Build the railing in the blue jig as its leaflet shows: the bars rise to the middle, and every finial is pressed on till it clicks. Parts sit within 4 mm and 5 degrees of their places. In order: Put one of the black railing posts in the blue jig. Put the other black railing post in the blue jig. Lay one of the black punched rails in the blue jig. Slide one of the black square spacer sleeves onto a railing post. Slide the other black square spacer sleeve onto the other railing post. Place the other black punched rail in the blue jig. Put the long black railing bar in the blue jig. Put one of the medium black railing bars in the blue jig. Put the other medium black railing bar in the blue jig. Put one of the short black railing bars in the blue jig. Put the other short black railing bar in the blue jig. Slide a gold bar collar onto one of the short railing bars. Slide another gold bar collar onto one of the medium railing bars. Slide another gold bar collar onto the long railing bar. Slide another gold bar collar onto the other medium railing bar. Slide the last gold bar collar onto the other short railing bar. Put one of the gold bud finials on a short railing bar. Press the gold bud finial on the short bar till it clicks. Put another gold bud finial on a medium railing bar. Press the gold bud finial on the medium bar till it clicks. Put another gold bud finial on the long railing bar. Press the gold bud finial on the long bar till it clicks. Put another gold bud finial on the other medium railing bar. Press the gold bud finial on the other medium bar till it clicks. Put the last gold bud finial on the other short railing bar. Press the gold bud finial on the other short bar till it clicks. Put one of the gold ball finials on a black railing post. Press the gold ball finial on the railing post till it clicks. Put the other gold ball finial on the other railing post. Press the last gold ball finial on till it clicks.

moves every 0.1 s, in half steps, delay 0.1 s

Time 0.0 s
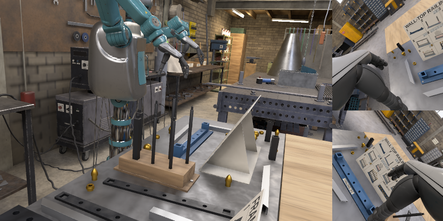C514 R509531538500600500599500489096t515488623i521606624m504606625e429437533 L536521616500600500401500511096t515512623i521394624m504394625e526476691

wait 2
R499498494
R500494488498502498500e485508494
R499490480497506496500e471520484
R496488472497506494500e465524483
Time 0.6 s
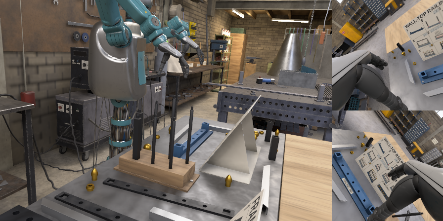C514 R509530536501600499599499488096t515488623i521606624m504606625e426439531 L536521616500600500401500511096t515512623i521394624m504394625e526476691

R495488466497506494500e461528484
R493488467497508494500e457538480
R493488465497508494500e454544477
R491492465499506496500e456552474
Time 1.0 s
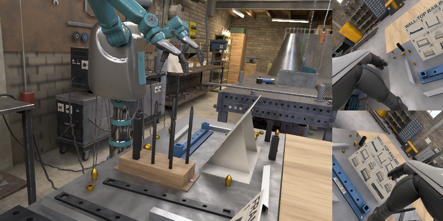C514 R507528529505600497598494482096t515488623i521606624m504606625e417447527 L536521616500600500401500511096t515512623i521394624m504394625e526476691

R489496469e460560474
R492500475502500500500e464566473
R496502484504498499500e470572472
R497506494504492501500e479574471
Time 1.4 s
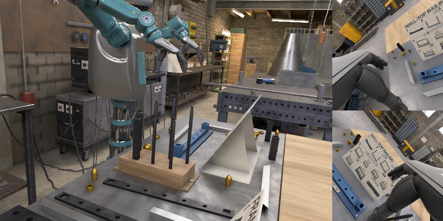C514 R506527523507600498598493481096t515488623i521606624m504606625e410457523 L536521616500600500401500511096t515512623i521394624m504394625e526476691

R500508502505488503500e490574471
R505506509505484503500e500574474
R509504517505478503500e511568476
R512502523503474504500e517562477
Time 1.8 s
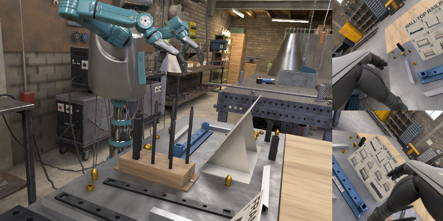C514 R506528523506600502599494489096t515488623i521606624m504606625e407473517 L536521616500600500401500511096t515512623i521394624m504394625e526476691

R512498526501472504500e525558478
R514494528501470504500e529552479
R514492528498470502500e532542483
R512490528498470502500e530532485
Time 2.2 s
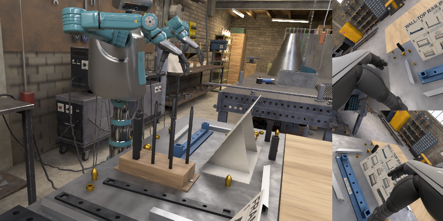C514 R509527530502600504599497513096t515488623i521606624m504606625e414488511 L536521616500600500401500511096t515512623i521394624m504394625e526476691

R510488527496472503500e530524487
R509488521496476501500e531516491
R507488517496480501500e525514492
R504490514496482501500e521508495
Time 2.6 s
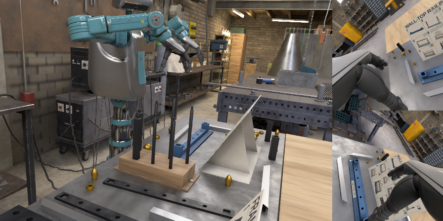C514 R511525535501600502595499532096t515488623i521606624m504606625e421492509 L536521616500600500401500511096t515512623i521394624m504394625e526476691

R503492510498488500500e516504496
R501496506498494500500
R501498504
R500498502500498500500
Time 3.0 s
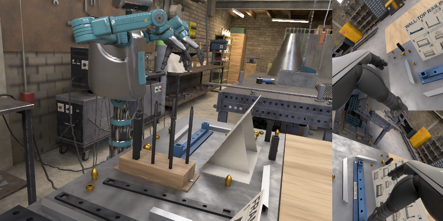C514 R511524537500600500592500540096t515488623i521606624m504606625e423493509 L536521616500600500401500511096t515512623i521394624m504394625e526476691

R500500500
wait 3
Li501500500m501500500
Li502500500
Li502500500m502500500
hold
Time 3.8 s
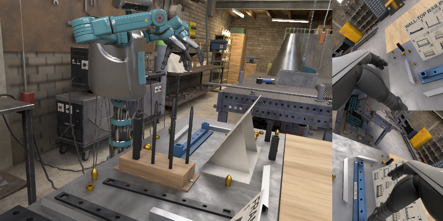C514 R511524537500600500591500540096t515488623i521606624m504606625e423493509 L536521616500600500401500511096t515512623i523394624m506394625e526476691

hold
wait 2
R488498490500496500500 L500498498502506498500
R472498476500490500500 L497494496505514495500
R454498462500482500500 L495492495509520495500
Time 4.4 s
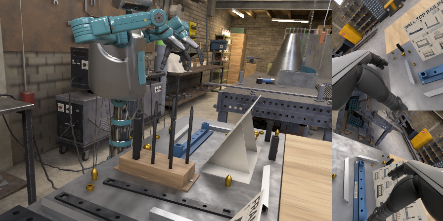C514 R509523534500600500590500544096t515488623i521606624m504606625e420493509 L536520616502600502401501516096t515512623i523394624m506394625e525475691

R441496454500478502500 L495490491509522495500
R440496450500478502500 L497490490511526492500
R444496454500478500500 L497488490513530490500
R456498464500482502500 L497488490513532490500
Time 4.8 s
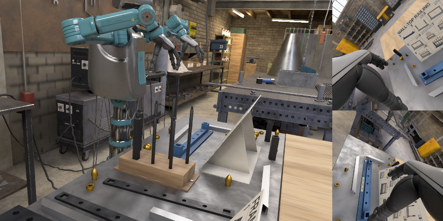C514 R496522524500600500582500558096t515488623i521606624m504606625e410495513 L535518614509599509407505535096t515512623i523394624m506394625e525473691

R470498476500488502500 L496486488513532490500
R486500488 L496486488513532492500
L495488491513532492500
L495488491513534490500
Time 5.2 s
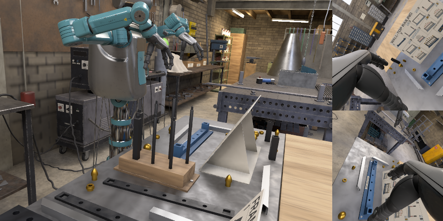C514 R492522521500600500578500562096t515488623i521606624m504606625e408495513 L535515612519597516418506557096t515512623i523394624m506394625e524470690

L495488491513532490500
L495488491513532492500
L495488491513532492500e494484503
L495488493513532490500
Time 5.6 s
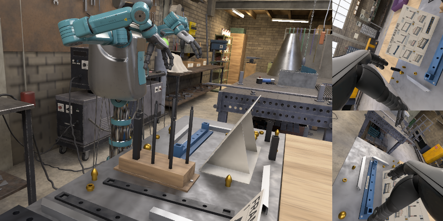C514 R492522521500600500578500562096t515488623i521606624m504606625e408495513 L534512610530593519436505576096t515512623i523394624m506394625e523468691

L495488493513530490500
L497490492511526492500
L497490492509522495500
L497492494507518495500
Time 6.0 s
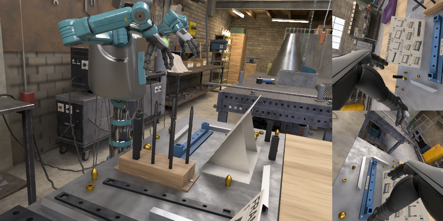C514 R492522521500600500578500562096t515488623i521606624m504606625e408495513 L534510609540590520453501588096t515512623i523394624m506394625e523466691

L497494496505514495500
hold
L500500500500502500500
hold
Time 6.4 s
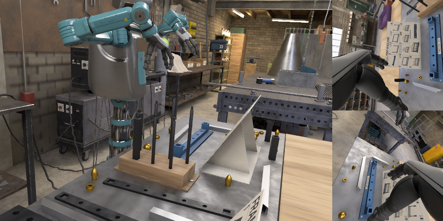C514 R492522521500600500578500562096t515488623i521606624m504606625e409495513 L533509608543588519459500591096t515512623i523394624m506394625e522466692

hold
hold
B499497501
B496491502
B494484503
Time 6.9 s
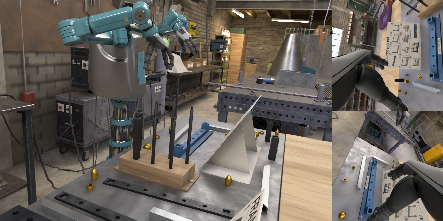C514 R492522521500600500578500562096t515488623i521606624m504606625e408495513 L533509608543588519458500591096t515512623i523394624m506394625e522466691

R497500494 B492477503
B489471504
B487465506
B485460507
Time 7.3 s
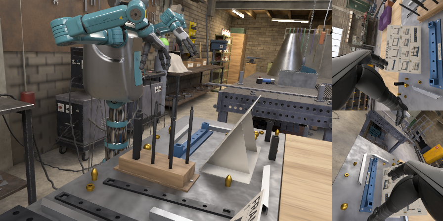C514 R487522509499600500577500563096t515488623i521606624m504606625e404495499 L527509597542588520457500590096t515512623i523394624m506394625e515466680

B483455508
B481450509
B480446509
B479443510
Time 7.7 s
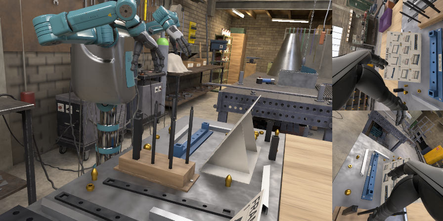C514 R480522489500600500576500565096t515488623i521606624m504606625e397495477 L518509578542588521455500589096t515512623i523394624m506394625e503466660

B478441510
B477438511
B476436511
B476435511
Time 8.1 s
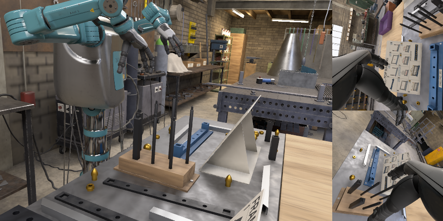C514 R472522464500600500573500568096t515488623i521606624m504606625e390495449 L507509554541588522452500587096t515512623i523394624m506394625e489466636

B476435511
B476435511
B476436511
B477438511
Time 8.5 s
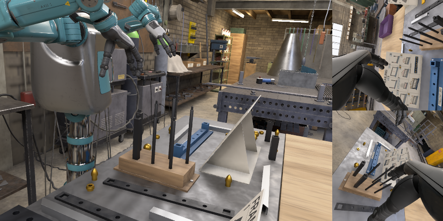C514 R464522437500600500571500570096t515488623i521606624m504606625e382495420 L496509528540588524449500586096t515512623i523394624m506394625e476466610

B478440510
B479443510
B480447509
R500500502 B482451509
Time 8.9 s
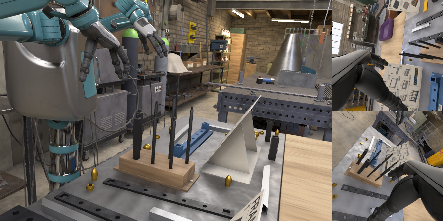C514 R459522413500600500569500573096t515488623i521606624m504606625e377495393 L487509505540588525446500584096t515512623i523394624m506394625e464466586

B483455508
B485460507
B487466506
B490472505
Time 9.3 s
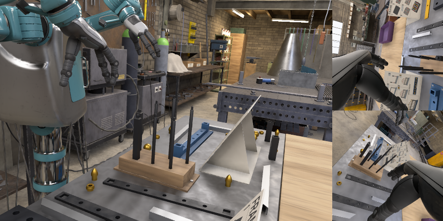C514 R455522396500600500567500574096t515488623i521606624m504606625e374495375 L481509488539588526444500583096t515512623i523394624m506394625e457466569

B492477504
B494484502
B496491501
hold
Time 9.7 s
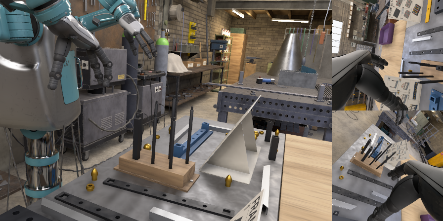C514 R453522388500600500566500575096t515488623i521606624m504606625e373495367 L479509481539588527443500582096t515512623i523394624m506394625e454466562

hold
hold
hold
hold
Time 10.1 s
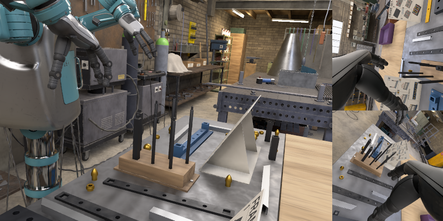C514 R454522389500600500566500575096t515488623i521606624m504606625e373495367 L479509482539588526443500582096t515512623i523394624m506394625e454466562

hold
hold
hold
R500504500 L500504500e504512497
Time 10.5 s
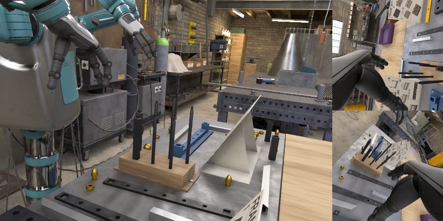C514 R453522389500600500566500575096t515488623i521606624m504606625e373495367 L479509482539588526443500582096t515512623i523394624m506394625e454466562

R500514500e496496501 L500514500e510534497
R500526500e492498503 L502528500e514554498
R502538500e495508505 L502540500e516564496
R502548500e495516505 L502550500e516572496
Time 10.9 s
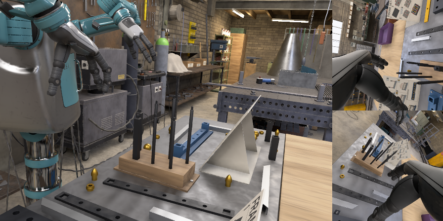C514 R454528389499600500566500575096t515488623i521606624m504606625e372496367 L479515482539588526443500582096t515512623i523394624m506394625e457476562

R500552500e495522505 L502550500e514570496
R500546500e497526505 L500544500e514562496
R500538500500500500500e499526504 L500536500e512552496
R500536500e501526504 L500538500e510552497
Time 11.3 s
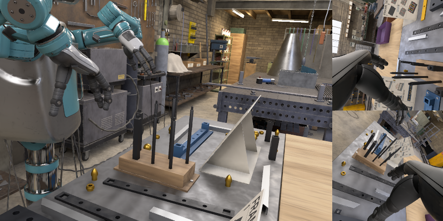C514 R454538389499600500566500575096t515488623i521606624m504606625e371501368 L480524482539588526443500582096t515512623i523394624m506394625e460490561

R500536500e501528504 L500538500e512552496
R500536500e501528504 L500536500e510548497
R500536500e501526504 L500536500500500502500e510546497
R500534500e501526504 L500534500e510544497
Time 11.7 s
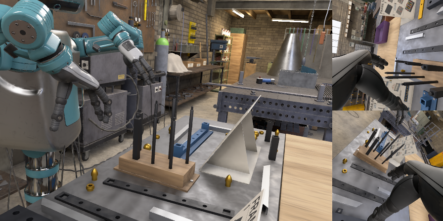C514 R454546389499600500566500575096t515488623i521606624m504606625e370507369 L479533482538589526443500582096t515512623i523394624m506394625e462501560

R500532500e501526504 L500532500e509544495
R500530500e501524506 L500530500e509542495
R500536500e499528506 L500536500e511550494
R500538500e499530506 L500538500e513554494
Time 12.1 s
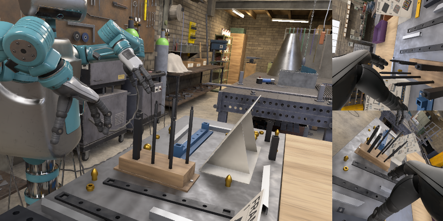C514 R454553389499600500566501575096t515488623i521606624m504606625e370513370 L479540482538589526443500582096t515512623i523394624m506394625e464511559

R500538500e499530506 L500538500e513554492
R498534500e499530506 L498534498e513554490
R498524498e499528508 L498524500500500498500e510546488
L498510500e506528489
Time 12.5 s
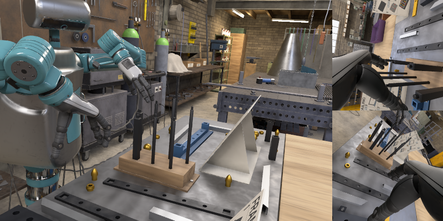C514 R453560389499600500566500575096t515488623i521606624m504606625e370519372 L479547482539588526443500582096t515512623i523394624m506394625e467522557

Le503516495
hold
hold
hold
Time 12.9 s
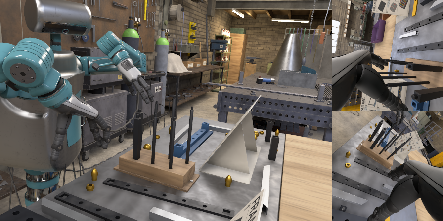C514 R453560389499600500566500575096t515488623i521606624m504606625e370520372 L479547482539588526443501582096t515512623i523394624m506394625e467524556

L500504498502506498500t500499500i501505501m500502500e499492504
L497506496501512494500t500493501i501510501m500507500e500490514
L497506496500518490500t500488501i500514501m500512500e499486522
L499508496500522488500t500485501i500512500m500512500
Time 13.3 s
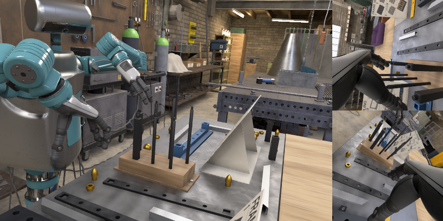C514 R453561389499600500566500575096t515488623i521606624m504606625e370520372 L479548481545586523450502587088t515505624i524405626m506401625e467522559

L497508494502528486500t500487500i500511500m500512500
L495512493502532486500t500488500i500511500m500512500
L497512492502532486500t500487500i500512500m500512500
L497512492502532486500t500494500i500505500m500512500
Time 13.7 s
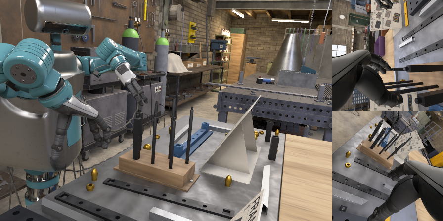C514 R453561389499600500566500575096t515488623i521606624m504606625e370520372 L479550479558580513471506596057t515489624i524419626m506416625e467525564

L497510492502532484500t500496500i500504500m500505500
L497512492502532484500t500497500i500502500m500504500
L497512492502532484500e499514531
L497512492500532484500i500502500m500503500e497512533
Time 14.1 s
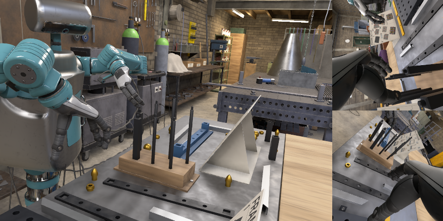C514 R453561389499600500566500575096t515488623i521606624m504606625e370520372 L478552477569572498496506600046t515484624i524423626m506423625e467528570

L499512494502532484500t500490499i499506499m500506499e495512533
L499510494502532486500t500498500i500502500m500501500e496528529
L499512494502532486500t500501500i500499500m500499500
L499512494502532486500
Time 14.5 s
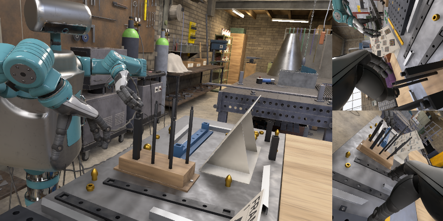C514 R453561389499600500566500575096t515488623i521606624m504606625e370520372 L478554475574565483518505598038t515479624i523427625m506426625e466531575

R500500500 L499508494502528486500m500498500
L499508496500522488500i500499500
L499508496501516492500
L499506496501514494500
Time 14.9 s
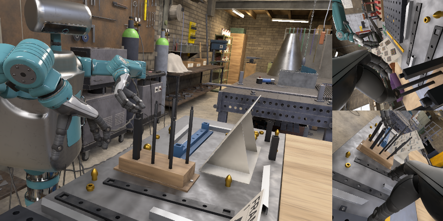C514 R453561389499600500566500575096t515488623i521606624m504606625e370520372 L478555474576557469537501593044t515483624i524424625m506424625e465534580

hold
hold
hold
L498518502500504500500
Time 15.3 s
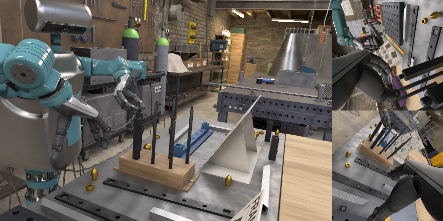C514 R453561389499600500566500575096t515488623i521606624m504606625e370520372 L478556473576556466541500591044t515483624i524424625m506423625e465534581

L496538503500506500500
L498558502500504502500
L498570500
L500576500
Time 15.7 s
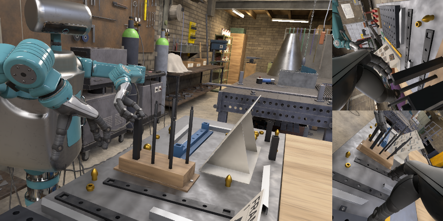C514 R453561389499600500566500575096t515488623i521606624m504606625e370520372 L477567473574556464544500590044t515483624i524424625m506423625e464542582

L500572500
L500556500
L498538500
L500520500
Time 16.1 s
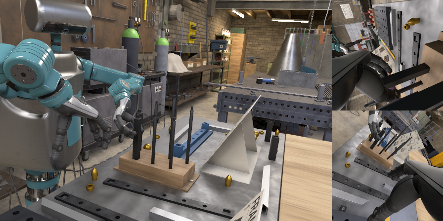C514 R453561389499600500566500575096t515488623i521606624m504606625e370520372 L477580473574556464544500590044t515483624i524424625m506423625e462552583

hold
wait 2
Lt500495500i500505500m500505500
hold
Lt500495500i500505500m500505500
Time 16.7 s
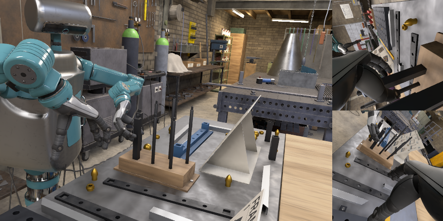C514 R453561389499600500566500575096t515488623i521606624m504606625e370520372 L477581473574556464544500590040t515481624i524426625m506426625e462553583

Lt500496500i500505500m500505500
Lt500496500i500505500m500505500
Lt500496500i500505500m500505500
Lt500496500i500505500m500505500
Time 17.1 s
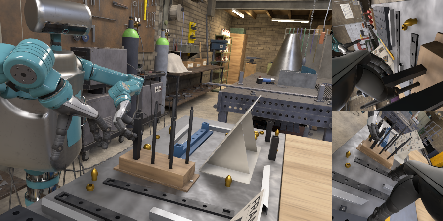C514 R453561389499600500566500575096t515488623i521606624m504606625e370520372 L477581473574556464544500590028t515476624i524433625m506432625e462553583

Lt500496500i500505500m500505500
Lt500496500i500505500m500505500
Lt500495500i500506500m500505500
Lt500495500i500504500m500505500
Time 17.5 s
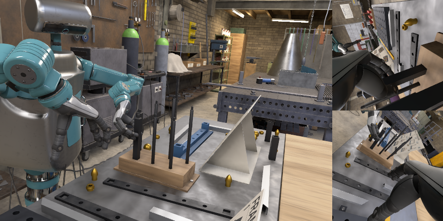C514 R453561389499600500566500575096t515488623i521606624m504606625e370520372 L477580473574556464544500590019t516472624i524437626m506437625e462553583

Lt500497499i500503499m500502499
Lt501488496i499506497m500505497
Lt501480493i498510496m500508495
Lt502478492i498511496m500510495
Li498512496
Lm499510496
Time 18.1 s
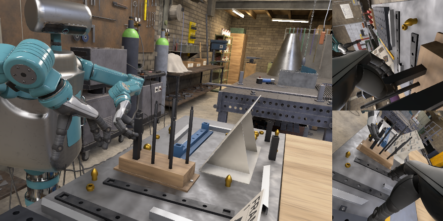C514 R453561389499600500566500575096t515488623i521606624m504606625e370520372 L477581473574556464544500590014t516469624i524439625m507439625e462553583

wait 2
L500488500
L500472500
L500452500
L498440500
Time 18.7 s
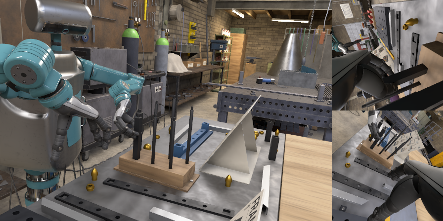C514 R454561389499600500566500575096t515488623i521606624m504606625e370520372 L478577473574557464544500590014t517469624i524439625m506439625e463549583

L496436501
L496442501
L498454498
L500470498
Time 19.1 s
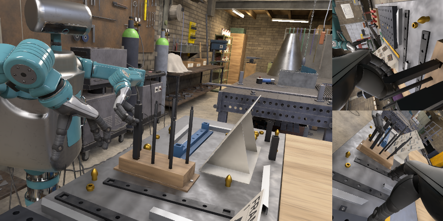C514 R453561389499600500566500575096t515488623i521606624m504606625e370520372 L477566473574557464544500590014t517469624i524439625m506440625e464542583

L500484500
hold
Lt499480493
hold
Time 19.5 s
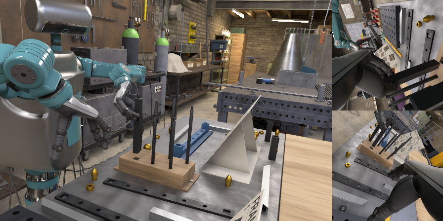C514 R454561389499600500566500575096t515488623i521606624m504606625e370520372 L477562473574557464544500590014t517469624i524439625m506440625e464539582

B499501500
B492504501
B481508503
B475510504
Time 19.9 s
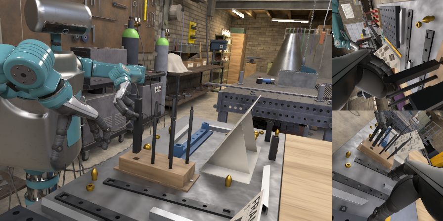C514 R452561390499600500566501575096t515488623i521606624m504606625e367520374 L476563474574557464544500590014t517469624i524439625m506440625e460539584

B479509503
hold
hold
hold
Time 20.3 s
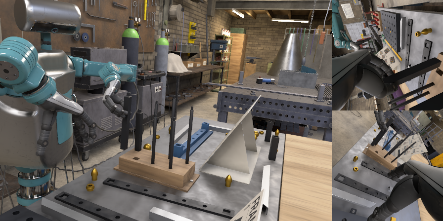C514 R444561393500600500566500575096t515488623i521606624m504606625e361520376 L467562478575556464543500590014t517469624i524439625m506439625e454539587

hold
hold
hold
hold
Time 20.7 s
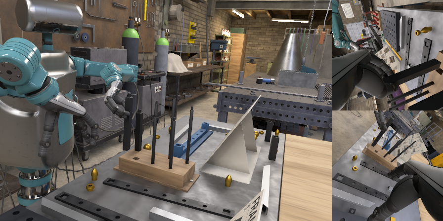C514 R445561393499600500566500575096t515488623i521606624m504606625e362520376 L468562478575556464543500590014t517469624i524439625m506439625e454539586

L496496517
L494494539
L495492563
L496492581
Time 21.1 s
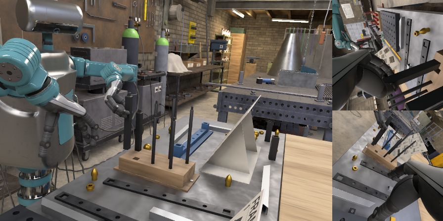C514 R445561393499600500566500575096t515488623i521606624m504606625e362520376 L468562481574557465543500590014t517469624i524439625m506439625e453539591

L500492593
L509492600502500500500
L532492594
L557490580
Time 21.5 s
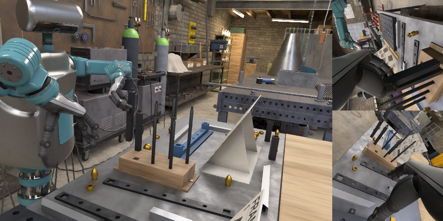C514 R445561393499600500566500575096t515488623i521606624m504606625e362520376 L469561503575557465543499590014t517469624i524439625m506439625e439534615

L581490554
L597492528
L604494505
L604492490502500498500
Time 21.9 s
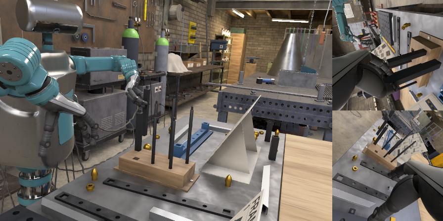C514 R445561393499600500566500575096t515488623i521606624m504606625e362520376 L488560513574557465543499590014t516469624i524439625m506439625e438530616

L603494484e543508449
L601496485e542514445
L591502484e538522446
L573512487e531526451
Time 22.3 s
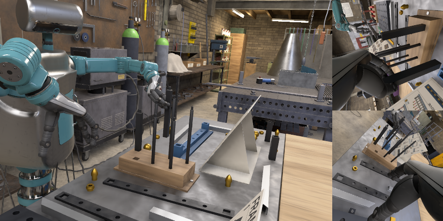C514 R445561393499600500566501575096t515488623i521606624m504606625e362520376 L510560510574557465543499590014t516469624i524439625m506439625e446533604

L543520491e518522469
L518522497e508516485
L504514499e501508496
Le500502500
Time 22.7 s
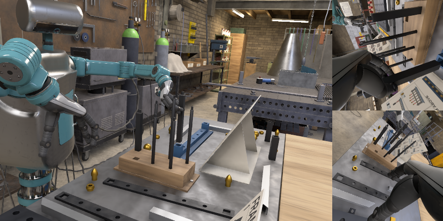C514 R445561393499600500566500575096t515488623i521606624m504606625e362520376 L519564508575557465543499590014t516469624i524439625m506439625e449537600

hold
hold
hold
hold
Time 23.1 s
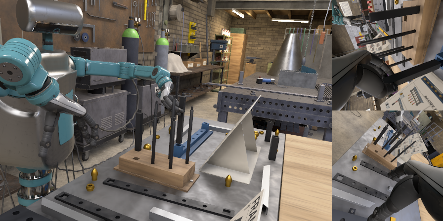C514 R445561393499600500566500575096t515488623i521606624m504606625e362520376 L519565508575556465543498590014t516469624i524439625m506439625e449537600

L496504499
L496512499t498480493
L498514500
L498510500
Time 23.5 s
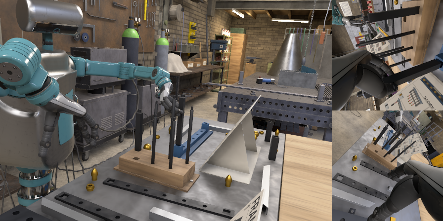C514 R445561393499600500566500575096t515488623i521606624m504606625e362520376 L518567508575557465543498590014t516469624i524439625m506439625e449539600

L498504500
hold
hold
hold
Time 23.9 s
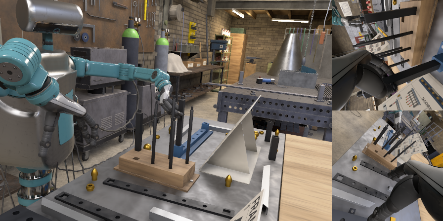C514 R445561393499600500566500575096t515488623i521606624m504606625e362520376 L518568508575556465543499590014t516469624i524439625m506439625e449539600

L498514500500502500500
L498532500
L498542500500504500500
L498540502e498524498
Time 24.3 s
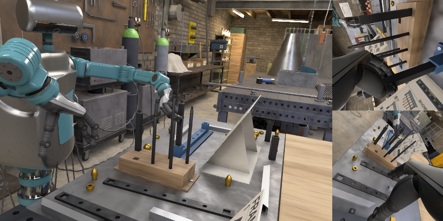C514 R445561393499600500566500575096t515488623i521606624m504606625e362520376 L518574508574557464545499589014t516469624i524439625m506439625e448544599

L498532500e498518498
L498520500e498512498
L498508500e498504500
hold
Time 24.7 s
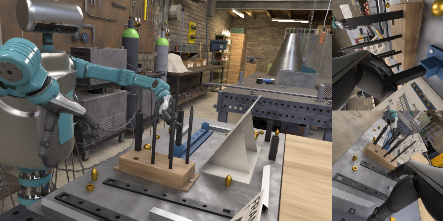C514 R445561393499600500566500575096t515488623i521606624m504606625e362520376 L518579508574556463545499589014t516469624i524439625m506439625e448547599

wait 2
L500502500t500490497i499506498m500505498
Lt501500500i500501500m500501500
L498502500t500501500i500499500m500499500
Lt500501500i500498500m500498500
Lt500501500i500497500m500497500
Lt500502500i500497500m500497500
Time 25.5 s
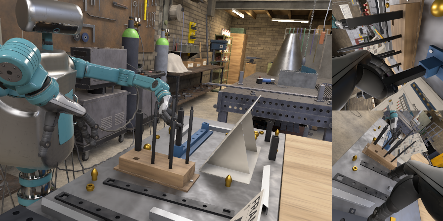C514 R445561393499600500566500575096t515488623i521606624m504606625e362520376 L518580508574556463545499589019t516472624i524438626m506438625e448547599

Lt500508500i500491500m500491500
hold
Lt500504500
hold
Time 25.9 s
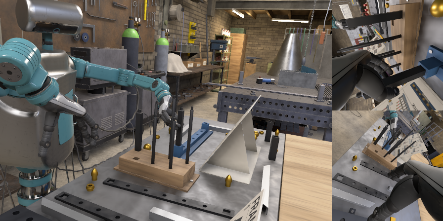C514 R445561393499600500566500575096t515488623i521606624m504606625e362520376 L518580508574557463545499589035t515479624i524429626m506429625e448547599

hold
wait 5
L489490506t500505500i500495500m500495500
L474480512
L458466516e482470539
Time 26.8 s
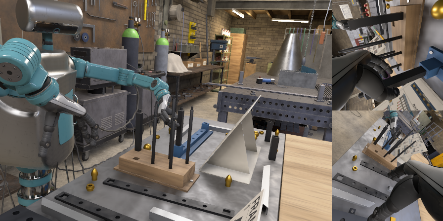C514 R445561393499600500566500575096t515488623i521606624m504606625e362520376 L515578510574556463545499589041t515481624i524425626m507425625e447545602

L446456514e480458541
L439444495e486446530
L437434471498500500500e494438515
L437430459
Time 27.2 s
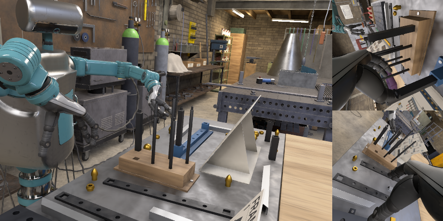C514 R445561393499600500566500575096t515488623i521606624m504606625e362520376 L503566509574556463545499589044t515483624i524423626m507424625e444534608

L435432457
L429440456500498502500
L426452455
L431478456
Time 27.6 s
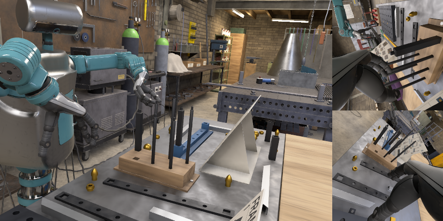C514 R445561393499600500566500575096t515488623i521606624m504606625e362520376 L488553499575556464544499590044t515483624i524423626m507424625e444522606

L439504461498498502500
L457516472
L473518484
L487512492
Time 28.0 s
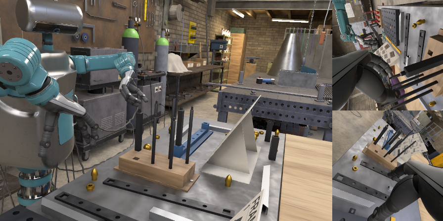C514 R445561393499600500566500575096t515488623i521606624m504606625e362520376 L478555493575557465543500590044t515483624i524423626m507423625e447526602

hold
hold
hold
L500518502500502498500
L500540502
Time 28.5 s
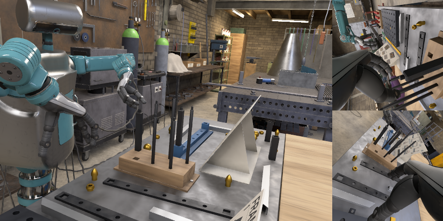C514 R445561393499600500566500575096t515488623i521606624m504606625e362520376 L477556492575556464543500590044t515483624i524423626m507423625e447527602

L500558502
L500572502
L500578500
L500574500
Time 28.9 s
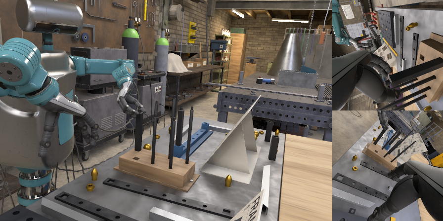C514 R445561393499600500566500575096t515488623i521606624m504606625e362520376 L477569493575556464544500590044t515483624i524423626m507423625e447539603

L500558500
L500540500
L500520500
hold
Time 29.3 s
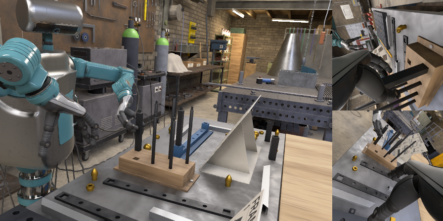C514 R445561393499600500566500575096t515488623i521606624m504606625e362520376 L477580493575556464544500590044t515483624i524423626m507423625e446547602

hold
hold
Lt500494500i500506500m500505500
hold
Lt500494500i500506500m500505500
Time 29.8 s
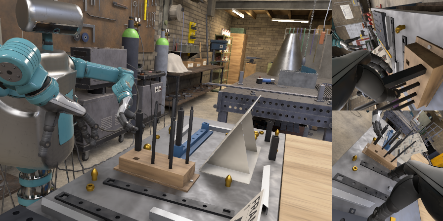C514 R445561393499600500566500575096t515488623i521606624m504606625e362520376 L477581493575556464544500590037t515479624i524428626m507427625e446546602

Lt500496500i500506500m500505500
Lt500496500i500506500m500505500
Lt500496500i500506500m500505500
Lt500496500i500506500m500505500
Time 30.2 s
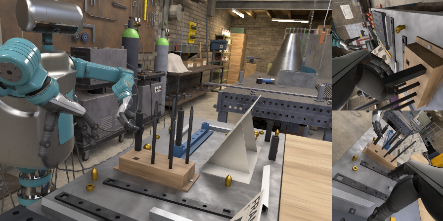C514 R445561393499600500566500575096t515488623i521606624m504606625e362520376 L477581493575556464544500590026t516474624i524434626m506433625e446546602

Lt500496500i500506500m500505500
Lt499496500i499501500m500505500
Lt499495500m500505500
Lt499500500m500505500
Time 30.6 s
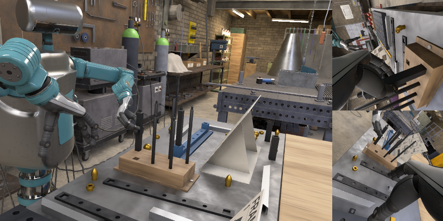C514 R445561393499600500566500575096t515488623i521606624m504606625e362520376 L477581493575556464544500590018t515470625i524437626m507438626e446546602

L500500500t501495499i500505499m500502499
Lt501487496i499510498m499506497
Lt502478492i499513496m499509495
Lt502478492i498512496m499510495
Lt502478492i498513495m500511495
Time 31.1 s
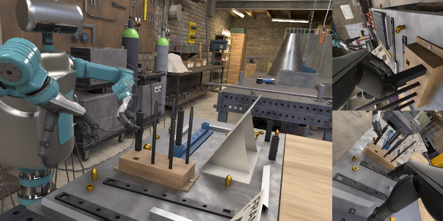C514 R445561393499600500566500575096t515488623i521606624m504606625e362520376 L477581493575556464544500590014t516469624i524440626m507440625e446546602

hold
Li498513496
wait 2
L500482500
L500462500
L500434500
L501420504
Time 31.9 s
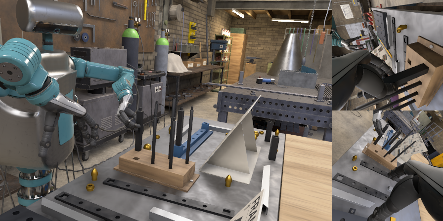C514 R445561393499600500566500575096t515488623i521606624m504606625e362520376 L477576493574556464544500590014t517469624i525439626m507440625e447541603

L511422521500492500500
L529434542500482500500
L542452562500472500500e477470534
L552466577500466498500e471482539
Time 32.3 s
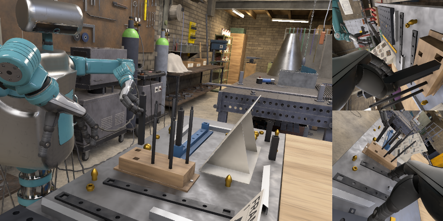C514 R445561393499600500566500575096t515488623i521606624m504606625e362520376 L482561499577556471536500593014t517469624i525439626m507440625e444531608

L557476584500464498500e469492539
L560484586500462500500e473500532
L559494584500462498500e476502526
L557506584500462498500
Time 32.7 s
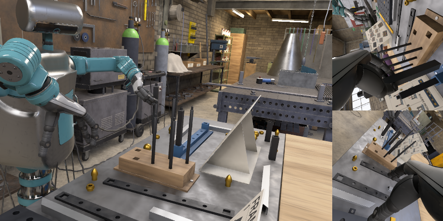C514 R445561393499600500566500575096t515488623i521606624m504606625e362520376 L495557518583556493509500600014t517469624i525439626m507440625e438530615

L559514584502462500500
L559516582502464500500
L552518573500468500500
L544518564500472498500
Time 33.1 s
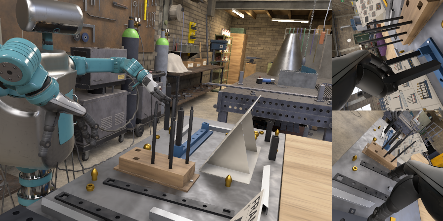C514 R445561393499600500566500575096t515488623i521606624m504606625e362520376 L508560537581556516481499598014t517469624i525439626m507440625e435534619

L531514546502478498500
L521508529502486500500
L510502513500492500500
L501498504i497514495m499509496
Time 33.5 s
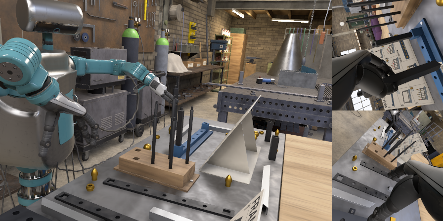C514 R445561393499600500566500575096t515488623i521606624m504606625e362520376 L514564547578556528468499595014t517469624i525439626m507440625e434536619

hold
hold
hold
hold
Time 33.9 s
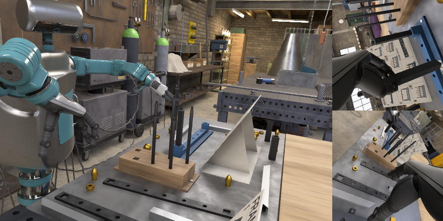C514 R445561393499600500566500575096t515488623i521606624m504606625e362520376 L514564547578556528467499594014t517469624i525440626m507440625e434536619

hold
L498496498
hold
hold
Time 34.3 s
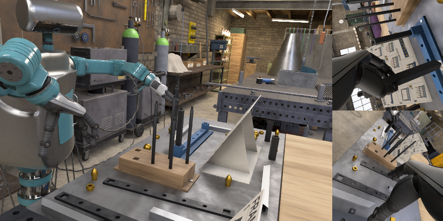C514 R445561393499600500566500575096t515488623i521606624m504606625e362520376 L514564547578556528467499594014t517469624i525440626m507440625e434536619

hold
B504498500
B513491498
L502498498 B522485497
B524484497
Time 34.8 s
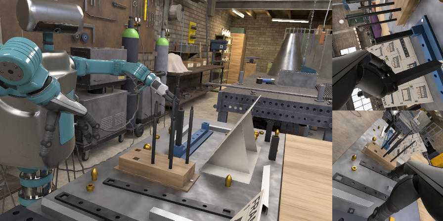C514 R448560391500600500566500575096t515488623i521606624m504606625e367520373 L518563545579555527467500595014t517469624i525440626m507440625e440536616

B517489498
hold
hold
hold
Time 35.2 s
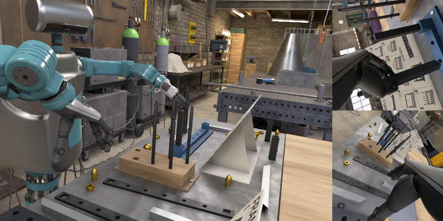C514 R455561387499600500566500575096t515488623i521606624m504606625e371520370 L525564540579556527468499595014t517469624i525440626m507440625e445536613

hold
hold
hold
hold
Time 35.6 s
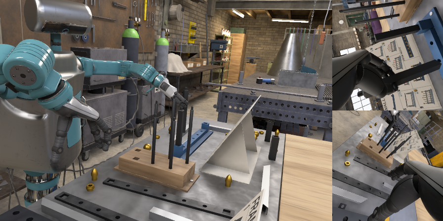C514 R454561387499600500566500575096t515488623i521606624m504606625e371520370 L524564540579556527468499595014t517469624i525440626m507440625e445536613

hold
hold
L508496513500494500500
L518494528500488500500
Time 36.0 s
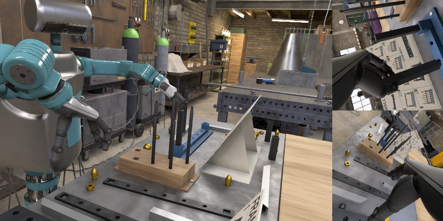C514 R454561387499600500566500575096t515488623i521606624m504606625e371520370 L524564540579556527468499595014t517469624i525440626m507440625e445536613

L533492546500480500500
L543492560500474500500
L551490569502470500500t499478492i496514494
L556490574502466500500
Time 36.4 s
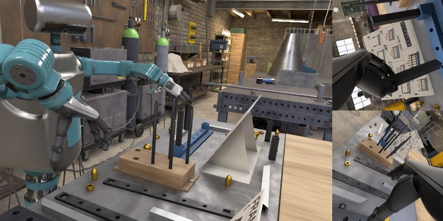C514 R454561387499600500566500575096t515488623i521606624m504606625e371520370 L533563552573556540452499588014t517469624i525440626m507440625e446536613

L558488578500464498500
L559490580500464498500
L559490580502464500500e519490479
L558490578502466500500e526488472
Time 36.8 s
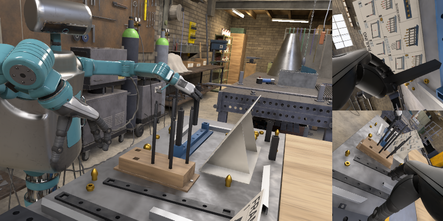C514 R454561387499600500566500575096t515488623i521606624m504606625e371520370 L545561570559556558431499572014t516469624i523440626m507440625e449535609

L560488578502466498500e527492468
L558490578502466498500e532496461
L551498569500470500500e530498459
L541508555500476500500e527502462
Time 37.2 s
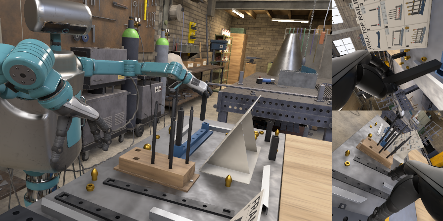C514 R454561387499600500566501575096t515488623i521606624m504606625e371520370 L556560586545555570416499555014t516469624i523440626m507440625e454534603

L525516533502484498500e518506473
L512520512
L502514502
hold
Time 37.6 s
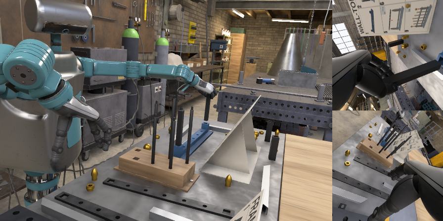C514 R454561387499600500566501575096t515488623i521606624m504606625e371520370 L563564595536555576410499543014t516469624i523440626m507440625e458536597

L498496498500500500500
hold
L499496496
L499504494
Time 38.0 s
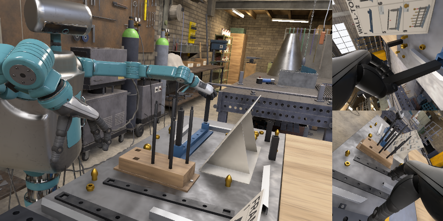C514 R454561387499600500566500575096t515488623i521606624m504606625e371520370 L562565595536555575410499543014t516469624i523440626m507440625e457536597

L497510494
L497512496
L498510498
L498506498
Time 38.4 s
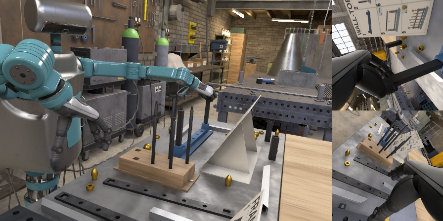C514 R454561387499600500566500575096t515488623i521606624m504606625e371520370 L562567594536555575410499543014t516469624i523440626m507440625e458537597

hold
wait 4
L498494500
hold
Lt499479492i499513495
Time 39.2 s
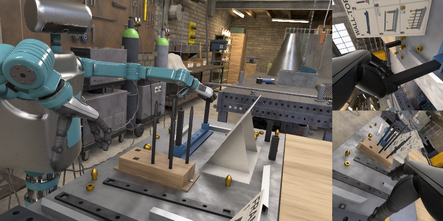C514 R454561387499600500566500575096t515488623i521606624m504606625e371520370 L562568594536555575410499543014t516469624i523440626m507440625e457538597

hold
hold
L498514500500502500500
L498530500
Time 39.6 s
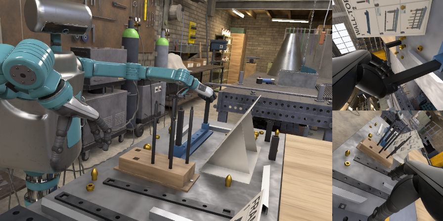C514 R454561387499600500566500575096t515488623i521606624m504606625e371520370 L562568594536555575410499544014t516469624i524440625m507440625e457538598

L498540500500502500500
L498540500498504500500
L498532500
L498520500
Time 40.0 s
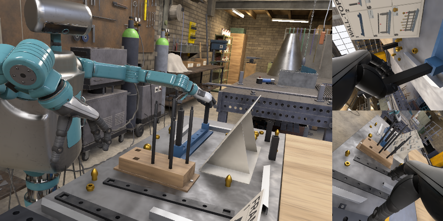C514 R454561387499600500566500575096t515488623i521606624m504606625e371520370 L562577595538556574411499546014t516469624i524440625m507440625e456543598

L498508498
hold
hold
hold
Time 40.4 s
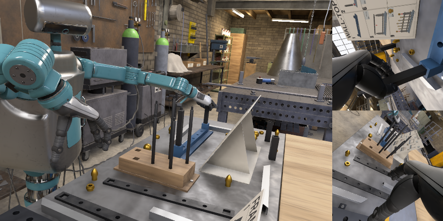C514 R454561387499600500566500575096t515488623i521606624m504606625e371520370 L562579594538556574411499546014t516469624i524440625m507440625e456543598

hold
L500500500t499483495i498510497m499507497
Lt500494499i499503499m500502499
Lt500501500i500499500m500499500
Lt500501500i500499500
Lt500501500i500498500m500498500
Lt500502500i500498500m500498500
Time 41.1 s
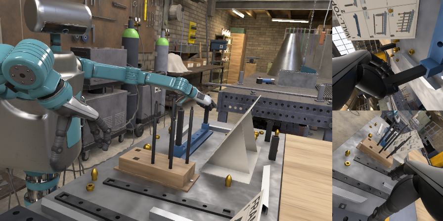C514 R454561387499600500566500575096t515488623i521606624m504606625e371520370 L562579595538556574411499546018t516472625i524438626m507438625e456543598

Lt500505500i500493500m500493500
Lt499508500i500491500m500491500
Lt499505500m499493500
Lm499496500
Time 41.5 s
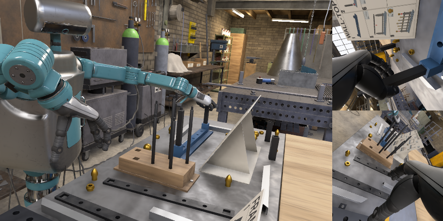C514 R454561387499600500566500575096t515488623i521606624m504606625e371520370 L562579594538556574411499546032t516477625i524431626m507431625e456543598

hold
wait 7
L500502500
hold
hold
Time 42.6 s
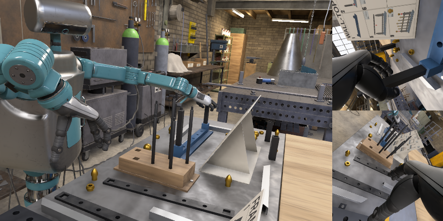C514 R454561387499600500566500575096t515488623i521606624m504606625e371520370 L562580595538556574411499546035t515479625i524428626m506428625e457543598

hold
L495492491
L489484479
L486476472
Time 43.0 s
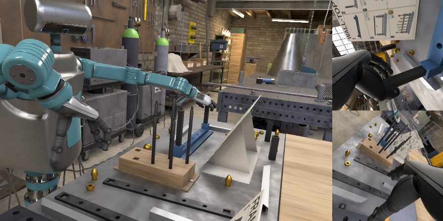C514 R454561387499600500566500575096t515488623i521606624m504606625e371520370 L561578592538556574411499546035t515479625i524428626m506428625e456543598

L483474468
L486478472e500484502
L489484479
L495490491
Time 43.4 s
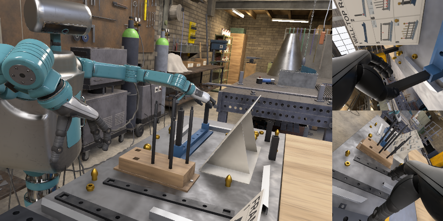C514 R454561387499600500566500575096t515488623i521606624m504606625e371520370 L558573586538556574411499546035t515479625i524428626m506428625e456540599

hold
L500500500
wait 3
Lt500501500i499498500m500501500
Lt500508501i498490501m499508496
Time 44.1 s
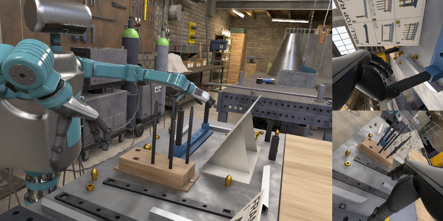C514 R454561387499600500566500575096t515488623i521606624m504606625e371520370 L557573586538556574411499546035t515479625i524428626m506428625e456540599

Lt500520501i496478501m499524477
Lt500528500i495475500m499525462
Lt500526497i496478497m498516461
Li497486497m500506472
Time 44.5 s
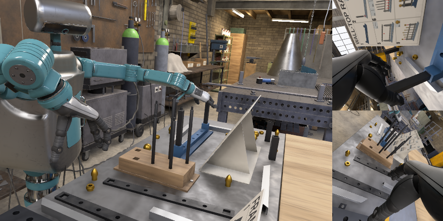C514 R454561387499600500566500575096t515488623i521606624m504606625e371520370 L557573586538556574411499546062t515505625i520400626m505455589e456540599

Li498494498m501502490
Li496496498m501501494
hold
hold
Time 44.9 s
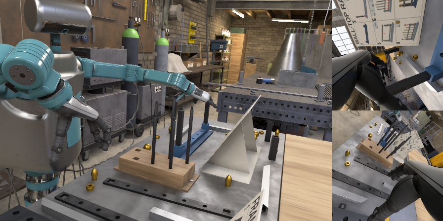C514 R454561387499600500566500575096t515488623i521606624m504606625e371520370 L557573586538556574411499546071t515512623i516395624m506456575e456540599

hold
Li500499500
Rm500499500
Ri498500500m500485500
Ri496500500m500453485
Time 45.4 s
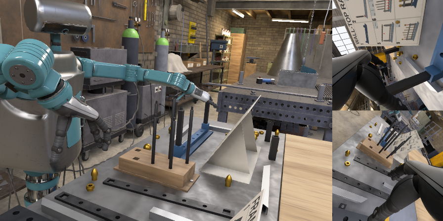C514 R454561387499600500566500575096t515488623i521606624m504603625e371520370 L557573586538556574411499546072t515512623i515394623m506456575e456540599

Ri495500500m501445465
Rm502458453
Ri498500500m502482464
hold
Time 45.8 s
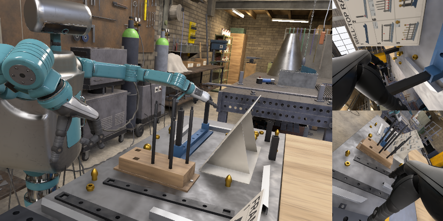C514 R454561387499600500566500575072t515488623i516604624m506545580e371520370 L557573586538556574411499546072t515512623i515394624m506456575e456540599

hold
hold
Rm500500499
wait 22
R515508508500498500500t500505501i500495501 L488502486498504502500t500489502i500505502
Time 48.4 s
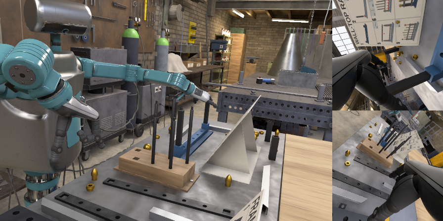C514 R454561387499600500566500575072t515488623i516605624m506544574e371520370 L557573586538556574411499546072t515512623i515394624m506456575e456540599

R533518515500496500500t500511501i500489501 L475506469497510505500t500484501i500511502
R552528522500494500500t500512501i500489501 L461512453497516507500t500484497i500511501
R565536531500492500500t500511499i499488495 L448516439495520507500t500488492i500512498
R578542537500490500500t500510494i499487487 L439516428493522509500t501488484i500511491
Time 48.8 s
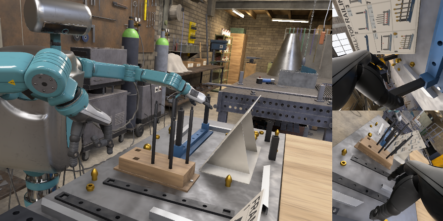C514 R464566392499600500563501578052t515501624i515592624m506544574e382522366 L549575576543559568417497556047t515494621i515408625m506456575e453541603

R585546540500488498500t500512487i501486483 L433518421494524511500t501490486i501513484
R587548539500488498500t500512484i501491487 L433518417492526511500t500495491i501511485e488500514
R587548539500488498500t500505491 L431520419492526511500t499498498i500502498e490500512
R589546539500488498500t500505494 L431520419492526511500t500493498i500502502m500500498e495502505
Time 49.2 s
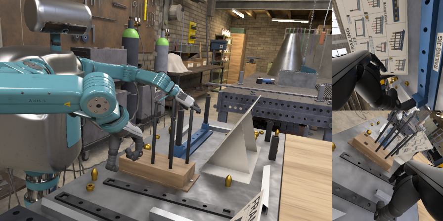C514 R483577400499600500555500583031t516515610i516577607m506544574e404529363 L535579558550566556429495570030t516485608i516422610m506456575e451542606

R589548539500488498500t500504498i500497499m500500499 L431520419492526513500t500499500i500500499m500500499
R589548541500488498500t500500498i500500501m500499500 L433518419494526513500t500496500i500505496m500500499
R587548541500490498500t500501500i500498500 L433520419494526511500t500502499i499498497m500500501
R587546539498490498500t501506499i501494499m500500498 L431520419492526511500t500500499i499498500
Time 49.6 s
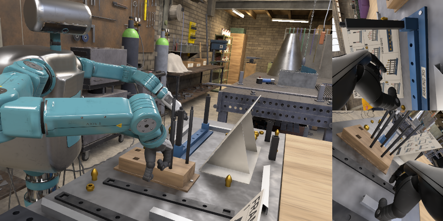C514 R503587409499600501548500588028t516516607i516576608m506543574e426539368 L520584540554573542445493583026t516481607i516424609m506456573e451543606

R587546539498488498500t500501499i500501500m500501500 L431518419492526511500t501495498i501503499m500500499
R589546539500488498500 L433518419492528511500t500501500i500501498m500500501
R587546537500488498500m500500501e589526565 L435518419492528511500t500499500i500501499m501500500e515508480
R580542534500490498500 L435518419492526511500t500504500i500499499m500500501e518508473
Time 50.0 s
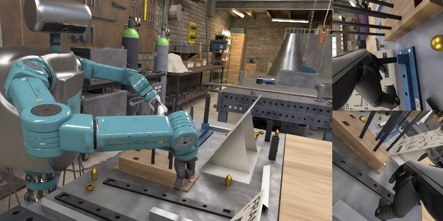C514 R522598418499600501540500592027t516518606i516576607m506544574e446547381 L505588522555579526464495593025t516481606i516424608m506456574e453546602

R569534528498492498500 L435520419494526511500t500502500e519512467
R550526521498494498500 L439520416494526511500
R532516513500496498500 L444520413494526513500
R517508506500498498500 L450518408496528513500
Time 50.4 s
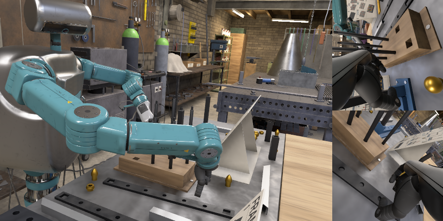C514 R533604423499600501535500594027t516518606i516577608m506544574e458549393 L492592503551585512483497598027t516482606i516424608m506456574e458549593

L455518406496528513500
L463520402496526513500
L471520401498526512500
L477518398498528510500e522498416
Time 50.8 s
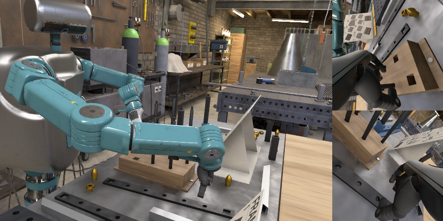C514 R534604423500600500535500594027t516518606i516577608m506544574e459550394 L483597481544590501503498600027t516482606i516424608m506456574e463552577

L482516397500528510500
L486518397500526512500
L488518397500524512500
L490516406500522510500
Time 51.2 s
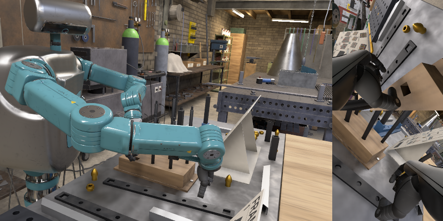C514 R534604423500600500535500594027t516518606i516577608m506544574e459550394 L480600461537593494521498598027t516482606i516424608m506456574e466551562

L492512418499520508500
L495510440499516506500
L498506460501510504500
L499502482500504502500
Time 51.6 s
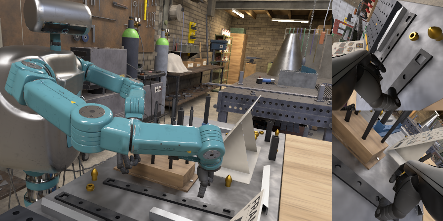C514 R534604423500600500535500594027t516518606i516577608m506544574e459550394 L478603445530595490534499594027t516482606i516424608m506456574e463553542

hold
hold
hold
hold
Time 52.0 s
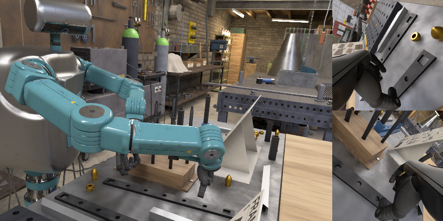C514 R534604423500600500535500594027t516518606i516577608m506544574e459550394 L478603444529595490535500594027t516482606i516424608m506456574e463553541

R502518498 L502520498
R502538498 L501538496
R500554498 L500554498
R500560498 L500560500
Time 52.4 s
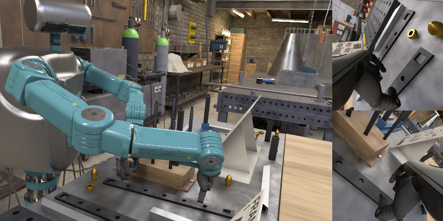C514 R534611422500600500535500594027t516518606i516577607m506544574e459553396 L478611444529595490534500594027t516482606i516424608m506456574e462557540

R500552500 L500552500
R500538500 L500536500e485532496
R500520500 L500520500e488524498
hold
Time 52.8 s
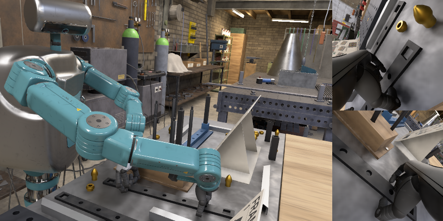C514 R534619422500600501535499594027t516518606i516576607m506544574e460556399 L478619443529595489535500594027t516482606i516424607m506456574e459562539

L500504500
hold
Rt501502500i500498501 Lt500498500i500502501
Rt501505500i500495501 Lt500495500i500504501
hold
Ri500495500 Li501505500
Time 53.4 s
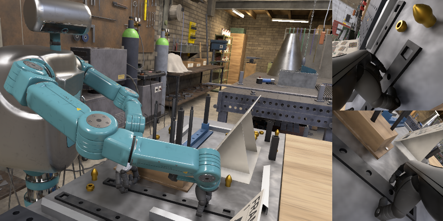C514 R534619422500600501535499594025t516519606i516575607m506544574e460556400 L478619443529595489535500594025t516481606i516425607m506456574e459563539

Rt500502500i500495500 Lt501498500i501505500
Li501505500
Rt499496501i500498501 Lt500504500i500504501
Rt500503499i501495498m500500499 Lt500499499i500502499
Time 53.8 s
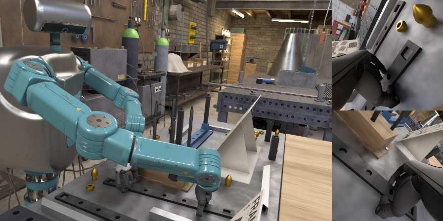C514 R534619423500600501535499594020t516522606i517569607m506544574e460556400 L477619443529595489535500594020t517479606i517431607m506456574e459563539

Rt501511496i502488495m500500497 Lt500490497i501509497m500500497
Rt502518494i503483492 Lt502482494i503515493
Ri503484493m500500497 Lt502482494i503516493m500500497
Rt502519494i503482492m500500497 Lt502481493i503518492m500500497
Rm500500497 Lm500500497
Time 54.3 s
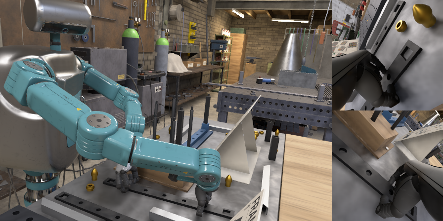C514 R534619422500600500535500594018t517523606i517568607m506544570e460556400 L478619443529595489535500594017t517476606i517431607m506456571e459563539

Rm500500497 Lm500500497
Lm500500497
Ri504481491m500500497
Lm500500497
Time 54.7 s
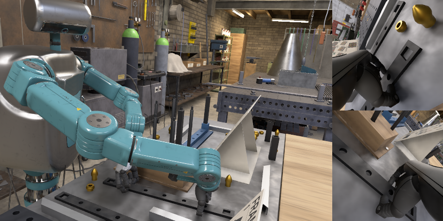C514 R534619422500600500535500594017t516524606i517568607m506544567e460556400 L478619443529595489535500594017t516476606i517431607m506456567e459563539

Rm500500497
R496504501 L502500500m500500497
R496502501
Rm500501499 L502498500
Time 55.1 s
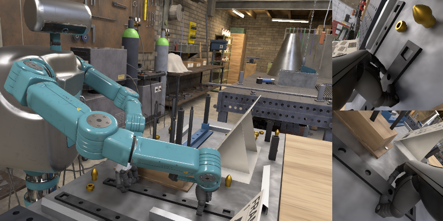C514 R534619422500600500536500593017t518524607i520568608m506544564e460556399 L477619443529595490535500594017t516476607i517431607m506456564e459563539

Lm500499499
hold
R496502501
R496498501 L502496502
R496494501 L502492502
R496488501 L502486500
R498482500 L502480500
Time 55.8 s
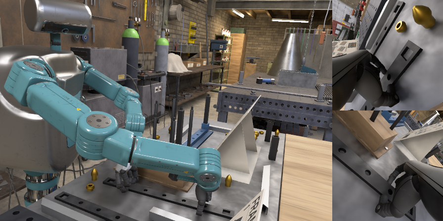C514 R534618422500600500536500593017t518524607i520568608m506545563e460556399 L477618444529595490535499594017t517476607i517432608m506455563e459563539

R498478500 L502476500
R498476500 L504474499
R498476500 L504474499
R498478500 L502478500
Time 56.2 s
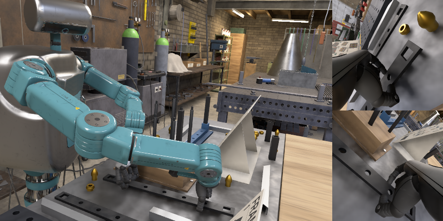C514 R534615422500600500536500593017t518524607i520568608m506545563e459554397 L477614444529595490535499594017t517476607i517432608m506455563e460561540

R498482502 L502484500
R498486502 L502486500
hold
hold
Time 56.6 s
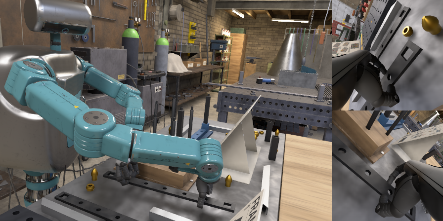C514 R534612422500600500535500594017t518524607i520568608m506545563e459553397 L477612444529595490535499594017t517476607i517432608m506455563e460560540

hold
R498484500 L502484500
R498472500 L502472500
R498460500 L502460500
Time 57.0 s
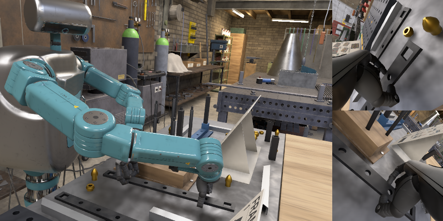C514 R534611422500600500536500593017t518524607i520568608m506545563e459553396 L477610444529595490535499594017t517476607i517432608m506455563e461559540

R498450500 L502450500
R498436500 L502436500
R498426500e498464484 L502426500e517448504
R498424500 L502422500e519434503
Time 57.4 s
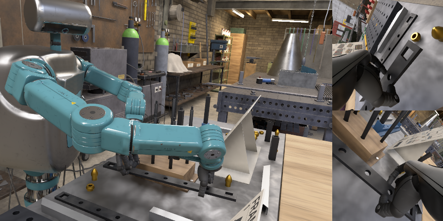C514 R534600422500600500535500594017t518524607i520568608m506545563e459547393 L477599444529595490535499594017t517476607i517432608m506455563e463552541

R498428500 L502424500e514440502
R498436500t502518492 L502432500e510446500
R498446500 L502444500e506450501
R498460502 L502458500e504460499
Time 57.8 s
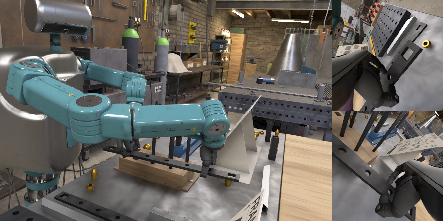C514 R534585422500600500535500594017t518524607i520568608m506545563e459541392 L478585443529595490535499594017t517476607i517432608m506455563e466540541

R498472502 L502470500
L502482500
R498494502
hold
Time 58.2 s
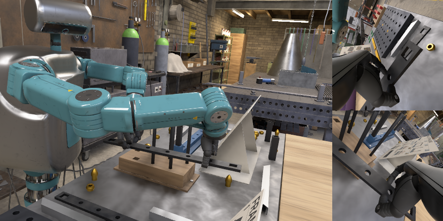C514 R534581422500600500535500594017t518524607i520568608m506545563e459540392 L478581443529595490535499594017t517476607i517432608m506455563e466537541

hold
B501504496
B505514484
B511527468
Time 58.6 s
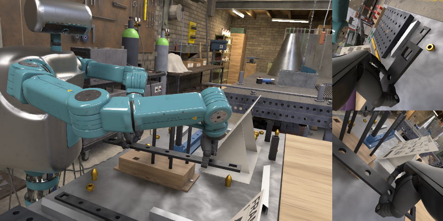C514 R533581421500600500537500593017t518524607i520568608m506545563e458540393 L477581443529595489537499593017t517476607i517432608m506455563e467537541

L503494506498500500500 B517539453
B521547444
B522551440
B522549440
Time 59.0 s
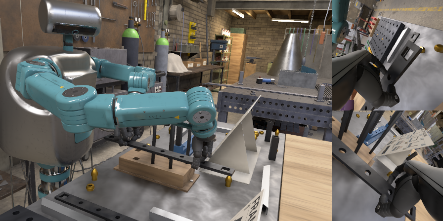C514 R527581417500600500552500585017t518524607i520568608m506545563e447540402 L475581449526595484552500585017t517476607i517432608m506455563e481537547

B519544446
B515535458
B509522473
B504509488
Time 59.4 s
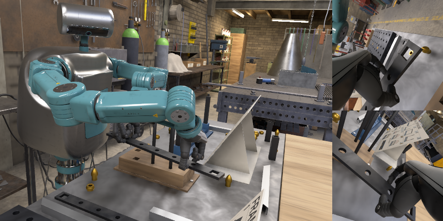C514 R521581415500600500563500578017t518524607i520568608m506545563e440540410 L474581453524595481563500578017t517476607i517432608m506455563e493537549

B501508490
B500520476
B502536458
B504548446
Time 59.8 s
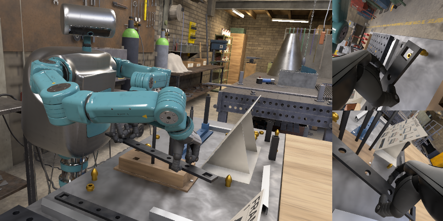C514 R514581413500600500569500573017t518524607i520568608m506545563e433540415 L470581455523595479569499572017t517476607i517432608m506455563e497537550

B505555439
B505555437
B505550442
B504541453
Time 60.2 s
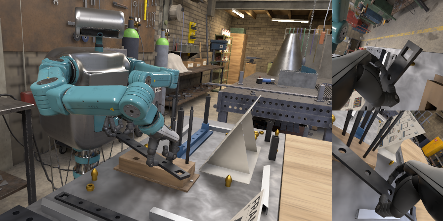C514 R500581416500600500580500560017t518524607i520568608m506545563e422540428 L464581464519595476580500560017t517476607i517432608m506455563e505537552

B502528468
B500512485
B498507491
B495516480
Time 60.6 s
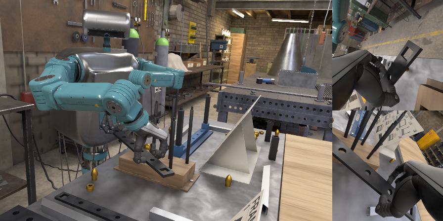C514 R493581417500600500585500553017t518524607i520568608m506545563e415540440 L461581469516595474585500553017t517476607i517432608m506455563e511537554

B492532463
B489545449
Rt503518492 B487552440
B487554437
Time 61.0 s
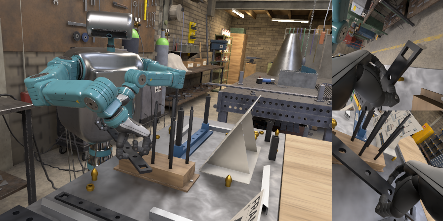C514 R476581425500600500592500540017t518524607i520568608m506545563e402540458 L452581481512595472592500540017t517476607i517432608m506455563e514537557

B487551440
B489544449
B492532463
B496518479
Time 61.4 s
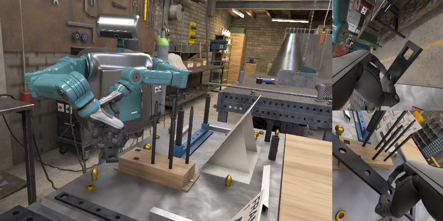C514 R459580437500600500597500525017t518524607i520568608m506545563e392540481 L444580496508595470597500524017t517476607i517432608m506455563e517537561

B497507490
B493509486
B485521470
B478534453
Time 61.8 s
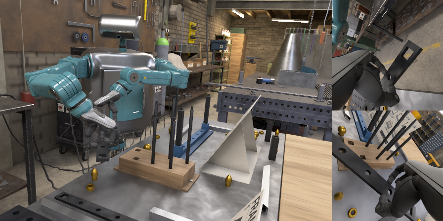C514 R451582441500600501598500519017t518524607i520568608m506545563e387540490 L440581500506595470598499519017t517476607i517432608m506455563e517537562

B473543442
B470547438
R500498502 B471546439
B474541445
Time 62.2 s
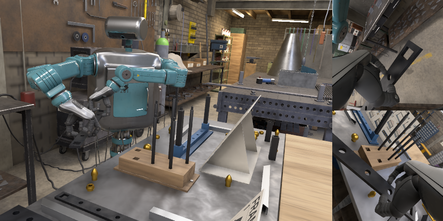C514 R429581463500600500600500500017t518524607i520568608m506545563e374540523 L429581524500595469600500500017t517476607i517432608m506455563e516537569

B480532456
B487521471
hold
hold
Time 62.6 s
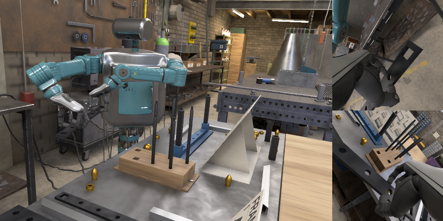C514 R420581476500600500600500491017t518524607i520568608m506545563e371540540 L425581536497595469600500490017t517476607i517432608m506455563e516537573

hold
hold
hold
hold
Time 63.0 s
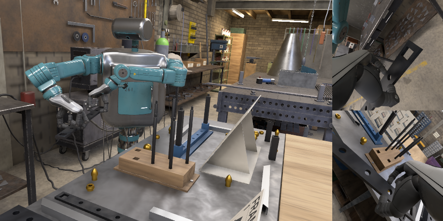C514 R420581475500600500600500491017t518524607i520568608m506545563e371540539 L425581535497595469600500491017t517476607i517432608m506455563e516537572

hold
R507498507500500500500 L509498507500500500500
R516494514500502500500 L520494513500502500500
R525488520500504500500 L533488519500504500500
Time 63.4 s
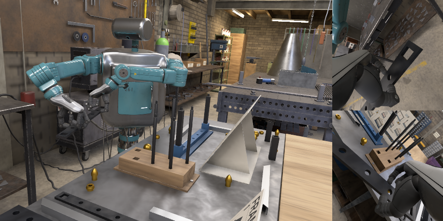C514 R421581476500600501600500491017t519524607i520568608m506545563e370540539 L427581537498595470599499490017t517476607i517432608m506455563e518537573

R534484525500504500500 L542480524
R543480532500506500500 L553478530500504500500e562480509
R550478539500506500500 L564478537500506500500e571478514
R555476542500506498500 L571476540500506500500e576484519
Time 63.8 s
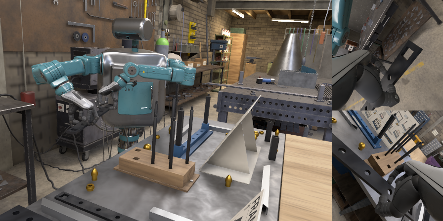C514 R430577483499600501599501487017t519524607i520568608m506545563e367540541 L438577543496595469599499486017t517476607i517432608m506455563e531535574

R555476544500508498500 L573476542500508500500e574490523
R555476544500508500500 L573476542500508500500e575492529
R557478544500506500500 L573476542500506500500e574492533
R559478544500506498500 L573476542500506500500e570494536
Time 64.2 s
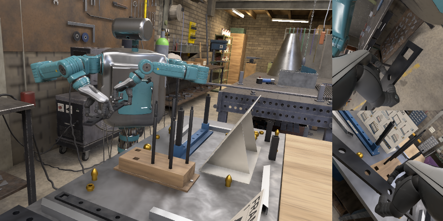C514 R443573492499600500598501481017t519524607i520568608m506545563e367538541 L454573552495595469598499481017t517476607i517432608m506455563e548533580

R557478544500506498500 L573478542500508500500e569496540
R557476544500508500500 L573478542502508500500e565494545
R558476546500508500500 L573476542502506500500e566494551
R557476544500506498500 L573476542500506500500t501481491e561496554
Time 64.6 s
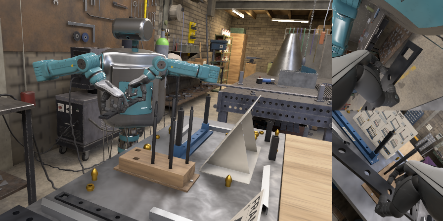C514 R455569501500600500597500476017t519524607i520568608m506545563e371536539 L470569560493595470597500475017t517476607i517432608m506455563e562533590

R557480544502506498500 L573476540500508500500e559498558
R561478539500506500500 L574478535500508500500e554496561
R563478539500506500500 L576480533500506500500
R564478537500506498500t504519492 L578478533500506500500
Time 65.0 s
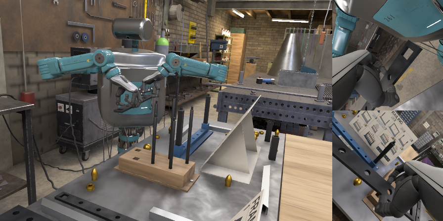C514 R468565510500600500596500471017t519524607i520568608m506545563e378533536 L486565568491595470595500470017t517476607i517432608m506455563e575533604

R564480535500506498500 L579478530500506500500
R565482531500506500500 L581480526502506498500
R567482528500506500500e559478491 L580482522502506498500
R569480526500506500500e562478493 L580482520500506500500
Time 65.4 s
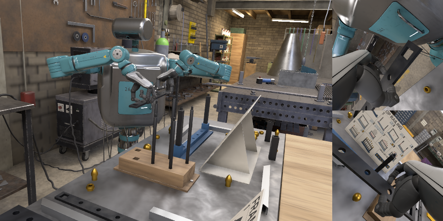C514 R483561517500600500594500466017t519524607i520567608m506545563e390530533 L504561574490595471594499466017t517476607i517432608m506455563e583534619

R570482524500506498500e566480496 L582482518500506500500e524496567
R572484519500506498500 L583482514500504500500e517492562
R571482516 L582482510500504500500e515494558
R573484513500504500500 L582484510500504500500
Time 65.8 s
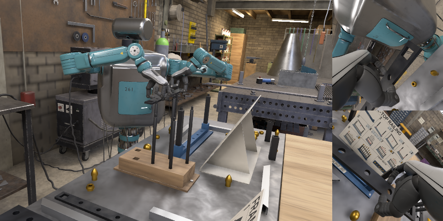C514 R498558521500600500593500463017t520524607i520567608m506545563e405526533 L521558577488595471592500462017t517476607i517432608m506455563e588533632

R574484511500506500500 L582484506500504500500
R574484511 L584484506500504500500
R573486511500504498500 L582484506500504498500
R571486512498506498500 L580484506500504498500
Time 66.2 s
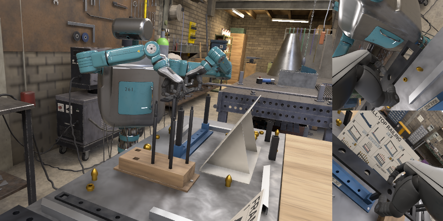C514 R514555523500600500592500460017t520524607i520567608m506545563e422523537 L539556578487595471591500459017t517476607i517432608m506455563e589533640

R566490510 L574488505500504500500
R554500508500502498500 L559500505500504500500
R539512506500502498500e533492517 L545512503
R521518503e520490509 L524516500
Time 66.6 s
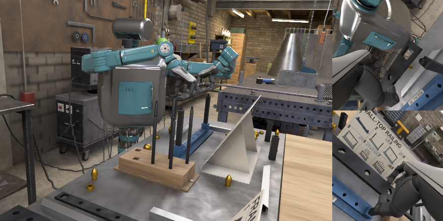C514 R526556525500600500590500457017t520524607i520567608m506545563e433522541 L553556579486595472590500456017t517476607i517432608m506455563e589533644

R506516501e504496501 L508516499
R500508500e496498499 L500508500
hold
hold
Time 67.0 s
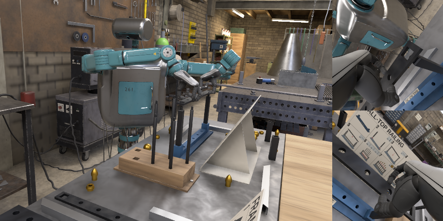C514 R527558525500600500590500457017t520524607i520567608m506545563e434521542 L554559579487595472590500456017t517476607i517432608m506455563e589534644

R500498502
hold
hold
R498502498 L497502496
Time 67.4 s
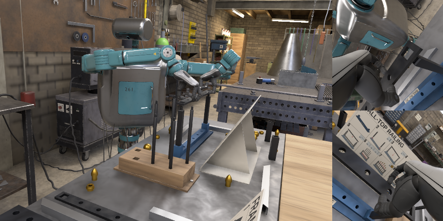C514 R528559525500600500590500457017t520524607i520567608m506545563e434521542 L554559579487595472590499456017t517476607i517432608m506455563e589534644

R497506494502500500500 L497504492502500500500
R497506494 L497502494
hold
hold
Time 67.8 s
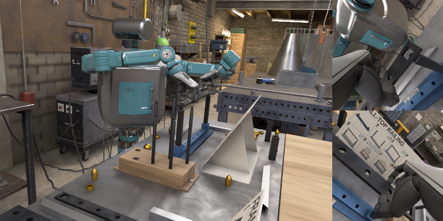C514 R527560523500600501590500457017t520524607i520567608m506545563e433522541 L554560578487595473590500456017t517476607i517432608m506455563e589534643

R500496502
hold
hold
R500504502 L498506500
R500512502 L498514500
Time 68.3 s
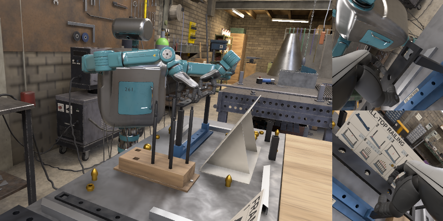C514 R527560524500600500590500457017t520524607i520567608m506545563e434523541 L554560578487595472590500456017t517476607i517432608m506455563e589534643

R500516502 L498518500
R498518502 L500518500
R498516502 L500516500
R500512502 L498514500
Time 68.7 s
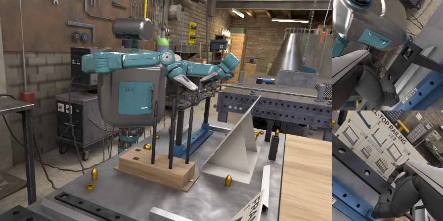C514 R527564524500600501590500457017t520524607i520567608m506545563e433525541 L554564578487595472590500456017t517476607i517432608m506455563e589536644

R500506502
R500502502
hold
L500498500
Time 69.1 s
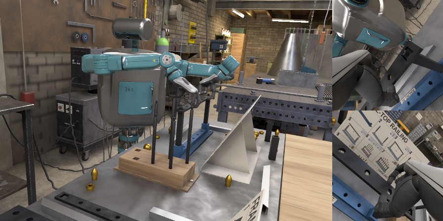C514 R527566524500600500590500457017t520524607i520567608m506545563e433526541 L553566578487595472590500456017t517476607i517432608m506455563e589536645

R500498502
R500506502 L500506500
R500518502 L498518500e501496506
R498530502 L498530500
R498540502 L500538500
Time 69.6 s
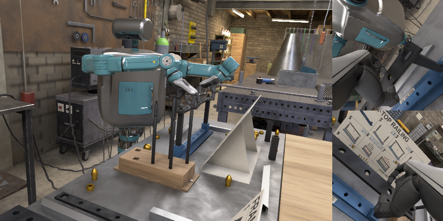C514 R527569524500600501590500457017t520524607i520567608m506545563e433528540 L554569579487595473590500456017t517476607i517432608m506455563e589536646

R500548502e502520500 L500550500
R500558502e500524500 L500558500
R500562502e502530500 L498560500
R500564502e500534500 L498560500
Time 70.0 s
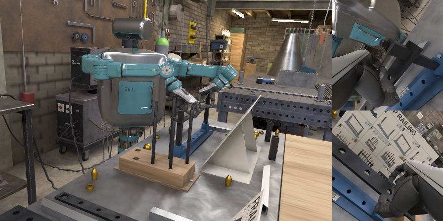C514 R527581524500600501590500457017t520524607i520567608m506545563e433534540 L554581579487595473590500456017t517476607i517432608m506455563e589538647

R500560502e502532502 L500558500
R500558502e505530503 L500558500
R500552502 L498552500
R500546502 L498544500
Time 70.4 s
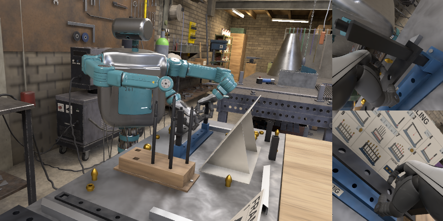C514 R527594524500600501590500457017t520524607i520567608m506545563e433541541 L554594578487595472590500456017t517476607i517432608m506455563e589541646

R500536502 L500532500t500481491i504519491
R500524502 L500524500
R500516502 L500516500
R500512502 L498512502
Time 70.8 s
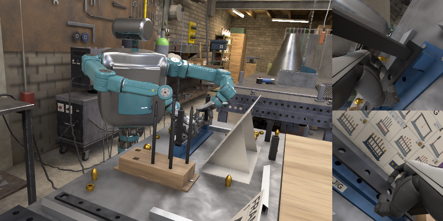C514 R527602524500600501590500457017t520524608i520567608m506545563e433544542 L554602578487595472590500456017t518476607i519432608m506455563e588543646

L498506502500500500500
hold
R500498500
hold
R500500500t501514495i500485492 L500504502t499485494i500514493
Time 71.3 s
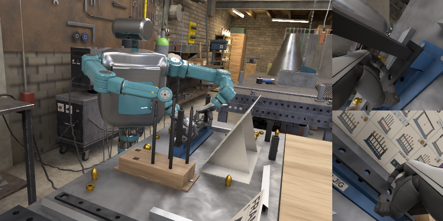C514 R527603524500600501590500457017t520524607i520567608m506545563e433545542 L553603578487595472590500457017t518476607i520432608m506455563e588544646

Rt500505499i499495498 Lt500495498i500505498
R500500500t500499500i501500500 Lt500501500i501500500
Rt501498500i501501500 Lt501502500i501499500
Rt501498500i501502500 Lt501503500i501498500
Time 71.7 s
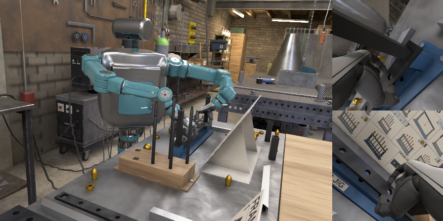C514 R527603524500600501590500457019t519522608i520569609m506545563e433545542 L554603578487595472590500457019t517477607i519431608m506455563e588544646

Rt500497500i500502500 Lt500503500i500498500
Rt499494500i499507499m500500502 Lt499505500i499493500m500500502
Rt497492501i498509499m500499505 Lt498508501i498491499m500501506
Rt497496499i497507499m500500506 Lt498505500i497493499
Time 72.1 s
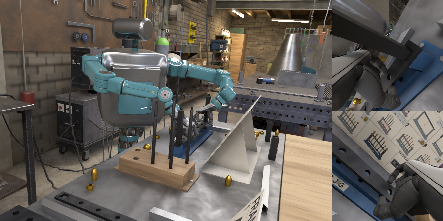C514 R527603524500600500590500457028t519516608i519575608m506544565e433545542 L553603579487595472590500457028t516483607i518425608m506456565e588544646

Rt498499499m500500506 Lt500502500m500500506
Rt499501499i498501500m500500506 Lm500500506
Lt500499500
Rm500499503
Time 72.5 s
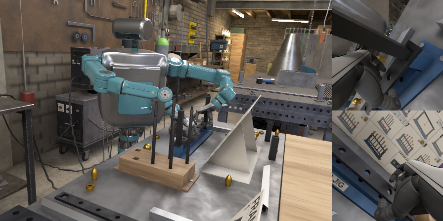C514 R527603524500600500590500457031t516515607i516578608m506544573e433545542 L554603579487595472590500457031t516485607i516421608m506456573e588544646

Lm500500501
Rm500500501 Lm500500501
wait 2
R500486500 L497484492
R500472500 L492470485
R500468500 L491466481
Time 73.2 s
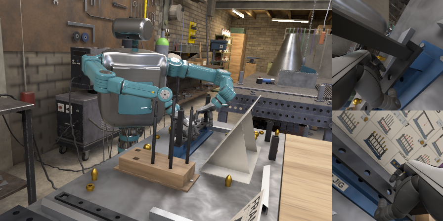C514 R527601524500600500590500457031t516515607i516578608m506544574e433544541 L553601577487595472590500457030t516484607i516421608m506456574e588543645

R500472500 L492472485
R500484500500500502500 L497484490
hold
L500500500
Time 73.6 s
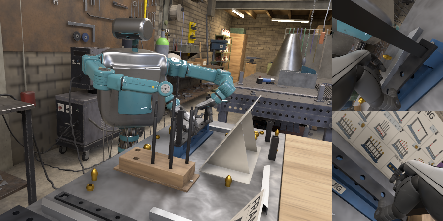C514 R527596524500600500590501457031t516515607i516578608m506544574e433542541 L552596575487595472590500457030t516484607i516421608m506456574e588543643

hold
hold
Lt501502503i500497505m500500504
Lt502509512i501489514m499495523
Lt501518516i504479516m499472544
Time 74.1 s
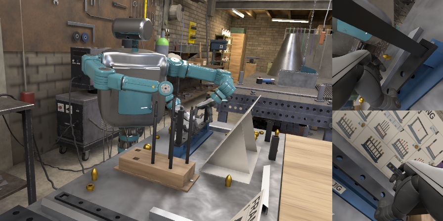C514 R527596524500600500590501457031t516515607i516578608m506544574e433542541 L552596575487595472590500457035t517487612i516417614m506457582e588543643

Lt497522512i506478510m500448544
Lt499518505i505489504m501448527
Lt499510500i504498501m501463507
Lt500505499i502499500m501482500
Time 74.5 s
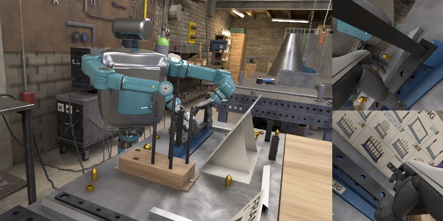C514 R527596524500600500590501457031t516515607i516578608m506544574e433542541 L552596575487595472590500457096t516510624i522396625m506402626e588543643

hold
hold
Rt500498504i500503506m500500504
Rt501492512i501512514m499505522
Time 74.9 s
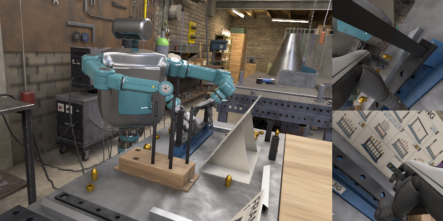C514 R527596524500600500590501457031t516515607i516579608m506544574e433542541 L552596575487595472590500457096t515512623i523395624m506394625e588543643

Rt500483516i502521516m498528544
Rt500477512i504522510m499551544
Rt501481505i505510504m500552527
Rt500490500i506503501m502538508
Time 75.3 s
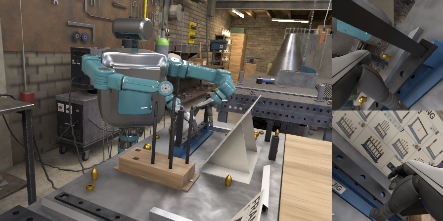C514 R527596524500600500590501457089t517492624i520604624m505588625e433542541 L552596575487595472590500457096t515513623i523395624m506394625e588543643

Rt498496499i504502500m502518500
hold
R498498500 L500498500
R483492505m500501500 L503482506498496500500
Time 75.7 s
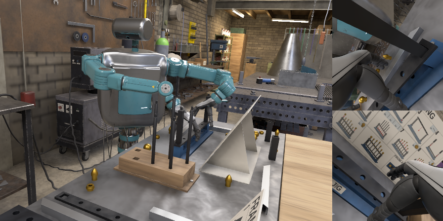C514 R527596524500600500590501457096t515488623i524605624m506606625e433542541 L552596575487595472590500457096t515513623i523395624m506394625e588543643

R465486507500502500500 L504464512498494500500
R441478509e437480473 L505440517498490500500
R421472514500502500500e421474470 L508420523496486503500
R407468516500504500500e409474473 L510408529496482503500
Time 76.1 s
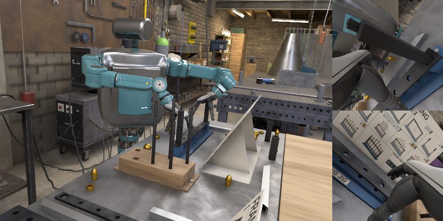C514 R515592526500600500590500456096t515488623i524606624m506606625e420538536 L553584578488594469593500464096t515513623i523395624m506394625e589538650

R400464519 L511402533496480501500
R398462520502504502500 L512402539494478501500
R397464518502504502500 L515406544494474503500
R397462518502504502500 L518418552494470503500
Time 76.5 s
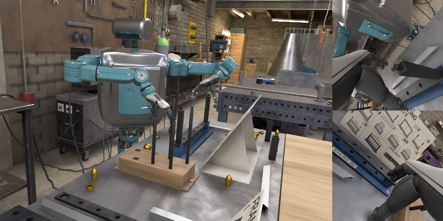C514 R493584530500600500588499453096t515488623i524606624m506606625e399533533 L556562586494593464598499481096t515513623i523395624m506394625e588531664

R397460518502504502500e402472509 L519434556492468501500
R399458513500506502500e405468516 L518458552492468501500
R401456511500506502500 L515480546494472501500
R402452509502504502500 L511494535496480501500e472498555
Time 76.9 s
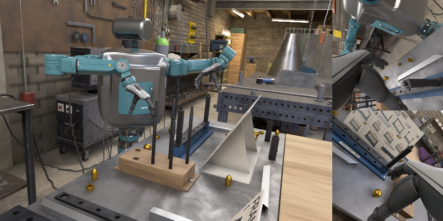C514 R472575533501600499586499450096t515488623i524606624m506606625e377528536 L560552598502591458600499504096t515513623i523395624m506394625e581527682

R402450505502504502500 L507500521498486500500e481500533
R401448503500506502500 L505500509
R403444501500506502500
R405442498502506502500
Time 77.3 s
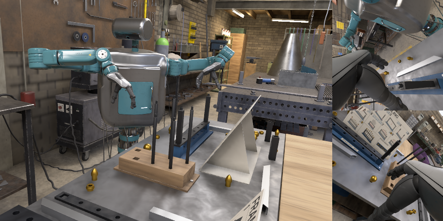C514 R450564534500600499584499446096t515488623i524606624m506606625e357524547 L562552601505590457599500510096t515513623i523395624m506394625e578527687

R407442498502506502500
R406442496502506502500
R406440496500506500500
R406438496500506500500
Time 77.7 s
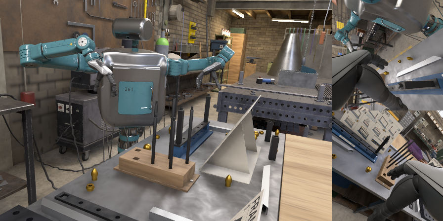C514 R430551534501600499582499443096t515488623i524606624m506606625e341524561 L562552600505590457599500510096t515513623i523395624m506394625e578527687

R406440494502506502500
R408440494502506502500
R406440496500506502500
R406438496500506502500
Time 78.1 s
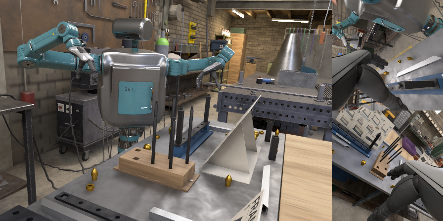C514 R410538533500600500579500439096t515488623i524606624m506606625e333526573 L562552600505590457599500510096t515513623i523395624m506394625e578527687

R408440496500506500500
R416446494500506500500
R426452495
R445464498502502502500
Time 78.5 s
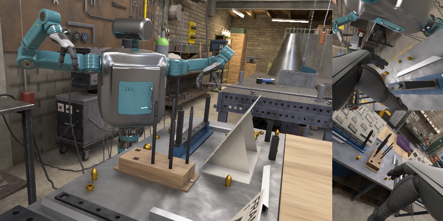C514 R394528533501600499577499436096t515488623i524606624m506606625e331527578 L562552600505590457599500510096t515513623i523395624m506394625e578527687

R464476499
R482488499500502502500
hold
hold
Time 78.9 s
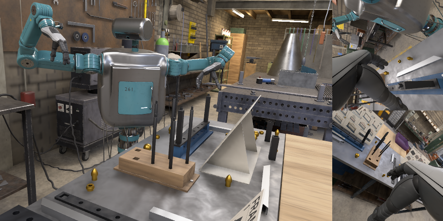C514 R387523532500600500576500435096t515488623i524606624m506606625e331527579 L562552600505590457599500510096t515513623i523395624m506394625e578527687

hold
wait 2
B493503496
B481510488
B468517479
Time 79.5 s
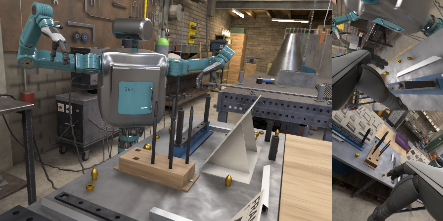C514 R386524534500600501575501434096t515488623i524606624m506606625e330527585 L561552601504591458600500509096t515513623i523395624m506394625e580527689

B458523473
B452526470
B451527468
B453526469
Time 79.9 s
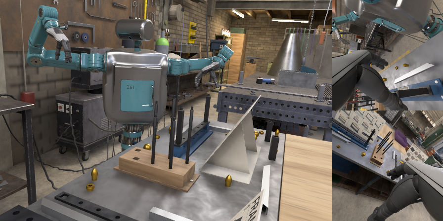C514 R381523563500600500569500428096t515488623i524606624m506606625e329527619 L561552614501590457600500501096t515513623i523395624m506394625e587527700

B458523472
B466518478
B478512486
B490505494
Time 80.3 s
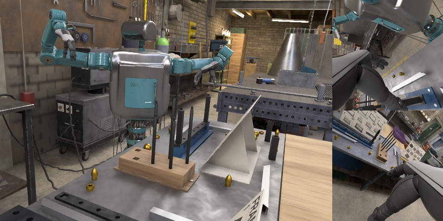C514 R378523589500600500563500422096t515488623i524606624m506606625e331527645 L562552626497590457600500493096t515513623i523395624m506394625e594527708

B493504495
B485509489
B472517480
B460524474
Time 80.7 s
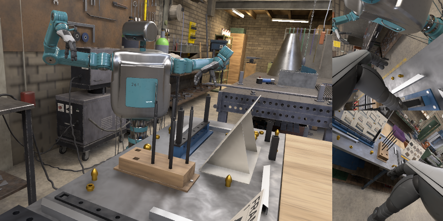C514 R377524596500600501561501421096t515488623i524606624m506606625e333527657 L562552627496591458599499490096t515513623i523395624m506394625e598527710

B453529470
B451530468
B453528468
B459525472
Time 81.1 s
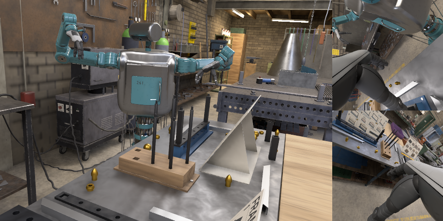C514 R379523628500600500553500415096t515488623i524606624m506606625e340527693 L566552641492590458598500480096t515513623i523395624m506394625e609527720

B468519478
B480512486
B492505494
B494506495
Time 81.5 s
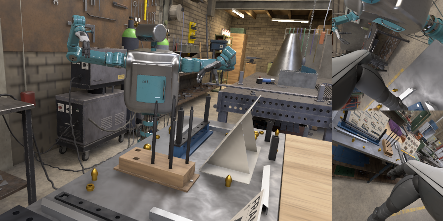C514 R382523647500600500548500412096t515488623i524606624m506606625e345527710 L569552649489590458597500475096t515513623i523395624m506394625e615527724

B486514488
B475525479
B466533472
B461538468
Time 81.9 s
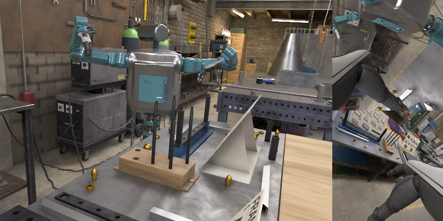C514 R385524658500600500544500410096t515488623i524606624m506606625e354526727 L573552652488590459595499470096t515513623i523395624m506394625e624527725

B460539467
B463537469
B469531474
B477523480
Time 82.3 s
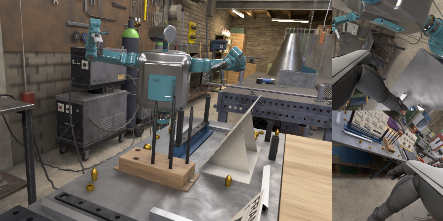C514 R397523685500600500535500406096t515488623i524606624m506606625e372527755 L583552660483590460592500461096t515513623i523395624m506394625e641527727

B487513489
B495506495
B496511493
B491524485
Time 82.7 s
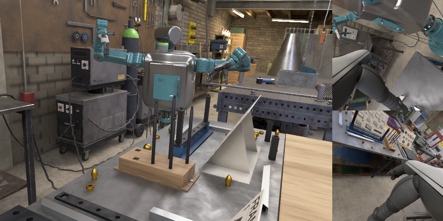C514 R401524693500600500531500405096t515488623i524606624m506606625e378527762 L586552661482590461591500458096t515513623i523395624m506394625e646527727

B485538477
B481547471
B479552468
B480551468
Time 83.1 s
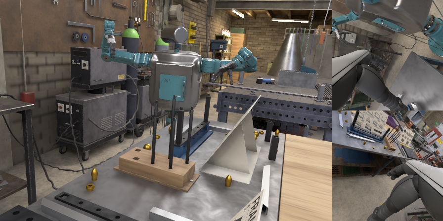C514 R416523704500600500524500403096t515488623i524606624m506606625e400527777 L598552659479590462587500451096t515513623i523395624m506394625e664527719

B482547471
B485538476
B489526483
B495512492
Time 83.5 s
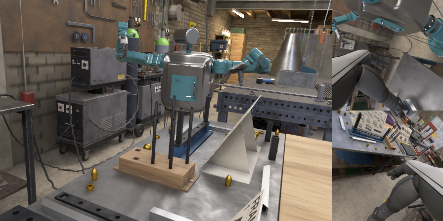C514 R433523716499600500516500401096t515488623i524606624m506606625e420527788 L610552656476590464583500444096t515513623i523395624m506394625e679527710

B499507495
B500516491
B498531482
B497544474
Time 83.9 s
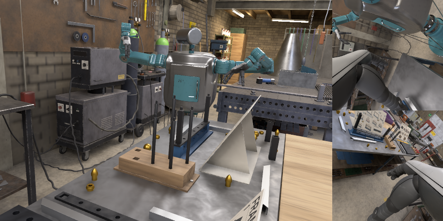C514 R436524718500600500513500401096t515488623i524606624m506606625e429527790 L612552653476590465581499441096t515513623i523395624m506394625e685527704

L508502499500500502500 B497553469
B497556468
B497553469
B497546473
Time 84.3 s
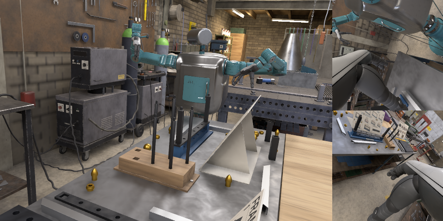C514 R453524721500600500505500400096t515488623i524606624m506606625e448527794 L623552641472590467576500435096t515513623i523395624m506394625e697527689

B498535479
B499521487
hold
L494498503
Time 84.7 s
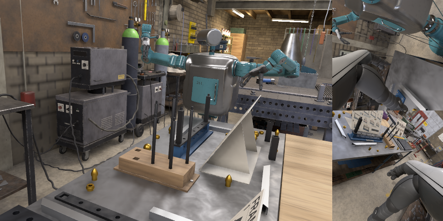C514 R467523722499600500498500400096t515488623i524606624m506606625e466527796 L631552632470590469571500430096t515513623i523395624m506394625e708527674

hold
hold
hold
hold
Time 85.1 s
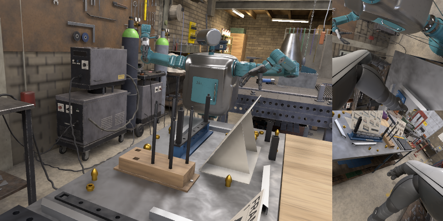C514 R466524723500600500498500400096t515488623i524606624m506606625e466527796 L630552632470590469571500430096t515513623i523395624m506394625e707527675

hold
B500502499
B500511494
B501525485
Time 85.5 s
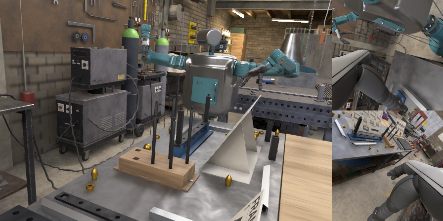C514 R467524723500600500498500400096t515488623i524606624m506606625e468527796 L630552632470590469571500430096t515513623i523395624m506394625e709527673

B502539476
B503550470
B503555467
B503554467
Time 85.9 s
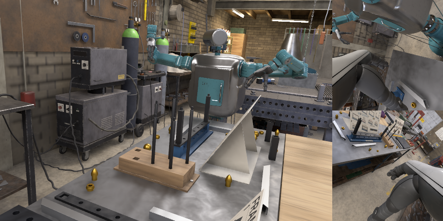C514 R481523722500600500490500400096t515488623i524606624m506606625e490527795 L637552618468590472565500424096t515513623i523395624m506394625e719527651

B502549470
B502539475
B501526483
B500511493
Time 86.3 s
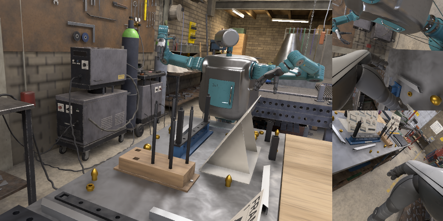C514 R497523720500600500481500402096t515488623i524606624m506606625e509527792 L643552603465590475559500419096t515513623i523395624m506394625e726527631

hold
hold
hold
hold
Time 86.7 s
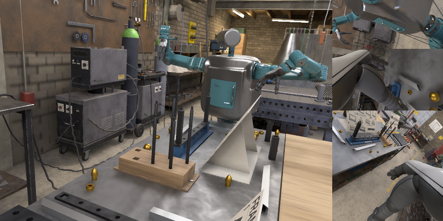C514 R497524721500600500481500402096t515488623i524606624m506606625e509527792 L642552603465590475558500419096t515513623i523395624m506394625e726527631

hold
hold
L501510494498494500500t500498501i501502501m500502500
L504524483498488502500t500492502i501508501m500508500
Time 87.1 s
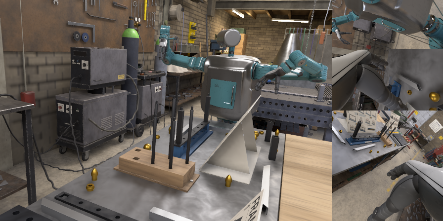C514 R497524721500600500481500402096t515488623i524606624m506606625e509527792 L643552603465590474559500419096t515513623i523395624m506394625e726527632

L504540475496480503500t500488502i500511501m500512500
L505550469494474503500t500487501i500512500m500512500
L504558463495470505500t500490500i500511500m500512500
L506564459493468505500i500511500m500512500
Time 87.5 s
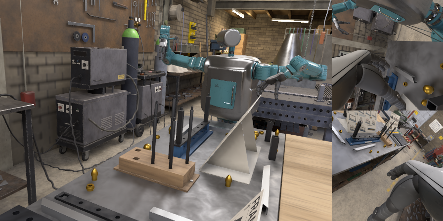C514 R497523720500600500481500402096t515488623i524606624m506606625e509527792 L643560597467589468569499428082t515503625i524406626m506405625e728526635

L508566456493466505500i500504500m500510500
L506566457493466505500t500498498i500504500m500505500
L504560461493468505500t500493499i500503500m500503500
L505550467495474505500t500497500m500503500
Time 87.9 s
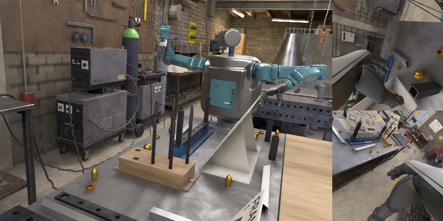C514 R497523721500600500481500402096t515488623i524606624m506606625e509527792 L645574587474586456585499447064t515496625i524415626m506417625e730525639

L505536477496480503500t500486499i499509499m500509498
L502524486496486501500t500497500i500501500m500500499
L499512494498494500500t500490499i500504499m500502499
L500502498t500503500i501497500m500495501
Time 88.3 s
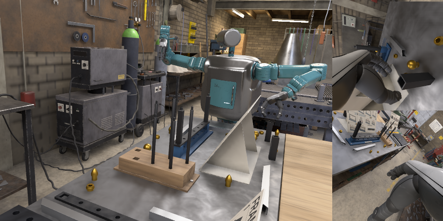C514 R497523720500600500481500402096t515488623i524606624m506606625e509527792 L646583582479584450592500462049t515485624i523421625m506422624e729524639

hold
hold
L502518498m500499500
L503536495500502500500
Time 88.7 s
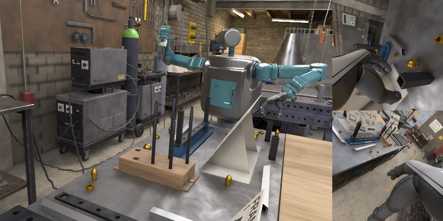C514 R497523721500600500481500402096t515488623i524606624m506606625e509526792 L646583581479584450592500462053t515487624i524419625m506419625e729524638

L502552498
L500560500500502500500
L500554500
L500538500
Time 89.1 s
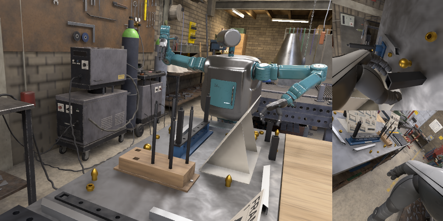C514 R497523720500600500481500402096t515488623i524606624m506606625e509527792 L646595581478584450592500460054t515488624i524419625m506418625e728527635

L500518500
hold
L500500500
hold
Lt500496500i500503500m500503500
Lt500494500i500505500m500505500
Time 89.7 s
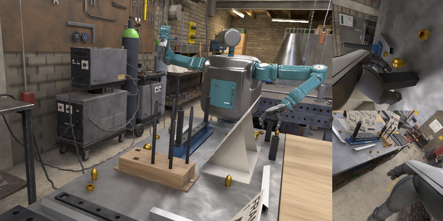C514 R497523720500600500481500402096t515488623i524606624m506606625e509527792 L646598581478584450592500460053t515487624i524420625m506419625e728527634

hold
Lt500496500i500505500m500505500
Lt500496500i500505500m500505500
Li500505500m500505500
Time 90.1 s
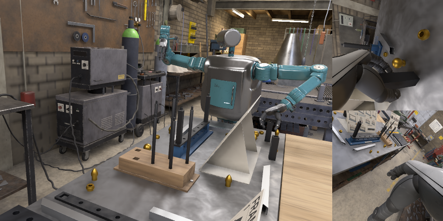C514 R497523720500600500481500402096t515488623i524606624m506606625e509527792 L646598581478584450592500460040t516481624i524426625m506425625e728527634

Lt500496500i500505500m500505500
Lt500496500i500505500m500505500
Li500505500m500505500
Lt499496500i500505500m500505500
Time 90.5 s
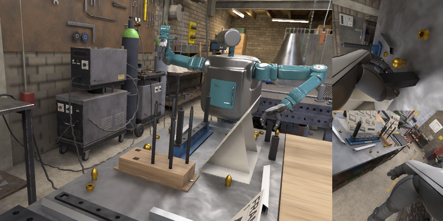C514 R497523721500600500481500402096t515488623i524606624m506606625e509527792 L646598581478584450592500460030t516477624i524432625m506432625e728527634

Lt499496500i499500500m500505500
Lt500496500m500505500
Lt500499500i500501500m501500500
Lt501494498i500505499m500503498
Lt501487497i499508498m500506497
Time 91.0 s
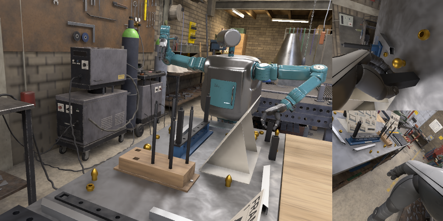C514 R497523721500600500481500402096t515488623i524606624m506606625e509527792 L646598581478584450592500460026t515475625i524433625m507434626e728527634

Lt501484496i499509498m499508497
hold
Lt501484496i499509498m499508497
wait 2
L500484500
L494464501
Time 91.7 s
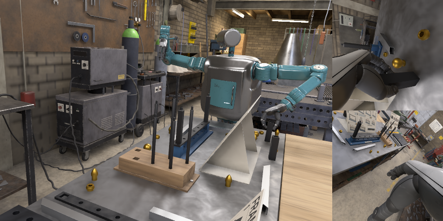C514 R497524720500600500481500402096t515488623i524606624m506606625e509527792 L646598581479584450592500460023t515473624i524435625m506435625e728527634

L477448506
L457438509
L437430512500502500500
L427428513
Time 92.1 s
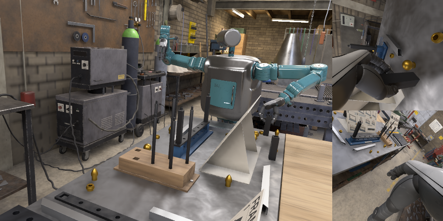C514 R497523721500600500481500402096t515488623i524606624m506606625e509526792 L640586582479584450592500460023t515473624i524435625m506435625e726525632

L425428513500502500500
L425428513500502500500
L425428513
L425428513500502500500
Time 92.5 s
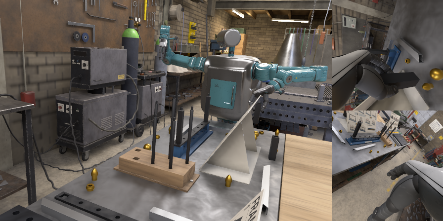C514 R497523720500600500481500402096t515488623i524606624m506606625e509526792 L623571585478584450591499459023t515473624i524435625m506435625e719528621

L425428513
L425428513
L425428513498502502500e417510434
L423428514e412500439
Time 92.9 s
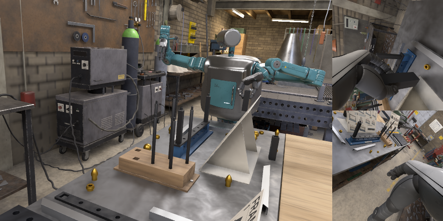C514 R497523720500600500481500402096t515488623i524606624m506606625e509526792 L607555588478584451591499458023t515473624i524435625m506435625e704532606

L423430514500502500500
L421434516500502498500
L418438517
L414444517498502500500
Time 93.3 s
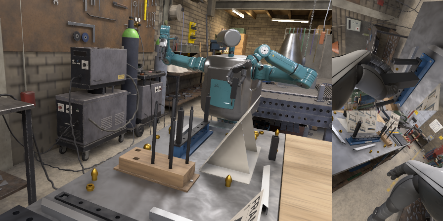C514 R497523720500600500481500402096t515488623i524606624m506606625e509527792 L590541591478584451590498456023t515473624i524435625m506435625e681530595

L409458516498504500500
L405474516
L413494515500502500500
L429512515e443492500
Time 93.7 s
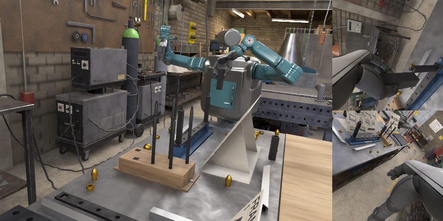C514 R497524720500600500481500402096t515488623i524606624m506606625e509527792 L570533595477584451589497455023t515473624i524435625m506435625e659526593

L459524508e472506500
L484524502498502502500e494512499
L496516501
hold
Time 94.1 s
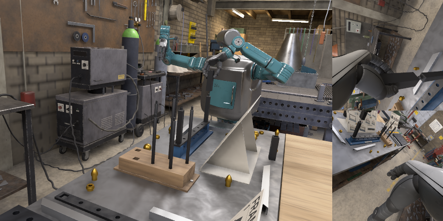C514 R497524721500600500481500402096t515488623i524606624m506606625e509527792 L562537596477584451589498454023t515473624i524435625m506435625e655526593

hold
hold
L502510500502500500500
L502522502504500497500
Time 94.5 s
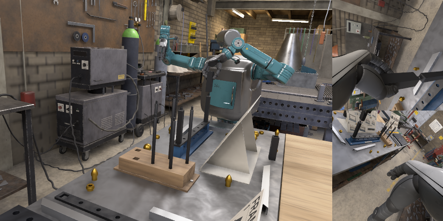C514 R497523720500600500481500402096t515488623i524606624m506606625e509527792 L562538596476584451589498454023t515473624i524435625m506435625e656527592

L502524502
L502522500502500500500
L502518500
L500516500
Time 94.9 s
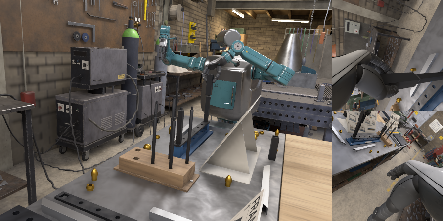C514 R497524720500600500481500402096t515488623i524606624m506606625e509527792 L562544596477585453589498454023t515473624i524435625m506435625e657530592

hold
L500502502
hold
hold
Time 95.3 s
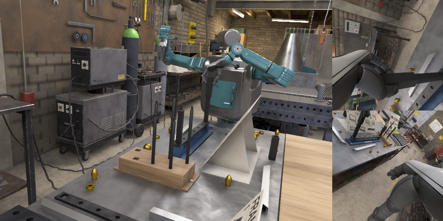C514 R497524720500600500481500402096t515488623i524606624m506606625e509527792 L562546596477585453589498454023t515473624i524435625m506435625e657531592

L500514500
L500532500
L500550500
L500564500
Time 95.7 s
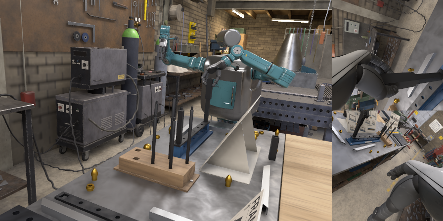C514 R497524720500600500481500402096t515488623i524606624m506606625e509527792 L562550596477585453589498454023t515473624i524435625m506435625e659534592

L500574500500500498500
L500576500
L500576502
L502572500502500500500e513528504
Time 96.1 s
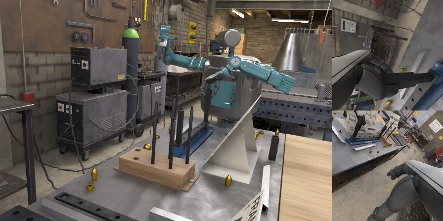C514 R497524720500600500481500402096t515488623i524606624m506606625e509527792 L562567596478585453589497454023t515473624i524435625m506435625e661542593

L502560500e511520504
L500544500
L500530502
L500520502
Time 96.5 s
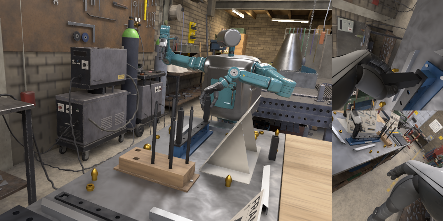C514 R497523720500600500481500402096t515488623i524606624m506606625e509526793 L562579596478586454589497454023t515473624i524435625m506435625e663546594

hold
L500500500
hold
hold
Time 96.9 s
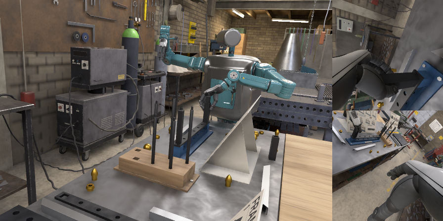C514 R497523720500600500481500402096t515488623i524606624m506606625e509526793 L562581596478586453589497454023t515473624i524435625m506435625e663547594

L500500500t501488497i499507498m500505498
Lt500496499i500502499m500502499
Lt500501500i500499500m500499500
Lt500501500i500499500m500499500
Lt500502500i500498500m500498500
Lt500502500i500497500m500498500
Lt500505500i500493500m500494500
Lt500507500i500492500m500492500
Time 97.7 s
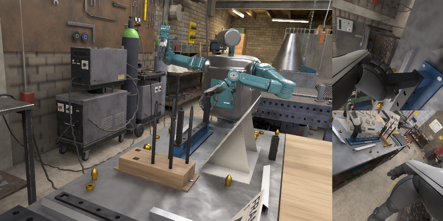C514 R497523720500600500481500402096t515488623i524606624m506606625e509526793 L562581596478586453589497454029t515476624i524432625m506432625e663547594

Lt500505500m500493500
hold
hold
hold
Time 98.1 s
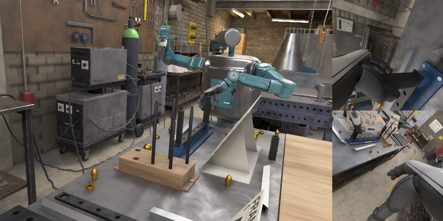C514 R497523720500600500481500402096t515488623i524606624m506606625e509526793 L562581596478586453589497454042t515482624i524425625m506425625e663547594

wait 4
L503486508
L507472517
L512456525
L516444528
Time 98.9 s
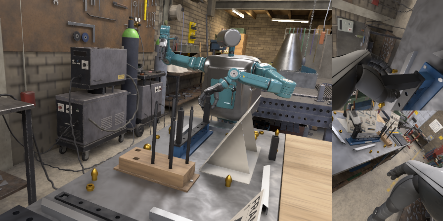C514 R497523720500600500481500402096t515488623i524606624m506606625e509526792 L563578598478586453589498454042t515482624i524425625m506425625e663546593

L524434523
L532430513500498500500
L544426499500496500500
L556424485500494500500
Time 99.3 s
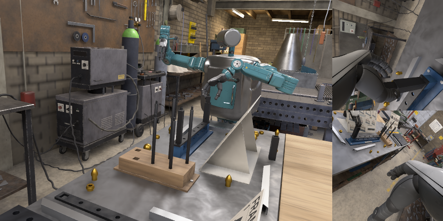C514 R497524721500600500481500402096t515488623i524606624m506606625e509526793 L569562603478585453589498454042t515482624i524424625m506424625e667538593

L567432476500494500500
L575446473500492500500
L582464469500492500500
L588480468500492500500
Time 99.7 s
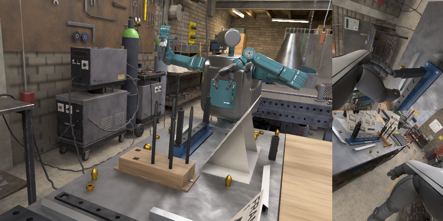C514 R497524720500600500481500402096t515488623i524606624m506606625e509526793 L584548597480585452591498459042t515482624i524424625m506424625e682533595

L592492468500490500500
L594502468500490500500
L592508466500490500500
L592512466500490500500
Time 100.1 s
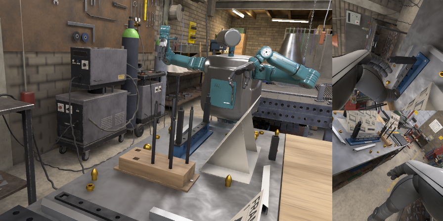C514 R497524720500600500481500402096t515488623i524606624m506606625e509526793 L605547590483585450594499466042t515482624i524424625m506424625e703531606

L592516468500492498500
L588516468500492500500
L579514472500492500500e556488564
L567512476500492500500e540496553
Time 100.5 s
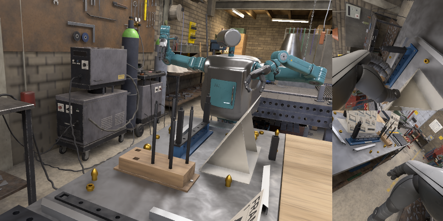C514 R497523721500600500481500402096t515488623i524606624m506606625e509527792 L624550583486585449596499472042t515482624i524424625m506424625e719528621

L550508480500494500500
L532506487
L516504496
hold
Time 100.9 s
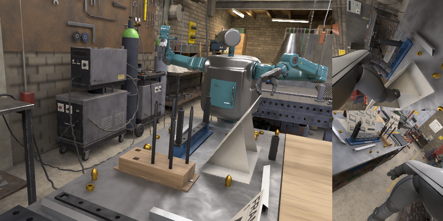C514 R497523721500600500481500402096t515488623i524606624m506606625e509527792 L634552579487585448597499475042t515482624i524424625m506424625e724527627

L500500500
hold
B500499499
B500499490
L500500500 B500499473
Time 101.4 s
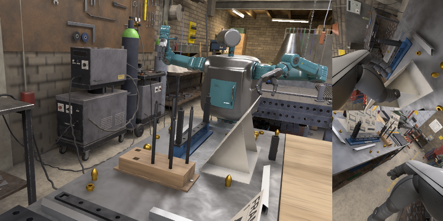C514 R497523721500600500480500402096t515488623i524606624m506606625e509527793 L634552580487585449597499474042t515482624i524424625m506424625e724527627

B500499457
B501499446
B501499441
B500499444
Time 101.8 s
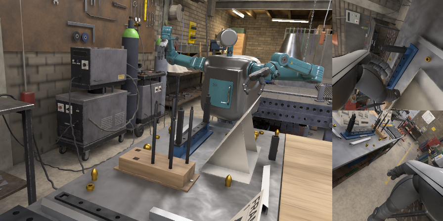C514 R498524743500600500464500407096t515488623i524606624m506606625e522527811 L610552580479585451591499459042t515482624i524424625m506424625e706527612

B500499455
B500499470
B500500488
hold
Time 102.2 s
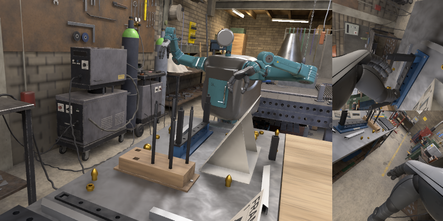C514 R501524756500600500455500410096t515488623i524606624m506606625e532527822 L595552583475585454587499450042t515482624i524424625m506424625e695527605

hold
hold
hold
hold
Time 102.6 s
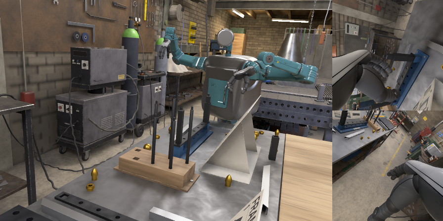C514 R501524755500600500456500410096t515488623i524606624m506606625e531527821 L596552583475585454587499450042t515482624i524424625m506424625e695527605

hold
L516508498500498500500t500502500i500498500m500497500
L532518495500496500500t500506500i500494500m500494500
L551528492500494500500
L567536488500492500500
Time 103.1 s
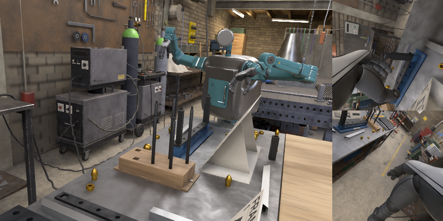C514 R501523755500600500456500410096t515488623i524606624m506606625e531527821 L601555582475585453588499452050t515485624i524421625m506420625e701526611

L579544484500490502500
L584548483498490502500
L585550475498490500500
L581548463500488500500
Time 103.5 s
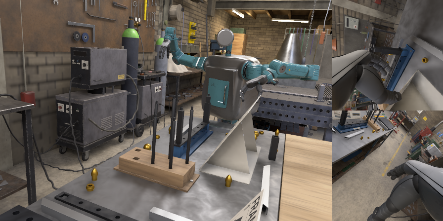C514 R501523755500600500456500410096t515488623i524606624m506606625e531527821 L618564578478584451591500459054t515488624i524419625m506419625e711526627

L569548445500488500500
L556546429500490500500
L536540416500492498500
L516530407500492498500
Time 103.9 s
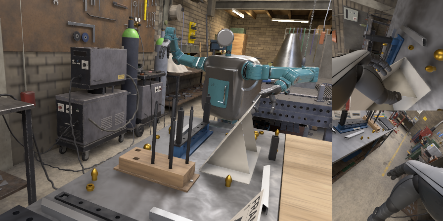C514 R501523755500600500456500410096t515488623i524606624m506606625e531527821 L632575565481584449594500466054t515488624i524419625m506419625e712530627

L499524401500494500500
L489518399500494500500
L480514398
L477514400498496500500
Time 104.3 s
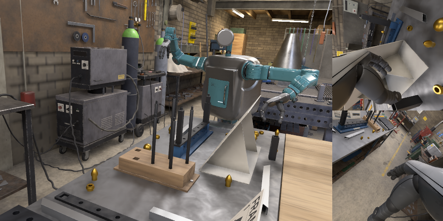C514 R501523755500600500456500410096t515488623i524606624m506606625e531527821 L632580543483584449595501470054t515488624i524419625m506419625e702532612

L478512410498496500500
L482508424
L487506443
L490504463498498498500
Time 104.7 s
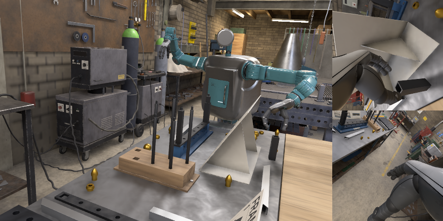C514 R501523755500600500456500410096t515488623i524606624m506606625e531527821 L628582525484584448596501471054t515488624i524419625m506419625e690533601

L495502483
L497500494
hold
hold
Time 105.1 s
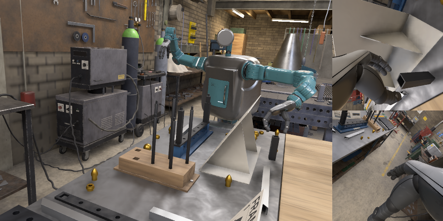C514 R501523755500600500456500410096t515488623i524606624m506606625e531527821 L627583522485584448596500472054t515488624i524419625m506419625e688533600

L502518500500502502500
L506536499
L504552499500502500500
L500560500
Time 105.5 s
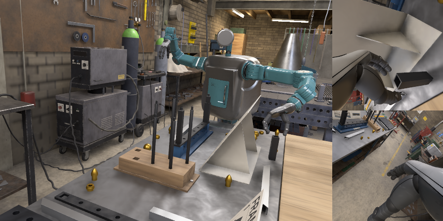C514 R501523755500600500456500410096t515488623i524606624m506606625e531527821 L628588521484584448596500471054t515488624i524419625m506419625e687534599

L500554500
L500538500
L500518500
hold
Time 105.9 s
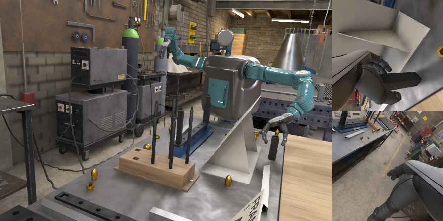C514 R501523755500600500456500410096t515488623i524606624m506606625e531527821 L628598521484584448596500471054t515488624i524419625m506419625e685535598

hold
L500500500t500496500i500503500m500502500
Lt500493500i500505500m500505500
Li500505500
Lt500495500i500505500m500505500
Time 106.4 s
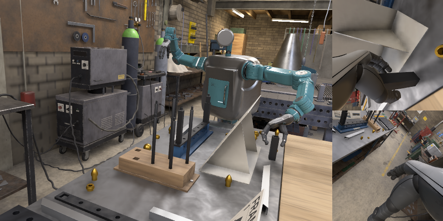C514 R501523755500600500456500410096t515488623i524606624m506606625e531527821 L628598521484584448596500471045t515482624i524423625m506422625e685535598

Lt500496500i500505500m500505500
Li500505500m500505500
Lt500496500i500505500m500505500
Lt500496500i500505500m500504500
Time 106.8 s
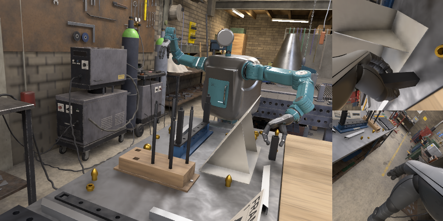C514 R501523755500600500456500410096t515488623i524606624m506606625e531527821 L628598521484584448596500471035t515478624i524429625m506428625e685535598

Lt500496500i500505500m500504500
Lt500496500i500505500m500504500
Lt500496500i500505500m500504500
Lt500496500i500501500m500504500
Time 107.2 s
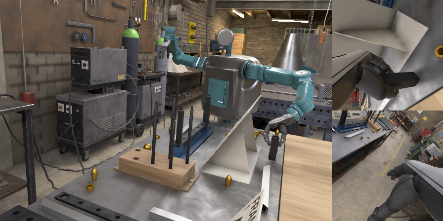C514 R501524755500600500456500410096t515488623i524606624m506606625e531527821 L628598521484584448596500471026t515474625i524434626m506433625e685535598

Lt500501500m500505500
Lt500494499i499504499m500502499
Lt501487497i499508498m500504498
Lt502481494i499510497m500506497
Lt502482495
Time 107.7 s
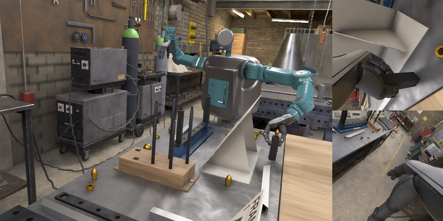C514 R501524755500600500456500410096t515488623i524606624m506606625e531527821 L628598521484584448596500471024t515473625i524435626m506434625e685535598

Li498510497m500508497
Lt501483495
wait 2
L501482504
L501464510
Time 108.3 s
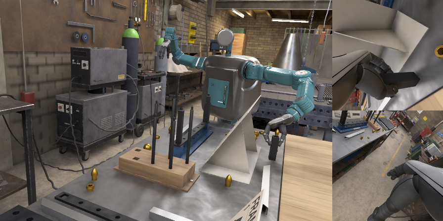C514 R501524755500600500456500410096t515488623i524606624m506606625e531527821 L628597522484584448596500471023t515472624i524435625m507434625e686534598

L502458538500502502500
L501460571500506500500e557496544
L504462590500506500500e563498553
L503466599500506502500
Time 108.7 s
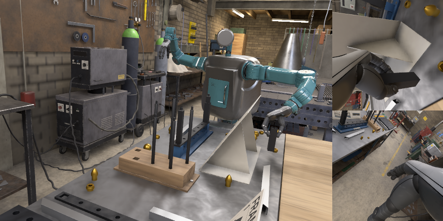C514 R501523755500600500456500410096t515488623i524606624m506606625e531526821 L628589535483584448595500468023t515472624i524435625m507434625e697533607

L501468603502506502500
L502468605502506500500
L502468605502506500500
L500466605500508500500
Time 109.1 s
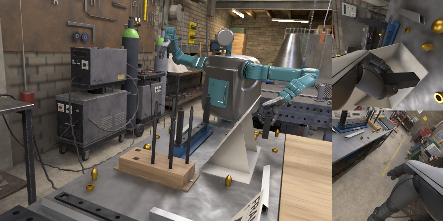C514 R501523755500600500456500410096t515488623i524606624m506606625e531526821 L629582557481584449593500464023t515472624i524435625m507434625e708530621

L493462602500508502500
L484458597502508502500
L474454593502510500500
L463450587502512500500
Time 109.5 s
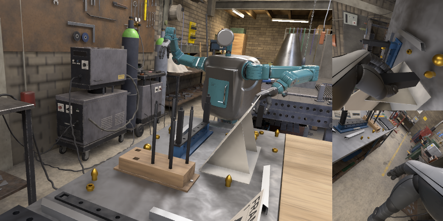C514 R501523755500600500456500410096t515488623i524606624m506606625e531526821 L626573578477584450591500459023t515472624i524435625m507434625e714525632

L451444576502512502500
L441440564502512502500
L431438553500512500500
L424438544500512500500
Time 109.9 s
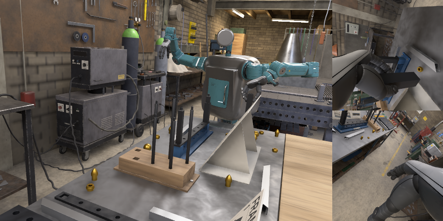C514 R501523755500600500456500410096t515488623i524606624m506606625e531526821 L613560593474584452587500451023t515472624i524435625m507434625e712521629

L421436538502512502500
L421436536500514502500
L420436534500514502500
L418436533500512502500
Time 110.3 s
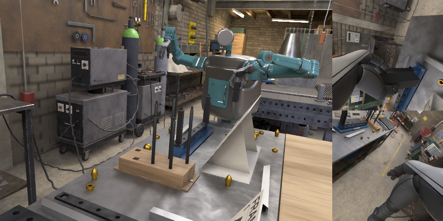C514 R501523755500600500456500410096t515488623i524606624m506606625e531526821 L598549600470584455583500444023t515472624i524435625m507434625e703520615

L418436533500512502500
L420436532500512502500
L428440531500510500500e347538426
L438450530500510500500e368510457
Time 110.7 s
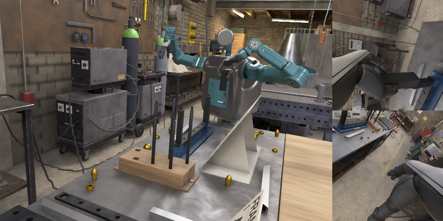C514 R501523755500600500456500410096t515488623i524606624m506606625e531526821 L581535607465584459578501437023t515472624i524435625m507434625e676530592

L455462523498508500500
L470476515
L485486506
L496496503500502502500
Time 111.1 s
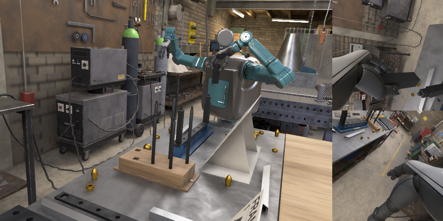C514 R501523755500600500456500410096t515488623i524606624m506606625e531527821 L572528611464584460575500434023t515472624i524435625m507434625e653531586

hold
hold
B500499501
B502492508
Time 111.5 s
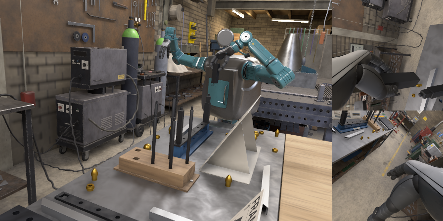C514 R501523755500600500456500410096t515488623i524606624m506606625e531527821 L572528612463584460575501433023t515472624i524435625m507434625e654531586

B504479522
L496498503 B508465536
B511454547
B512447554
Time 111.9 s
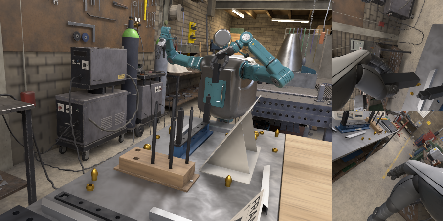C514 R490523752500600500463500407096t515488623i524606624m506606625e519527821 L573528615466584457580501440023t515472624i524435625m507434625e656531594

B513445556
B512448553
B510456546
B508467536
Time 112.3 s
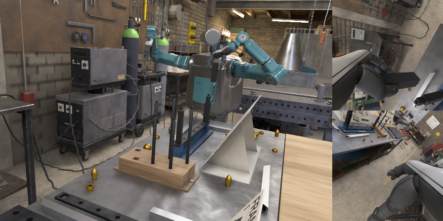C514 R466524745500600500481500402096t515488623i524606624m506606625e478527816 L572528625475584452589501455023t515472624i524435625m507434625e658531622

B505480522
B502491509
B502490510
B504478524
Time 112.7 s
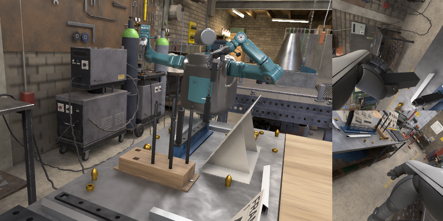C514 R460523741500600500486500401096t515488623i524606624m506606625e468527813 L573528627477584451592501460023t515472624i524435625m507434625e658531629

B507463540
B510452550
B512446556
B512445557
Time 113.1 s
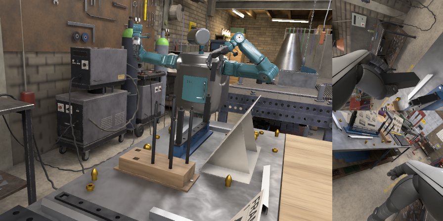C514 R444523731500600500501500400096t515488623i524606624m506606625e442527803 L572528635485584448596501474023t515472624i524435625m507434625e657531649

B511449553
B509458544
B506470532
Li500509498m499509497 B503484518
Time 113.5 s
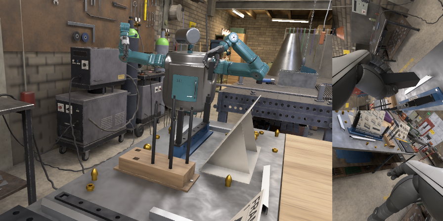C514 R429524719500600500515500401096t515488623i524606624m506606625e417527790 L569528641493584446599501488023t515472624i524435625m507434625e652531667

B503493509
B506488513
B512475527
B518462541
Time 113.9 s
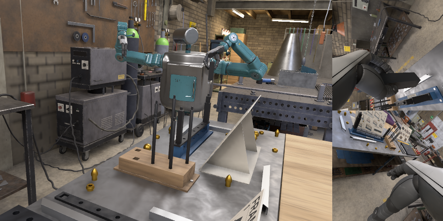C514 R426523712499600500520500402096t515488623i524606624m506606625e409527783 L570528642495584446600501493023t515472624i525435626m506435625e649531672

B522453551
B524449555
B524450555
B522455551
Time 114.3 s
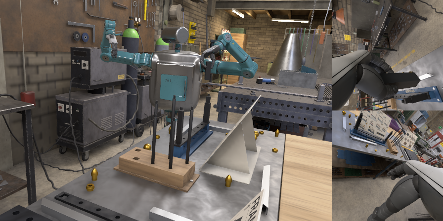C514 R411524689500600500536500407096t515488623i524606624m506606625e383527757 L564528644504584446600501509023t515472624i525435626m506435625e639531687

B519462542
B513473530
Lt502483495 B506487515
B504494508
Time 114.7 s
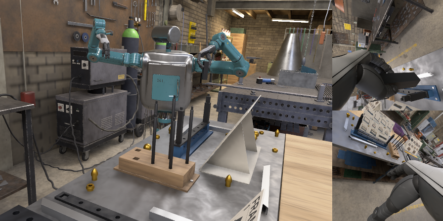C514 R404524674500600501545500411096t515488623i524606624m506606625e370527739 L561528644510584447598501519023t515472624i525435626m506435625e632531695

B509490514
B519479528
B529468542
B536461551
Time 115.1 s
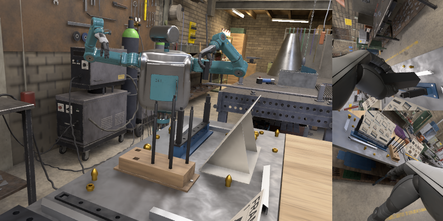C514 R403523659500600500552500415096t515488623i524606624m506606625e363527720 L562528642514584447596501527023t516473624i525435626m506435625e627531698

B539459555
B538460555
B534463550
B528469541
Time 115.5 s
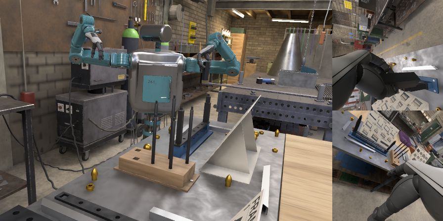C514 R401524626500600500565500424096t515488623i524606624m506606625e353527680 L561528636522584450590501543023t516473624i525435626m506435625e616531702

B520478529
B510489515
B505495508
B509491514
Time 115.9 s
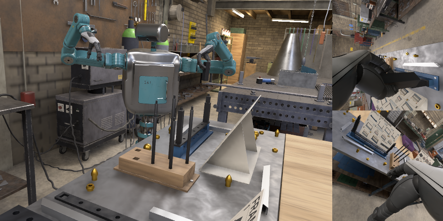C514 R403523614500600500570500429096t515488623i524606624m506606625e350527665 L562528634526584452588501548023t516473624i525435626m506435625e612531703

B519480528
B530469541
B537462550
B540460555
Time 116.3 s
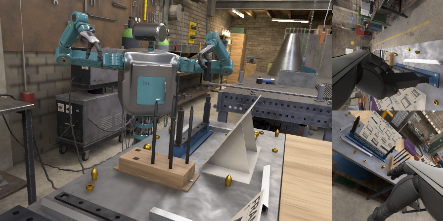C514 R407524592500600500578500437096t515488623i524606624m506606625e349527636 L562528630531584455581501558023t516473624i525435626m506435625e605531705

B540461555
B537464551
B530469542
B522477531
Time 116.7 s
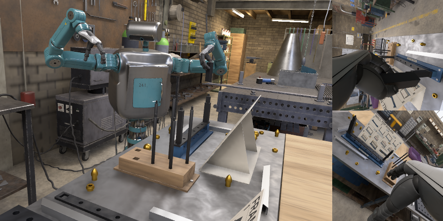C514 R417524562500600500587501450096t515488623i524606624m506606625e353527597 L565528624538584461571501570023t516473624i525435626m506435625e595531705

B512488517
hold
hold
hold
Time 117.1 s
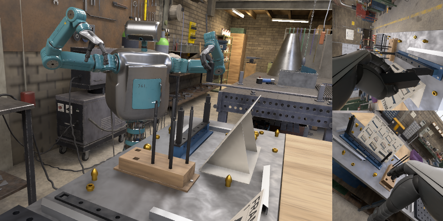C514 R420523557500600500588500453096t515488623i524606624m506606625e355527590 L566528624539584462569501572023t516473624i525435626m506435625e593531705

hold
hold
Li498510497
hold
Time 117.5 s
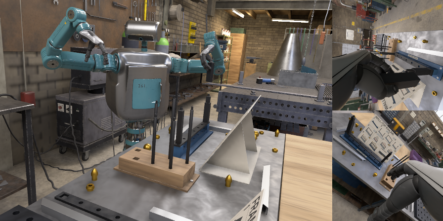C514 R420524557500600500588500453096t515488623i524606624m506606625e355527590 L565528624539584462569501572023t516473624i525435626m506435625e593531705

hold
hold
B502498502
B507490510
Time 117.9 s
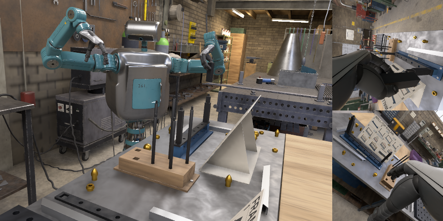C514 R420523557500600500588500453096t515488623i524606624m506606625e355527589 L565528624539584462569501572023t516473624i525435626m506435625e593531705

B515479522
B523468534
B529460542
B533456547
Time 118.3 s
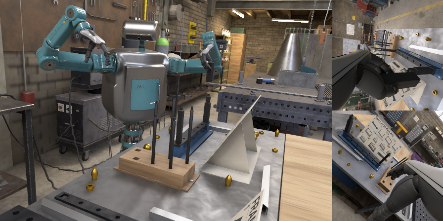C514 R425523542500600500592500460096t515488623i524606624m506606625e357527574 L565528620542584465563501578023t516473624i525435626m506435625e588531704

B535454549
B534455548
B530459544
B525467536
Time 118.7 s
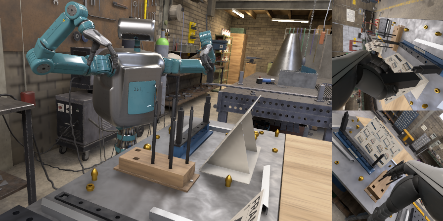C514 R439524511500600500597500476096t515488623i524606624m506606625e368527528 L564528612547584473549501587023t516473624i525435626m506435625e571531698

B518476526
B509487515
hold
hold
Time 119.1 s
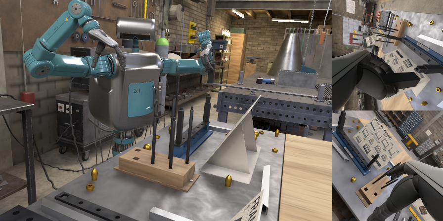C514 R445524502500600500598501481096t515488623i524606624m506606625e373527515 L564528609548584475544501590023t516473624i525435626m506435625e567531695

hold
hold
hold
hold
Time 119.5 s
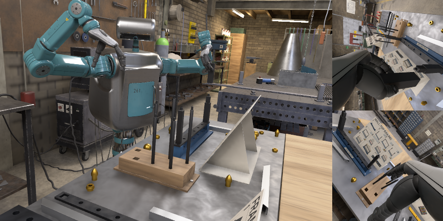C514 R445524503500600500598500481096t515488623i524606624m506606625e373527516 L564528610548584475545501589023t516473624i525435626m506435625e567531696

hold
hold
hold
L492500485
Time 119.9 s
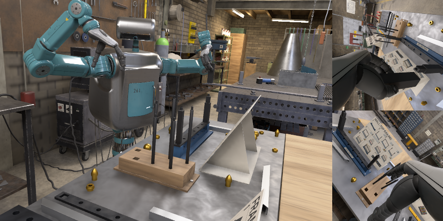C514 R445524504500600500598500481096t515488623i524606624m506606625e373527516 L564528610548584475545501589023t516473624i525435626m506435625e567531696

L485500468
L476500447
L469500430
L463502417
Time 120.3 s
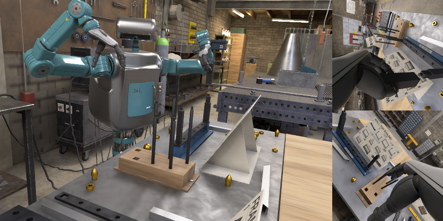C514 R445523504500600500598500481096t515488623i524606624m506606625e373527516 L560528601548584475545501589023t516473624i525435626m506435625e570531688

L460502409
L458502407
L458504407
L458502407
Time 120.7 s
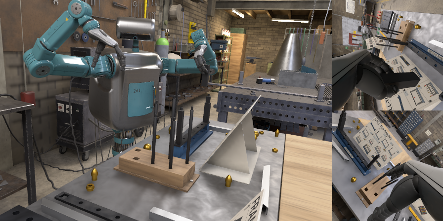C514 R445524503500600500598500481096t515488623i524606624m506606625e373527516 L551529579548584476544500590023t516473624i525435626m506435625e572528661

L458502407
L457502405
L457504405
L458502407
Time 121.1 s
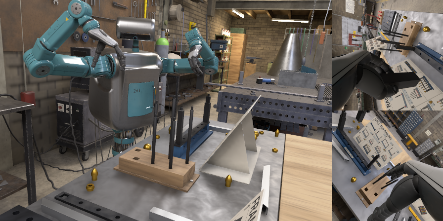C514 R445524503500600500598500481096t515488623i524606624m506606625e373527516 L541530559548584476545500590023t516473624i525435626m506435625e567525640

L460502407
L460502407
L460502407e453480430
L460502407
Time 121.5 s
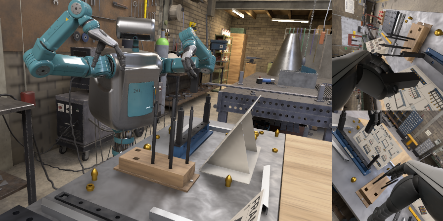C514 R445524503500600500598500481096t515488623i524606624m506606625e373527516 L532531538548584476544500590023t516473624i525435626m506435625e558521623

L460502407
L457504405e436478439
L458506407500500498500e429460446
L466510420t500484495e435460459
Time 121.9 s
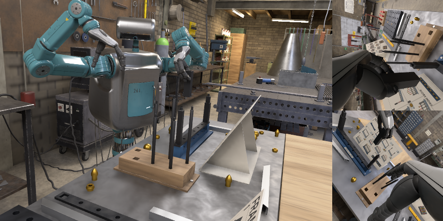C514 R445524503500600500598500481096t515488623i524606624m506606625e373527516 L523533518549584477544499590023t516473624i525435626m506435625e543516609

L474516435e449472471
L486522462e471484484
L496524484e492488501
L501514496
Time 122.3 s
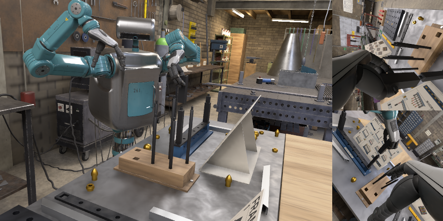C514 R445523503500600500598500481096t515488623i524606624m506606625e372526516 L519538509549584476544499590023t515473624i525435626m506435625e535511605

hold
hold
hold
L500508500498500502500
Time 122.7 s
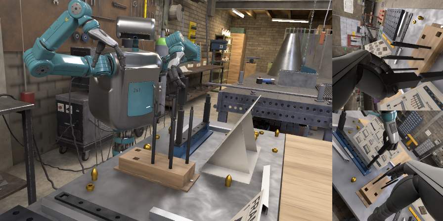C514 R445524503500600500598500481096t515488623i524606624m506606625e372526516 L519538509549584476544500590023t515473624i525435626m506435625e536511605

Re500502500 L498520498496500503500e509504505
L500524498e505496505
L500520500e505498503
L500518500e504504501
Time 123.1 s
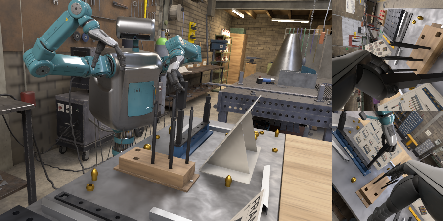C514 R445524503500600500598500481096t515488623i524606624m506606625e373527516 L519543508548584475544502590023t515473624i525435626m506435625e537511606

L498514500e504504501
L500508502
hold
hold
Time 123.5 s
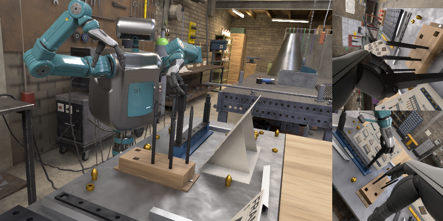C514 R445523503500600500598500481096t515488623i524606624m506606625e373527516 L519545508548584474544502590023t515473624i525435626m506435625e538512606

L498498500
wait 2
L500514500
L500532500t502483496
L500552500
L498564500
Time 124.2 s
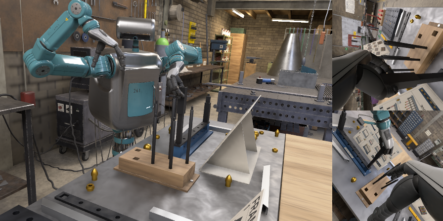C514 R445524503500600500598500481096t515488623i524606624m506606625e373527516 L519550508548584474544502590023t515473624i525435626m506435625e539516606

L498574500
L500578500
L500576500
L498572502e506554497
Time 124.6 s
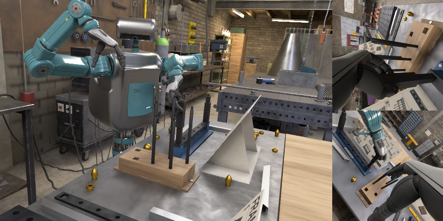C514 R445524503500600500598500481096t515488623i524606624m506606625e373527516 L519567508548584475544502590023t516473624i525435626m506435625e540525605

L498560502
L500546500
L500530500e500534502
L498520500e500532502
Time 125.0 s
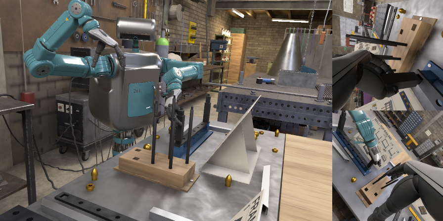C514 R445523503500600500598500481096t515488623i524606624m506606625e373526516 L519579508548584475544502590023t516473625i525435626m506435625e541534605

L500508500
L500502500
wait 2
L500502500t501491498i499505499m500504498
Lt501500500i500501500m500501500
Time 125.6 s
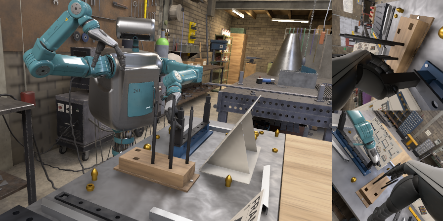C514 R445523504500600500598500481096t515488623i524606624m506606625e373527516 L519581508548584474544502590025t515474625i525435626m506434625e541536605

Lt500501500i500499500m500499500
Lt500502500i500498500m500498500
Lt500502500i500498500m500498500
Lt500502500i500497500m500497500
Lt500507500i500492500m500492500
Li499492500m500492500
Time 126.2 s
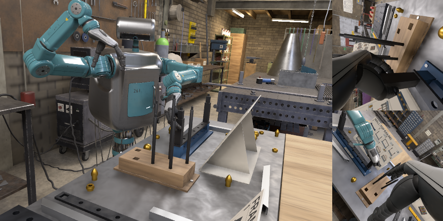C514 R445524504500600500598500481096t515488623i524606624m506606625e373527516 L519581508548584475544502590030t515477625i525432626m506431625e541536605

hold
hold
hold
hold
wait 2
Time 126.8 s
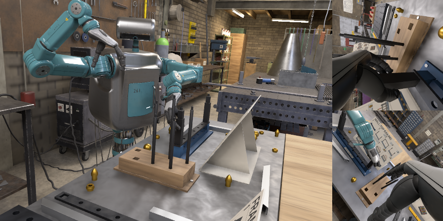C514 R445523504500600500598500481096t515488623i524606624m506606625e373527516 L519581508548584474544502590043t515482625i524424626m506424625e541536605

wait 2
L489492506
L475480512
L464472518
L459468520
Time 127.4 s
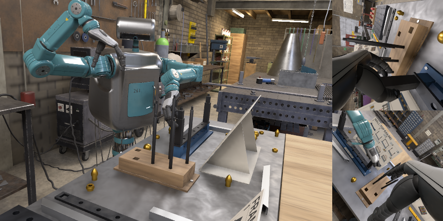C514 R445523504500600500598500481096t515488623i524606624m506606625e373527516 L514577511548584474544502590043t515482625i524424626m506424625e541534605

L464472516
L474480512
L487490506
hold
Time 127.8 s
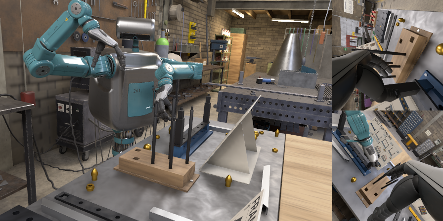C514 R445523504500600500598500481096t515488623i524606624m506606625e373527516 L508573513548584474544502590043t515482625i524424626m506424625e540532605

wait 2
Lt500503500i499495500m500504498
Lt500512501i497486501m499517488
Lt500522500i495476500m499530468
Lt500525498i494477498m500526458
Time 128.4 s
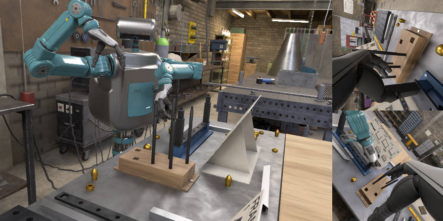C514 R445523504500600500598500481096t515488623i524606624m506606625e373527516 L508573513548584474544502590049t515489625i522415627m506436618e540532604

Lt500519497i494485496m501514467
Lm501501483
Lm500501492
Lm500500495
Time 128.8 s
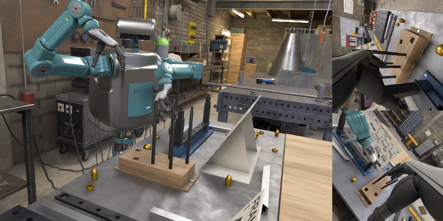C514 R445523504500600500598500481096t515488623i524606624m506606625e373527516 L508573513548584474544502590070t515511623i515398625m506455578e540532604

Lm500501497
hold
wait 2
Ri499500500m500493500
Ri496500500m498473495
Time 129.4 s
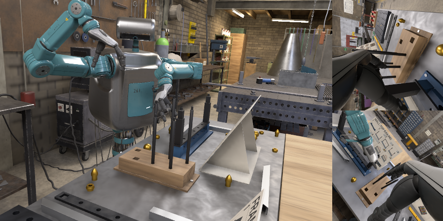C514 R445523504500600500598500481096t515488623i524606624m506606625e373527516 L508573513548584474544502590070t515512623i515399625m506456575e540532604

Ri493500500m499444472
Ri493500500m500448455
Rm503469460
hold
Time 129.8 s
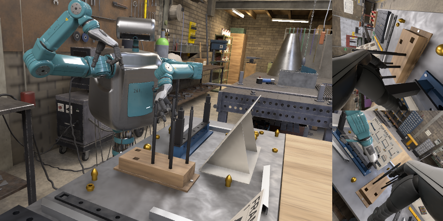C514 R445523504500600500598500481072t515488623i516605624m506546585e373527516 L508573513548584474544502590070t515512623i515399625m506456575e540532604

Rm500498493
Rm500499494
hold
Rm500500497
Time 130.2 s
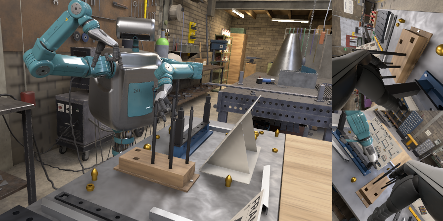C514 R445523504500600500598500481071t515488623i515604624m506543575e373527516 L508573513548584474544502590070t515512623i515399625m506456575e540532604

hold
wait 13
L486500512501504504500
L471498525503508508500
L457498539508512511500
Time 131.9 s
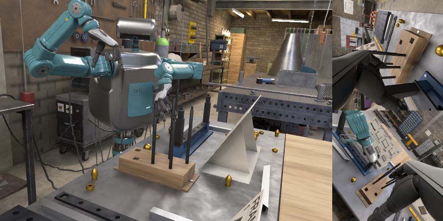C514 R445524503500600500598500481071t515488623i515604624m506544574e373527516 L506573515546585474546502589070t515512623i515399625m506456575e541532605

L445500551512514514500e511496508
L432500561513518518500e514492510
L427498564513520518500e512480510
L432498559513518516500e507482507
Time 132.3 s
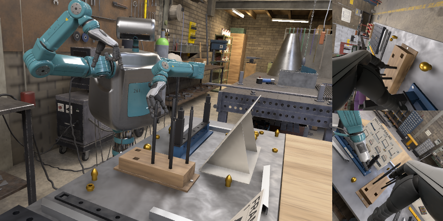C514 R445524503500600500598500481071t515488623i515604624m506544574e373527516 L493573527533591476556501583070t515512623i515399625m506456575e544530607

L441498551512516514500e505494505
L457500539510512513500e505504503
L471500525505508509500
L486502512
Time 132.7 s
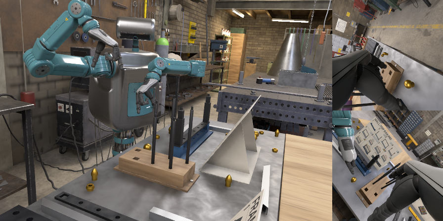C514 R445523504500600500598500481071t515488623i515604624m506544574e373526516 L482573536523595480564501577070t515512623i515398625m506456575e544529608

hold
L500500500
hold
hold
hold
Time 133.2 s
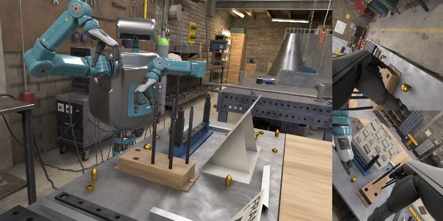C514 R445523504500600500598500481071t515488623i515604624m506544574e373527516 L480573538520596480565502576070t515512623i515398625m506456575e545530608

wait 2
B501495503
B502485507
B504473512
B505463517
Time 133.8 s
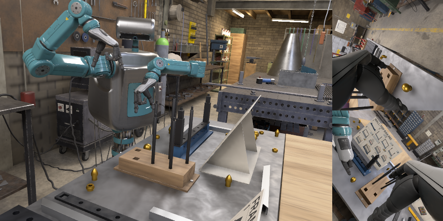C514 R445523500499600500598500482071t515488623i515604624m506544574e372527509 L479573535521596480564502577070t515512623i515398625m506456575e542530605

B507454521
B508448524
B509442527
B510439529
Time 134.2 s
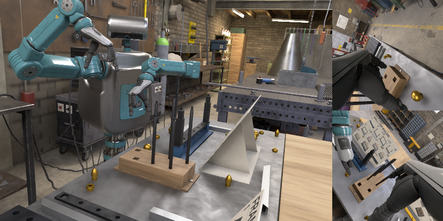C514 R442523482500600500599500489071t515488623i515604624m506544574e369527484 L474573519522596482559502581070t515512623i515398625m506456575e531530592

B511437530
B511437529
B510439528
B509443527
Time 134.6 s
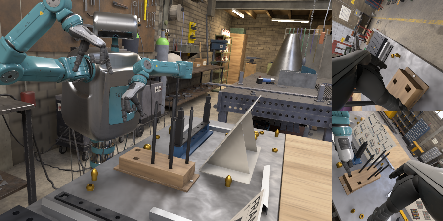C514 R441524457500600500600500499071t515488623i515604624m506544574e369527453 L470573497524596484551502586070t515512623i515398625m506456575e520530576

B508448525
B507456521
B506464517
B504474512
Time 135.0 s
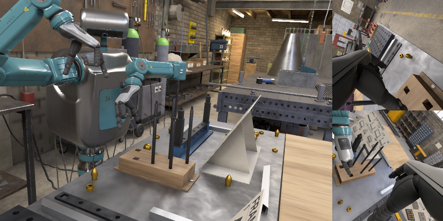C514 R442524440500600500600500505071t515488623i515604624m506544574e370527434 L468573481525596486545502589070t515512623i515398625m506456575e514530565

B502484507
B500493503
B499494503
B498485507
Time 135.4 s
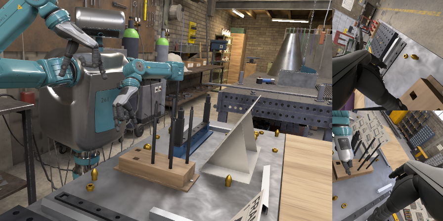C514 R443523433500600500600500508071t515488623i515604624m506544574e370527425 L468573475525596486543502590070t515512623i515398625m506456575e511530560

B497473513
B496462517
B495453521
B494446524
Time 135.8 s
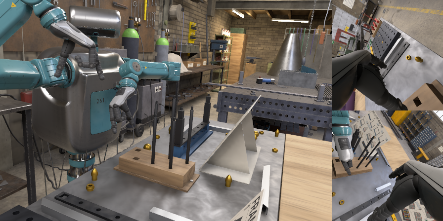C514 R441523423500600500599500512071t515488623i515604624m506544574e369527410 L464573467526596487539502592070t515512623i515398625m506456575e503530552

B494441527
B494438528
B494437529
B494437529
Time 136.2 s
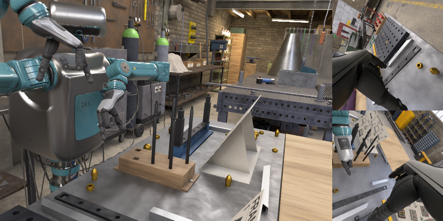C514 R439524403500600500598500520071t515488623i515604624m506544574e368527383 L458573448527596490531502595070t515512623i515398625m506456575e489530536

B494439528
B494443526
B495449523
B496456520
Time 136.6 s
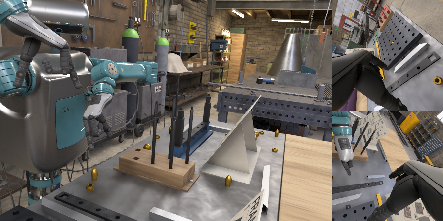C514 R438524383500600500596500529071t515488623i515604624m506544574e369527358 L454573429527596492523502597070t515512623i515398625m506456575e477530520

B496465516
B497475512
B498486507
hold
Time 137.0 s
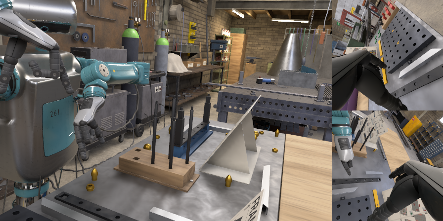C514 R439524372500600500594500533071t515488623i515604624m506544574e371527346 L452573419528596493518501598070t515512623i515398625m506456575e472530513

hold
hold
hold
hold
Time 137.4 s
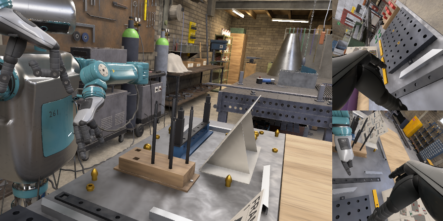C514 R439523372500600500594500533071t515488623i515604624m506544574e371527346 L452573420528596493518502598070t515512623i515397625m506456575e472530513

hold
hold
hold
hold
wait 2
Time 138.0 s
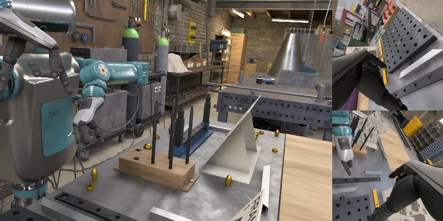C514 R439523372500600500594500533071t515488623i515604624m506544574e371527346 L452573419528596493518502598071t515512623i515397625m506456575e472530513

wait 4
R502502502i500498500 L500502500t500498501i500501500
R509516505500496500500t500506501i500493501 L498514498501504504500t500488502i500507501
R518532509500490500500t500511502i500488501 L496530499503508508500t500484501i500512501
R529550516500486500500t500512501 L493550497506512511500t500486498
R538566523500482500500t500511499i500495498 L489564496507516517500t500490493i500504498
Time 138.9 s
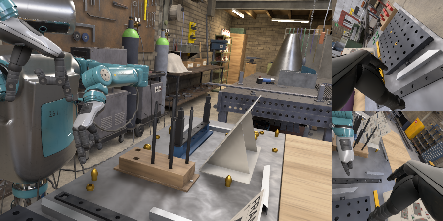C514 R443530374500600500592500539055t515498625i515591627m506544574e370528346 L451579419522597494523500597049t515497624i515410627m506456575e472534512

R544580526500478500500t500510493i500494490 L489576496507520519500t500489486i500505491
R549586529500476500500t500511487i500490484 L487584496507520521500t501490485i500509485
R551588531502476498500t501511484i501490484 L487578494507518519500t500495491i501510483
R551588529502474498500t500507491i500497495 L491564495507516517500i501505493
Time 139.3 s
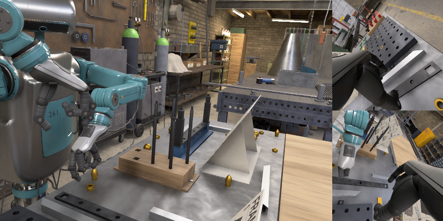C514 R453548380499600500584501555034t516512613i516579611m506544574e373529346 L448596418507600498537500593032t516485609i516420612m506456575e470547511

R549588529500474498500t499507497i500495499m500500499 L493546497504512512500t500495497i500500503m500500499
R551588529500476500500t500501498i500499498m500500501 L496532499501508508500t501499499i500500499m500500499
R551588529500476500500t500502500i500497499m500500499 L498516500501504504500t500499501i500501498
R551590531500474498500t501509498i501491497m500500497 L500504500t500496500i501506495m500500498
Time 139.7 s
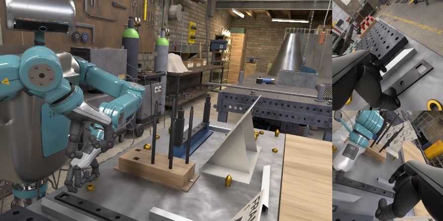C514 R463565386499600500573501568028t516517609i516576609m506544574e380530345 L446604418500600499543500590029t516483607i516422611m506456574e468552509

R549590531502474498500t500500498i500501499m500500501e557514505 Lt500499499i500501498m500500501
R549588529500476498500t501504497i501497497m500500501e566514510 Lt500499499i500501500m500500501
R551586529500476498500t500496499i499505500m500500502 L500500500t500502499i499499499
R551586529500476500500 Li500499499
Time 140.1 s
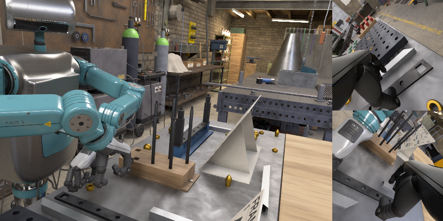C514 R475587393500600500557500582023t516521606i517573607m506544574e397535348 L446604418500600500543500590027t516482607i516424608m506456574e468553509

R544578526500478500500
R536568523500482498500t500498500i500501500
R527550518500486498500
R518532511500492498500
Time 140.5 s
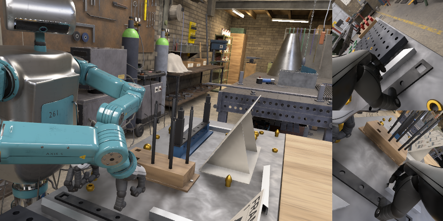C514 R483602398500600500545500589027t516518607i516576608m506544574e409542352 L446604418500600500543500590028t516483607i516423607m506456574e468553509

R509514505500496500500
R502504502
hold
R500500500
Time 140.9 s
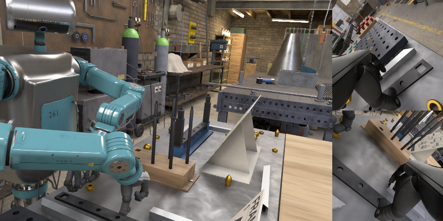C514 R485604399500600500543500590028t516517607i516576608m506544574e411543353 L446604418500600500543500590028t516483607i516423607m506456574e468553509

L500504500e500494498
L500518500
L500536498
L502554498
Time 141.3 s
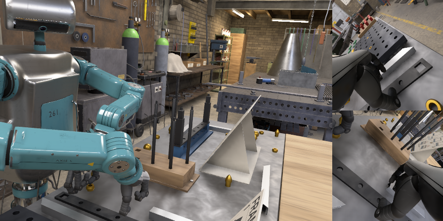C514 R485604399500600500543500590028t516517607i516576608m506544574e411543353 L446608418500600500543500590028t516483607i516423607m506456574e467554509

L502560498e482550499
L500552500e482546499
L498538500500502500500e488528498
L500520500e494512499
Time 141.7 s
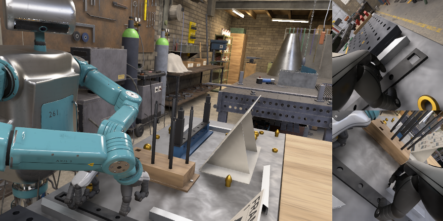C514 R485604399500600500543500590028t516517607i516576608m506544574e411543353 L446619417500600500544500590028t516483607i516423607m506456574e464562509

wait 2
Li500500501
Lt500497500i500502501
Lt501495500i501505501
hold
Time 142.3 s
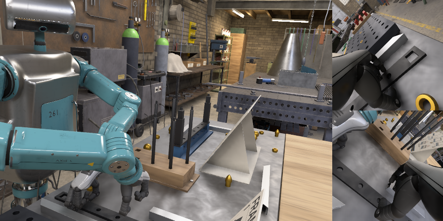C514 R485604399500600500543500590028t516517607i516576608m506544574e411543353 L446619417500600499544500590026t516482606i516424607m506456574e464563509

Lt501497500i501505500
Lt500498500i500505500
Li499500500
Lt500499500
Lt501497500
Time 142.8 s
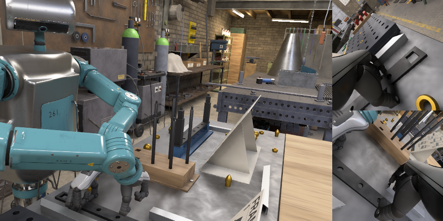C514 R485604399500600500543500590028t516517607i516576608m506544574e411543353 L446619417500600499544501590019t517477606i517429607m506456574e464563509

L500502502t501497500
Lt501496500
Lt500499500
Lt500495498i501507498m500500499
Lt501488495i502514495m500500497
Lt501483493i503518492
Lm500500497
Lt502482493i503518493m500500497
Lm500500497
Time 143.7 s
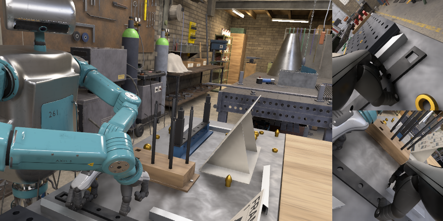C514 R485604399500600500543500590028t516517607i516576608m506544574e411543353 L446619417500600500544500590016t517474606i517429607m506456571e464563509

Li503518492m500500497
hold
Lm500500497
hold
Lm500500497
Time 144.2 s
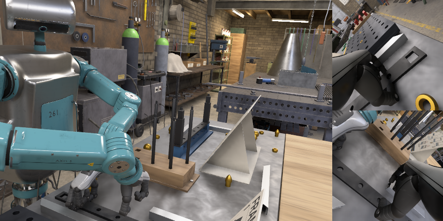C514 R485604399500600500543500590028t516517607i516576608m506544574e411543353 L446619417500600500544500590016t517474606i517429607m506456566e464562509

L500500500
L500498500
Lm500499498
L500496500
L500492500
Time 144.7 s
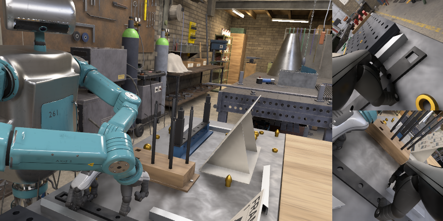C514 R485604399500600500543500590028t516517607i516576608m506544574e411543353 L446619417500600500544500590017t517474607i517429607m506455563e464562509

L498488500
L490488503
L481492509
L474494514
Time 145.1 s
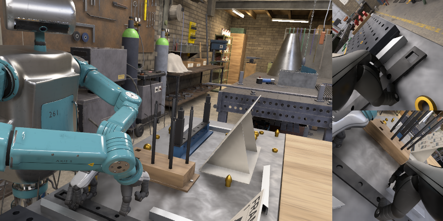C514 R485604399500600500543500590028t516517607i516576608m506544574e411543353 L444618418500600500544500590017t517474607i517430607m506455562e465562510

L468492515e500512514
L462494518e494522515
L458496518e496520515
L460496518e500510512
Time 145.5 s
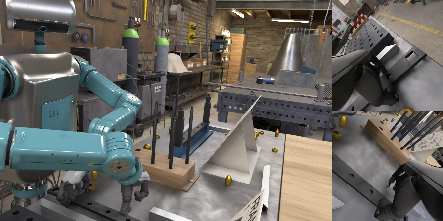C514 R485604399500600500543500590028t516517607i516576608m506544574e411543353 L437617422500600500544500590017t517474607i517430608m506455562e464566513

L466498517
L474498512
L479502509e493518505
L489504506e489524506
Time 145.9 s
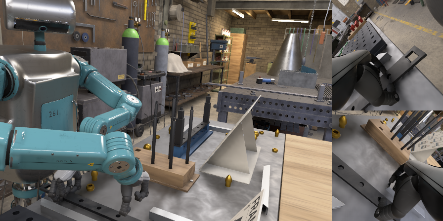C514 R485604399500600500543500590028t516517607i516576608m506544574e411543353 L431618425500600500544500590017t517474607i517430608m506455562e463568514

L496506503e490520503
hold
hold
hold
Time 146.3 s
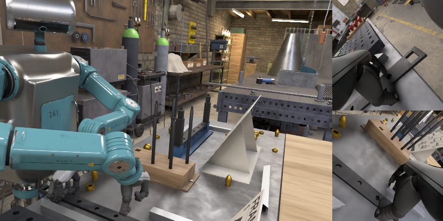C514 R485604399500600500543500590028t516517607i516576608m506544574e411543353 L430619425500600500544500590017t517474607i517430608m506455562e462571515

R500518500
R502538500
R502554500
R500560500
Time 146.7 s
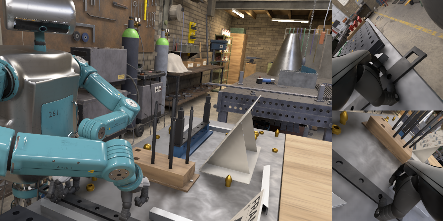C514 R485611398499600500543500590028t516517607i516576608m506544574e412546354 L430619425500600500544500590017t517474607i517430608m506455562e462571515

R498552502
R500538502e505510505
R500520500
hold
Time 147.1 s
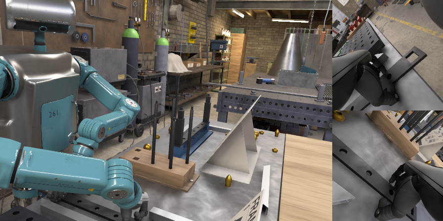C514 R485619399500600500543500590027t516517607i516576607m506544574e413549355 L430619425500600500544500590017t517474607i517430608m506455562e462571515

hold
Rt500506500i500495501
hold
Rt501505500
Ri501495501
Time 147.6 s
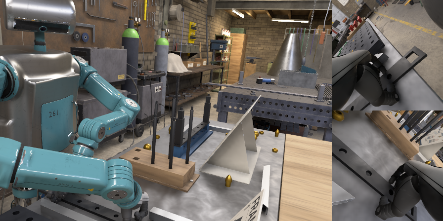C514 R485619399500600501543500590021t516522607i517572607m506544574e413549355 L430619425500600500544500590017t517474607i517430608m506455562e462571515

Rt500496500i501495500
Ri501495500 L500498500500498500500
Rt500502499i500497499
Rt501511497i501491496m500500497
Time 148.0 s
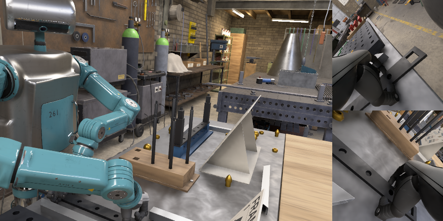C514 R485619399500600501543500590021t516520606i517568607m506544574e413549355 L430619425500600500543500590017t517474607i517430608m506455562e462571515

Rt502519494i503486493
Rt502518494i503484492m500500497
Rt502519494i503482492m500500497
Rm500500497
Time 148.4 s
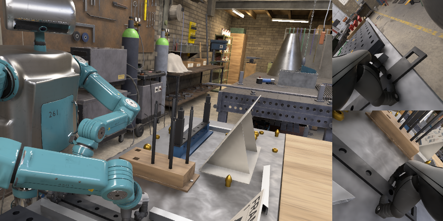C514 R485619399500600500543500590018t517523606i518568607m506544571e413549355 L430619425500600500543500590017t517474607i517430608m506455562e462571515

Rt502519493m500500497
Rm500500497
hold
Ri504481491m500500497
hold
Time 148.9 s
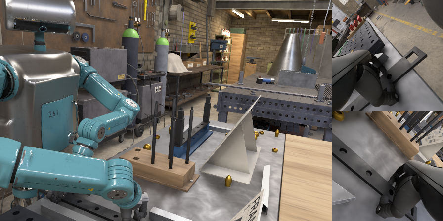C514 R485619399500600500543500590017t516523607i517568607m506544567e413549355 L430619425500600500543500590017t517474607i517430608m506455562e462571515

Rm500500497
R496502501 L500496500
R496500501
Rm500501499
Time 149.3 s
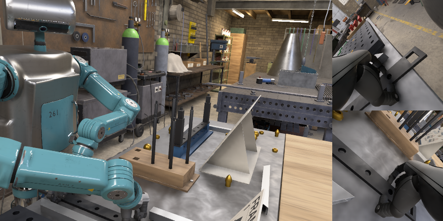C514 R485619399500600500544500590017t518524607i520568608m506544563e413549355 L430619425500600500543500590017t517474607i517430608m506455562e462571515

L502496500
hold
L502494500
R498496500 L502492500
R498490500 L502486500
R498486502 L502482500
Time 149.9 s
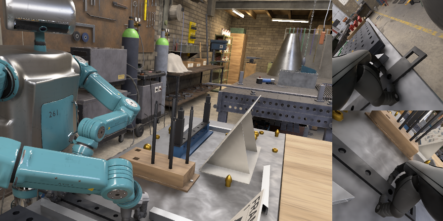C514 R485618398500600500544500590017t518524607i520568608m506545563e413548355 L430618425500600500543500590017t517474607i517430608m506455562e462570515

R498480502 L502480500
R496476501 L500478500
R496476501 L502478500
R498478502 L502480500
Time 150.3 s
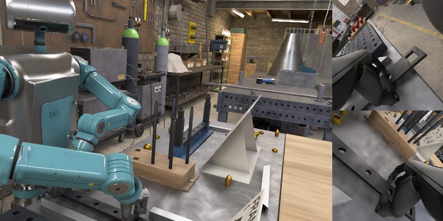C514 R485615398500600500544500590017t518524607i520568608m506545563e412547355 L430614425500600500544500590017t517474607i517430608m506455562e463569514

R498480502 L502484500
R498484502 L502486500
R498488500
L502494500
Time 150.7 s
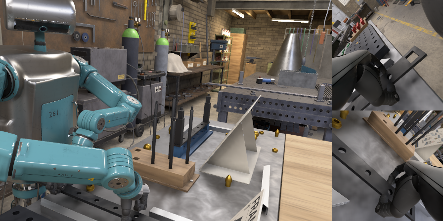C514 R485612398500600500544500590017t518524607i520568608m506545563e412546354 L430611425500600500544500590017t517474607i517430608m506455562e464567514

hold
R498494502
hold
R501490504 L505494503500500500500
R505484505500500498500 L511486508500502500500
R511476508500502498500 L519478515500504500500
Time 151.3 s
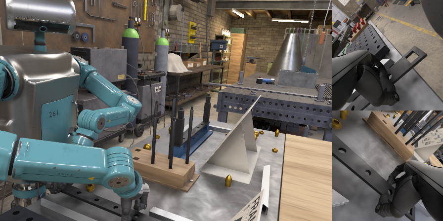C514 R485611399500600500544500590017t518524607i520568608m506545563e412546354 L430611426500600500544500590017t517474607i517430608m506455562e464567515

R518468511500504500500 L526470522500504500500
R522458515500506500500 L532462527500506500500
R529448518500508500500 L542452534500508500500
R532444522500510500500e522474509 L546446538500510500500
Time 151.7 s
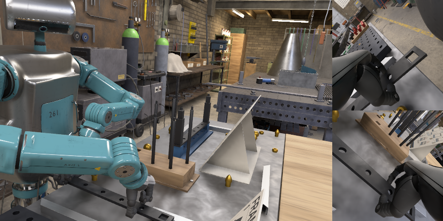C514 R490605401500600500548500588017t518524607i520568608m506545563e416543356 L436604431500600500548500588017t517474607i517430608m506455562e468563520

R534440523500510500500e526470512 L549444541500510500500
R534438523500510498500 L551442543500510500500
R534438523500510498500 L551440543500512500500
R532438523500510500500 L549440543500512500500
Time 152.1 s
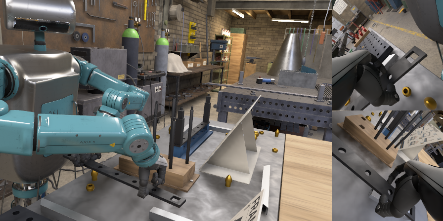C514 R498593405500600500555500583017t518524607i520568608m506545563e421538358 L446592439500600500555500583017t517474607i517430608m506455562e472556528

R530436526500510500500t502519492i501481489 L547440545500510500500
R527436530500510498500 L544438548500510498500
R521436531500510498500 L540438551500512498500
R517434534500510500500e521464517 L536438551500512500500
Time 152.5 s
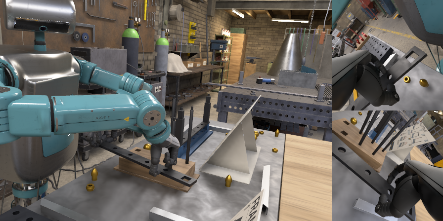C514 R504580411500600499562500578017t519524607i522568609m506545563e426532362 L456580449501600499562500578017t518474607i517430608m506455562e475550536

R514434536502510500500e517458516 L534438553500510500500
R508434539502510500500e512464514 L531438556500510500500
R504434540500510500500 L527436557502512500500
R500434542500510498500 L523438557502512500500
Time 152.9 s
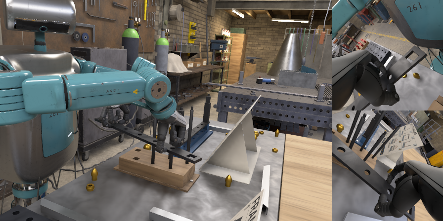C514 R507567418500600500569500572017t519524607i522568609m506545563e430525366 L462567461501600499569500572017t518474607i517430608m506455562e476544543

R497436545500510498500 L519438558500510500500
R493436546500510500500 L515440560500510500500e499466536
R489436548502508500500 L511440561500512500500
R487436548502508498500 L509440561500512500500
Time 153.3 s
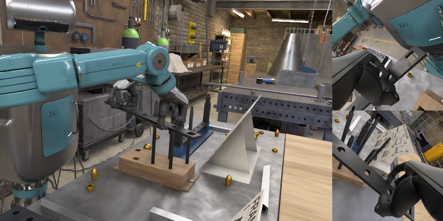C514 R507556426500600499575500566017t519524607i522568609m506545563e432519369 L466556472501600499574500567017t517474607i517430608m506455562e476539548

R485438547500510500500 L509440561500510500500
R485440547500510500500e506454525 L507442560502510500500
R485442547500508500500 L506446556502510500500
R486446541500506498500 L506450550500508500500t501482491
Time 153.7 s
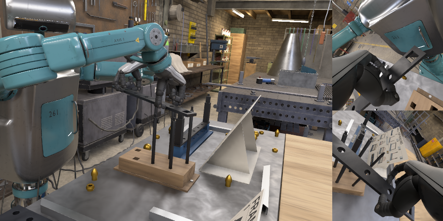C514 R505544436500600499580500560017t519524607i522568609m506545563e434511373 L468544485501600499580500560017t518474607i517430608m506455562e475533555

R489456534502504500500 L506458542500506500500e493472523
R490466528502504500500 L505466532500506500500e493470521
R493474521 L503476522e494474515
R494480513500500500500t502519492 L502484514502502502500e496484511
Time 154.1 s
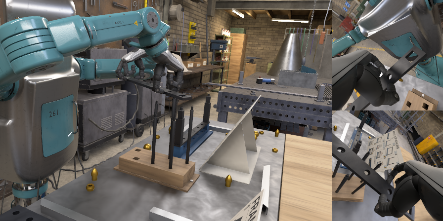C514 R503535443501600499584500555017t519524607i522568609m506545563e435504379 L469535495501600498583500555017t518474607i517430608m506455562e474527560

R495488507 Le498488502
L502496500500500500500
hold
L500498500
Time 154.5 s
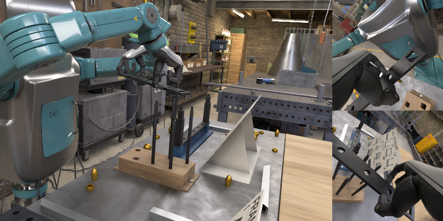C514 R502533444501600499584500554017t520524607i523568609m506545563e435503379 L469533496501600499584500554017t518474607i517430608m506455562e474525561

B500504498
B502513491
B504526482
B506538474
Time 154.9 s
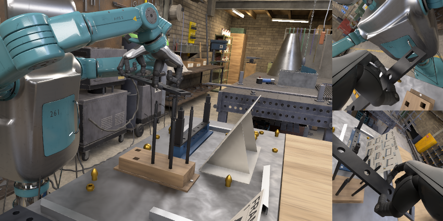C514 R503533445501600499586500552017t520524607i523568609m506545563e434503383 L471533498501600499586499552017t518474607i517430608m506455562e478525564

B508548468
B509554463
B510558460
B510558460
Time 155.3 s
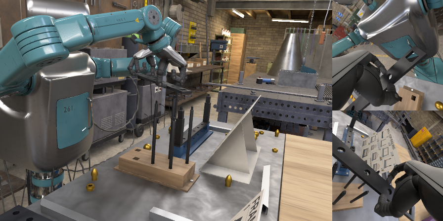C514 R507533454500600499591500542017t520524607i523568609m506545563e431504399 L481533510501600499591500542017t518474607i517430608m506455562e495525574

B509555462
B508548466
B507539473
B505528481
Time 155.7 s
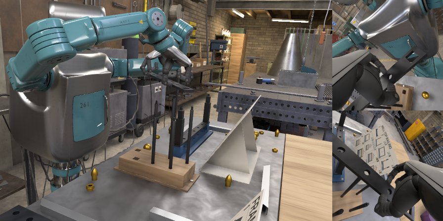C514 R511533461500600499595500532017t520524607i523568609m506545563e430503414 L492534520501600499595500532017t518474607i517430608m506455562e512525581

B502515489
B500507495
B498511492
Rt503519492 B497524483
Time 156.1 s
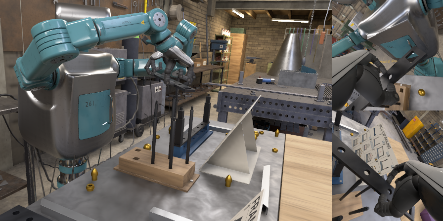C514 R512533462500600499596500529017t520524607i523568609m506545563e429503419 L493533521501600499596500529017t518474607i517430608m506455562e516525583

B496538474
B495548468
B494555463
B494559459
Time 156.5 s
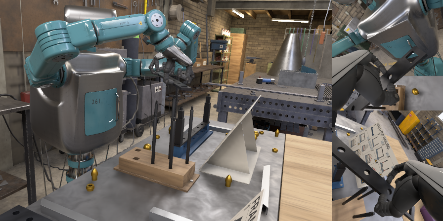C514 R512533471500600499598500520017t520524608i523568609m506545563e425504435 L499534531501600499598500520017t518474607i517430608m506455562e527525591

B495560459
B495556462
B495549466
B496539472
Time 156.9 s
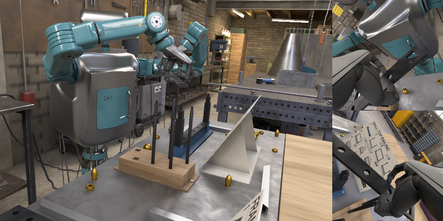C514 R513533482500600499600500508017t520524608i523568609m506545563e423504456 L508534543500600499600500508017t518474607i517430608m506455562e543525598

B497527480
B499514490
B499507496
B495511492
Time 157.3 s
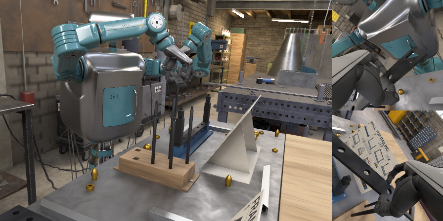C514 R514533485500600499600500504018t520524608i523568609m506545563e422504463 L511534546500600499600500504017t518474607i517430608m506455562e548525600

B490523482
B485536473
B482546467
B480553462
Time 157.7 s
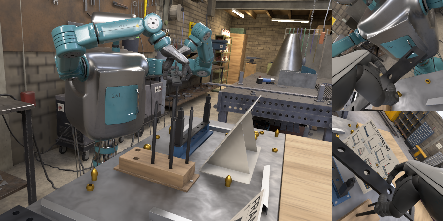C514 R511533493500600499600500497018t520524608i523568609m506545563e418504478 L513533554500600499600500496017t518474607i517430608m506455562e554525605

B479556460
B479555460
B480551462
B483545466
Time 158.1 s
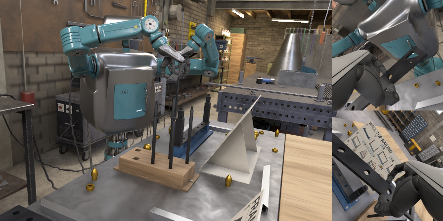C514 R509533506500600499599500486018t520524608i523568609m506545563e416504497 L518533567500600499599500485017t518474607i517430608m506455562e563525611

B486536473
Rt504519492 B490524482
B495512491
hold
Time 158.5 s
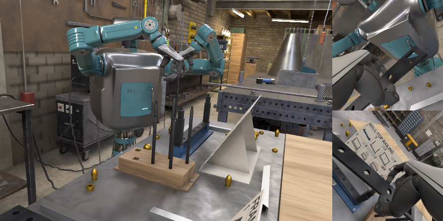C514 R508533514500600499598500478018t520524608i523567609m506545563e414504515 L522534574500600498598500478017t518474607i517430608m506455562e571525616

hold
hold
hold
hold
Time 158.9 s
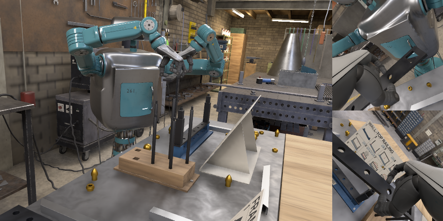C514 R508533513500600499598500478018t521524608i523567609m506545563e414504516 L521534574500600499598500478017t518474607i517430608m506455562e571525616

hold
R501498504 L500498498
R505502507500502498500 L508502501500502500500t500482491
R512508512500504498500 L521510503500504500500
R520514515500506500500 L533518505500506500500e511506521
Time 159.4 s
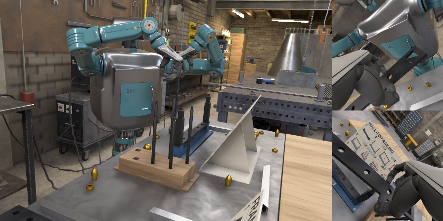C514 R509534514500600499597500477018t521524608i523567609m506545563e415504516 L523534574500600498597499477016t518474607i517430608m506455562e572526617

R527520518500508500500 L544524508500508500500e515502530
R534528523500510498500 L556530512500510500500e515504532
R540534526500512498500 L565536512500512500500e516498538
R545540530500514500500 L571540514500514500500e517494544
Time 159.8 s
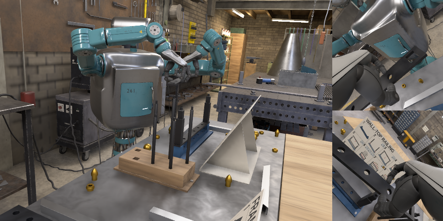C514 R515540517500600499595500470018t521524608i523567609m506545563e421504517 L533540576500600498595499470016t517474607i517430608m506455562e575527624

R547540529498514498500 L575542513498514500500e514494540
R545540530498512498500 L571542512500514500500e509488535
R539538529500512498500 L562540511500512500500e506486529
R530538524500508498500 L548538509500510498500e505498517
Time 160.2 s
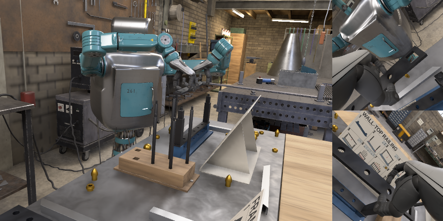C514 R524550522500600498592500460018t521524608i523567609m506545563e431505519 L549550579500600498592500460016t517474607i517430608m506455562e578525632

R521536517500506498500 L531538505500506498500e503504510
R511528508 L514530500e501500510
R503520506 L504520499500502500500e501498504
Le500498500
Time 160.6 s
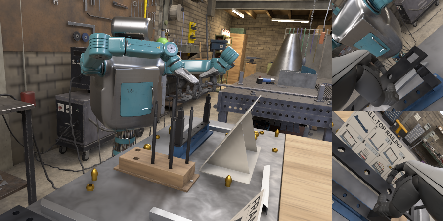C514 R528557524500600498590499456018t521524608i523567609m506545563e434507520 L555558580500600498590499457017t517474607i517430608m506455562e578526634

R501502504 L498502498
hold
hold
R500502502 L497504496
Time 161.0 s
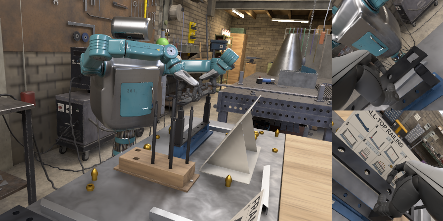C514 R528558525500600498590499456018t521524608i523567609m506545563e434508520 L555559580500600498590499456016t517474607i517430608m506455562e578526634

R498510500502500502500 L497512494500500502500
R498514500 L497516494
R500516502 L497516496
R501516504 L498516498
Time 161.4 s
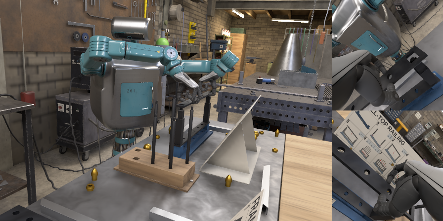C514 R527562524499600499590500456018t521524608i523567609m506545563e434510519 L555562579500600498590500456017t517474607i517430608m506455562e578528634

R501514504 L498516498
R501512504 L498514498
R501510504 L498512498
hold
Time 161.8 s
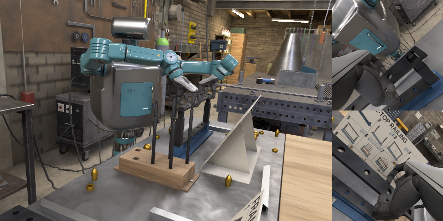C514 R527565524499600499590500456018t521524607i523567609m506545563e434511519 L555566579499600498590500456017t517474607i517430608m506455562e579529634

R501502506
hold
hold
R501504504 L498506500
R501512504 L498514500
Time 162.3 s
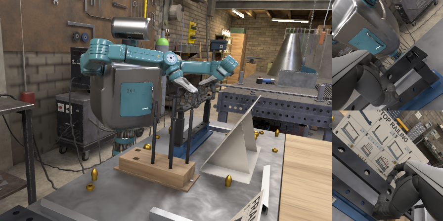C514 R527566524499600499590500456018t521524608i523567609m506545563e434512518 L555566579500600498590500456017t517474607i517430608m506455562e579530634

R501518504t504519492i498480488 L500520498
R501520504 L500520498
R501518506 L498518500
R501514510 L498516498
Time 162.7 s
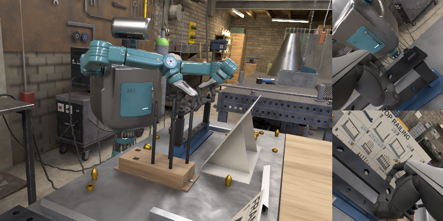C514 R527570523499600499589500455018t523523608i526567609m506545563e435514518 L555571579500600498590500456016t517474607i517430608m506455562e579531634

R503510510i495480487 L498512498
R503508510 L498508498e500498498
Le500496498
Ri501482490
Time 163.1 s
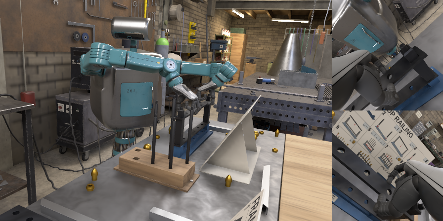C514 R528573524499600499590500456018t521523608i519567608m506545563e435516518 L555574579499600498590500456017t517474607i517430608m506455562e579532635

L500500500
R500498500
Rt504515494i502487493 L500502500t500486493i503514494
Rt501505498i501495498 Lt500495498i501505498
Rt500499500i501500500 Lt500501500i500499500
Ri500501500 Lt500501500
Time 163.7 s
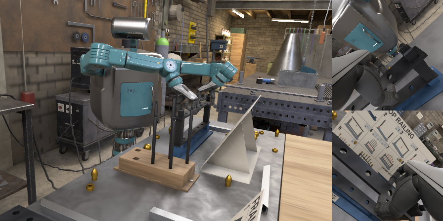C514 R528573524499600499590500457018t521523608i517567608m506545563e435516518 L555574579499600498590500456017t517474607i517430607m506455562e579532635

R500500500t500497500i500502500 Lt500502500i500498500
Rt499497500i499502500 Lt500503501i500497500
Rt499494500i499507499m500500502 Lt499506501i499494500m500501502
Rt497493501i499510499m500499506 Lt498508500i499494500m500501506
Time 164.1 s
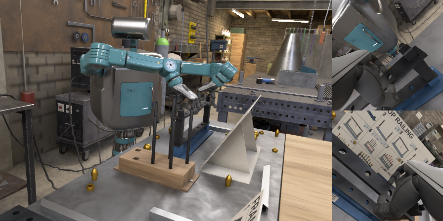C514 R528573524499600499590500456022t520520608i517570609m506545563e435516518 L555574579499600498590500456021t517477607i517427607m506455562e579533635

Rt497496499i499508499 Lm500501508
Rt497499499m500500506 Lt500503500m500501507
Rm500500506 Lm500500506
hold
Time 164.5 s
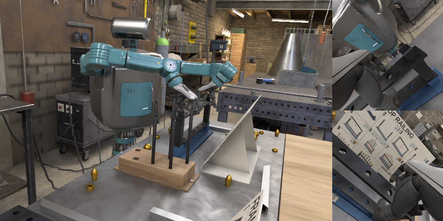C514 R528573524499600499590500456031t517515607i516579607m506544570e435516518 L555574579499600498590500456030t516484607i516422607m506457571e579533635

Rt499500500i500499500m500500503
Lm500500501
Rm500500501
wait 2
R500482500e501484504 L500482500
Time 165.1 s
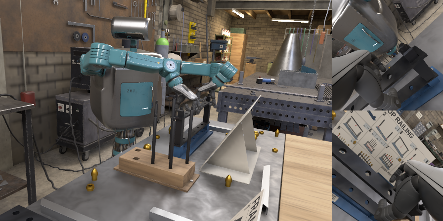C514 R528573524499600499590500456031t516515607i516578607m506544574e435516518 L555574579499600498590500456030t516484607i516422607m506457574e579533635

R498464498 L500464502500498500500
R481450485 L503454508500490500500
R464446465500498500500 L506452513500478500500
R446450448 L507460519500470500500e506478540
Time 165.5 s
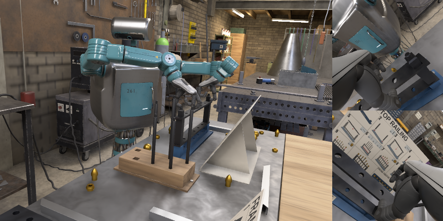C514 R524564521500600499590500457031t516515607i516578607m506544574e430511517 L555565581500600498593500464030t516484608i516421607m506457574e579529637

R434456437 L511470521502464500500
R431458434 L512474523502462502500
R431460432500498500500e427496489 L512474523500464502500
R431458430e430492494 L512474523500464500500
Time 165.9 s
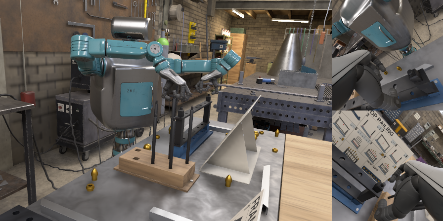C514 R509554507500600499591499458031t516515607i516578607m506544574e414509514 L558559585500600499600500490030t516484607i516421607m506457574e581527648

R429458432500498500500 L512472525500462500500
R429460432 L512472525500462500500
R429462432 L512474523500464502500
R429464430502498502500 L512474523500464502500
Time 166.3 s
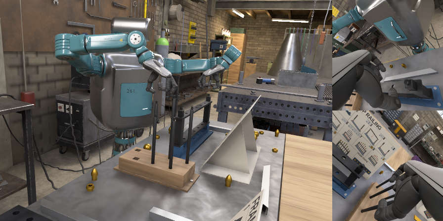C514 R493545492500600499591499459031t516515607i516578607m506544574e400510513 L560553591500600499598500519030t516484607i516421607m506457574e580526658

R426468428e460504502 L513474522500462500500
R426474428e462504504 L512474523500462500500
R427478430500500500500e468506503 L512474523500464500500
R434486435500498500500e476508502 L512474523500464502500
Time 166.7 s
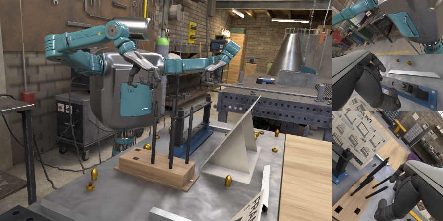C514 R477539476500600500591500460031t516515607i516578607m506544574e392511514 L563547595500600499589500546030t516484608i516421607m506457574e579525669

R443492442e480506503 L512474523500464502500
R457498458 L512474523500464500500
R472500474 L512474523502464500500
R486500486 L513474522502462500500
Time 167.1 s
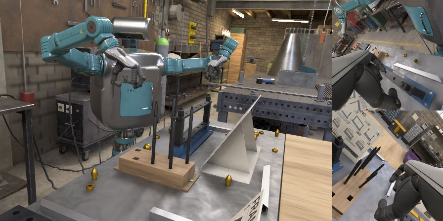C514 R467538467501600500592499460031t516515607i516578607m506544574e389513514 L566541600500600499573500568030t516484607i516421607m506457574e576525677

L512474523500462500500
L512472525500464500500
L512474525500464500500
L512474523500462500500
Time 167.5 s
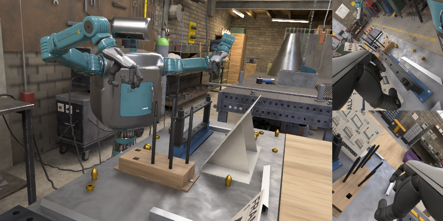C514 R467538466500600500592500460031t516515607i516578607m506544574e389513514 L568536606500600499551500586030t516484608i516421607m506457574e574526683

L512474523500462500500
L512474523500464502500
L512474523500464502500
L512474523500464500500
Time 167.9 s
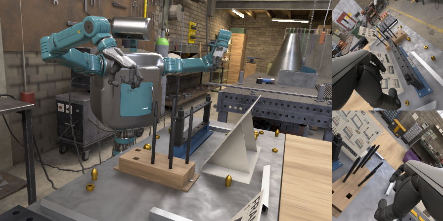C514 R467538466500600500592500460031t516515607i516578607m506544574e389513514 L571530610500600499525501597030t516484607i516421607m506457574e572526688

L511474521500464500500
L509478519502470500500
L508482515502476500500
L508486511500480500500
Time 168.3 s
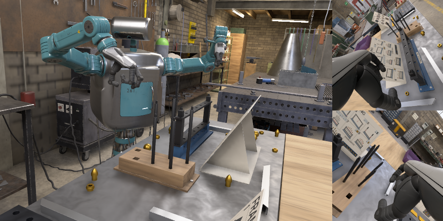C514 R467538466500600500592500460031t516515607i516578607m506544574e389513514 L573525614500600500504500600030t516484607i516421607m506457574e571526689

L505488509500484500500
L503492508500490500500
hold
hold
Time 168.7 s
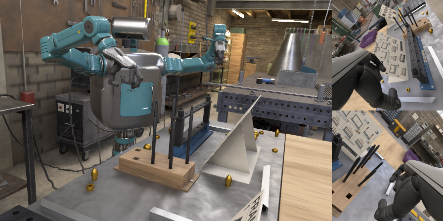C514 R467538466500600500592500460031t516515607i516578607m506544574e389513514 L574523616500600500493500600030t516484608i516421607m506457574e571526689

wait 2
B500499501
B500499510
B500500527
R502500502 B500500544
B500499555
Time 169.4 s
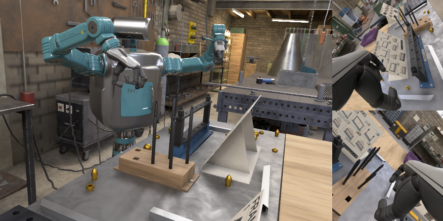C514 R476538467500600500594499465031t516515607i516578607m506544574e398513510 L574523623500600500488500599030t516484607i516421607m506457574e566526699

B500499559
L498500498 B501499555
B501499545
B500499530
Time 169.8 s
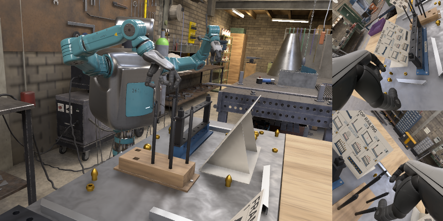C514 R501538474500600500598500481031t516515607i516578607m506544574e415513504 L574523643500600499473500596030t516484607i516421607m506457574e556526714

B500500513
hold
hold
hold
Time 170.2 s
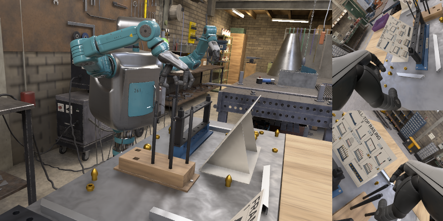C514 R510538477500600500599500486031t516515607i516578607m506544574e422513503 L573523650500600500467500595030t516484607i516421607m506457574e551526720

hold
hold
R500502498t501505499i501495500
R499504496
Ri501495500
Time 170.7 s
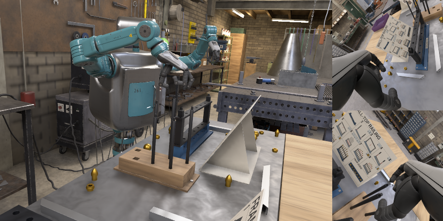C514 R510538477500600500599500486029t516516607i516577608m506544574e422513503 L573523650500600500467500595030t516484607i516421607m506457574e551526720

Rt499500500i500499500
Rt500504499i500495498m500500499
Rt500501500i500499500m500500501
R500502500t500502500i500497500m500500499
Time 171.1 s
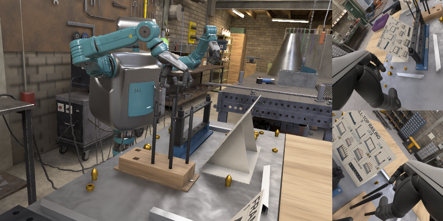C514 R510539477500600500599500486020t516522606i517570607m506544574e422513503 L573523650500600500467500595030t516484607i516421607m506457574e551526720

R500514498502500502500t500499501i500501501m500500501
R499530496t500501500
R499544496
R500550498
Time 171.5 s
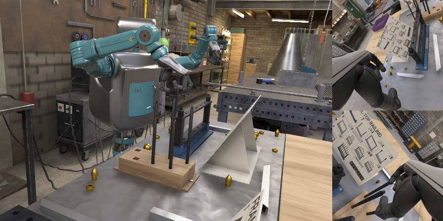C514 R510545476500600501599501486020t516522606i517571607m506544575e422516502 L573523650500600500467500595030t516484607i516421607m506457574e551526720

R498544500
R498532500
R500516500
hold
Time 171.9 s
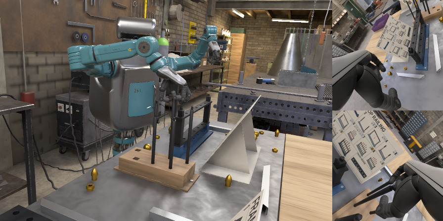C514 R510552476500600501599500486020t516523606i517571607m506544575e420519501 L573523650500600500467500595030t516484607i516421607m506457574e551526720

hold
R500500500
Rt501502500i500497500
Rt501504500i500495500
Rt501504500
Ri501495500
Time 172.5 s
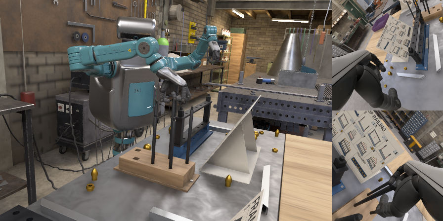C514 R510552476500600501599500486015t517526606i517567608m506544575e420519501 L573523650500600500467500595030t516484607i516421607m506457574e551526720

Rt500502500i500495500
Rt500502500i500495500
Rt500503500i500495500
Rt500503500i500495500
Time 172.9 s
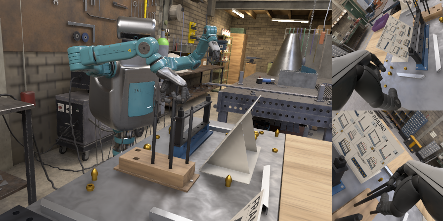C514 R510552476500600501599500486009t517529606i518562608m506544575e420519501 L573523650500600500467500595030t516484607i516421607m506457574e551526720

Rt500503500i500495500
Rt501503500i501495500
Rt501503500i501495500
Rt500504500i501495500
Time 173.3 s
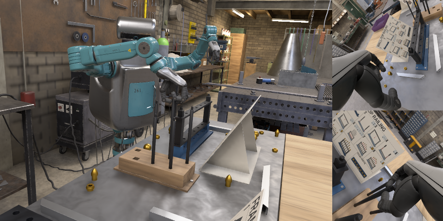C514 R510552476500600501599500486003t518532606i519557608m506544575e420519501 L573523650500600500467500595030t516484607i516421607m506457574e551526720

Rt500501499i500498498m500500499
Rt500503498i500496497m500500497
Rt501506496i501494495
Rt501507497m500500497
Rt501508497i502492496m500500497
Rt500507497i502491496m500500497
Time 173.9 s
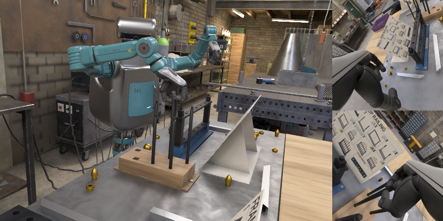C514 R510552476500600501599500486001t518534606i519556608m506544571e420519501 L573523650500600500467500595030t516484607i516421607m506457574e551526720

Rm500500497
Rm500500497
hold
Rm500500497
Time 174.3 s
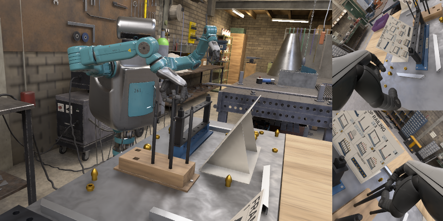C514 R510552476500600501599500486001t518534606i520556608m506544567e420519501 L573523650500600500467500595030t516484607i516421607m506457574e551526720

hold
R500498500m500500497
R500484500
R500466500
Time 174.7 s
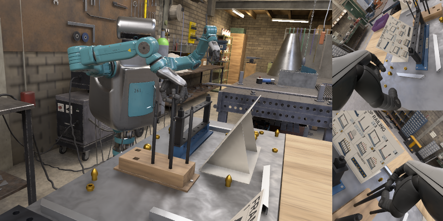C514 R509551476500600501599501486001t518534607i520556609m506544564e420519501 L573523650500600500467500595030t516484607i516421607m506457574e551526720

R500442502m500501499
R502428502e516466510
R502424502e520462511
R505430505e524468511
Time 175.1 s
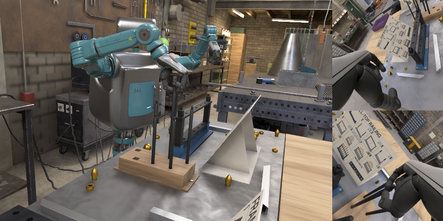C514 R510537476500600501599500486001t518534607i520556609m506545563e424512503 L573523650500600500467500595030t516484607i516421607m506457574e551526720

R510444511e522472511
R517454516
R524460523
R531460530
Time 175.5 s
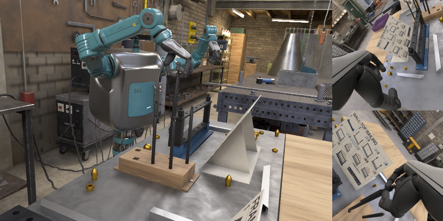C514 R513526479500600501599500486001t517534606i520556609m506545563e429507505 L573523650500600500467500595030t516484607i516421607m506457574e551526720

R538460539
R546460550500500498500
R551460557
R554458563e543466530
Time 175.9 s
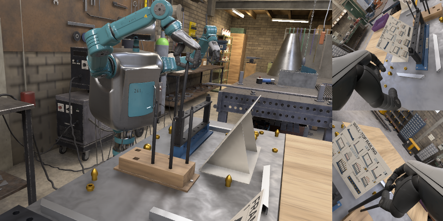C514 R523518490500600501599500486001t517534607i520556609m506545563e438502509 L573523650500600500467500595030t516484607i516421607m506457574e551526720

R553458571500500498500
R550460577
R545462580500500498500
R539460583t502507496
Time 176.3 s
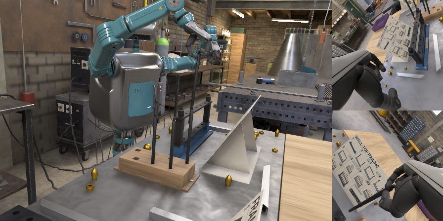C514 R534510506501600501599499486001t517534607i520556609m506545563e447495516 L573523650500600500467500595030t516484607i516421607m506457574e551526720

R531460586500500498500
R524464589e519468533
R516474591502500498500e510470529
R511486589e506478523
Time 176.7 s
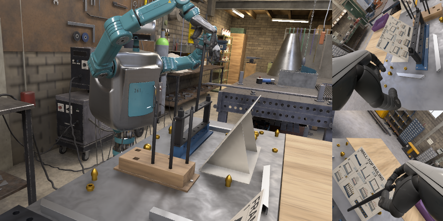C514 R540502525503600500599498486001t518534606i520556609m506545563e451489523 L573523650500600500467500595030t516484607i516421607m506457574e551526720

R509496584
R506496578
R500498569500500498500
R499498559
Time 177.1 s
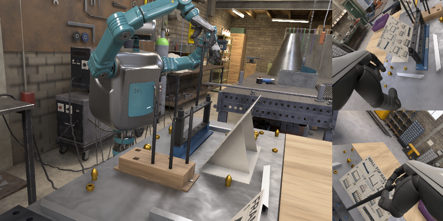C514 R541502542503600500599497486001t519534606i520556609m506545563e453486527 L573523650500600500467500595030t516484607i516421607m506457574e551526720

R499498545
R501498534
R500500524
R498500516
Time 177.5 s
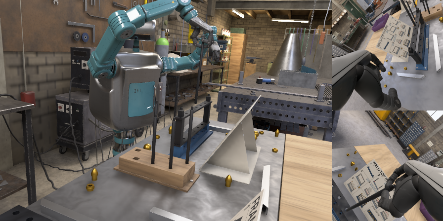C514 R541502550503600500599497486001t519534606i520556609m506545563e453484529 L573523650500600500467500595030t516484607i516421607m506457574e551526720

R499510508
R500518502
R500514500
hold
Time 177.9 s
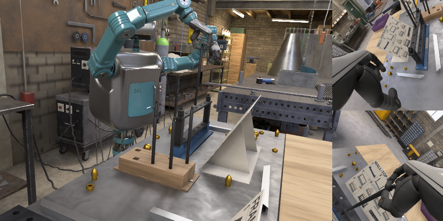C514 R541505551504600500599496486001t519534606i520556609m506545563e453485528 L573523650500600500467500595030t516484607i516421607m506457574e551526720

hold
R500500500
hold
hold
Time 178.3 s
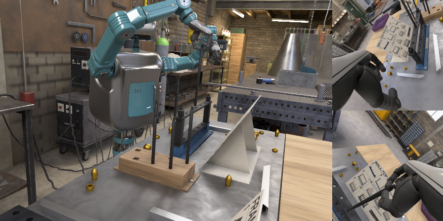C514 R541505551504600500599497486001t519534606i520556609m506545563e453485528 L573523650500600500467500595030t516484607i516421607m506457574e551526720

hold
hold
hold
R502500498
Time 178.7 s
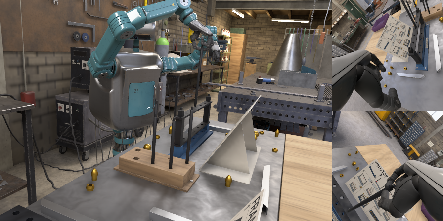C514 R541505551504600501599497486001t519534606i520556609m506545563e453485528 L573523650500600500467500595030t516484607i516421607m506457574e551526720

R503500495
R503500495
R504498497e499494504
R504498497
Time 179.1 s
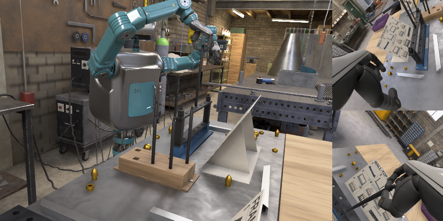C514 R542505550503600501599497486001t519534606i520556609m506545563e453485528 L573523650500600500467500595030t516484607i516421607m506457574e551526720

R504498497
hold
R502498498
hold
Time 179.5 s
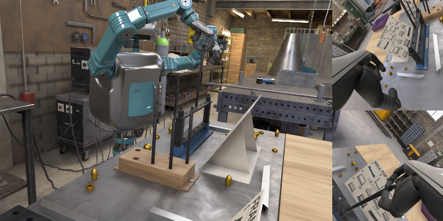C514 R543505550503600501599497486001t519534606i520556609m506545563e454485528 L573523650500600500467500595030t516484607i516421607m506457574e551526720

hold
hold
hold
hold
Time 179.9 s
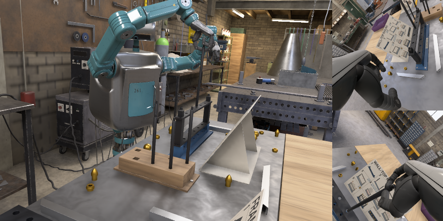C514 R543505550504600501599497486001t519534606i520556609m506545563e454485528 L573523650500600500467500595030t516484607i516421607m506457574e551526720

R500502500
R500506502
R500510500
R500514500
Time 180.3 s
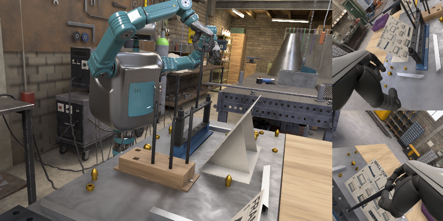C514 R543507550504600500599497486001t519534606i520556609m506545563e454485527 L573523650500600500467500595030t516484607i516421607m506457574e551526720

hold
hold
hold
R498516502
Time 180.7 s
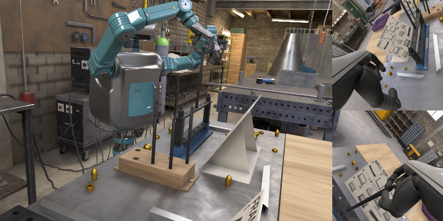C514 R543508550504600501599497486001t519534606i520556609m506545563e454486527 L573523650500600500467500595030t516484607i516421607m506457574e551526720

R498538502
R496560503498500498500
R495574505e488520475
R495580507498500498500e491520479
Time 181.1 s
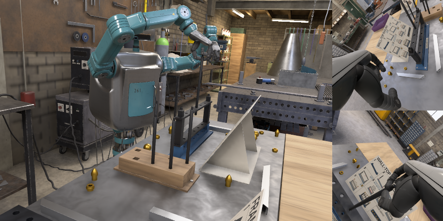C514 R542520551504600499599496486001t519534606i520556609m506545563e452490523 L573523650500600500467500595030t516484607i516421607m506457574e551526720

R497574507e495520483
R497558505e498516486
R498536502500500498500
R498518502
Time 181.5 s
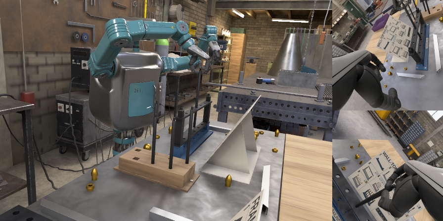C514 R542533552505600498599494486001t519534606i520556609m506545563e451493519 L573523650500600500467500595030t516484607i516421607m506457574e551526720

Rt502507497i501491494
hold
hold
hold
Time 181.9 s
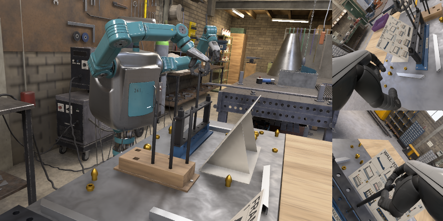C514 R541534552506600498599494486001t519534607i520556609m506545563e451493519 L573523650500600500467500595030t516484607i516421607m506457574e551526720

R500506500
R500512500
R500514500
R500512500
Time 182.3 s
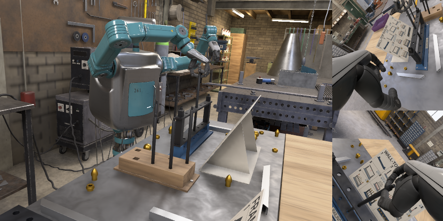C514 R542536552506600498599494486001t520534607i520556609m506545563e451494519 L573523650500600500467500595030t516484607i516421607m506457574e551526720

R500508500
hold
hold
hold
R498514500
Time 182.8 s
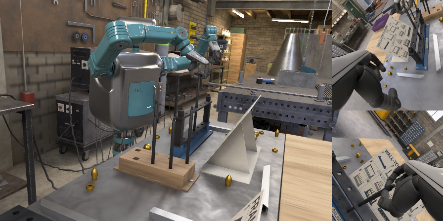C514 R542538552506600498599494486001t520534607i520556609m506545563e452495519 L573523650500600500467500595030t516484607i516421607m506457574e551526720

R498530498
R500536498
R500534500
R500532500502500500500
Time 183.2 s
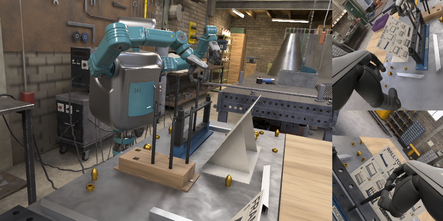C514 R541544551506600498599494486001t520534607i520556609m506545563e452498517 L573523650500600500467500595030t516484607i516421607m506457574e551526720

R500528500
R500524500e500504498
R500520500
R500510500
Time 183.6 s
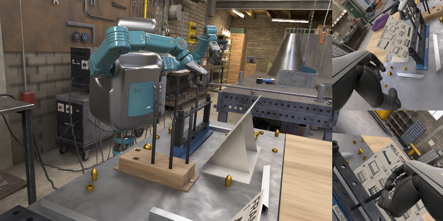C514 R541550551506600499599494486001t520534607i520556609m506545563e452500516 L573523650500600500467500595030t516484607i516421607m506457574e551526720

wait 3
R500504500t500503499i500495497
Rt500500501i500499500
Rt500499500i500501500
Rt500498500i500502500
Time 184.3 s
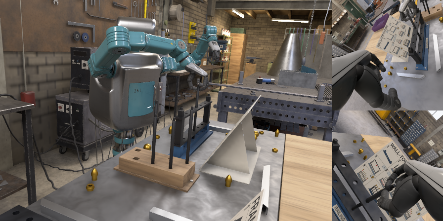C514 R541551551506600499599494486002t520533607i520556609m506545563e452500516 L573523650500600500467500595030t516484607i516421607m506457574e551526720

Rt500497500i500503500
Rt500497501i500503500
Rt499492501i499510500m500499504
Rt498494499i498510499m500498507
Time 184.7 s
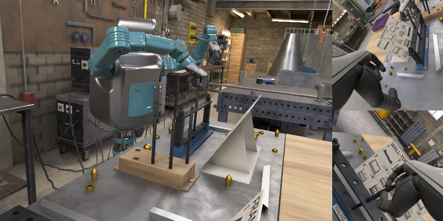C514 R541551551506600499599494486007t520530607i520559609m506545563e452500516 L573523650500600500467500595030t516484607i516421607m506457574e551526720

Rt498497499i498507499m500498507
Ri498503499m500500506
Rm500501504
Ri499500500m500501503
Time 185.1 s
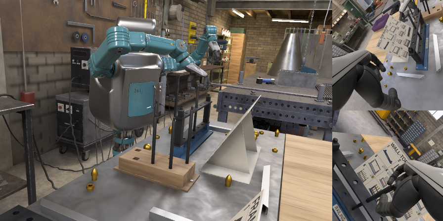C514 R541551551506600499599494486015t518525607i518568608m506543571e452500516 L573523650500600500467500595030t516484607i516421607m506457574e551526720

hold
Rm500500501
Rm500500501
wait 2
R499484492t499497500i499503500
R495468479
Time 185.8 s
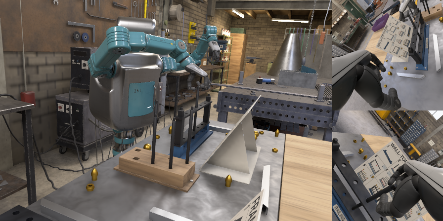C514 R541551551506600499599494486016t517525607i517568608m506544574e452500516 L573523650500600500467500595030t516484607i516421607m506457574e551526720

R486458460
R473460443i500501500
R455478428500500502500
R441498418e426514467
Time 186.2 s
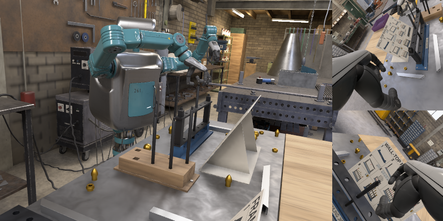C514 R537543541506600499599494486020t517523607i517571608m506544574e443500511 L573523650500600500467500595030t516484607i516421607m506457574e551526720

R436506413500500502500e420520468
R434506411501500504500e421526472
R434506413e424528477
R436506413501500504500e427528483
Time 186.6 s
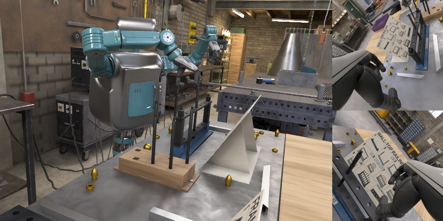C514 R525543525504600499599496486020t517523607i517571608m506544574e429504506 L573523650500600500467500595030t516484607i516421607m506457574e551526720

R436506413e433528488
R434508411501500504500e436530491
R434506413e441530495
R436506415501500504500e449522500
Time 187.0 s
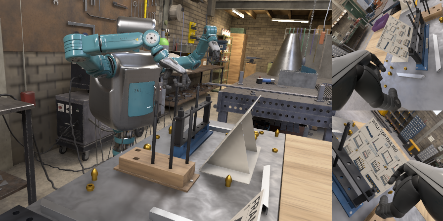C514 R510545506503600500599497486020t517523607i517571608m506544574e414510503 L573523650500600500467500595030t516484607i516421607m506457574e551526720

R444506422
R451504433
R462504449
R475502465498500502500
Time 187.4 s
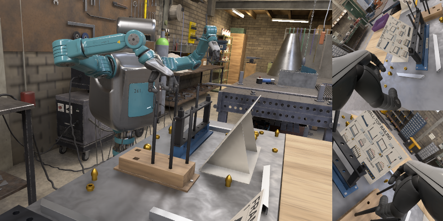C514 R496546487501600501599499486020t517523607i517571608m506544574e403516503 L573523650500600500467500595030t516484607i516421607m506457574e551527720

R487500484
hold
hold
R502516498
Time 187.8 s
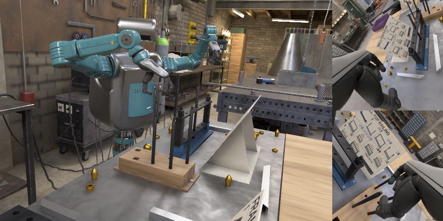C514 R494546484500600500599500486020t517523607i517571608m506544574e403516503 L573523650500600500467500595030t516484607i516421607m506457574e551527720

R502532498
R502546498
R500550498
R500544500
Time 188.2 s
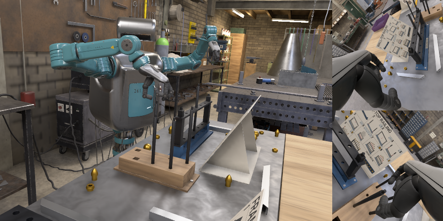C514 R494554484500600500599500486020t517523607i517571608m506544574e402520503 L573523650500600500467500595030t516484607i516421607m506457574e551527720

R500532500
R500516500
hold
hold
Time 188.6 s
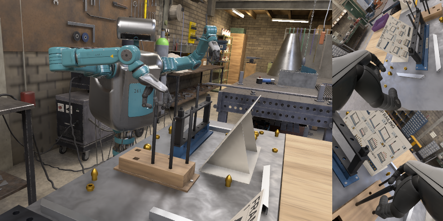C514 R494559484500600500599500486020t517523607i517571608m506544574e401521503 L573523650500600500467500595030t516484607i516421607m506457574e551527720

Rt500503500i500497500
Rt501505500i501495500
Ri501495500
Ri501495500
Rt500502500i500495500
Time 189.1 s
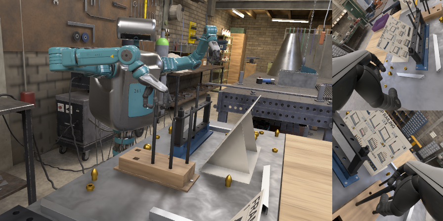C514 R494559484500600500599500486013t517527607i518567608m506544574e401521503 L573523650500600500467500595030t516484607i516421607m506457574e551527720

Ri500495500
Rt500502500i500495500
Rt501503500i501495500
Rt501504500i501495500
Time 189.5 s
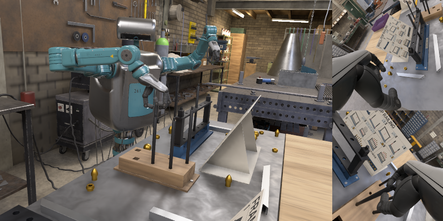C514 R494559484500600500599500486007t517530607i518560608m506544574e401521503 L573523650500600500467500595030t516484607i516421607m506457574e551527720

Rt500504500i501495500
Rt500504500i501495500
Rt500500499i500499499
Rt500502498i500497498m500500499
Rt501505496i501495496m500500497
Rt501507496i501493496
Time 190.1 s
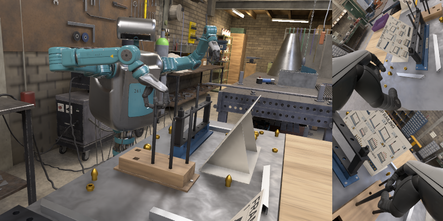C514 R494559484500600500599500486002t518533606i519556608m506544573e401521503 L573523650500600500467500595030t516484607i516421607m506457574e551527720

R500500500m500500497
Rt500507497i501491496m500500497
Rm500500497
Rm500500497
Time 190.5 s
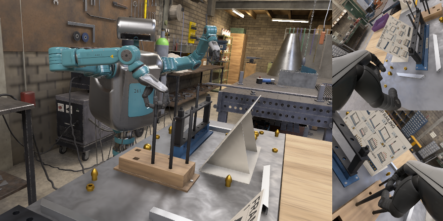C514 R494559484500600500599500486001t518534606i519556608m506544569e401521503 L573523650500600500467500595030t516484607i516421607m506457574e551527720

Rm500500497
hold
R500498500m500500497
R500484500
R500466500e506484501
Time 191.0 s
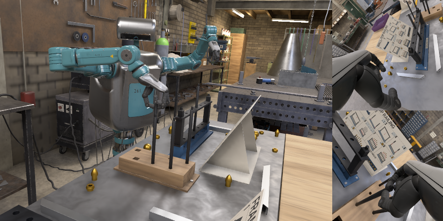C514 R494559484500600500599500486001t518534607i518556609m506544565e401521503 L573523650500600500467500595030t516484607i516421607m506457574e551527720

R500444500m500501498e509474503
R500428502
R501426504500500502500
R501428506
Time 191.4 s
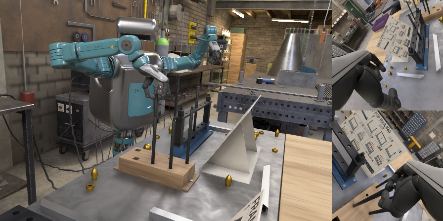C514 R494549484500600500599500486002t518534607i518556609m506545563e403517503 L573523650500600500467500595030t516484607i516421607m506457574e551526720

R502438514
R501448520
R503454530
R504454540502500498500
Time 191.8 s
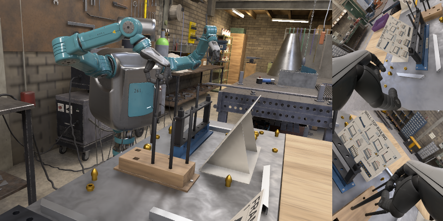C514 R494534487500600500599500486002t518534607i518556609m506545563e406511504 L573523650500600500467500595030t516484607i516421607m506457574e551526720

R506452554e501474508
R510452563e505470509
R517452570e514466510
R523454573500500498500
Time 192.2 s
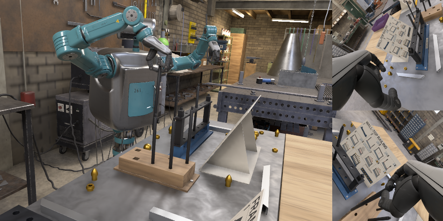C514 R496524499501600501599499486002t518534607i518556609m506545563e407505506 L573523650500600500467500595030t516484607i516421607m506457574e551526720

R530456576
R538458577
R549458571
R557460566500500498500e554456522
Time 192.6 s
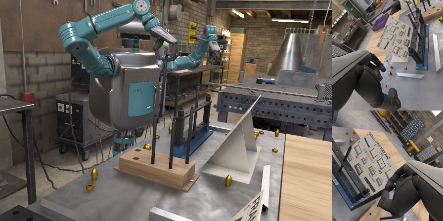C514 R503515516501600500599499486002t518534607i518556609m506545563e416497509 L573523650500600500467500595030t516484607i516421607m506457574e551526720

R562472559e557458526
R567484553500500498500
R567494544
R567498538501500496500
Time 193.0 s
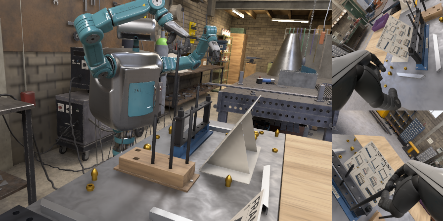C514 R517510528502600500599498486002t518534607i518556609m506545563e430490514 L573523650500600500467500595030t516484607i516421607m506457574e551526720

R560498533
R551500527500500498500i502491494
R539500520
R531498516e523490517
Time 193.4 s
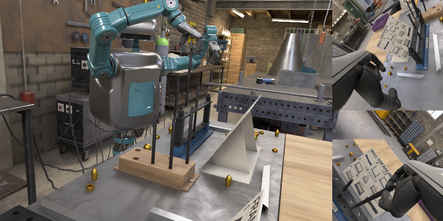C514 R530510535503600500599497486002t518534607i518556609m506545563e440488518 L573523650500600500467500595030t516484607i516421607m506457574e551526720

R520498509
R513500506
R507512503
R502520502
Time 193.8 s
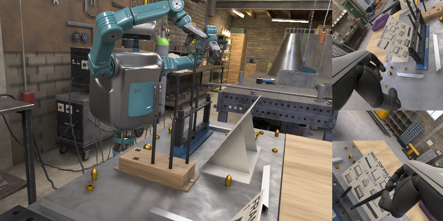C514 R534510537504600500599496486002t518534607i519556609m506545563e443487520 L573523650500600500467500595030t516484607i516421607m506457574e551526720

R500514500
hold
hold
hold
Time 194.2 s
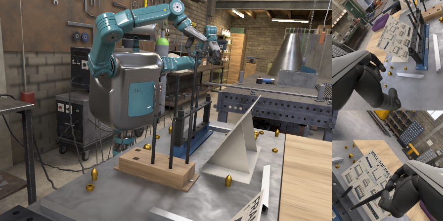C514 R534513537504600500599496486002t518534607i519556609m506545563e443488519 L573523650500600500467500595030t516484607i516421607m506457574e551526720

hold
hold
R500502500
R500504500
hold
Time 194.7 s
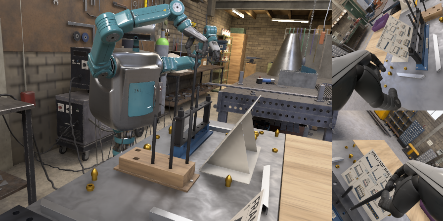C514 R534513537504600500599496486002t518534607i519556609m506545563e442488519 L573523650500600500467500595030t516484607i516421607m506457574e551526720

hold
R502498500
R502498498
hold
R500500500
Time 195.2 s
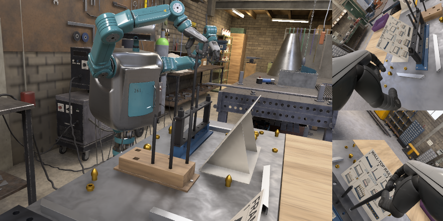C514 R535513536504600500599496486002t518534607i519556609m506545563e443489519 L573523650500600500467500595030t516484607i516421607m506457574e551526720

R500508500
R500514500
hold
R498502500
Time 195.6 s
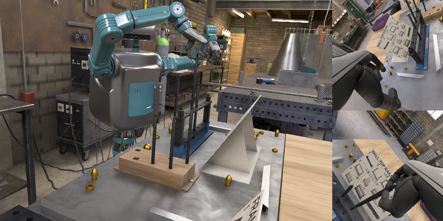C514 R535515536504600500599496486002t518534607i519556609m506545563e443489518 L573523650500600500467500595030t516484607i516421607m506457574e551526720

hold
Rt500506497i502491493
R500496500
R500490500
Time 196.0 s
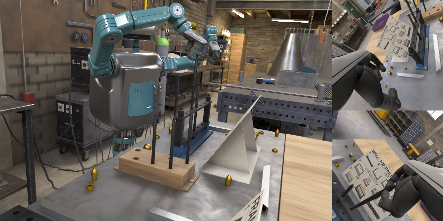C514 R534516536504600500599496486002t518534607i519556608m506545563e442489518 L573523650500600500467500595030t516484607i516421607m506457574e551526720

R500484502
R500486502
hold
hold
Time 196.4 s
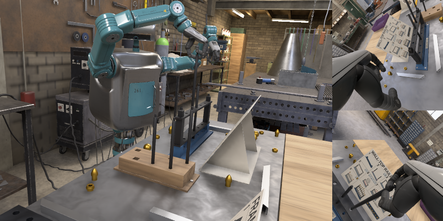C514 R535513537504600500599496486002t518534607i519556608m506545563e443489518 L573523650500600500467500595030t516484607i516421607m506457574e551526720

R498500502
hold
R498498502
hold
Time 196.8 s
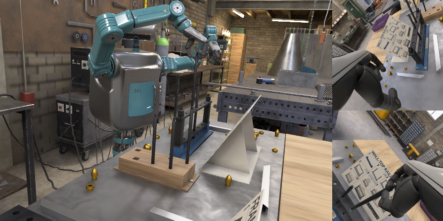C514 R534514537504600500599496486002t518534607i519556608m506545563e443489518 L573523650500600500467500595030t516484607i516421607m506457574e551526720

R498500500
R498508500
R500514500
R500510500
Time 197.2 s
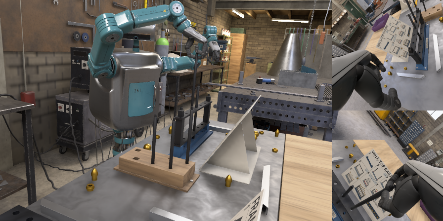C514 R534515537504600500599496486002t518534607i519556608m506545563e442489518 L573523650500600500467500595030t516484607i516421607m506457574e551526720

hold
hold
R500488502
R500480500
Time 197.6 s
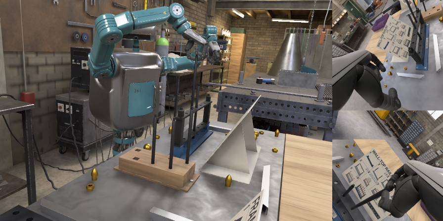C514 R534516537504600500599496486002t518534607i519556608m506545563e442490518 L573523650500600500467500595030t516484607i516421607m506457574e551526720

hold
hold
R500498500
hold
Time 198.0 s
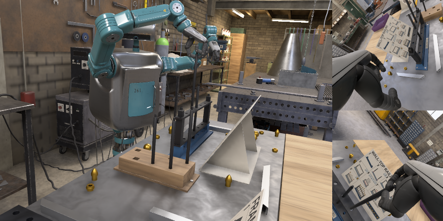C514 R534513537504600500599496486002t518534607i519556608m506545563e443489518 L573523650500600500467500595030t516484607i516421607m506457574e551526720

hold
hold
hold
hold
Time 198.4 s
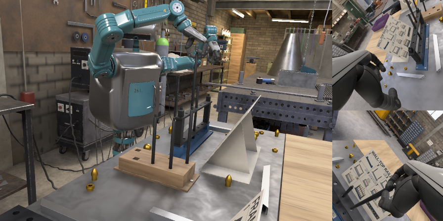C514 R534513537504600500599496486002t518534607i519556608m506545563e443489518 L573523650500600500467500595030t516484607i516421607m506457574e551526720

hold
hold
R500500500
hold
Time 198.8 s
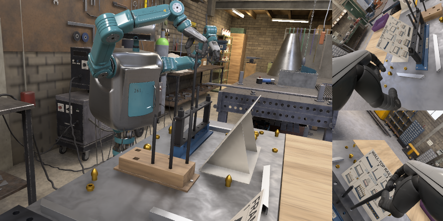C514 R534513537504600500599496486002t518534607i519556608m506545563e443489518 L573523650500600500467500595030t516484607i516421607m506457574e551526720

R500500498
hold
R500500498
R500498498
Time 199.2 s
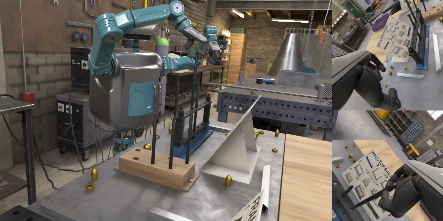C514 R534514537504600500599496486002t518534607i519556608m506545563e443489518 L573523650500600500467500595030t516484607i516421607m506457574e551526720

R500500498
R500506500
R498514500
hold
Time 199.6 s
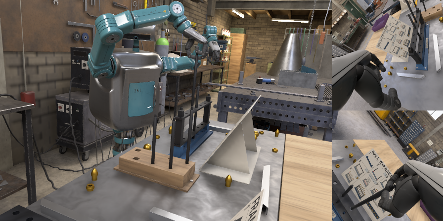C514 R534515536504600500599496486002t518534607i519556608m506545563e442490518 L573523650500600500467500595030t516484607i516421607m506457574e551526720

R500502500
hold
hold
R500490500e497490507
R500482500
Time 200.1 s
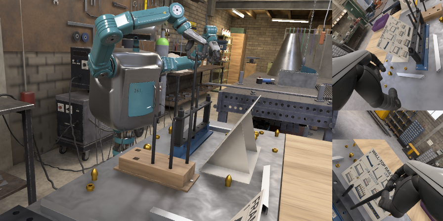C514 R534515536504600500599496486002t518534607i519556608m506545563e442489518 L573523650500600500467500595030t516484607i516421607m506457574e551526720

R498484502
hold
hold
hold
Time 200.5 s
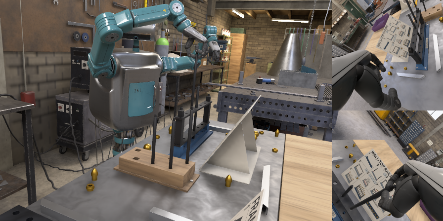C514 R534513537504600500599496486002t518534607i519556608m506545563e442488519 L573523650500600500467500595030t516484607i516421607m506457574e551526720

hold
R498498502
hold
R498500500
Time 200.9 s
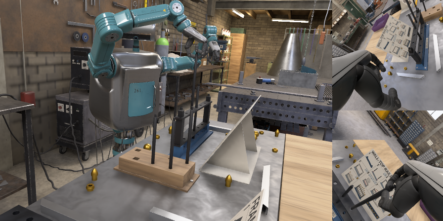C514 R534513537504600500599496486002t518534607i519556608m506545563e442488519 L573523650500600500467500595030t516484607i516421607m506457574e551526720

R500506500
R500514500
hold
hold
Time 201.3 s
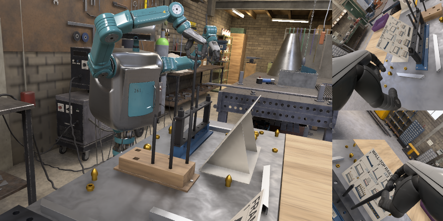C514 R534515537504600500599496486002t518534607i519556608m506545563e442489518 L573523650500600500467500595030t516484607i516421607m506457574e551526720

hold
R500490500
R500484500
hold
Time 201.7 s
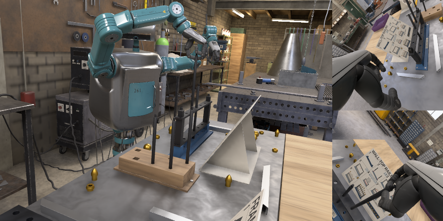C514 R534514537504600500599496486002t518534607i519556608m506545563e442489518 L573523650500600500467500595030t516484607i516421607m506457574e551526720

hold
R500498500
hold
hold
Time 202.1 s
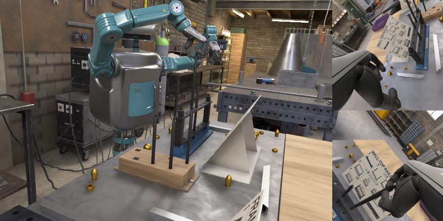C514 R534513537504600500599496486002t518534607i519556608m506545563e442488518 L573523650500600500467500595030t516484607i516421607m506457574e551526720

hold
hold
hold
hold
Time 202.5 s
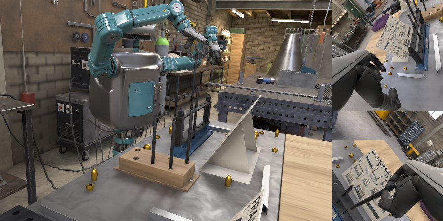C514 R534513537504600500599496486002t518534607i519556608m506545563e442488518 L573523650500600500467500595030t516484607i516421607m506457574e551526720

R500500500
hold
R500500498
hold
R502498498
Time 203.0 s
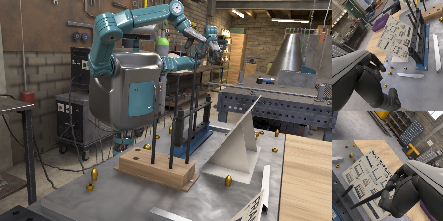C514 R534514536504600500599496486002t518534607i519556608m506545563e442489518 L573523650500600500467500595030t516484607i516421607m506457574e551526720

hold
R500500500
R500508500
R500512500
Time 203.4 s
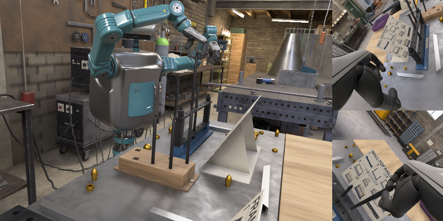C514 R534514536504600500599496486002t518534607i519556608m506545563e442489518 L573523650500600500467500595030t516484607i516421607m506457574e551526720

R500508500
hold
R498500500
hold
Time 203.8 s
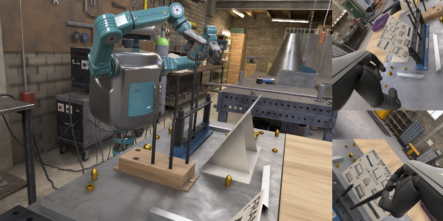C514 R534516536504600500599496486002t518534607i519556608m506545563e442489518 L573523650500600500467500595030t516484607i516421607m506457574e551526720

R500498500
R500490500
R500484502
R500486502
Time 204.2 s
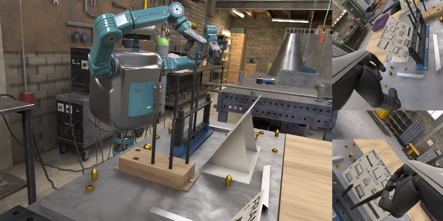C514 R534514536504600500599496486002t518534607i519556608m506545563e442489518 L573523650500600500467500595030t516484607i516421607m506457574e551526720

hold
R498498500
hold
R496498503
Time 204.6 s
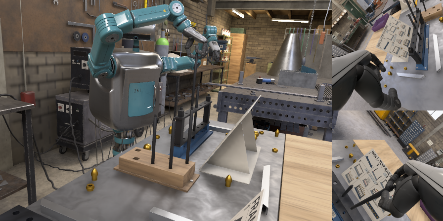C514 R534514536504600500599496486002t518534607i519556608m506545563e442489518 L573523650500600500467500595030t516484607i516421607m506457574e551526720

hold
R498500502
hold
R500508500
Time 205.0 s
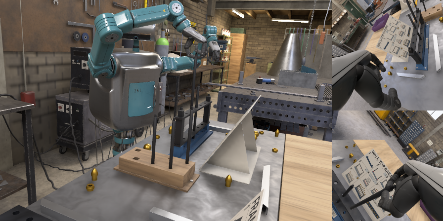C514 R533514537504600500599496486002t518534607i519556608m506545563e442489518 L573523650500600500467500595030t516484607i516421607m506457574e551526720

R500514500
hold
R500508500
R500508500
hold
R500506500
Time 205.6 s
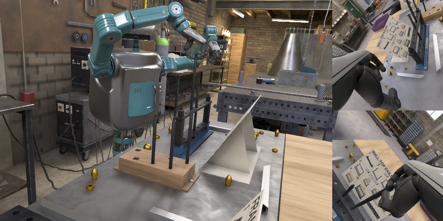C514 R533515537504600500599496486002t518534606i519556607m506545563e441489518 L573523650500600500467500595030t516484607i516421607m506457574e551526720

R500498500
R500492500
R500492500
hold
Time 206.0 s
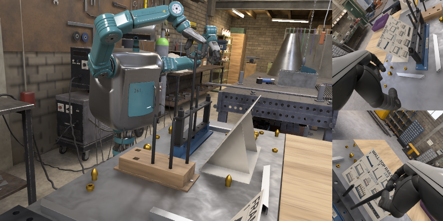C514 R533514537504600500599496486002t518534607i519556607m506545563e442489518 L573523650500600500467500595030t516484607i516421607m506457574e551526720

hold
hold
R500498500
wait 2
R500496500
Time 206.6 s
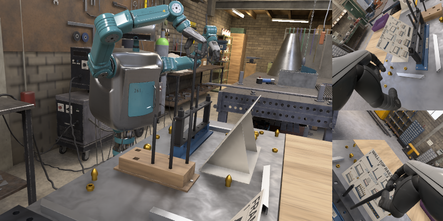C514 R533514537504600500599496486002t518534607i519556607m506545563e442489518 L573523650500600500467500595030t516484607i516421607m506457574e551526720

R502496500
hold
R502498498
hold
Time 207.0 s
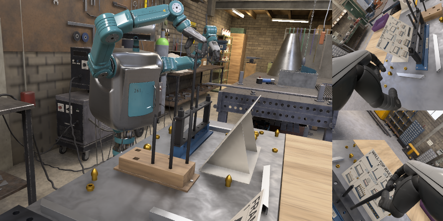C514 R534513537504600500599496486002t518534607i519556607m506545563e442489518 L573523650500600500467500595030t516484607i516421607m506457574e551526720

R502498498
hold
R500500498
R500508498
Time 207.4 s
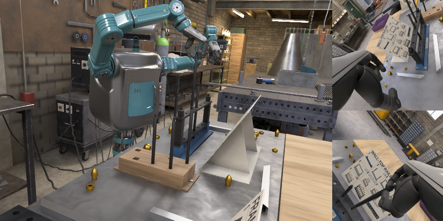C514 R534513536504600500599496486002t518534607i519556607m506545563e442489518 L573523650500600500467500595030t516484607i516421607m506457574e551526720

R500514500
R500510500
hold
hold
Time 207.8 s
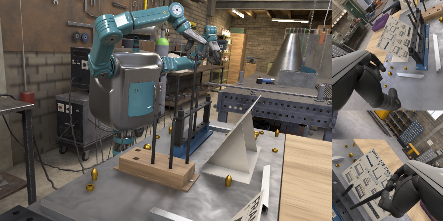C514 R534516536504600500599496486002t518534607i519556607m506545563e442490517 L573523650500600500467500595030t516484607i516421607m506457574e551526720

R500492500
R500484500e497488509
hold
hold
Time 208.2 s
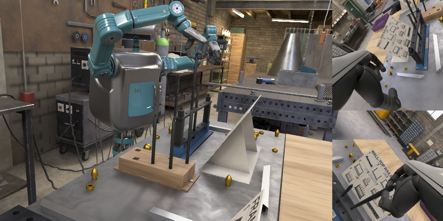C514 R534514536504600500599496486002t518534607i519556607m506545563e442489518 L573523650500600500467500595030t516484607i516421607m506457574e551526720

hold
R498498502
hold
hold
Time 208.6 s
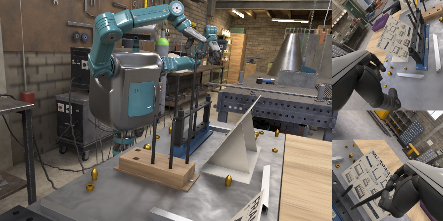C514 R534514536504600500599496486002t518534607i519556607m506545563e442488518 L573523650500600500467500595030t516484607i516421607m506457574e551526720

hold
R500500500
R500508500
R498514500
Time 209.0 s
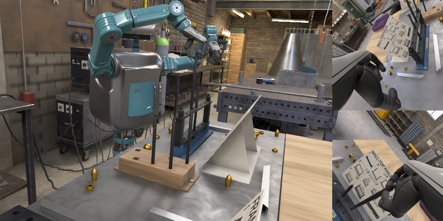C514 R534514536504600500599496486002t518534607i519556607m506545563e442489518 L573523650500600500467500595030t516484607i516421607m506457574e551526720

R498510500
R500502500
hold
hold
R500490500
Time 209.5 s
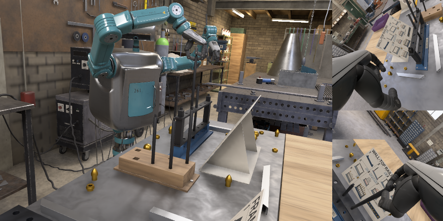C514 R534516537504600500599496486002t518534607i519556607m506545563e441489518 L573523650500600500467500595030t516484607i516421607m506457574e551526720

R500482500
R498484502
hold
R500498500
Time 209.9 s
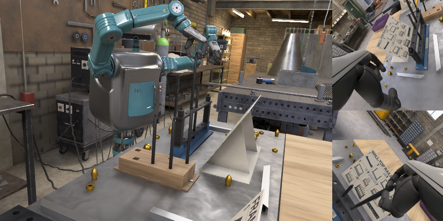C514 R534513537504600500599496486002t518534607i519556607m506545563e442488518 L573523650500600500467500595030t516484607i516421607m506457574e551526720

hold
hold
hold
hold
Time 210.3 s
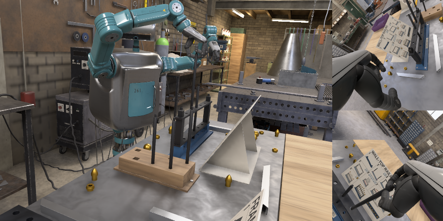C514 R534513537504600500599496486002t518534607i519556607m506545563e442488518 L573523650500600500467500595030t516484607i516421607m506457574e551526720

hold
hold
hold
R500500500
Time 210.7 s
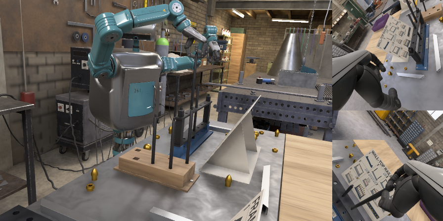C514 R534513537504600500599496486002t518534607i519556607m506545563e442488518 L573523650500600500467500595030t516484607i516421607m506457574e551526720

hold
R502498498
R502498498
hold
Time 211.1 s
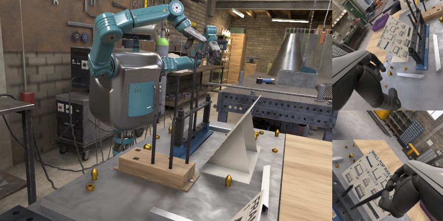C514 R534513536504600500599496486002t518534607i519556607m506545563e442489518 L573523650500600500467500595030t516484607i516421607m506457574e551526720

hold
R500500500
R500506500
R500512500
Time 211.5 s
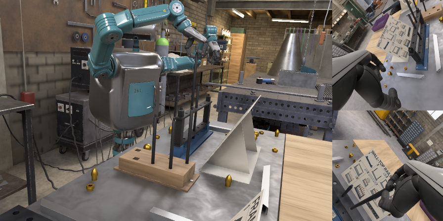C514 R534514536504600500599496486002t518534607i519556607m506545563e442489518 L573523650500600500467500595030t516484607i516421607m506457574e551526720

R500510500
hold
hold
hold
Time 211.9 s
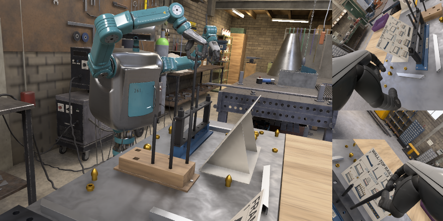C514 R534516536504600500599496486002t518534607i519556607m506545563e442489518 L573523650500600500467500595030t516484607i516421607m506457574e551526720

R500490500
R500484500
R500488500i502491495
hold
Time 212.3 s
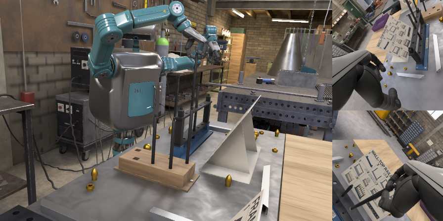C514 R534514536504600500599496486002t518534607i519556607m506545563e442489518 L573523650500600500467500595030t516484607i516421607m506457574e551526720

R498498500
hold
R498498502
hold
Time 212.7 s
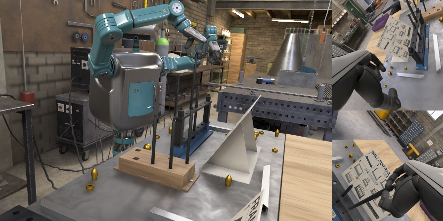C514 R534514536504600500599496486002t518534607i520556608m506545563e442489518 L573523650500600500467500595030t516484607i516421607m506457574e551526720

hold
R498500500
R498508500
R500514500
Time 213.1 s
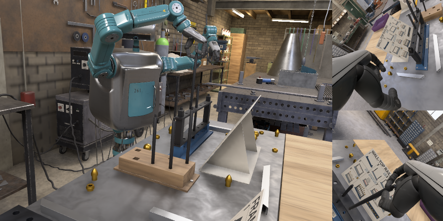C514 R534514536504600500599496486002t518534607i520556608m506545563e442489518 L573523650500600500467500595030t516484607i516421607m506457574e551526720

R500510500
hold
hold
R500498500
R500490500
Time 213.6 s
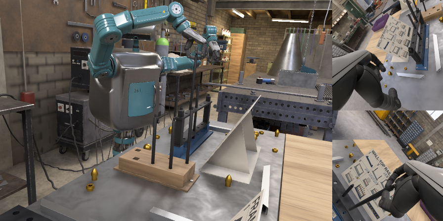C514 R534515536504600500599496486001t518534606i520556608m506545563e442489518 L573523650500600500467500595030t516484607i516421607m506457574e551526720

R500490500
hold
hold
R500498500
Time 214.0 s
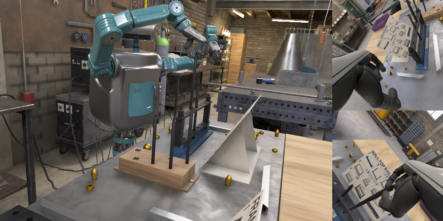C514 R533514536504600500599496486002t517534607i520556608m506545563e442489518 L573523650500600500467500595030t516484607i516421607m506457574e551526720

hold
hold
hold
hold
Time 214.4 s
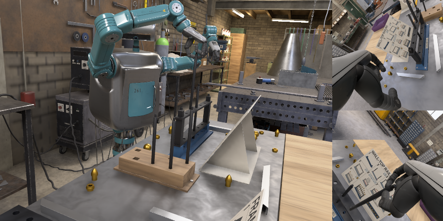C514 R534513536504600500599496486002t517534607i520556608m506545563e442489518 L573523650500600500467500595030t516484607i516421607m506457574e551526720

Rt501507496
hold
hold
R500498500
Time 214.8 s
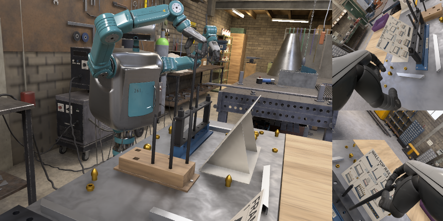C514 R534513536504600500599496486001t518534607i520556608m506545563e442489518 L573523650500600500467500595030t516484607i516421607m506457574e551526720

R502496498
R504496497
R504498497
R504500497
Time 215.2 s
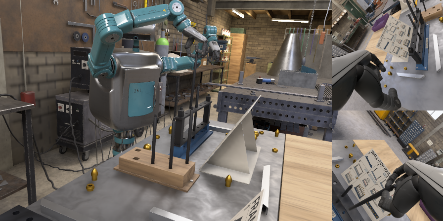C514 R534513536504600500599496486001t518534607i520556608m506545563e442489518 L573523650500600500467500595030t516484607i516421607m506457574e551526720

R504500497
R504498497
R504498497
hold
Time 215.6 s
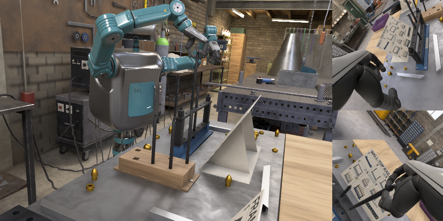C514 R535513535504600500599496486001t518534607i520556608m506545563e443489518 L573523650500600500467500595030t516484607i516421607m506457574e551526720

hold
hold
hold
Rt502507496
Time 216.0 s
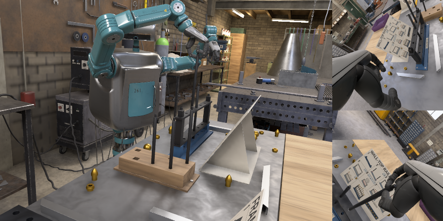C514 R535513535504600500599496486001t518534607i520556608m506545563e443489518 L573523650500600500467500595030t516484607i516421607m506457574e551526720

hold
hold
hold
R500500500
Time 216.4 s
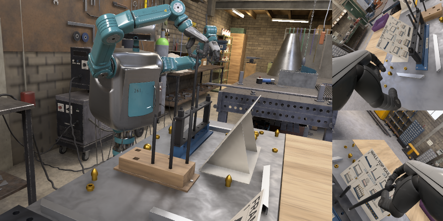C514 R535513535504600500599496486002t519534607i520556608m506545563e443489518 L573523650500600500467500595030t516484607i516421607m506457574e551526720

hold
R500500502
hold
hold
hold
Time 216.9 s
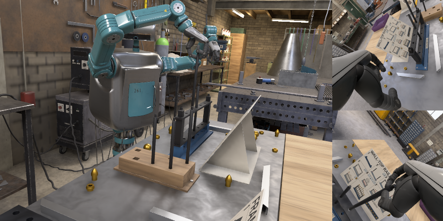C514 R535513535504600500599496486002t519534607i520556608m506545563e443489518 L573523650500600500467500595030t516484607i516421607m506457574e551526720

R500500502
R500508502
R498514500
R498510498
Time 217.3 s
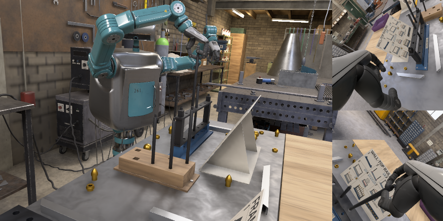C514 R535515536504600500599496486002t519534607i520556608m506545563e443490518 L573523650500600500467500595030t516484607i516421607m506457574e551526720

hold
hold
R502498500
R500492500e499490506
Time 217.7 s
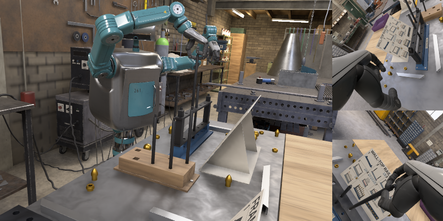C514 R535515536504600500599496486001t519534606i520556608m506545563e443490518 L573523650500600500467500595030t516484607i516421607m506457574e551526720

R500492500
hold
hold
R500498498
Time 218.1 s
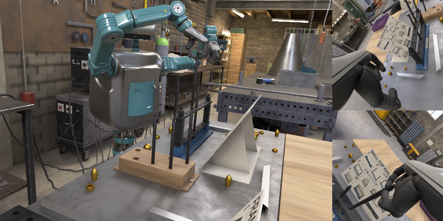C514 R535514536504600500599496486002t519534606i520556608m506545563e443489518 L573523650500600500467500595030t516484607i516421607m506457574e551526720

R498498498
hold
R498498500
hold
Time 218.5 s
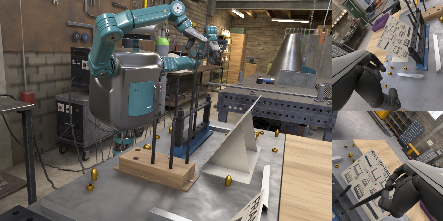C514 R535514535504600500599496486002t519534606i520556608m506545563e442489518 L573523650500600500467500595030t516484607i516421607m506457574e551526720

R498506500
R498512500
R500510500
hold
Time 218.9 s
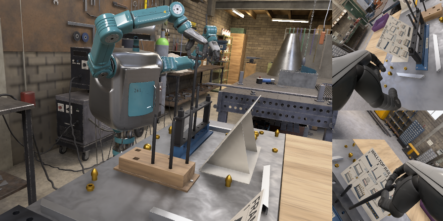C514 R535516535504600500599496486002t519534606i520556608m506545563e442489518 L573523650500600500467500595030t516484607i516421607m506457574e551526720

R500500500
hold
hold
R500490500
R500482500
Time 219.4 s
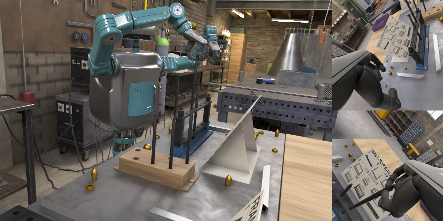C514 R535515535504600500599496486002t519534606i520556608m506545563e442489518 L573523650500600500467500595030t516484607i516421607m506457574e551526720

R500484500
hold
hold
hold
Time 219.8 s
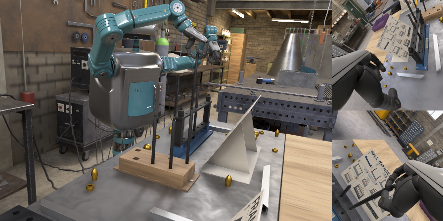C514 R535513535504600500599496486002t519534606i520556608m506545563e443489518 L573523650500600500467500595030t516484607i516421607m506457574e551526720

hold
hold
hold
hold
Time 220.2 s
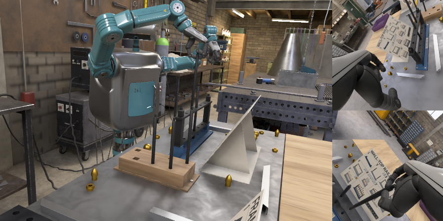C514 R535513535504600500599496486002t519534606i520556608m506545563e443489518 L573523650500600500467500595030t516484607i516421607m506457574e551526720

R500500500
R500508500
R500514500
R500510500
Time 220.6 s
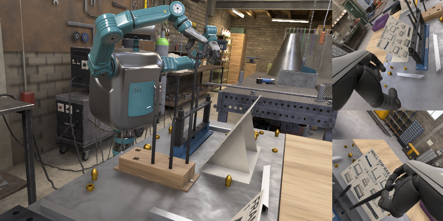C514 R535515535504600500599496486002t519534606i520556608m506545563e442490518 L573523650500600500467500595030t516484607i516421607m506457574e551526720

hold
hold
R498516502
R499538504498500498500
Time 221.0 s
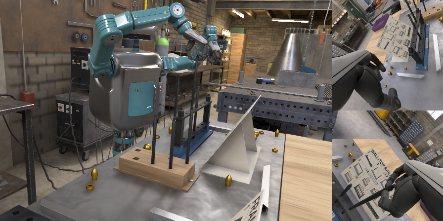C514 R535517535504600500599496486002t519534606i520556608m506545563e442490517 L573523650500600500467500595030t516484607i516421607m506457574e551526720

R499560504
R497574507498500498500e490518485
R497580507496500499500e492520485
R497574507e496520486
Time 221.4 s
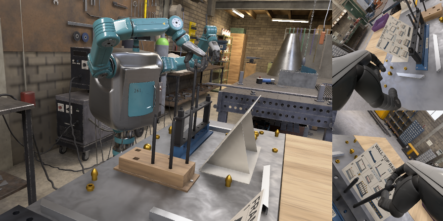C514 R534532536505600497599494486002t519534606i520556608m506545563e440495514 L573523650500600500467500595030t516484607i516421607m506457574e551526720

R497558505498500498500e499516490
R499538504e499510494
R500518502
hold
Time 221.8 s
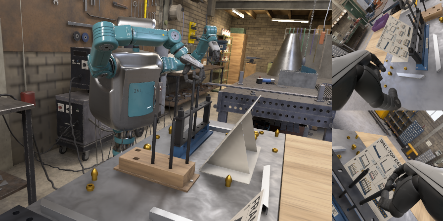C514 R534542537506600496599494486002t519534606i520556608m506545563e440497512 L573523650500600500467500595030t516484607i516421607m506457574e551526720

hold
hold
R500506500
R500514500
R500516500t502507497
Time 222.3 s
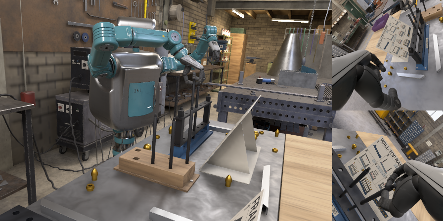C514 R534543537506600496599494486002t519534606i520556608m506545563e440498512 L573523650500600500467500595030t516484607i516421607m506457574e551526720

R500512500
R500508502
hold
R500498500
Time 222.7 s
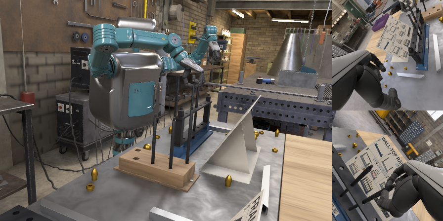C514 R534545537506600496599494486002t520534607i520556608m506545563e441499511 L573523650500600500467500595030t516484607i516421607m506457574e551526720

hold
R500500500
R500514500
R498528500
R498536498502500498500
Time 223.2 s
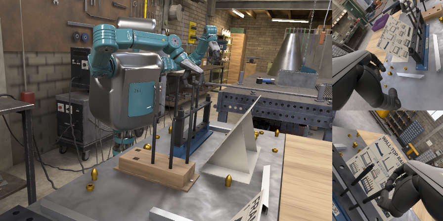C514 R534549537506600496599494486002t520534607i520556608m506545563e441500511 L573523650500600500467500595030t516484607i516421607m506457574e551526720

R498536498
R498532500
R500528502e504508497
R500524500e502502500
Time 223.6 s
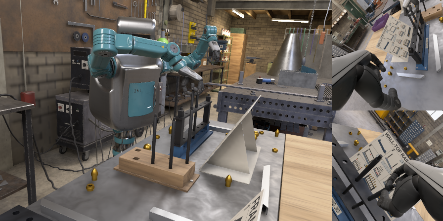C514 R534556537507600497599493486002t520534607i520556608m506545563e441503509 L573523650500600500467500595030t516484607i516421607m506457574e551526720

R498520500
R498510500
R500504500
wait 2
Rt500505498i500493497
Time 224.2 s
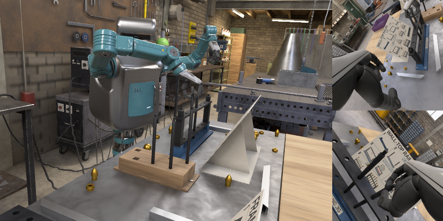C514 R534558537507600497599493486002t520534607i519556608m506545563e441504509 L573523650500600500467500595030t516484607i516421607m506457574e551526720

Rt500502499i500498499
Rt500499500i500501500
Rt500498500
Rt500497500i500502500
Rt500497501i500502500
Rt500494501i500508500m500500502
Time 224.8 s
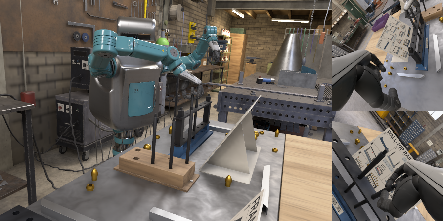C514 R534559537507600497599493486005t520531607i520558608m506545563e441504509 L573523650500600500467500595030t516484607i516421607m506457574e551526720

Rt499493501i499510500m500499505
Rt498496500i498508500m500500506
Rt498499499m500500506
Rm500500506
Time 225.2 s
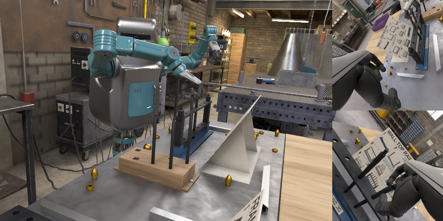C514 R534559537507600497599493486016t518525607i518567608m506544568e441504509 L573523650500600500467500595030t516484607i516421607m506457574e551526720

Rm500499505
hold
hold
R498490486t499497500i499504500
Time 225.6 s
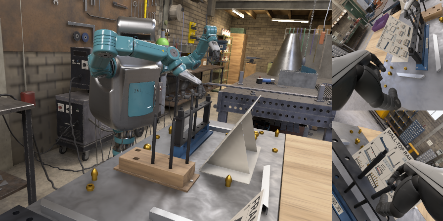C514 R534559537507600497599493486015t518525607i518568608m506543574e441504509 L573523650500600500467500595030t516484607i516421607m506457574e551526720

R496480470
R492476449500504500500i499503499
R491476429500506502500
R491480412502510502500
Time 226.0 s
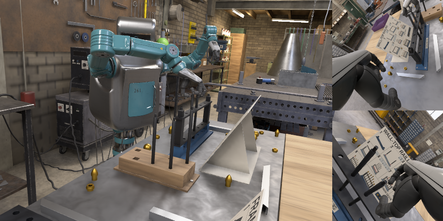C514 R533555531507600497599493485020t517523607i517571608m506543574e438504508 L573523650500600500467500595030t516484607i516421607m506457574e551526720

R489486403503514504500
R487488399501516504500e481508493
R489486399500514502500e485502496
R488486397500514502500
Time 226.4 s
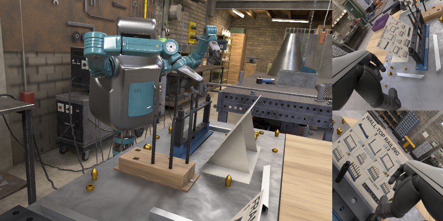C514 R530551507504600498597495474020t517522607i517572607m506543574e432506506 L573523650500600500467500595030t516484607i516421607m506457574e551526720

R488486397501516504500
R487488399503516504500
R487488403500514502500
R490488410500514502500
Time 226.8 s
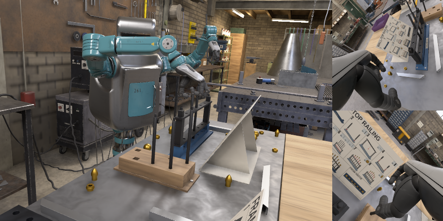C514 R527548485502600500593498464020t517522607i517572607m506543574e433509505 L573523650500600500467500595030t516484607i516421607m506457574e551526720

R493490424500512502500
R494494444500508502500
R497496464500506500500
R499496482
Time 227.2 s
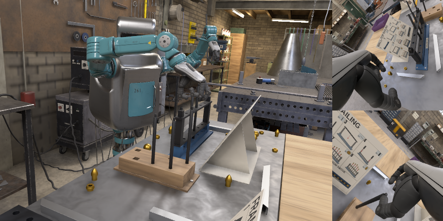C514 R525547470500600501590500457020t517522607i517572607m506543574e437510505 L573523650500600500467500595030t516484607i516421607m506457574e551526720

R499498494498502500500
hold
hold
R502514498e500500500
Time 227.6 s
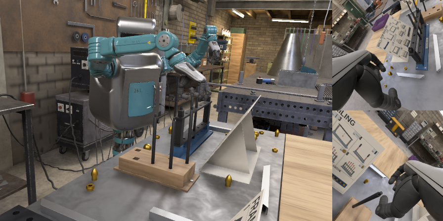C514 R525546469500600500590500456020t517522607i517572607m506543574e437510506 L573523650500600500467500595030t516484607i516421607m506457574e551526720

R501532494500498500500e500504498
R501546496e497514494
R500552498
R500546500
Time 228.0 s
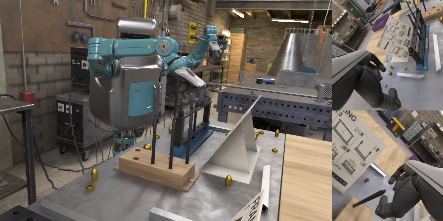C514 R525554468500600500590500457020t517522607i517572607m506543574e437513505 L573523650500600500467500595030t516484607i516421607m506457574e551526720

R500532500
R500516500
hold
hold
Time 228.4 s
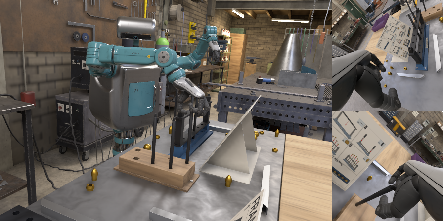C514 R525559468500600500590500456020t517522607i517572607m506543574e436515504 L573523650500600500467500595030t516484607i516421607m506457574e551526720

Rt500503500i500498501
Rt501505500i501495501
Ri501495500
Ri501494500
Ri500495500
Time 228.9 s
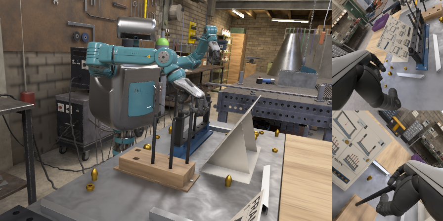C514 R525559468500600500590500456014t517527607i518567608m506543574e436515504 L573523650500600500467500595030t516484607i516421607m506457574e551526720

Rt500501500i500495500
Rt500502500i501495500
Rt500503500i501495500
Rt500504500i501495500
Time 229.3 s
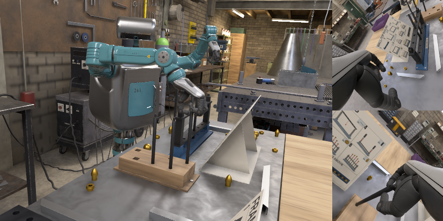C514 R525559468500600500590500456008t518529607i518560608m506543574e436515504 L573523650500600500467500595030t516484607i516421607m506457574e551526720

Rt500504500i500495500
Rt500504500i500495500
Ri500497500
Rt501501498i501497498
Rt501504497i501495496m500500497
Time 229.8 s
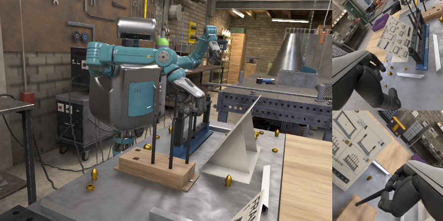C514 R525559468500600500590500456002t517532607i519556609m507543574e436515504 L573523650500600500467500595030t516484607i516421607m506457574e551526720

Rt501507496i502493495
Rm500500497
Rt500507497i501491496m500500497
Rm500500497
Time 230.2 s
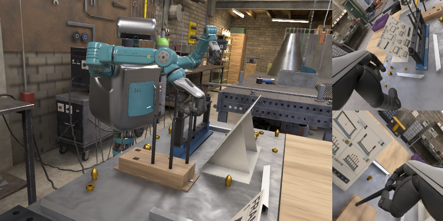C514 R525559468500600500590500456001t518534606i519556608m507543570e436515504 L573523650500600500467500595030t516484607i516421607m506457574e551526720

Rm500500497
hold
Ri502491495m500500497
R500498500
R500484500
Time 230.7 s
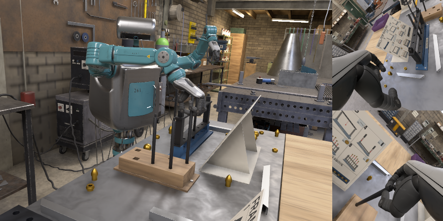C514 R525559468501600500590499456001t518534607i519555609m507544566e436515504 L573523650500600500467500595030t516484607i516421607m506457574e551526720

R500464500m500501497
R500440502
R500424502
R503424504500500502500
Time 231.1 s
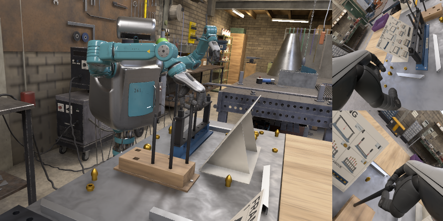C514 R525550468501600500590499457002t518534607i519555609m507544563e437511505 L573523650500600500467500595030t516484607i516421607m506457574e551526720

R505432507
R508448515
R513458522500498500500
R519464532500496500500e513476516
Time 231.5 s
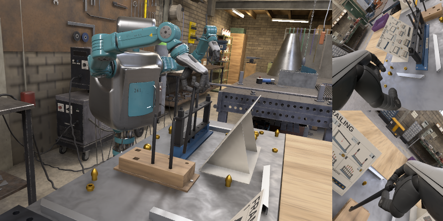C514 R527537470500600500590500457001t518534607i519555609m507545563e441506508 L573523650500600500467500595030t516484607i516421607m506457574e551526720

R526464541500496498500
R534462551500494498500
R538462561500492500500
R541464571500492500500
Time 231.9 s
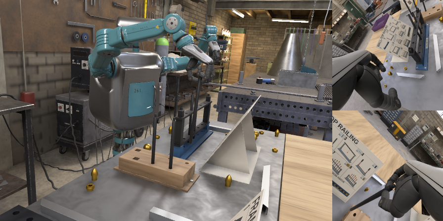C514 R532530478501600500592499460001t518534607i519555609m507545563e444502511 L573523650500600500467500595030t516484607i516421607m506457574e551526720

R544464578500492498500
R543464586500492498500e527470530
R540464591500492498500
R534466594500490498500
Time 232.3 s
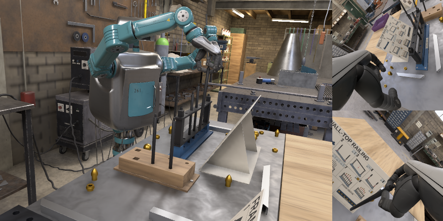C514 R543522498502600499594498466001t518534607i519555609m507545563e452496518 L573523650500600500467500595030t516484607i516421607m506457574e551526720

R529468595500490500500
R523468596500492500500
R519466598502492498500e513472532
R511466599502490498500e509470531
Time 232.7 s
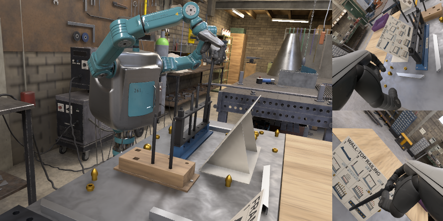C514 R549515518502600499596498472001t518534607i519555609m507545563e456490525 L573523650500600500467500595030t516484607i516421607m506457574e551526720

R505470598500490498500e506472529
R501478599500492500500
R499488597500492500500
R498494591500492498500
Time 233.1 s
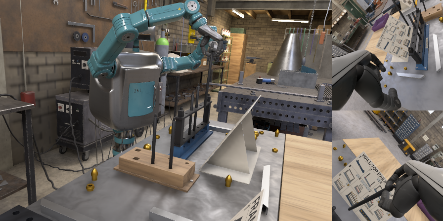C514 R550510537503600499598497478001t518534607i519555609m507545563e457486530 L573523650500600500467500595030t516484607i516421607m506457574e551526720

R494498584502494498500
R493498574502494500500
R495500563500494500500e503484522
R497500549500496500500
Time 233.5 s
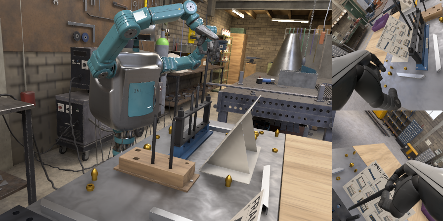C514 R549510558504600499599496484001t518534607i519555609m507545563e458482535 L573523650500600500467500595030t516484607i516421607m506457574e551526720

R497498537
R498498525502498500500
R498500516
R497510509500498500500
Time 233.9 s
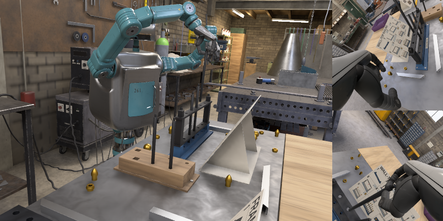C514 R549509565504600500599496486001t518534607i519555609m507545563e459481537 L573523650500600500467500595030t516484607i516421607m506457574e551526720

R499520504
R500516500
hold
hold
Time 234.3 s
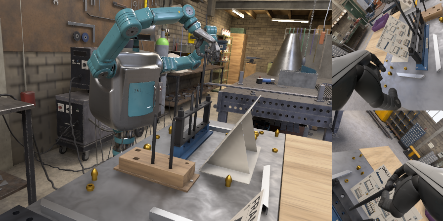C514 R548513566504600499599496486001t518534607i519555609m507545563e459481536 L573523650500600500467500595030t516484607i516421607m506457574e551526720

hold
hold
hold
hold
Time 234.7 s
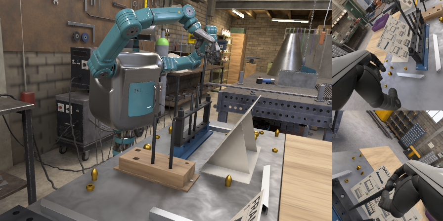C514 R548513566504600499599496486001t518534607i519555609m507545563e459481536 L573523650500600500467500595030t516484607i516421607m506457574e551526720

R500502500
R502506500
hold
R504500497
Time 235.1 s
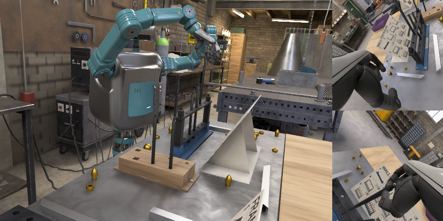C514 R549514566504600500599496486001t518534607i519555609m507545563e459482536 L573523650500600500467500595030t516484607i516421607m506457574e551526720

R504498497
hold
R502498500
R502500500i502491494
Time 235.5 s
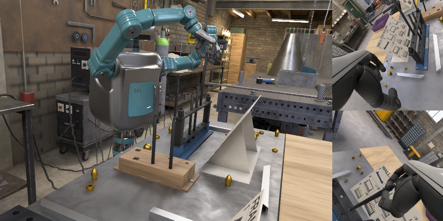C514 R549514565504600500599496486001t518534607i519555609m507545563e460482536 L573523650500600500467500595030t516484607i516421607m506457574e551526720

R502508500
R500514500
hold
hold
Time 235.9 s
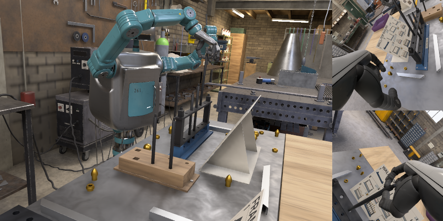C514 R549515565505600500599495486001t517534606i522555608m507545563e460483536 L573523650500600500467500595030t516484607i516421607m506457574e551526720

hold
R500500500
R500492498t503506498i498491494
hold
hold
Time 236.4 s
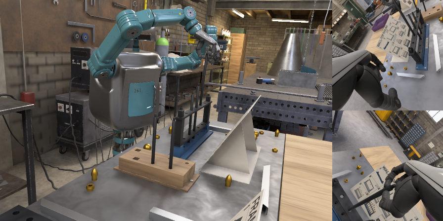C514 R550514565504600500599496486001t517534607i520555608m507545563e460483536 L573523650500600500467500595030t516484607i516421607m506457574e551526720

R500498498
R502498498
R501498496
hold
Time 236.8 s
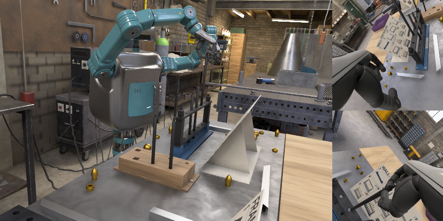C514 R550514565504600499599496486002t519533607i519555608m507545563e460483536 L573523650500600500467500595030t516484607i516421607m506457574e551526720

R500498498
R500500498
R502506498
R500512500
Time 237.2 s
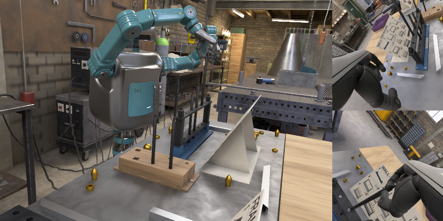C514 R550514564504600500599496486002t519533607i519555608m507545563e460483535 L573523650500600500467500595030t516484607i516421607m506457574e551526720

R500510500
R500510500
hold
Rt499507497
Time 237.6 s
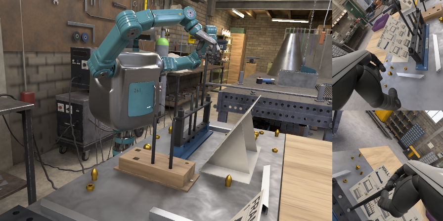C514 R550515564505600500599495486002t519533607i519555608m507545563e460483535 L573523650500600500467500595030t516484607i516421607m506457574e551526720

R500508500
R500500500
R500492500e497492509
hold
R498494502
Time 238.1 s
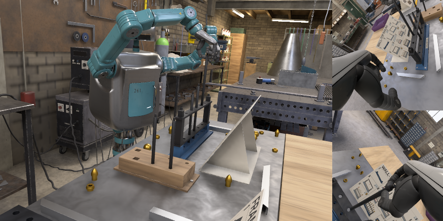C514 R550514564504600500599496486002t519533607i519555608m507545563e460483536 L573524650500600500467500595030t516484607i516421607m506457574e551526720

hold
hold
hold
R500498500
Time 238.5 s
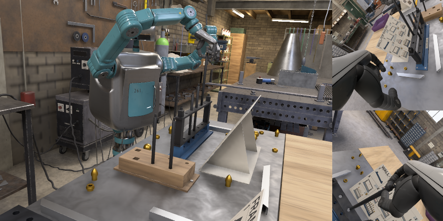C514 R550514564504600499599496486002t518533607i519555608m507545563e459482536 L573523650500600500467500595030t516484607i516421607m506457574e551526720

hold
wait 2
R498498500
R498498502
R496496503
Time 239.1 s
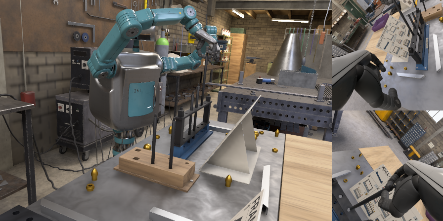C514 R550514564504600500599496486002t518533607i519555608m507545563e459482536 L573523650500600500467500595030t516484607i516421607m506457574e551526720

R497498505
R497498505
hold
R498500502
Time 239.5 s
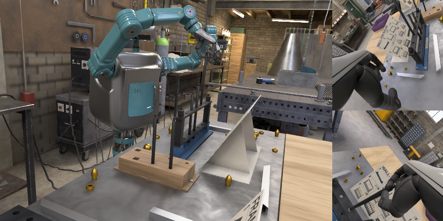C514 R549513565504600499599496486002t518533607i519555608m507545563e459482536 L573523650500600500467500595030t516484607i516421607m506457574e551526720

R498508500
R498514500
R500510500
hold
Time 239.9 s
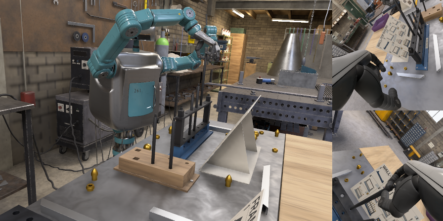C514 R549516565504600500599496486002t518533607i519555608m507545563e459482535 L573523650500600500467500595030t516484607i516421607m506457574e551526720

hold
hold
R500516500
R498538502
R498560502
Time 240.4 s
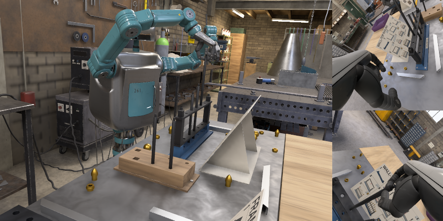C514 R549517565504600499599496486002t518533607i519555608m507545563e459483535 L573523650500600500467500595030t516484607i516421607m506457574e551526720

R498576500498500500500e502514486
R498580500e502514488
R498574502e506516489
R498558502e507514491
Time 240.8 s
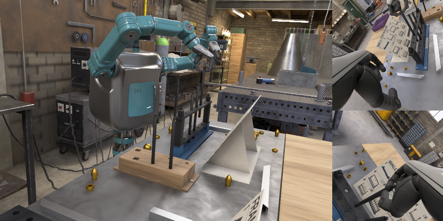C514 R549534566504600498599496486002t518533607i519555608m507545563e460487531 L573523650500600500467500595030t516484607i516421607m506457574e551526720

R500540502500500498500t499507496
R500518502
hold
hold
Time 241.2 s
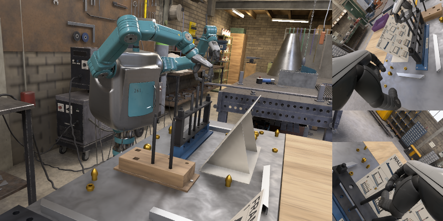C514 R549542566505600498599495486001t518533607i519555608m507545563e460488530 L573523650500600500467500595030t516484607i516421607m506457574e551526720

R498506500
R500512500
R500516500
R500514500
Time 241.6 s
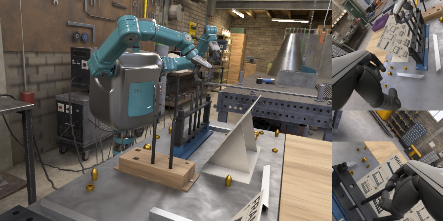C514 R549544566505600498599495486001t518534607i519555608m507545563e461489530 L573523650500600500467500595030t516484607i516421607m506457574e551526720

hold
hold
hold
R500514500
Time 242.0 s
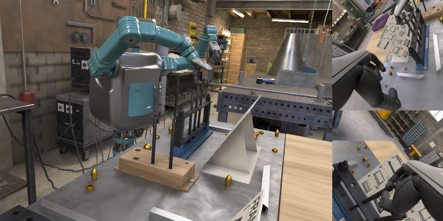C514 R549545566505600498599495486001t518534607i519555608m507545563e461489530 L573523650500600500467500595030t516484607i516421607m506457574e551526720

R500530500
R498538498
R500536498
R500530500e506506501
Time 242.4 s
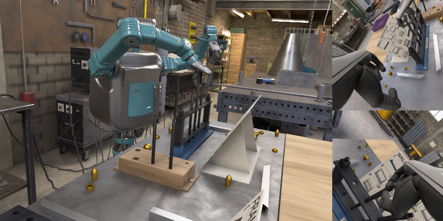C514 R549552566505600498599495486001t518534607i519555608m507545563e462492529 L573523650500600500467500595030t516484607i516421607m506457574e551526720

R498528502
R500524500
R500520500
R500512500
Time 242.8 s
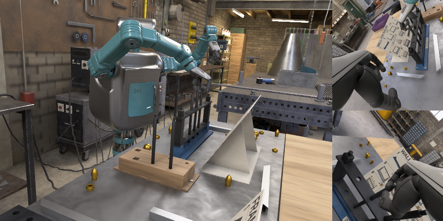C514 R549558566505600498599495486001t518534607i519555608m507545563e464493529 L573523650500600500467500595030t516484607i516421607m506457574e551526720

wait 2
R500504498t500504498i501495497
Rt500500501i500499500
Rt500499500i500501500
Rt500498500i500502500
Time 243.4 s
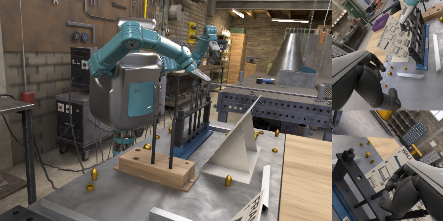C514 R549559566505600498599495486003t517533607i518556608m507545563e464494529 L573523650500600500467500595030t516484607i516421607m506457574e551526720

R500502500t500497500
Rt500496501i500503500
Rt500492501i499510500m500499504
Rt500494499i499510499m500500506
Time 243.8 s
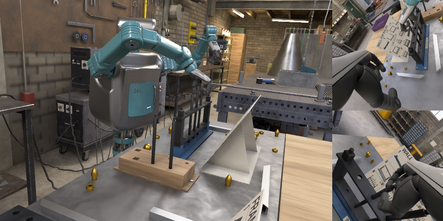C514 R549559566505600498599495486010t517528608i518561608m507544564e464494528 L573523650500600500467500595030t516484607i516421607m506457574e551526720

Rt500498499m500500506
Rm500500506
Rm500499505
hold
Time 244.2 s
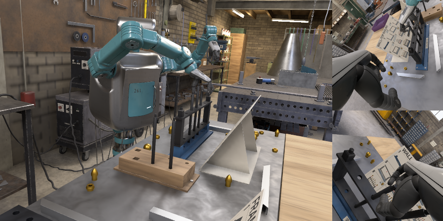C514 R549559566505600498599495486015t517526607i518568607m507544572e464494528 L573523650500600500467500595030t516484607i516421607m506457574e551526720

Rm500500502
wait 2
R499486492t499496499i499503500
R497468482
R496446476t499497500
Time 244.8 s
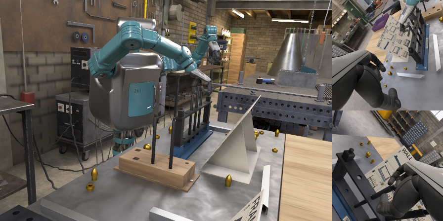C514 R549557565505600498599495486018t517524606i517570607m507543574e462493528 L573523650500600500467500595030t516484607i516421607m506457574e551526720

R496430474e473476496
R494414477
R490410477
R475430453
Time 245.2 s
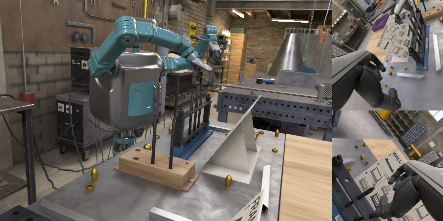C514 R547540559505600498599495486020t516522606i517571607m507544574e456488527 L573523650500600500467500595030t516484607i516421607m506457574e551526720

R461454427
R452474412500500502500e437506459
R450488410e435512459
R450494410e437520459
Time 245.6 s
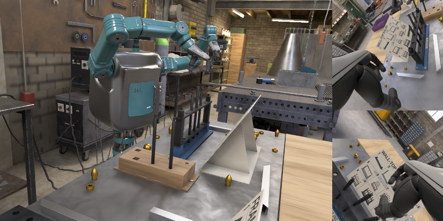C514 R539531543505600499599495486020t516522607i517571607m507544574e443490518 L573523650500600500467500595030t516484607i516421607m506457574e551526720

R450498408500500502500e440524463
R450500408
R450502408500500502500
R452502408501502504500
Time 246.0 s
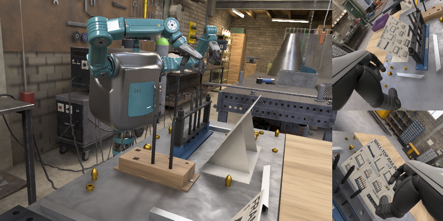C514 R529531526504600499599496487020t516522607i517571607m507544574e433494512 L573523650500600500467500595030t516484607i516421607m506457574e551526720

R452504408e453524481
R450510410500500502500e453522485
R450514410
R452522410500500502500
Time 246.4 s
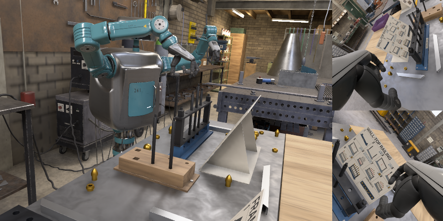C514 R516532504503600499599497486020t516522607i517571607m507544574e420502506 L573523650500600500467500595030t516484607i516421607m506457574e551526720

R452530412
R453536416500500502500
R455540418
R457548419500500502500e479528493
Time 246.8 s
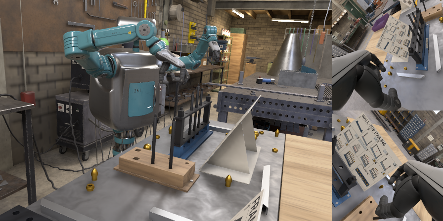C514 R507538487502600500599498486020t516522607i517571607m507544574e414508504 L573523650500600500467500595030t516484607i516421607m506457574e551526720

R458552423e483524494
R462550433498502502500e485520496
R469544442e493522495
R478532459e495516497
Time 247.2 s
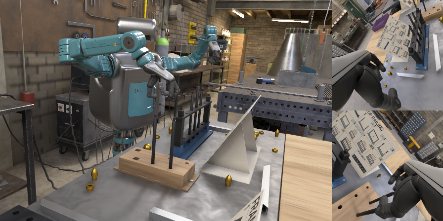C514 R497550469501600500599499486020t516522607i517571607m507544574e410515502 L573523650500600500467500595030t516484607i516421607m506457574e551526720

R486522474
R494510487
R497502496
hold
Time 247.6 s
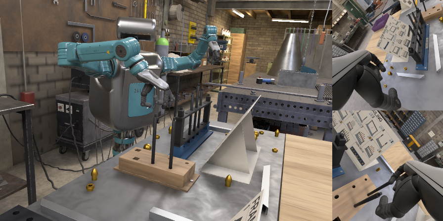C514 R494554464501600500599499486020t516522607i517571607m507544574e410516502 L573523650500600500467500595030t516484607i516421607m506457574e551526720

hold
R500514500502500502500
R502530500
R502544500
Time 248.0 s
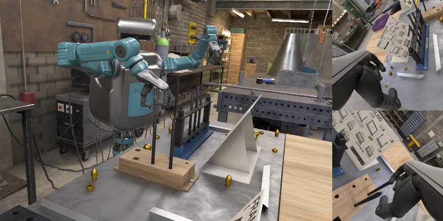C514 R494556464500600501599500486020t516522607i517571607m507544574e410518502 L573523650500600500467500595030t516484607i516421607m506457574e551526720

R500552500
R498544500
R498530500
R500516500500498500500
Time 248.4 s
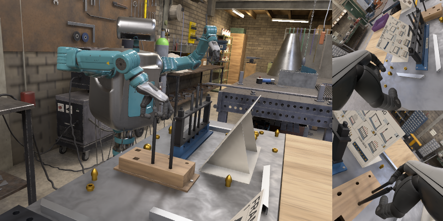C514 R494566464500600501599500486020t516522607i517571607m507544574e409521501 L573523650500600500467500595030t516484607i516421607m506457574e551526720

hold
hold
hold
Rt501505500i501495500
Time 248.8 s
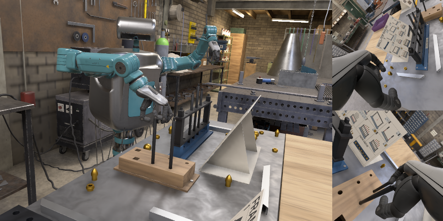C514 R494567464500600501599500486020t516522607i517571607m507544574e409521501 L573523650500600500467500595030t516484607i516421607m506457574e551526720

hold
hold
Rt500502500i500495501
Rt500502500
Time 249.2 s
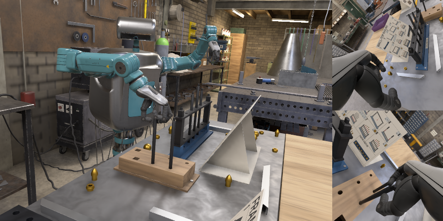C514 R494567464500600501599500486012t517527607i518566608m507544574e409521501 L573523650500600500467500595030t516484607i516421607m506457574e551526720

Rt500502500i500495500
Rt501503500i501494500
Rt501503500i501494500
Rt500504500i501495500
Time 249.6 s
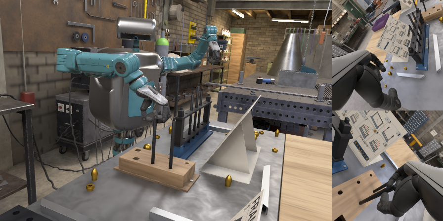C514 R494567464500600501599500486006t518530607i518559608m507544574e409521501 L573523650500600500467500595030t516484607i516421607m506457574e551526720

Rt500504500i501494500
Rt500504500i501494500
Rt500500499i500498499
Rt500503497i500496496m500500498
Rt501507495i501494494m500500497
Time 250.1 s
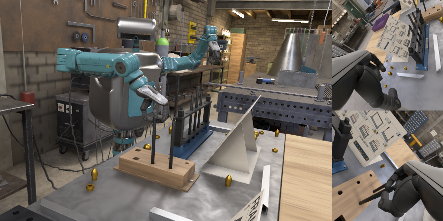C514 R494567464500600501599500486003t518532607i519555609m507544574e409521501 L573523650500600500467500595030t516484607i516421607m506457574e551526720

Rm500500497
Rt501508497i502491496m500500497
Rt500504498i501493497m500500497
Rt500502499i501495498m500500497
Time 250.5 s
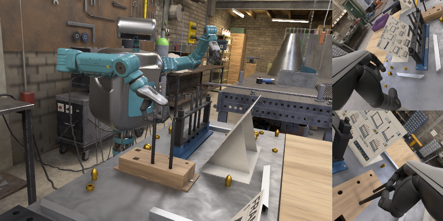C514 R494567464500600501599500486001t518534606i519556608m507544570e409521501 L573523650500600500467500595030t516484607i516421607m506457574e551526720

Rm500500497
Rm500500497
Rt499502498m500500497
R500492500
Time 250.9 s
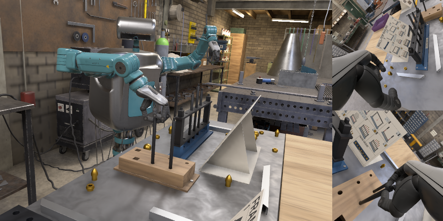C514 R494567464500600501599500486001t519534607i519556609m507544566e409521501 L573523650500600500467500595030t516484607i516421607m506457574e551526720

R500476500
R500452500t499503498i500494497m500501499
R500434500
R500426502t500504498i501493496m500501499e511470504
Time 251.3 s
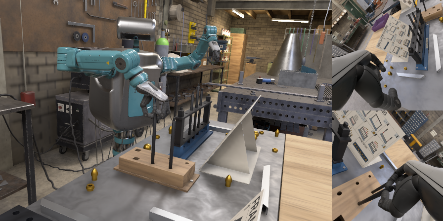C514 R494560464500600501599500487002t518534607i518556609m507544564e410519502 L573523650500600500467500595030t516484607i516421607m506457574e551526720

R501426504t500505497i502492495e509468507
R501434510t500506497i502491495m500500499e509468507
R503444518t500507496i502491494
R502452526
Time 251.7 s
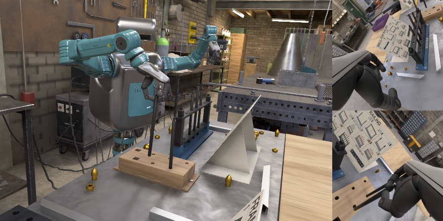C514 R494545466500600501599500486002t518534607i519556609m507545563e412512503 L573523650500600500467500595030t516484607i516421607m506457574e551526720

R503454536
R505454548
R507452560
R509452571500500498500
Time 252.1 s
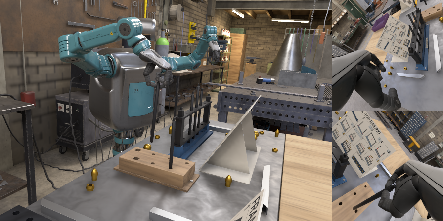C514 R495535475500600501599500486001t518534607i519556609m507545563e410509504 L573523650500600500467500595030t516484607i516421607m506457574e551526720

R510452579
R515452583e498474510
R521452584502500500500e504466514
R527456585502500498500e514466512
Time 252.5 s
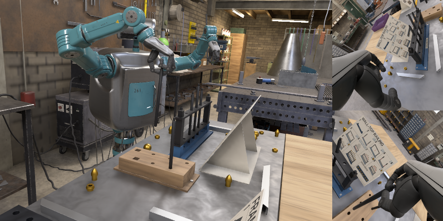C514 R498526489501600500599499486001t518534607i519556609m507545563e409505506 L573523650500600500467500595030t516484607i516421607m506457574e551526720

R532460580e522466513
R542468575
R551482567
R555492558
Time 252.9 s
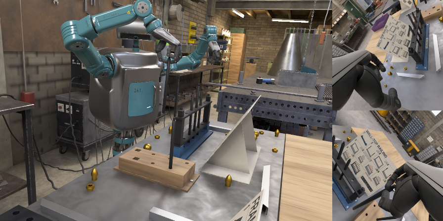C514 R506517509502600500599498486001t518534607i519556609m507545563e416496509 L573523650500600500467500595030t516484607i516421607m506457574e551526720

R556498548502500498500
R554498538e545482513
R553498530500500498500e543482516
R546498523e539486514
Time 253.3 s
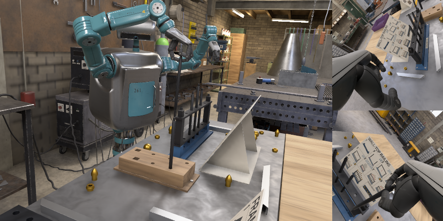C514 R518517519502600501599498486001t518534606i519556609m507545563e427492512 L573523650500600500467500595030t516484607i516421607m506457574e551526720

R537500517
R526500510
R517498506
R510504502500500498500
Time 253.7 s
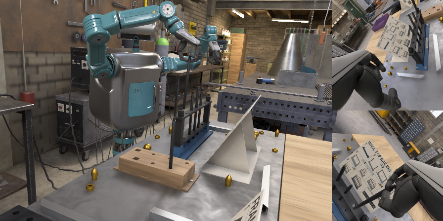C514 R526517522503600501599497486001t518534607i519556609m507545563e433491514 L573523650500600500467500595030t516484607i516421607m506457574e551526720

R507516503
R502520502
hold
Rt501506497
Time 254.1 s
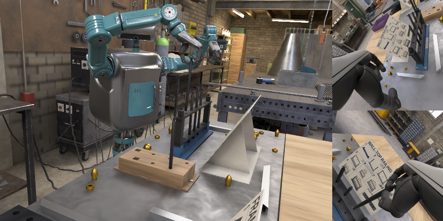C514 R527520522503600501599497486001t518534607i519556609m507545563e433492513 L573523650500600500467500595030t516484607i516421607m506457574e551526720

R498498500
hold
hold
hold
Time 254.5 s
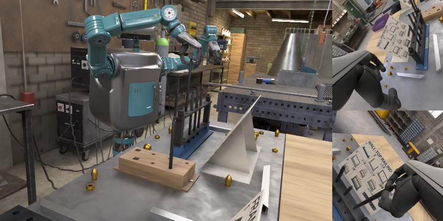C514 R527520522503600501599497486002t518534607i519556609m507545563e432492513 L573523650500600500467500595030t516484607i516421607m506457574e551526720

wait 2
R502502500
R502506500
hold
R502500500
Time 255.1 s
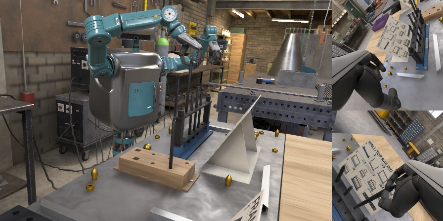C514 R527521522503600501599497486002t518534607i519556609m507545563e433492513 L573523650500600500467500595030t516484607i516421607m506457574e551526720

hold
R502500500
R502500500
R502500500
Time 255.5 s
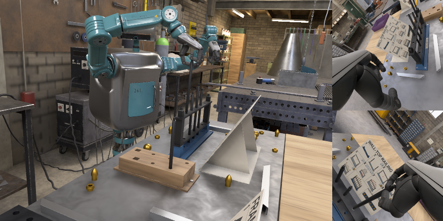C514 R528521522503600501599497486002t518534607i519556609m507545563e433492513 L573523650500600500467500595030t516484607i516421607m506457574e551526720

R500506500
R500512500
R500510500
hold
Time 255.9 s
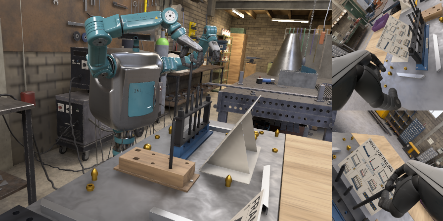C514 R528523522503600501599497486002t518534607i519556609m507545563e433493512 L573523650500600500467500595030t516484607i516421607m506457574e551526720

hold
hold
R498516500
R498538500
R498560500500500498500e488516488
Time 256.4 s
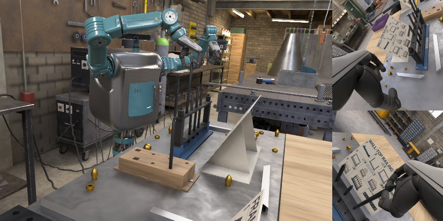C514 R528526522503600501599497486002t518534607i519556609m507545563e432495511 L573523650500600500467500595030t516484607i516421607m506457574e551526720

R496576501e486520486
R494580503498500498500e490524485
R496576503498500498500e492526485
R498558502e497518490
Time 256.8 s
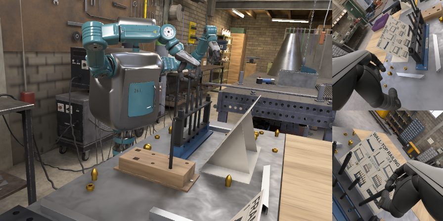C514 R527542522505600499599495486002t518534607i519556609m507545563e430500508 L573523650500600500467500595030t516484607i516421607m506457574e551526720

R498538500500500498500
R498520500
hold
hold
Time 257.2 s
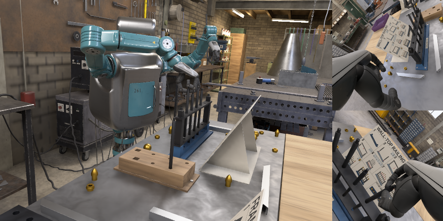C514 R527549522506600499599494486002t518534607i519556609m507545563e430501507 L573523650500600500467500595030t516484607i516421607m506457574e551526720

hold
R500506500
R500512502
R500514502
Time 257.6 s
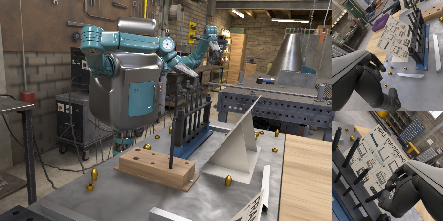C514 R527551523506600499599494486002t518534607i519556609m507545563e430502507 L573523650500600500467500595030t516484607i516421607m506457574e551526720

R500512502
R500508500
hold
hold
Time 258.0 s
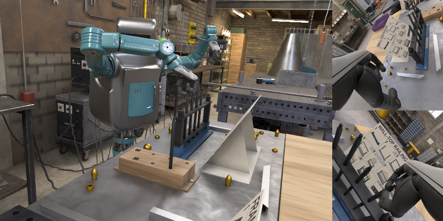C514 R527553523506600499599494486002t518534607i519556609m507545563e430503507 L573523650500600500467500595030t516484607i516421607m506457574e551526720

hold
R500514500
R500530500
R500538498
R500536498
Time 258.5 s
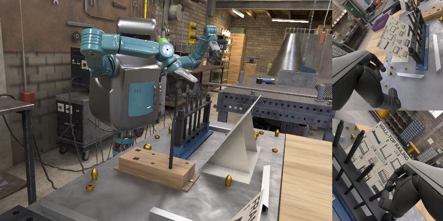C514 R527557523506600499599494486002t518534607i519556609m507545563e430505506 L573523650500600500467500595030t516484607i516421607m506457574e551526720

R500532500
R498528500e502506498
R498524500e502502500
R500520500t501506497i501490493
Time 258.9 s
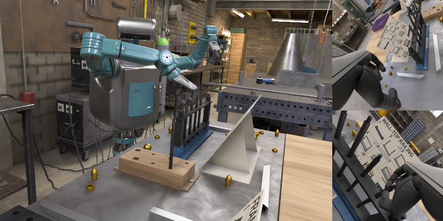C514 R527564522506600499599494486002t518534607i519556609m507545563e431507505 L573523650500600500467500595030t516484607i516421607m506457574e551526720

R500512500
hold
hold
hold
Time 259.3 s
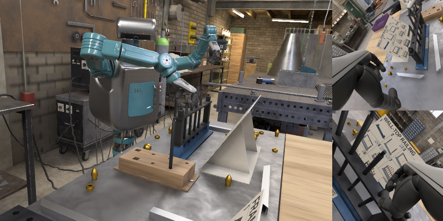C514 R527566523506600499599494486002t518534607i519556608m507545563e431507505 L573523650500600500467500595030t516484607i516421607m506457574e551526720

Rt501503499i501495497
Rt499500500i500499500
Rt500499500i500501500
R500504500t500498500i500502500
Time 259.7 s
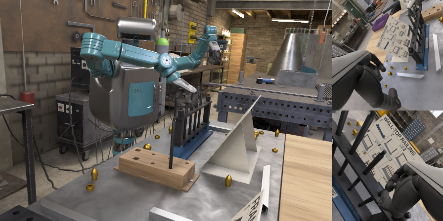C514 R527566522506600499599494486002t518533607i518556609m507545563e431507505 L573523650500600500467500595030t516484607i516421607m506457574e551526720

Rt500497500i500502500
Rt500497500i500503500
Rt499492501i498510499m500499504
R500500500t499494500i499510499m500498507
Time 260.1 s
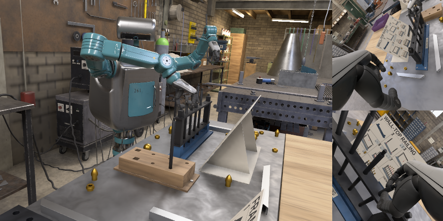C514 R527566522506600499599494486009t518529607i518561608m507544564e431508505 L573523650500600500467500595030t516484607i516421607m506457574e551526720

Rt499497499m500498507
Rm499500506
Rm499501504
Rm500500503
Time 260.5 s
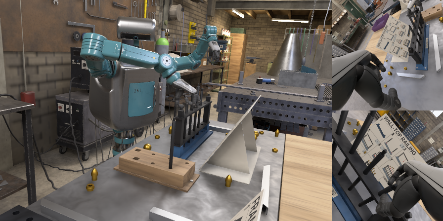C514 R527566522506600499599494486015t517525606i517568608m506543572e431508505 L573523650500600500467500595030t516484607i516421607m506457574e551526720

Rm500501503
hold
Rm500501502
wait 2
R499484490t499497501i499503500m500500499
R497468480
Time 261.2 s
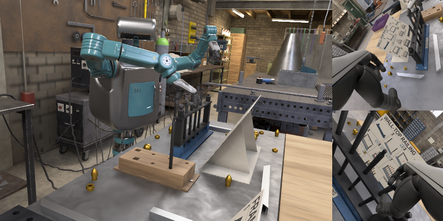C514 R527566522506600499599494486016t517525606i517569608m506544575e431507505 L573523650500600500467500595030t516484607i516421607m506457574e551526720

R492458461500502500500
R487456443500506500500t500499500
R482470422502510502500
R475486405501512504500e475510494
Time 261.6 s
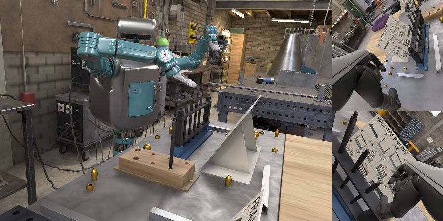C514 R525557512506600499598494483020t517523607i517571608m506544574e426507505 L573523650500600500467500595030t516484607i516421607m506457574e551526720

R474494397501514504500e477508495
R474496397500516502500e483508496
R472496397500516502500
R472494397500516502500
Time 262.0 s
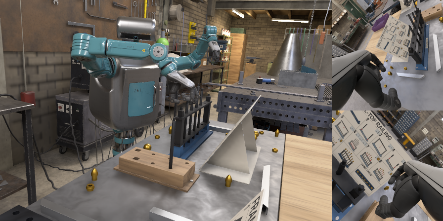C514 R519556490503600500596497472020t517523607i517571608m506544574e422510503 L573524650500600500467500595030t516484607i516421607m506457574e551526720

R472494397501516504500
R475494401499516504500
R478496410498514502500e514504500
R480496422500512502500e520500501
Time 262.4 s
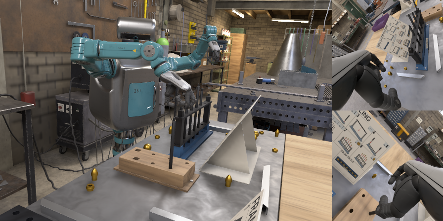C514 R513554468501600500592499461020t517523607i517571608m506544574e424512503 L573523650500600500467500595030t516484607i516421607m506457574e551526720

R485496442500508502500
R490498463498506500500
R495498483498504500500
hold
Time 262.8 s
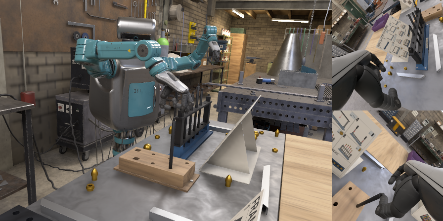C514 R510554457501600501590500456020t517523607i517571608m506544574e426513503 L573523650500600500467500595030t516484607i516421607m506457574e551526720

hold
hold
R502514498
R501530496
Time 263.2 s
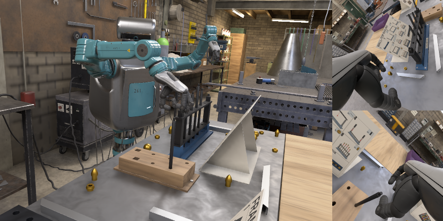C514 R510554457500600500590500456020t517523607i517571608m506544574e427513503 L573523650500600500467500595030t516484607i516421607m506457574e551526720

R499546496
R500552498
R500546500
R500530500
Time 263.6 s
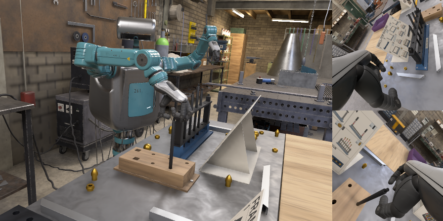C514 R510564456500600500590500456020t517523607i517571608m506544574e426517502 L573523650500600500467500595030t516484607i516421607m506457574e551526720

R500514500
hold
R500502500
hold
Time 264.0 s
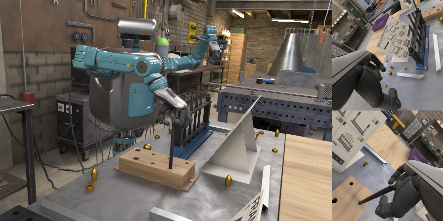C514 R510567456500600500590500456020t517523607i517571608m506544574e426518502 L573523650500600500467500595030t516484607i516421607m506457574e551526720

hold
hold
Rt501505500i501495500
hold
Ri501495500
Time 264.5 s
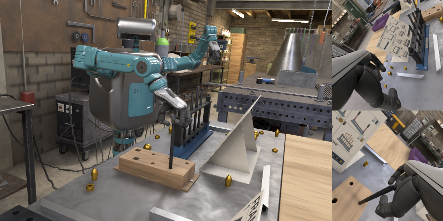C514 R510567456500600500590500456015t517526607i517568608m506544574e426518502 L573523650500600500467500595030t516484607i516421607m506457574e551526720

Ri500495500
Rt500501500i500495500
Rt500502500i500495500
Rt500503500i501495500
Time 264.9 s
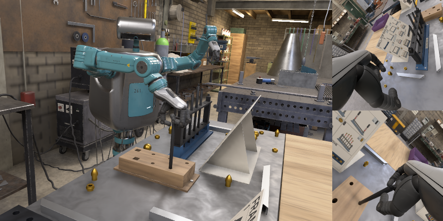C514 R510567456500600500590500456010t518528607i518562608m506544574e426518502 L573523650500600500467500595030t516484607i516421607m506457574e551526720

Rt500504500i501495500
Rt500504500i501495500
Rt500504500i500495500
Ri500495500
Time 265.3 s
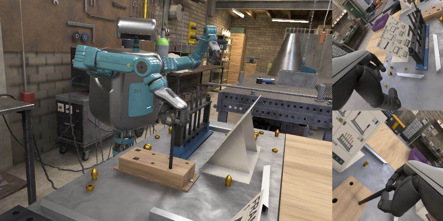C514 R510567456500600500590500456003t517532607i519557608m506544574e426518502 L573523650500600500467500595030t516484607i516421607m506457574e551526720

Rt500500499i500498499
Rt501503497i501496497m500500498
Rt501506496i501494495m500500497
Rt501507496i501494496m500500497
Rt501508497i502492496m500500497
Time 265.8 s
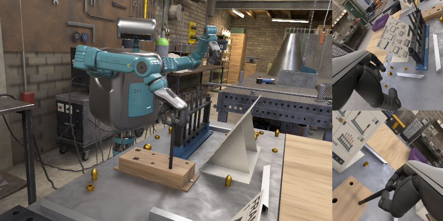C514 R510567456500600500590500456001t518534606i519556608m506544571e426518502 L573523650500600500467500595030t516484607i516421607m506457574e551526720

Rm500500497
Rt500507497m500500497
Rm500500497
hold
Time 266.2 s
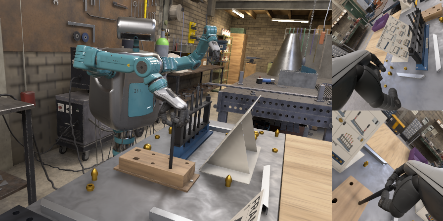C514 R510567456500600500590500456001t518534606i520556608m506544568e426518502 L573523650500600500467500595030t516484607i516421607m506457574e551526720

Rm500500497
R500490500
R500474500i500491495m500500497
R500452500
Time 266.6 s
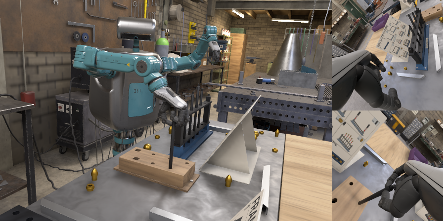C514 R510565456500600500590500456001t517534607i519556608m506544565e426518502 L573523650500600500467500595030t516484607i516421607m506457574e551526720

R500434500e507468509
R501426504
R503430506
R507444509500498502500
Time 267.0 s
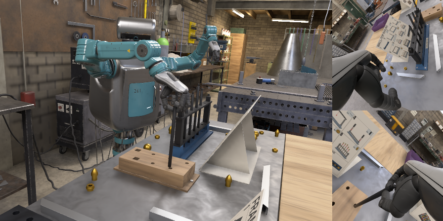C514 R510550457500600500590500456001t517534607i518556608m506544563e428511503 L573523650500600500467500595030t516484607i516421607m506457574e551526720

R510460515
R516470526500496500500
R520472535500494498500
R527472546500492500500
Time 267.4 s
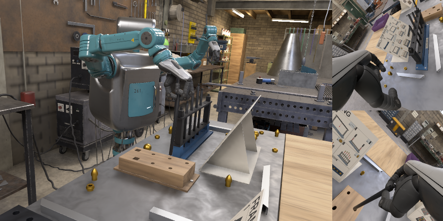C514 R513543462500600500591500459001t517534607i518556608m506544563e429508505 L573523650500600500467500595030t516484607i516421607m506457574e551526720

R533474558500490500500
R541474569500488500500e512476512
R544472574500488498500
R548472580500488498500
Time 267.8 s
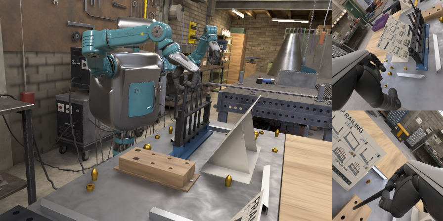C514 R522537476501600500594499466001t517534607i518556608m506544563e432504507 L573523650500600500467500595030t516484607i516421607m506457574e551526720

R551474583500488500500
R552472587500486500500e534474521
R552472587502486498500
R552472587502486498500
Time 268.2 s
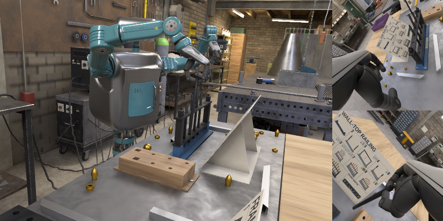C514 R533532495501600500597499476001t517534607i518556608m506544563e440499511 L573523650500600500467500595030t516484607i516421607m506457574e551526720

R550474588500486498500
R550474588500486500500e543478532
R548472588500486500500
R544472590500486498500
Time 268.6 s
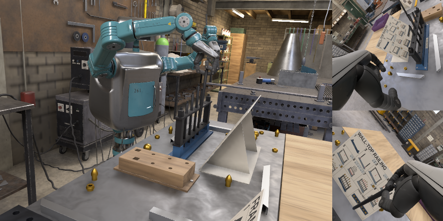C514 R544526514502600500599498486001t517534607i518556608m506544563e449495517 L573523650500600500467500595030t516484607i516421607m506457574e551526720

R540474591502486498500
R536474592502486498500
R532474594500486498500e535478541
R527474597500486498500
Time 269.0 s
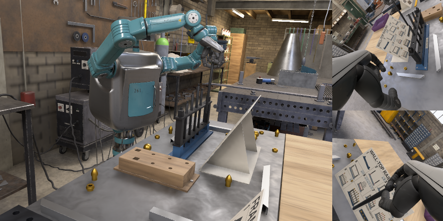C514 R553521534503600500600497497001t517534607i518556608m506544563e458491525 L573523650500600500467500595030t516484607i516421607m506457574e551526720

R519476598500488498500
R513482597502488500500
R510490596502486500500
R506496592500488498500e517484532
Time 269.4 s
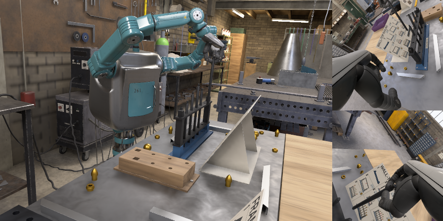C514 R556517555503600501600497507001t517534607i518556608m506544563e464489533 L573523650500600500467500595030t516484607i516421607m506457574e551526720

R503498587500490498500e511482533
R500498577502490500500
R498500567502492500500
R498500555500494500500
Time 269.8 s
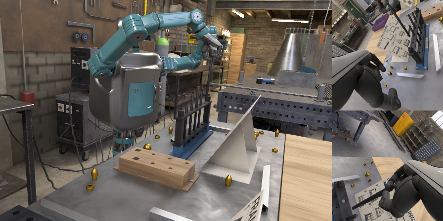C514 R556517572504600501599496514001t517534607i518556608m506544563e466486539 L573523650500600500467500595030t516484607i516421607m506457574e551526720

R498500543500494500500
R498498529
R499500518500498500500
R498506512500498500500
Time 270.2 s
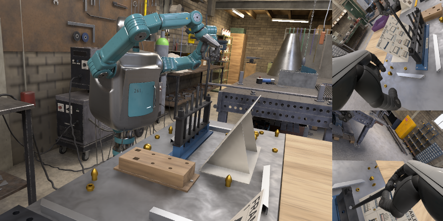C514 R556517579504600501599496517001t517534607i518556608m506544563e468485542 L573523650500600500467500595030t516484607i516421607m506457574e551526720

R499518506
R500520500
hold
hold
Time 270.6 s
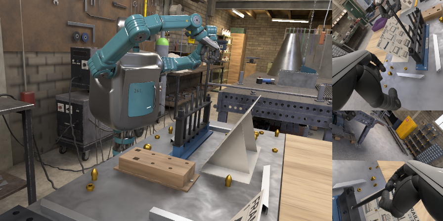C514 R556520580504600501598496517001t517534607i518556608m506544563e468486541 L573523650500600500467500595030t516484607i516421607m506457574e551526720

hold
hold
R500500500
hold
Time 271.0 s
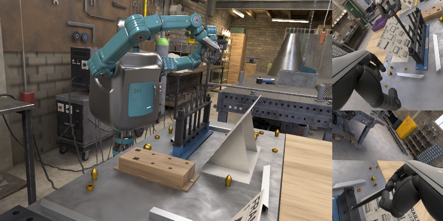C514 R556520580504600501598496517001t517534607i518556608m506544563e468486541 L573523650500600500467500595030t516484607i516421607m506457574e551526720

hold
hold
R500500502
hold
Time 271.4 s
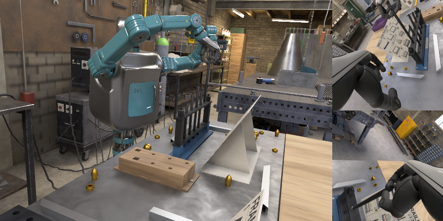C514 R556520580504600501598496517001t517534607i518556608m506544563e468486541 L573523650500600500467500595030t516484607i516421607m506457574e551526720

R500500502
R502500502
R502500502
R502500502
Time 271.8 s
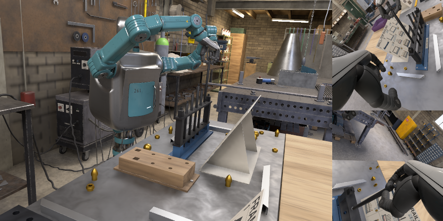C514 R557521581504600501598496517001t517534607i518556608m506544563e468486541 L573523650500600500467500595030t516484607i516421607m506457574e551526720

R500498502
R500498502
hold
hold
hold
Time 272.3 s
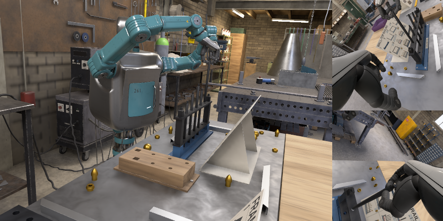C514 R557521581504600501598496517001t517534607i518556608m506544563e468486542 L573523650500600500467500595030t516484607i516421607m506457574e551526720

Ri502491494m500501499
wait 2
R500500500
R500502500
hold
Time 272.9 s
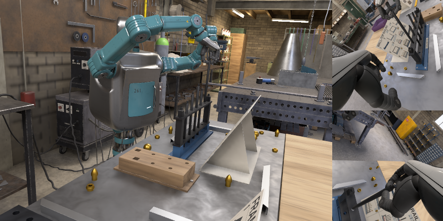C514 R557521581504600501598496517002t517534607i519556608m506545562e468486542 L573523650500600500467500595030t516484607i516421607m506457574e551526720

R500500498
R502498498
R502498498
hold
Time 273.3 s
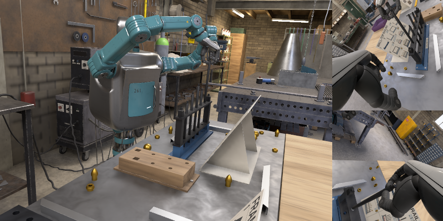C514 R557521581504600501598496517002t517534607i519556608m506545562e469487541 L573523650500600500467500595030t516484607i516421607m506457574e551526720

R500500498
R500506498e496496499
R500514500
R498510502
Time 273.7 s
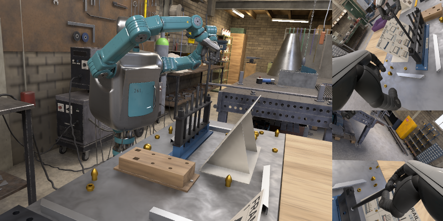C514 R557522580504600501598496517002t517534607i519556608m506545562e468486541 L573523650500600500467500595030t516484607i516421607m506457574e551526720

hold
hold
hold
R500516500
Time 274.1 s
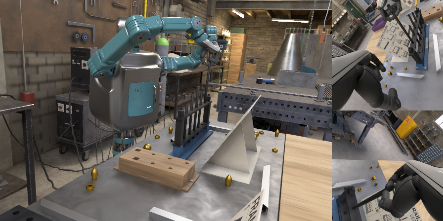C514 R557523581504600501598496517002t517534607i519556608m506545562e468486541 L573523650500600500467500595030t516484607i516421607m506457574e551526720

R498538500
R498562500500500498500t500506497
R496576501e498512484
R496580501e502514488
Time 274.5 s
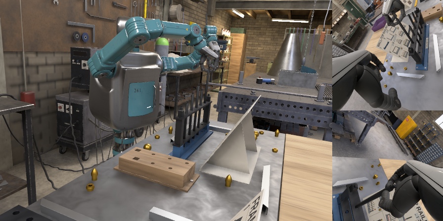C514 R557536581505600501598495517002t517534607i519556608m506545562e468489538 L573523650500600500467500595030t516484607i516421607m506457574e551526720

R496576501500500498500e505514491
R498560500
R498540500
R498518500
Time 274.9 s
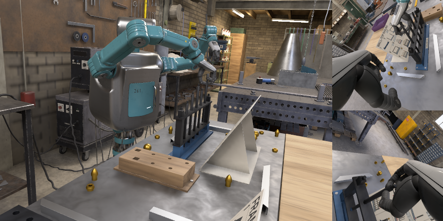C514 R556549581506600501598494517002t517534607i519556608m506545562e469492536 L573523650500600500467500595030t516484607i516421607m506457574e551526720

hold
hold
hold
hold
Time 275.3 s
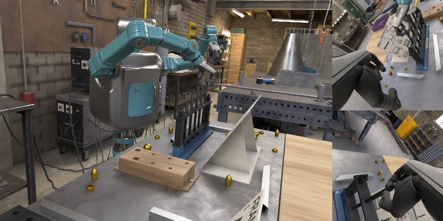C514 R556550581506600501598494517002t517534607i519556608m506545562e469492536 L573523650500600500467500595030t516484607i516421607m506457574e551526720

R500504502
R498512502
R498514502
R500512500
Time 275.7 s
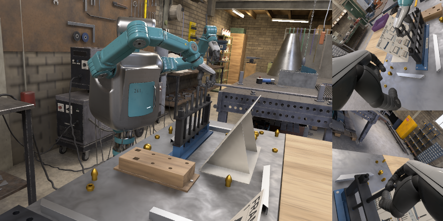C514 R556552581506600501598494517002t517534607i519556608m506545562e470492536 L573523650500600500467500595030t516484607i516421607m506457574e551526720

hold
R498502500
hold
R500498500
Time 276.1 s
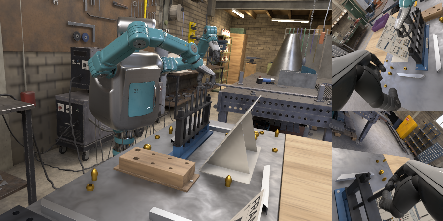C514 R556553581506600501598494517002t517534607i519556608m506545562e470493536 L573523650500600500467500595030t516484607i516421607m506457574e551526720

R500500500
R500514500
R500530498
R500536498
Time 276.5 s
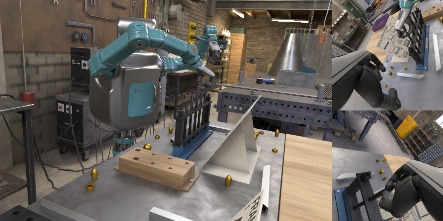C514 R556555581506600501598494517002t517534607i519556608m506545562e470493536 L573523650500600500467500595030t516484607i516421607m506457574e551526720

R500536498502500500500t501506498i502490493e508510499
R500534500e506508499
R500528500e507506503
R500524500
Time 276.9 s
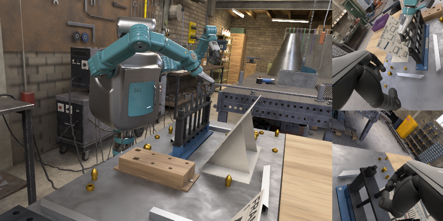C514 R556564581506600502598494517002t517533607i519555608m506545562e472496536 L573523650500600500467500595030t516484607i516421607m506457574e551526720

R500520500
R500512500
hold
R500504500500500502500
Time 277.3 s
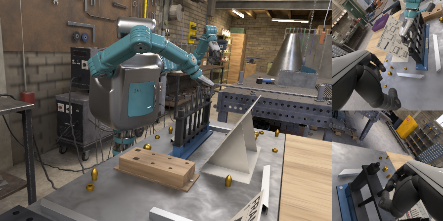C514 R556566581506600502598494517002t518533607i519555608m506545562e473497536 L573523650500600500467500595030t516484607i516421607m506457574e551526720

hold
hold
R498506500t500505498i501493496
Rt500502499i500498498
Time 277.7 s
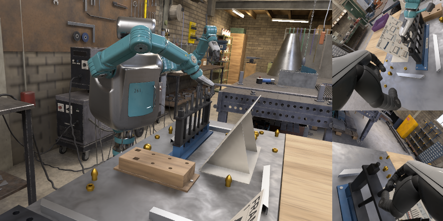C514 R556566581506600502598494517002t517533607i519555608m506545562e473497536 L573523650500600500467500595030t516484607i516421607m506457574e551526720

Rt500499500i500501500
Rt500498500i500501500
Rt500497500i500501500
Rt500497500i500502500
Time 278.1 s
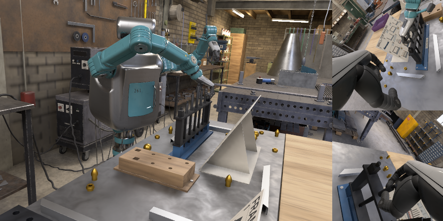C514 R556567581505600502598495517005t517531607i519557608m506545562e473497536 L573523650500600500467500595030t516484607i516421607m506457574e551526720

Rt500494501i499507500m500499502
Rt499493501i498511500m500499506
Rt500496499i499509500
Rt500499499m500500506
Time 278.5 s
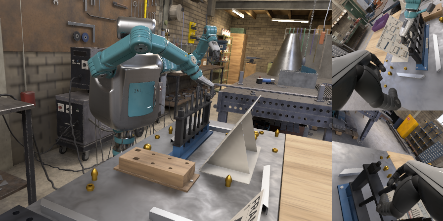C514 R556567581505600502598495517016t517525607i517567608m506544567e473497536 L573523650500600500467500595030t516484607i516421607m506457574e551526720

Rt500501499m500500506
Rm500500505
hold
Rm500500502
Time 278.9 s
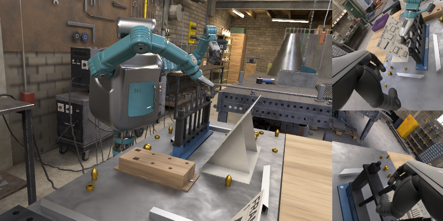C514 R556567581505600502598495517016t517525606i517568608m506544574e473497536 L573523650500600500467500595030t516484607i516421607m506457574e551526720

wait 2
R501488494
R502478488
R503468481
R503466479
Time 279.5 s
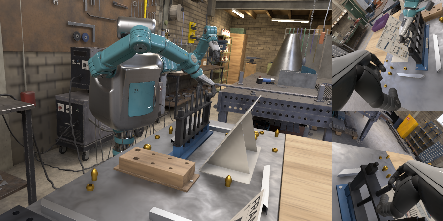C514 R556564579505600502598495517016t517525606i517568608m506544574e471497534 L573523650500600500467500595030t516484607i516421607m506457574e551526720

R504470483
R504478487
R501488494
hold
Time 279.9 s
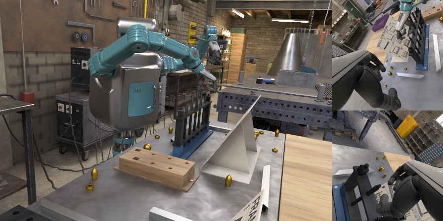C514 R557558576505600502598495517016t517525606i517568608m506544574e470496533 L573523650500600500467500595030t516484607i516421607m506457574e551526720

R500500500
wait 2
Rt501498504i499504506m500500504
Rt501488513i500515515m499505522
Rt500475517i501529516m498528543
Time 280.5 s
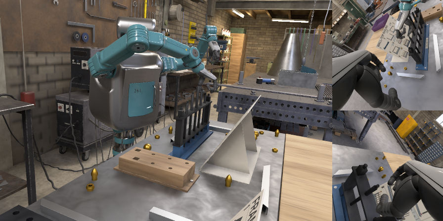C514 R557558576505600502598495517016t517525607i517569609m506544575e470496533 L573523650500600500467500595030t516484607i516421607m506457574e551526720

Rt500471513i506530510m498551544
Rt500474504i506520502m499552527
Rt498485499i505508499m503537508
Ri503503499m502518500
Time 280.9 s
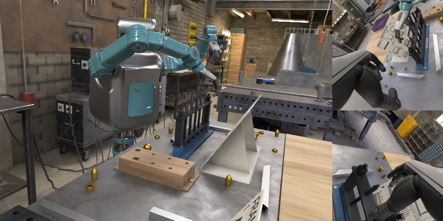C514 R557558576505600502598495517092t518492624i522604625m504594626e470496533 L573523650500600500467500595030t516484607i516421607m506457574e551526720

hold
Rt499499500
hold
hold
R500484500500504500500
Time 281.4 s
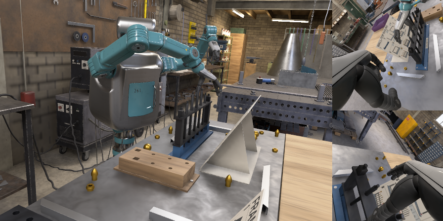C514 R557558576505600502598495517096t515487623i524606624m506606625e470496533 L573523650500600500467500595030t516484607i516421607m506457574e551526720

R500466500500506500500e494478511
R500446500498510502500
R500434500498514502500
R500430502500514502500
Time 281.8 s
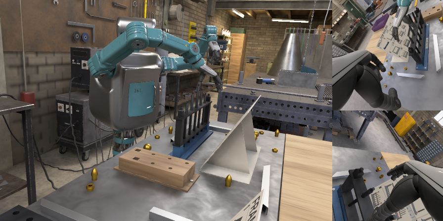C514 R557551575505600501599495513096t515488623i524606624m506606625e469492535 L573523650500600500467500595030t516484607i516421607m506457574e551526720

R502434500500512502500
R500450500498510502500
R500466502500508502500
R500484500
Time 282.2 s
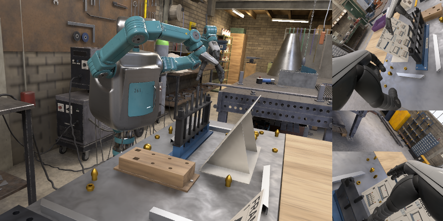C514 R557536576503600500600497503096t515488623i524606624m506606625e467487539 L573523650500600500467500595030t516484607i516421607m506457574e551526720

hold
R500500500
hold
L500502500
R502512500e511534482 L502512498e502512498
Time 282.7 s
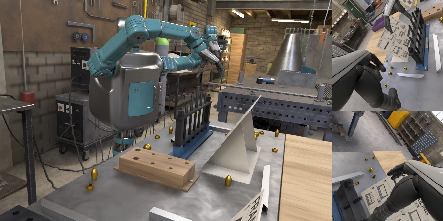C514 R557535576503600501600497501096t515488623i524606624m506606625e467487539 L573523650500600500467500595030t516484607i516421607m506457574e551526720

R502530498e527580464 L502528498e505528495
R503546495e534610456 L504542497e505544495
R503552495e537616462 L504552497500500502500e502548500
R500552500e534608473 L500552500e498546502
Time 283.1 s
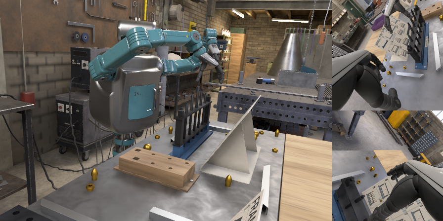C514 R557541575503600501600497502096t515488623i524606624m506606625e472502533 L574529649500600500467500595030t516484607i516421607m506457574e551532720

R498544502e530592481 L498544502e498540502
R500534502e527578490 L498534502e500536500
R500526502e525574494 L498526500e502532498
R498516502e526568498 L498516502500500498500e507528493
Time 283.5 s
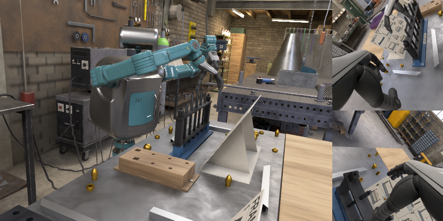C514 R557551575503600501600497501096t515488623i524606624m506606625e480527527 L573540650499600500467500595030t516484607i516421607m506457574e551543720

R496504503e518542501 L498504502e507516493
Re508514501 Le503504495
Le498498500
Le496498503
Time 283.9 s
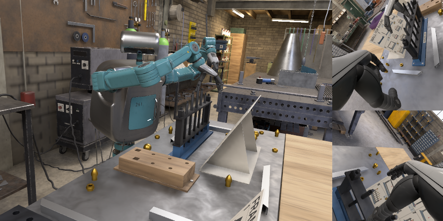C514 R557552576503600501600497501096t515488623i524606624m506606625e482532528 L573541650500600500467500595030t516484607i516421607m506457574e553545719

hold
hold
R498500498t500502501i500498501m500499501
R487492492t500507501i500489501m500493500
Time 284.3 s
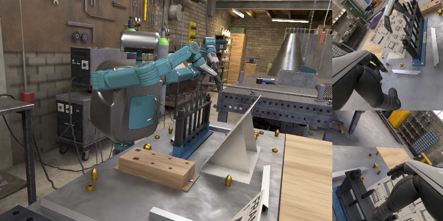C514 R557552576503600501600497502096t515488623i524606624m506606625e482532527 L573541650500600500467500595030t516484607i516421607m506457574e552545719

R471480482t500512501i500484501m500488500
R453466473500502500500t500512501m501488500
R438456465t500512500i500489500m501488500
R425450459t500512500i500487500m500488500
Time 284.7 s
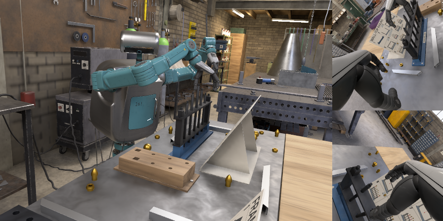C514 R551548572503600501600497501079t515499624i524591625m506595625e478530523 L573541650500600500467500595030t516484607i516421607m506457574e552545719

R420446453498502502500t500512500i500488500m500488500
R418444452t500510500i500495500m500490500
R418446452500502502500t500504500i500497500m500495500
R417454448500502502500t500503500m500497500e434482463
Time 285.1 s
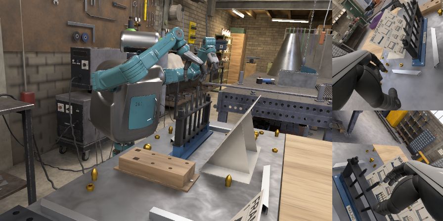C514 R532535561503600500600497500050t515514625i524579625m507580625e464525513 L573541650500600500467500595030t516484607i516421607m506457574e552545719

R416464440500502502500t500500499
R417478432500502502500t500505500i499497500m500496500
R422494427500502502500t500501500i500499500m500499500
R428512422500502502500i500501500
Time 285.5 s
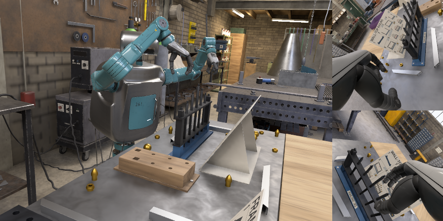C514 R513529548503600500600497498045t515516624i524576625m506577625e447527504 L573541650500600500467500595030t516484607i516421607m506457574e552545719

R433528419498504502500
R443542418i500501500
R449550419500502502500
R451556418500502502500
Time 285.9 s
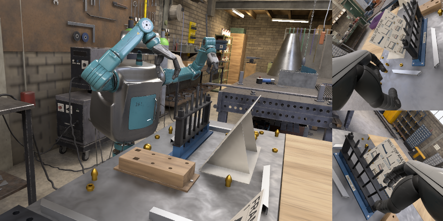C514 R500536530503600500600497496046t515516624i524577625m507577625e429538497 L573541650500600500467500595030t516484607i516421607m506457574e552545719

R454558420500502502500e404546494
R454558420500502502500
R454558420498504502500
R454560420
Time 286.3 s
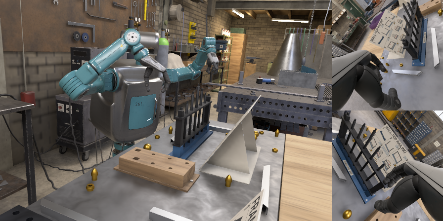C514 R489548513502600500600498494046t515516624i524577625m507577625e408547498 L573541650500600500467500595030t516484607i516421607m506457574e552544720

R454558420
R454558420500502500500
R454558420500504500500
R454558420
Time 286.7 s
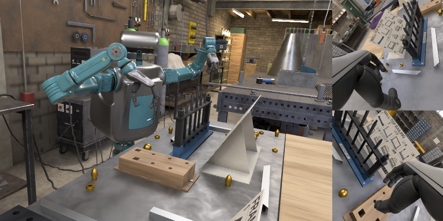C514 R480560498501600500600499493046t515516624i524577625m507577625e395550502 L573541650500600500467500595030t516484607i516421607m506457574e552544719

R454558420500502502500
R454558420500504502500
R454560420
R454560420498502500500
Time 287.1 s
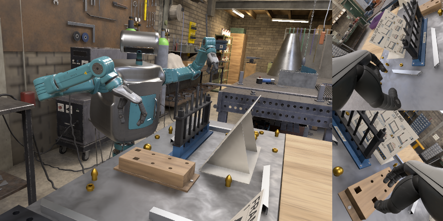C514 R469574478501600501600499490046t515516624i524577625m507577625e383550508 L573541650500600500467500595030t516484607i516421607m506457574e552544719

R454558420498502500500
R454558420498504502500
R456558422
R456560422
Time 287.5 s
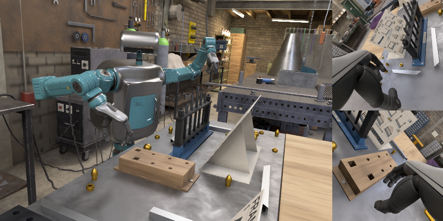C514 R458587460500600500599500488046t515516624i524577625m507577625e383551508 L573541650500600500467500595030t516484607i516421607m506457574e552544719

R454558422498502500500
R459552429498504500500
R464544439
R475532453e530512485
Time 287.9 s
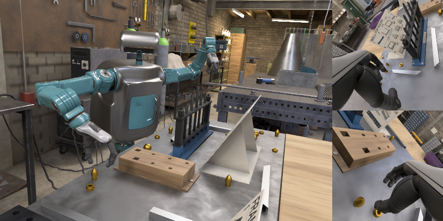C514 R449599444500600500599500487046t515516624i524577625m507577625e389556505 L573541650500600500467500595030t516484607i516421607m506457574e552544719

R483522470
R492510485
hold
hold
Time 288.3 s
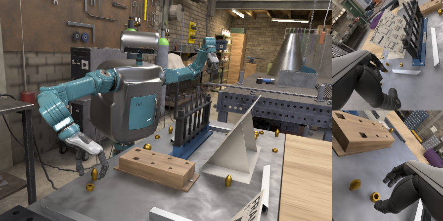C514 R446603439500600500599500487046t515516624i524577625m507577625e392557503 L573541650500600500467500595030t516484607i516421607m506457574e552545719

hold
R498512498500502502500
R497526496
R500538498
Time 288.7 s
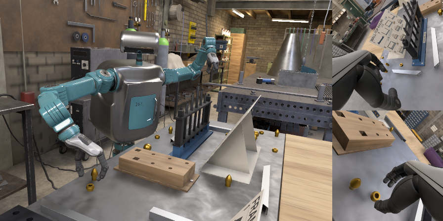C514 R445606438499600500599501486046t515516624i524577625m507577625e393558503 L573541650500600500467500595030t516484607i516421607m506457574e552545719

R500544500502500500500
R500538500
R500526500
R500514500
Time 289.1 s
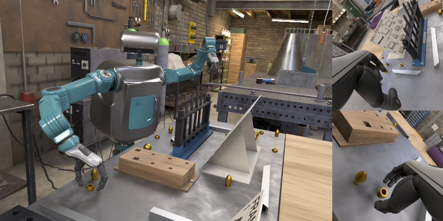C514 R445614438499600501599501486046t515516624i524577625m507577625e394561503 L573541650500600500467500595030t516484607i516421607m506457574e552545719

R500504500
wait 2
Rt500505500i500495500m500495500
hold
Rt500505500i500495500m500495500
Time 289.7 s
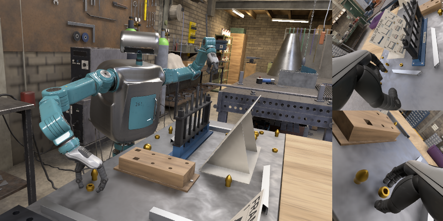C514 R445614438500600501599501486039t516519624i524574625m507573625e394561503 L573541650500600500467500595030t516484607i516421607m506457574e552545719

Rt500504500i500495500m500495500
Rt500504500i500495500m500495500
Rt500504500i500495500m500495500
Rt499504500i500495500m500495500
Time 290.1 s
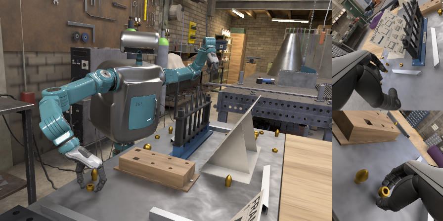C514 R445614438500600501599501486029t516524624i524568625m506568625e394561503 L573541650500600500467500595030t516484607i516421607m506457574e552545719

Rt499504500i500495500m500495500
Rt500505500i500495500m500495500
Rt500505500i500495500m500495500
Rt500501500i500495500m500499500
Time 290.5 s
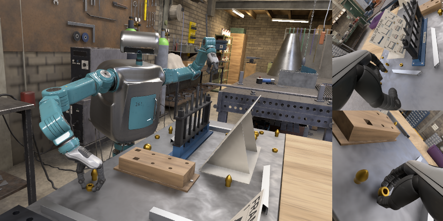C514 R445614438499600501599501486021t515527625i524563626m507563626e394561503 L573541650500600500467500595030t516484607i516421607m506457574e552545719

Rt500504499i500499499m500499499
Rt501508498i499498499m500498499
Rt501512497i499497498m500496498
Ri499495499m500495498
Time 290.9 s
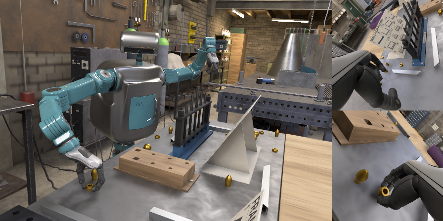C514 R445614438499600501599501486019t515528624i524563625m507563625e394561503 L573541650500600500467500595030t516484607i516421607m506457574e552545719

Rt501511497m499494498
hold
Ri499494498
Rm500495498
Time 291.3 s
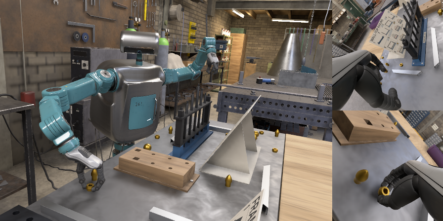C514 R445614438500600501599501486018t515529624i524562626m506562625e394561503 L573541650500600500467500595030t516484607i516421607m506457574e552545719

hold
hold
R502482502
R505464505
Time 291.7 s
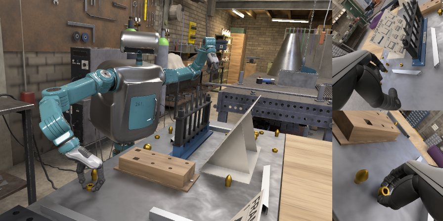C514 R445614438499600501599501486018t515529624i524562625m506562625e394561503 L573541650500600500467500595030t516484607i516421607m506457574e552545719

R519448521
R538442539
R551438553
R558436560
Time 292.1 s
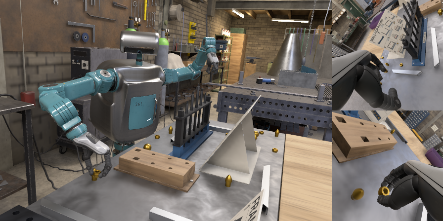C514 R451602444499600500599501486018t515529624i524562625m506562625e390557504 L573541650500600500467500595030t516484607i516421607m506457574e552545719

R560436562500500500500
R560436562
R560436564500500500500
R560436564
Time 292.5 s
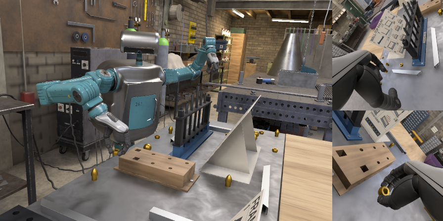C514 R466586460499600500599501485018t515529624i524562625m506562625e389554505 L573541650500600500467500595030t516484607i516421607m506457574e552545719

R560436562
R560434562e534492485
R560436562500500500500e540492484
R560436562e554490480
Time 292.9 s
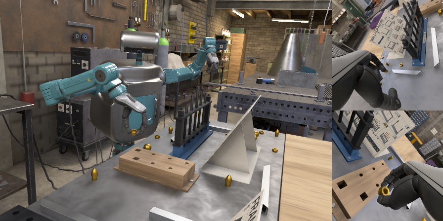C514 R479572473499600499599501485018t515529624i524562625m506562625e396553501 L573541650500600500467500595030t516484607i516421607m506457574e552544719

R560436564
R562436563
R560436564
R560438564
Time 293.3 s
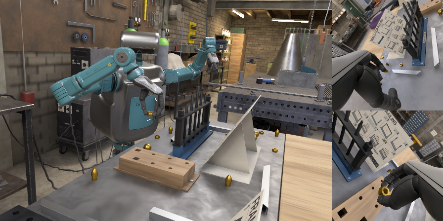C514 R492558487499600499599501485018t515529624i524562625m506562625e410550497 L573541650500600500467500595030t516484607i516421607m506457574e552545719

R562444565
R565448567
R567454571
R570462572498500500500e580462510
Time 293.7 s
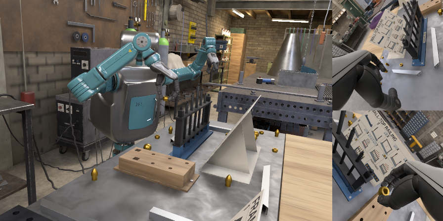C514 R506547502498600499599501485018t515529624i524562625m506562625e428544497 L573541650500600500467500595030t516484607i516421607m506457574e552545719

R572476574
R572490576
R565506569
R555516556
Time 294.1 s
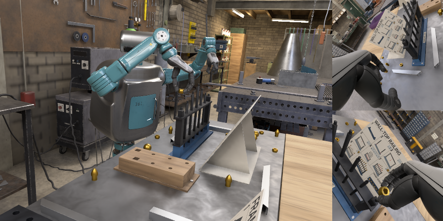C514 R522544518498600499599502485018t515529624i524562625m506562625e445538500 L573541650500600500467500595030t516484607i516421607m506457574e552544719

R534524535
R515526516
R505518503
hold
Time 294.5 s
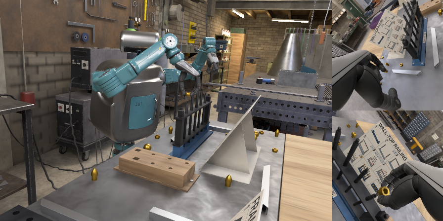C514 R527549522498600499599501485018t515529624i524562625m506562625e449540501 L573541650500600500467500595030t516484607i516421607m506457574e552544719

hold
hold
R494514503498500498500
R493526505495500497500
R495530505
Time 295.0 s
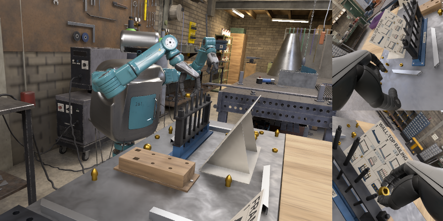C514 R526551523499600497599500485018t515529624i524562625m506562625e447542501 L573541650500600500467500595030t516484607i516421607m506457574e552544719

R498526502
R500514500498500500500
hold
R500500500
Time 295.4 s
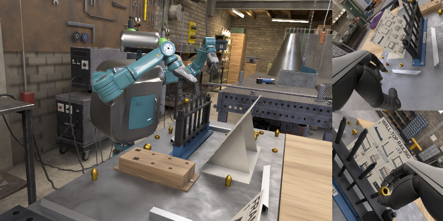C514 R526555523500600496599499485018t515529624i524562625m506562625e446544500 L573541650500600500467500595030t516484607i516421607m506457574e552544719

hold
hold
R504504497502500502500
R505508495504500501500
R505512495
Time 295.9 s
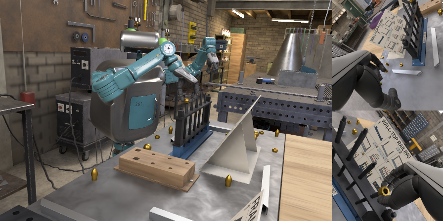C514 R526556523499600497599500485018t515529624i524562625m506562625e446545500 L573541650500600500467500595030t516484607i516421607m506457574e552544719

R502512498
hold
hold
hold
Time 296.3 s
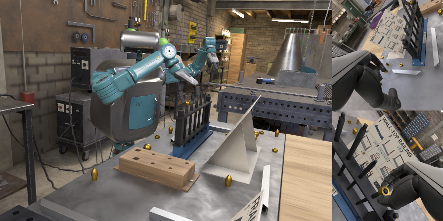C514 R526558522499600497599500485018t515529624i524562625m506562625e446546500 L573541650500600500467500595030t516484607i516421607m506457574e552544719

R500516500
R502530500e489512496
R502538498
R502536498
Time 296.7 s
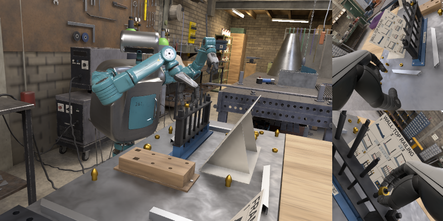C514 R527562522499600497599500485018t515529624i524562625m506562625e445548499 L573541650500600500467500595030t516484607i516421607m506457574e552545719

R502530498
R502520498
R502510498
hold
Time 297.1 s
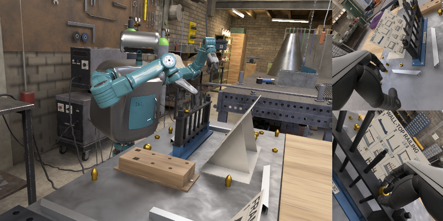C514 R527567522499600497599500485018t515529624i524562625m506561625e444551499 L573541650500600500467500595030t516484607i516421607m506457574e552545719

hold
Rt500505499i499497499m500498499
R500504500t500501500i500501500m500500501
Rt500499500m500501500
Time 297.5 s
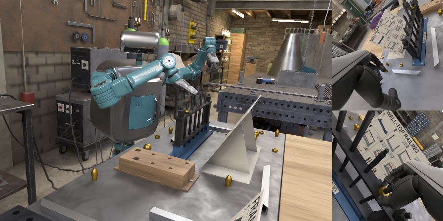C514 R527567522500600498599500485019t515527624i524561625m506562625e444551499 L573541650500600500467500595030t516484607i516421607m506457574e552545719

Rt500499500i500502500m500502500
Rt500498499i500503500m500503499
Rt500498500i500504501m500503500
Rt501492500i500512501m500510500
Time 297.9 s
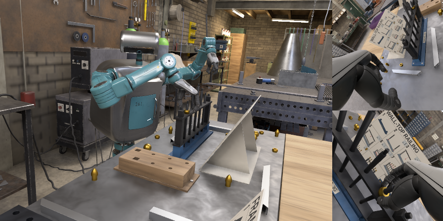C514 R527567522500600498599500485023t515525624i524562624m506564625e444551499 L573541650500600500467500595030t516484607i516421607m506457574e552545719

Rt501492500i500516501m500510501
Rt500495500i500517500
Ri500507500
Ri500499500
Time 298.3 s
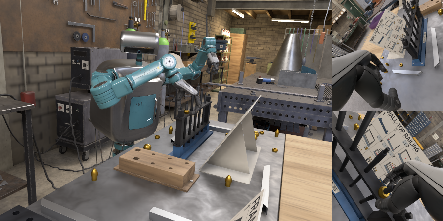C514 R527568522499600498599500485043t515518624i524578625m506574626e444551499 L573541650500600500467500595030t516484607i516421607m506457574e552545719

Ri500496500m500501500
hold
hold
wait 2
R500486500
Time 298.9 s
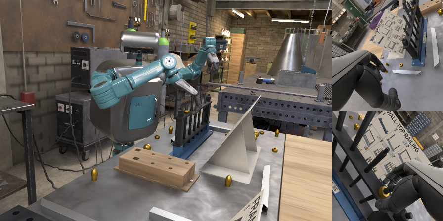C514 R527568522499600497599500485042t515518624i524575625m506575626e444551499 L573541650500600500467500595030t516484607i516421607m506457574e552545719

R500470500
R500454500
R500444500
R500440500
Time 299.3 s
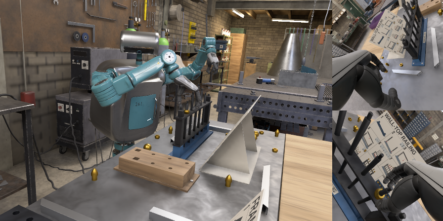C514 R527560522499600497599500485042t515518624i524575625m506575626e446546500 L573541650500600500467500595030t516484607i516421607m506457574e552545719

R500444500
R500458500
R500472500
R500484500
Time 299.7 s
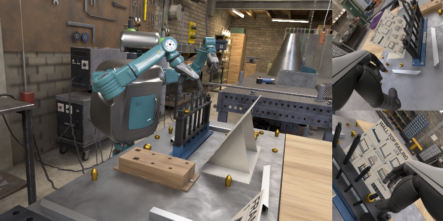C514 R527550522499600497599500485042t515518624i524575625m506575626e448541501 L573541650500600500467500595030t516484607i516421607m506457574e552545719

hold
hold
hold
B499501496
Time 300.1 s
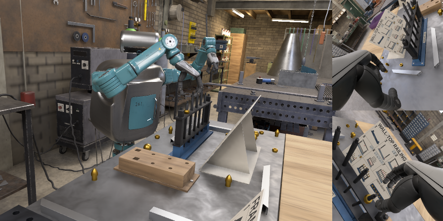C514 R527548522499600497599500485042t515518624i524575625m506575626e449540501 L573541650500600500467500595030t516484607i516421607m506457574e552545719

B497505486
B495510472
B492515458
B490519447
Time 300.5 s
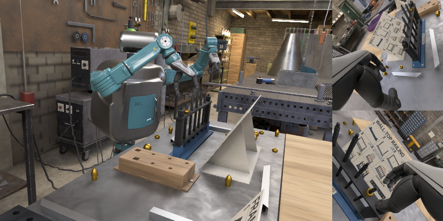C514 R519548520499600498597500477042t515518624i524575625m506575626e439540506 L575541644500600500475500597030t516484607i516421607m506457574e560545715

B488522438
B487524433
B487525430
B488525431
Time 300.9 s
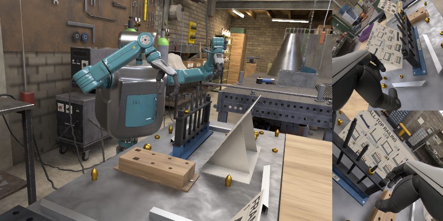C514 R497548519499600498591500458042t515518624i524575625m506575626e416540521 L578541629500600500496500600030t516484607i516421607m506457574e578545701

B489524434
B489521441
B491517451
B493513464
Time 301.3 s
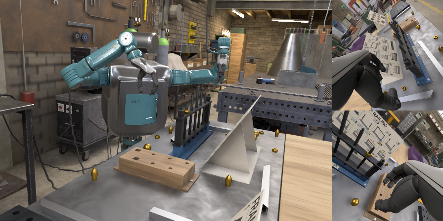C514 R478548522498600498581500442042t515518624i524575625m506575626e399540539 L578541614500600500514500599030t516484607i516421607m506457574e591545686

B496508477
hold
hold
hold
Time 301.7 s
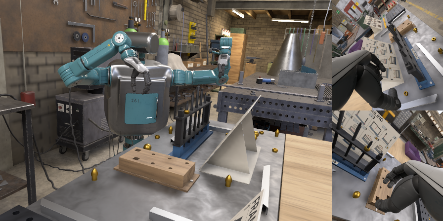C514 R474548523498600498579500438042t515518624i524575625m506575626e396540543 L578541611500600500518500598030t516484607i516421607m506457574e594545682

hold
hold
R504514512502498500500t500498500i500502500m500502500
R510528523504496497500
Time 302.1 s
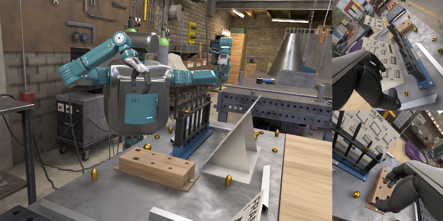C514 R475549524498600499579501439042t515518624i524576625m506575626e396541543 L578541611500600500518500598030t516484607i516421607m506457574e593545682

R516546536507496495500
R519560548509494495500
R523570555511492494500
R525576561511492492500
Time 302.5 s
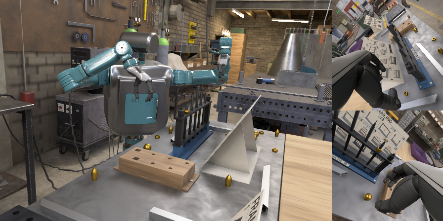C514 R479562534502600505582501443045t515517624i524577625m506577626e395549543 L578541611500600500518500598030t516484607i516421607m506457574e593545682

R528578563511492492500
R528578563513492492500
R526580565513490492500
R526580563511490492500
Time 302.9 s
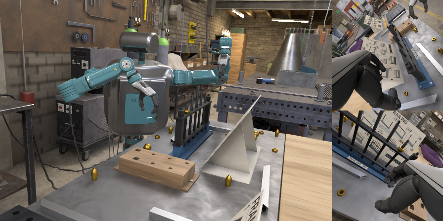C514 R485579548507599514585501448045t515517624i524577625m506577626e395561544 L578541611500600500518500598030t516484607i516421607m506457574e593545682

R526578563511492492500e503550510
R526576563513492492500
R525570557511492494500
R521560547509492495500
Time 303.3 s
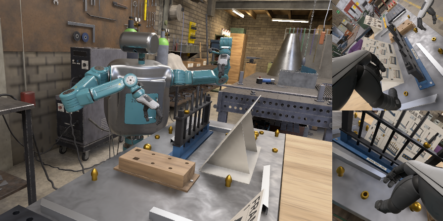C514 R491595561511597522589501453045t515517624i524577625m506577626e396572546 L578541611500600500518500598030t516484607i516421607m506457574e593545682

R516544536507494495500
R510530525
R504516512
hold
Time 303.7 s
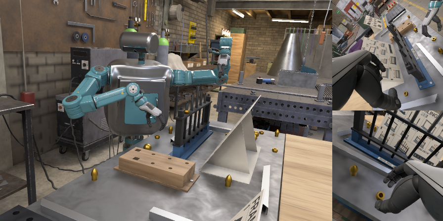C514 R493602567513596526590500456045t515517624i524577625m506577626e397578548 L578541611500600500518500598030t516484607i516421607m506457574e593545682

R500500500502500500500
hold
hold
R507510493
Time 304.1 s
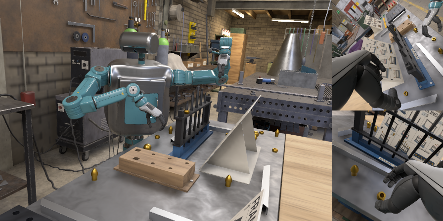C514 R494602567513596527590500456045t515517624i524577625m506577626e397578548 L578541611500600500518500598030t516484607i516421607m506457574e593545682

R512522488
R512538488
R507548493
R504542497
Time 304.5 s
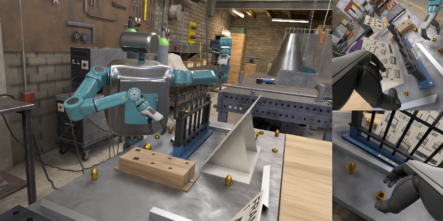C514 R496608565513596527590500456045t515517624i524577625m506577626e398580549 L578541611500600500518500598030t516484607i516421607m506457574e593545682

R500528498498500498500
R500516500
hold
Rm500501500
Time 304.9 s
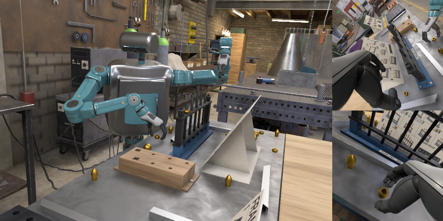C514 R496613565514596526590499456045t515517624i524577625m506576625e397584551 L578541611500600500518500598030t516484607i516421607m506457574e593545682

hold
Rt500503500i500498500m500498500
Rt500505500i500496500m500496500
Ri500496500
Rt500505500i500496500m500496500
Rt500504500i500496500m500496500
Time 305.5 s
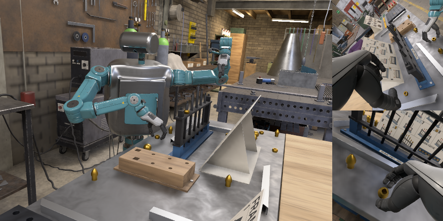C514 R496614565513596526590499456037t515521624i524573625m506573625e397584551 L578541611500600500518500598030t516484607i516421607m506457574e593545682

Rt500504500i500496500m500496500
Rt500504500i500496500m500496500
Rt500504500i500496501m500496501
Rt500504500i500496500m500496501
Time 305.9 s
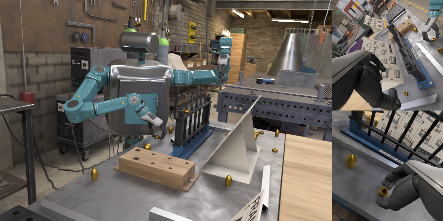C514 R496614565513596526590499456027t515526624i524568625m506569625e397584551 L578541611500600500518500598030t516484607i516421607m506457574e593545682

Rt500504500i500495500m500496501
Rt500504500i500494500m500495500
Rt500502500m500495500
Rt500499500i500501500m500495500
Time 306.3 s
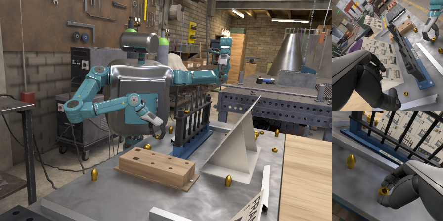C514 R496613565513596526590499456021t515529625i524564626m507565625e397584551 L578541611500600500518500598030t516484607i516421607m506457574e593545682

Rt500504499i500498499m500499500
Rt501509498i499496499m500498499
Rt501513496i499494498m499497498
Rt501512497
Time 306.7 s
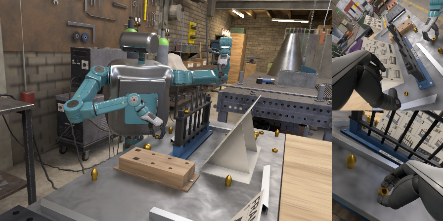C514 R496613565513596526590499456019t515530624i524563626m507563625e397584551 L578541611500600500518500598030t516484607i516421607m506457574e593545682

Ri499493498m500496498
hold
hold
R500482500t500507498i499495499m500497500
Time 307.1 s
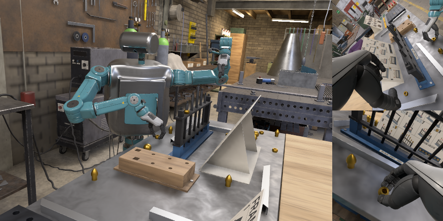C514 R496614565513596526590499456018t515530624i524563625m507563624e397584551 L578541611500600500518500598030t516484607i516421607m506457574e593545682

R504462497
R515438490500502500500
R524420482500506502500
R531410477498508502500e549442474
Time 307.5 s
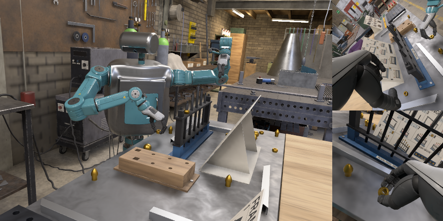C514 R499601563513596526589500454019t515529624i524563626m507563625e402578547 L578541611500600500518500598030t516484607i516421607m506457574e593545682

R537404474498508502500e553434476
R538400472498510502500
R538400472498510502500
R538402472498508502500
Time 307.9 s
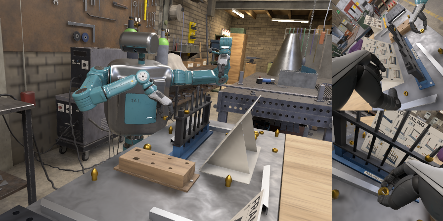C514 R506583557513596524586501449019t515529624i524563626m507563625e411567543 L578541611500600500518500598030t516484607i516421607m506457574e593545682

R538402472498508500500
R538402472498510500500
R538402472498510502500
R540402472496510503500
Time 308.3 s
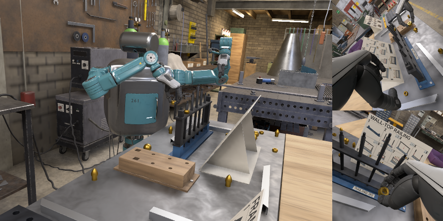C514 R515559550513597522582502442019t515529624i524563626m507563625e426548543 L578541611500600500518500598030t516484607i516421607m506457574e593545682

R542404469496510501500
R546410467496512503500
R551420462496514503500t501510498m499496498e557418540
R557452459496514503500t501511497i499494498e549428543
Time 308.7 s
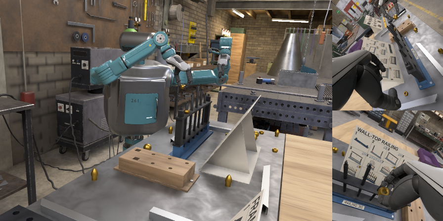C514 R525539543512597519577503436019t515529624i524563626m506563625e439531550 L578541611500600500518500598030t516484607i516421607m506457574e593545682

R555488459496514503500e546452539
R536516470498510500500e523478521 Le502500500
R516526485e501494504
R503520493t501509498e491504493
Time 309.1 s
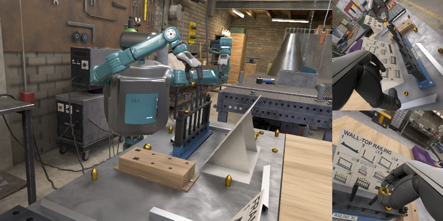C514 R533540537512598518572504431018t515530624i524563625m506563625e445524555 L578541611500600500518500598030t516484607i516421607m506457574e593545682

Rt501507499i499495499m501497499e495502497
hold
Rt501508498
R500504500
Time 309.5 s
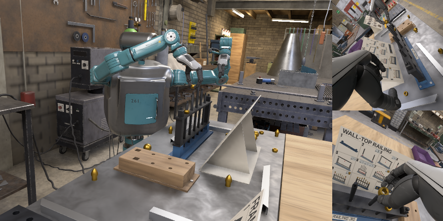C514 R533541537512598517572503431019t515529625i524563626m507563625e444524555 L578541611500600500518500598030t516484607i516421607m506457574e594545682

R502516500502500502500e500502498
R504528497505500503500e504498499
R504530499505500503500e500500498
R502526500e493502495
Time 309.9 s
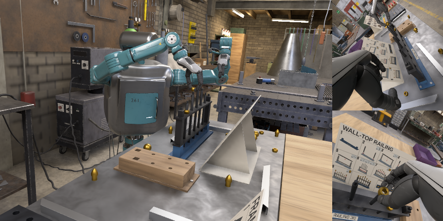C514 R534545537511597520572506431019t515529624i524563626m507563625e444525555 L578541611500600500518500598030t516484607i516421607m506457574e593544682

R500516500
R500504500
hold
hold
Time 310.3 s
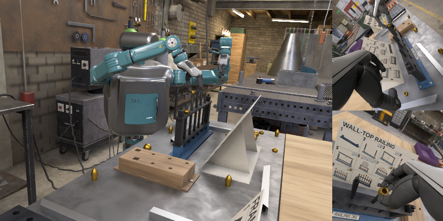C514 R534547537511597520572506431019t515529624i524563626m507563625e443525554 L578541611500600500518500598030t516484607i516421607m506457574e594545682

R498500500499500496500
R498500500497500492500
R496500501497500492500
R498504502497500494500
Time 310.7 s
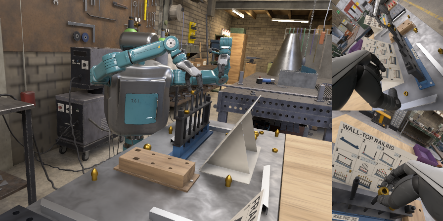C514 R533547537514597518572503431019t515529624i524563626m507563625e441525553 L578541611500600500518500598030t516484607i516421607m506457574e594545682

R500510502497500496500
R500512500
R500508500
hold
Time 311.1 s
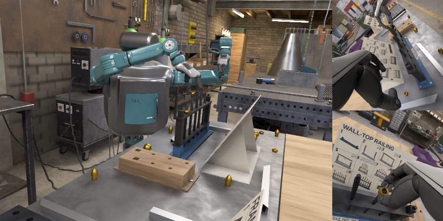C514 R533549537516597517572500431019t515529624i524563626m507563625e439527551 L578541611500600500518500598030t516484607i516421607m506457574e594545682

hold
hold
R500514498
R500532498
R500550498502500498500
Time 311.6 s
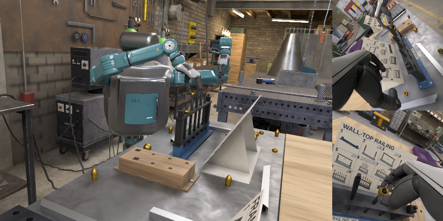C514 R533551537516597517572500431019t515529624i524563626m507563625e438529551 L578541611500600500518500598030t516484607i516421607m506457574e594545682

R500558498
R500554500
R500544498
R500532498
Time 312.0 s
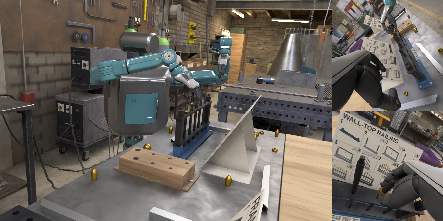C514 R533563537517597518572500431019t515529624i524563626m507563625e436536548 L578541611500600500518500598030t516484607i516421607m506457574e594545682

R500520500
R500510500e500496500
hold
R500502500
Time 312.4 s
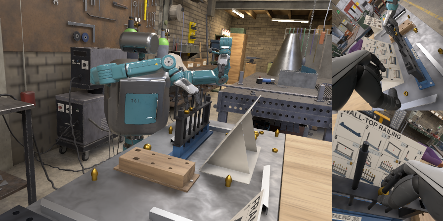C514 R533566537517597518572500431019t515529624i524563626m507563625e436536548 L578541611500600500518500598030t516484607i516421607m506457574e593544682

hold
Rt500506499i500497499m500498500
Rt500502500i500499500m500499500
Rt500499500i500501500m500501500
Rt500499500i500502500m500502500
Rt500498500i500502500m500503500
Rt500498500i500503500m500503500
Rt500495500i500507500m500507501
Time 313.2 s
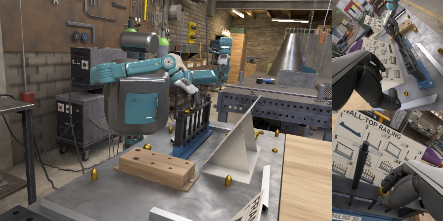C514 R533567537517597518572500431023t515527625i524565626m507564624e436536548 L578541611500600500518500598030t516484607i516421607m506457574e593545682

Rt500492500i500510500m500513501
Rm500514501
Rm499512501
Rm500502500
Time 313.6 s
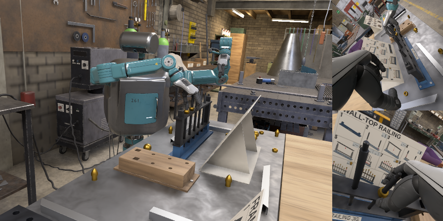C514 R533567537517597518572500431041t515520625i524575626m507577625e436536548 L578541611500600500518500598030t516484607i516421607m506457574e593545682

Rm500497500
hold
Rm500497500
hold
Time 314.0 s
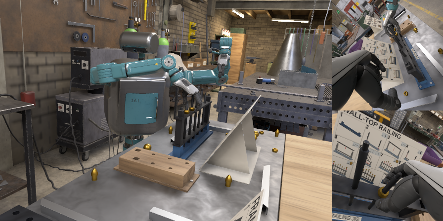C514 R533567537517597518572500431042t515519625i524575626m507575625e436536548 L578541611500600500518500598030t516484607i516421607m506457574e593545682

hold
Lt500501501i500499502m500500501
Lt501505507i500493510m499499511
Lt501514514i502483516m499489532
Lt498522514i504477513m499460547
Lt498521508i506483506m501441538
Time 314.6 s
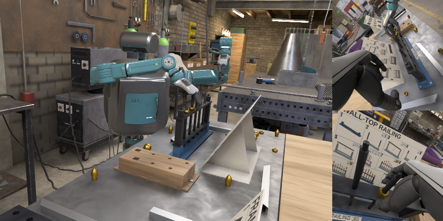C514 R533567537517597518572500431042t515519625i524575626m507575625e436536548 L578541611500600500518500598048t517493618i517408621m505453597e593545682

Lt500514502i503492501m501455518
Lt500505500i504498500m501472502
Lt500503499i503499500m501489499
Lt499502500
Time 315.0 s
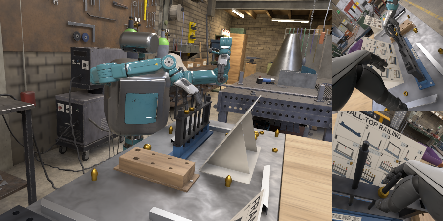C514 R533567537517597518572500431042t515519625i524575626m506575625e436536548 L578541611500600500518500598096t516510623i522395624m506398625e593545682

hold
hold
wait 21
R500486500 L511506492499502496500
R500468500 L526514482499504492500
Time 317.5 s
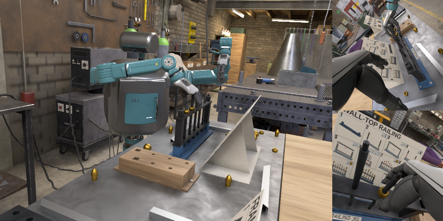C514 R533567537517597518572500431042t515519625i524575626m506575625e436536548 L578541611500600500518500598096t515512623i524394624m507394625e593545682

R500448500 L540522472499506490500
R500434500 L551528464496508486500
R500420500 L560532458495510483500
R500412500 L566534456495510481500
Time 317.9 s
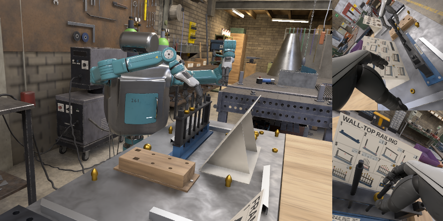C514 R533554536517597518572500431042t515519625i524575626m507575625e438529550 L588546604509600498523500597096t515512623i524394624m507394625e594545681

R500408500e521446529 L562532456495510483500
R500410500e520432537 L551528464496508484500
R500420500e516436540 L537520474496506486500
R500434500e516448538 L526514484497504490500
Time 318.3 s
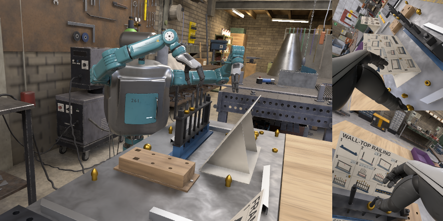C514 R533535537517597518572500431042t515519625i524575626m507575625e442516558 L600553595520598494530500595096t515512623i524394624m507394625e595546678

R500450500e515462532 L513506492
R500468500e512474523 L504502497
R500484500e508490511
Re502500502
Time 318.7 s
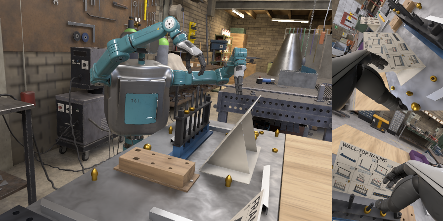C514 R533525537517597518572500431042t515519625i524575626m507575625e445510563 L603554594523597492531500595096t515512623i524394624m507394625e595545678

hold
hold
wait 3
L500502500
R502512498e507524491 L500510498e502508498
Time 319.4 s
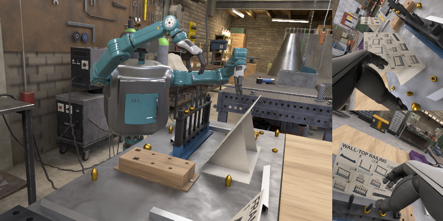C514 R533525537517597518572500431042t515519625i524575626m507575625e445511563 L603554593523597492531500595096t515512623i524394624m507394625e595546678

R501530496502500500500e515556478 L502528498502500500500e501524496
R503546495502500502500e518580469 L503544495e502536498
R501552496e517586467 L501550496e499538504
R500544500e514574474 L500544502e497532507
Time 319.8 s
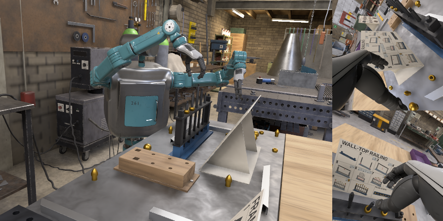C514 R534532536517597519572501431042t515519625i524575626m507575625e448526557 L603561593523597493531499595096t515512623i524394624m507394625e595552678

R498532502500500500500e510552484 L498530502e497528505
R501526504e512546486 L500524502e498524502
R500524502e516550487 L500524502e497520505
R499514504e521544495 L498516502e495514505
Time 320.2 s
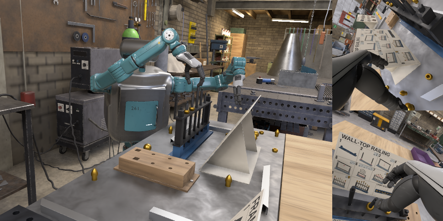C514 R534540536517597519572501431042t515519625i524575626m507575625e450538553 L603568593523597493531499595096t515512623i524394624m507394625e595557679

R499502504498500500500e518526499 L498504502e492490511
L498498502498500500500e492482511
hold
hold
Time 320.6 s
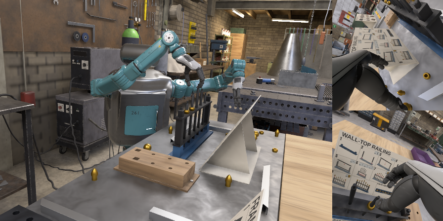C514 R533540536517597518572500430042t515519625i524575626m507575625e453541553 L603569593523597493531500595096t515512623i524394624m507394625e594556680

hold
hold
hold
hold
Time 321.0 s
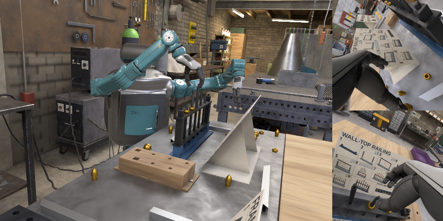C514 R533540536517597518572500430042t515519625i524575626m507575625e453541553 L603569594523597492531500595096t515512623i524394624m507394625e593556681

R500494502 L500496500e500494500
R499478504e510490513 L500480502e499480504
R497460507e515478522 L499462504e500468502
R499452504e514464528 L499452504e505470493
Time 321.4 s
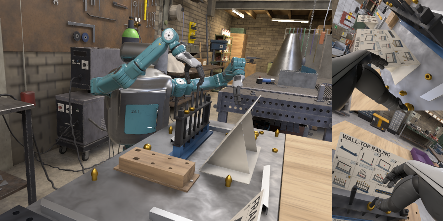C514 R533535537517597518572500431042t515519625i524575626m507575625e454538556 L603565594523597492531500595096t515512623i524394624m507394625e593552681

R500452500e511456531 L500452500e508476487
R502458498e510456529 L502456498e507480483
R503466495e508464523 L501464496e504478487
R503482495e506478515 L501480496e502476498
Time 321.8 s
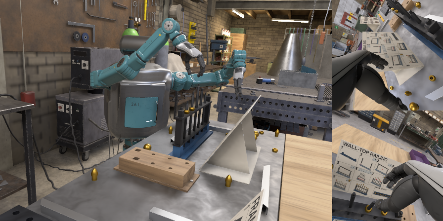C514 R533526537517597518572500431042t515519625i524575626m507575625e457528563 L603555594523597492531500595096t515512623i524394624m507394625e595547678

R501498496e507498507 Le500488500
hold
L500502498
R500496502 L500498500500500500500
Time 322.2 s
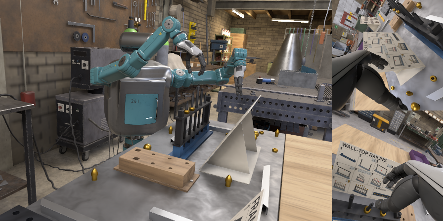C514 R533526536517597518572501430042t515519625i524575626m507575625e458528564 L603554593523597492531500595096t515512623i524394624m507394625e595546678

hold
hold
hold
hold
hold
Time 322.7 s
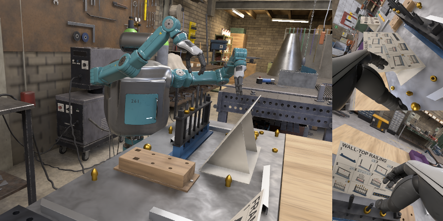C514 R533525537517597518572500430042t515519625i524575626m507575625e458528564 L603554593523597493531500595096t515512623i524394624m507394625e595546678

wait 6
L511494490500502498500t500495501i500503501m500502500e508532460
L525486476t500488501i500511501m500508500
L543480461500502498500t500484501i500515501m500513500
L555472447497502494500t500486500i500513500m500513500
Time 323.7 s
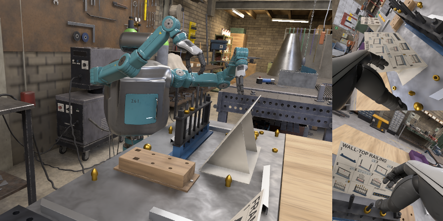C514 R533525537517597518572500430042t515519625i524575626m507575625e458528564 L607552590523597492532500595089t515504624i524402626m507399625e597554663

L561464438497504492500t500487500i500511500m500513500
L567464433499504490500t500487500i500512500m500512500
L570470429499504490500t500493500i500511500m500512500
L572480428497504490500t500495500i500505500m500505500
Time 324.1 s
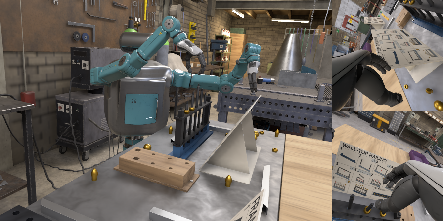C514 R533525537517597518572500430042t515519625i524575626m507575625e458528564 L621545576527596489535500594056t515488624i524418625m507416625e596550641

L568502427496504488500t500497500i500503500m500505500
L562528428496504486500t500497500i500502500m500501500
L549558436496504488500t501487498i499508499m500507499
L535580448497504490500t500498500i500502500m500501500
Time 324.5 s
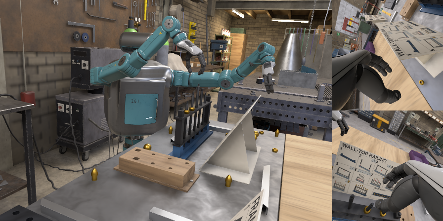C514 R533525537517597518572500430042t515519625i524575626m507575625e458528564 L634548561533593486538500592047t515484624i524423625m507421625e592544628

L522594460497504490500t500502500i500499500
L513600468497502492500
L508602472497502492500
L506602475497504494500
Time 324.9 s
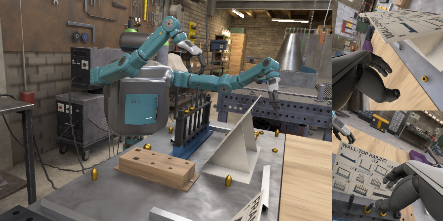C514 R533525537517597518572500430042t515519625i524575626m507575625e458528564 L639569552537591484541500591045t515483624i524424625m507422625e592556628

L504602475497504494500
L504600473497502494500
L502592475497502496500
L503580479497502496500
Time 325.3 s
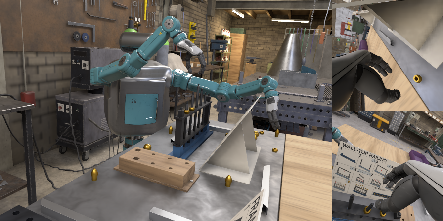C514 R533525537517597518572500430042t515519625i524575626m507575625e458528564 L640590546541589481543500590045t515483624i524423625m507422625e590566628

L502558486497502496500
L501538492
L501518496
hold
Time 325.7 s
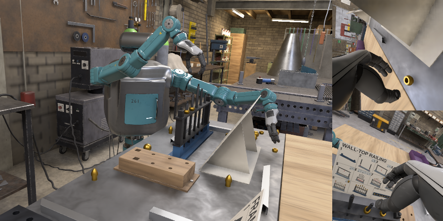C514 R533525537517597518572500430042t515519625i524575626m507575625e458528564 L640602544542589480544500590045t515483624i524423625m507422625e588570627

hold
hold
L498512500
L496526501
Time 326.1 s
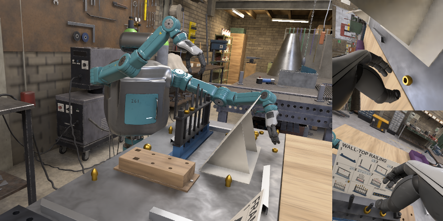C514 R533525537517597518572500430042t515519625i524575626m507575625e458528564 L640602543542588479544500590045t515483624i524423625m507422625e588570627

L498538500500502498500
L500544500
L498538500
L498528500
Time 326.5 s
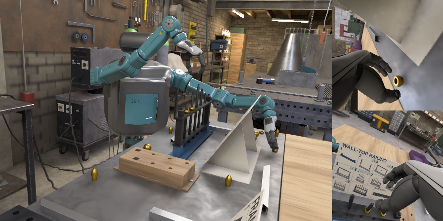C514 R533525537517597518572500430042t515519625i524575626m507575625e458528564 L640611544543588479544500590045t515483624i524423625m507422625e587574627

L500514500
hold
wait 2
Lt500496500i500505500m500505500
hold
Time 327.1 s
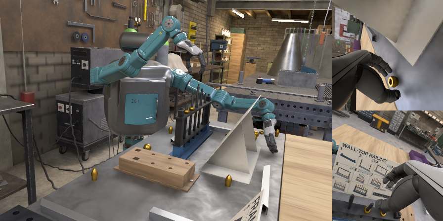C514 R533525537517597518572500430042t515519625i524575626m507575625e458528564 L640613544543588479544500590045t515483624i524423625m507422625e587575627

Lt500496500i500505500
Lt500497500i500505500m500505500
Lt500497500i500505500
Lt500497500i500505500m500504500
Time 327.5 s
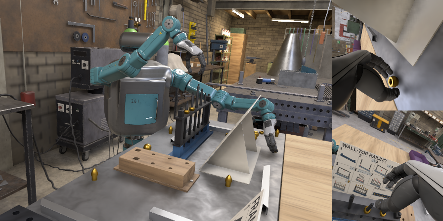C514 R533525537517597518572500430042t515519625i524575626m507575625e458528564 L640613544543588479544500590033t516478624i524431625m507430625e587574627

Lt500497500i500505500m500505500
Lt500497500i500505500
Lt499497500i500505500m500505500
Lt499496500i500505500m500505500
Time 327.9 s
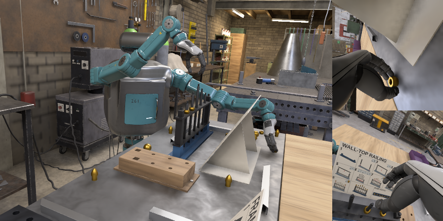C514 R533525537517597518572500430042t515519625i524575626m507575625e458528564 L640613544543588479544500590024t515475624i524437625m507435625e587574627

Li500505500m500505500
Lt500501500i500501500m500505500
Lt501498500i500501500m500500499
Lt501493499i500502499m500501499
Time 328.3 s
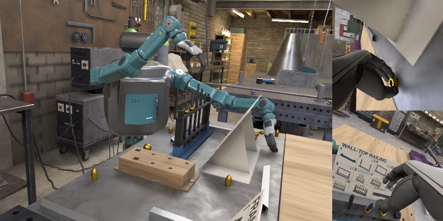C514 R533525537517597518572500430042t515519625i524575626m507575625e458528564 L640613544543588479544500590021t515476624i524440626m507439625e587574627

Lt501489498i499504499m500502499
Li499504498
Lt501490498i499506498m499505499
hold
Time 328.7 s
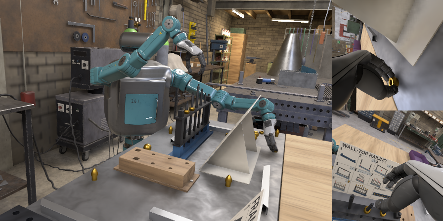C514 R533525537517597518572500430042t515519625i524575626m507575625e458528564 L640613544543588479544500590019t515473624i524440625m506438625e587574627

hold
Li499506498
Lt501490497
Lt501489497m500504498
hold
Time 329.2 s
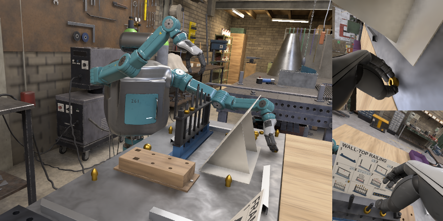C514 R533525537517597518572500430042t515519625i524575626m507575625e458528564 L640613544543588479544500590018t515473624i524440625m506439625e587574627

Le507488503
L500500498e511480508
Le512480510
Le511480508
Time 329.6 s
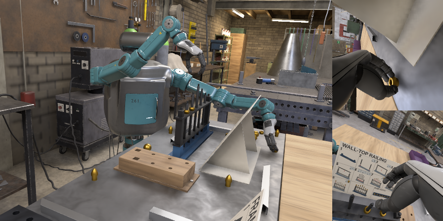C514 R533525537517597518572500430042t515519625i524575626m507575625e458528564 L640613543543588479544500590018t515472624i524440625m506439625e589571629

Le509478509
Le509480507
Le509480505
Le507478505
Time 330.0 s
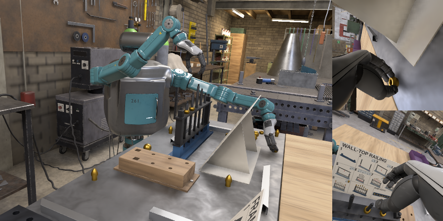C514 R533525537517597518572500430042t515519625i524575626m507575625e458528564 L640613543543588479544500590018t515472624i524440625m506439625e591567630

Le507478503
Le506480501
Le504480501
Le504480499
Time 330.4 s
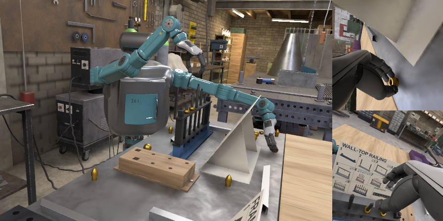C514 R533525537517597518572500430042t515519625i524575626m507575625e458528564 L640613543543588479544500590018t515472624i524440625m506439625e592563631

hold
hold
L500502500
hold
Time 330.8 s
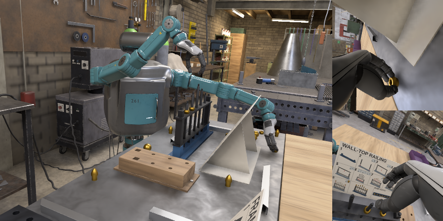C514 R533525537517597518572500430042t515519625i524575626m507575625e458528564 L640613543543588479544500590018t515472624i524440625m506439625e592561631

hold
R484502498 L500484502
R465504499498500502500e473518470 L501466510
R443506500498502502500e455522454 L505456536t501491498i498507498m500504499
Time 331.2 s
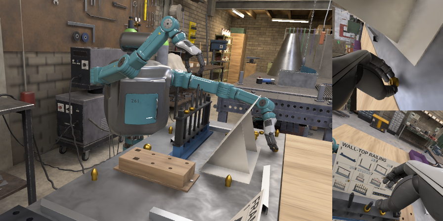C514 R530526536516597517572500430042t515519625i524575626m507575625e455530560 L640610544543588479544500590016t514471624i524440625m506440624e593559633

R427506501496502503500e435524447 L508456564
R415510503497502505500e423518447 L506454582
R405512502497502507500e412506451 L499450587500500502500
R399512501497500507500e398498457 L485440585
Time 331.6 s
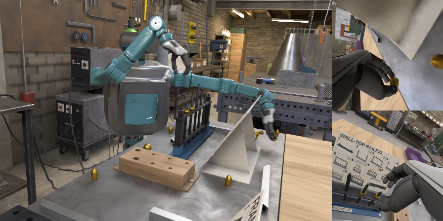C514 R512528537514598513570499429042t515519625i524575626m507575625e439534549 L641600560543588479544500590016t514471624i523440625m506441625e597554652

R399512501497500507500e392492466 L471432575
R399510501497502507500e389488476 L461424563
R399510501497502507500e389482487 L454422556
R401508501497502507500e386480497 L447420549
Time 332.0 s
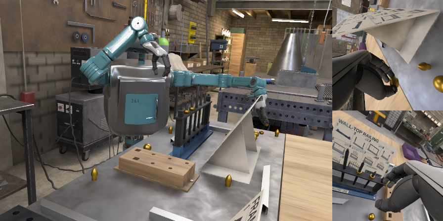C514 R493530537511599510570500428042t515519625i524575626m507575625e421533544 L634586574543588479544500590015t514471624i523440625m506441625e597550666

R401510501497502507500e392480506 L442420541
R401510503497502505500e391486514 L434422530500502500500e495490521
R401512501497502505500e399500517 L428426519500504500500e496494517
R401512501497502507500 L422430504500506502500
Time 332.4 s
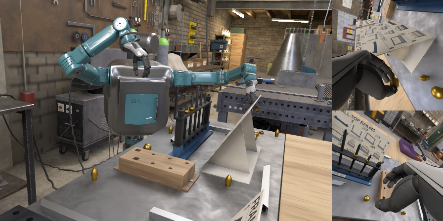C514 R468533537507600506568500427042t515519625i524575626m507575625e391530546 L619567582543588479545500589015t514471624i523441625m506441625e595548677

R401510501497500507500 L416434491498508502500
R401510501497500507500 L412444479498510502500
R403510501497502507500 L411452471498510502500
R415510501497502505500 L410456465498510500500
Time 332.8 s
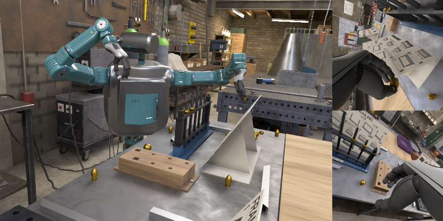C514 R447536538503600503568500426042t515519625i524575626m507575625e373534552 L600555579540588475551501586014t514471624i523441625m506442625e596546672

R429508501497502505500e466514517 L409458461498510500500e506478446
R448506502e459510524 L411458459498510500500
R465506499498500502500e463498526 L411458461498510500500
R482502501 L409460463498512502500
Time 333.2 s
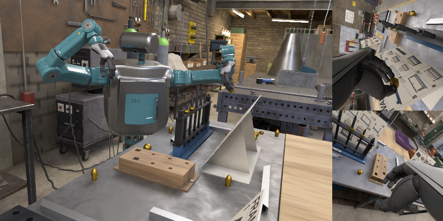C514 R435537538501600501567500426042t515519625i524575626m507575625e366537556 L583546571539587471556502583014t514470624i523441625m506442625e597542663

L411460461498512502500
L413460459498510500500
L411458461496510501500
L409458463496510501500
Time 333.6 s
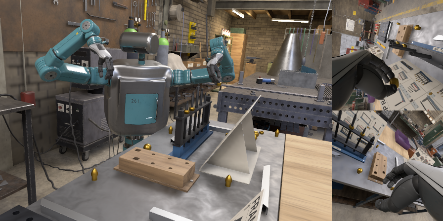C514 R434537538500600501567500426042t515519625i524575626m507575625e363537558 L563538562536587467563503578013t514470624i523441625m506442625e595535647

L411460463498510500500
L420472464498510500500
L430484468498510500500
L457504480
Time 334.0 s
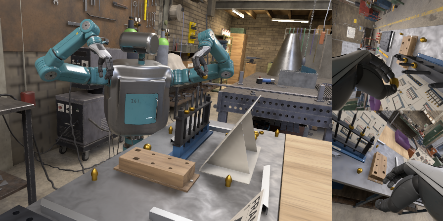C514 R434537538500600501567500426042t515519625i524575626m507575625e363537558 L543530554533587463569504572013t514470624i523441625m506442625e588527628

L480518491t503493499m500503498
L494516499
hold
hold
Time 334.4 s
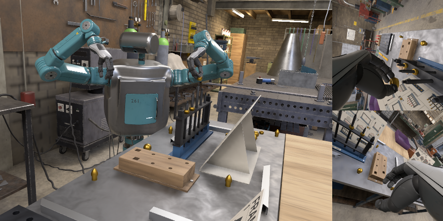C514 R434537538500600501567500426042t515519625i524575626m507575625e363537558 L540533553533587463569505572014t516470624i523441625m506442624e588528627

Lt501492498
L502502500498502500500
L500502500494502501500e504498512
L498502500490500500500e506500515
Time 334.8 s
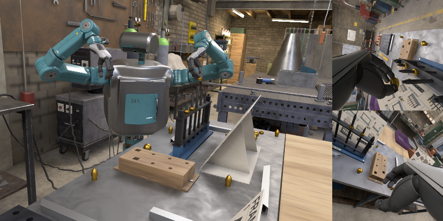C514 R434537538500600501567500426042t515519625i524575626m507575625e363537558 L540533553532586461570506571014t516470624i523441625m506442624e588528628

L498502502485500496500
L500504502481500497500
L500504502481500497500t500492498i500505499
L498504502483500496500
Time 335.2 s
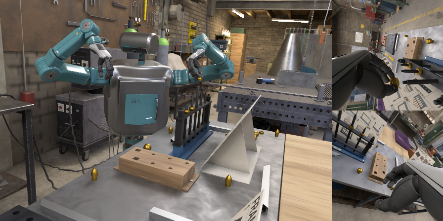C514 R434537538500600501567500426042t515519625i524575626m507575625e363537558 L540533553534580450570514570014t516470624i523441625m506442624e590530632

L496502503485500496500
L498502502490500498500t500490497i499507498m500505498
hold
L500500500498500500500
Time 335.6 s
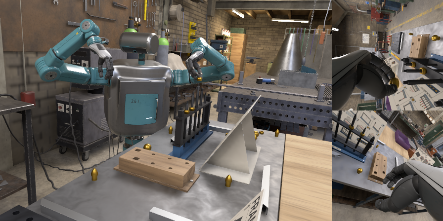C514 R434537538500600501567500426042t515519625i524575626m507575625e363537558 L540533553536575444570518569013t514470624i524442626m506442624e592532634

hold
hold
L502504500499500504500t503491498
L502510500497500509500
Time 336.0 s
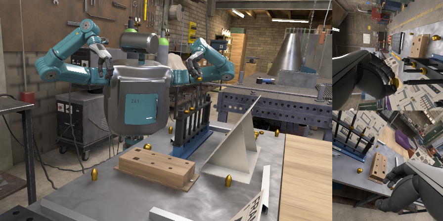C514 R434537538500600501567500426042t515519625i524575626m507575625e363537558 L540534553535575444570519569013t514470624i524442626m506442624e592533635

L502514500498500510500
L502516500498500510500
L500518500499500506500
L500520502
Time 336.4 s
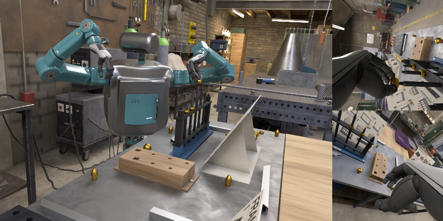C514 R434537538500600501567500426042t515519625i524575626m507575625e363537558 L540537553530576442568525568013t515470624i524442626m506442624e593536637

L500512500
hold
hold
hold
L500504500
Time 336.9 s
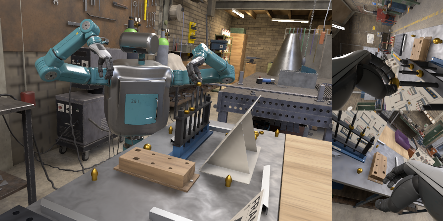C514 R434537538500600501567500426042t515519625i524575626m507575625e363537558 L540539553530576443568525568013t515470624i524442626m506442624e594537637

L498508500498500502500
L498512502
L500510502
hold
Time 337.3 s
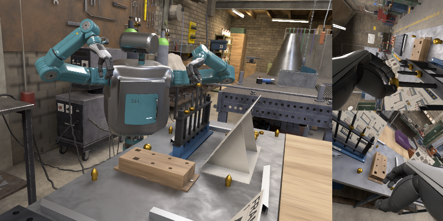C514 R434537538500600501567500426042t515519625i524575626m507575625e363537558 L539540553529576442568526568013t514470624i524442626m506442625e594538638

hold
L502498498
L500490498
hold
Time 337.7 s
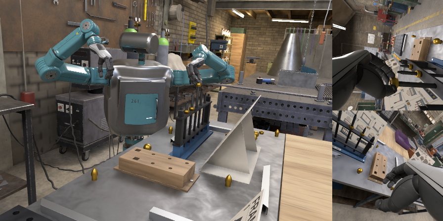C514 R434537538500600501567500426042t515519625i524575626m507575625e363537558 L539539553529576442568526568014t514471624i525441626m506441625e594537638

L500496500
Lt503489498
hold
hold
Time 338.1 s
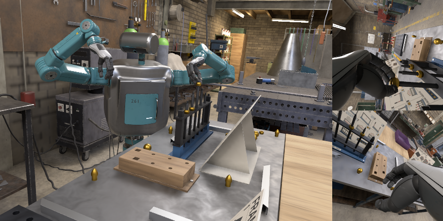C514 R434537538500600501567500426042t515519625i524575626m507575625e363537558 L539539553529576442568526568016t515472625i525441626m506441625e594537638

L500502502502500500500
L502504502504500499500
L502508500
L500510500
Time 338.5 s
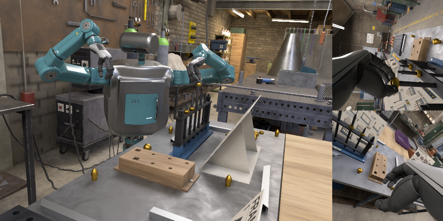C514 R434537538500600501567500426042t515519625i524575626m507575625e363537558 L540540553529577443568525569016t515472625i525441626m506441625e594537638

L500510500
hold
Lt505488497i498507498
hold
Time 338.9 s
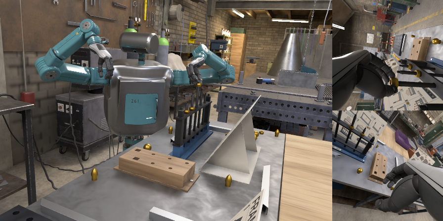C514 R434537538500600501567500426042t515519625i524575626m507575625e363537558 L540540553529577443568525569016t514472625i525441626m506441625e594537638

hold
L500498500
L500490500
hold
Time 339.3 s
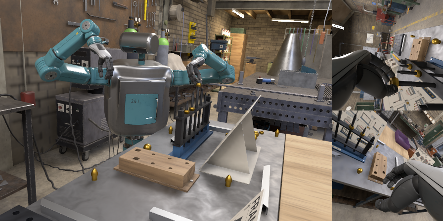C514 R434537538500600501567500426042t515519625i524575626m507575625e363537558 L540539553529577443568525569016t517472625i524440626m506441625e594537637

hold
L500498500
hold
Lt500488497i498509497
hold
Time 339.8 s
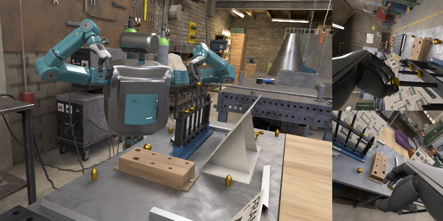C514 R434537538500600501567500426042t515519625i524575626m507575625e363537558 L540539553529577443568525569016t517472625i524440626m506441625e594537637

L502500498502500498500
L501502496504500497500
L500506498506500497500
L500512500
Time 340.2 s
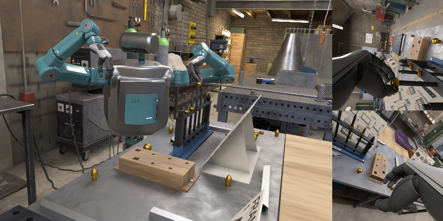C514 R434537538500600501567500426042t515519625i524575626m507575625e363537558 L540539553530577444569523569016t516472625i524440626m506441625e593536636

L500512500
hold
hold
hold
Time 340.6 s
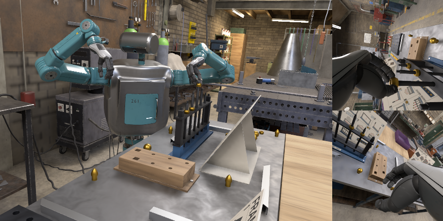C514 R434537538500600501567500426042t515519625i524575626m507575625e363537558 L540540553531578445569522569016t514472625i524440626m506441625e593537636

L502498500
L502490500
hold
hold
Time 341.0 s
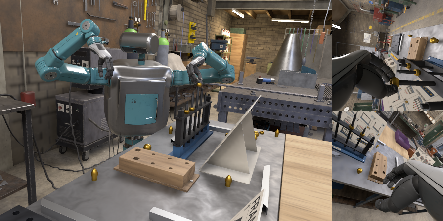C514 R434537538500600501567500426042t515519625i524575626m507575625e363537558 L540539553531578446569521569016t515472625i524440626m506441625e593536636

hold
L500500500494500499500
L500502502490500500500
L500510502492500499500
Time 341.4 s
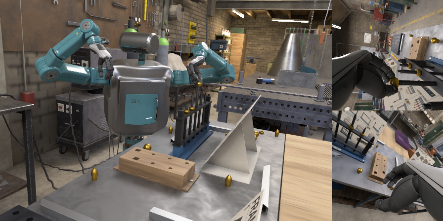C514 R434537538500600501567500426042t515519625i524575626m507575625e363537558 L540539552531576443569523569016t515472625i524440626m506441625e594537637

L500514502
L500512500498500500500
hold
hold
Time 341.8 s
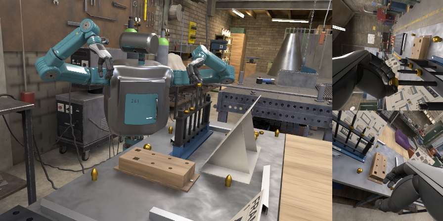C514 R434537538500600501567500426042t515519625i524575626m507575625e363537558 L540540553531574441569526568016t514471625i524441626m506440625e594538638

L500498498
L500490500
L500490500
hold
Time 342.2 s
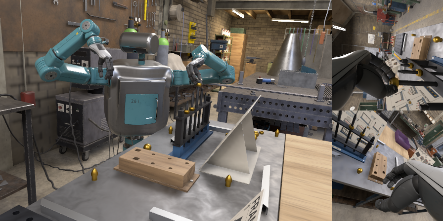C514 R434537538500600501567500426042t515519625i524575626m507575625e363537558 L540539553531575441569525568016t515472625i524441626m506441625e594537638

hold
hold
L500504500498500498500
L498508500e501500504
L498512500e501498506
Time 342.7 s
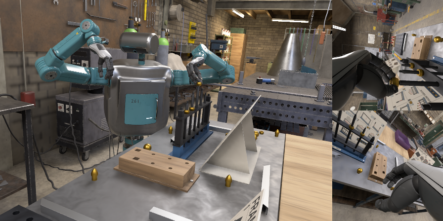C514 R434537538500600501567500426042t515519625i524575626m507575625e363537558 L540539553531574440569525568016t515472625i524441626m506441625e594538638

L498512500
hold
hold
hold
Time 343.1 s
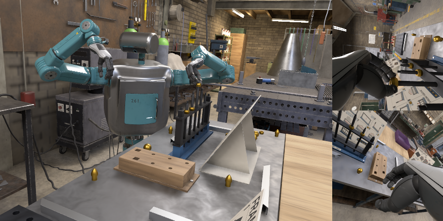C514 R434537538500600501567500426042t515519625i524575626m507575625e363537558 L539540553532573440569526568016t514471625i524441626m506440625e594537639

L500500498t505489497
L500494498
L500494498
L500496500
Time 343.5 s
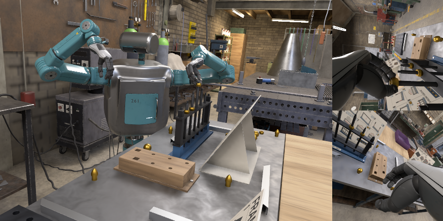C514 R434537538500600501567500426042t515519625i524575626m507575625e363537558 L539540553531574440569525568016t516472625i524441626m506441625e594537638

hold
hold
L502498500504500499500t501488497
L502498500508500497500
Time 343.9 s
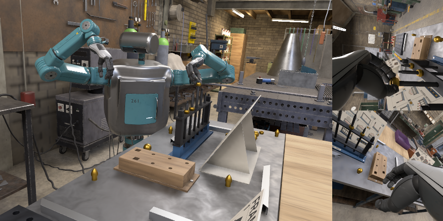C514 R434537538500600501567500426042t515519625i524575626m507575625e363537558 L540539553531574441569525568016t517472625i524441626m506441625e594537638

L500506500508500497500
L500512500
L500510502
hold
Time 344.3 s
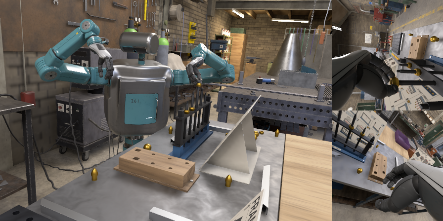C514 R434537538500600501567500426042t515519625i524575626m507575625e363537558 L540540553533576443569522569016t515472625i524441626m506441625e593536637

hold
hold
hold
L500514500
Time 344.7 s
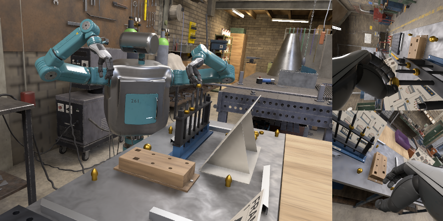C514 R434537538500600501567500426042t515519625i524575626m507575625e363537558 L540541553533576444569521569016t516472625i524441626m506441625e594536637

L502532498
L502548498
L500560500498500502500t501488497
L500568500
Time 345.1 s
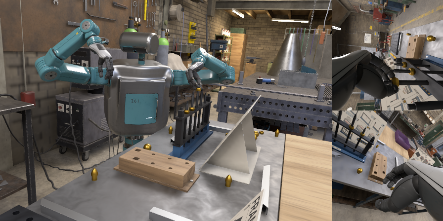C514 R434537538500600501567500426042t515519625i524575626m507575625e363537558 L540547553533576444569521569016t516472625i524441626m506441625e594539638

L500570500
L500558500498500500500
L500544500
L500530500
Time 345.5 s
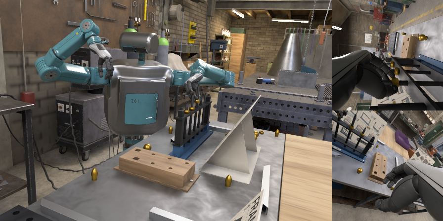C514 R434537538500600501567500426042t515519625i524575626m507575625e363537558 L540562553532575443569523569016t515472625i524441626m506441625e596547642

L500520500
hold
hold
L500500500
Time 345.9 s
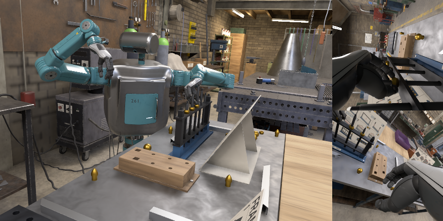C514 R434537538500600501567500426042t515519625i524575626m507575625e363537558 L540566553532575442569523569016t515472625i524441626m506441625e596549642

hold
Lt501491498i499506498m500505498
Lt500497499i500502499m500502499
Lt500501500i500499500m500499500
Lt500501500i500499500m500498500
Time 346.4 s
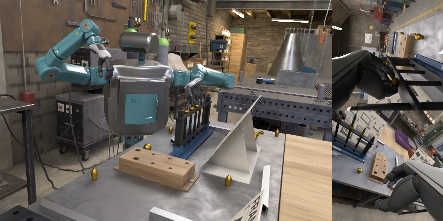C514 R434537538500600501567500426042t515519625i524575626m507575625e363537558 L540566553532575443569523569017t515473625i525440626m506441625e596549642

Lt500502500i499498500m500498500
Lt500502500i500498500m500497500
Lt501505500i499493500m500493500
Lt500509500i500487499m500488500
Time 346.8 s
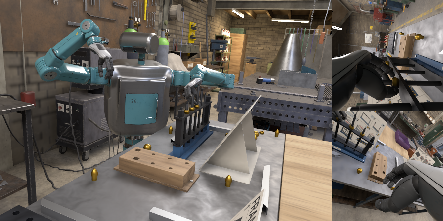C514 R434537538500600501567500426042t515519625i524575626m507575625e363537558 L540566553532575442569523569024t515476625i524437626m506437625e596549642

Lt500507500m500489500
Lt500503500
hold
hold
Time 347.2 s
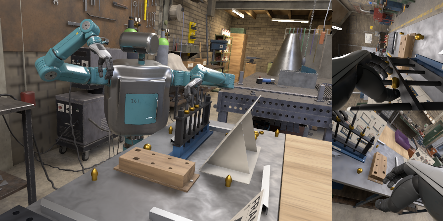C514 R434537538500600501567500426042t515519625i524575626m507575625e363537558 L540566553532575442569523569041t515482625i524425625m506426625e596549642

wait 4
L493484505t500502500i500497500m500497500
L484466513e497478490
L477450520502502500500i500498500e499468492
L474440530502506502500e498464500
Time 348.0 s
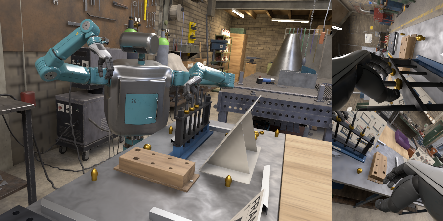C514 R434537538500600501567500426042t515519625i524575626m507575625e363537558 L538561555532575442569523568045t515483625i524423625m506423625e595545641

L483444551506518501500e502472528
L498456569512528500500
L519466570516534500500
L536472563516536500500
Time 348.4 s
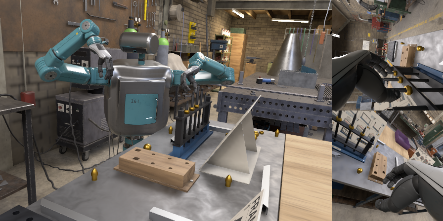C514 R434537538500600501567500426042t515519625i524575626m507575625e363537558 L535550567523579443579519558045t515483625i524423625m506423625e597541651

L556480552516536498500
L573486544516534498500
L587492537516534496500
L596494532514536496500
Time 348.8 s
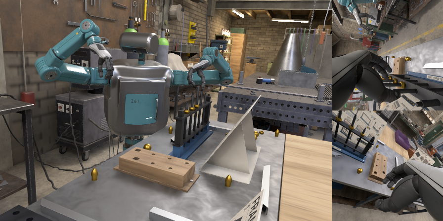C514 R434537538500600501567500426042t515519625i524575626m507575625e363537558 L548546578510585448592512538045t515483625i524423625m506423625e597543662

L603498529515536494500
L609502526515534494500
L609510524515534494500e503494481
L607522522515532492500
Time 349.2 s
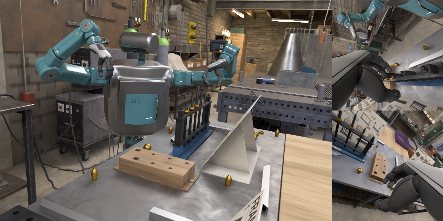C514 R434537538500600501567500426042t515519625i524575626m507575625e363537558 L569546584500589455599506513045t515483625i524423625m506423625e597544661

L598540522513530492500
L586562519513526492500
L567582514511520494500
L548598511507514495500
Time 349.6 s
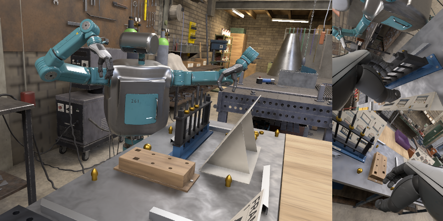C514 R434537538500600501567500426042t515519625i524575626m507575625e363537558 L589555589495593463600502491045t515483625i524423625m506423625e598546658

L529606508506508497500
L515608504
L504610501
L500608500500500498500
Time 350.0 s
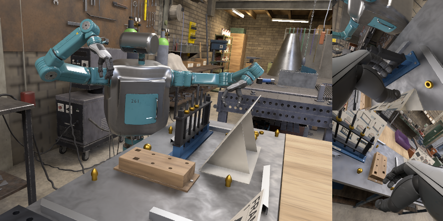C514 R434537538500600501567500426042t515519625i524575626m507575625e363537558 L594578590494594466599501486045t515483625i524423625m506423625e597551663

L500596500
L500584502
L500562502
L500540500
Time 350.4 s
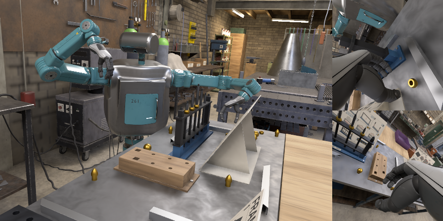C514 R434537538500600501567500426042t515519625i524575626m507575625e363537558 L594599590495594466599500486045t515483625i524423625m506423625e597554665

L500520500
L500506500
hold
hold
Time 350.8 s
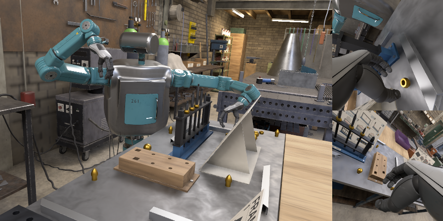C514 R434537538500600501567500426042t515519625i524575626m507575625e363537558 L594602590495594466599500486045t515483625i524423625m506423625e597554665

hold
L500512498
L500526498
L500538498
L500544500e501502494
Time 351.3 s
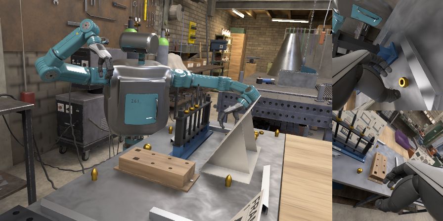C514 R434537538500600501567500426042t515519625i524575626m507575625e363537558 L594606590495594466599500486045t515483625i524423625m506423625e597556665

L500538500
L500526500
L498516502
L500504500
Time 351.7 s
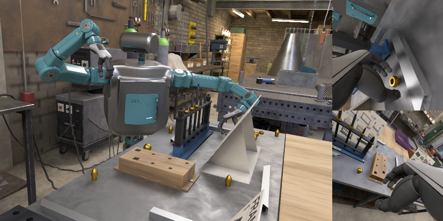C514 R434537538500600501567500426042t515519625i524575626m507575625e363537558 L594613590495594466599500486045t515483625i524423625m506423625e597556664

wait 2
Lt500496500i500502500m500502500
Lt500494500i500504500m500505500
Lt500494500i500504500
Lt500495500i500504500m500505500
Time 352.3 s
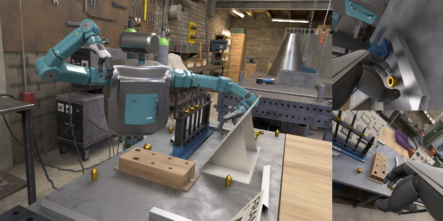C514 R434537538500600501567500426042t515519625i524575626m507575625e363537558 L594613590495594466599500486039t515479625i524425625m506426625e597556664

Lt500495500i500504500m500505500
Lt500496500i500504500m500505500
Lt500495500i500504500m500505500
Lt500495499i500504500m500505500
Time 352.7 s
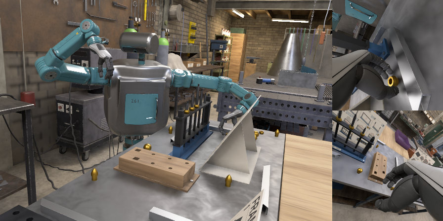C514 R434537538500600501567500426042t515519625i524575626m507575625e363537558 L594613590495594466599500486028t515474625i524430625m506432625e597556664

Lt500495499i500504500m500505500
Lt500496500i500504500m501505500
Lt500502500i500504500m501500500
Lt500498499i499500500m500501499
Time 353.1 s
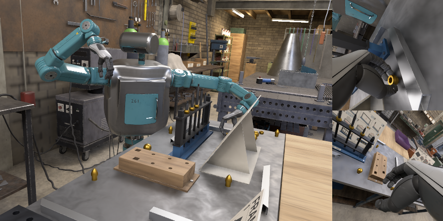C514 R434537538500600501567500426042t515519625i524575626m507575625e363537558 L594613590495594466599500486020t515471625i524434625m506437626e597556664

Lt501493498i499501500m500502499
Lt501489497i499502499m499504498
hold
Li499505498m500505498
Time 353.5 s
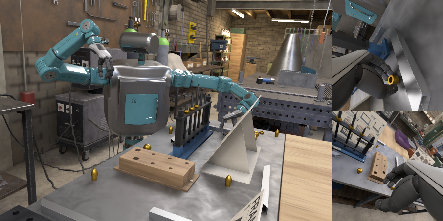C514 R434537538500600501567500426042t515519625i524575626m507575625e363537558 L594613590495594466599500486018t516469624i524434625m506437625e597556664

hold
Lm500504499
hold
hold
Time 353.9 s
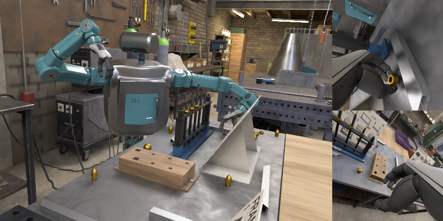C514 R434537538500600501567500426042t515519625i524575626m507575625e363537558 L594613590495594466599500486018t516469623i523434625m506438624e597556664

L500482498
L497462496
L493440483
L489424467502500502500
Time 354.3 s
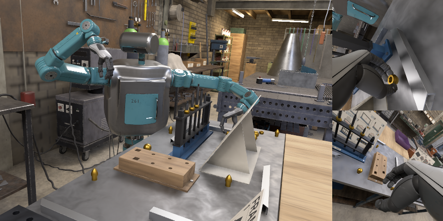C514 R434537538500600501567500426042t515519625i524575626m507575625e363537558 L594609589495594466599500486018t516469624i523434625m506438625e597555664

L485412456
L482408450502500502500
L476406451502500502500
L471406454502500502500t499492498i500505499e497474442
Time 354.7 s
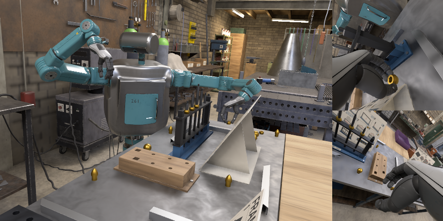C514 R434537538500600501567500426042t515519625i524575626m507575625e363537558 L590589580494594468599501486018t516469623i523434625m506438625e597553652

L461408459502500502500
L452410465
L443412470502500502500
L436416477
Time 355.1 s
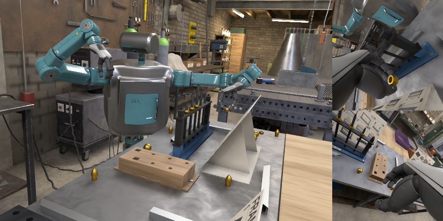C514 R434537538500600501567500426042t515519625i524575626m507575625e363537558 L581568571493595469599502486017t514469624i524434625m506438625e596546641

L431420482502500502500
L425422487e487466468
L423424487e485460468
L422426490500500502500
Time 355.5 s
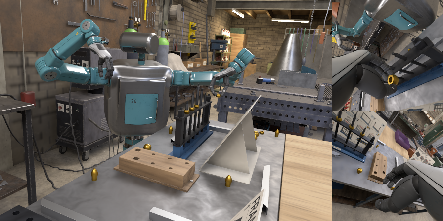C514 R434537538500600501567500426042t515519625i524575626m507575625e363537558 L565551568493595471599503486017t514469624i524434625m506438625e593539634

L428436491502500502500
L436452491
L457482494
L478508499
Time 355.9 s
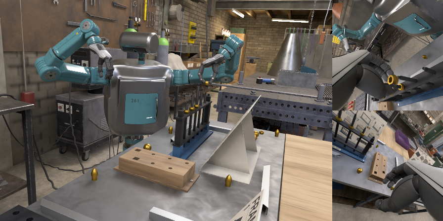C514 R434537538500600501567500426042t515519625i524575626m507575625e363537558 L550539566493596472599504486017t514469624i524434625m506438625e589534627

L492514499500500502500t502492498
hold
L500502500
hold
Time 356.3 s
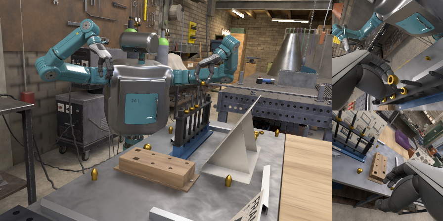C514 R434537538500600501567500426042t515519625i524575626m507575625e363537558 L548540566492596472599504486018t515469624i524434625m506438625e590535627

hold
hold
L502514500500500502500
L502528500499500504500
L502530500
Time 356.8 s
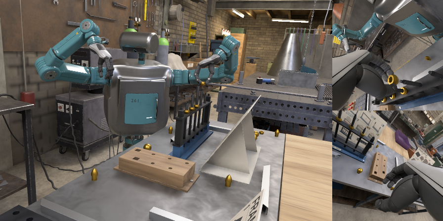C514 R434537538500600501567500426042t515519625i524575626m507575625e363537558 L548542566491596472599505486018t515469624i524434625m506438625e590536628

L500524502
L498512500
hold
L500500500
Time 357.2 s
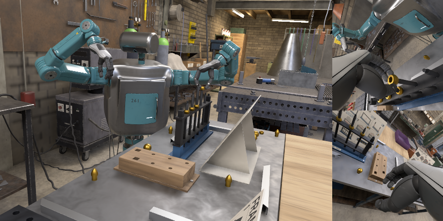C514 R434537538500600501567500426042t515519625i524575626m507575625e363537558 L548547566490595471599506486018t515469624i524434625m506438625e591539630

hold
hold
L500504500
L500510500502500498500
L500512500e500496502
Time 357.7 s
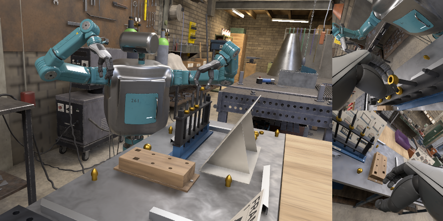C514 R434537538500600501567500426042t515519625i524575626m507575625e363537558 L549548566491595472599506486018t515469624i524434625m506438625e591539630

L500510500
hold
hold
hold
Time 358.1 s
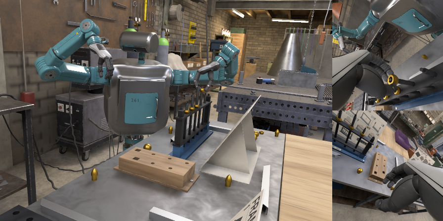C514 R434537538500600501567500426042t515519625i524575626m507575625e363537558 L549549566491596472599505486018t515469624i524434625m506438625e592539631

L500500500
L500502500
L500516500
L500532500
L500548500
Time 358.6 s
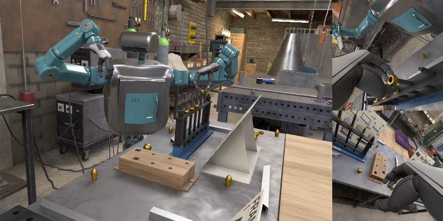C514 R434537538500600501567500426042t515519625i524575626m507575625e363537558 L548552566491596472599505486018t515469624i524434625m506438625e592540631

L500556500
L500554500
L500544500
L500530500
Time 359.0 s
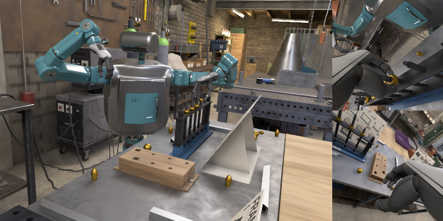C514 R434537538500600501567500426042t515519625i524575626m507575625e363537558 L548564566491596472599505486017t515469624i524434625m506438625e594546634

L500520500
L500510500
hold
hold
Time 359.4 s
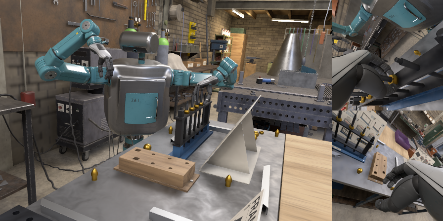C514 R434537538500600501567500426042t515519625i524575626m507575625e363537558 L548567566491596472599505486017t515469624i524434625m506438625e594547635

Lt500496499i499503499m500501499
Lt500499500i500501500m500501500
Lt500501500i500499500m500499500
Lt500502500i500498500m500498500
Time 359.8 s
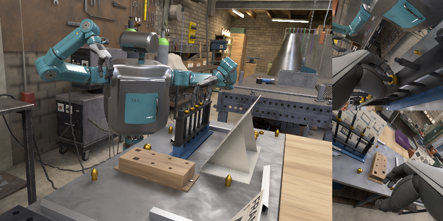C514 R434537538500600501567500426042t515519625i524575626m507575625e363537558 L548566566491596472599505486019t515470624i524433625m506437625e594547635

Lt500502500i500497500m500497500
Lt500503500i500497500m500497500
Lt500509500i500492500m500490500
Li500494500
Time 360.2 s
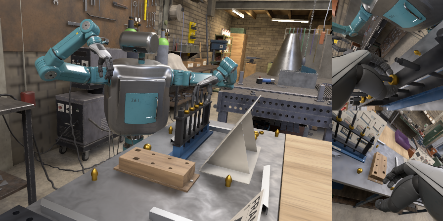C514 R434537538500600501567500426042t515519625i524575626m507575625e363537558 L548566566491596472599505486025t515472624i524430625m506434625e594547635

Lt500507500
hold
hold
hold
Lm500499500
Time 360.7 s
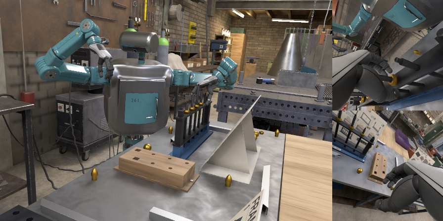C514 R434537538500600501567500426042t515519625i524575626m507575625e363537558 L548566566491596472599505486041t515481624i524425625m506425625e594547635

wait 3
L499486490t500503500i500498500m500498500e499488492
L498468484
L499446494500494500500
L500430514500488500500
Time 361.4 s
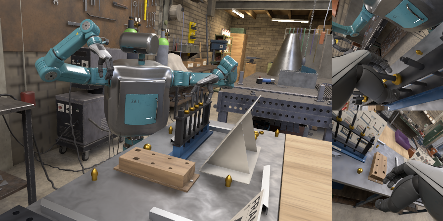C514 R434537538500600501567500426042t515519625i524575626m507575625e364537557 L548562564491596472599505487044t515483624i524423625m506423625e593544632

L507426544500480500500
L514430565502472500500
L533442572502466500500e516480577
L553454571502464498500e513488583
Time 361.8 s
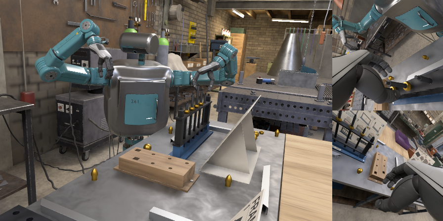C514 R434537538500600501567500426042t515519625i524575626m507575625e364537557 L550548572495596472600505501045t515483624i524423625m506423625e595540639

L571468566502464500500e510500577
L582482560502464500500e505508576
L589490553502464500500e502510568
L591494551504466497500e499510559
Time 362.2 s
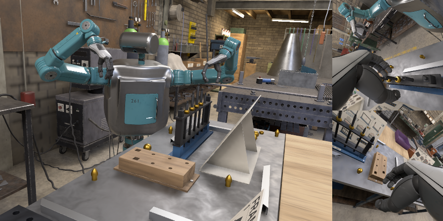C514 R434537538500600501567500426042t515519625i524575626m507575625e363537558 L565541586504596472596504528045t515483624i524423625m506423625e597539656

L592498549504466497500e496510553
L594502544502466498500
L594506544502466500500
L593512542502468500500
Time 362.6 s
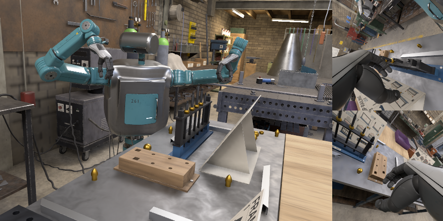C514 R434537538500600501567500426042t515519625i524575626m507575625e363537558 L585540597511596476585503552045t515484624i524423625m506423625e596542669

L593524539502468498500
L592536535502470498500
L587550529502474498500
L580562522502478498500
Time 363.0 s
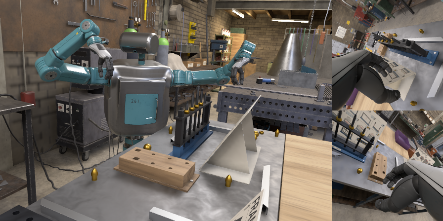C514 R434537538500600501567500426042t515519625i524575626m507575625e363537558 L608546607517597480569502572045t515484624i524423625m506423625e594546679

L573572515502480498500
L566580510502484498500
L561586505502486500500
L557588502500488500500
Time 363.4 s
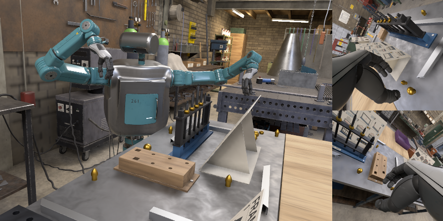C514 R434537538500600501567500426042t515519625i524575626m507575625e363537558 L624563610520597485558501581045t515484624i524423625m506423625e593548684

L555590502500490498500
L555590502500490498500
L555590502500488500500
L553590500500488500500
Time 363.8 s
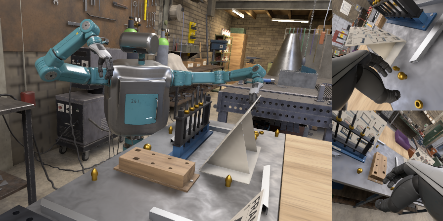C514 R434537538500600501567500426042t515519625i524575626m507575625e363537558 L636583610521597487551501586045t515484624i524423625m506423625e593549684

L549582501500490498500
L542568500502492498500
L531550501
L518534501500496500500
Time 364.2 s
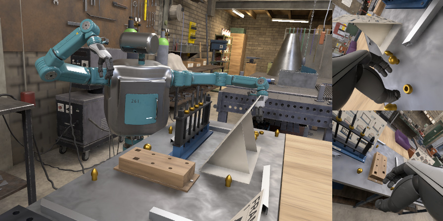C514 R434537538500600501567500426042t515519625i524575626m507575625e363537558 L647599611522597489545500589045t515484624i524423625m506423625e595550679

L510516500
hold
hold
hold
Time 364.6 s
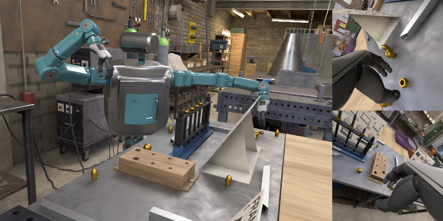C514 R434537538500600501567500426042t515519625i524575626m507575625e363537558 L648602611522597489544500590045t515484624i524423625m506423625e595550678

L498512498500500498500
L497526496
L497540496
L500544498
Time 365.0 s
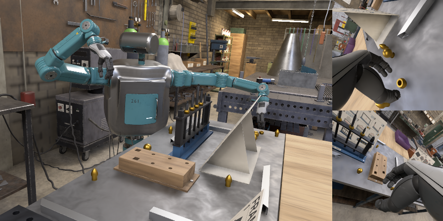C514 R434537538500600501567500426042t515519625i524575626m507575625e363537558 L648607610523597489544500590045t515484624i524423625m506423625e595551677

L500538500
L500526500
L500514500
hold
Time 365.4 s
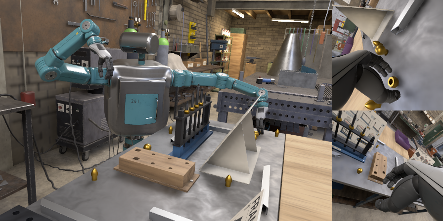C514 R434537538500600501567500426042t515519625i524575626m507575625e363537558 L648614610523597489544500590045t515484624i524423625m506423625e595552676

hold
Lt500497500i500502500m500502500
Lt500495500i500505500m500504500
hold
Lt500496500i500504500m500504500
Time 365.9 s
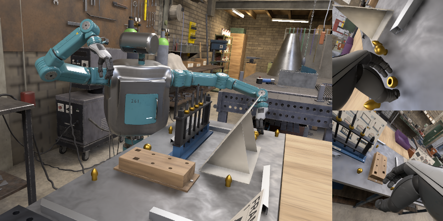C514 R434537538500600501567500426042t515519625i524575626m507575625e363537558 L648614610523597489544500590038t515480624i524427625m506426625e595552676

Lt500497500i500504500m500504500
Lt500497500i500504500m500504500
Lt500497500i500504500m500504500
Lt500497500i500504500m500504500
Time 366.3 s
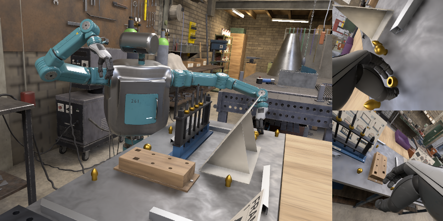C514 R434537538500600501567500426042t515519625i524575626m507575625e363537558 L648614610523597489544500590031t515477624i524431625m506431625e595552676

Lt500497500i500504500m500504500
Lt500497500i500504500m500504500
Lt500497500i500504500m500504500
Lt500497500i500504500m500504500
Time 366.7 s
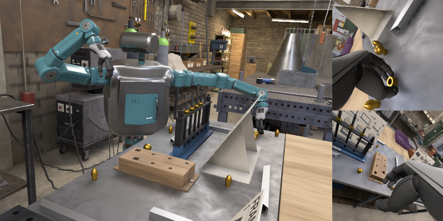C514 R434537538500600501567500426042t515519625i524575626m507575625e363537558 L648614610523597489544500590022t515473624i524436625m506436625e595552676

Lt500496500i500504500m500504500
Lt500501500i500502500m500499500
Lt500497499m500501499
Lt501492498i499502499m500503499
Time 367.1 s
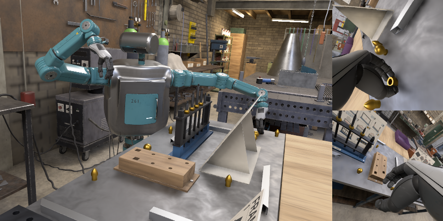C514 R434537538500600501567500426042t515519625i524575626m507575625e363537558 L648614610523597489544500590021t515473624i524438626m506437625e595552676

Lt501489497i499504498m500505498
Lt501490498
Li499505499
hold
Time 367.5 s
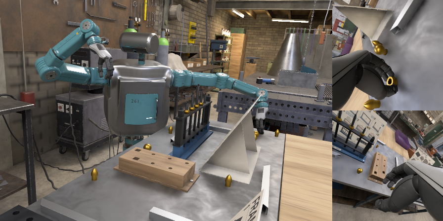C514 R434537538500600501567500426042t515519625i524575626m507575625e363537558 L648614610523597489544500590018t515471624i524438625m506438625e595552676

hold
hold
L498484498t501492498i499504499m500504499
L493466497t500494499i499503499m500503499
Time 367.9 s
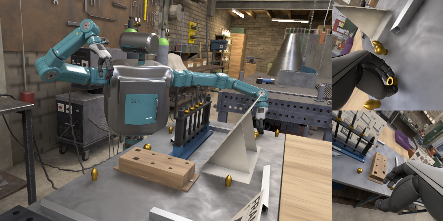C514 R434537538500600501567500426042t515519625i524575626m507575625e363537558 L648612610523597489544500590018t515471624i524438625m506438625e595552677

L474454492500504500500
L454450487500510500500
L434446480500514500500
L426444477498514500500
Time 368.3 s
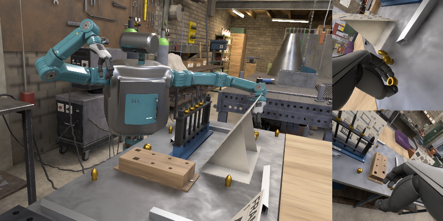C514 R434537538500600501567500426042t515519625i524575626m507575625e363537558 L639602607523597487550499587019t515472624i524438625m506438625e593549683

L421444475498514500500
L419444476500516502500t501492498
L419444476500516502500t501491498i500504499
L419444476500516502500t501490498m500504499
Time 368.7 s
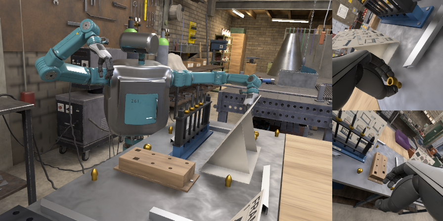C514 R434537538500600501567500426042t515519625i524575626m507575625e363537558 L621589602521596485559500581019t515472624i524438625m506438625e592548687

L421444475498516500500
L421444474498516502500i499505498
L419444476500516502500m500505498
L419444476500516500500
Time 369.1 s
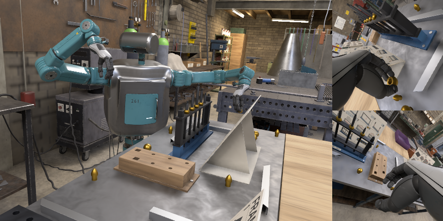C514 R434537538500600501567500426042t515519625i524575626m507575625e363537558 L604577596519596482568500573018t515471624i524438625m506437625e592547686

L421444475498516500500
L421444474498516502500
L419444474500516502500t501492498i499503500m500504499
L419446476500516502500
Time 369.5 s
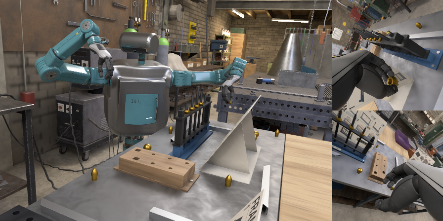C514 R434537538500600501567500426042t515519625i524575626m507575625e363537558 L586565591517596479576500565018t515471624i524438625m506438625e595547678

L421446475500516500500i499504499
L421444475500516500500e513486437
Re496498501 L421444474500516502500e508478434
L421446475498516502500
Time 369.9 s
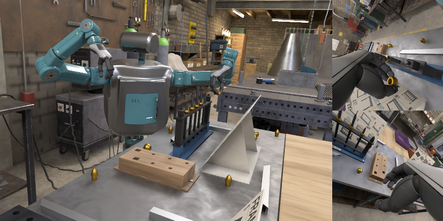C514 R434537538500600501567500426042t515519625i524575626m507575625e363537558 L571554586515596477583500556018t515471624i524438625m506437625e597545668

L428458479498514500500
L438472481500512500500
L462496488500508502500
L483514494
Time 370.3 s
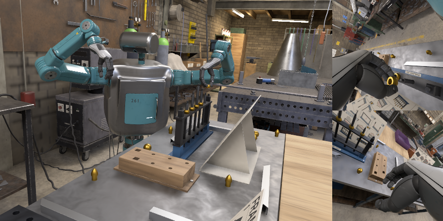C514 R434537538500600501567500426042t515519625i524575626m507575625e363537558 L555546582512596476588501547018t515471624i524438625m506437625e597541654

L496516499
hold
L500500500500502500500
hold
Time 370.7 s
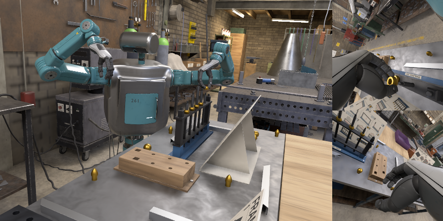C514 R434537538500600501567500426042t515519625i524575626m507575625e363537558 L555548581512596476588501547018t515471624i524438625m506437625e597542654

L500500500
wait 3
L500500498
hold
hold
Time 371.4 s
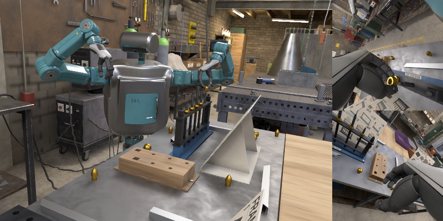C514 R434537538500600501567500426042t515519625i524575626m507575625e363537558 L555548581512596476589501546018t515471624i524438625m506437625e597542654

hold
L502514498502500502500
L502528498507500503500
L502530498
L500524500
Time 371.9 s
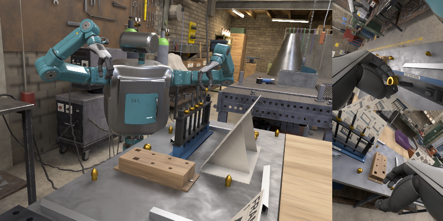C514 R434537538500600501567500426042t515519625i524575626m507575625e363537558 L555552581510597479588501547018t515471624i524438625m506437625e597543654

L500514500
hold
hold
hold
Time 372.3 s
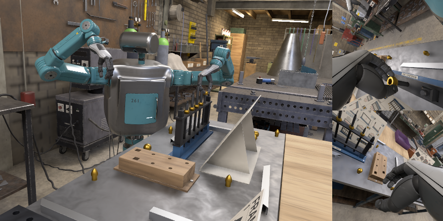C514 R434537538500600501567500426042t515519625i524575626m507575625e363537558 L555555581510597479589501547018t515471624i524438625m506437625e597544655

L500504502502500500500
L499510504
L498512502
L500510500
L502506500
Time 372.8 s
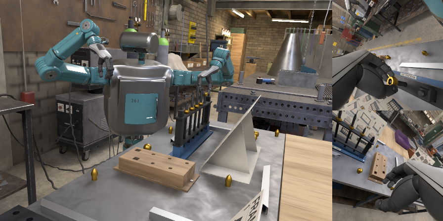C514 R434537538500600501567500426042t515519625i524575626m507575625e363537558 L555557581510597479589500546018t515471624i524438625m506437625e597544656

hold
hold
L498514500
L498528500498500498500
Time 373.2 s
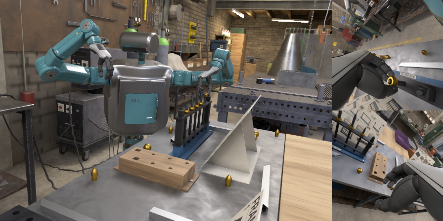C514 R434537538500600501567500426042t515519625i524575626m507575625e363537558 L555557581510597479589500547018t515471624i524438625m506437625e597544656

L500536500
L500536500498500500500
L500528498498500500500
L500520500t502492498i500503499m499505498
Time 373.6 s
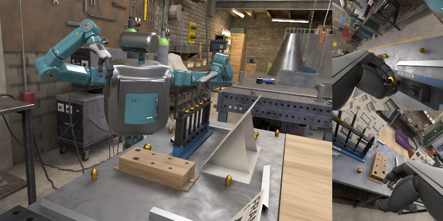C514 R434537538500600501567500426042t515519625i524575626m507575625e363537558 L555565581511597478588501547018t515471624i524438625m506437625e597547660

hold
hold
hold
Lt501496499i499502500m500502499
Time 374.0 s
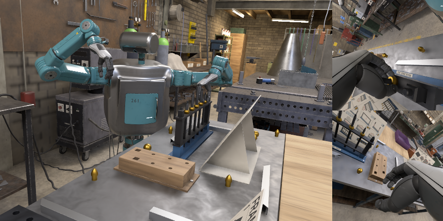C514 R434537538500600501567500426042t515519625i524575626m507575625e363537558 L555567581511597478588501547018t516471624i524438625m506438625e598547661

Lt499500500i499500500m501500500
Lt500501500i500499500m500499500
Lt500502500i500498500m500498500
Lt500502500i500498500m500498500
Lt500503500i500497500m500497500
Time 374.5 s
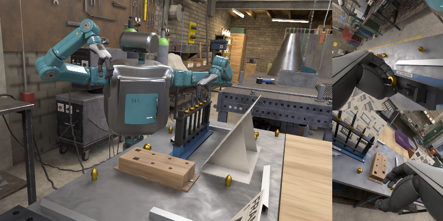C514 R434537538500600501567500426042t515519625i524575626m507575625e363537558 L555567581511597478589501547023t515474624i524435626m506435625e598547661

Lt500508500i500491500m500491500
Li500490500m500490500
hold
hold
hold
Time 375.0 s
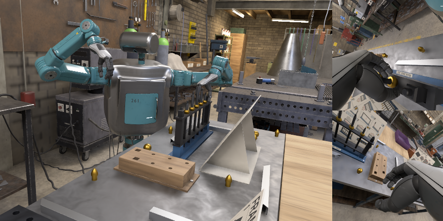C514 R434537538500600501567500426042t515519625i524575626m507575625e363537558 L555567581511597478588501547041t515481624i524425626m506425625e597547661

hold
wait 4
L499484504t500501500i500499500m501499500
L496466511500498500500
L487450524500490500500m500499500
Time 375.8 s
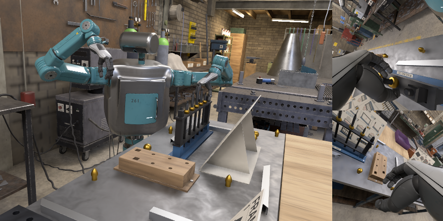C514 R434537538500600501567500426042t515519625i524575626m507575625e363537558 L554563582511597478588501547042t515482624i524424626m507424625e597546660

L482442539502480502500t500501500
L478442552505472503500
L474448558505466503500
L480456558503464504500
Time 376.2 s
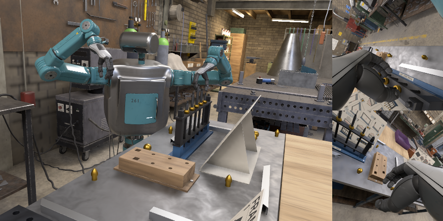C514 R434537538500600501567500426042t515519625i524575626m507575625e363537558 L550551593514597482577501564043t515482624i524424626m506424625e597543664

L494466554503462504500
L513480545505462505500
L532492536505464505500
L552508524503464506500
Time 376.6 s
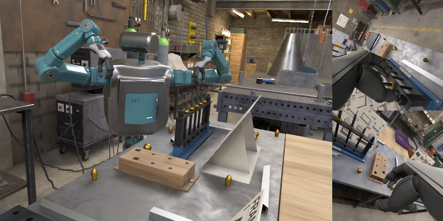C514 R434537538500600501567500426042t515519625i524575626m507575625e363537558 L552546603515598488556501583044t515483624i524424626m506424625e596542671

L569520516501464504500
L582532510501464504500e484522565
L591538502501466504500e482524557
L597542497501466504500e481522551
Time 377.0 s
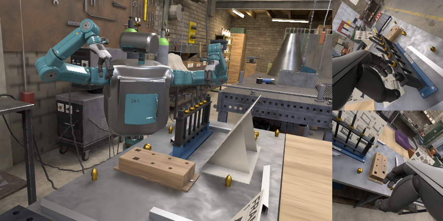C514 R434537538500600501567500426042t515519625i524575626m507575625e363537558 L567551606514599492535502594044t515483624i524424626m506424625e593545682

L599546497499468504500e480514543
L597546497499468504500
L599546497501468504500
L598548495500468502500
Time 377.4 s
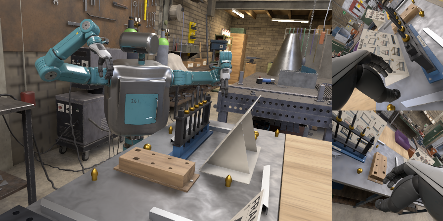C514 R434537538500600501567500426042t515519625i524575626m507575625e363537558 L591562605510599496508503600044t515483624i524424626m506424625e589549693

L598546495498468502500
L599546497498468502500
L598546495501468504500
L598546495501468504500
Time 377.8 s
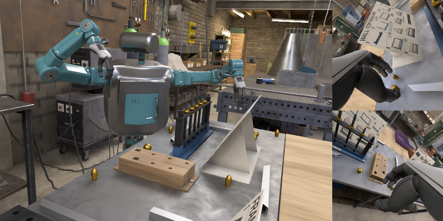C514 R434537538500600501567500426042t515519625i524575626m507575625e363537558 L609571605508600498487503599044t515483624i524424626m506424625e588549695

L596546496498468502500
L596546496498468502500
L598546493498468502500
L598546493500468502500
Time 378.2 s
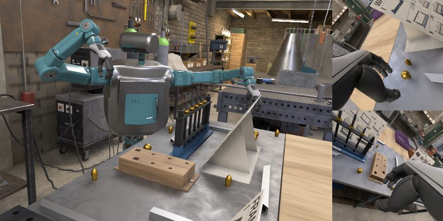C514 R434537538500600501567500426042t515519625i524575626m507575625e363537558 L633583604504600499460502592044t515483624i524424626m506424625e591548689

L598546493501468504500
L598546493499468504500
L596546494498468502500
L588542495500472502500
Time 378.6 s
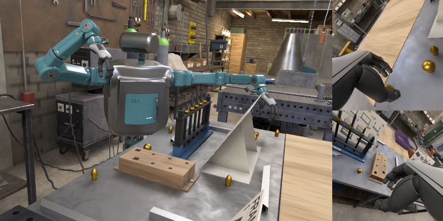C514 R434537538500600501567500426042t515519625i524575626m507575625e363537558 L654593603501600500439500580044t515483624i524424626m506424625e595549678

L574536495500476502500
L556526494500480500500
L538518494500488498500
L517508495500494498500
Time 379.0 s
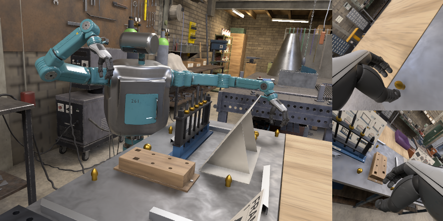C514 R434537538500600501567500426042t515519625i524575626m507575625e363537558 L667599603499600500429499570044t515483624i524424626m506424625e597551668

hold
L500500498
hold
L500504498
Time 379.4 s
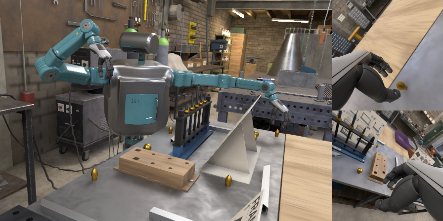C514 R434537538500600501567500426042t515519625i524575626m507575625e363537558 L668599603500600500428500569044t515483624i524424626m506424625e597551667

L502514498
L502528498
L502542500
L502548500
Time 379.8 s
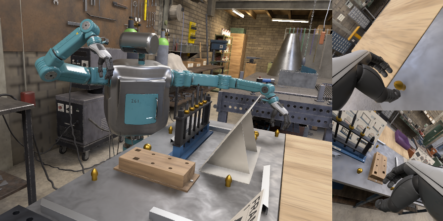C514 R434537538500600501567500426042t515519625i524575626m507575625e363537558 L668605602500600500428500569044t515483624i524424626m506424625e597552666

L500540500
L500528500
L500514500
hold
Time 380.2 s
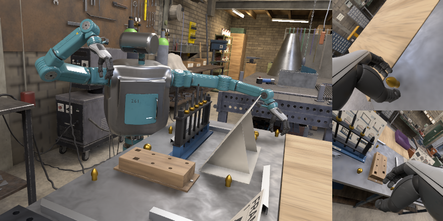C514 R434537538500600501567500426042t515519625i524575626m507575625e363537558 L668611602500600500428500569044t515483624i524424626m506424625e597554666

hold
Lt500497500i500504500m500503500
Lt500495500i500506500m500505500
Lt500495500m500505500
Lt500495500i500506500m500505500
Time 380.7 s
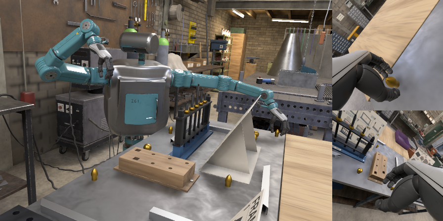C514 R434537538500600501567500426042t515519625i524575626m507575625e363537558 L668611602500600500428500569037t515480624i524428626m506427625e597554666

Lt500496500i500506500m500505500
L500502500t500496500i500506500m500505500
Lt500496500i500506500m500505500
Lt500495500i500506500m500505500
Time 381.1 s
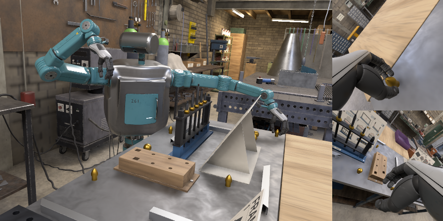C514 R434537538500600501567500426042t515519625i524575626m507575625e363537558 L668611602500600500428500569024t515474625i524436626m506434626e597554666

Lt500495500i500506500m500505500
Lt500495500i500506500m500505500
Lt499500500i500503500m500506500
Li499501499m500506499
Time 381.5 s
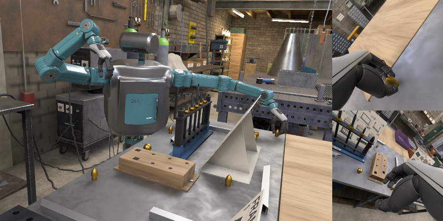C514 R434537538500600501567500426042t515519625i524575626m507575625e363537558 L668611602500600500428500569016t515471625i525441626m506440626e597554665

Lt500494499i499504499m500501499
Lt501487497i499506498m500502498
Lt502484496i499507498m500502498
Lt502487496m500505498
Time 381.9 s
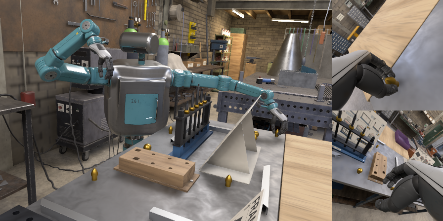C514 R434537538500600501567500426042t515519625i524575626m507575625e363537558 L668611602500600500428500569014t515470625i525442626m506440625e597554665

Lt502487497i498508498
Lm500506498
Li498509497
hold
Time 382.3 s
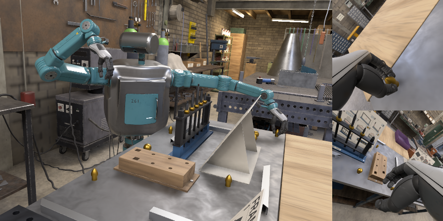C514 R434537538500600501567500426042t515519625i524575626m507575625e363537558 L668611602500600500428500569013t515470625i524442626m506440625e597554665

hold
L498482500t502486496
L492464499500502500500
L471454494500506500500t502485495
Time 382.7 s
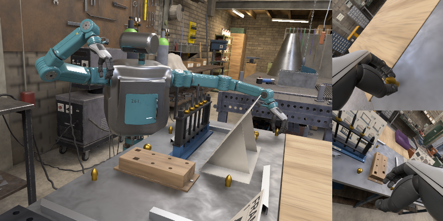C514 R434537538500600501567500426042t515519625i524575626m507575625e363537558 L668609602500600500428500569013t515470625i525443626m506441625e597554666

L446452490500510500500
L427450485498512500500m499506497
L417448484498512502500t503484495i498510497m499507497
L412448483500514502500t503483495
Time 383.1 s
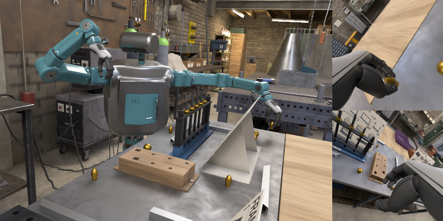C514 R434537538500600501567500426042t515519625i524575626m507575625e363537558 L653597599500600500434500575013t515469624i525442626m506441625e595550677

L410448481500516502500
L410450483500516502500i497510496
L410450483498514502500
L410448481498514502500
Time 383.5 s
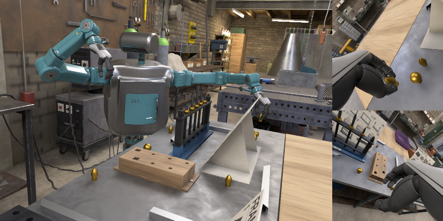C514 R434537538500600501567500426042t515519625i524575626m507575625e363537558 L633586596500600499443501582012t515469624i525442626m506441625e593548683

L410448481500514502500
L410448481500516502500
L410448481500516502500
L410450483500514502500
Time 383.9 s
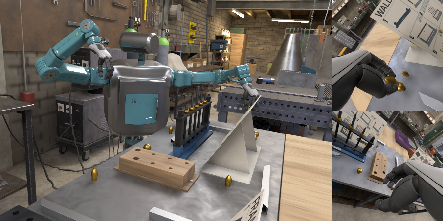C514 R434537538500600501567500426042t515519625i524575626m507575625e363537558 L614574592500600499452501588012t515469624i525442626m506441625e593547683

L412450483500514502500
L412448481500514502500
L410450481498516502500
L410450483498516502500
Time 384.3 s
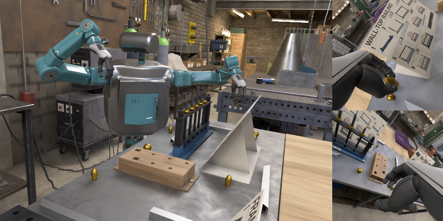C514 R434537538500600501567500426042t515519625i524575626m507575625e363537558 L595563588499600498462501592012t515469624i525442626m506441625e595547677

L412448483500514502500e514490445
L412448481500514502500e511482438
Re496498501 L410450481500514502500e506478434
L412450483500514502500e505476426
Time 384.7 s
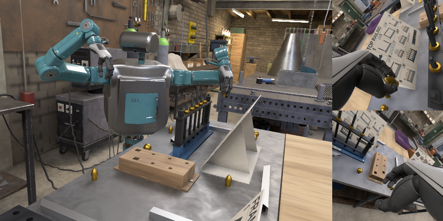C514 R434537538500600500567500426042t515519625i524575626m507575625e363537558 L575552585498600498472501596012t515469624i525442626m506441625e597543664

L414452483500514502500e500472423
L421462484500514500500e495472430
L431476488500512500500e494478446
L456498492500508502500e497490470
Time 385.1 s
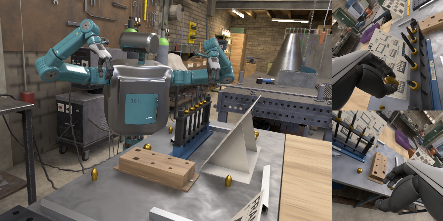C514 R434537538500600501567500426042t515519625i524575626m507575625e363537558 L558544581498600499482501598012t515469624i525442626m506441625e596538649

L481516495e501502494
L494516499
R500498500
L500498500
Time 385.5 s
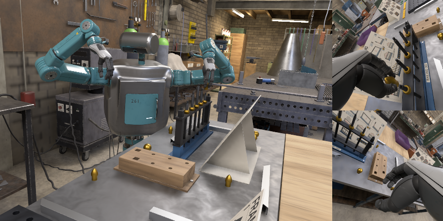C514 R434537538500600501567500426042t515519625i524575626m507575625e363537558 L555546581497600499483501599012t515469624i525442626m506441625e596538648

hold
L502502498
L500514500
L500524500498500500500
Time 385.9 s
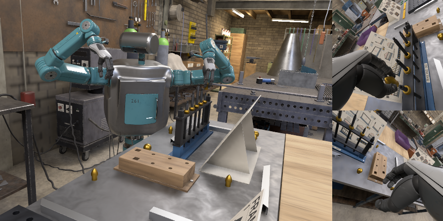C514 R434537538500600501567500426042t515519625i524575626m507575625e363537558 L555547581497600499483501599012t515469624i525442626m506441625e596539649

L500526500
L500522500
L500512500
hold
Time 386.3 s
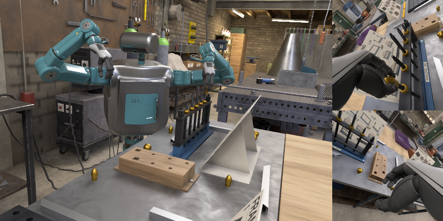C514 R434537538500600501567500426042t515519625i524575626m507575625e363537558 L555552581497600498483502599012t515469624i525442626m506441625e597541651

hold
L500506500500500498500
L500510498
hold
L500502500
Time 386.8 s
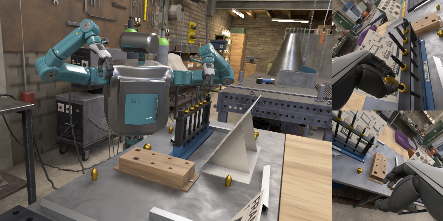C514 R434537538500600501567500426042t515519625i524575626m507575625e363537558 L555553581498600498483502598012t515469624i525442626m506441625e597541651

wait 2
Lt501491498i499505498m500503499
Lt500501500i500501500m500501500
Li500499500m500499500
Lt500501500i500498500m500498500
Lt500501500i500498500m500497500
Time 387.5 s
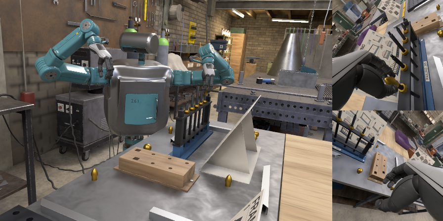C514 R434537538500600501567500426042t515519625i524575626m507575625e363537558 L555553581498600498483502598016t515471625i525441626m506440625e597541651

Lt500502500i500497500m500497500
Lt500505500i499491500m500494500
Lt500504500i499493499
Lt500501500
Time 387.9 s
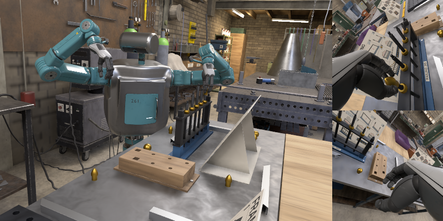C514 R434537538500600501567500426042t515519625i524575626m507575625e363537558 L555553581498600498483502598026t515475625i524434626m506434626e597541651

Lm501499500
L502496500502500498500
L502490500503500495500
L500486500504500497500
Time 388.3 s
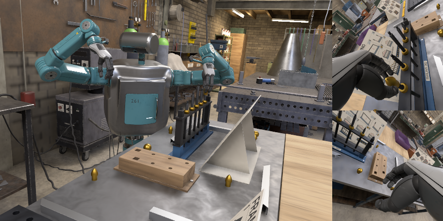C514 R434537538500600501567500426042t515519625i524575626m507575625e363537558 L556552581500600499483501599027t515474625i524432625m507433626e597540650

L498486500t500499500
L500488500
hold
hold
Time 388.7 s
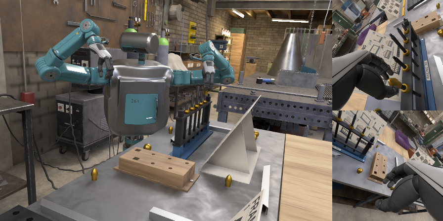C514 R434537538500600501567500426042t515519625i524575626m507575625e363537558 L555550581500600500483500599026t515474625i524432625m507433626e596539649

hold
Lt500494500i500505500m500506500
Li500510500
Lt500494500i500505500m500506500
Lt500495500i500505500m500505500
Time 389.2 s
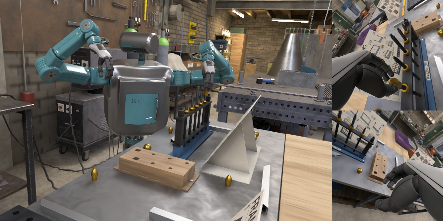C514 R434537538500600501567500426042t515519625i524575626m507575625e363537558 L555550581500600500483500599016t515469625i524439626m507438626e596539649

Lt501492498i499503499m500504498
Lt502481493i498509497m499509496
L500502500t503475489i498512495m499513493
L500506500t502479492i498510496m499512494
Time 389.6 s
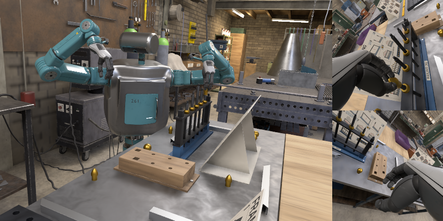C514 R434537538500600501567500426042t515519625i524575626m507575625e363537558 L555550581500600500483500599009t515464624i524441625m506439626e596539649

L500510500t501485495i499508498m499511495
L500514500t502483494i498509497m499512494
L500518500t502481493m499513494
L500524500t502480492i498510496
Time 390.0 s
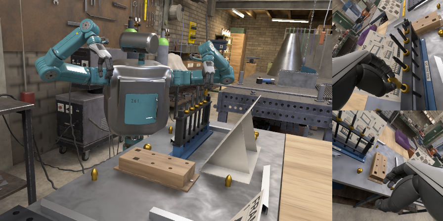C514 R434537538500600501567500426042t515519625i524575626m507575625e363537558 L555550581500600499483501598009t515464624i524442625m506439626e596540649

L500526500t502481493
L502526500t503481493i498509497m500511495
L502526500t503479492i498510496
Lm500512494
Lt503478491i498511496
Lm500513494
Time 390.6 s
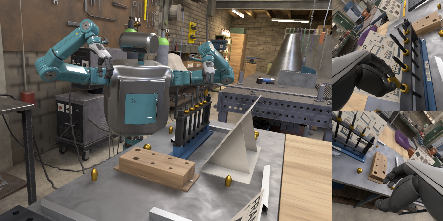C514 R434537538500600501567500426042t515519625i524575626m507575625e363537558 L555551581500600498482502598008t515464623i524441625m506440626e597540650

Lt503477491
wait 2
Lt502488496i498506498m500507497
Lt500500499i500501500m500501500
Lt500501500i500499500m500499500
Lt500501500i500498500m500498500
Lt501499500i500498500m500497500
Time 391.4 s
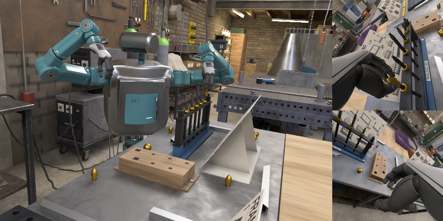C514 R434537538500600501567500426042t515519625i524575626m507575625e363537558 L555552581500600499483501598015t514469624i525439625m506438626e597541650

Lt501499500i500499500m500497500
Lt501504500i500494500m500494500
Lt501506500i499493500
Lt501506500i499495500
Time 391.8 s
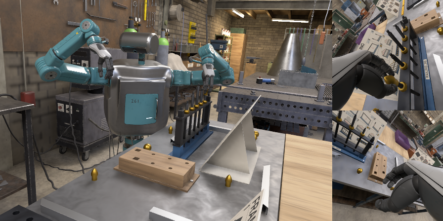C514 R434537538500600501567500426042t515519625i524575626m507575625e363537558 L555554581500600500483500599021t515471624i525435625m506434626e597541650

Lt500503500m501499500
hold
L500498500i500501500
L500496500
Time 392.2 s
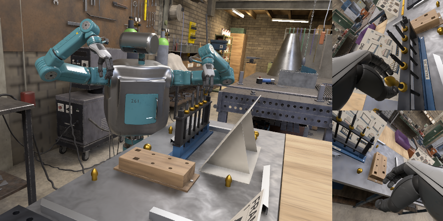C514 R434537538500600501567500426042t515519625i524575626m507575625e363537558 L555554581500600500483500599028t515475624i524432625m507432626e597541650

hold
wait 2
Lt500496500i500504500m500506499
hold
Li500504500m500505500
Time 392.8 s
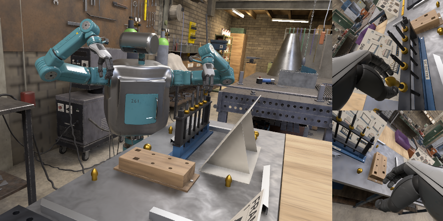C514 R434537538500600501567500426042t515519625i524575626m507575625e363537558 L555553581500600500483500599024t515473624i524434625m507435625e597541650

Lt500497500i500505500m500504500
Lt500497500m500504500
Li500505500m500505500
Lt500499500i500501500m500501500
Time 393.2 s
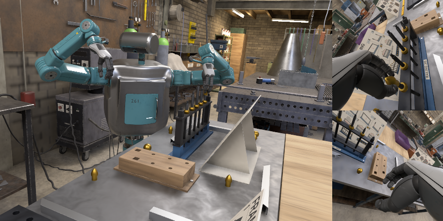C514 R434537538500600501567500426042t515519625i524575626m507575625e363537558 L555553581500600500483500599016t515471624i524439626m507440625e597541650

Lt501492498i499503499m499502499
Lt501486496i499505498m499505497
Lt501484495i499507497
Li499508498m500507497
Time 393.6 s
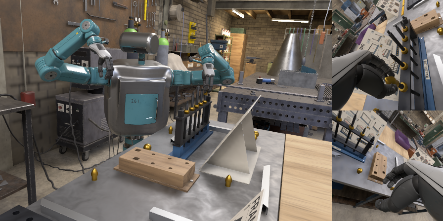C514 R434537538500600501567500426042t515519625i524575626m507575625e363537558 L555553581500600500483500599013t515469624i524440625m506440625e597541650

Li498508498m500507497
L500498500
L500492500
L500488500
L500486500
L500484500
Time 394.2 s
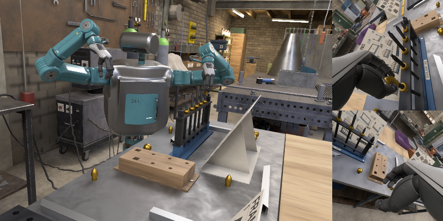C514 R434537538500600501567500426042t515519625i524575626m507575625e363537558 L556552581500600500483500599014t515469624i524440626m506440625e597540649

L500484500
L500488500
hold
hold
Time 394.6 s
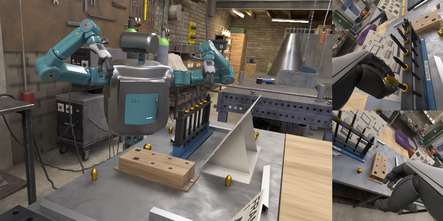C514 R434537538500600501567500426042t515519625i524575626m507575625e363537558 L556549581500600500483500599014t515469624i524440626m506440625e596539648

hold
L498508500500500498500
L498516500
L500518500
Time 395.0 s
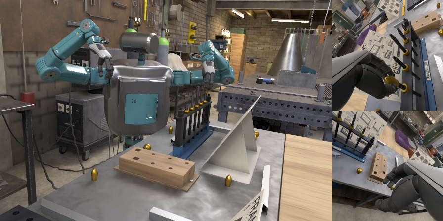C514 R434537538500600501567500426042t515519625i524575626m507575625e363537558 L555551581501600500483500599014t515469624i524440626m506440625e596540649

L500516500
hold
hold
L500500502
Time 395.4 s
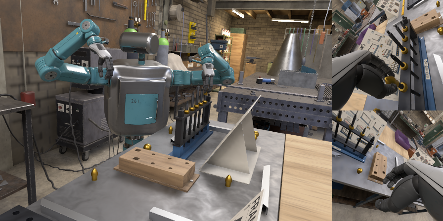C514 R434537538500600501567500426042t515519625i524575626m507575625e363537558 L555553581500600500483500599014t515469624i524440626m506440625e597541650

hold
L500500500t501489497i499506498m500505498
Lt500496499i500502499m500502499
Lt500501500i500499500m500499500
Lt500501500i500499500m500499500
Lt500502500i500498500m500498500
Lt500502500i500497500m500497500
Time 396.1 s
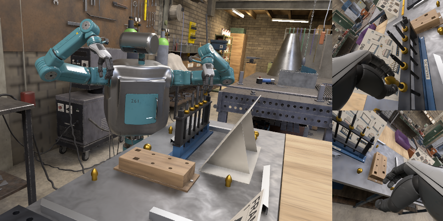C514 R434537538500600501567500426042t515519625i524575626m507575625e363537558 L555553581500600500483500599017t515471624i524439626m506439625e597541650

Lt500506500i500492500m500492500
Lt500510500i500488500m500489500
Lt500507500
Li500495500
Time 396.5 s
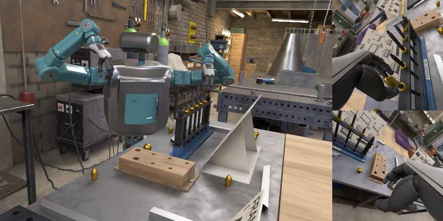C514 R434537538500600501567500426042t515519625i524575626m507575625e363537558 L555553581500600500483500599036t515479624i524427626m506428625e597541650

Lm500498500
hold
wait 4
L500484500t500503500i500498499m500497500
L502466500
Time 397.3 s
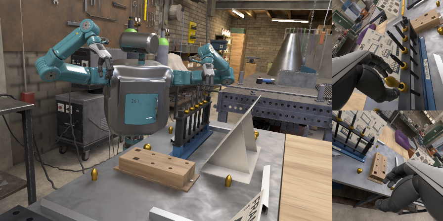C514 R434537538500600501567500426042t515519625i524575626m507575625e363537558 L555552581501600500483500599039t515480624i524426625m506426625e597540649

L516452496i500498500
L535450491
L564468484e501494510
L588490479e504506524
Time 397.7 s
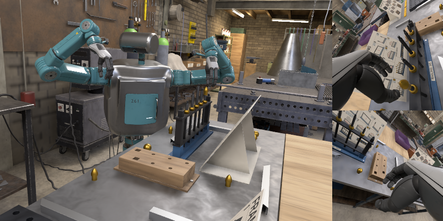C514 R434537538500600501567500426042t515519625i524575626m507575625e363537558 L561543579500600500483500599044t515483624i524424625m506423625e596538647

L602500477e506512525
L604502476
L604500480
L603500486
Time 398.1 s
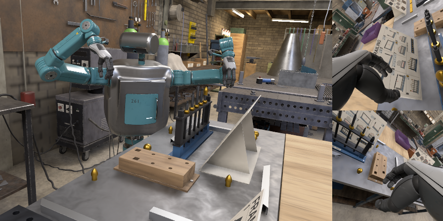C514 R434537538500600501567500426042t515519625i524575626m507575625e363537558 L585543574500600500483500599044t515483624i524424625m506423625e597540651

L604500492
L605502496
L604506503
L598516507
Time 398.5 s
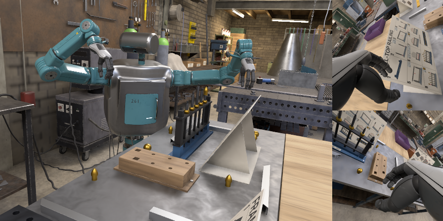C514 R434537538500600501567500426042t515519625i524575626m507575625e363537558 L605543573500600500483500599044t515483624i524424625m506423625e597541651

L586540507
L570566506
L547588505500500500500
L529598504e504526538
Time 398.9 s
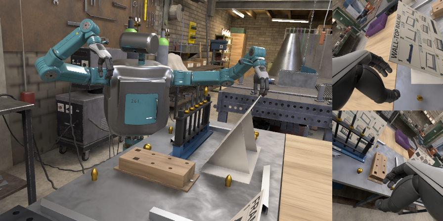C514 R434537538500600501567500426042t515519625i524575626m507575625e363537558 L624557574500600500483500599044t515483624i524424625m506423625e597545654

L512602502e501524544
L504602501e500524538
L502604500e497520537
L500602500
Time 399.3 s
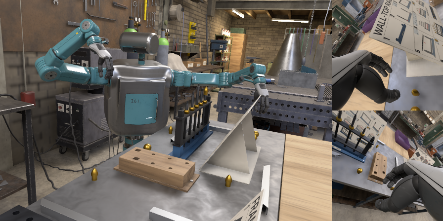C514 R434537538500600501567500426042t515519625i524575626m507575625e363537558 L626579574500600500483500599044t515483624i524424625m506423625e597550662

L498592500
L500580500
L500558500
L500538500
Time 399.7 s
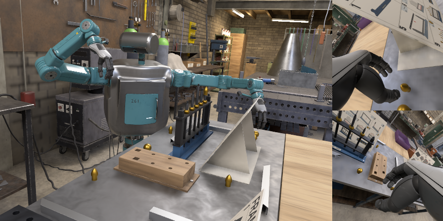C514 R434537538500600501567500426042t515519625i524575626m507575625e363537558 L626597574500600500483500599044t515483624i524424625m506423625e597553665

L500518500
hold
hold
L500514500
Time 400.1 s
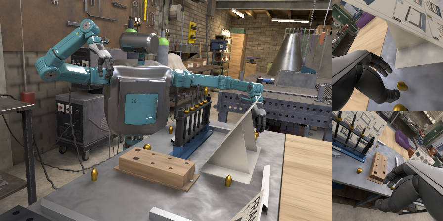C514 R434537538500600501567500426042t515519625i524575626m507575625e363537558 L626599574500600500483500599044t515483624i524424625m506423625e597553665

L500528498
L500542498
L498548498502498500500
L500540500
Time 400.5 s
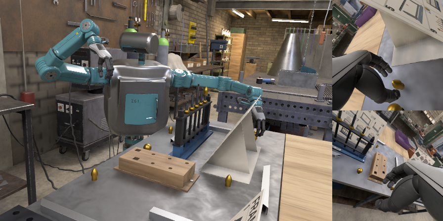C514 R434537538500600501567500426042t515519625i524575626m507575625e363537558 L625607574500600500482500598044t515483624i524424625m506423625e597555665

L500528500500500500500
L500514500
hold
hold
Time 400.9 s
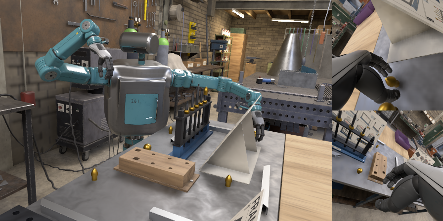C514 R434537538500600501567500426042t515519625i524575626m507575625e363537558 L625611574500600500482499598044t515483624i524424625m506423625e597556664

L500500500t500497500i500503500m500503500
Lt500495500i500505500m500505500
Li500505500
Lt500496500i500505500m500505500
Lt500497500i500505500m500505500
Lt500497500i500505500m500505500
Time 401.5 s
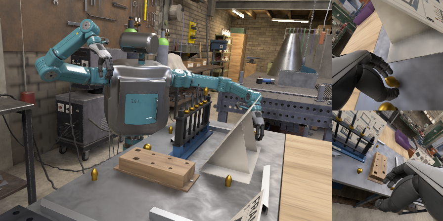C514 R434537538500600501567500426042t515519625i524575626m507575625e363537558 L625611574500600500482500598033t515478624i524430625m506429625e597556664

Lt500497500i500505500m500505500
Lt500497500i500505500m500505500
Lt500497500i500505500m500505500
Lt500497500i500506500m500505500
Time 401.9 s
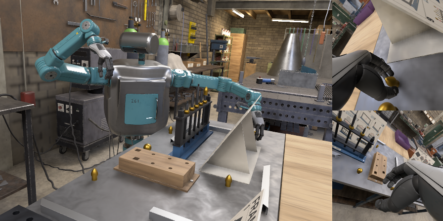C514 R434537538500600501567500426042t515519625i524575626m507575625e363537558 L625611574500600500482500598023t515474624i524436626m506436625e597556664

Lt500496500i500506500m500505500
Li500506500m500505500
Lt500501500i499500499m500505500
Lt501495499i499504499m500502499
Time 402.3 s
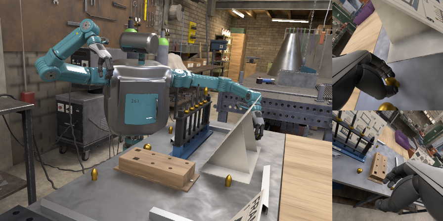C514 R434537538500600501567500426042t515519625i524575626m507575625e363537558 L625611574500600500482500598017t515473624i525441626m506441626e597556664

Lt501488497i498506498m500503498
Lt501482495i499508497m500505496
hold
Li498509497m499507497
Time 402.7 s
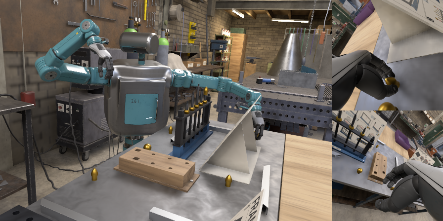C514 R434537538500600501567500426042t515519625i524575626m507575625e363537558 L625611574500600500482500598014t515471624i524442625m507442625e597556664

hold
hold
L500484500
L500464500
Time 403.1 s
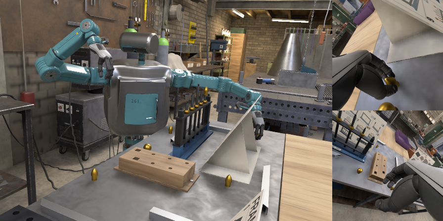C514 R434537538500600501567500426042t515519625i524575626m507575625e363537558 L625611574500600501482499598014t515471624i524442626m506442625e597556664

L500440500
L500422500
L500410500
L500402500
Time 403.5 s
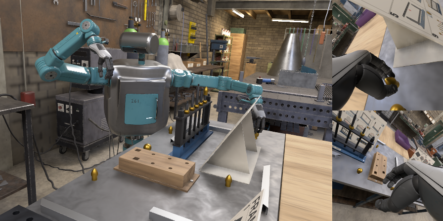C514 R434537538500600501567500426042t515519625i524575626m507575625e363537558 L625597574500600500482500598014t515471624i524442626m506442625e597553664

L500398500
L500396500
L500396500e502474471
L500398500
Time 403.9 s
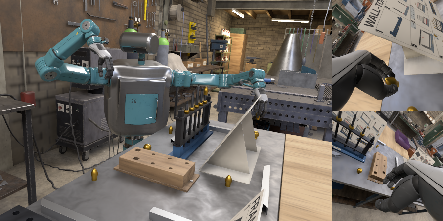C514 R434537538500600501567500426042t515519625i524575626m507575625e363537558 L625574574500600500482500598014t515471624i524442626m506442625e598549659

L498396498
L491398497
L479402497
L465406497
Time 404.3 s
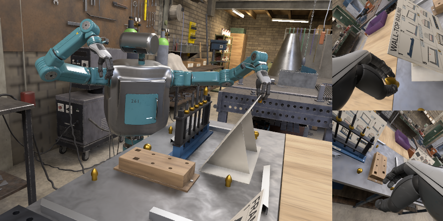C514 R434537538500600501567500426042t515519625i524575626m507575625e363537558 L624552574500600500482500598014t515471624i524442626m506442625e597542650

L446418494
L428434491500500502500
L414454491501500504500
L405472490e497488492
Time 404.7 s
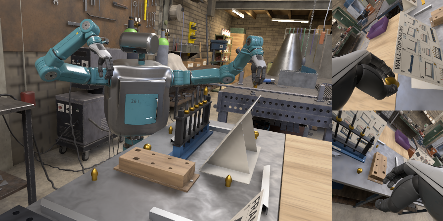C514 R434537538500600501567500426042t515519625i524575626m507575625e363537558 L611535573499600500482500598014t515471624i524442626m506442625e595537645

L401488489501500504500e497490496
L399496489
L399498489501500504500
L397500487501502506500
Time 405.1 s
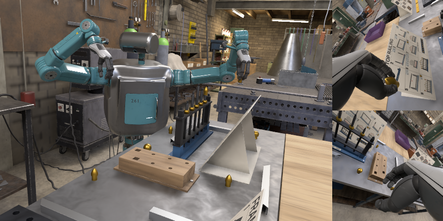C514 R434537538500600501567500426042t515519625i524575626m507575625e363537558 L589533571497600500482499598014t515471624i524442626m506442625e595535643

L397500489
L399500489501500504500
L399500489501500504500t500485496m500506498e487484466
L401502489503500504500e485480466
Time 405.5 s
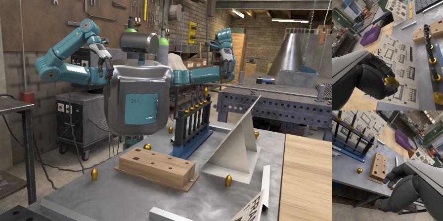C514 R434537538500600501567500426042t515519625i524575626m507575625e363537558 L567533568495600501482498598014t515471624i524442626m506442625e593533636

L414508491503500504500e485484466
L430516492501500504500
L457524496
L482526499
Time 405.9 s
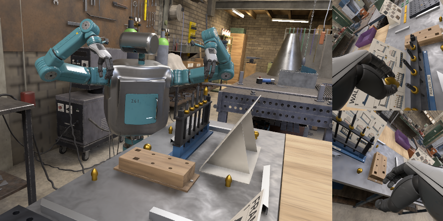C514 R434537538500600501567500426042t515519625i524575626m507575625e363537558 L551535567493600502482497598014t514471624i524442626m506441625e590531631

L496516499
hold
hold
hold
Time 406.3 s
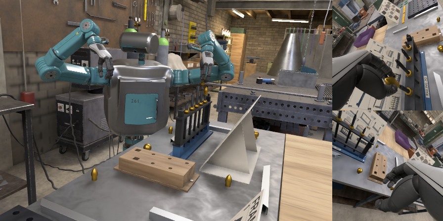C514 R434537538500600501567500426042t515519625i524575626m507575625e363537558 L548538566492600502482497598014t514471624i524442626m506441625e590532631

L500508500497500496500
L498514500497500492500
L496518501495500491500
L496520501495500491500
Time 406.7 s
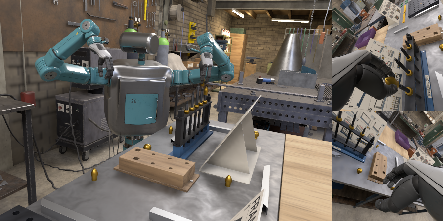C514 R434537538500600501567500426042t515519625i524575626m507575625e363537558 L548541566497600499482500598014t514471624i524442626m506441625e591533631

L498520500
L500518500
hold
hold
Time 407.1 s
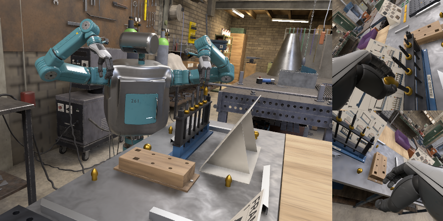C514 R434537538500600501567500426042t515519625i524575626m507575625e363537558 L548544566499600498482502598011t513469624i523444625m506442625e591535632

hold
hold
L500500500m500507497
hold
L498506500498500498500
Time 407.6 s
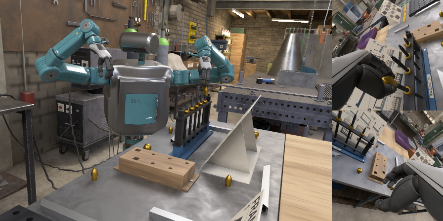C514 R434537538500600501567500426042t515519625i524575626m507575625e363537558 L548544566499600498482502598010t513469623i523444625m506442625e591535632

L498510500497500494500
L500510500497500494500
L500508500495500497500t503487497
L500506502
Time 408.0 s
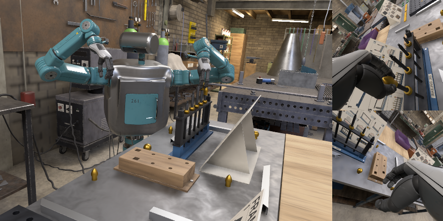C514 R434537538500600501567500426042t515519625i524575626m507575625e363537558 L548546566502600496482505598010t513468623i523444625m506443625e592536633

hold
hold
hold
Lt501493498i500503499m500503499
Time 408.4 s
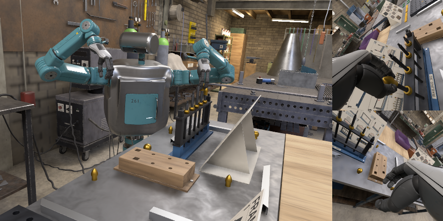C514 R434537538500600501567500426042t515519625i524575626m507575625e363537558 L548547566502600495482506598011t514469624i523444625m506443625e592536633

Lt500499500i500501500m500501500
Lt500501500i500499500m500499500
Lt500501500i499498500m500498500
Lt500502500i499498500
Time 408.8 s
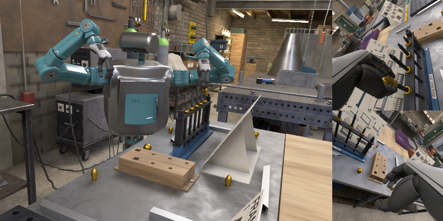C514 R434537538500600501567500426042t515519625i524575626m507575625e363537558 L548547566502600495482506598015t514471624i524442626m506441626e592536633

Lt500502500i500497500m500497500
Lt501506500i500491500m500492500
Lt501504500m500493500
Lt501501500i500494500
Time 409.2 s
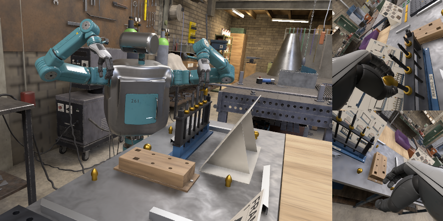C514 R434537538500600501567500426042t515519625i524575626m507575625e363537558 L548547566502600495482506598026t514476624i523435626m506434626e592536633

Lt501498500
L502496500504500501500
L504488501509500505500
L505482503509500505500
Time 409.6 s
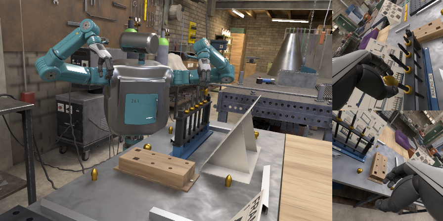C514 R434537538500600501567500426042t515519625i524575626m507575625e363537558 L548546567501600498482502598026t515474624i523433626m506433626e592535632

L504478501
L502484500
L500494500
hold
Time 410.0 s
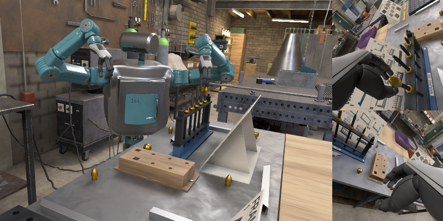C514 R434537538500600501567500426042t515519625i524575626m507575625e363537558 L549543567500600500482500598026t515474624i523433626m506433626e591534631

hold
Lt500495500i500505500m500506500
hold
Lt500495500i500506500m500506500
Lt500496500i500506500m500505500
Lt500496500
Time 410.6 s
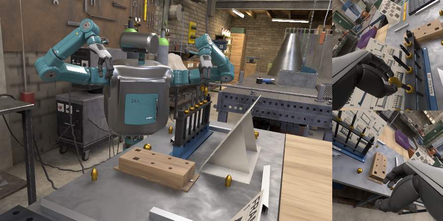C514 R434537538500600501567500426042t515519625i524575626m507575625e363537558 L549543567500600500482500598015t515469624i523438626m506439626e591534631

Lt500495499i500503499m500503499
Lt501486495i499507497m500506497
Lt502480492i498510496m499509495
L500502500t502484494i498508497m499508496
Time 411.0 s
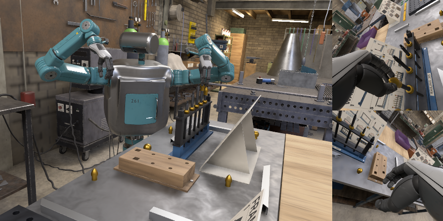C514 R434537538500600501567500426042t515519625i524575626m507575625e363537558 L549543567500600500482500598010t515466624i524440625m506441626e591534631

L500506500i498509497m499510495
L500510502i499510497
L500514502t502482494i499511497m500511495
L500518500t503478492i498512496m500512494
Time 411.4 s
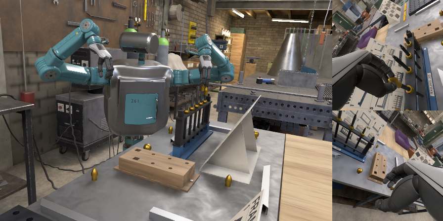C514 R434537538500600501567500426042t515519625i524575626m507575625e363537558 L548543567500600499482501598009t515466624i524441625m505441625e591534632

L502522500t503476491i497513495m500513494
L502526500t503477491
L500526500i498512496m500512495
L500526500506502501500t503478492i498511496m500511495
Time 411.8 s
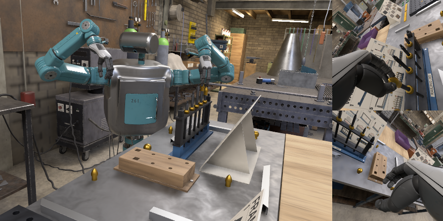C514 R434537538500600501567500426042t515519625i524575626m507575625e363537558 L548543567500600498482502598009t515466624i524441625m506441625e591535632

hold
Lt502480493
L502526500504500499500i497510496m499510495
Lt502481493
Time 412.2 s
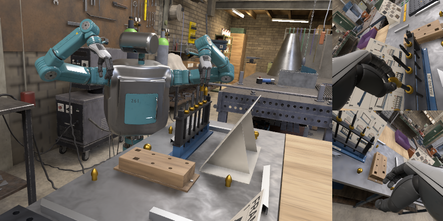C514 R434537538500600501567500426042t515519625i524575626m507575625e363537558 L548543567500600498482502598009t515465624i524441625m506441625e591535632

hold
Lt503480492i498511496m500511495
Lt501490497i499506499m500506498
Lt500501500i500501500m500501500
Li500499500m500499500
Lt500502500i500499499m500498500
L502518500t501500500i499499499m500498500
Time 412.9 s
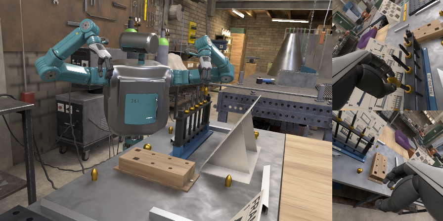C514 R434537538500600501567500426042t515519625i524575626m507575625e363537558 L548545567500600500483500598016t514469624i525438626m505439626e592536632

Lt501501500i499498500m500497500
Lt501505500i499494500m500493500
Lt501506500i499494500m501494500
Lt500504500i500496500
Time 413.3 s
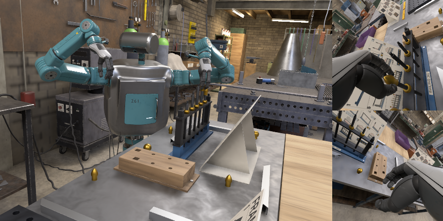C514 R434537538500600501567500426042t515519625i524575626m507575625e363537558 L549546567500600500483500598022t515471624i524434625m505434625e592536632

Li500499500
hold
L500496500
hold
hold
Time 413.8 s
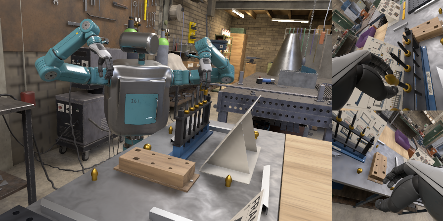C514 R434537538500600501567500426042t515519625i524575626m507575625e363537558 L549546567500600500482500598027t515474624i524432625m506432625e592536632

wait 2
Lt500496501i500504501m500505500
hold
Lt500496500i500505500m500505500
Lt500495500i500507500m500505500
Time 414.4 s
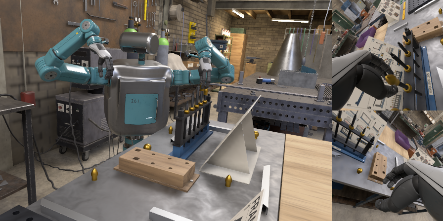C514 R434537538500600501567500426042t515519625i524575626m507575625e363537558 L549546567500600500483500598021t515471625i524435626m506436625e592535632

Lt500495500i500507500m500505500
Lt500498500i500501500m500505500
Li500502499m500501500
Lt501492498i499507498m500503499
Lt501486496i498510497m500505497
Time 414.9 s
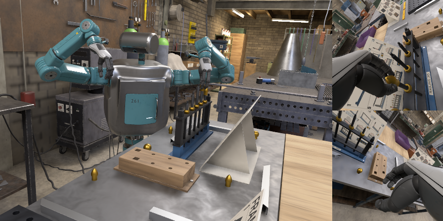C514 R434537538500600501567500426042t515519625i524575626m507575625e363537558 L549546567500600500483500598013t515468625i524439626m506441625e592535632

Lt501487496
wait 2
L500496500
L500492500
L500486500
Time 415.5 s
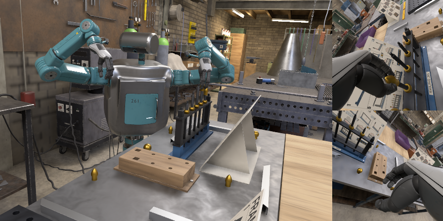C514 R434537538500600501567500426042t515519625i524575626m507575625e363537558 L549546567500600500482500598013t515468624i524439626m506441625e592536632

L500484500
L500484500
L500484500t502487496i499509497m500505498
L498488500t502485495i499510497m499506497
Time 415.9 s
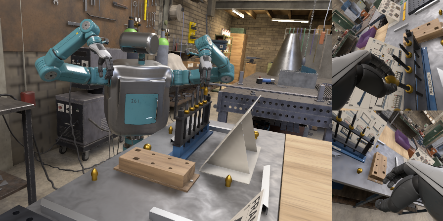C514 R434537538500600501567500426042t515519625i524575626m507575625e363537558 L549543567500600500483500598013t515468624i524439626m506441625e591534631

Lt502483495i498511497m499507497
hold
Lt502484495
hold
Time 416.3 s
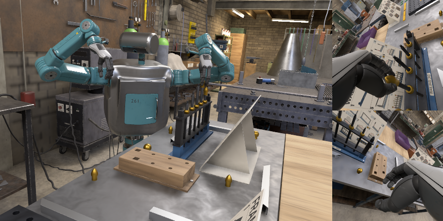C514 R434537538500600501567500426042t515519625i524575626m507575625e363537558 L548542567500600500482500598012t515468624i524439626m506441625e591533631

L500504500
L500512500498500500500
L500518500498500498500
L502518500498500498500
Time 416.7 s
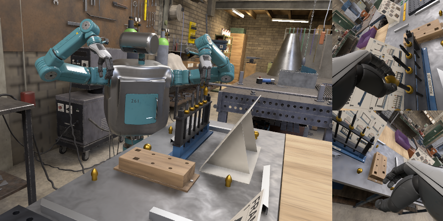C514 R434537538500600501567500426042t515519625i524575626m507575625e363537558 L548544567500600499483501598012t515468624i524439626m506441625e591535632

L500512500
L500506500498500500500
hold
hold
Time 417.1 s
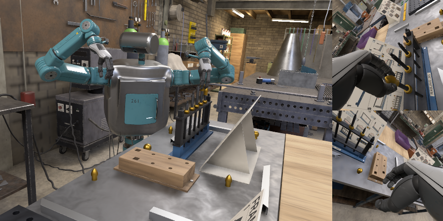C514 R434537538500600501567500426042t515519625i524575626m507575625e363537558 L549546567500600498483502598012t515468624i524439626m506441625e592536633

L500502500t502488496i498508497m500505498
Lt501496499i499503499m500502499
Lt500501500i500499500m500499500
Lt500501500i500499500m500498500
Lt500502500i500498500m500498500
L500500500t500502500i500498500m500497500
Lt500505500i500493500m500494500
Lt501510500i500489499m500489500
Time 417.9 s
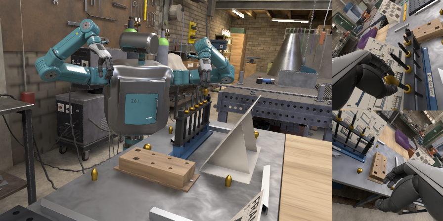C514 R434537538500600501567500426042t515519625i524575626m507575625e363537558 L549546567500600498483502598021t514472624i524435626m506437625e592536633

Lm500489500
hold
Lt500502500
hold
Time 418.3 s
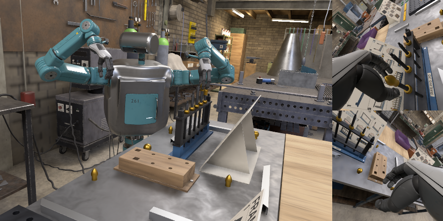C514 R434537538500600501567500426042t515519625i524575626m507575625e363537558 L549546567500600498483502598039t515480625i524426625m506426625e592536633

Lm501500500
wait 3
L500486500
L500468500
L501450504500502500500
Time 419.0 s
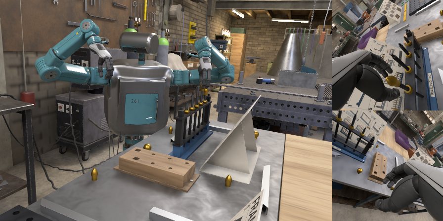C514 R434537538500600501567500426042t515519625i524575626m507575625e363537558 L549543567500600498483502598039t515480625i524426625m507426625e591535632

L501440510500504500500e490466498
L507444531502514500500
L512458551502522500500e508482539
L514492554502522502500e516500554
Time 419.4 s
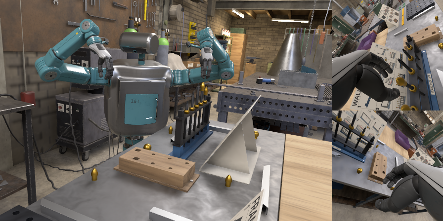C514 R434537538500600501567500426042t515519625i524575626m507575625e363537558 L549533571500600499490501599039t515480625i524426625m507426625e590530632

L511524545502520502500e518516554
L508532529502514500500
L505524519502508500500
L501514510
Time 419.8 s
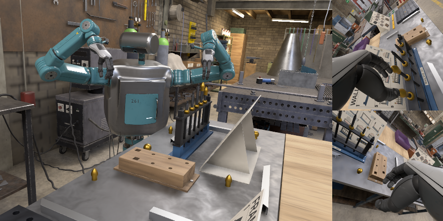C514 R434537538500600501567500426042t515519625i524575626m507575625e363537558 L552537581500600500503500600039t515480625i524426625m507426625e594533644

hold
hold
hold
B500499501
B502497509
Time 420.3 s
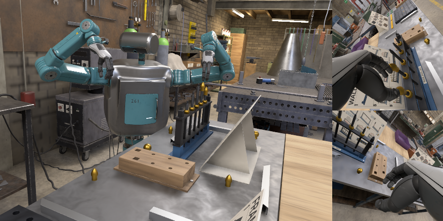C514 R434537538500600501567500426042t515519625i524575626m507575625e363537558 L552537581500600500503500600039t515480625i524426625m507426625e594533645

B506492524
B510487540
L500500498 B513483553
B514481561
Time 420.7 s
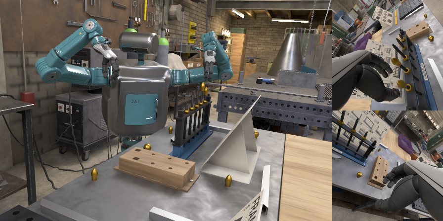C514 R444537530500600501575500434042t515519625i524575626m507575625e372537542 L557537587500600500492500600039t515480625i524426625m507426625e592533655

B515479565
B516479565
B515481560
B512485549
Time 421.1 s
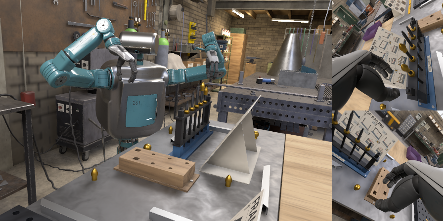C514 R464537520500600501587501450042t515519625i524575626m507575625e391537517 L563537598500600500472500596039t515480625i524426625m507426625e584533672

B508489536
B504494520
B501497509
B501495514
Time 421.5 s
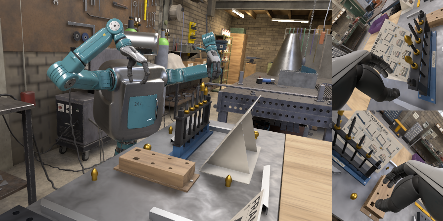C514 R472537518500600501590500457042t515519625i524575626m507575625e400537509 L565537603500600500465500594039t515480625i524426625m507426625e580533678

B503488529
B504482545
B506477557
B507474564
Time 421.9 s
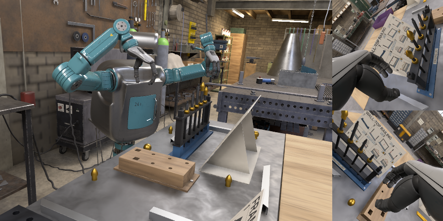C514 R483537516500600501595500469042t515519625i524575626m507575625e412537498 L564537612500600500453500588039t515480625i524426625m507426625e570533688

B507474566
B506476562
B505479554
B504484542
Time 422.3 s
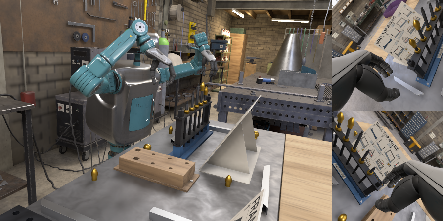C514 R499537515500600501599501486042t515519625i524575626m507575625e429537487 L562537623500600500439500579039t515480625i524426625m507426625e556533699

B503490527
B501496511
hold
hold
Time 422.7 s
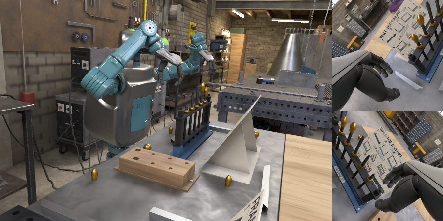C514 R505537516500600501600500493042t515519625i524575626m507575625e440537481 L561537628500600500433500575039t515480625i524426625m507426625e548533704

hold
hold
hold
hold
R501508510500494500500t500499500i499501500m500502500
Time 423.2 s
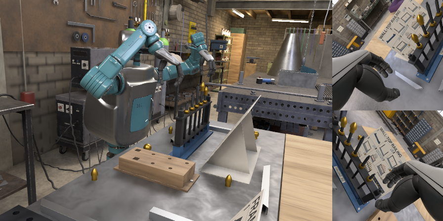C514 R505537516500600501600500492042t515519625i524575626m507575625e440537481 L561537628500600500434500575039t515480625i524426625m507426625e548533704

R503518522500488500500
R503528534500480500500m500501500
R504538542500474500500
R506544552500468500500
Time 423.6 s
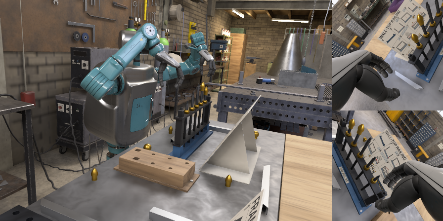C514 R506542521500600500600500504043t515518625i523576626m507576625e441540481 L561537628500600500433500575039t515480625i524426625m507426625e548533704

R507548558500466500500
R507550560502466500500
R507550558502464500500
R507550558500464500500
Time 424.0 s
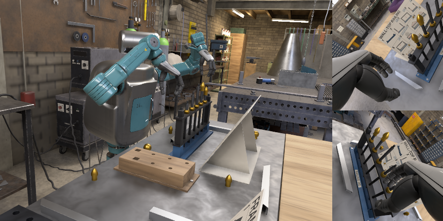C514 R507552534500600500596500529043t515518625i523576626m507576625e445545481 L561537628500600500433500575039t515480625i524426625m507426625e548533704

R507550560500464500500
R507550560502464500500
R507550558502466500500
R507550558500466500500
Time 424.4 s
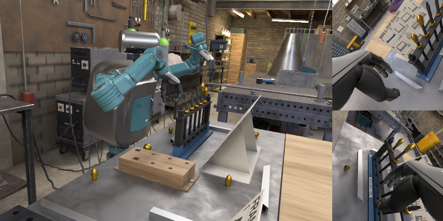C514 R509563547500600500584500554043t515518625i523576626m507576625e452551483 L561537628500600500433500575039t515480625i524426625m507426625e548533704

R507550560500464500500
R507552560500464500500e541528516
R507550560502466500500
R507550558502466500500
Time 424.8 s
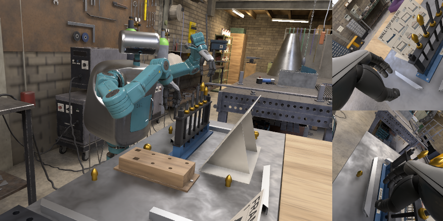C514 R510575560499600500567501574043t515518625i523576626m507576625e462558486 L561537628500600500433500575039t515480625i524426625m507426625e548533704

R507550558500464500500
R507550560500464498500
R507550560500464498500
R507550558500466500500
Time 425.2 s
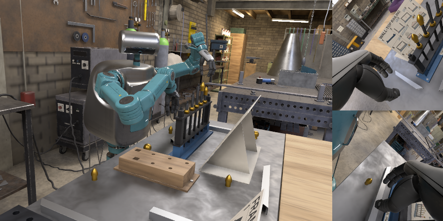C514 R512584571500600500548500588043t515518625i523576626m507576625e470563491 L561537628500600500433500575039t515480625i524426625m507426625e548533704

R506548556502466500500
R506544552502470500500
R505538544500474500500
R505526532500480500500
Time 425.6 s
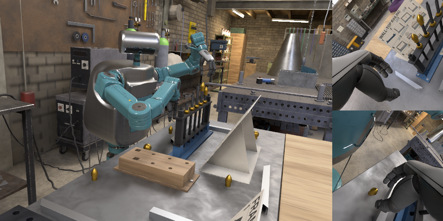C514 R513596584500600500522500598043t515518625i523576626m507576625e480572501 L561537628500600500433500575039t515480625i524426625m507426625e548533704

R503518522500488498500
R500510510500494498500
hold
R500498500
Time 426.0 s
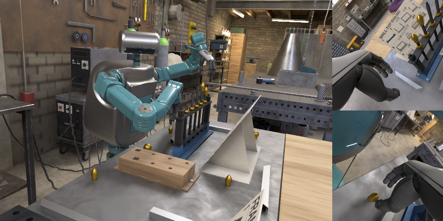C514 R514599588500600500514500599043t515518625i523576626m507576625e482573504 L561537628500600500434500575039t515480625i524426625m507426625e548533704

hold
hold
R500500500
R500508498
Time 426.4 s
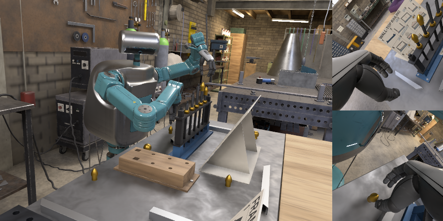C514 R514599588500600500514500599043t515518625i523576626m507576625e482573504 L561537628500600500434500575039t515480625i524426625m507426625e548533704

R499520496502500502500
R501534496
R502546498
R500544498
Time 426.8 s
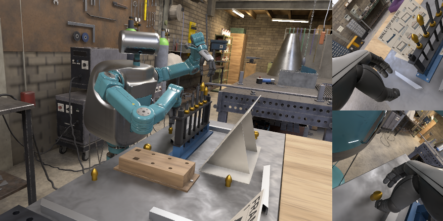C514 R514606587500600501514499599043t515518625i523576626m507576625e480577503 L561537628500600500433500575039t515480625i524426625m507426625e548533704

R498534500
R500522500
hold
hold
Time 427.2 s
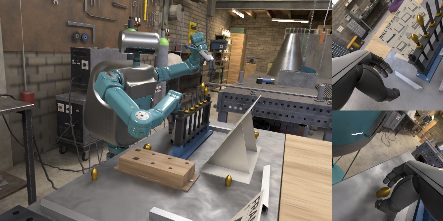C514 R514611587499600501514499599043t515518625i523576626m507576625e478580503 L561537628500600500433500575039t515480625i524426625m507426625e548533704

hold
Rt500506500i500494500m500495500
hold
Rt500506500i500493500m500495500
Rt500505500i500493500m500495500
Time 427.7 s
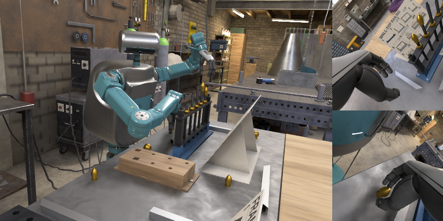C514 R514611587500600501514499599033t515523625i523570626m507571625e478580503 L561537628500600500433500575039t515480625i524426625m507426625e548533704

Rt500505500i500493500m500495500
Rt500505500i500493500m500495500
Rt500506500i500493500m500495500
Rt500505500i500493500m500495500
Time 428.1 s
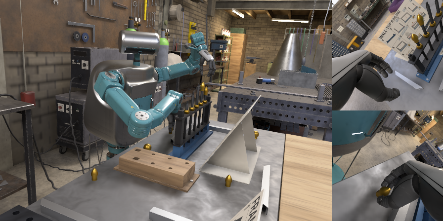C514 R514611587500600501514499599020t515529625i523562626m506565625e478580503 L561537628500600500433500575039t515480625i524426625m507426625e548533704

Rt500501499i500498499m500495500
Ri500499499m500495500
Rt501506498i500495498m500499499
Rt501513497i499493498m500498498
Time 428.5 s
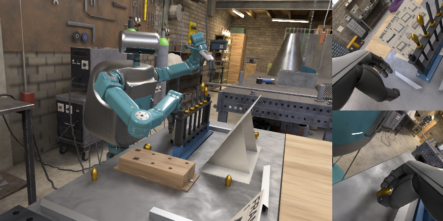C514 R514611587500600501514499599017t515529624i524559625m507562626e478580503 L561537628500600500434500575039t515480625i524426625m507426625e548533704

Rt501515497i499492498m500497498
Rm500495498
hold
Ri498492498
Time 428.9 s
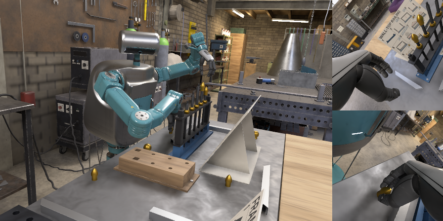C514 R514611587500600501514499599014t515532624i524559626m507563625e478580503 L561537628500600500433500575039t515480625i524426625m507426625e548533704

Rm499494498
hold
hold
R500484500
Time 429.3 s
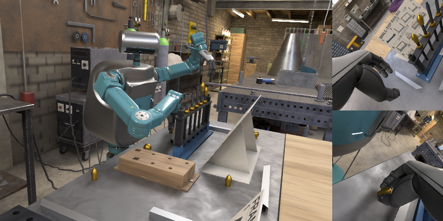C514 R514611587500600501514499599014t515532625i524558626m506562625e478580503 L561537628500600500433500575039t515480625i524426625m507426625e548533704

R502464498
R509442491
R515426481500500502500
R520414473e517444491
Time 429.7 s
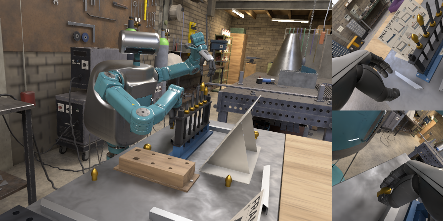C514 R516599585499600501514499599014t514532625i524558626m506562625e481574503 L561537628500600500433500575039t515480625i524426625m507426625e548533704

R524408470500500502500
R525404468500500502500
R525404468499500504500t503513496i499491497m500495498
R525404468
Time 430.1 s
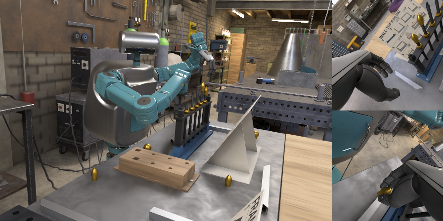C514 R521579578497600501514500599014t515532625i524558626m506562625e484561502 L561537628500600500433500575039t515480625i524426625m507426625e548533704

R525404468500500502500t503515495i498490496m500494497
R523406468500500502500t502516495
R525406468501500504500i497490496
R525404468
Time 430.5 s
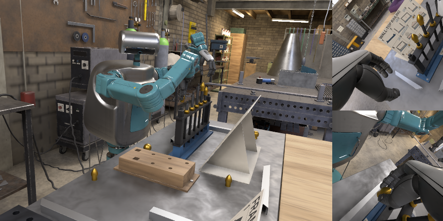C514 R526558571495600501514499599013t515532624i524558626m506562625e488549504 L561537628500600500433500575039t515480625i524426625m507426625e548533704

R525404468498500502500e511430521
R527406468498502502500e510428525
R529408465498502502500e508430529
R532414459498500502500e505424534
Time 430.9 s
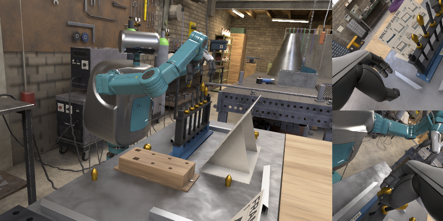C514 R532537564493600501515500599013t515532624i524558626m506562625e490534509 L561537628500600500433500575039t515480625i524426625m507426625e548533704

R537424452499500504500e500420538 Le498500502
R539456450e499438533
R539496452500500502500e499466520
R527520466e494486501
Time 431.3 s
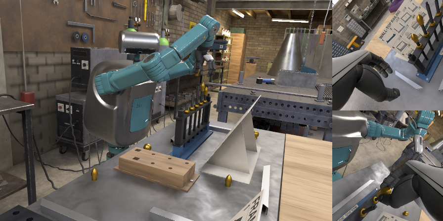C514 R540527553490600501514500599013t515532624i524558626m506562625e490521516 L561537628500600500433500575039t515480625i524426625m507426625e548533704

R510526484498500500500e492502489
R501518496
R502506500
hold
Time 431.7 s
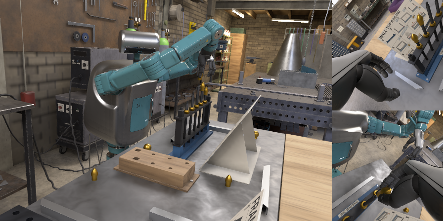C514 R541531551490600501514501599013t515532624i524558626m506562625e489522514 L561537628500600500434500575039t515480625i524426625m507426625e547533704

hold
R498514502
R497526505
R496528503
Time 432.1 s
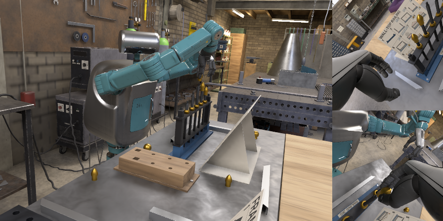C514 R541533552490600500514501599013t515532624i524558626m506562625e489523514 L561537628500600500433500575039t515480625i524426625m507426625e547533704

R498522500
R500512500
Rt503516495i498489496m500494498
hold
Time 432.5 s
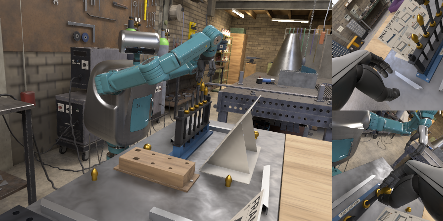C514 R541536552490600500514501599013t515532624i524558626m506562625e489526511 L561537628500600500433500575039t515480625i524426625m507426625e547533704

hold
R500506500
R500510500
R500508500
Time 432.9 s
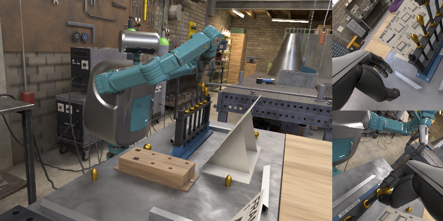C514 R541537552490600500514501599013t515532624i524558626m506562625e488527511 L561537628500600500433500575039t515480625i524426625m507426625e547533704

hold
hold
R500502500498500500500t503512497i498491497m500496499
Rt501504499i499497499m500499499
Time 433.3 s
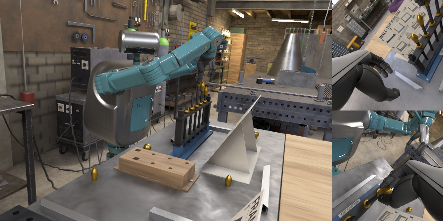C514 R541538552490600500514501599013t515532624i525558626m506562625e488527510 L561537628500600500433500575039t515480625i524426625m507426625e547533704

Rt500499500i500501500m500501500
Rt500499500i500501500
R500500500t500499500i500502500m500502500
Rt500498500i500502500m500503500
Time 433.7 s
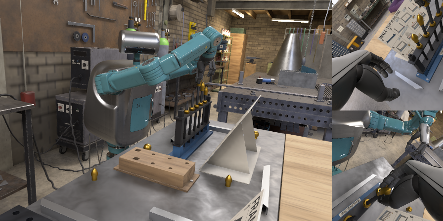C514 R541538552490600500514502599017t515530625i525559626m506563625e489527510 L561537628500600500433500575039t515480625i524426625m507426625e547533704

Rt500495500i500507500m500506500
Ri499508499
Rt500498500m500502501
Ri499502500m500499501
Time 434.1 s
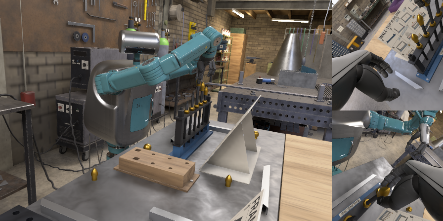C514 R541538552490600500514502599028t515525625i524567625m506569625e489527511 L561537628500600500433500575039t515480625i524426625m507426625e547533704

R500500500500500498500m500498500
R500494500500500490500
R500488500501500482500
R500486500502500486500
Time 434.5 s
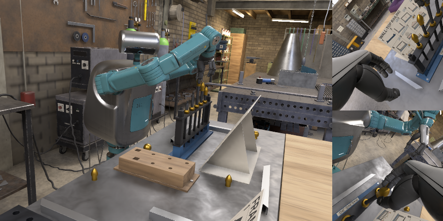C514 R541537552497600500514501599026t515526625i524567626m506567625e487527509 L561537628500600500434500575039t515480625i524426625m507426625e547533704

R500488502
R500492502
hold
hold
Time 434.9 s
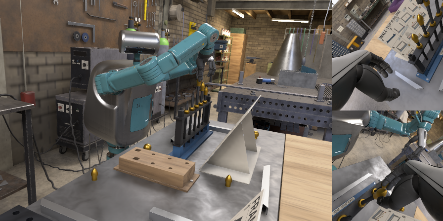C514 R541535552500600500514500599026t515526625i524567626m506567625e487526508 L561537628500600500433500575039t515480625i524426625m507426625e548533704

hold
Rt501504500i500496500m500497500
Rt501506500i500494500m500495500
Rt500506500i500494500m500495500
Rt500505500i500494500m500495500
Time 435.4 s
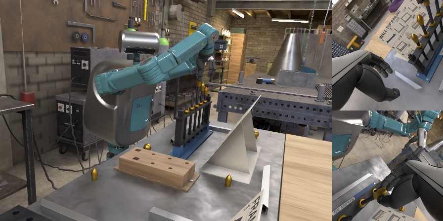C514 R541535552500600500514500599017t515531625i524562626m506563625e487526508 L561537628500600500433500575039t515480625i524426625m507426625e547533704

Rt500505500m500495500
Rt501507498i500496499m500498499
hold
R500504500t501510497i499494498m500496498
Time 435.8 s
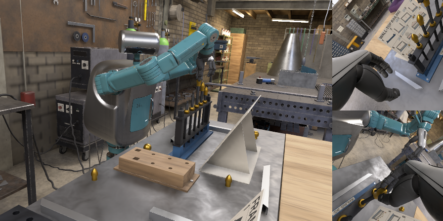C514 R541535552500600500514500599012t515533624i524560626m506560625e487526508 L561537628500600500434500575039t515480625i524426625m507426625e547533704

R500508500m500494498
R500512500
R502518498t501510498
R502522498
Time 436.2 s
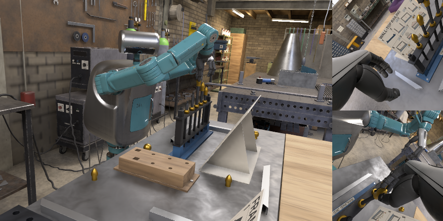C514 R541535553500600501514499599011t515533624i524559626m507560625e486527508 L561537628500600500434500575039t515480625i524426625m507426625e547533704

R502524498t501511497
R502526498t501512496i499494498
R504526499t501513496
Rt502514496i499493498m499494498
Rt502515496
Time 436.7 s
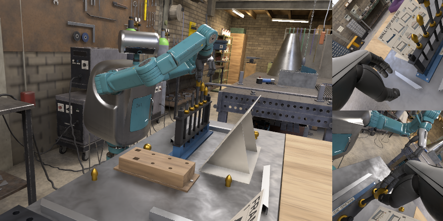C514 R541536553501600501514499599011t514532624i524558625m506559625e486528507 L560537628500600500434500575039t515480625i524426625m507426625e547533704

Rt502516496i498492498m499493498
hold
Rm500493497
hold
Rt502512497i499494498m500495498
R504526497t501504499i500498499m500498499
Rt500499500i500501500m500501500
Rt500499500
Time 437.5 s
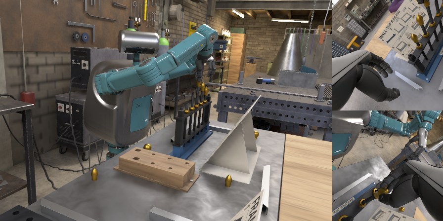C514 R541537553500600501514499599015t513530625i525559626m506560625e486528507 L560537628500600500433500575039t515480625i524426625m507426625e547533704

Rt500500499i499501500m500502501
Rt500499500i499502500m500502500
Rt500495500i500507500m500506500
Rt501494500i500509499m500506500
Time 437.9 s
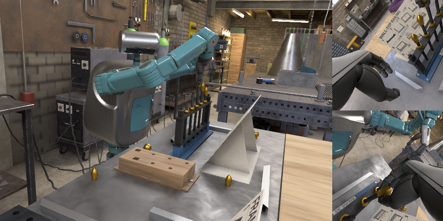C514 R541539552500600500514500599019t513529624i524562626m506563625e486529507 L561537628500600500434500575039t515480625i524426625m507426625e548533704

R502500500t501497500i500506500
Rt501499500i500502500
hold
R500498500m501501500
R500496500
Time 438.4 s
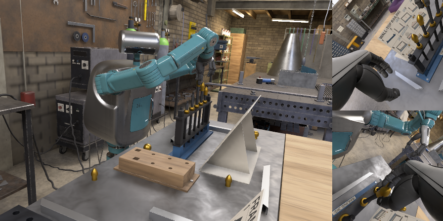C514 R541539552500600500514500599027t514525624i524568626m506567625e486529507 L561537628500600500434500575039t515480625i524426625m507426625e547533704

hold
hold
hold
Rt501506500i500494500m500494500
hold
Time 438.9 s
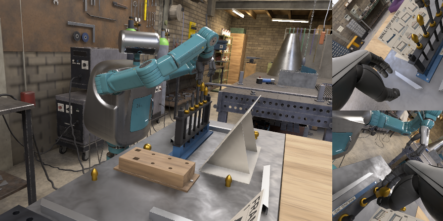C514 R541538552500600500514500599027t514525624i524568626m507568626e486529507 L561537628500600500433500575039t515480625i524426625m507426625e547533704

Ri500493500m500494500
Rt500505500i500493500m500494500
Rt500499500i499498500m500494500
Ri499499499m500497499
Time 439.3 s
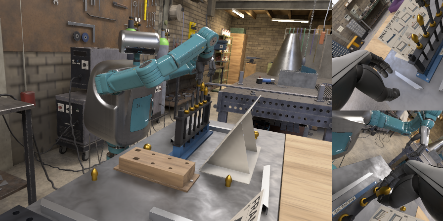C514 R541538552500600500514500599015t515530625i525560626m507560626e486529507 L561537628500600500433500575039t515480625i524426625m507426625e547533704

Rt501508498i499495498
Rt501515496i499493498m499497498
hold
Ri499493498m499495498
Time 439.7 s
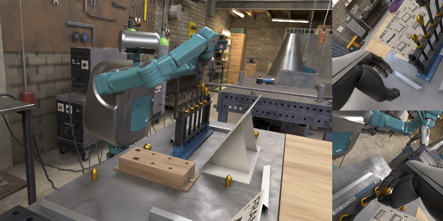C514 R541538552500600500514500599014t515531624i524560626m506560625e486529507 L561537628500600500433500575039t515480625i524426625m507426625e547533704

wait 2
R500496500t502513497i498493498
R500492500t502513496m500494497
R500488500
R500484500i498492497
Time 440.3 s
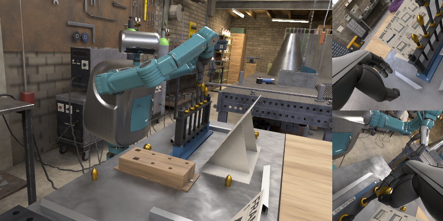C514 R541538552500600500514500599013t515532624i524560626m506560625e486529507 L561537628500600500433500575039t515480625i524426625m507426625e547533704

R500484500t501513496
R498484500t501515495i499491497m500493497e496484503
R500488500t502516495
hold
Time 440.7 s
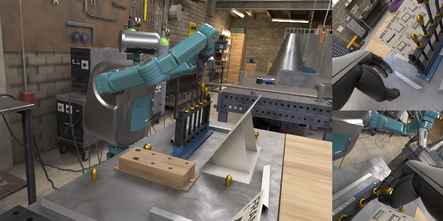C514 R541535552500600500514500599013t515532624i524559626m506559625e486526508 L561537628500600500433500575039t515480625i524426625m507426625e548533704

Ri498491497
hold
hold
R498508498502500498500
R498516498504500497500
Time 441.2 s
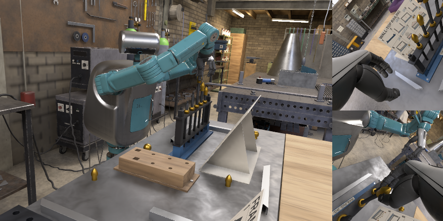C514 R541535552500600501514499599012t515532624i525559626m506559625e486526508 L561537628500600500434500575039t515480625i524426625m507426625e548533704

R497518496504500499500
R498514498504500499500
R500508498
R500502500
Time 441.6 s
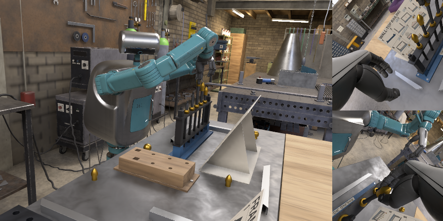C514 R541539552501600503514497599012t515532624i525559626m506559625e485529505 L561537628500600500434500575039t515480625i524426625m507426625e548533704

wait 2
R500500500t501512497i498493498m500495498
Rt500504499i499498499m500498499
Rt500499500i500501500m500501500
Rt500499500i500501500m500501500
Rt500498500i500502500m500502500
Rt500498500i500502500m500502500
Rt500495500i500507500m500507500
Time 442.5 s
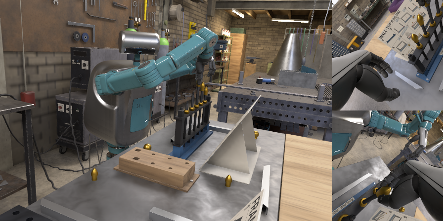C514 R541539552501600503514497599018t515529624i525562626m507562625e485529505 L561537628500600500433500575039t515480625i524426625m507426625e548533704

Rt500490500i500512500m500511500
Rm500510500
Rt501495500i499506500
hold
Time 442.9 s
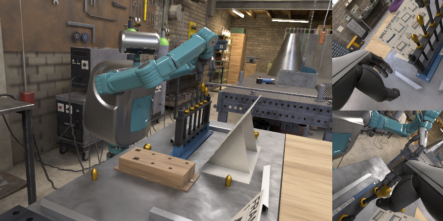C514 R541539552501600503514497599038t515520624i524573626m507573626e485529505 L561537628500600500433500575039t515480625i524426625m507426625e548533704

Rm500501500
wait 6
R500482500
R500462498500502500500
R494446487500506500500
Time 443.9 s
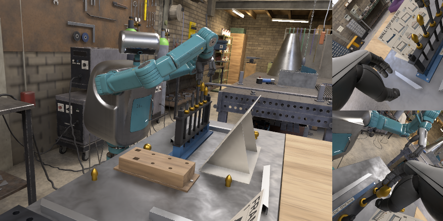C514 R541536552501600503514496599039t515520625i524573626m507574626e485527507 L561537628500600500433500575039t515480625i524426625m507426625e548533704

R489442467500514500500
R483452442500524500500
R476466423500534500500e450482461
R475482413498538500500
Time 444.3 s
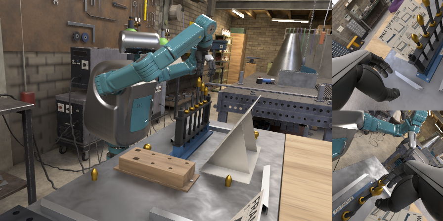C514 R538525543501600503528496596039t515520625i524573626m507574626e479522503 L561537628500600500434500575039t515480625i524426625m507426625e548533704

R473496413498538500500
R475516415500536500500
R475532413500536500500
R475546413498536502500
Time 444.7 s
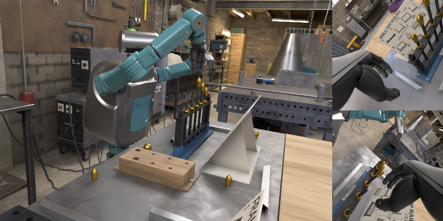C514 R532526524502600503554497584039t515520625i524573626m507574626e466526493 L561537628500600500434500575039t515480625i524426625m507426625e548533704

R473556415498536502500e429534456
R476566419500536502500
R476568421500534500500
R476570423500534500500
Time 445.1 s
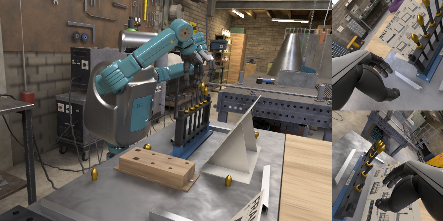C514 R527539505502600502575498567039t515520625i524573626m507574626e451534484 L561537628500600500434500575039t515480625i524426625m507426625e548533704

R476570423500534500500
R476570423498532502500
R476570423498532502500
R476572423500534500500
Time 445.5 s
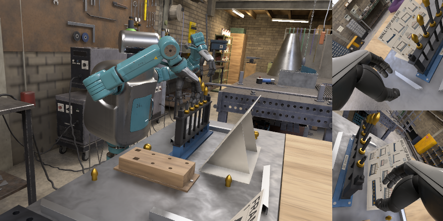C514 R521554488501600501589499546039t515520625i524573626m507574626e438542481 L561537628500600500434500575039t515480625i524426625m507426625e547533704

R476572423500534500500
R476570423498534500500e449518500
R478570422498534500500e458512500
R476570423500532500500
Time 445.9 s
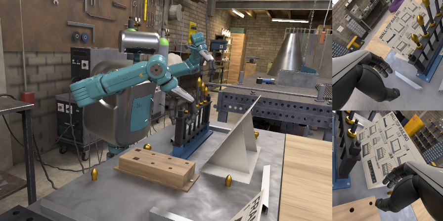C514 R516570471501600501598499521039t515520625i524573626m507574626e427547480 L561537628500600500434500575039t515480625i524426625m507426625e547533704

R476570423500532502500
R479562430498530502500
R483554440498526500500
R487540457498520500500
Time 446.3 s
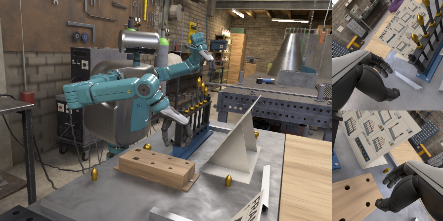C514 R512583457500600501600500501039t515520625i524573626m507574626e423549480 L561537628500600500434500575039t515480625i524426625m507426625e547533704

R492526471500514500500
R496512486
R497504496
hold
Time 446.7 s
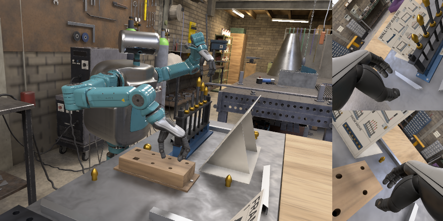C514 R510589450500600501600500490039t515520625i524573626m507574626e422551481 L561537628500600500433500575039t515480625i524426625m507426625e547533704

hold
B500500501
B499496510
B499489526
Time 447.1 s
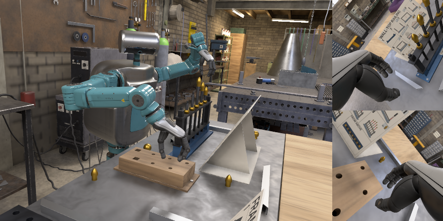C514 R510589450500600500600500491039t515520625i524573626m507574626e422551481 L561537629500600500433500574039t515480625i524426625m507426625e547533704

B498482543
B498478554
B498476559
B498477557
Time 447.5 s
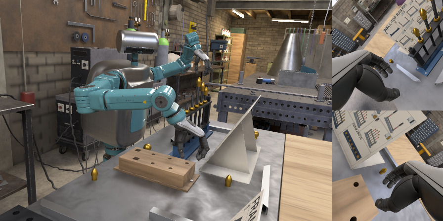C514 R532589456500600501600500507039t515520625i524573626m507574626e440551471 L553537640500600500422500562039t515480625i524426625m507426625e527533713

B498481548
B498487533
B499494515
hold
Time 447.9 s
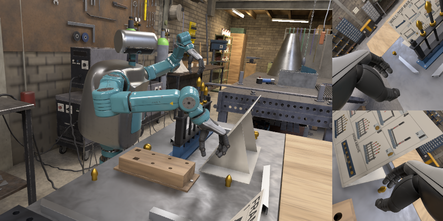C514 R546589462500600501598500518039t515520625i524573626m507574626e452551467 L546537647500600500416500554039t515480625i524426625m507426625e514533716

hold
hold
hold
hold
R512508496t500497500i500503500m500503500
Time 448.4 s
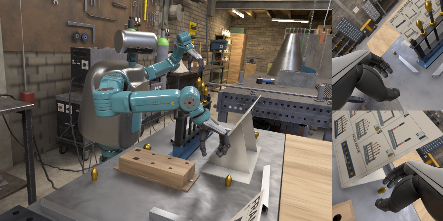C514 R545589462500600501598500518039t515520625i524573626m507574626e453551467 L547537647500600500416500554039t515480625i524426625m507426625e513533716

R525516494
R539524492
R549530489t500499500
R551532488
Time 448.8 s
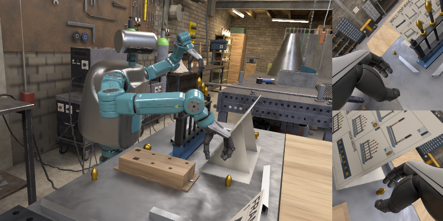C514 R552593460500600501598500518044t515517625i524576626m507577626e461553469 L547537647500600500416500554039t515480625i524426625m507426625e513533716

R549528489
R537522490
R523516494498500500500
R512508496
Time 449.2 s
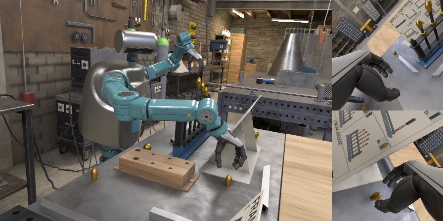C514 R561598458500600501598500518044t515517625i524576626m507577626e471555472 L547537647500600500416500554039t515480625i524426625m507426625e513533716

hold
hold
hold
R502514498500502500500
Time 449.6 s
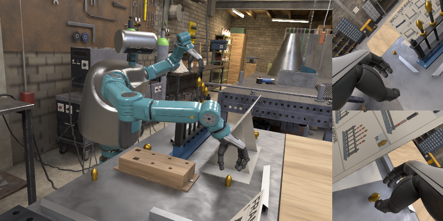C514 R562599457500600500598500518044t515517625i524576626m507577626e471555472 L547537647500600500416500554039t515480625i524426625m507426625e513533716

R501528496
R499540496
R500546498
R500540500
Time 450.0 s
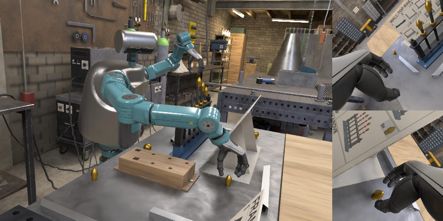C514 R562607457500600500599500517044t515517625i524576626m507577626e472558473 L547537647500600500416500554039t515480625i524426625m507426625e513533716

R500528500
R500514500
hold
hold
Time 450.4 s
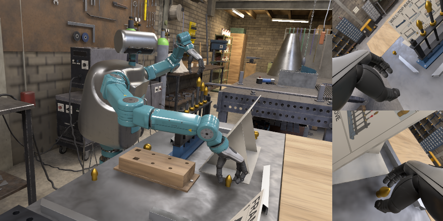C514 R562611457500600500599500517044t515517625i524576626m507577626e472559473 L547537647500600500416500554039t515480625i524426625m507426625e513533716

R500500500t500503500i500496500m500497500
Rt500506500i500494500m500494500
Ri500493500
Rt500505500i500493500m500494500
Rt500504500i500493500m500494500
Rt500504500i500493500m500494500
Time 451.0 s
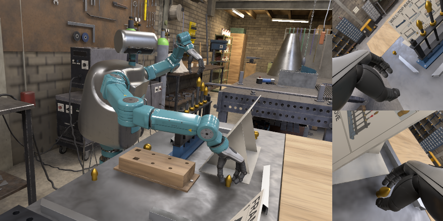C514 R562611457500600500599500517030t515523625i524568626m507570626e472560473 L547537647500600500416500554039t515480625i524426625m507426625e513533716

Rt500505500i500493500m500494500
Rt500505500i500493500m500494500
Rt500505500i500493500m500494500
Rt500505500m500494500
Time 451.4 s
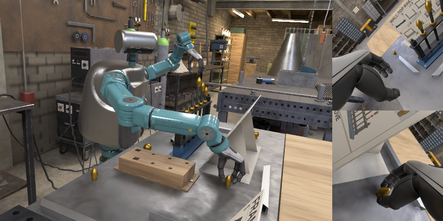C514 R562611457500600500599500517018t515528625i524560626m507562626e472559473 L547537647500600500416500554039t515480625i524426625m507426625e513533716

Rt500500499i500498499m500494500
Rt500506498i499495498m500498498
Rt501513496i498492497m499496497
Rt501515496
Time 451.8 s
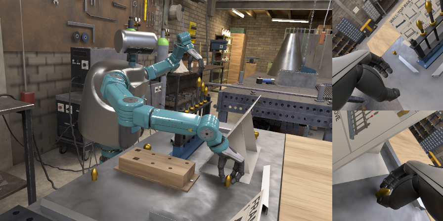C514 R562611457500600500599500517015t515528624i524557626m507559626e472559473 L547537647500600500416500554039t515480625i524426625m507426625e513533716

hold
Rt502513497m500496498
Ri499492497m500495498
hold
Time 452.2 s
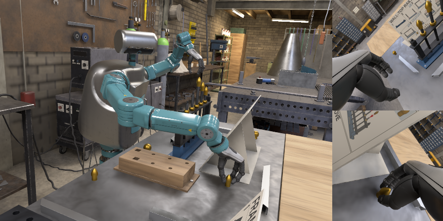C514 R562611457500600500599500517014t514530624i524558626m506559625e472560473 L547537647500600500416500554039t515480625i524426625m507426625e513533716

hold
R500482500t503514496i498492497
R500464500
R502446500i497491497
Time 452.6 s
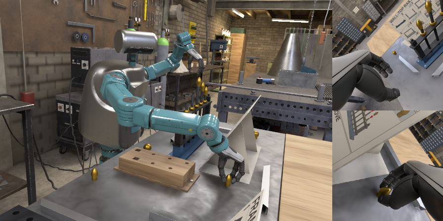C514 R562608456500600500599500517013t515530624i525557626m506559625e471558473 L547537647500600500416500554039t515480625i524426625m507426625e513533716

R500438500t503514496e500472498
R500446500t503515496m500494498e500472498
R500464500
R500482500
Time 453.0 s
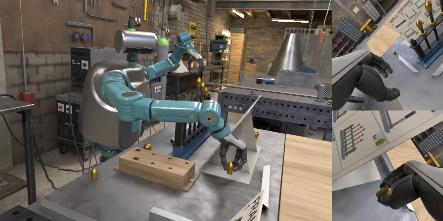C514 R562597457500600500599500517013t515530624i524558626m506559625e472553472 L546537647500600500416500554039t515480625i524426625m507426625e513533716

Ri498489496m500494497
Rt502516495
hold
B500500499
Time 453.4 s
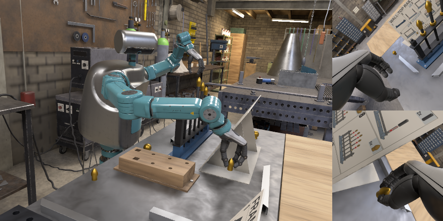C514 R562595457500600500599500517013t515530624i525557626m507559625e472553472 L547537647500600500416500554039t515480625i524426625m507426625e513533716

B500500492
B500500480
B500500466
B500500453
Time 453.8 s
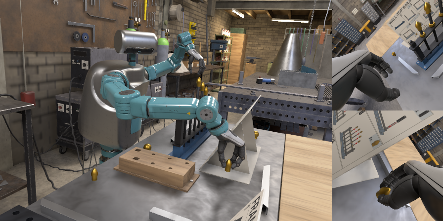C514 R556595451500600500599500513013t515530624i525557626m507559625e464553470 L548537642500600500418500557039t515480625i524426625m507426625e520533711

B500500443
B499500436
B499500431
B499500430
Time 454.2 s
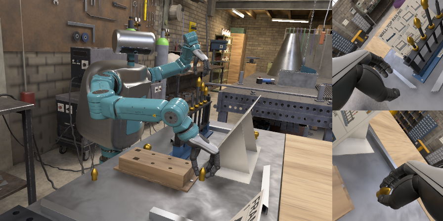C514 R525596431500600500600500494013t515530624i525557626m507559625e436553466 L553537620499600500430500572039t515480625i524426625m507426625e538533692

B500500431
B500500435
B500500443
B500500453
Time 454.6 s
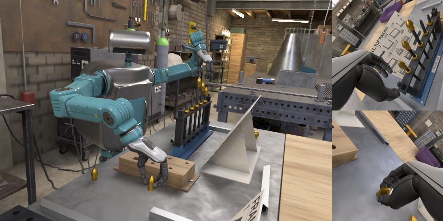C514 R486596415500600500596500473013t515530624i525557626m507559625e408553468 L553537594500600500447499585039t515480625i524426625m507426625e554533668

B500500464
Rt504516495 B499500477
hold
hold
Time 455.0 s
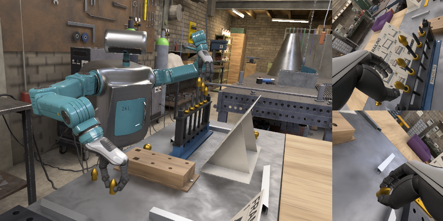C514 R467596411500600500593500464013t515530624i525557626m507559625e397553471 L551537582500600500455499589039t515480625i524426625m507426625e558533659

hold
hold
hold
hold
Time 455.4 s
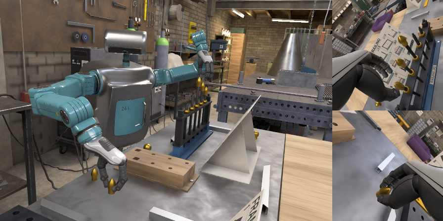C514 R468596411500600500593500464013t516530624i525558626m507559625e398553471 L551537583500600500455500589039t515480625i524426625m507426625e558533659

hold
R508492515
R517484532500498500500
R526474551
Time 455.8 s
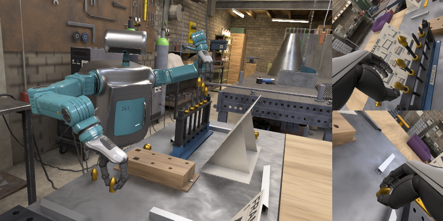C514 R469594413500600500594500465013t516530624i525558626m507559625e397553471 L551537583500600500455500589039t515480625i524426625m507426625e558533659

R535466568502496500500
R540462579504496499500
R545458584504496499500
R545456586502494500500
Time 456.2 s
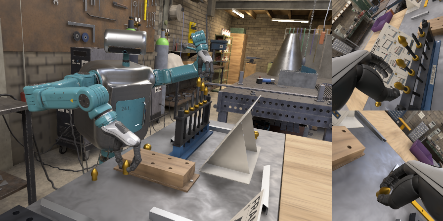C514 R478586431500600502595500467013t516530624i525558626m507559625e394551471 L551537583500600500455500589039t515480625i524426625m507426625e558533659

R546454588502494500500e510480499
R546456588504496499500e518478497
R548456588504496499500e526482496
R545456586502496502500e534482497
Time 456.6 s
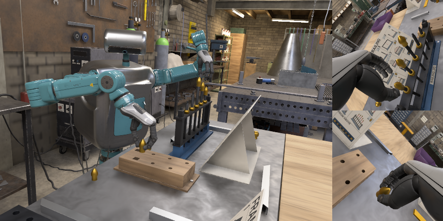C514 R488576450500600503596501471013t516530624i525558626m507559625e397547471 L551537583500600500455500589039t515480625i524426625m507426625e558533659

R545456586502494502500e538478498
R546456588504494499500
R548458588
R547458586502496500500
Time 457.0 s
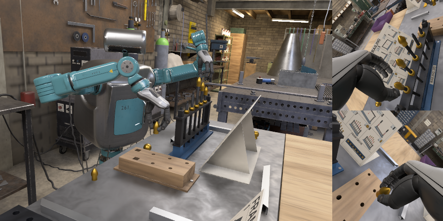C514 R497568467500600505596502474013t516530624i525558626m507559625e404543470 L551537583500600500455500589039t515480625i524426625m507426625e557533660

R545456586502494500500
R546456588504494499500e560466509
R546454588504496499500e561462513
R545456586502496500500e565464518
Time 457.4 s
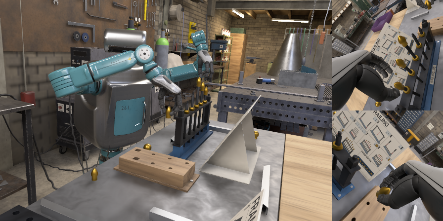C514 R508557488499600506597502477013t516530624i525558626m507559625e420535472 L551537583500600500455500589039t515480625i524426625m507426625e558533659

R546456588502494500500e568462524
R546456588
R545456586502496500500
R545456586504494499500
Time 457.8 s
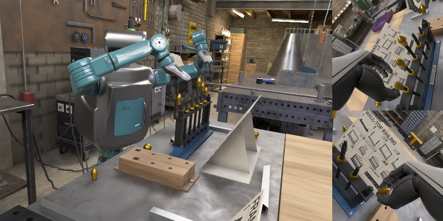C514 R519547507499600507598502481013t516530624i525558626m507559625e435527478 L551537583500600500455500589039t515480625i524426625m507426625e558533659

R546456588
R546456588502496498500
R545458586502496498500e555458556
R542468579502496500500
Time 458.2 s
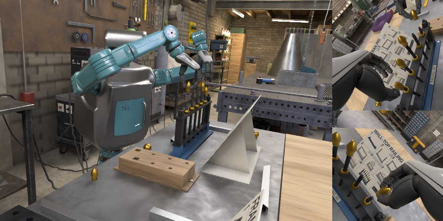C514 R527539524499600509599503484013t516530624i525558626m507559625e446521486 L551537583500600500455500589039t515480625i524426625m507426625e558533659

R535480568502496500500
R523502543
R511518519
R503516506
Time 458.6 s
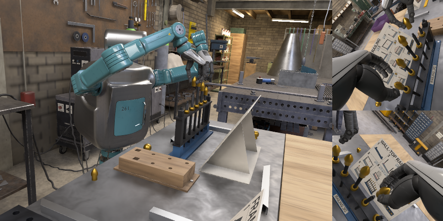C514 R534537537498599510599503486013t516530624i525558626m507559625e455517496 L551537583500600500455500589039t515480625i524426625m507426625e558533659

Rt502516496i497488496
R500502500
hold
hold
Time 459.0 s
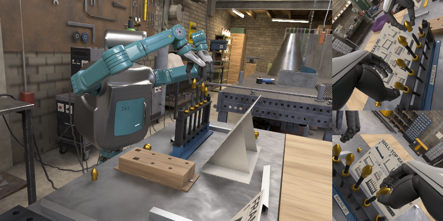C514 R534538537499599510599503486013t515530625i525557626m507558625e455517496 L551537583500600500455500589039t515480625i524426625m507426625e558533659

R500506500496500499500
R498514502491500497500
R498518502491500497500
R498520502491500497500
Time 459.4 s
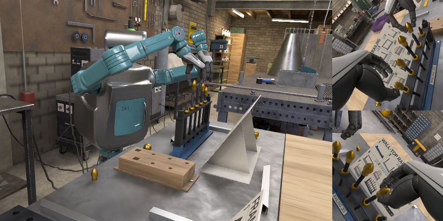C514 R534540537500600506599501486013t515530625i525557626m507558625e455518496 L551537583500600500455500589039t515480625i524426625m507426625e558533659

R500520502
R500516500
R500510500
hold
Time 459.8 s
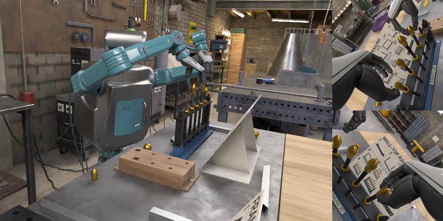C514 R534544537501600503599499486013t515530625i525557626m507559625e455519495 L551537583500600500455500589039t515480625i524426625m507426625e558533659

hold
hold
R500506500498500500500
R500510500496500503500
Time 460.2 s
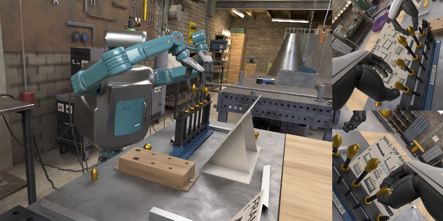C514 R534545537501600503599500486013t515530625i525557626m507559625e455519495 L551537583500600500455500589039t515480625i524426625m507426625e558533659

hold
hold
Rt502513497i498491497m500496499
Rt501504499i499497499m500499500
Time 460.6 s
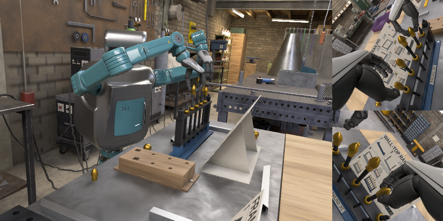C514 R534545537500600502599500486014t515529625i525558626m507559626e455519495 L551537583500600500455500589039t515480625i524426625m507426625e558533659

Rt500499500i500501500m500501500
Rt500499500i500501500
Rt500498500i500502500m500502500
R500502500t500498500i500502500m500503500
Rt500495500i500507500m500506500
Rt500496500i499509499m500506500
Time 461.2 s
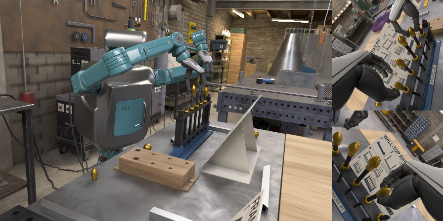C514 R534546537500600502599500486019t515527625i525560626m507562625e456519495 L551537583500600500455500589039t515480625i524426625m507426625e558533659

Rt500499500i499507499
Rt500502500
R500498500i499500500
R500494500498500500500i500499500
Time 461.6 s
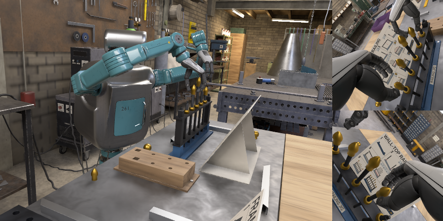C514 R534546537500600502599500486027t515525625i524568625m507567625e455519495 L551537583500600500455500589039t515480625i524426625m507426625e558533659

R500488498
R498484498498500498500
R498484500
hold
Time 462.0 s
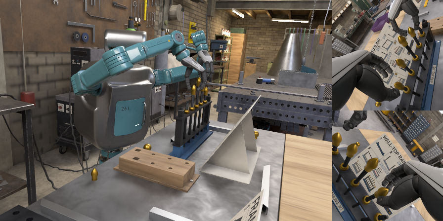C514 R534544537500600500599500486026t515526625i524567625m507567625e455518496 L551537583500600500455500589039t515480625i524426625m507426625e558533659

hold
hold
Rt500507500i500495500m500495500
R500500500
Ri500495500m500494500
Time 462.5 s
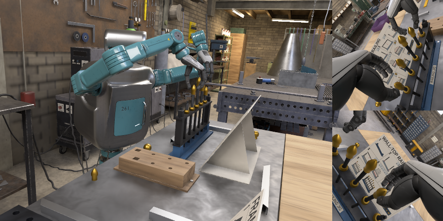C514 R534543537500600500599500486021t515529625i524565626m507565626e455517496 L551537583500600500455500589039t515480625i524426625m507426625e558533659

Rt500505500i500494500m500494500
Rt500508498i499497499m499497499
Rt502519493i498492497m499494496
R500502500t502522491i498492496m499493495
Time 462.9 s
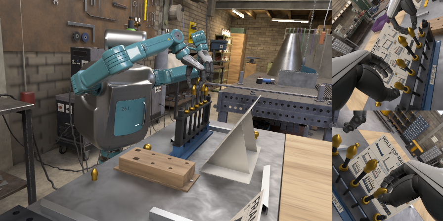C514 R534542537500600500599500486012t515533625i524561626m506560625e455517496 L551537583500600500455500589039t515480625i524426625m507426625e558533659

R502506500t502516494i499492497m500493496
R502510500t502517494i498490497m500490496
R500514500t503521492i498487496m500488495
R500518498t504526489i497485495m499486494
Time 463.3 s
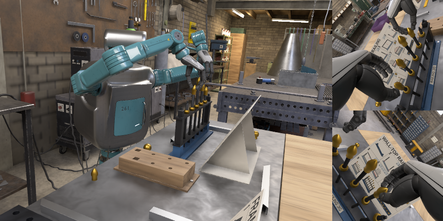C514 R534543537501600500599499486011t515535624i524561625m506561625e455518496 L551537583500600500455500589039t515480625i524426625m507426625e558533659

R502522498t504528488i497484494m499485493
R502526498
R502526498i497485495
Ri498486495m499486494
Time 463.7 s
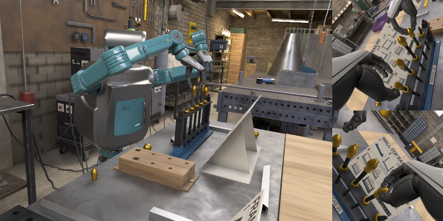C514 R534543537502600500599498486010t514536624i524561625m506560625e455518495 L551537583500600500455500589039t515480625i524426625m507426625e558533659

Rt504527488m499487494
R500528498t504526489
Ri497487495
R502526498t504524490m500488494
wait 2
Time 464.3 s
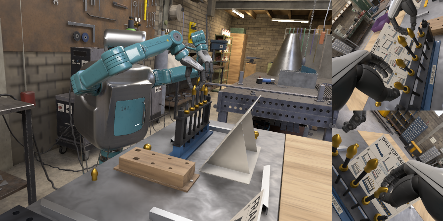C514 R534543537502600500599498486010t514536624i525561625m506560625e455518495 L551537583500600500455500589039t515480625i524426625m507426625e558533659

Rt502513496i498493498m500494497
Rt499500500i500499500m499500500
Rt500499500i500501500m500501500
Rt500499500i500501500m500502500
Rt501501499i500501499m500502500
R500502500t501500499i500502500m500503500
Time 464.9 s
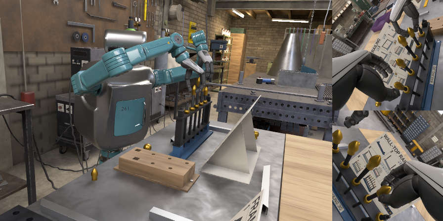C514 R534547536500600500599500486016t514532624i525563625m505562625e455520495 L551537583500600500455500589039t515480625i524426625m507426625e558533659

Rt501494500i500507500m500505500
Rt501493500i499505500m501504500
Ri499502500m501503500
Rt500498500
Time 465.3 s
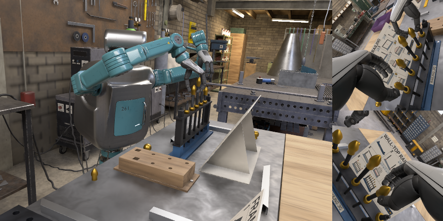C514 R534547537500600500599500486027t515526624i524569625m506567625e455520495 L551537583500600500455500589039t515480625i524426625m507426625e558533659

hold
R500498500
R500496500
hold
hold
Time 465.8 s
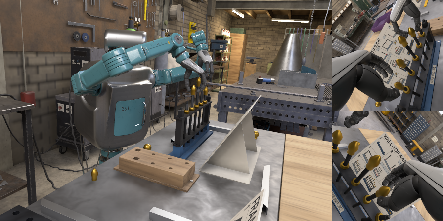C514 R534546537500600500599500486027t515526624i524568625m506568625e455519495 L551537583500600500455500589039t515480625i524426625m507426625e558533659

hold
Rt500504500i500496500m500496500
hold
Rt500504500i500496500m500496500
Rt500503500i500496500m500496500
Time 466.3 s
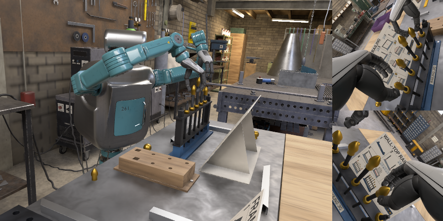C514 R534546537500600500599500486020t515529624i524564625m506564625e455519495 L551537583500600500455500589039t515480625i524426625m507426625e558533659

Rt500503500i500496500m500496500
Rt500498500i500498500m500496500
Rt500498500i500501500m500495500
Rm500495500
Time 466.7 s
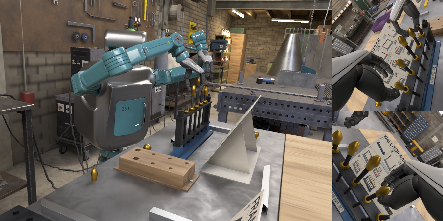C514 R534546537500600500599500486017t515528624i524562625m506559625e455519495 L551537583500600500455500589039t515480625i524426625m507426625e558533659

Rm500495500
Rt500502500i500498500m500499500
Rt501507499i499496499m500498498
Rt501508498i499496499
Rt501508498i499496499m500496498
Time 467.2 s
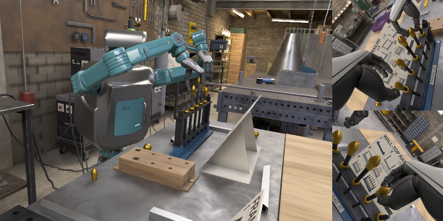C514 R534546537500600500599500486015t515530624i524561625m506557625e455519495 L551537583500600500455500589039t515480625i524426625m507426625e558533659

Rt500508498i499495499m500495498
R500496500t500509498m500494498
R500492500t500510498
R500488500m499495498
R500484500i500495498
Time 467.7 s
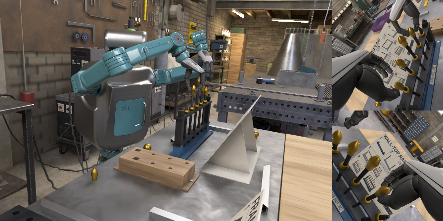C514 R534545537500600500599500486014t515530624i523561625m507557625e455519495 L551537583500600500455500589039t515480625i524426625m507426625e558533659

R500484500t501510497
R500484500t501512497i499494498m500494497
R500488500t502513496i498493498
Rt502514495i498492497m500494497e499490504
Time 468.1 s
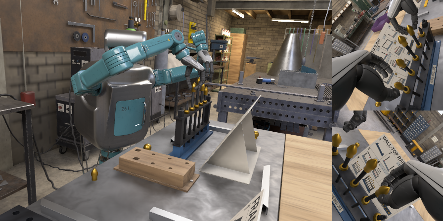C514 R534542537500600500599500486012t515531624i524561625m506555625e455518496 L551537583500600500455500589039t515480625i524426625m507426625e558533659

hold
R500498500t501514496i499490497
hold
R500504500
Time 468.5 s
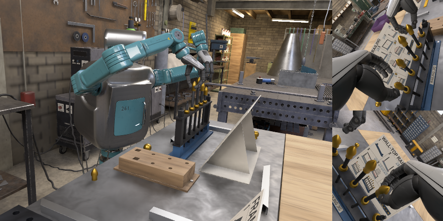C514 R534542537500600500599500486011t515532624i524561625m506555624e455517496 L551537583500600500455500589039t515480625i524426625m507426625e558533659

R498512500498500498500
R496518499497500496500
R496518499497500496500
R498514500
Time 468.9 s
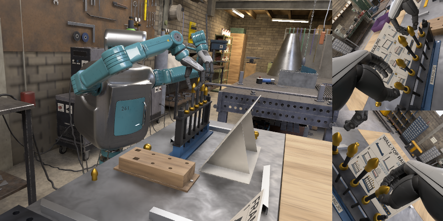C514 R533545536502600499599498486011t514532624i525561625m506555624e454518494 L551537583500600500455500589039t515480625i524426625m507426625e558533659

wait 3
R500502500t502511497i498493498m500496499
Rt501504499i499498499m500499499
Rt500499500i500501500m500501500
Rt500499500i500501500m500501500
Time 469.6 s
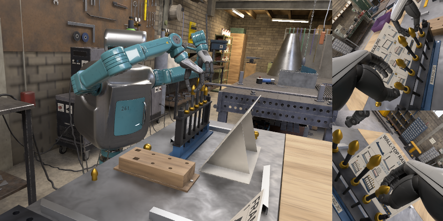C514 R533546536502600498599497486014t514530624i525562625m506556625e454519494 L551537583500600500455500589039t515480625i524426625m507426625e558533659

Rt500498500i500502500m500502500
Rt500498500i500502500m500503500
Rt500494500i500505500m500508500
Rt500489500i500510500m500515500
Rt501491500i499509500m500514501
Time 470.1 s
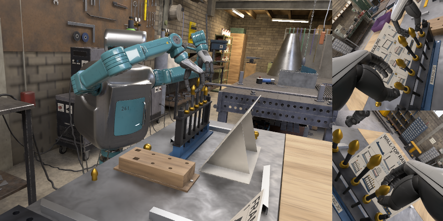C514 R533546537502600498599497486026t514525624i525568625m507564625e454519494 L551537583500600500455500589039t515480625i524426625m507426625e558533659

Rt501495500m500510501
hold
hold
hold
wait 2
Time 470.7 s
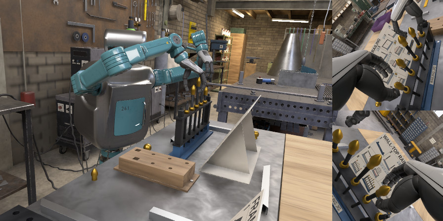C514 R533546536502600498599497486039t515520624i524574625m507574625e454519494 L551537583500600500455500589039t515480625i524426625m507426625e558533659

hold
R500484500t500498500i500503500m500503500
R499468496
R496462484
R491468469
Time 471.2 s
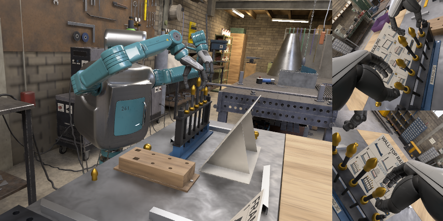C514 R533541535502600498599497486043t515518624i524576626m507576626e454517495 L551537583500600500455500589039t515480625i524426625m507426625e558533659

R487500441
R482532420
R475550413e449536445
R467552416
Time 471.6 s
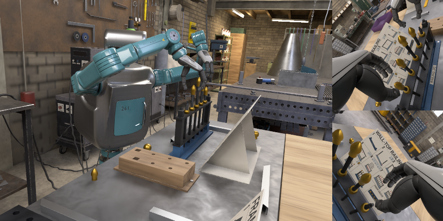C514 R529545520503600498599497486044t515518624i524576626m507577626e446522486 L551537583500600500455500589039t515480625i524426625m507426625e558533660

R456550424
R448550427500500502500
R441548432
R434546437
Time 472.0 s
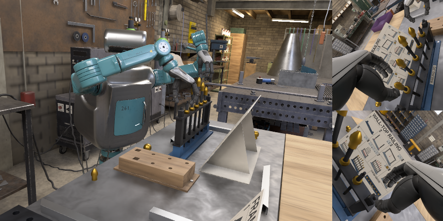C514 R518556504502600498599498486044t515518624i524576626m507577626e431531476 L551537583500600500455500589039t515480625i524426625m507426625e558533660

R429546442e413532471
R425546447e408530478
R423544449502500502500e409530485
R423544449
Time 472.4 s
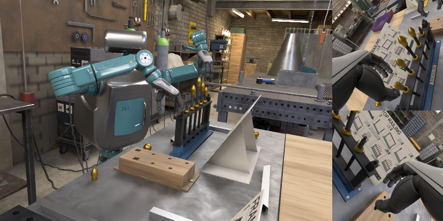C514 R502566492502600499599498486044t515518624i524576626m507577626e411539471 L551537583500600500455500589039t515480625i524426625m507426625e558533659

R423544449
R423544449500500502500
R423546449
R423546449500500502500
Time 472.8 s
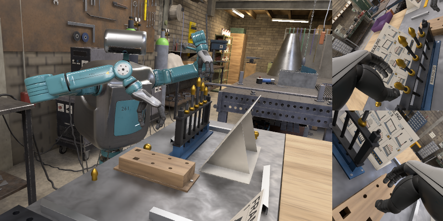C514 R485576481502600499599498486044t515518624i524576626m507577626e390546472 L551537583500600500455500589039t515480625i524426625m507426625e558533659

R422544449
R421544447500500502500
R423544447
R423544449
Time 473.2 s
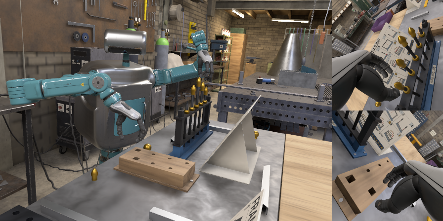C514 R468586469501600499599499486044t515518624i524576626m507577626e372549479 L551537583500600500455500589039t515480625i524426625m507426625e558533659

R423544449500500502500
R426544451
R432540454
R442534462
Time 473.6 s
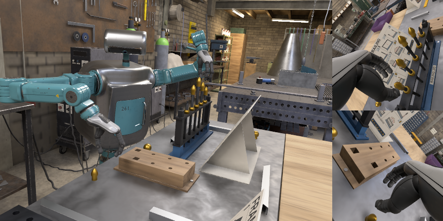C514 R453594460500600500599499486044t515518624i524576626m507577626e363549485 L551537583500600500455500589039t515480625i524426625m507426625e558533659

R457524472
R473516482
R486508490502500502500
R495502497
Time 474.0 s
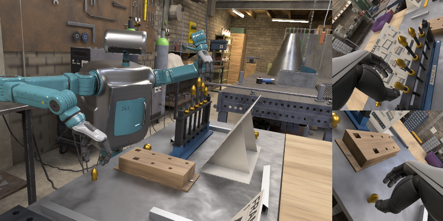C514 R445599454500600500599500486044t515518624i524576626m507577626e358549489 L551537583500600500455500589039t515480625i524426625m507426625e558533659

R500500500500500500500
hold
hold
R500514502
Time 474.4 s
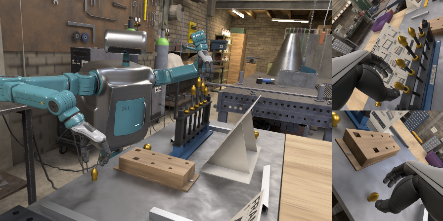C514 R445599454500600500599500486044t515518624i524576626m507577626e358549489 L551537583500600500455500589039t515480625i524426625m507426625e558533659

R498528502
R498540500
R500546500
R500542500
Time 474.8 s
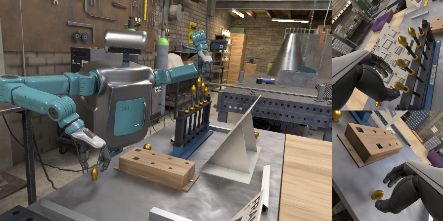C514 R445607455500600500599500486044t515518624i524576626m507577626e358549489 L551537583500600500455500589039t515480625i524426625m507426625e558533659

R500528500
R500514500
hold
hold
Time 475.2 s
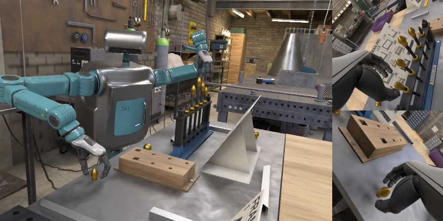C514 R445611455500600500599500486044t515518624i524576626m507577626e358550488 L551537583500600500455500589039t515480625i524426625m507426625e558533659

hold
Rt500505501i500495500m500495500
hold
Rt500505500i500495500m500495500
Rt500506500i500494500m500494500
Rt500505500i500495500m500495500
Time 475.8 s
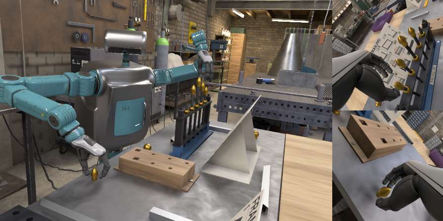C514 R445611455500600500599500486033t515523625i524571626m507571626e358550488 L551537583500600500455500589039t515480625i524426625m507426625e558533659

Rt500505500i500494500m500494500
Rt500505500i500494500m500494500
Rt500505500i500494500m500494500
Rt500505500i500494500m500494500
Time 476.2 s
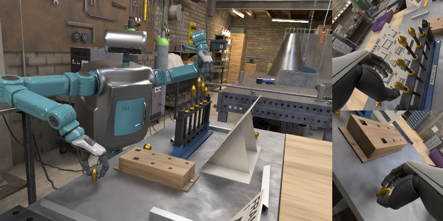C514 R445611455500600500599500486020t515529625i524564626m507564626e358550488 L551537583500600500455500589039t515480625i524426625m507426625e558533659

Rt500501500i500494500m500497500
Rt500506498i499497499m500497498
Rt501513496i499496498m500495497
Rt502519494i498494497m499493497
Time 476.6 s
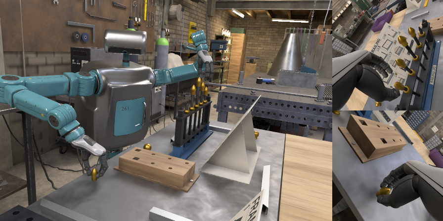C514 R445611455500600500599500486016t515530625i524560626m507561625e358550488 L551537583500600500455500589039t515480625i524426625m507426625e558533659

Rt501517494
Rt501516495i499492497m499492497
hold
hold
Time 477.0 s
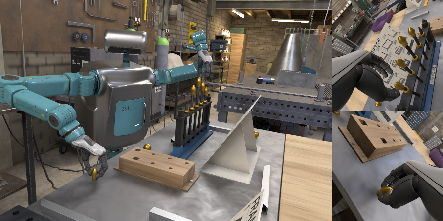C514 R445611455500600500599500486013t516533624i524561625m506561625e358550488 L551537583500600500455500589039t515480625i524426625m507426625e558533659

hold
R502482502
R507464505
R523454521
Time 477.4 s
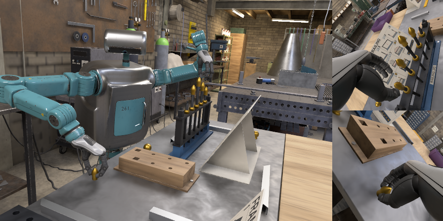C514 R445608455500600500599500486013t516533624i525560625m506561625e358549489 L551537583500600500455500589039t515480625i524426625m507426625e558533659

R544448536
R560446548
R567446555498500500500
R570444558
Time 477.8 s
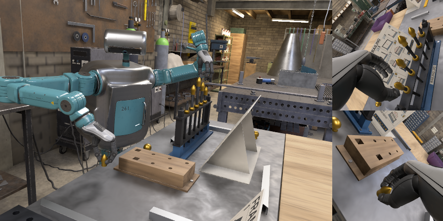C514 R455597463500600500599500486013t516533624i525560625m506561625e364550484 L551537583500600500455500589039t515480625i524426625m507426625e558533659

R570444560e553496464
R570444560500500498500t500514496i498492498e561488464
R570444558
R570446558
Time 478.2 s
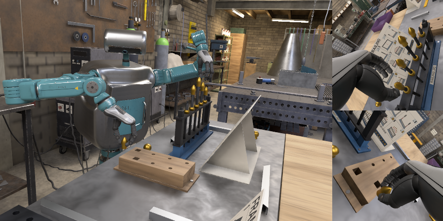C514 R468586474500600499599499486013t516533624i525560625m506561625e373549479 L551537583500600500455500589039t515480625i524426625m507426625e558533660

R570444558500500498500
R570444558498500498500
R570444558e592466482
R570444558e598460491
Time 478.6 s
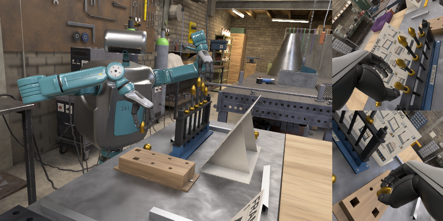C514 R486573489501600498599498486013t516532624i524560625m506561625e397543471 L551537583500600500455500589039t515480625i524426625m507426625e558533659

R570444558e599460499
R570444560498500498500e594458506
R570446558e591456515
R570444558
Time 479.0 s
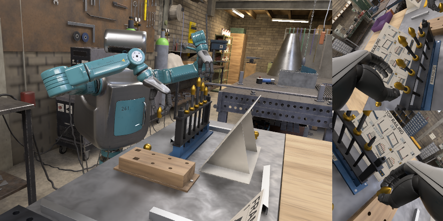C514 R501561501501600497599498486013t516532624i524560625m506561625e418533472 L551537583500600500455500589039t515480625i524426625m507426625e558533659

R568444559500498498500
R570446558
R569448556497500496500
R563456553
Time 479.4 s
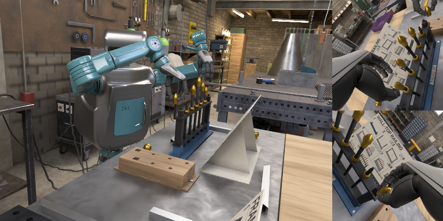C514 R516549514502600497599498487013t516532624i524560625m506561625e437524480 L551537583500600500455500589039t515480625i524426625m507426625e558533659

R554470548e557468544
R535494531t499514495
R516514514
R504516501
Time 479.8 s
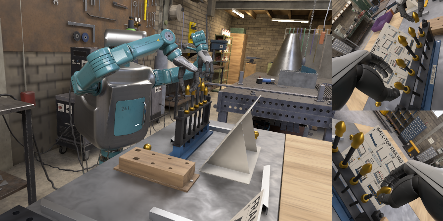C514 R526544522502600495599497486013t515532624i524560625m506561625e445521486 L551537583500600500455500589039t515480625i524426625m507426625e558533659

hold
R500500500
hold
R500502500
R498514502500500498500
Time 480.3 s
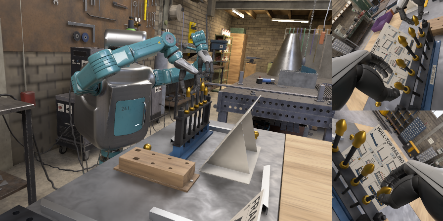C514 R526546523503600496599497486013t515532624i524560625m506561625e445521486 L551537583500600500455500589039t515480625i524426625m507426625e558533659

R496526503
R498528502500500498500
R500522502
R500512500
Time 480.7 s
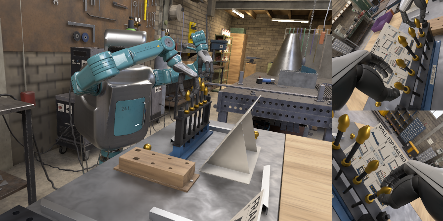C514 R526551523504600495599495486013t514532624i524560625m506561625e445524484 L551537583500600500455500589039t515480625i524426625m507426625e558533659

hold
hold
R500500500
hold
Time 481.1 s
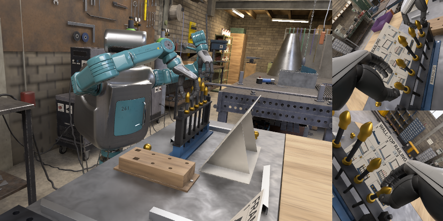C514 R526552523504600495599495486013t514532624i524560625m506561625e445524484 L551537583500600500455500589039t515480625i524426625m507426625e558533659

R498504500500500498500
R498506500497500496500
R498506500497500494500
R498506502
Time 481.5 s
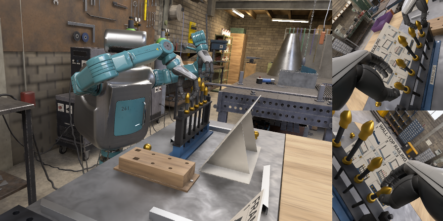C514 R526553523507600494599492486013t514532624i524560625m506561625e444525483 L551537583500600500455500589039t515480625i524426625m507426625e558533659

R500504500500500498500
Rt502514496i498492497
hold
hold
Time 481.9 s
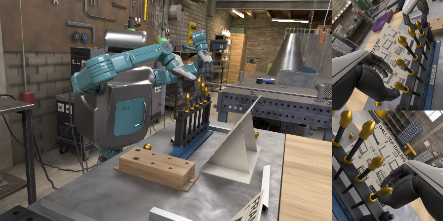C514 R526553523508600494599491486013t514532624i524559625m506561625e444525483 L551537583500600500455500589039t515480625i524426625m507426625e558533659

Rt501507498i499496499m500496498
Rt499500500i501500500m500500501
Rt500499500i500501500m500501500
Rt500499500i500502500m500502500
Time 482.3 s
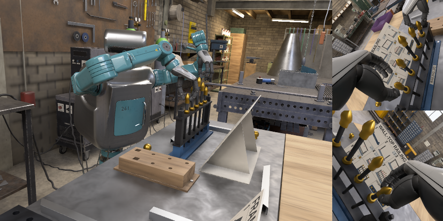C514 R526553523508600494599492486015t514531624i525560625m506562626e444525483 L551537583500600500455500589039t515480625i524426625m507426625e558533659

Rt500498500i500502500m500502499
Rt500498500i500503500m500503500
Rt501496500i500506500m500504500
Rt501497500
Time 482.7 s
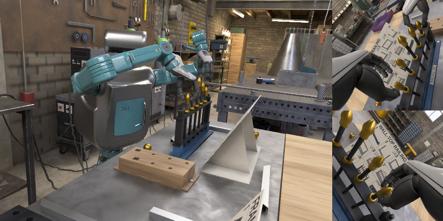C514 R526553523508600494599492486021t514528624i524564625m506565626e444525483 L551537583500600500455500589039t515480625i524426625m507426625e558533659

Rm501502500
hold
R502496498503500504500
R505490493510500513500
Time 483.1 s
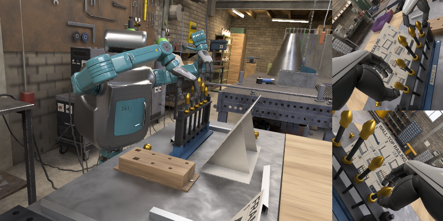C514 R526553523507600495599493486026t515527624i524568625m507567626e444525483 L551537583500600500455500589039t515480625i524426625m507426625e558533659

R507486493512500514500
R503486495
R500488500500500502500
hold
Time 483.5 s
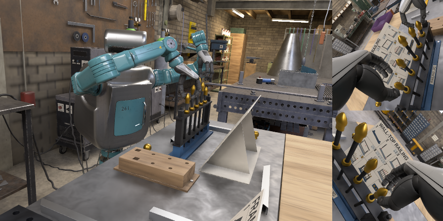C514 R526550522500600500599500486026t515527624i524568625m507567626e446524485 L551537583500600500455500589039t515480625i524426625m507426625e558533659

hold
hold
Rt501503500i500497500m500497500
Rt501505500i500495500m500494500
Ri500495500
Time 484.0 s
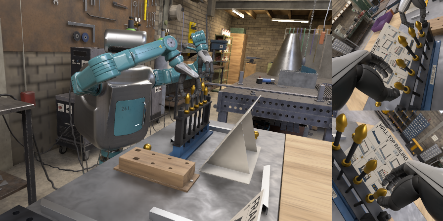C514 R526550522500600500599500486023t515528624i524566626m507566626e446524485 L551537583500600500455500589039t515480625i524426625m507426625e558533659

Rt500504500i500494500m500494500
Rt500503500i500494500m500496500
Rt500503501
Rt500506498i499497499m500497498
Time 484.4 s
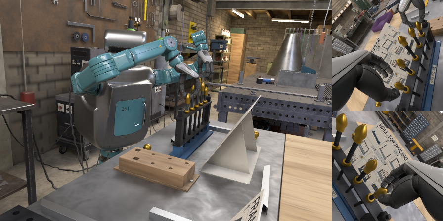C514 R526550522500600500599500486014t515531624i524561626m507560626e446524485 L551537583500600500455500589039t515480625i524426625m507426625e558533659

Rt502520492i498492496m499491495
Rt503528488i497488495m499487493
R500504500t503523491i498489496m499488494
R500508500t503524489i497488495m499485492
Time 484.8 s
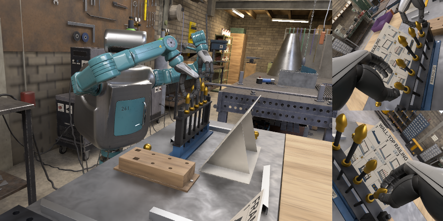C514 R527550522500600500599500486010t516535623i524559625m506560626e446524485 L551537583500600500455500589039t515480625i524426625m507426625e558533659

R500512500
R500516498t502523490
R500520498
R500524498t503525490i498486495
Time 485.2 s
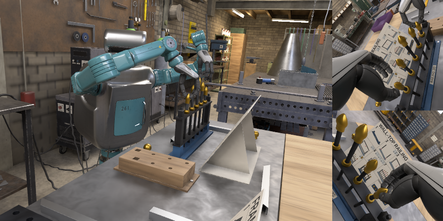C514 R526551522501600500599499486009t515535623i523559625m506559625e445525484 L551537583500600500455500589039t515480625i524426625m507426625e558533659

R500526498
R500526498
hold
R502528498
hold
Rt503524490i498487495m500486493
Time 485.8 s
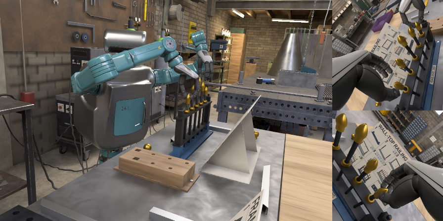C514 R527551522502600500599498486009t516535623i524559625m506559625e445525484 L551537583500600500455500589039t515480625i524426625m507426625e558533659

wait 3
Rt501513496i498494498m499493497
Rt499500500i499500500m499500500
Rt500499500i500501500m500501500
R500526498t500498500i500501500m501502500
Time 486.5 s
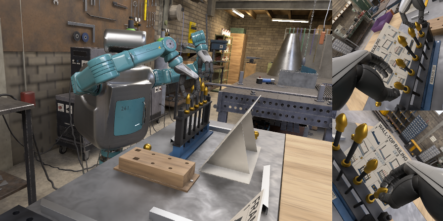C514 R527551522502600500599498486012t515533623i525560625m506560625e445526484 L551537583500600500455500589039t515480625i524426625m507426625e558533659

Rt501500500i500501500m501502500
Rt501500500i500502500m500503500
Rt500495500i500506500m500506500
Rt500494500i499505500
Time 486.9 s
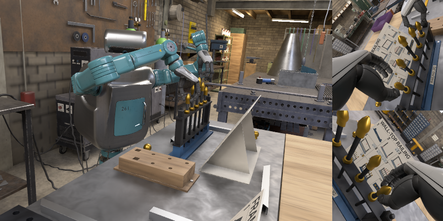C514 R526554522500600500599500486017t516530624i525562625m507563625e446527484 L551537583500600500455500589039t515480625i524426625m507426625e558533659

Rt500496501i499504500
Rt500499501
R500498500
R500496500
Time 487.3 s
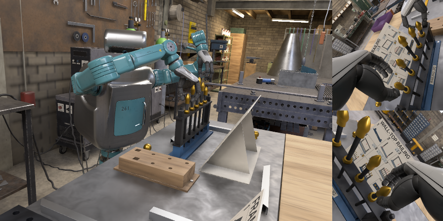C514 R527554522500600500599500486027t515526624i524568625m507567625e446526484 L551537583500600500455500589039t515480625i524426625m507426625e558533659

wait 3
R500500500
hold
hold
Rt500506500i500495500m500495500
hold
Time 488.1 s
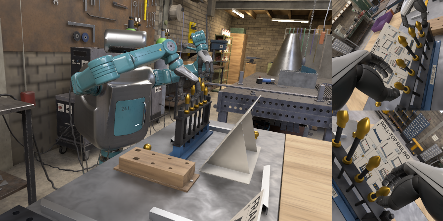C514 R526553522500600500599500486025t516527625i524567625m507567625e446526484 L551537583500600500455500589039t515480625i524426625m507426625e558533659

Rt500506500i500495500m500495500
Rt500505500i500495500m500495500
Rt499500500i499500500m500495500
Rm500495500
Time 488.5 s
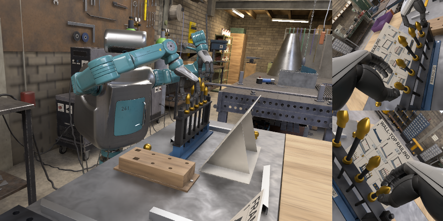C514 R526553522500600500599500486016t515531625i524562626m507561626e446526484 L551537583500600500455500589039t515480625i524426625m507426625e558533659

Rt500508498i499497499m499498499
Rt501514496i499494499m499497498
Rt501511497i500495499m500499498
Rt501510497i500495499m500497498
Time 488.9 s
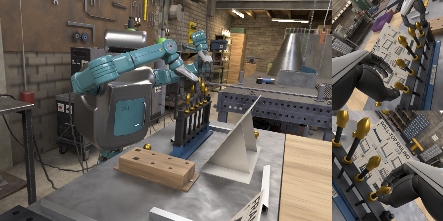C514 R526553522500600500599500486014t515533625i524562626m506560625e446526484 L551537583500600500455500589039t515480625i524426625m507426625e558533659

R500496500t501511497i499494498m500496498
R500492500t501512497m500495498e497490505
R502488500
R500484500t502512496i499493498
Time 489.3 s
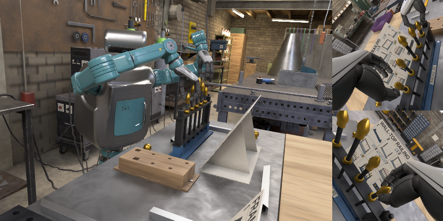C514 R526552522500600500599500486013t515533625i524562626m507560625e445525484 L551537583500600500455500589039t515480625i524426625m507426625e558533660

R500484500t502513496m499495498
R502484500t502515495i499492497m499494497
R500488500t502516495i498491497m499493497
hold
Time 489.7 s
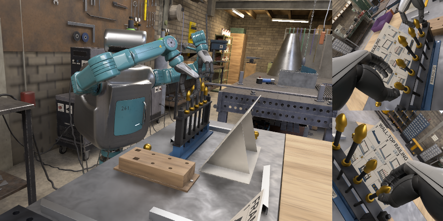C514 R526550522500600500599500486013t516533624i524562625m506560625e445524485 L551537583500600500455500589039t515480625i524426625m507426625e558533660

hold
hold
R500508500
R498518500498500498500
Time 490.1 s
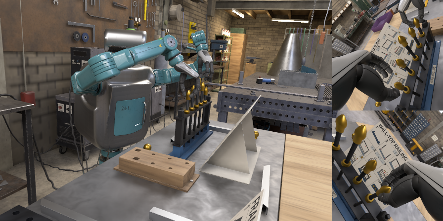C514 R526550522500600500599500486013t516533624i524562625m506560625e445524485 L551537583500600500455500589039t515480625i524426625m507426625e558533660

R496522501
R496518501
R498510502
hold
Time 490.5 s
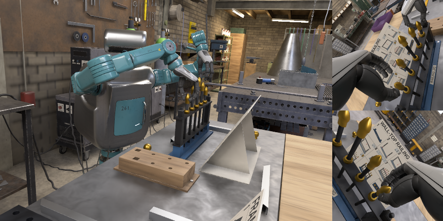C514 R526554522501600499599499486012t516533624i524562625m506560625e445526484 L551537583500600500455500589039t515480625i524426625m507426625e558533660

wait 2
R500502498t500508498i499495499m500497499
Rt500499500i500499500m500499500
R500502500i500501500m500501500
Rt500499500i500502500m500502500
R500502500t500499500i500503500m500503500
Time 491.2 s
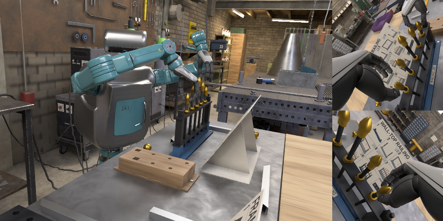C514 R526554522501600499599499486016t515531625i524563626m506561625e445526484 L551537583500600500455500589039t515480625i524426625m507426625e558533660

Rt500498500i500503500m500503500
Rt500491500i500508500m500508500
Rt500489500i500509500m500511500
hold
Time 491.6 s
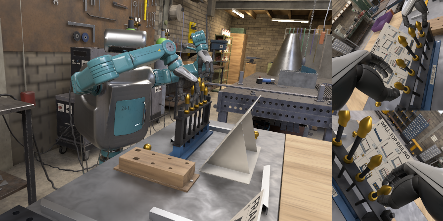C514 R526554522501600499599499486031t515524625i524571626m506569625e445526484 L551537583500600500455500589039t515480625i524426625m507426625e558533660

hold
hold
hold
Rm501500500
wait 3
R500482500t500495500i500505500m500505500
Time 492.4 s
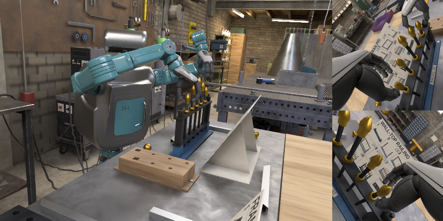C514 R526554522501600499599499486039t515520625i524574626m507574625e445526484 L551537583500600500455500589039t515480625i524426625m507426625e558533660

R498464500t500492500i500508500m500508500
R490448503500498500500
R477444508500494498500
R444462515500486500500e464480489
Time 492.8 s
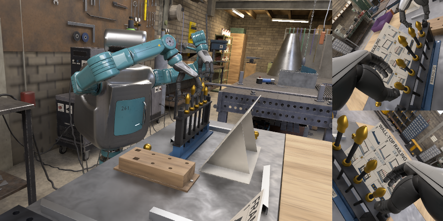C514 R524545523501600499599499487054t515513625i524581626m507581625e444521485 L551537583500600500455500589039t515480625i524426625m507426625e558533660

R414488521500478500500
R404514519500472500500
R409534514500468502500
R426554505501464504500
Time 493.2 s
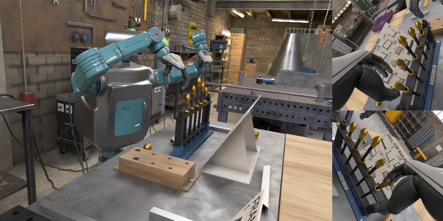C514 R507545527502600498600498504055t515512625i524582626m507582625e431525478 L551537583500600500455500589039t515480625i524426625m507426625e558533659

R443572497501464504500
R456586488502464502500
R465592483502462502500e446568476
R473594480500462502500
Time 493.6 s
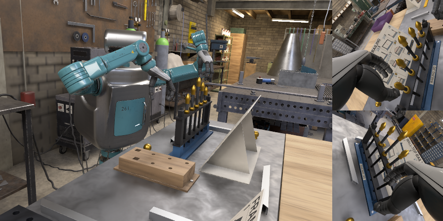C514 R495561526501600499595499531055t515512625i524582626m507582625e419539471 L551537583500600500455500589039t515480625i524426625m507426625e558533659

R477598479500464502500
R480600477500464502500
R480598477500464502500
R481590479500468502500
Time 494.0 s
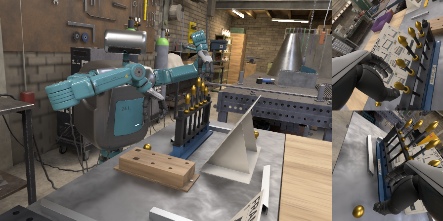C514 R490582521500600500583500556055t515512625i524582626m507582625e411553470 L551537583500600500455500589039t515480625i524426625m507426625e558533659

R483576482500472500500
R488556488500480500500
R493536493500486500500
R497518496
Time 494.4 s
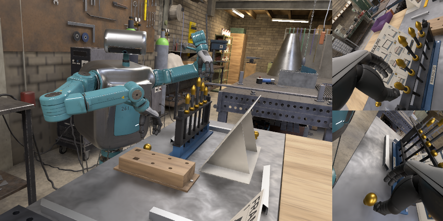C514 R487597518500600500571500570055t515512625i524582626m507582625e407560470 L551537583500600500455500589039t515480625i524426625m507426625e558533659

hold
hold
hold
R500512498
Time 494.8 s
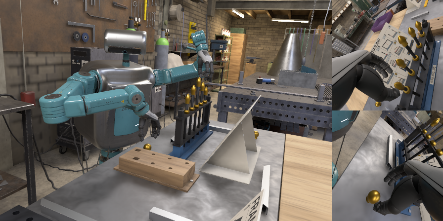C514 R487598517500600500570500572055t515512625i524582626m507582625e407560470 L551537583500600500455500589039t515480625i524426625m507426625e558533659

R498528498
R498540500e496510503
R500546500
R500540500500500500500
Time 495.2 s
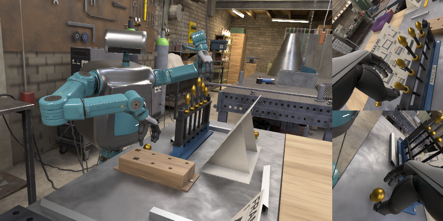C514 R486606517500600500570500572055t515512625i524582626m507582625e406563471 L551537583500600500455500589039t515480625i524426625m507426625e558533659

R498528500
R500514500
hold
hold
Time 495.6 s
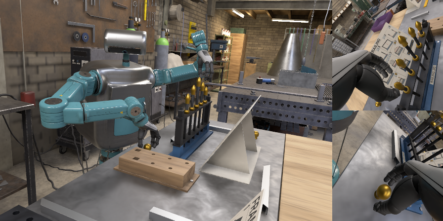C514 R486610517500600500570500572055t515512625i524582626m507582625e405564471 L551537583500600500455500589039t515480625i524426625m507426625e558533659

hold
Rt500507500i500495500m500495500
hold
Ri500495500m500495500
Rt500505500i500494500m500495500
Rt500504500i500494500m500495500
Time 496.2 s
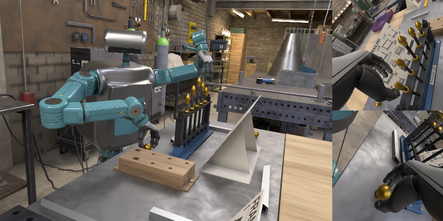C514 R486610517500600500570500572043t515518625i524577626m507576625e405564471 L551537583500600500455500589039t515480625i524426625m507426625e558533659

Rt500504500i500494500m500495500
Rt500505500i500494500m500495500
Rt500505500i500494500m500495500
Rt500505499i500494499m500495500
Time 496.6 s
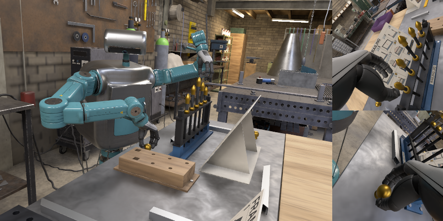C514 R486610517500600500570500572033t515522625i524570626m507571625e405564471 L551537583500600500455500589039t515480625i524426625m507426625e558533659

Rt500500499i500499499m500495500
Rt500508498i499496499m500498499
Rt501516496i499493498m499496498
Rt502519495i499492498m499495497
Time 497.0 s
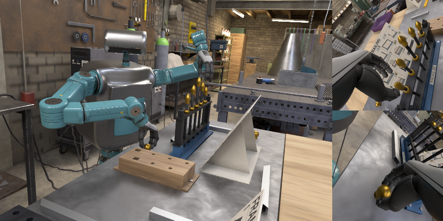C514 R486610517500600500570500572029t515524624i524567625m507568625e405564471 L551537583500600500455500589039t515480625i524426625m507426625e558533659

Rt502517496i499491498
Rm500494498
hold
hold
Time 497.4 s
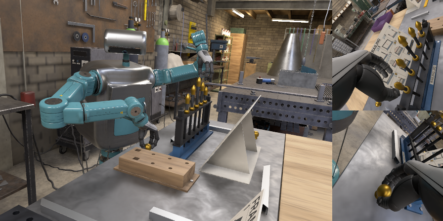C514 R486610517500600500570500572027t515526624i524568626m506568625e405564471 L551537583500600500455500589039t515480625i524426625m507426625e558533659

hold
R502482500
R504462499
R512440496500502500500
R523424494500506500500
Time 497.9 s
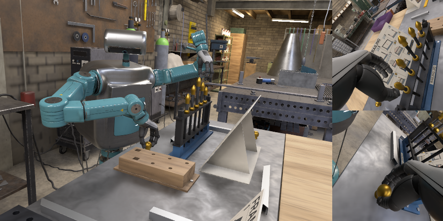C514 R487604517500600500570500572027t515526624i524568626m506568625e407562471 L551537583500600500455500589039t515480625i524426625m507426625e558533659

R533412493500510500500t502518495i498489497m500492497
R537406490502510500500e540454498
R539404490502510500500
R539402490500510500500
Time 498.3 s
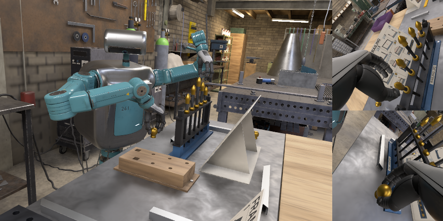C514 R494585515500600501575499567027t515526624i524568625m507568625e415553470 L551537583500600500455500589039t515480625i524426625m507426625e558533659

R539402490500512500500
R539404490500512500500
R539404490500510500500
R541404490500510500500e545444517
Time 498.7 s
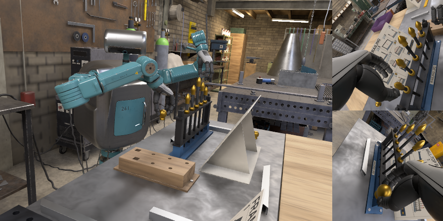C514 R501566513500600501579500561027t515526624i524568625m507568625e423545471 L551537583500600500455500589039t515480625i524426625m507426625e558533659

R547408489500512500500e544442522
R551416486500514498500e544444526
R554448486500516498500
R554484486502516498500
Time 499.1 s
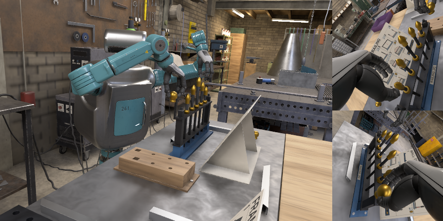C514 R513545510500600502585499552027t515526624i524568625m507568625e435531477 L551537583500600500455500589039t515480625i524426625m507426625e558533659

R537512488500510500500
R516524496500504500500
R504518499
hold
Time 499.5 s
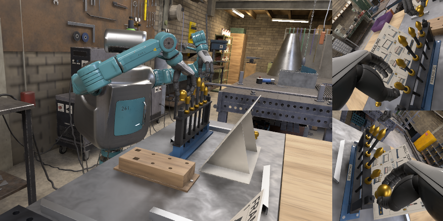C514 R519547508500600502588499547027t515526624i524568625m507568625e438533478 L551537583500600500455500589039t515480625i524426625m507426625e558533659

hold
hold
R498510500500500498500
R498518498
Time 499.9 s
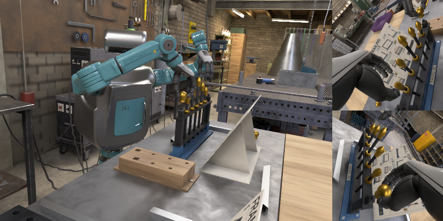C514 R519548508501600502588498547027t515526624i524568625m507568625e438533478 L551537583500600500455500589039t515480625i524426625m507426625e558533659

R497522496
R500522498
R500520500
R500514500
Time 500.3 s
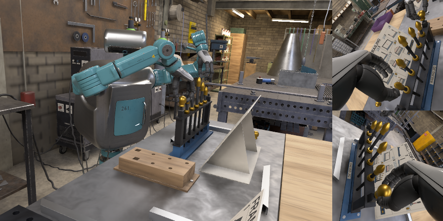C514 R519553508501600502588498547027t515526624i524568625m507568625e436536477 L551537583500600500455500589039t515480625i524426625m507426625e558533660

R500508500
R500502500
hold
hold
R500504500502500500500
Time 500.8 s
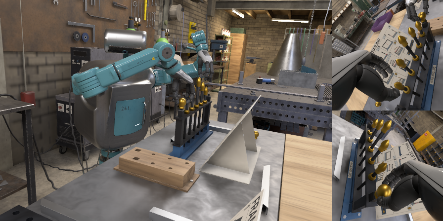C514 R519554508501600502588498547027t515526624i524568625m507568625e436537476 L551537583500600500455500589039t515480625i524426625m507426625e558533659

R500510500
hold
hold
hold
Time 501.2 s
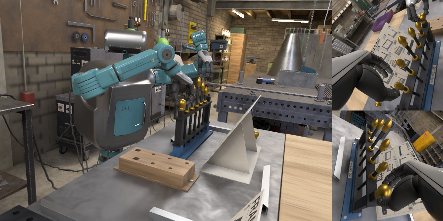C514 R519555508501600503588497547029t515524624i524568626m507568625e436538476 L551537583500600500455500589039t515480625i524426625m507426625e558533659

Rt501509498i499494499m500496499
Rt500501500i500499500m500499500
Rt500499500i500501500m500501500
Rt500499500i500502500m500502500
Rt500498500i500502500m500502500
Rt500498500i500503500m500503500
Rt500498500
Ri500502500
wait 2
R500496500498500500500
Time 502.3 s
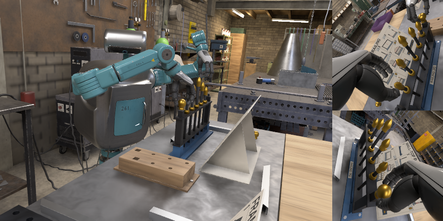C514 R519555508501600503588497547036t515521624i524572626m507572625e436538476 L551537583500600500455500589039t515480625i524426625m507426625e558533659

R502488502496500503500m500501500
R502484502494500503500
R502482502
R500484500
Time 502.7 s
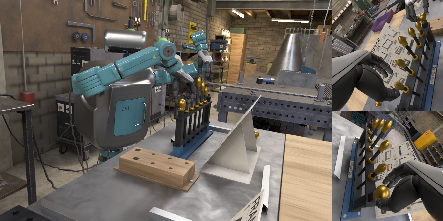C514 R519552508500600500588500547036t515521624i524573626m507573625e438535477 L551537583500600500455500589039t515480625i524426625m507426625e558533659

hold
hold
hold
Rt500505500i500493499m500495500
Rt500511500i500488499m500489500
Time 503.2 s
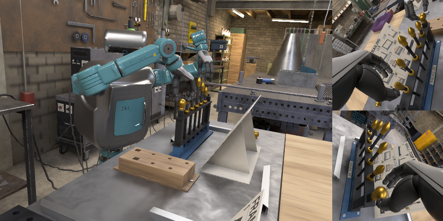C514 R519551508500600500588500547035t515522624i524571626m507572625e438535477 L551537583500600500455500589039t515480625i524426625m507426625e558533659

Rt500508500i500494500m500491500
Rt501509498i499496499m500496499
Rt501507498i499497499m500499499
Ri500496499m500498499
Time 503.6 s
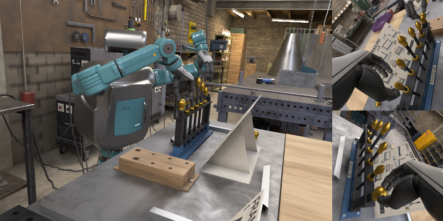C514 R519551508500600500588500547020t515530624i523564625m507565625e438535477 L551537583500600500455500589039t515480625i524426625m507426625e558533659

R500504500t500504499
R502508500
R500512500
R500516500
R500520500
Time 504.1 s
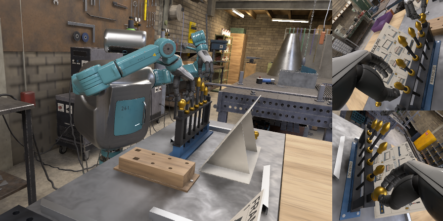C514 R519551508501600500588499547018t515531623i524563625m507564625e437535477 L551537583500600500455500589039t515480625i524426625m507426625e558533660

R502526500
R502528500500500502500
R500528500
hold
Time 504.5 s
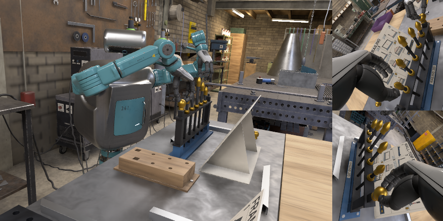C514 R519552508501600500588499547018t514530623i524563625m507564624e437536477 L551537583500600500455500589039t515480625i524426625m507426625e558533660

R502528500
hold
hold
Rt501503500i500499500m500499500
Rt501503500i500499500m500499500
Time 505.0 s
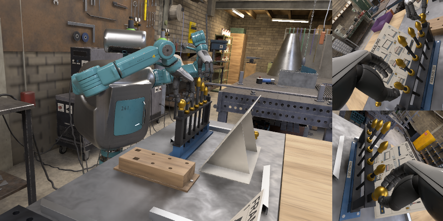C514 R520553508501600500588499547023t513527624i524564625m507565625e437536477 L551537583500600500455500589039t515480625i524426625m507426625e558533660

Rt501502500i500499500m500501500
Rt501502499i499500500
Rt502501499i499501500m500502500
Rt502501499i499501499m500503500
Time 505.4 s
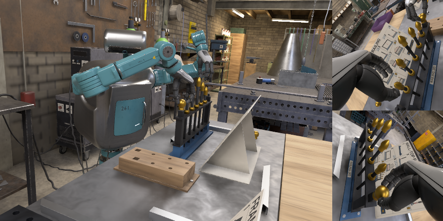C514 R520555508500600500588500547028t512524624i525567626m507567625e437537477 L551537583500600500455500589039t515480625i524426625m507426625e558533659

Rt502498500i500506499m500506500
Rt503496500i500507499m500506500
Rt503496500i500506500
R500500500i500502500
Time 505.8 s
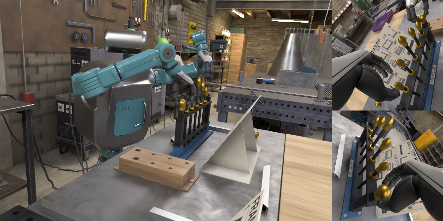C514 R519556508500600500588500547037t515521624i524573625m507573625e437537477 L551537583500600500455500589039t515480625i524426625m507426625e558533659

R500502500t500500501i500500501
hold
R500504500
hold
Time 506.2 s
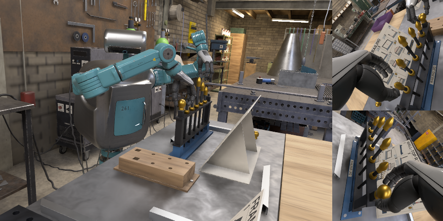C514 R519556508500600500588500547039t516520625i524574626m507574625e437537477 L551537583500600500455500589039t515480625i524426625m507426625e558533659

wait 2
Rt500504500i500496500m500498501
Rt500506500i500494500m500496501
Rt500506500i500494500m500495500
Rt500501500i500494500m500494500
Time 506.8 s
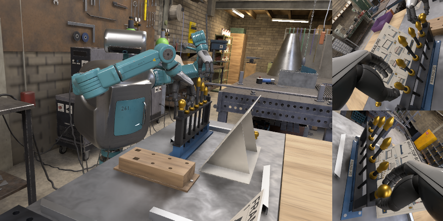C514 R519556508500600500588500547032t515523625i524569626m507571626e437537477 L551537583500600500455500589039t515480625i524426625m507426625e558533659

Ri500496500m500494500
Ri500499500m500494500
Rt501512497i499496498m500497498
Rt501522494i498492497m499495496
Rt501522494i499491497m499494496
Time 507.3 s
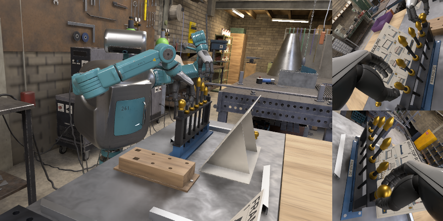C514 R520556508500600500588500547029t515523625i524567626m507566626e437537477 L551537583500600500455500589039t515480625i524426625m507426625e558533660

Rt502519495i499491498
R500498500m500493498
R500494500
R500488500e500488502
R500484502t502519495i498490497m500492497e498484502
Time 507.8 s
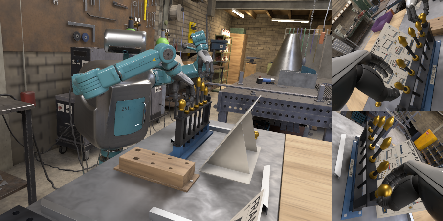C514 R519556508500600500588500547027t515525624i524567626m506567625e437537477 L551537583500600500455500589039t515480625i524426625m507426625e558533659

R500480500t502521494i498488497m499491497
R500480500t502523493i498487496m499490496
R500482502t503524492m499489495
Ri498487496m500489496
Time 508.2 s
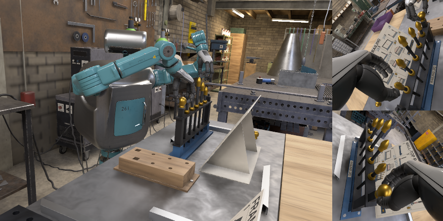C514 R519553508500600500588500547026t515525624i524567625m506567625e437535477 L551537583500600500455500589039t515480625i524426625m507426625e558533659

R500488500m500490496
hold
hold
hold
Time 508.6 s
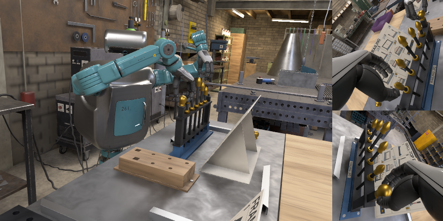C514 R520552508500600500588500547026t515526624i524567625m506567625e437534477 L551537583500600500455500589039t515480625i524426625m507426625e558533659

R498506500
R498514500
R500518500
R500514500
R500506500
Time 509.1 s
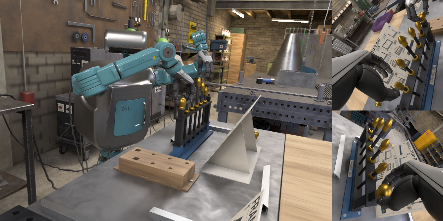C514 R519556508500600500588500547026t515526624i524567625m506567625e437537476 L551537583500600500455500589039t515480625i524426625m507426625e558533659

R500500500
R500498500500500502500
hold
hold
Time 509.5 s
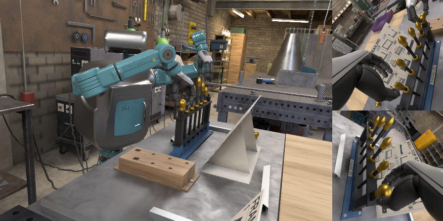C514 R519556508500600500588500547026t515526624i524567625m506567625e437537477 L551537583500600500455500589039t515480625i524426625m507426625e558533659

R500502500t501518495i499490497m500492497
Rt500506499i500496499m500497499
Rt500499500i500501500m500501500
Rt500499500i500502500m500502500
Rt500499500i499502500m500502500
Rt500498500i500502500m500502500
Rt500495500i500505500m500505500
Rt500490500i500510500m500510500
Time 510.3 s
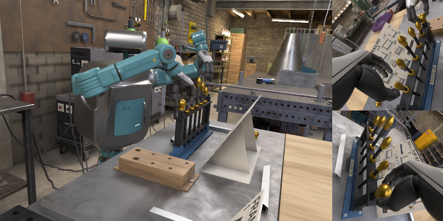C514 R519556508499600500588500547032t515523625i524570625m506569625e437537477 L551537583500600500455500589039t515480625i524426625m507426625e558533659

Rt500492500
hold
Rt500499500
hold
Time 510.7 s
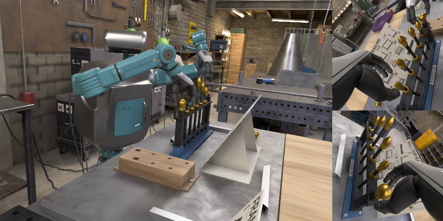C514 R519556508499600500588500547050t515514625i524580625m506579625e437537477 L551537583500600500455500589039t515480625i524426625m507426625e558533659

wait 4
R500484500 L512510502500498500500t500505500i499495500m500495500
R498466500 L529522502500496500500t500508500i499492500m500492500
R491450497500504500500 L545534503500494500500
R479444493500510500500 L559544505500494500500
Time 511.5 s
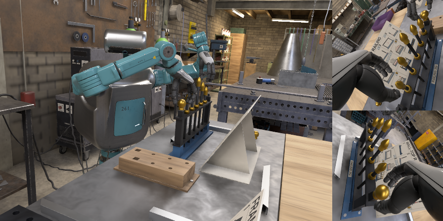C514 R519552508499600500588500547050t515514625i524580625m506579625e437534477 L555540583500600500453500588050t515486625i524420625m507420625e558536662

R455450485500522500500 L570552506500492500500
R434466478498530500500 L576558507500490500500
R425476473500534500500e422482481 L578560506500490498500
R425478473500534500500 L580560504500490498500
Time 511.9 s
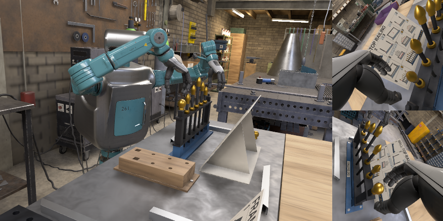C514 R508542504500600500595500530050t515514625i524580625m506579625e425529475 L571552584499600500448499585055t515488625i523418625m507418625e556542667

R425480473500534500500 L580560506500490500500
R425486473500534500500 L580560506500490500500
R425490473500534500500 L580560506500490498500
R425490475500534502500 L580560506500492498500
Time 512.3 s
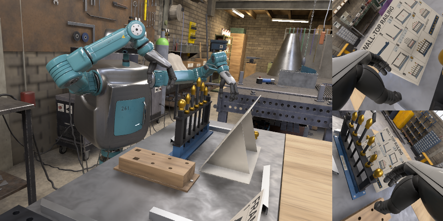C514 R492539498501600500600499504050t515514625i524580625m506579625e409528473 L588565585499600501441499581055t515488625i523418625m507418625e556547668

R427492475500534502500 L580560506500492498500
R429496474500534500500 L580560504498490498500
R436498477500530500500 L580560504498490498500
R444498480500526502500 L580560504500490498500
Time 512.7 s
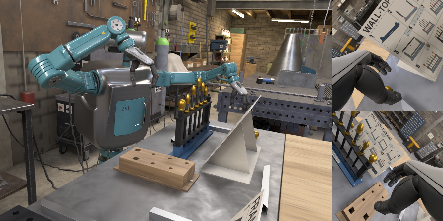C514 R476537493501600500598499479050t515514625i524580625m506579625e395530474 L606579587499600500436500577055t515488625i523418625m507418625e557551665

R459500486500518502500 L580560504500490498500e512508472
R474500490500512502500e475500506 L578558504500490500500e511512466
R487500496 L569550504500490498500e514512461
R496500501500502500500 L559544503500492498500e511514464
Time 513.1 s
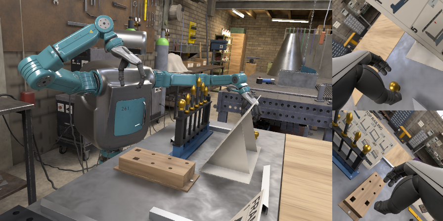C514 R468537490500600500594500467050t515514625i524580625m506579625e389530475 L623592588499600500431499572055t515488625i523418625m507418625e560554658

L545530501
L528520500500498498500
L512510498500498498500
L504502499
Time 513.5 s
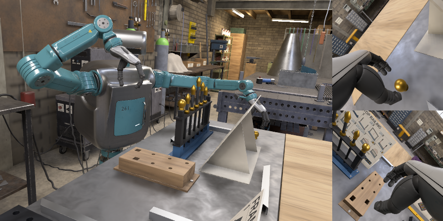C514 R468537490500600500594500466050t515514625i524580625m506579625e389530475 L631598589500600500428500570055t515488625i523418625m507418625e561556653

hold
hold
L500512498
L501528496
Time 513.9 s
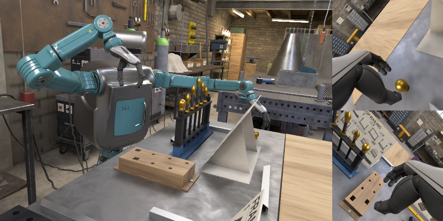C514 R468537490500600500594500466050t515514625i524580625m506579625e389530475 L631598588500600500428500570055t515488625i523418625m507418625e561556653

L501542496
L502546498
L500540500
L500528500
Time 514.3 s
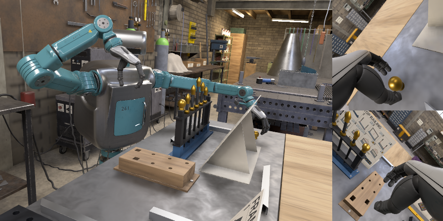C514 R468537490500600500594500466050t515514625i524580625m506579625e389530475 L632608588500600500428500570055t515488625i523418625m507418625e561559652

L500514500
L500504500
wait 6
Lt500494500i500505500m500505500
hold
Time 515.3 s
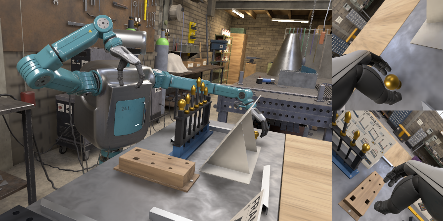C514 R468537490500600500594500466050t515514625i524580625m506579625e389530475 L632610588500600500428500570055t515488625i523418625m507418625e561560652

Lt500494500i500505500m500505500
L498500500t500496500i500505500m500505500
Lt500496500i500505500m500505500
Lt500496500i500505500m500505500
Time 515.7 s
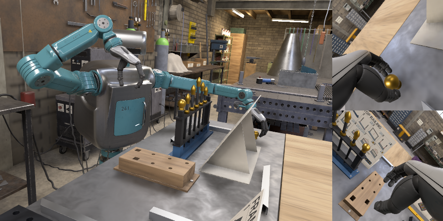C514 R468537490500600500594500466050t515514625i524580625m506579625e389530475 L631610588500600500428500570041t515481625i523425625m507425625e561560653

Lt500496500i500505500m500505500
Lt500495500i500505500m500505500
Lt500495500i500505500m500505500
Lt500495500i500505500m500505500
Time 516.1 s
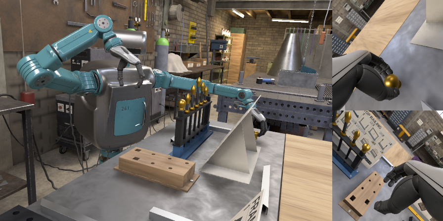C514 R468537490500600500594500466050t515514625i524580625m506579625e389530475 L631610588500600500428500570031t515477625i523431626m507431625e561560653

Lt500496499i500502499m500501499
Lt501489497i500504498m499504498
Lt501482495i499507498m499507497
Lt502481495i499509498m499508497
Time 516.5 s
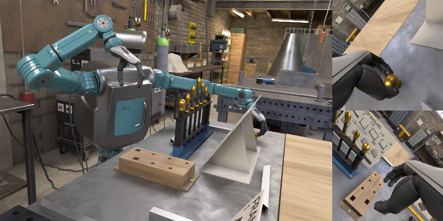C514 R468537490500600500594500466050t515514625i524580625m506579625e389530475 L631610588500600500428500570027t515474624i524432625m506432625e561560653

Li499510498m500509497
hold
hold
hold
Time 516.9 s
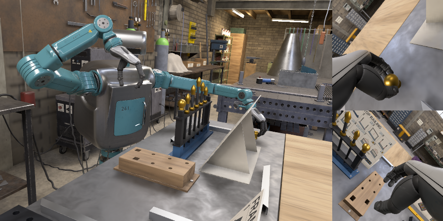C514 R468537490500600500594500466050t515514625i524580625m506579625e389530475 L631610588500600500428500570027t515474624i524432625m506433625e561560653

L498480500
L494460501500502500500
L472444504500508500500
L448436506500514502500
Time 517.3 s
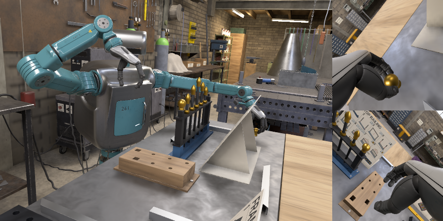C514 R468537490500600500594500466050t515514625i524580625m506579625e389530475 L629603588500600500430500572027t515474624i524432625m506433625e561558655

L433430510500516500500
L423428510500520500500
L419426510500522502500
L419426510500522502500e482474541
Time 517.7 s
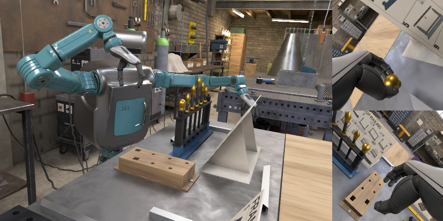C514 R468537490500600500594500466050t515514625i524580625m506579625e389530475 L613587590501600500441500581027t515474624i524432625m506433625e557553666

L418426508500522502500e483474535
L416426509500522502500
L417426511500522502500
L419426510500522502500
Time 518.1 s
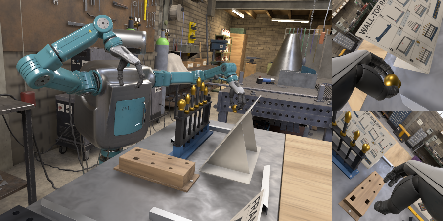C514 R468537490500600500594500466050t515514625i524580625m506579625e389530475 L595571592501600500454500589027t515474624i524432625m506433625e553548673

L418426508498522502500
L418426508500522502500
L419426510500522500500
L418428508500522500500
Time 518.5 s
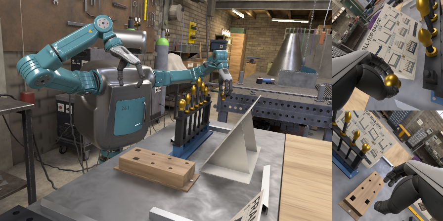C514 R468537490500600500594500466050t515514625i524580625m506579625e389530475 L578555595501600500469501595027t515474624i524432625m506433625e552545676

L425436509500520502500
L432450508500518502500
L454482505500512502500
L476508502500506502500
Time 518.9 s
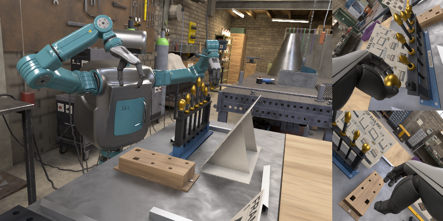C514 R468537490500600500594500466050t515514625i524580625m506579625e389530475 L564546596501600500481501598027t515474624i524432625m506433625e552543675

L492512501
L498506500500502502500
hold
hold
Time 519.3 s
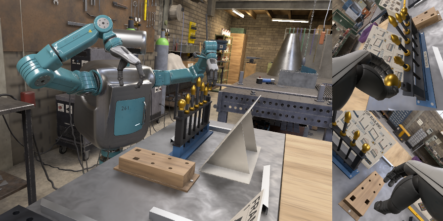C514 R468537490500600500594500466050t515514625i524580625m506579625e389530475 L563548597500600500483500598027t515474624i524432625m506433625e551543676

L499514496500500502500
L499528492i498510497
L499530494498500502500
L500524498
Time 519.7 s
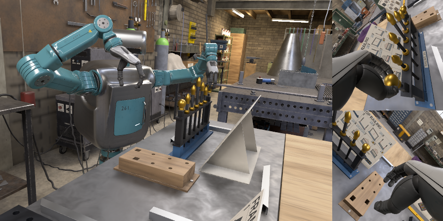C514 R468537490500600500594500466050t515514625i524580625m506579625e389530475 L563552595499600499483500598027t515474624i524432625m506433625e551544678

hold
L500504500
R500500498
hold
hold
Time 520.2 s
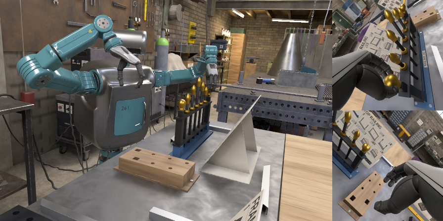C514 R468537490500600500594500466050t515514625i524580625m506579625e389530475 L563554595499600499483501599027t515474624i524432625m506433625e550545679

L500506500
L498510498500500498500
hold
L500502500
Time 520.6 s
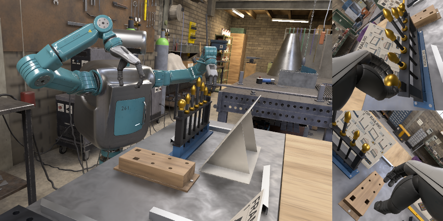C514 R468537490500600500594500466050t515514625i524580625m506579625e389530475 L562555595500600499483501598027t515474624i524432625m506433625e550545679

hold
hold
Lt501486496i499508498m500505498
Lt500495499i500503499m500502499
Lt500501500i500499500m500499500
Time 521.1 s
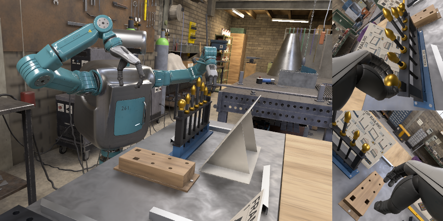C514 R468537490500600500594500466050t515514625i524580625m506579625e389530475 L562555595500600499483501599027t515475624i524432625m506433625e549545679

Lt500501500i500498500m500499500
Lt500501500i500498500m500498500
Lt500502500i500498500m500498500
Lt500503500i500497500m500497500
Li500499500
Li500499500m500498500
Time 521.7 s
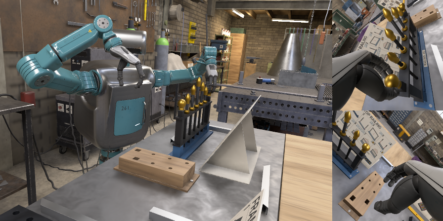C514 R468537490500600500594500466050t515514625i524580625m506579625e389530475 L562555595500600499483501599036t515479624i524428625m506428625e549545679

hold
L500498500502500500500m500499500
L500492500i500499500
L500486500
L500482502
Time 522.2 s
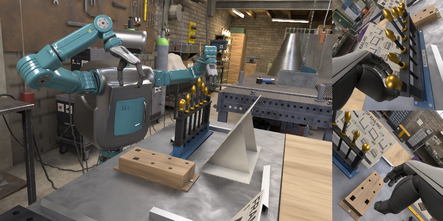C514 R468537490500600500594500466050t515514625i524580625m506579625e389530475 L562554595500600500483500599037t515480624i524427625m506428625e550545678

L500484502
L500490500
hold
hold
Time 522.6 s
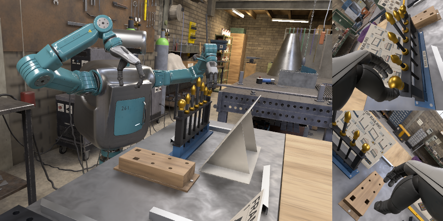C514 R468537490500600500594500466050t515514625i524580625m506579625e389530475 L562551596500600500483500599037t515480624i524427625m506428625e551544677

hold
Lt500494500i500505500m500505500
Lt500488500i500511500m500511500
Lt500491500i500509500m500508500
Lt501490498i499504499m500504499
Lt501486496i499506498m500505498
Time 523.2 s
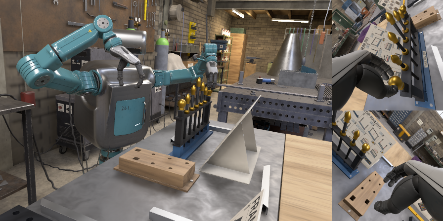C514 R468537490500600500594500466050t515514625i524580625m506579625e389530475 L562551596500600500483500599020t515471625i524436625m506436625e551544677

Lt501492498i499503499m500503499
L500502498t500498499i500502500
L500508498i500499500
L500512500
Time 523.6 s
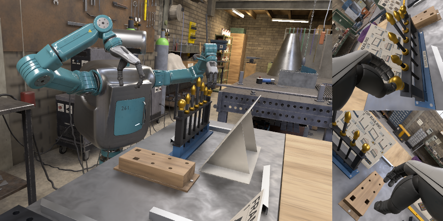C514 R468537490500600500594500466050t515514625i524580625m506579625e389530475 L562551596500600500483500598013t515466623i523438624m507437625e551544677

L500516500t500499500
L500520500
L500524500
L500526500
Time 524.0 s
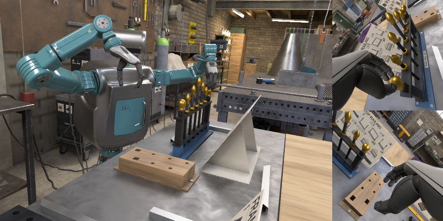C514 R467537490500600500594500466050t515514625i524580625m506579625e389530475 L562552596500600499482501598015t515467623i524438624m506437624e550545678

L500528500
hold
hold
R504500499
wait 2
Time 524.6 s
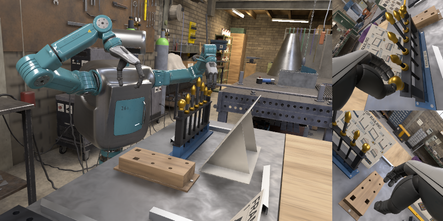C514 R467537490500600500594499466050t515514625i524580625m506579625e389530475 L562552596501600499482502598015t515467623i524438624m506436624e550545678

Lm500501500
Lt500501500m500501500
Li500499500m500499500
Lt500502500i500498500m500498500
Lt500503501i500497500m500497500
Lt501504501i500497500m500497500
Lt501511503i500493501m500493501
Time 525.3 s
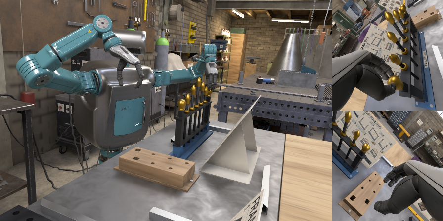C514 R467537490501600500594499466050t515514625i524580625m506579625e389530475 L562553596500600499482501598018t514468621i524435624m506434624e550545678

Lt502513503i500491501m500492501
L502510500t502510502i500492501m500493501
L500502500t501505501i500497501m500498501
Lt500500499i500501500m500501500
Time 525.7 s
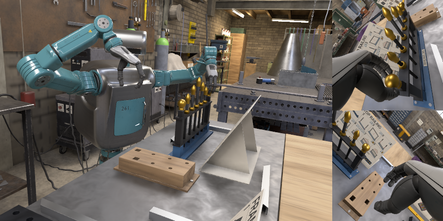C514 R468537490500600500594500466050t515514625i524580625m506579625e389530475 L562555596500600500483500599041t515482625i524425625m506425625e550545679

L500504500t500498500
Lt500498500
hold
hold
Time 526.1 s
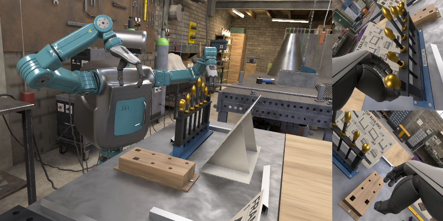C514 R468537490500600500594500466050t515514625i524580625m506579625e389530475 L562556596500600500483500598039t516481625i524427625m506427625e549545679

hold
Lt499494500i500504500m500505500
hold
Lt500494500i500504500m500505500
Lt500498500i500504500m500505500
Lt500500499i500499500m500505500
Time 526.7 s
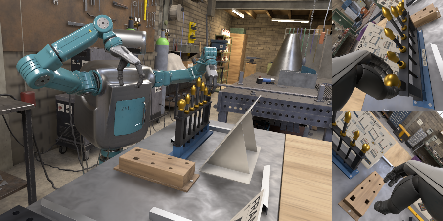C514 R468537490500600500594500466050t515514625i524580625m506579625e389530475 L562556596500600500483500599029t515476625i524431625m506433626e549545679

Lt501493498i500501499m500502499
Lt501483496i499505499m500504498
Lt502477493i499509498m500508496
Lt501482496i499507499m500507498
L500500498i499508498m500508497
L500498498
L500494498t502481495i499509498
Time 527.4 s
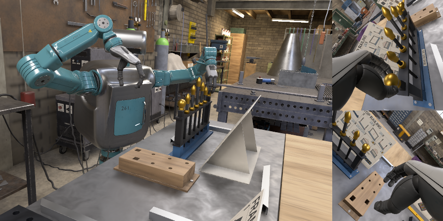C514 R468537490500600500594500466050t515514625i524580625m506579625e389530475 L562556596500600500483500598027t515474624i524431625m506433625e549545680

L500488498t502480494m500509497
L500482498t502477493i499510498m499510496
L500480498t502477492i498511497
L498482500
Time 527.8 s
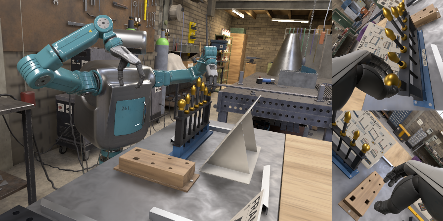C514 R468537490500600500594500466050t515514625i524580625m506579625e389530475 L563554596500600500483500599026t515473624i524431625m506433625e550545678

L498480500
hold
hold
hold
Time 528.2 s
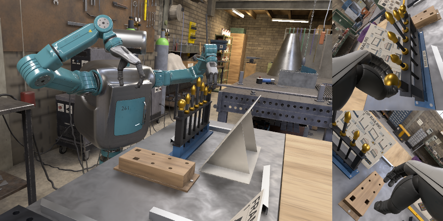C514 R468537490500600500594500466050t515514625i524580625m506579625e389530475 L562552596500600500483500599026t515473624i523431625m505433625e551545677

L500504500
L500512500
L500514500
L500512500
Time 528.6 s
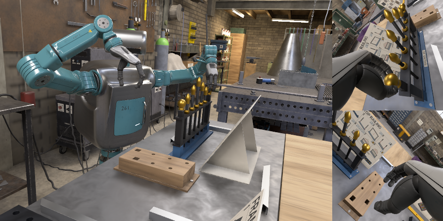C514 R468537490500600500594500466050t515514625i524580625m506579625e389530475 L563554596500600500483500599026t515473624i523431625m505433625e550545678

hold
L500500500
hold
hold
L498500500t501483495i499509498m500508497
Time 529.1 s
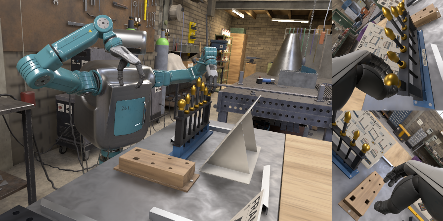C514 R468537490500600500594500466050t515514625i524580625m506579625e389530475 L563556596500600500483500599026t515473624i523431625m505433625e550545679

Lt500494499i500503499m500503499
Lt500501500i500499500m500499500
Lt500501500i500499500
Lt500501500i500498500m500498500
Lt500502500i500497500m500498500
Lt500506500i500494500m500494500
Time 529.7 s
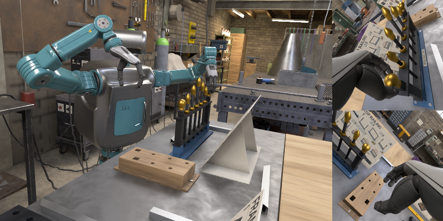C514 R468537490500600500594500466050t515514625i524580625m506579625e389530475 L562556596500600500483500598031t515476625i524428625m505431625e549545679

Lt500511500i500491500m500490500
Lt500509500i500494500m501492500
hold
hold
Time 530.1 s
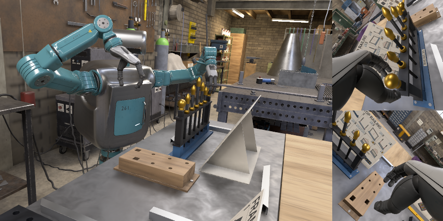C514 R468537490500600500594500466050t515514625i524580625m506579625e389530475 L562556596500600500483500599050t514486624i524421625m506421625e549545679

Lm500499500
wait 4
L502484500
L500466498e510488488
L495450495500496500500e516482475
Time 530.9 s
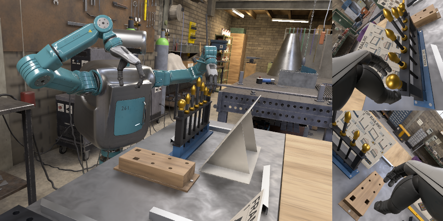C514 R468537490500600500594500466050t515514625i524580625m506579625e389530475 L563552596500600500483500599051t515486624i524421625m506421625e551544678

L486442488500490500500e521478464
L471448472500480500500e524474456
Re498500500 L459460458500472500500e521468450
L459470458500472500500
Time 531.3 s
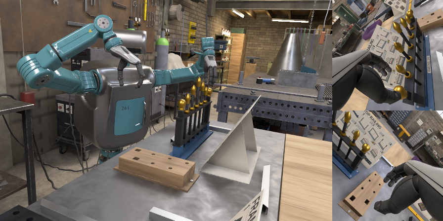C514 R468537490500600500594500466050t515514625i524580625m506579625e389530475 L557541590500600500469500595051t515486624i524421625m506421625e555539669

L466476465500476500500
L474482474500482500500
L481488483500488498500
L491494491500494498500
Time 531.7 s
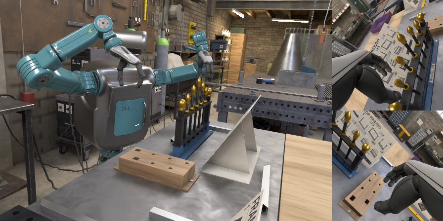C514 R468537490500600500594500466050t515514625i524580625m506579625e389530475 L551537584500600500457500590051t515486624i524421625m506421625e557534662

L498498498500498500500
hold
hold
Rt500497500i500502500m500503500 L504502516t501502500i500497500m500497500
Rt500492500i500508500m500508500 L509502533t501508500i500492500m500492500
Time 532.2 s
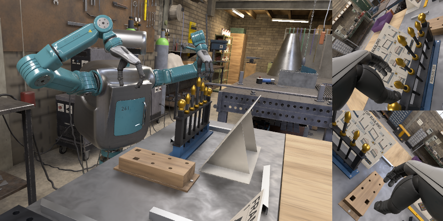C514 R468537490500600500594500466050t515514625i524580625m506579625e389530475 L551537584500600500455500589051t515486624i524421625m506420625e557534661

Rt500487500i500513500m500513500 L514500554t500513500i500486500m500487500
Rt500483500i500516500m500516500 L519500570t500517500i500483500m500484500
Rt500482499i500517499m500518500 L525500583t500518499i500483499m500482500
Rt500486498i500513499m500514500 L526500591t500514499i500487499m500486500
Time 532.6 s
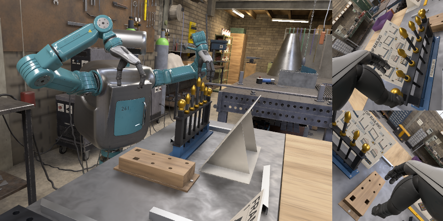C514 R468537490500600500594500466076t515502625i524592626m506592625e389530475 L554537595500600500455500589076t515499625i524407626m506408626e554537670

L527500595
L527500595
L527498595
L526500593
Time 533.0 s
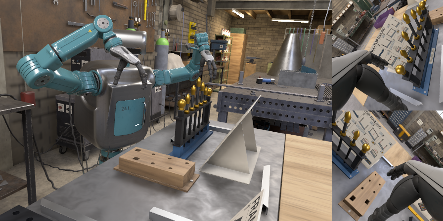C514 R468537490500600500594500466096t515488623i524605624m506606625e389530475 L560537617500600499455501589096t515512623i524396625m506394626e542543688

L522500582
L518500568
L514500551
L511500535
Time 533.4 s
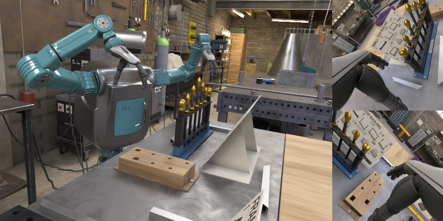C514 R468537490500600500594500466096t515488623i524605624m506606625e389530475 L565537634500600499455501589096t515512623i524396625m506394626e535546694

L507500517
hold
hold
hold
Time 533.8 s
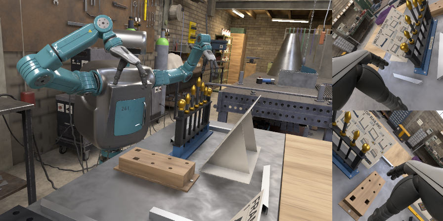C514 R468537490500600500594500466096t515488623i524605624m506606625e389530475 L566537638500600500455500589096t515512623i524396625m506394626e535546695

hold
hold
hold
hold
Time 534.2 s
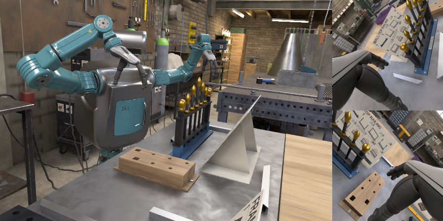C514 R468537490500600500594500466096t515488623i524605624m506606625e389530475 L566537638500600500455500589096t515512623i524396625m506394626e535546695

hold
hold
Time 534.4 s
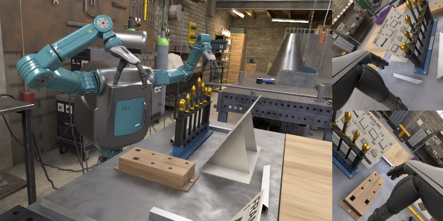C514 R468537490500600500594500466096t515488623i524605624m506606625e389530475 L566537638500600500455500589096t515512623i524396625m506394626e535546695

hold
hold
hold
hold
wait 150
done
